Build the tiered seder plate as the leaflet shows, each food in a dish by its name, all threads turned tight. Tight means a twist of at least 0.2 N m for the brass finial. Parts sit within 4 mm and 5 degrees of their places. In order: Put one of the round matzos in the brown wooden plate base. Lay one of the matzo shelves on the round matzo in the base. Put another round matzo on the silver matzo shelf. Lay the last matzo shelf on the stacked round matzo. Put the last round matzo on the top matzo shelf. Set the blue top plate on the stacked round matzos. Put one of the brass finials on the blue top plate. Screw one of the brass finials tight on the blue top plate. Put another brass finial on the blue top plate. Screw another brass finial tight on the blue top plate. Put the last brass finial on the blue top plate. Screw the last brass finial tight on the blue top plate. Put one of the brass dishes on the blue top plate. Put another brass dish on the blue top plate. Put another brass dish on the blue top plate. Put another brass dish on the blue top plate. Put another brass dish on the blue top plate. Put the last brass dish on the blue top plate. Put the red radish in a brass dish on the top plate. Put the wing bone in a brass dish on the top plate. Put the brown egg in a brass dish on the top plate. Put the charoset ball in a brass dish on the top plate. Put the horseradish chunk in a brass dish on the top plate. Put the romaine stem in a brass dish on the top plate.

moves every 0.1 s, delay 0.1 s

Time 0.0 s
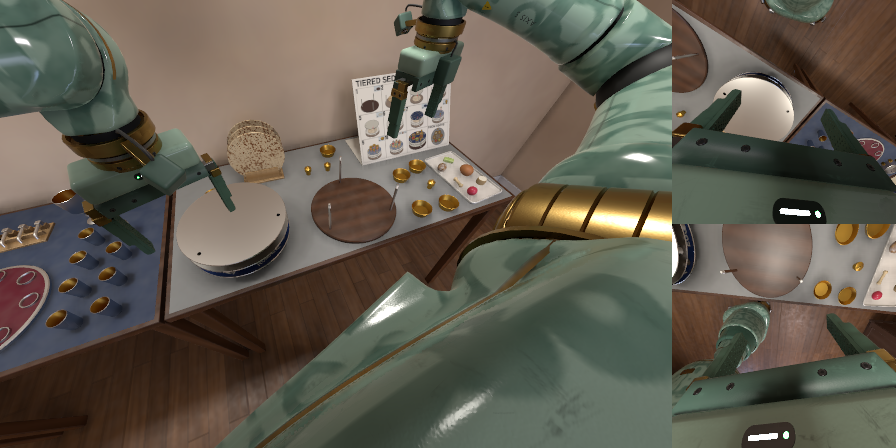C554 R542564359500600499576500565110e602532327 L447571302499600500424500436110e403515245 E460553

hold
R493502499500498500500 L493500495500505500500
R481505499500495500500 L482501488500513500500
R467508498501493500500e482486513 L470502480500521500500
R456511498501490500500e475484517 L459503473500527499500
R450514497500488501500 L455503470500530499500
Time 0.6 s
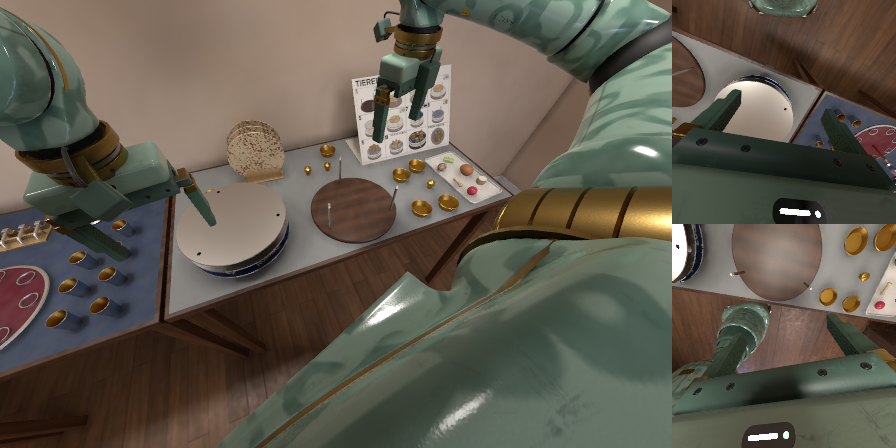C554 R532567359501600500571499570110e598528330 L438572296499600501411500455110e397518239 E460553

R449514497500488501500 L454504469500532500500
R451514498500489501500 L455504470499532500500
R451514498500489501500 L455503470499532500500e480523460
R458511498501490501500 L455503470500531500500
R468508498501492501500 L454504469500532501500
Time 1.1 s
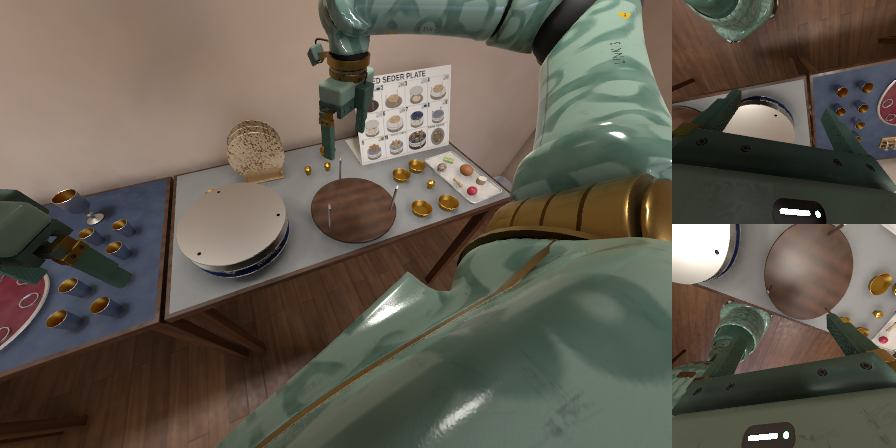C554 R506575358501600499555500584110e578520340 L414574280501600501401501511110e383529218 E460553

R481504498500495501500 L454503469500532501500
R493502499500498501500 L455503470500532500500
R499500500 L455503471499531500500
L455503471500531501500
L461503474500527501500
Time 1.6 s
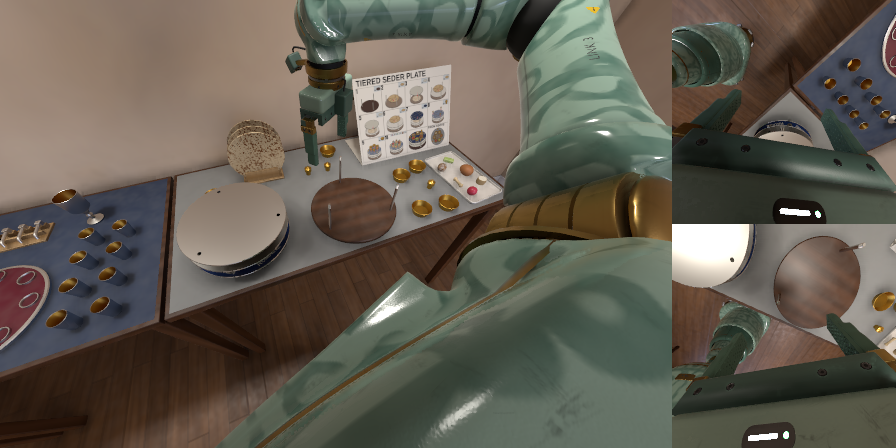C554 R499577358500600500550500587110e570519342 L389575264501600500423500564110e378539197 E460553

L470503479500521501500e501512481
L482501488500513500500
hold
hold
hold
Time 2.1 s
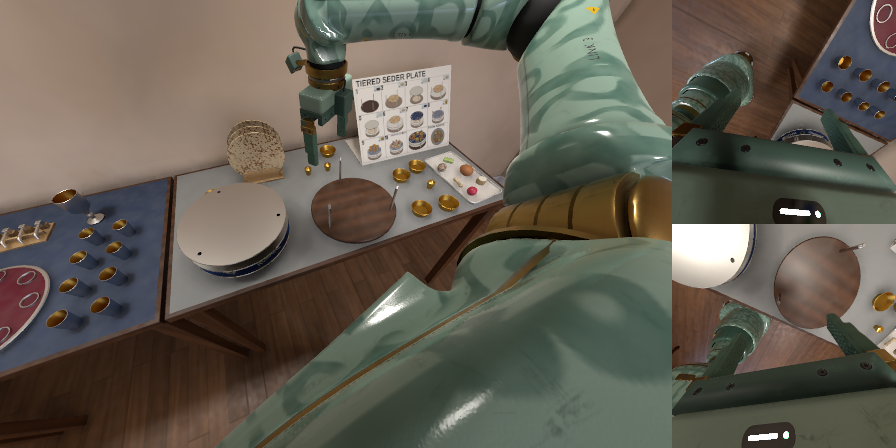C554 R499577358500600500550500587110e570519342 L378577257501600500443500582110e378544188 E460553

hold
hold
R501499500
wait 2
R500499499
E510500
E534501
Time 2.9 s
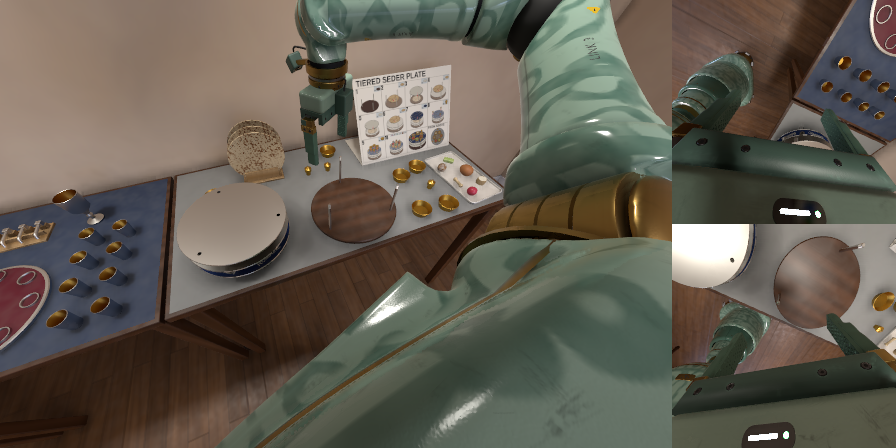C554 R500577358500600500550500587110e570519342 L378577257500600500443500582110e378544188 E460553

E567502
E600503
E622503
E630503
E620503
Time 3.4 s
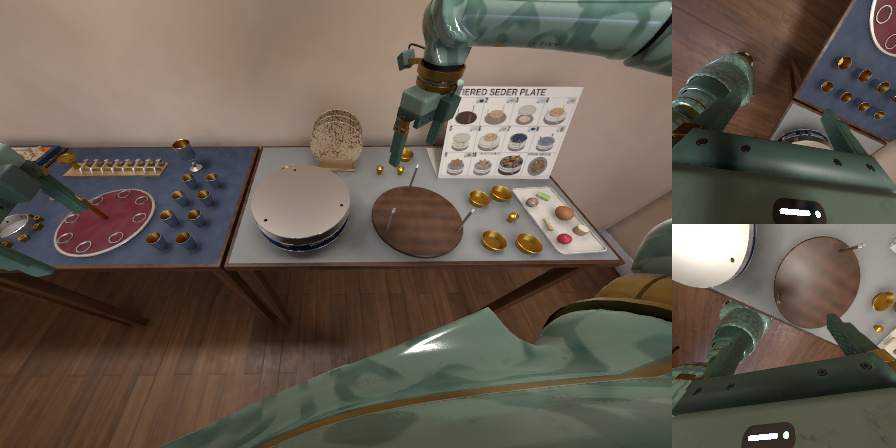C554 R553576348500600500582500558110e610519304 L400576307500600500483500599110e371544244 E485553

E594502
E558501
hold
hold
hold
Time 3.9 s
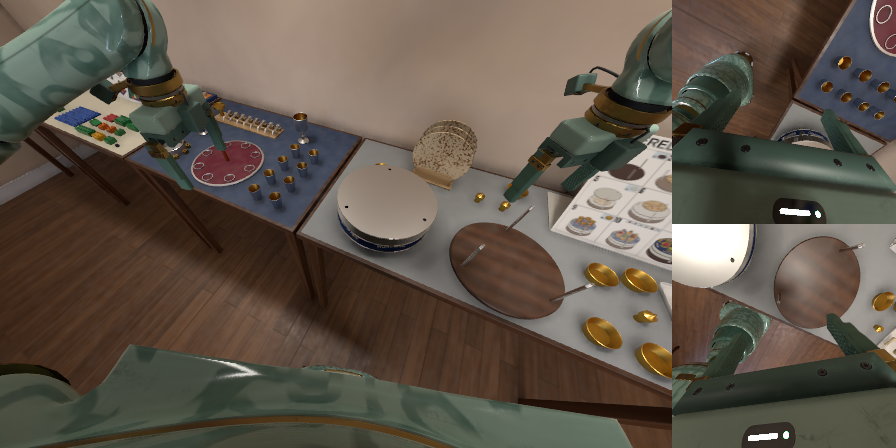C555 R594576319500600500598500522110e630519256 L438576341500600500522500597110e386543295 E508554

hold
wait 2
L508502507500499500460
L518504516500498501460
L529507525500497501460
L535508530500496500460
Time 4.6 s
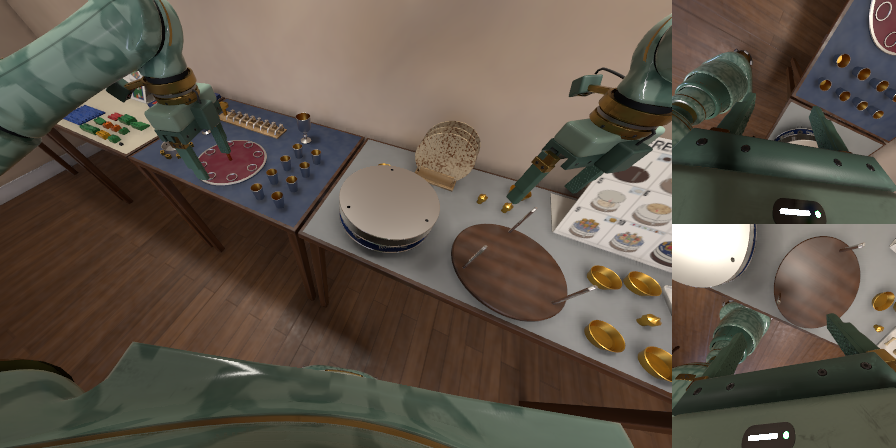C555 R594576318500600500598500521110e630519255 L442577344500600500522500598070e391544299 E508554

L538508532501496500464
L538508533501496500500
L538509533501496500500
L537509533501496500500
L537508532501496500500e550507515
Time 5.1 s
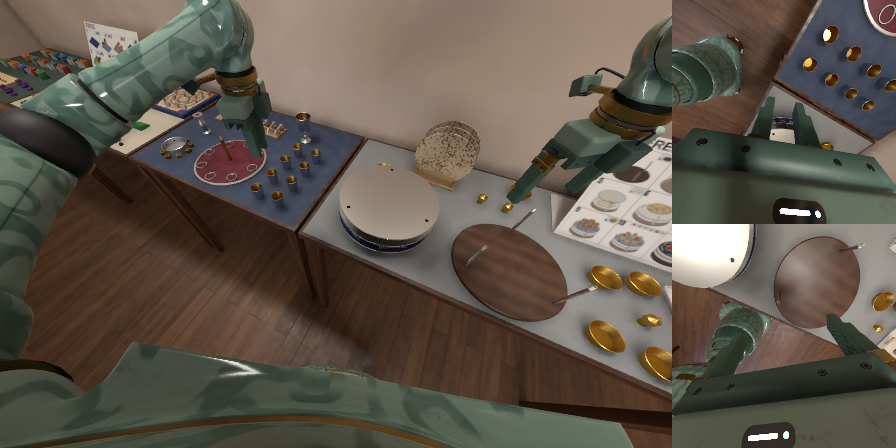C555 R594576318500600500598500521110e630519255 L461582361499600499514501599026e412546312 E508554

L536507531502496499500
L528507524502497500500
L520504518501498500500
L510501509
hold
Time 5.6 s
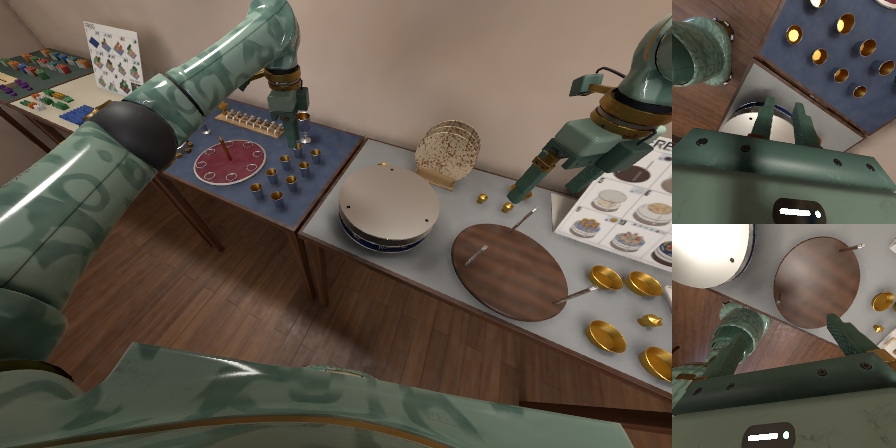C555 R594576318500600500598500521110e630518255 L477586375499600499509501600026e436547318 E508554

hold
L499500500
hold
B501499498
B504498495
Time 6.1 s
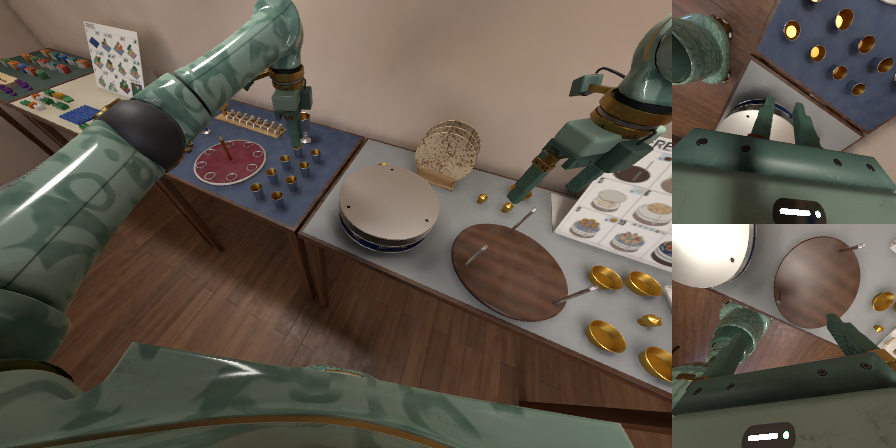C555 R594576318500600500598500521110e630518255 L478586376500600500508500600026e438547318 E508554

B507497491
B509495487
B512493483
B515492480
L501499500 B516491477
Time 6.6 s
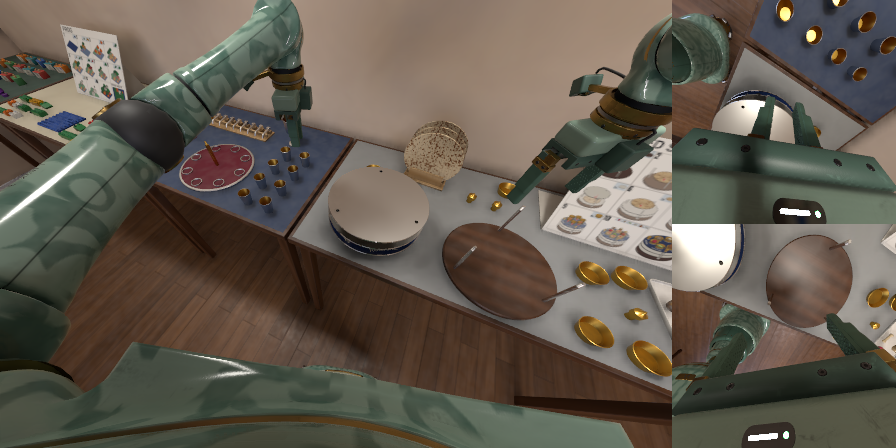C555 R594576318500600500598500521110e629518256 L478586376500600500508500600026e437547317 E508554

B518490474
B520489472
B522488470
B523487468
B524486466
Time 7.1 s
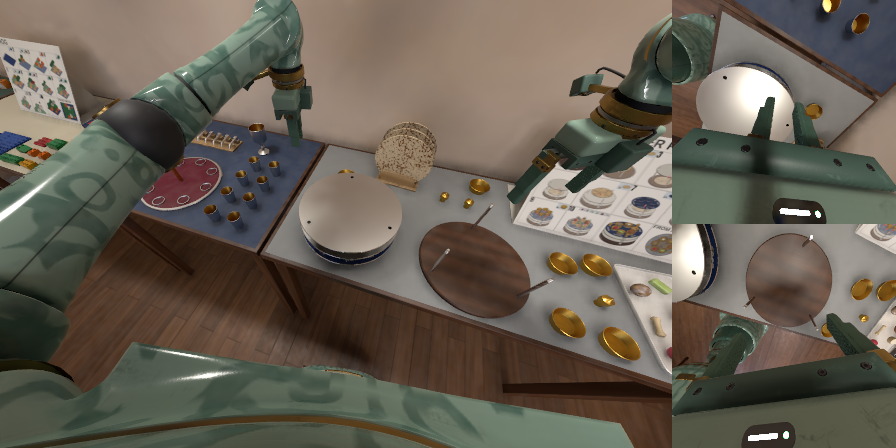C555 R594576318500600500598500521110e629518255 L478586376500600500508500600026e436546316 E508554

B525486465
B525486465
B525486465
B524486465
B524486466
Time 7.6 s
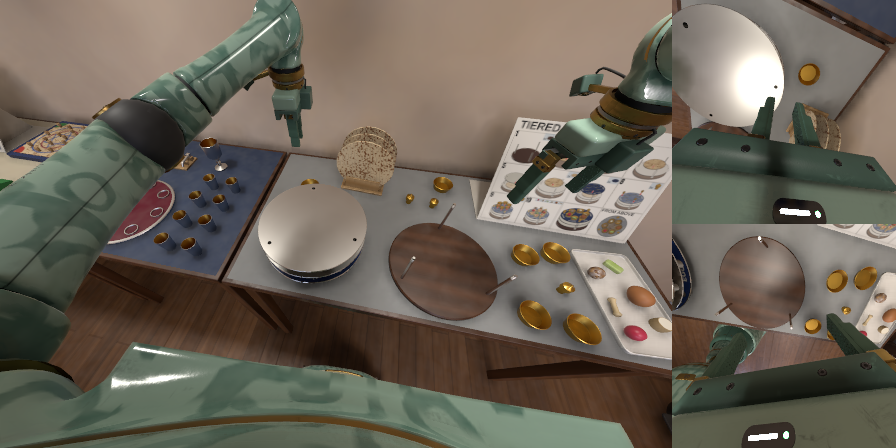C555 R594576318500600500598500521110e629518255 L478586376500600500508500600026e436546316 E508554

B524487467
B523487468
B521488470
B519489473
B517491476
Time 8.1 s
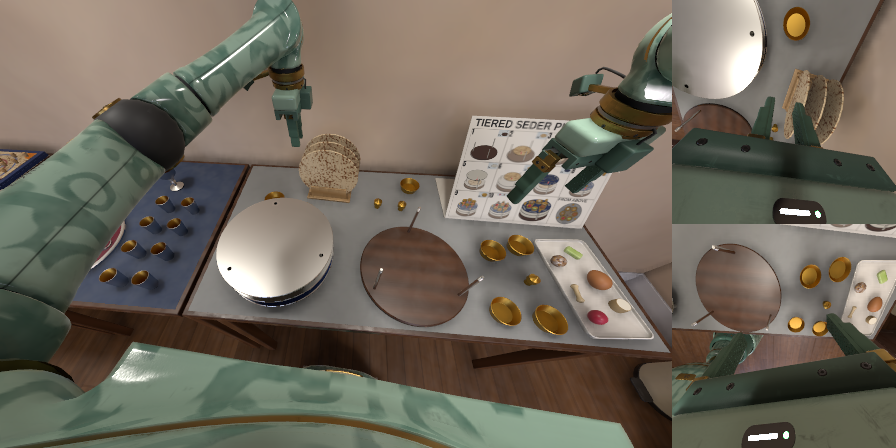C555 R594576318500600500598500521110e630518255 L478586376500600500508501600026e438546318 E508554

B515492478
B513493482
B511494486
B508496489
B505497492
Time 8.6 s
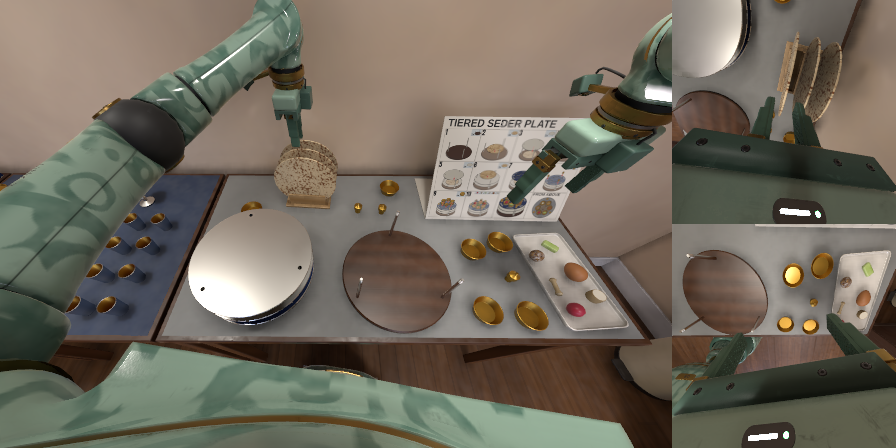C555 R594576318500600500598500521110e629518255 L478586376500600500508500600026e437546317 E508554

hold
hold
hold
hold
hold
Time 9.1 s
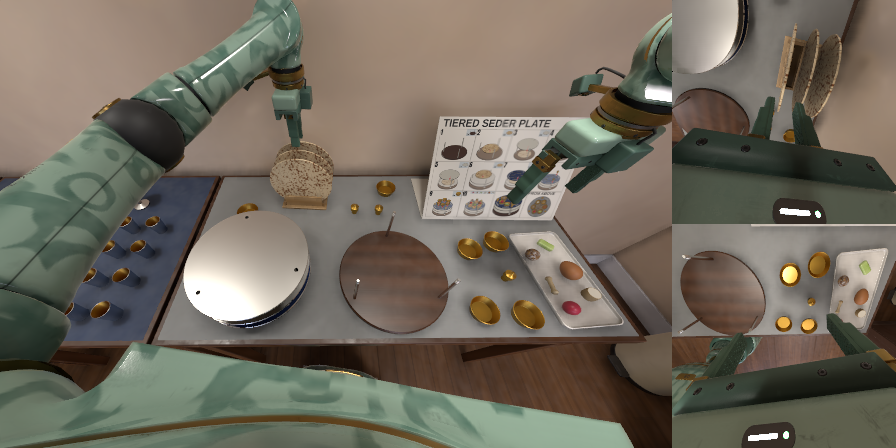C555 R594576318500600500598500521110e630518255 L478586376500600500508500600026e438546318 E508554

L497512499500499500500
L493524499
L493530499500499500500
L496530500501499499500
L499527499
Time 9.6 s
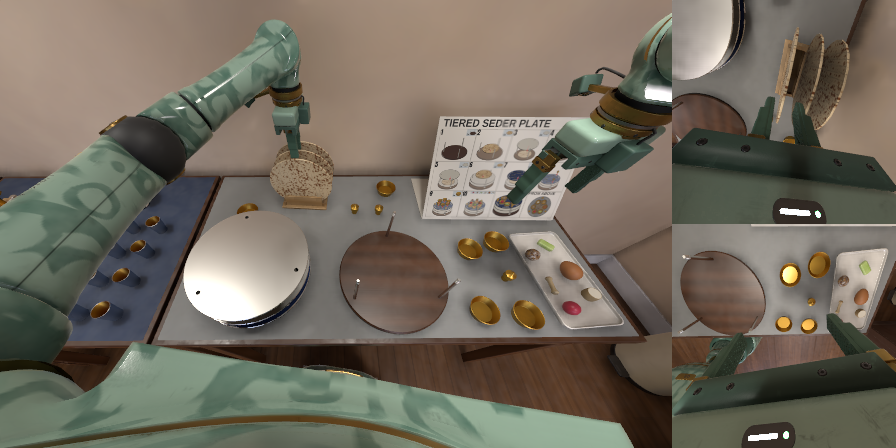C555 R594576318500600500598500521110e630518255 L476596376500600500507500600026e436552317 E508554

L500522499
L500512499500500500500
hold
hold
L500499500
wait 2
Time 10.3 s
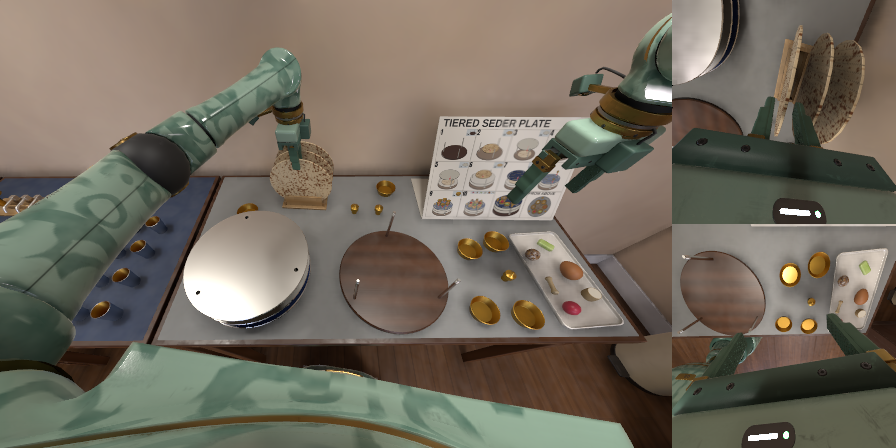C555 R594576318500600500598500521110e630518255 L476604376500600500506500600026e435557316 E508554

hold
hold
L500499499
L500498499
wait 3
L500500499500500500495
hold
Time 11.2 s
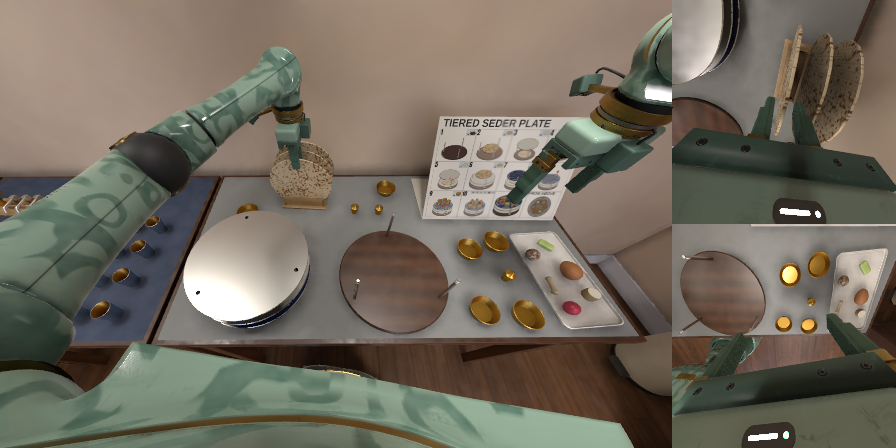C555 R594576318500600500598500521110e630518255 L476603376500600500507500600026e435557316 E508554

L499500500500500500495
hold
L500499499500500500495
hold
L500499499500500500497
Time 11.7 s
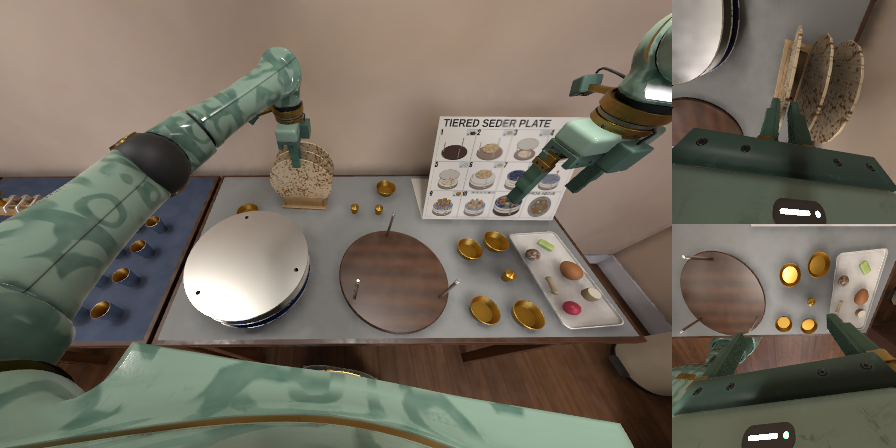C555 R594576318500600500598500521110e630518255 L476603376500600500507500600012e435557316 E508554

hold
L500500500500500500497
hold
L500500499500500500497
hold
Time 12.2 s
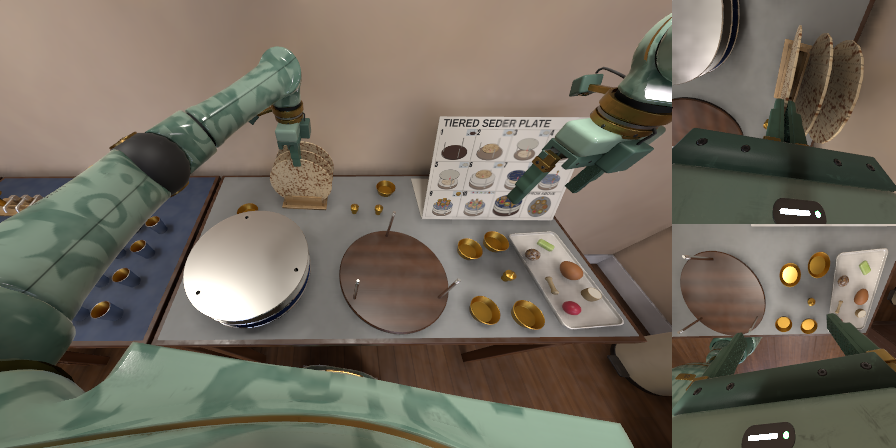C555 R594576318500600500598500521110e630518255 L476603376500600500507500600003e435557316 E508554

L500492499
L500478500
L500462500
L500451499500500500505
L500445499
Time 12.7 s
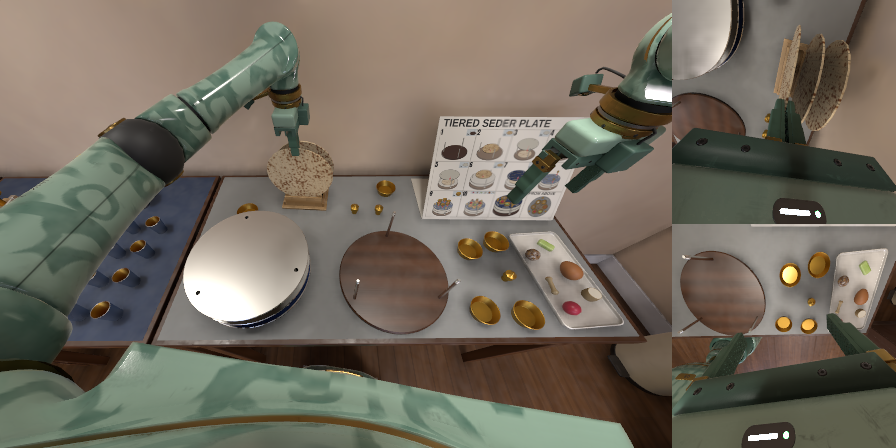C555 R594576318500600500598500521110e630518255 L476592376500600500507500600002e435552317 E508554

L500443500
L500450500
L500462500
L499476500
hold
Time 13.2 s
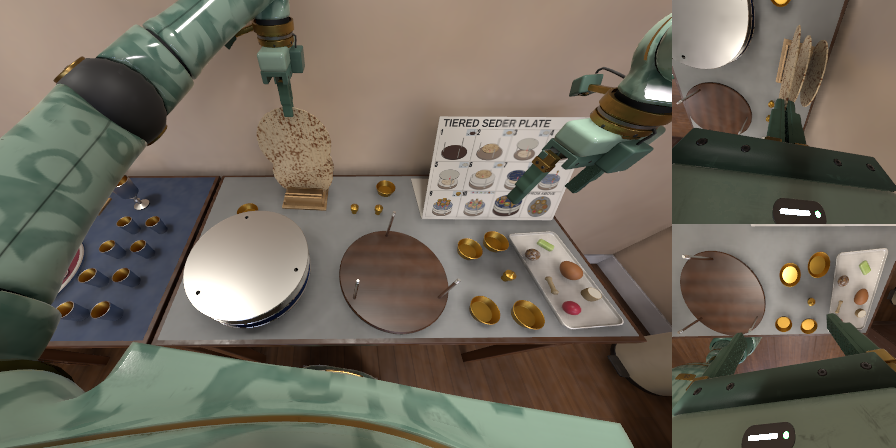C555 R594576318500600500598500521110e630518255 L476567376500600500506500600002e437536318 E508554

hold
L500500499
hold
B499499500
B496496501
B491490501
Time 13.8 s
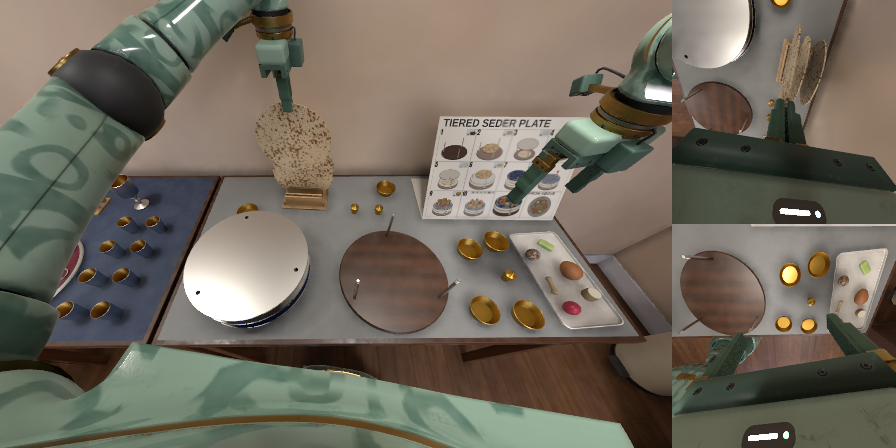C555 R594576318500600500598500521110e630518255 L476566376500600500506500600002e438534318 E508554

B486485502
B482481503
B478477503
B475472503
B472469504
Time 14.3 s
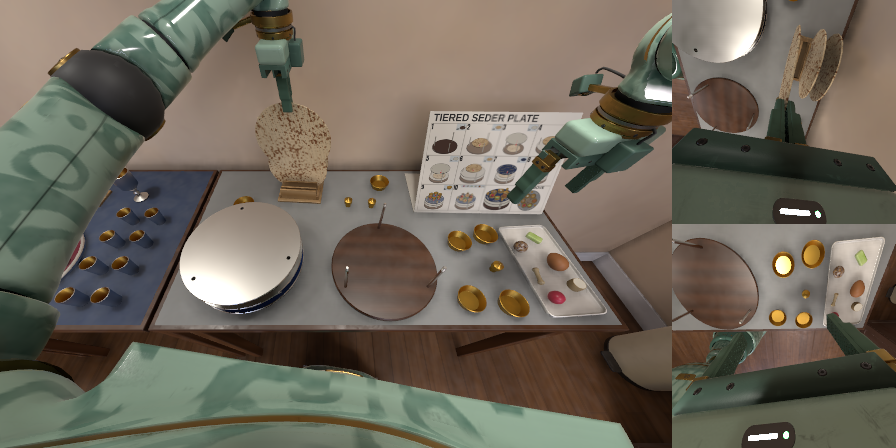C555 R594576318500600500598500521110e630518255 L476566376500600500506500600002e438534318 E508554

B469466505
B466464505
B465463505
B465462505
B466462505
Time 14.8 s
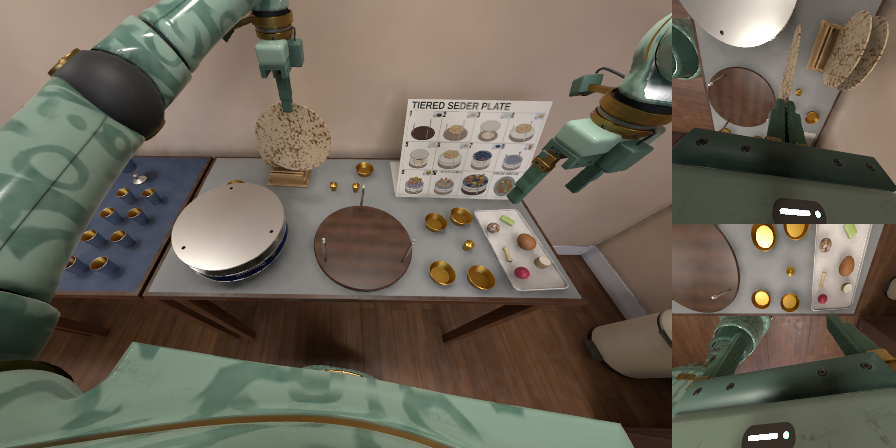C555 R594576318500600500598500521110e630518255 L476566376500600500506500600002e438534318 E508554

B466463505
B467464505
B468466504
B471469504
B474472504
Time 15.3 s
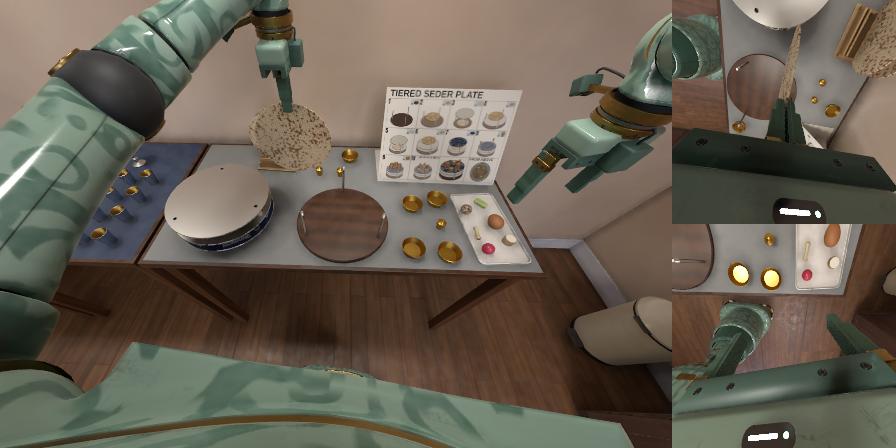C555 R594576318500600500598500521110e630518255 L476566376500600500506500600002e438534318 E508554

B478476503
B482480502
B486485502
B491490502
hold
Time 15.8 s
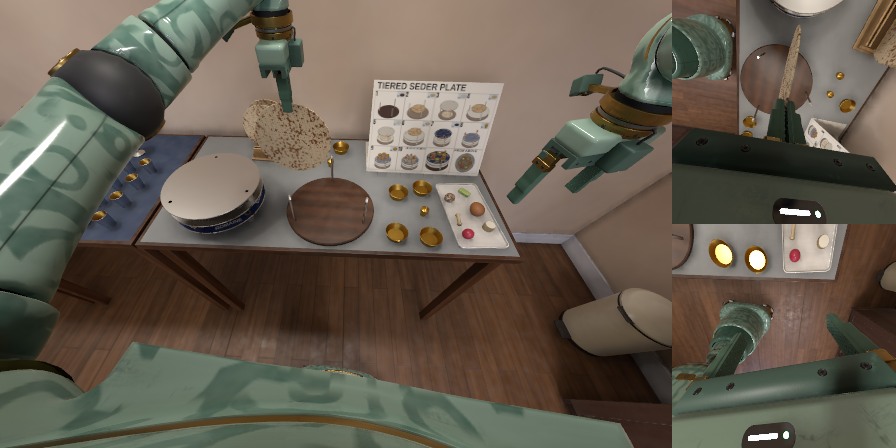C555 R594576318500600500598500521110e630519255 L476566376500600500506499600002e438534318 E508554

hold
hold
hold
hold
hold
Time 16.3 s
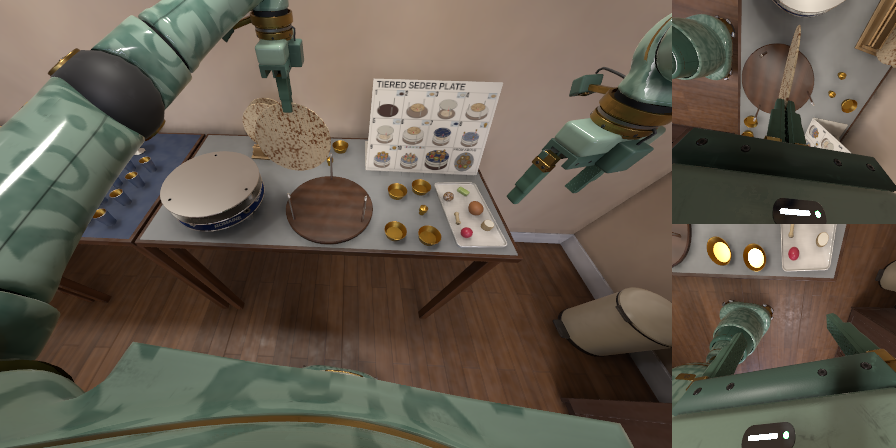C555 R594576318500600500598500521110e630518255 L476566376500600500506500600002e438534318 E508554

hold
L502504496507501499500
L506509491514501498500
L507514486520501497500
L509516483524502497500
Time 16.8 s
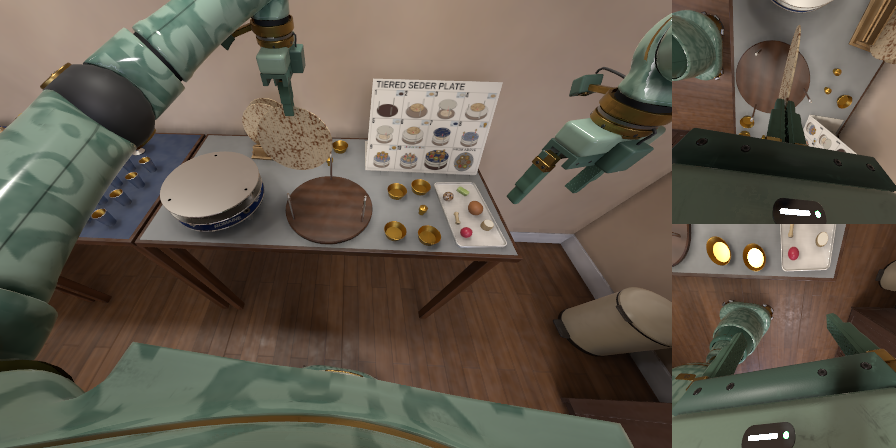C555 R594576318500600500598500521110e630518255 L477568374501599511507489599002e431539318 E508554

L511517482526502497500
L512517482527503496500
L512518483527503496500
L512520484527503497500
L513523485527502497500
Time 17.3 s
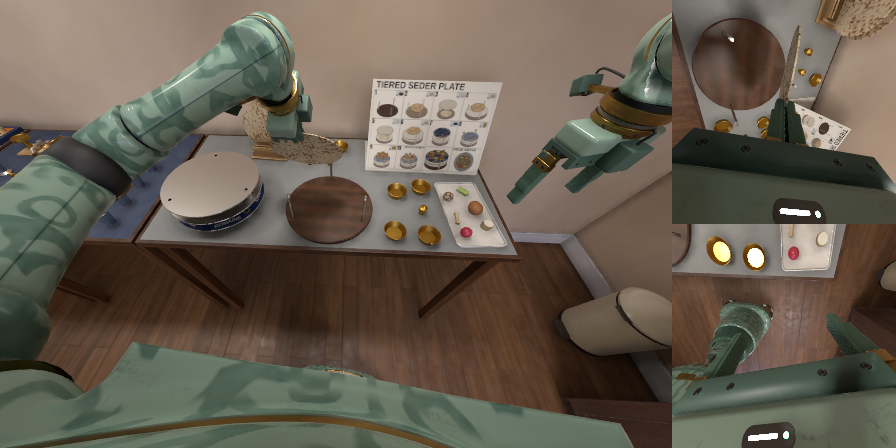C555 R594576318500600500598500521110e630519255 L482577366509583556508444582002e414557311 E508554

L514524486527502496500
L513526487527502496500
L513529487527502497500
L513533489526502497500
L512538490524502497500
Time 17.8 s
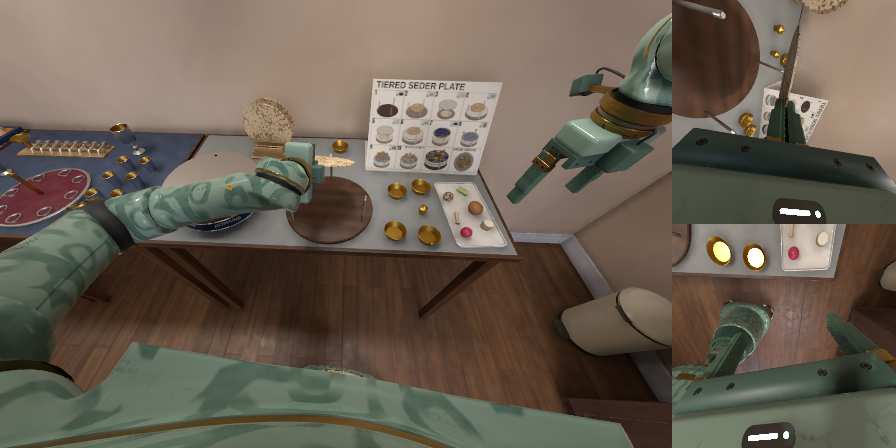C555 R594576318500600500598500521110e630518255 L490592358515546588506411546002e410577301 E508554

L508545492517502498500
L504551495510501499500e507519488
L501553499e509515492
L500552500e511514492
L499542500e509511493
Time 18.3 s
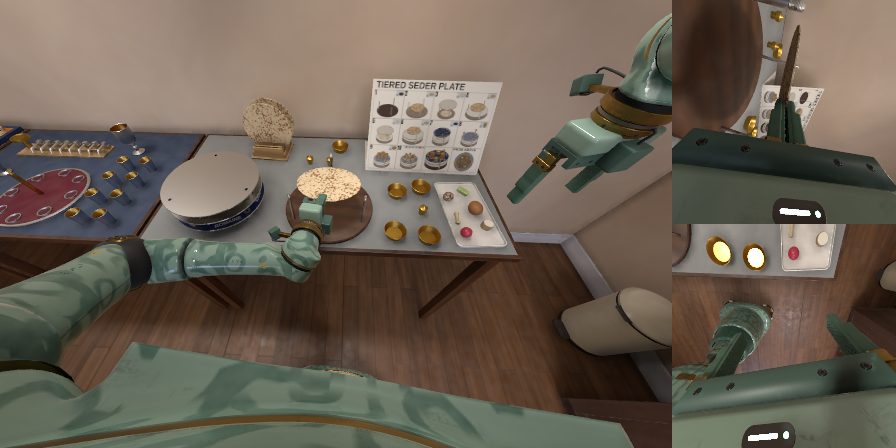C555 R594576318500600500598500521110e630518255 L494617355519521596504402520002e413590293 E508554

L499531499e508508496
L500515499
L500504500
hold
hold
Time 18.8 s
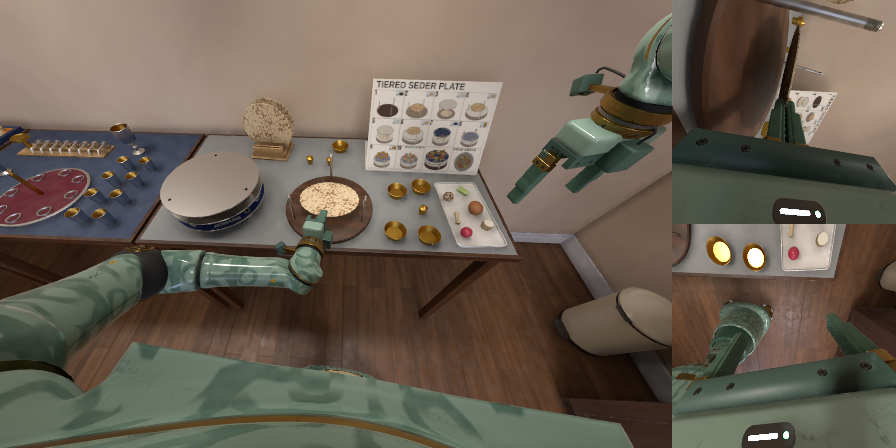C555 R594576318500600500598500521110e630518255 L494631355519521596504402521002e417594290 E508554

hold
hold
L499506500501500500500
L499511501502500500500
L499509500
hold
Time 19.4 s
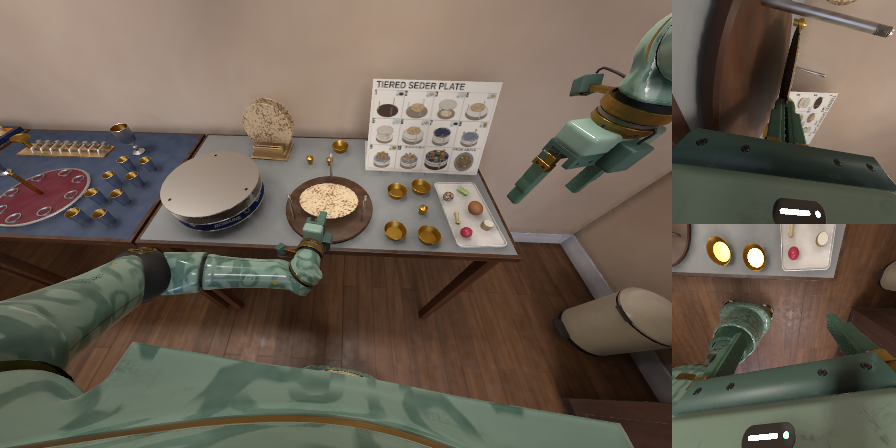C555 R594576318500600500598500521110e630518255 L493634355519519596504402519002e417594290 E508554

hold
hold
L501501500495500501528
L501503501489500502500
L500504501484500503500
L500505501481500504500
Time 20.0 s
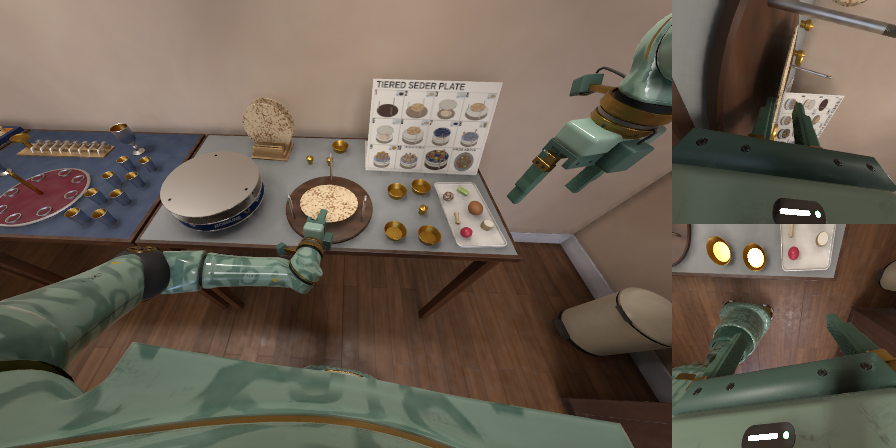C555 R594576318500600500598500521110e630518255 L493635355518527594505404527030e417594291 E508554

L500505500478500504500e499485514
L501505500478500504500
L500505500480501504500
L500504497483501503500
L498502490489500502500
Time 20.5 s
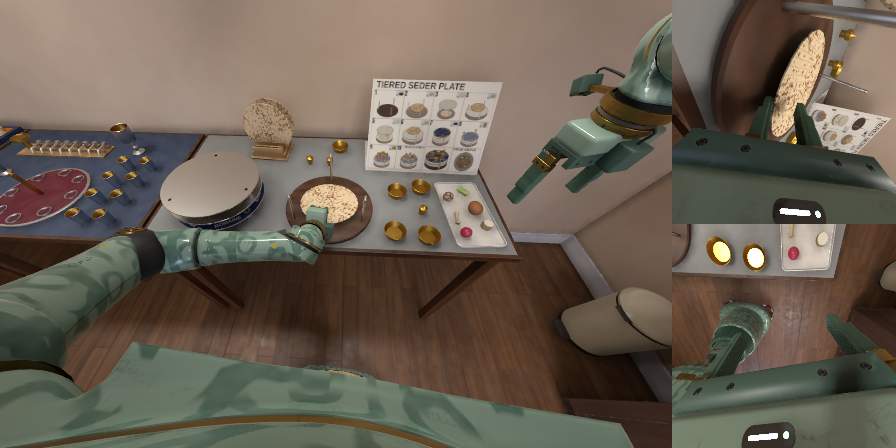C555 R594576318500600500598500521110e630518255 L494638356515561578512421560030e417587297 E508554

L497499483496500501500
L495497476504500499500
L493494471509499498500
L486490467515498498500e482512478
L477486467519497497500
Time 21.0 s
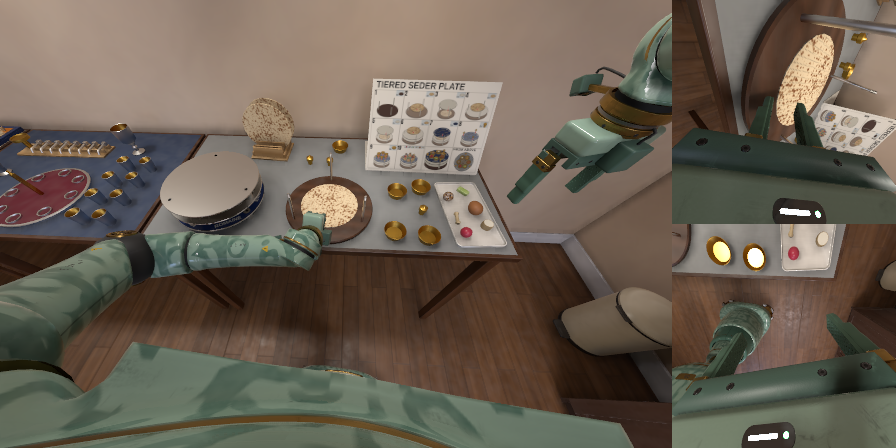C555 R594576318500600500598500521110e630518255 L491637346515564576512423562030e413589294 E508554

L464485474520495497500
L453486484518493499500
L446487492517492500500e467492477
L444487496516492499500e468487480
L444488498514492499500e470485480
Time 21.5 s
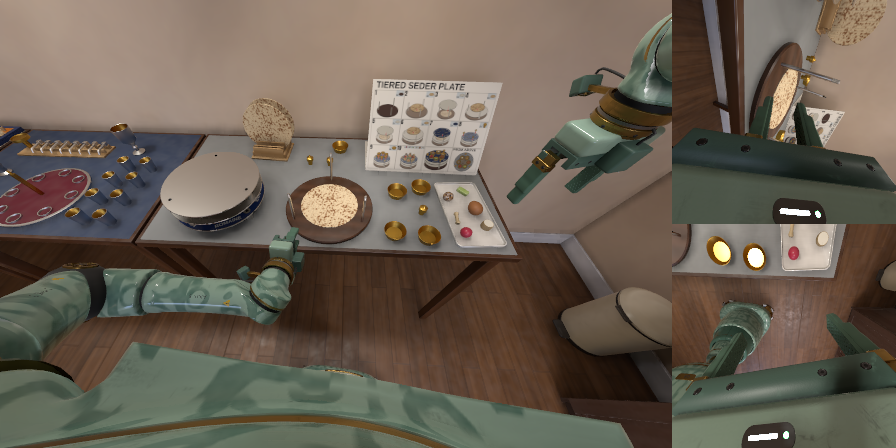C555 R594576318500600500598500521110e630519255 L471630335508536593506407535030e398590280 E508554

L444490499513492500500e472484480
L444492500512493500500e475482482
L444493501511493500500e476480484
L444495503509494500500
L445496505508495500500
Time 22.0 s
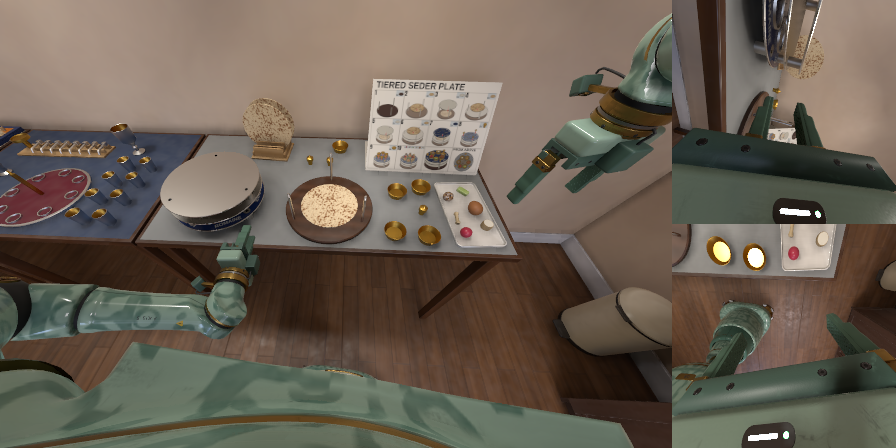C555 R594576318500600500598500521110e630519255 L442625335496514599501401514030e383580270 E508554

L445497505507496500500
L448498505506496500500
L459499504505496500500
L470499503504497500500
L484500502
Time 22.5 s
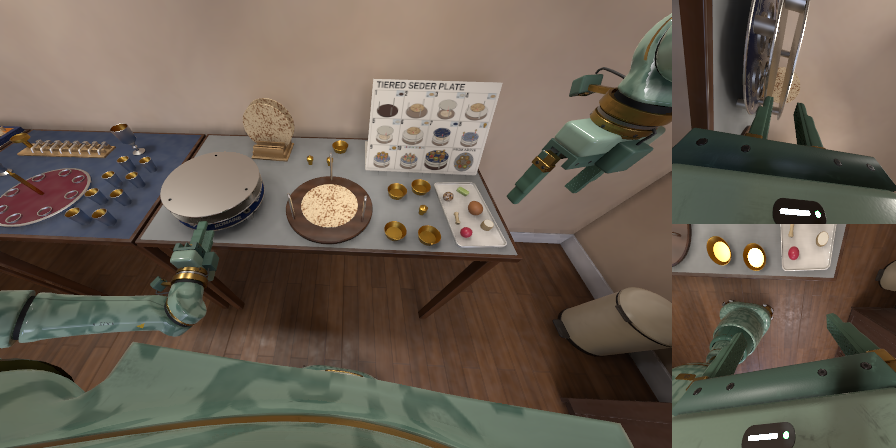C555 R594576318500600500598500521110e630519255 L415624338489501599500400501030e375571264 E508554

hold
hold
L501499499
hold
hold
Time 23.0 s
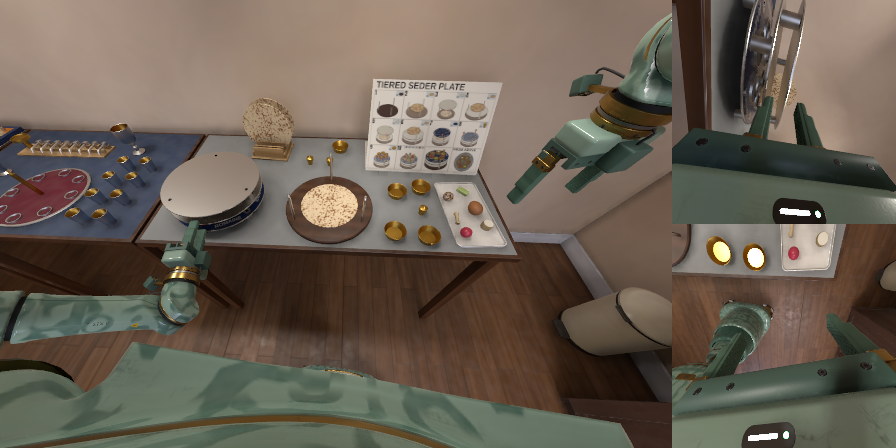C555 R594576318500600500598500521110e630519255 L411624338488500599500400500030e374570263 E508554

L514501501496502500495e501499506
L528502502491503500500
L541502503487504500495
L550503503484505500500
L555503502483506501495
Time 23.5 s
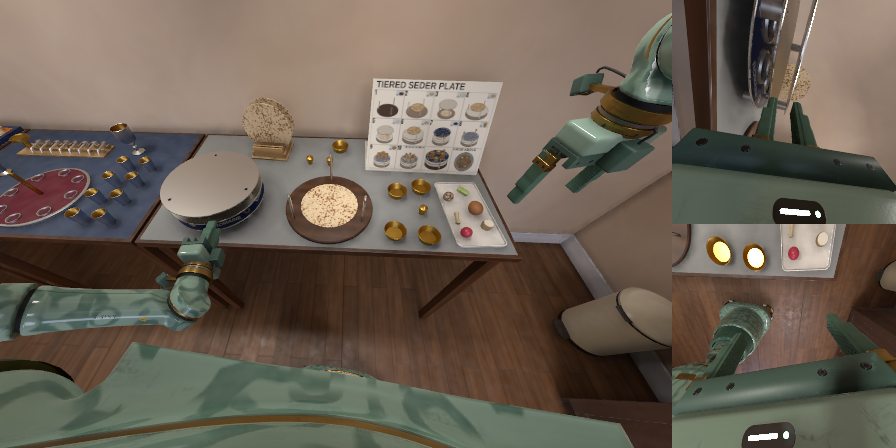C555 R594576318500600500598500521110e630518255 L424624339493514599501401514020e375570266 E508554

L555503502483507501500e516510521
L556503503483507500495e518510524
L555503502483506500500e522513525
L554503501482506500497e526514526
L554502501482506500500e529513528
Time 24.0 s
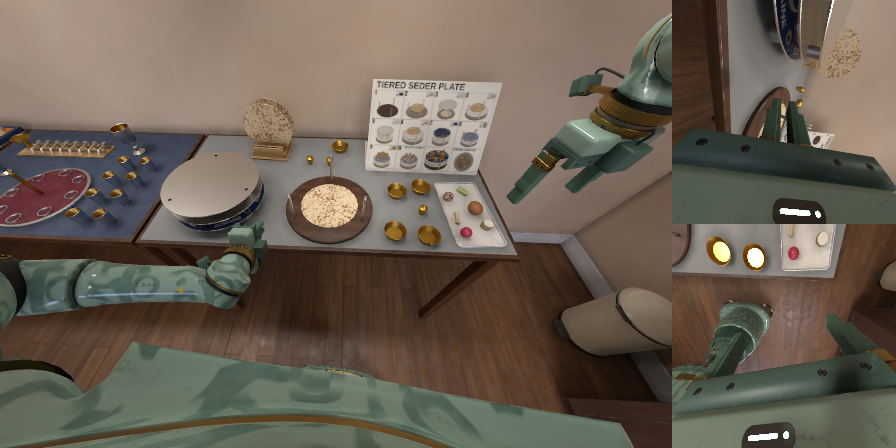C555 R594576318500600500598500521110e630518255 L453627340502544590505410544003e384577277 E508554

L554502501483506500497e533512529
L554503502483506501500
L552505506483506501500
L549506512485506500500
L540510524488504500500
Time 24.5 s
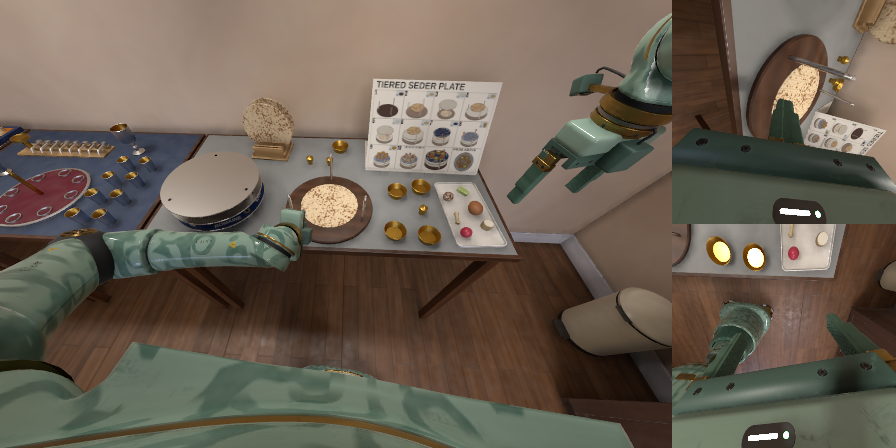C555 R594576318500600500598500521110e630518255 L482629343510570571512428569000e403583292 E508554

L531513535492502500500
L520515543496501499500e528493518
L512516545
L506513537
L503509526
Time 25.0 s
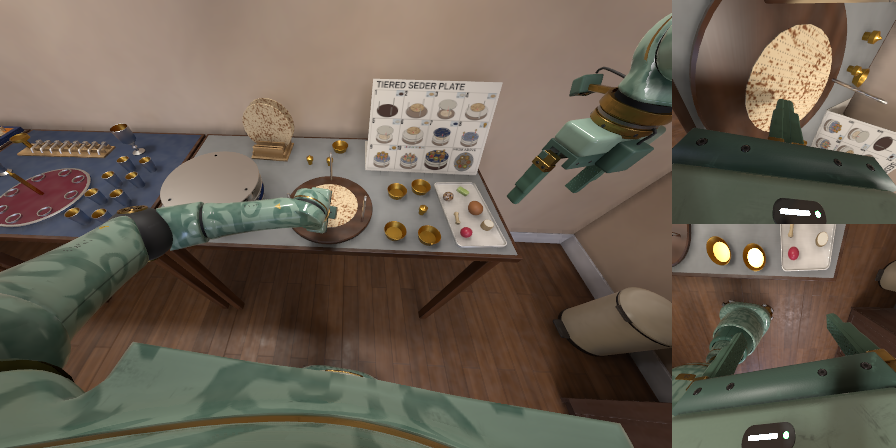C555 R594576318500600500598500521110e630518255 L495636362512577563515436576000e421581303 E508554

L500504514
hold
hold
L499500500
hold
L500502500
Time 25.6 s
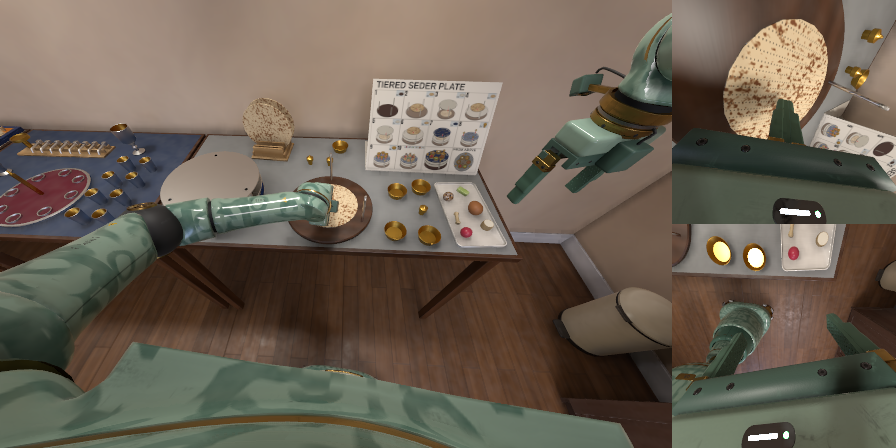C555 R594576318500600500598500521110e630518255 L496638368513577563514436575000e424581304 E508554

L499503499
L499504499
L499504499
L500504499
L500503499
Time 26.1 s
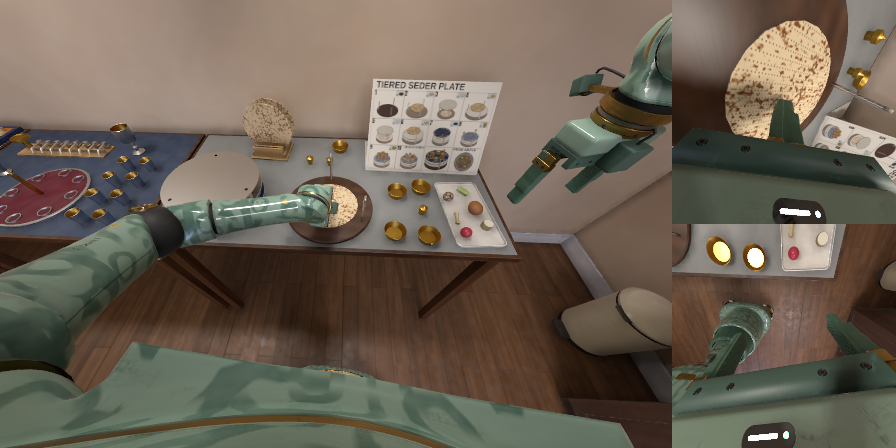C555 R594576318500600500598500521110e630518255 L496640368513577563514436575000e425582304 E508554

L500503499
L500504500
L500504500
L499504499
L499504499
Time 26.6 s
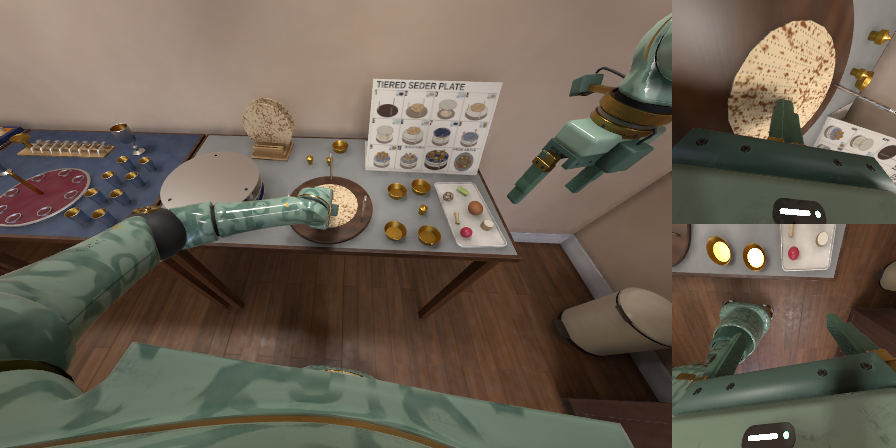C555 R594576318500600500598500521110e630518255 L496642368513577563514436575000e425582303 E508554

L500499500
hold
L500499500
hold
hold
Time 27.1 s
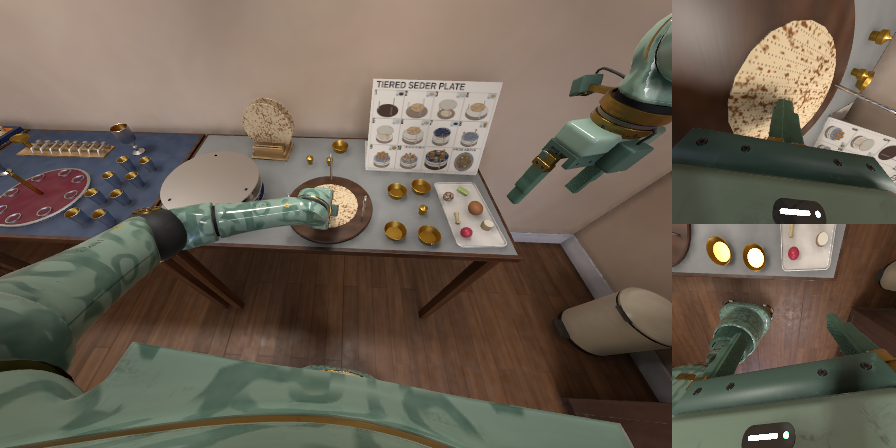C555 R594576318500600500598500521110e630518255 L496642368513577563514436575000e425583303 E508554

hold
L499500500
L499501499
hold
L500501497
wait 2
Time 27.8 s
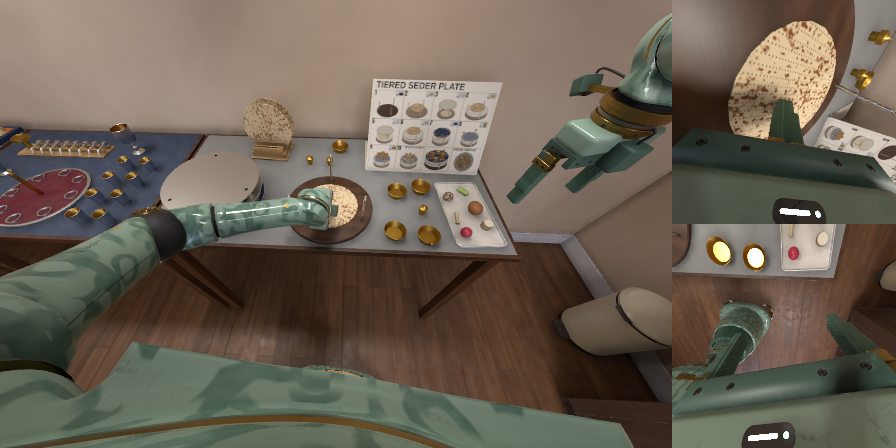C555 R594576318500600500598500521110e630518255 L496642367513576563514435575000e425583303 E508554

hold
L499491496
L499482489501501500500
L496482474507501499500
L491489458512500498500
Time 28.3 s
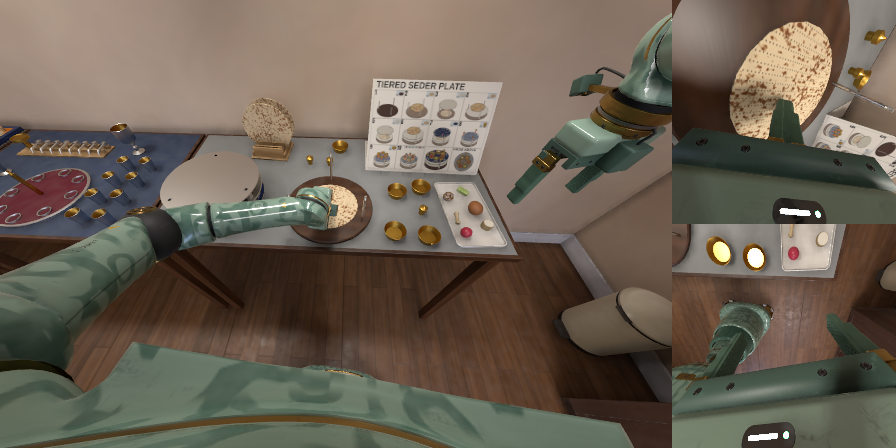C555 R594576318500600500598500521110e630518255 L495638365513576564515435574000e423582303 E508554

L486491450515499497500
L481490451516498498500e473517471
L469490460518496498500e469511470
L457488472519494498500
L448488481519492499500
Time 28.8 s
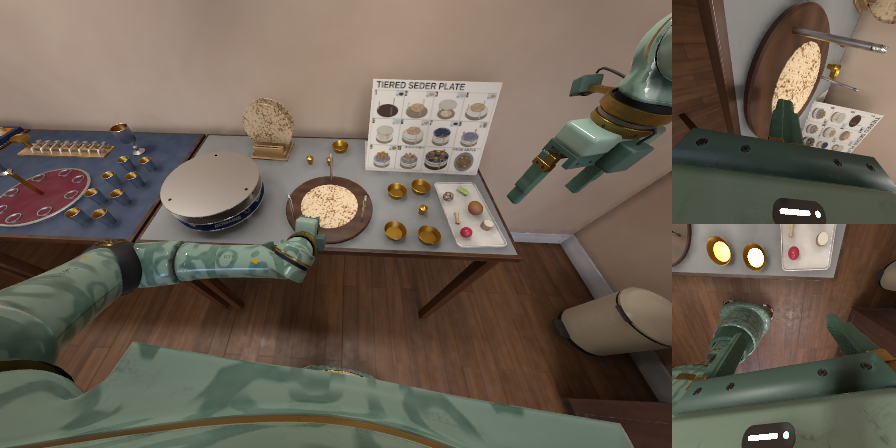C555 R594576318500600500598500521110e630518255 L486633342514556582511417555000e408590290 E508554

L444488487518491500500
L441489490517491500500e465487474
L440490493516492499500e467483477
L440491496515493499500e470481478
L441493498513493500500e474480480
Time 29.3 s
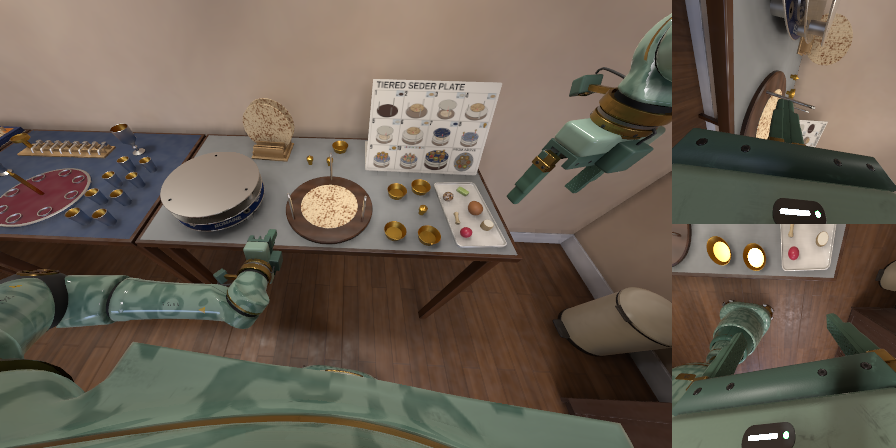C555 R594576318500600500598500521110e630519255 L457627335502528596503404528000e389585275 E508554

L441495501512494500500e477479483
L441496503510495500500e480479485
L441497505509495500500e482479487
L445497506508495500500e487481490
L454498505506496500500
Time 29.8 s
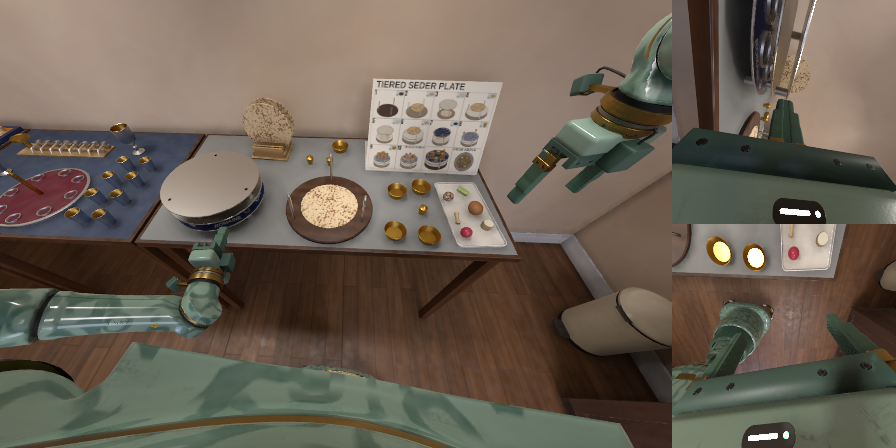C555 R594576318500600500598500521110e630518255 L425624336492507599500400507000e377573266 E508554

L467499503504497500500
L483499501
hold
L500500500
L500500500501500500500
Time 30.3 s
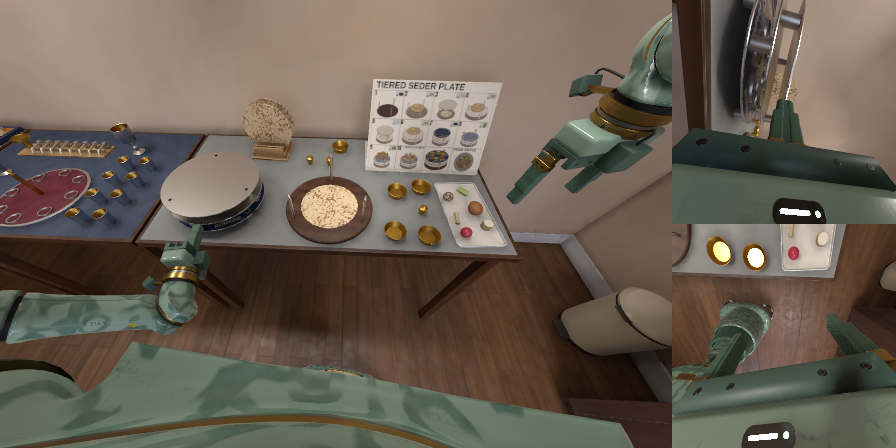C555 R594576318500600500598500521110e630519255 L411623338488501599500400501000e373569263 E508554

hold
hold
L501500500500500500519
hold
hold
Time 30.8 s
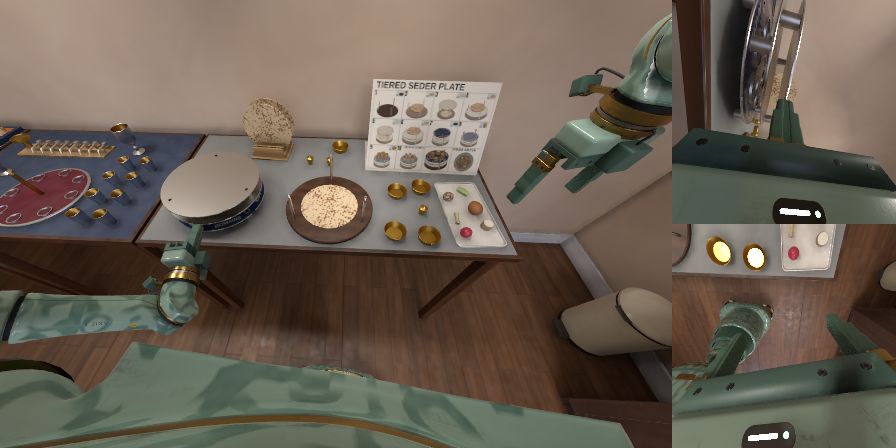C555 R594576318500600500598500521110e630519255 L411624338488500599500400500000e374569263 E508554

L500499499
L500499501
L501496510500498500500
L502494521500497500500
L500495527
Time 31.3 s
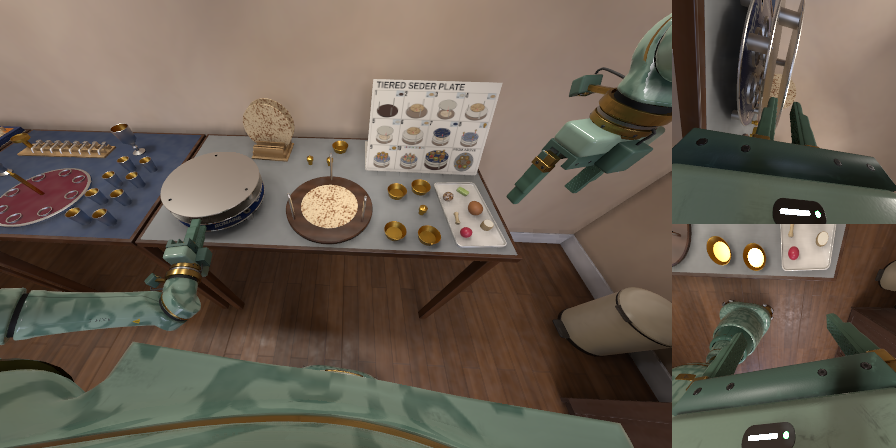C555 R594576318500600500598500521110e630519255 L411623341487500599500400500019e374570264 E508554

L497498528
L496500525
L497500520
L498499511
hold
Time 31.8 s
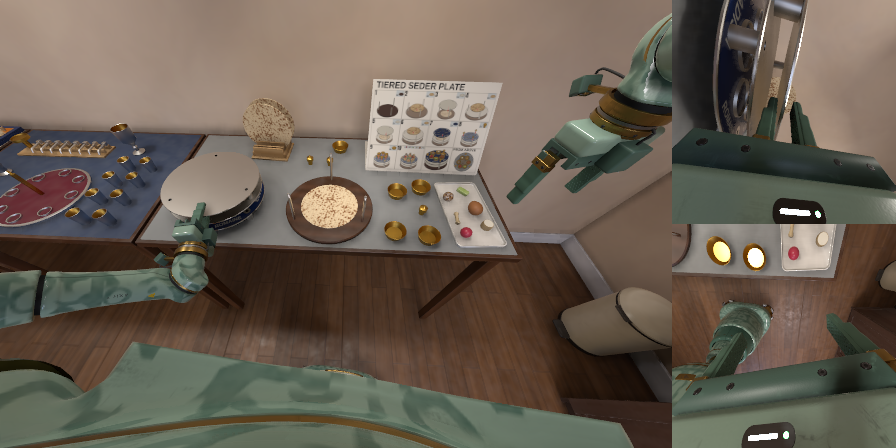C555 R594576318500600500598500521110e630519255 L410622353486500599500400500019e376571268 E508554

hold
hold
L500500500500500500481
hold
hold
hold
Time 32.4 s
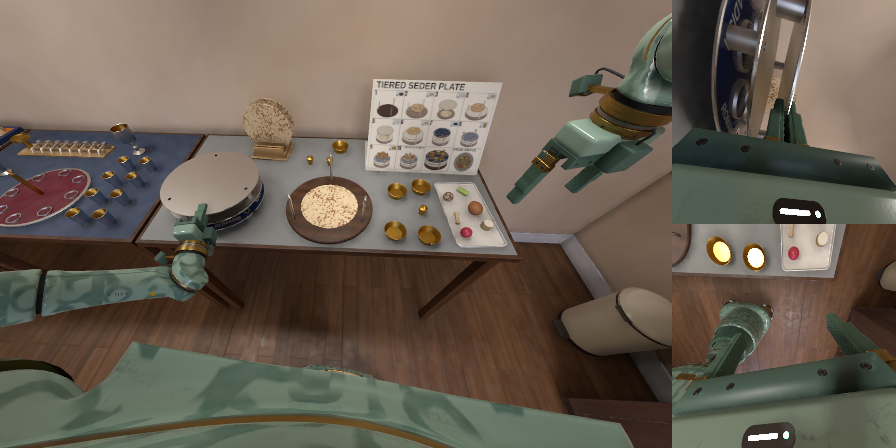C555 R594576318500600500598500521110e630519255 L410622354486500599500400500004e377571269 E508554

L500492500
L500479500
L502465500502500501500
L507453500505500501500
L519453498505502501500e495485501
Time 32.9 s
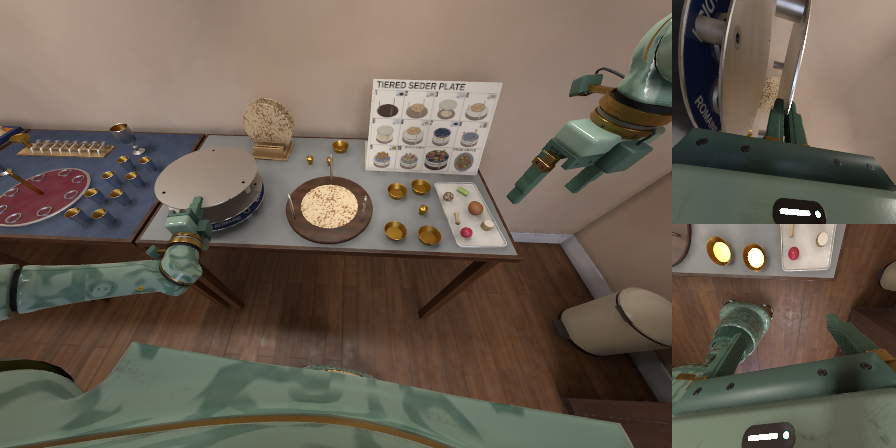C555 R594576318500600500598500521110e630518255 L411613354485503599500400503004e374566267 E508554

L534463497505503501500
L546479497504504500500
L551490496503505500500
L553496495503506500500
L554498495503505500500e523527519
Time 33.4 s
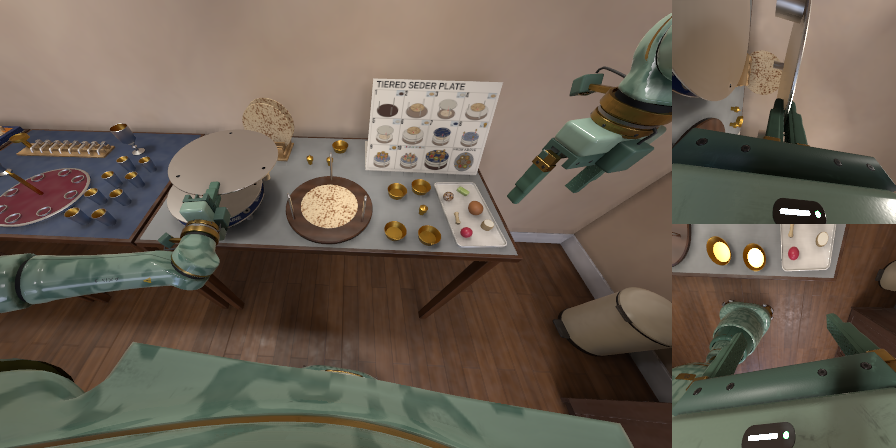C555 R594576318500600500598500521110e630518255 L431600352491500600501400500004e376567271 E508554

L554498495502505500500e526527520
L553498495502505500500e528526518
L553499495503505500500e530526517
L553497495503505500500e533525516
L554497494502505500500e535524515
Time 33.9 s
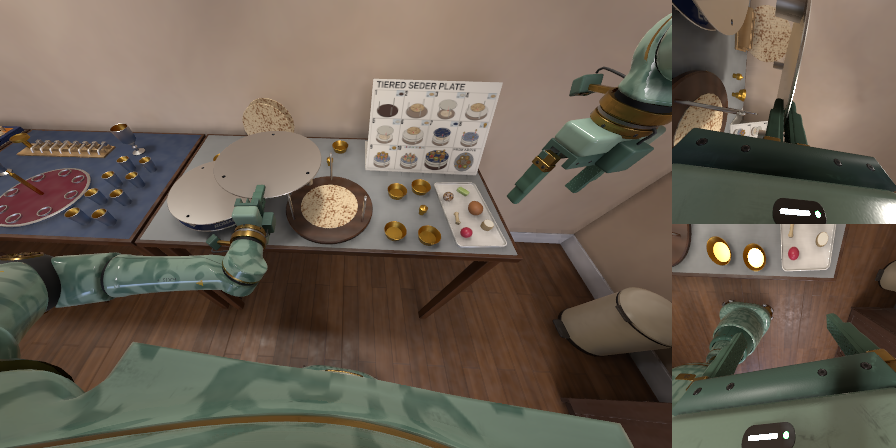C555 R594576318500600500598500521110e630518255 L460601350499499600501400499004e390581280 E508554

L553497494502505500500e536521514
L553498494503505500500e538519514
L552499495502505500500e539517512
L546503495502505500500e535514509
L533508496e527510505
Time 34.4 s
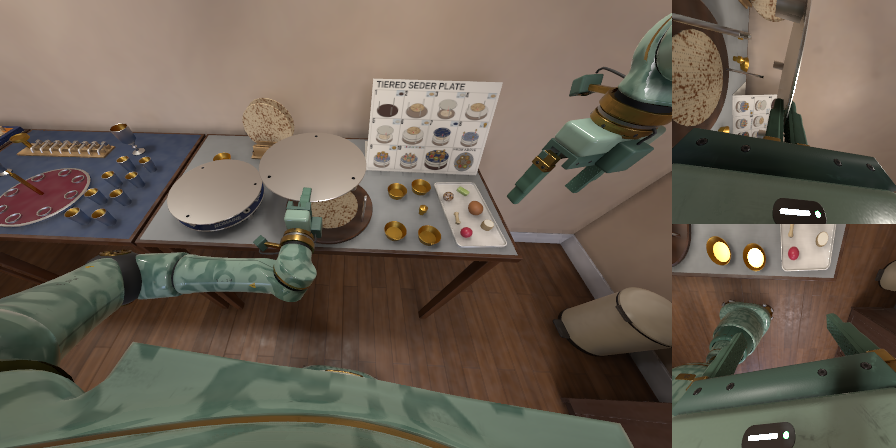C555 R594576318500600500598500521110e630518255 L488601347507500600501400500004e410592288 E508554

L519509497502502499500
L507504498
hold
hold
L500497500503500500500
L500497500504500500500
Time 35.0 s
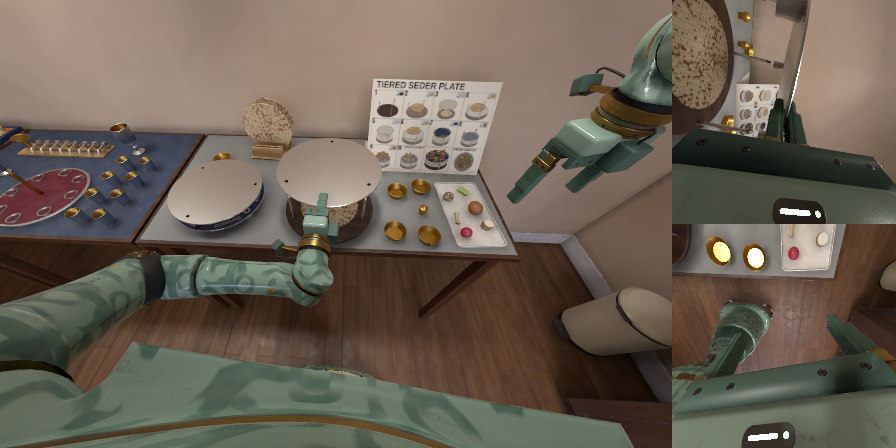C555 R594576318500600500598500521110e630518255 L495604346510500600501400500004e418595289 E508554

hold
hold
L499499499
L499501498503500499500
L498503498504499499500
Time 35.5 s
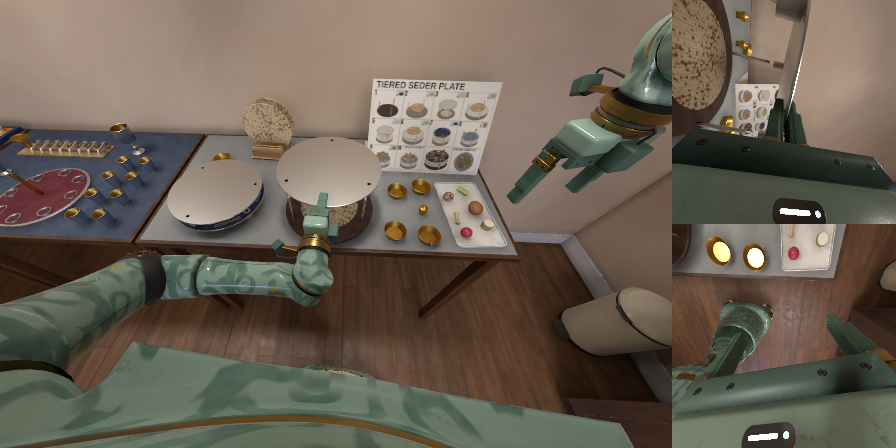C555 R594576318500600500598500521110e630518255 L495604346510499599501400499004e418595289 E508554

L498502499
L499502499503500500500
L499503499
L499503499
L500502500
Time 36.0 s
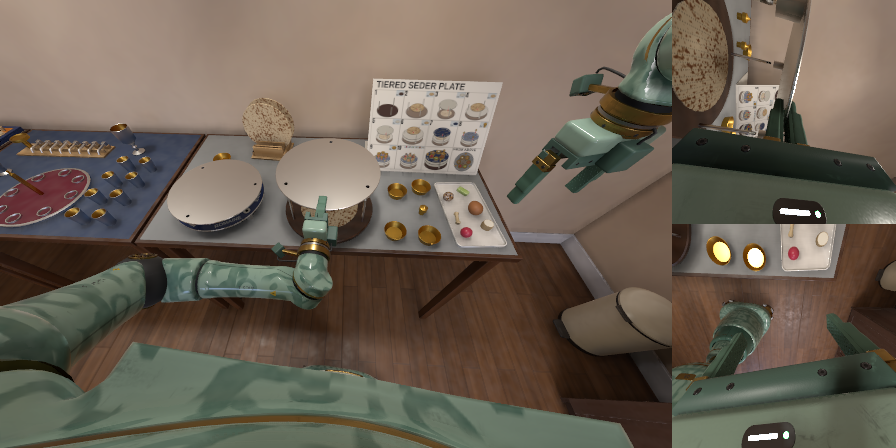C555 R594576318500600500598500521110e630518255 L494607346510497599500400497004e418596288 E508554

L500502499
L500503499
L500503500
L500503500
L500502499
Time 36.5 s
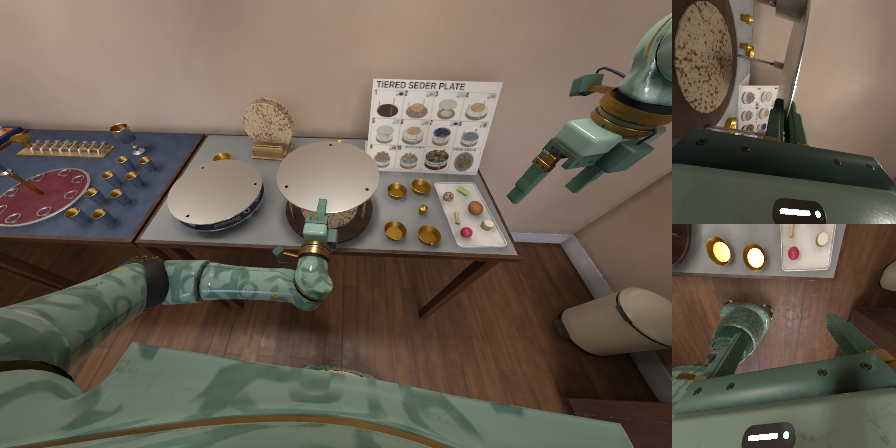C555 R594576318500600500598500521110e630518255 L494609346510497599500400497004e418597287 E508554

hold
hold
hold
L499501499
L500506499
L500512499
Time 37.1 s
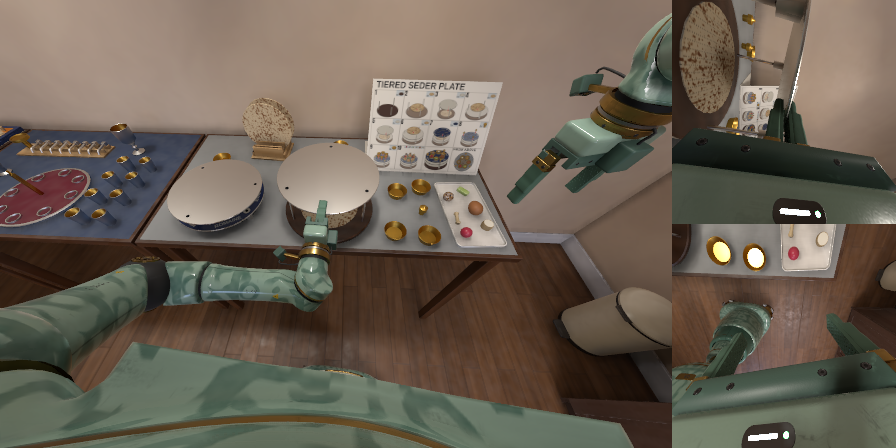C555 R594576318500600500598500521110e630518255 L494611346510497599500400497004e418597287 E508554

L500515499
L500516499
L500517499
L500517499
L500517499
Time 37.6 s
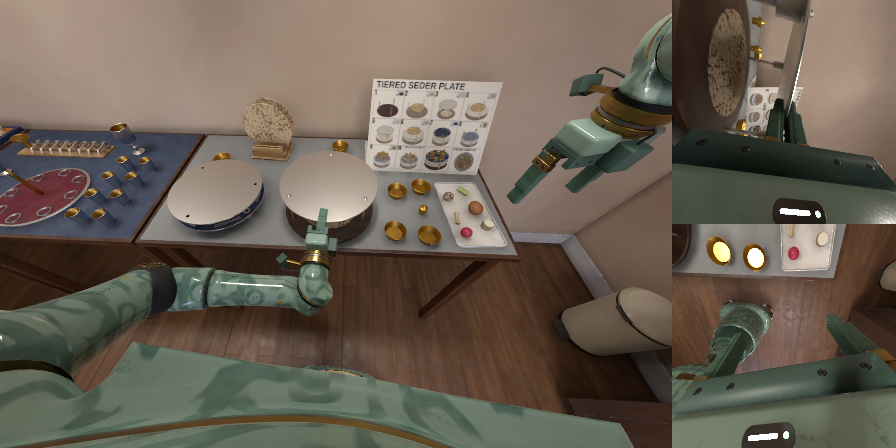C555 R594576318500600500598500521110e630518255 L494620346510496599500400496004e420600285 E508554

L500516499
L500517499
L500516499
L499514499
L500511499
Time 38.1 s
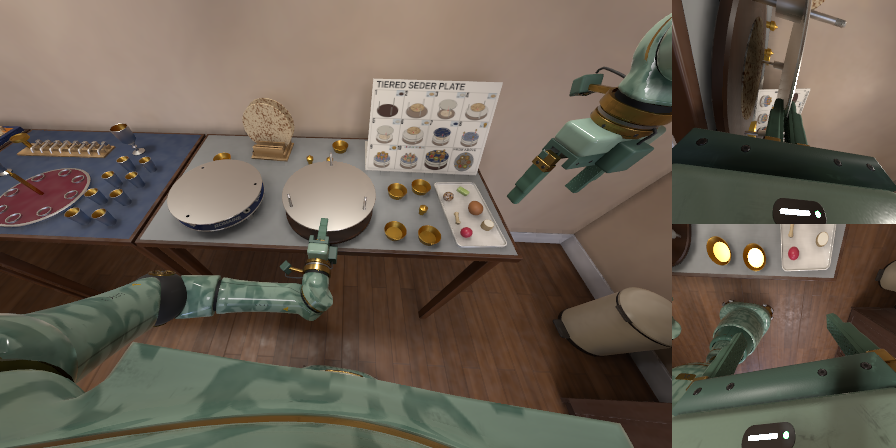C555 R594576318500600500598500521110e630518255 L494630346510497599500400497004e424602282 E508554

L500508499
L500506499
L499506499
L500504499
L500501499
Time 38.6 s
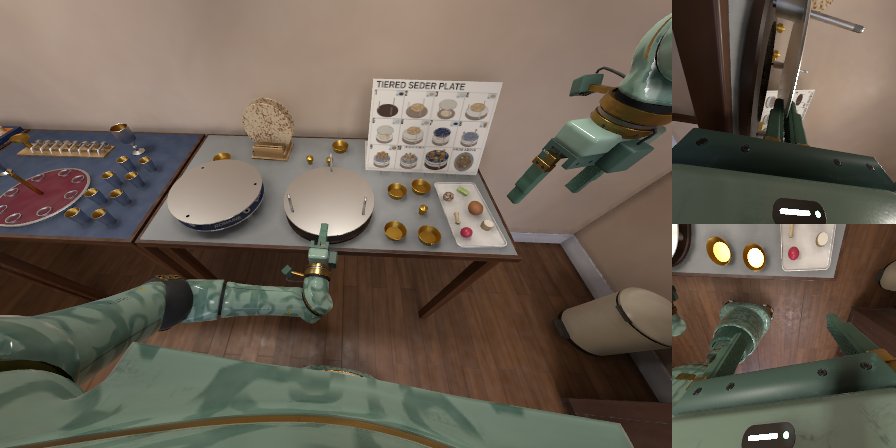C555 R594576318500600500598500521110e630518255 L494635346510497599500400497004e426604281 E508554

hold
hold
L500499499501500500522
hold
hold
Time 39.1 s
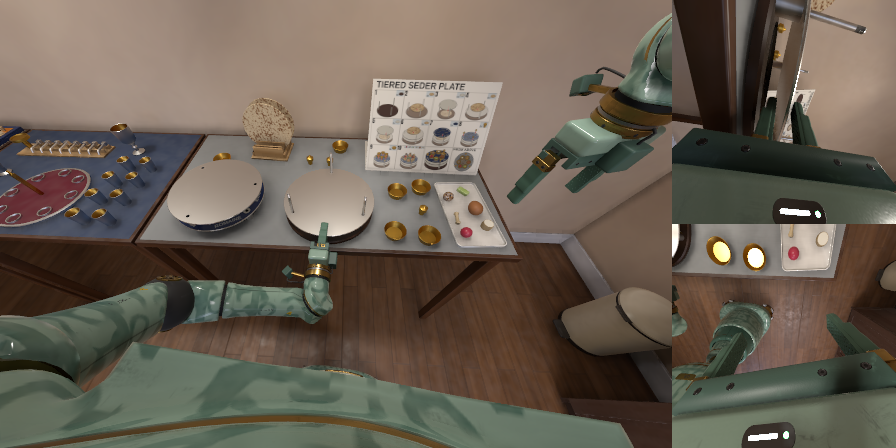C555 R594576318500600500598500521110e630518255 L494636346510496599500400496021e426604281 E508554

hold
L499500493
L498501480
L493500468499499500500
L487497461497499499500
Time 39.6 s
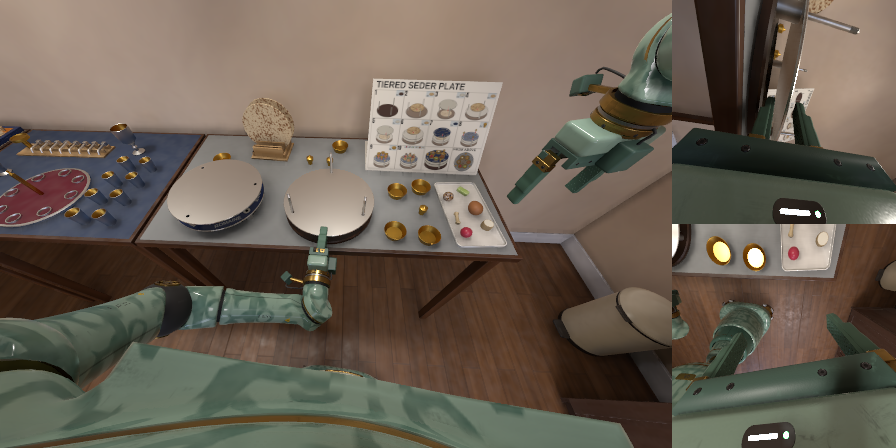C555 R594576318500600500598500521110e630518255 L494636341510496599500400496026e425605279 E508554

L475493471493498499500e470496487
L461488491488497498500e459485497
L452484506484496497500e452476502
L450482510483496497500e451471501
L450481510484496498500e453466500
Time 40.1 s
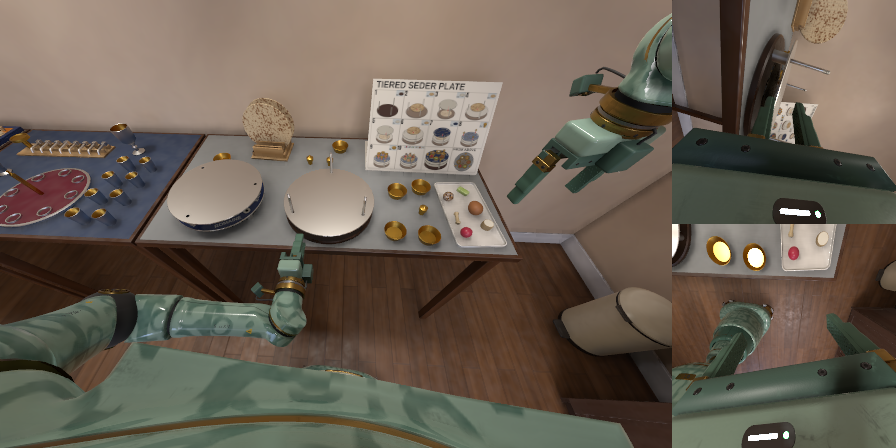C555 R594576318500600500598500521110e630518255 L476631333505516599496401516026e407601274 E508554

L451482509484496498500e456463499
L450482508483496497500e458458498
L450482508483495497500e460454496
L451482508484495497500e464451494
L451482508483496498500
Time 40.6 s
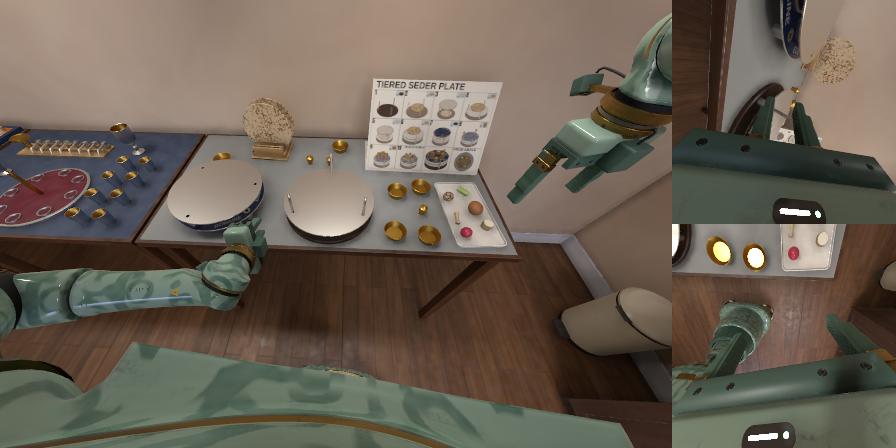C555 R594576318500600500598500521110e630519255 L449621338499546589490411545026e384580273 E508554

L452483507483496498500
L451482507483496497500
L450481507483496497500
L451481506483496498500
L451481506483495498500
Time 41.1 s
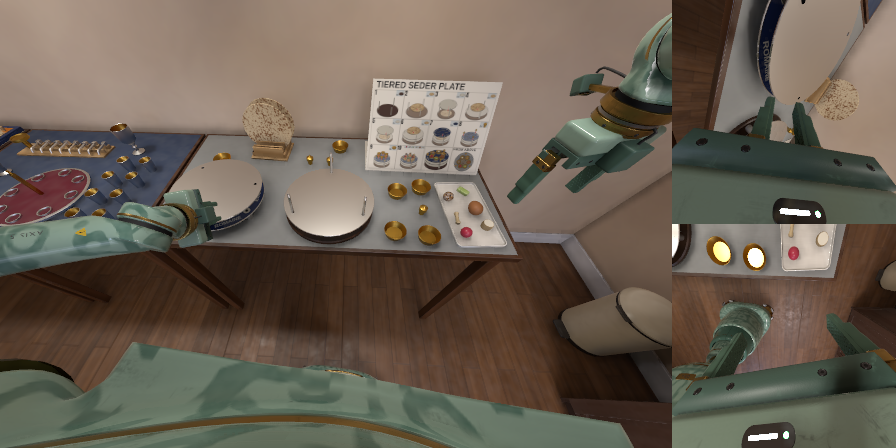C555 R594576318500600500598500521110e630518255 L423612342496571571482430569026e369552265 E508554

L451481507483495497500
L452481507483496497500
L452480506483496497500
L452480505483496497500
L452480505483496497500
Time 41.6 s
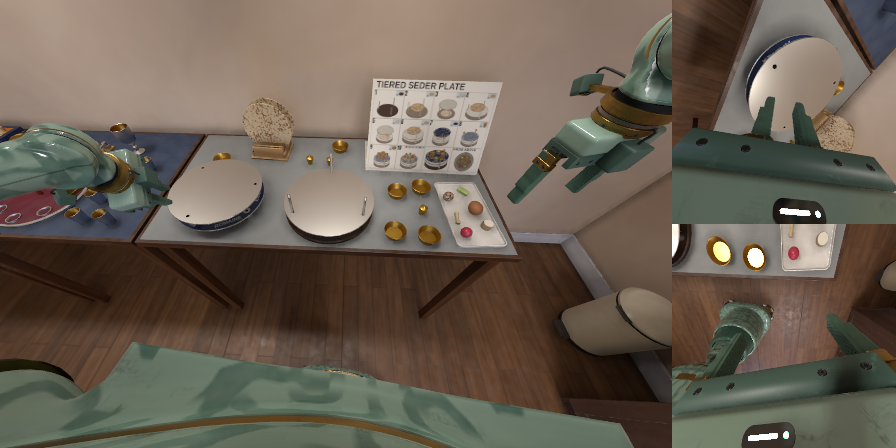C555 R594576318500600500598500521110e630518255 L396601346495589545473455585026e366540258 E508554

L453481506483496497500
L453480506483496498500
L453480505483496498500
L453480505483496498500
L459483505485497499500e517505539
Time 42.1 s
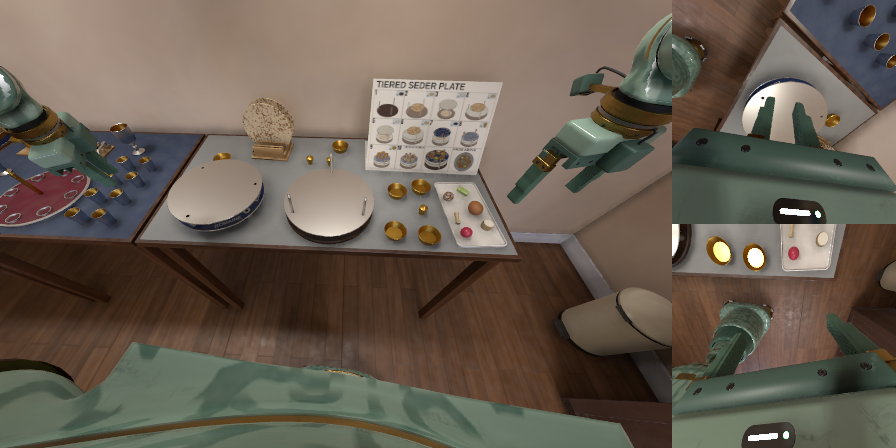C555 R594576318500600500598500521110e630518255 L371590349499599516465485592026e369544266 E508554

L469487504488497499500
L481491502493498500500
hold
L498500499499500502500
hold
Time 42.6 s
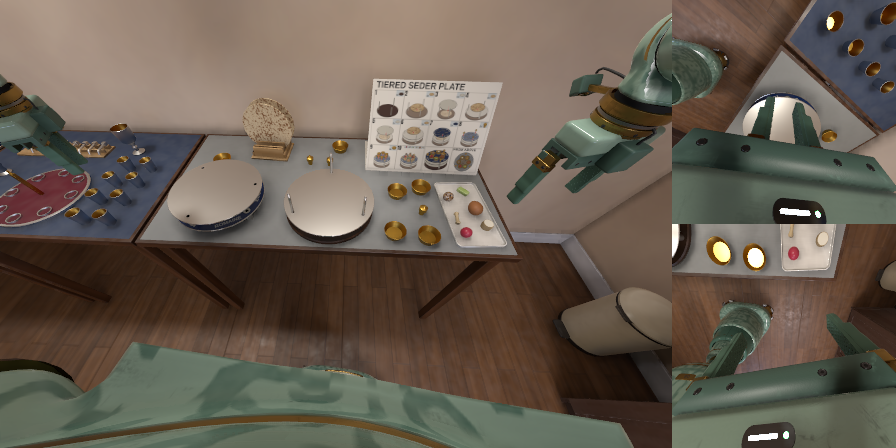C555 R594576318500600500598500521110e630518255 L359585350501600501462499592026e375545280 E508554

L500500500
B501501498
B504502494
B507504487
B511507480
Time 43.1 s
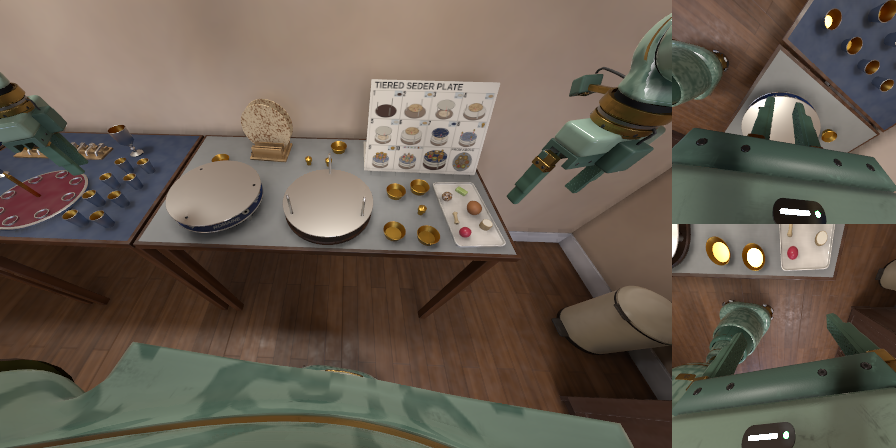C555 R594576318500600500598500521110e630519256 L359585350500600501462499592026e375545280 E508554

B516510472
B519512467
B522513462
B524514458
B526515454
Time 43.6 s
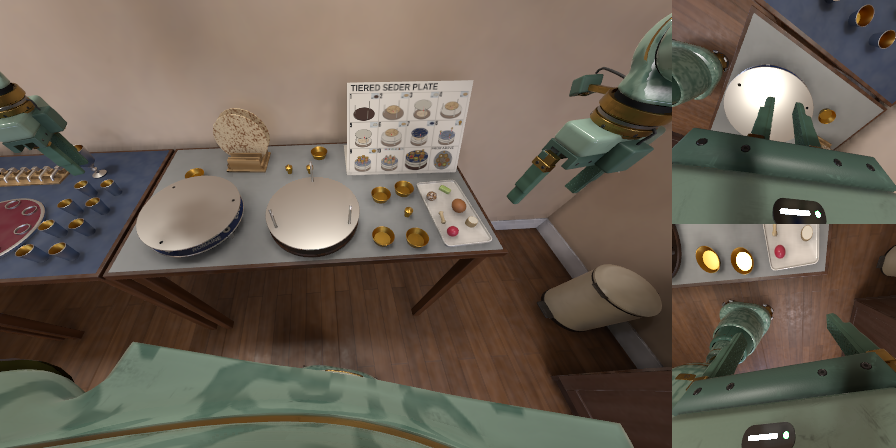C555 R594576318500600500598500521110e630518256 L359586350500600501462499592026e375545277 E508554

B528516451
B529516450
B529517449
B529517450
B528516452
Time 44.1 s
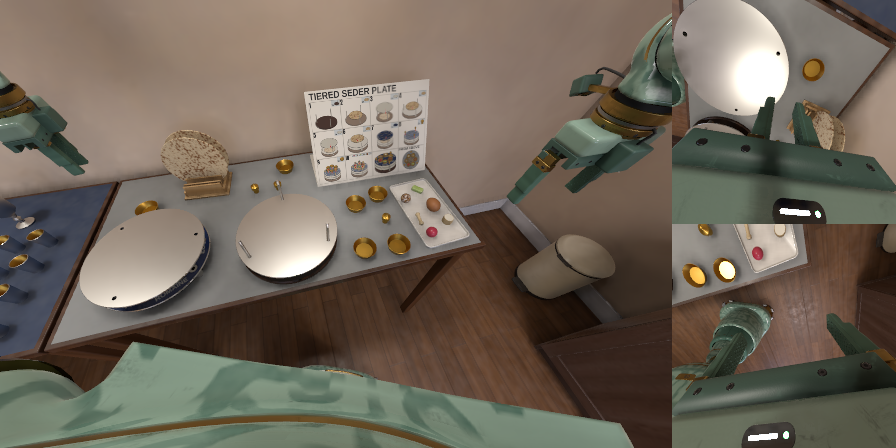C555 R594576318500600500598500521110e630518256 L359586350500600501462499592026e375545276 E508554

B526515455
B524514459
B521512464
B517510469
B514508475
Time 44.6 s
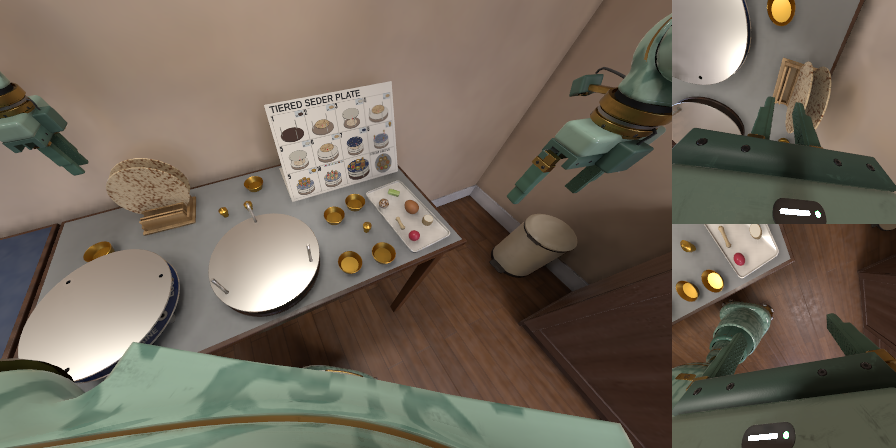C555 R594576318500600500598500521110e630518255 L359586350500600501462499592026e375545278 E508554

B510506482
B506504488
hold
hold
hold
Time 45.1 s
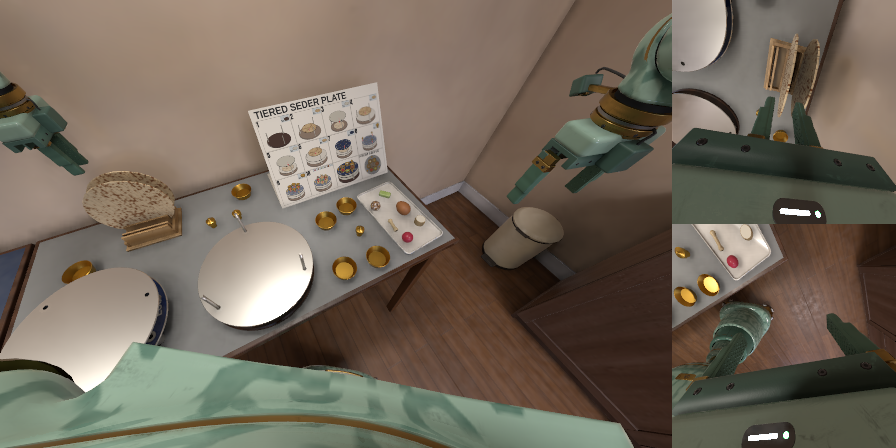C555 R594576318500600500598500521110e630518255 L359586350500600501462499592026e375545281 E508554

hold
hold
L502512504
L504525507500501500500
L504531507
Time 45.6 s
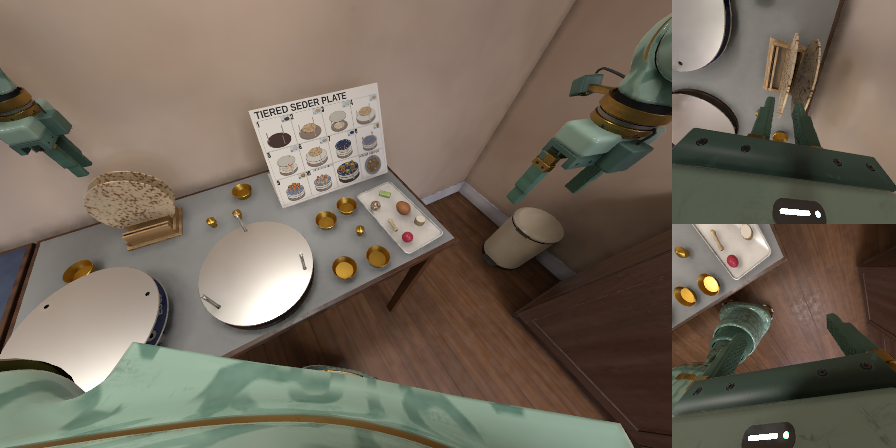C555 R594576318500600500598500521110e630518255 L360589351500600501462499592026e376545281 E508554

L503531504499501500500
L501527501
L500522500
L500513500
hold
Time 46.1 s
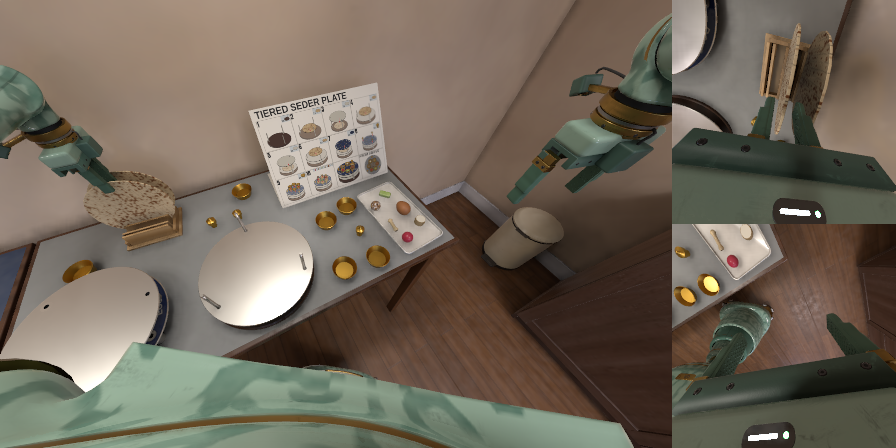C555 R594576318500600500598500521110e630518255 L361603353500600499463501593026e378551283 E508554

L500499499
hold
L500499499500500500495
hold
L500500500501500500495
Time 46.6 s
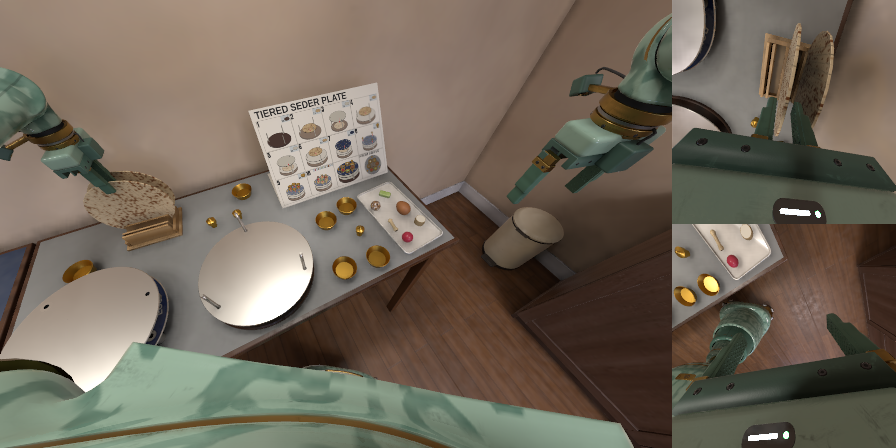C555 R594576318500600500598500521110e630518255 L361604353500600500463500593021e378551283 E508554

hold
L500499499500500500495
hold
L500499500500500500497
L500500500
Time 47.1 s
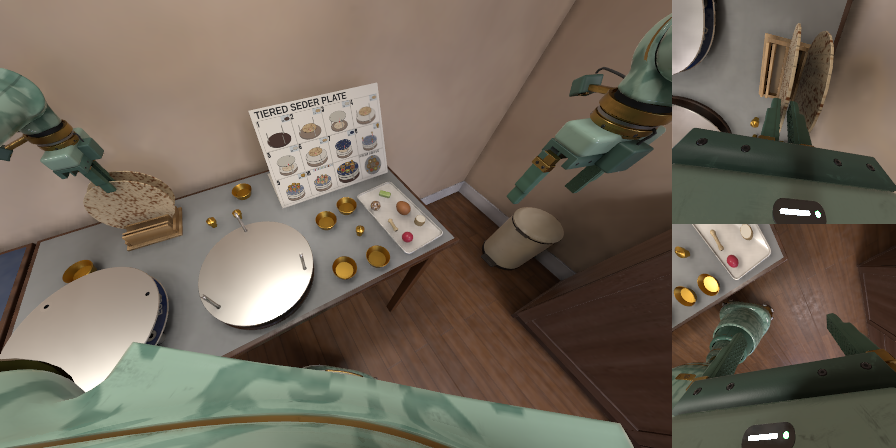C555 R594576318500600500598500521110e630518255 L361604353500600500463500593006e377551282 E508554

L500500500500500500497
hold
L500497499
L500485499
L500470499
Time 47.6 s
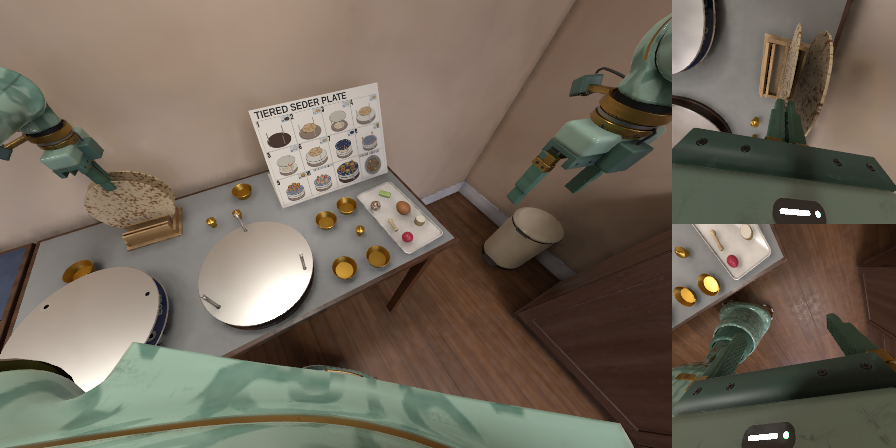C555 R594576318500600500598500521110e630518255 L361603353500600500463500593002e377551282 E508554

L501455500
L500446500
L500443499
L500446499
L500455499
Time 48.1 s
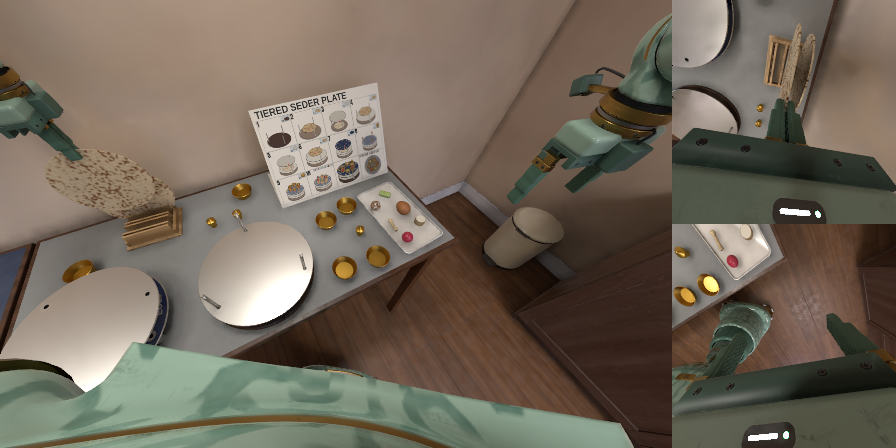C555 R594576318500600500598500521110e630518255 L361577353500600500463500593002e378543285 E508554

L500468499
L500483500
L500494500
hold
hold
hold
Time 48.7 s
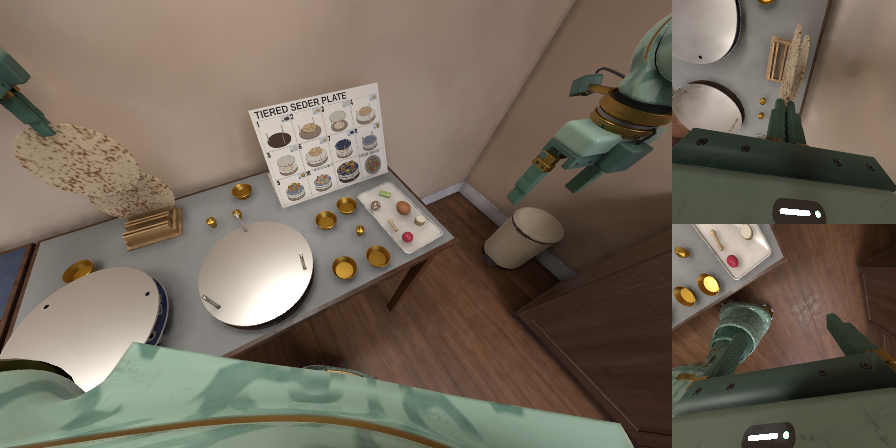C555 R594576318500600500598500521110e630518255 L361566353500600500463500593002e380537288 E508554

hold
hold
L500500500
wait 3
B498499503
B493496513
L500499498 B486491528
B478485543
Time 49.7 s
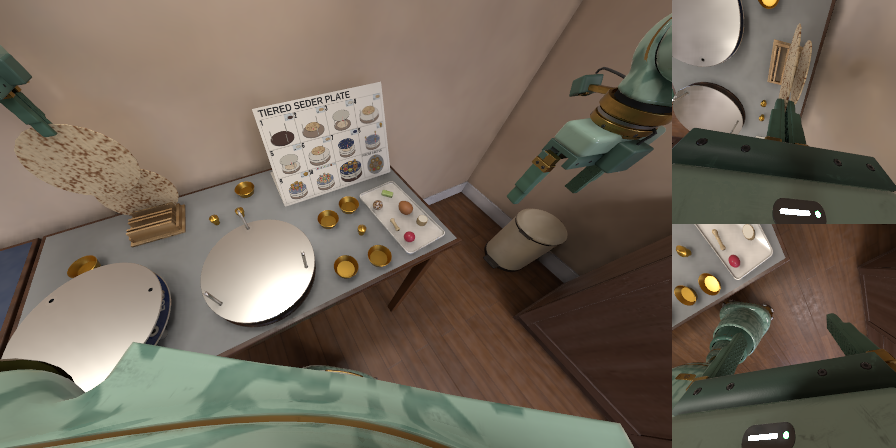C555 R594576318500600500598500521110e630518254 L361566353500600500463500593002e381537289 E508554

B472481554
B467477564
B465475570
B463473574
B463473575
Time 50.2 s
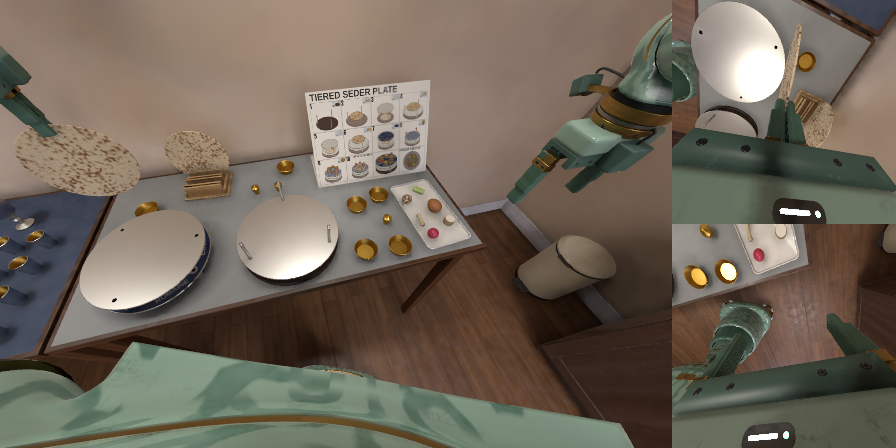C555 R594576318500600500598500521110e630518254 L361566353500600500463500593002e381537293 E508554

B464474572
B467477565
B471480556
L501500501 B478485544
B484490531
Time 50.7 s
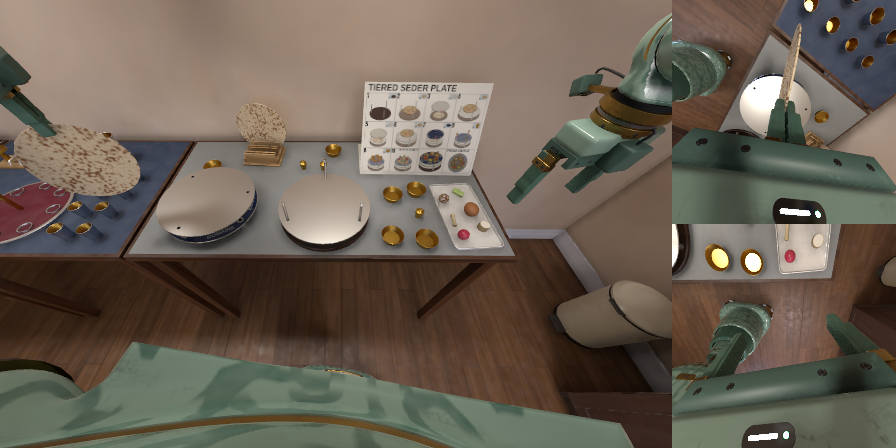C555 R594576318500600500598500521110e630518255 L361566353500600500463500593002e381537292 E508554

B492495516
hold
hold
hold
hold
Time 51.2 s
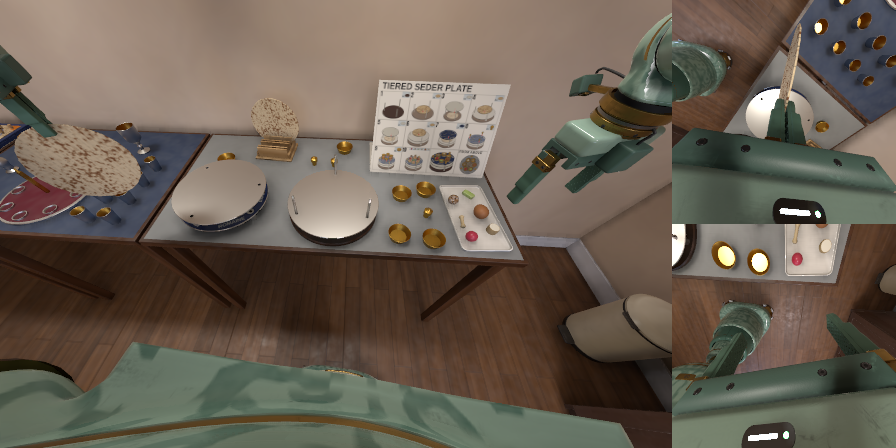C555 R594576318500600500598500521110e630518255 L361566353500600500463500593002e380537287 E508554

L502499498501500500500
L514502499504502500500
L528506499509503501500
L542509498513504501500
L551510497516506501500
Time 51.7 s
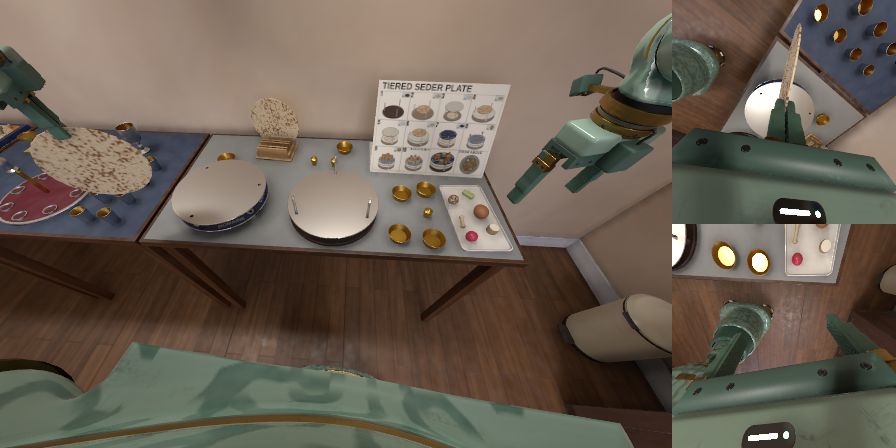C555 R594576318500600500598500521110e630518255 L369568352499600509466491593002e376540282 E508554

L556510497517507501500
L557510497517507501500
L557510497518507500500
L557510497518507500500
L558510497518507500500
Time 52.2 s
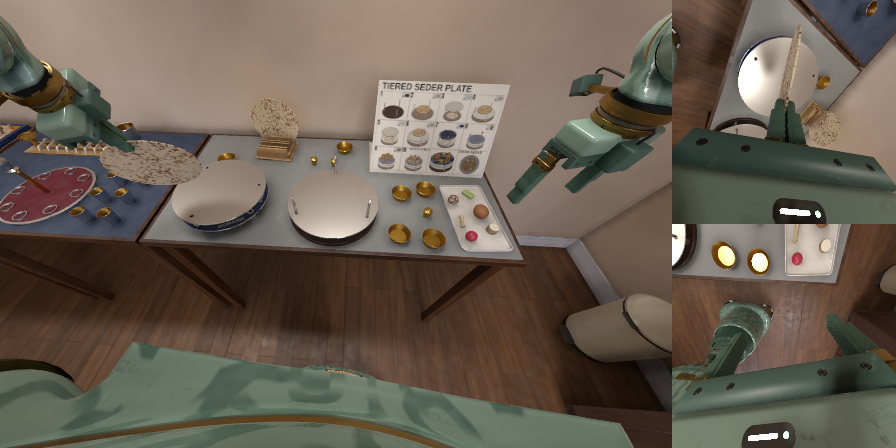C555 R594576318500600500598500521110e630518255 L398573351499592540477461589002e369542267 E508554

L558510497517507501500
L558510498517506501500
L557511499517506501500
L556512499516507501500
L556513499516507501500
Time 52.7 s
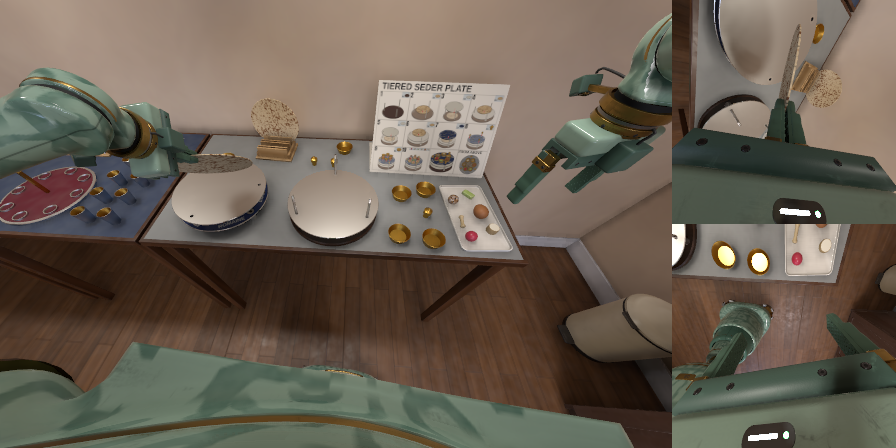C555 R594576318500600500598500521110e630518255 L428579351503574567488434574002e370546269 E508554

L555514500516506501500e519529528
L555514502516506500500
L555515503515506501500
L555517503515506501500
L554517504515505501500
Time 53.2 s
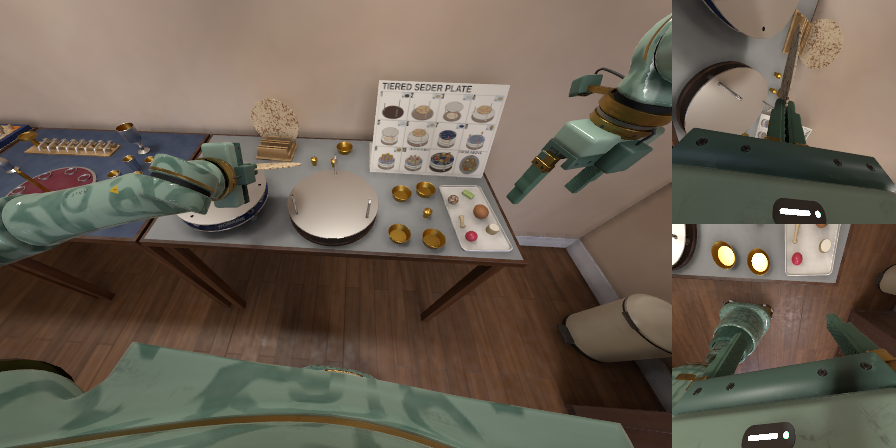C555 R594576318500600500598500521110e630519255 L458588352510553584497416553002e382563284 E508554

L554517503515505501500
L553517503514505501500e540533515
L553519503514505501500e540527513
L548525503513505502500
L542533502512505502500
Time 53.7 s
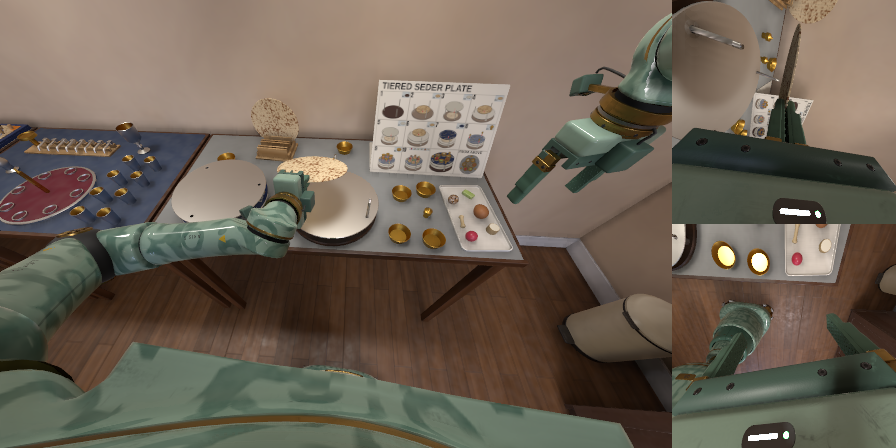C555 R594576318500600500598500521110e630519255 L487598353517529594502404530002e403583293 E508554

L526543501508503501500
L511549501e514514495
L502545501
L498533501
L498518500
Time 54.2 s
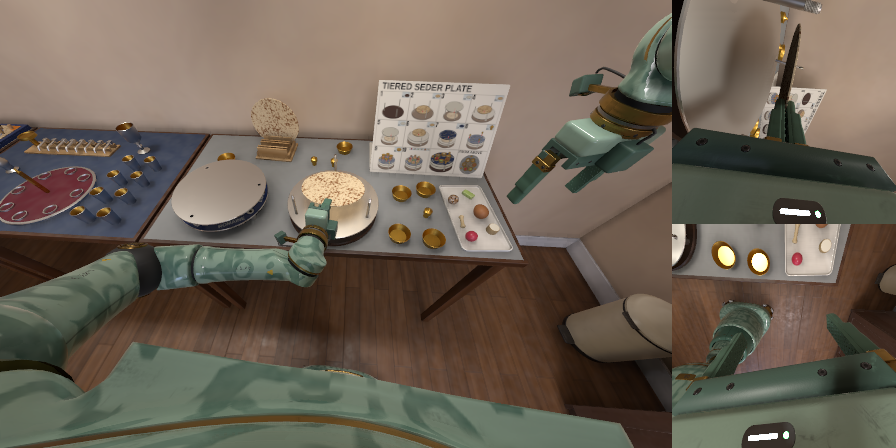C555 R594576318500600500598500521110e630518255 L497619354520521596504402520002e416592291 E508554

hold
hold
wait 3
L499499500
hold
hold
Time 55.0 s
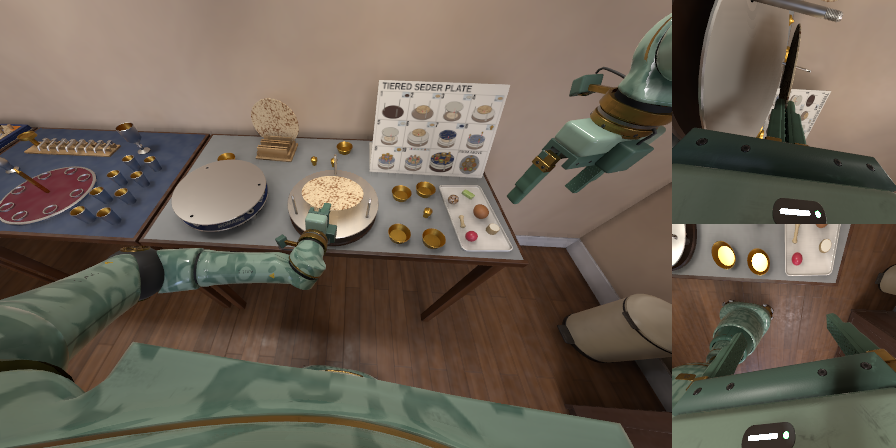C555 R594576318500600500598500521110e630518255 L496622354520521596504402521002e416593290 E508554

hold
L500505498501500500500
L500510497502501500500
L500508497
hold
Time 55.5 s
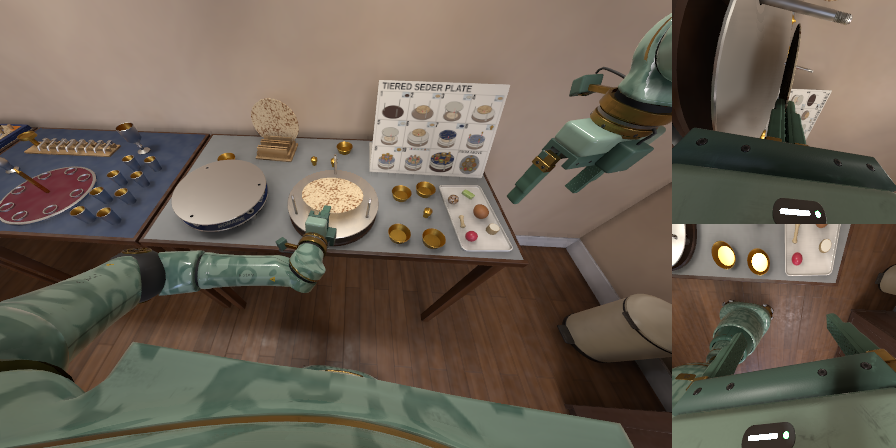C555 R594576318500600500598500521110e630518255 L496625353521520596505402519002e416594290 E508554

hold
hold
L500501500495500501528
L500503501489500502500
L500504502484499503500e499491509
L500506501480499504500e501489512
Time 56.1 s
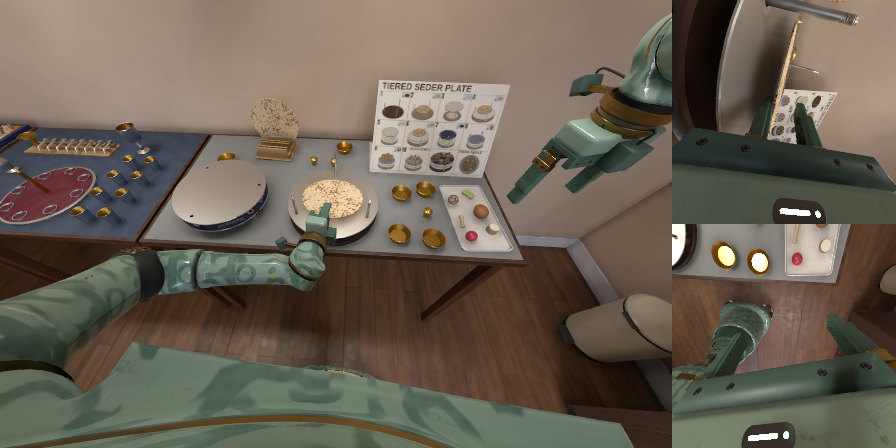C555 R594576318500600500598500521110e630518255 L496626354521527594506404526030e416594290 E508554

L501505501479500504500
L500506500479500504500
L500505499480500504500
L500504497483500504500
L499502490489500502500
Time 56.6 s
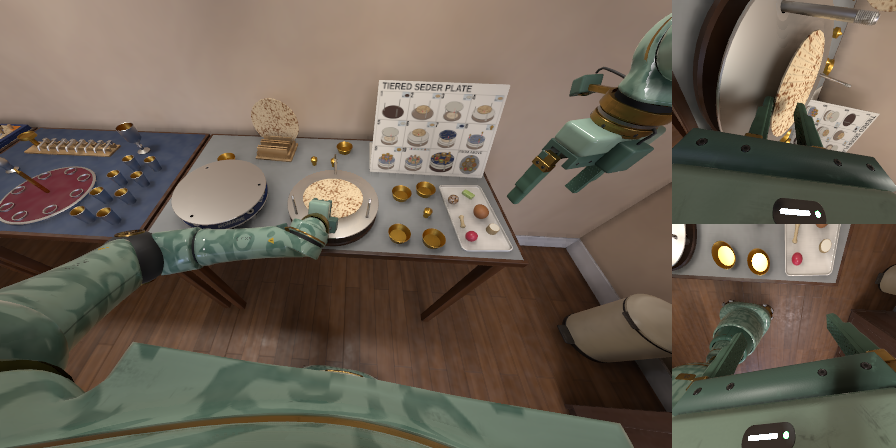C555 R594576318500600500598500521110e630518255 L496629354516561578512420559030e417588296 E508554

L496500483496500500500
L494497475504500499500
L492493470510500498500
L485491467515498498500e481511478
L476490467519497497500e476510474
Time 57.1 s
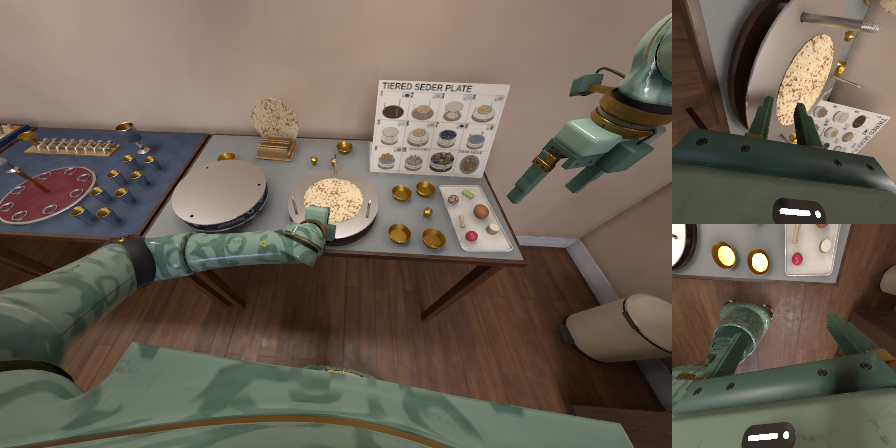C555 R594576318500600500598500521110e630518255 L494628344517563576513422562030e414590292 E508554

L463491475520495497500e469504472
L451493485518493498500e465498472
L445495493516491499500e466492475
L443498496516491500500e468489477
L444500498514492500500e471486479
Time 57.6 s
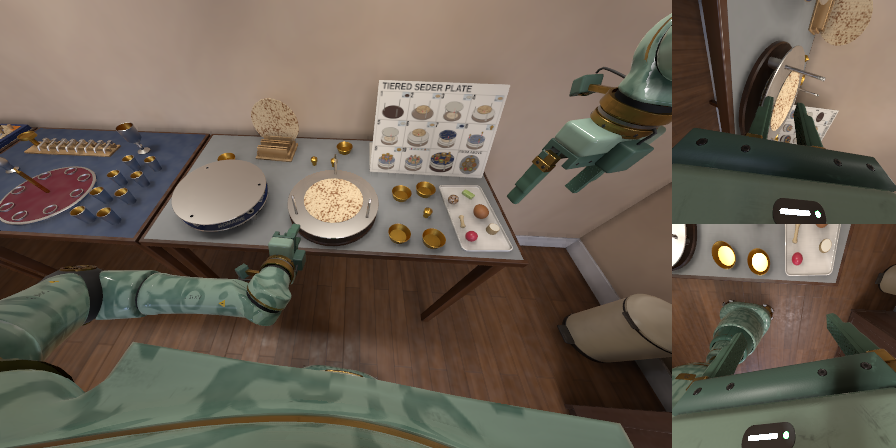C555 R594576318500600500598500521110e630518255 L473624333510535593505406535030e397591279 E508554

L443502499513492500500e473485480
L443504500511493499500e476484482
L445506502510494499500e479484484
L446508504509494500500e483485487
L447510505508495500500
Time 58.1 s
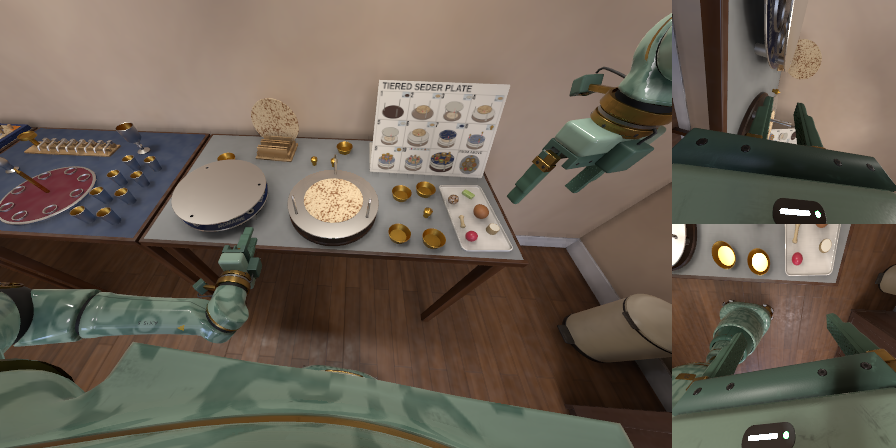C555 R594576318500600500598500521110e630518255 L444626333498513599500401513030e383582269 E508554

L448511506506496500500
L450511506505496500500
L459509504505496500500
L471507502503497500500
L485503502
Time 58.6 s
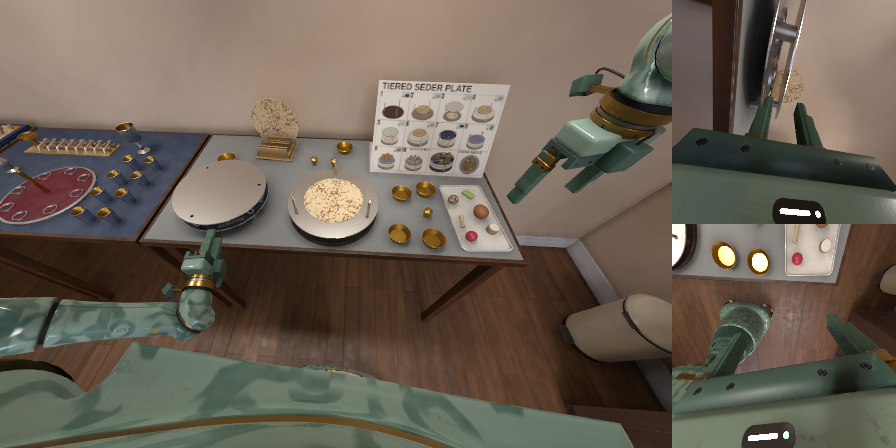C555 R594576318500600500598500521110e630519255 L418631336491501600500400501030e378577264 E508554

hold
hold
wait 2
L500500499
L501500499
L501500499501500500500
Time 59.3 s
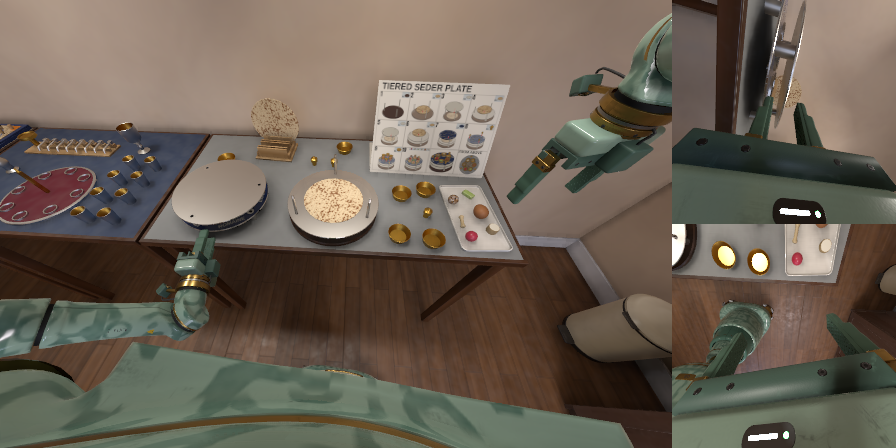C555 R594576318500600500598500521110e630518255 L414632337489500599500400500030e377576263 E508554

hold
hold
hold
L500498512499499500495
L500496524499498500500e504499512
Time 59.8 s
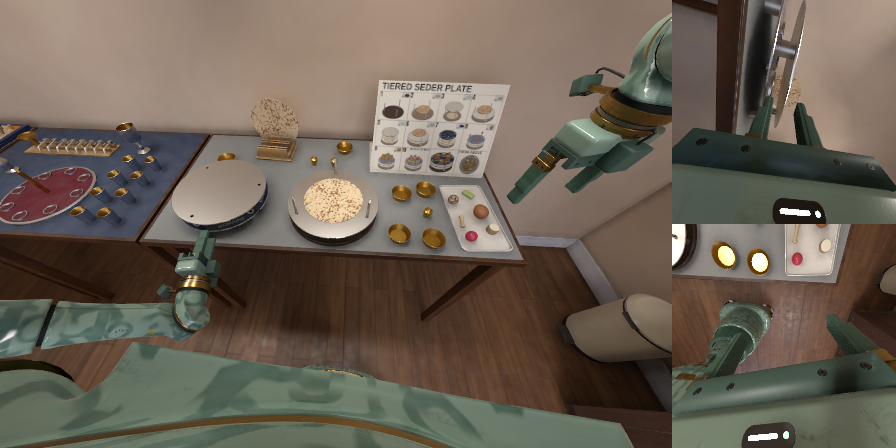C555 R594576318500600500598500521110e630518255 L414632337489500599500400500029e378577263 E508554

L498496529500498500495e505500514
L497498529e505500512
L497499526
L497500522
L498500512
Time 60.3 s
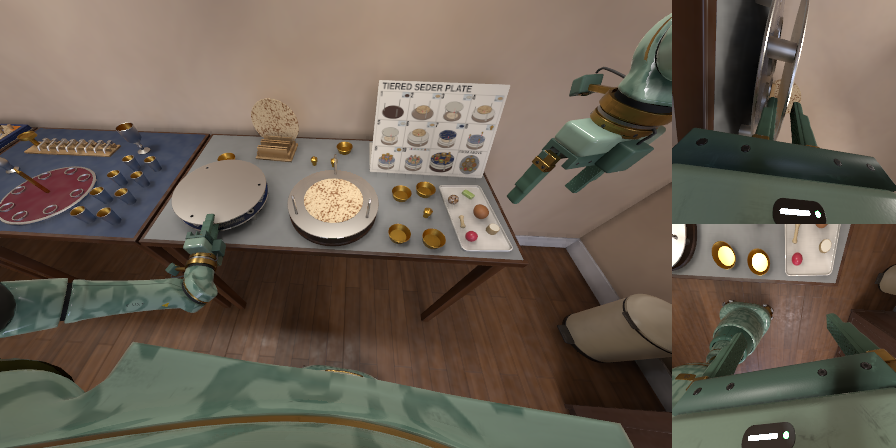C555 R594576318500600500598500521110e630518255 L413631352487500599500400500020e380577269 E508554

L499499504
hold
hold
L500500499500500500480
hold
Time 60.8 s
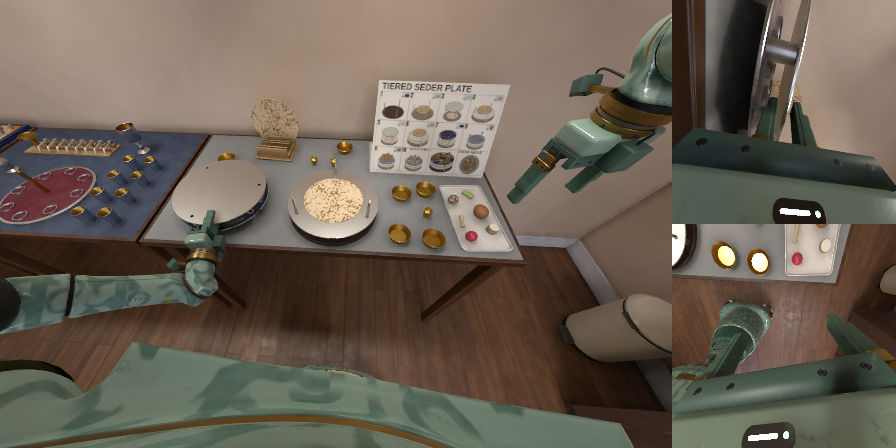C555 R594576318500600500598500521110e630519255 L412631354487500599500400500019e381577270 E508554

hold
hold
L501497500
L501486500
L500472500
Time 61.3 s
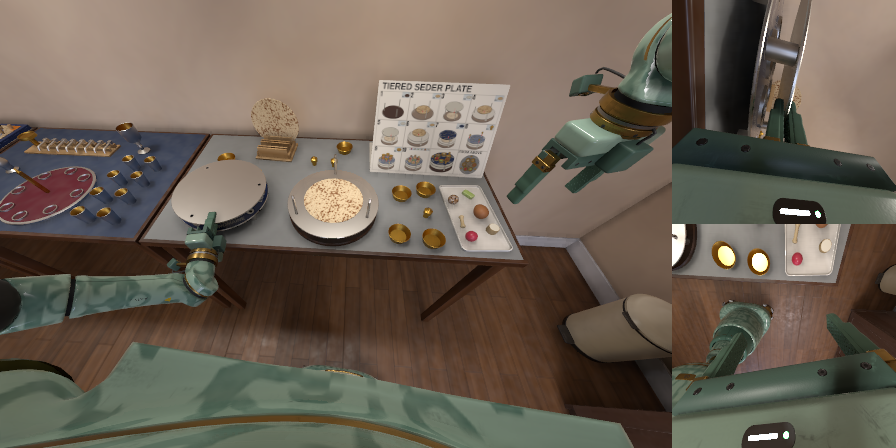C555 R594576318500600500598500521110e630518255 L413631354487500599500400500004e381578270 E508554

L499456500503501500500
L502445500
L512444500505503501500
L524452500505507501500
L539467500505511500500e500494506
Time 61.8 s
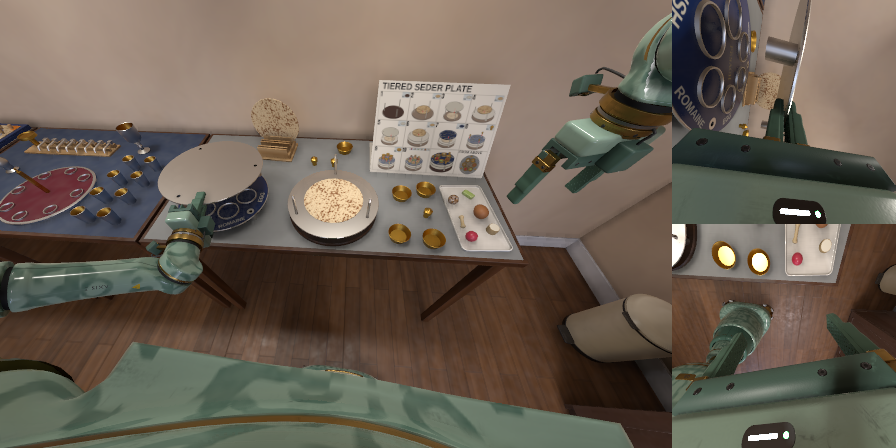C555 R594576318500600500598500521110e630518255 L416608354491502600500400502004e373565267 E508554

L551483498504514500500e506505511
L559493497503516500500e510512514
L558496497502516500500e513515515
L558498496502515499500e515516517
L559499496502516499500
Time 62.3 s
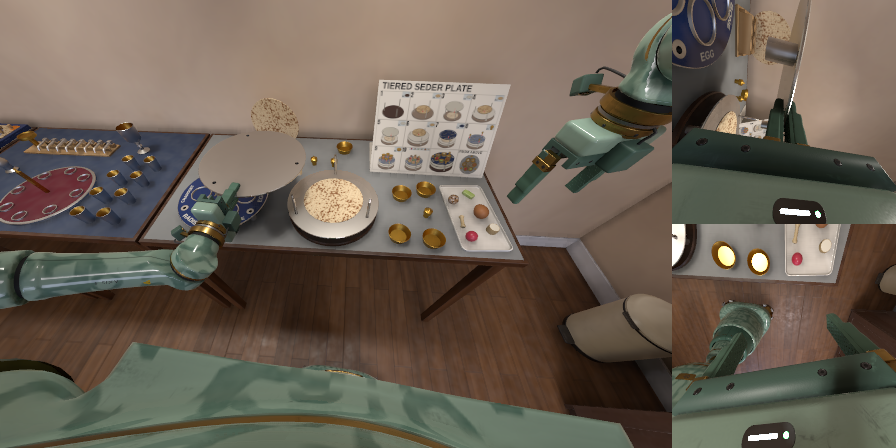C555 R594576318500600500598500521110e630518255 L444601352518500598500400500004e375565272 E508554

L560498496503516499500
L558498496503516499500
L558498495502515499500e522513522
L556500495502515499500
L545505496502512499500
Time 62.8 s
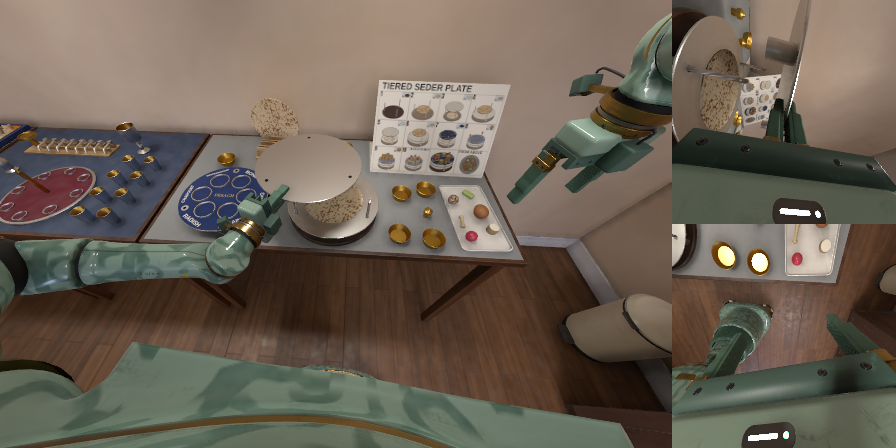C555 R594576318500600500598500521110e630518255 L475602350546500589500400500004e385572282 E508554

L530511496502508499500
L515508497
hold
hold
hold
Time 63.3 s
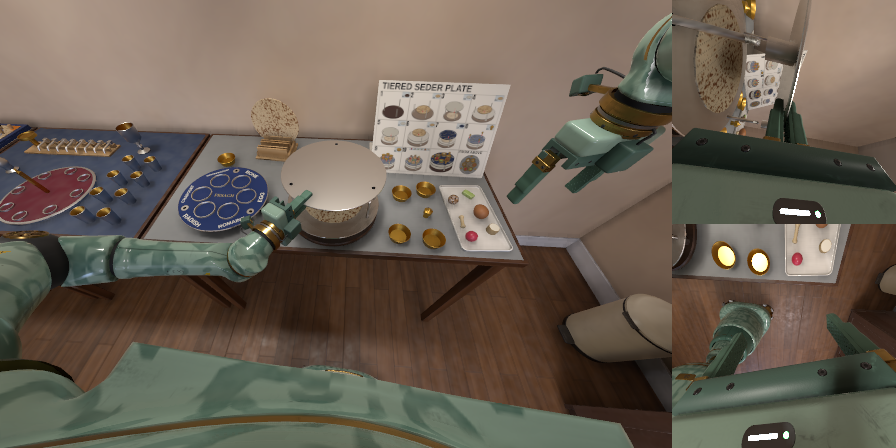C555 R594576318500600500598500521110e630518255 L486605349555500583500400500004e391576287 E508554

L500498500503500498500
hold
L500498500
L498500501503500498500
L498502501
L498503501
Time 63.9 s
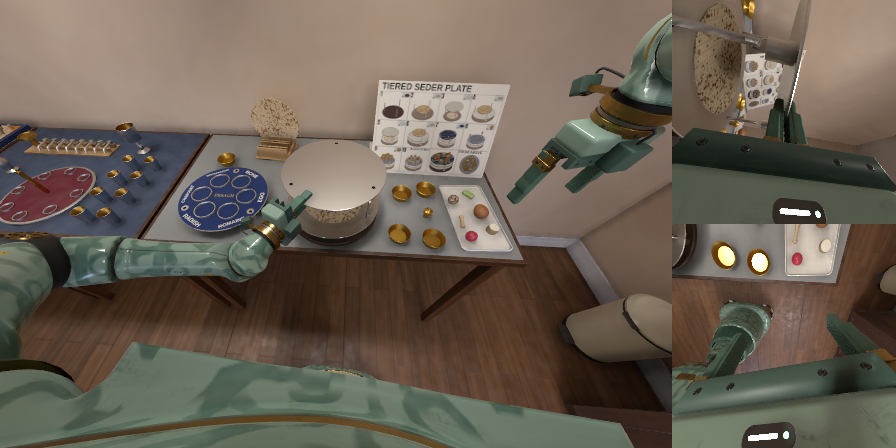C555 R594576318500600500598500521110e630518255 L486606350555498583499400498004e392577287 E508554

L499502500502500499500
L500502500
L500503499
L500505500
L500506500
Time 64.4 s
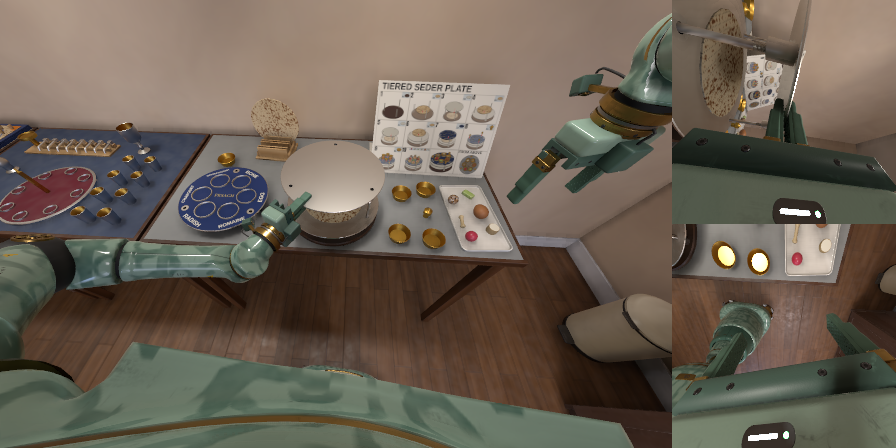C555 R594576318500600500598500521110e630519255 L485608350555497583499400497004e392578286 E508554

L500507501
L500505501
L500496499503500499500
hold
L500496499
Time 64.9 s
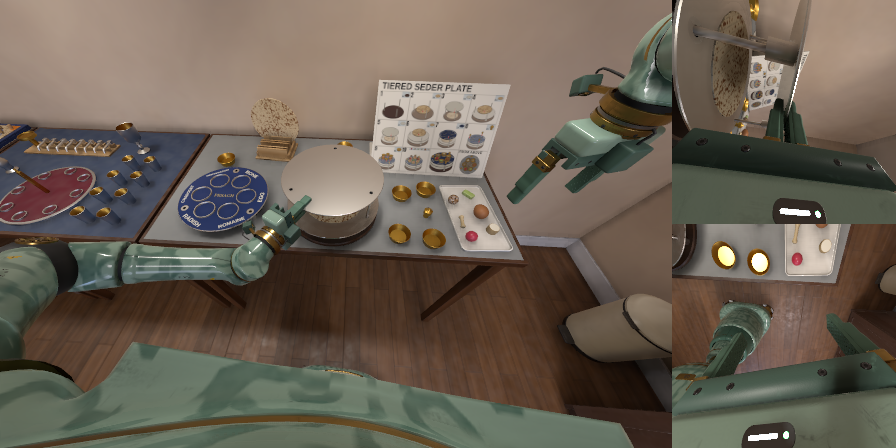C555 R594576318500600500598500521110e630518255 L485610350556498583499400498004e392579286 E508554

hold
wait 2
L501500499
L501506499
L501512500
L500516500
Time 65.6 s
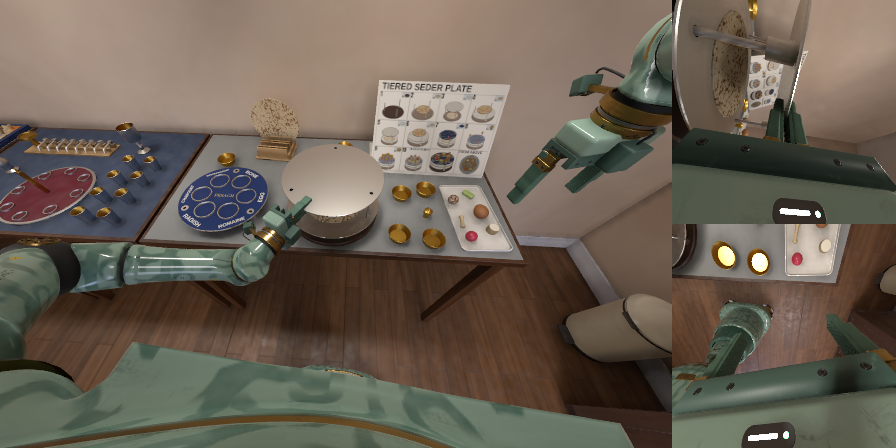C555 R594576318500600500598500521110e630518255 L485611350556497583499400497004e393580286 E508554

L500523501
L500517501
L500515499
L500514499
L500511499503500499500
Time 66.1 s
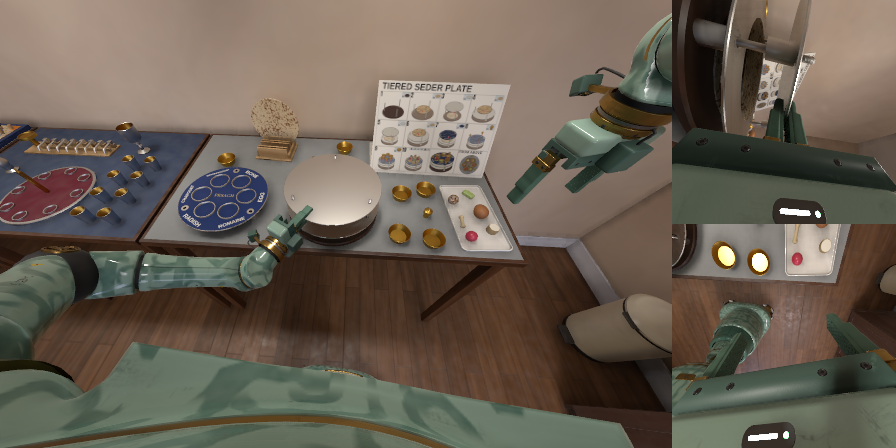C555 R594576318500600500598500521110e630518255 L485621350556497583499400497004e396584285 E508554

L500509500
L500507500
L500506500502500498500
L500504499
hold
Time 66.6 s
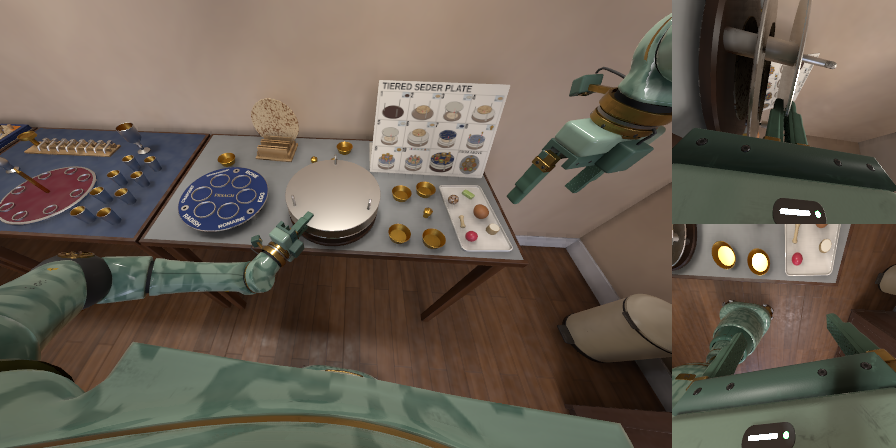C555 R594576318500600500598500521110e630518255 L485627350556496583499400496004e399588284 E508554

hold
L500500500500500499522
hold
hold
L500499499
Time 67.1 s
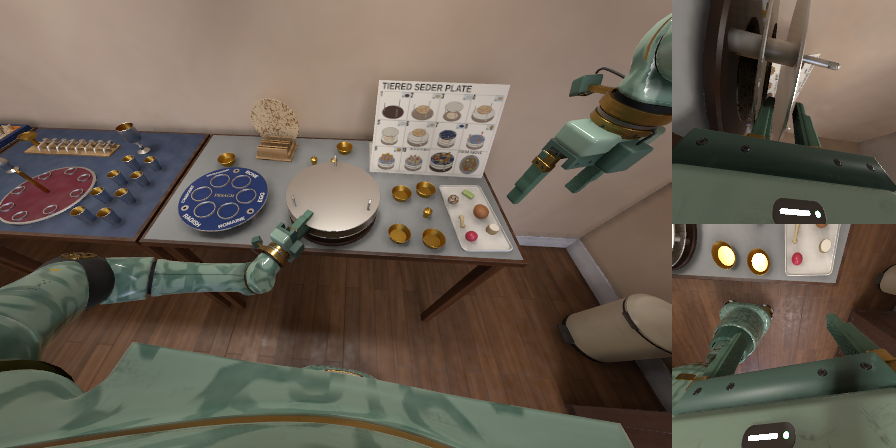C555 R594576318500600500598500521110e630519255 L485628350556495583498400496026e399588284 E508554

L499499497500500500500
L492500488
L483501477499500500500
L472499471497499500500
L463495474493497501500
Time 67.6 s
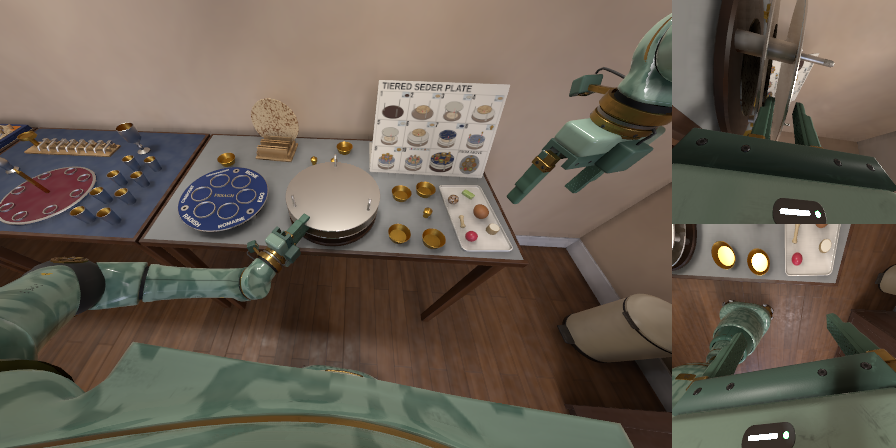C555 R594576318500600500598500521110e630518255 L481628345556496583498400496026e395587281 E508554

L456489490487494502500e464467486
L452484506481492503500e465456490
L450481513478491503500
L449480514477491503500
L450481513477491504500
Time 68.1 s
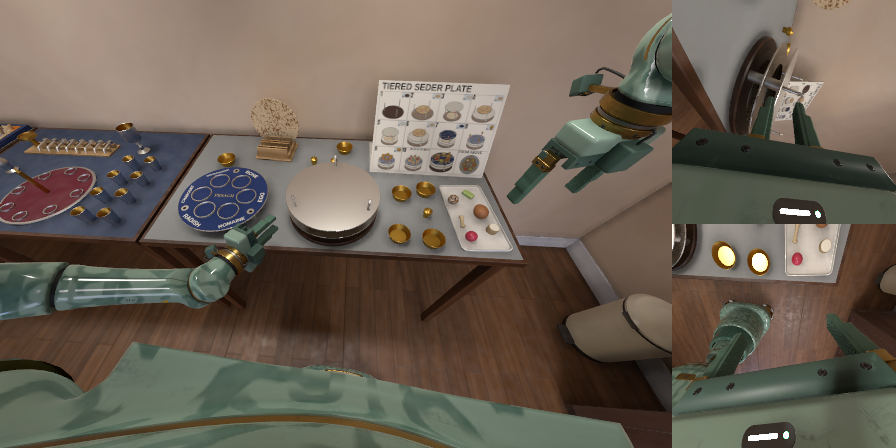C555 R594576318500600500598500521110e630519255 L458622342545521587501403523026e378569273 E508554

L451481512478491504500
L454482511480492503500
L458482510481492502500
L460484509482492502500
L460485508482493503500
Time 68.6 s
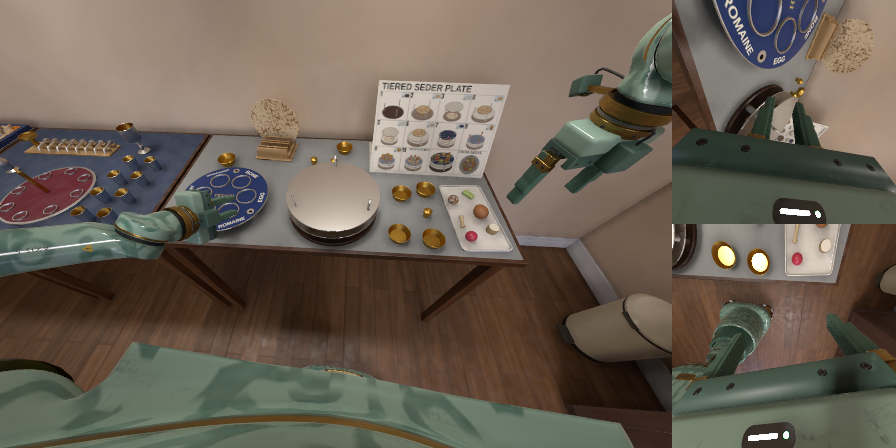C555 R594576318500600500598500521110e630519255 L435613348531553579501417555026e368548264 E508554

L460485508482493503500
L457483509481492503500
L454481509478491503500
L452479508476491503500
L451479508476491503500
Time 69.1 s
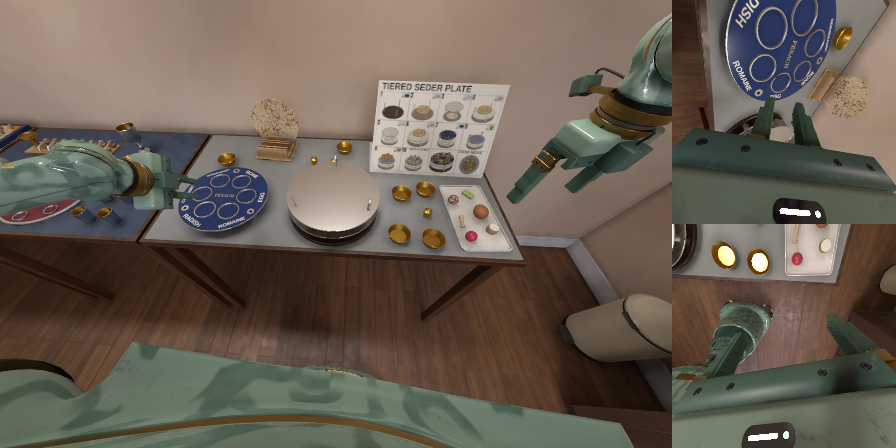C555 R594576318500600500598500521110e630519255 L410603353516580557493443582026e367542261 E508554

L451479508477491504500
L451479509477491504500
L451478509477491504500e517495540
L452478508477491504500
L461481506481492504500
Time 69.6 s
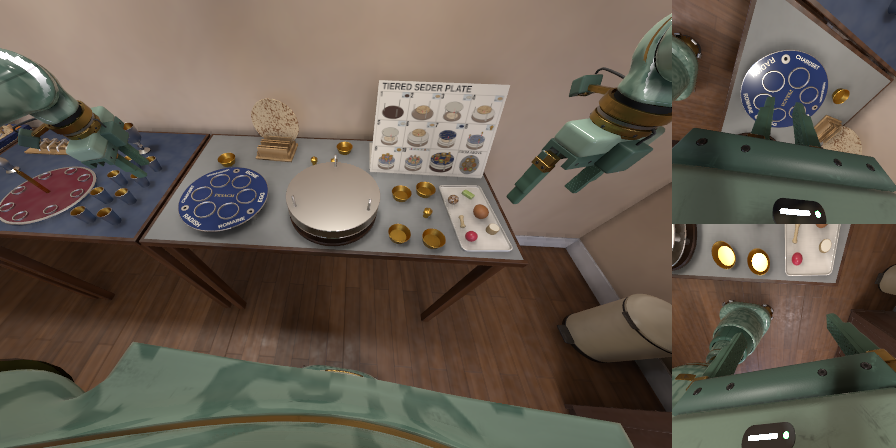C555 R594576318500600500598500521110e630519255 L384591358505598520481481596026e372541275 E508554

L471487504486494504500
L484493501492497503500
L494498500
hold
hold
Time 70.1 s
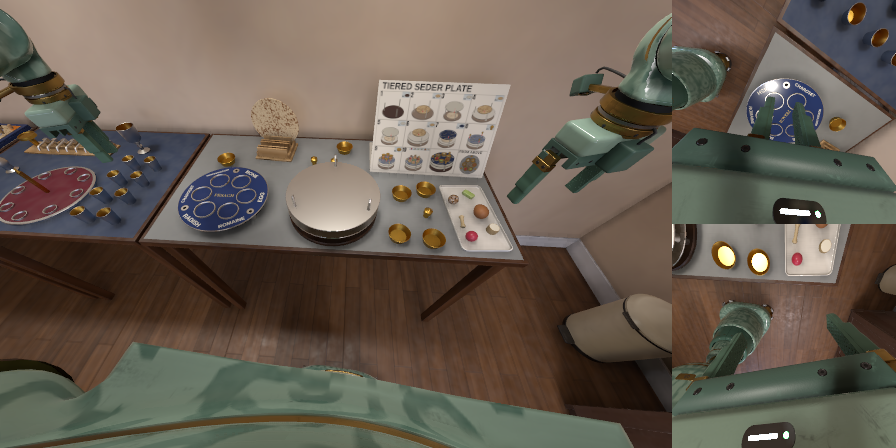C555 R594576318500600500598500521110e630518255 L371585360501600500474501596026e381538289 E508554

hold
B501500499
B504501496
B507502493
B510503490
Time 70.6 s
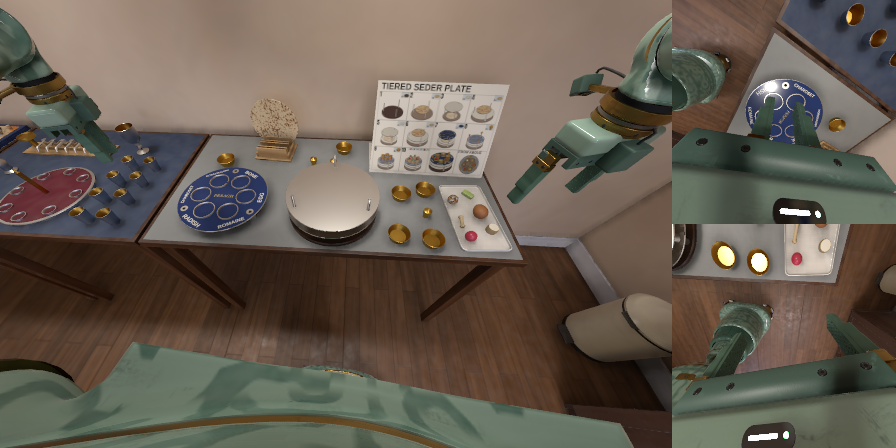C555 R594576318500600500598500521110e630518256 L371585360500600500473500596026e381538289 E508554

L500500500 B513503487
B515504484
B517505482
B520506480
B523506478
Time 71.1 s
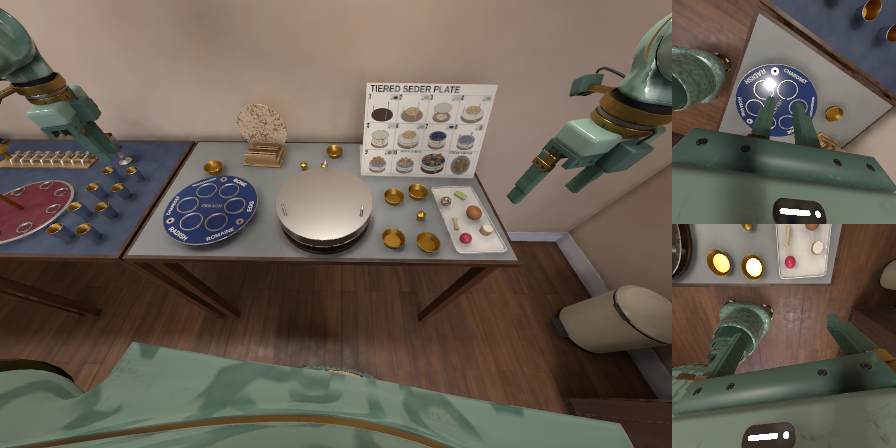C555 R594576318500600500598500521110e630518255 L371585360500600500473500596026e381538289 E508554

B524506476
B526506474
B527507473
B527507472
B528507471
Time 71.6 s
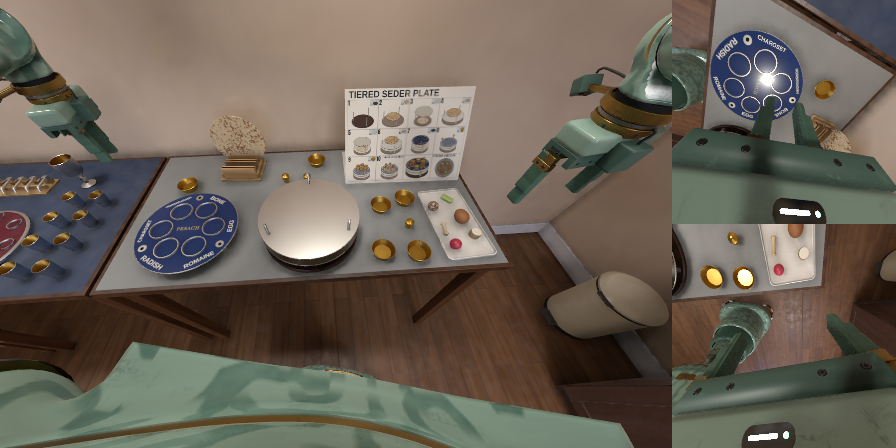C555 R594576318500600500598500521110e630518255 L371585360500600500473501596026e381538289 E508554

B529507471
B529507471
B529507471
B528507471
B526507473
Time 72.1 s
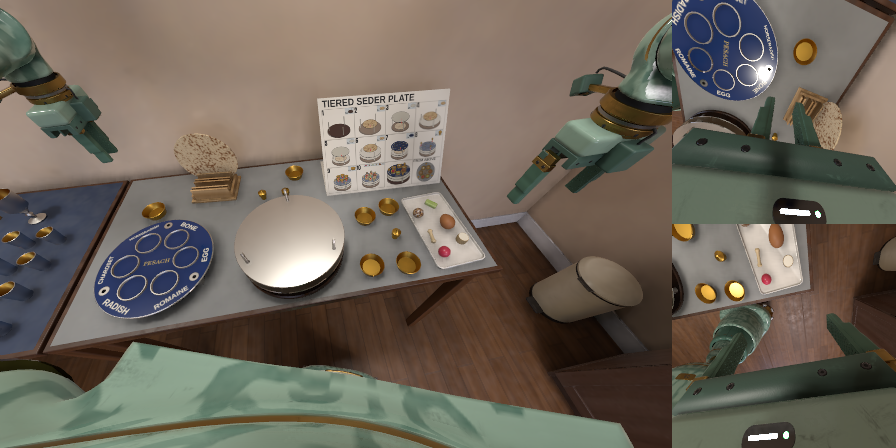C555 R594576318500600500598500521110e630518255 L371585360500600499473501596026e381538289 E508554

B525507475
B524506476
B522506477
B520505480
B518505482
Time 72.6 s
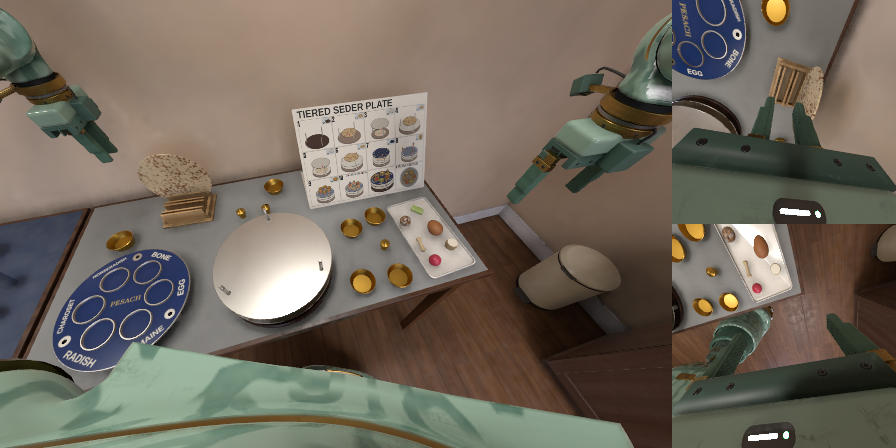C555 R594576318500600500598500521110e630518255 L371585360500600499473501596026e381538289 E508554

B515504485
B512503487
B509502490
B507502493
hold
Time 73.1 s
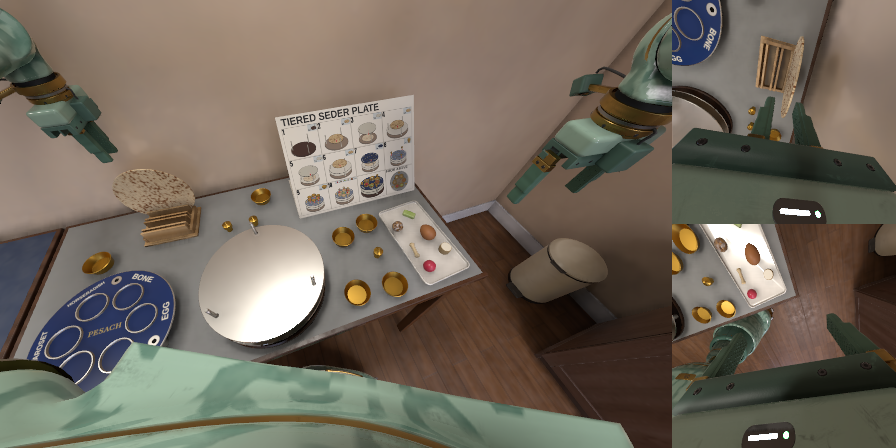C555 R594576318500600500598500521110e630518255 L371585360500600499473501596026e381538289 E508554

hold
hold
hold
hold
hold
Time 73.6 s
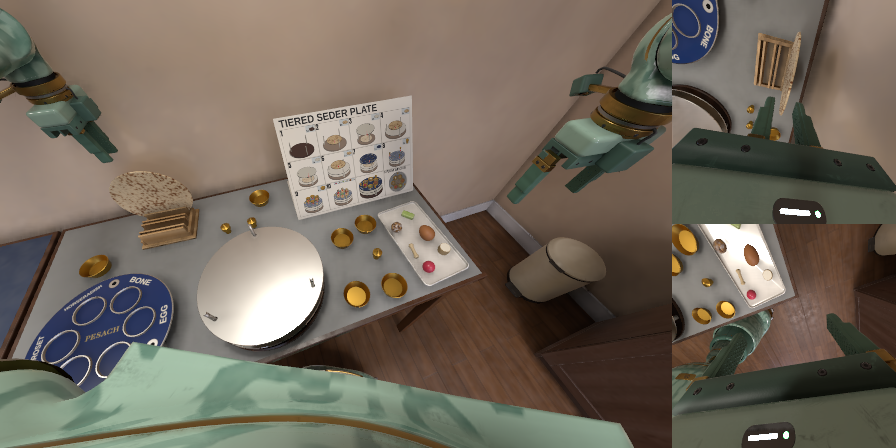C555 R594576318500600500598500521110e630518255 L371585360500600500473500596026e381538289 E508554

hold
hold
L501512503
L502526506
L502533506
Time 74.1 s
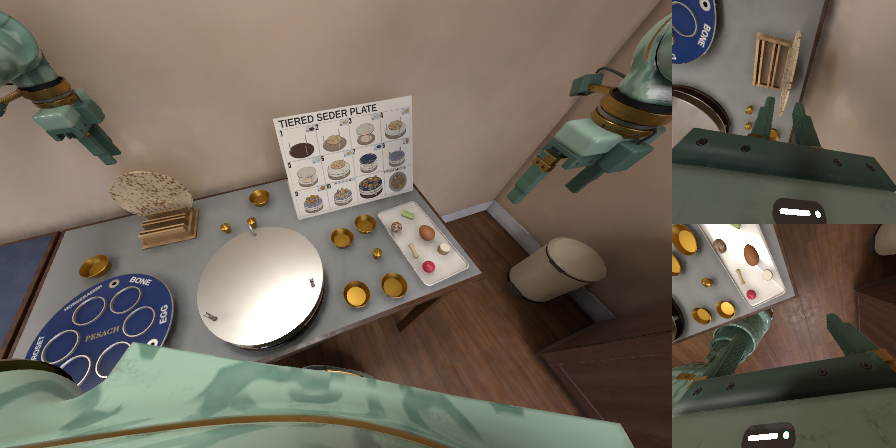C555 R594576318500600500598500521110e630518255 L371589361500600499473501596026e381538289 E508554

L500532503501500500500
L500527501
L500521499
L500512500
L500504500
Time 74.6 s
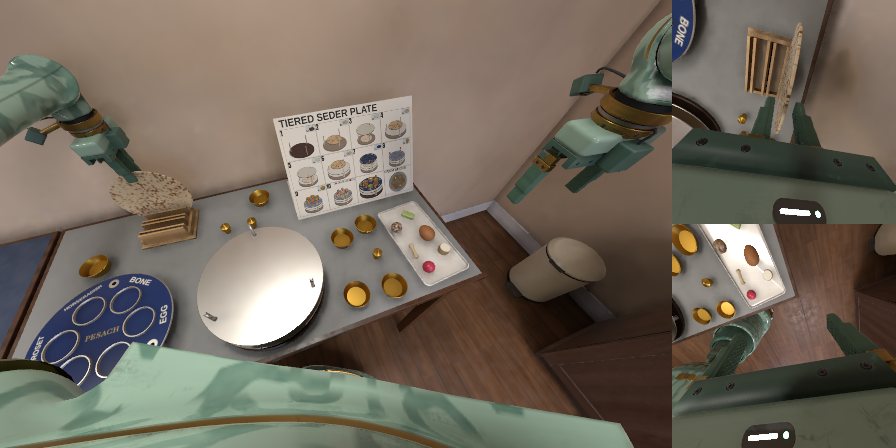C555 R594576318500600500598500521110e630518255 L371603362500600500473500596026e383545291 E508554

hold
hold
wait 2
L500499500500500500495
hold
L501499499500500500495
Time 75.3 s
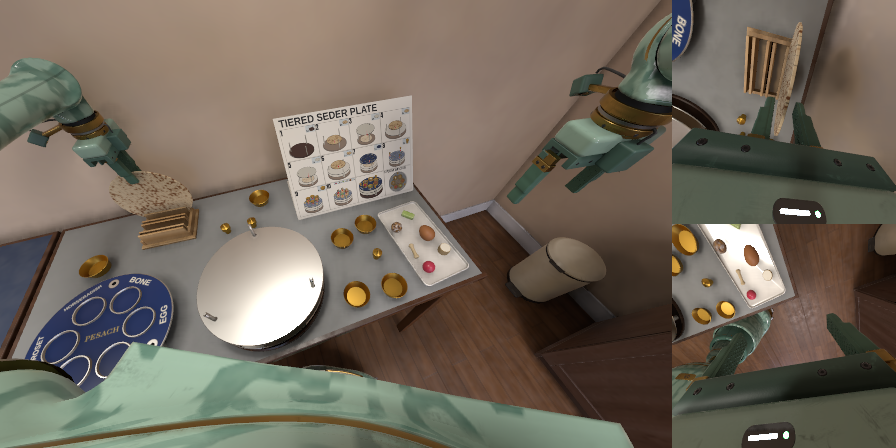C555 R594576318500600500598500521110e630518255 L371604362500600500473500596021e383545291 E508554

hold
L500500499500500500495
hold
L500500500500500500497
hold
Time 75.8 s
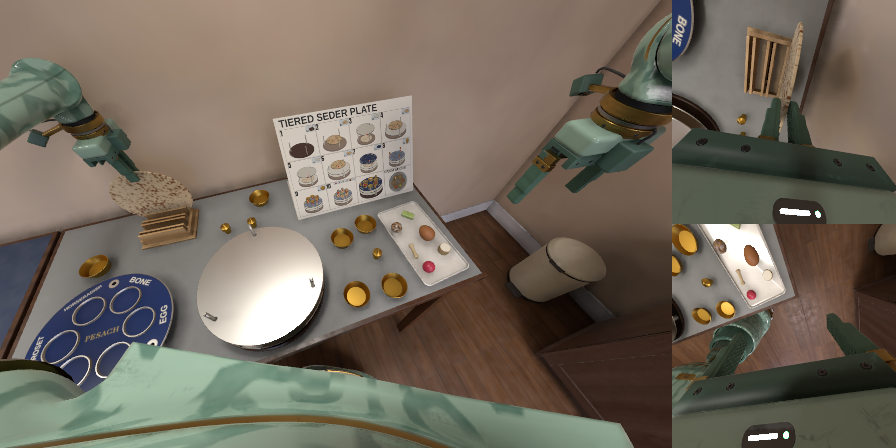C555 R594576318500600500598500521110e630518255 L371604362500600500473500596011e382545290 E508554

L500499500500500500497
hold
hold
hold
L500492499
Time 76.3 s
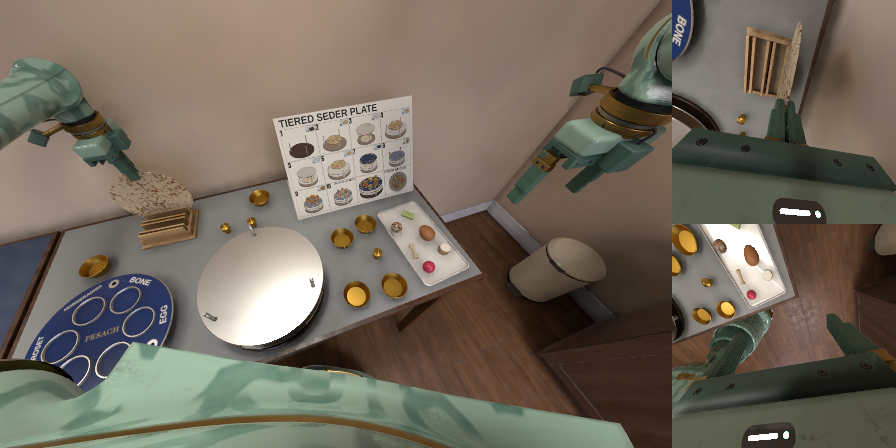C555 R594576318500600500598500521110e630518255 L371604362500600500473500596002e383545291 E508554

L500478500
L500463500
L500450500
L500444500
L501443501
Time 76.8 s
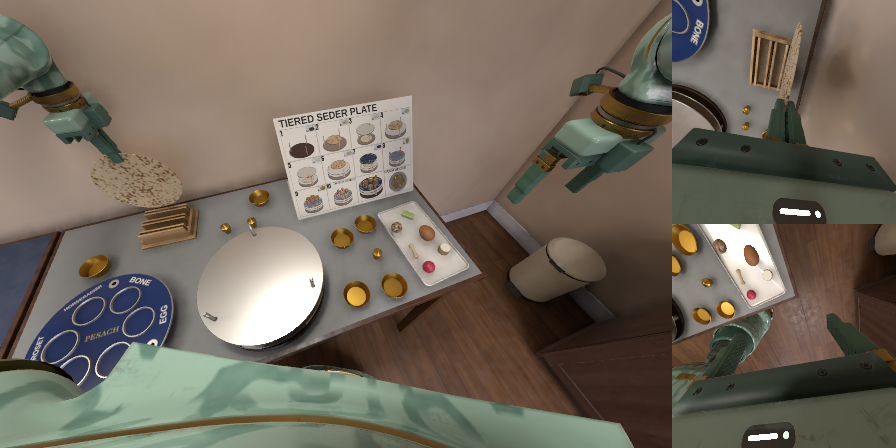C555 R594576318500600500598500521110e630518255 L371586362500600500473500596002e382540291 E508554

L501450500
L500461500
L500476500
L500489500
hold
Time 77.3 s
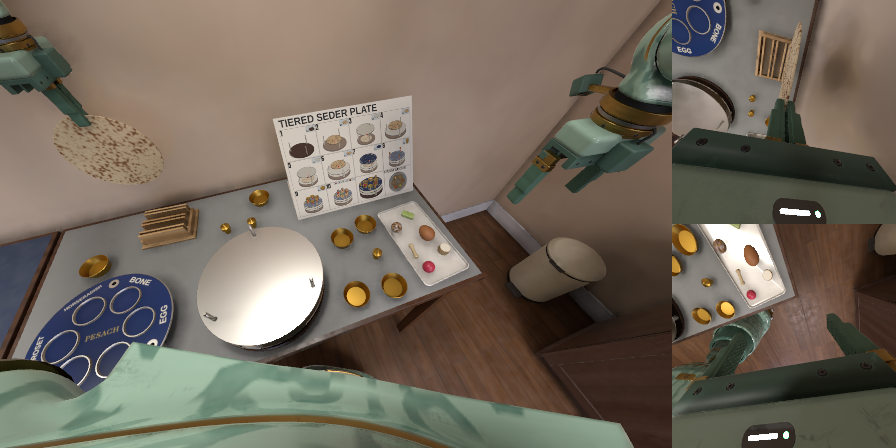C555 R594576318500600500598500521110e630518255 L371566362500600500473500596002e386531294 E508554

hold
L500500499
B497501503
B487503512
B474507525
B461510537
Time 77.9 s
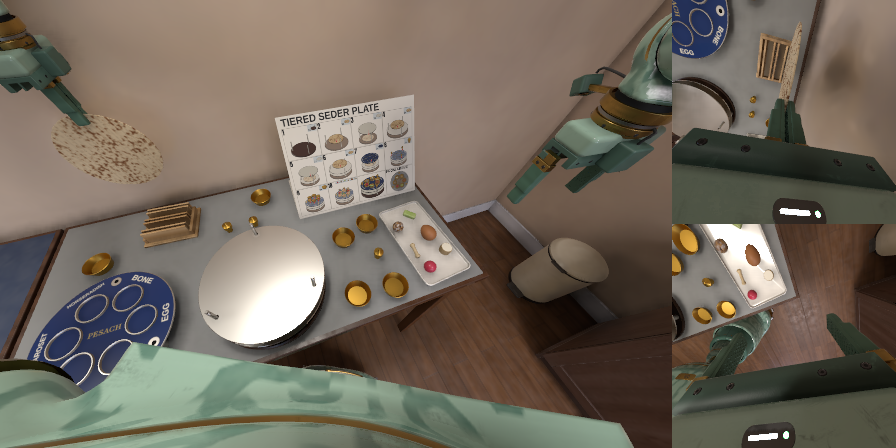C555 R594576318500600500598500521110e629518254 L371566362500600500473500596002e386530293 E508554

L496498495501500500500 B451512546
L498499497 B445513552
B443513554
B443513553
B449512548
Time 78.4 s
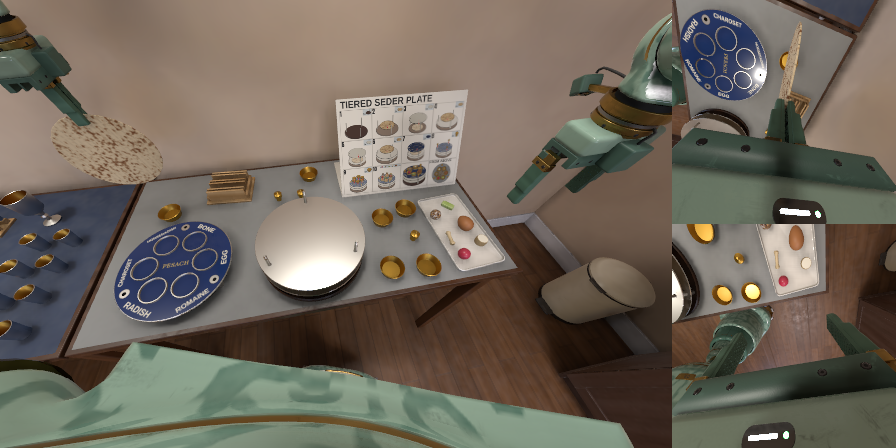C555 R594576318500600500598500521110e630518255 L371566362500600500473500596002e386530294 E508554

B457510540
B470508529
B483505516
hold
hold
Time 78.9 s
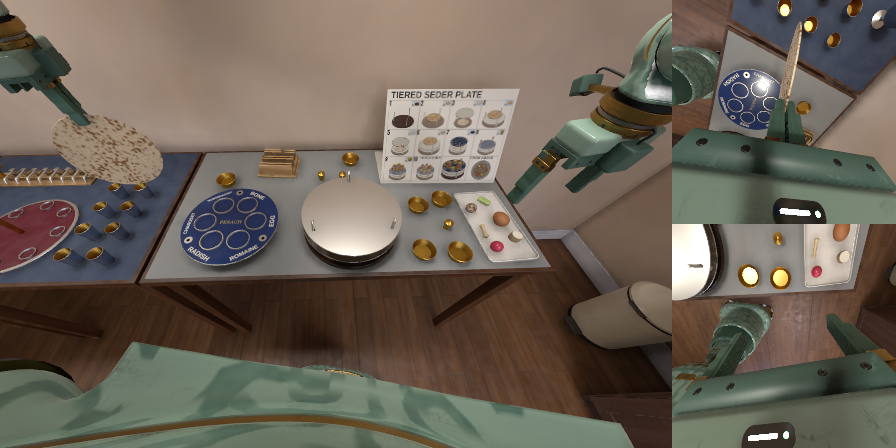C555 R594576318500600500598500521110e631519256 L372566363500600501473499596002e387531295 E508554

hold
hold
hold
hold
hold
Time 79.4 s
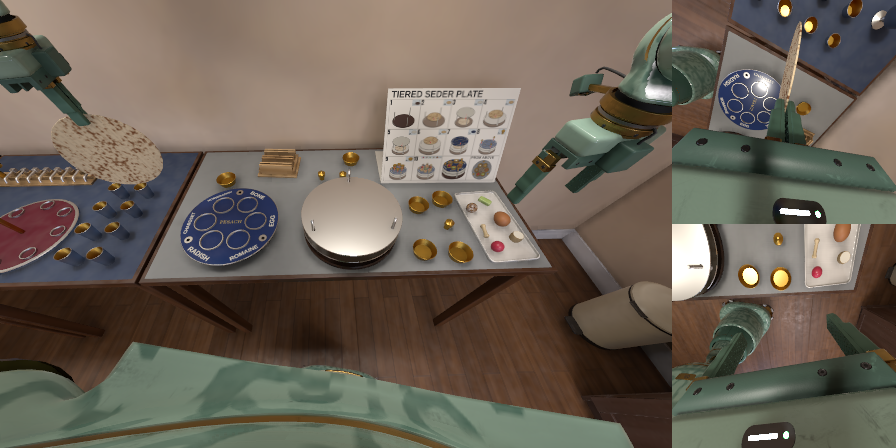C555 R594576318500600500598500521110e630518255 L371566363500600500473500596002e386530294 E508554

L513502497504501500500
L528505493508502501500
L540508488512503501500
L549509487515503501500
L554510486516504501500
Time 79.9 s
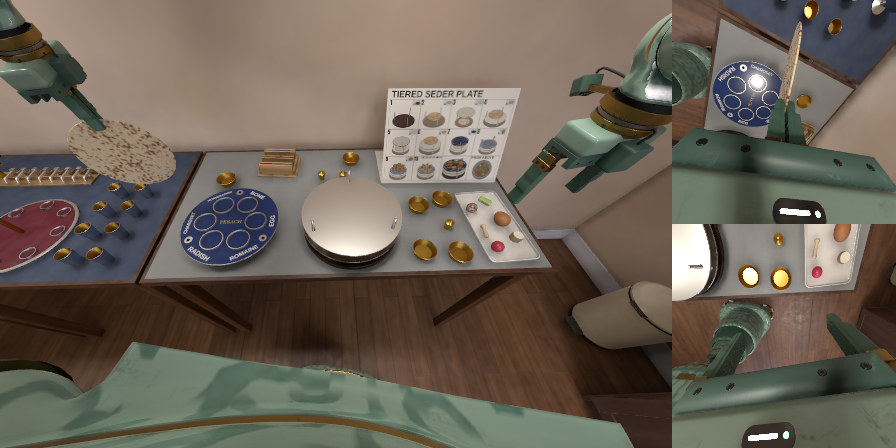C555 R594576318500600500598500521110e630518255 L382568360499599511476489596002e378534285 E508554

L556510485516504500500
L555510485516504500500
L554510486516505500500
L554509486515505500500
L555509486515504500500
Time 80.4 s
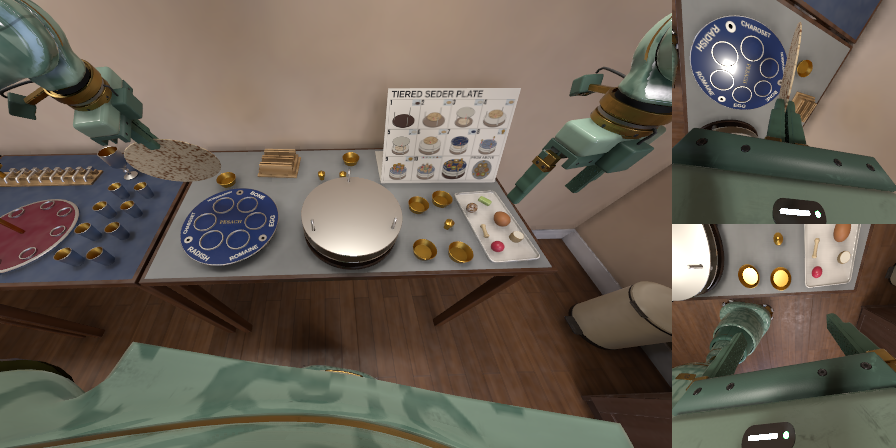C555 R594576318500600500598500521110e630518255 L410574353498591541483460590002e371538273 E508554

L554509487516504501500
L555510486516504501500
L555510487515504501500e512506524
L554512488515504501500
L553513489515504501500
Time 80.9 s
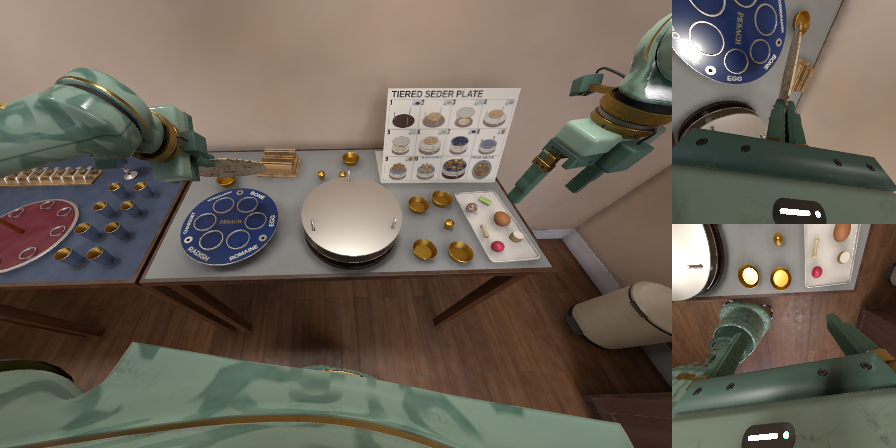C555 R594576318500600500598500521110e630518255 L439579346500576565490435575002e374542279 E508554

L554514489514504501500
L553514490514504500500
L553515491514504500500
L552516492513504501500e551533532
L553516492513503501500e556535527
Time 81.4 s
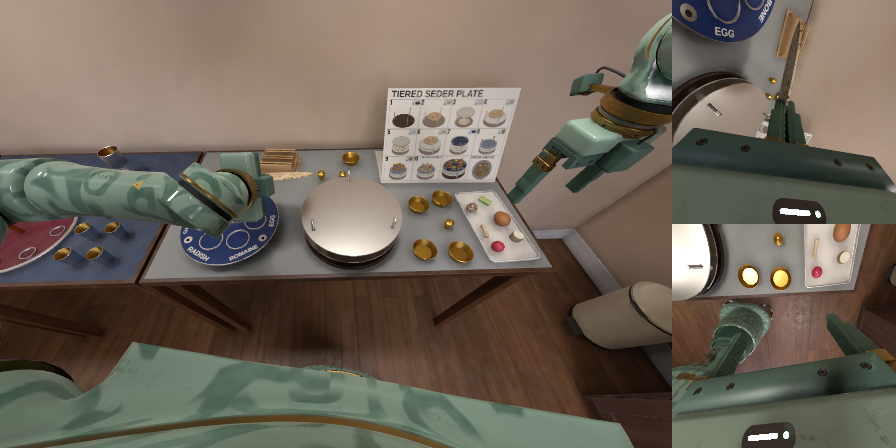C555 R594576318500600500598500521110e630518255 L467586341504556583496417556002e393554299 E508554

L553516492513503501500e557536519
L554517491514504501500e557536512
L553517491514504501500e555532506
L551519491513504501500e553527501
L545527492511503501500e547521498
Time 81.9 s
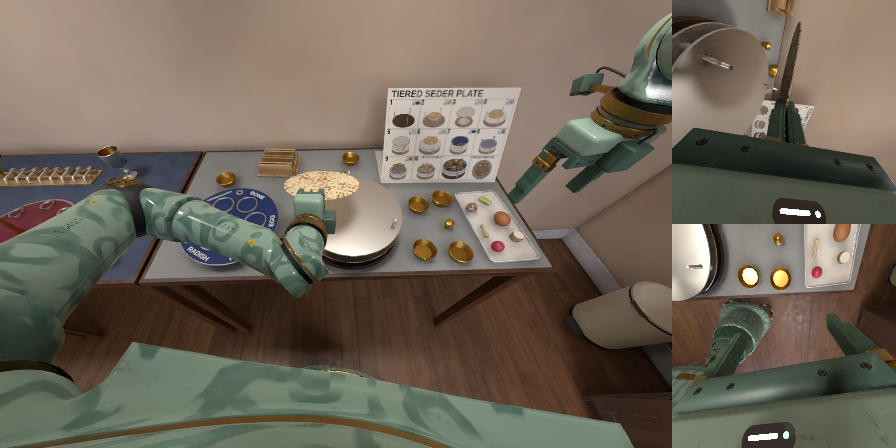C555 R594576318500600500598500521110e630518255 L496595337508534594500406534002e423573308 E508554

L534535494509502501500e538516495
L519537497e523512495
L506532499e511507496
L499520500500501500500
hold
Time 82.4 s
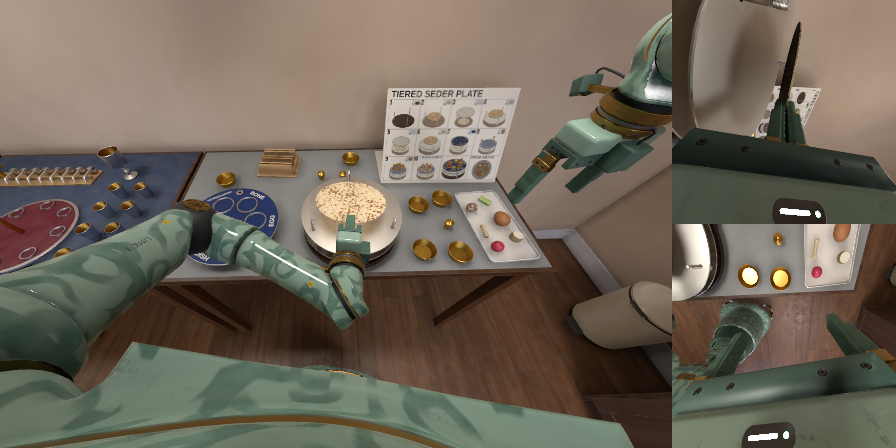C555 R594576318500600500598500521110e630518255 L511612334511521597502402521002e441582306 E508554

hold
hold
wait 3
L499499500
hold
hold
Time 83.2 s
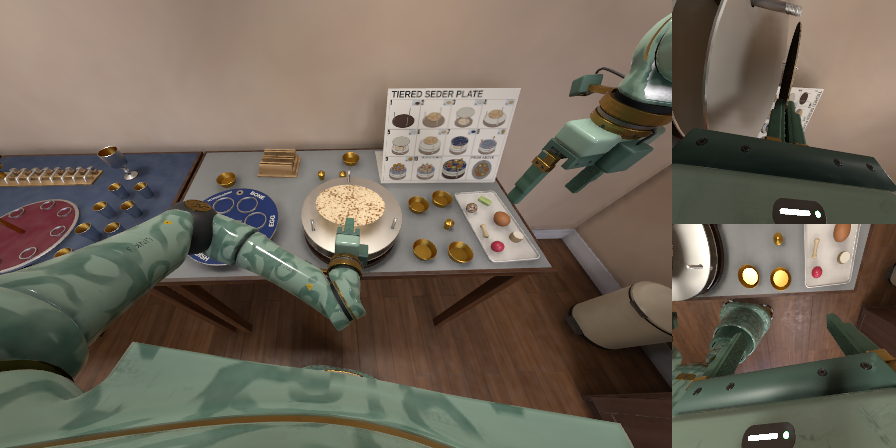C555 R594576318500600500598500521110e630519255 L511614334512521597502402521002e440582306 E508554

hold
L501504498
L503509496
hold
hold
hold
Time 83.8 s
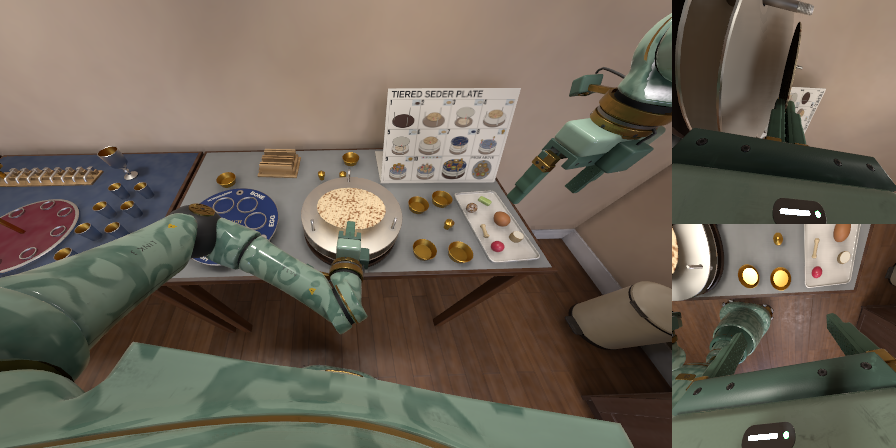C555 R594576318500600500598500521110e630519255 L512616334512521597502402520002e441583305 E508554

L500503500493499501528
L500505501484499502500
L500507501476500503500e494484510
L500507501472500503500e493479513
L499507499472500503500e494481511
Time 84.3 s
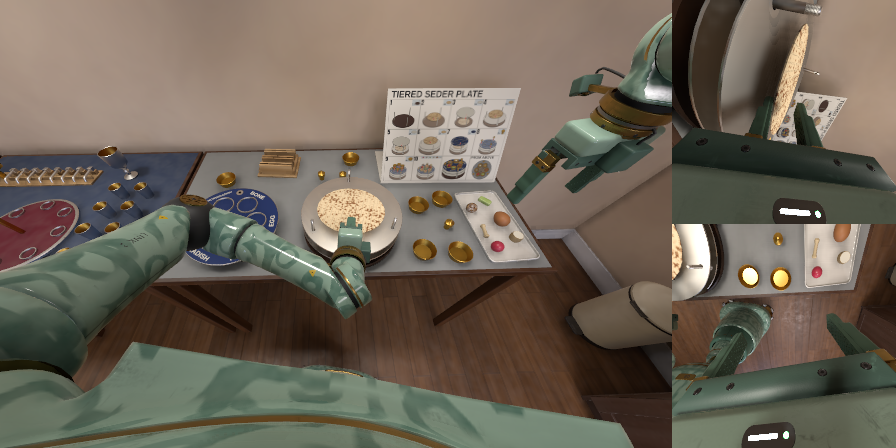C555 R594576318500600500598500521110e630518255 L512619334510545589505411545030e440580307 E508554

L499506496476500503500e495485507
L499503489486500502500e498495502
L498498484
L498487481
L496475485500500500500
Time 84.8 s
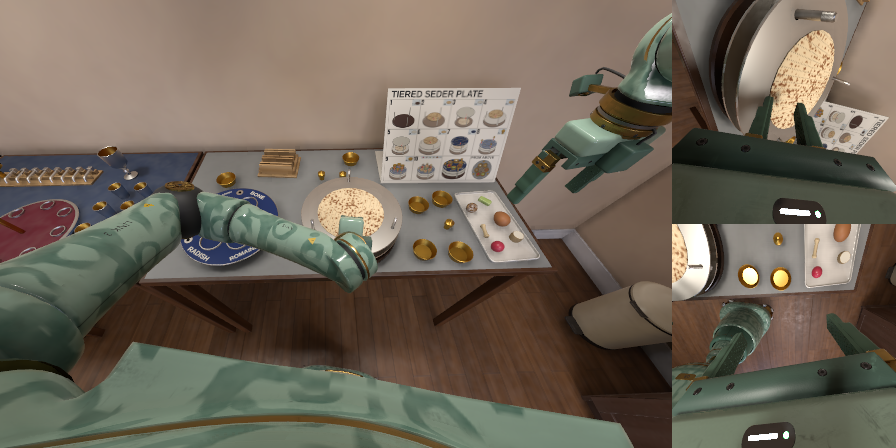C555 R594576318500600500598500521110e630518255 L511620329508568573508427568030e438575310 E508554

L484470494496502501500
L470473504493503502500
L455489512489505503500
L445506516486506504500
L440513518485507505500
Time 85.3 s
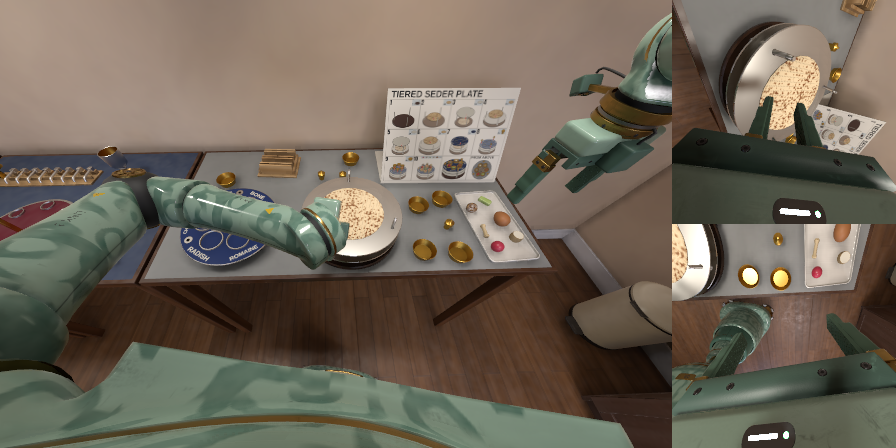C555 R594576318500600500598500521110e630518255 L496610330509577563515437576030e424569311 E508554

L440514518485507505500
L440514518485507505500
L440514517485507505500
L440514518485507505500
L440514518485507504500
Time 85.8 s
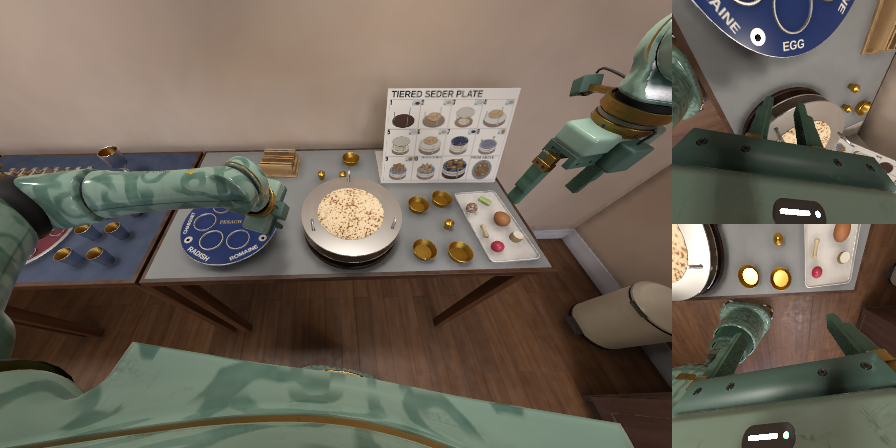C555 R594576318500600500598500521110e630518255 L464618339508593537530462588030e394560298 E508554

L440513517485507504500
L439513517485507505500
L442512516485507505500
L446511515486507505500
L457509512490506504500
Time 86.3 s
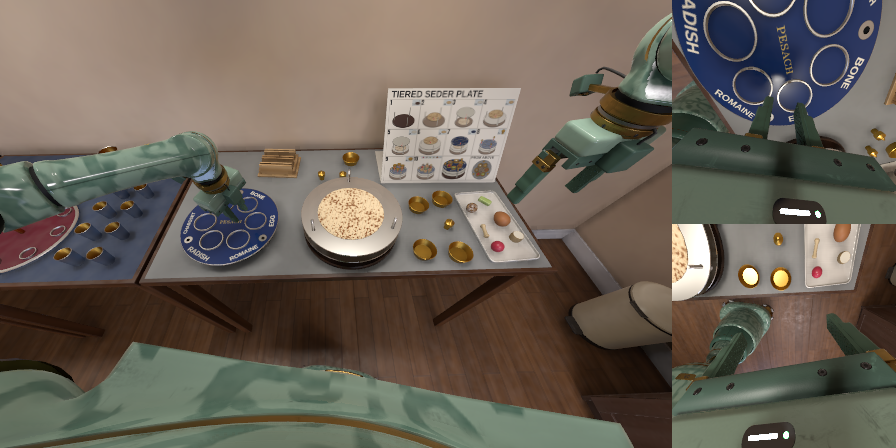C555 R594576318500600500598500521110e630518255 L432625349503600509543491590030e384555291 E508554

L471506508494504503500
L486503503497502502500
L496500501
hold
hold
hold
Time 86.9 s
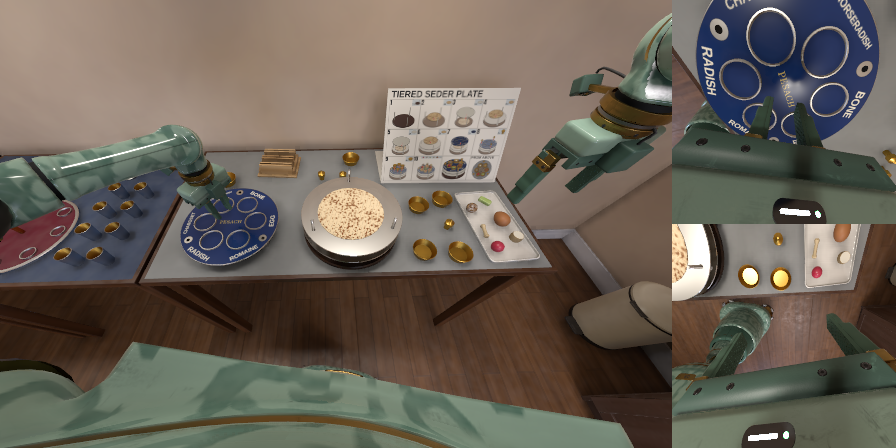C555 R594576318500600500598500521110e630518255 L422627352500600500547500588030e385555292 E508554

L500487499500500500495
L501473499
L504459499501500500495
L510455498502499500500e496480500
L525462495505497498495
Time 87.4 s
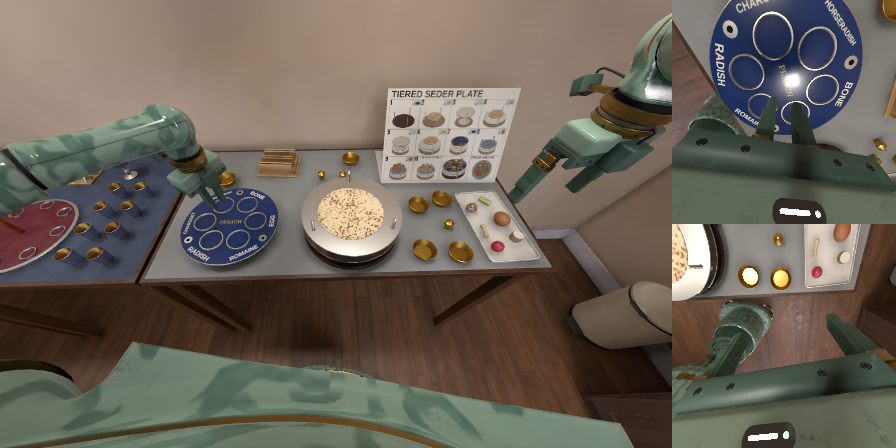C555 R594576318500600500598500521110e630518255 L423614352500600501547499588020e384552291 E508554

L539474493508495497500
L548487491509494497495
L551496490510494497500
L552499490511495496497
L551499490511495496500
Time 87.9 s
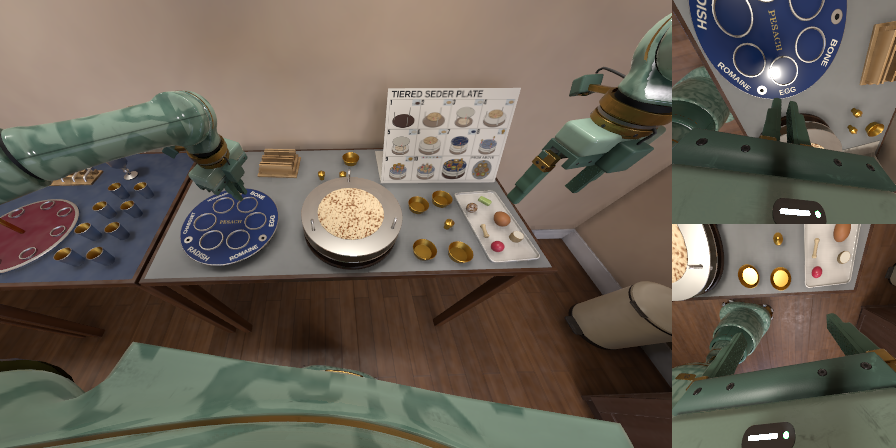C555 R594576318500600500598500521110e630518255 L446605347504598518538482591003e385548293 E508554

L551499490510494496497
L552499490510494496500
L552499490511494496500
L551499489511494496500
L551499489511494496500
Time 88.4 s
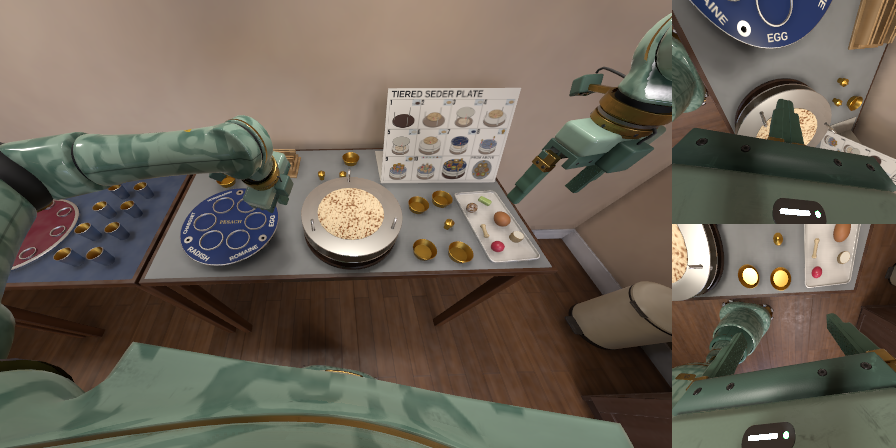C555 R594576318500600500598500521110e630518255 L473605342507592538527462588000e397551303 E508554

L551498490511494497500
L551498490511494497500
L551499490511494496500
L550504493511494496500
L545512499510495497500
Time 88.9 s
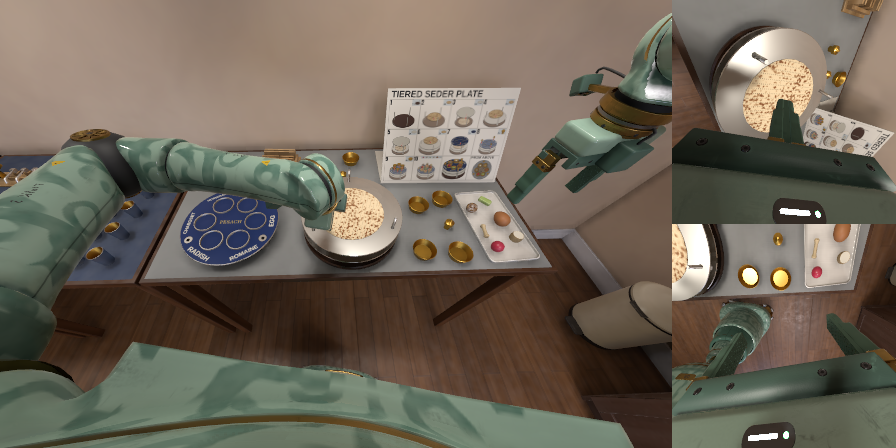C555 R594576318500600500598500521110e630518255 L501604337508582557514443581000e422555314 E508554

L531525509507496498500
L517535517503498498500e517520496
L506533518
L501525514
L499513507
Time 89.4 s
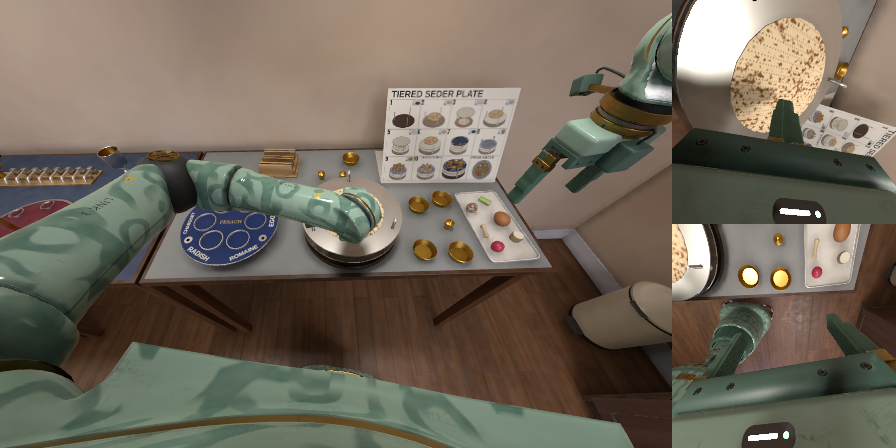C555 R594576318500600500598500521110e630518255 L513618343507577564509436576000e439563314 E508554

L499505502
hold
hold
hold
L499501500
L499503500
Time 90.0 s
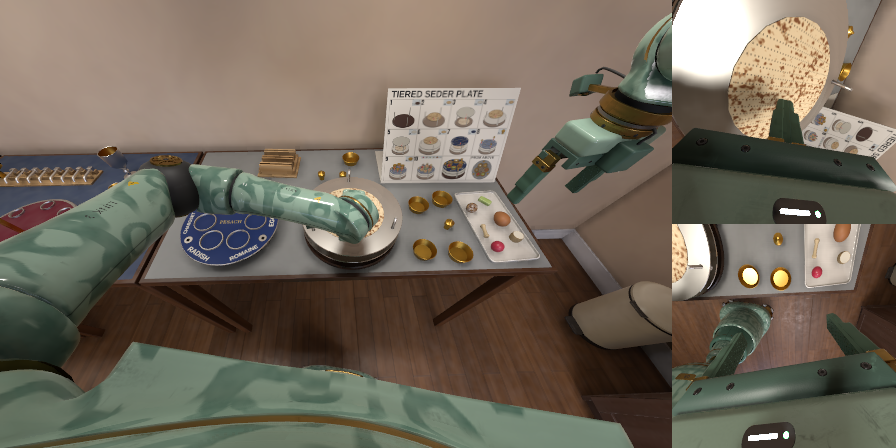C555 R594576318500600500598500521110e630518255 L513621344508577563509436576000e438565314 E508554

L499504500
L499504500
L499504500
L500504500
L500504499
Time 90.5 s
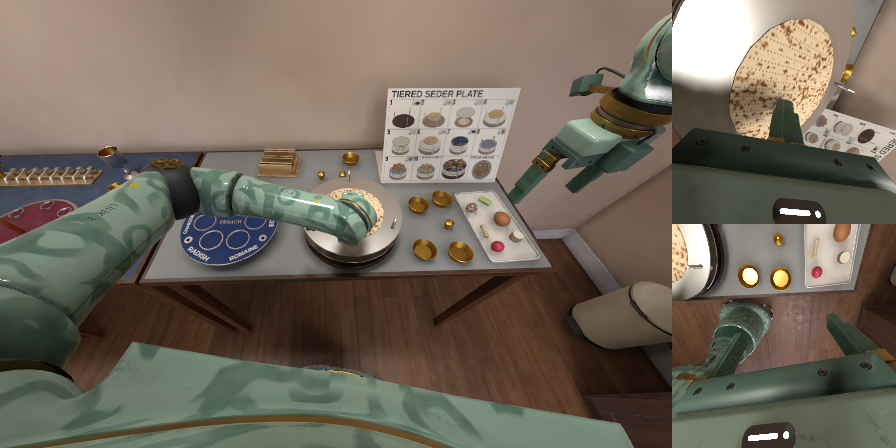C555 R594576318500600500598500521110e630518255 L513623345507577564509436576000e438566314 E508554

L500504499
L499504500
L499504500
hold
L500499500
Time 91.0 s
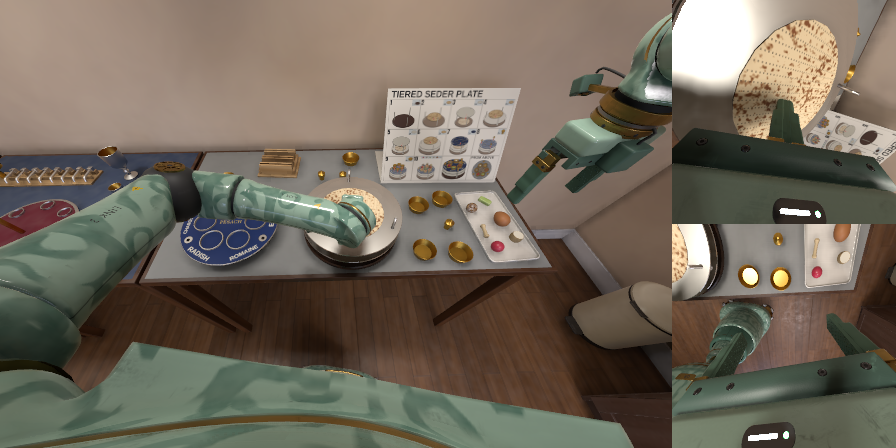C555 R594576318500600500598500521110e630518255 L513625345508577564509436576000e438567313 E508554

hold
L500499500
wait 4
L499500499
L500501500
hold
L501501501
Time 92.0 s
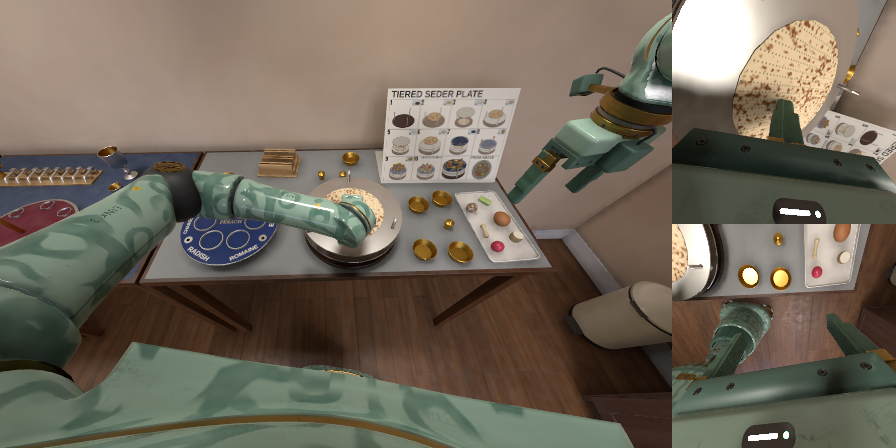C555 R594576318500600500598500521110e630518255 L513625345507577564509436576000e438568313 E508554

L501501502
hold
hold
hold
L498492500
L493484501499501500500
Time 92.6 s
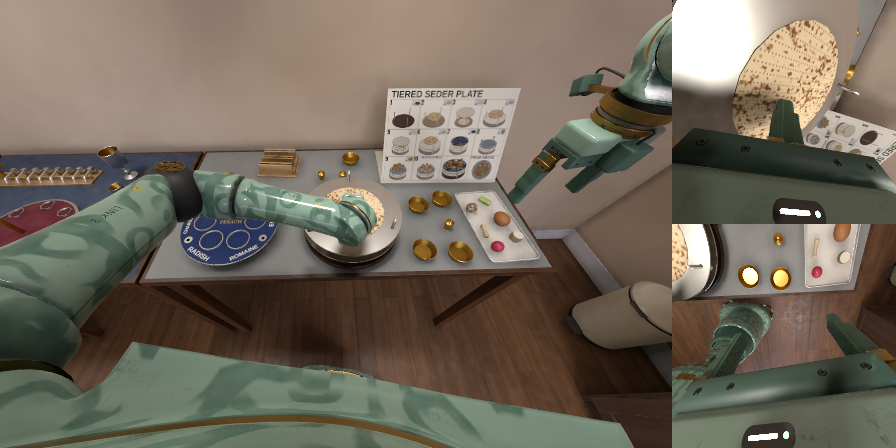C555 R594576318500600500598500521110e630518255 L513625345507577564509436576000e438568313 E508554

L476487503496503502500
L457496503491505503500
L445500504488506503500
L441500504487506504500
L440500504487507504500
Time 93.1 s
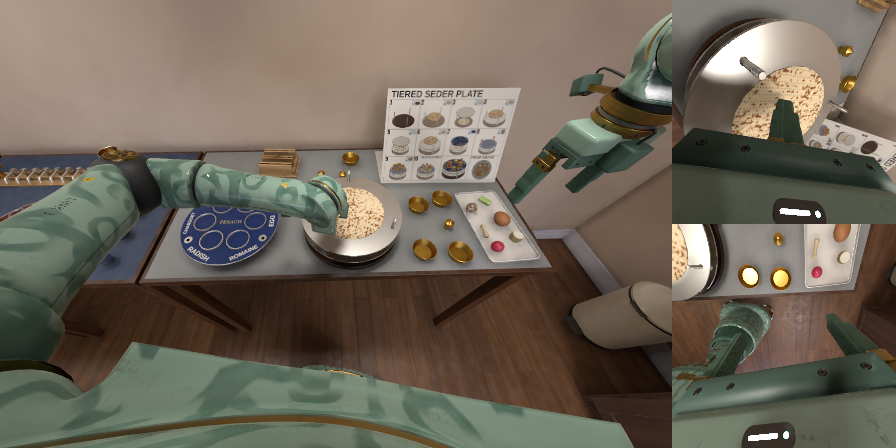C555 R594576318500600500598500521110e630518255 L497621347508584554516445582000e422561312 E508554

L440500504487507504500
L440500504487507504500
L438500504487507504500
L439501504487507504500
L439500504487507504500
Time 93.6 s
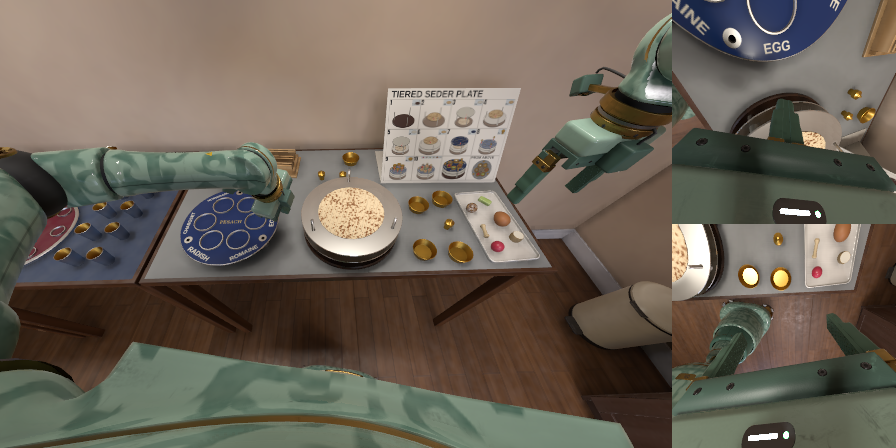C555 R594576318500600500598500521110e630518255 L465621349507595532531468590000e397554302 E508554

L439499504487507504500
L440500504488507505500e484491486
L442503504488507505500e489493490
L448507503489507504500e494498494
L463513502492505503500e498503497
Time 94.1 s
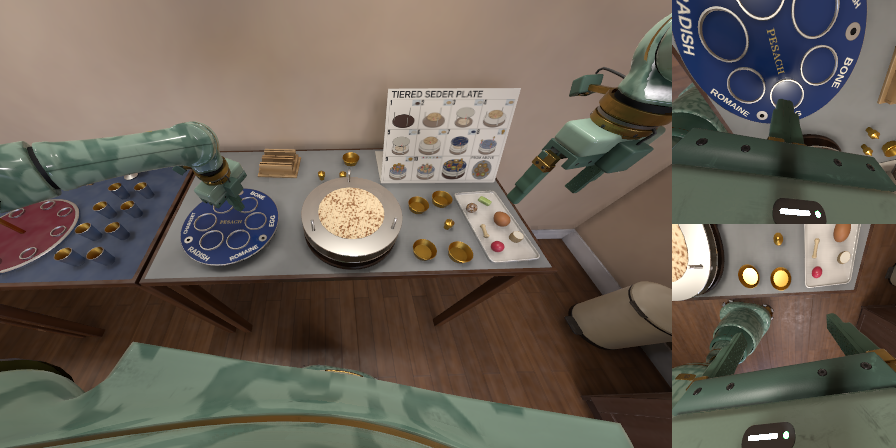C555 R594576318500600500598500521110e630519255 L433622352502600508544492590000e386549294 E508554

L480516501496502502500e502505501
L492511500
L498504500
hold
hold
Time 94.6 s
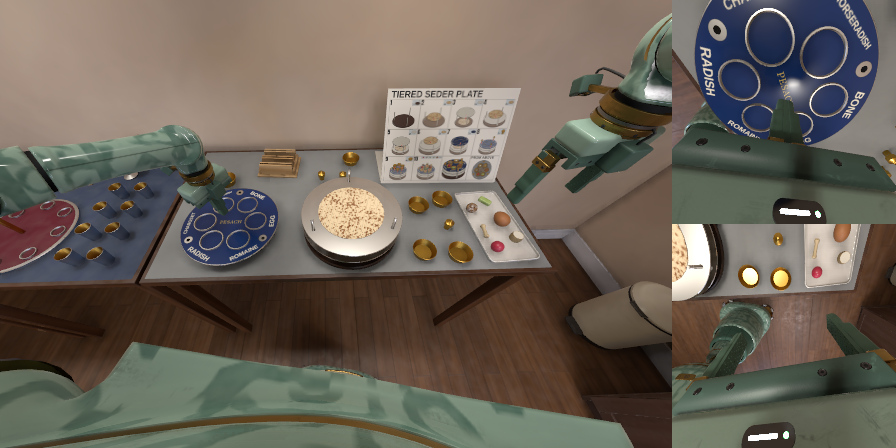C555 R594576318500600500598500521110e630519255 L422627352500600500548500588000e386551293 E508554

hold
hold
L501499499
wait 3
L500500500500500500540
L500500500500500500540
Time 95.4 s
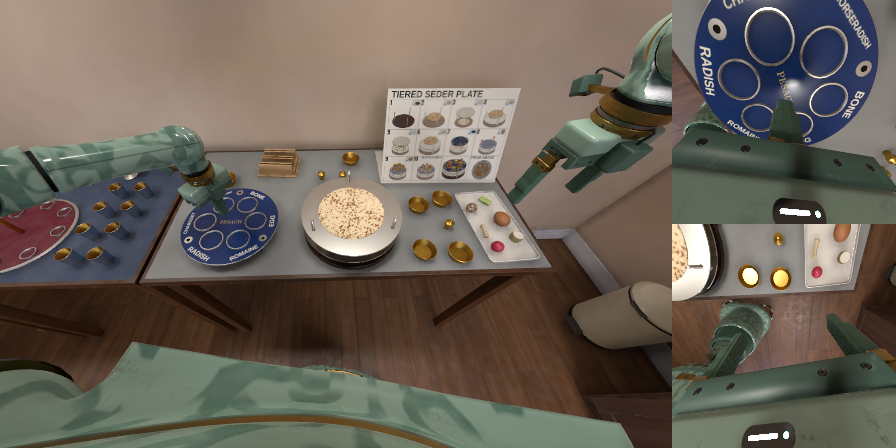C555 R594576318500600500598500521110e630519255 L422627352500600500548500588000e386551293 E508554

L501499500500500500540
L500499500500500500540
L500499500500500500540
L500500499500500500538
hold
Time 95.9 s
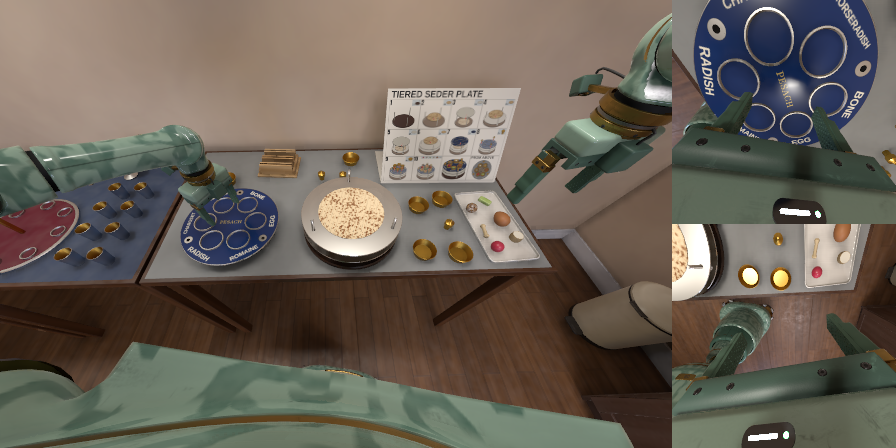C555 R594576318500600500598500521110e630518255 L422627352500600500548500588083e386551294 E508554

hold
L500505501
L499516502
L499523502
L500524501
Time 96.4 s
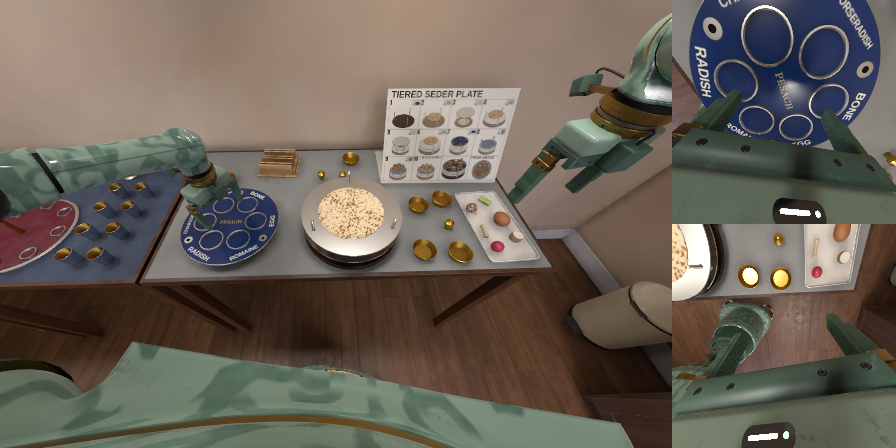C555 R594576318500600500598500521110e630519255 L422630353500600500548500588110e387552294 E508554

L500519500
L500513500500500499500
L500507500
L500502500
hold
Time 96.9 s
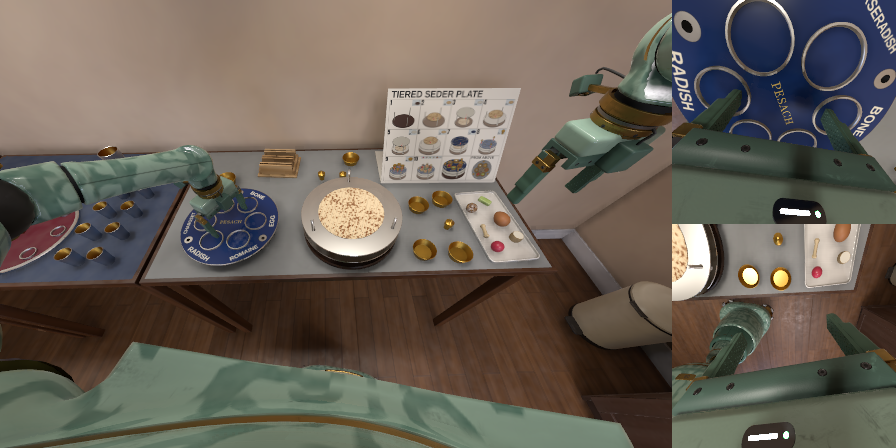C555 R594576318500600500598500521110e630519255 L422640353501600500548500588110e389557295 E508554

hold
L500500499500500500460
L500500499500500500460
L500500499500500500460
L500500500500500500490
L500494500500500500490
L500483500500500500490
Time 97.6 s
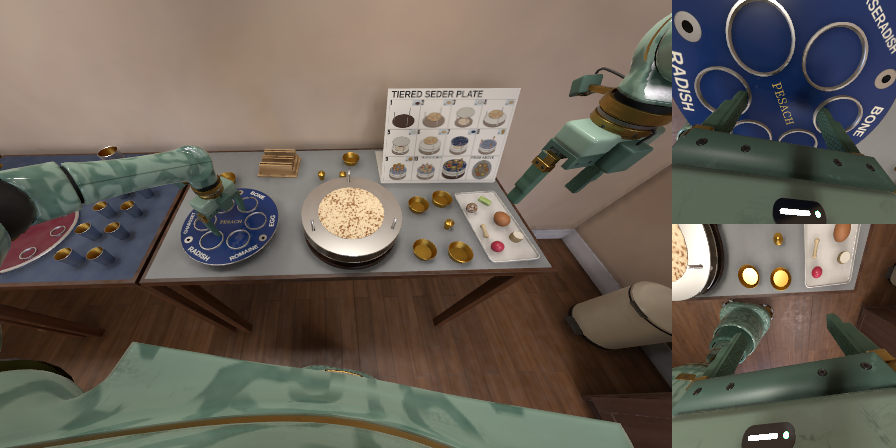C555 R594576318500600500598500521110e630519255 L422640353501600500548500588096e389557295 E508554

L500466500
L501450500
L501443500
L501443501
L508447501500501500500e498477501
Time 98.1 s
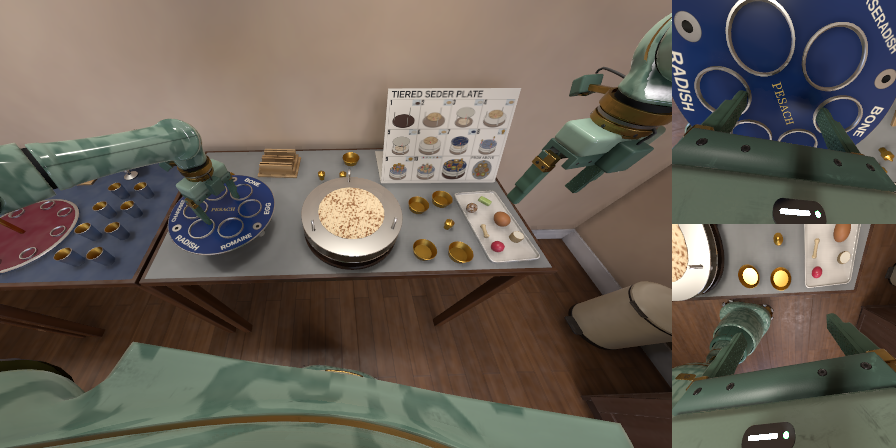C555 R594576318500600500598500521110e630518255 L422622353500600500547500588096e386549293 E508554

L520453500e505479508
L534464499e512485514
L546479499e518492518
L553491499e524495522
L554496499e528497523
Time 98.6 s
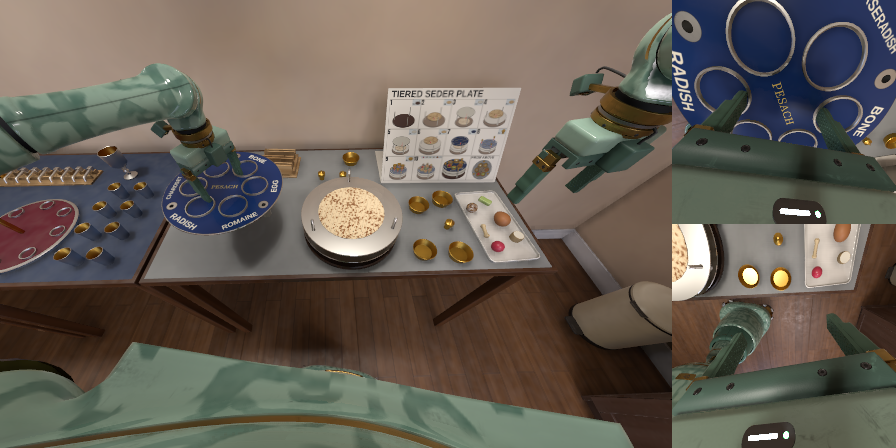C555 R594576318500600500598500521110e630518255 L435602353500600500548500588096e389541298 E508554

L553497498e529498522
L553497498e533498522
L553498498e535498521
L554497498e537497519
L552498498e540498518
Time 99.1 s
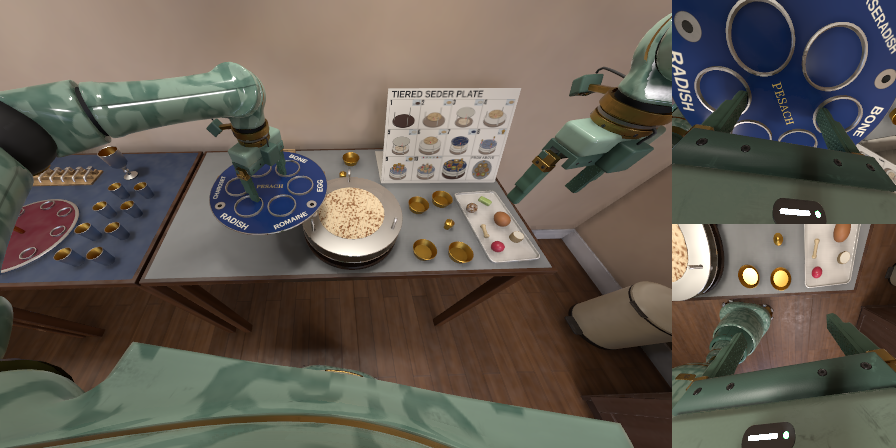C555 R594576318500600500598500521110e630518255 L464602352500600500548500588096e406540310 E508554

L553497499e541498515
L553498498e543500513
L553497498500500499500e546500511
L553498498499500499500e548500508
L553498498e549501505
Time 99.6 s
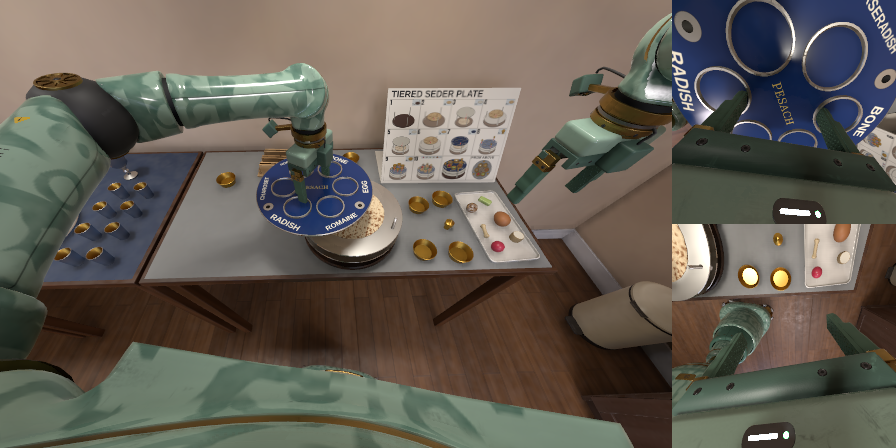C555 R594576318500600500598500521110e630518255 L492602352500600499548500588096e429539317 E508554

L545501498e541503501
L534507499e532507499
L519508499e520507499
L507504499500501499500e506503499
hold
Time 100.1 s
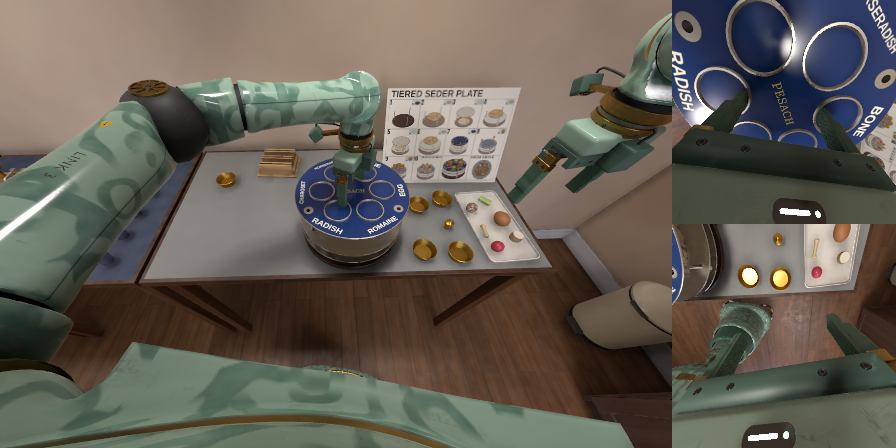C555 R594576318500600500598500521110e630518255 L513605351501600498548501588096e449542318 E508554

hold
hold
hold
L498497503501499500500
L498497505502498501500
L498497504
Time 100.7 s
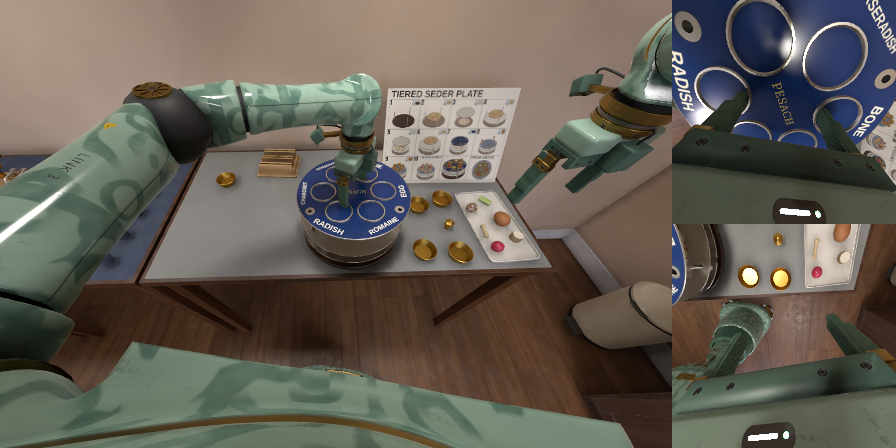C555 R594576318500600500598500521110e630518255 L513605352501600499548500588096e449542318 E508554

hold
hold
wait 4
L499498498
hold
hold
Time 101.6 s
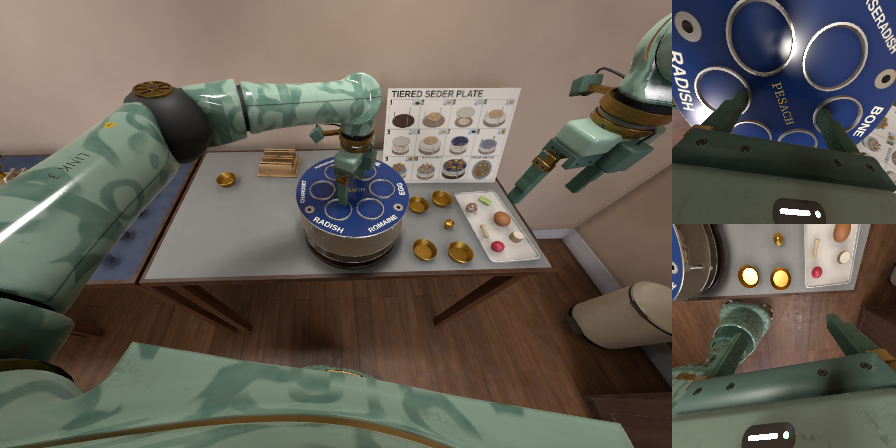C555 R594576318500600500598500521110e630518255 L513605353501600500547500588096e449542318 E508554

hold
L501498499
L501499499
L501501498
L500502498
L500502499
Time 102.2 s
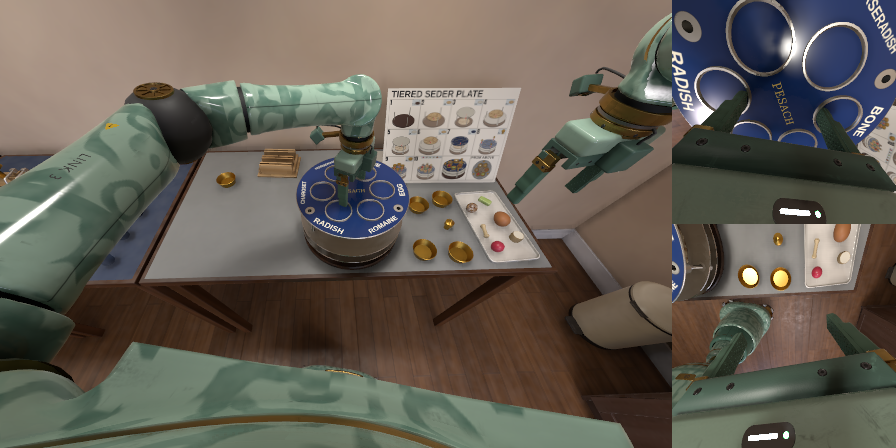C555 R594576318500600500598500521110e630518255 L513606352501600500547500588096e450543318 E508554

L500502500
L500502499
L499503498
L499497499
hold
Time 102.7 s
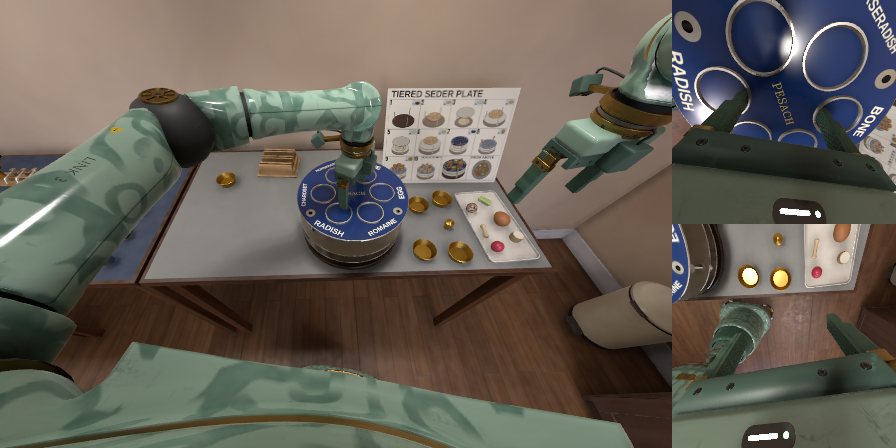C555 R594576318500600500598500521110e630518255 L513609352501600501547499588096e450544318 E508554

L500494499
hold
hold
L500498499
L500504499
L499510499
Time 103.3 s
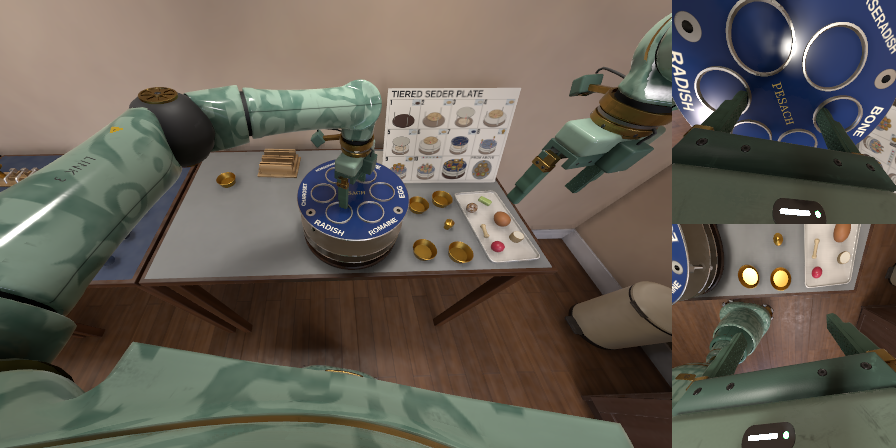C555 R594576318500600500598500521110e630518255 L513608352501600500547499588096e450544318 E508554

L499514499
L499514499
L500511499
L500508499
L500506499
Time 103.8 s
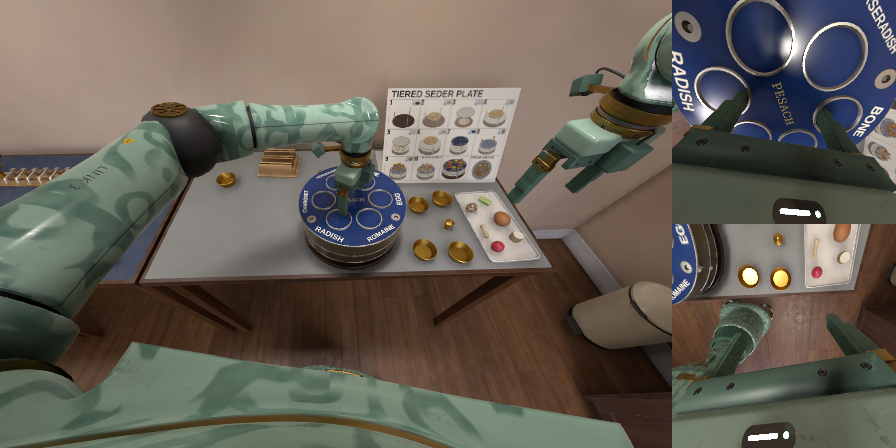C555 R594576318500600500598500521110e630518255 L513615353501600500548499588096e451548317 E508554

L499505499
L499502499
hold
hold
R500499499500500500460 L500497499500500500510
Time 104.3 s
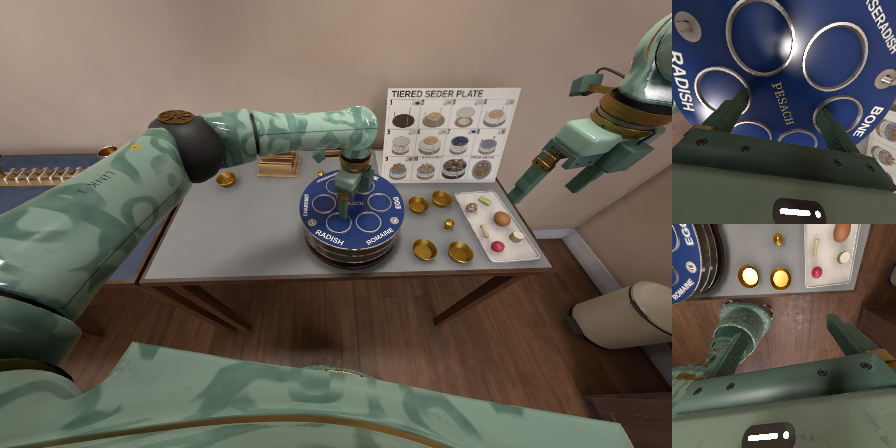C555 R594576318500600500598500521110e630518255 L513618353501600500548499588096e451550317 E508554

R500499499500500500460 L500499499
R499499499500500500460
R499500499500500500466
hold
hold
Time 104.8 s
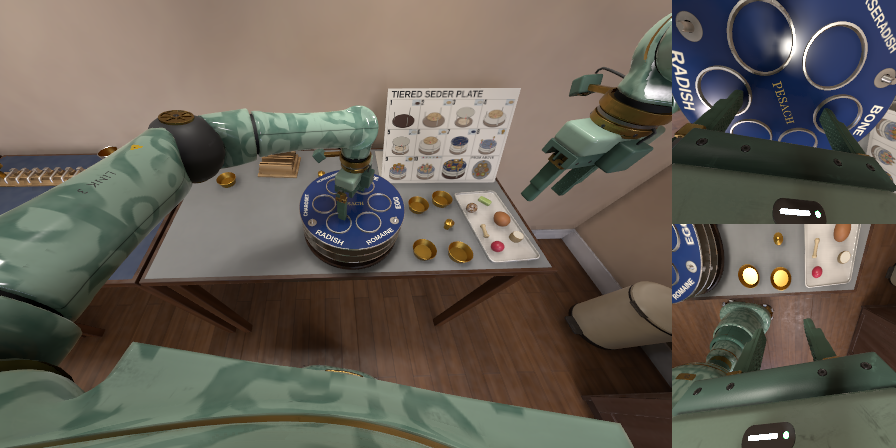C555 R594576318500600500598500521038e630518255 L513618353501600500548499588106e451550317 E508554

R500499500
R500506504500499500500 L498491499
R498518511500498500500 L494478499
R497532519500496500500 L478475496
R496544526500494500500 L455482492500499500500
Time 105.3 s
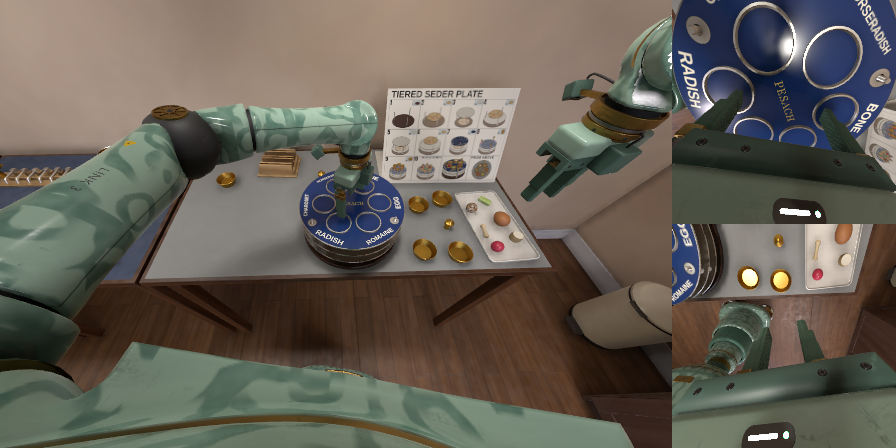C555 R594580320500600500598500522036e629520257 L512614352501600500548499588106e449548318 E508554

R494551531501493500500 L438490490
R494553532501493500500 L432493488499499500500
R495555533501493500500 L432493487499498501500
R496556533501493500500 L432493487
R495554532501493500500 L432494487
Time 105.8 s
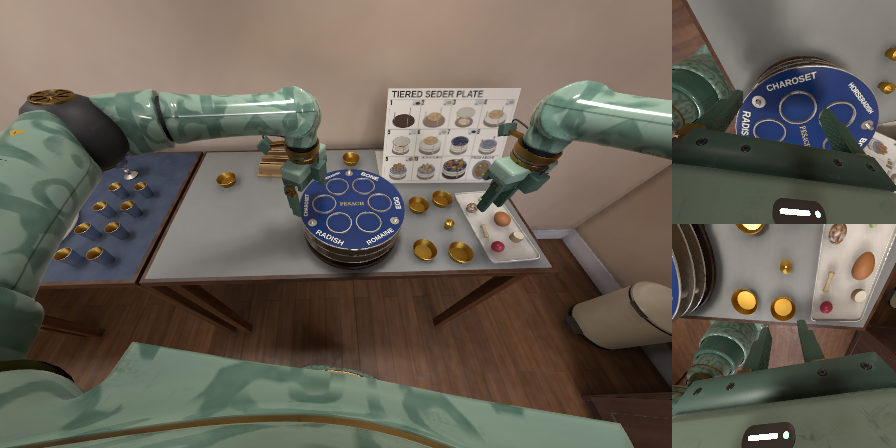C555 R592606336500600499594501534036e622533273 L483608347501600501546499589106e418543315 E508554

R495552531501493500500e470532527 L432493487499499500500e445493470
R496544526502494500500 L433493488
R497531519502496499500 L436494488499499501500
R499517511 L446495489499499501500
R500506504501499500500 L460496492
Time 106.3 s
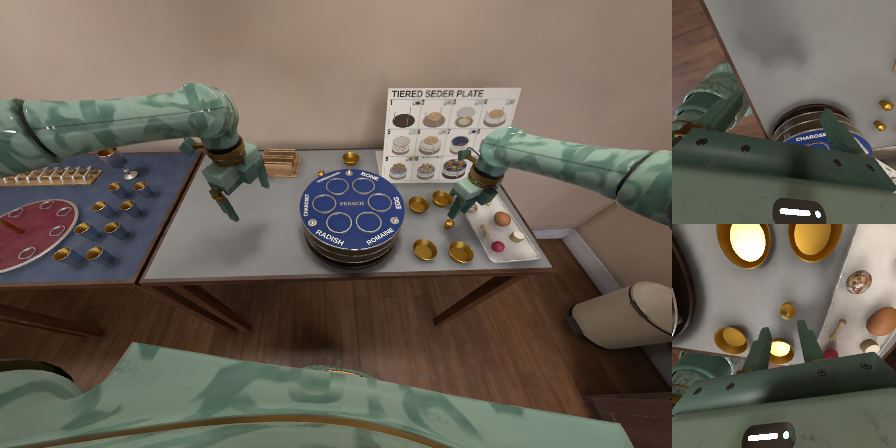C555 R590631350500600499590500544036e607549285 L448604341501600501544499590106e390540298 E508554

L476498495
hold
R500500500
L500499500
hold
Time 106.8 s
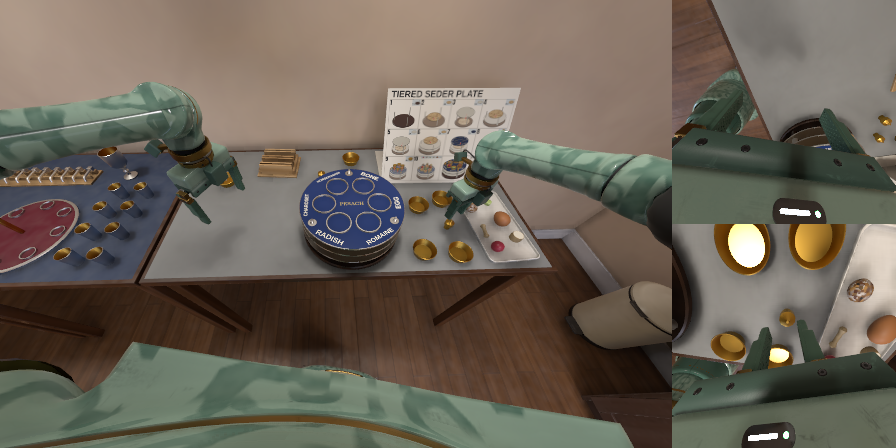C555 R590633352500600500589500545036e606550286 L436603339500600500544500590106e383540291 E508554

R501504499
R503513500
R504521500
R503524500
R502523500
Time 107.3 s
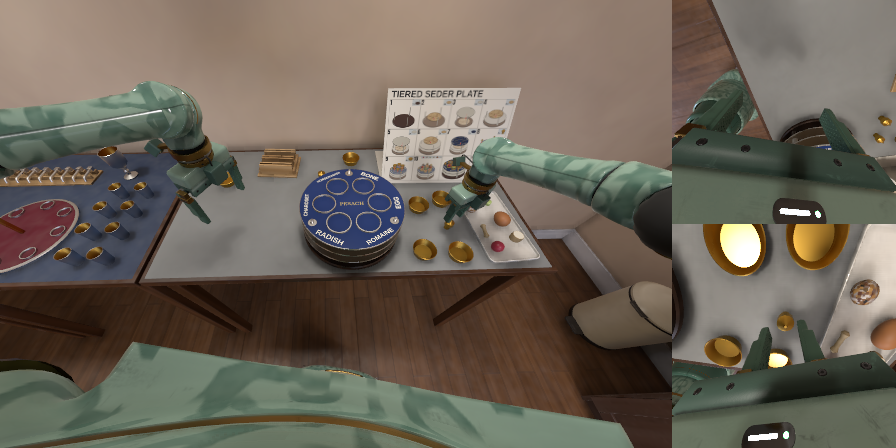C555 R591638352500600500589500545036e605554287 L436603339500600500544500590106e383540291 E508554

R501518500
R500511500
R500504500
hold
R500500499
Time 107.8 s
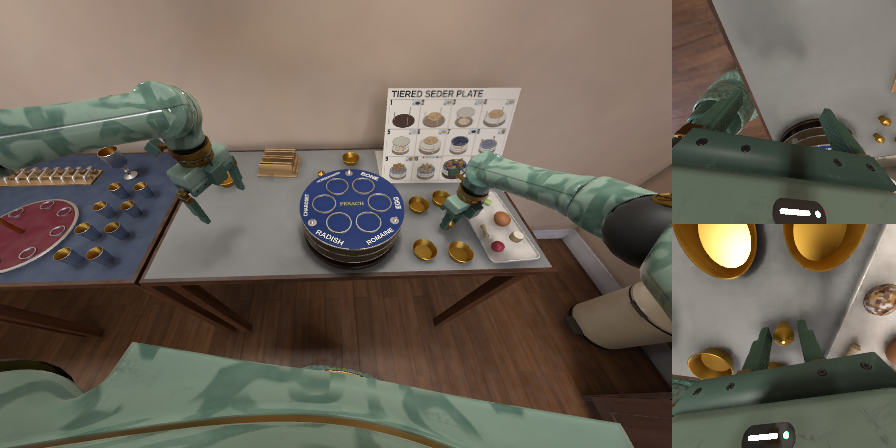C555 R592646352500600500589500545036e601559287 L436603339500600500544500590106e383540291 E508554

hold
R500500499500501500500
hold
R500499500500500500464
hold
hold
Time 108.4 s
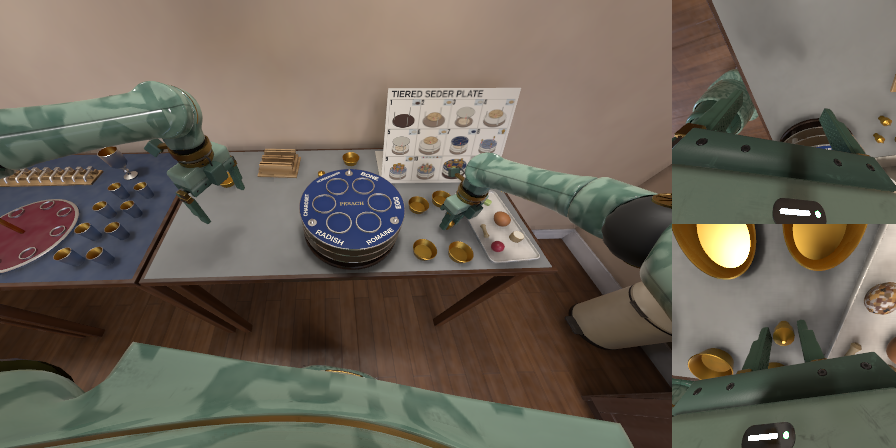C555 R592646352500600500590500544026e601559287 L436603339500600500544500590106e383540291 E508554

hold
R500499499
R498492498500495500500
R494480497500487500500
R489475496500478500500e510482498
R485479494500469500500
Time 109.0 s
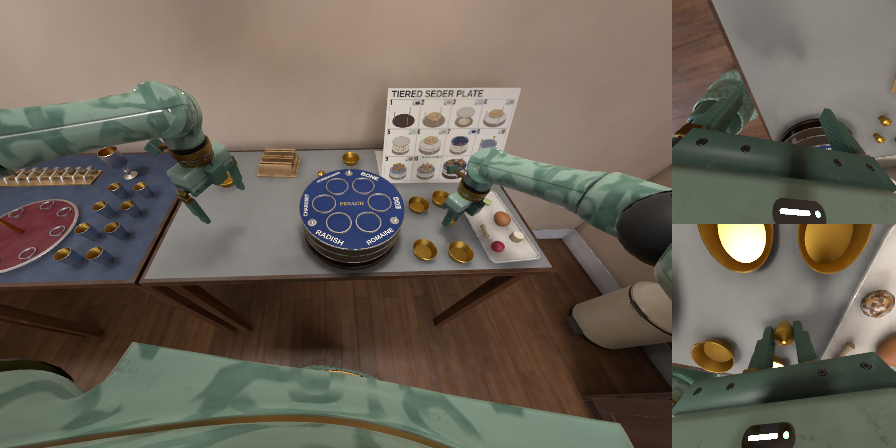C555 R590641351500600500583500556026e603557286 L436603339500600500544500590106e383540291 E508554

R484483494500465499500
R482484494500463500500
R483486493500463500500
R482486493500462500500
R482485493500463500500
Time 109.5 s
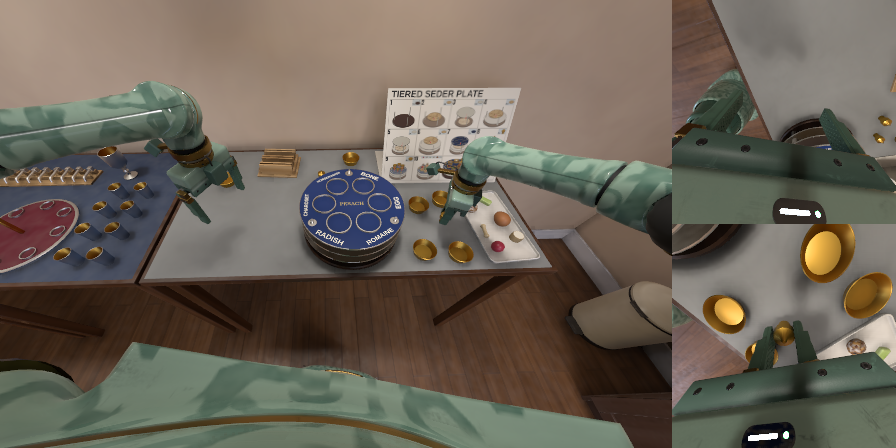C555 R581632348500600500531500595026e607552285 L436603339500600500544500590106e383540291 E508554

R482485493500463500500e500492502
R483485493500463499500
R482485493500463499500
R482486493500463500500
R482486494500463500500
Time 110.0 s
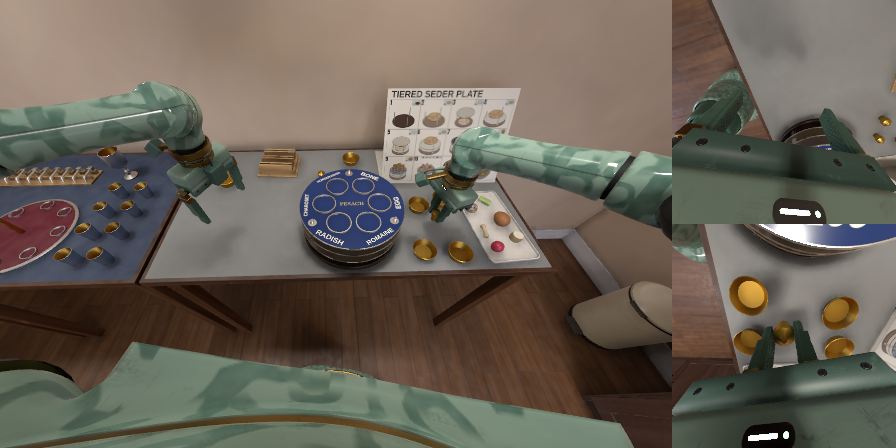C555 R571625344501600500464500593026e608549286 L436603339500600500544500590106e383540291 E508554

R483486494499463500500
R483485493499462500500
R482486493500463500500
R482486493500463500500
R482486493500463500500
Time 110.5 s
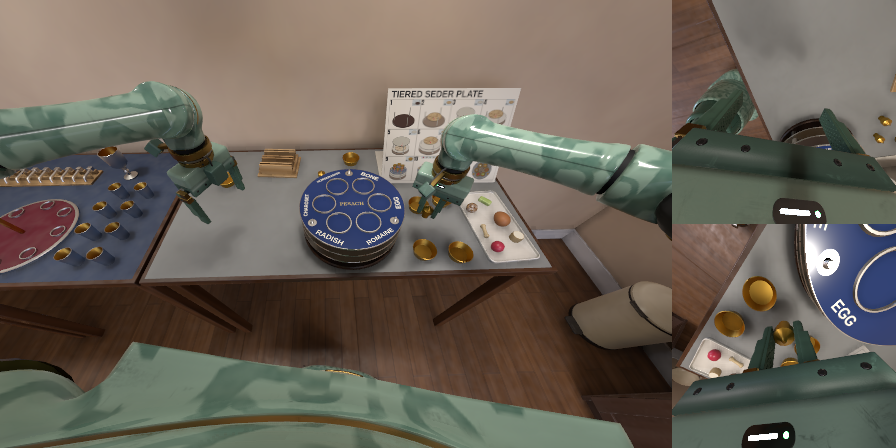C555 R562618341500600500412500548026e607548286 L436603339500600500544500590106e383540291 E508554

R483485493500463500500e496495503
R483485493500463500500e495494504
R483485493500463500500
R482486493500463500500
R483486494500463500500
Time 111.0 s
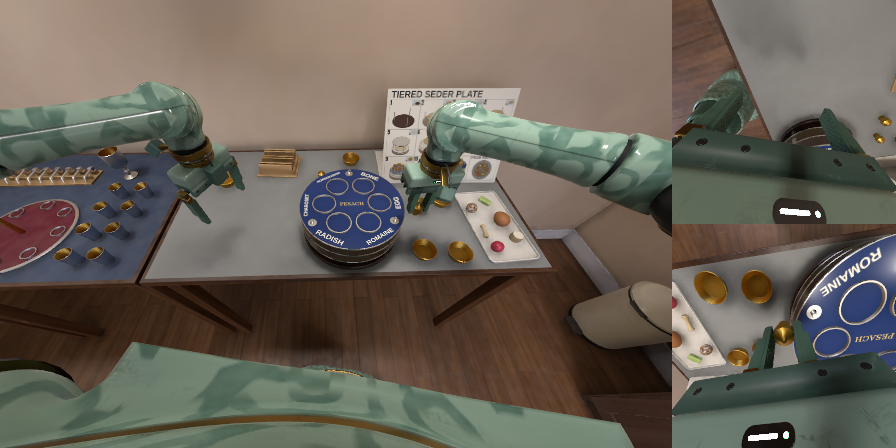C555 R552610338500600500402500480026e604547288 L436603339500600500544500590106e383540291 E508554

R483488493500463500500
R482490493500463500500
R485498494500469500500
R490509496500479500500
R495512498500489500500
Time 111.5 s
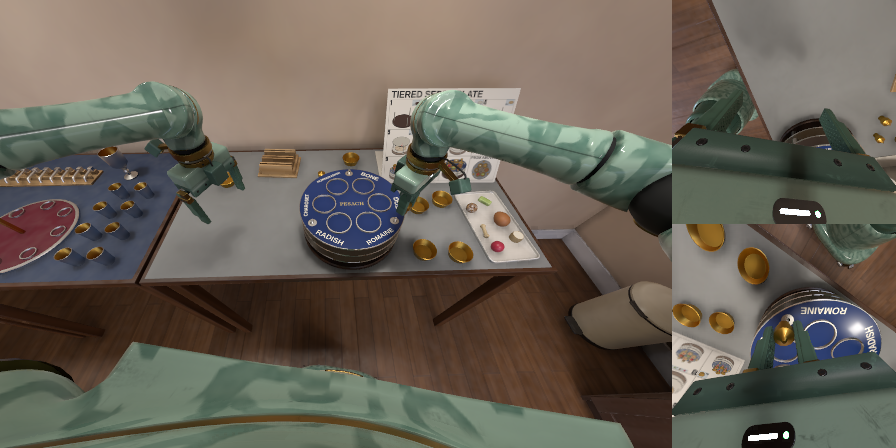C555 R544606335500600500429500429026e601548290 L436603339500600500544500590106e383540291 E508554

R498506499500496500500
hold
hold
hold
R500501500
R500502501
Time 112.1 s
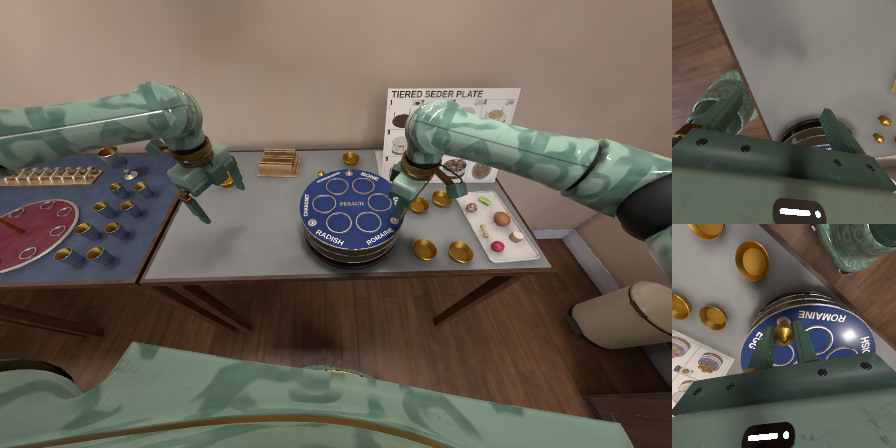C555 R543609335500600500437500422026e600550290 L436603339500600500544500590106e383540291 E508554

R499504501
R499504501
R499504502
R499504502
R499504502
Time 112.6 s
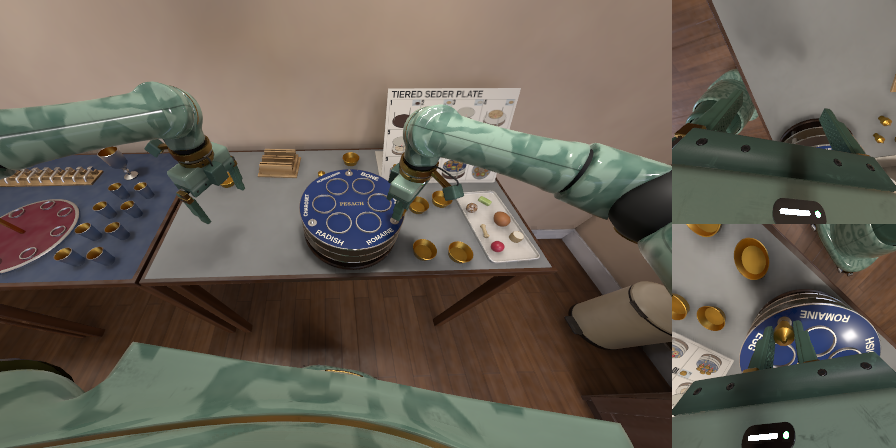C555 R543611336500600500437500422026e599552291 L436603339500600500544500590106e383540291 E508554

R499504501
R499504501
R500505500
R500505499
R501505499
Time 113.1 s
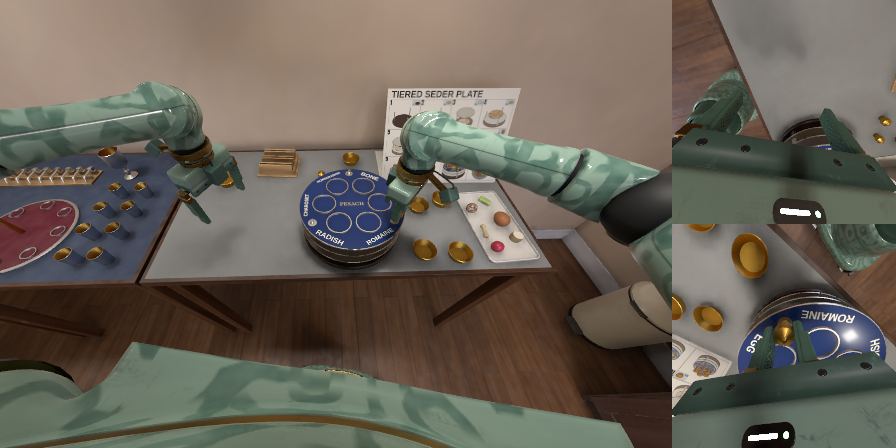C555 R542614337500600500437500422026e598554291 L436603339500600500544500590106e383540291 E508554

R501506499
R501506499
R500503499
hold
hold
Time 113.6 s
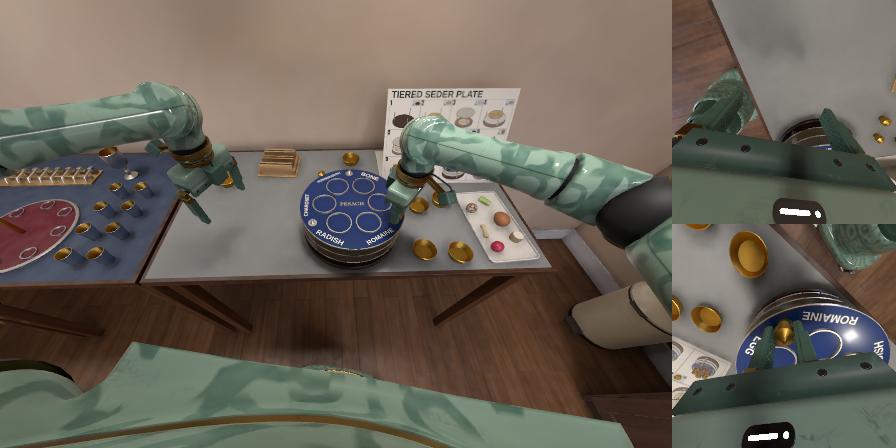C555 R542616337500600501437500422026e598555291 L436603339500600500544500590106e383540291 E508554

R501503499500505500500
R501502499500524500500
R501501499499544500500
R501501499499553500500
R501500499500555500500
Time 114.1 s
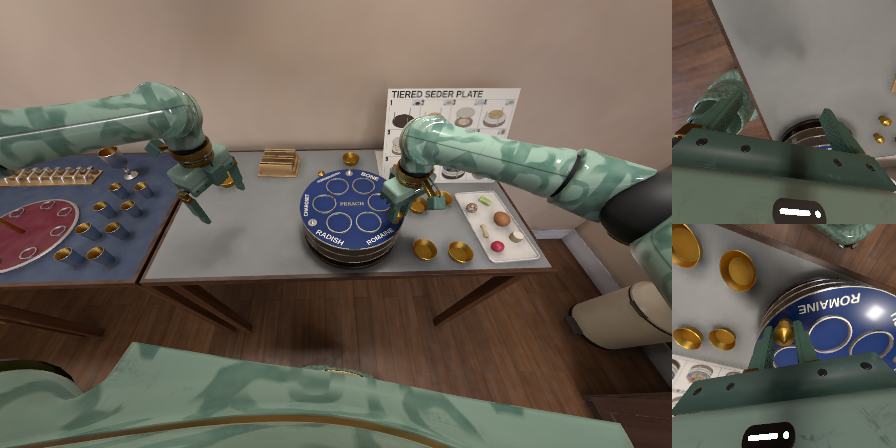C555 R542616337500600500411500455026e598553291 L436603339500600500544500590106e383540291 E508554

R501501499500555500500
R501501499500555500500
R501501499500555501500
R501501499500555501500
R502501499500555501500
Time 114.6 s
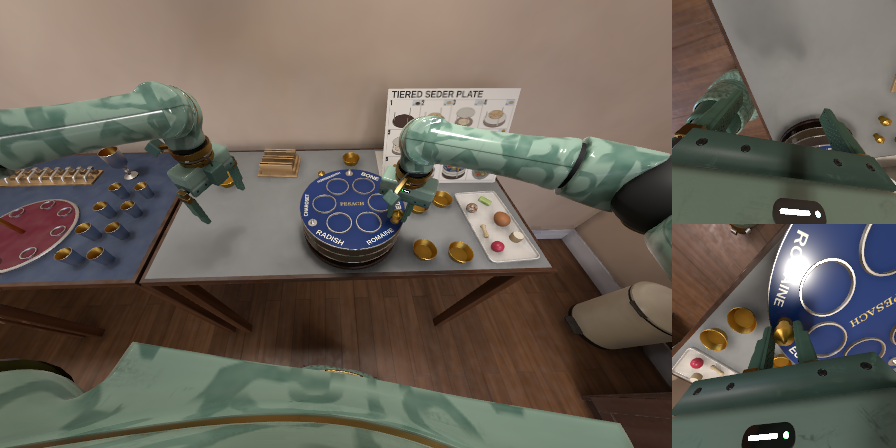C555 R542616337500600500414500551026e597548292 L436603339500600500544500590106e383540291 E508554

R502501499500555500500
R502500499500555500500
R502501499500555500500
R502501498500555501500
R502501498500555501500
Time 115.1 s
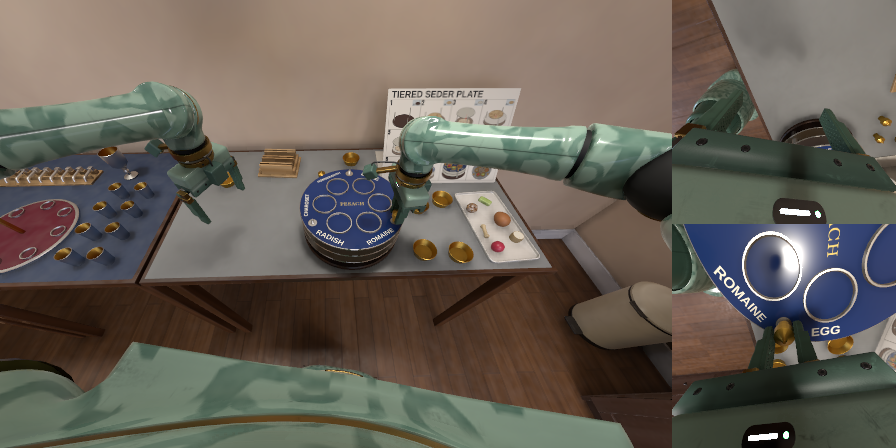C555 R542616337500600501496500600026e596543293 L436603339500600500544500590106e383540291 E508554

R502501498500554500500
R502501498499555500500
R502501498499555500500
R502501497499555500500
R502501497499555500500
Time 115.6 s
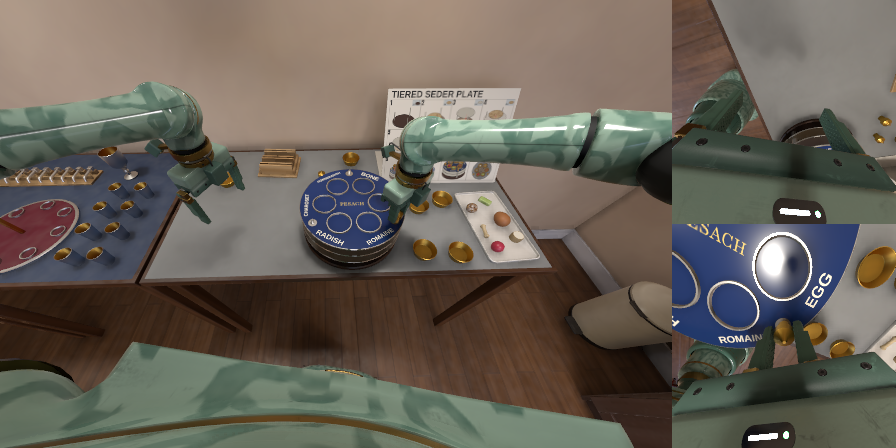C555 R542616337500600501582499557026e595538294 L436603339500600500544500590106e383540291 E508554

R501501497499554501500
R501501497500554501500
R501501497500555501500
R501501497499555501500
R501501497499555501500
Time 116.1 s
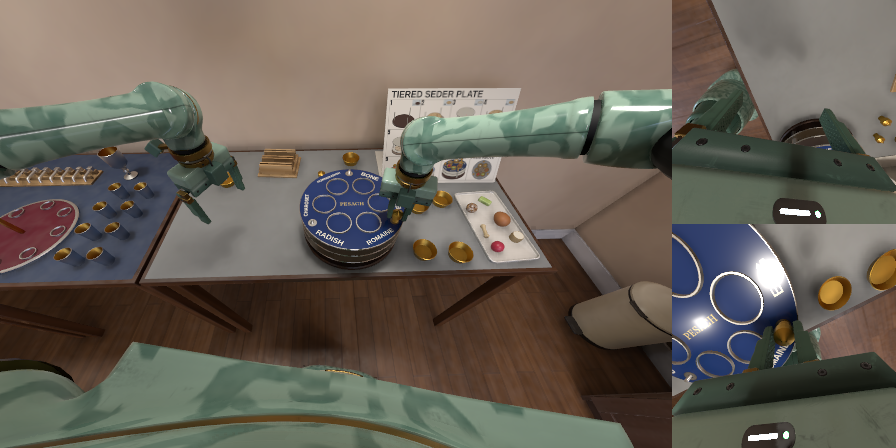C555 R542616337500600501593500462026e593531294 L436603339500600500544500590106e383540291 E508554

R500501497500554501500
R500501497500555500500
R500501497500555501500
R500501497500550501500
R500501497500530500500
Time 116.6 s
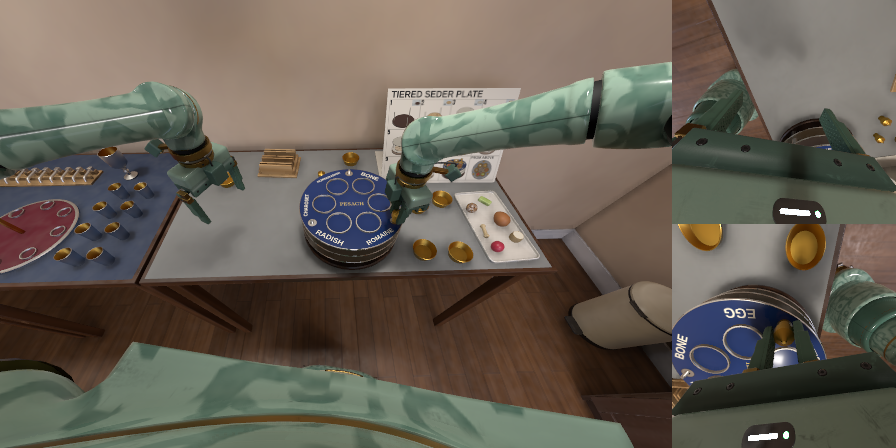C555 R542616337500600501519501402026e589525295 L436603339500600500544500590106e383540291 E508554

hold
hold
R500499499
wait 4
R500499499500500500511
hold
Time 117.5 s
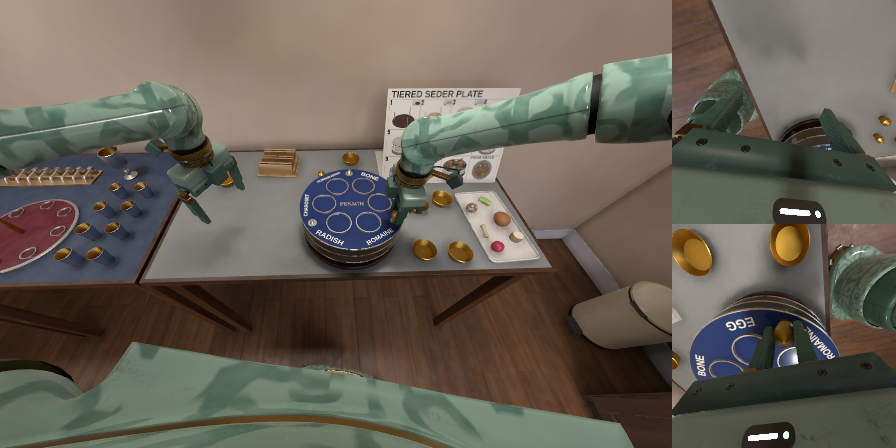C555 R542616337500600501502501400026e587523295 L436603339500600500544500590106e383540291 E508554

hold
hold
R500500499500489500500
R500501499500467500500
R500502499500450500500
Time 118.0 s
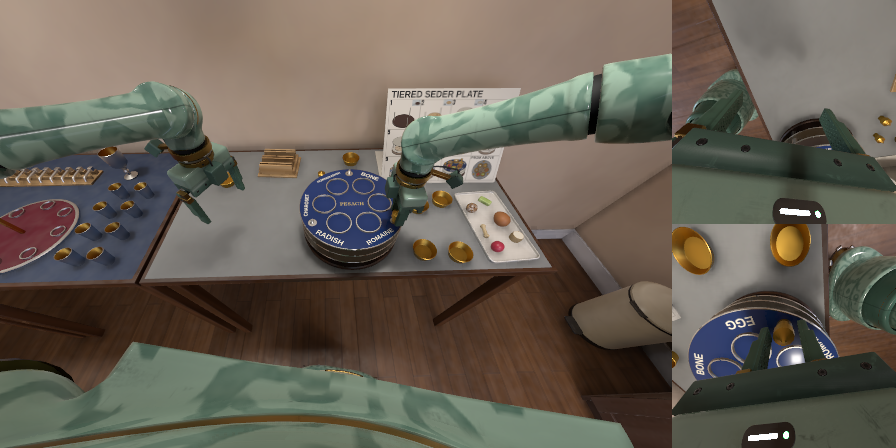C555 R542616337500600500508500400037e587523295 L436603339500600500544500590106e383540291 E508554

R501501499500444500500
R500500499500442499500
R500500499500442499500
R500500500500442500500
R500500500500442500500
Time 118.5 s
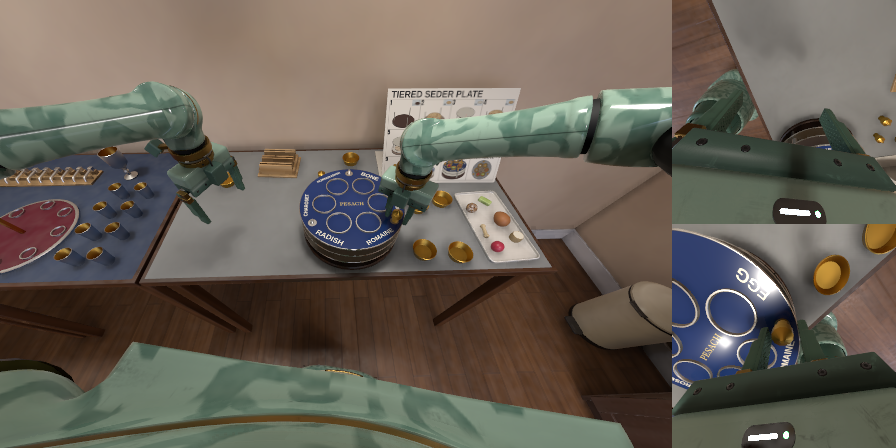C555 R542617336501600500588500453037e593532294 L436603339500600500544500590106e383540291 E508554

R500499500500442499500e504511499
R500499499500442499500
R500500499500441500500
R500500500500442500500
R500500500500442500500
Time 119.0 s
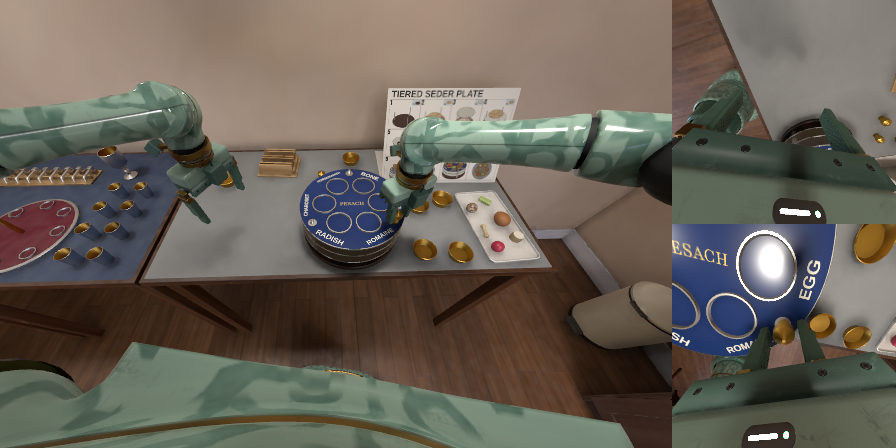C555 R542616336500600500583500555037e596539293 L436603339500600500544500590106e383540291 E508554

R500500500500443499500
R500499499501443499500e502509498
R500499499500442500500
R500500499500441500500
R500500500500442500500
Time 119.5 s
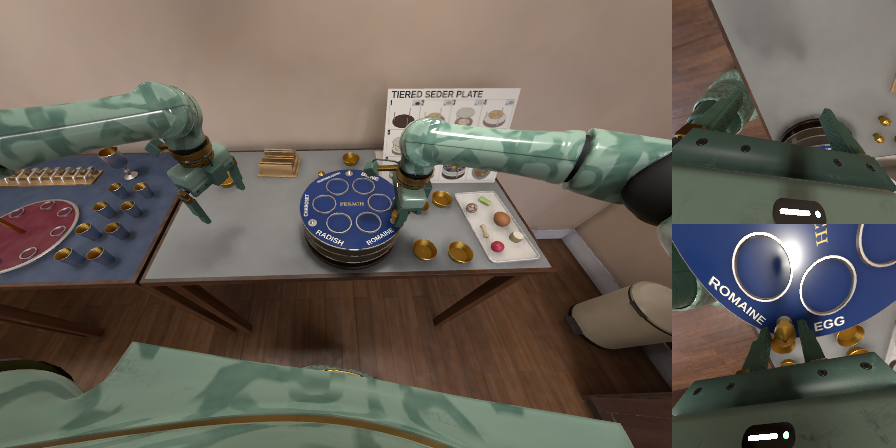C555 R542617337500600500492500600037e597545292 L436603339500600500544500590106e383540291 E508554

R500500500500442500500
R500500499500442499500
R500500499501443499500
R500499500501442500500
R501500500500453500500
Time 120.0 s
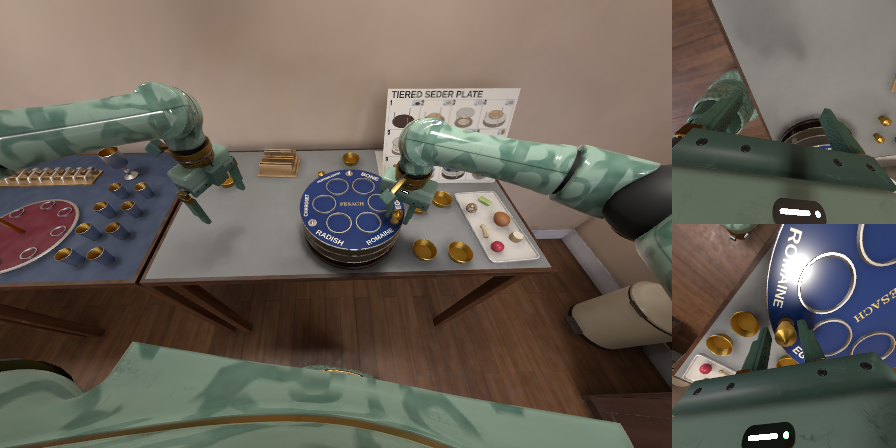C555 R542617337501600500408501540037e597552291 L436604339500600500544500590106e383540291 E508554

R500500500500476500500
R499499499500493500500
R500499499
hold
R500500500500500500463
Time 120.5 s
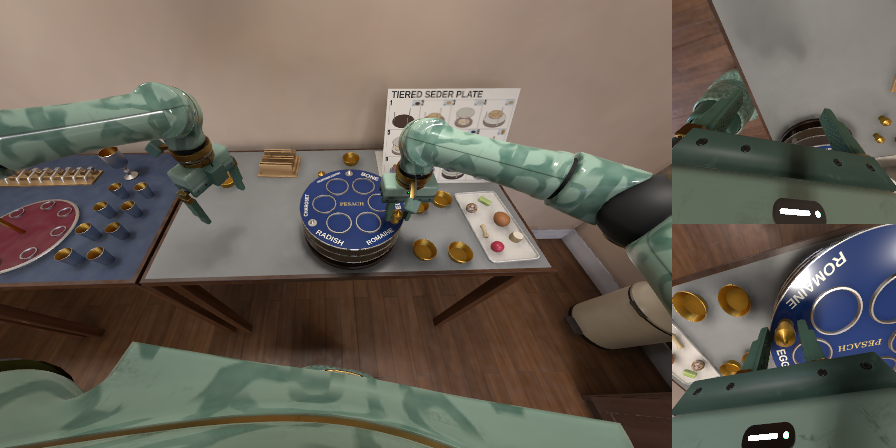C555 R542617337500600500400500498037e597555291 L436604339500600500544500590106e383540291 E508554

hold
hold
hold
R501499500500510500500
R501499500500531500500e501490502
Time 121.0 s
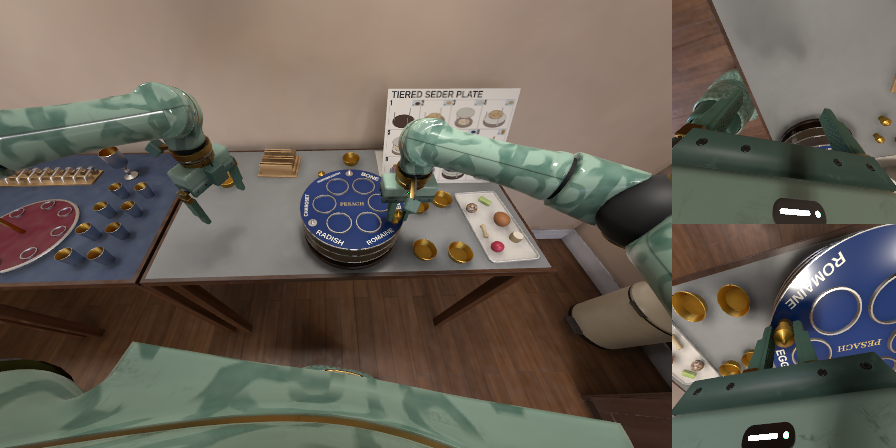C555 R542617337500600500400500498026e597555291 L436604339500600500544500590106e383540291 E508554

R501499500500547500500
R501499500500553500500
R502499499500554500500
R502499499500554500500
R502499499500554500500
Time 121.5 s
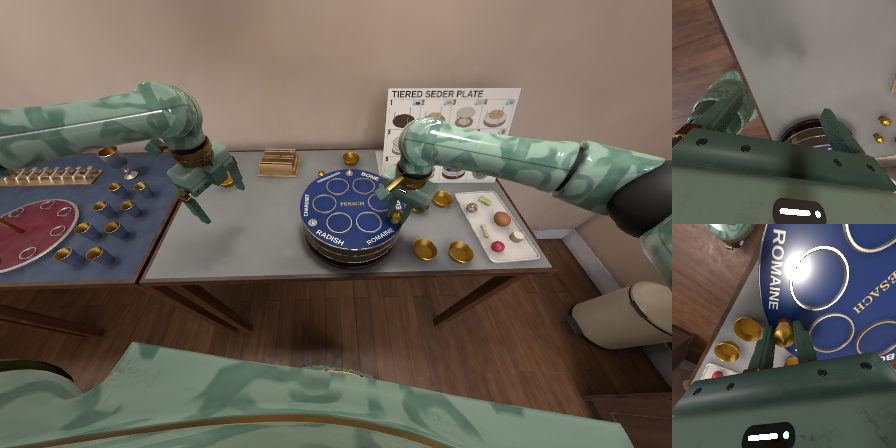C555 R542617336500600500427500569026e597549292 L436603339500600500544500590106e383540291 E508554

R502499499500555500500
R502499499500554500500
R502499499500553500500
R502499498500554500500
R502499498500554500500
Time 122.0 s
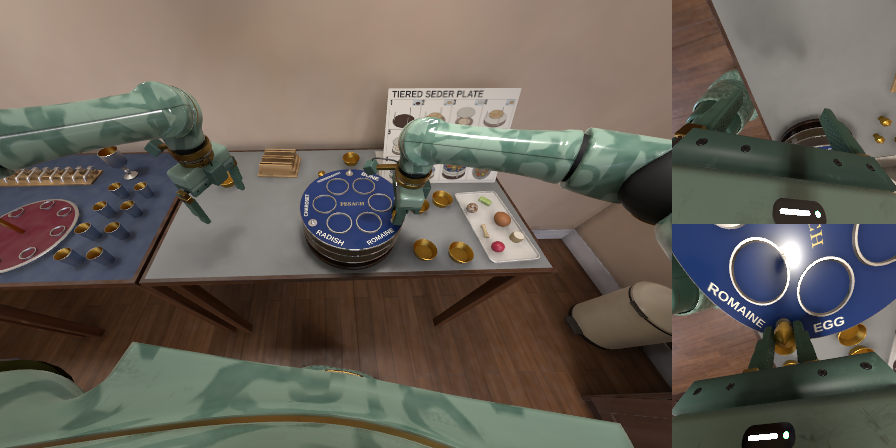C555 R542617337500600500516500599026e596544293 L436603339500600500544500590106e383540291 E508554

R502499498500554500500
R502499497500554500500e498485501
R502499497500554500500
R502499497500554500500
R501499497500554500500
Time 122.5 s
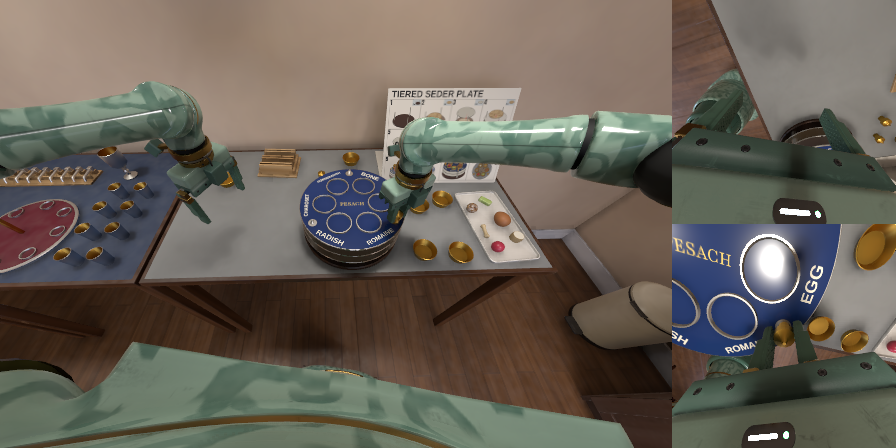C555 R542617337500600500591500541026e595538293 L436603339500600500544500590106e383540291 E508554

R501499497500554501500
R501499496500554501500
R501499496500554501500
R500499497499554501500e492483501
R500499497499553501500
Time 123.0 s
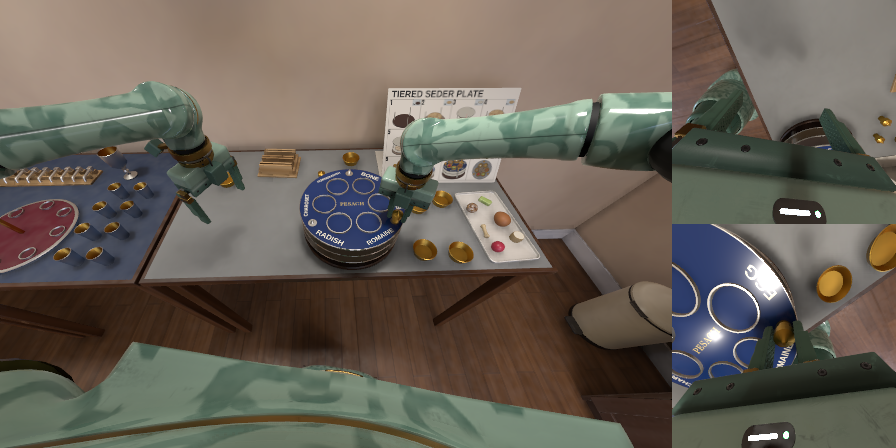C555 R542617337501600501585500447026e592531294 L436603339500600500544500590106e383540291 E508554

R500499497500553500500
R500499497500554500500 L500500499
R500499497500544501500
R499499497500523500500
R499499498500508500500
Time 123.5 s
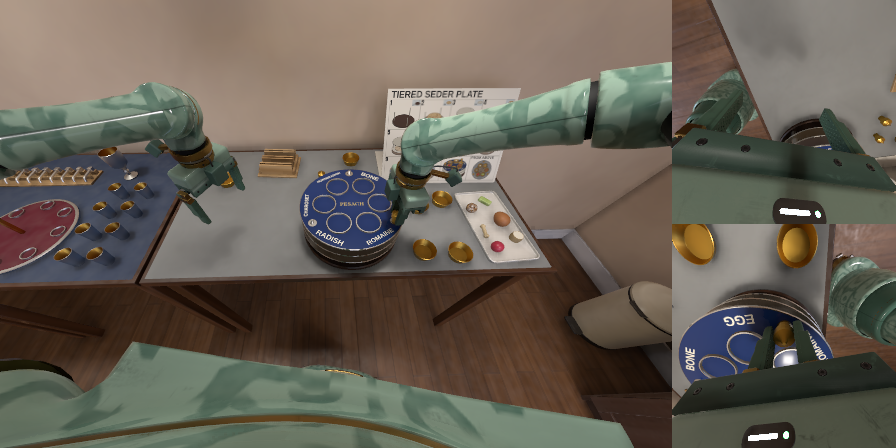C555 R542617337500600500508500400026e588524295 L436604339500600500544500590106e383540291 E508554

hold
hold
R499499498500500500511
hold
hold
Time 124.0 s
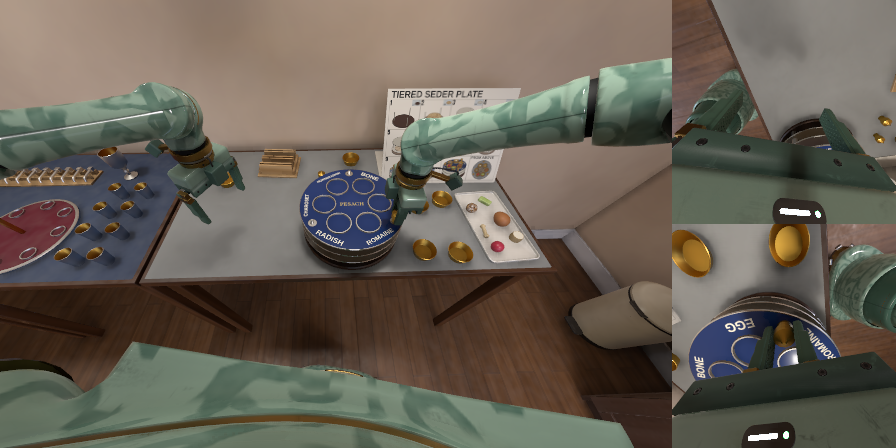C555 R542617337501600500501500400028e587524295 L436604339500600500544500590106e383540291 E508554

R500499499
R500499499500489500500
R500499500500467500500
R500500500500449500500
R501500500500443500500
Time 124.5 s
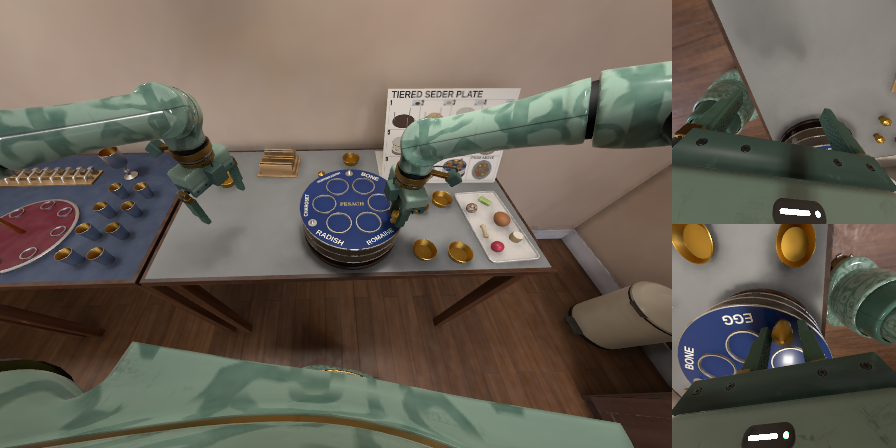C555 R542617337501600500523500403037e589525295 L436604339500600500544500590106e383540291 E508554

R501500499500442500500
R500500499500442500500
R500500500500442499500
R500499500500442499500e504511499
R500499499500441500500
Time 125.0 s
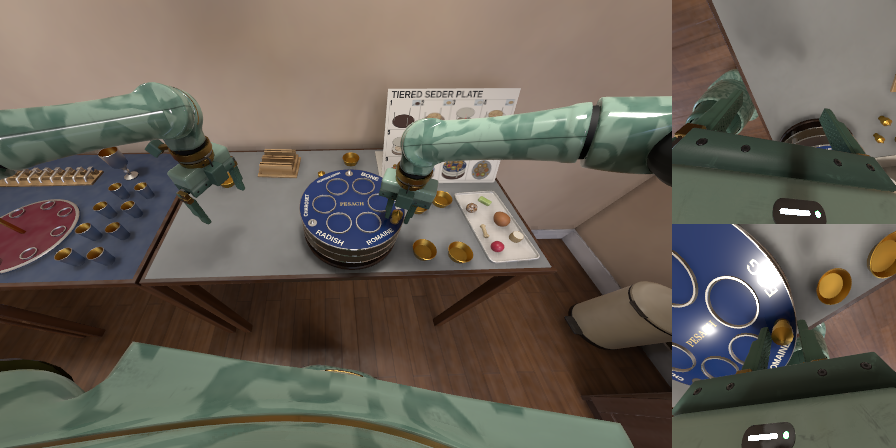C555 R542617337500600500596500472037e593534294 L436604339500600500544500590106e383540291 E508554

R500499499500442500500
R500500499500442500500
R500500500500442499500
R500500500500442499500
R500500500500442500500
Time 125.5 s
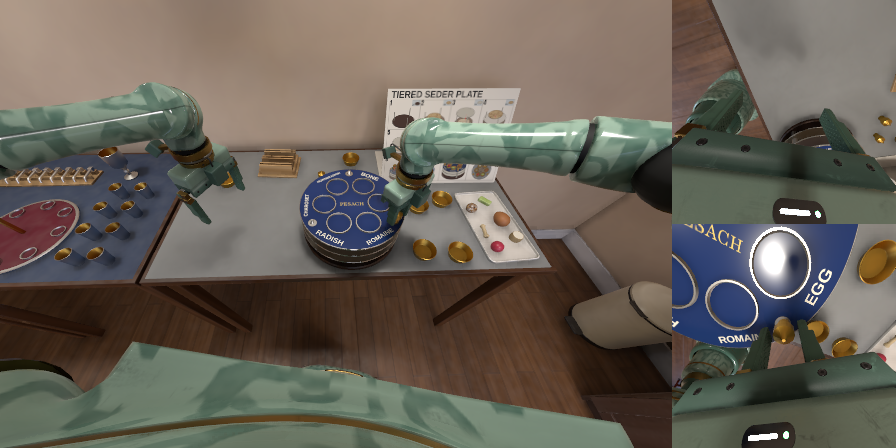C555 R542617337500600500577500563037e596541293 L436604339500600500544500590106e383540291 E508554

R500500499500442500500
R500500499501442500500e502508499
R500499500501442500500
R500499500500442499500
R500500499500442499500
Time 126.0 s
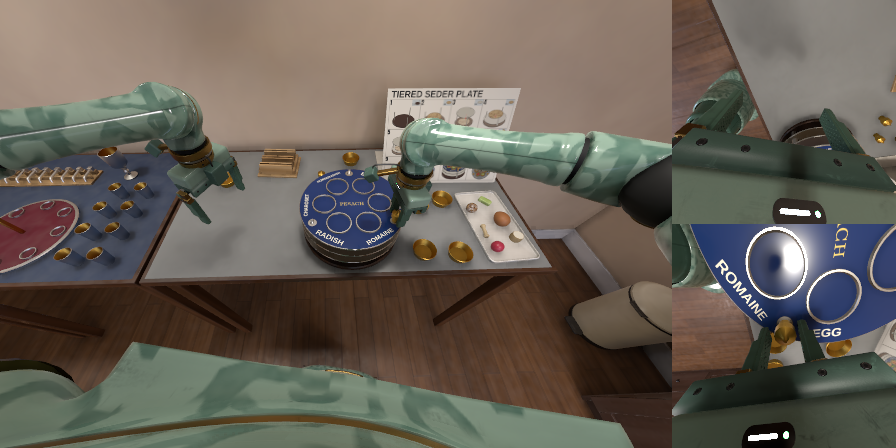C555 R542616337500600500471500596037e597546292 L436603339500600500544500590106e383540291 E508554

R500500499500443500500
R500499500500442500500
R500500500500442500500
R500500500501453500500
R500500499501475500500
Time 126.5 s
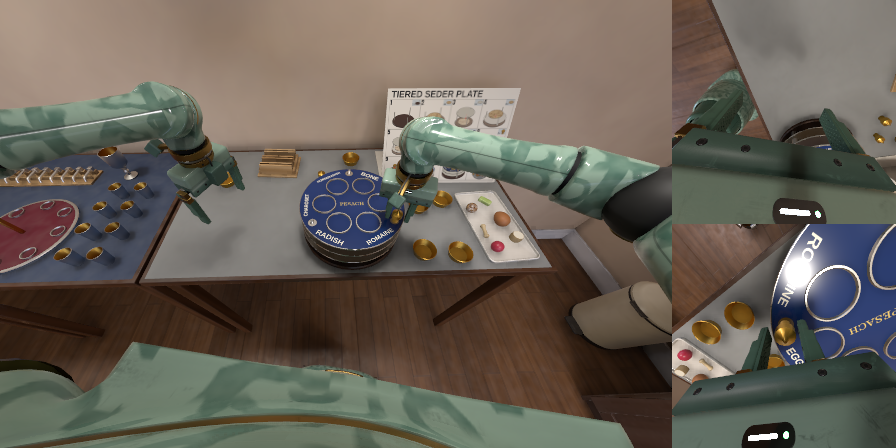C555 R542617337500600500402500520037e597553291 L436603339500600500544500590106e383540291 E508554

R500499499
hold
hold
R500500500500500500463
hold
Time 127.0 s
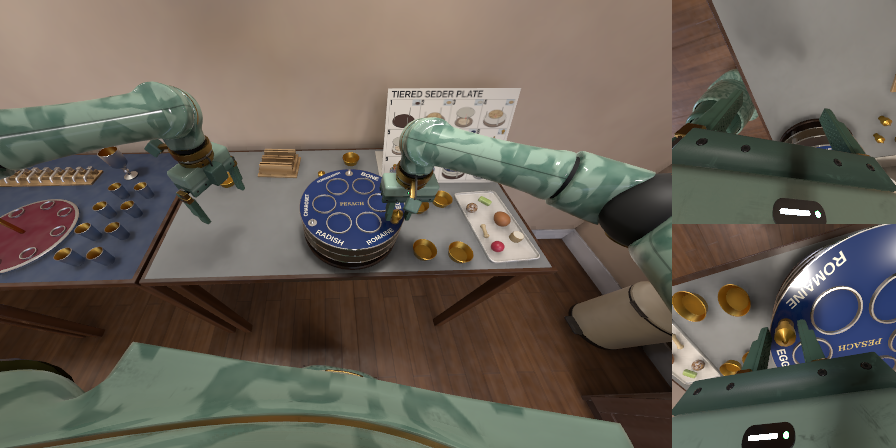C555 R542616336500600500400500498037e598554291 L436603339500600500544500590106e383540291 E508554

R500500499
hold
R501500499500510500500
R501500499500531500500
R501500499500547500500
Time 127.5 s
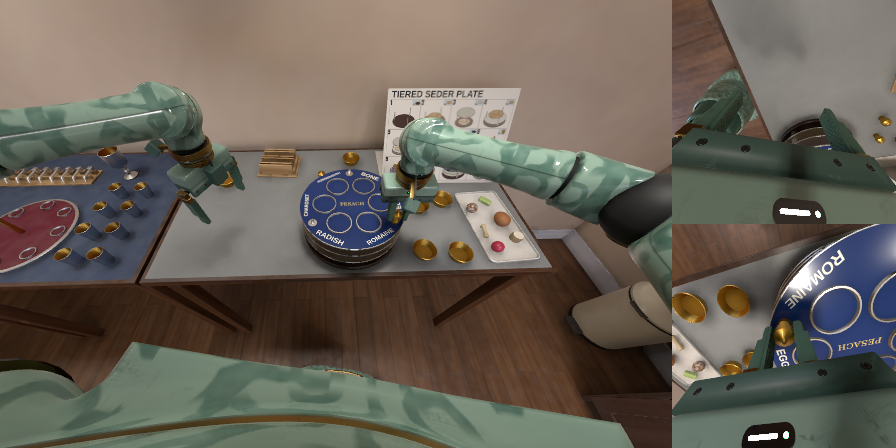C555 R542617337500600500400500503026e598554291 L436603339500600500544500590106e383540291 E508554

R501500499500553500500
R501499499500554500500
R502499499500554501500
R502499499500553501500
R502499499500554500500e499486502
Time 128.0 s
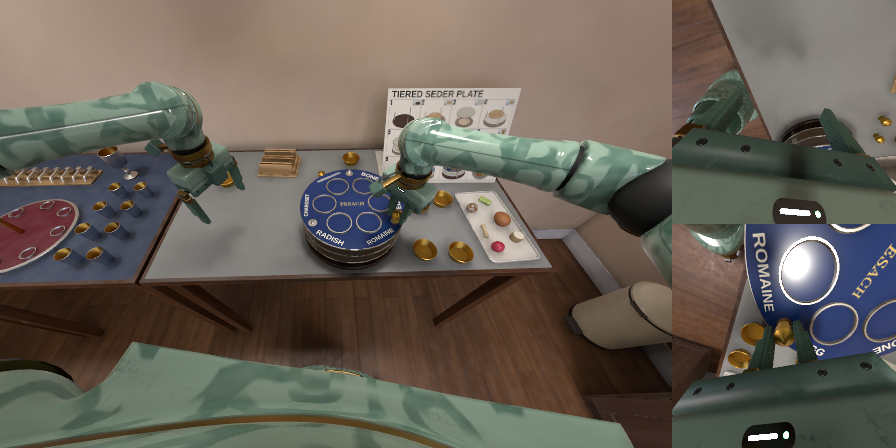C555 R542617336500600500442500582026e597549292 L436603339500600500544500590106e383540291 E508554

R502499499500555500500
R502499498500554500500
R502499498500553500500
R502499498500553500500
R502499498500554501500
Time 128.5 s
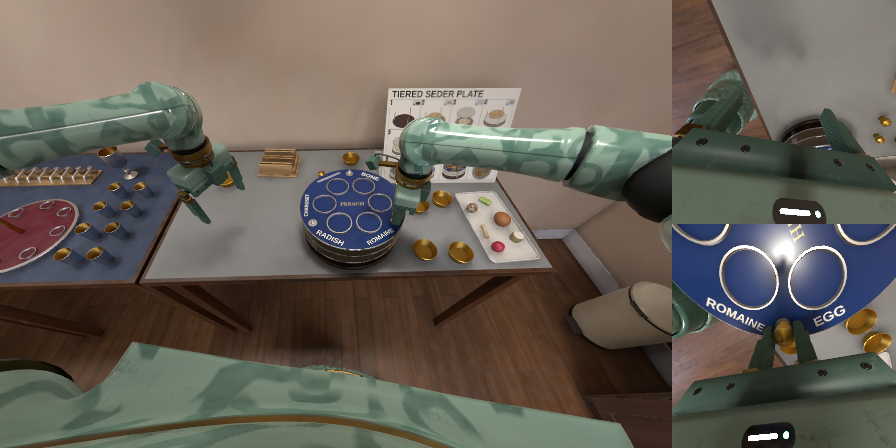C555 R542617337500600500535499594026e596543293 L436603339500600500544500590106e383540291 E508554

R502499498500554501500
R502499497499554500500e496485502
R501499497499554500500
R501499497499554500500
R501499497499554500500
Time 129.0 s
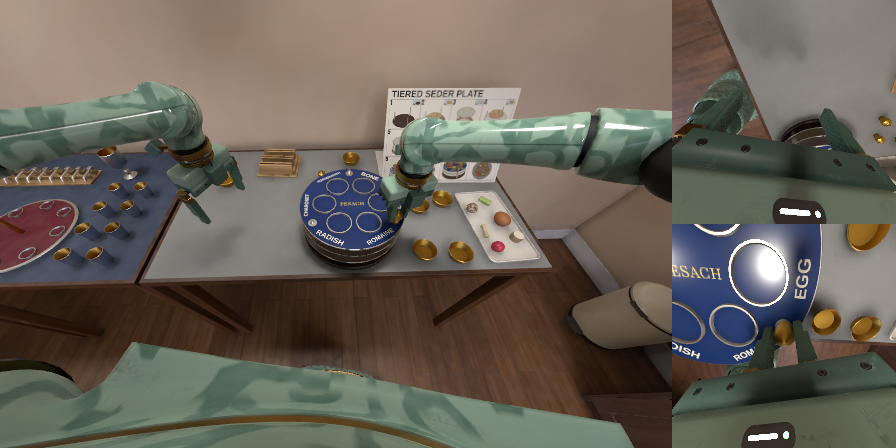C555 R542617337500600501597500522026e595536293 L436603339500600500544500590106e383540291 E508554

R501499497500554501500
R501499497500554501500
R500499497500554501500
R500499497500554501500
R500499497500553501500e490482501
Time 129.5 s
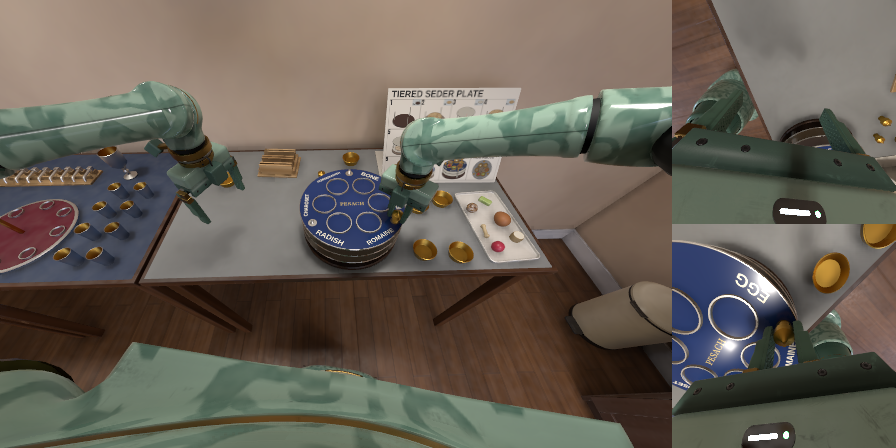C555 R542617337501600501572500431026e592530294 L436603339500600500544500590106e383540291 E508554

R500499497500553501500
R500499497500544501500
R500499498500524500500
hold
hold
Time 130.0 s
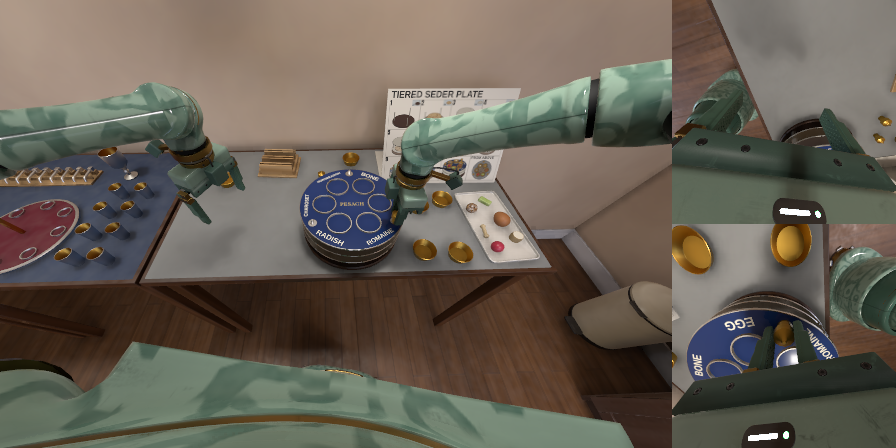C555 R542617337500600500503500400026e587524295 L436604339500600500544500590106e383540291 E508554

R500499498500500500511
hold
hold
hold
R500499500500498500500
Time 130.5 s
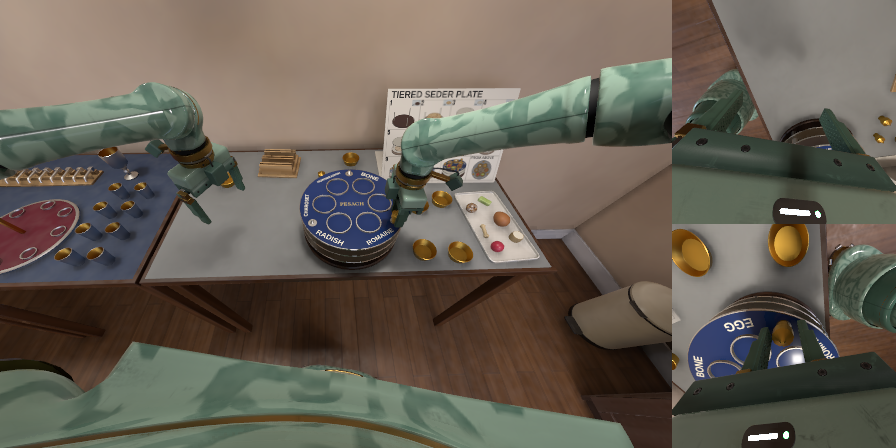C555 R542617337500600500502500400037e587524295 L436604339500600500544500590106e383540291 E508554

R500499500500479500500
R500500499500457500500
R500500499500446500500
R500500499500444499500
R500500500500443499500
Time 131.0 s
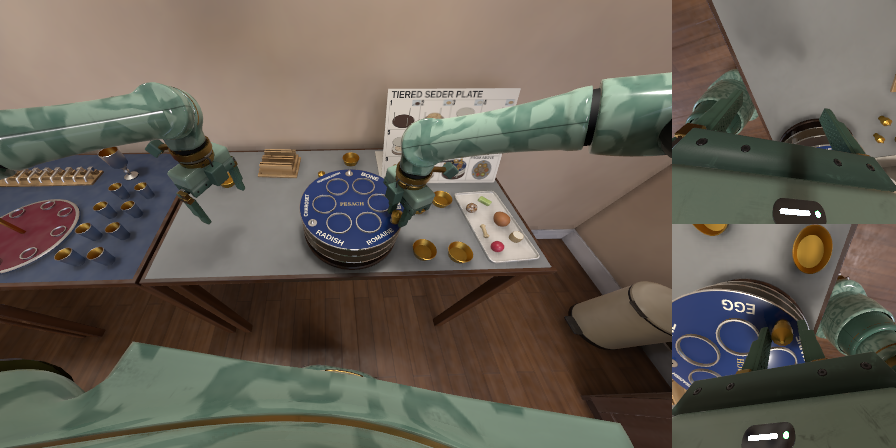C555 R542617337500600500551500414037e590528295 L436604339500600500544500590106e383540291 E508554

R500500500500444500500
R500499500500444500500
R500499499500443500500
R500500499500443499500
R500500499500444499500
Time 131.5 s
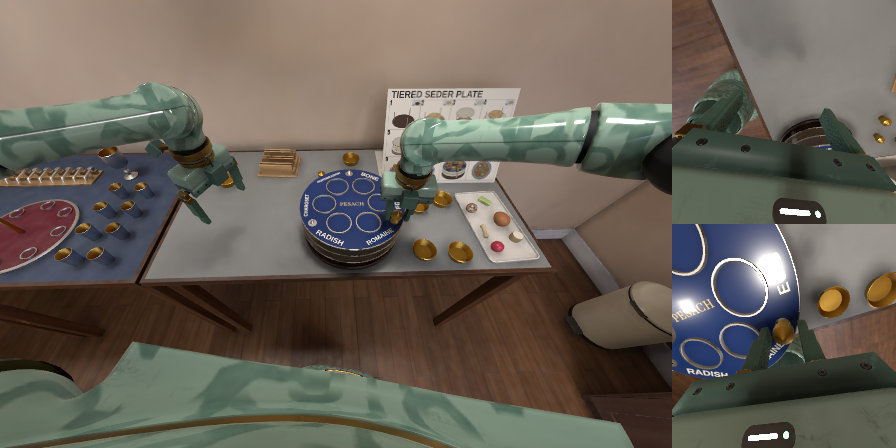C555 R542617337500600500600500501037e594536294 L436604339500600500544500590106e383540291 E508554

R500500500500443500500e503510499
R500500500500443500500
R500500499500443500500
R500499499500443500500
R500499499500443499500
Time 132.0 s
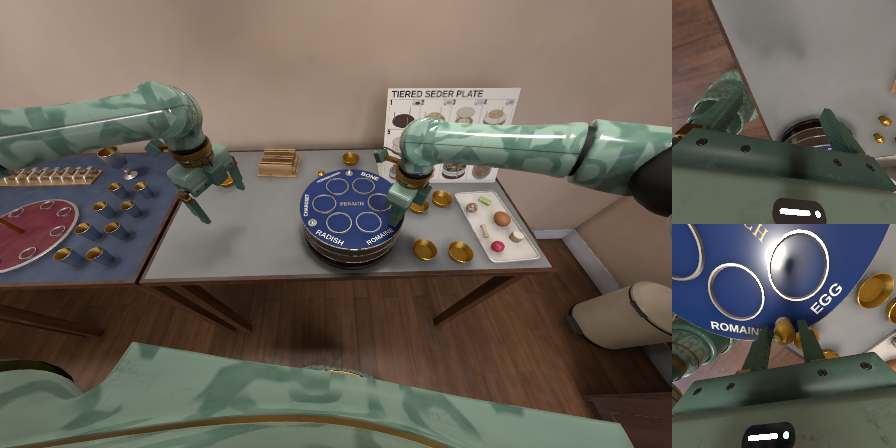C555 R542617336500600500549500587037e596542293 L436603339500600500544500590106e383540291 E508554

R500500500501444499500
R500500500501444500500
R500500500500444500500
R500499500500444500500
R500499499500443500500
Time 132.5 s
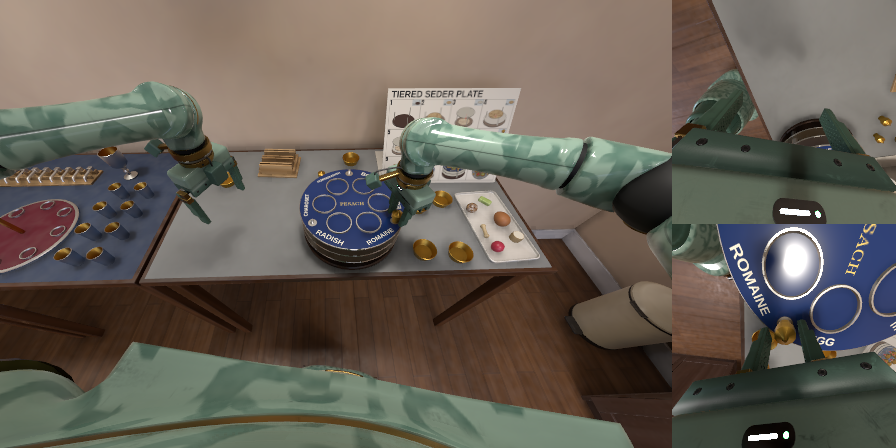C555 R542617336500600500449500586037e597549292 L436603339500600500544500590106e383540291 E508554

R501500499500443499500
R500500500501443499500e499507499
R500500500500443500500
R500499499500447500500
R500500499500465500500
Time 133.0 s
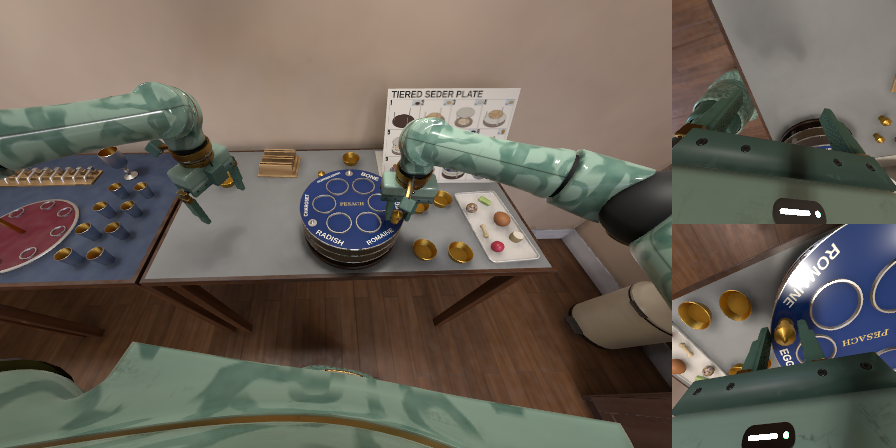C555 R542617337501600500400501498037e597554291 L436603339500600500544500590106e383540291 E508554

R500500500500486500500
hold
hold
R500499499501501500463
hold
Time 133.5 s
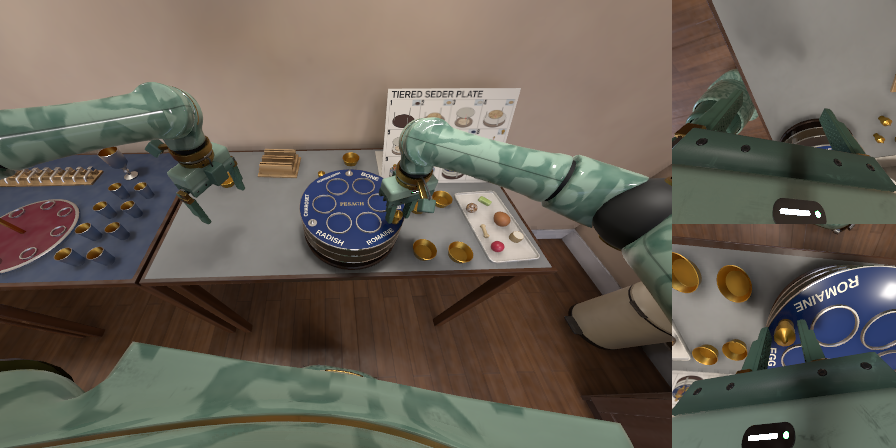C555 R542617337500600500406500467037e597556291 L436604339500600500544500590106e383540291 E508554

R500499499500500500500
R501500500
R501500500500502500500
R501500500500520500500
R501500500500540500500
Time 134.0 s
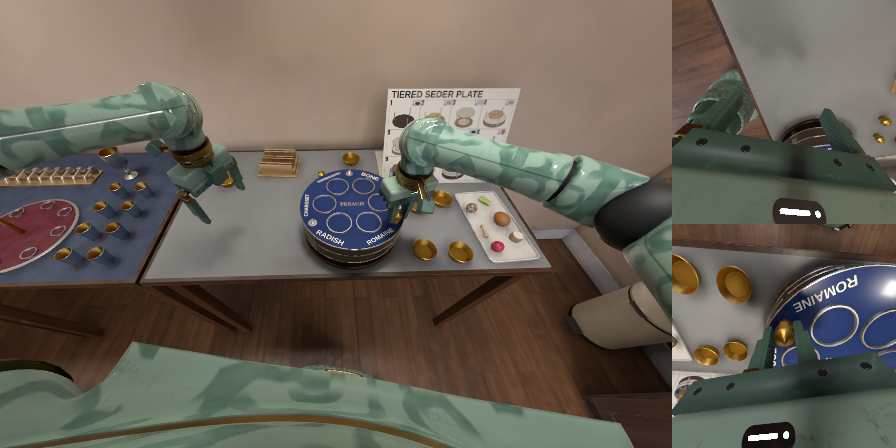C555 R542617337500600500404500472026e597556291 L436603339500600500544500590106e383540291 E508554

R501500500500550500500
R501500500500552500500
R501500500500553501500
R501499500500554501500
R502499500500553500500
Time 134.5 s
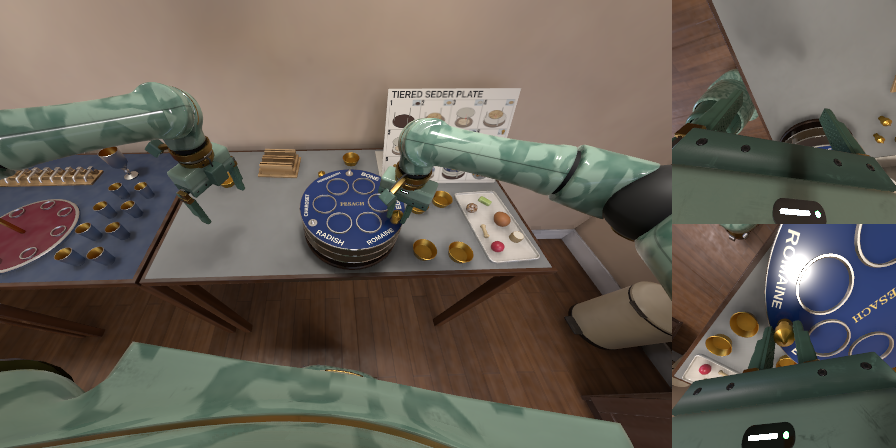C555 R542617337500600500419500558026e597551291 L436604339500600500544500590106e383540291 E508554

R502499500500553500500
R502499499500554500500
R502499499500553500500
R502499499500553500500
R503499498500553500500e500486501
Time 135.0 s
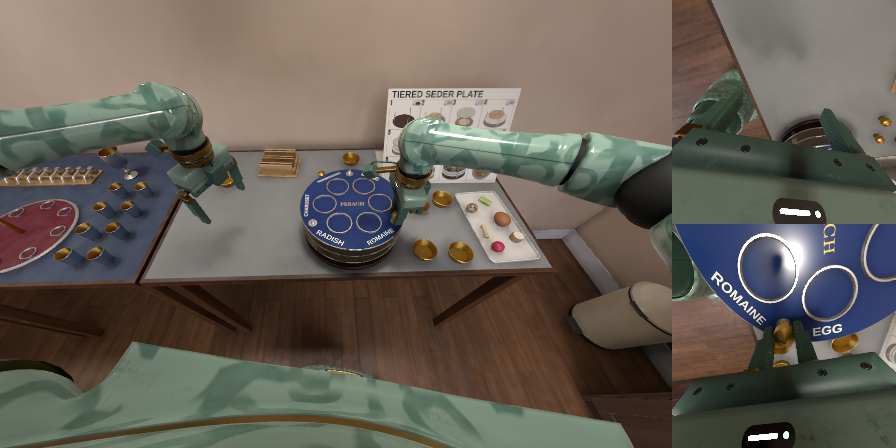C555 R542617337500600500502500600026e597546292 L436604339500600500544500590106e383540291 E508554

R503499498500553500500
R502499498500553500500
R502499497500553500500
R502499497500553500500
R502499497500553500500
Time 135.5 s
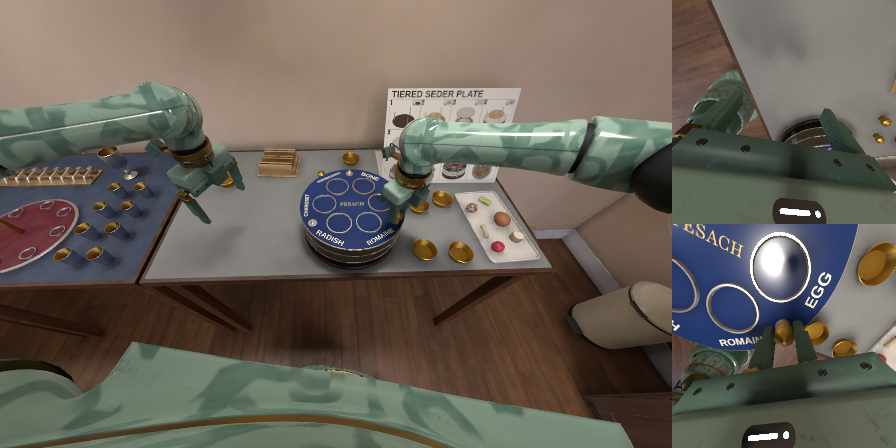C555 R542617337500600501583499555026e596540293 L436604339500600500544500590106e383540291 E508554

R502499497500553500500
R501499496499553501500e496484501
R501499496499552501500
R501499496499544501500
R500499496500535500500
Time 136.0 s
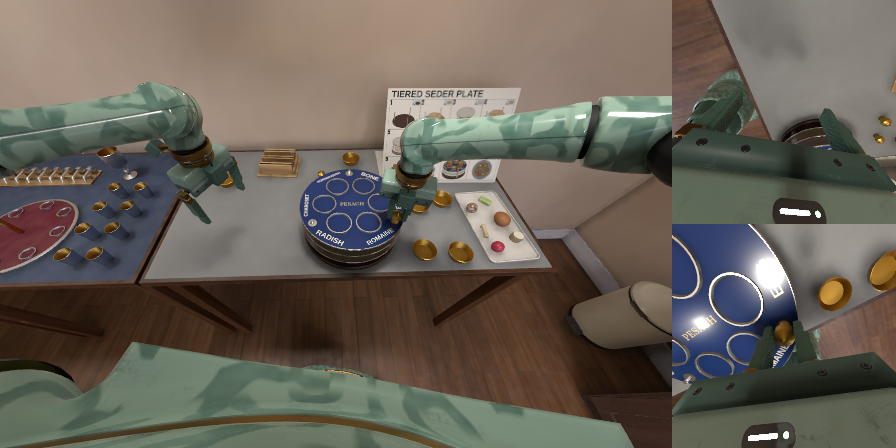C555 R542617337500600501593500464026e593533294 L436603339500600500544500590106e383540291 E508554

R500499497500530500500
R500499497499529501500
R501499498499530501500
R501499499500529500500
R501499499500519500500
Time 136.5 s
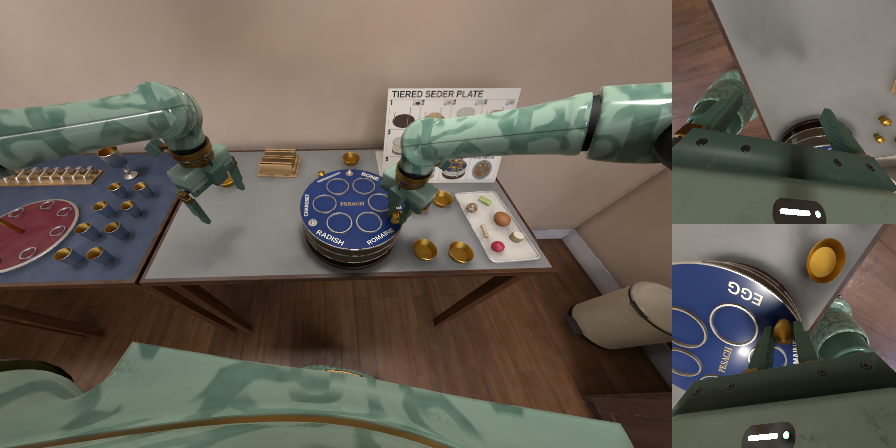C555 R542617337500600500562500422026e592530294 L436603339500600500544500590106e383540291 E508554

R501499498500508500500
hold
hold
R501499499500507500500
R501499499500512500500
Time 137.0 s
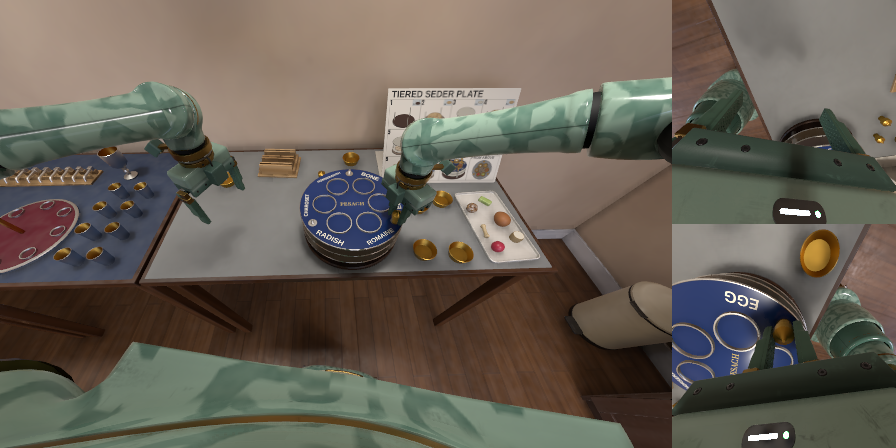C555 R542617337500600500552500415026e591528294 L436603339500600500544500590106e383540291 E508554

R501499498500510500500
R501499498
hold
hold
R501499498500506500500
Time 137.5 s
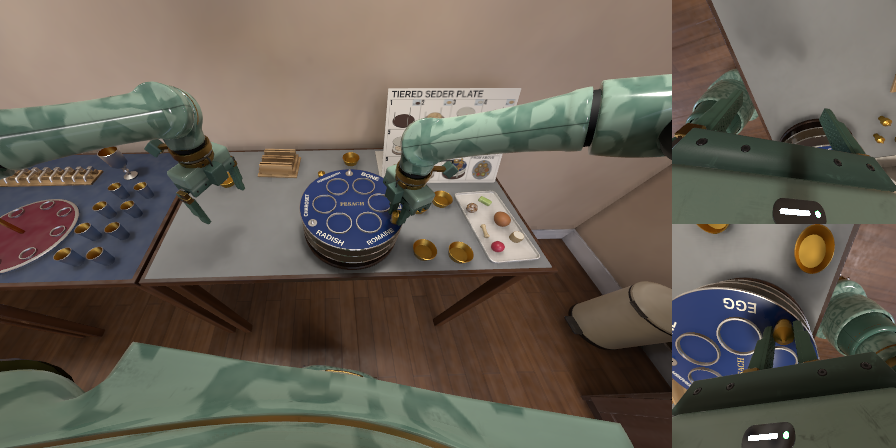C555 R542617337500600500543500410026e590527294 L436603339500600500544500590106e383540291 E508554

R501499498500511500500
R501499498500509500500
hold
hold
R500499499500500500500
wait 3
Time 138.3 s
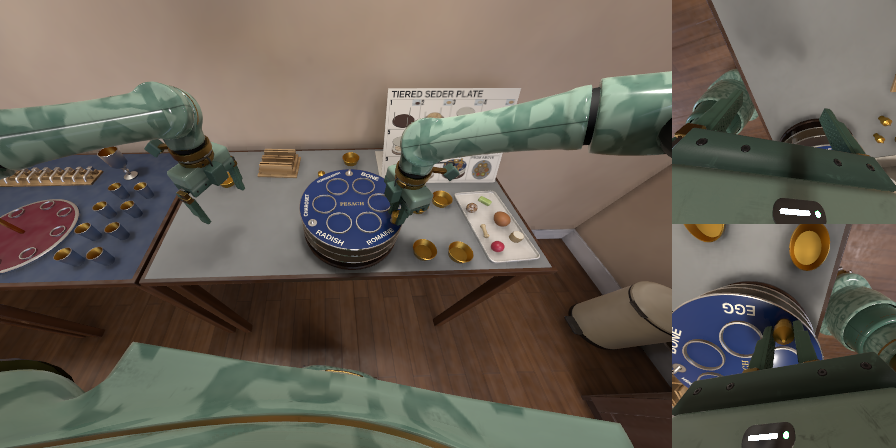C555 R542617337500600500535500406026e590527295 L436603339500600500544500590106e383540291 E508554

R501499499500500500510
hold
hold
hold
hold
R500491499500501500500
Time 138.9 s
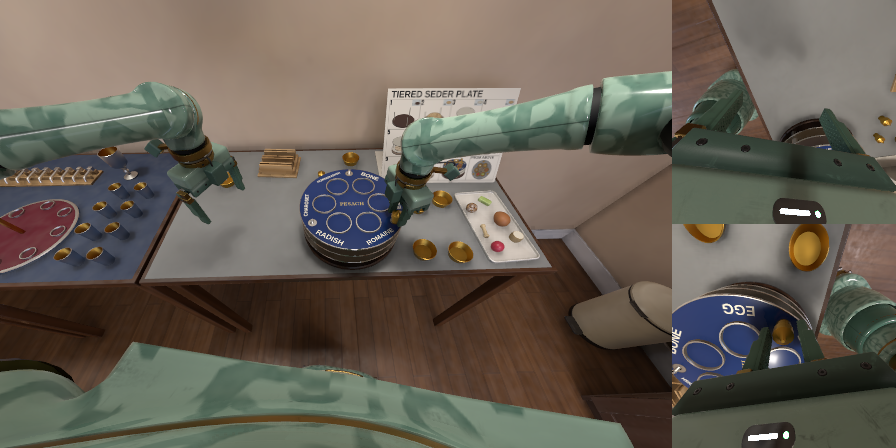C555 R542617337500600500535500406036e590527295 L436603339500600500544500590106e383540291 E508554

R501479499
R507467499500499500500
R515462499500494500500
R531473498500486500500
R548488498499479499500
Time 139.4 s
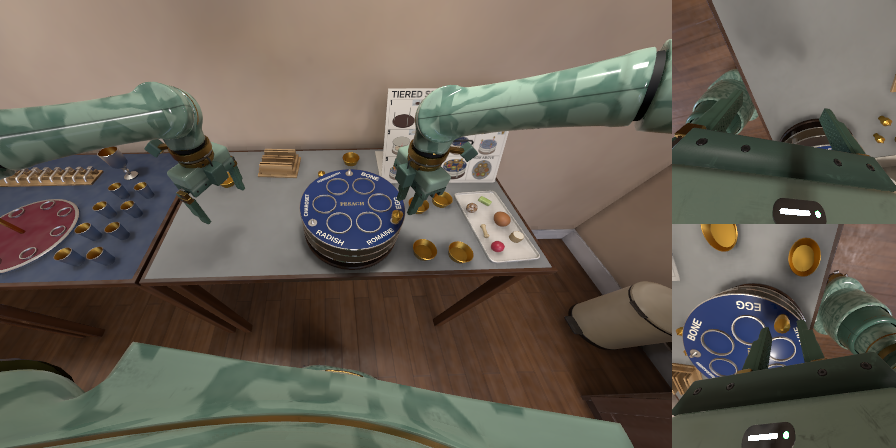C555 R547603336500600501540501408036e594520291 L436603339500600500544500590106e383540291 E508554

R557499498499476499500
R559502498500475500500
R556503497500475500500
R552503497500477499500
R541503498499482499500
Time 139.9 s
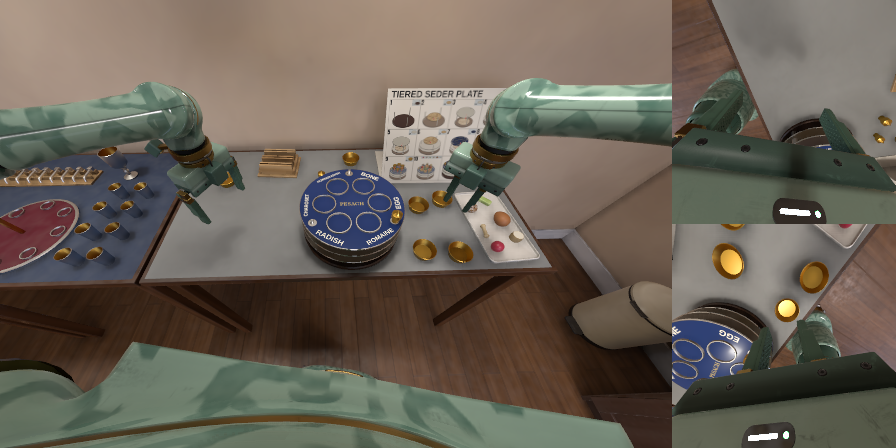C555 R576602335499600500575501434036e614524279 L436603339500600500544500590106e383540291 E508554

R529502499499487499500
R515500500500493499500
hold
hold
hold
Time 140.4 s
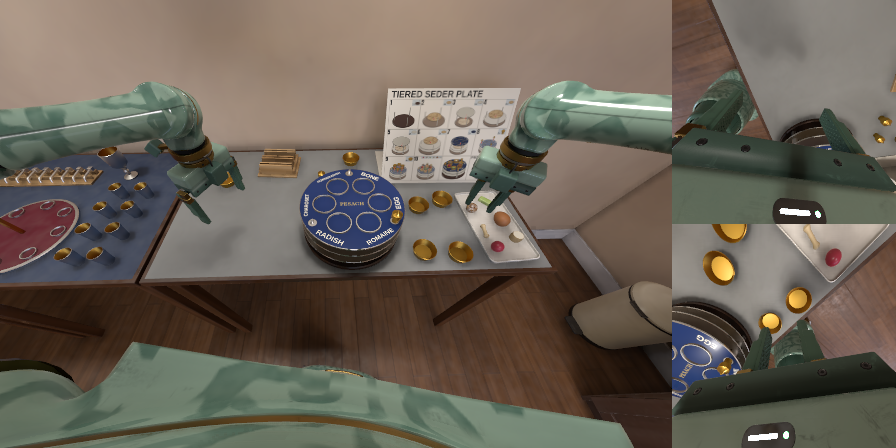C555 R586603335500600500585499448036e620528274 L436603339500600500544500590106e383540291 E508554

hold
B500500502
R500500499 B502498508
B506495519
B509492531
B512489541
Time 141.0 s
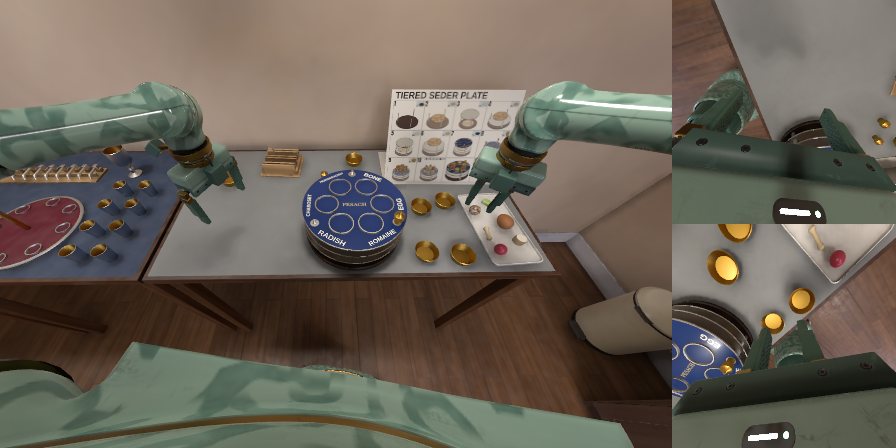C555 R586603335501600500585499447036e620528275 L436603339500600500544500590106e383540292 E508554

B514487551
B517485559
B520484567
B522482573
B523481577
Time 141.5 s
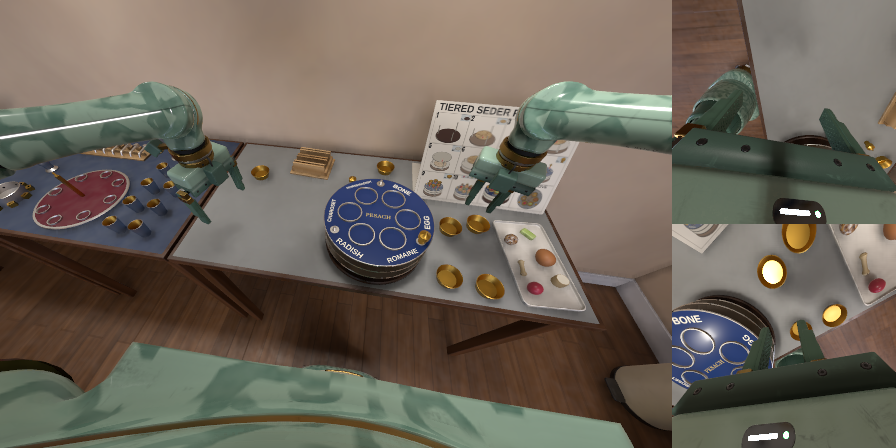C555 R586603335501600500585499447036e620528274 L436603339500600500544500590106e383540292 E508554

B523481580
B523481580
B523481580
B523481577
B522482573
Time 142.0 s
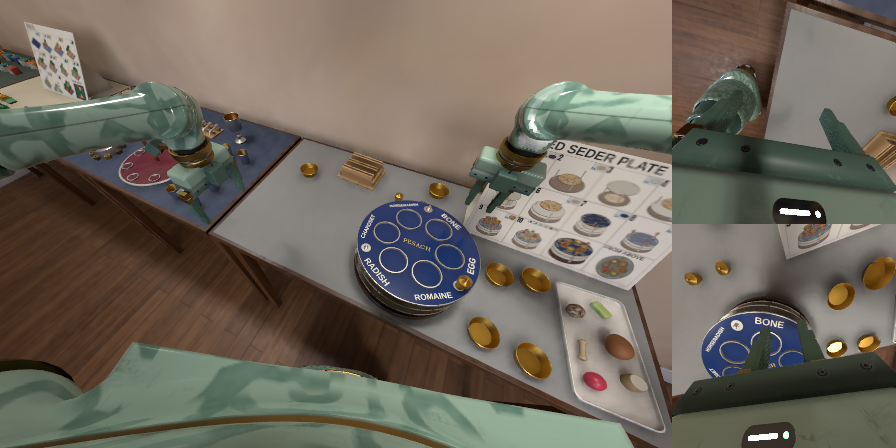C555 R586603335501600500585499447036e620528274 L436603339500600500544500590106e383540291 E508554

B520484567
B517486560
B514487551
B512489541
B509492531
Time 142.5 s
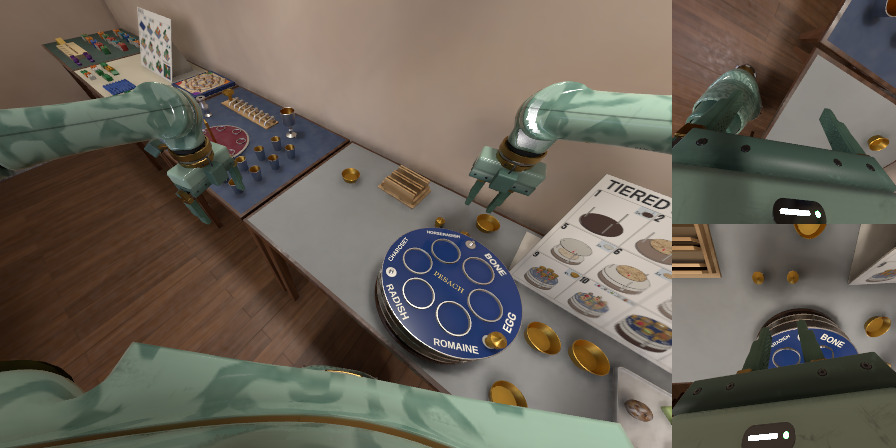C555 R586603334501600499585499447036e620528274 L436603339500600500544500590106e383540291 E508554

B506495520
B502498509
hold
hold
hold
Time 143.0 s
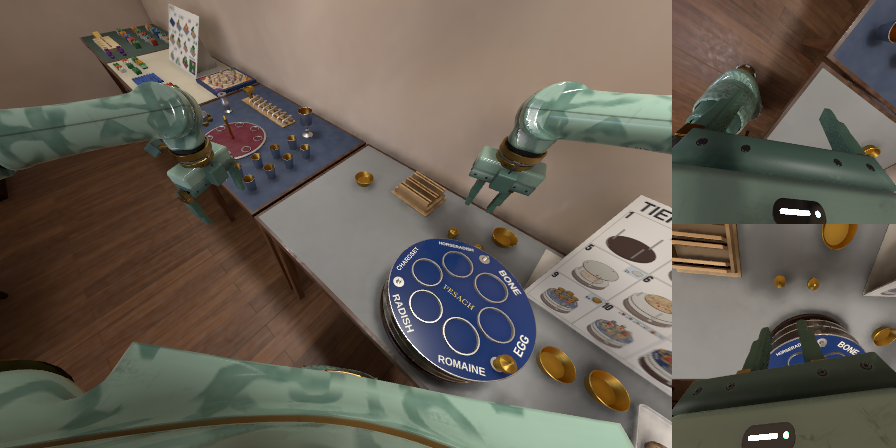C555 R586603335501600499585499447036e620528274 L436603339500600500544500590106e383540291 E508554

hold
hold
hold
R502510502500505500500
R504522506500511500500
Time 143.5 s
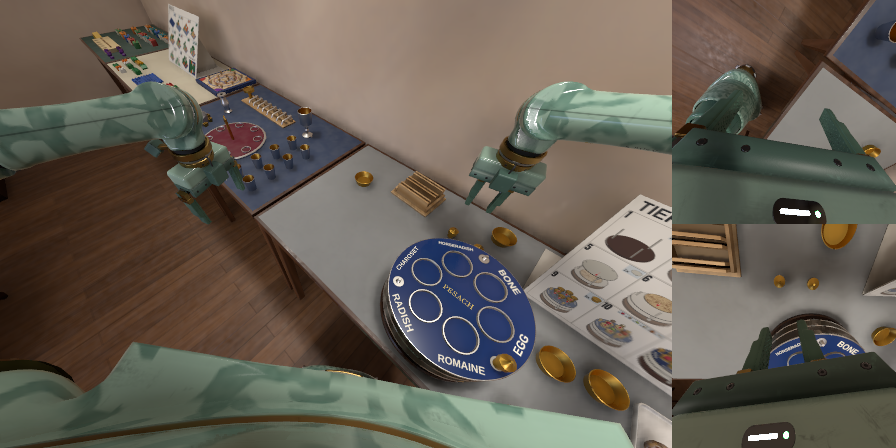C555 R586603335501600500585499447036e620528274 L436603339500600500544500590106e383540291 E508554

R506535511500517500500
R507543514501521500500
R508547514501523500500
R508545513501522501500
R506535510501517501500
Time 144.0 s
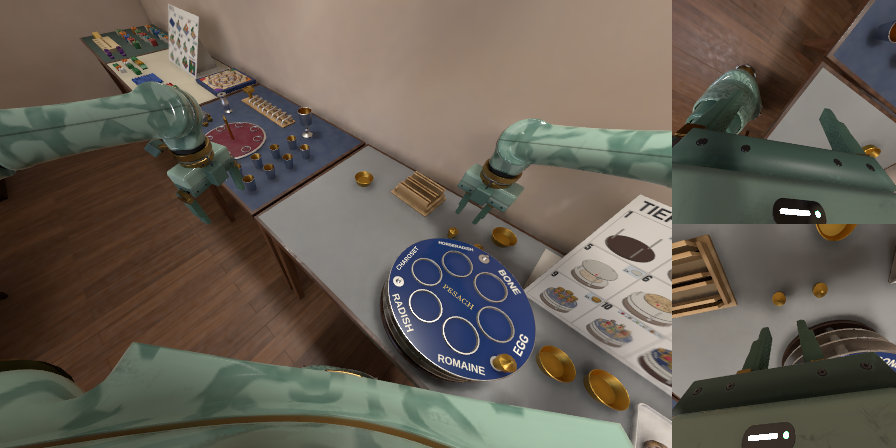C555 R589620339501600499568499427036e615537280 L436603339500600500544500590106e383540291 E508554

R505524507501512500500
R502511504
R501503501501502500500
hold
hold
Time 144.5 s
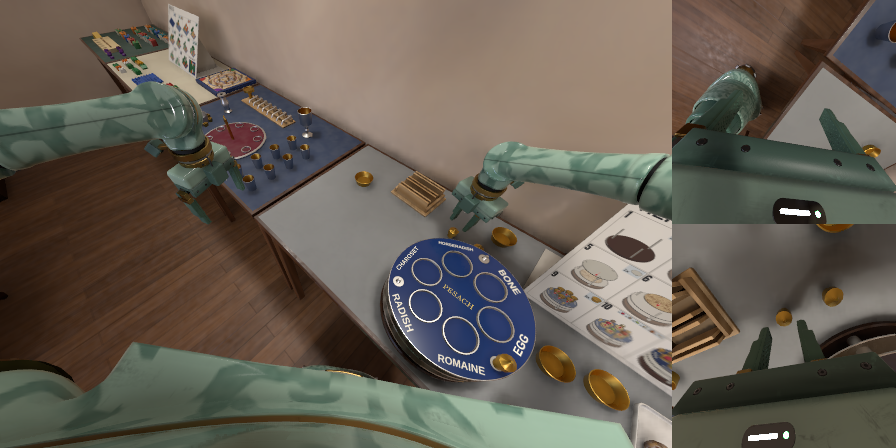C555 R592633343500600500549500413036e612545283 L436603339500600500544500590106e383540291 E508554

hold
R500513500
R500527499
R500531499499500500500
R500525500
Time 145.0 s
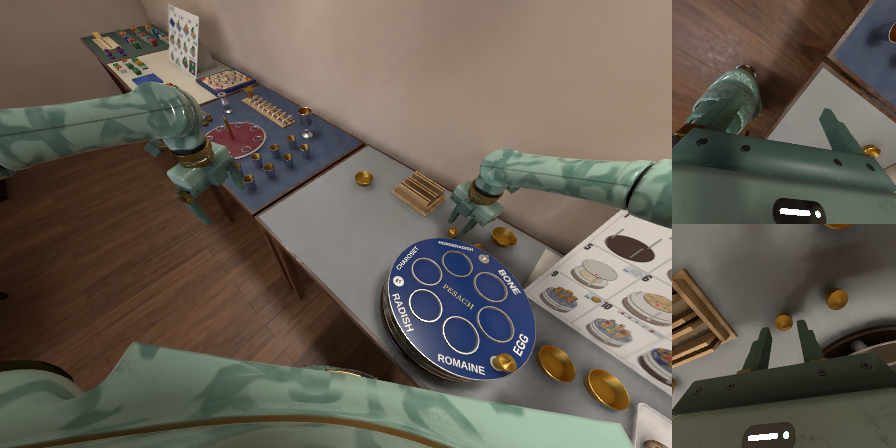C555 R592639343500600500549500413036e611548283 L436603339500600500544500590106e383540291 E508554

R500514499
R500504499
hold
hold
R500499500500500499464
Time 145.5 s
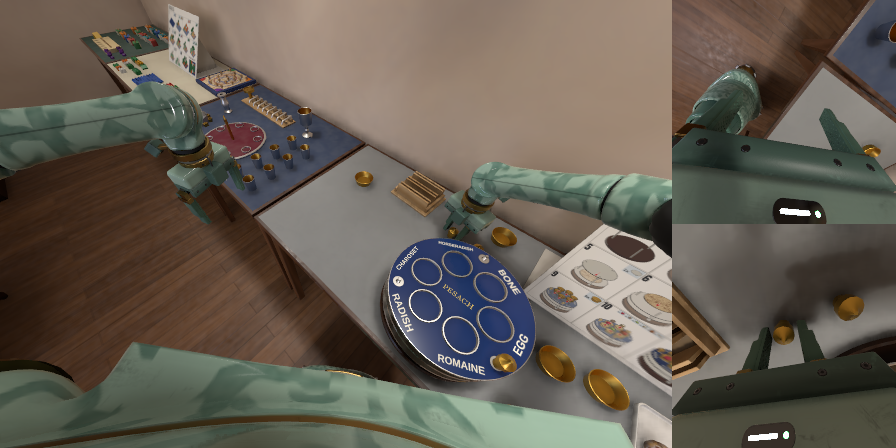C555 R592646343500600499549500413036e608553284 L436603339500600500544500590106e383540291 E508554

hold
hold
R500500499
hold
hold
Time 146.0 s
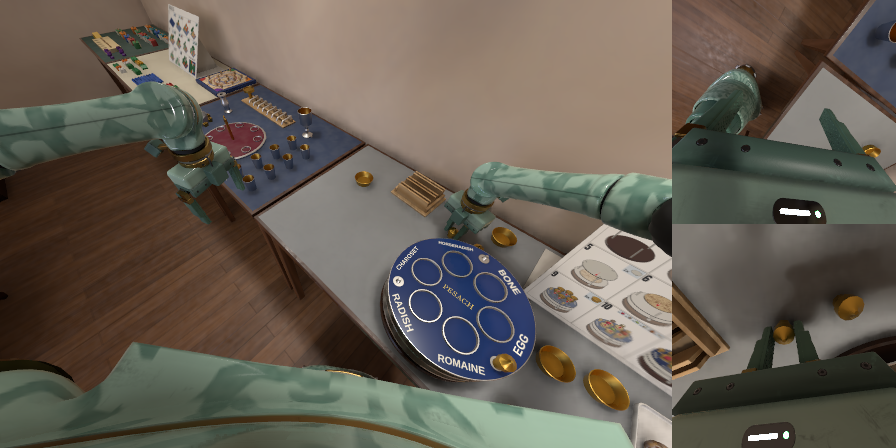C555 R592646343501600499549499413026e608553284 L436603339500600500544500590106e383540291 E508554

R500497500
R500485500e504488499
R500470500e508478497
R500453499e512469494
R500440498500499500500e514464491
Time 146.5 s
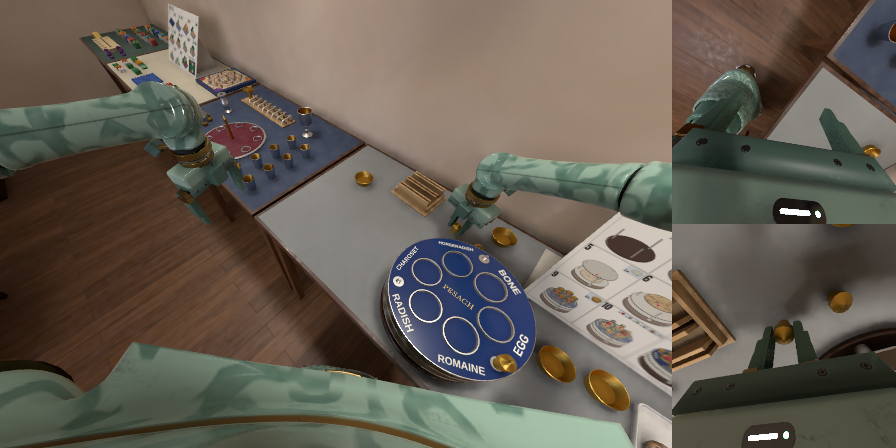C555 R592637343501600500549499413026e610548284 L436603339500600500544500590106e383540291 E508554

R498436497500494500500e512464491
R495440495499487500500e510468489
R492459492499476500500e507481492
R489478490499467500500e505491494
R488492489499463500500
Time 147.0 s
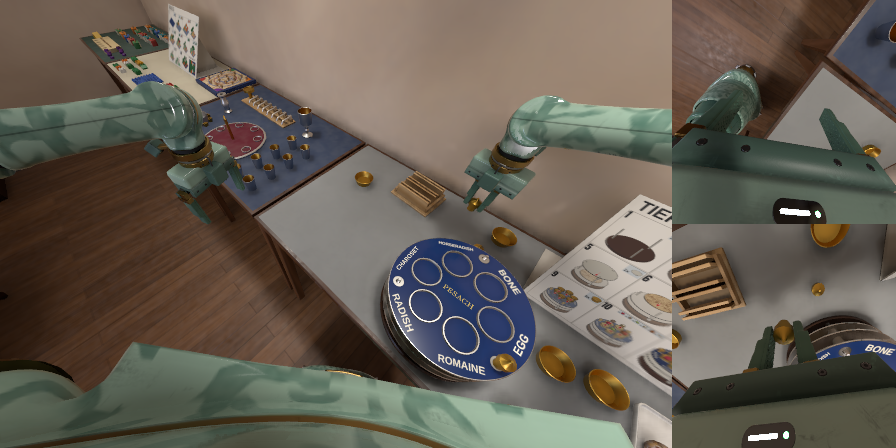C555 R590610341501600500570500428026e616532279 L436603339500600500544500590106e383540291 E508554

R488497488500462500500
R488498488500463500500
R488498488500463500500
R488499489500463500500
R488499489500463499500
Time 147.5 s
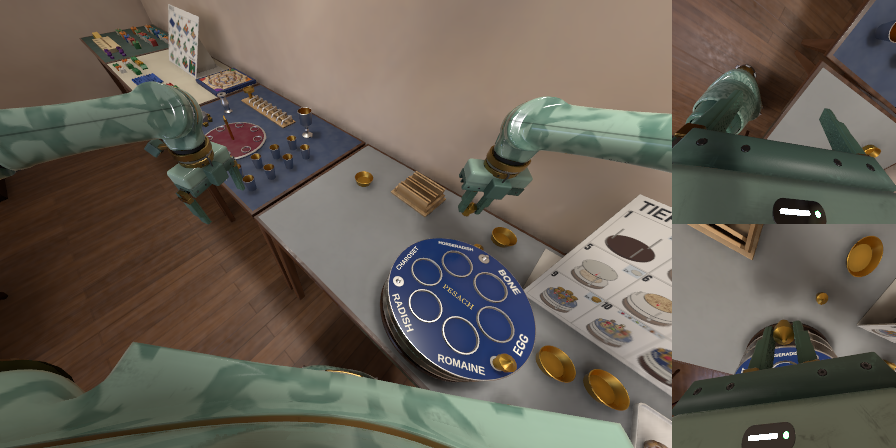C555 R583609335500600500599500490026e619533276 L436603339500600500544500590106e383540291 E508554

R489498489499463499500
R488498488499463500500
R488498488500464500500
R488498489500463500500
R488498489500463500500
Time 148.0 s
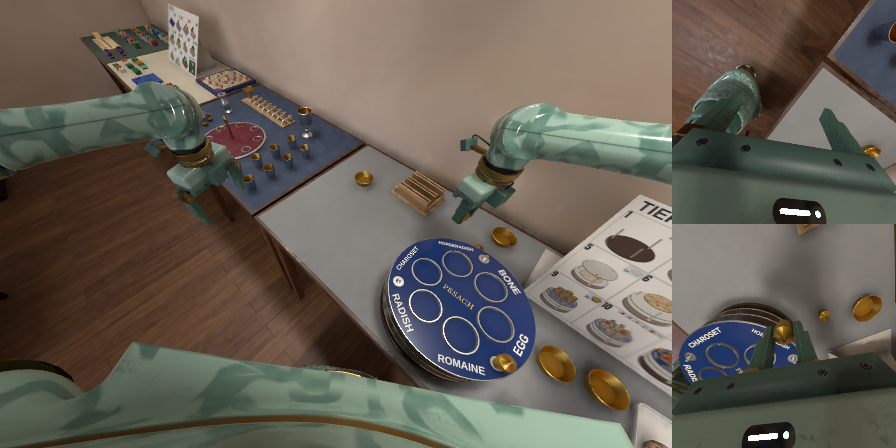C555 R577608330501600500587499549026e620536275 L436603339500600500544500590106e383540291 E508554

R488499488499463500500
R488498489500463500500e500501500
R488498489500463500500
R488498488500463500500
R488499488500463500500
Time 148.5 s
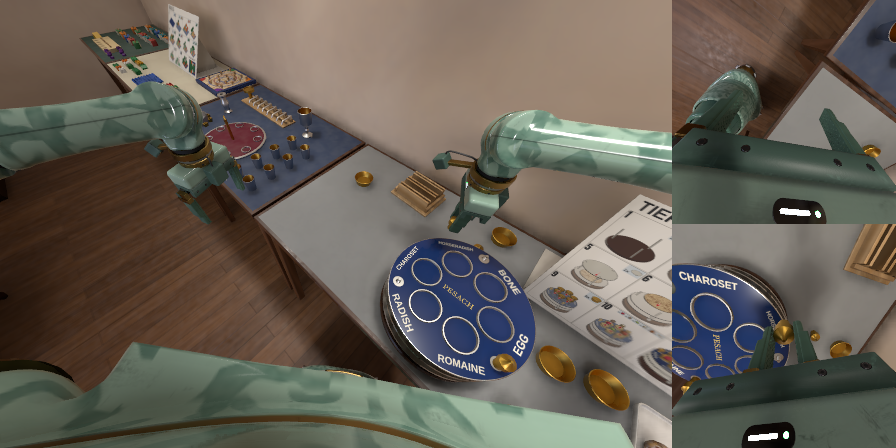C555 R570607324501600500529500596026e621537274 L436603339500600500544500590106e383540291 E508554

R489499489500463499500
R489498489500464499500
R488498488500463500500
R488498489500463500500
R488498489499463500500
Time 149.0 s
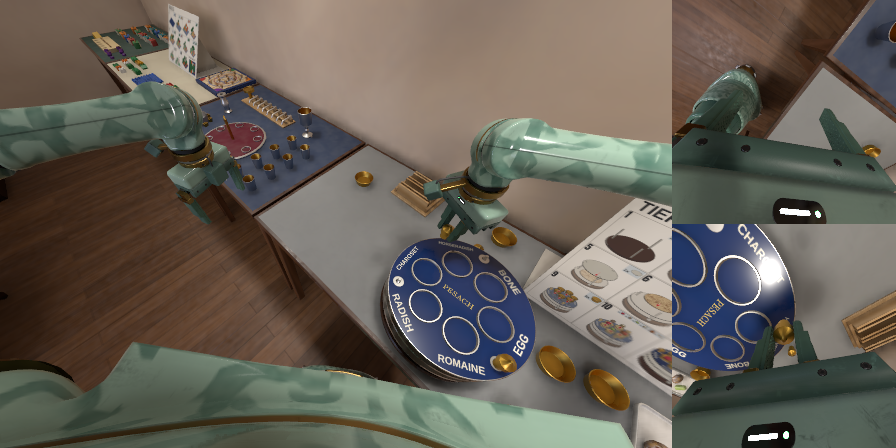C555 R564607318501600501462500592026e621540274 L436603339500600500544500590106e383540291 E508554

R488498489499463500500
R488498488500463500500
R488498488500464500500
R488499488500463500500
R488499489500463500500
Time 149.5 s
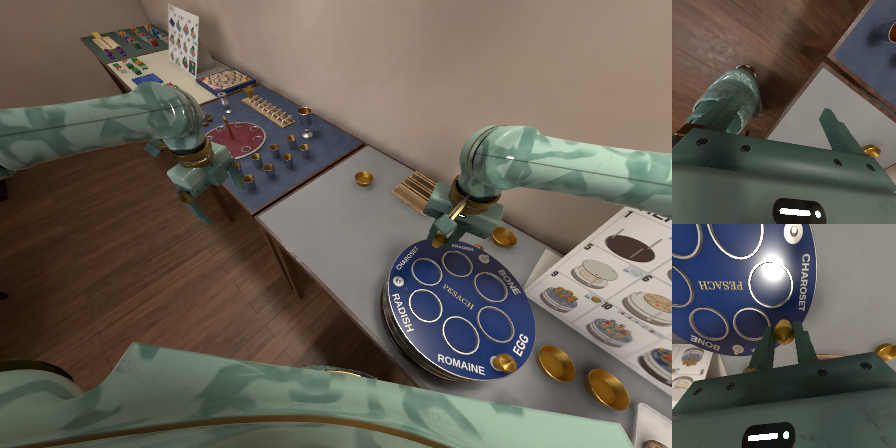C555 R557606312500600500412500547026e619543276 L436603339500600500544500590106e383540291 E508554

R488499489500463500500
R488498489500463500500
R489498489500463500500
R488498488500463499500
R488498488500463500500
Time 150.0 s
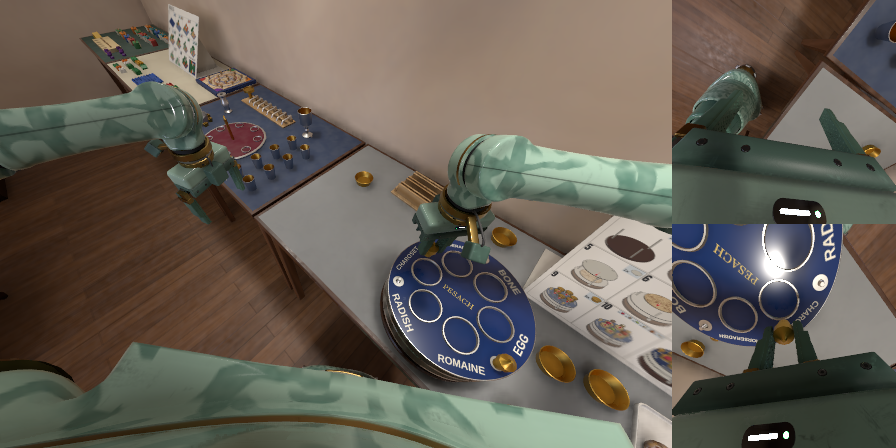C555 R551605306500600500402500480026e617547277 L436603339500600500544500590106e383540291 E508554

R488499488500463500500
R488499489500464500500
R489498489500463499500
R488498488499463500500
R488499488499463500500
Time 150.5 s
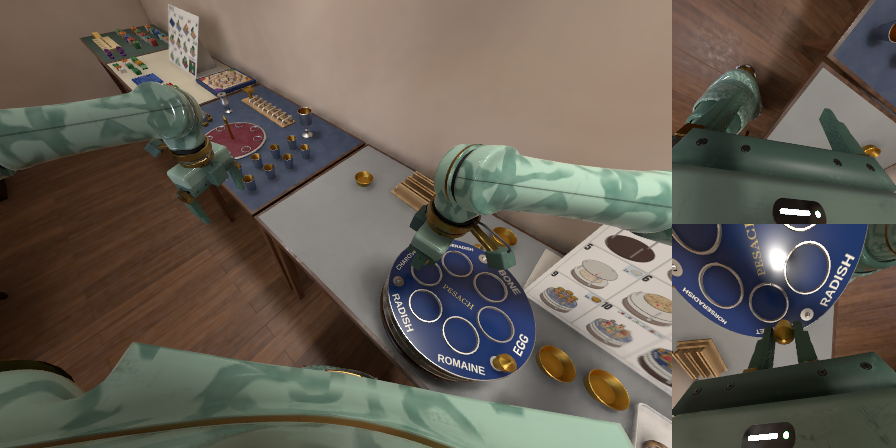C555 R545605300501600500438501422026e614550280 L436603339500600500544500590106e383540291 E508554

R489501489500463500500
R489504489500465500500
R492511492500474500500
R494517495500484500500
R498513497500492500500
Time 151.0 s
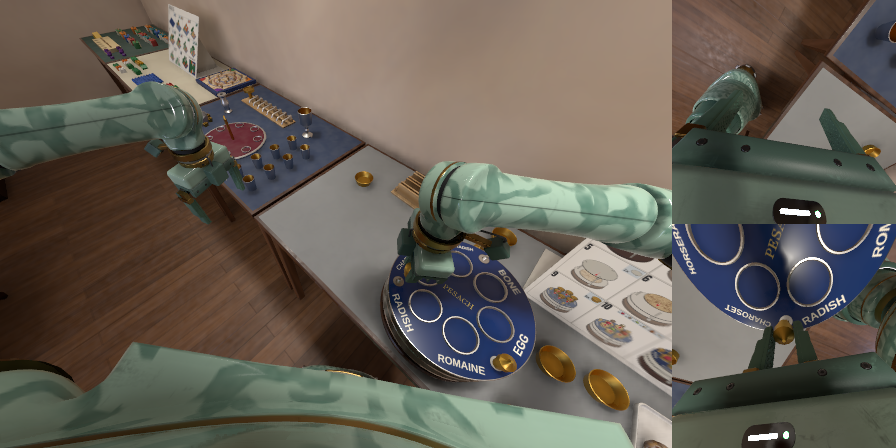C555 R539608295500600500491500400026e610556282 L436603339500600500544500590106e383540291 E508554

hold
hold
hold
R499500500
R498501501
R497503501
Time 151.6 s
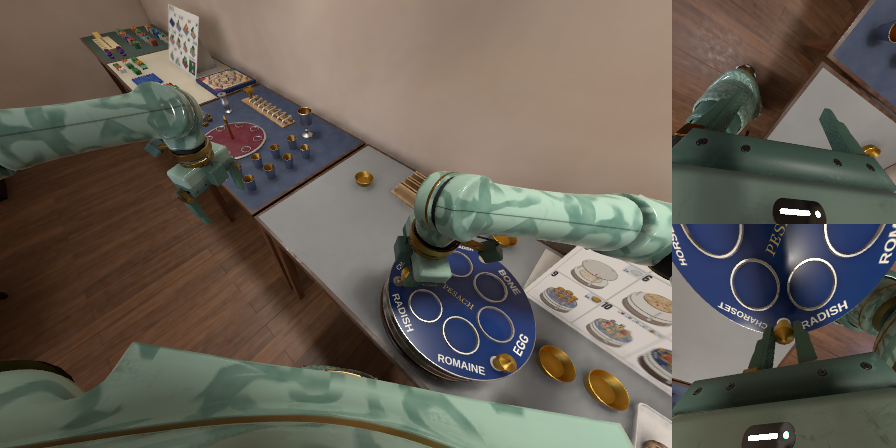C555 R539611295500600500495500400026e609559282 L436603339500600500544500590106e383540291 E508554

R496503501
R496503500
R497503500
R498504500
R499504500
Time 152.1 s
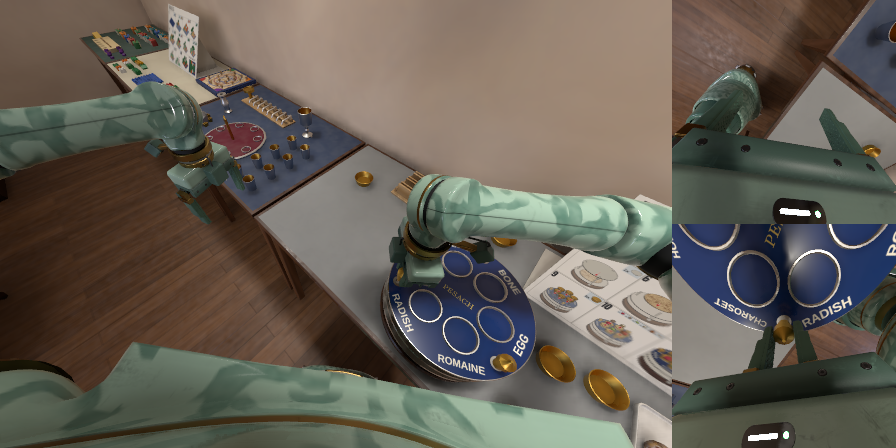C555 R537612296500600500495500400026e608560282 L436603339500600500544500590106e383540291 E508554

R500504500
R501504500
R501505499
R501505499
R500504500
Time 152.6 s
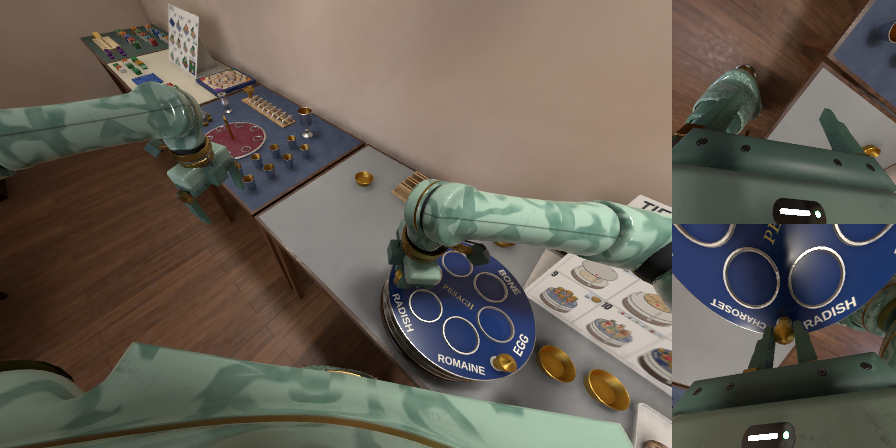C555 R537615296500600500495500400026e608563282 L436603339500600500544500590106e383540291 E508554

R500499500
hold
hold
hold
hold
R500499499500507500500
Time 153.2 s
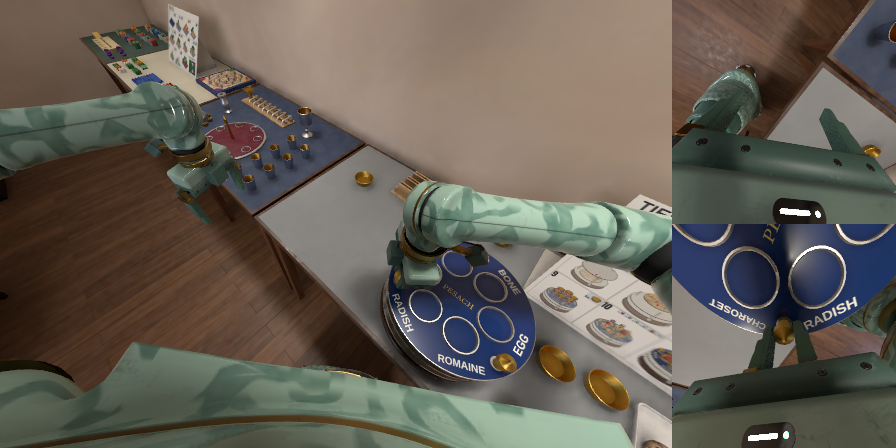C555 R537615296500600500495500400026e607563282 L436603339500600500544500590106e383540291 E508554

R500500499500528500500
R500501499500547501500
R500501499500555501500
R500501499500557500500
R500501499499556500500
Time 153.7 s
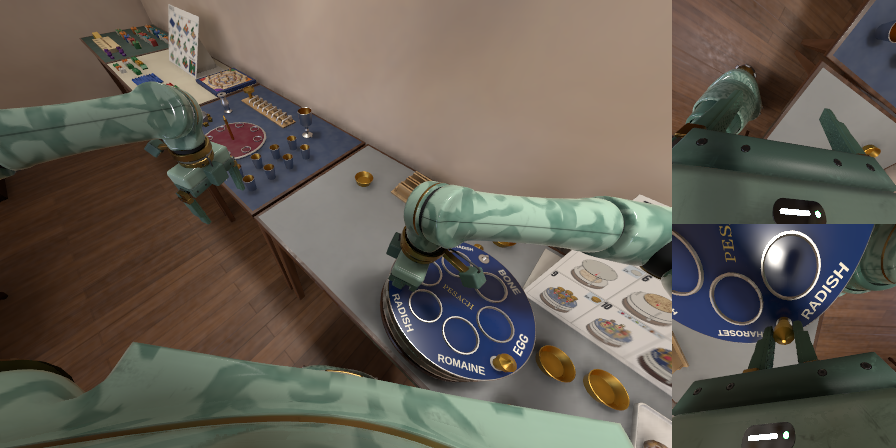C555 R537615296500600500441500419026e608559283 L436603339500600500544500590106e383540291 E508554

R500501499499556501500
R500501499499556501500
R500500499499557500500
R500500499499556500500
R500500499500557500500
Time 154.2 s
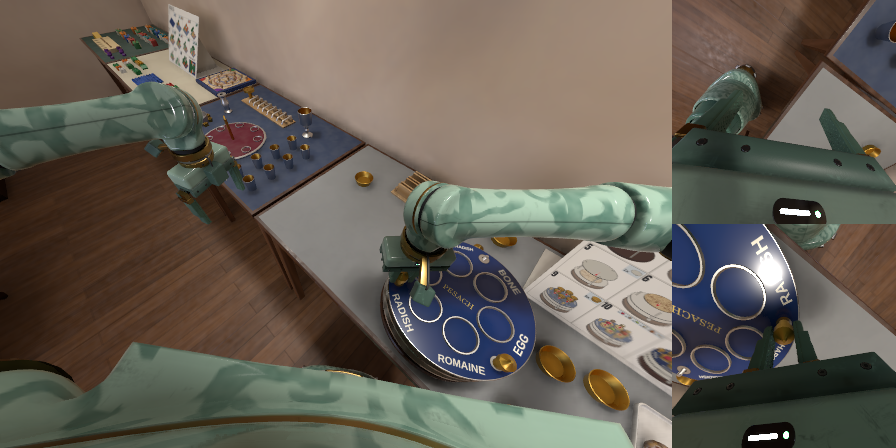C555 R537615296500600500400500509026e608553285 L436603339500600500544500590106e383540291 E508554

R500501499500556500500
R500500499500556501500
R500500499500556501500
R500500499500557501500
R500500499500556501500
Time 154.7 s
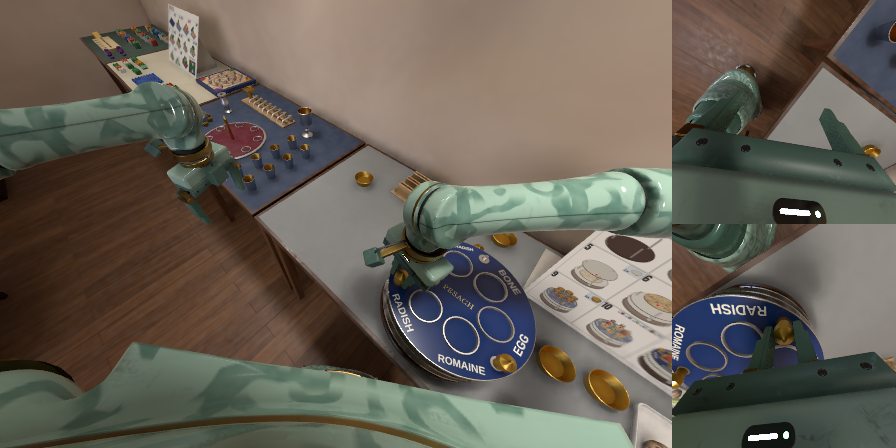C555 R537616296500600500458500591026e607546286 L436603339500600500544500590106e383540291 E508554

R500500499500557501500
R500500499500557500500
R500501499499556500500
R500500499500556501500
R500500499500556501500
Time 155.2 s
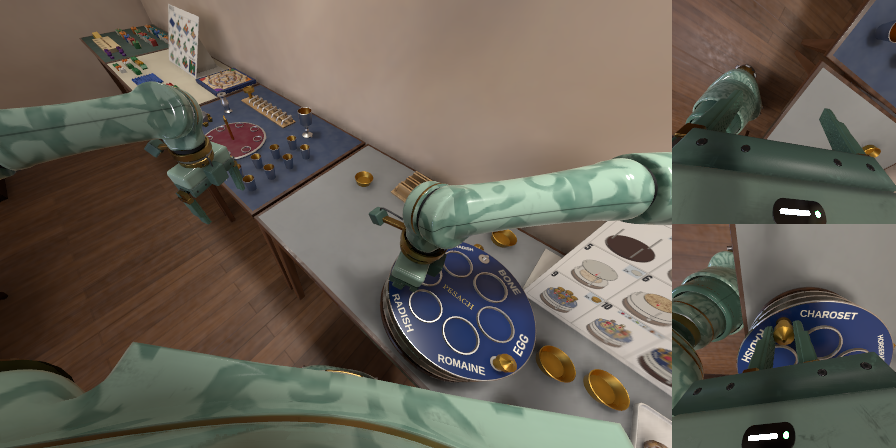C555 R537616296500600500557500582026e606541287 L436603339500600500544500590106e383540291 E508554

R500500499499556501500
R500501499499556500500
R500500500500557500500
R500500500500557501500
R500500500500556501500
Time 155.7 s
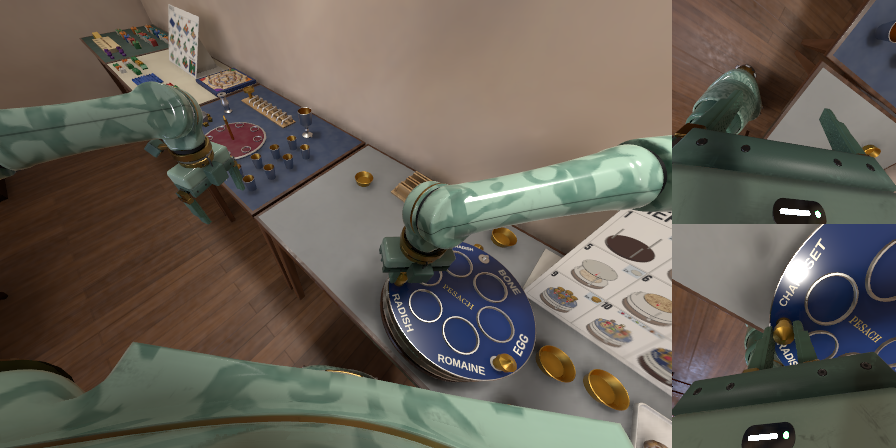C555 R537616296500600500600500492026e604535289 L436603339500600500544500590106e383540291 E508554

R500500499500549501500
R500500499500529501500
hold
hold
R500501500500500500511
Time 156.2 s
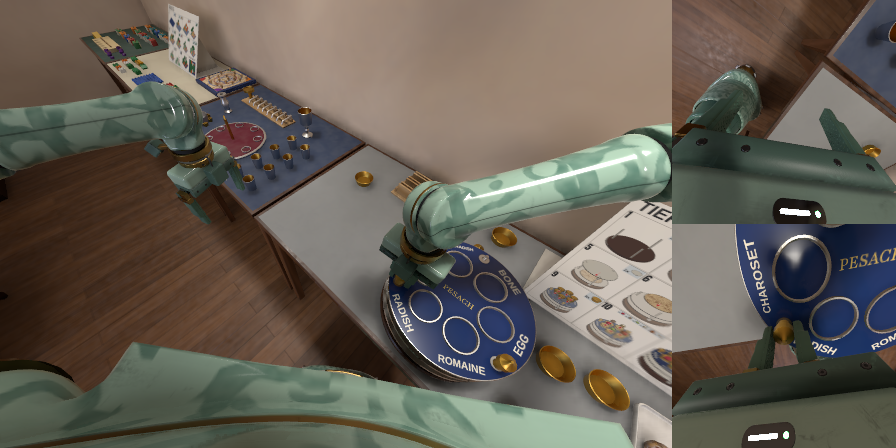C555 R537616296500600500574500432026e603531289 L436603339500600500544500590106e383540291 E508554

hold
hold
hold
R500499499
R500499499500484500500
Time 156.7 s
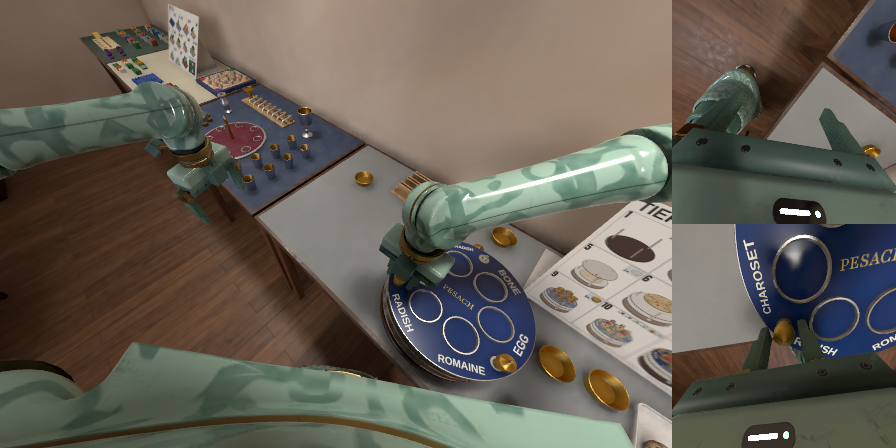C555 R537616296500600500573500432037e602531289 L436603339500600500544500590106e383540291 E508554

R500499500500461500500
R500500500500447500500
R500500500500443500500
R500500499500443500500
R500499499501443500500e506513497
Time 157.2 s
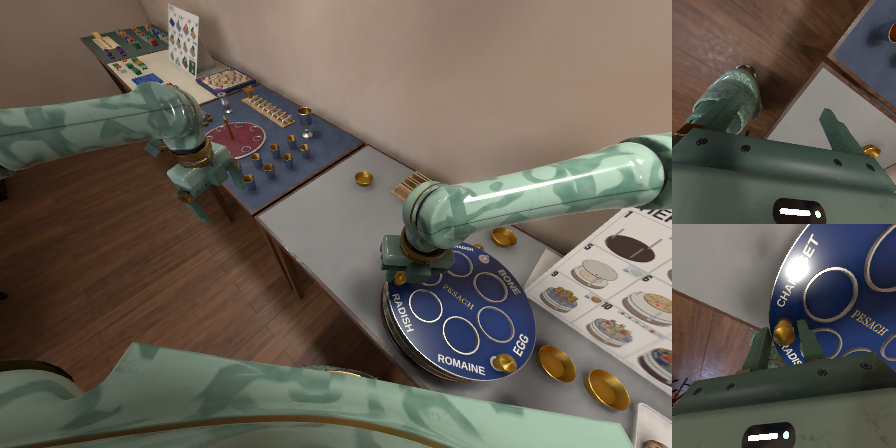C555 R537616296500600500600500493037e604534289 L436603339500600500544500590106e383540291 E508554

R500499500501444500500
R500500500500443499500
R500500500500443499500
R500500500500444500500
R500500499500443500500
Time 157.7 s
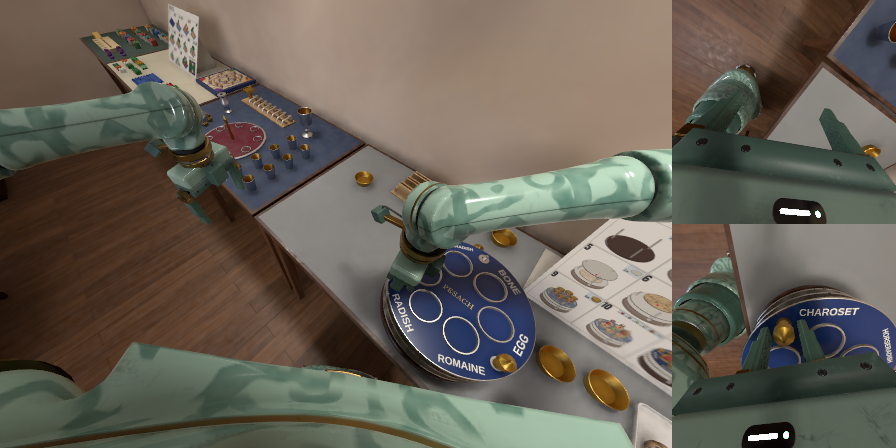C555 R537616296500600500546500589037e606540288 L436603339500600500544500590106e383540291 E508554

R500500499501444500500
R500499499501444500500
R500499500500443499500
R500500500500443499500
R500500500500444500500e503513497
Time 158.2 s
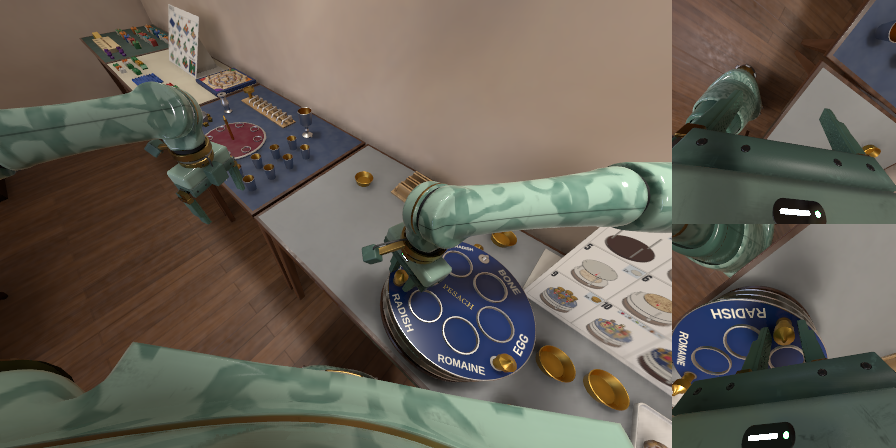C555 R537616296500600500446500584037e607545287 L436603339500600500544500590106e383540291 E508554

R500500500501443500500
R500500499501443500500
R500500499500443500500
R500499500500444500500
R501500500501444500500
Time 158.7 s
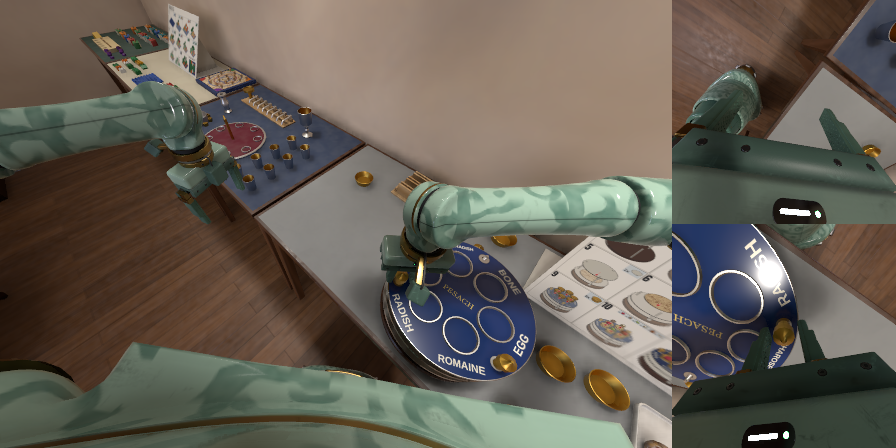C555 R537616296500600500400500496037e608551285 L436603339500600500544500590106e383540291 E508554

R500500499501443500500
R500500499500443499500
R500500500500444499500
R500499500500460500500
R500499500500482500500e501507497
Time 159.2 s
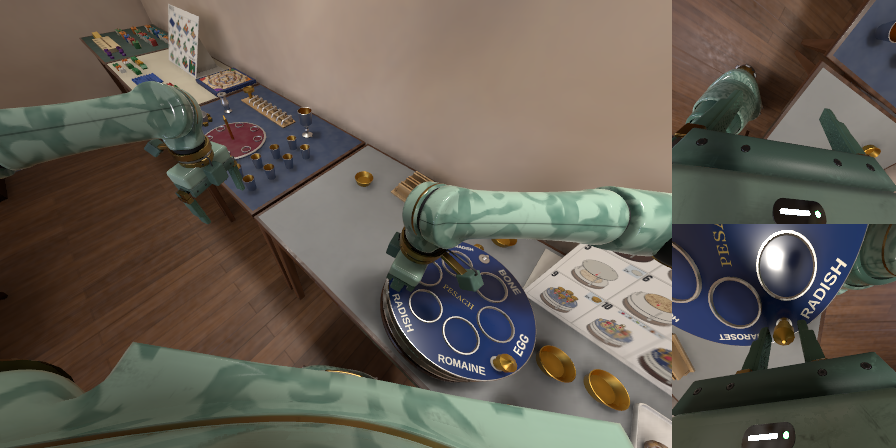C555 R537616296500600500451500413037e608555284 L436603339500600500544500590106e383540291 E508554

R500500499
hold
hold
hold
R500499500500500500463
hold
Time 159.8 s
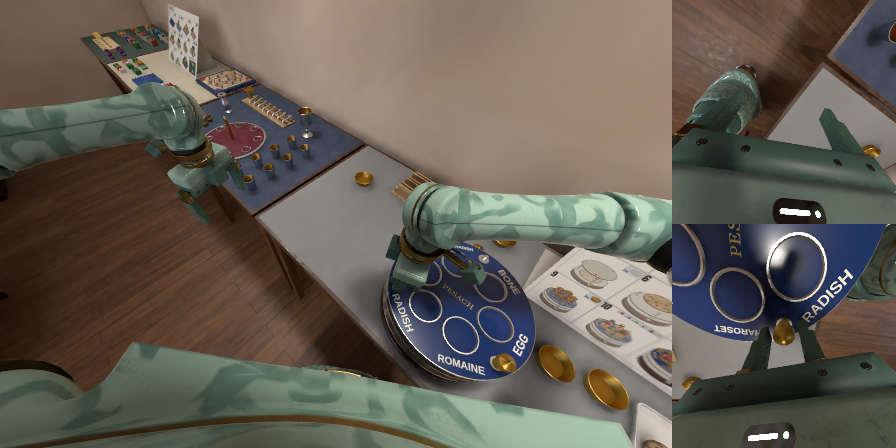C555 R537616296500600500458500409037e608558283 L436604339500600500544500590106e383540291 E508554

hold
hold
R500500500500507500500
R500500499500526500500
R500500499500544501500
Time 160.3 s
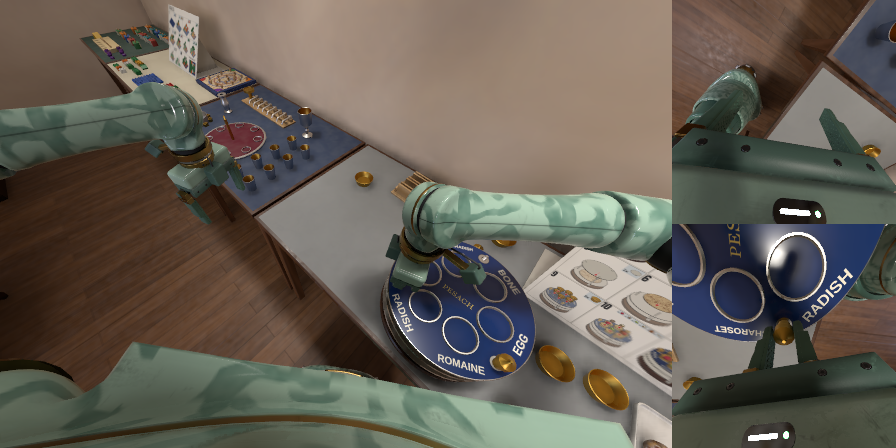C555 R537616296500600500455500411026e608557284 L436604339500600500544500590106e383540291 E508554

R500500499500551501500
R500500499500553500500
R500500499500553500500
R500500499500553500500
R500500499500553500500
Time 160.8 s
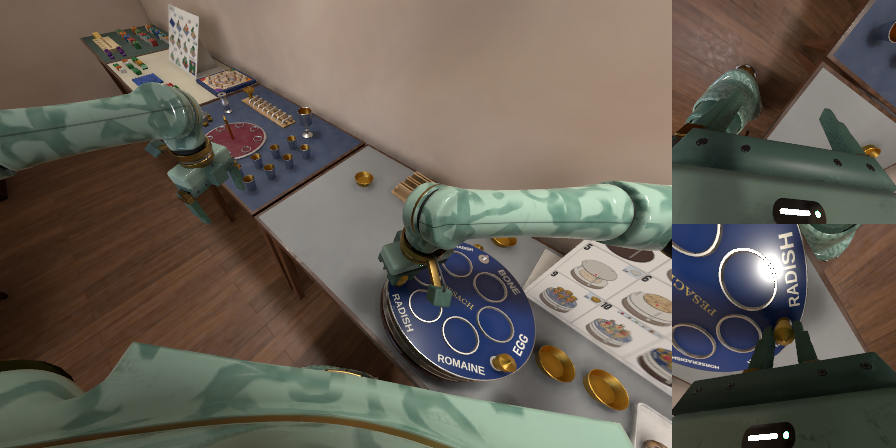C555 R537616296500600500402500479026e608552285 L436604339500600500544500590106e383540291 E508554

R500499499500553501500
R500499499500552501500
R500499499500552501500
R500499499500553501500
R500499499500552501500e500495501
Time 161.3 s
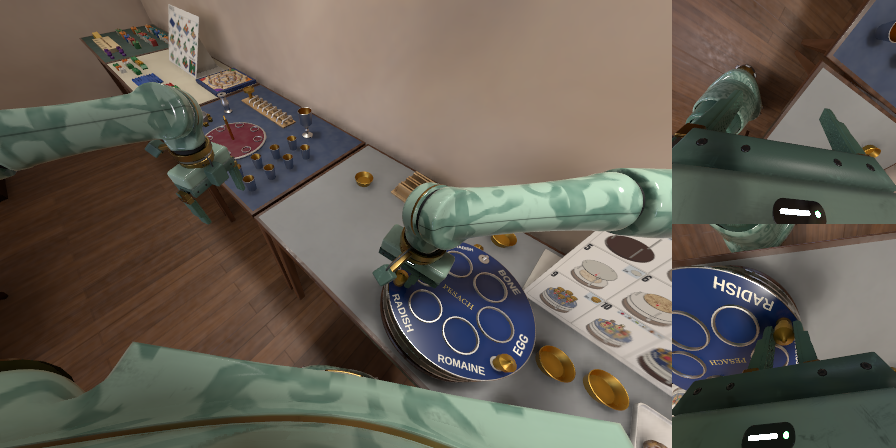C555 R537616296500600500428500569026e607547286 L436604339500600500544500590106e383540291 E508554

R500499499500552501500
R500499499500553501500
R500499499500553501500
R500499499500553501500
R500499499500552500500
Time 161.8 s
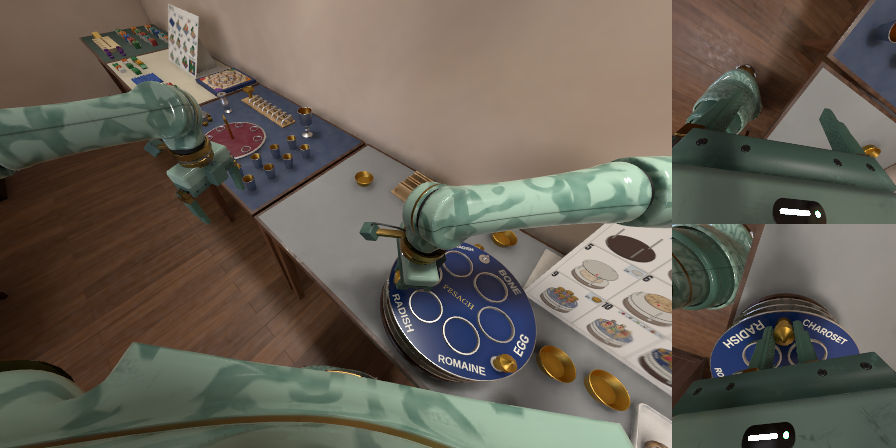C555 R537616296500600500517500599026e606542287 L436603339500600500544500590106e383540291 E508554

R500499499500553500500
R500499499500553501500
R500499499500553501500
R500499499500552501500
R500499499499553501500e499494500
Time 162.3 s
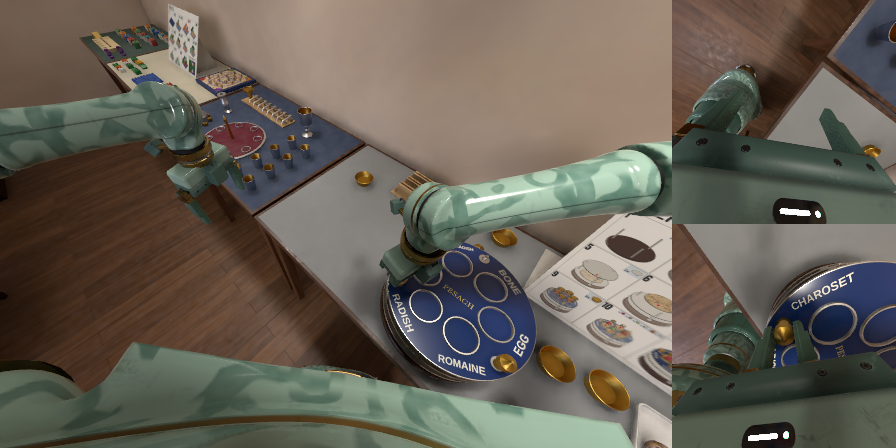C555 R537616296500600500591500542026e605537288 L436603339500600500544500590106e383540291 E508554

R500499499499553501500
R500499499500552501500
R500499499500552501500
R500499499500547501500
R500499499500527500500
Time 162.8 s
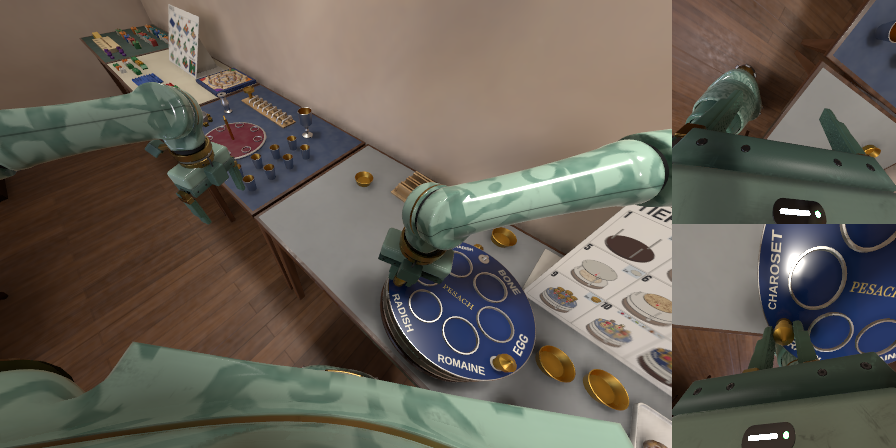C555 R537616296500600500586500448026e603533289 L436604339500600500544500590106e383540291 E508554

hold
hold
R500499499500500500511
hold
hold
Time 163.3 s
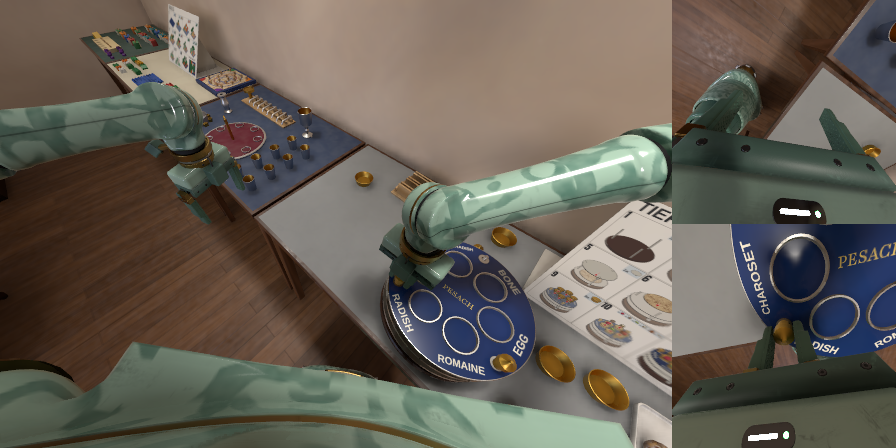C555 R537616296500600500571500429028e602531289 L436604339500600500544500590106e383540291 E508554

R500499500
R500499500500499500500
R500500500500483500500
R500500500500460500500
R500500500500446500500
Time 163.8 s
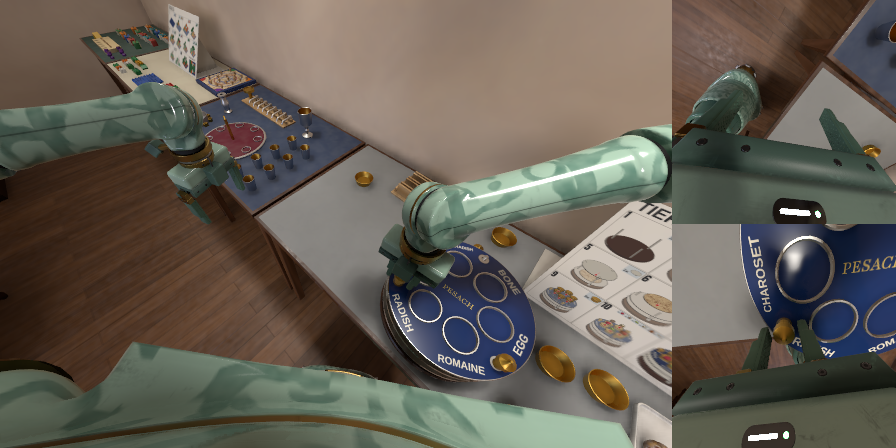C555 R537616296500600500582500443037e602532289 L436604339500600500544500590106e383540291 E508554

R500499500500443500500e505513498
R500500499500442500500
R500500499501442500500
R500499500501442500500
R500499500500442499500
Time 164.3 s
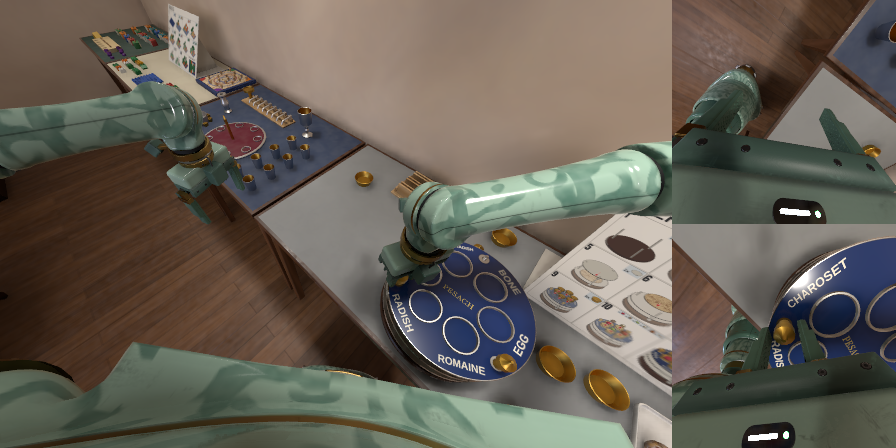C555 R537616296500600500590500543037e605537288 L436603339500600500544500590106e383540291 E508554

R500500500500441499500
R500500500500442500500
R500500499500442500500
R501500499501442500500
R500500500501442500500
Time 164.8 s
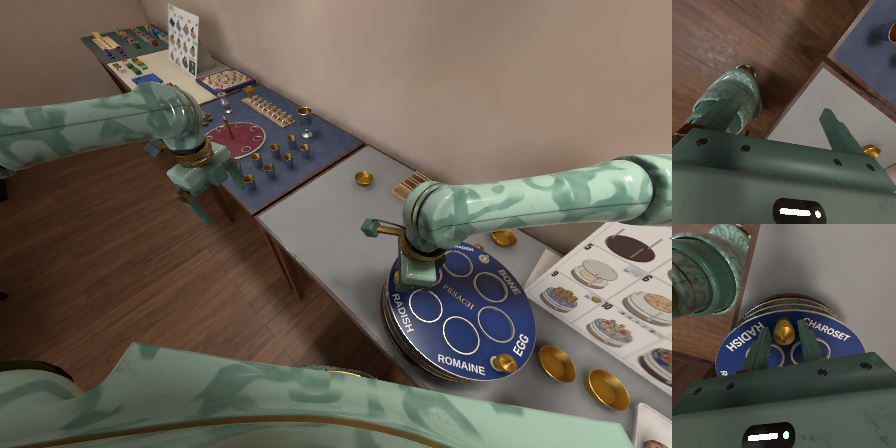C555 R537616296500600500505500600037e606542287 L436603339500600500544500590106e383540291 E508554

R500500500500442499500e502512498
R500499500500442499500
R500499499500442500500
R500500499501441500500
R500500500501441500500
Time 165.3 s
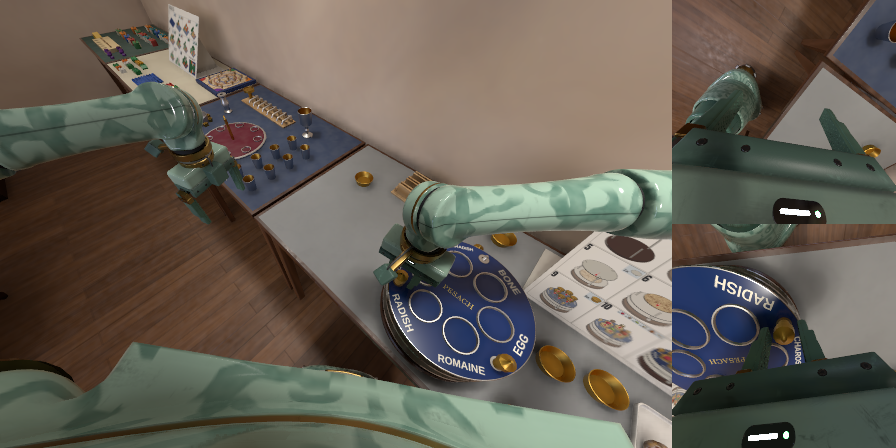C555 R537616296500600500415500552037e607548286 L436603339500600500544500590106e383540291 E508554

R500500500500442500500
R500500499500442500500
R500500500501442500500
R500499500501443500500
R500499500500459500500
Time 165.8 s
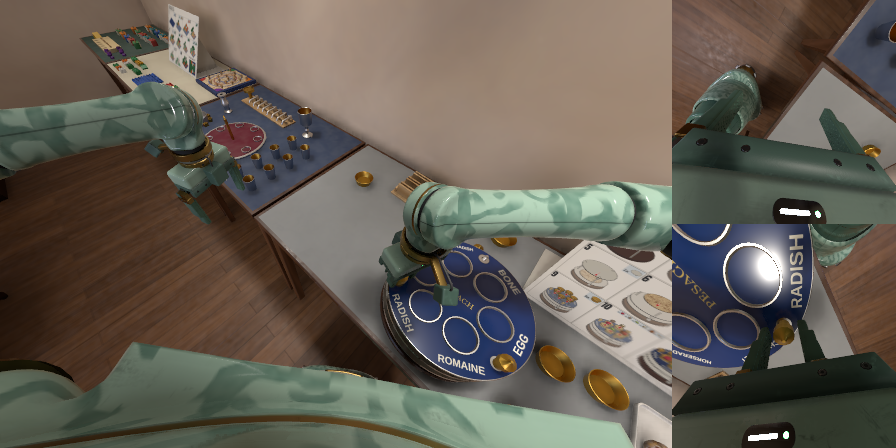C555 R537616296500600500413500450037e608553285 L436603339500600500544500590106e383540291 E508554

R500500499500482500500
R500500499500496500500
hold
R500499500500500500463
hold
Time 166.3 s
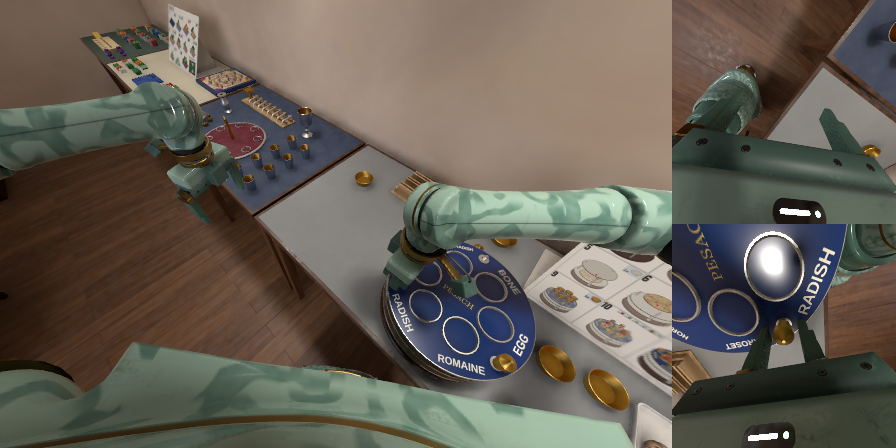C555 R537616296500600500430500429037e608555284 L436603339500600500544500590106e383540291 E508554

R500500500
hold
R500500500500501500500
R500500500500516500500e500501500
R500500500500537500500
R500500500500550500500
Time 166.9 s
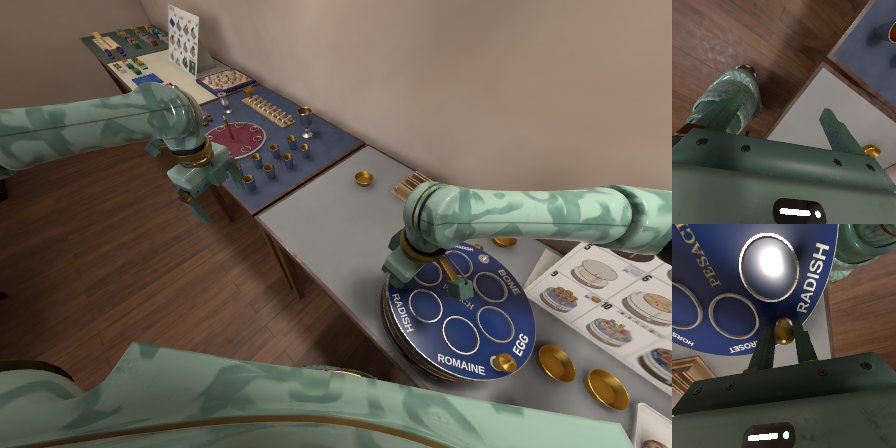C555 R537616296500600500419500441026e608554284 L436603339500600500544500590106e383540291 E508554

R500500500500552500500
R500500500500553500500
R500500500500553500500
R500500499500553501500
R500500499500553501500
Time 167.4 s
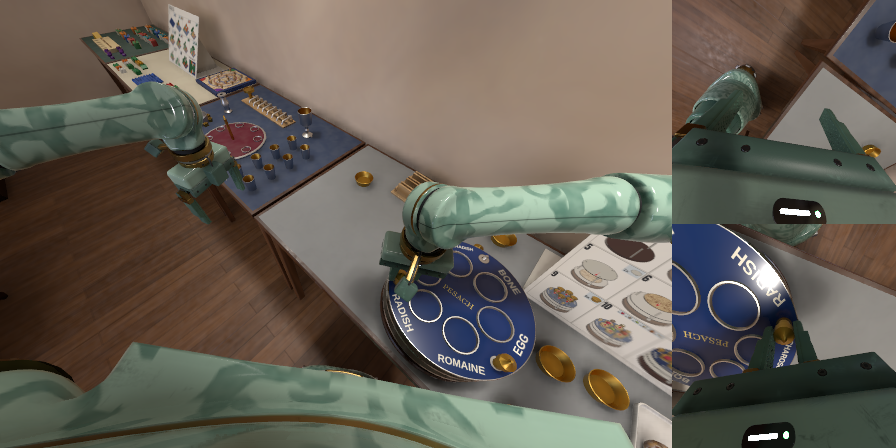C555 R537616296500600500403500524026e607549286 L436603339500600500544500590106e383540291 E508554

R500500499500553501500
R500500500500554501500
R500500500500553501500e499494501
R500499500500553501500
R500499499500553501500
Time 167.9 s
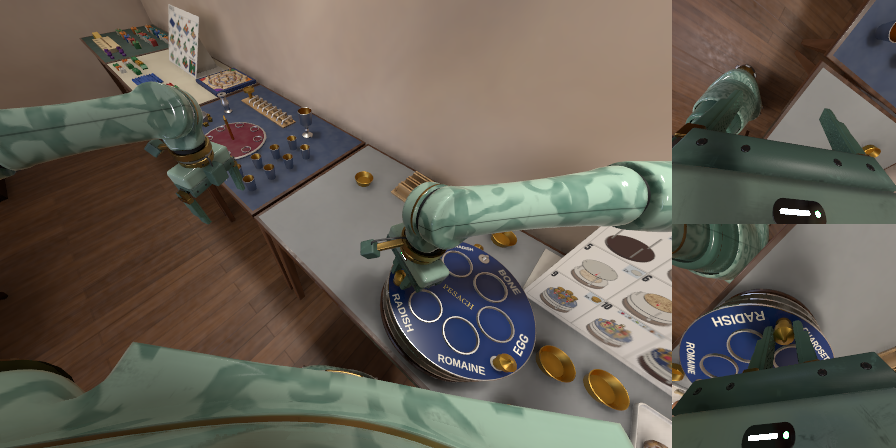C555 R537616296500600500476500597026e606544287 L436603339500600500544500590106e383540291 E508554

R500499499500553501500
R500499499500554500500
R500499499500554500500
R500499499500553501500
R500499499500553501500e500494500
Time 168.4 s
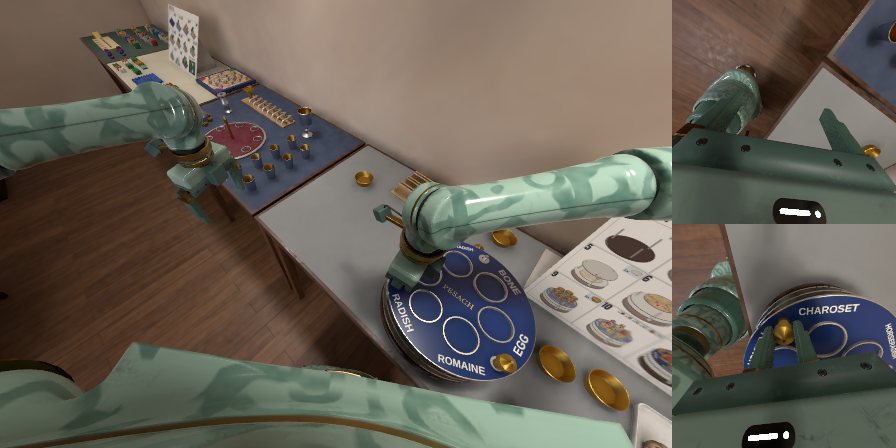C555 R537616296500600500568500574026e605539288 L436603339500600500544500590106e383540291 E508554

R500499499500553501500
R500499499499554501500
R500499499499553501500
R500499499500553501500
R500499499500553501500
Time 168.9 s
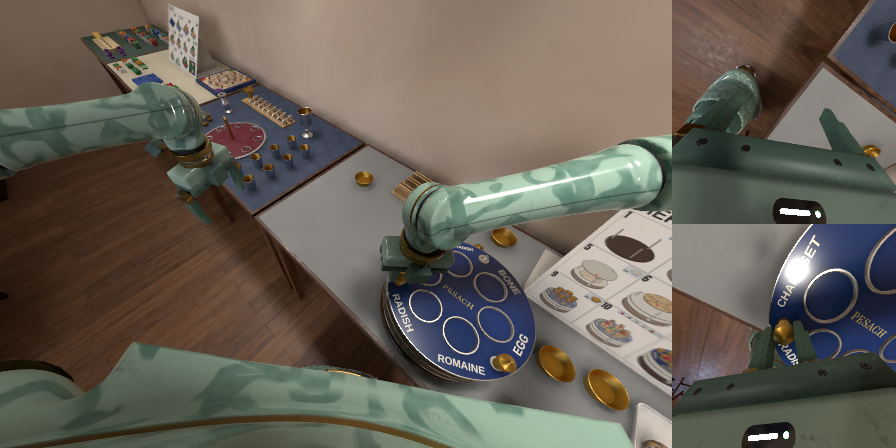C555 R537616296500600500599500486026e604535289 L436604339500600500544500590106e383540291 E508554

R500499499500553501500
R500499499500538501500
R500499499500517501500
hold
hold
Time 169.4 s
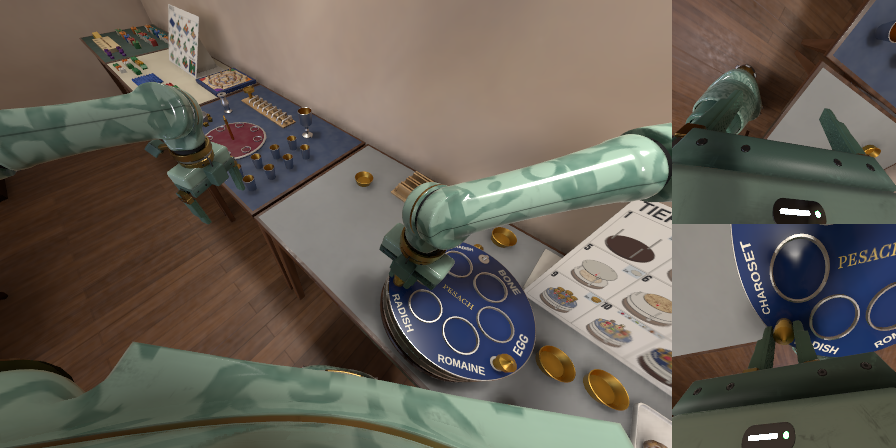C555 R537616296500600500571500429026e602531289 L436604339500600500544500590106e383540291 E508554

R500499499500500500511
hold
R500499500
hold
R500500500500492500500
R500500500500471500500
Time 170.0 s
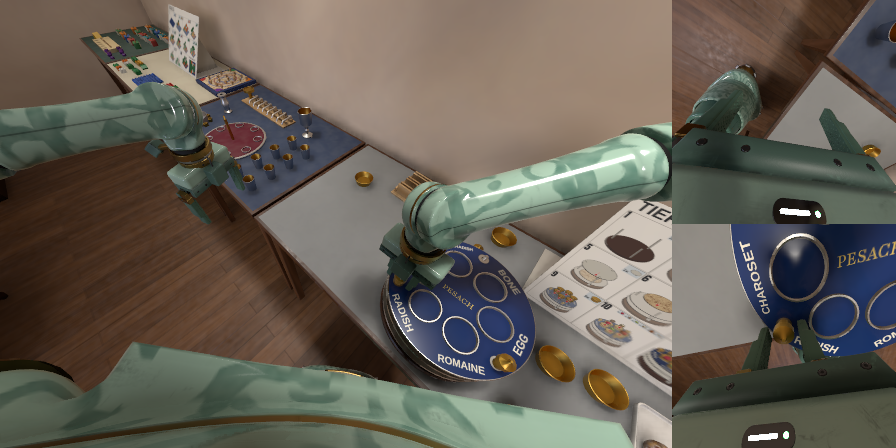C555 R537616296500600500571500429037e602531289 L436604339500600500544500590106e383540291 E508554

R500500500500452500500e506513498
R500500499500443500500
R500500499500442500500
R500499500501442500500
R500499500501442500500
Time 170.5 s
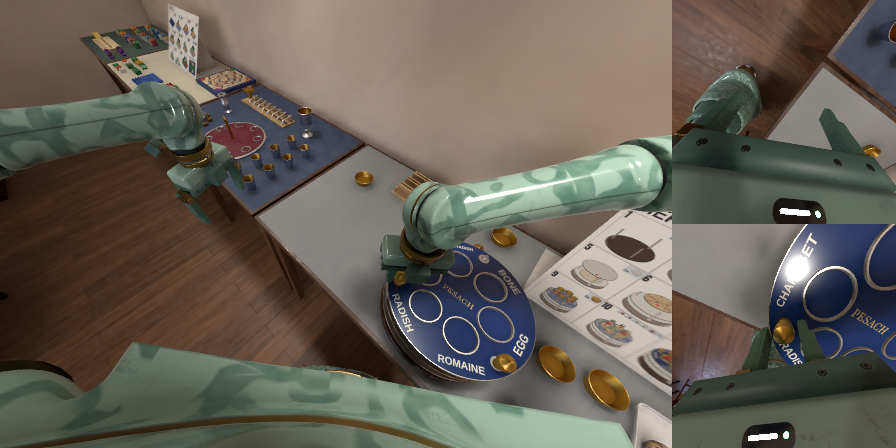C555 R537616296500600500600500502037e604536288 L436603339500600500544500590106e383540291 E508554

R500500500500442499500
R500500499500441499500
R500500499500442500500
R500499500500442500500
R500500500501443500500
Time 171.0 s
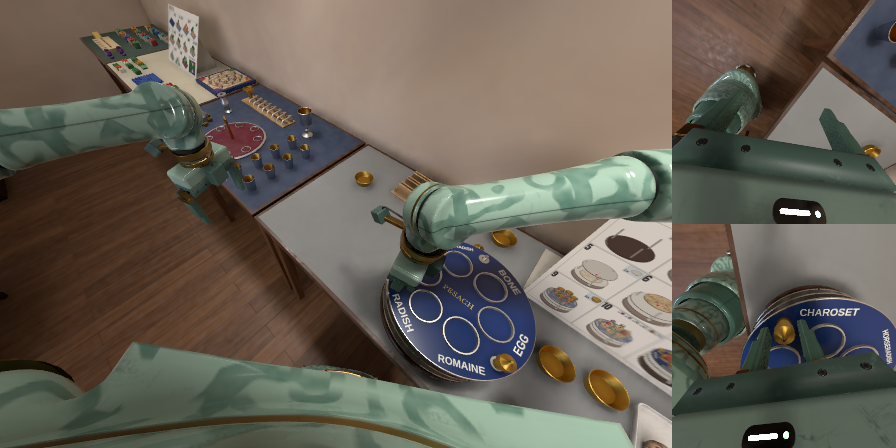C555 R537616296500600500545500589037e606541287 L436603339500600500544500590106e383540291 E508554

R500500500501443500500
R500500499500442499500e502512498
R500499500500442499500
R500500500500442500500
R500500499500442500500
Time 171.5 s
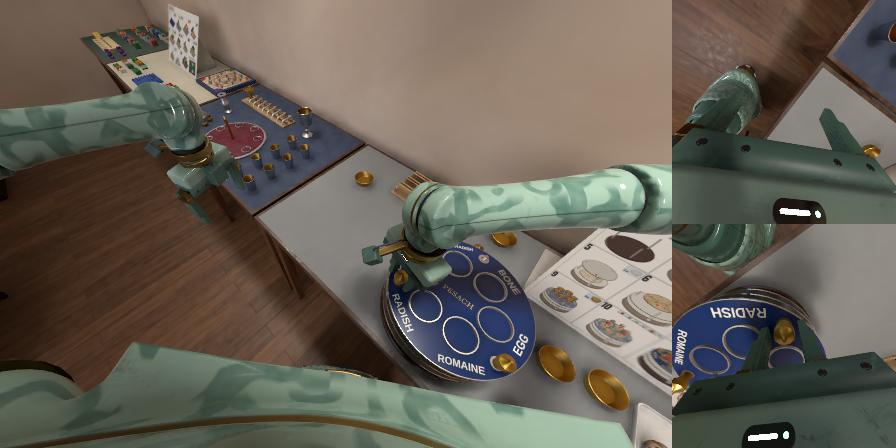C555 R537616296500600500444500583037e607546286 L436603339500600500544500590106e383540291 E508554

R500500499501442500500
R500499499501443500500
R500499500501442500500
R500500500500442500500
R500500500500442500500
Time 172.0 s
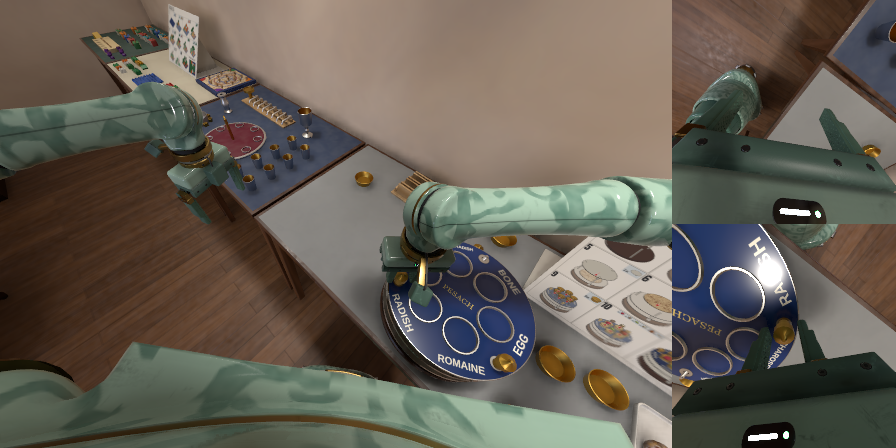C555 R537616296500600500400500490037e608551285 L436603339500600500544500590106e383540291 E508554

R501500499500449499500e501512497
R500500499501471500500
R500500500500490500500
hold
hold
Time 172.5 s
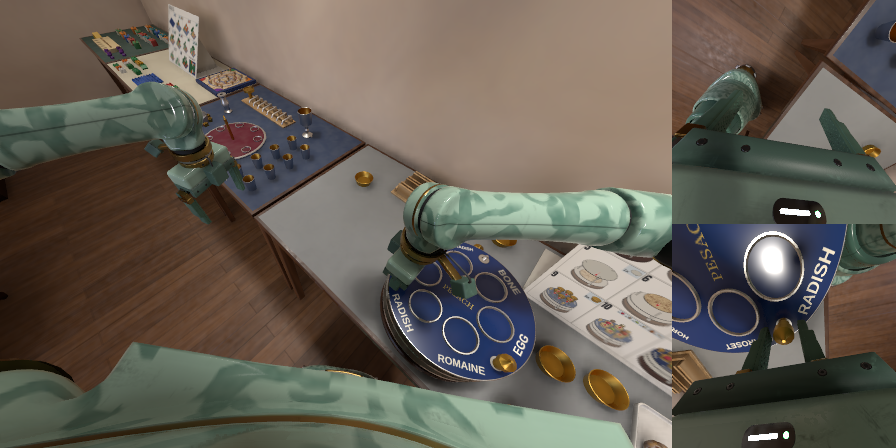C555 R537616296500600500430500429037e608556284 L436603339500600500544500590106e383540291 E508554

R500500499500500500463
hold
hold
hold
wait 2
R500499500500507500500
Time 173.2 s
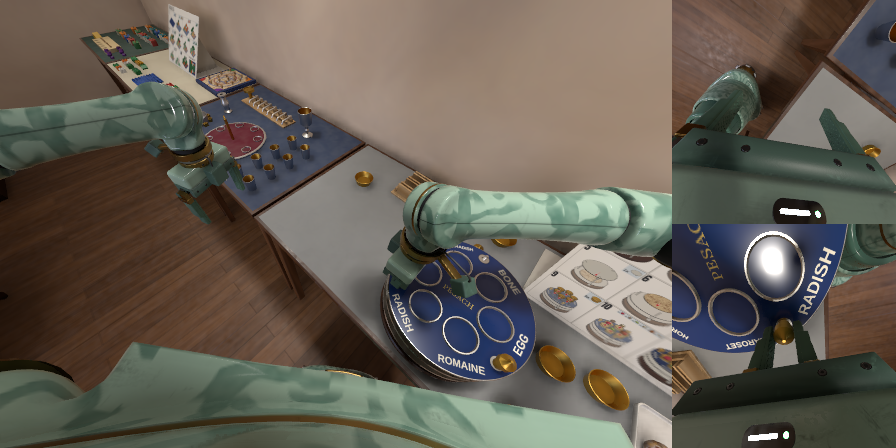C555 R537616296500600500430500429026e608555284 L436603339500600500544500590106e383540291 E508554

R500499500500527500500
R500499500500546500500
R500499500500554500500
R500499500500556500500
R500499500500555500500
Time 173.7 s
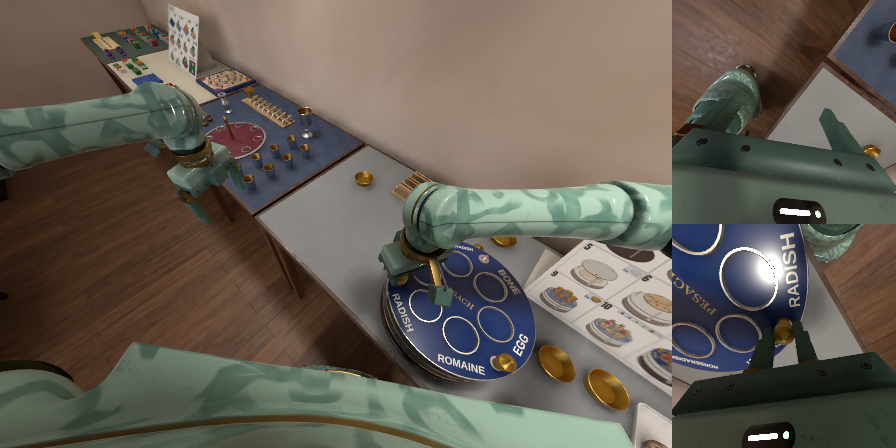C555 R537616296500600500402500478026e608552285 L436603339500600500544500590106e383540291 E508554

R500499500500556500500
R500499500500555501500
R500499500500556501500
R500499500500556500500e499492502
R500499500500555500500
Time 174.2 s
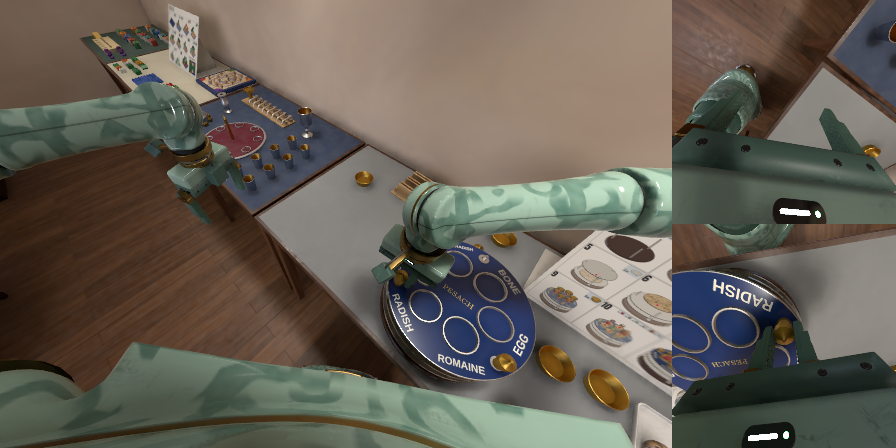C555 R537616296500600500431500572026e607546286 L436603339500600500544500590106e383540291 E508554

R500499500500556500500
R500499499500556500500
R500499499500555501500
R500499499500556501500
R500499499500555500500
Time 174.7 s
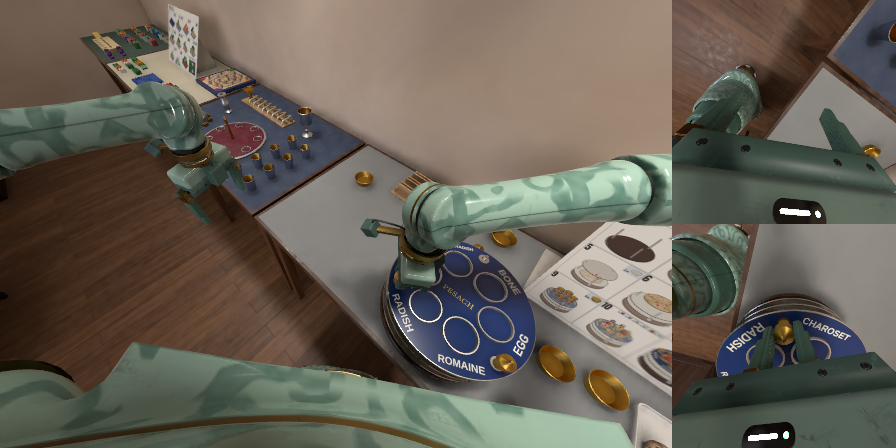C555 R537616296500600500526500597026e606541287 L436603339500600500544500590106e383540291 E508554

R500499499500556500500e499494501
R500499499500556500500
R500499499500552500500
R500499499500542501500
R500499499500533501500
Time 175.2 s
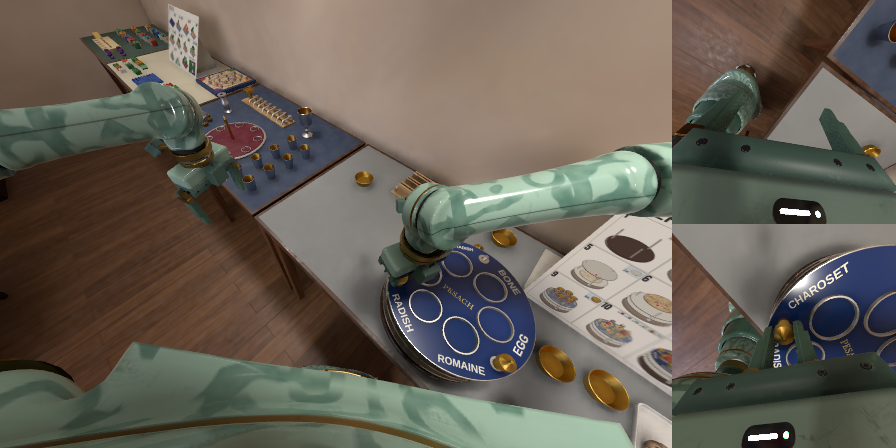C555 R537616296500600500595500530026e604537288 L436603339500600500544500590106e383540291 E508554

R500499499500530500500
R500498500500529500500
R500499500500529500500
R500499500500526500500
R500499499500515500500
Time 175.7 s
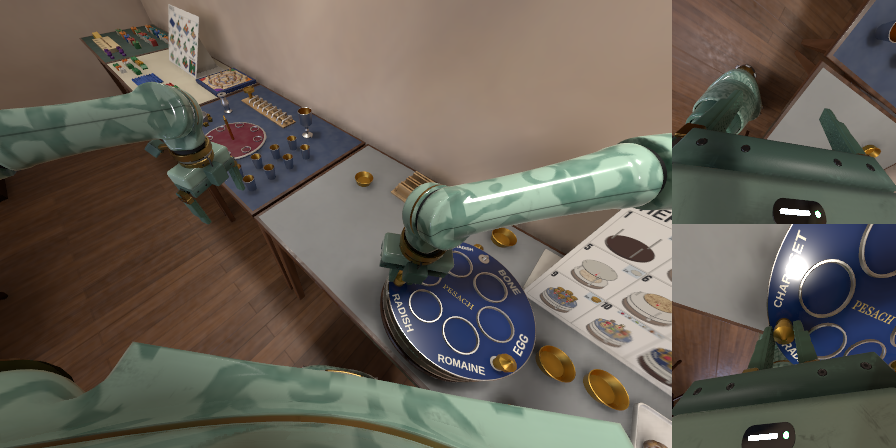C555 R537616296500600500597500475027e603534289 L436603339500600500544500590106e383540291 E508554

R500499499500505501500
hold
hold
R500499499500507500500
R500499499500511500500
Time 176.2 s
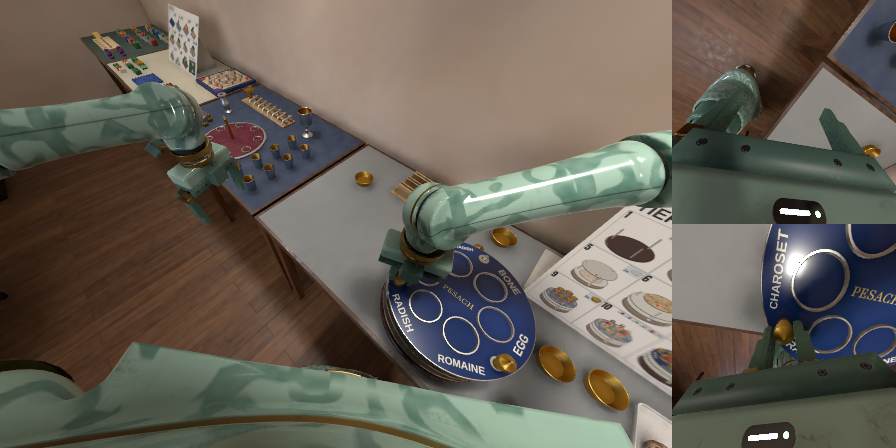C555 R537616296500600500593500463026e603533289 L436603339500600500544500590106e383540291 E508554

R500499500500509500500
hold
hold
hold
hold
R500499500500501500510
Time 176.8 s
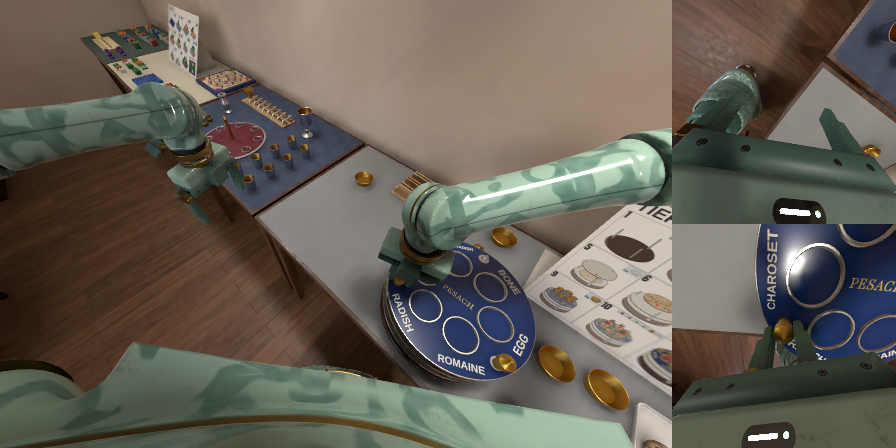C555 R537616296500600500588500453026e603533289 L436603339500600500544500590106e383540291 E508554

hold
hold
hold
R500493499
R500480499
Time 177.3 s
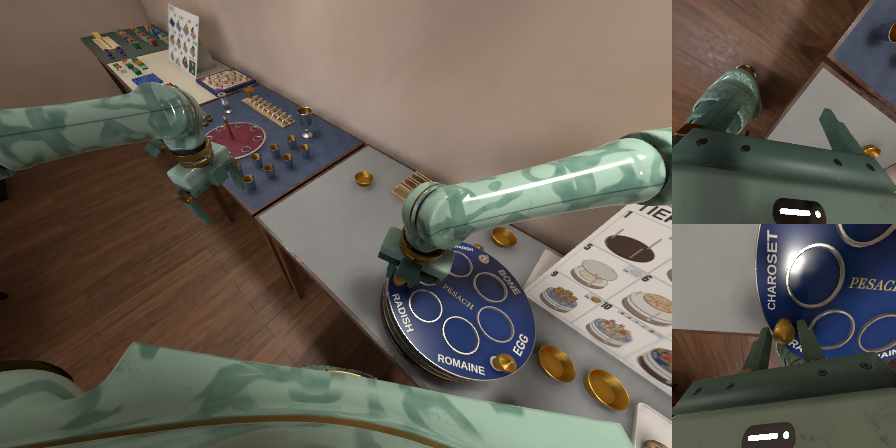C555 R537616296500600500588500452036e603533289 L436603339500600500544500590106e383540291 E508554

R506470502500498500500
R516466507500494500500
R531474514500489500500
R545492522500485500500
R554506526500482500500
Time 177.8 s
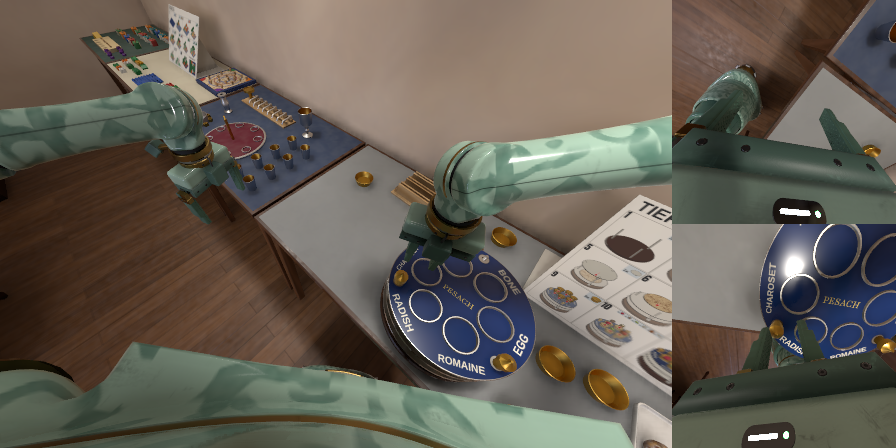C555 R546602300500600500593500463036e610524283 L436604339500600500544500590106e383540291 E508554

R556511527500481499500
R556512527500480499500
R556512527500480499500
R557513528501480499500
R557513528501481499500
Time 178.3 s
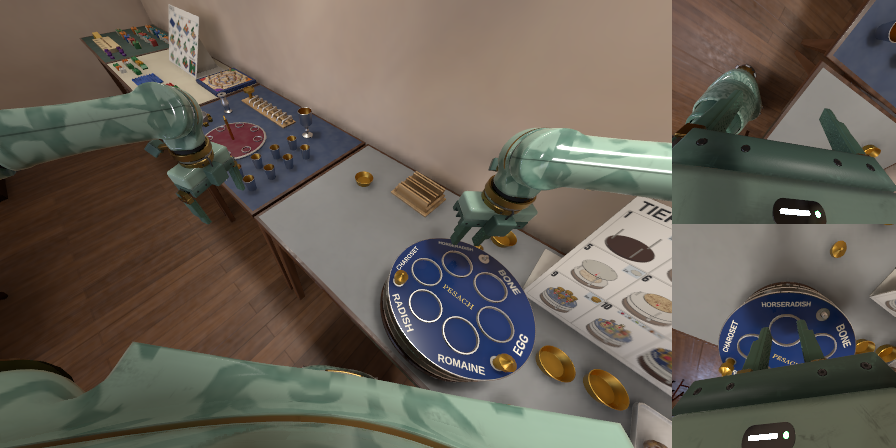C555 R576608314499600499600501498036e626533268 L436603339500600500544500590106e383540291 E508554

R555515527501481499500
R554518526501481500500
R545528521500485500500
R531542515500490499500
R516546509501494499500
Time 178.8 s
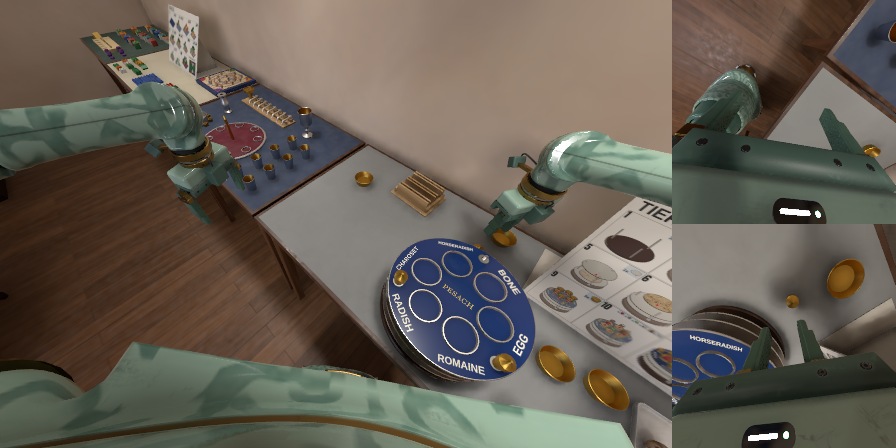C555 R603620327499600499596502529036e629542263 L436603339500600500544500590106e383540291 E508554

R505538504
R500523501
R499510500
hold
hold
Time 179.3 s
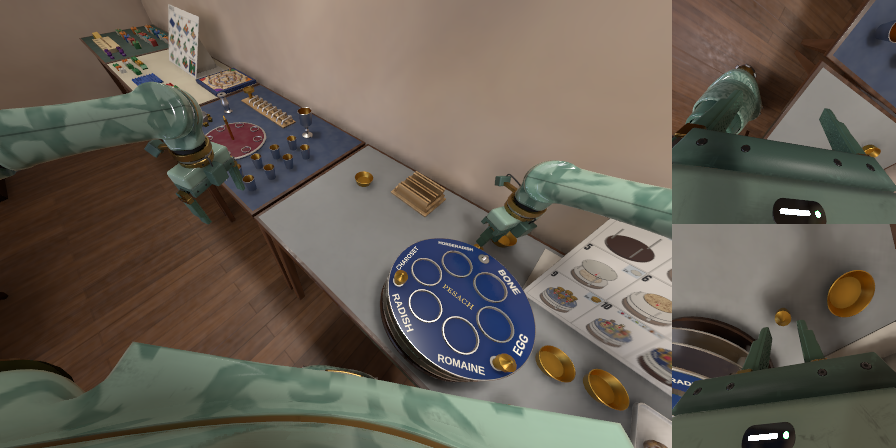C555 R605633329499600500595501532036e627550266 L436603339500600500544500590106e383540291 E508554

R499500499
hold
hold
R500514500500499499500
R499527500
R499530499
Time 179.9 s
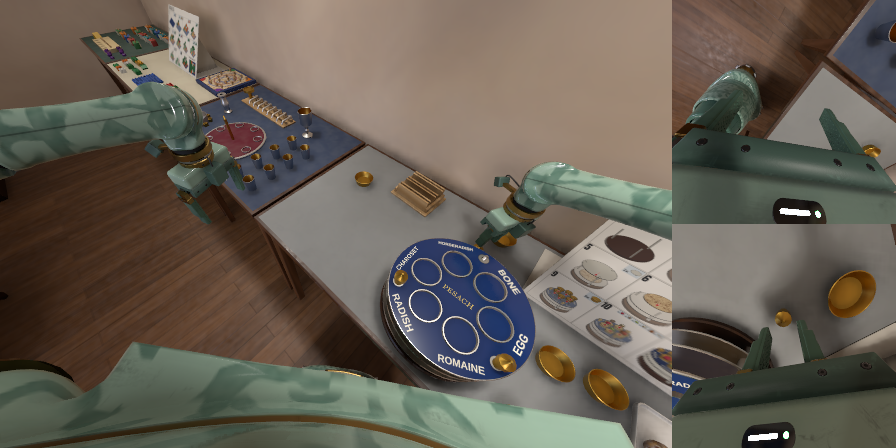C555 R605635329500600500595500533036e626551266 L436603339500600500544500590106e383540291 E508554

R500524500
R500514499
R499505499
R500500500
hold
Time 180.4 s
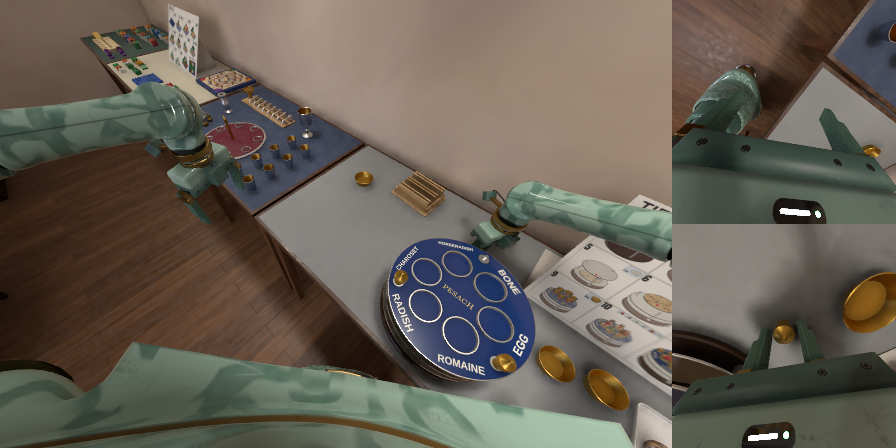C555 R605646328500600500594500533036e624556268 L436603339500600500544500590106e383540291 E508554

hold
hold
R500499499500500500464
hold
hold
hold
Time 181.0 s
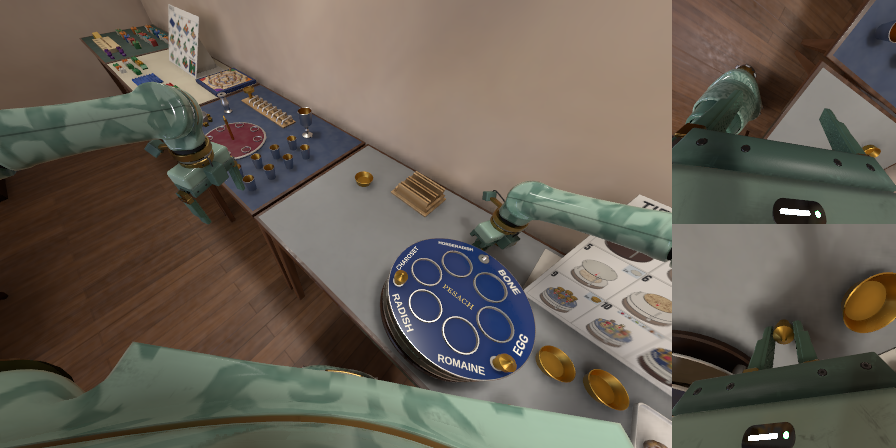C555 R605646328500600500594500533026e624556268 L436603339500600500544500590106e383540291 E508554

R500492500
R500479500
R500463500
R500449499e510473493
R499443498500494500500
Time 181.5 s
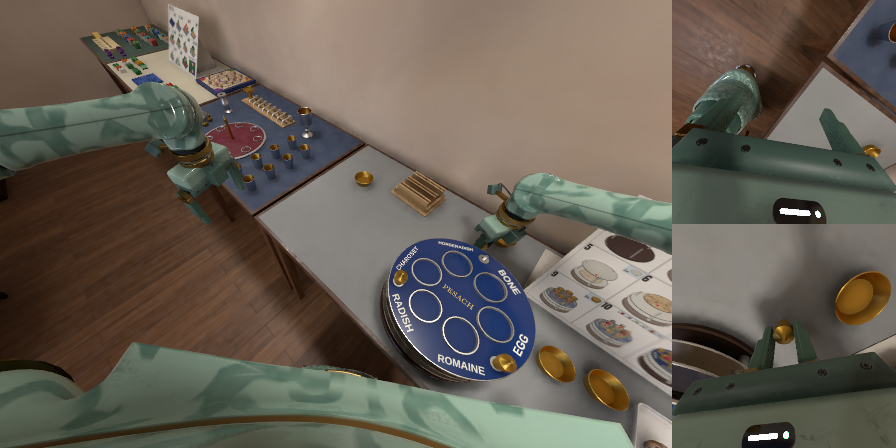C555 R605638328500600500594499533026e626552266 L436603339500600500544500590106e383540291 E508554

R497446496499483500500
R496459493499474500500
R495478492499468500500
R495490492500465500500
R495494492500464500500
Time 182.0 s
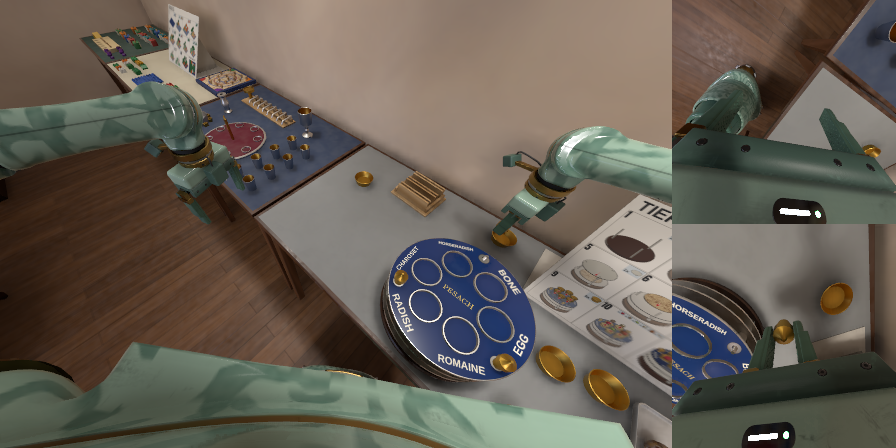C555 R603615326500600500578500563026e630542261 L436603339500600500544500590106e383540291 E508554

R495495492500465500500
R495496492500465500500
R495496492500465499500
R495495492500464499500e502499496
R495495491500465500500e503499494
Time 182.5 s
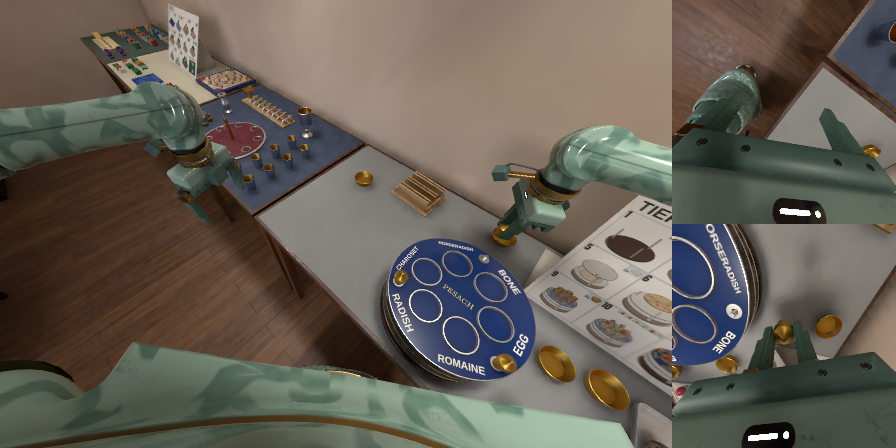C555 R601612322500600500523500597026e631543258 L436603339500600500544500590106e383540291 E508554

R495495491500465500500e503500494
R495495491500465500500e502500496
R495495492500465500500
R495495492500464500500
R495495492500464500500
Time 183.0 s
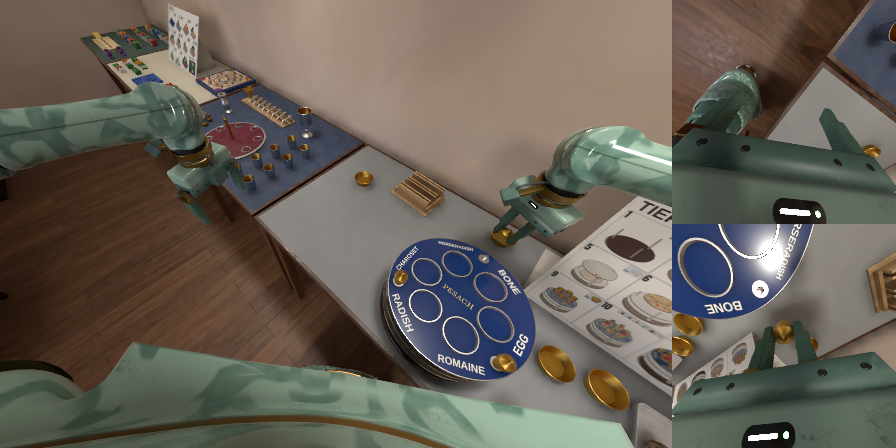C555 R598610318500600500458500591026e633543255 L436603339500600500544500590106e383540291 E508554

R495495492500464500500
R495495492500465500500
R495495492500465500500
R495495491500464499500
R495495492500465499500
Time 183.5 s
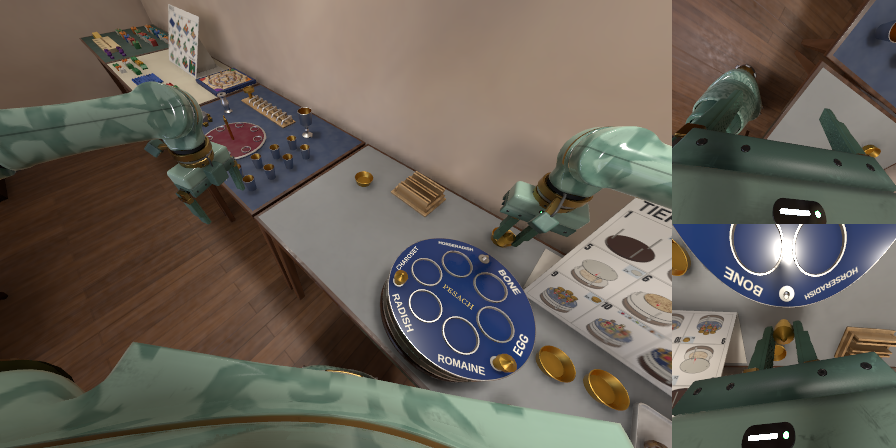C555 R595607314500600500411500546026e634544253 L436603339500600500544500590106e383540291 E508554

R495495492500465500500
R495495492500465500500
R495496491500465500500e501499497
R495497492500465500500e502498496
R495499492500465500500
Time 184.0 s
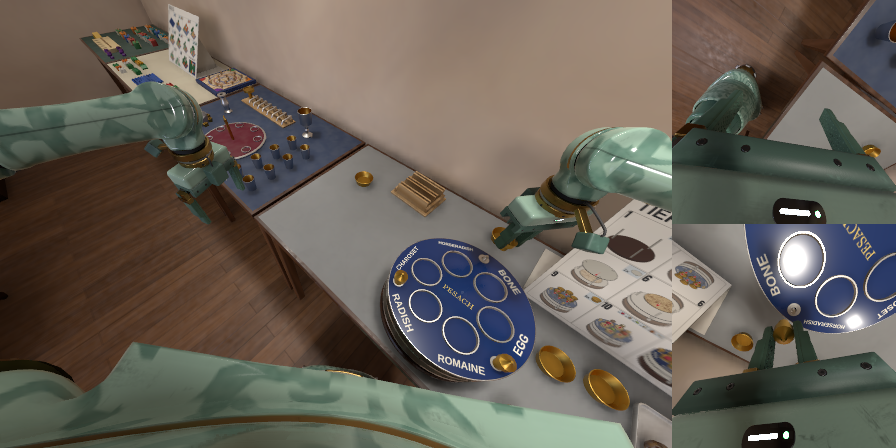C555 R593605309500600500402500482026e635545251 L436603339500600500544500590106e383540291 E508554

R496505493500470500500
R497513495500479500500
R499514497500489500500
R500508499500496500500
R500502500500499500500
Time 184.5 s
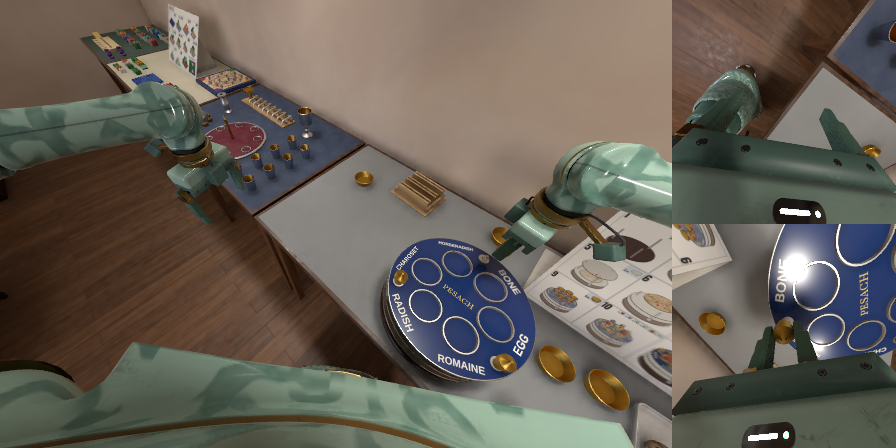C555 R591609307500600500420500440026e635547250 L436603339500600500544500590106e383540291 E508554

R499499499
hold
hold
hold
R500500501
R499502502
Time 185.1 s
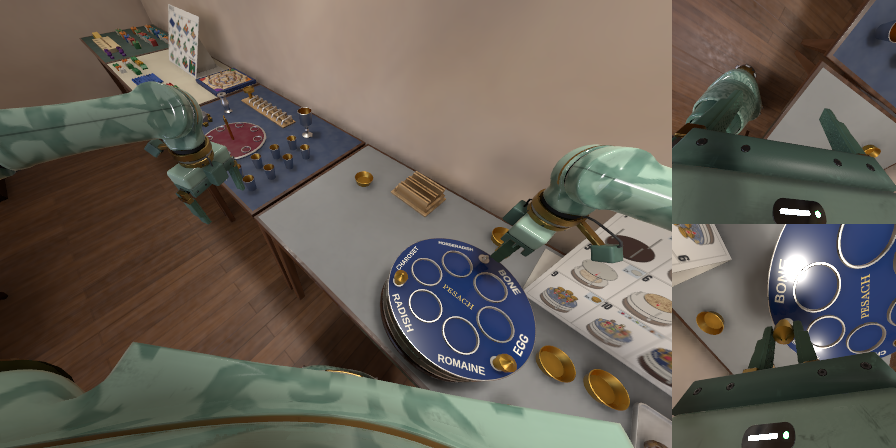C555 R591610307500600500420500439026e635547250 L436603339500600500544500590106e383540291 E508554

R498503502
R497503502
R497503502
R497503502
R498503502
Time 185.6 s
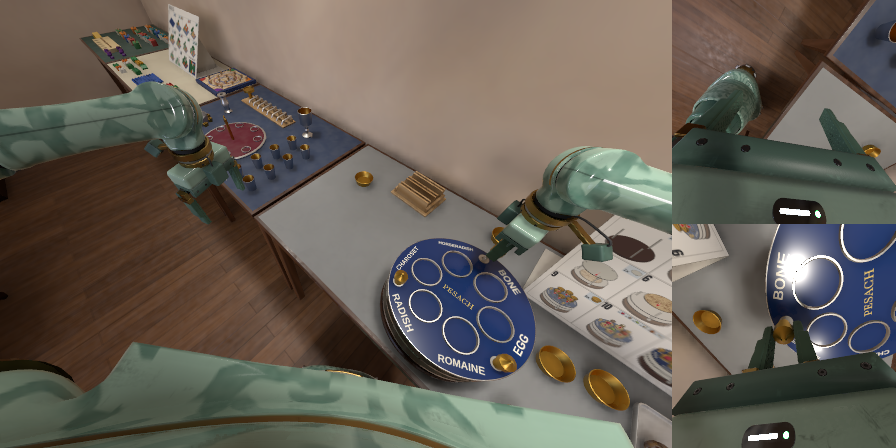C555 R589611308500600500420500439026e634548251 L436603339500600500544500590106e383540291 E508554

R498503502
R499504501
R499504500
R500504500
R500504500
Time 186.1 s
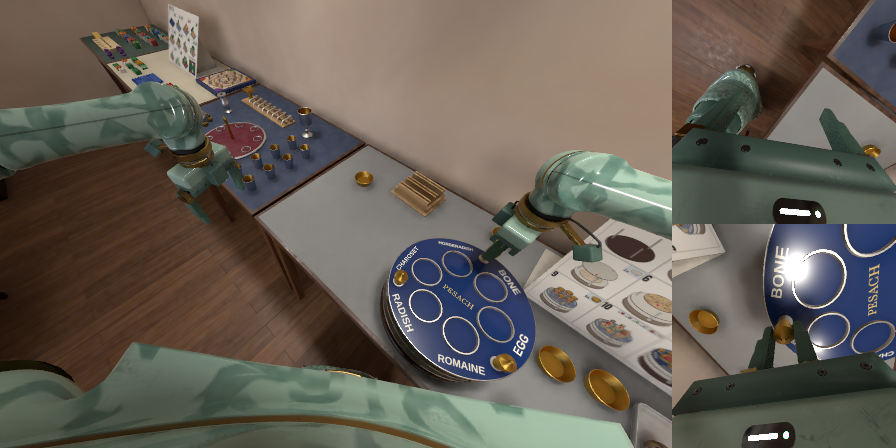C555 R589614309500600500420500439026e633549253 L436603339500600500544500590106e383540291 E508554

R500505499
R500505499
R500503500
hold
hold
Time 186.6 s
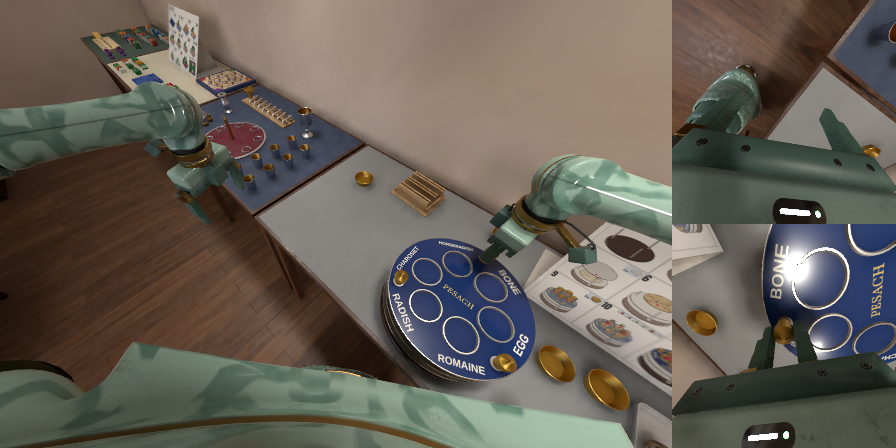C555 R589615309500600500420500439026e633550253 L436603339500600500544500590106e383540291 E508554

R500502499500504500500
R500502499500522500500
R500501499500542500500
R500500499500552500500
R500500499500555500500
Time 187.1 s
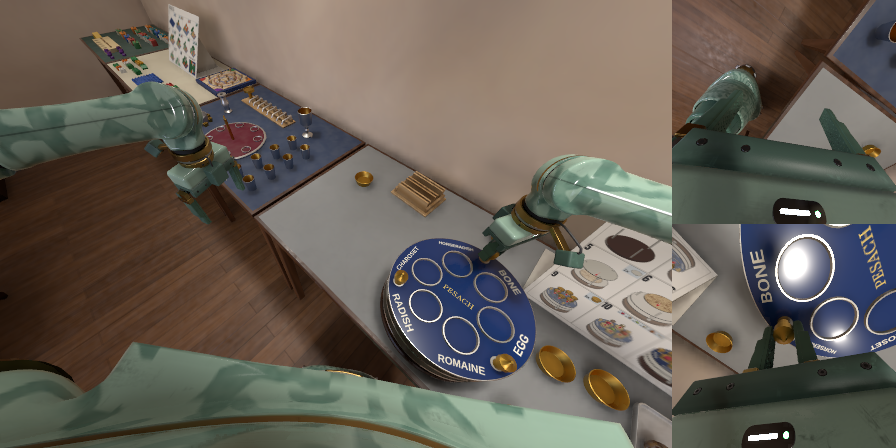C555 R589615309500600500403500476026e633549253 L436603339500600500544500590106e383540291 E508554

R500500499500556500500
R500500499500555501500
R500500499500555501500
R500500499500554501500
R499500500500555501500
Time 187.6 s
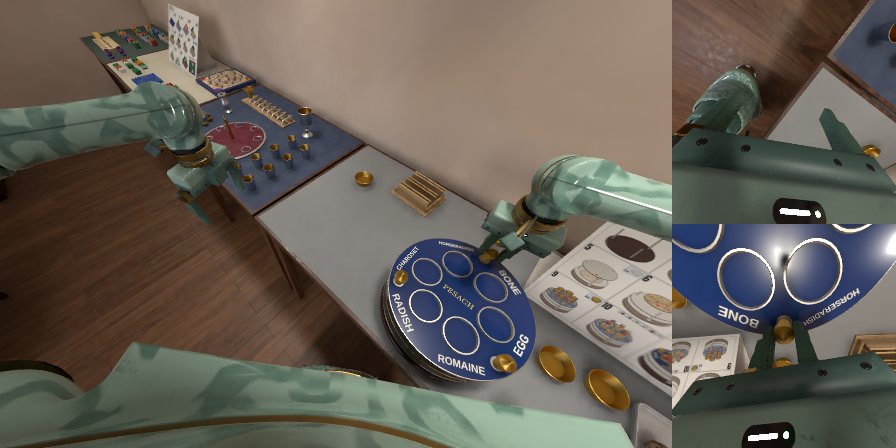C555 R589615309500600500429500570026e633548253 L436603339500600500544500590106e383540291 E508554

R499500500500555501500
R499501500500555501500
R499500500500555501500
R499500500500554501500
R499500500500554501500
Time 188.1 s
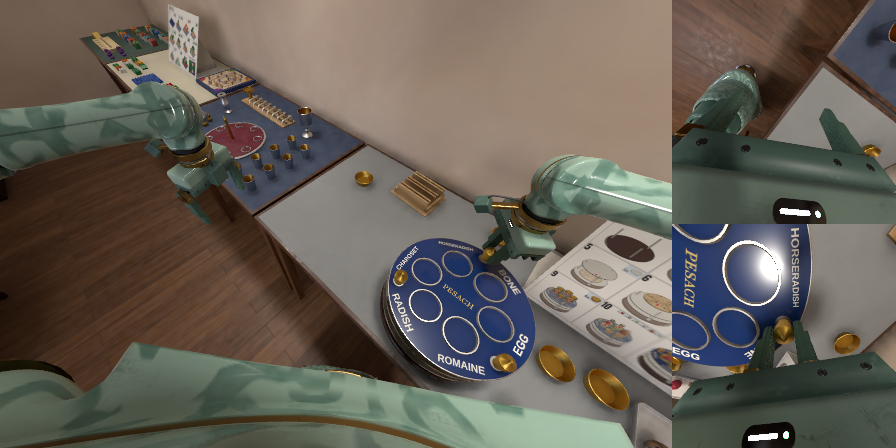C555 R589616309500600500521500598026e633547254 L436603339500600500544500590106e383540291 E508554

R499500500501554501500
R499500500501555501500
R499500501500555501500
R499500501500554501500
R500500501500555501500
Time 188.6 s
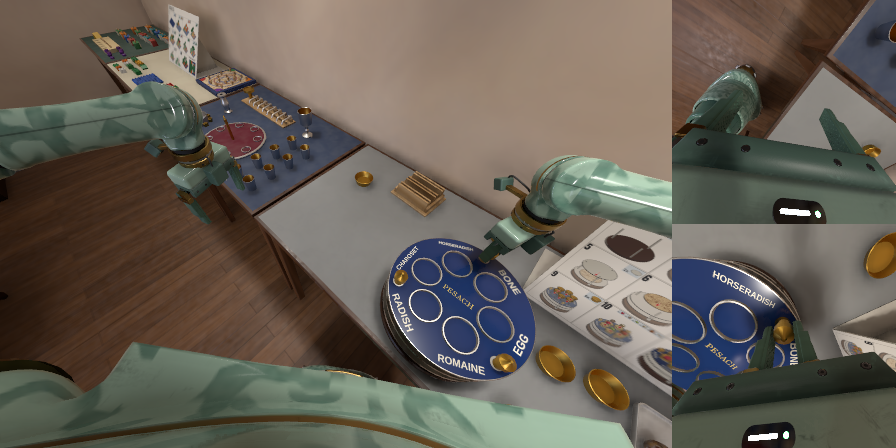C555 R589616309500600500594500535026e633545254 L436603339500600500544500590106e383540291 E508554

R500500501500555501500
R500500501500555501500
R500500501500555500500
R500500501501554500500
R500501501501555501500
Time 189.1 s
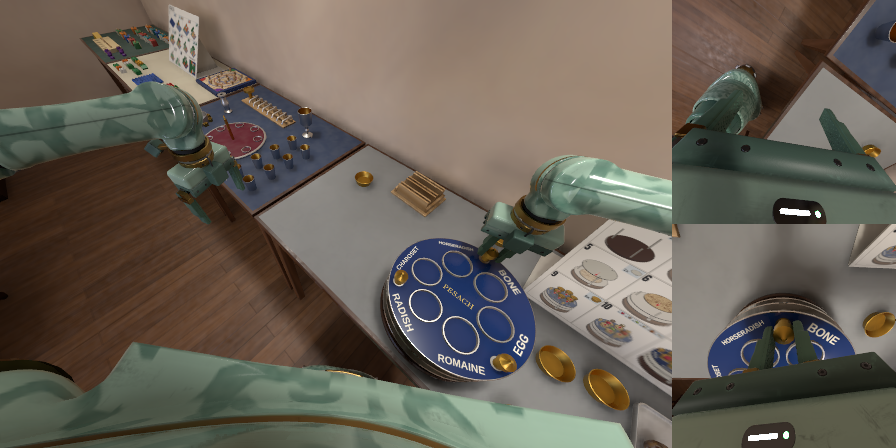C555 R589616309500600499579499439026e633543255 L436603339500600500544500590106e383540291 E508554

R500500501501554501500
R500500501501551500500
R500500501500532500500
R501500500501512500500
R501500500501502500500
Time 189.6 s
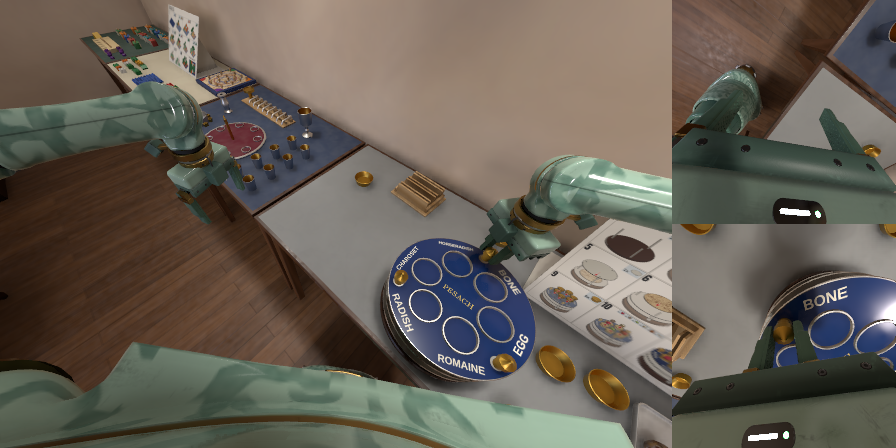C555 R589616309500600499513499401026e633542255 L436603339500600500544500590106e383540291 E508554

hold
R501500500500500500511
hold
hold
R500500500
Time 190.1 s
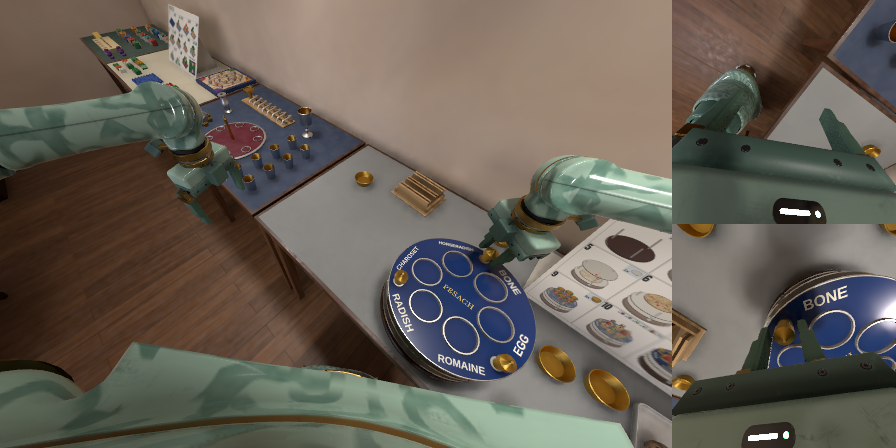C555 R589616309500600499512499401037e633542255 L436603339500600500544500590106e383540291 E508554

R499500500501496500500
R499500500501476500500
R500499499500456500500
R500499499500445500500
R500500500500443500500
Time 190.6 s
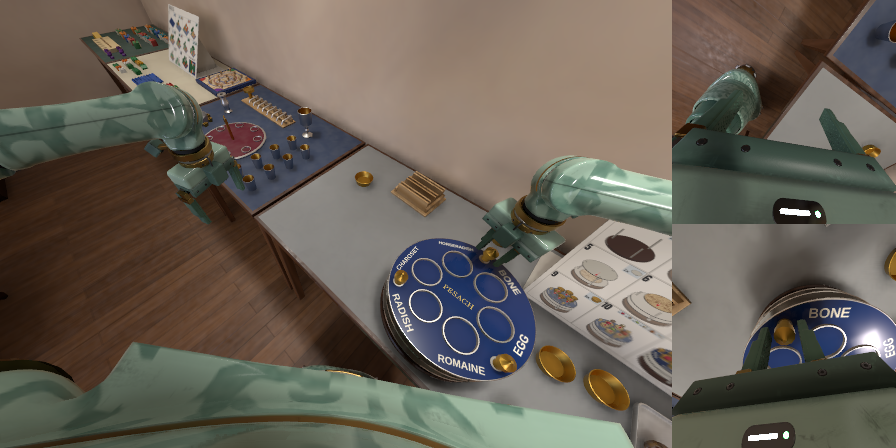C555 R589616309500600500553500415037e633543255 L436603339500600500544500590106e383540291 E508554

R500500500500443499500
R500500500500443499500
R500500499500443500500
R500499499500443500500e501501498
R500499499500443499500
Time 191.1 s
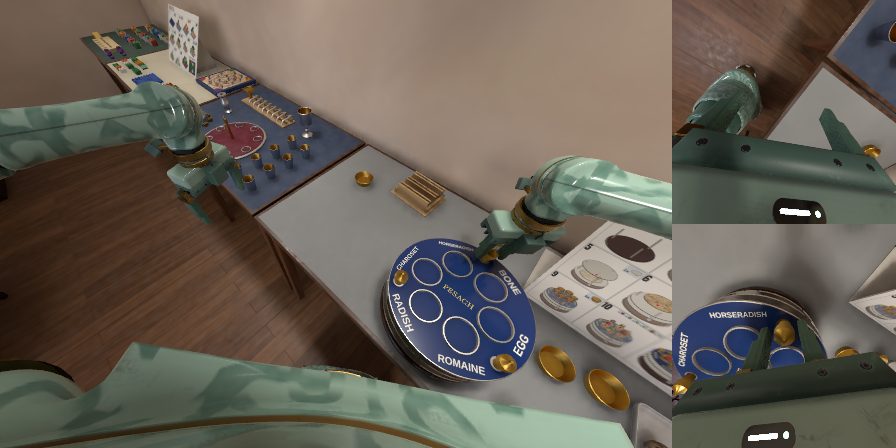C555 R589616309500600500600500504037e633546254 L436603339500600500544500590106e383540291 E508554

R500499500500443499500
R500500500500443500500
R500500500500444500500
R500500499500444500500
R500500500501443499500
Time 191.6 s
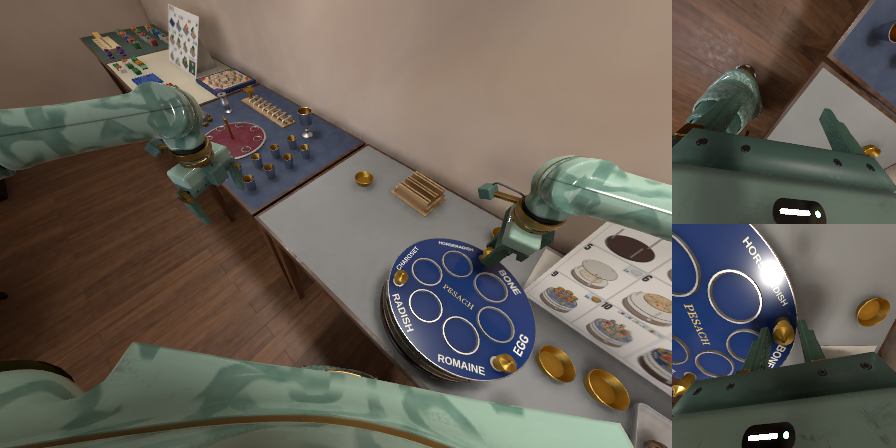C555 R589616309500600500547500588037e633547254 L436603339500600500544500590106e383540291 E508554

R500500500501443499500
R500499500500444500500e500501500
R500499499500444500500
R500499499500444499500
R500500499500443499500
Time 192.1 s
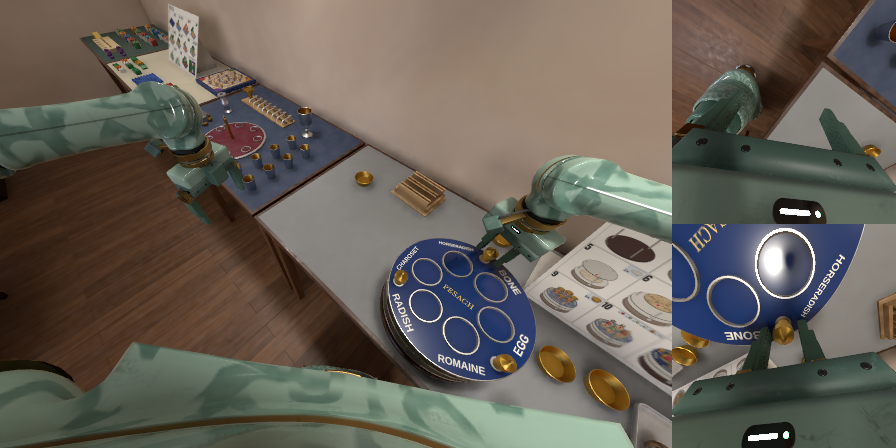C555 R589616309500600500447500585037e633549253 L436603339500600500544500590106e383540291 E508554

R499500500500443500500
R500500500500443500500
R500500500500443500500
R500500499501443500500
R500499499501446500500e500501499
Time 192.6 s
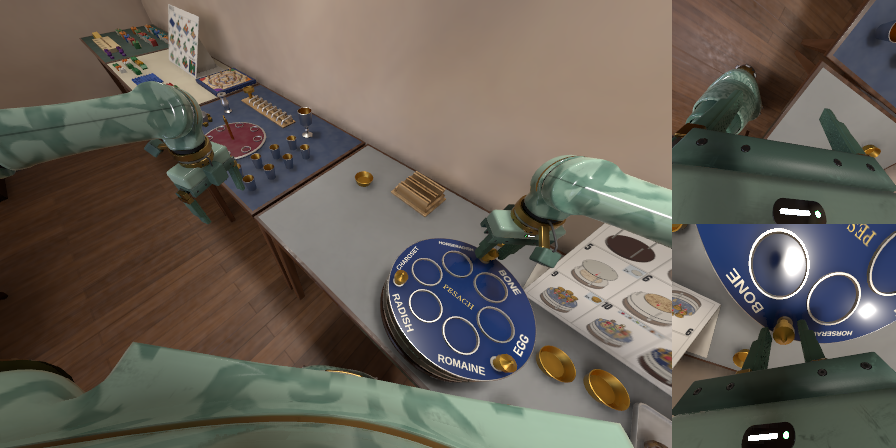C555 R589616309500600500400500496037e633552253 L436603339500600500544500590106e383540291 E508554

R500499500500467500500
R500499500500488500500
hold
R500500499
R500500499500500500463
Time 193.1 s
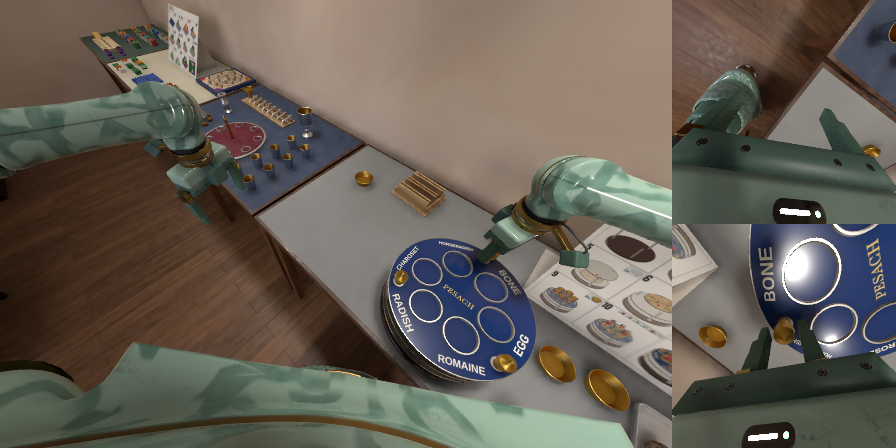C555 R589616309500600500410500457037e633552252 L436603339500600500544500590106e383540291 E508554

hold
hold
hold
R500500500500504500500
R500500500500522500500
R500500500500541500500
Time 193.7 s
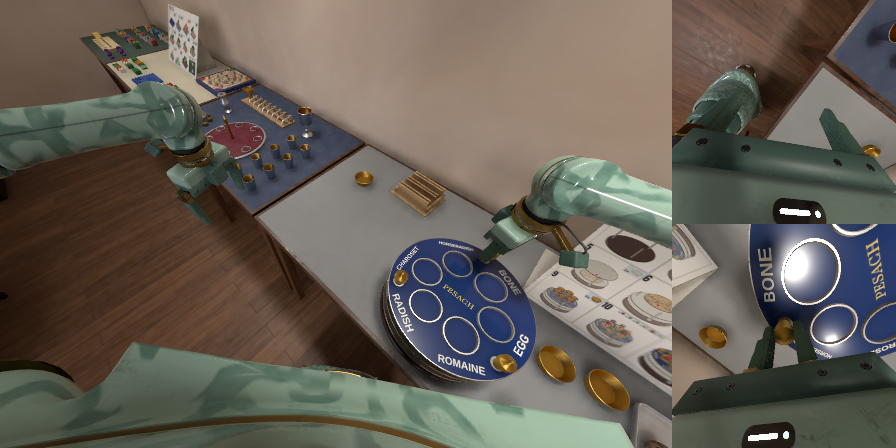C555 R589616309500600500409500459026e633552252 L436603339500600500544500590106e383540291 E508554

R500500500500551500500
R500499500500553500500
R500499500500553500500
R500499500500553501500
R500499500500553501500
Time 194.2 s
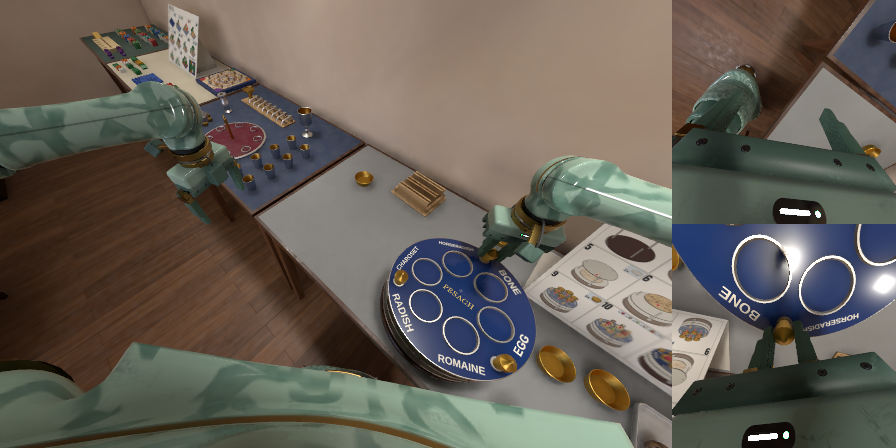C555 R589616309500600500410500543026e633551253 L436603339500600500544500590106e383540291 E508554

R500499500500553501500
R500499500500552501500
R500499500500553501500
R500499500500553500500e500493502
R500499500500553500500
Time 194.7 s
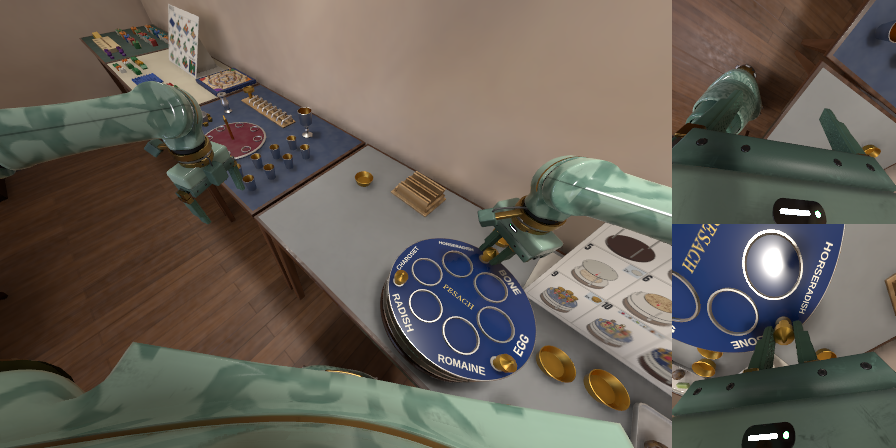C555 R589616309500600500485500599026e633549253 L436603339500600500544500590106e383540291 E508554

R500499500500552500500
R500499500500552500500
R500499500500553501500
R500499500500553501500
R500499500500553500500
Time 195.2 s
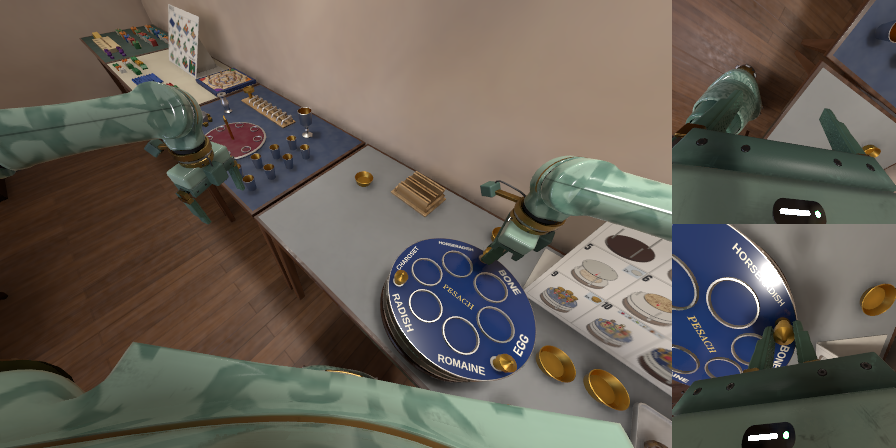C555 R589616309500600500573500568026e633547254 L436603339500600500544500590106e383540291 E508554

R500499500500553500500
R500499500500553501500
R500499500500553501500
R500499500500552501500
R500499500500553501500e500493501
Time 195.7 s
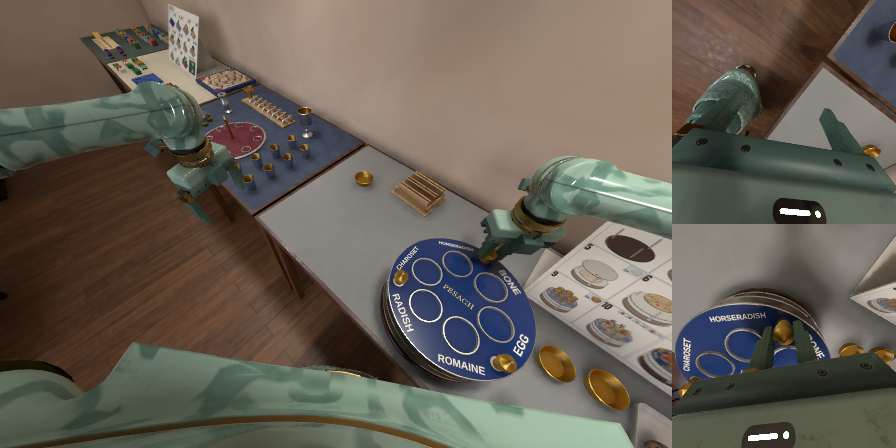C555 R589616309500600500597500478026e633545254 L436603339500600500544500590106e383540291 E508554

R500499500501553501500
R500499500501553500500
R500499500500553500500
R500499500500549501500
R500499500501532501500
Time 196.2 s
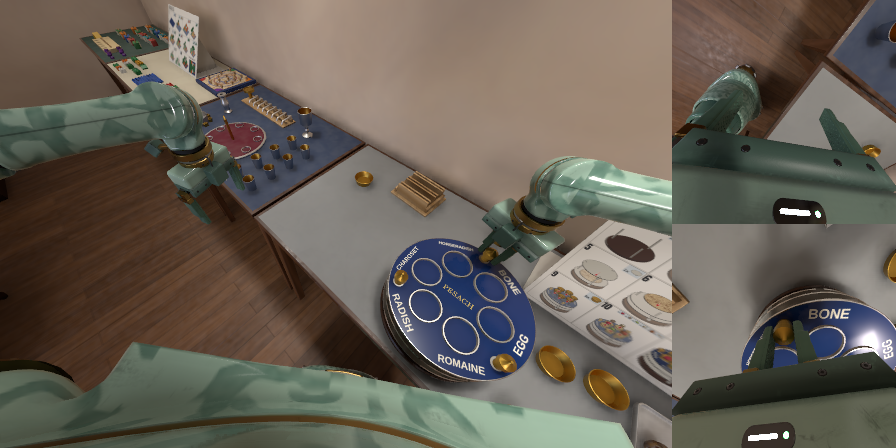C555 R589616309500600500537500407026e633543255 L436603339500600500544500590106e383540291 E508554

hold
hold
hold
R500499500500500500511
hold
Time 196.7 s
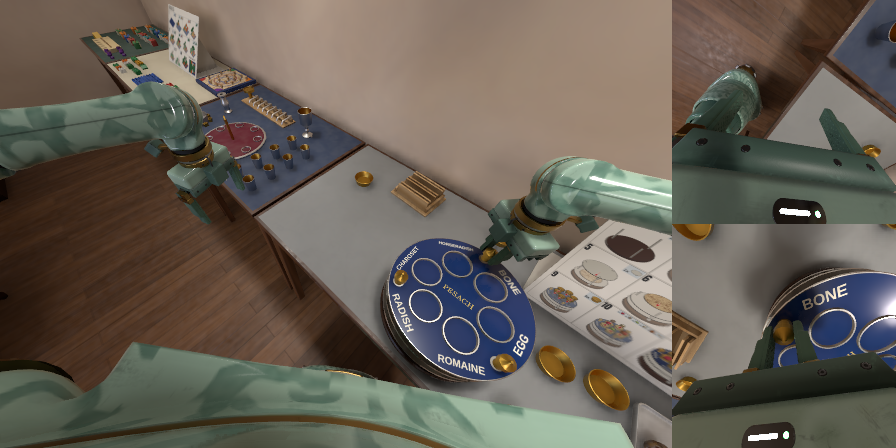C555 R589616309500600500509500400026e633542255 L436603339500600500544500590106e383540291 E508554

hold
hold
R500499499501487500500
R500499499501464500500
R500500500500448499500
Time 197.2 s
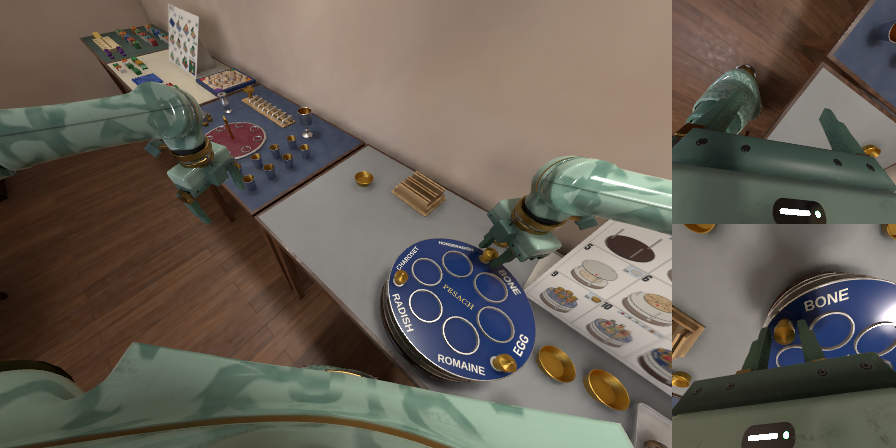C555 R589616309500600500523500403037e633542255 L436603339500600500544500590106e383540291 E508554

R500500500500442499500
R499499500500441500500
R500500499500442500500
R500500499500442499500e500501500
R500500500500442499500
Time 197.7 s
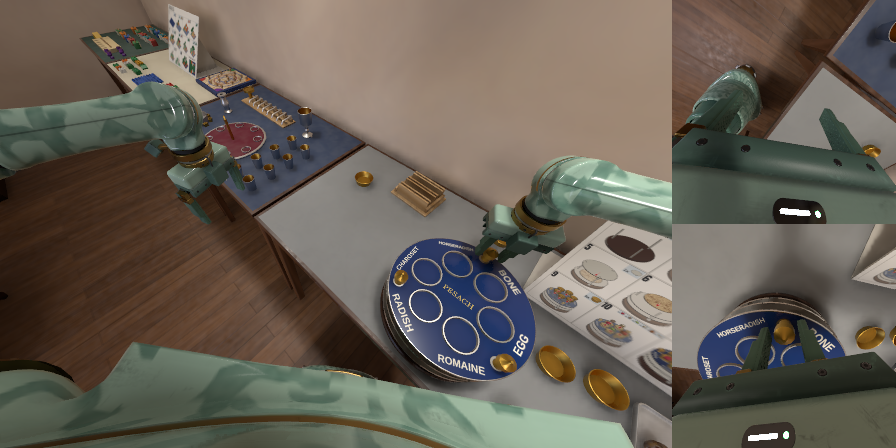C555 R589616309500600500596500472037e633545254 L436603339500600500544500590106e383540291 E508554

R500499500500442499500
R500500499500442500500
R500500499500442500500
R500500500500442499500
R500499500500442499500
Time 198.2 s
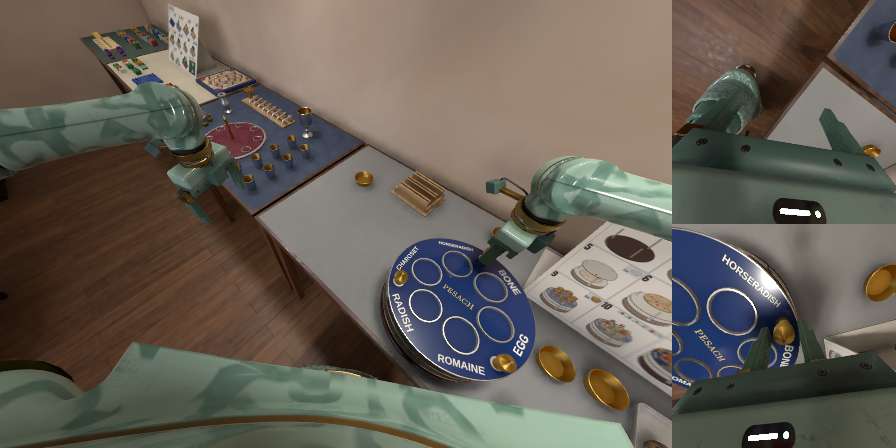C555 R589616309500600500571500571037e633547254 L436603339500600500544500590106e383540291 E508554

R500499500500442500500
R500500499500441500500
R500500499501442500500e500501499
R500500499500443499500
R500499500500442499500
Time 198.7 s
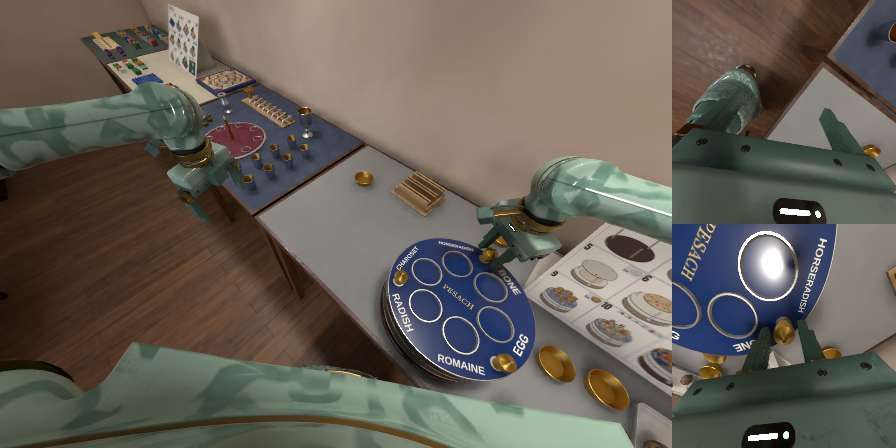C555 R589616309500600500472500596037e633549253 L436603339500600500544500590106e383540291 E508554

R500500500500442500500
R500499500500442500500
R500499499500442500500
R500500499501442500500
R500500500501455500500
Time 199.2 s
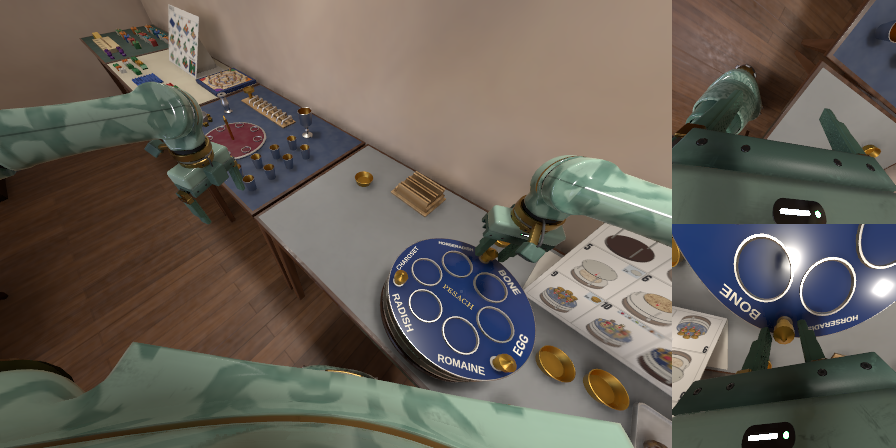C555 R589616309500600500402500522037e633551253 L436603339500600500544500590106e383540291 E508554

R500500500500477500500
hold
hold
hold
R500499499500500500463
hold
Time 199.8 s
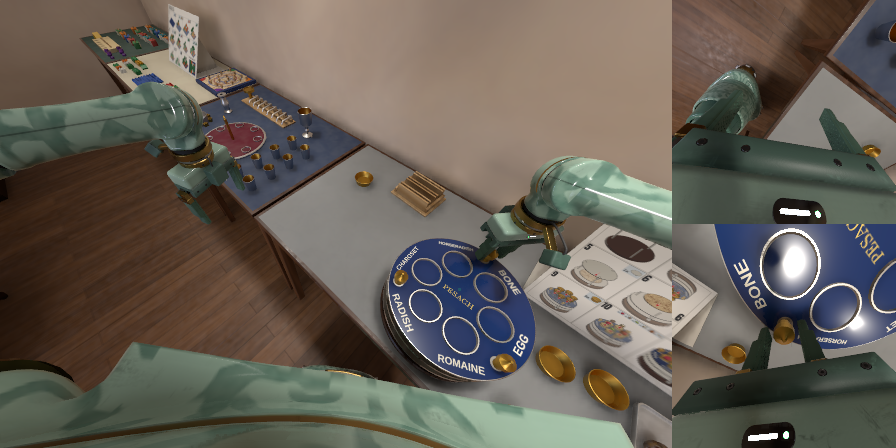C555 R589616309500600500400500491037e633552252 L436603339500600500544500590106e383540291 E508554

hold
R500499500
R500499500500512500500
R500499500500533500500
R500499500500548500500
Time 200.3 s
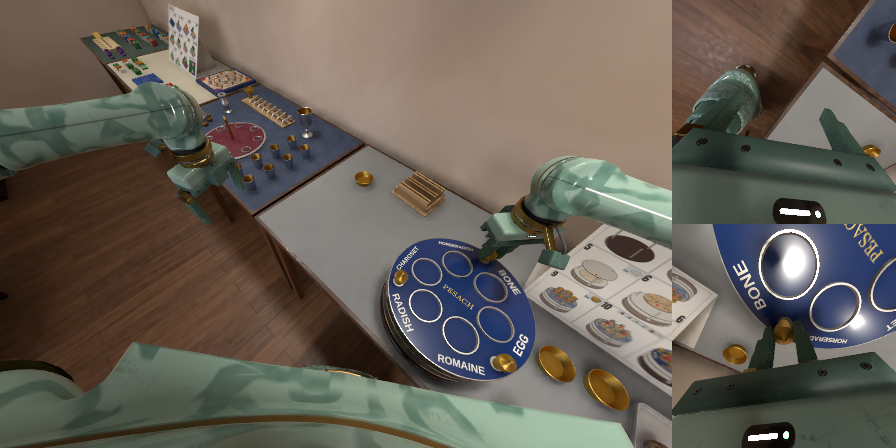C555 R589616309500600500400500497026e633552252 L436603339500600500544500590106e383540291 E508554

R500499500500552500500
R500499500500552500500
R500499500500554500500e501493501
R500499500500553500500
R500499500500553501500
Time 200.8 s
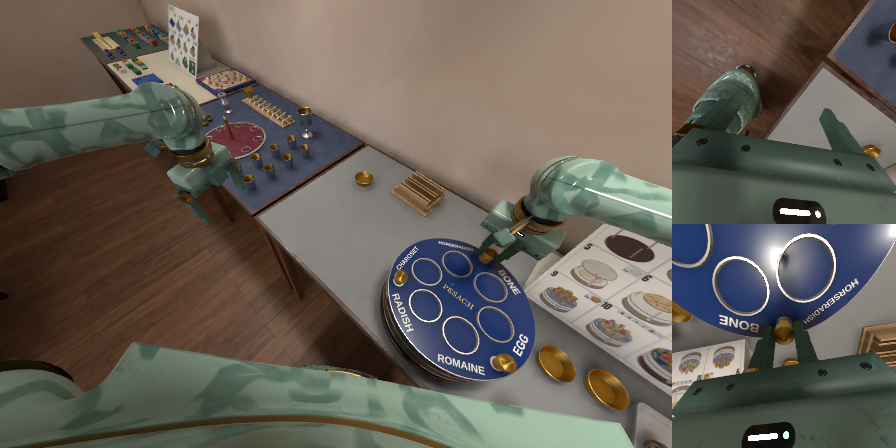C555 R589616309500600500438500578026e633550253 L436603339500600500544500590106e383540291 E508554

R500499500500553501500
R500499500500554500500
R500499500500553500500
R500499500500553500500
R500499500500553500500
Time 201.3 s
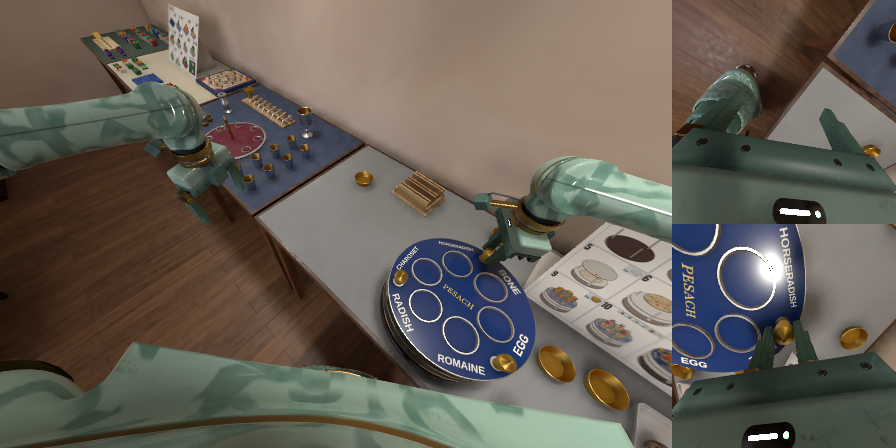C555 R589616309500600500531500595026e633548253 L436603339500600500544500590106e383540291 E508554

R500499500500553501500
R500499500500552501500
R500499500500554501500e500494501
R500499500500554501500
R500499500500554501500
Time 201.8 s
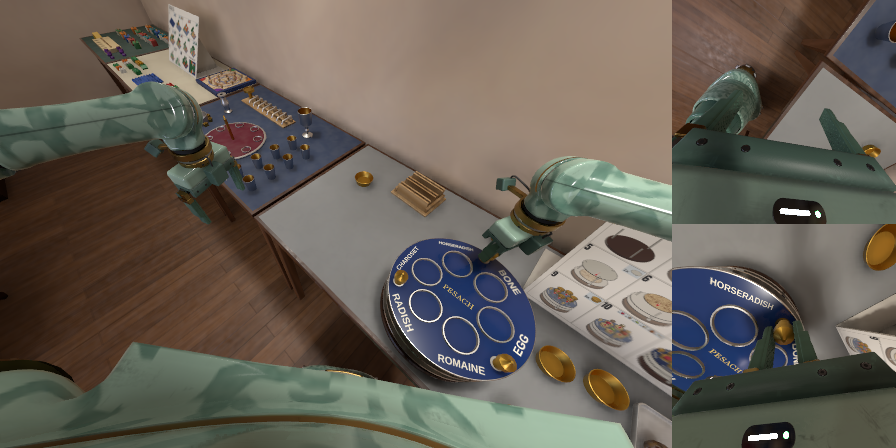C555 R589616309500600500596500528026e633546254 L436603339500600500544500590106e383540291 E508554

R500499500500553501500
R500499500500553501500
R500499500500553501500
R500499500501554501500
R500498500501553500500
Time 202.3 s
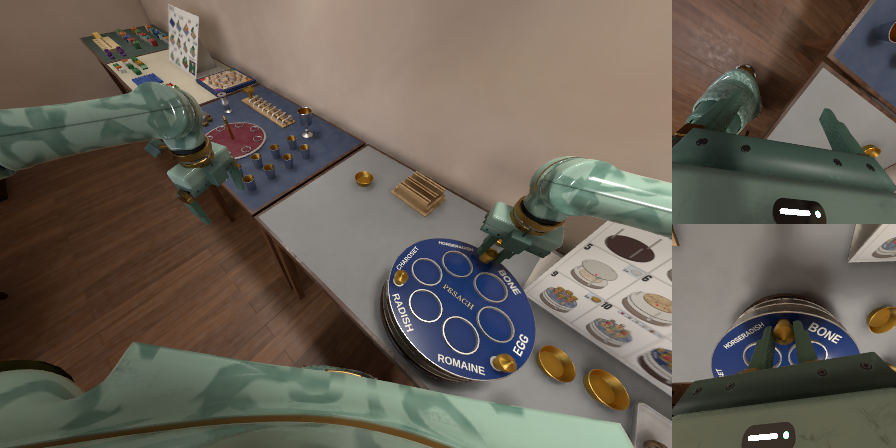C555 R589616309500600500576500435026e633544255 L436603339500600500544500590106e383540291 E508554

R500498500500553500500e501493500
R500498500500542501500
R500498500501521500500
hold
hold
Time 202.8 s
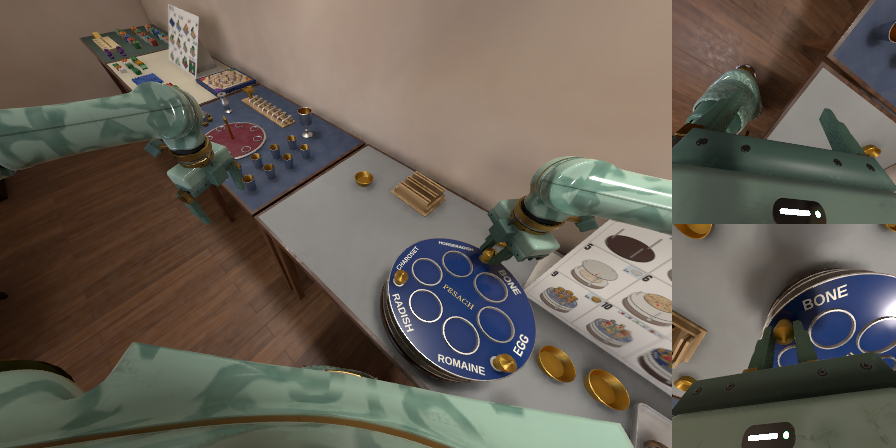C555 R589616309500600500509500400026e633542255 L436603339500600500544500590106e383540291 E508554

hold
R500498500500500500511
hold
hold
hold
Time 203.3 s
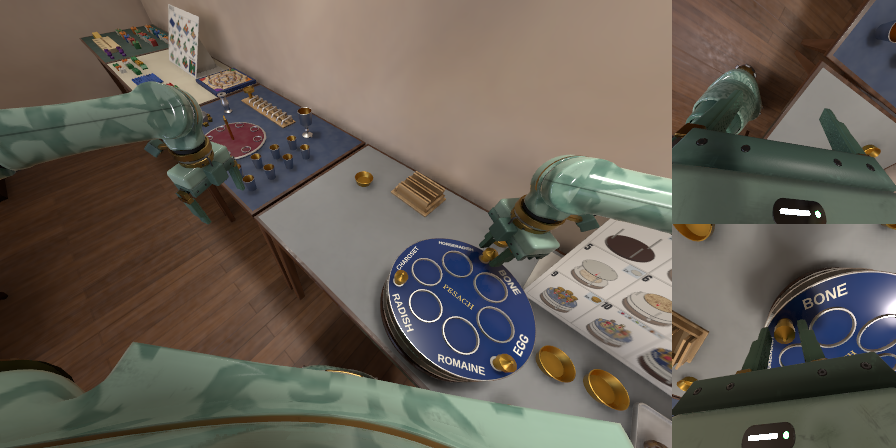C555 R589616309500600500509500400037e633542255 L436603339500600500544500590106e383540291 E508554

R500500499500487500500
R500500499500465500500
R500500500500449500500
R500500500500444500500
R500500500501443500500
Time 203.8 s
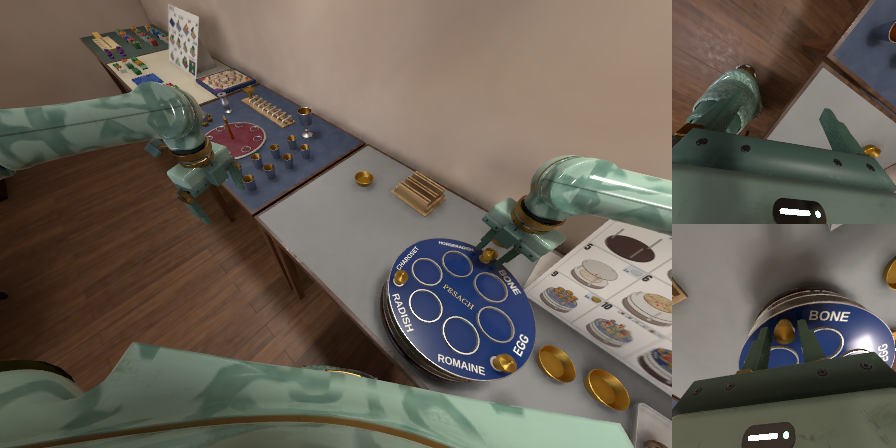C555 R589616309500600500559500419037e633543255 L436603339500600500544500590106e383540291 E508554

R500500499500443500500
R500499499500443499500e500501500
R500500499500443499500
R499500500500443500500
R500500500500444500500
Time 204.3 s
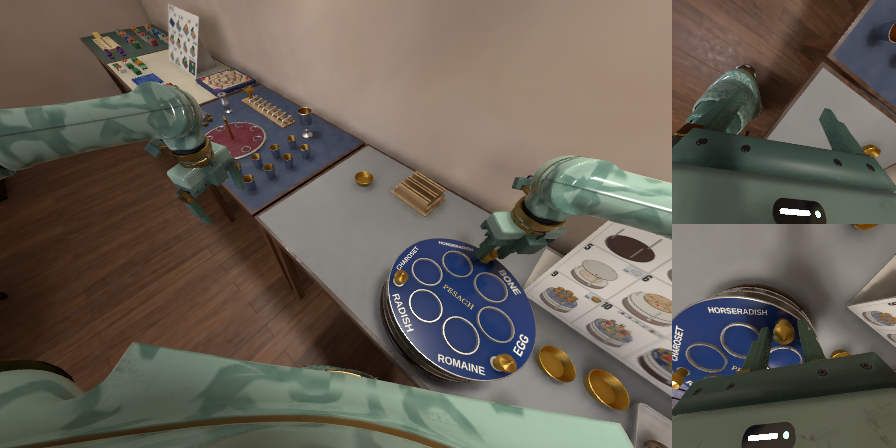C555 R589616309500600500599500511037e633545254 L436603339500600500544500590106e383540291 E508554

R500499500500443500500
R500499499501444499500
R500500499501444499500
R500500499500443500500
R500500500500443500500
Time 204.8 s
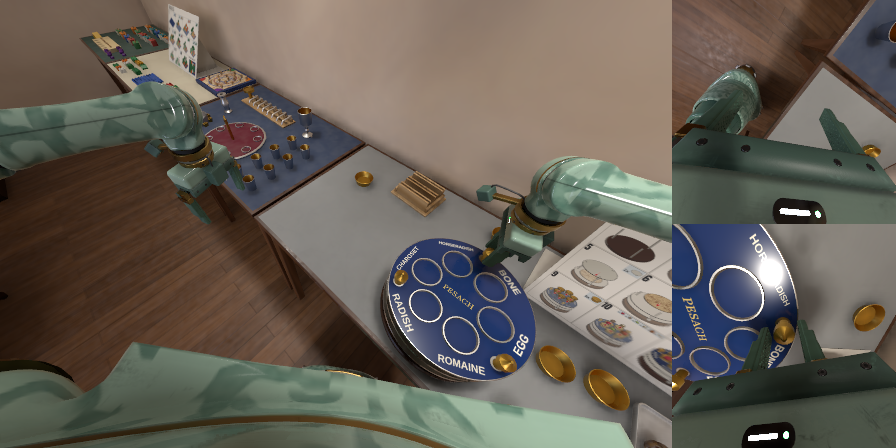C555 R589616309500600500540500592037e633548253 L436603339500600500544500590106e383540291 E508554

R500499500500444499500e500501500
R500500499500444499500
R500499500500443500500
R500500500500443500500
R500500500501443500500
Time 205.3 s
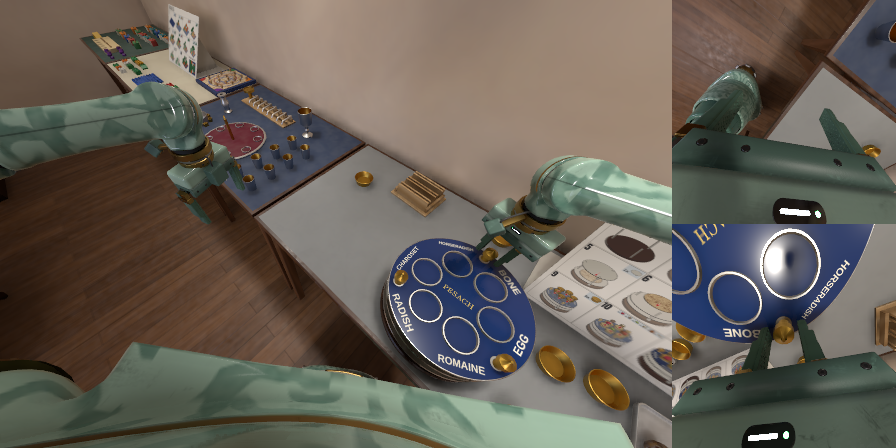C555 R589616309500600500441500580037e633550253 L436603339500600500544500590106e383540291 E508554

R500500499501444500500
R500499499500443499500
R500499500500444499500
R500500500500444500500e500501500
R500500499500456500500
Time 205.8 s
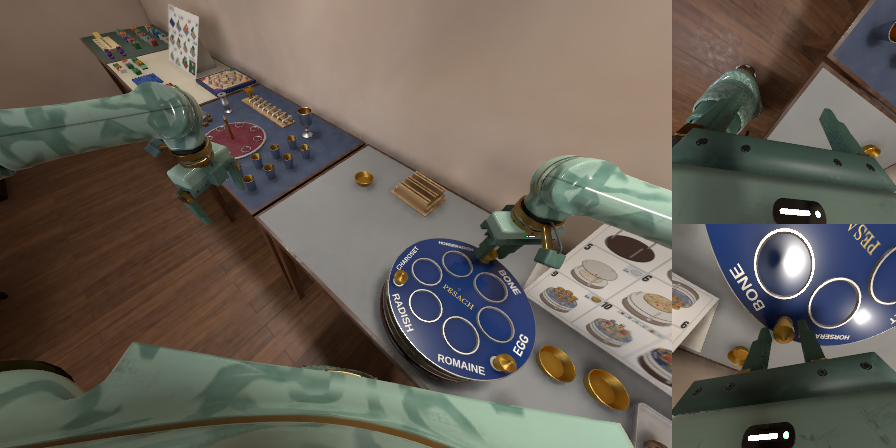C555 R589616309500600500401500489037e633552253 L436603339500600500544500590106e383540291 E508554

R500499500500478500500
R500499499500494500500
hold
R500500500
R500500500500500500463
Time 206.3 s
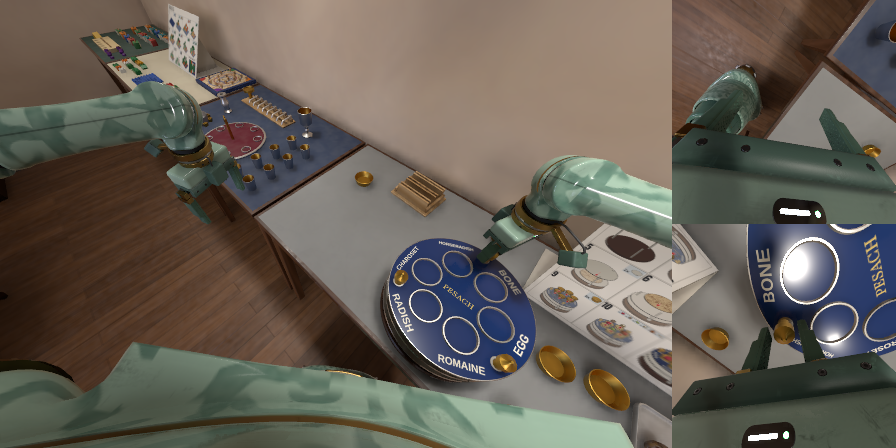C555 R589616309500600500408500460037e633552252 L436603339500600500544500590106e383540291 E508554

hold
hold
hold
R500499500500512500500
R500499500500532500500
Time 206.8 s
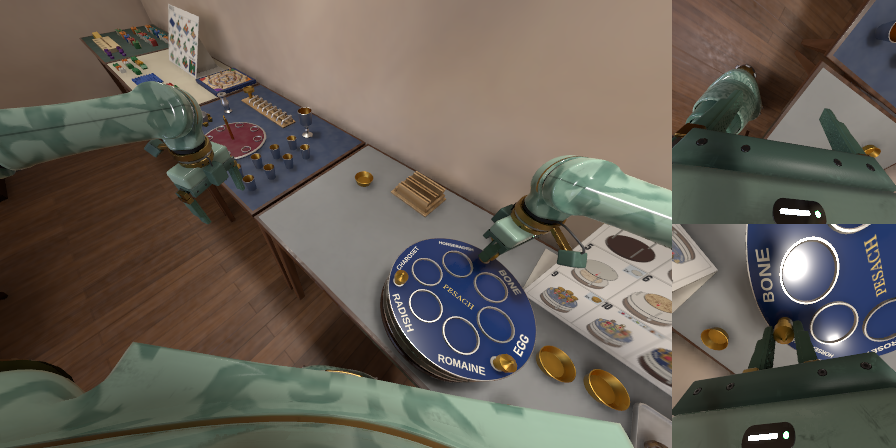C555 R589616309500600500408500462026e633552252 L436603339500600500544500590106e383540291 E508554

R500499500500547500500
R500499500500552500500
R500499500500553500500
R500499500500552500500
R500499500500552500500
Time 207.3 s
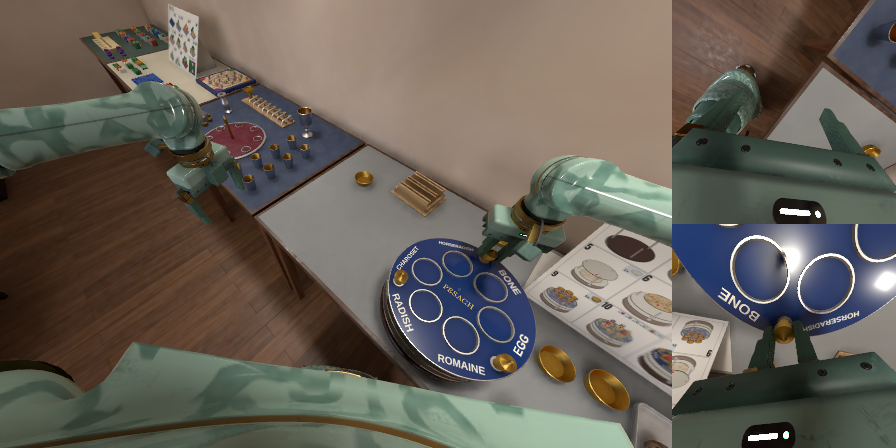C555 R589616309500600500411500546026e633551253 L436603339500600500544500590106e383540291 E508554

R500499500500552501500
R500499500500552501500
R500499500500552500500
R499499500500552500500
R499499500500552500500e500493502
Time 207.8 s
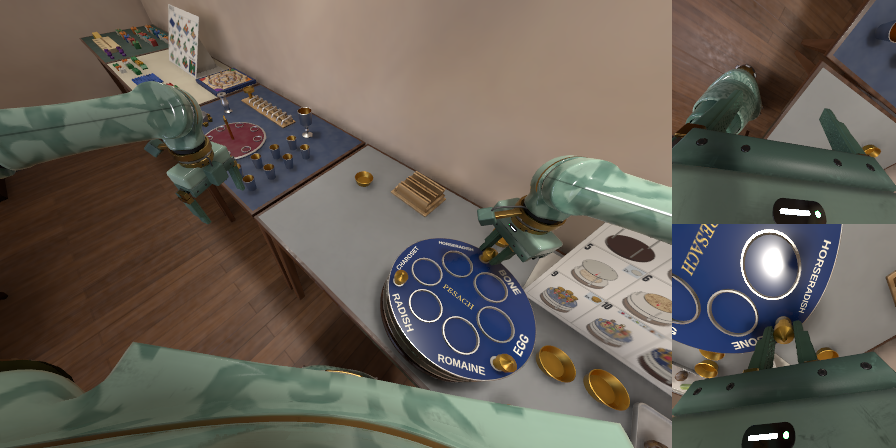C555 R589616309500600500487500599026e633549253 L436603339500600500544500590106e383540291 E508554

R499499500501552500500
R500499500501552500500
R500499500500552501500
R500499500500552501500
R500499500500552501500
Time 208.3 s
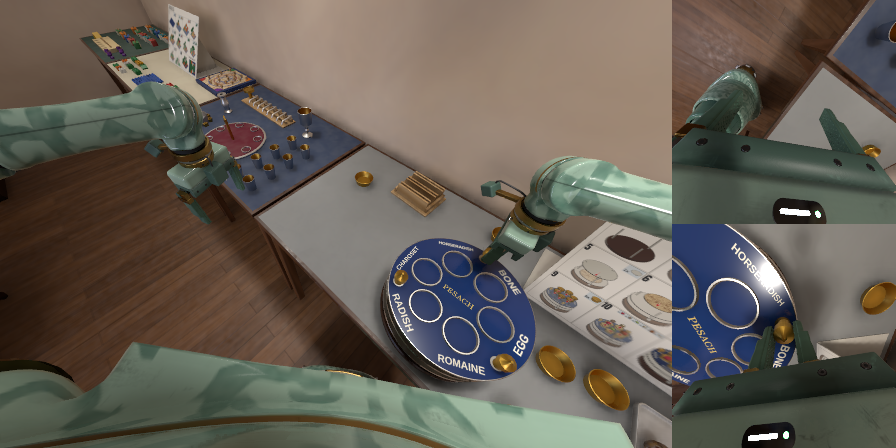C555 R589616309500600500574500567026e633547254 L436603339500600500544500590106e383540291 E508554

R499499500500552500500
R500499501500553500500
R500499501500552501500
R500499500501547501500
R500499500501538500500
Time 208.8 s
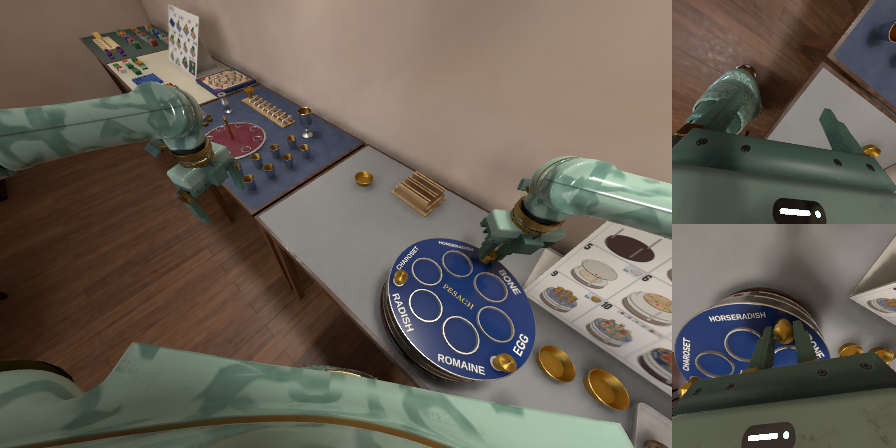C555 R589616309500600500598500479026e633545254 L436603339500600500544500590106e383540291 E508554

R500499500500531500500
R500499500500529501500
R500499500500529501500e500494501
R500499500500529500500
R500499500500523500500
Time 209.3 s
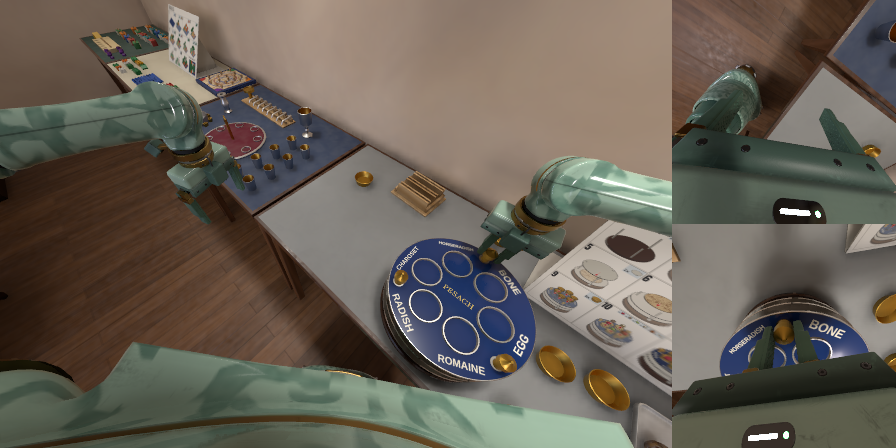C555 R589616309500600500571500430027e633544254 L436603339500600500544500590106e383540291 E508554

R499499500500512500500
R499499499
hold
hold
R499499499500500500510
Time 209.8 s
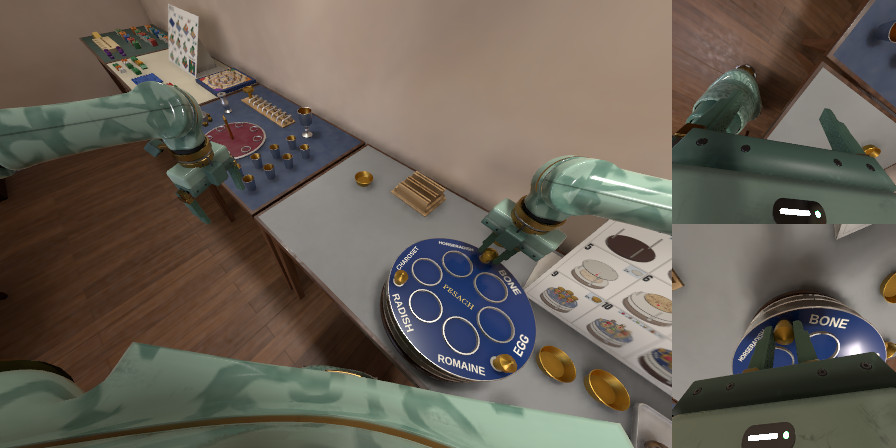C555 R589616309500600500559500420026e633543255 L436603339500600500544500590106e383540291 E508554

hold
hold
hold
R500493500
R500480500
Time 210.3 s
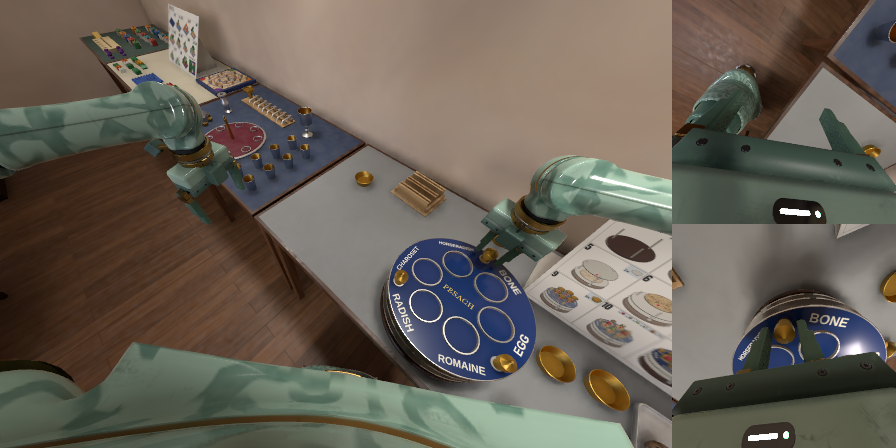C555 R589616309500600500559500420036e633543255 L436603339500600500544500590106e383540291 E508554

R508480506500502500500
R522494517500504500500
R534511527500505501500
R541523532500506501500
R544530534501507500500
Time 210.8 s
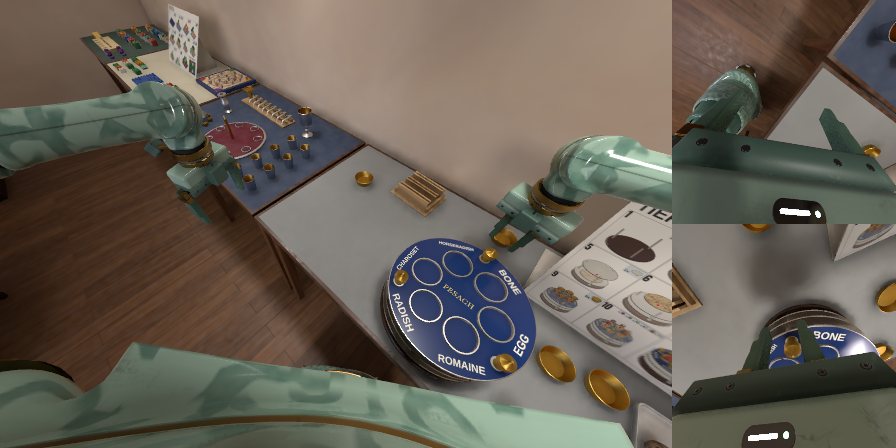C555 R599613317499600500555500416036e633541255 L436603339500600500544500590106e383540291 E508554

R545531534501507499500
R544531535501507499500
R542530534501507500500
R536526528501506500500
R527519520501504499500
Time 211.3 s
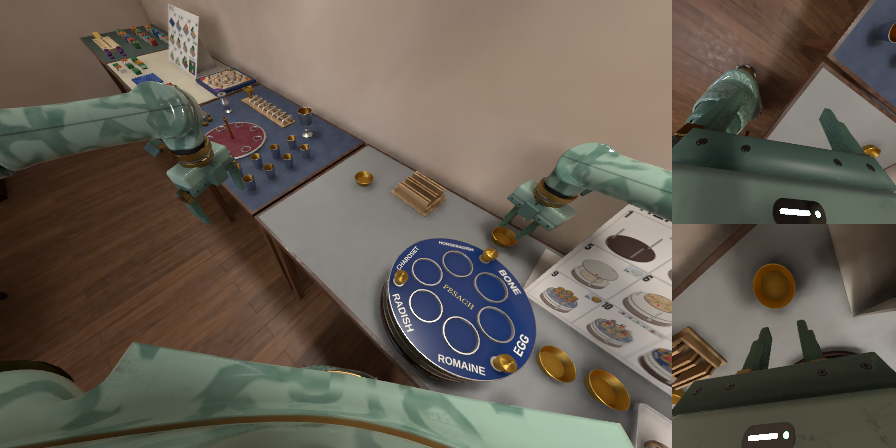C555 R622629335499600499543500410036e627550265 L436603339500600500544500590106e383540291 E508554

R516511512501502499500
R507504505501501499500
R502501501
R501500500
hold
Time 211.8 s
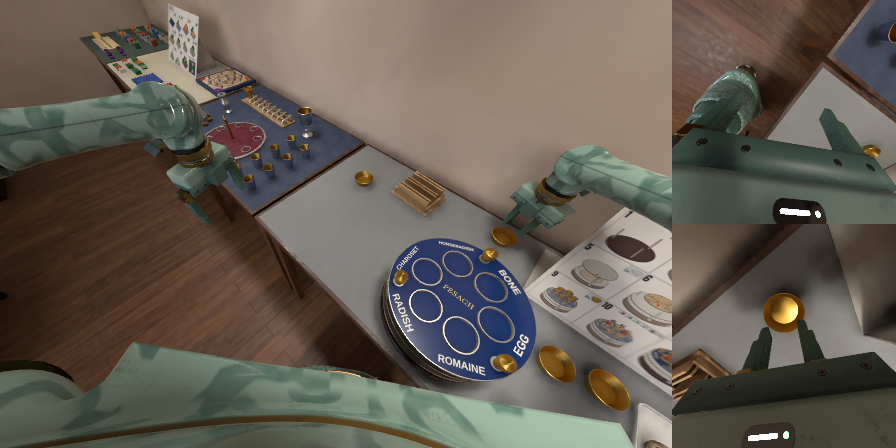C555 R628633339500600500541500409036e622554271 L436603339500600500544500590106e383540291 E508554

hold
hold
R500500500500500500540
R500500500500500500540
R499499499500500500540
R499499499500500500510
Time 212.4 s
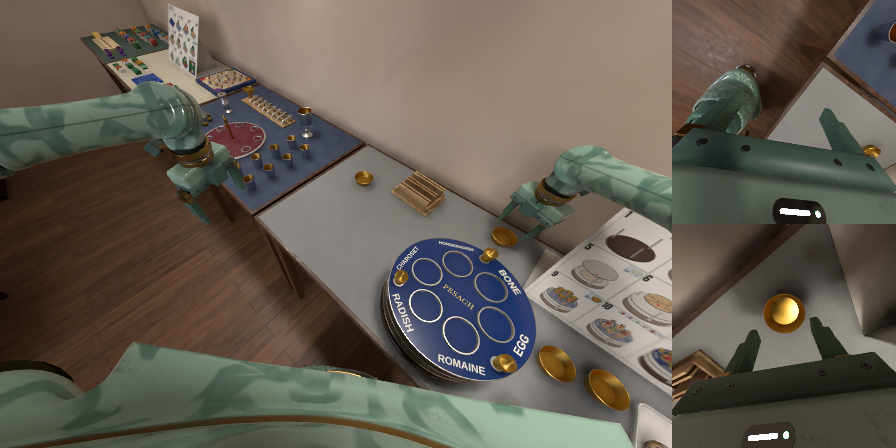C555 R628633339500600500541500409076e621554271 L436603339500600500544500590106e383540291 E508554

hold
hold
R501504500
R502512500
R503519500
R502524500
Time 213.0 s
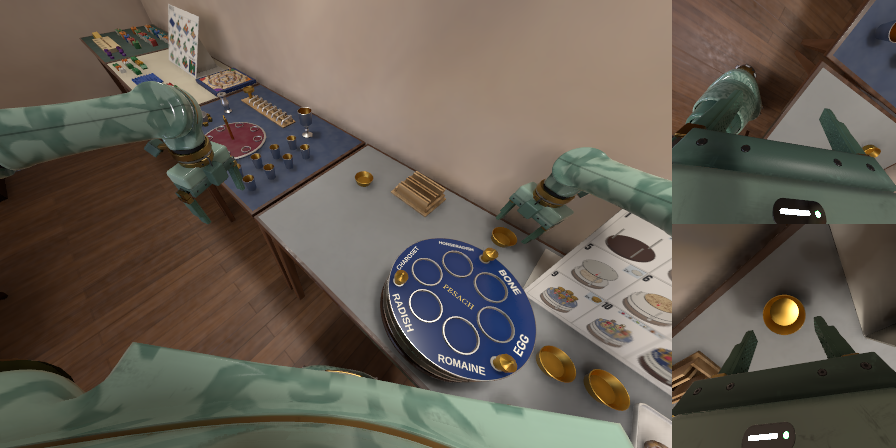C555 R628636339500600500541500409079e621556272 L436603339500600500544500590106e383540291 E508554

R501523500
R500519500
R500513500
hold
hold
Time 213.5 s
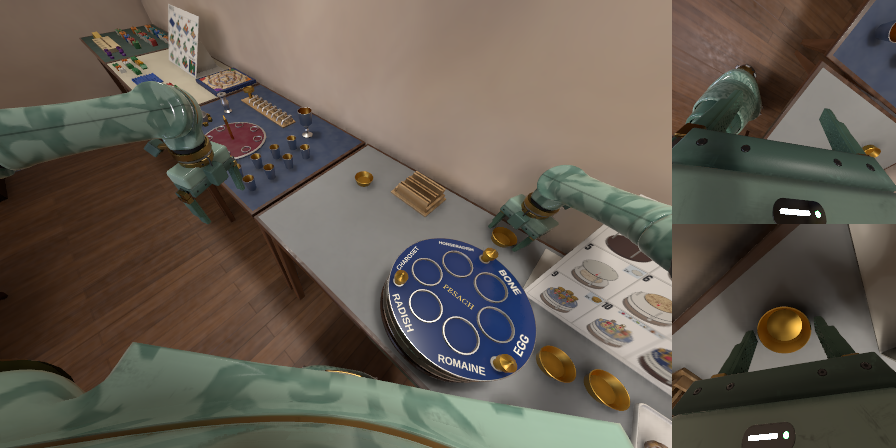C555 R629646339500600500541500409079e616562274 L436603339500600500544500590106e383540291 E508554

hold
R500499499500500500483
hold
hold
hold
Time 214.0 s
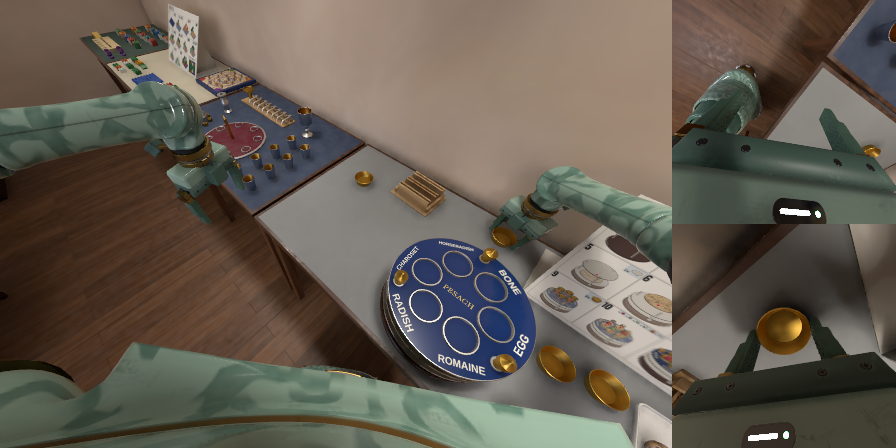C555 R629647339500600500541500409067e616562274 L436603339500600500544500590106e383540291 E508554

R500492500
R500480500500500500492
R500463500e514476493
R500448499
R500437498500499500500
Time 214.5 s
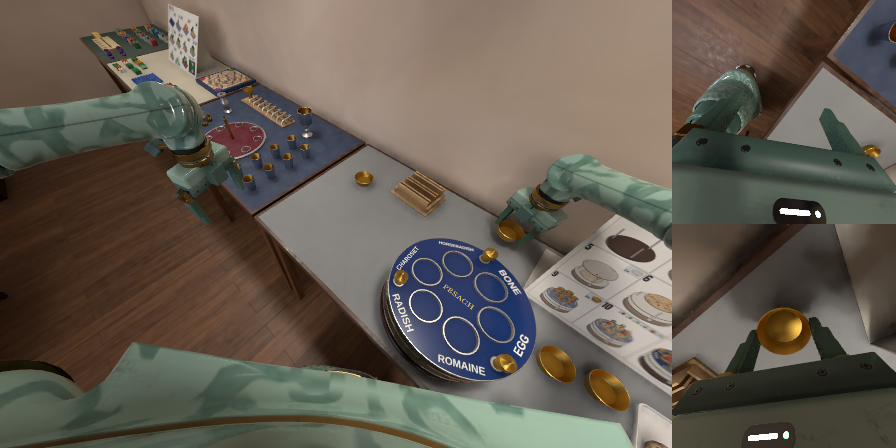C555 R629636339500600500541500409067e619557272 L436603339500600500544500590106e383540291 E508554

R499435498
R491440495499493500500
R480449489499482500500
R470463483499473500500
R464480479499467500500
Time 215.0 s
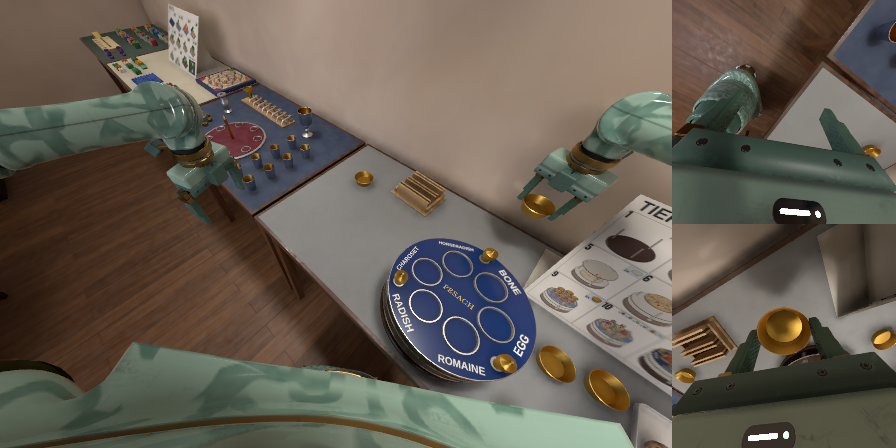C555 R623606336501600501556500417067e627542265 L436603339500600500544500590106e383540291 E508554

R461493478499464500500
R460497478500464500500
R460498478499464500500e504498492
R461498477499463500500e502498496
R460497478499463501500
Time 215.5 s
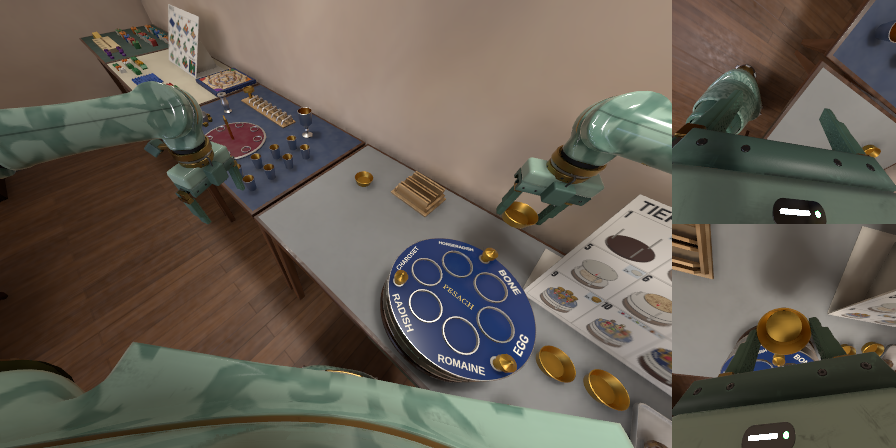C555 R603603325501600500595499468067e631541259 L436603339500600500544500590106e383540291 E508554

R460498478499464501500
R460498478499464500500
R460498478500464500500
R460499478500464500500
R461502478499464500500
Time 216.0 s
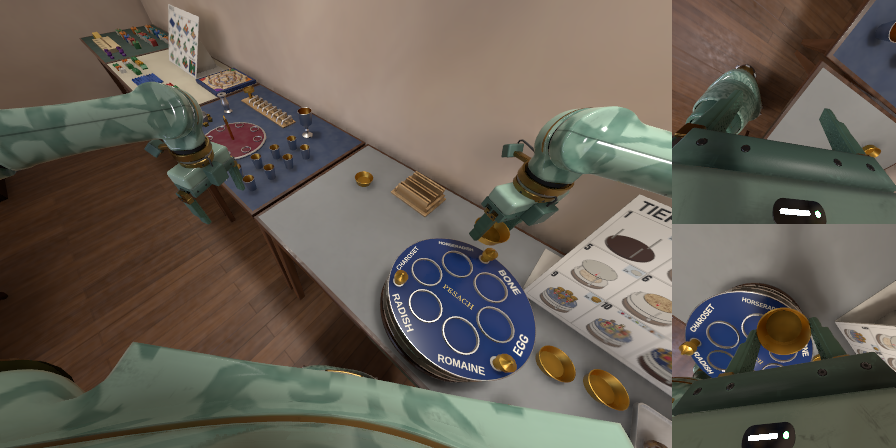C555 R582602314501600501594499534067e631541260 L436603339500600500544500590106e383540291 E508554

R467507481499470500500
R478515488500480500500
R489515493500490501500
R496508497
hold
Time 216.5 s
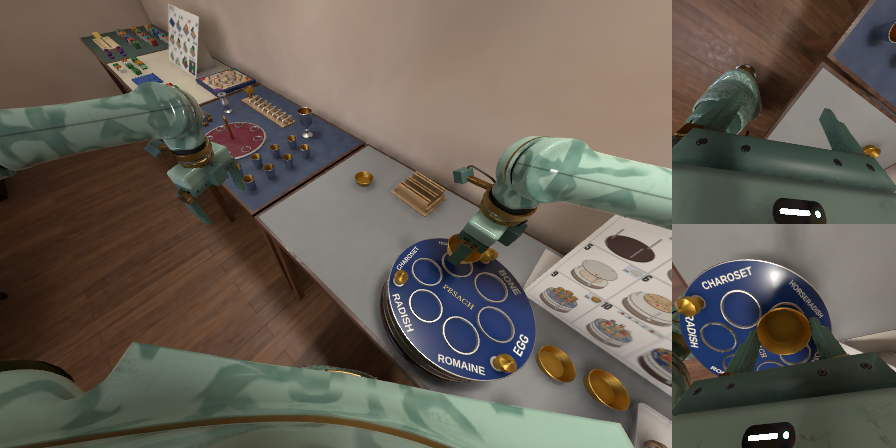C555 R569607307500600500574500568067e627545265 L436603339500600500544500590106e383540291 E508554

R500499500500500500500
hold
hold
R504507497
R507515495
R506519495
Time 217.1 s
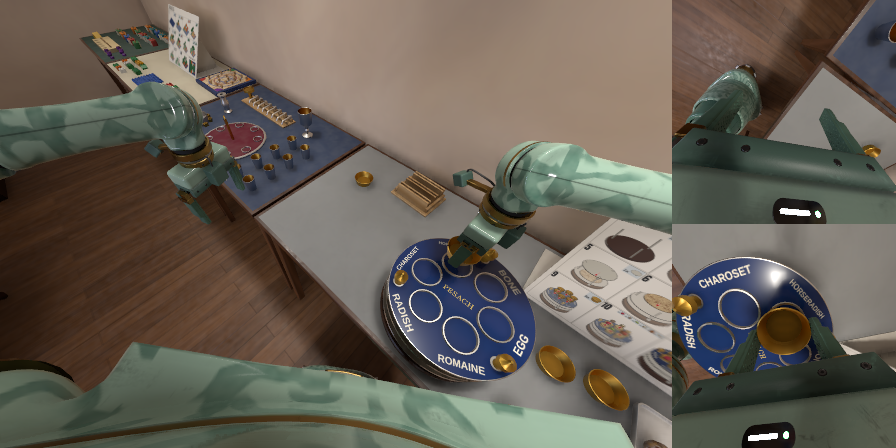C555 R570609306500600500574500568067e628546264 L436603339500600500544500590106e383540291 E508554

R504518497
R501514498
R500510499
hold
R500501500
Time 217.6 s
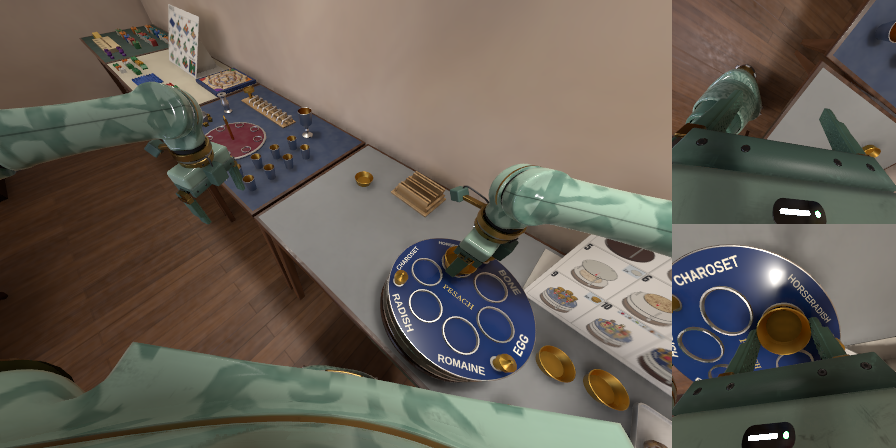C555 R572617305500600500574500568067e628551262 L436603339500600500544500590106e383540291 E508554

hold
hold
R500500499500500500512
hold
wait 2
R500494500
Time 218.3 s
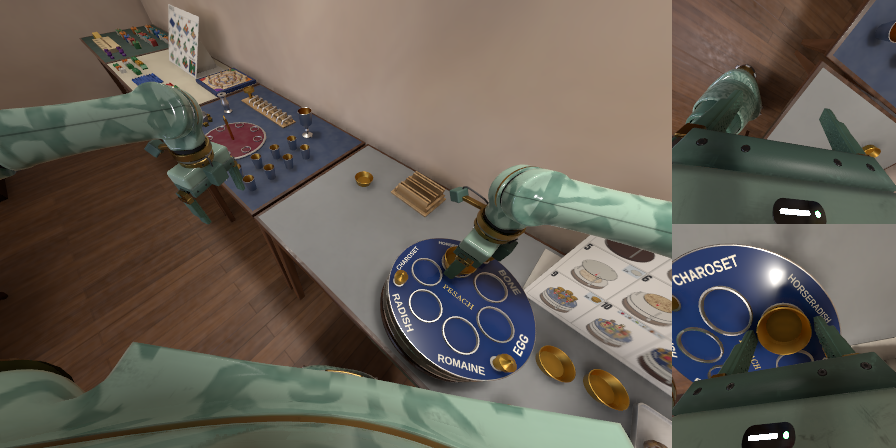C555 R572617305500600500574500568079e628551262 L436603339500600500544500590106e383540291 E508554

R500483500
R498473507500496500500
R495470521500490499500
R491475536500483499500
R488486547500478500500
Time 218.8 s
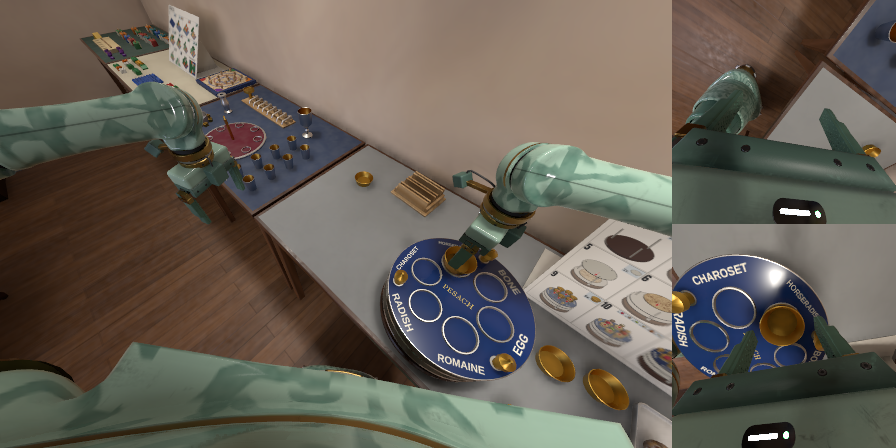C555 R571608310500600500569500572079e627547265 L436603339500600500544500590106e383540291 E508554

R487494552500476500500
R487497551500476500500
R489498541501480500500
R492499530501486500500
R496500518501492500500
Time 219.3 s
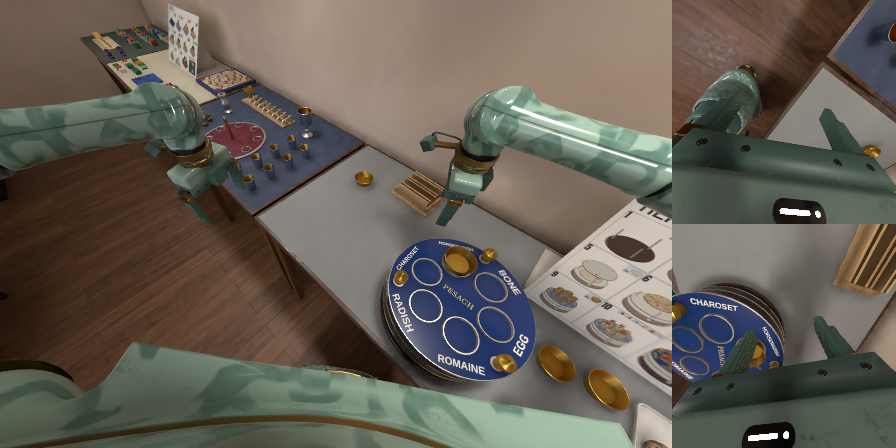C555 R565604333500600499538501593079e613547281 L436603339500600500544500590106e383540291 E508554

R499500508501496500500
hold
hold
R500500499
hold
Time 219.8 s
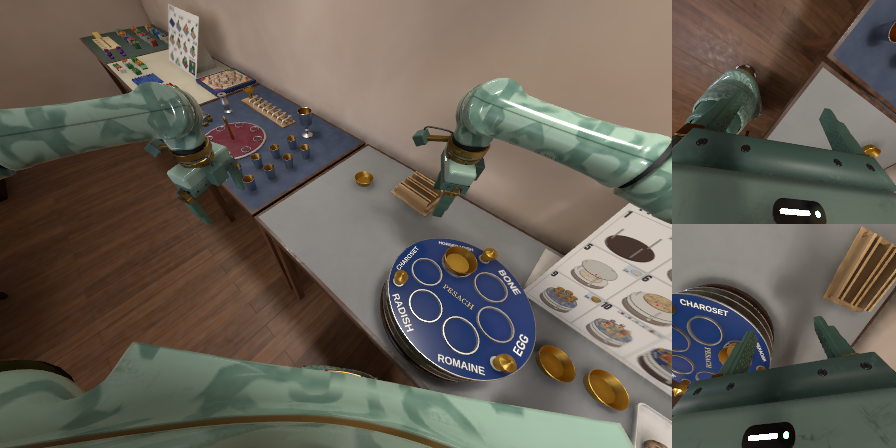C555 R564604339500600500527500596079e610548284 L436603339500600500544500590106e383540291 E508554

hold
B500501498
B500502491
B501504481
B501506471
B502509461
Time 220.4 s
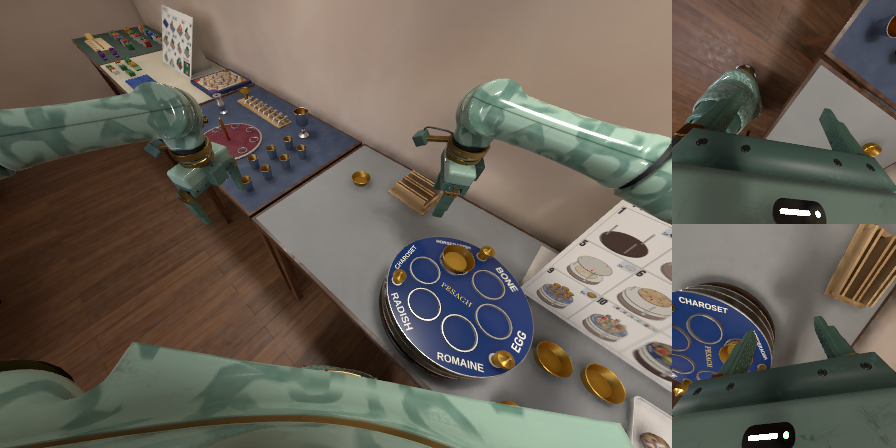C555 R564604339500600500527500596079e610548284 L436603339500600500544500590106e383540291 E508554

B502511452
B503512444
B503514437
B503515431
B503516426
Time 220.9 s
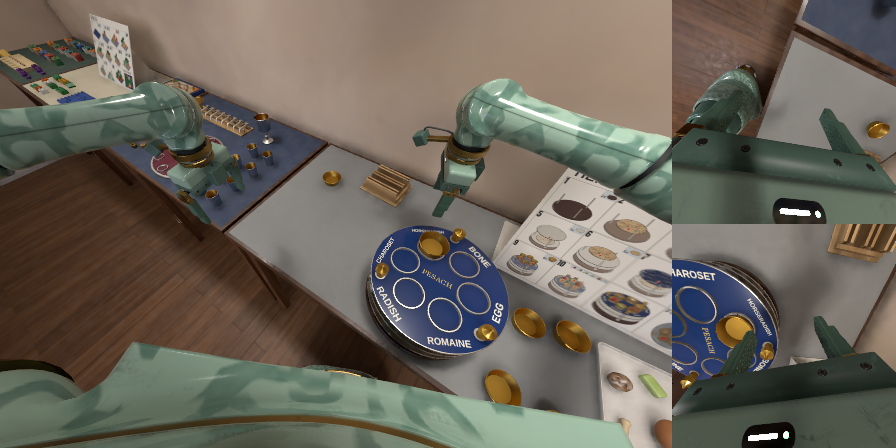C555 R564604339500600500527500596079e610548284 L436603339500600500544500590106e383540291 E508554

B504517422
B504518419
B505518417
B504518419
B504518419
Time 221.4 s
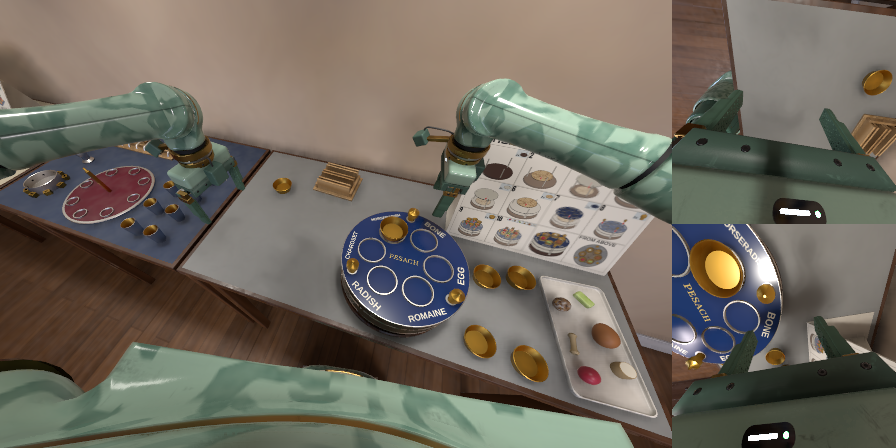C555 R564604339500600500527500596079e610548284 L436603339500600500544500590106e383540291 E508554

B504518422
B504516427
B503515432
B503514437
B503512444
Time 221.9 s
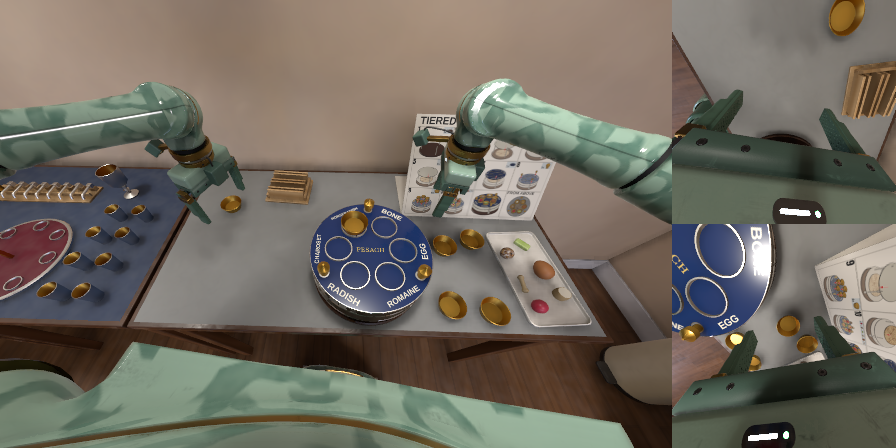C555 R564604339500600500527500596079e610548284 L436604339500600500544500590106e383540291 E508554

B502510452
B501509462
B501507471
B501504481
B501502491
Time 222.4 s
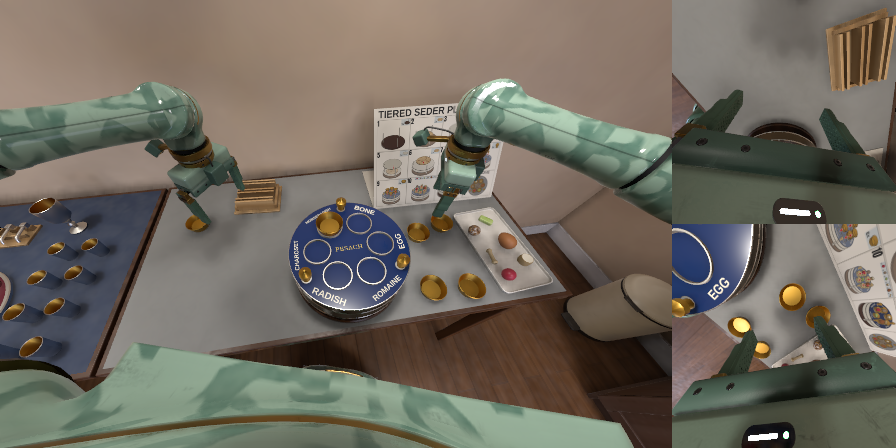C555 R564604339500600500527500596079e610548284 L436603339500600500544500590106e383540291 E508554

hold
hold
hold
hold
hold
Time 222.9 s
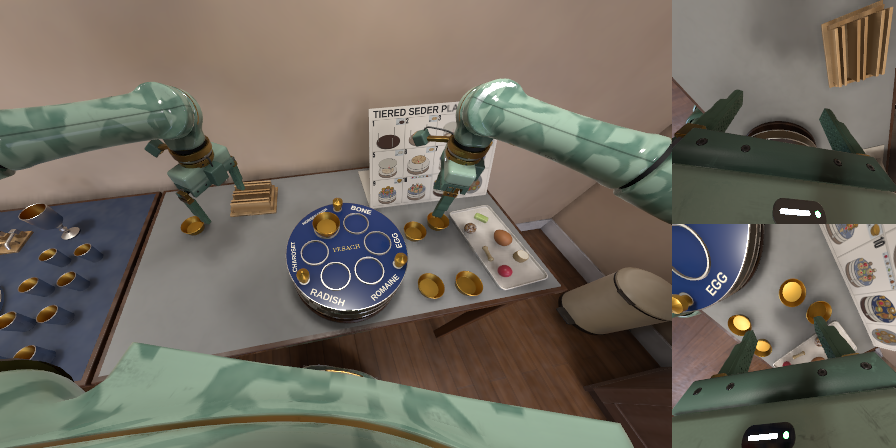C555 R564604339500600500527500596079e610548284 L436603339500600500544500590106e383540291 E508554

R500510502500503500500
R500522504500507500500
R499536507500512500500
R499545510500515500500
R499548511500515500500
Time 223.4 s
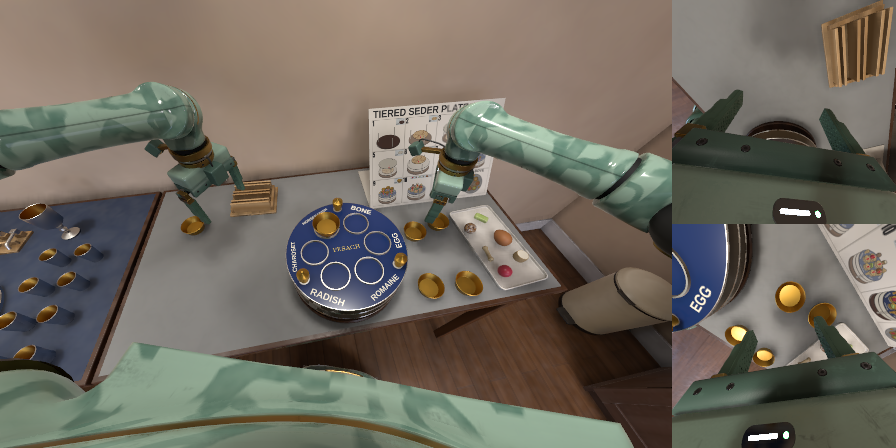C555 R564615342500600499539500592079e608553285 L436603339500600500544500590106e383540291 E508554

R499545510501514501500
R500535507501512500500
R500523505501508500500
R499511502501504500500
R500503500
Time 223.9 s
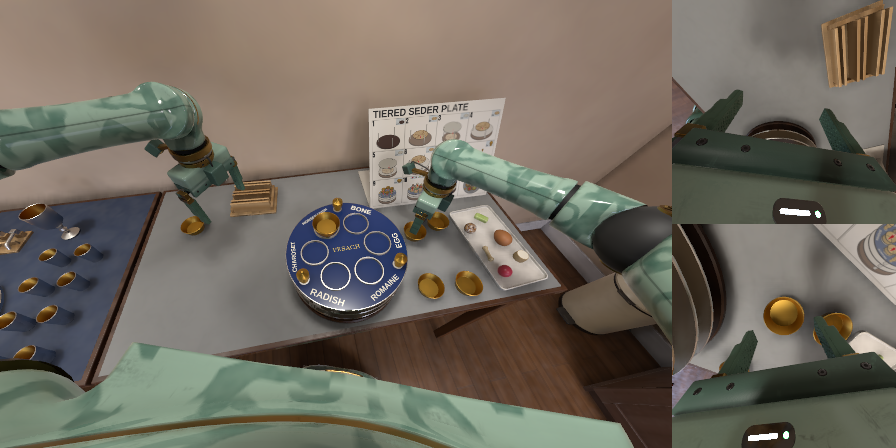C555 R563634346500600499557500582079e601563286 L436603339500600500544500590106e383540291 E508554

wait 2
R500500500
hold
R500501500
R500507499
R500515499
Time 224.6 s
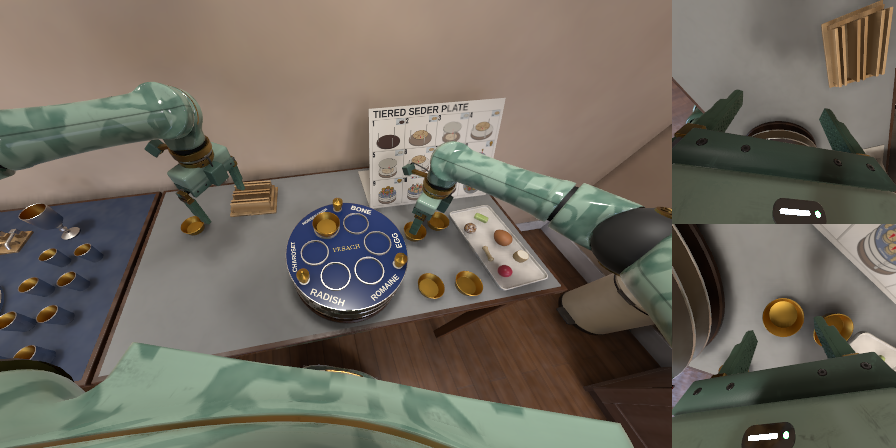C555 R564634346500600500558500582079e601564286 L436603339500600500544500590106e383540291 E508554

R500521499
R500523499
R500520499
R500515500
R500508500
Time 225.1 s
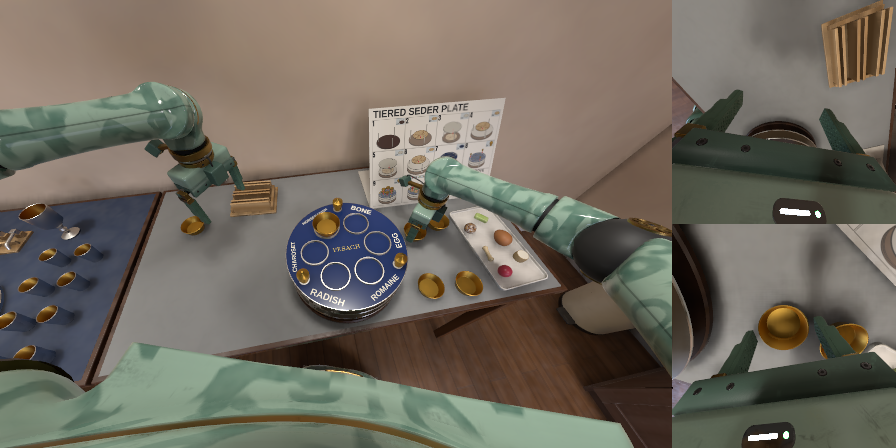C555 R564645345500600500558500582079e598569285 L436603339500600500544500590106e383540291 E508554

hold
hold
hold
R500499499500500500482
hold
hold
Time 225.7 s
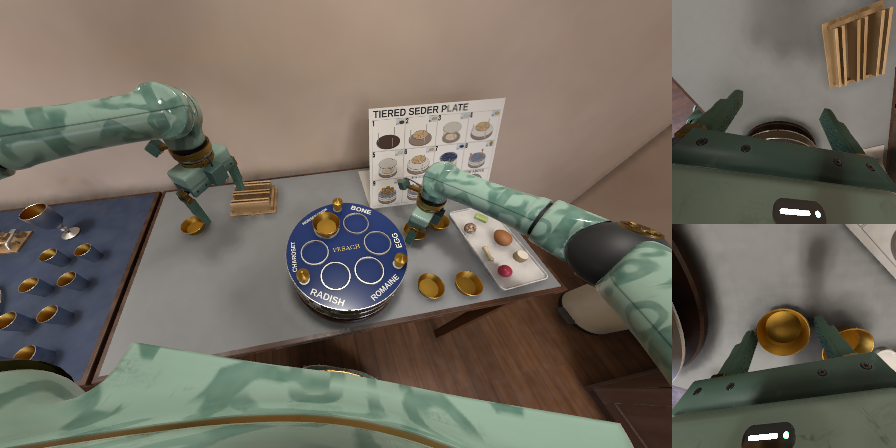C555 R564647345500600500558500582074e597570285 L436603339500600500544500590106e383540291 E508554

R500500500
R500492500
R500479500500500500493
R500461500500500500504
R499446499
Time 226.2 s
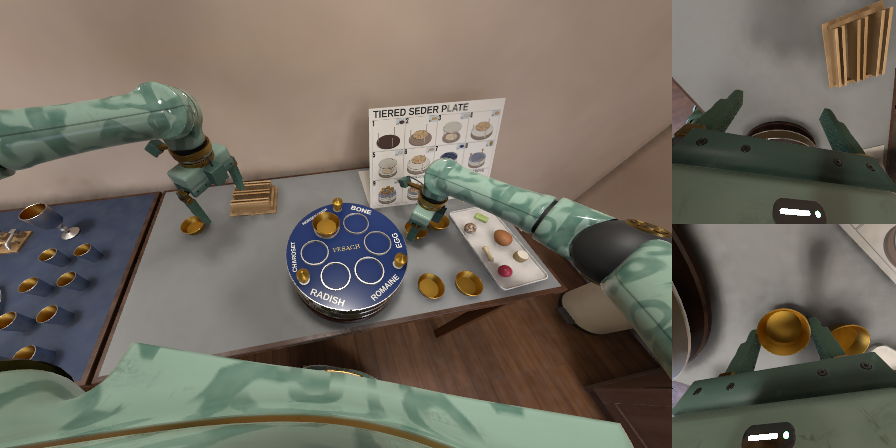C555 R564643345500600500558500582066e599569285 L436603339500600500544500590106e383540291 E508554

R491440497500497500500
R478442494500492500500
R462453491499487500500
R447465488499482500500
R439475486500479500500
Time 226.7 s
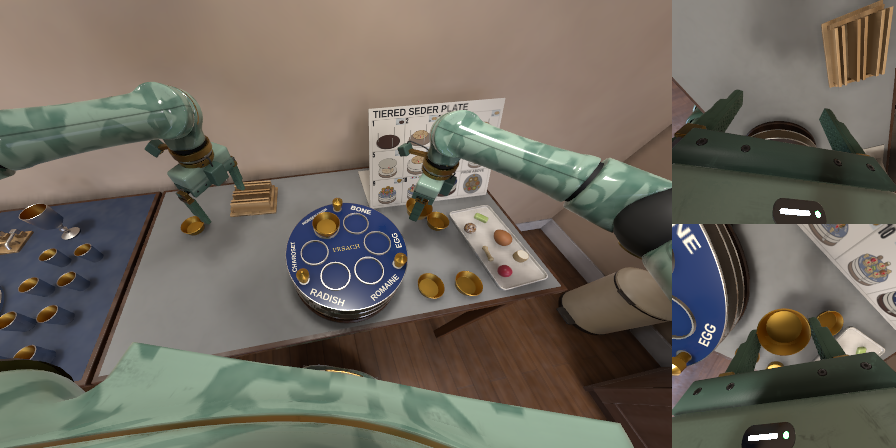C555 R555616344500600500549500587066e601555288 L436603339500600500544500590106e383540291 E508554

R438479486500478500500
R439482486500479500500
R439484486500479500500
R450493488500483500500
R467505492500489501500
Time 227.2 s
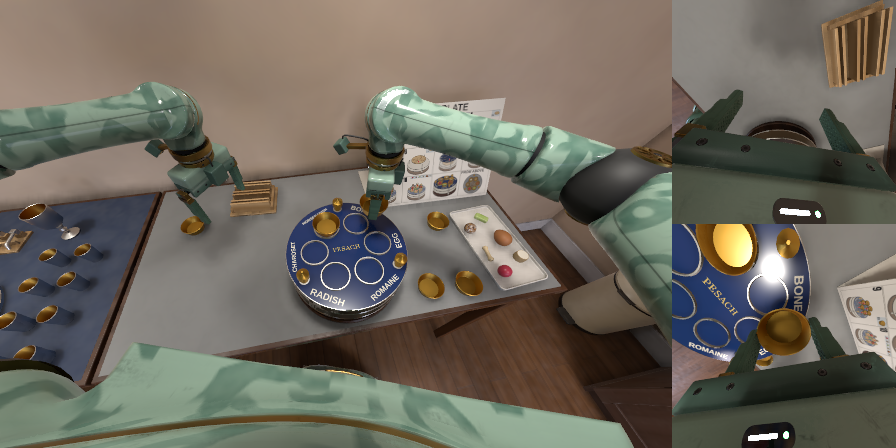C555 R522605337500600500512500599066e583550297 L436603339500600500544500590106e383540291 E508554

R483511496500494501500
R494507498
hold
hold
R501499500
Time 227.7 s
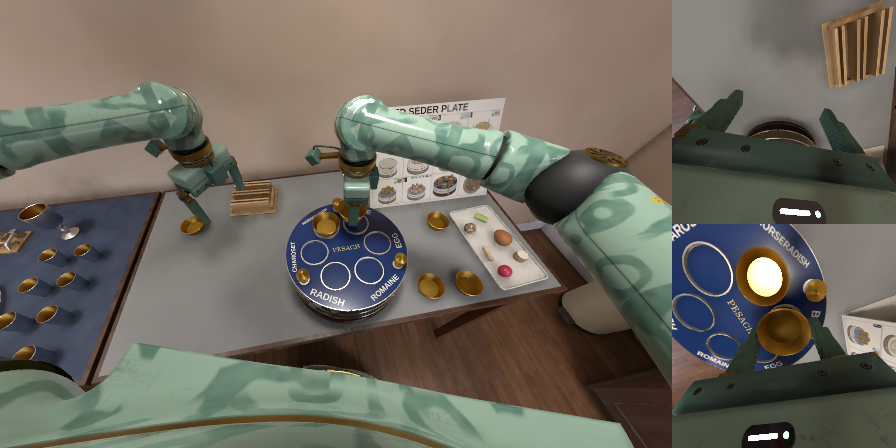C555 R513607335500600500501500600066e575552299 L436603339500600500544500590106e383540291 E508554

hold
hold
hold
R504507499
R508515499
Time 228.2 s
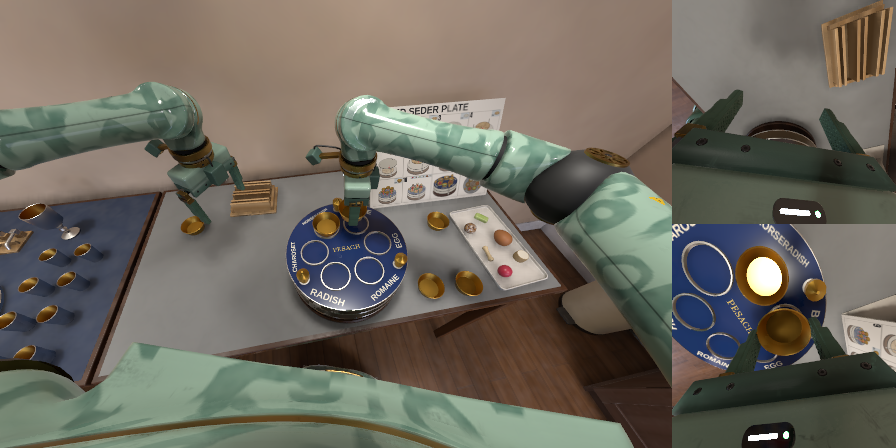C555 R513608335500600500501500600066e576552299 L436603339500600500544500590106e383540291 E508554

R508519499
R505518500
R502514500
R500510499
R500504499
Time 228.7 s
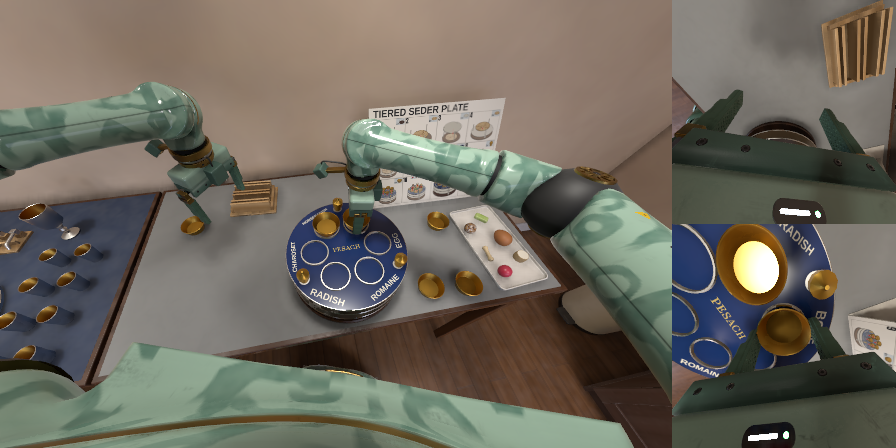C555 R516617335500600500501500600066e578558297 L436603339500600500544500590106e383540291 E508554

hold
hold
R500500499500500500513
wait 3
R500499500
hold
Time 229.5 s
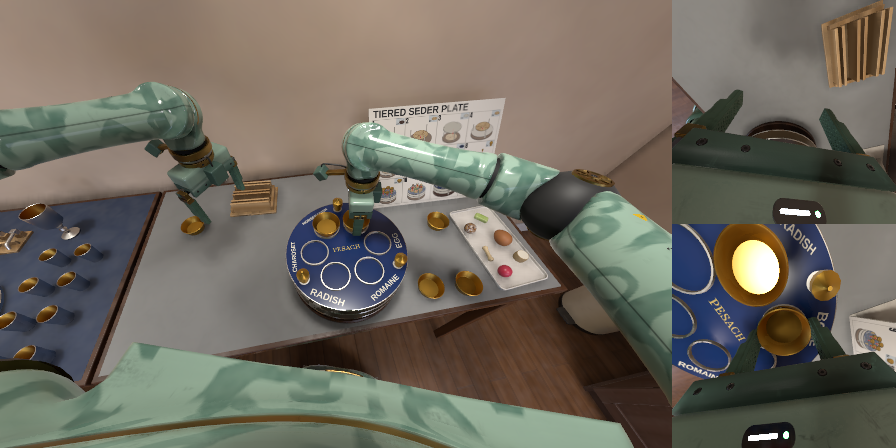C555 R516618335500600500501500600066e577558297 L436603339500600500544500590106e383540291 E508554

hold
hold
R500493499
R500481499
R502465499
R504451498
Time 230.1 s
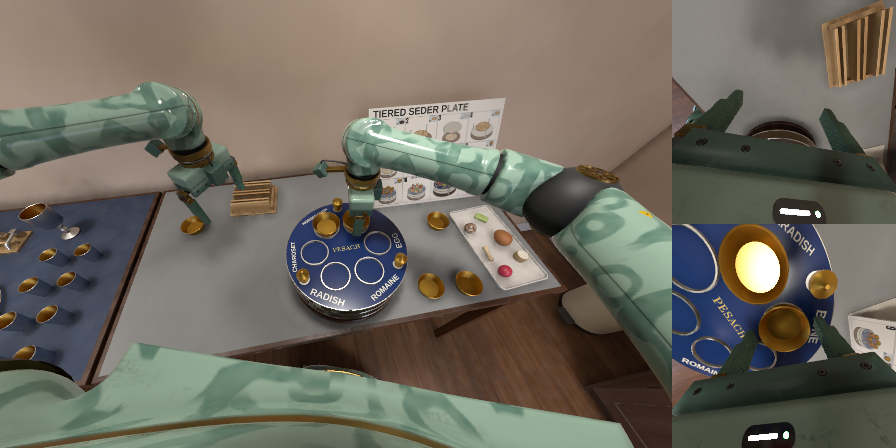C555 R516614335500600500501500600079e578556297 L436603339500600500544500590106e383540291 E508554

R516455493500503500500
R535475486500507500500
R550496480499510500500
R555511478499511500500
R555520478499511500500
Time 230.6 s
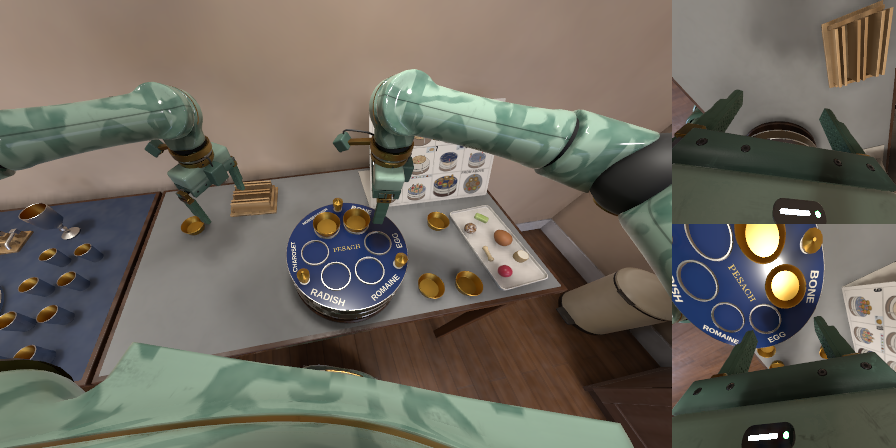C555 R529598330500600501509499600079e592545295 L436604339500600500544500590106e383540291 E508554

R555522478499511500500
R555522477499511500500
R556522477500511499500
R555522478500511499500
R554522478499511500500
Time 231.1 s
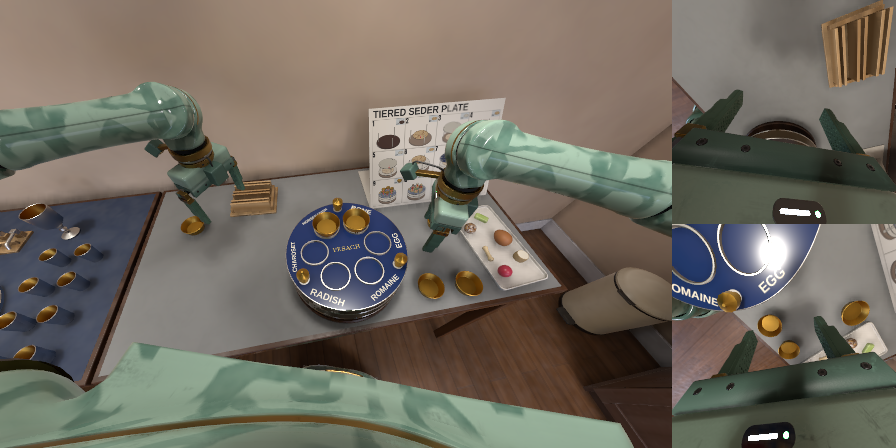C555 R558609318500600501529500596079e617550277 L436603339500600500544500590106e383540291 E508554

R553522478499511500500
R552524479500511500500
R545529482500509499500
R534536487500506499500
R519535492500504500500
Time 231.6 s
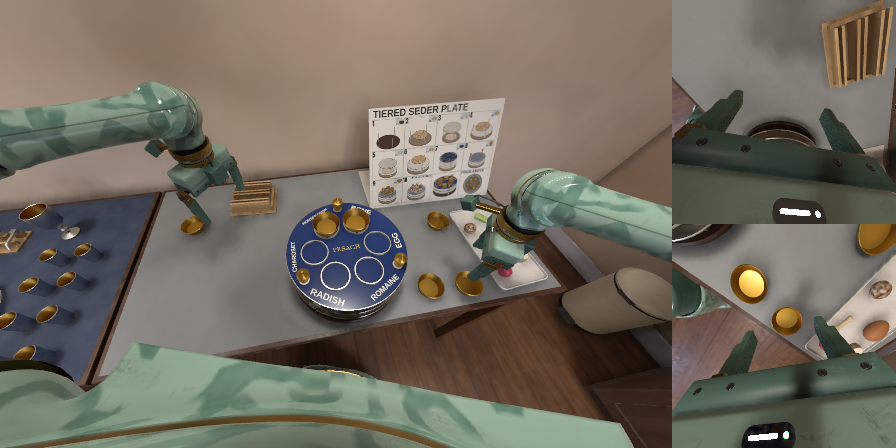C555 R585622307500600500547500588079e632554254 L436603339500600500544500590106e383540291 E508554

R508527496
R503516499
hold
R500501500
hold
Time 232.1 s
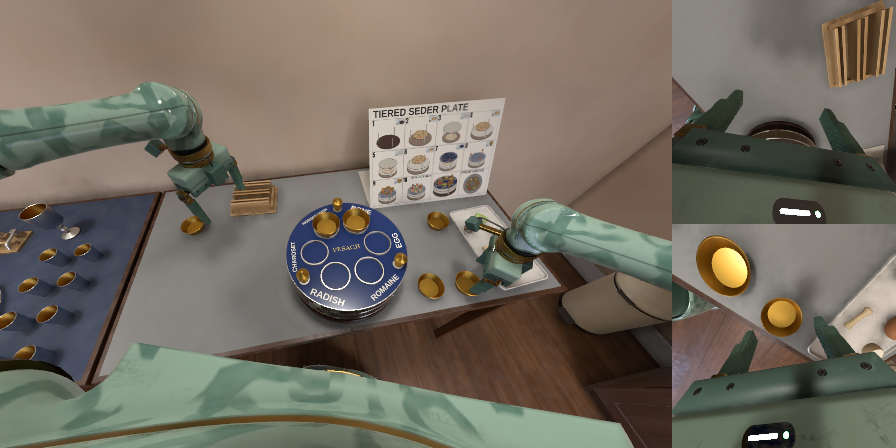C555 R590634304500600500550500587079e633558250 L436603339500600500544500590106e383540291 E508554

hold
hold
R498512498
R497525497499500499500
R498529497
R500524499
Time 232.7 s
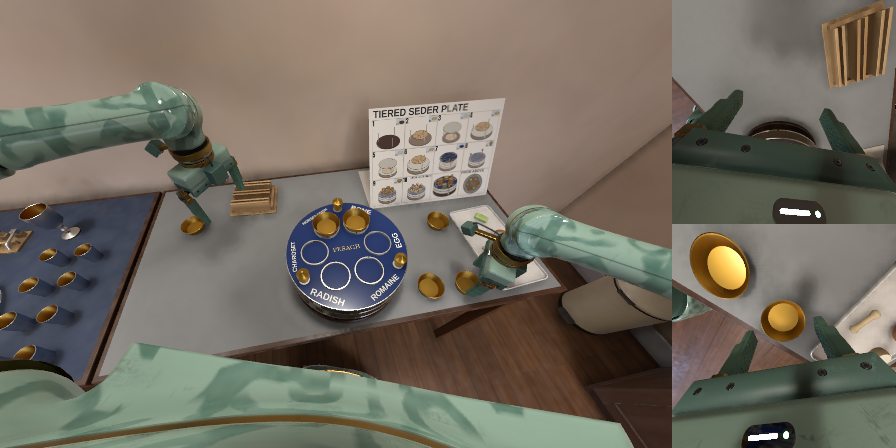C555 R590640304500600500550500587079e632560251 L436603339500600500544500590106e383540291 E508554

R500514499
hold
hold
hold
R500499500501501500483
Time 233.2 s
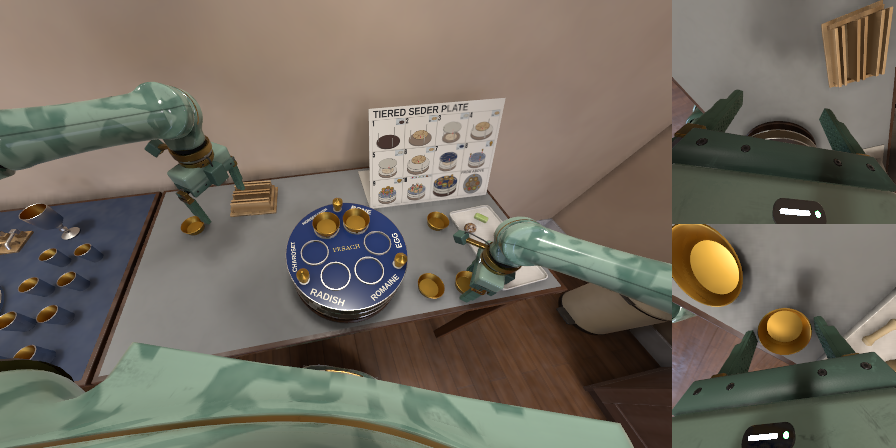C555 R589647303500600499550500587079e631563252 L436603339500600500544500590106e383540291 E508554

hold
R500499500500500500500
hold
R500493500
R500481499500500500491
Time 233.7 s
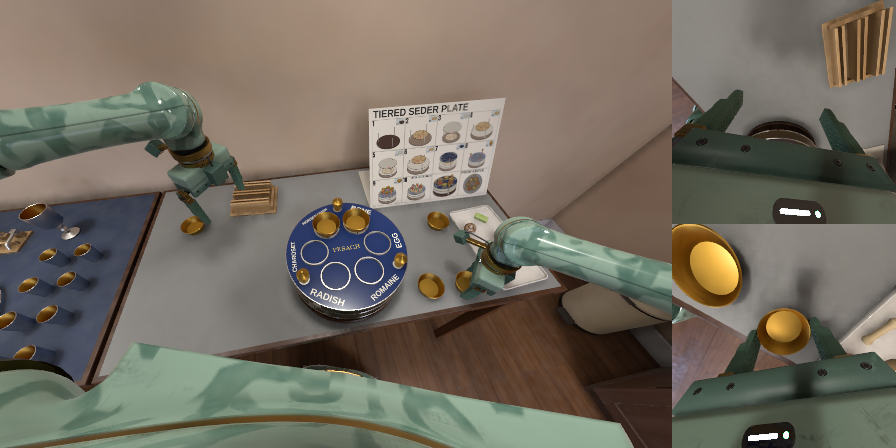C555 R589646303500600500550500586067e631563251 L436603339500600500544500590106e383540291 E508554

R500465499
R500451499
R500441499
R500438499
R491441499499497500500
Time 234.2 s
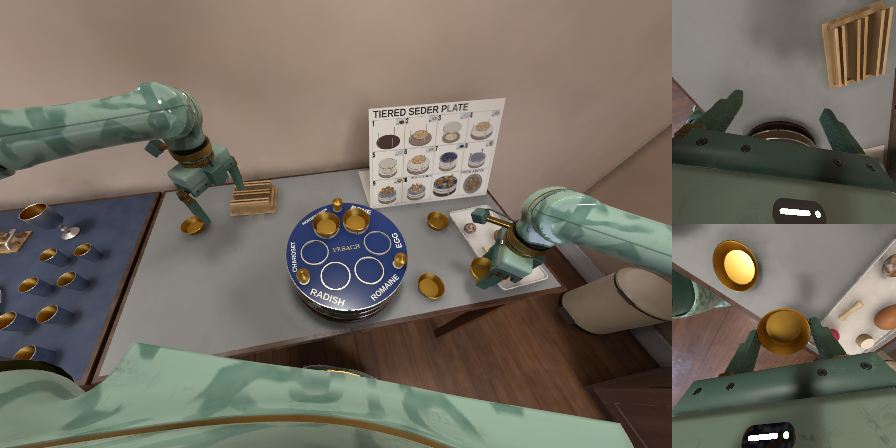C555 R590623303500600500551500586067e634555249 L436603339500600500544500590106e383540291 E508554

R477447498500491500500
R461462497500486500500
R447480496499481500500
R439492495499478500500
R437497495500478500500
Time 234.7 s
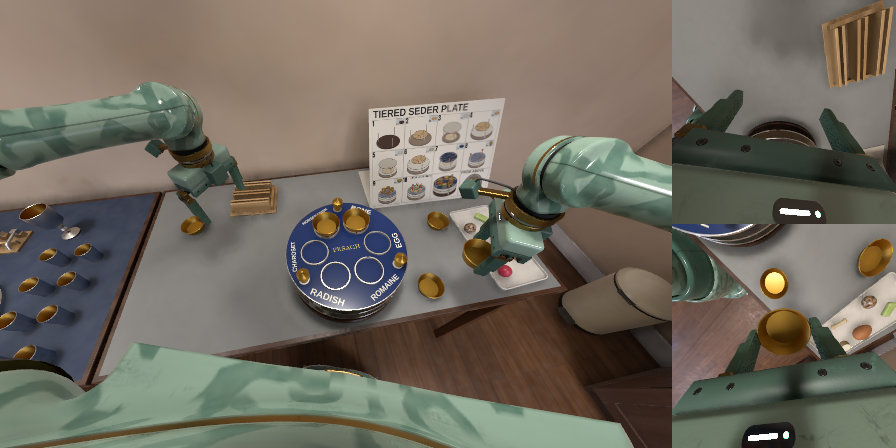C555 R571603302501600500529500596067e631547258 L436603339500600500544500590106e383540291 E508554

R438497495500478500500
R438497495500477501500
R437498495500477501500
R438498495501478501500
R437497495501478501500
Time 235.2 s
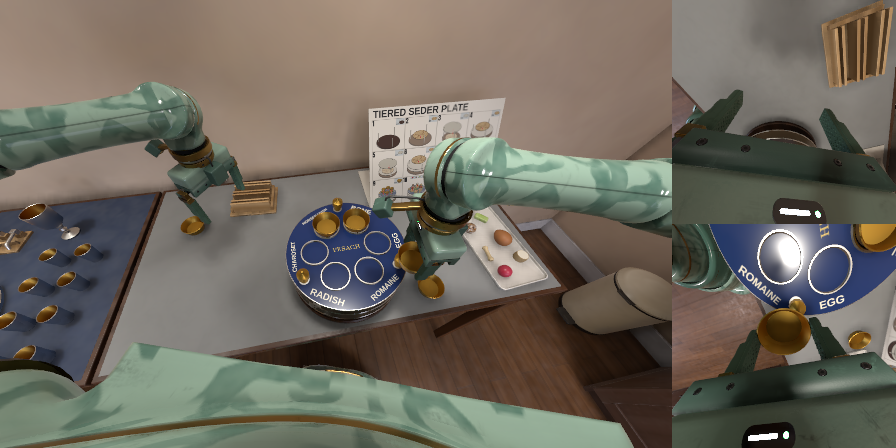C555 R538602300501600500488500599067e611548283 L436603339500600500544500590106e383540291 E508554

R437497495500478501500
R438499495500478501500e441507523
R441503495500479501500e443512516
R452508496500483501500e454515509
R470515498501489501500
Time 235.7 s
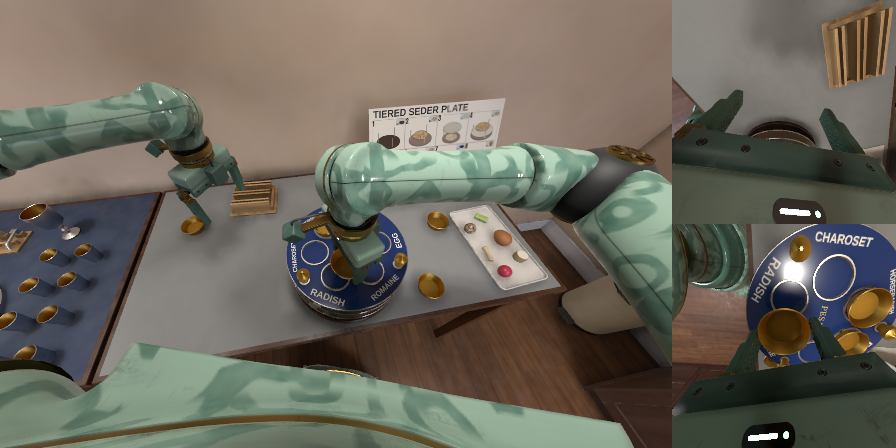C555 R506603298501600500450500587067e580550298 L436604339500600500544500590106e383540291 E508554

R486515499501495501500
hold
R500501500
R500499500500500500500
R500500500
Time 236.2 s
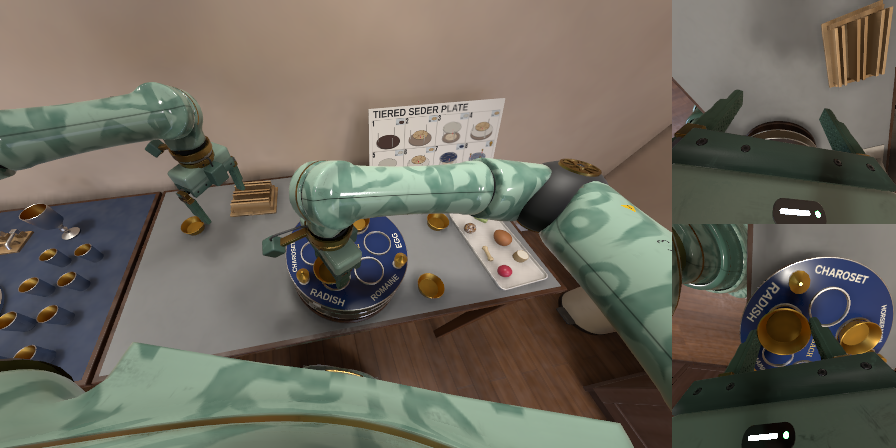C555 R500607298500600501444499583067e572556299 L436604339500600500544500590106e383540291 E508554

hold
hold
R501499500
R501500500
R504507502
R507514504
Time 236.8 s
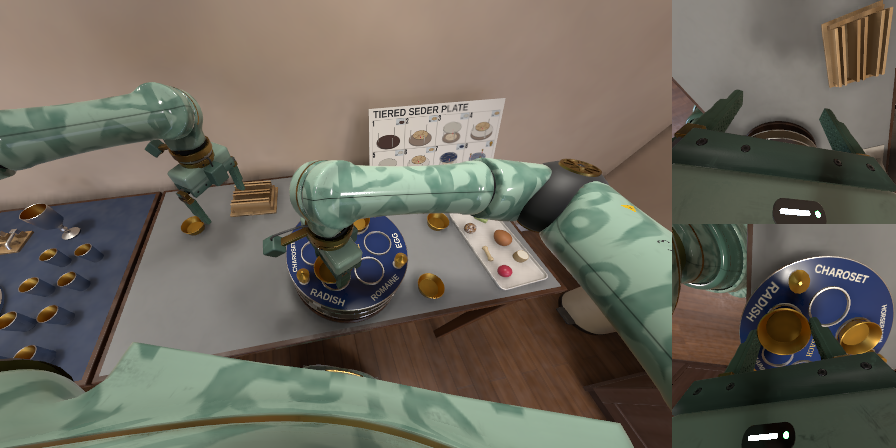C555 R500608298500600501444499583067e572556299 L436604339500600500544500590106e383540291 E508554

R506517503
R504517502
R502514500
R500510500
hold
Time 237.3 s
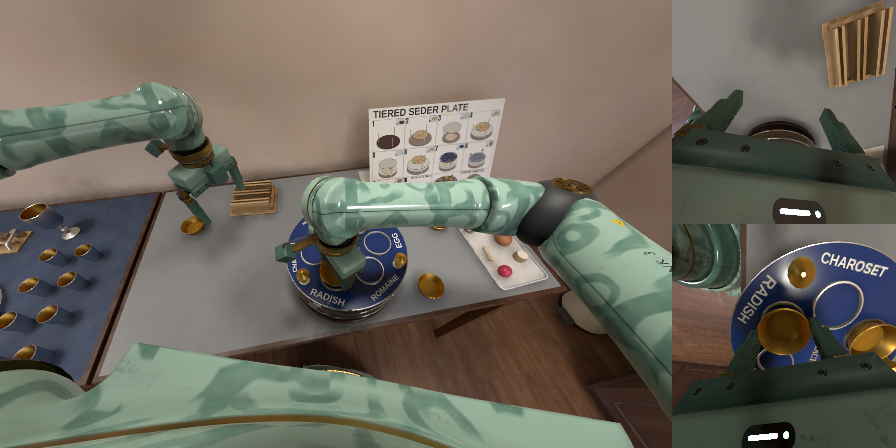C555 R503616299500600501444500583067e575562296 L436604339500600500544500590106e383540291 E508554

hold
hold
R500500499500500500512
hold
hold
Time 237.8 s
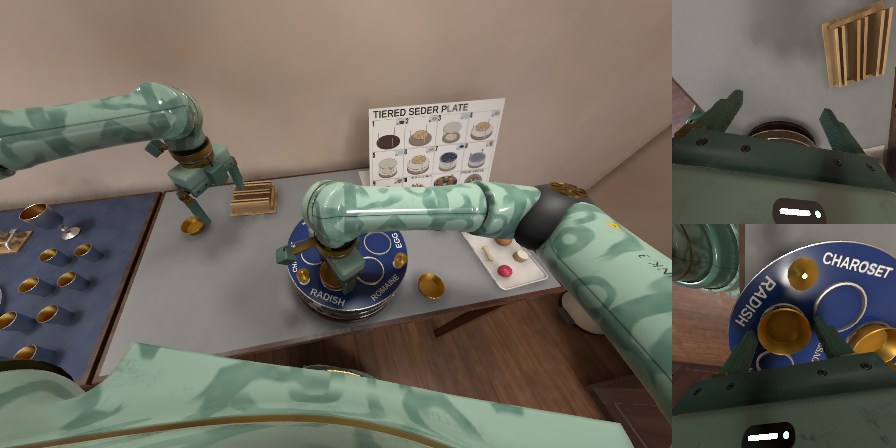C555 R503617299500600501444499583079e575563296 L436604339500600500544500590106e383540291 E508554

hold
R500492500
R501478500
R513470500500504500500e513478504
R534471501500512500500e534477498
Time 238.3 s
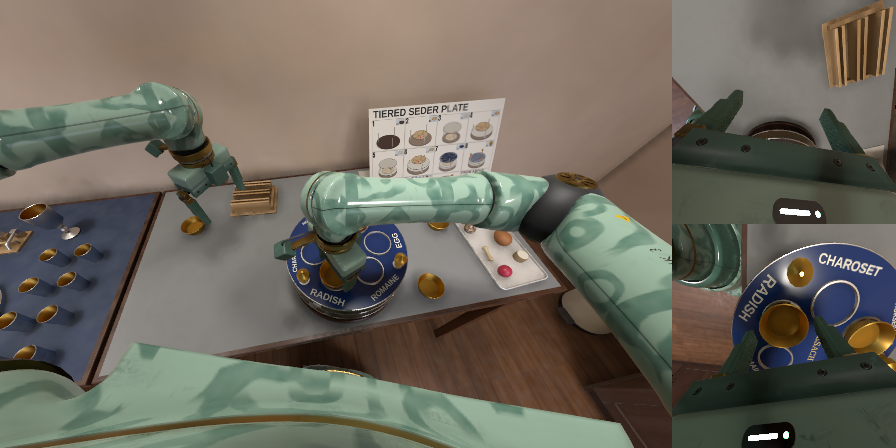C555 R503611299500600501445499583079e575560297 L436604339500600500544500590106e383540291 E508554

R553479503500519500500e551481490
R564489503499523500500
R567496503499524500500
R568498504499524500500
R567499503499524500500
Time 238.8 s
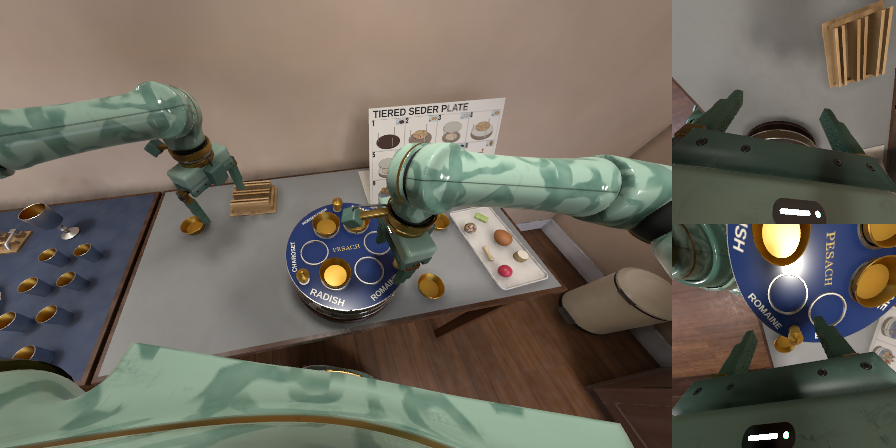C555 R533604301499600501478499598079e601551290 L436603339500600500544500590106e383540291 E508554

R568500503499525500500e552497454
R561513503500522499500
R548534502500517499500
R531550501499511499500
R514558501
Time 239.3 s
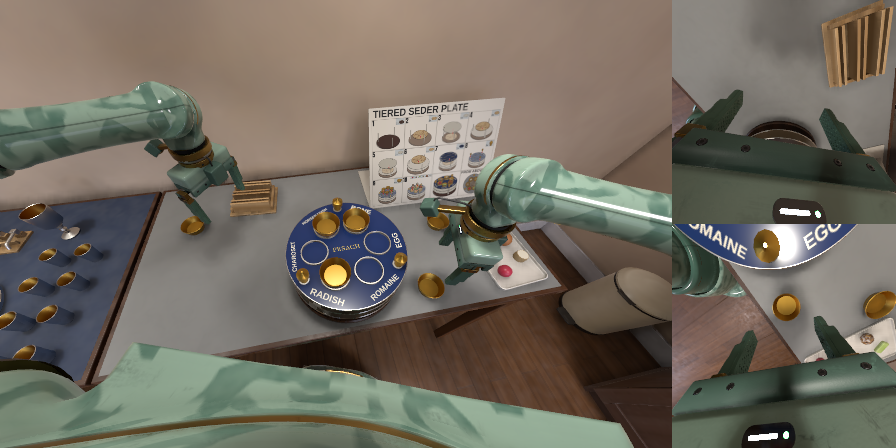C555 R562613302499600500516500599079e625552268 L436603339500600500544500590106e383540291 E508554

R503554500
R500542499
R500525499501500500500
R500510499
hold
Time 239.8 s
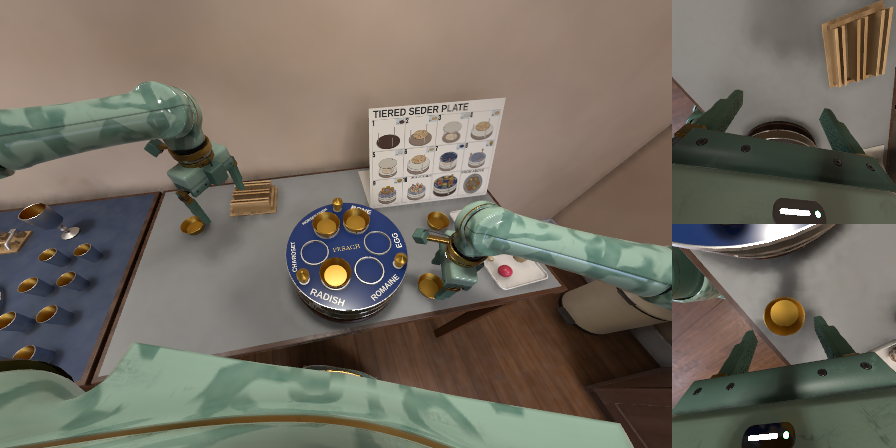C555 R564634302500600499518501598079e624565263 L436603339500600500544500590106e383540291 E508554

hold
R500513501
R500526501
R500530500
R500524500
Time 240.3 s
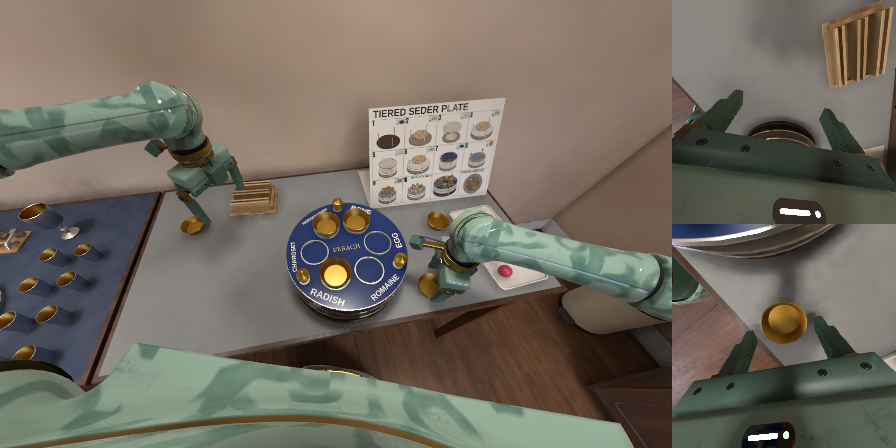C555 R564641302500600500518500598079e623568263 L436603339500600500544500590106e383540291 E508554

R500514499
hold
hold
hold
R500500500501500500482
hold
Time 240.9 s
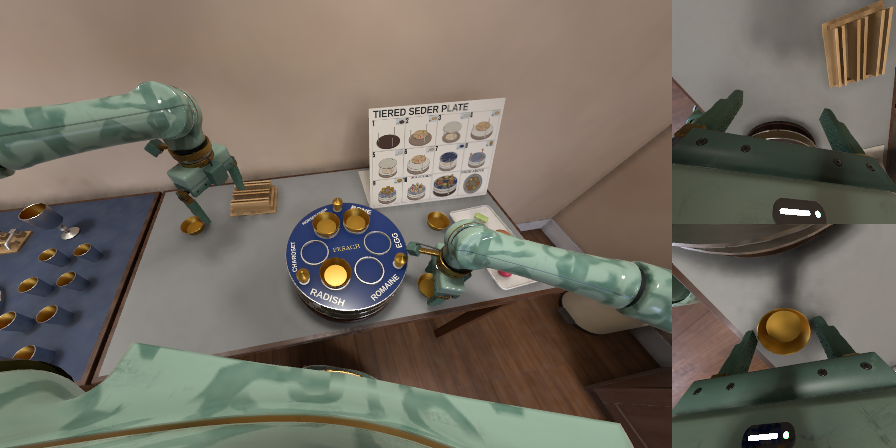C555 R564646302500600500518500598079e621572262 L436603339500600500544500590106e383540291 E508554

hold
hold
R500492500
R500480499500500500493
R499464499
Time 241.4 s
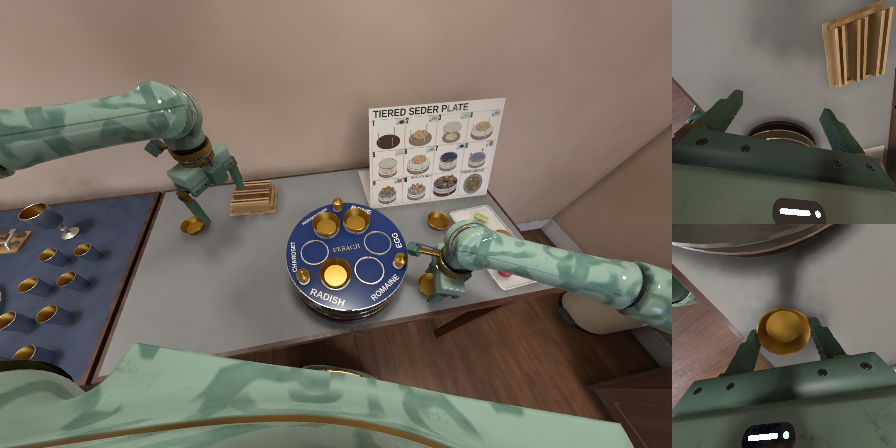C555 R564645302500600501518499598066e622571262 L436603339500600500544500590106e383540291 E508554

R500449500500500499504
R500440500
R500436499499500500500
R496437498499498500500
R488438498499495500500
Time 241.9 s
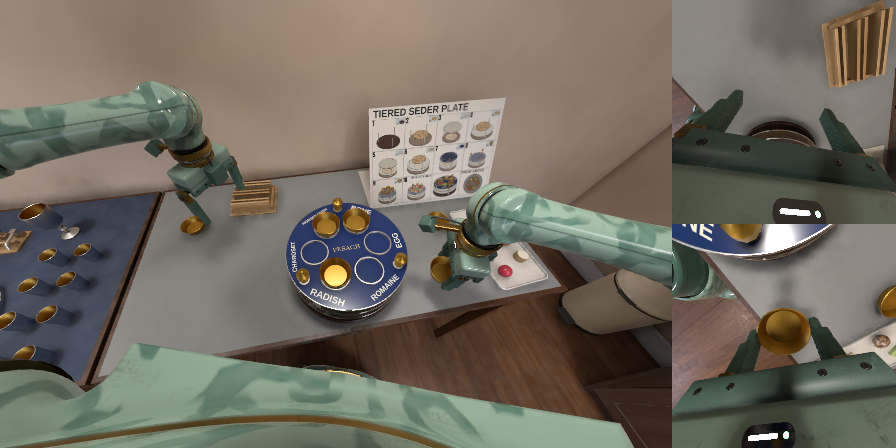C555 R564619302500600501518499598066e626557264 L436603339500600500544500590106e383540291 E508554

R473452498499489500500
R454473498500481500500
R441491498500475499500
R437500497500473499500
R437505497500473500500e447512538
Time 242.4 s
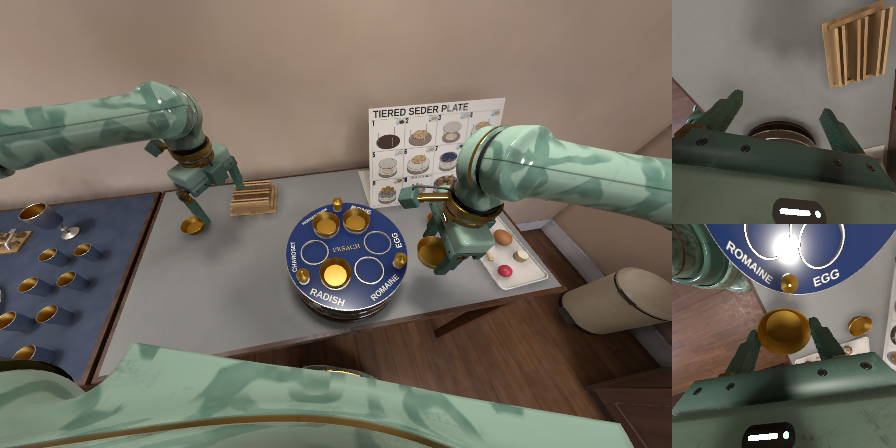C555 R550599301500600501497499600066e615546280 L436603339500600500544500590106e383540291 E508554

R440509497500475501500
R451514497500479501500
R469518498500487501500
R485516499500494501500
R496508499
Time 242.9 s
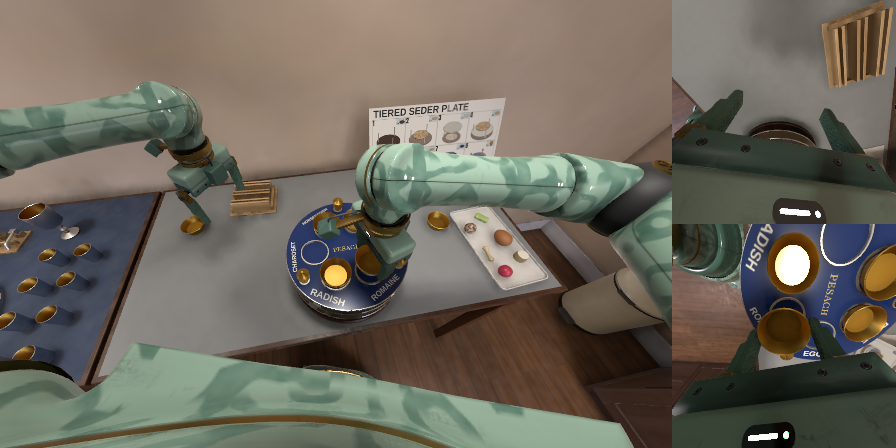C555 R520605300501600500453501588066e591553294 L436603339500600500544500590106e383540291 E508554

hold
hold
R500499500
hold
hold
R505507503
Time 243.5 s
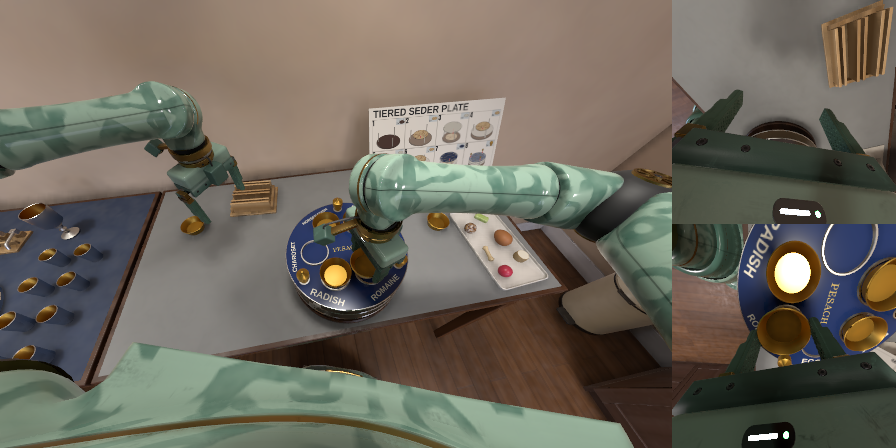C555 R519607300500600500452500588066e590556294 L436603339500600500544500590106e383540291 E508554

R509514505
R508517505
R504516503
R502514500e501514495
R501510499e500512495
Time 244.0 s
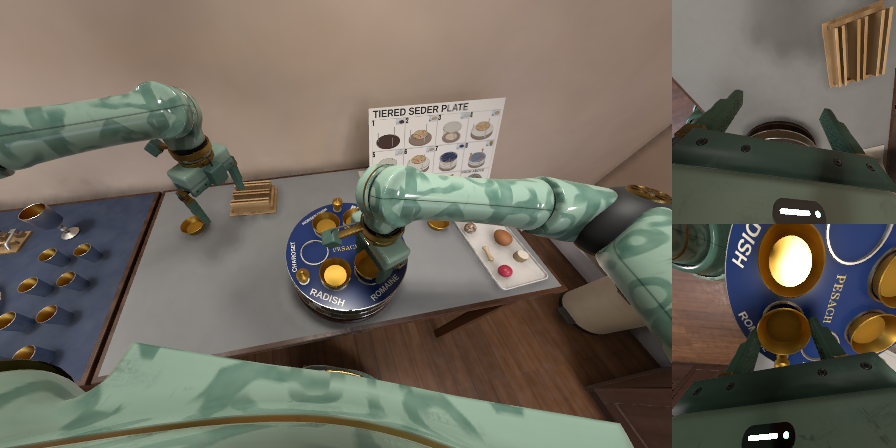C555 R521614302500600500452500588066e592561291 L436603339500600500544500590106e383540291 E508554

R500504500e500506498
R500501500e500501500
hold
hold
R500500499500500500513
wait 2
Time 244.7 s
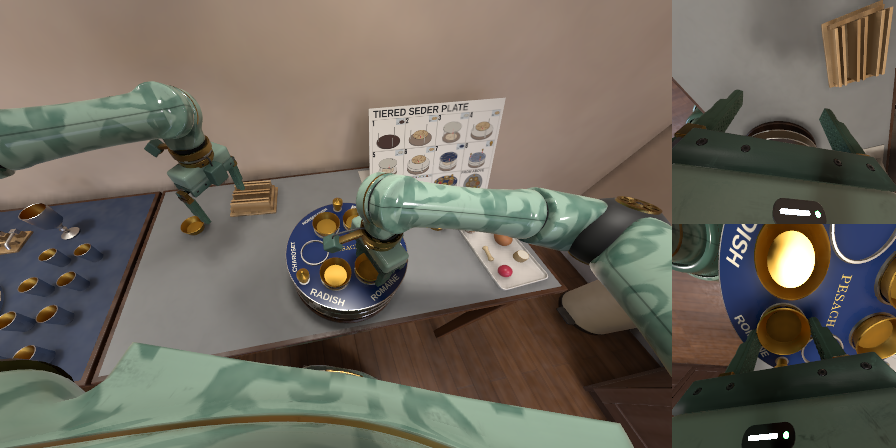C555 R521617302500600500452500588066e593564290 L436603339500600500544500590106e383540291 E508554

hold
hold
hold
R500492500
R500478500
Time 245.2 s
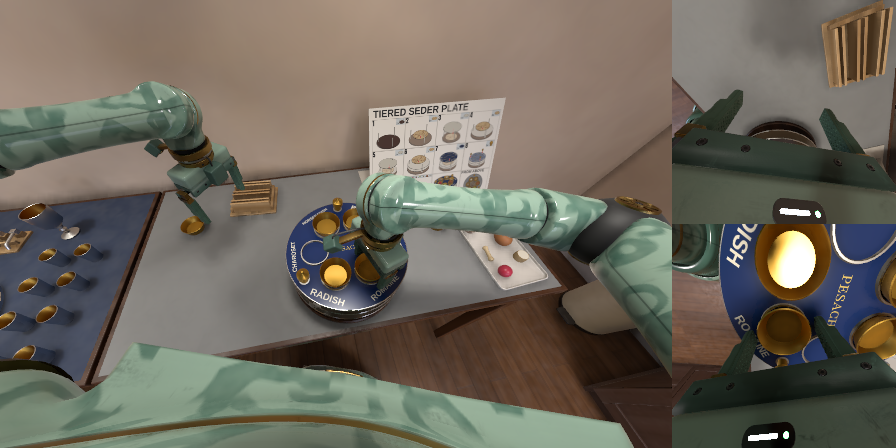C555 R522617302500600500452500588079e593564290 L436603339500600500544500590106e383540291 E508554

R502462501
R506449504500502500500
R517457513500506500500
R533483527500512500500e525489489
R544508537499515500500e528510483
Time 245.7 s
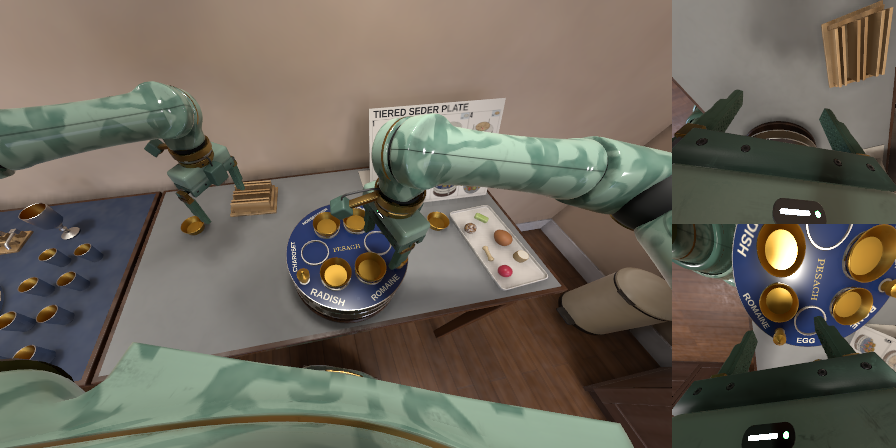C555 R527598307500600501458499591079e596548293 L436603339500600500544500590106e383540291 E508554

R547521540500516500500e525518482
R546525540500517500500
R546526540500517500500
R547526540501517500500
R547526539501516500500
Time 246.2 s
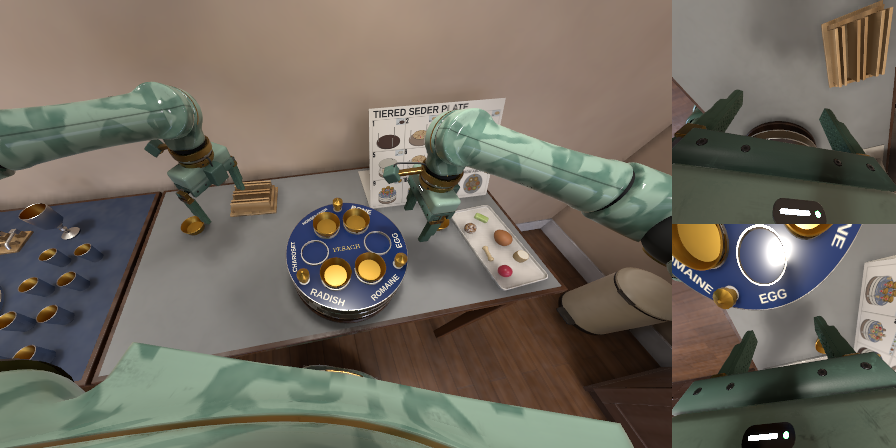C555 R551609328500600499487501599079e608555284 L436603339500600500544500590106e383540291 E508554

R547527540501516500500
R546527540501517499500
R545528538501516499500
R542530537501515500500
R533531529501512500500
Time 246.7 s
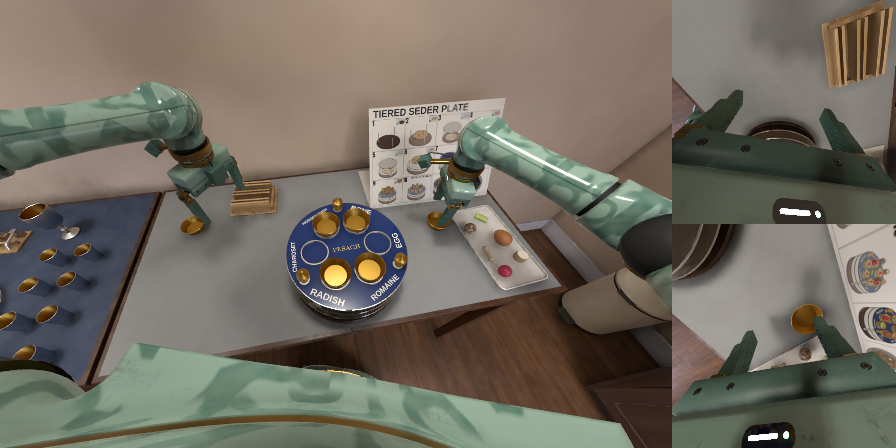C555 R576623348500600499516501599079e607562283 L436603339500600500544500590106e383540291 E508554

R521528518501508499500
R509520508
R503510503
hold
hold
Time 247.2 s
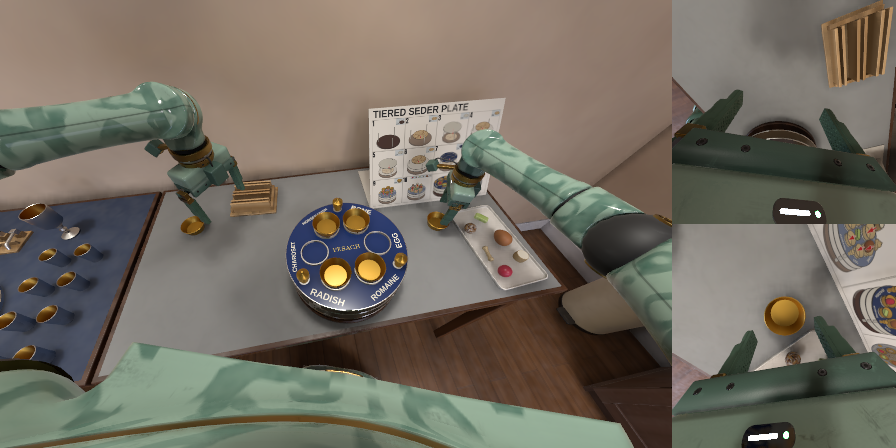C555 R584634355500600500526500597079e600566286 L436603339500600500544500590106e383540291 E508554

hold
R499508500
R500516500500501500500
R500522500
R500523501
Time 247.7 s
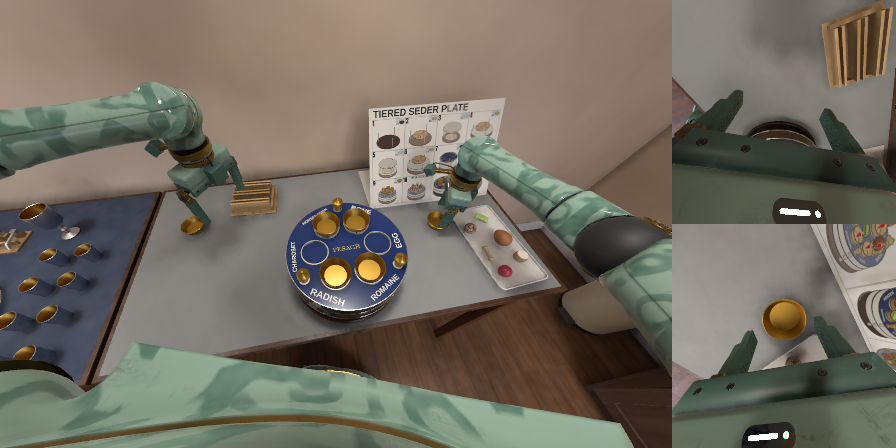C555 R584639355500600500527500596079e598568286 L436603339500600500544500590106e383540291 E508554

R499520500
R499515499
R500508500
hold
hold
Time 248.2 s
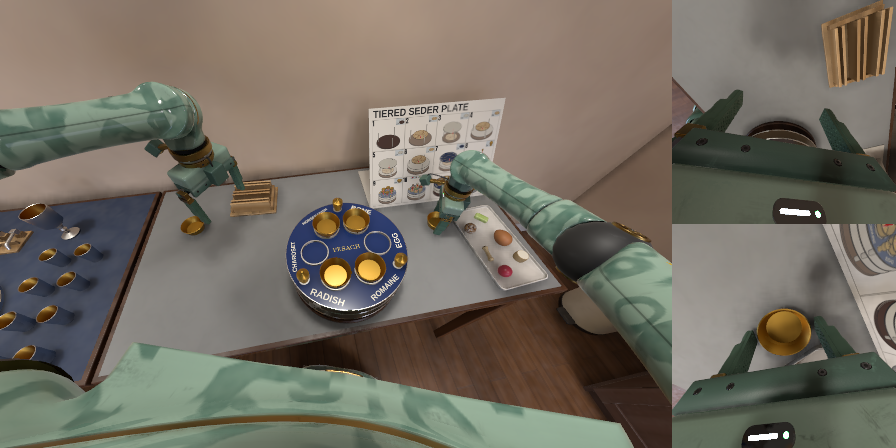C555 R584647355500600500527500596079e594572286 L436603339500600500544500590106e383540291 E508554

R500499499
hold
hold
R500500500500500500482
hold
hold
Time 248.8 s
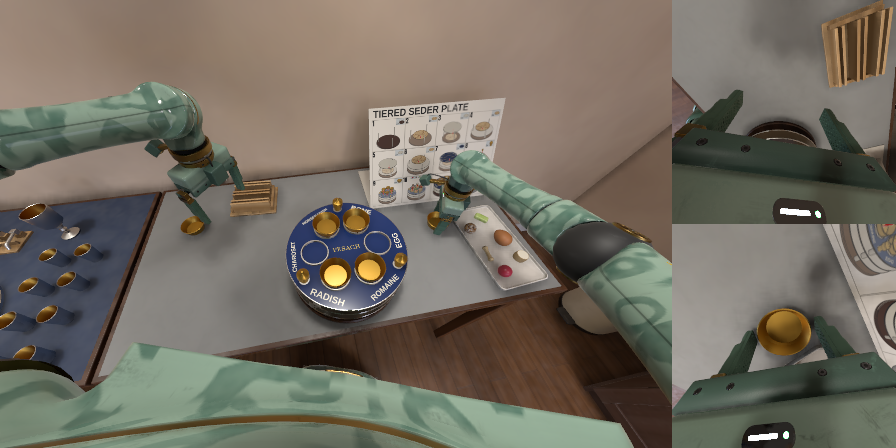C555 R584647355500600500526500596078e594572286 L436603339500600500544500590106e383540291 E508554

hold
R500497499
R500486499500500500492
R500473499
R498458498500498500500
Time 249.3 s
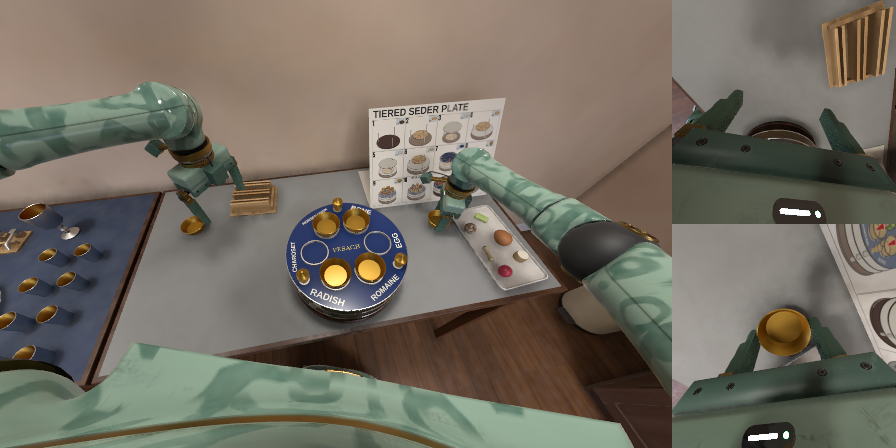C555 R584643355500600500526500596067e595571286 L436603339500600500544500590106e383540291 E508554

R494449496500495500500
R484450488500485500500
R474458481500475500500
R468471476499469500500e511489496
R465480474499466500500
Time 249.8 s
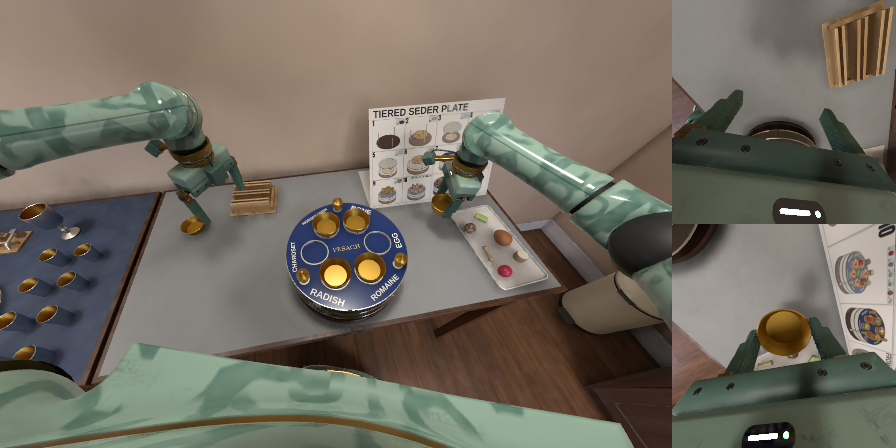C555 R576620350501600501500499600067e605563284 L436603339500600500544500590106e383540291 E508554

R464485474499465500500
R464486475499465500500
R463486474499465500500
R463486474500465500500
R463486474500465500500
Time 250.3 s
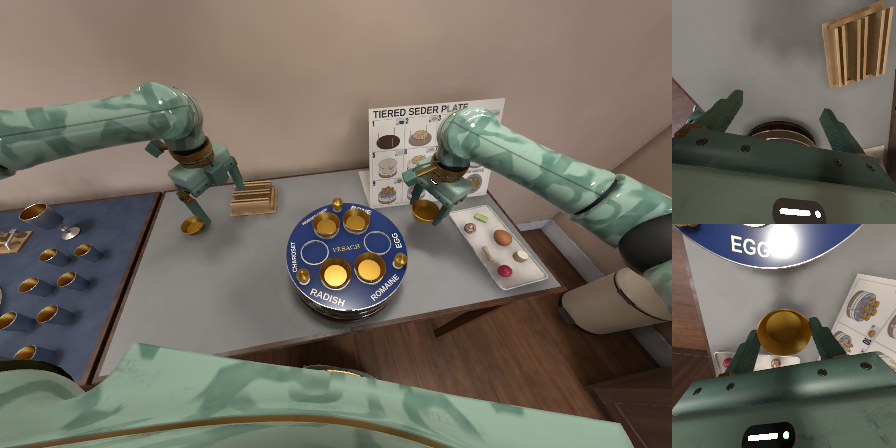C555 R557612336500600501441500581067e606561283 L436604339500600500544500590106e383540291 E508554

R463486474499466500500
R464486475499466500500
R465486475500466500500
R465489475500467500500
R466493475499468500500
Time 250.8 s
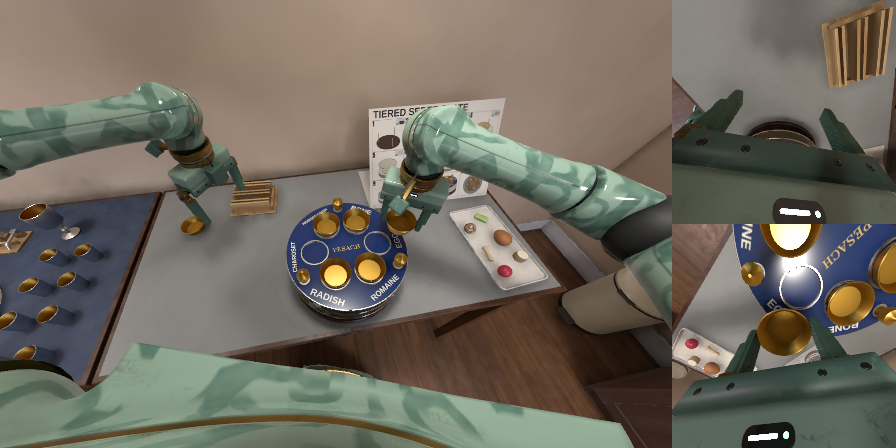C555 R538605323500600501405500530067e601560287 L436604339500600500544500590106e383540291 E508554

R475503482499476500500
R485511489500486500500
R494510495500494501500
hold
hold
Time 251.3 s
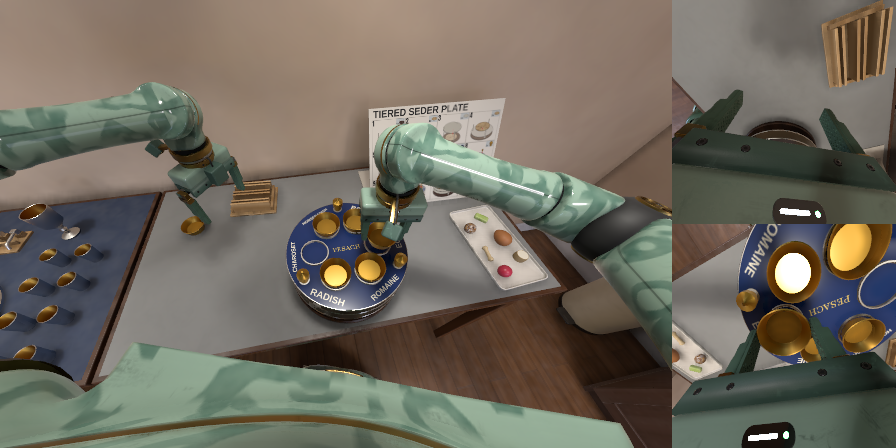C555 R528608317500600500400500499067e594563290 L436604339500600500544500590106e383540291 E508554

hold
R500507504
R500515509e494515497
R499518508e494518496
R500517504
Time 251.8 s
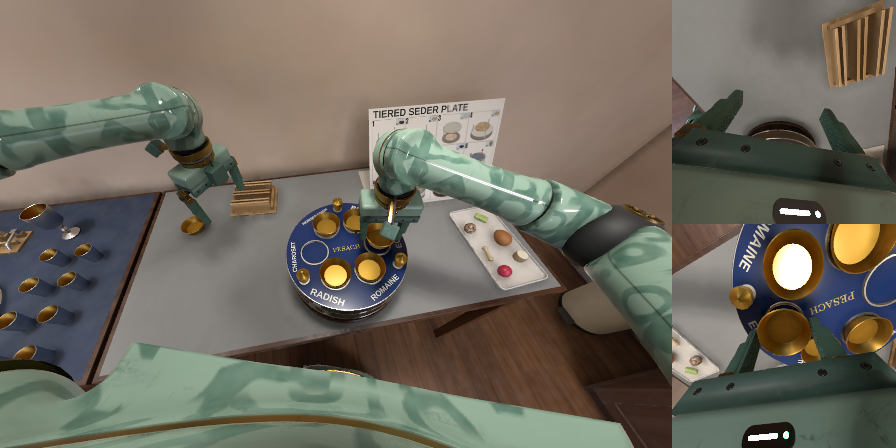C555 R528612319500600500400500499067e593566289 L436604339500600500544500590106e383540291 E508554

R500514501
R500510500
hold
hold
hold
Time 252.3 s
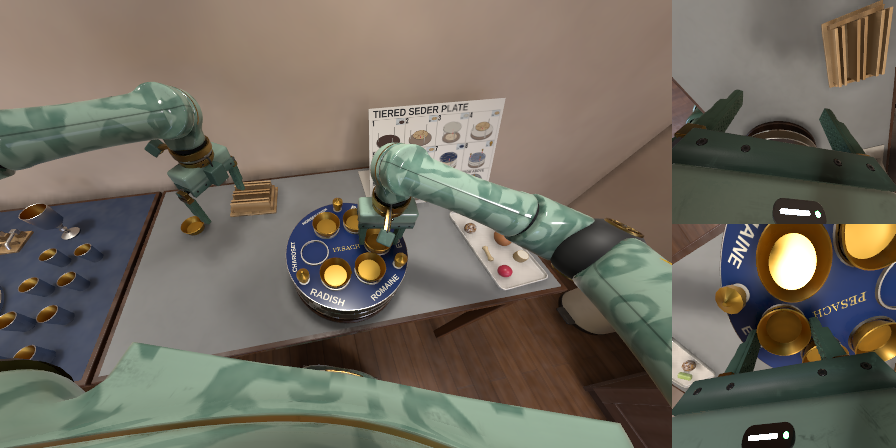C555 R528617320500600500400500500067e592571287 L436603339500600500544500590106e383540291 E508554

R500500499500500500512 L500499499500500500473
hold
L500500500
L500500500
R500492500 L495503501500498500500
R500480500 L487508503500493500500
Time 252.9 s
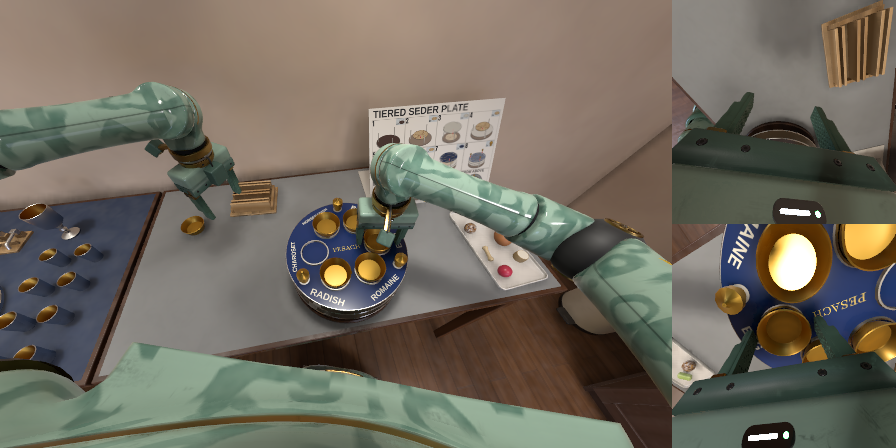C555 R528618320500600500400500500079e592571287 L436604339500600500544500590079e383540291 E508554

R511472499500502500500 L476516506500488500500
R530470498500507500500 L465523510500482500500
R547478498500512500500 L459527512500479500500
R558488498500514500500e543490476 L455528513501477501500
R563496498499515500500e543496469 L454529513501477501500
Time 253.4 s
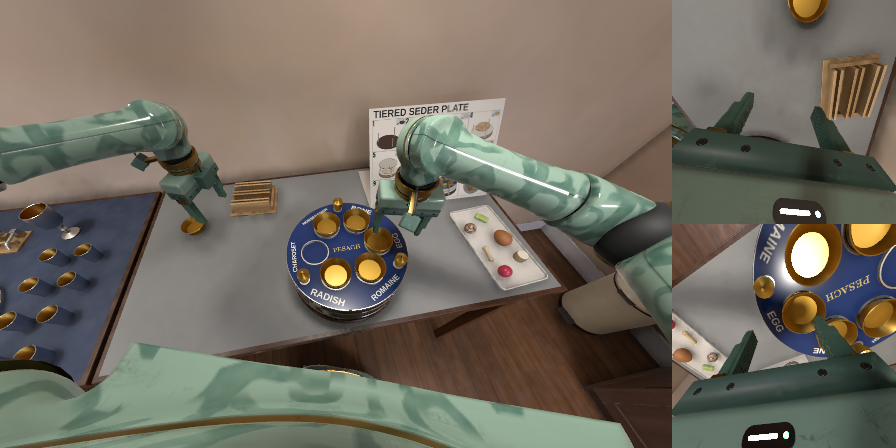C555 R539605319500600501400500509079e602561286 L422613344501600499520501598079e380544287 E508554

R564499498499516499500 L454530513500477500500
R564499498500516499500 L455529513500478500500
R563499498500515500500 L457527512501479501500
R562499498500515500500 L465522510501482501500
R560499497499515499500 L475516507501487500500
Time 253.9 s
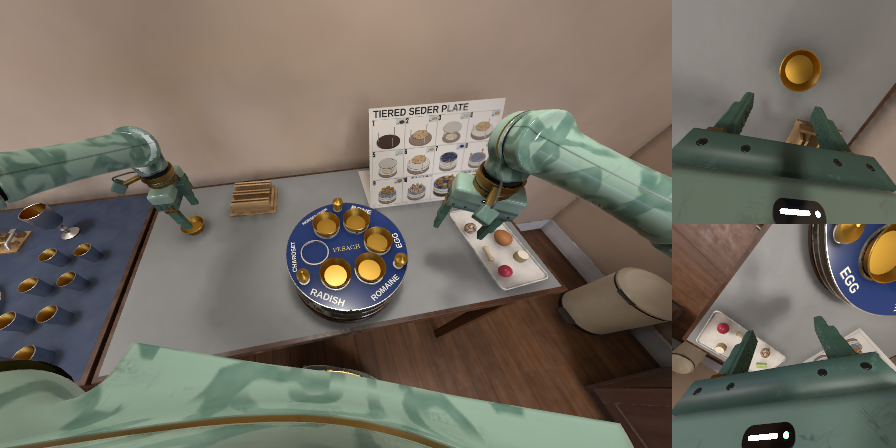C555 R569604318500600501406500534079e623558267 L400627350501600499482501598079e379549286 E508554

R552498498500513499500 L485510504501493500500
R537499498500509500500 L494503502501497501500
R522499499500505500500
L500499500500500500500
R502500500500501499500
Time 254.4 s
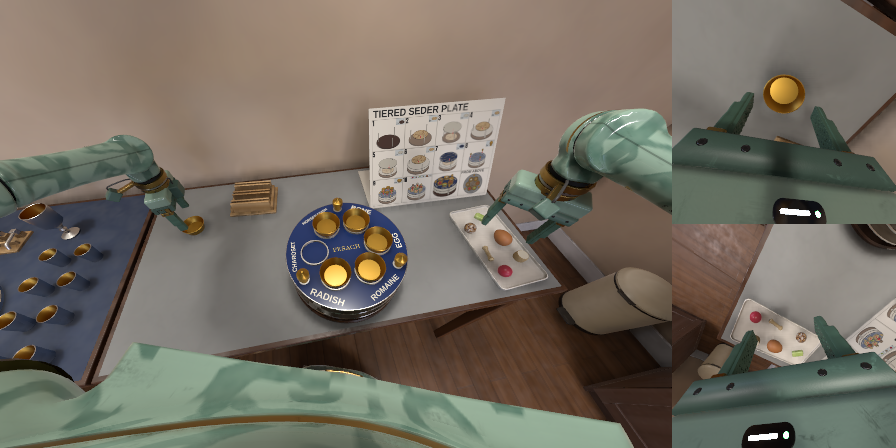C555 R595603317499600500416499554079e631555255 L391633353500600500466500594079e380551287 E508554

hold
hold
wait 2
L501500500
hold
hold
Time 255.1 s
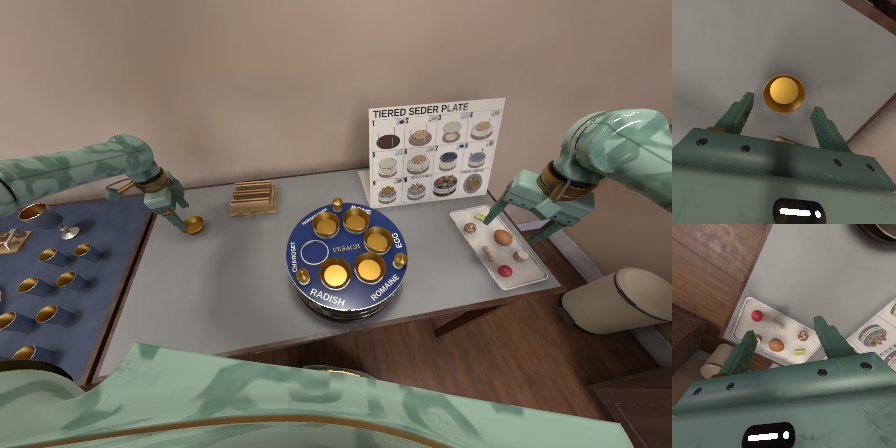C555 R596604317500600500416500555079e632555255 L391633353500600500466500594079e380551287 E508554

hold
L500513501
L500526501e508509507
L500529500e509510508
L500523500
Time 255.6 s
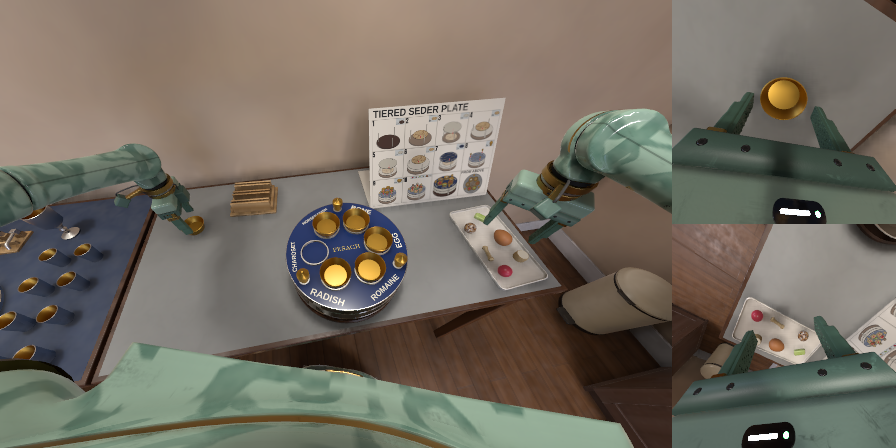C555 R596604317500600500416500555079e632555255 L391639353500600500466500594079e382553288 E508554

R500499499 L500514499
hold
hold
hold
hold
L500499500500500500482
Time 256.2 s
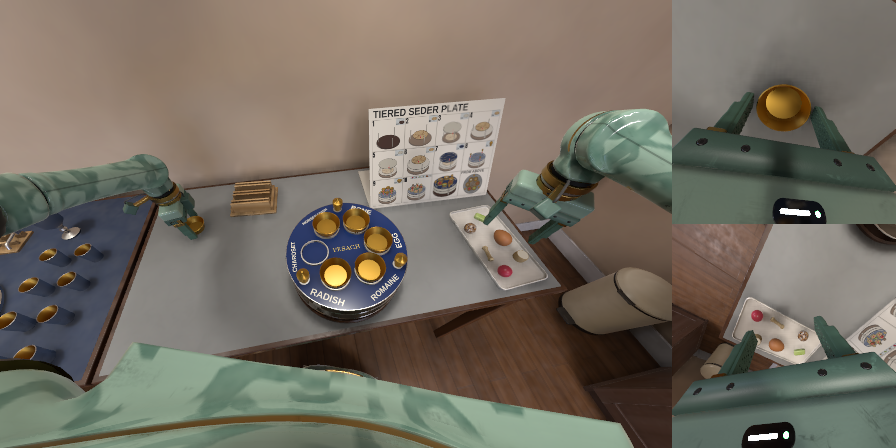C555 R596604317500600500416500555079e632555255 L391646353500600500466500594079e384556290 E508554

hold
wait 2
L501498499500500500494
L507488497500503500500
L516478493500508500500
L532473486500516500500
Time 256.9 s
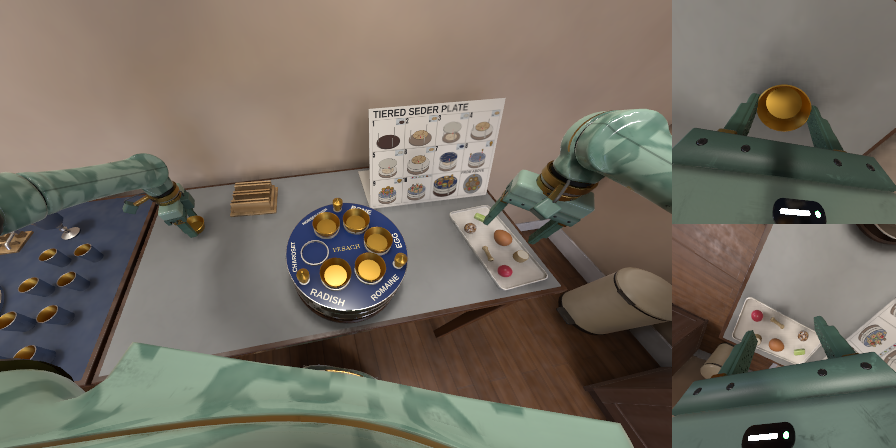C555 R596604317500600500416500555079e632555255 L392644353500600500468500595065e383555289 E508554

L546474480500522500500
L553475477500525500500
L554477476499526500500
L555477476499527499500
L556477476499527499500e506492510
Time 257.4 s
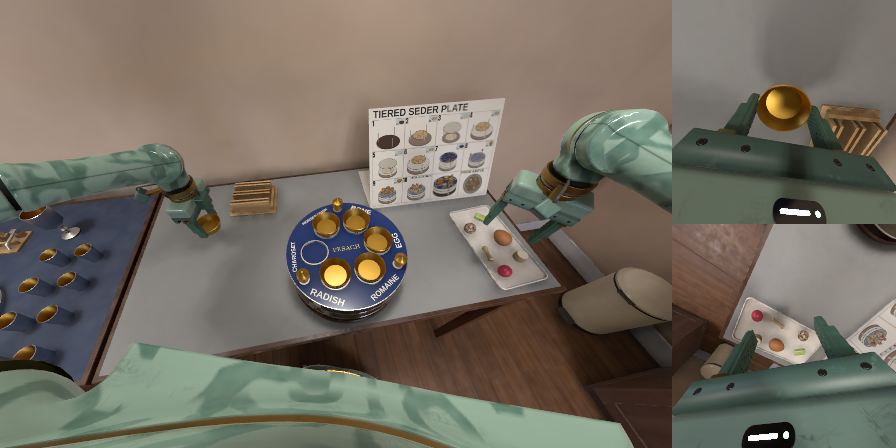C555 R596604317500600500416500555079e632555255 L415631343499600501506499600065e379549286 E508554

L557477476499527499500
L556478475499527500500
L555478476499527500500
L555477476500527500500
L555477476500527499500
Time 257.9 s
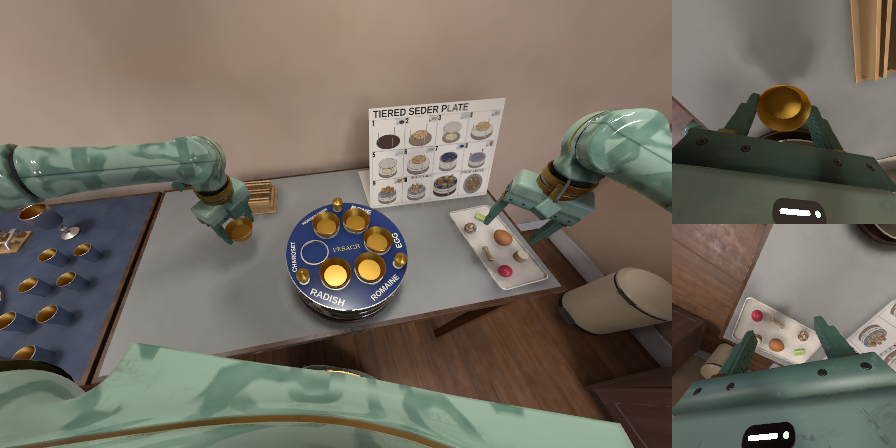C555 R596603317500600500416500555079e632555255 L444619330499600500553500585065e385546293 E508554

L555477476499527499500
L555477476499527500500
L554478476500526500500
L553480477500525500500
L550485478499524499500
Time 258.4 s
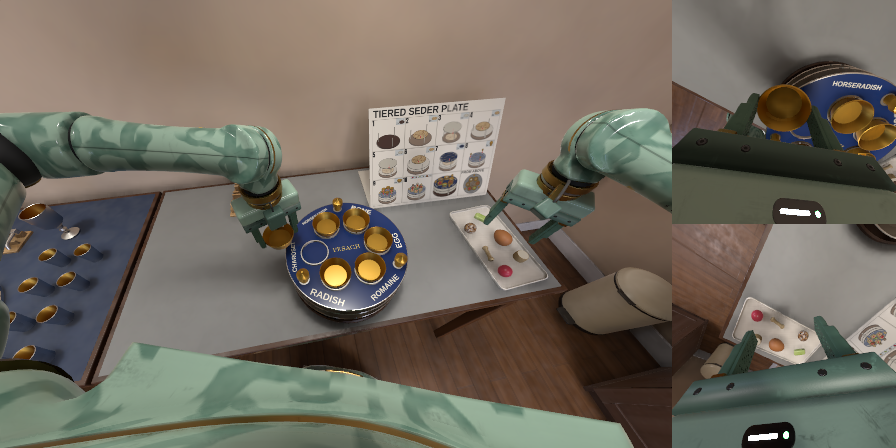C555 R596603317500600500416500555079e631555255 L473607318499600501587500549065e403542308 E508554

L536498484499518499500
L521509490500511499500
L509509496
hold
hold
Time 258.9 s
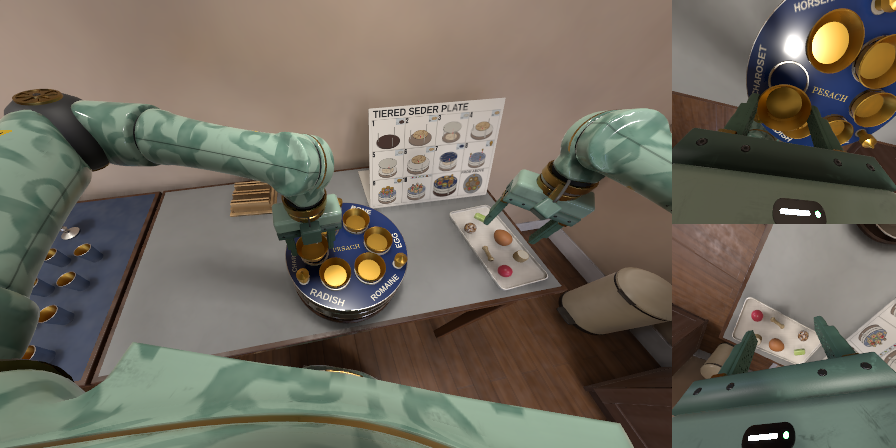C555 R596603317500600500416500555079e632555255 L490606310500600500597500523065e419543315 E508554

hold
hold
hold
L499500500
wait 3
L499507506
L499514511
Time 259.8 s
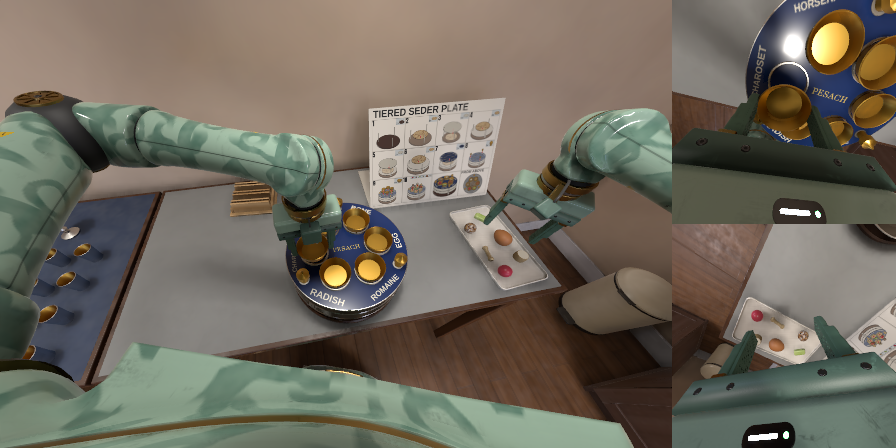C555 R596603317500600500416500555079e631555255 L490607311500600500597500523065e418543315 E508554

L499518510
L499518506
L499514503
L500510501
hold
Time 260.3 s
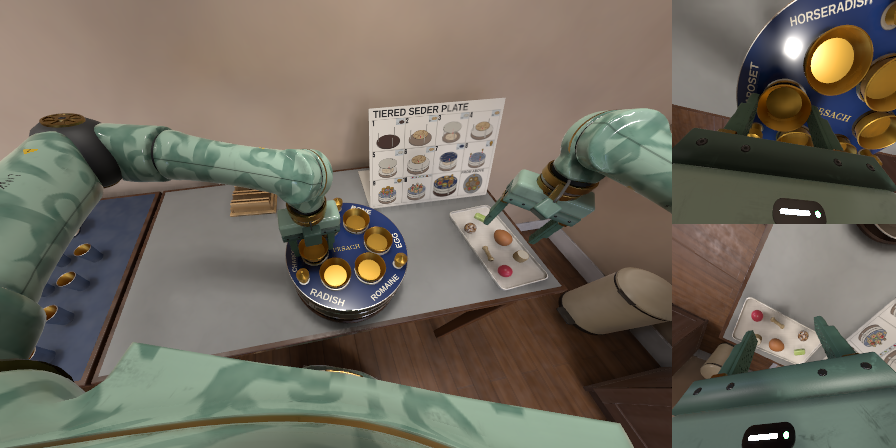C555 R596603317500600500416500555079e632555255 L490615315500600500597500523065e418549314 E508554

L500501499
hold
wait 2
R500500500500500500464 L500500500500500500514
hold
hold
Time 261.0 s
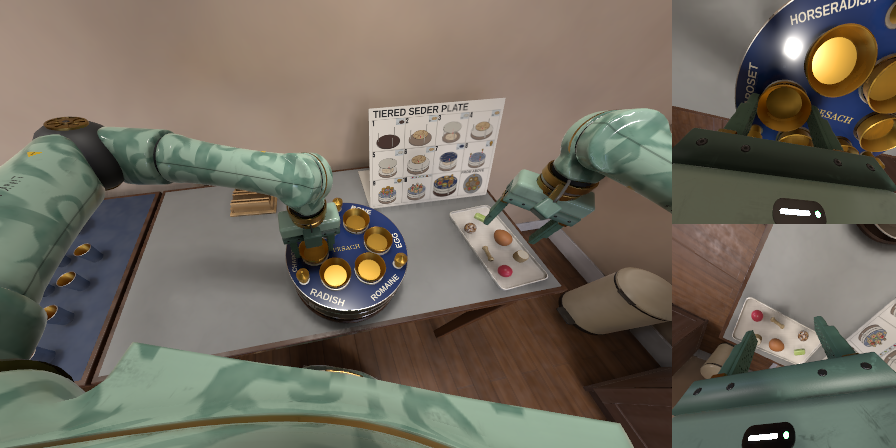C555 R596604317500600500416500555077e631555255 L490616315500600500597500523076e418550314 E508554

hold
R502503499500504500500 L500492499
R507509498500513500500 L500478500
R512516496500523500500 L489471505500497500500
R517522495500530500500 L471471514500491500500
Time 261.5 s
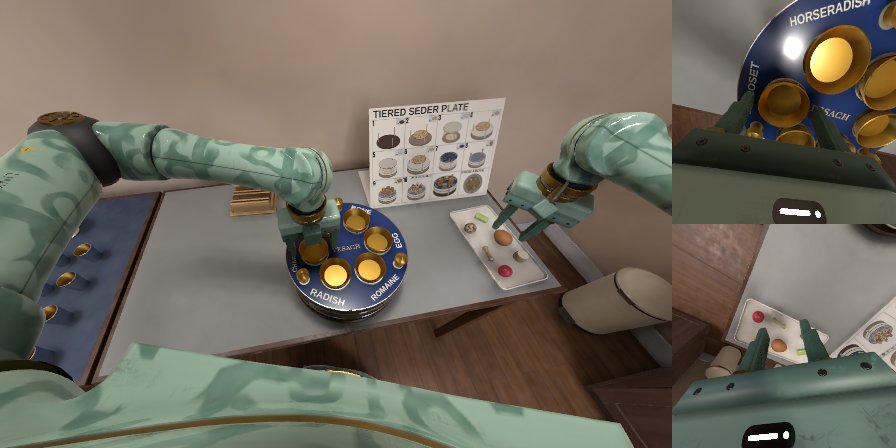C555 R597605317500600500421500562043e632555254 L490612315500600500597500523079e418548314 E508554

R518524495500534500500 L454480522500486500500
R519525495500536501500 L444490527499482500500
R519526495500536501500 L442498528499481500500
R520526495500536500500 L441499529500481501500
R519525495500535500500 L442500528500482501500
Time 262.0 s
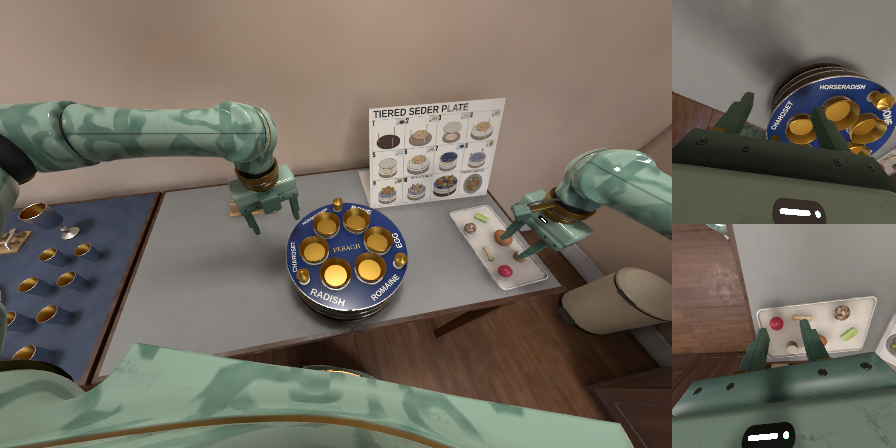C555 R607618315500600500472500596043e634558248 L466604326501600500588500548079e398541305 E508554

R518525495500535500500 L444500527500482501500
R517523495500531500500 L452500524500484501500
R514517496500524500500 L465499517500489501500
R509510498500515500500 L479500510501494500500
L490500504501497500500
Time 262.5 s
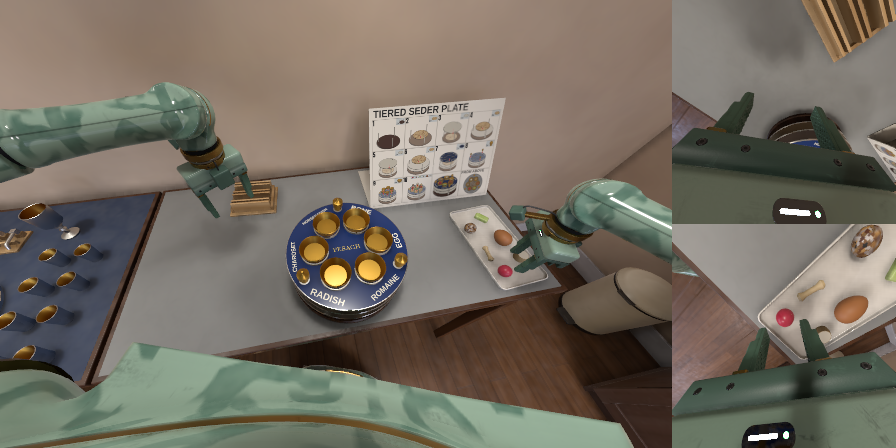C555 R616631312500600500529501596043e634560244 L440604339500600499571500571079e385541294 E508554

hold
hold
hold
hold
hold
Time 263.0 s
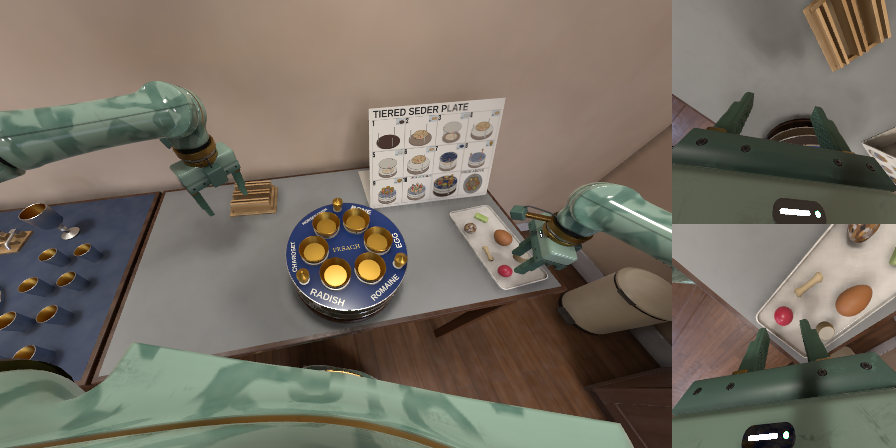C555 R617632312500600500535500594043e634560244 L437604340500600500569500573079e384541292 E508554

L501499500
hold
hold
hold
R499508499
R499517499
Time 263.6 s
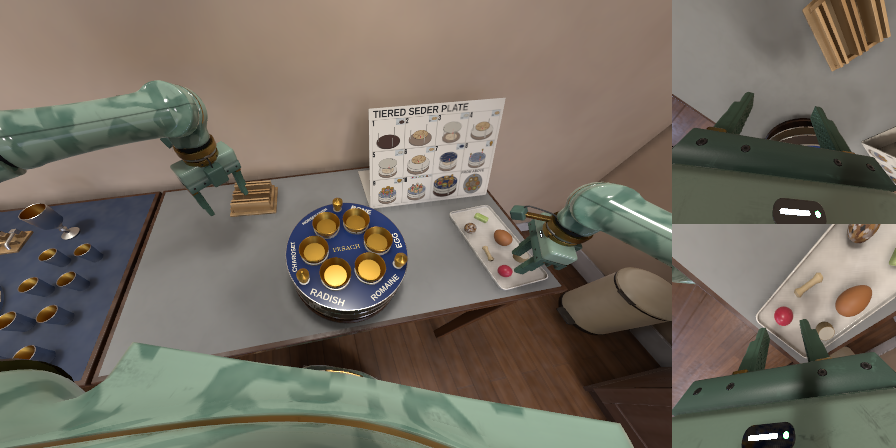C555 R617632312500600500534500594043e634560244 L438603341500600500569500573079e384541293 E508554

R500522499501500499500
R500523500
R500521499
R500515499
R500508499
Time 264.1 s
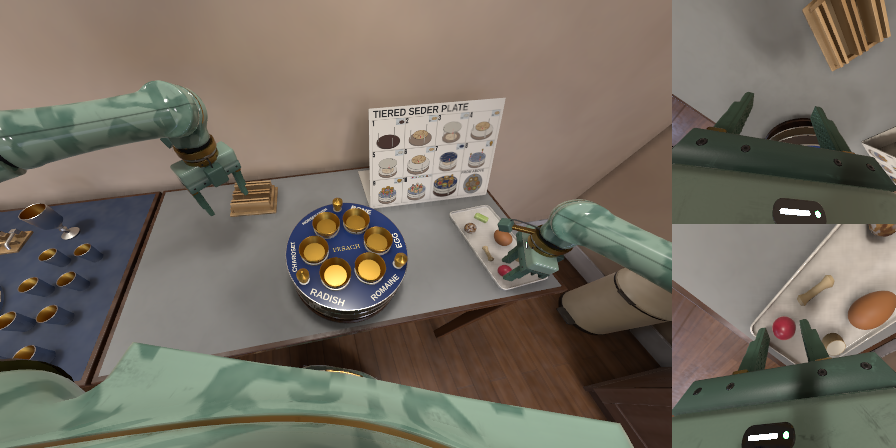C555 R617643312500600500534500594043e632565245 L438604341500600500569500573079e384541293 E508554

hold
hold
hold
R500499500500500500497
R500499500500500500496
hold
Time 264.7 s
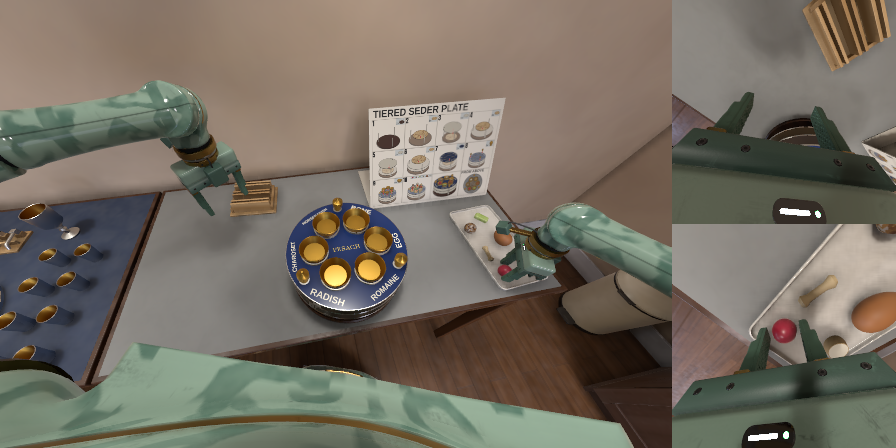C555 R617645312500600500534499594039e632566245 L438604341500600500569500573079e384541293 E508554

R500500500500500500497
hold
R500500500500500500497
hold
R500499499500500500497
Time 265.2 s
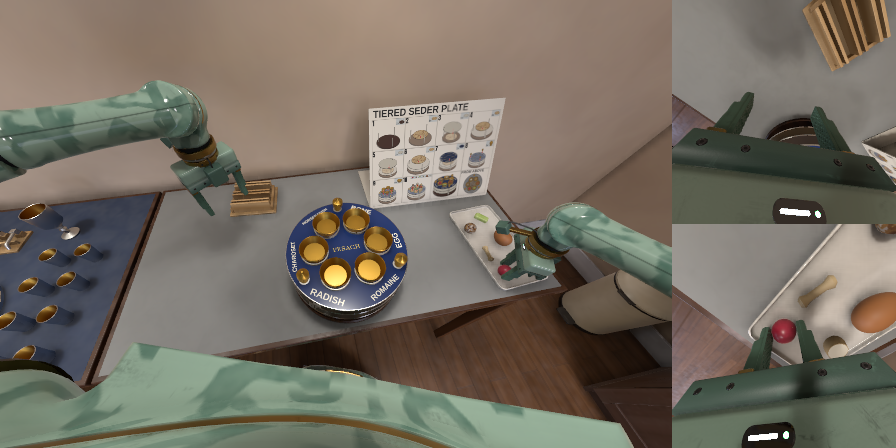C555 R617645312500600500534499594033e632566245 L438604341500600500569500573079e384541293 E508554

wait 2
R500492500
R500479500
R500462500
R499447499
R490442498500497500500
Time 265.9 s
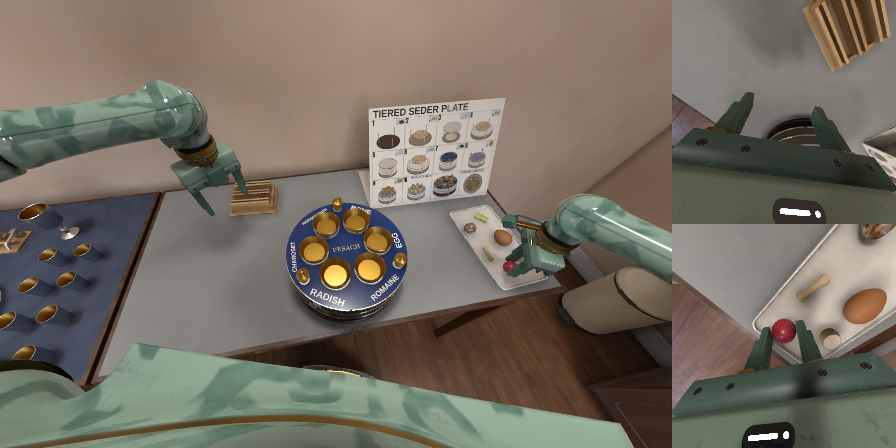C555 R617636312501600501534499594033e634562244 L438604341500600500569500573079e384541293 E508554

R476445497500491500500
R459457495499484500500
R445472493499478500500
R437484492499475500500
R435487492499474500500
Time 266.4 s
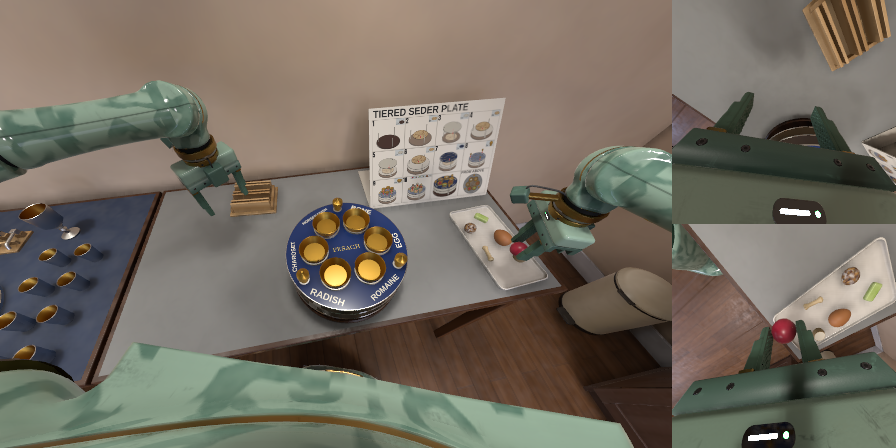C555 R601612310501600501514499599033e635555246 L438604341500600500569500573079e384541293 E508554

R435488492500474501500
R434488492500474501500
R434488492499474500500
R435487492499474500500
R434487491500474501500
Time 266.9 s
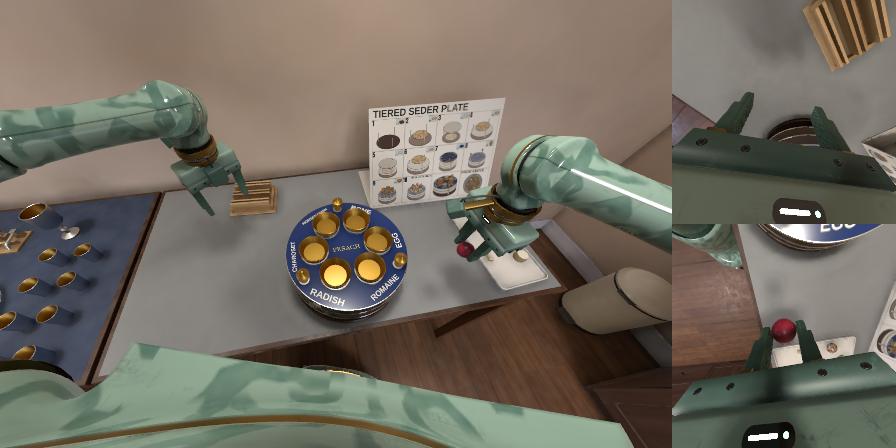C555 R567605307500600500467500594033e625557265 L438603341500600500569500573079e384541293 E508554

R436488491500475501500
R436488491500475500500e452498541
R435488492500475500500e447498538
R435488492500475501500e443497534
R435488492499475501500e441496529
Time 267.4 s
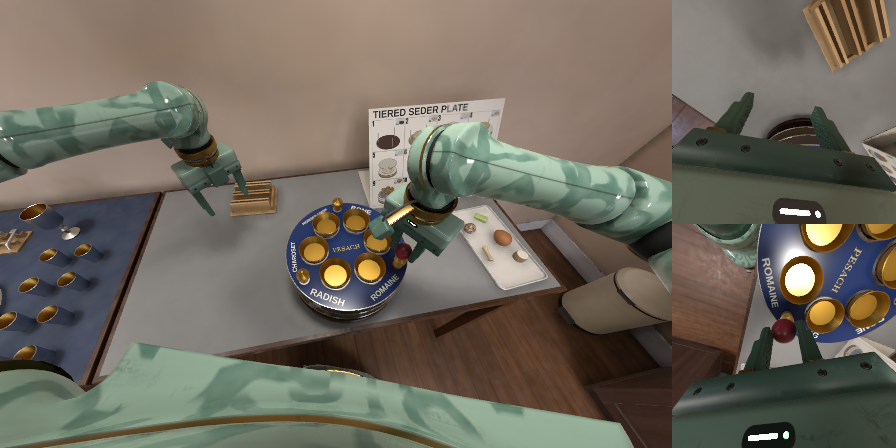C555 R532599303501600500427500569033e601556288 L438604341500600500569500573079e384541293 E508554

R441497492500477501500e443505519
R450513493500480501500
R465523495500486501500
R483524498500493501500 L501500499
R495517500
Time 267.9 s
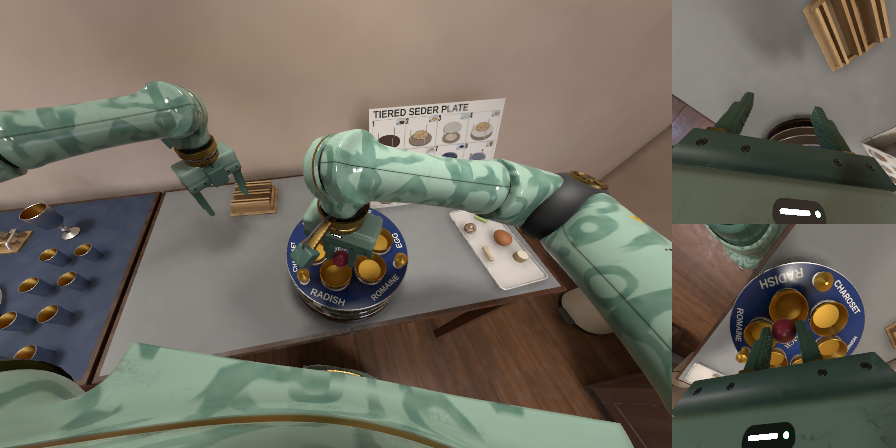C555 R504601299501600500407501536033e575560297 L438604341500600500569500573079e384541293 E508554

R500508500
hold
hold
hold
R501500500
hold
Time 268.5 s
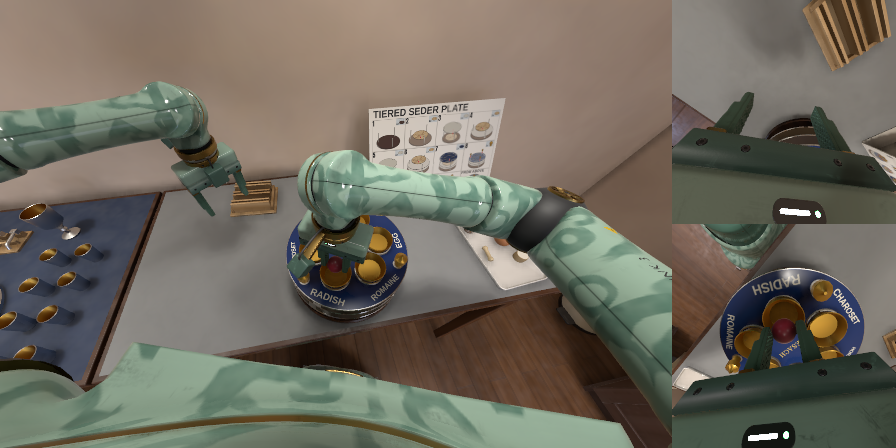C555 R503606299500600500406500534033e574565296 L438604341500600500569500573079e384541293 E508554

hold
R500509500
R500519500
R500519499
R500514499
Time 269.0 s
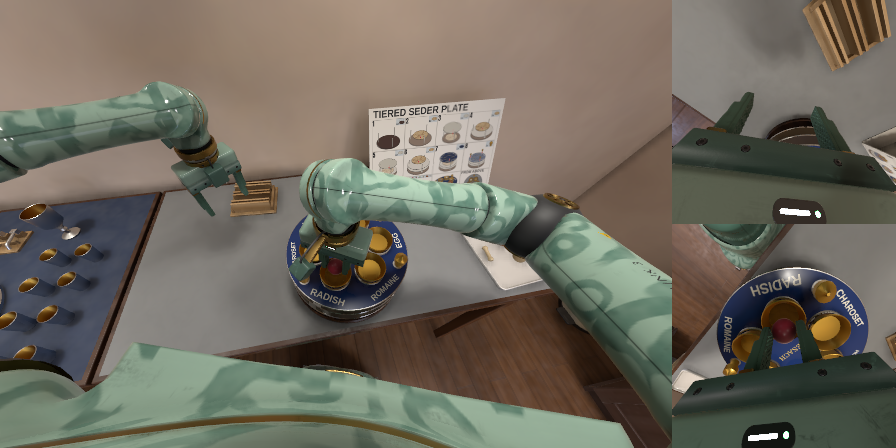C555 R503610299500600500406500535033e574568295 L438604341500600500569500573079e384541293 E508554

R500508499
hold
hold
hold
R500499500500500500504
hold
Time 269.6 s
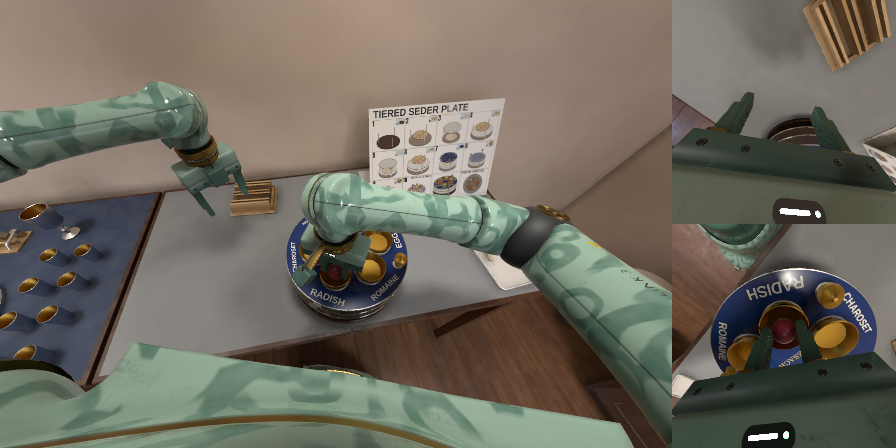C555 R503614299500600500406500534033e574571293 L438604341500600500569500573079e384541293 E508554

hold
hold
R500492499e500497502
R500479499e499485507
R510471502500507500500e509475508
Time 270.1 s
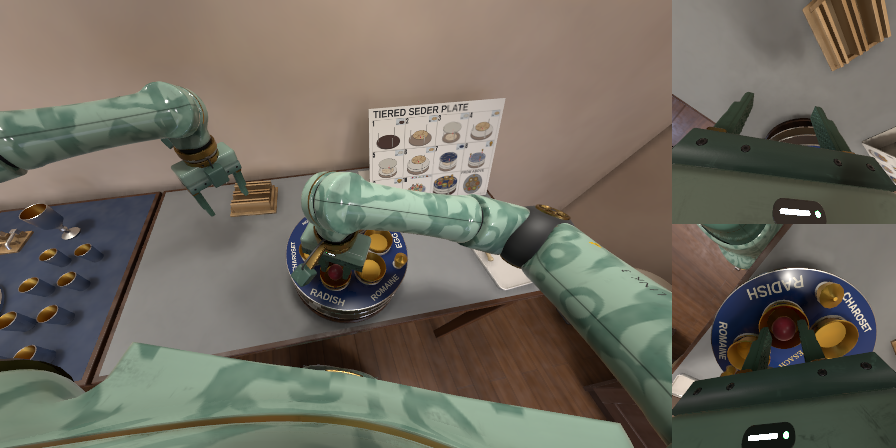C555 R503613299500600500406500535037e574571293 L438604341500600500569500573079e384541293 E508554

R526472506500518500500
R541481510500528500500
R548493512500534500500
R552501513500537500500e548492484
R552504513499538500500e546495480
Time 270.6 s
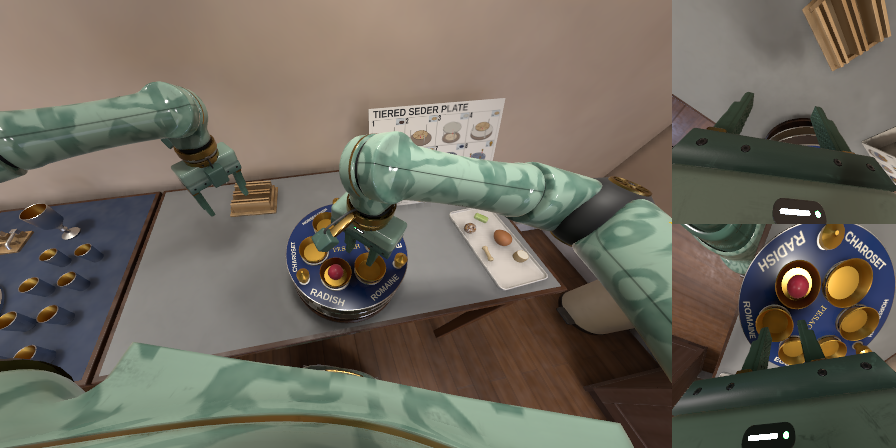C555 R518602303499600500425499566037e589558294 L438604341500600500569500573079e384541293 E508554

R552504513499537500500e543495477
R552504513500537499500e540494475
R552504512500537499500e537494474
R552504513500537500500
R552504513500537500500
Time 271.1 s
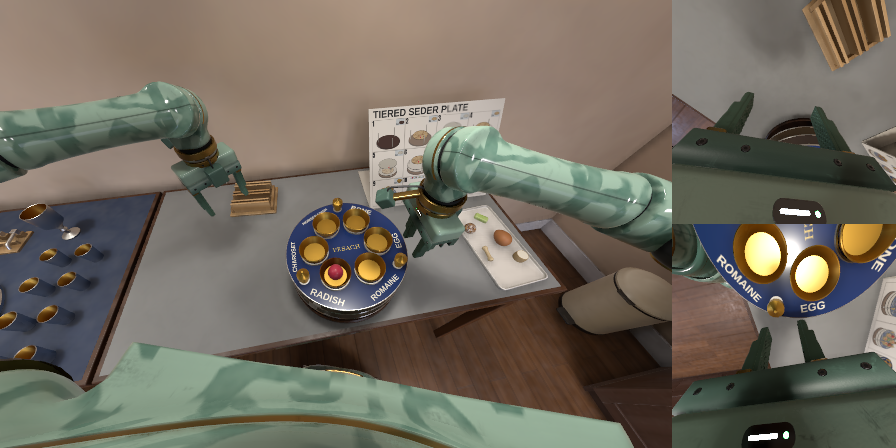C555 R546604310500600500485500599037e612556281 L438604341500600500569500573079e384541293 E508554

R552504513500537500500
R553503513500537500500
R552503513500537500500
R552504513500537499500
R552504513500537499500
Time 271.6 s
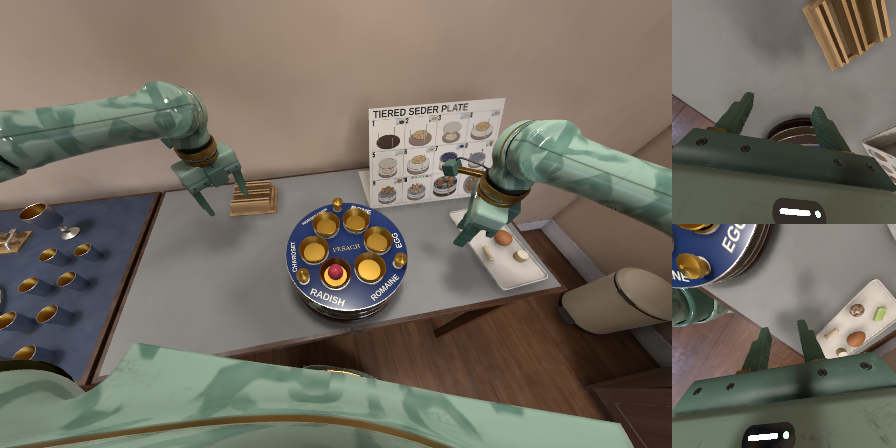C555 R573606317499600500552500585037e626552266 L438604341500600500569500573079e384541293 E508554

R552504513500537500500
R551504512500537500500
R551510512500536500500
R549520512500535500500
R538535510500527500500
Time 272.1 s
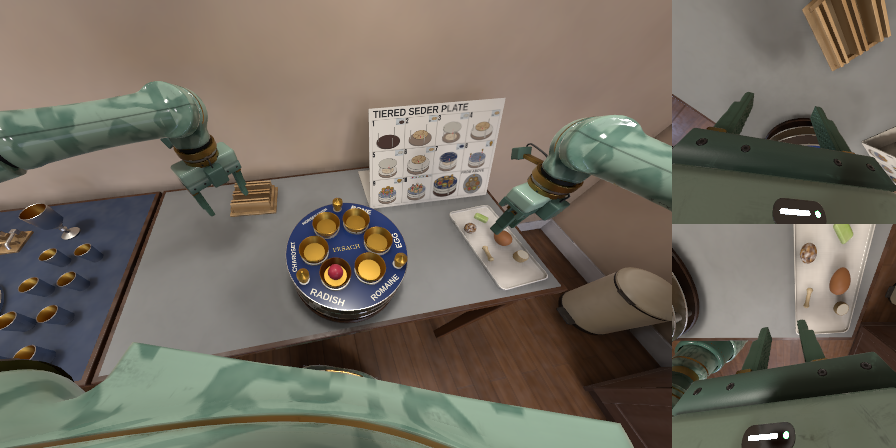C555 R601610323500600500595500533037e631550258 L438604341500600500569500573079e384541293 E508554

R520550506500515500500
R507551502501505499500
R501541500501501499500
R498525500
R498511499
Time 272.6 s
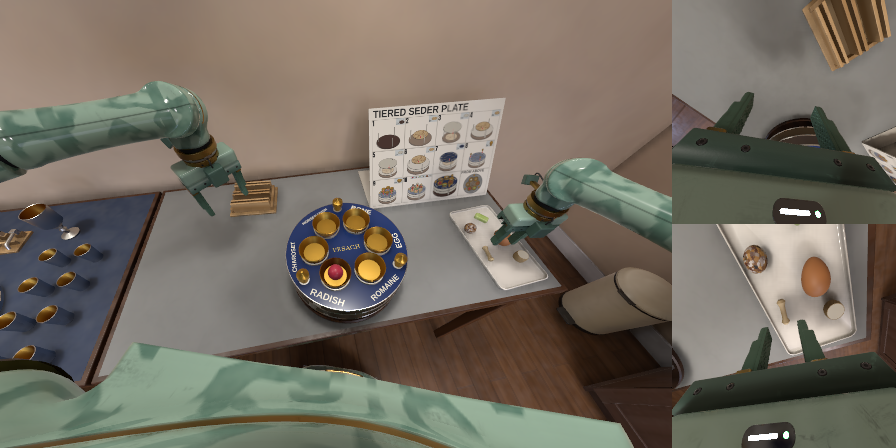C555 R613632326500600500600500505037e629559258 L438604340500600500569500573079e384541293 E508554

R499502499
hold
hold
R501508501500500500486
R502517501
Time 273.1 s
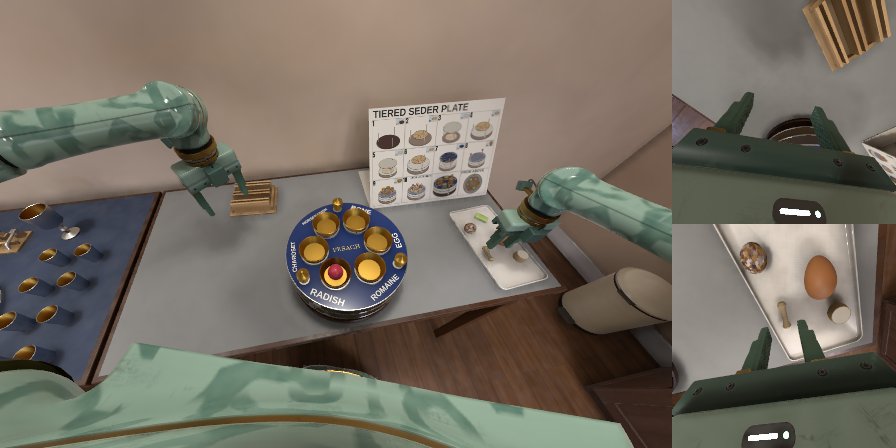C555 R612635326500600500600500506037e628560258 L438604341500600500569500573079e384541293 E508554

R501522501
R501522500
R500519500
R500515500
R500508499
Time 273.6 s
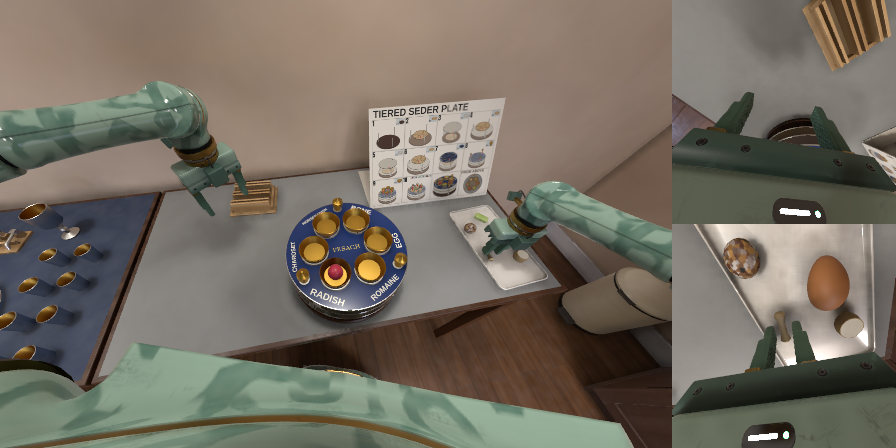C555 R613645327500600500600500506023e626565260 L438604341500600500569500573079e384541293 E508554

hold
hold
R500499500
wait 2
R500500500500500500497
hold
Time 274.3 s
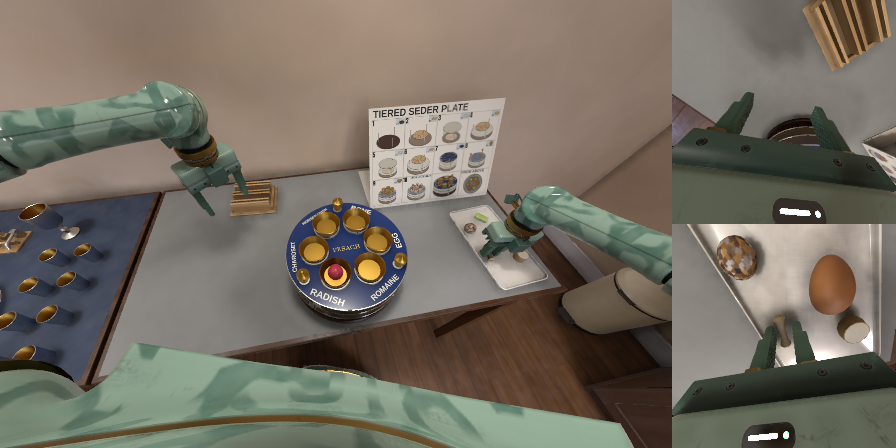C555 R613647326500600500600500506023e625566260 L438604341500600500569500573079e384541293 E508554

hold
R500499499500500500497
hold
R500499500500500500497
hold
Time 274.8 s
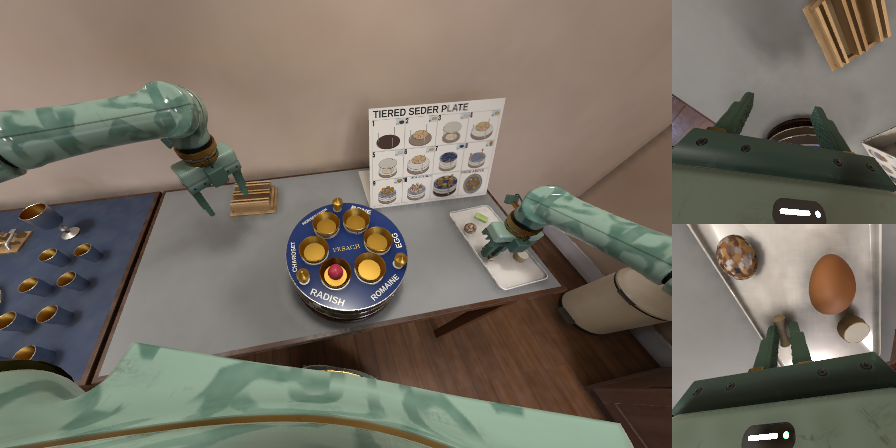C555 R613647326500600500600500506014e625566260 L438604341500600500569500573079e384541293 E508554

R500500500500500500497
R500500499
R500500499500500500497
hold
hold
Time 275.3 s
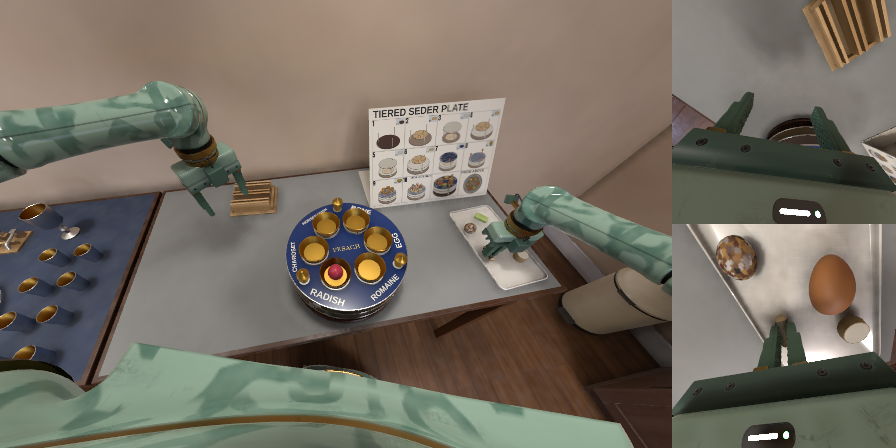C555 R613647326500600500600500506009e625566260 L438604341500600500569500573079e384541293 E508554

R500497500
R499486500
R497472500500499500500
R489459500500494500500
R477454501500488500500
R461461502500481500500
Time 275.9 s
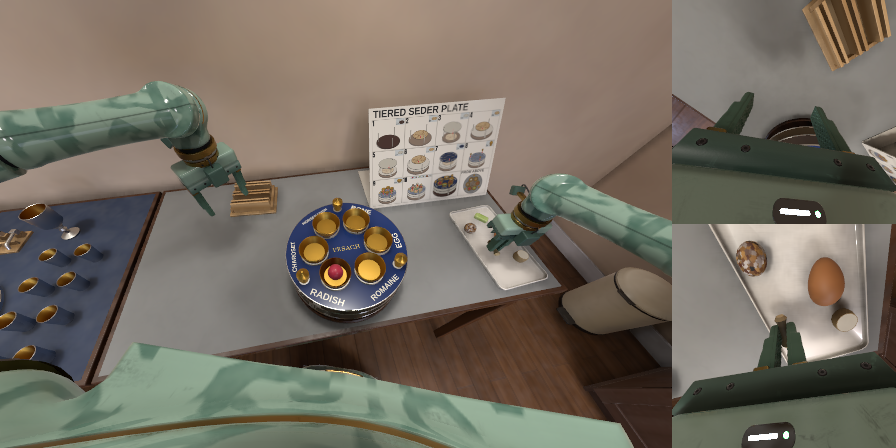C555 R611637327500600500600500509009e627562259 L438604341500600500569500573079e384541293 E508554

R449472503500474500500
R442479504500471500500
R439482504500470500500
R439483503500470500500
R440484503499470500500
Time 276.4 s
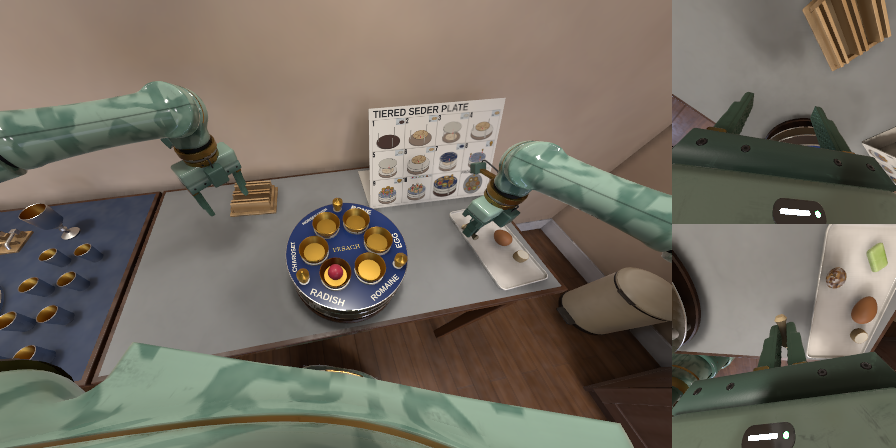C555 R585622329500600501585500552009e623559268 L438604341500600500569500573079e384541293 E508554

R440483503499470500500
R440482504500470500500
R440483504500471500500
R440483503500471500500
R440483503500471500500
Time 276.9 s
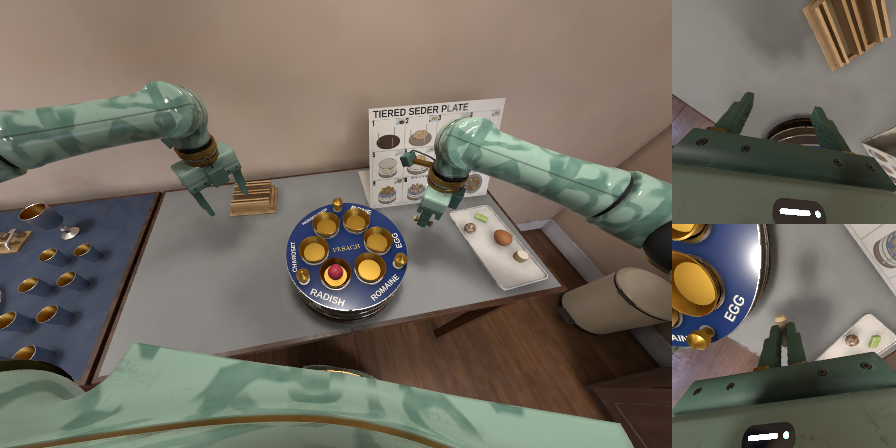C555 R553613331500600500545500589009e607557284 L438604341500600500569500573079e384541293 E508554

R441484503500471501500
R442487504500471501500
R446491503501473500500
R461502502501481500500
R478511501501489500500
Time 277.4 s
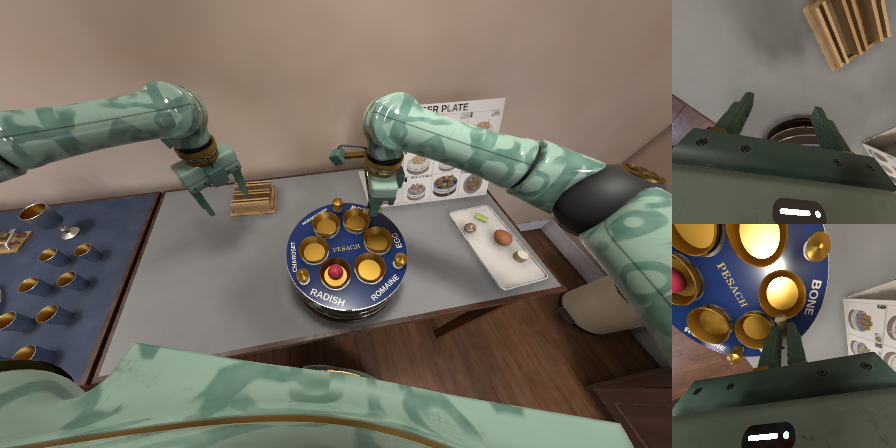C555 R522606334500600500493500600009e583555296 L438604341500600500569500573079e384541293 E508554

R492510500500496501500
R499503500500499501500
R501500500
hold
hold
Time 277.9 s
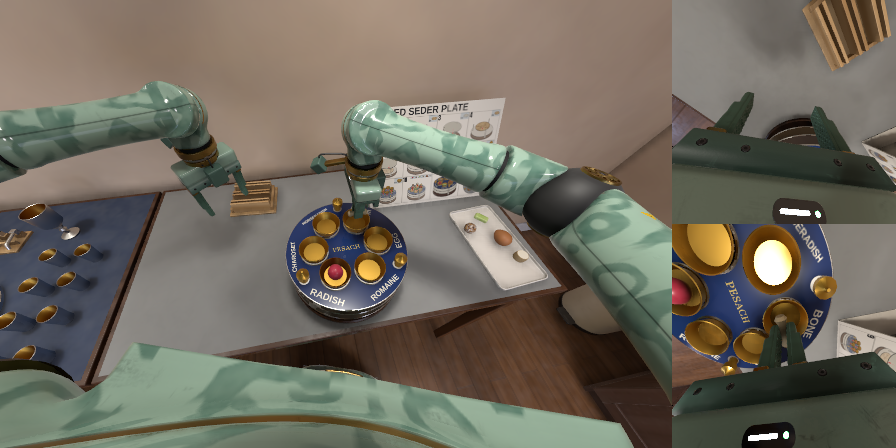C555 R516609334500600500483500598009e578557297 L438604341500600500569500573079e384541293 E508554

hold
R500507501
R500514502
R500517501
R500515500
R500512499
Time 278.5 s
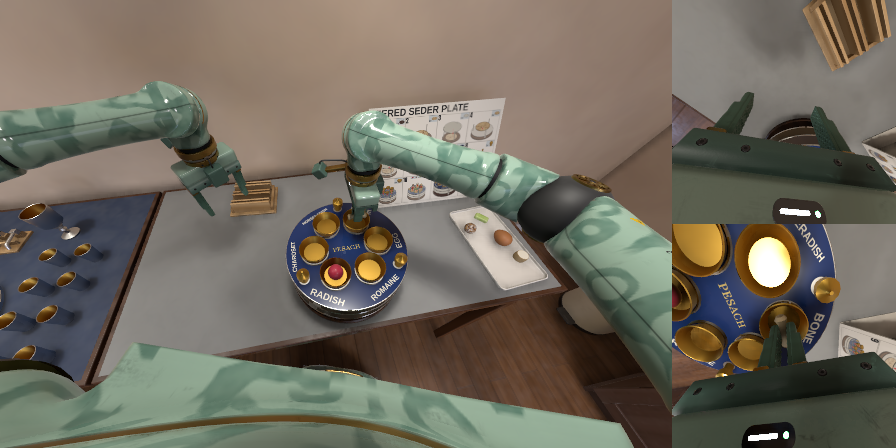C555 R516614335500600500483500598009e577561296 L438604340500600500569500573079e384541293 E508554

R500508499
hold
R500501500
hold
hold
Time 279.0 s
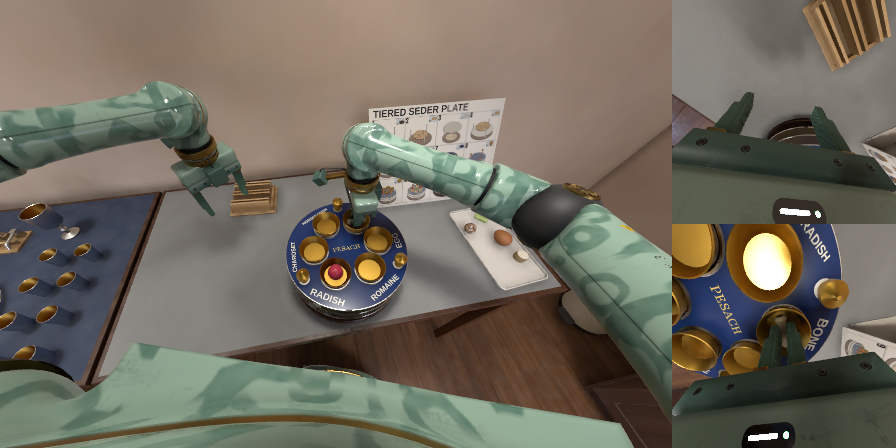C555 R516618335500600500483500598009e577563296 L438604341500600500569500573079e384541293 E508554

hold
R500499499500500500506
hold
hold
hold
R500492500
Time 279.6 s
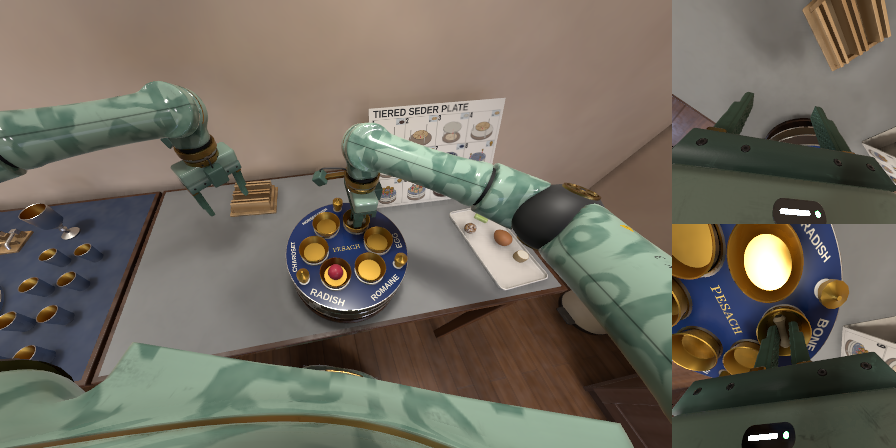C555 R516618335500600500483500598015e577563296 L438604341500600500569500573079e384541293 E508554

R500479500
R511472500500504500500
R531475501500512500500
R549487501500519500500e540492490
R559502502500523500500
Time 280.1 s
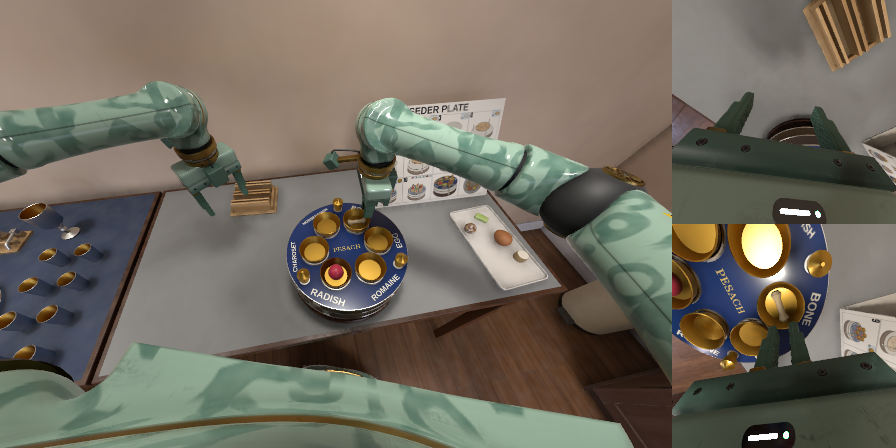C555 R524607335500600501494499600015e583557296 L438604341500600500569500573079e384541293 E508554

R564513502500524500500
R564516502500525500500
R564515502499525500500
R564515502499525500500
R564515502500524500500
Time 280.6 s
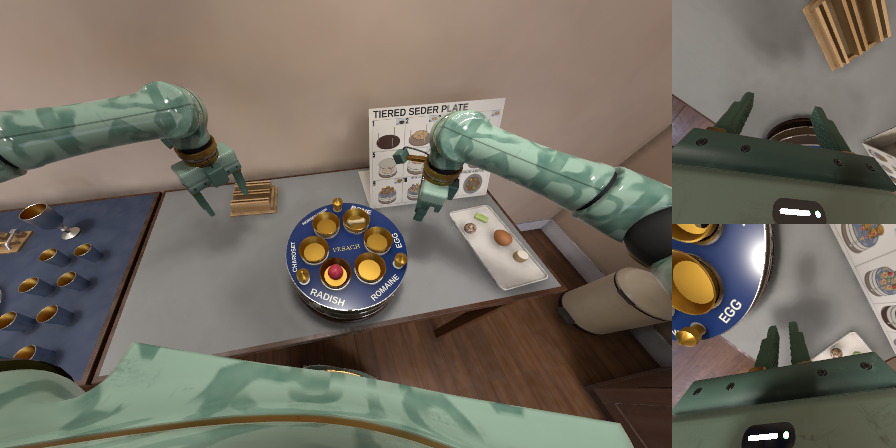C555 R558614336500600500538500592015e606558285 L438604341500600500569500573079e384541293 E508554

R564515502500524500500
R564515502500525499500
R563515503500525499500
R564515503500525500500
R564515502500524500500
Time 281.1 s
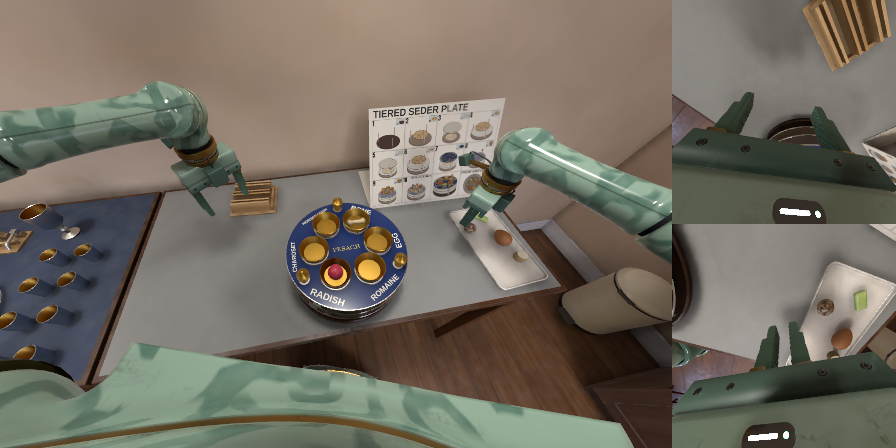C555 R592623337500600500576500566015e619559272 L438604341500600500569500573079e384541293 E508554

R563515502500524500500
R560515502500523500500
R552512501500520499500
R538509501501515499500
R522505501501509499500
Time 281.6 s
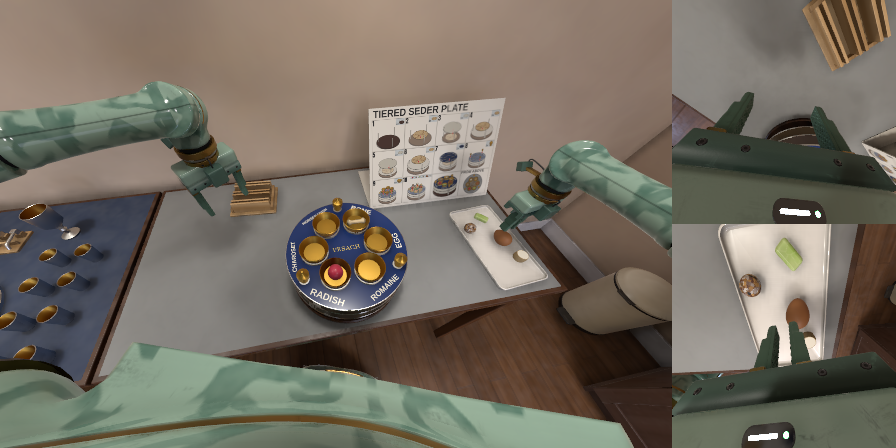C555 R623630338500600499595500530015e622561267 L438604341500600500569500573079e384541293 E508554

hold
hold
R499499500500500500500
hold
hold
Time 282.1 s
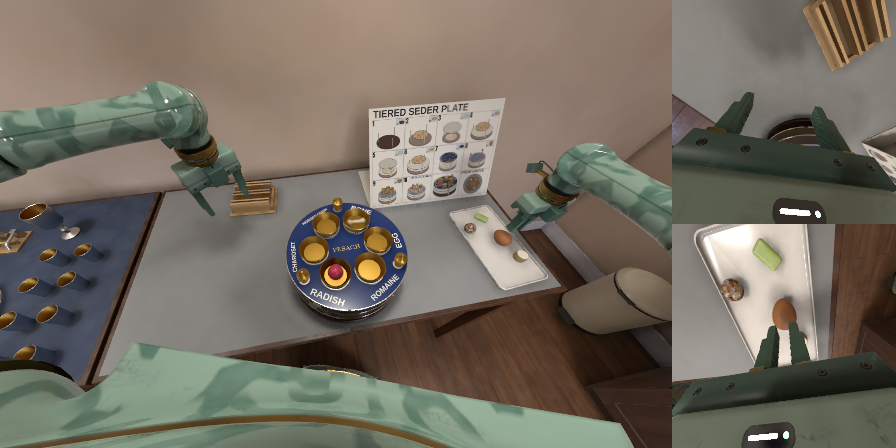C555 R627631338500600500597500525015e622561267 L438604341500600500569500573079e384541293 E508554

hold
hold
R500500500500500500536
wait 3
R500500500
R500507500500503500500
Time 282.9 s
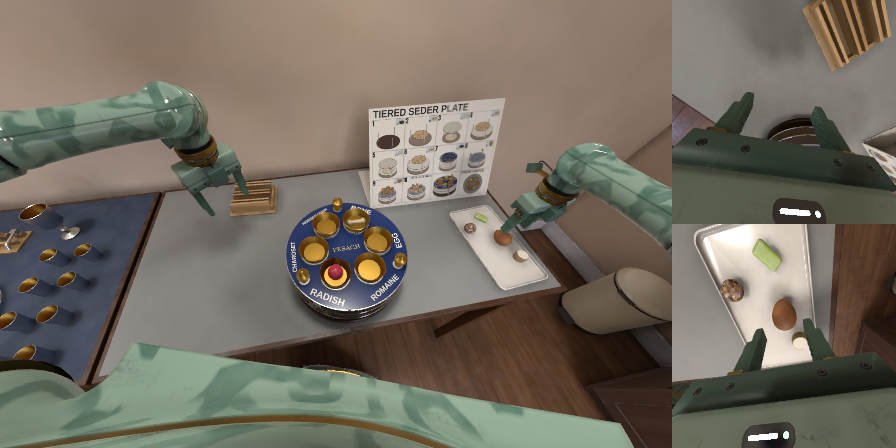C555 R627631338500600500597500525051e622561267 L438604341500600500569500573079e384541293 E508554

R500516501501505500500
R500522501501505500500
R500523500500503500500
R500520500
R500516500
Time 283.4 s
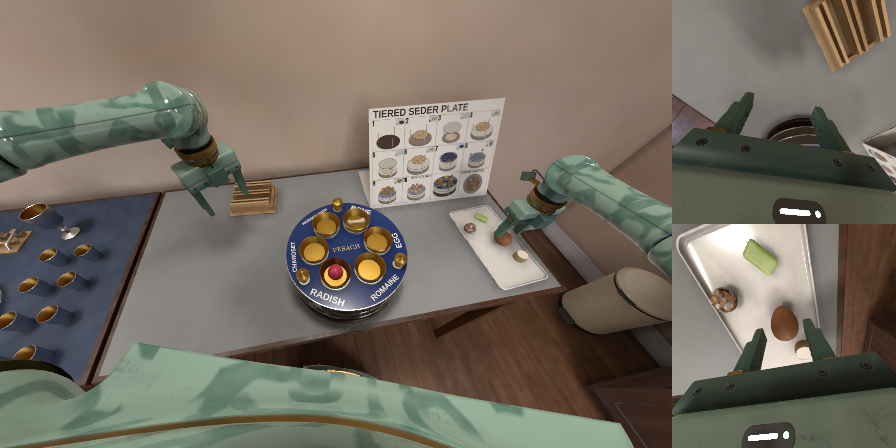C555 R627640338500600500598500518051e619565269 L438604341500600500569500573079e384541293 E508554

R500508500
hold
hold
R500500499500500500497
R500500499500500500496
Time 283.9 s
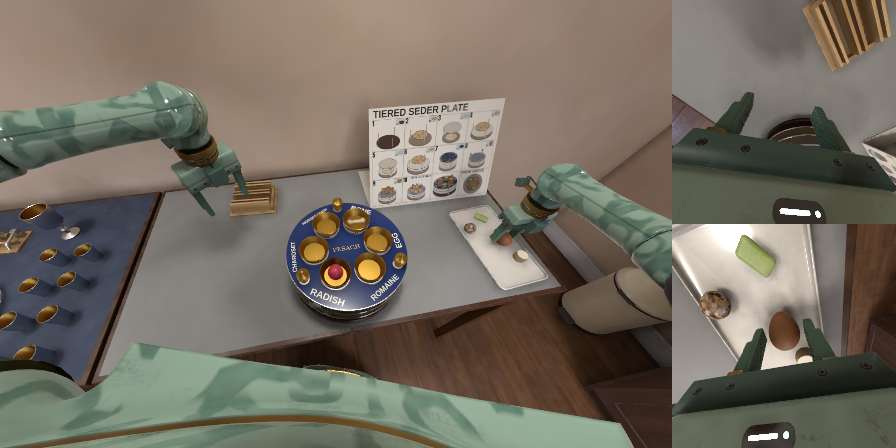C555 R627644339500600500598500518051e618567270 L438604341500600500569500573079e384541293 E508554

R500499500500500500497
R500499500
R500499500500500500497
hold
R500500500500500500497
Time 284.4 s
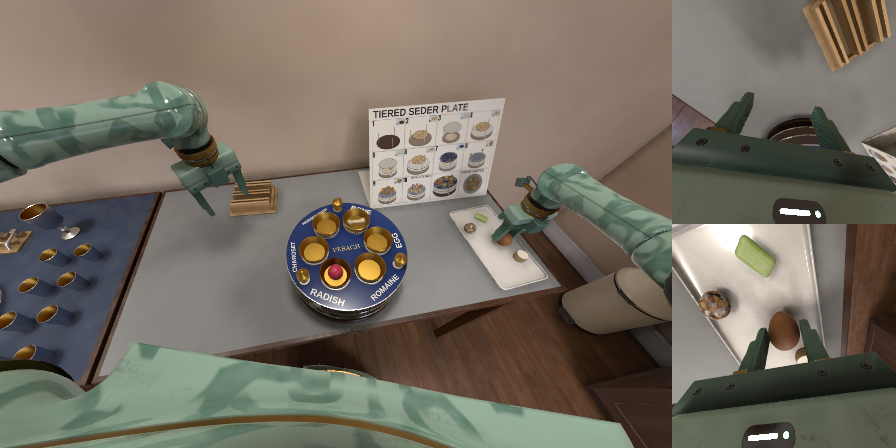C555 R627644339500600500598500518042e617567270 L438604341500600500569500573079e384541293 E508554

hold
R500500499500500500497
hold
R498498499
R491488498500496500500
R481477496501491500500
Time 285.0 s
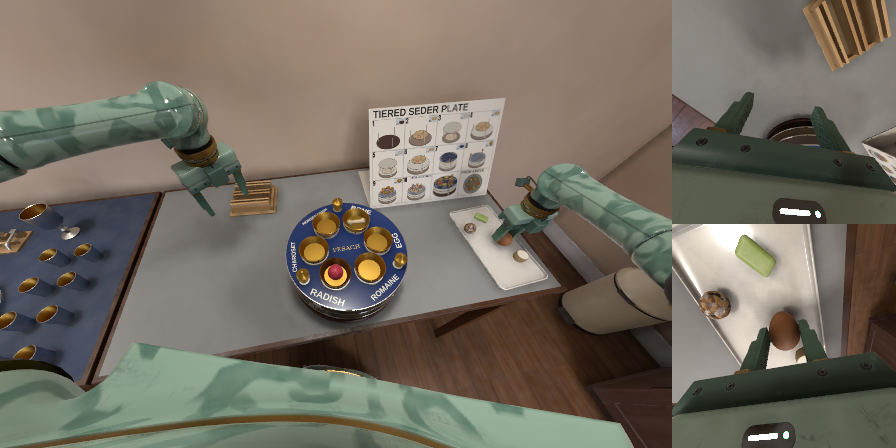C555 R626644338500600500598500518040e618567270 L438604341500600500569500573079e384541293 E508554

R464471493501484500500
R449471489500477500500
R441473488499473500500
R438475488499472500500
R439475488500472500500
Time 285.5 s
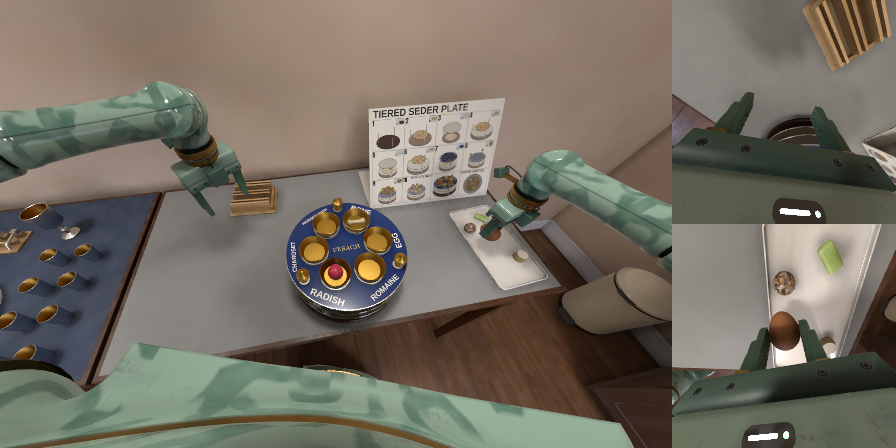C555 R606631335500600501587499549040e623563265 L438604341500600500569500573079e384541293 E508554

R439475487500472500500
R438475487499472500500
R438475488499472500500
R437475488499472500500
R438475487499472500500
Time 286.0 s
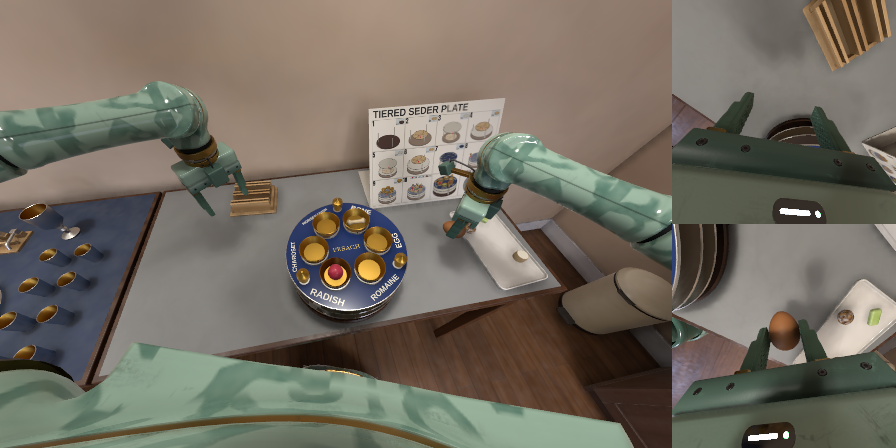C555 R577619329501600501557499582040e619560272 L438604341500600500569500573079e384541293 E508554

R439475487500472500500
R438476487500472500500
R440478488499473500500
R444482489499475500500
R458496491500481501500
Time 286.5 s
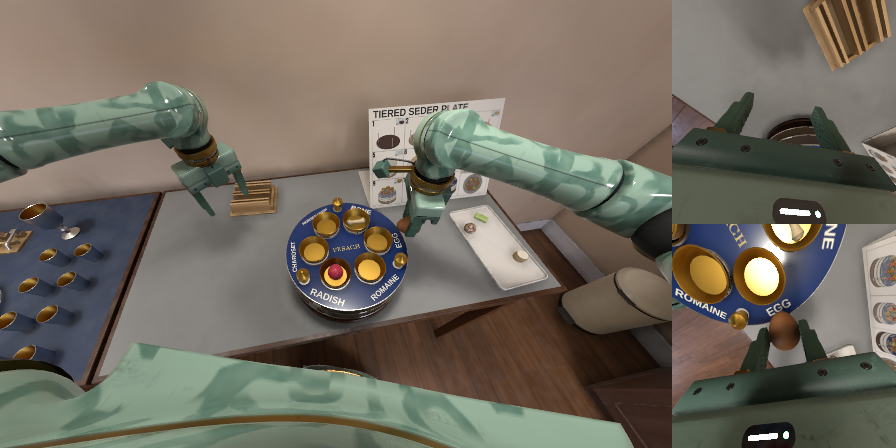C555 R541605322501600500503500600040e603555287 L438604341500600500569500573079e384541293 E508554

R475508494500489501500
R489509497500495501500
hold
R500500500
hold
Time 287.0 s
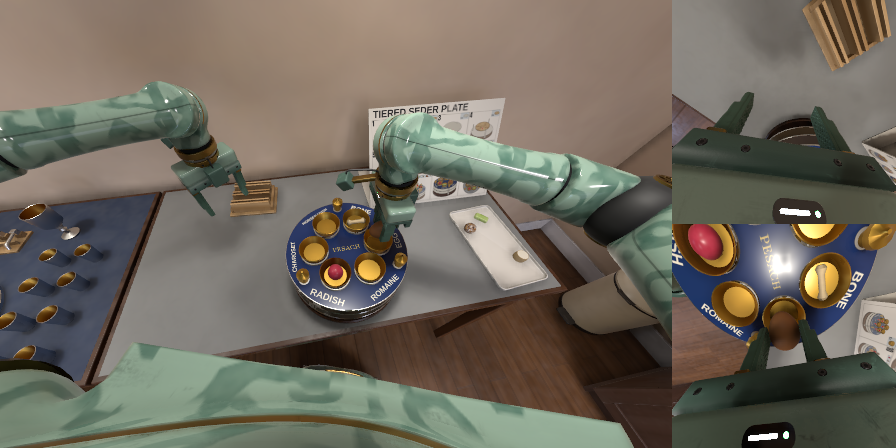C555 R528606320500600500483500599040e594556292 L438604341500600500569500573079e384541293 E508554

hold
R500510500
R500519499
R500519499
R500514500
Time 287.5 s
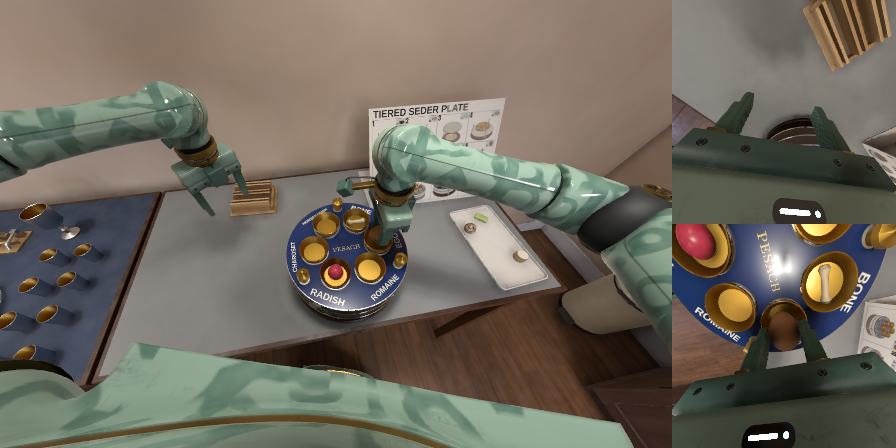C555 R528610320500600500483500599040e594559291 L438604341500600500569500573079e384541293 E508554

R500508499
hold
hold
hold
R500500500500500500504
hold
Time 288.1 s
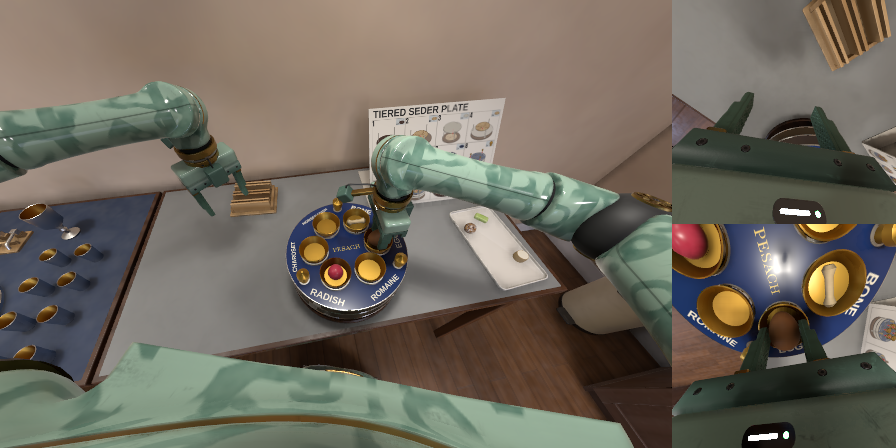C555 R528614320500600500483500599040e594562290 L438604341500600500569500573079e384541293 E508554

R500493499
R500480499
R507470501
R521466502
R537473503e528484489
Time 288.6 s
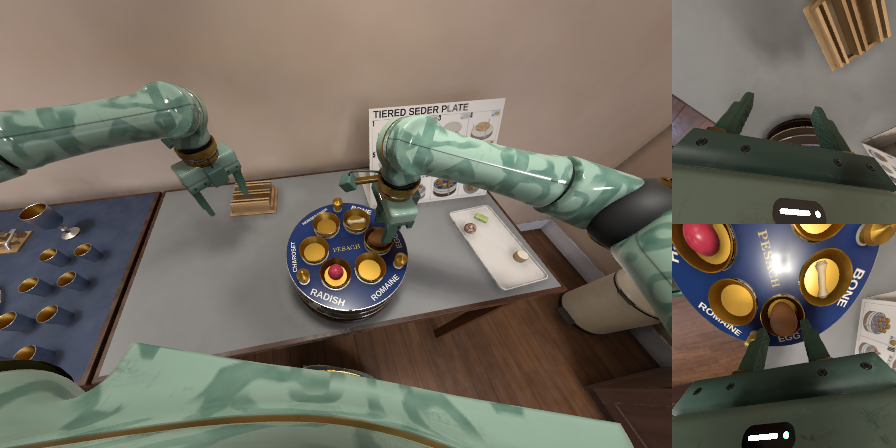C555 R530605320500600500483500599044e595557291 L438604341500600500569500573079e384541293 E508554

R552487505500501500500e536495479
R560499506e538503473
R563502507
R562503506
R562502507500501499500
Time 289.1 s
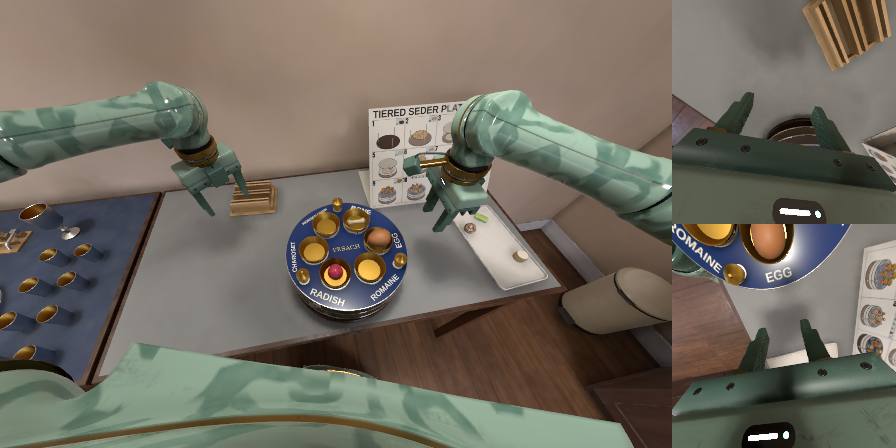C555 R559601323500600500484500599044e613553280 L438604341500600500569500573079e384541293 E508554

R561503506
R561503506500501499500
R562503506500501500500
R561502506500501500500
R559502506
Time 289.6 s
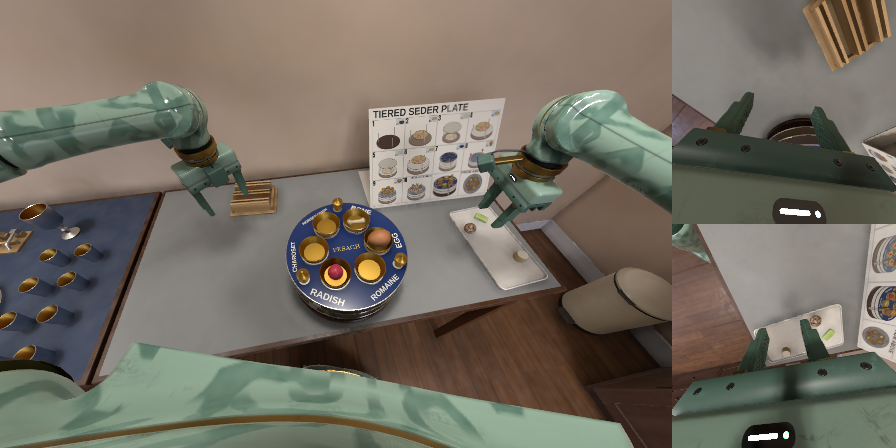C555 R592602326500600500486500599044e626554265 L438604341500600500569500573079e384541293 E508554

R557502506500501499500
R548502505
R535502504
R520501502
R508500501
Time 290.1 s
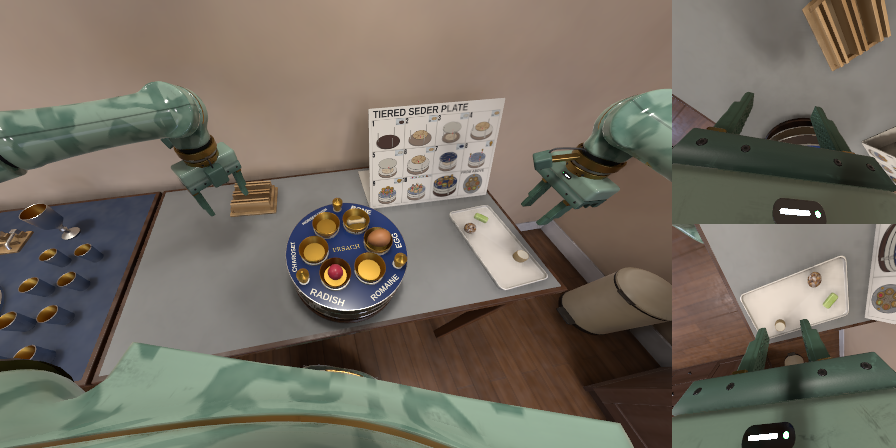C555 R617604329500600499487501599044e630554258 L438604341500600500569500573079e384541293 E508554

hold
R499499500
hold
hold
B500499501
B497495510
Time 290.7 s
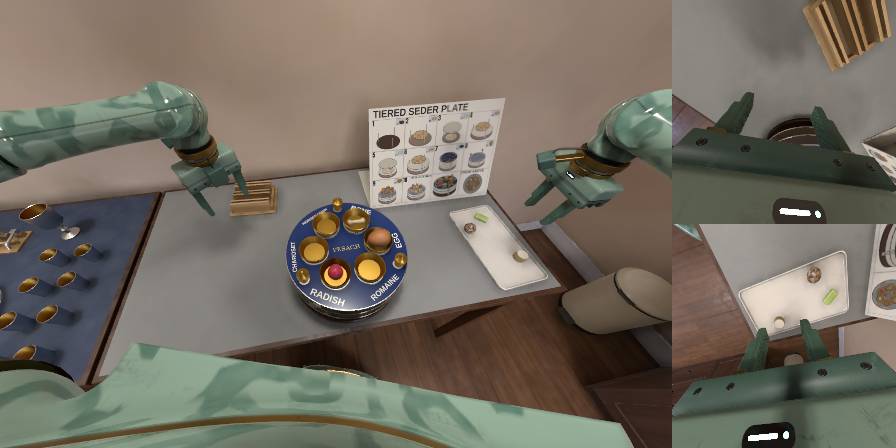C555 R618604329500600500487500599044e630554258 L438604341500600500569500573079e384541293 E508554

B492488526
B488479543
B484472556
B482468564
B482467564
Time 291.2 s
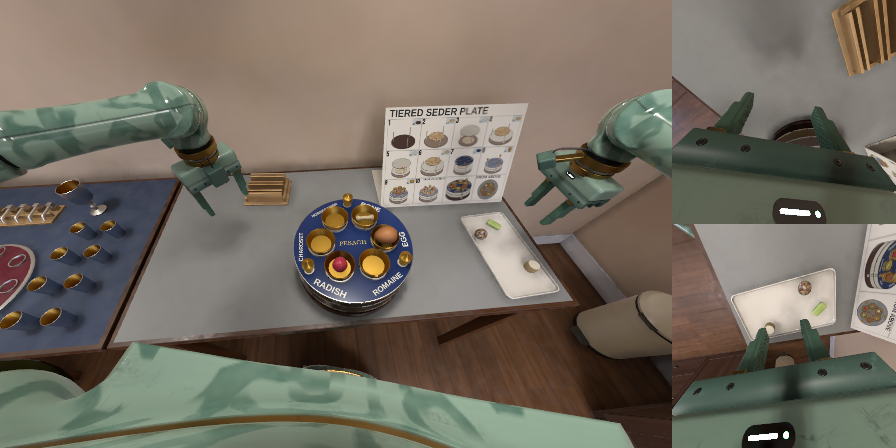C555 R618603329500600500487500599044e630554258 L438604341500600500569500573079e384541293 E508554

B483470560
B486475550
B491484534
B496493515
hold
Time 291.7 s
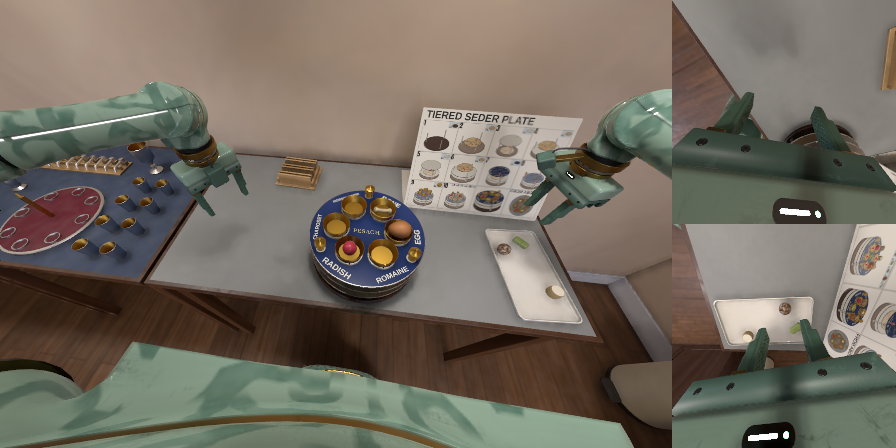C555 R618603329500600500487500599044e630554259 L438604341500600500569500573079e384541293 E508554

hold
hold
hold
hold
hold
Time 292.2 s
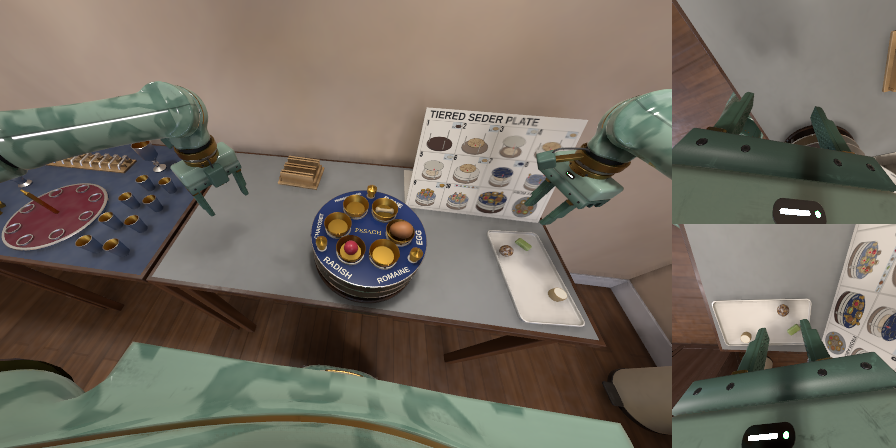C555 R618603329500600500487500599044e630554258 L438604341500600500569500573079e384541293 E508554

R502509499500504500500
R505521498500510500500
R509534498500516500500
R511542498500519500500
R511545498500520500500
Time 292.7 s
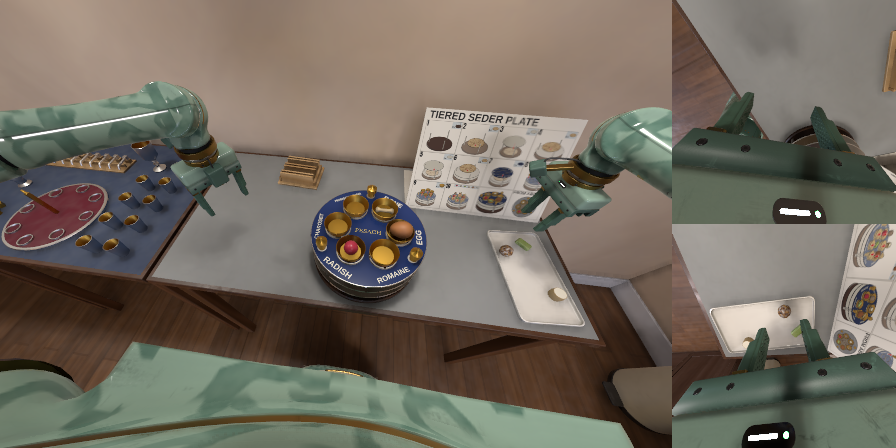C555 R620612329500600499500501600044e630557257 L438604341500600500569500573079e384541293 E508554

R510542498501520500500
R508533498501516500500
R505522498501510500500
R503510499500505500500
hold
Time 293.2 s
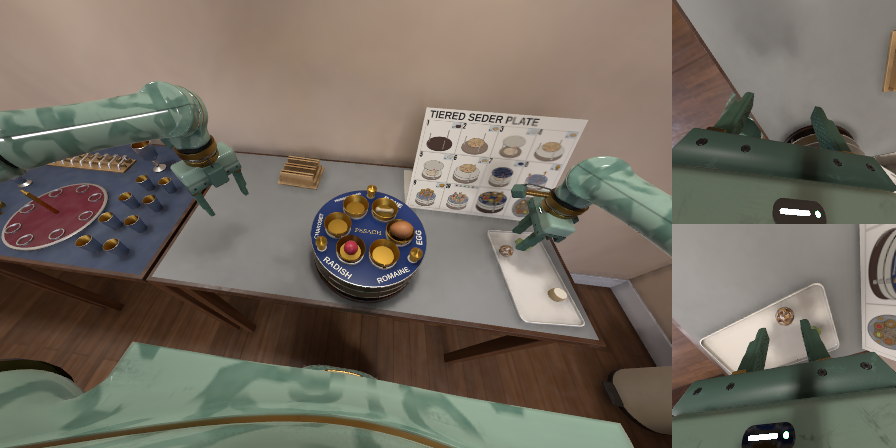C555 R624631328500600500530500595044e628564257 L438604341500600500569500573079e384541293 E508554

hold
hold
R501513499501499500500
R502526500
R501530500
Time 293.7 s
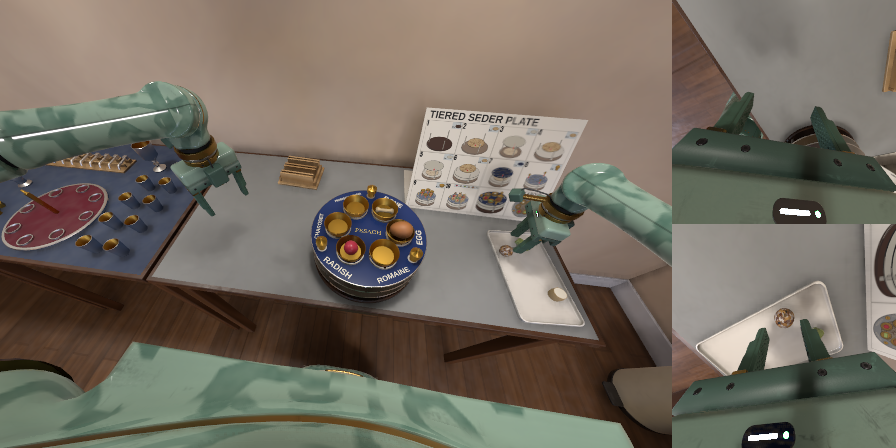C555 R625636327500600500531500595044e628565257 L438604341500600500569500573079e384541293 E508554

R500524500
R500514499
hold
hold
R499500500500500500497
R499500500500500500496
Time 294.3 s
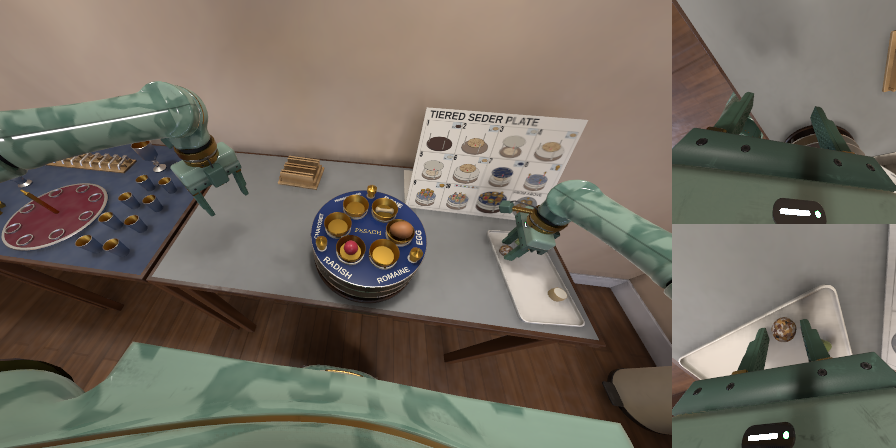C555 R625644328500600500531500595044e625570258 L438604341500600500569500573079e384541293 E508554

hold
R501499499500500500497
hold
R500500499500500500497
hold
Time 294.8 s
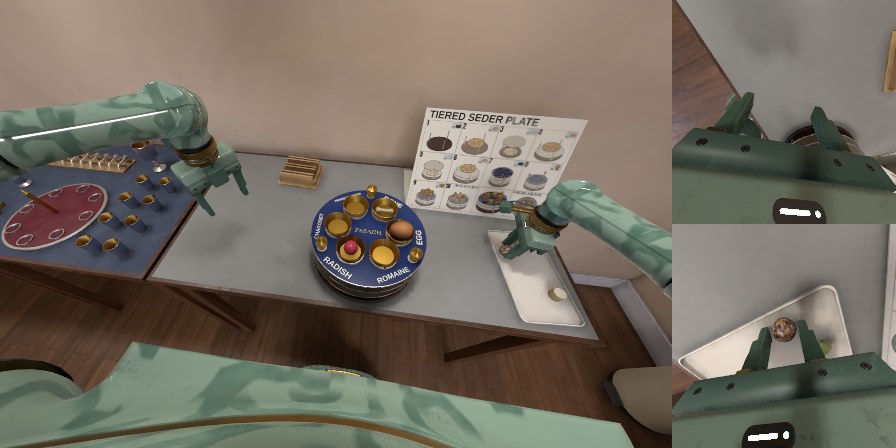C555 R625644328500600500531500595037e625570258 L438604341500600500569500573079e384541293 E508554

R500499500500500500497
R500499500
hold
R500498500
R500487500
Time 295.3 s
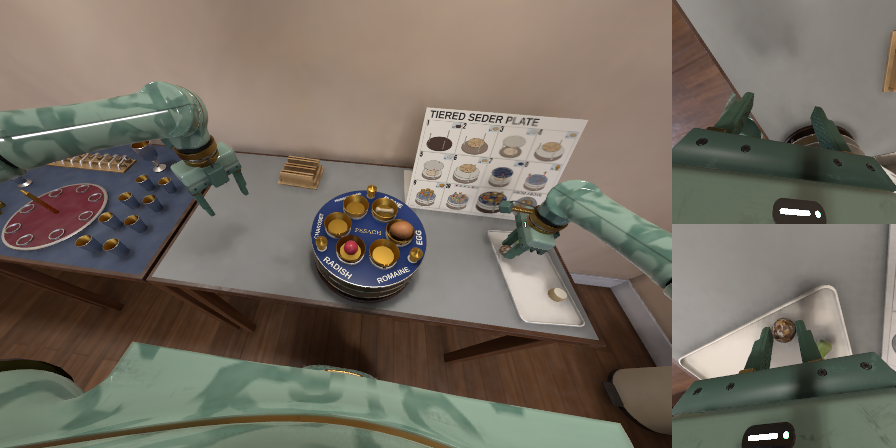C555 R625644328500600500531500595032e625570258 L438604341500600500569500573079e384541293 E508554

R499472499
R496456499
R491448500500498500500
R476451500500493500500
R459459500500488500500
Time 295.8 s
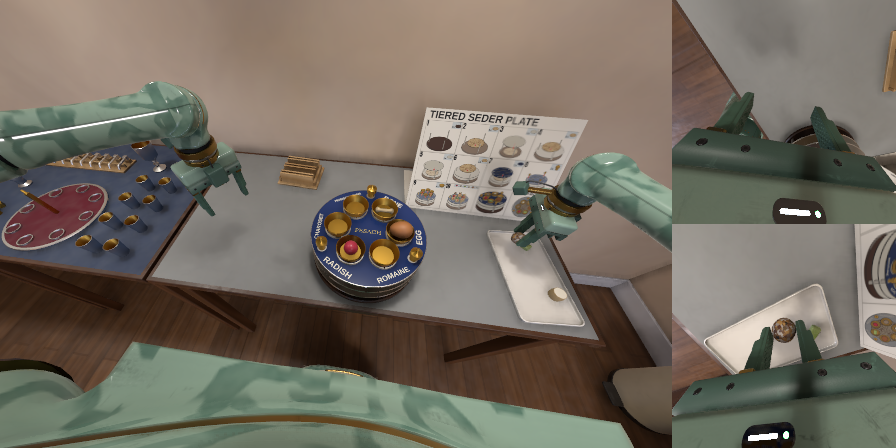C555 R623628328500600501530499595032e629563256 L438604341500600500569500573079e384541293 E508554

R447471501500485500500
R440479501499484500500
R438483501499483500500
R438483501499483500500
R438483501500483500500
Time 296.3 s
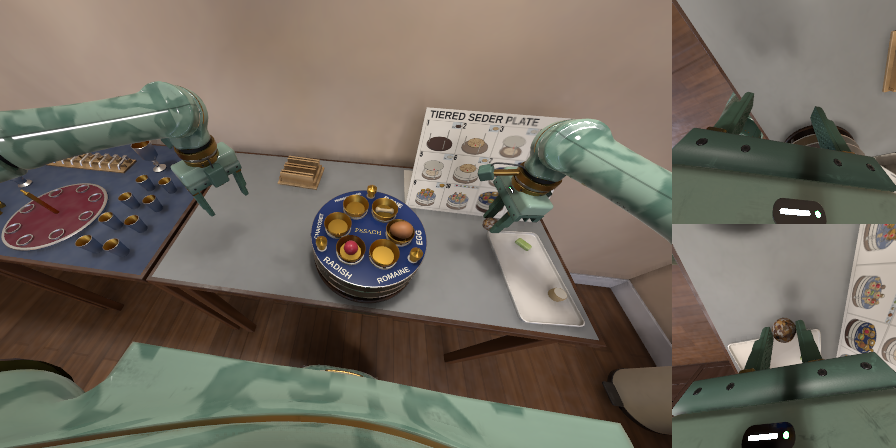C555 R593612329501600501501499600032e626559262 L438604341500600500569500573079e384541293 E508554

R439483501500483500500
R440484500500483501500
R439483500499483501500
R439483501499484500500
R439483501500484500500
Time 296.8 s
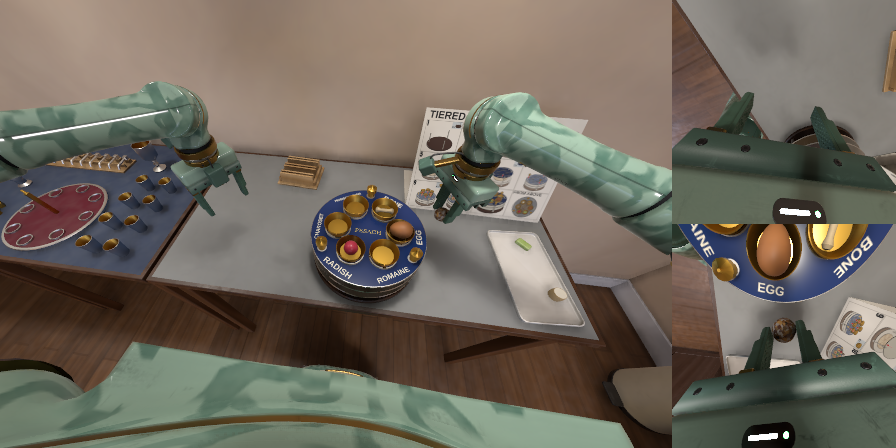C555 R561603329500600500470500595032e614557278 L438604341500600500569500573079e384541293 E508554

R440484501500483500500
R440484500500483501500
R439483500500483501500
R439483501500484500500
R439486501500484500500
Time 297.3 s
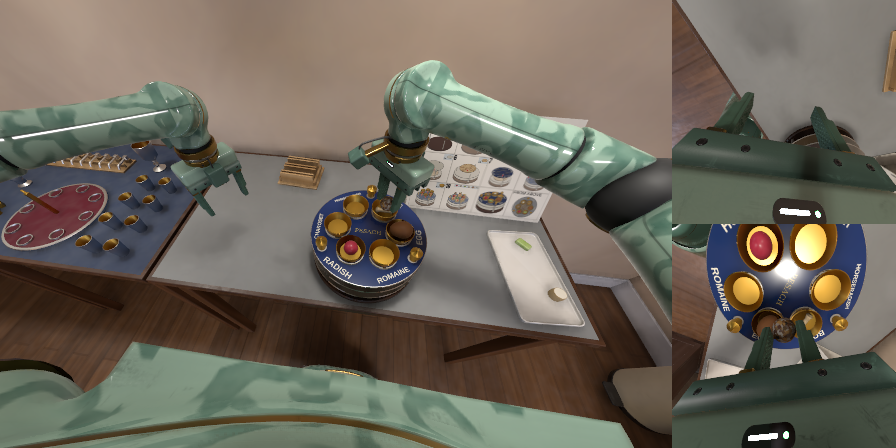C555 R528595330500600500442500581032e592551294 L438604341500600500569500573079e384541293 E508554

R442493500501484501500e449502512
R455514500501487501500
R470534500500492501500
R486538501500496500500
R497530500
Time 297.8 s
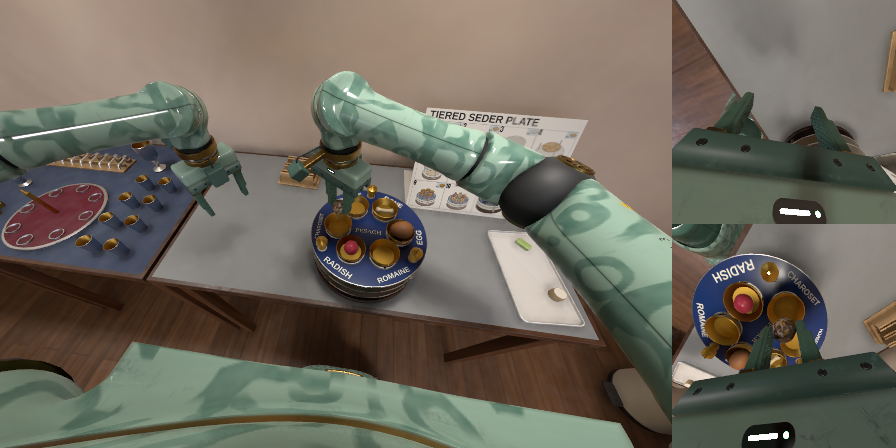C555 R504601331501600499425501567032e569555299 L438604341500600500569500573079e384541293 E508554

R501516500
hold
R501500500
hold
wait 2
R501509500
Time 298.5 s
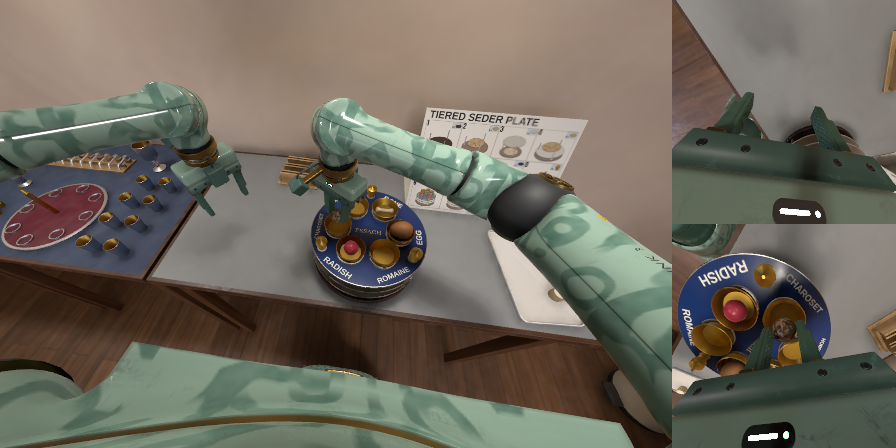C555 R504607331501600500425500566032e567560298 L438604341500600500569500573079e384541293 E508554

R501518501
R501519500
R500514500
R500507499
hold
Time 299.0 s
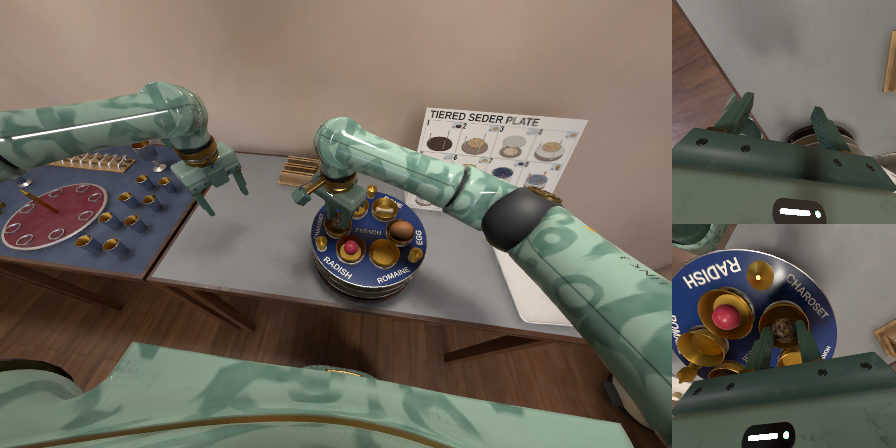C555 R504614332501600500425501566032e567565296 L438604341500600500569500573079e384541293 E508554

hold
hold
R500499500500500500504
hold
R500492500
R500478499
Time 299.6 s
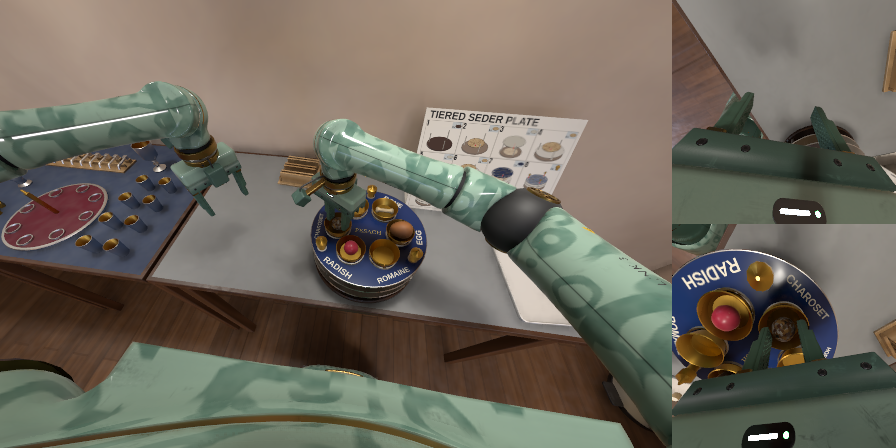C555 R504614332501600500425501566036e567565296 L438604341500600500569500573079e384541293 E508554

R503462499
R507447498500502500500
R521453494500506500500
R542474489500512500500e544483496
R558498486500517500500
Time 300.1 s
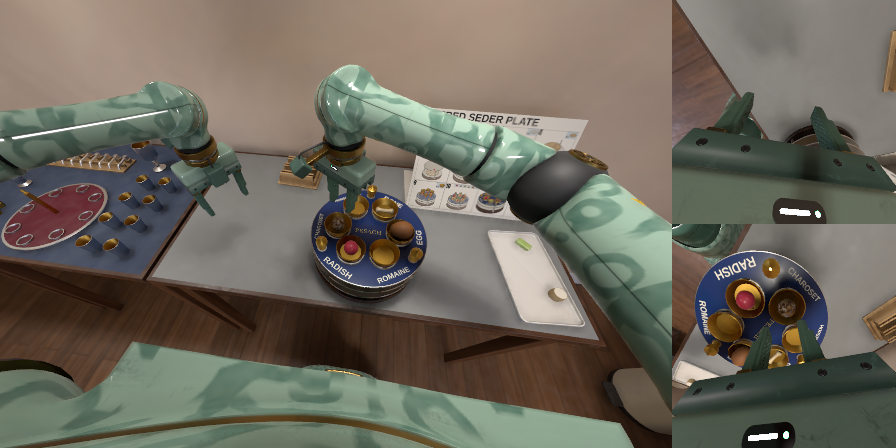C555 R508595331500600501428500569036e573551299 L438604341500600500569500573079e384541293 E508554

R564512485499519501500
R564519484499519500500
R565521484499519500500
R564521484499518500500e552513463
R565520484499519500500e548512459
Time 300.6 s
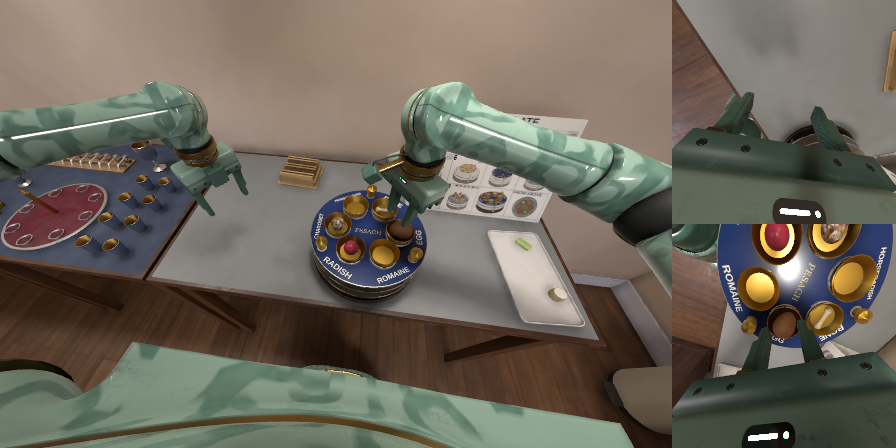C555 R540600323500600501454499589036e603554288 L438604340500600500569500573079e384541293 E508554

R564520484499519499500e544509456
R563520484499518499500
R564520484500518500500
R563520484500518500500
R564520484500519500500
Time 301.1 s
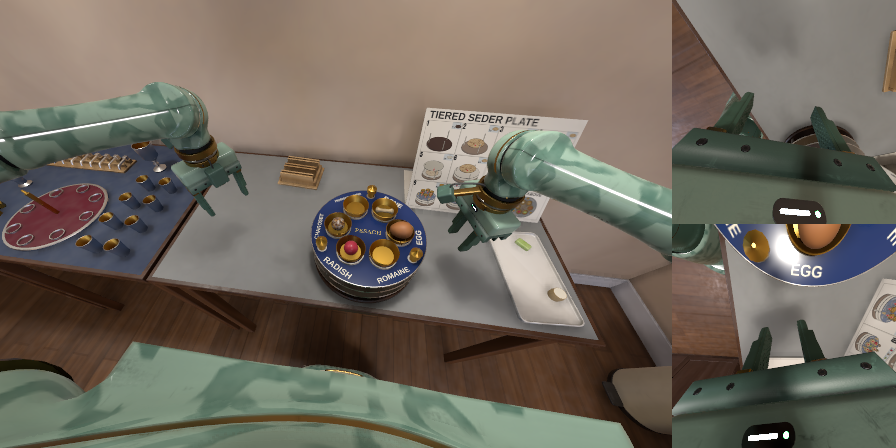C555 R574611314499600500486500599036e626558264 L438604341500600500569500573079e384541293 E508554

R563519485500519499500
R563519485500518499500
R563519485500518500500
R563519484500518500500
R562519484500518500500
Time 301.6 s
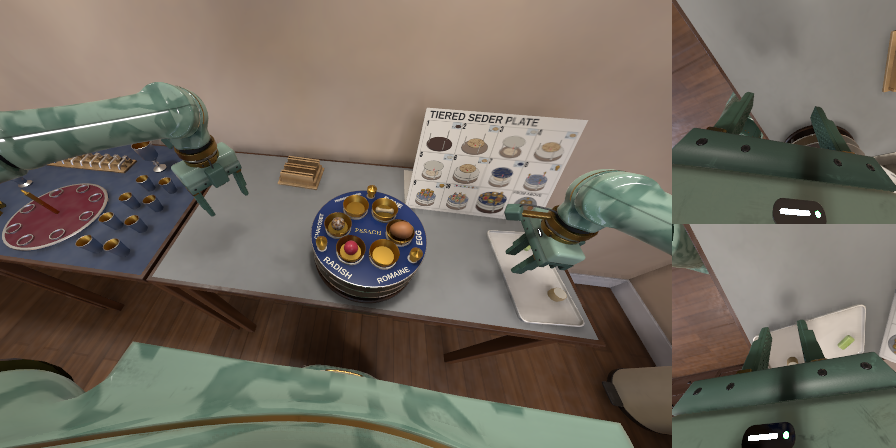C555 R608621306499600500520500598036e637555240 L438604341500600500569500573079e384541293 E508554

R562519485500518500500
R561518486500518500500
R551515487500515499500
R538511490500511499500
R522506494500507500500
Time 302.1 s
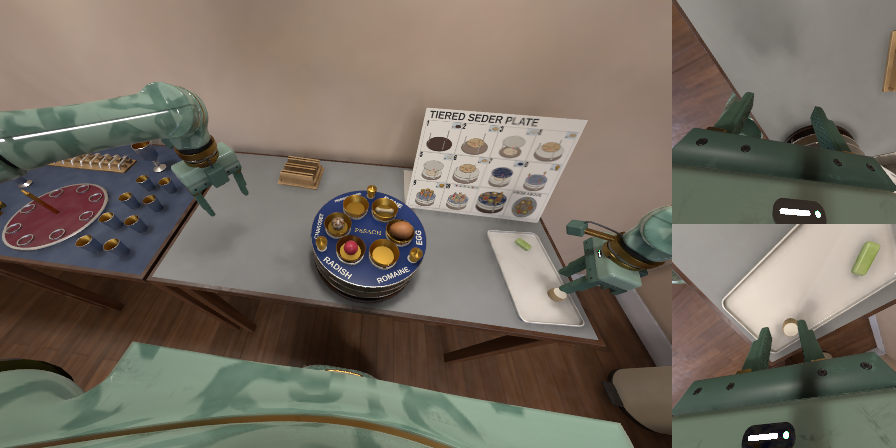C555 R639631298499600500550500587036e639552230 L438604341500600500569500573079e384541293 E508554

R508502498
hold
R499500500
hold
hold
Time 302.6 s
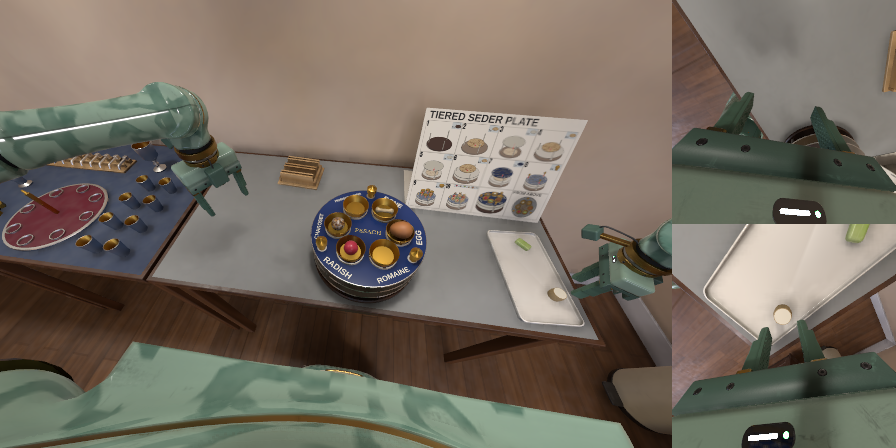C555 R645633296499600500555500583036e639552229 L438604341500600500569500573079e384541293 E508554

hold
hold
R499500500
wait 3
R499513500500500499505
R498526499
R498529499
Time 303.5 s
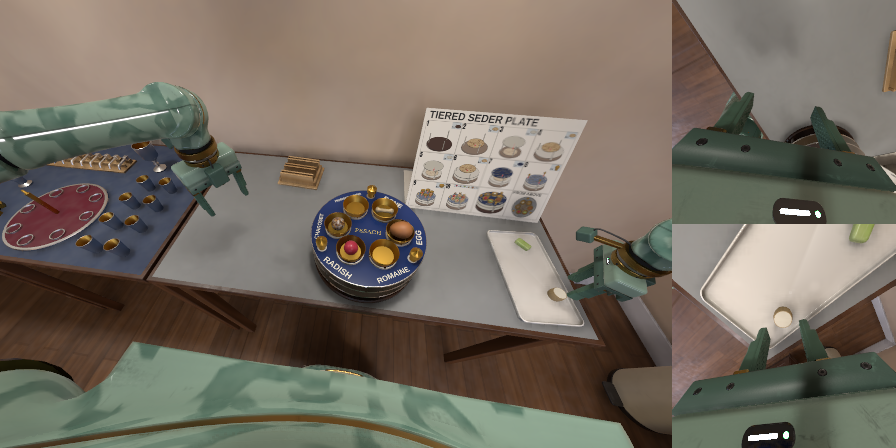C555 R645637297500600500555500583041e639553230 L438604341500600500569500573079e384541293 E508554

R499523500
R500513500
hold
hold
hold
hold
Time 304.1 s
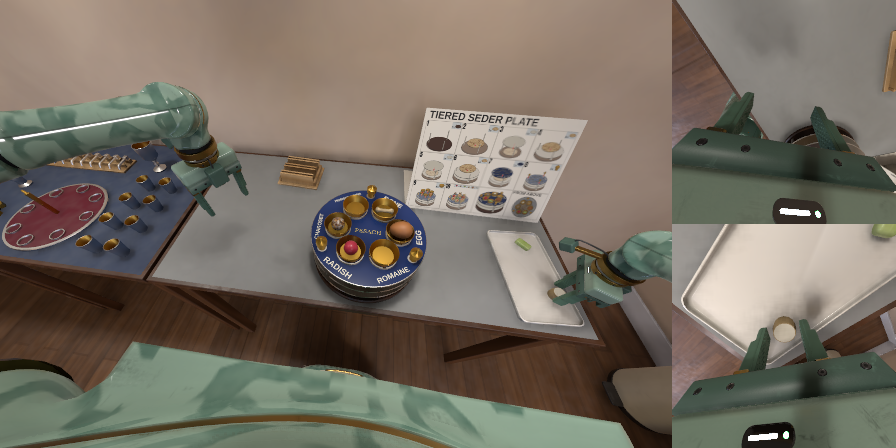C555 R644645296500600500555500583041e637557232 L438604341500600500569500573079e384541293 E508554

hold
R501499500
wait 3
R500500500500500500497
hold
R500499499500500500497
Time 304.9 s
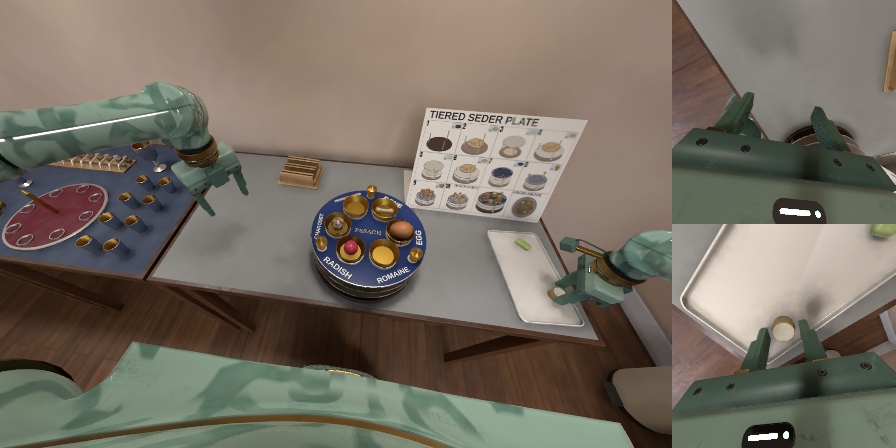C555 R645645296500600500555500583038e637557232 L438604341500600500569500573079e384541293 E508554

hold
R500500499500500500497
R500500500
R500500500500500500497
hold
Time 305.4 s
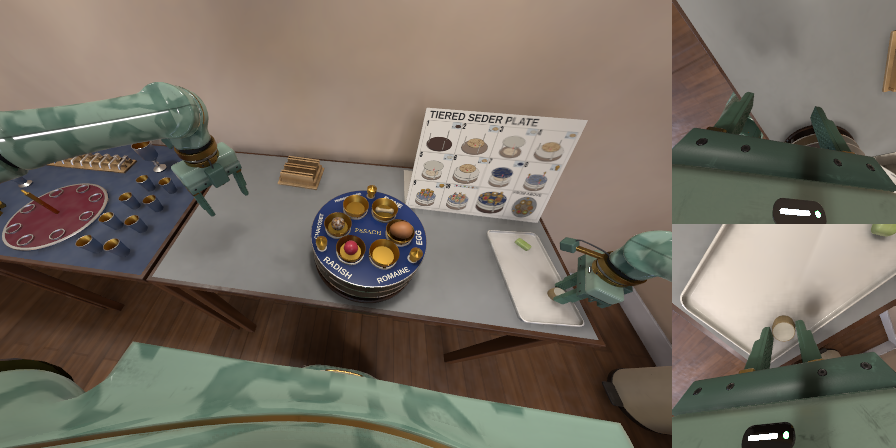C555 R645645296500600500555500583032e637557232 L438604341500600500569500573079e384541293 E508554

hold
hold
R499493500500499500497
R497481501
R487470505500497500500
R471463510500493500500
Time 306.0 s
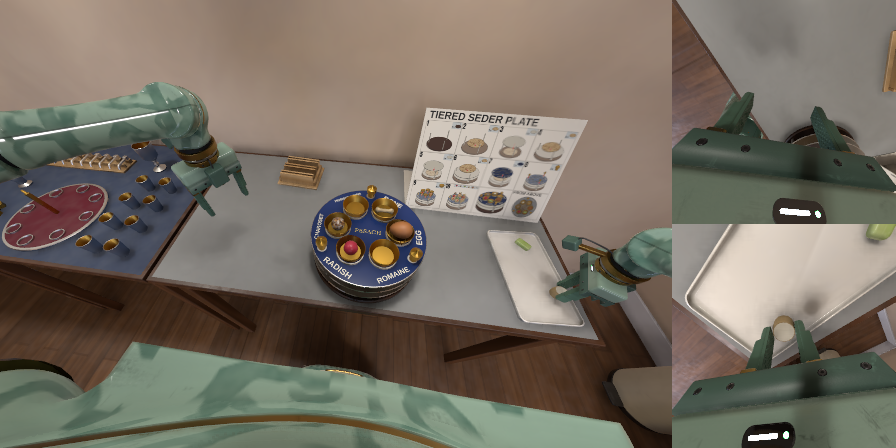C555 R644641297500600500555500584030e638556231 L438604341500600500569500573079e384541293 E508554

R458465515500489500500
R448472519500487500500
R442477522500486500500
R440479522499486500500e493507530
R441480521499486501500
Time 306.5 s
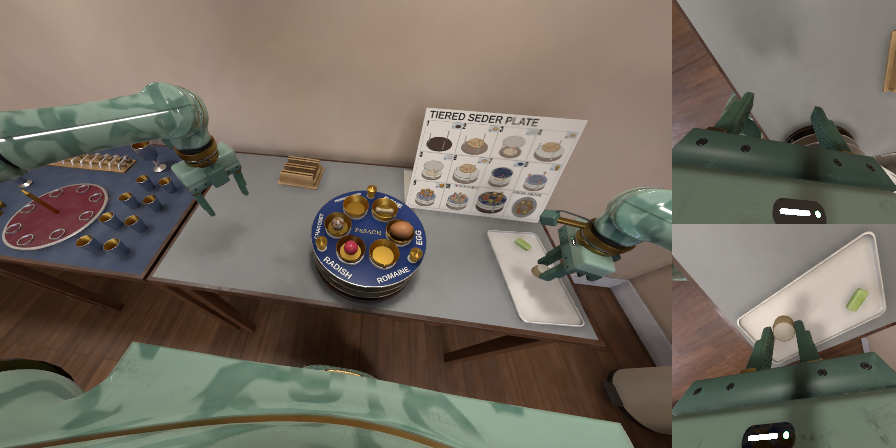C555 R622625305501600501537499593030e637555236 L438604341500600500569500573079e384541293 E508554

R441479522500486501500
R441479522500486500500
R441479521500485500500
R441479521500485500500
R441480521500486501500
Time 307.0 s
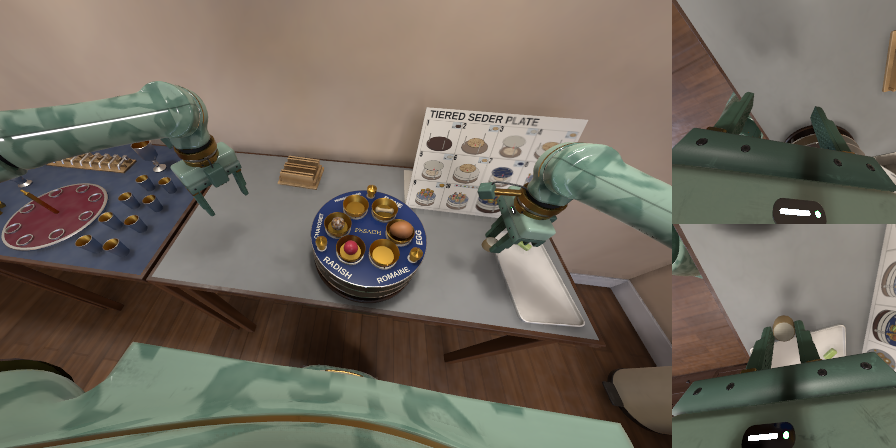C555 R590614317501600500512500599030e630558257 L438604341500600500569500573079e384541293 E508554

R442479522500486501500
R442479521500486500500
R441479521500486500500
R441479521500486500500
R441479521500485501500
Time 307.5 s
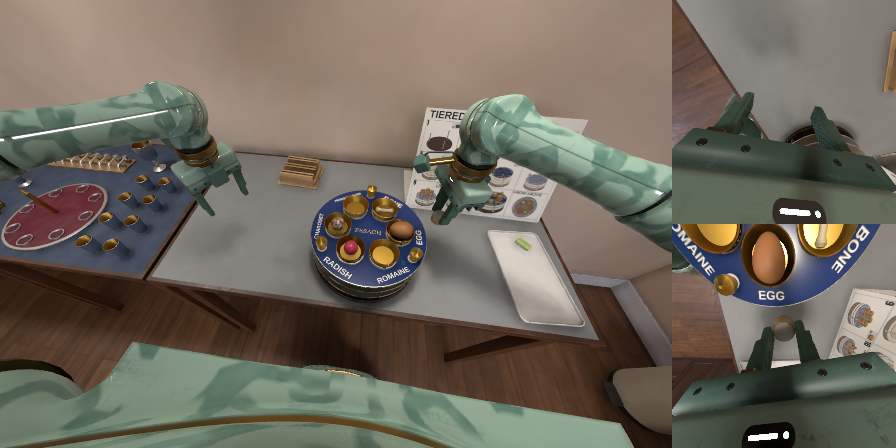C555 R559603329500600500485500599030e612555281 L438604341500600500569500573079e384541293 E508554

R441479521500485501500
R441480522501486501500
R442481522501486500500
R448496519501487500500e445502515
R460521514501490501500
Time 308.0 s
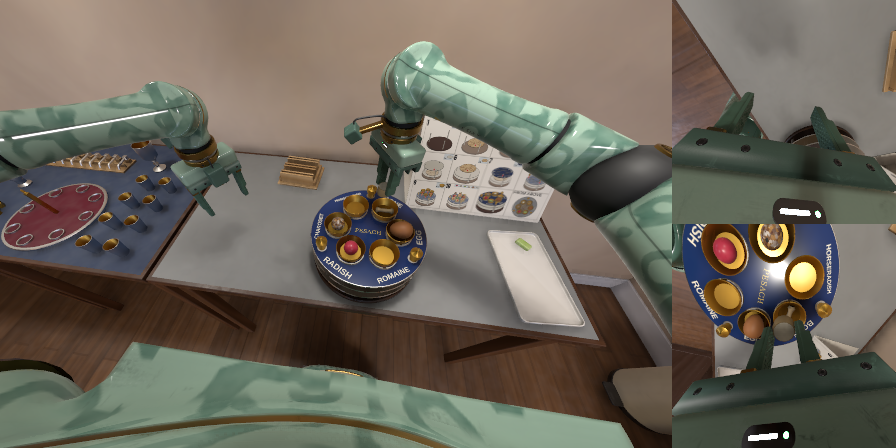C555 R528593341501600499459501591030e583548297 L438604341500600500569500573079e384541293 E508554

R476537509501494501500
R491536504
R499524501
R502512500
R501503499
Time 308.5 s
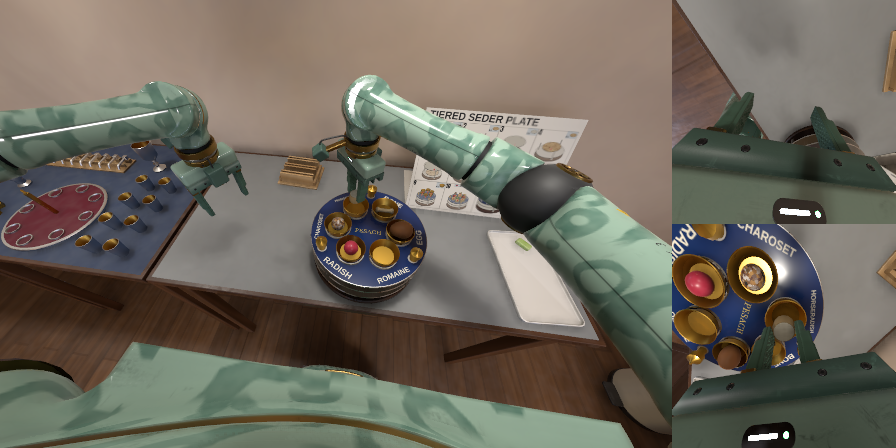C555 R516606346500600500450500587030e570558298 L438604340500600500569500573079e384541293 E508554

hold
hold
hold
R502510502
R503519503
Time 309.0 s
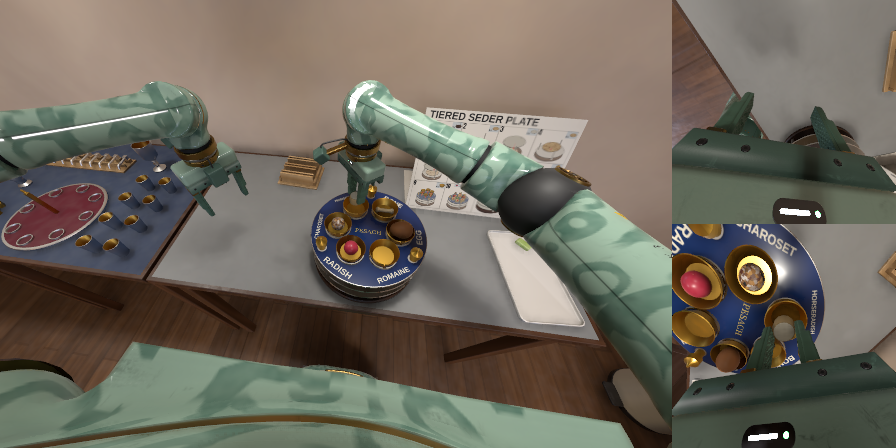C555 R516607346500600500450500587030e570558298 L438604341500600500569500573079e384541293 E508554

R502520502
R501514501
R500507500
hold
hold
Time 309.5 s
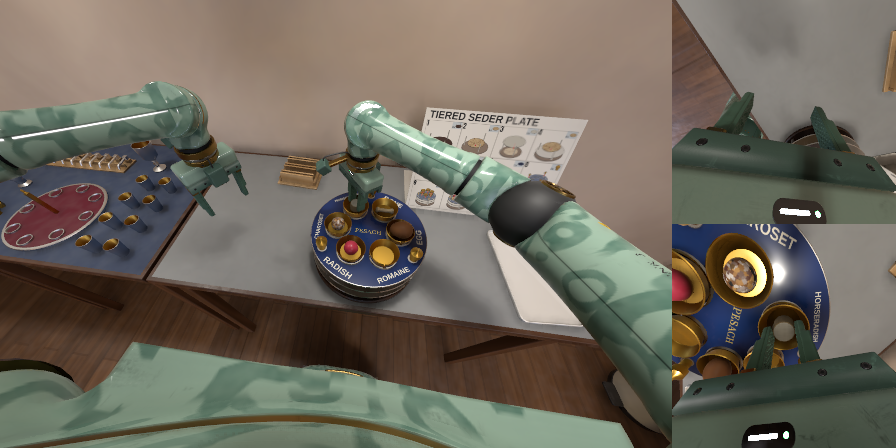C555 R517615347500600500450500587030e569563297 L438604341500600500569500573079e384541293 E508554

hold
R501499499500500500504
hold
R500492500
R500478500
R510468498500504500500
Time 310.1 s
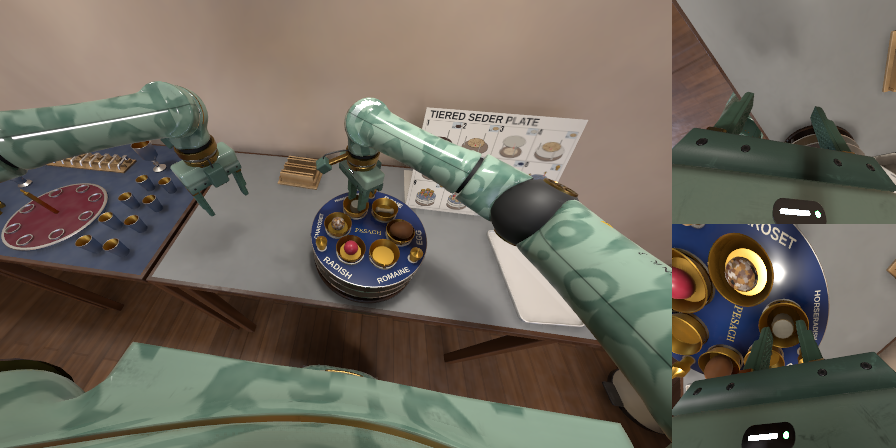C555 R517612347500600500450500587034e569562297 L438604341500600500569500573079e384541293 E508554

R528466497500510500500
R546479495499515500500
R558500494499519500500
R565514494499522500500
R565518493499523500500
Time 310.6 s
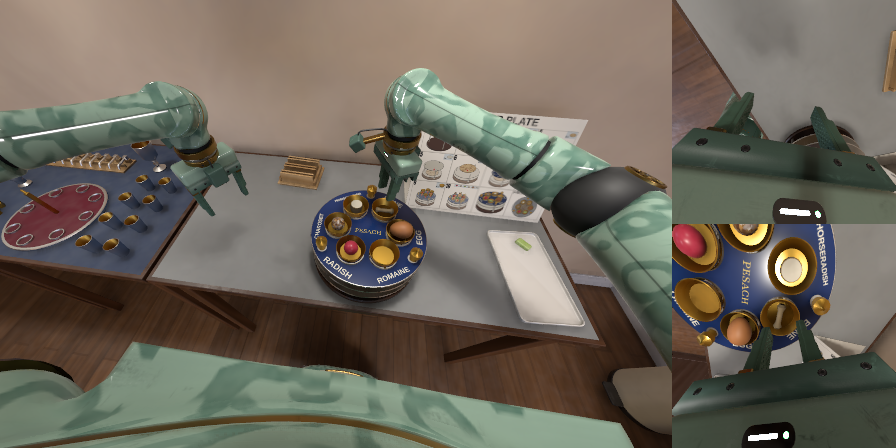C555 R537604345500600500473500596034e586556295 L438604341500600500569500573079e384541293 E508554

R566519493500523500500
R564519493500522500500
R566519493499522500500
R565518494499522500500
R564518494500522499500
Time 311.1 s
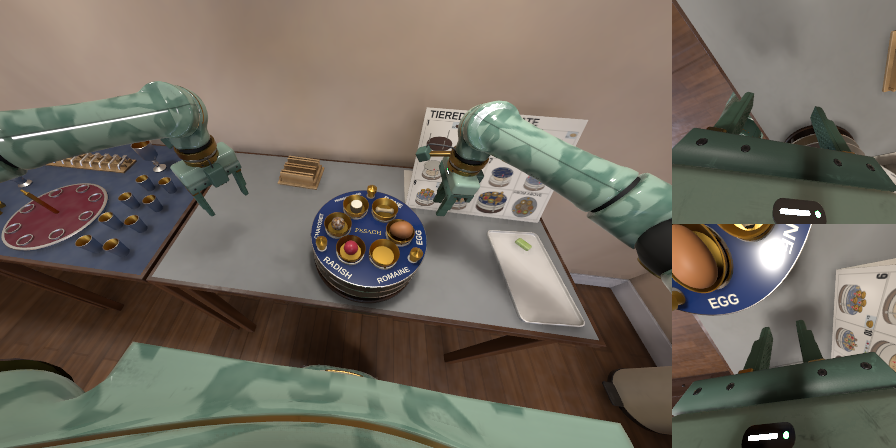C555 R572614341499600500514500599034e609560282 L438604341500600500569500573079e384541293 E508554

R563518493500522499500
R564518493500522500500
R564518494500522500500
R564518494500522500500
R564518493500522499500
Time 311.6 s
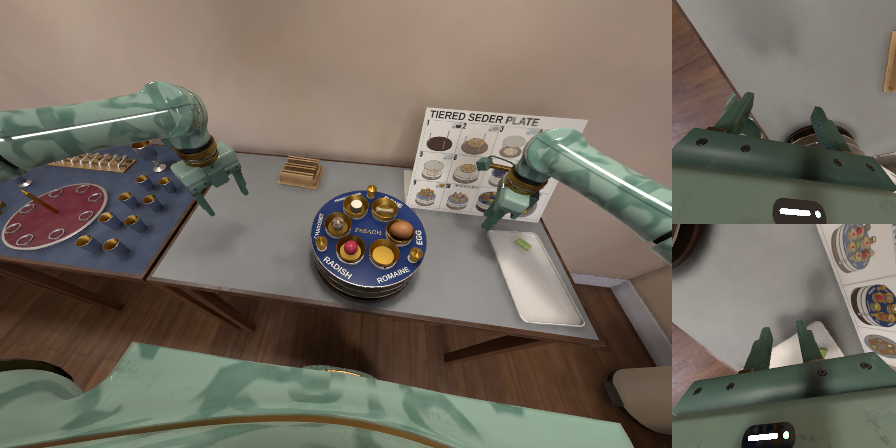C555 R606624338499600499553501585034e621562268 L438604341500600500569500573079e384541293 E508554

R564518493500522499500
R562518494500521500500
R552515495500518500500
R538511496501513499500
R522506498501508499500
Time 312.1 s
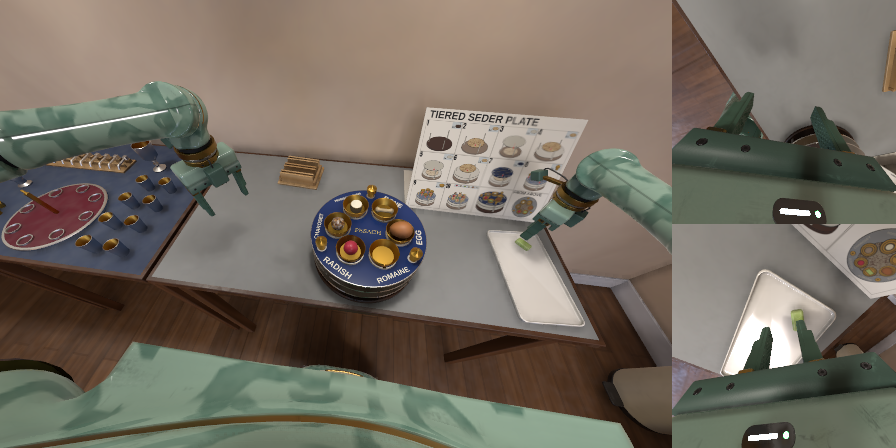C555 R637633334499600499580501560034e623563265 L438604341500600500569500573079e384541293 E508554

R509502499
hold
hold
hold
hold
R501508501500500500497
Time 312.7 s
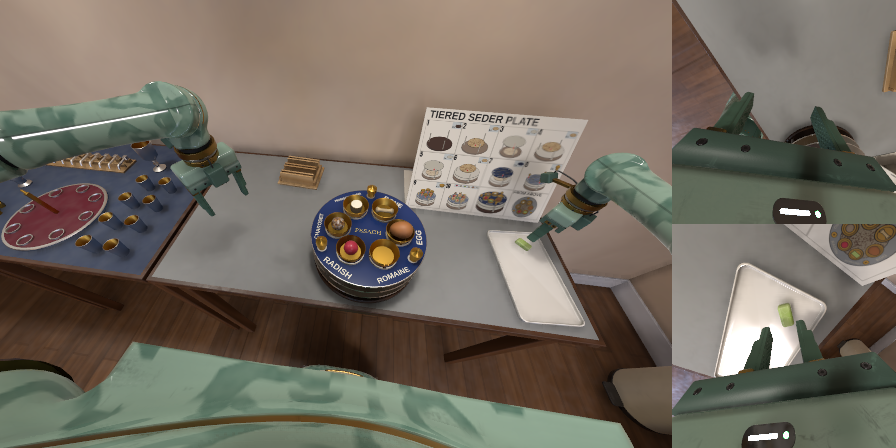C555 R641634334500600500583500556034e623564265 L438604341500600500569500573079e384541293 E508554

R502516501500499500500
R501521501
R500523501
R500520500
R500515499
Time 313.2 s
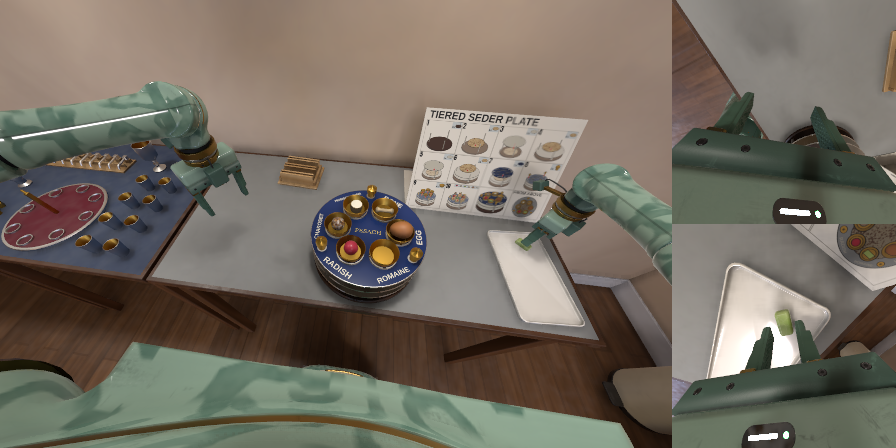C555 R642642334500600500582500557031e618567269 L438604341500600500569500573079e384541293 E508554

R500508499500500499500
hold
hold
R500499500500500500497
R500499500500500500496
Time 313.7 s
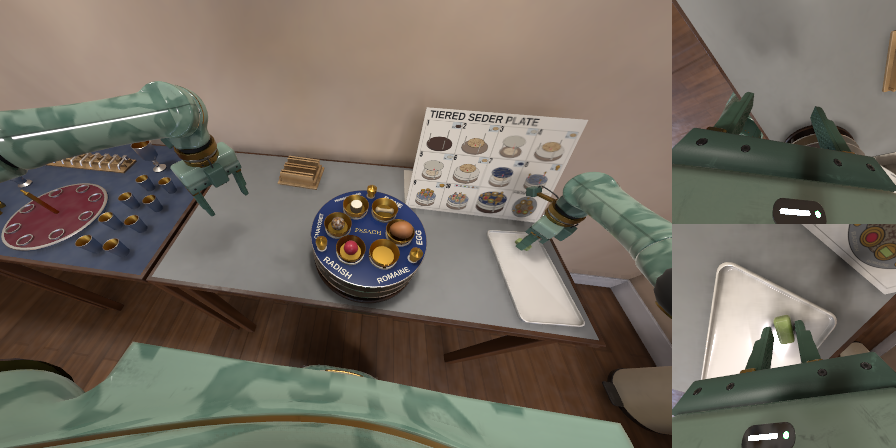C555 R642646334501600500582500557031e616569270 L438604341500600500569500573079e384541293 E508554

hold
R500500499500500500497
hold
R500499499500500500497
R500499500
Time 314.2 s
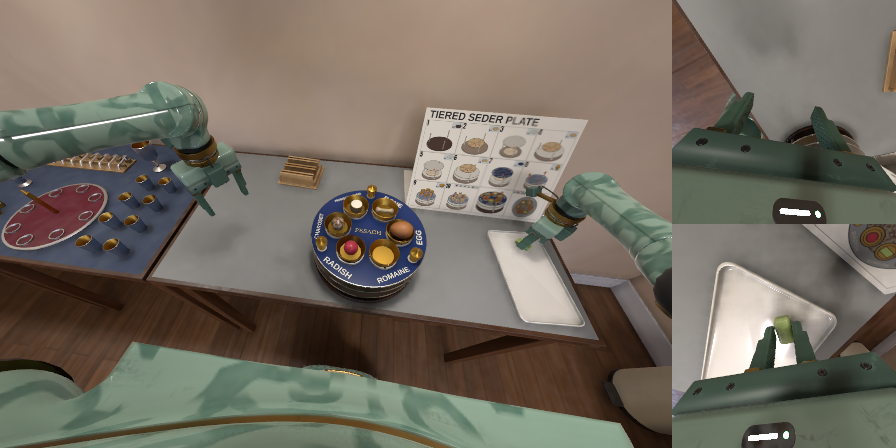C555 R642647334500600499582500557024e616569270 L438604341500600500569500573079e384541293 E508554

hold
R500499500500500500497
hold
R500498500
R498488499
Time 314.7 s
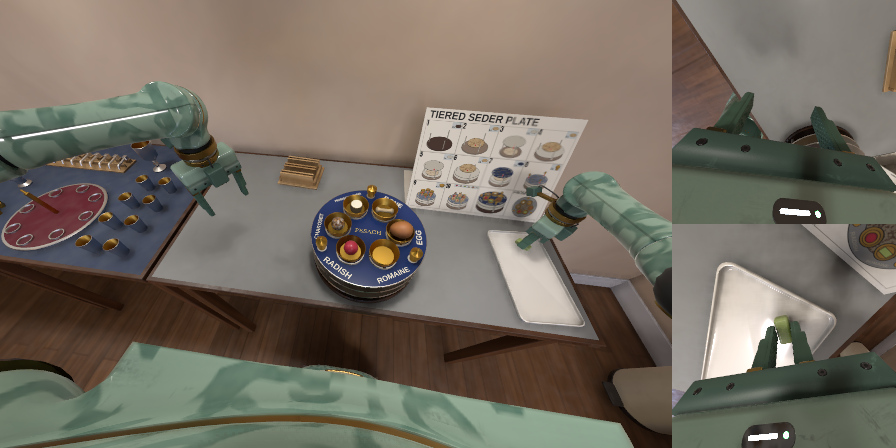C555 R642646334500600499582500557020e616569270 L438604341500600500569500573079e384541293 E508554

R493476499501499500500
R480466495501495500500
R464462491500492500500
R450467488499490500500
R442474487499488501500
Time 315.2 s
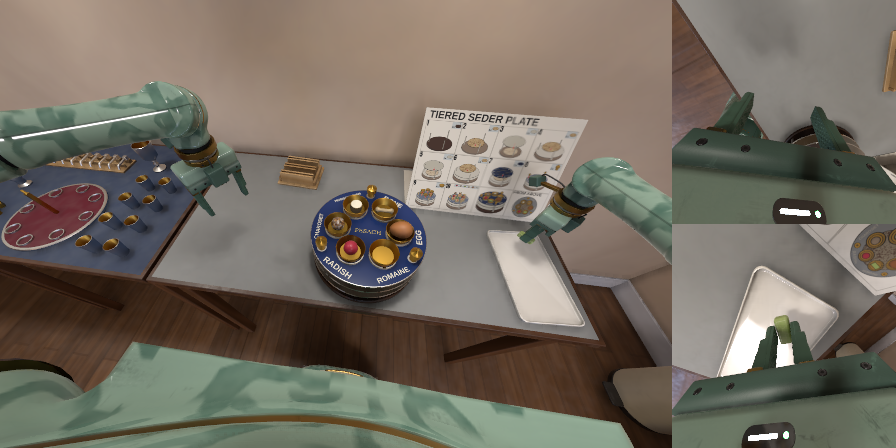C555 R634633332501600501579499562019e625565262 L438604341500600500569500573079e384541293 E508554

R439478486499487501500
R437478486500486501500
R437478486500486501500
R437478487499487501500
R437478487499487501500
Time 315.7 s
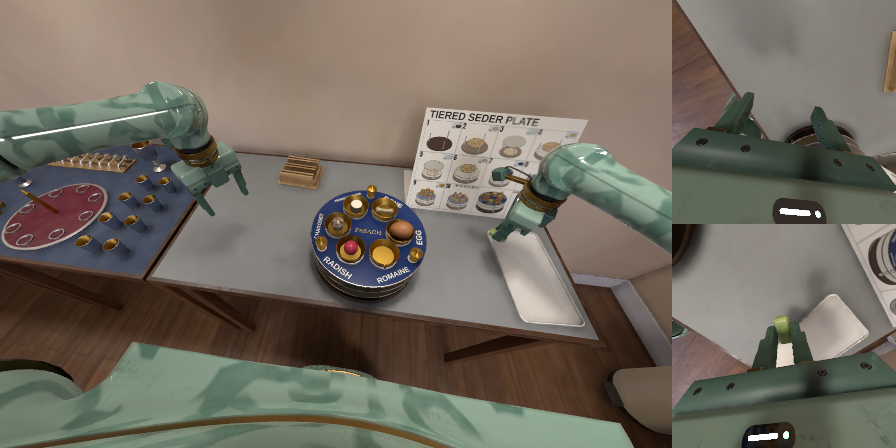C555 R602621326501600501562499578019e628561258 L438604341500600500569500573079e384541293 E508554

R437478487499486500500
R437478486499486500500
R438478486500487501500
R438478486500487501500
R437478486499487500500
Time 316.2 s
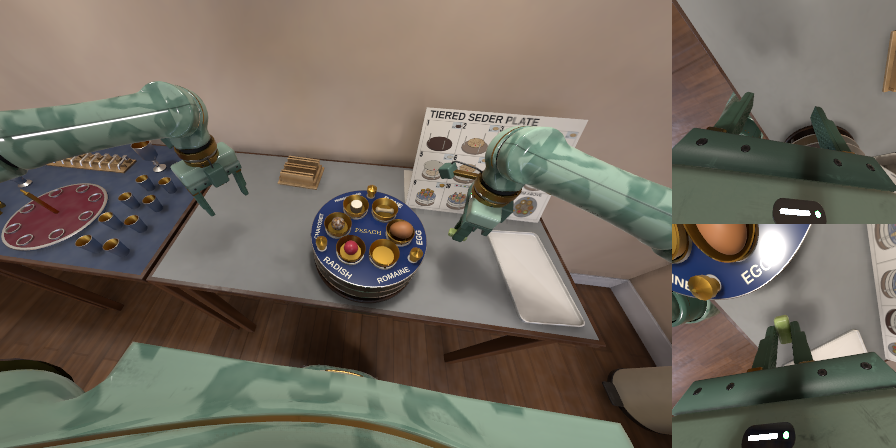C555 R570609319500600501542499591019e622558269 L438604341500600500569500573079e384541293 E508554

R438478487499487500500
R439481487500487501500
R446496488500488501500
R456512490500490501500
R474520494
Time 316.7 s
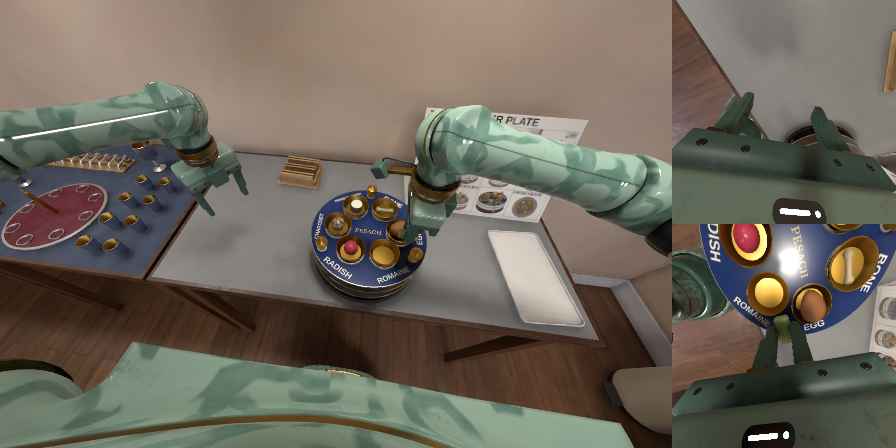C555 R540600313500600501522499598019e605553287 L438604341500600500569500573079e384541293 E508554

R489520497500498501500
R498512499
R500504499500500500500
hold
hold
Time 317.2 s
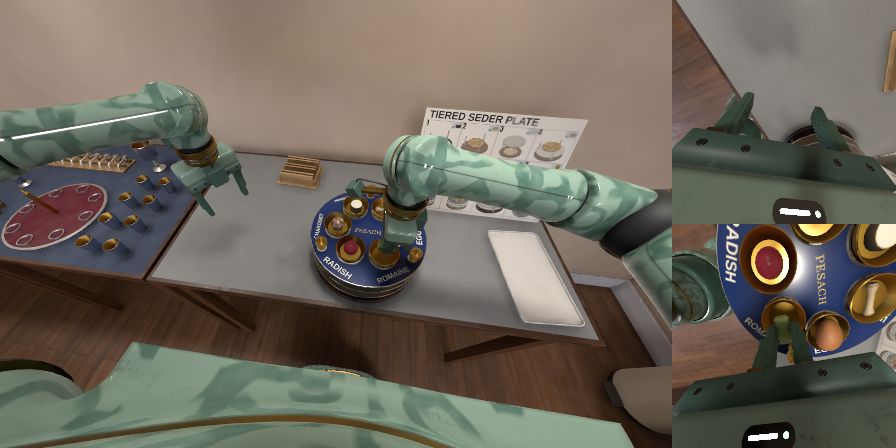C555 R530608311500600500515500599019e599558289 L438604341500600500569500573079e384541293 E508554

hold
hold
R500510500
R500520500e498519495
R500521499
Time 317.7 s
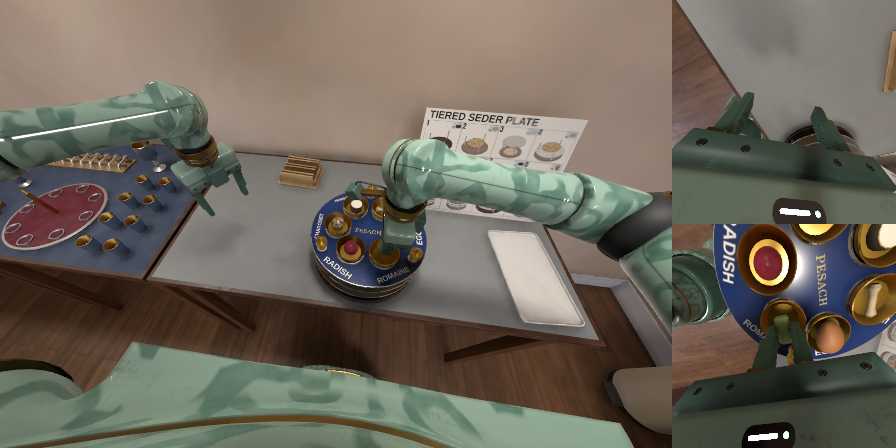C555 R531611311500600500515500599019e599560289 L438604341500600500569500573079e384541293 E508554

R500515500
R500508500
hold
hold
hold
R500499499500500500504
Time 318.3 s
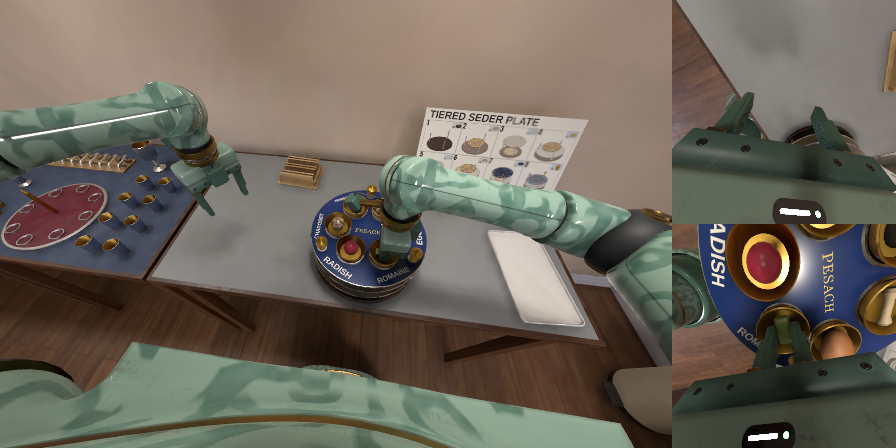C555 R531617311500600500515500599019e598566287 L438604341500600500569500573079e384541293 E508554

hold
R500493499
R500481500
R500473500
R500473499
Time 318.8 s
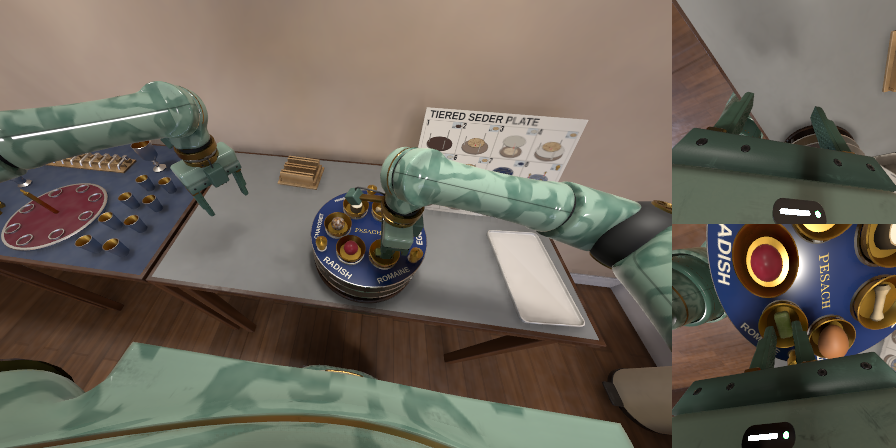C555 R530612311500600501515499599023e599563288 L438604340500600500569500573079e384541293 E508554

R500481499
R500491500
hold
hold
R500499499
R505494500500501500540
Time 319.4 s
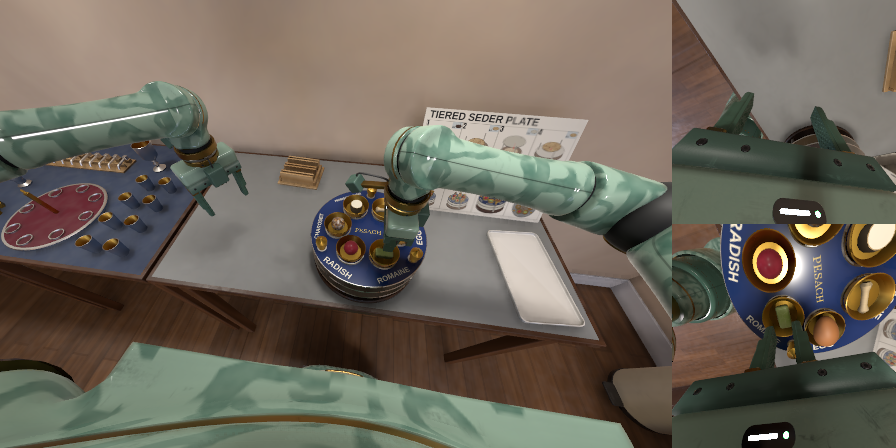C555 R530605311500600500515500599023e599556289 L438604340500600500569500573079e384541293 E508554

R513485501500503500540
R529483503500508500540
R548491504500514500527e537494476
R562499505500517500500e544500466
R566503506499518500500e542501462
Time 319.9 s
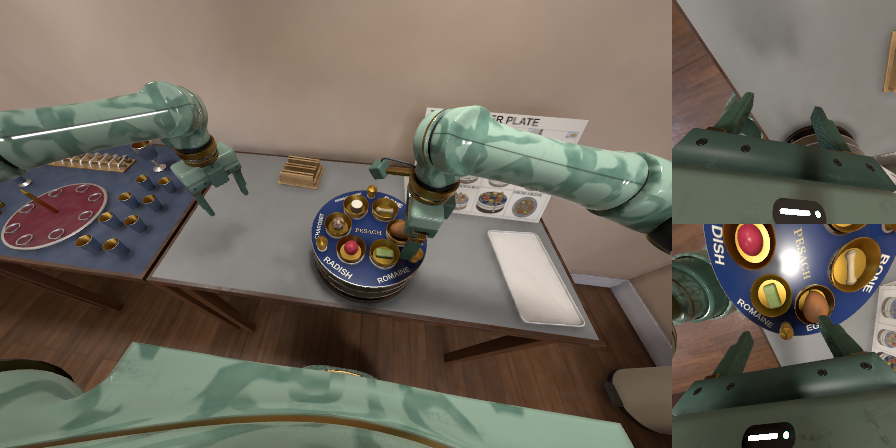C555 R543600313500600501526499596090e609552284 L438604341500600500569500573079e384541293 E508554

R566504506499519500500
R565505506500519500500
R565505506500519499500
R562504506500518499500
R553503505500515500500
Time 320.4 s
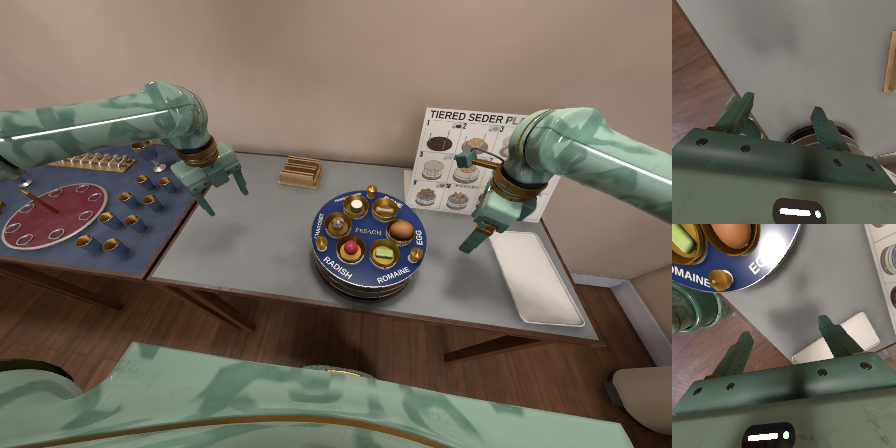C555 R577602316500600500558500582090e627552264 L438604341500600500569500573079e384541293 E508554

R540503503500511500500
R524502502500507499500
R510500501
hold
hold
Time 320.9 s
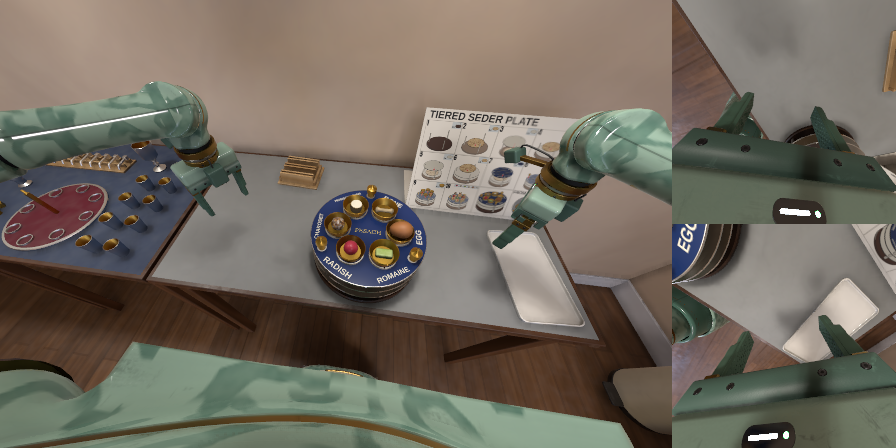C555 R596604317500600500571500570090e632551255 L438604341500600500569500573079e384541293 E508554

hold
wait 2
R499500500
hold
R499500499
hold
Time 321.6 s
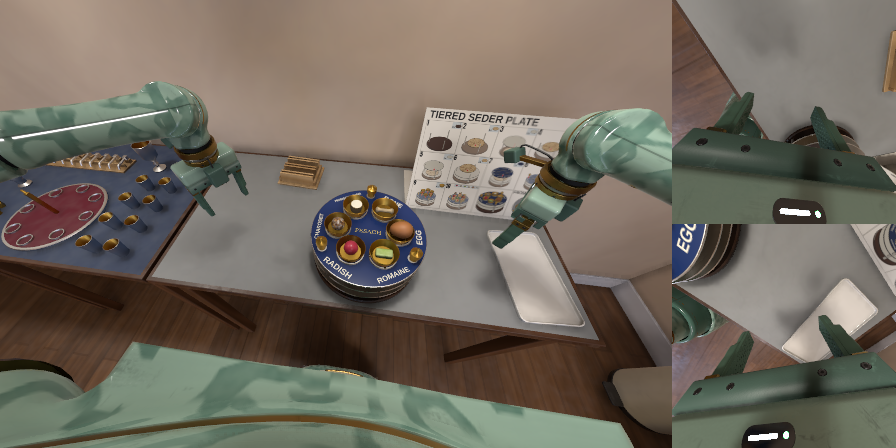C555 R596604317500600500571500570090e632551255 L438604341500600500569500573079e384541293 E508554

hold
hold
hold
hold
hold
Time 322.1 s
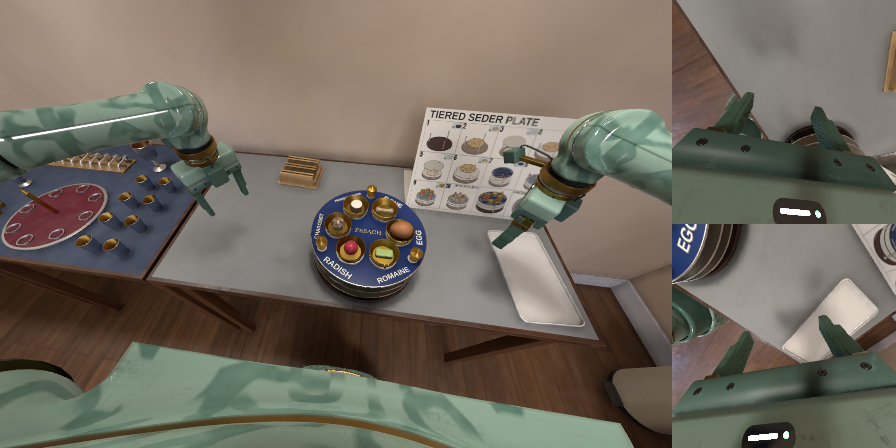C555 R595604317500600500571500570090e632551255 L438604341500600500569500573079e384541293 E508554

done
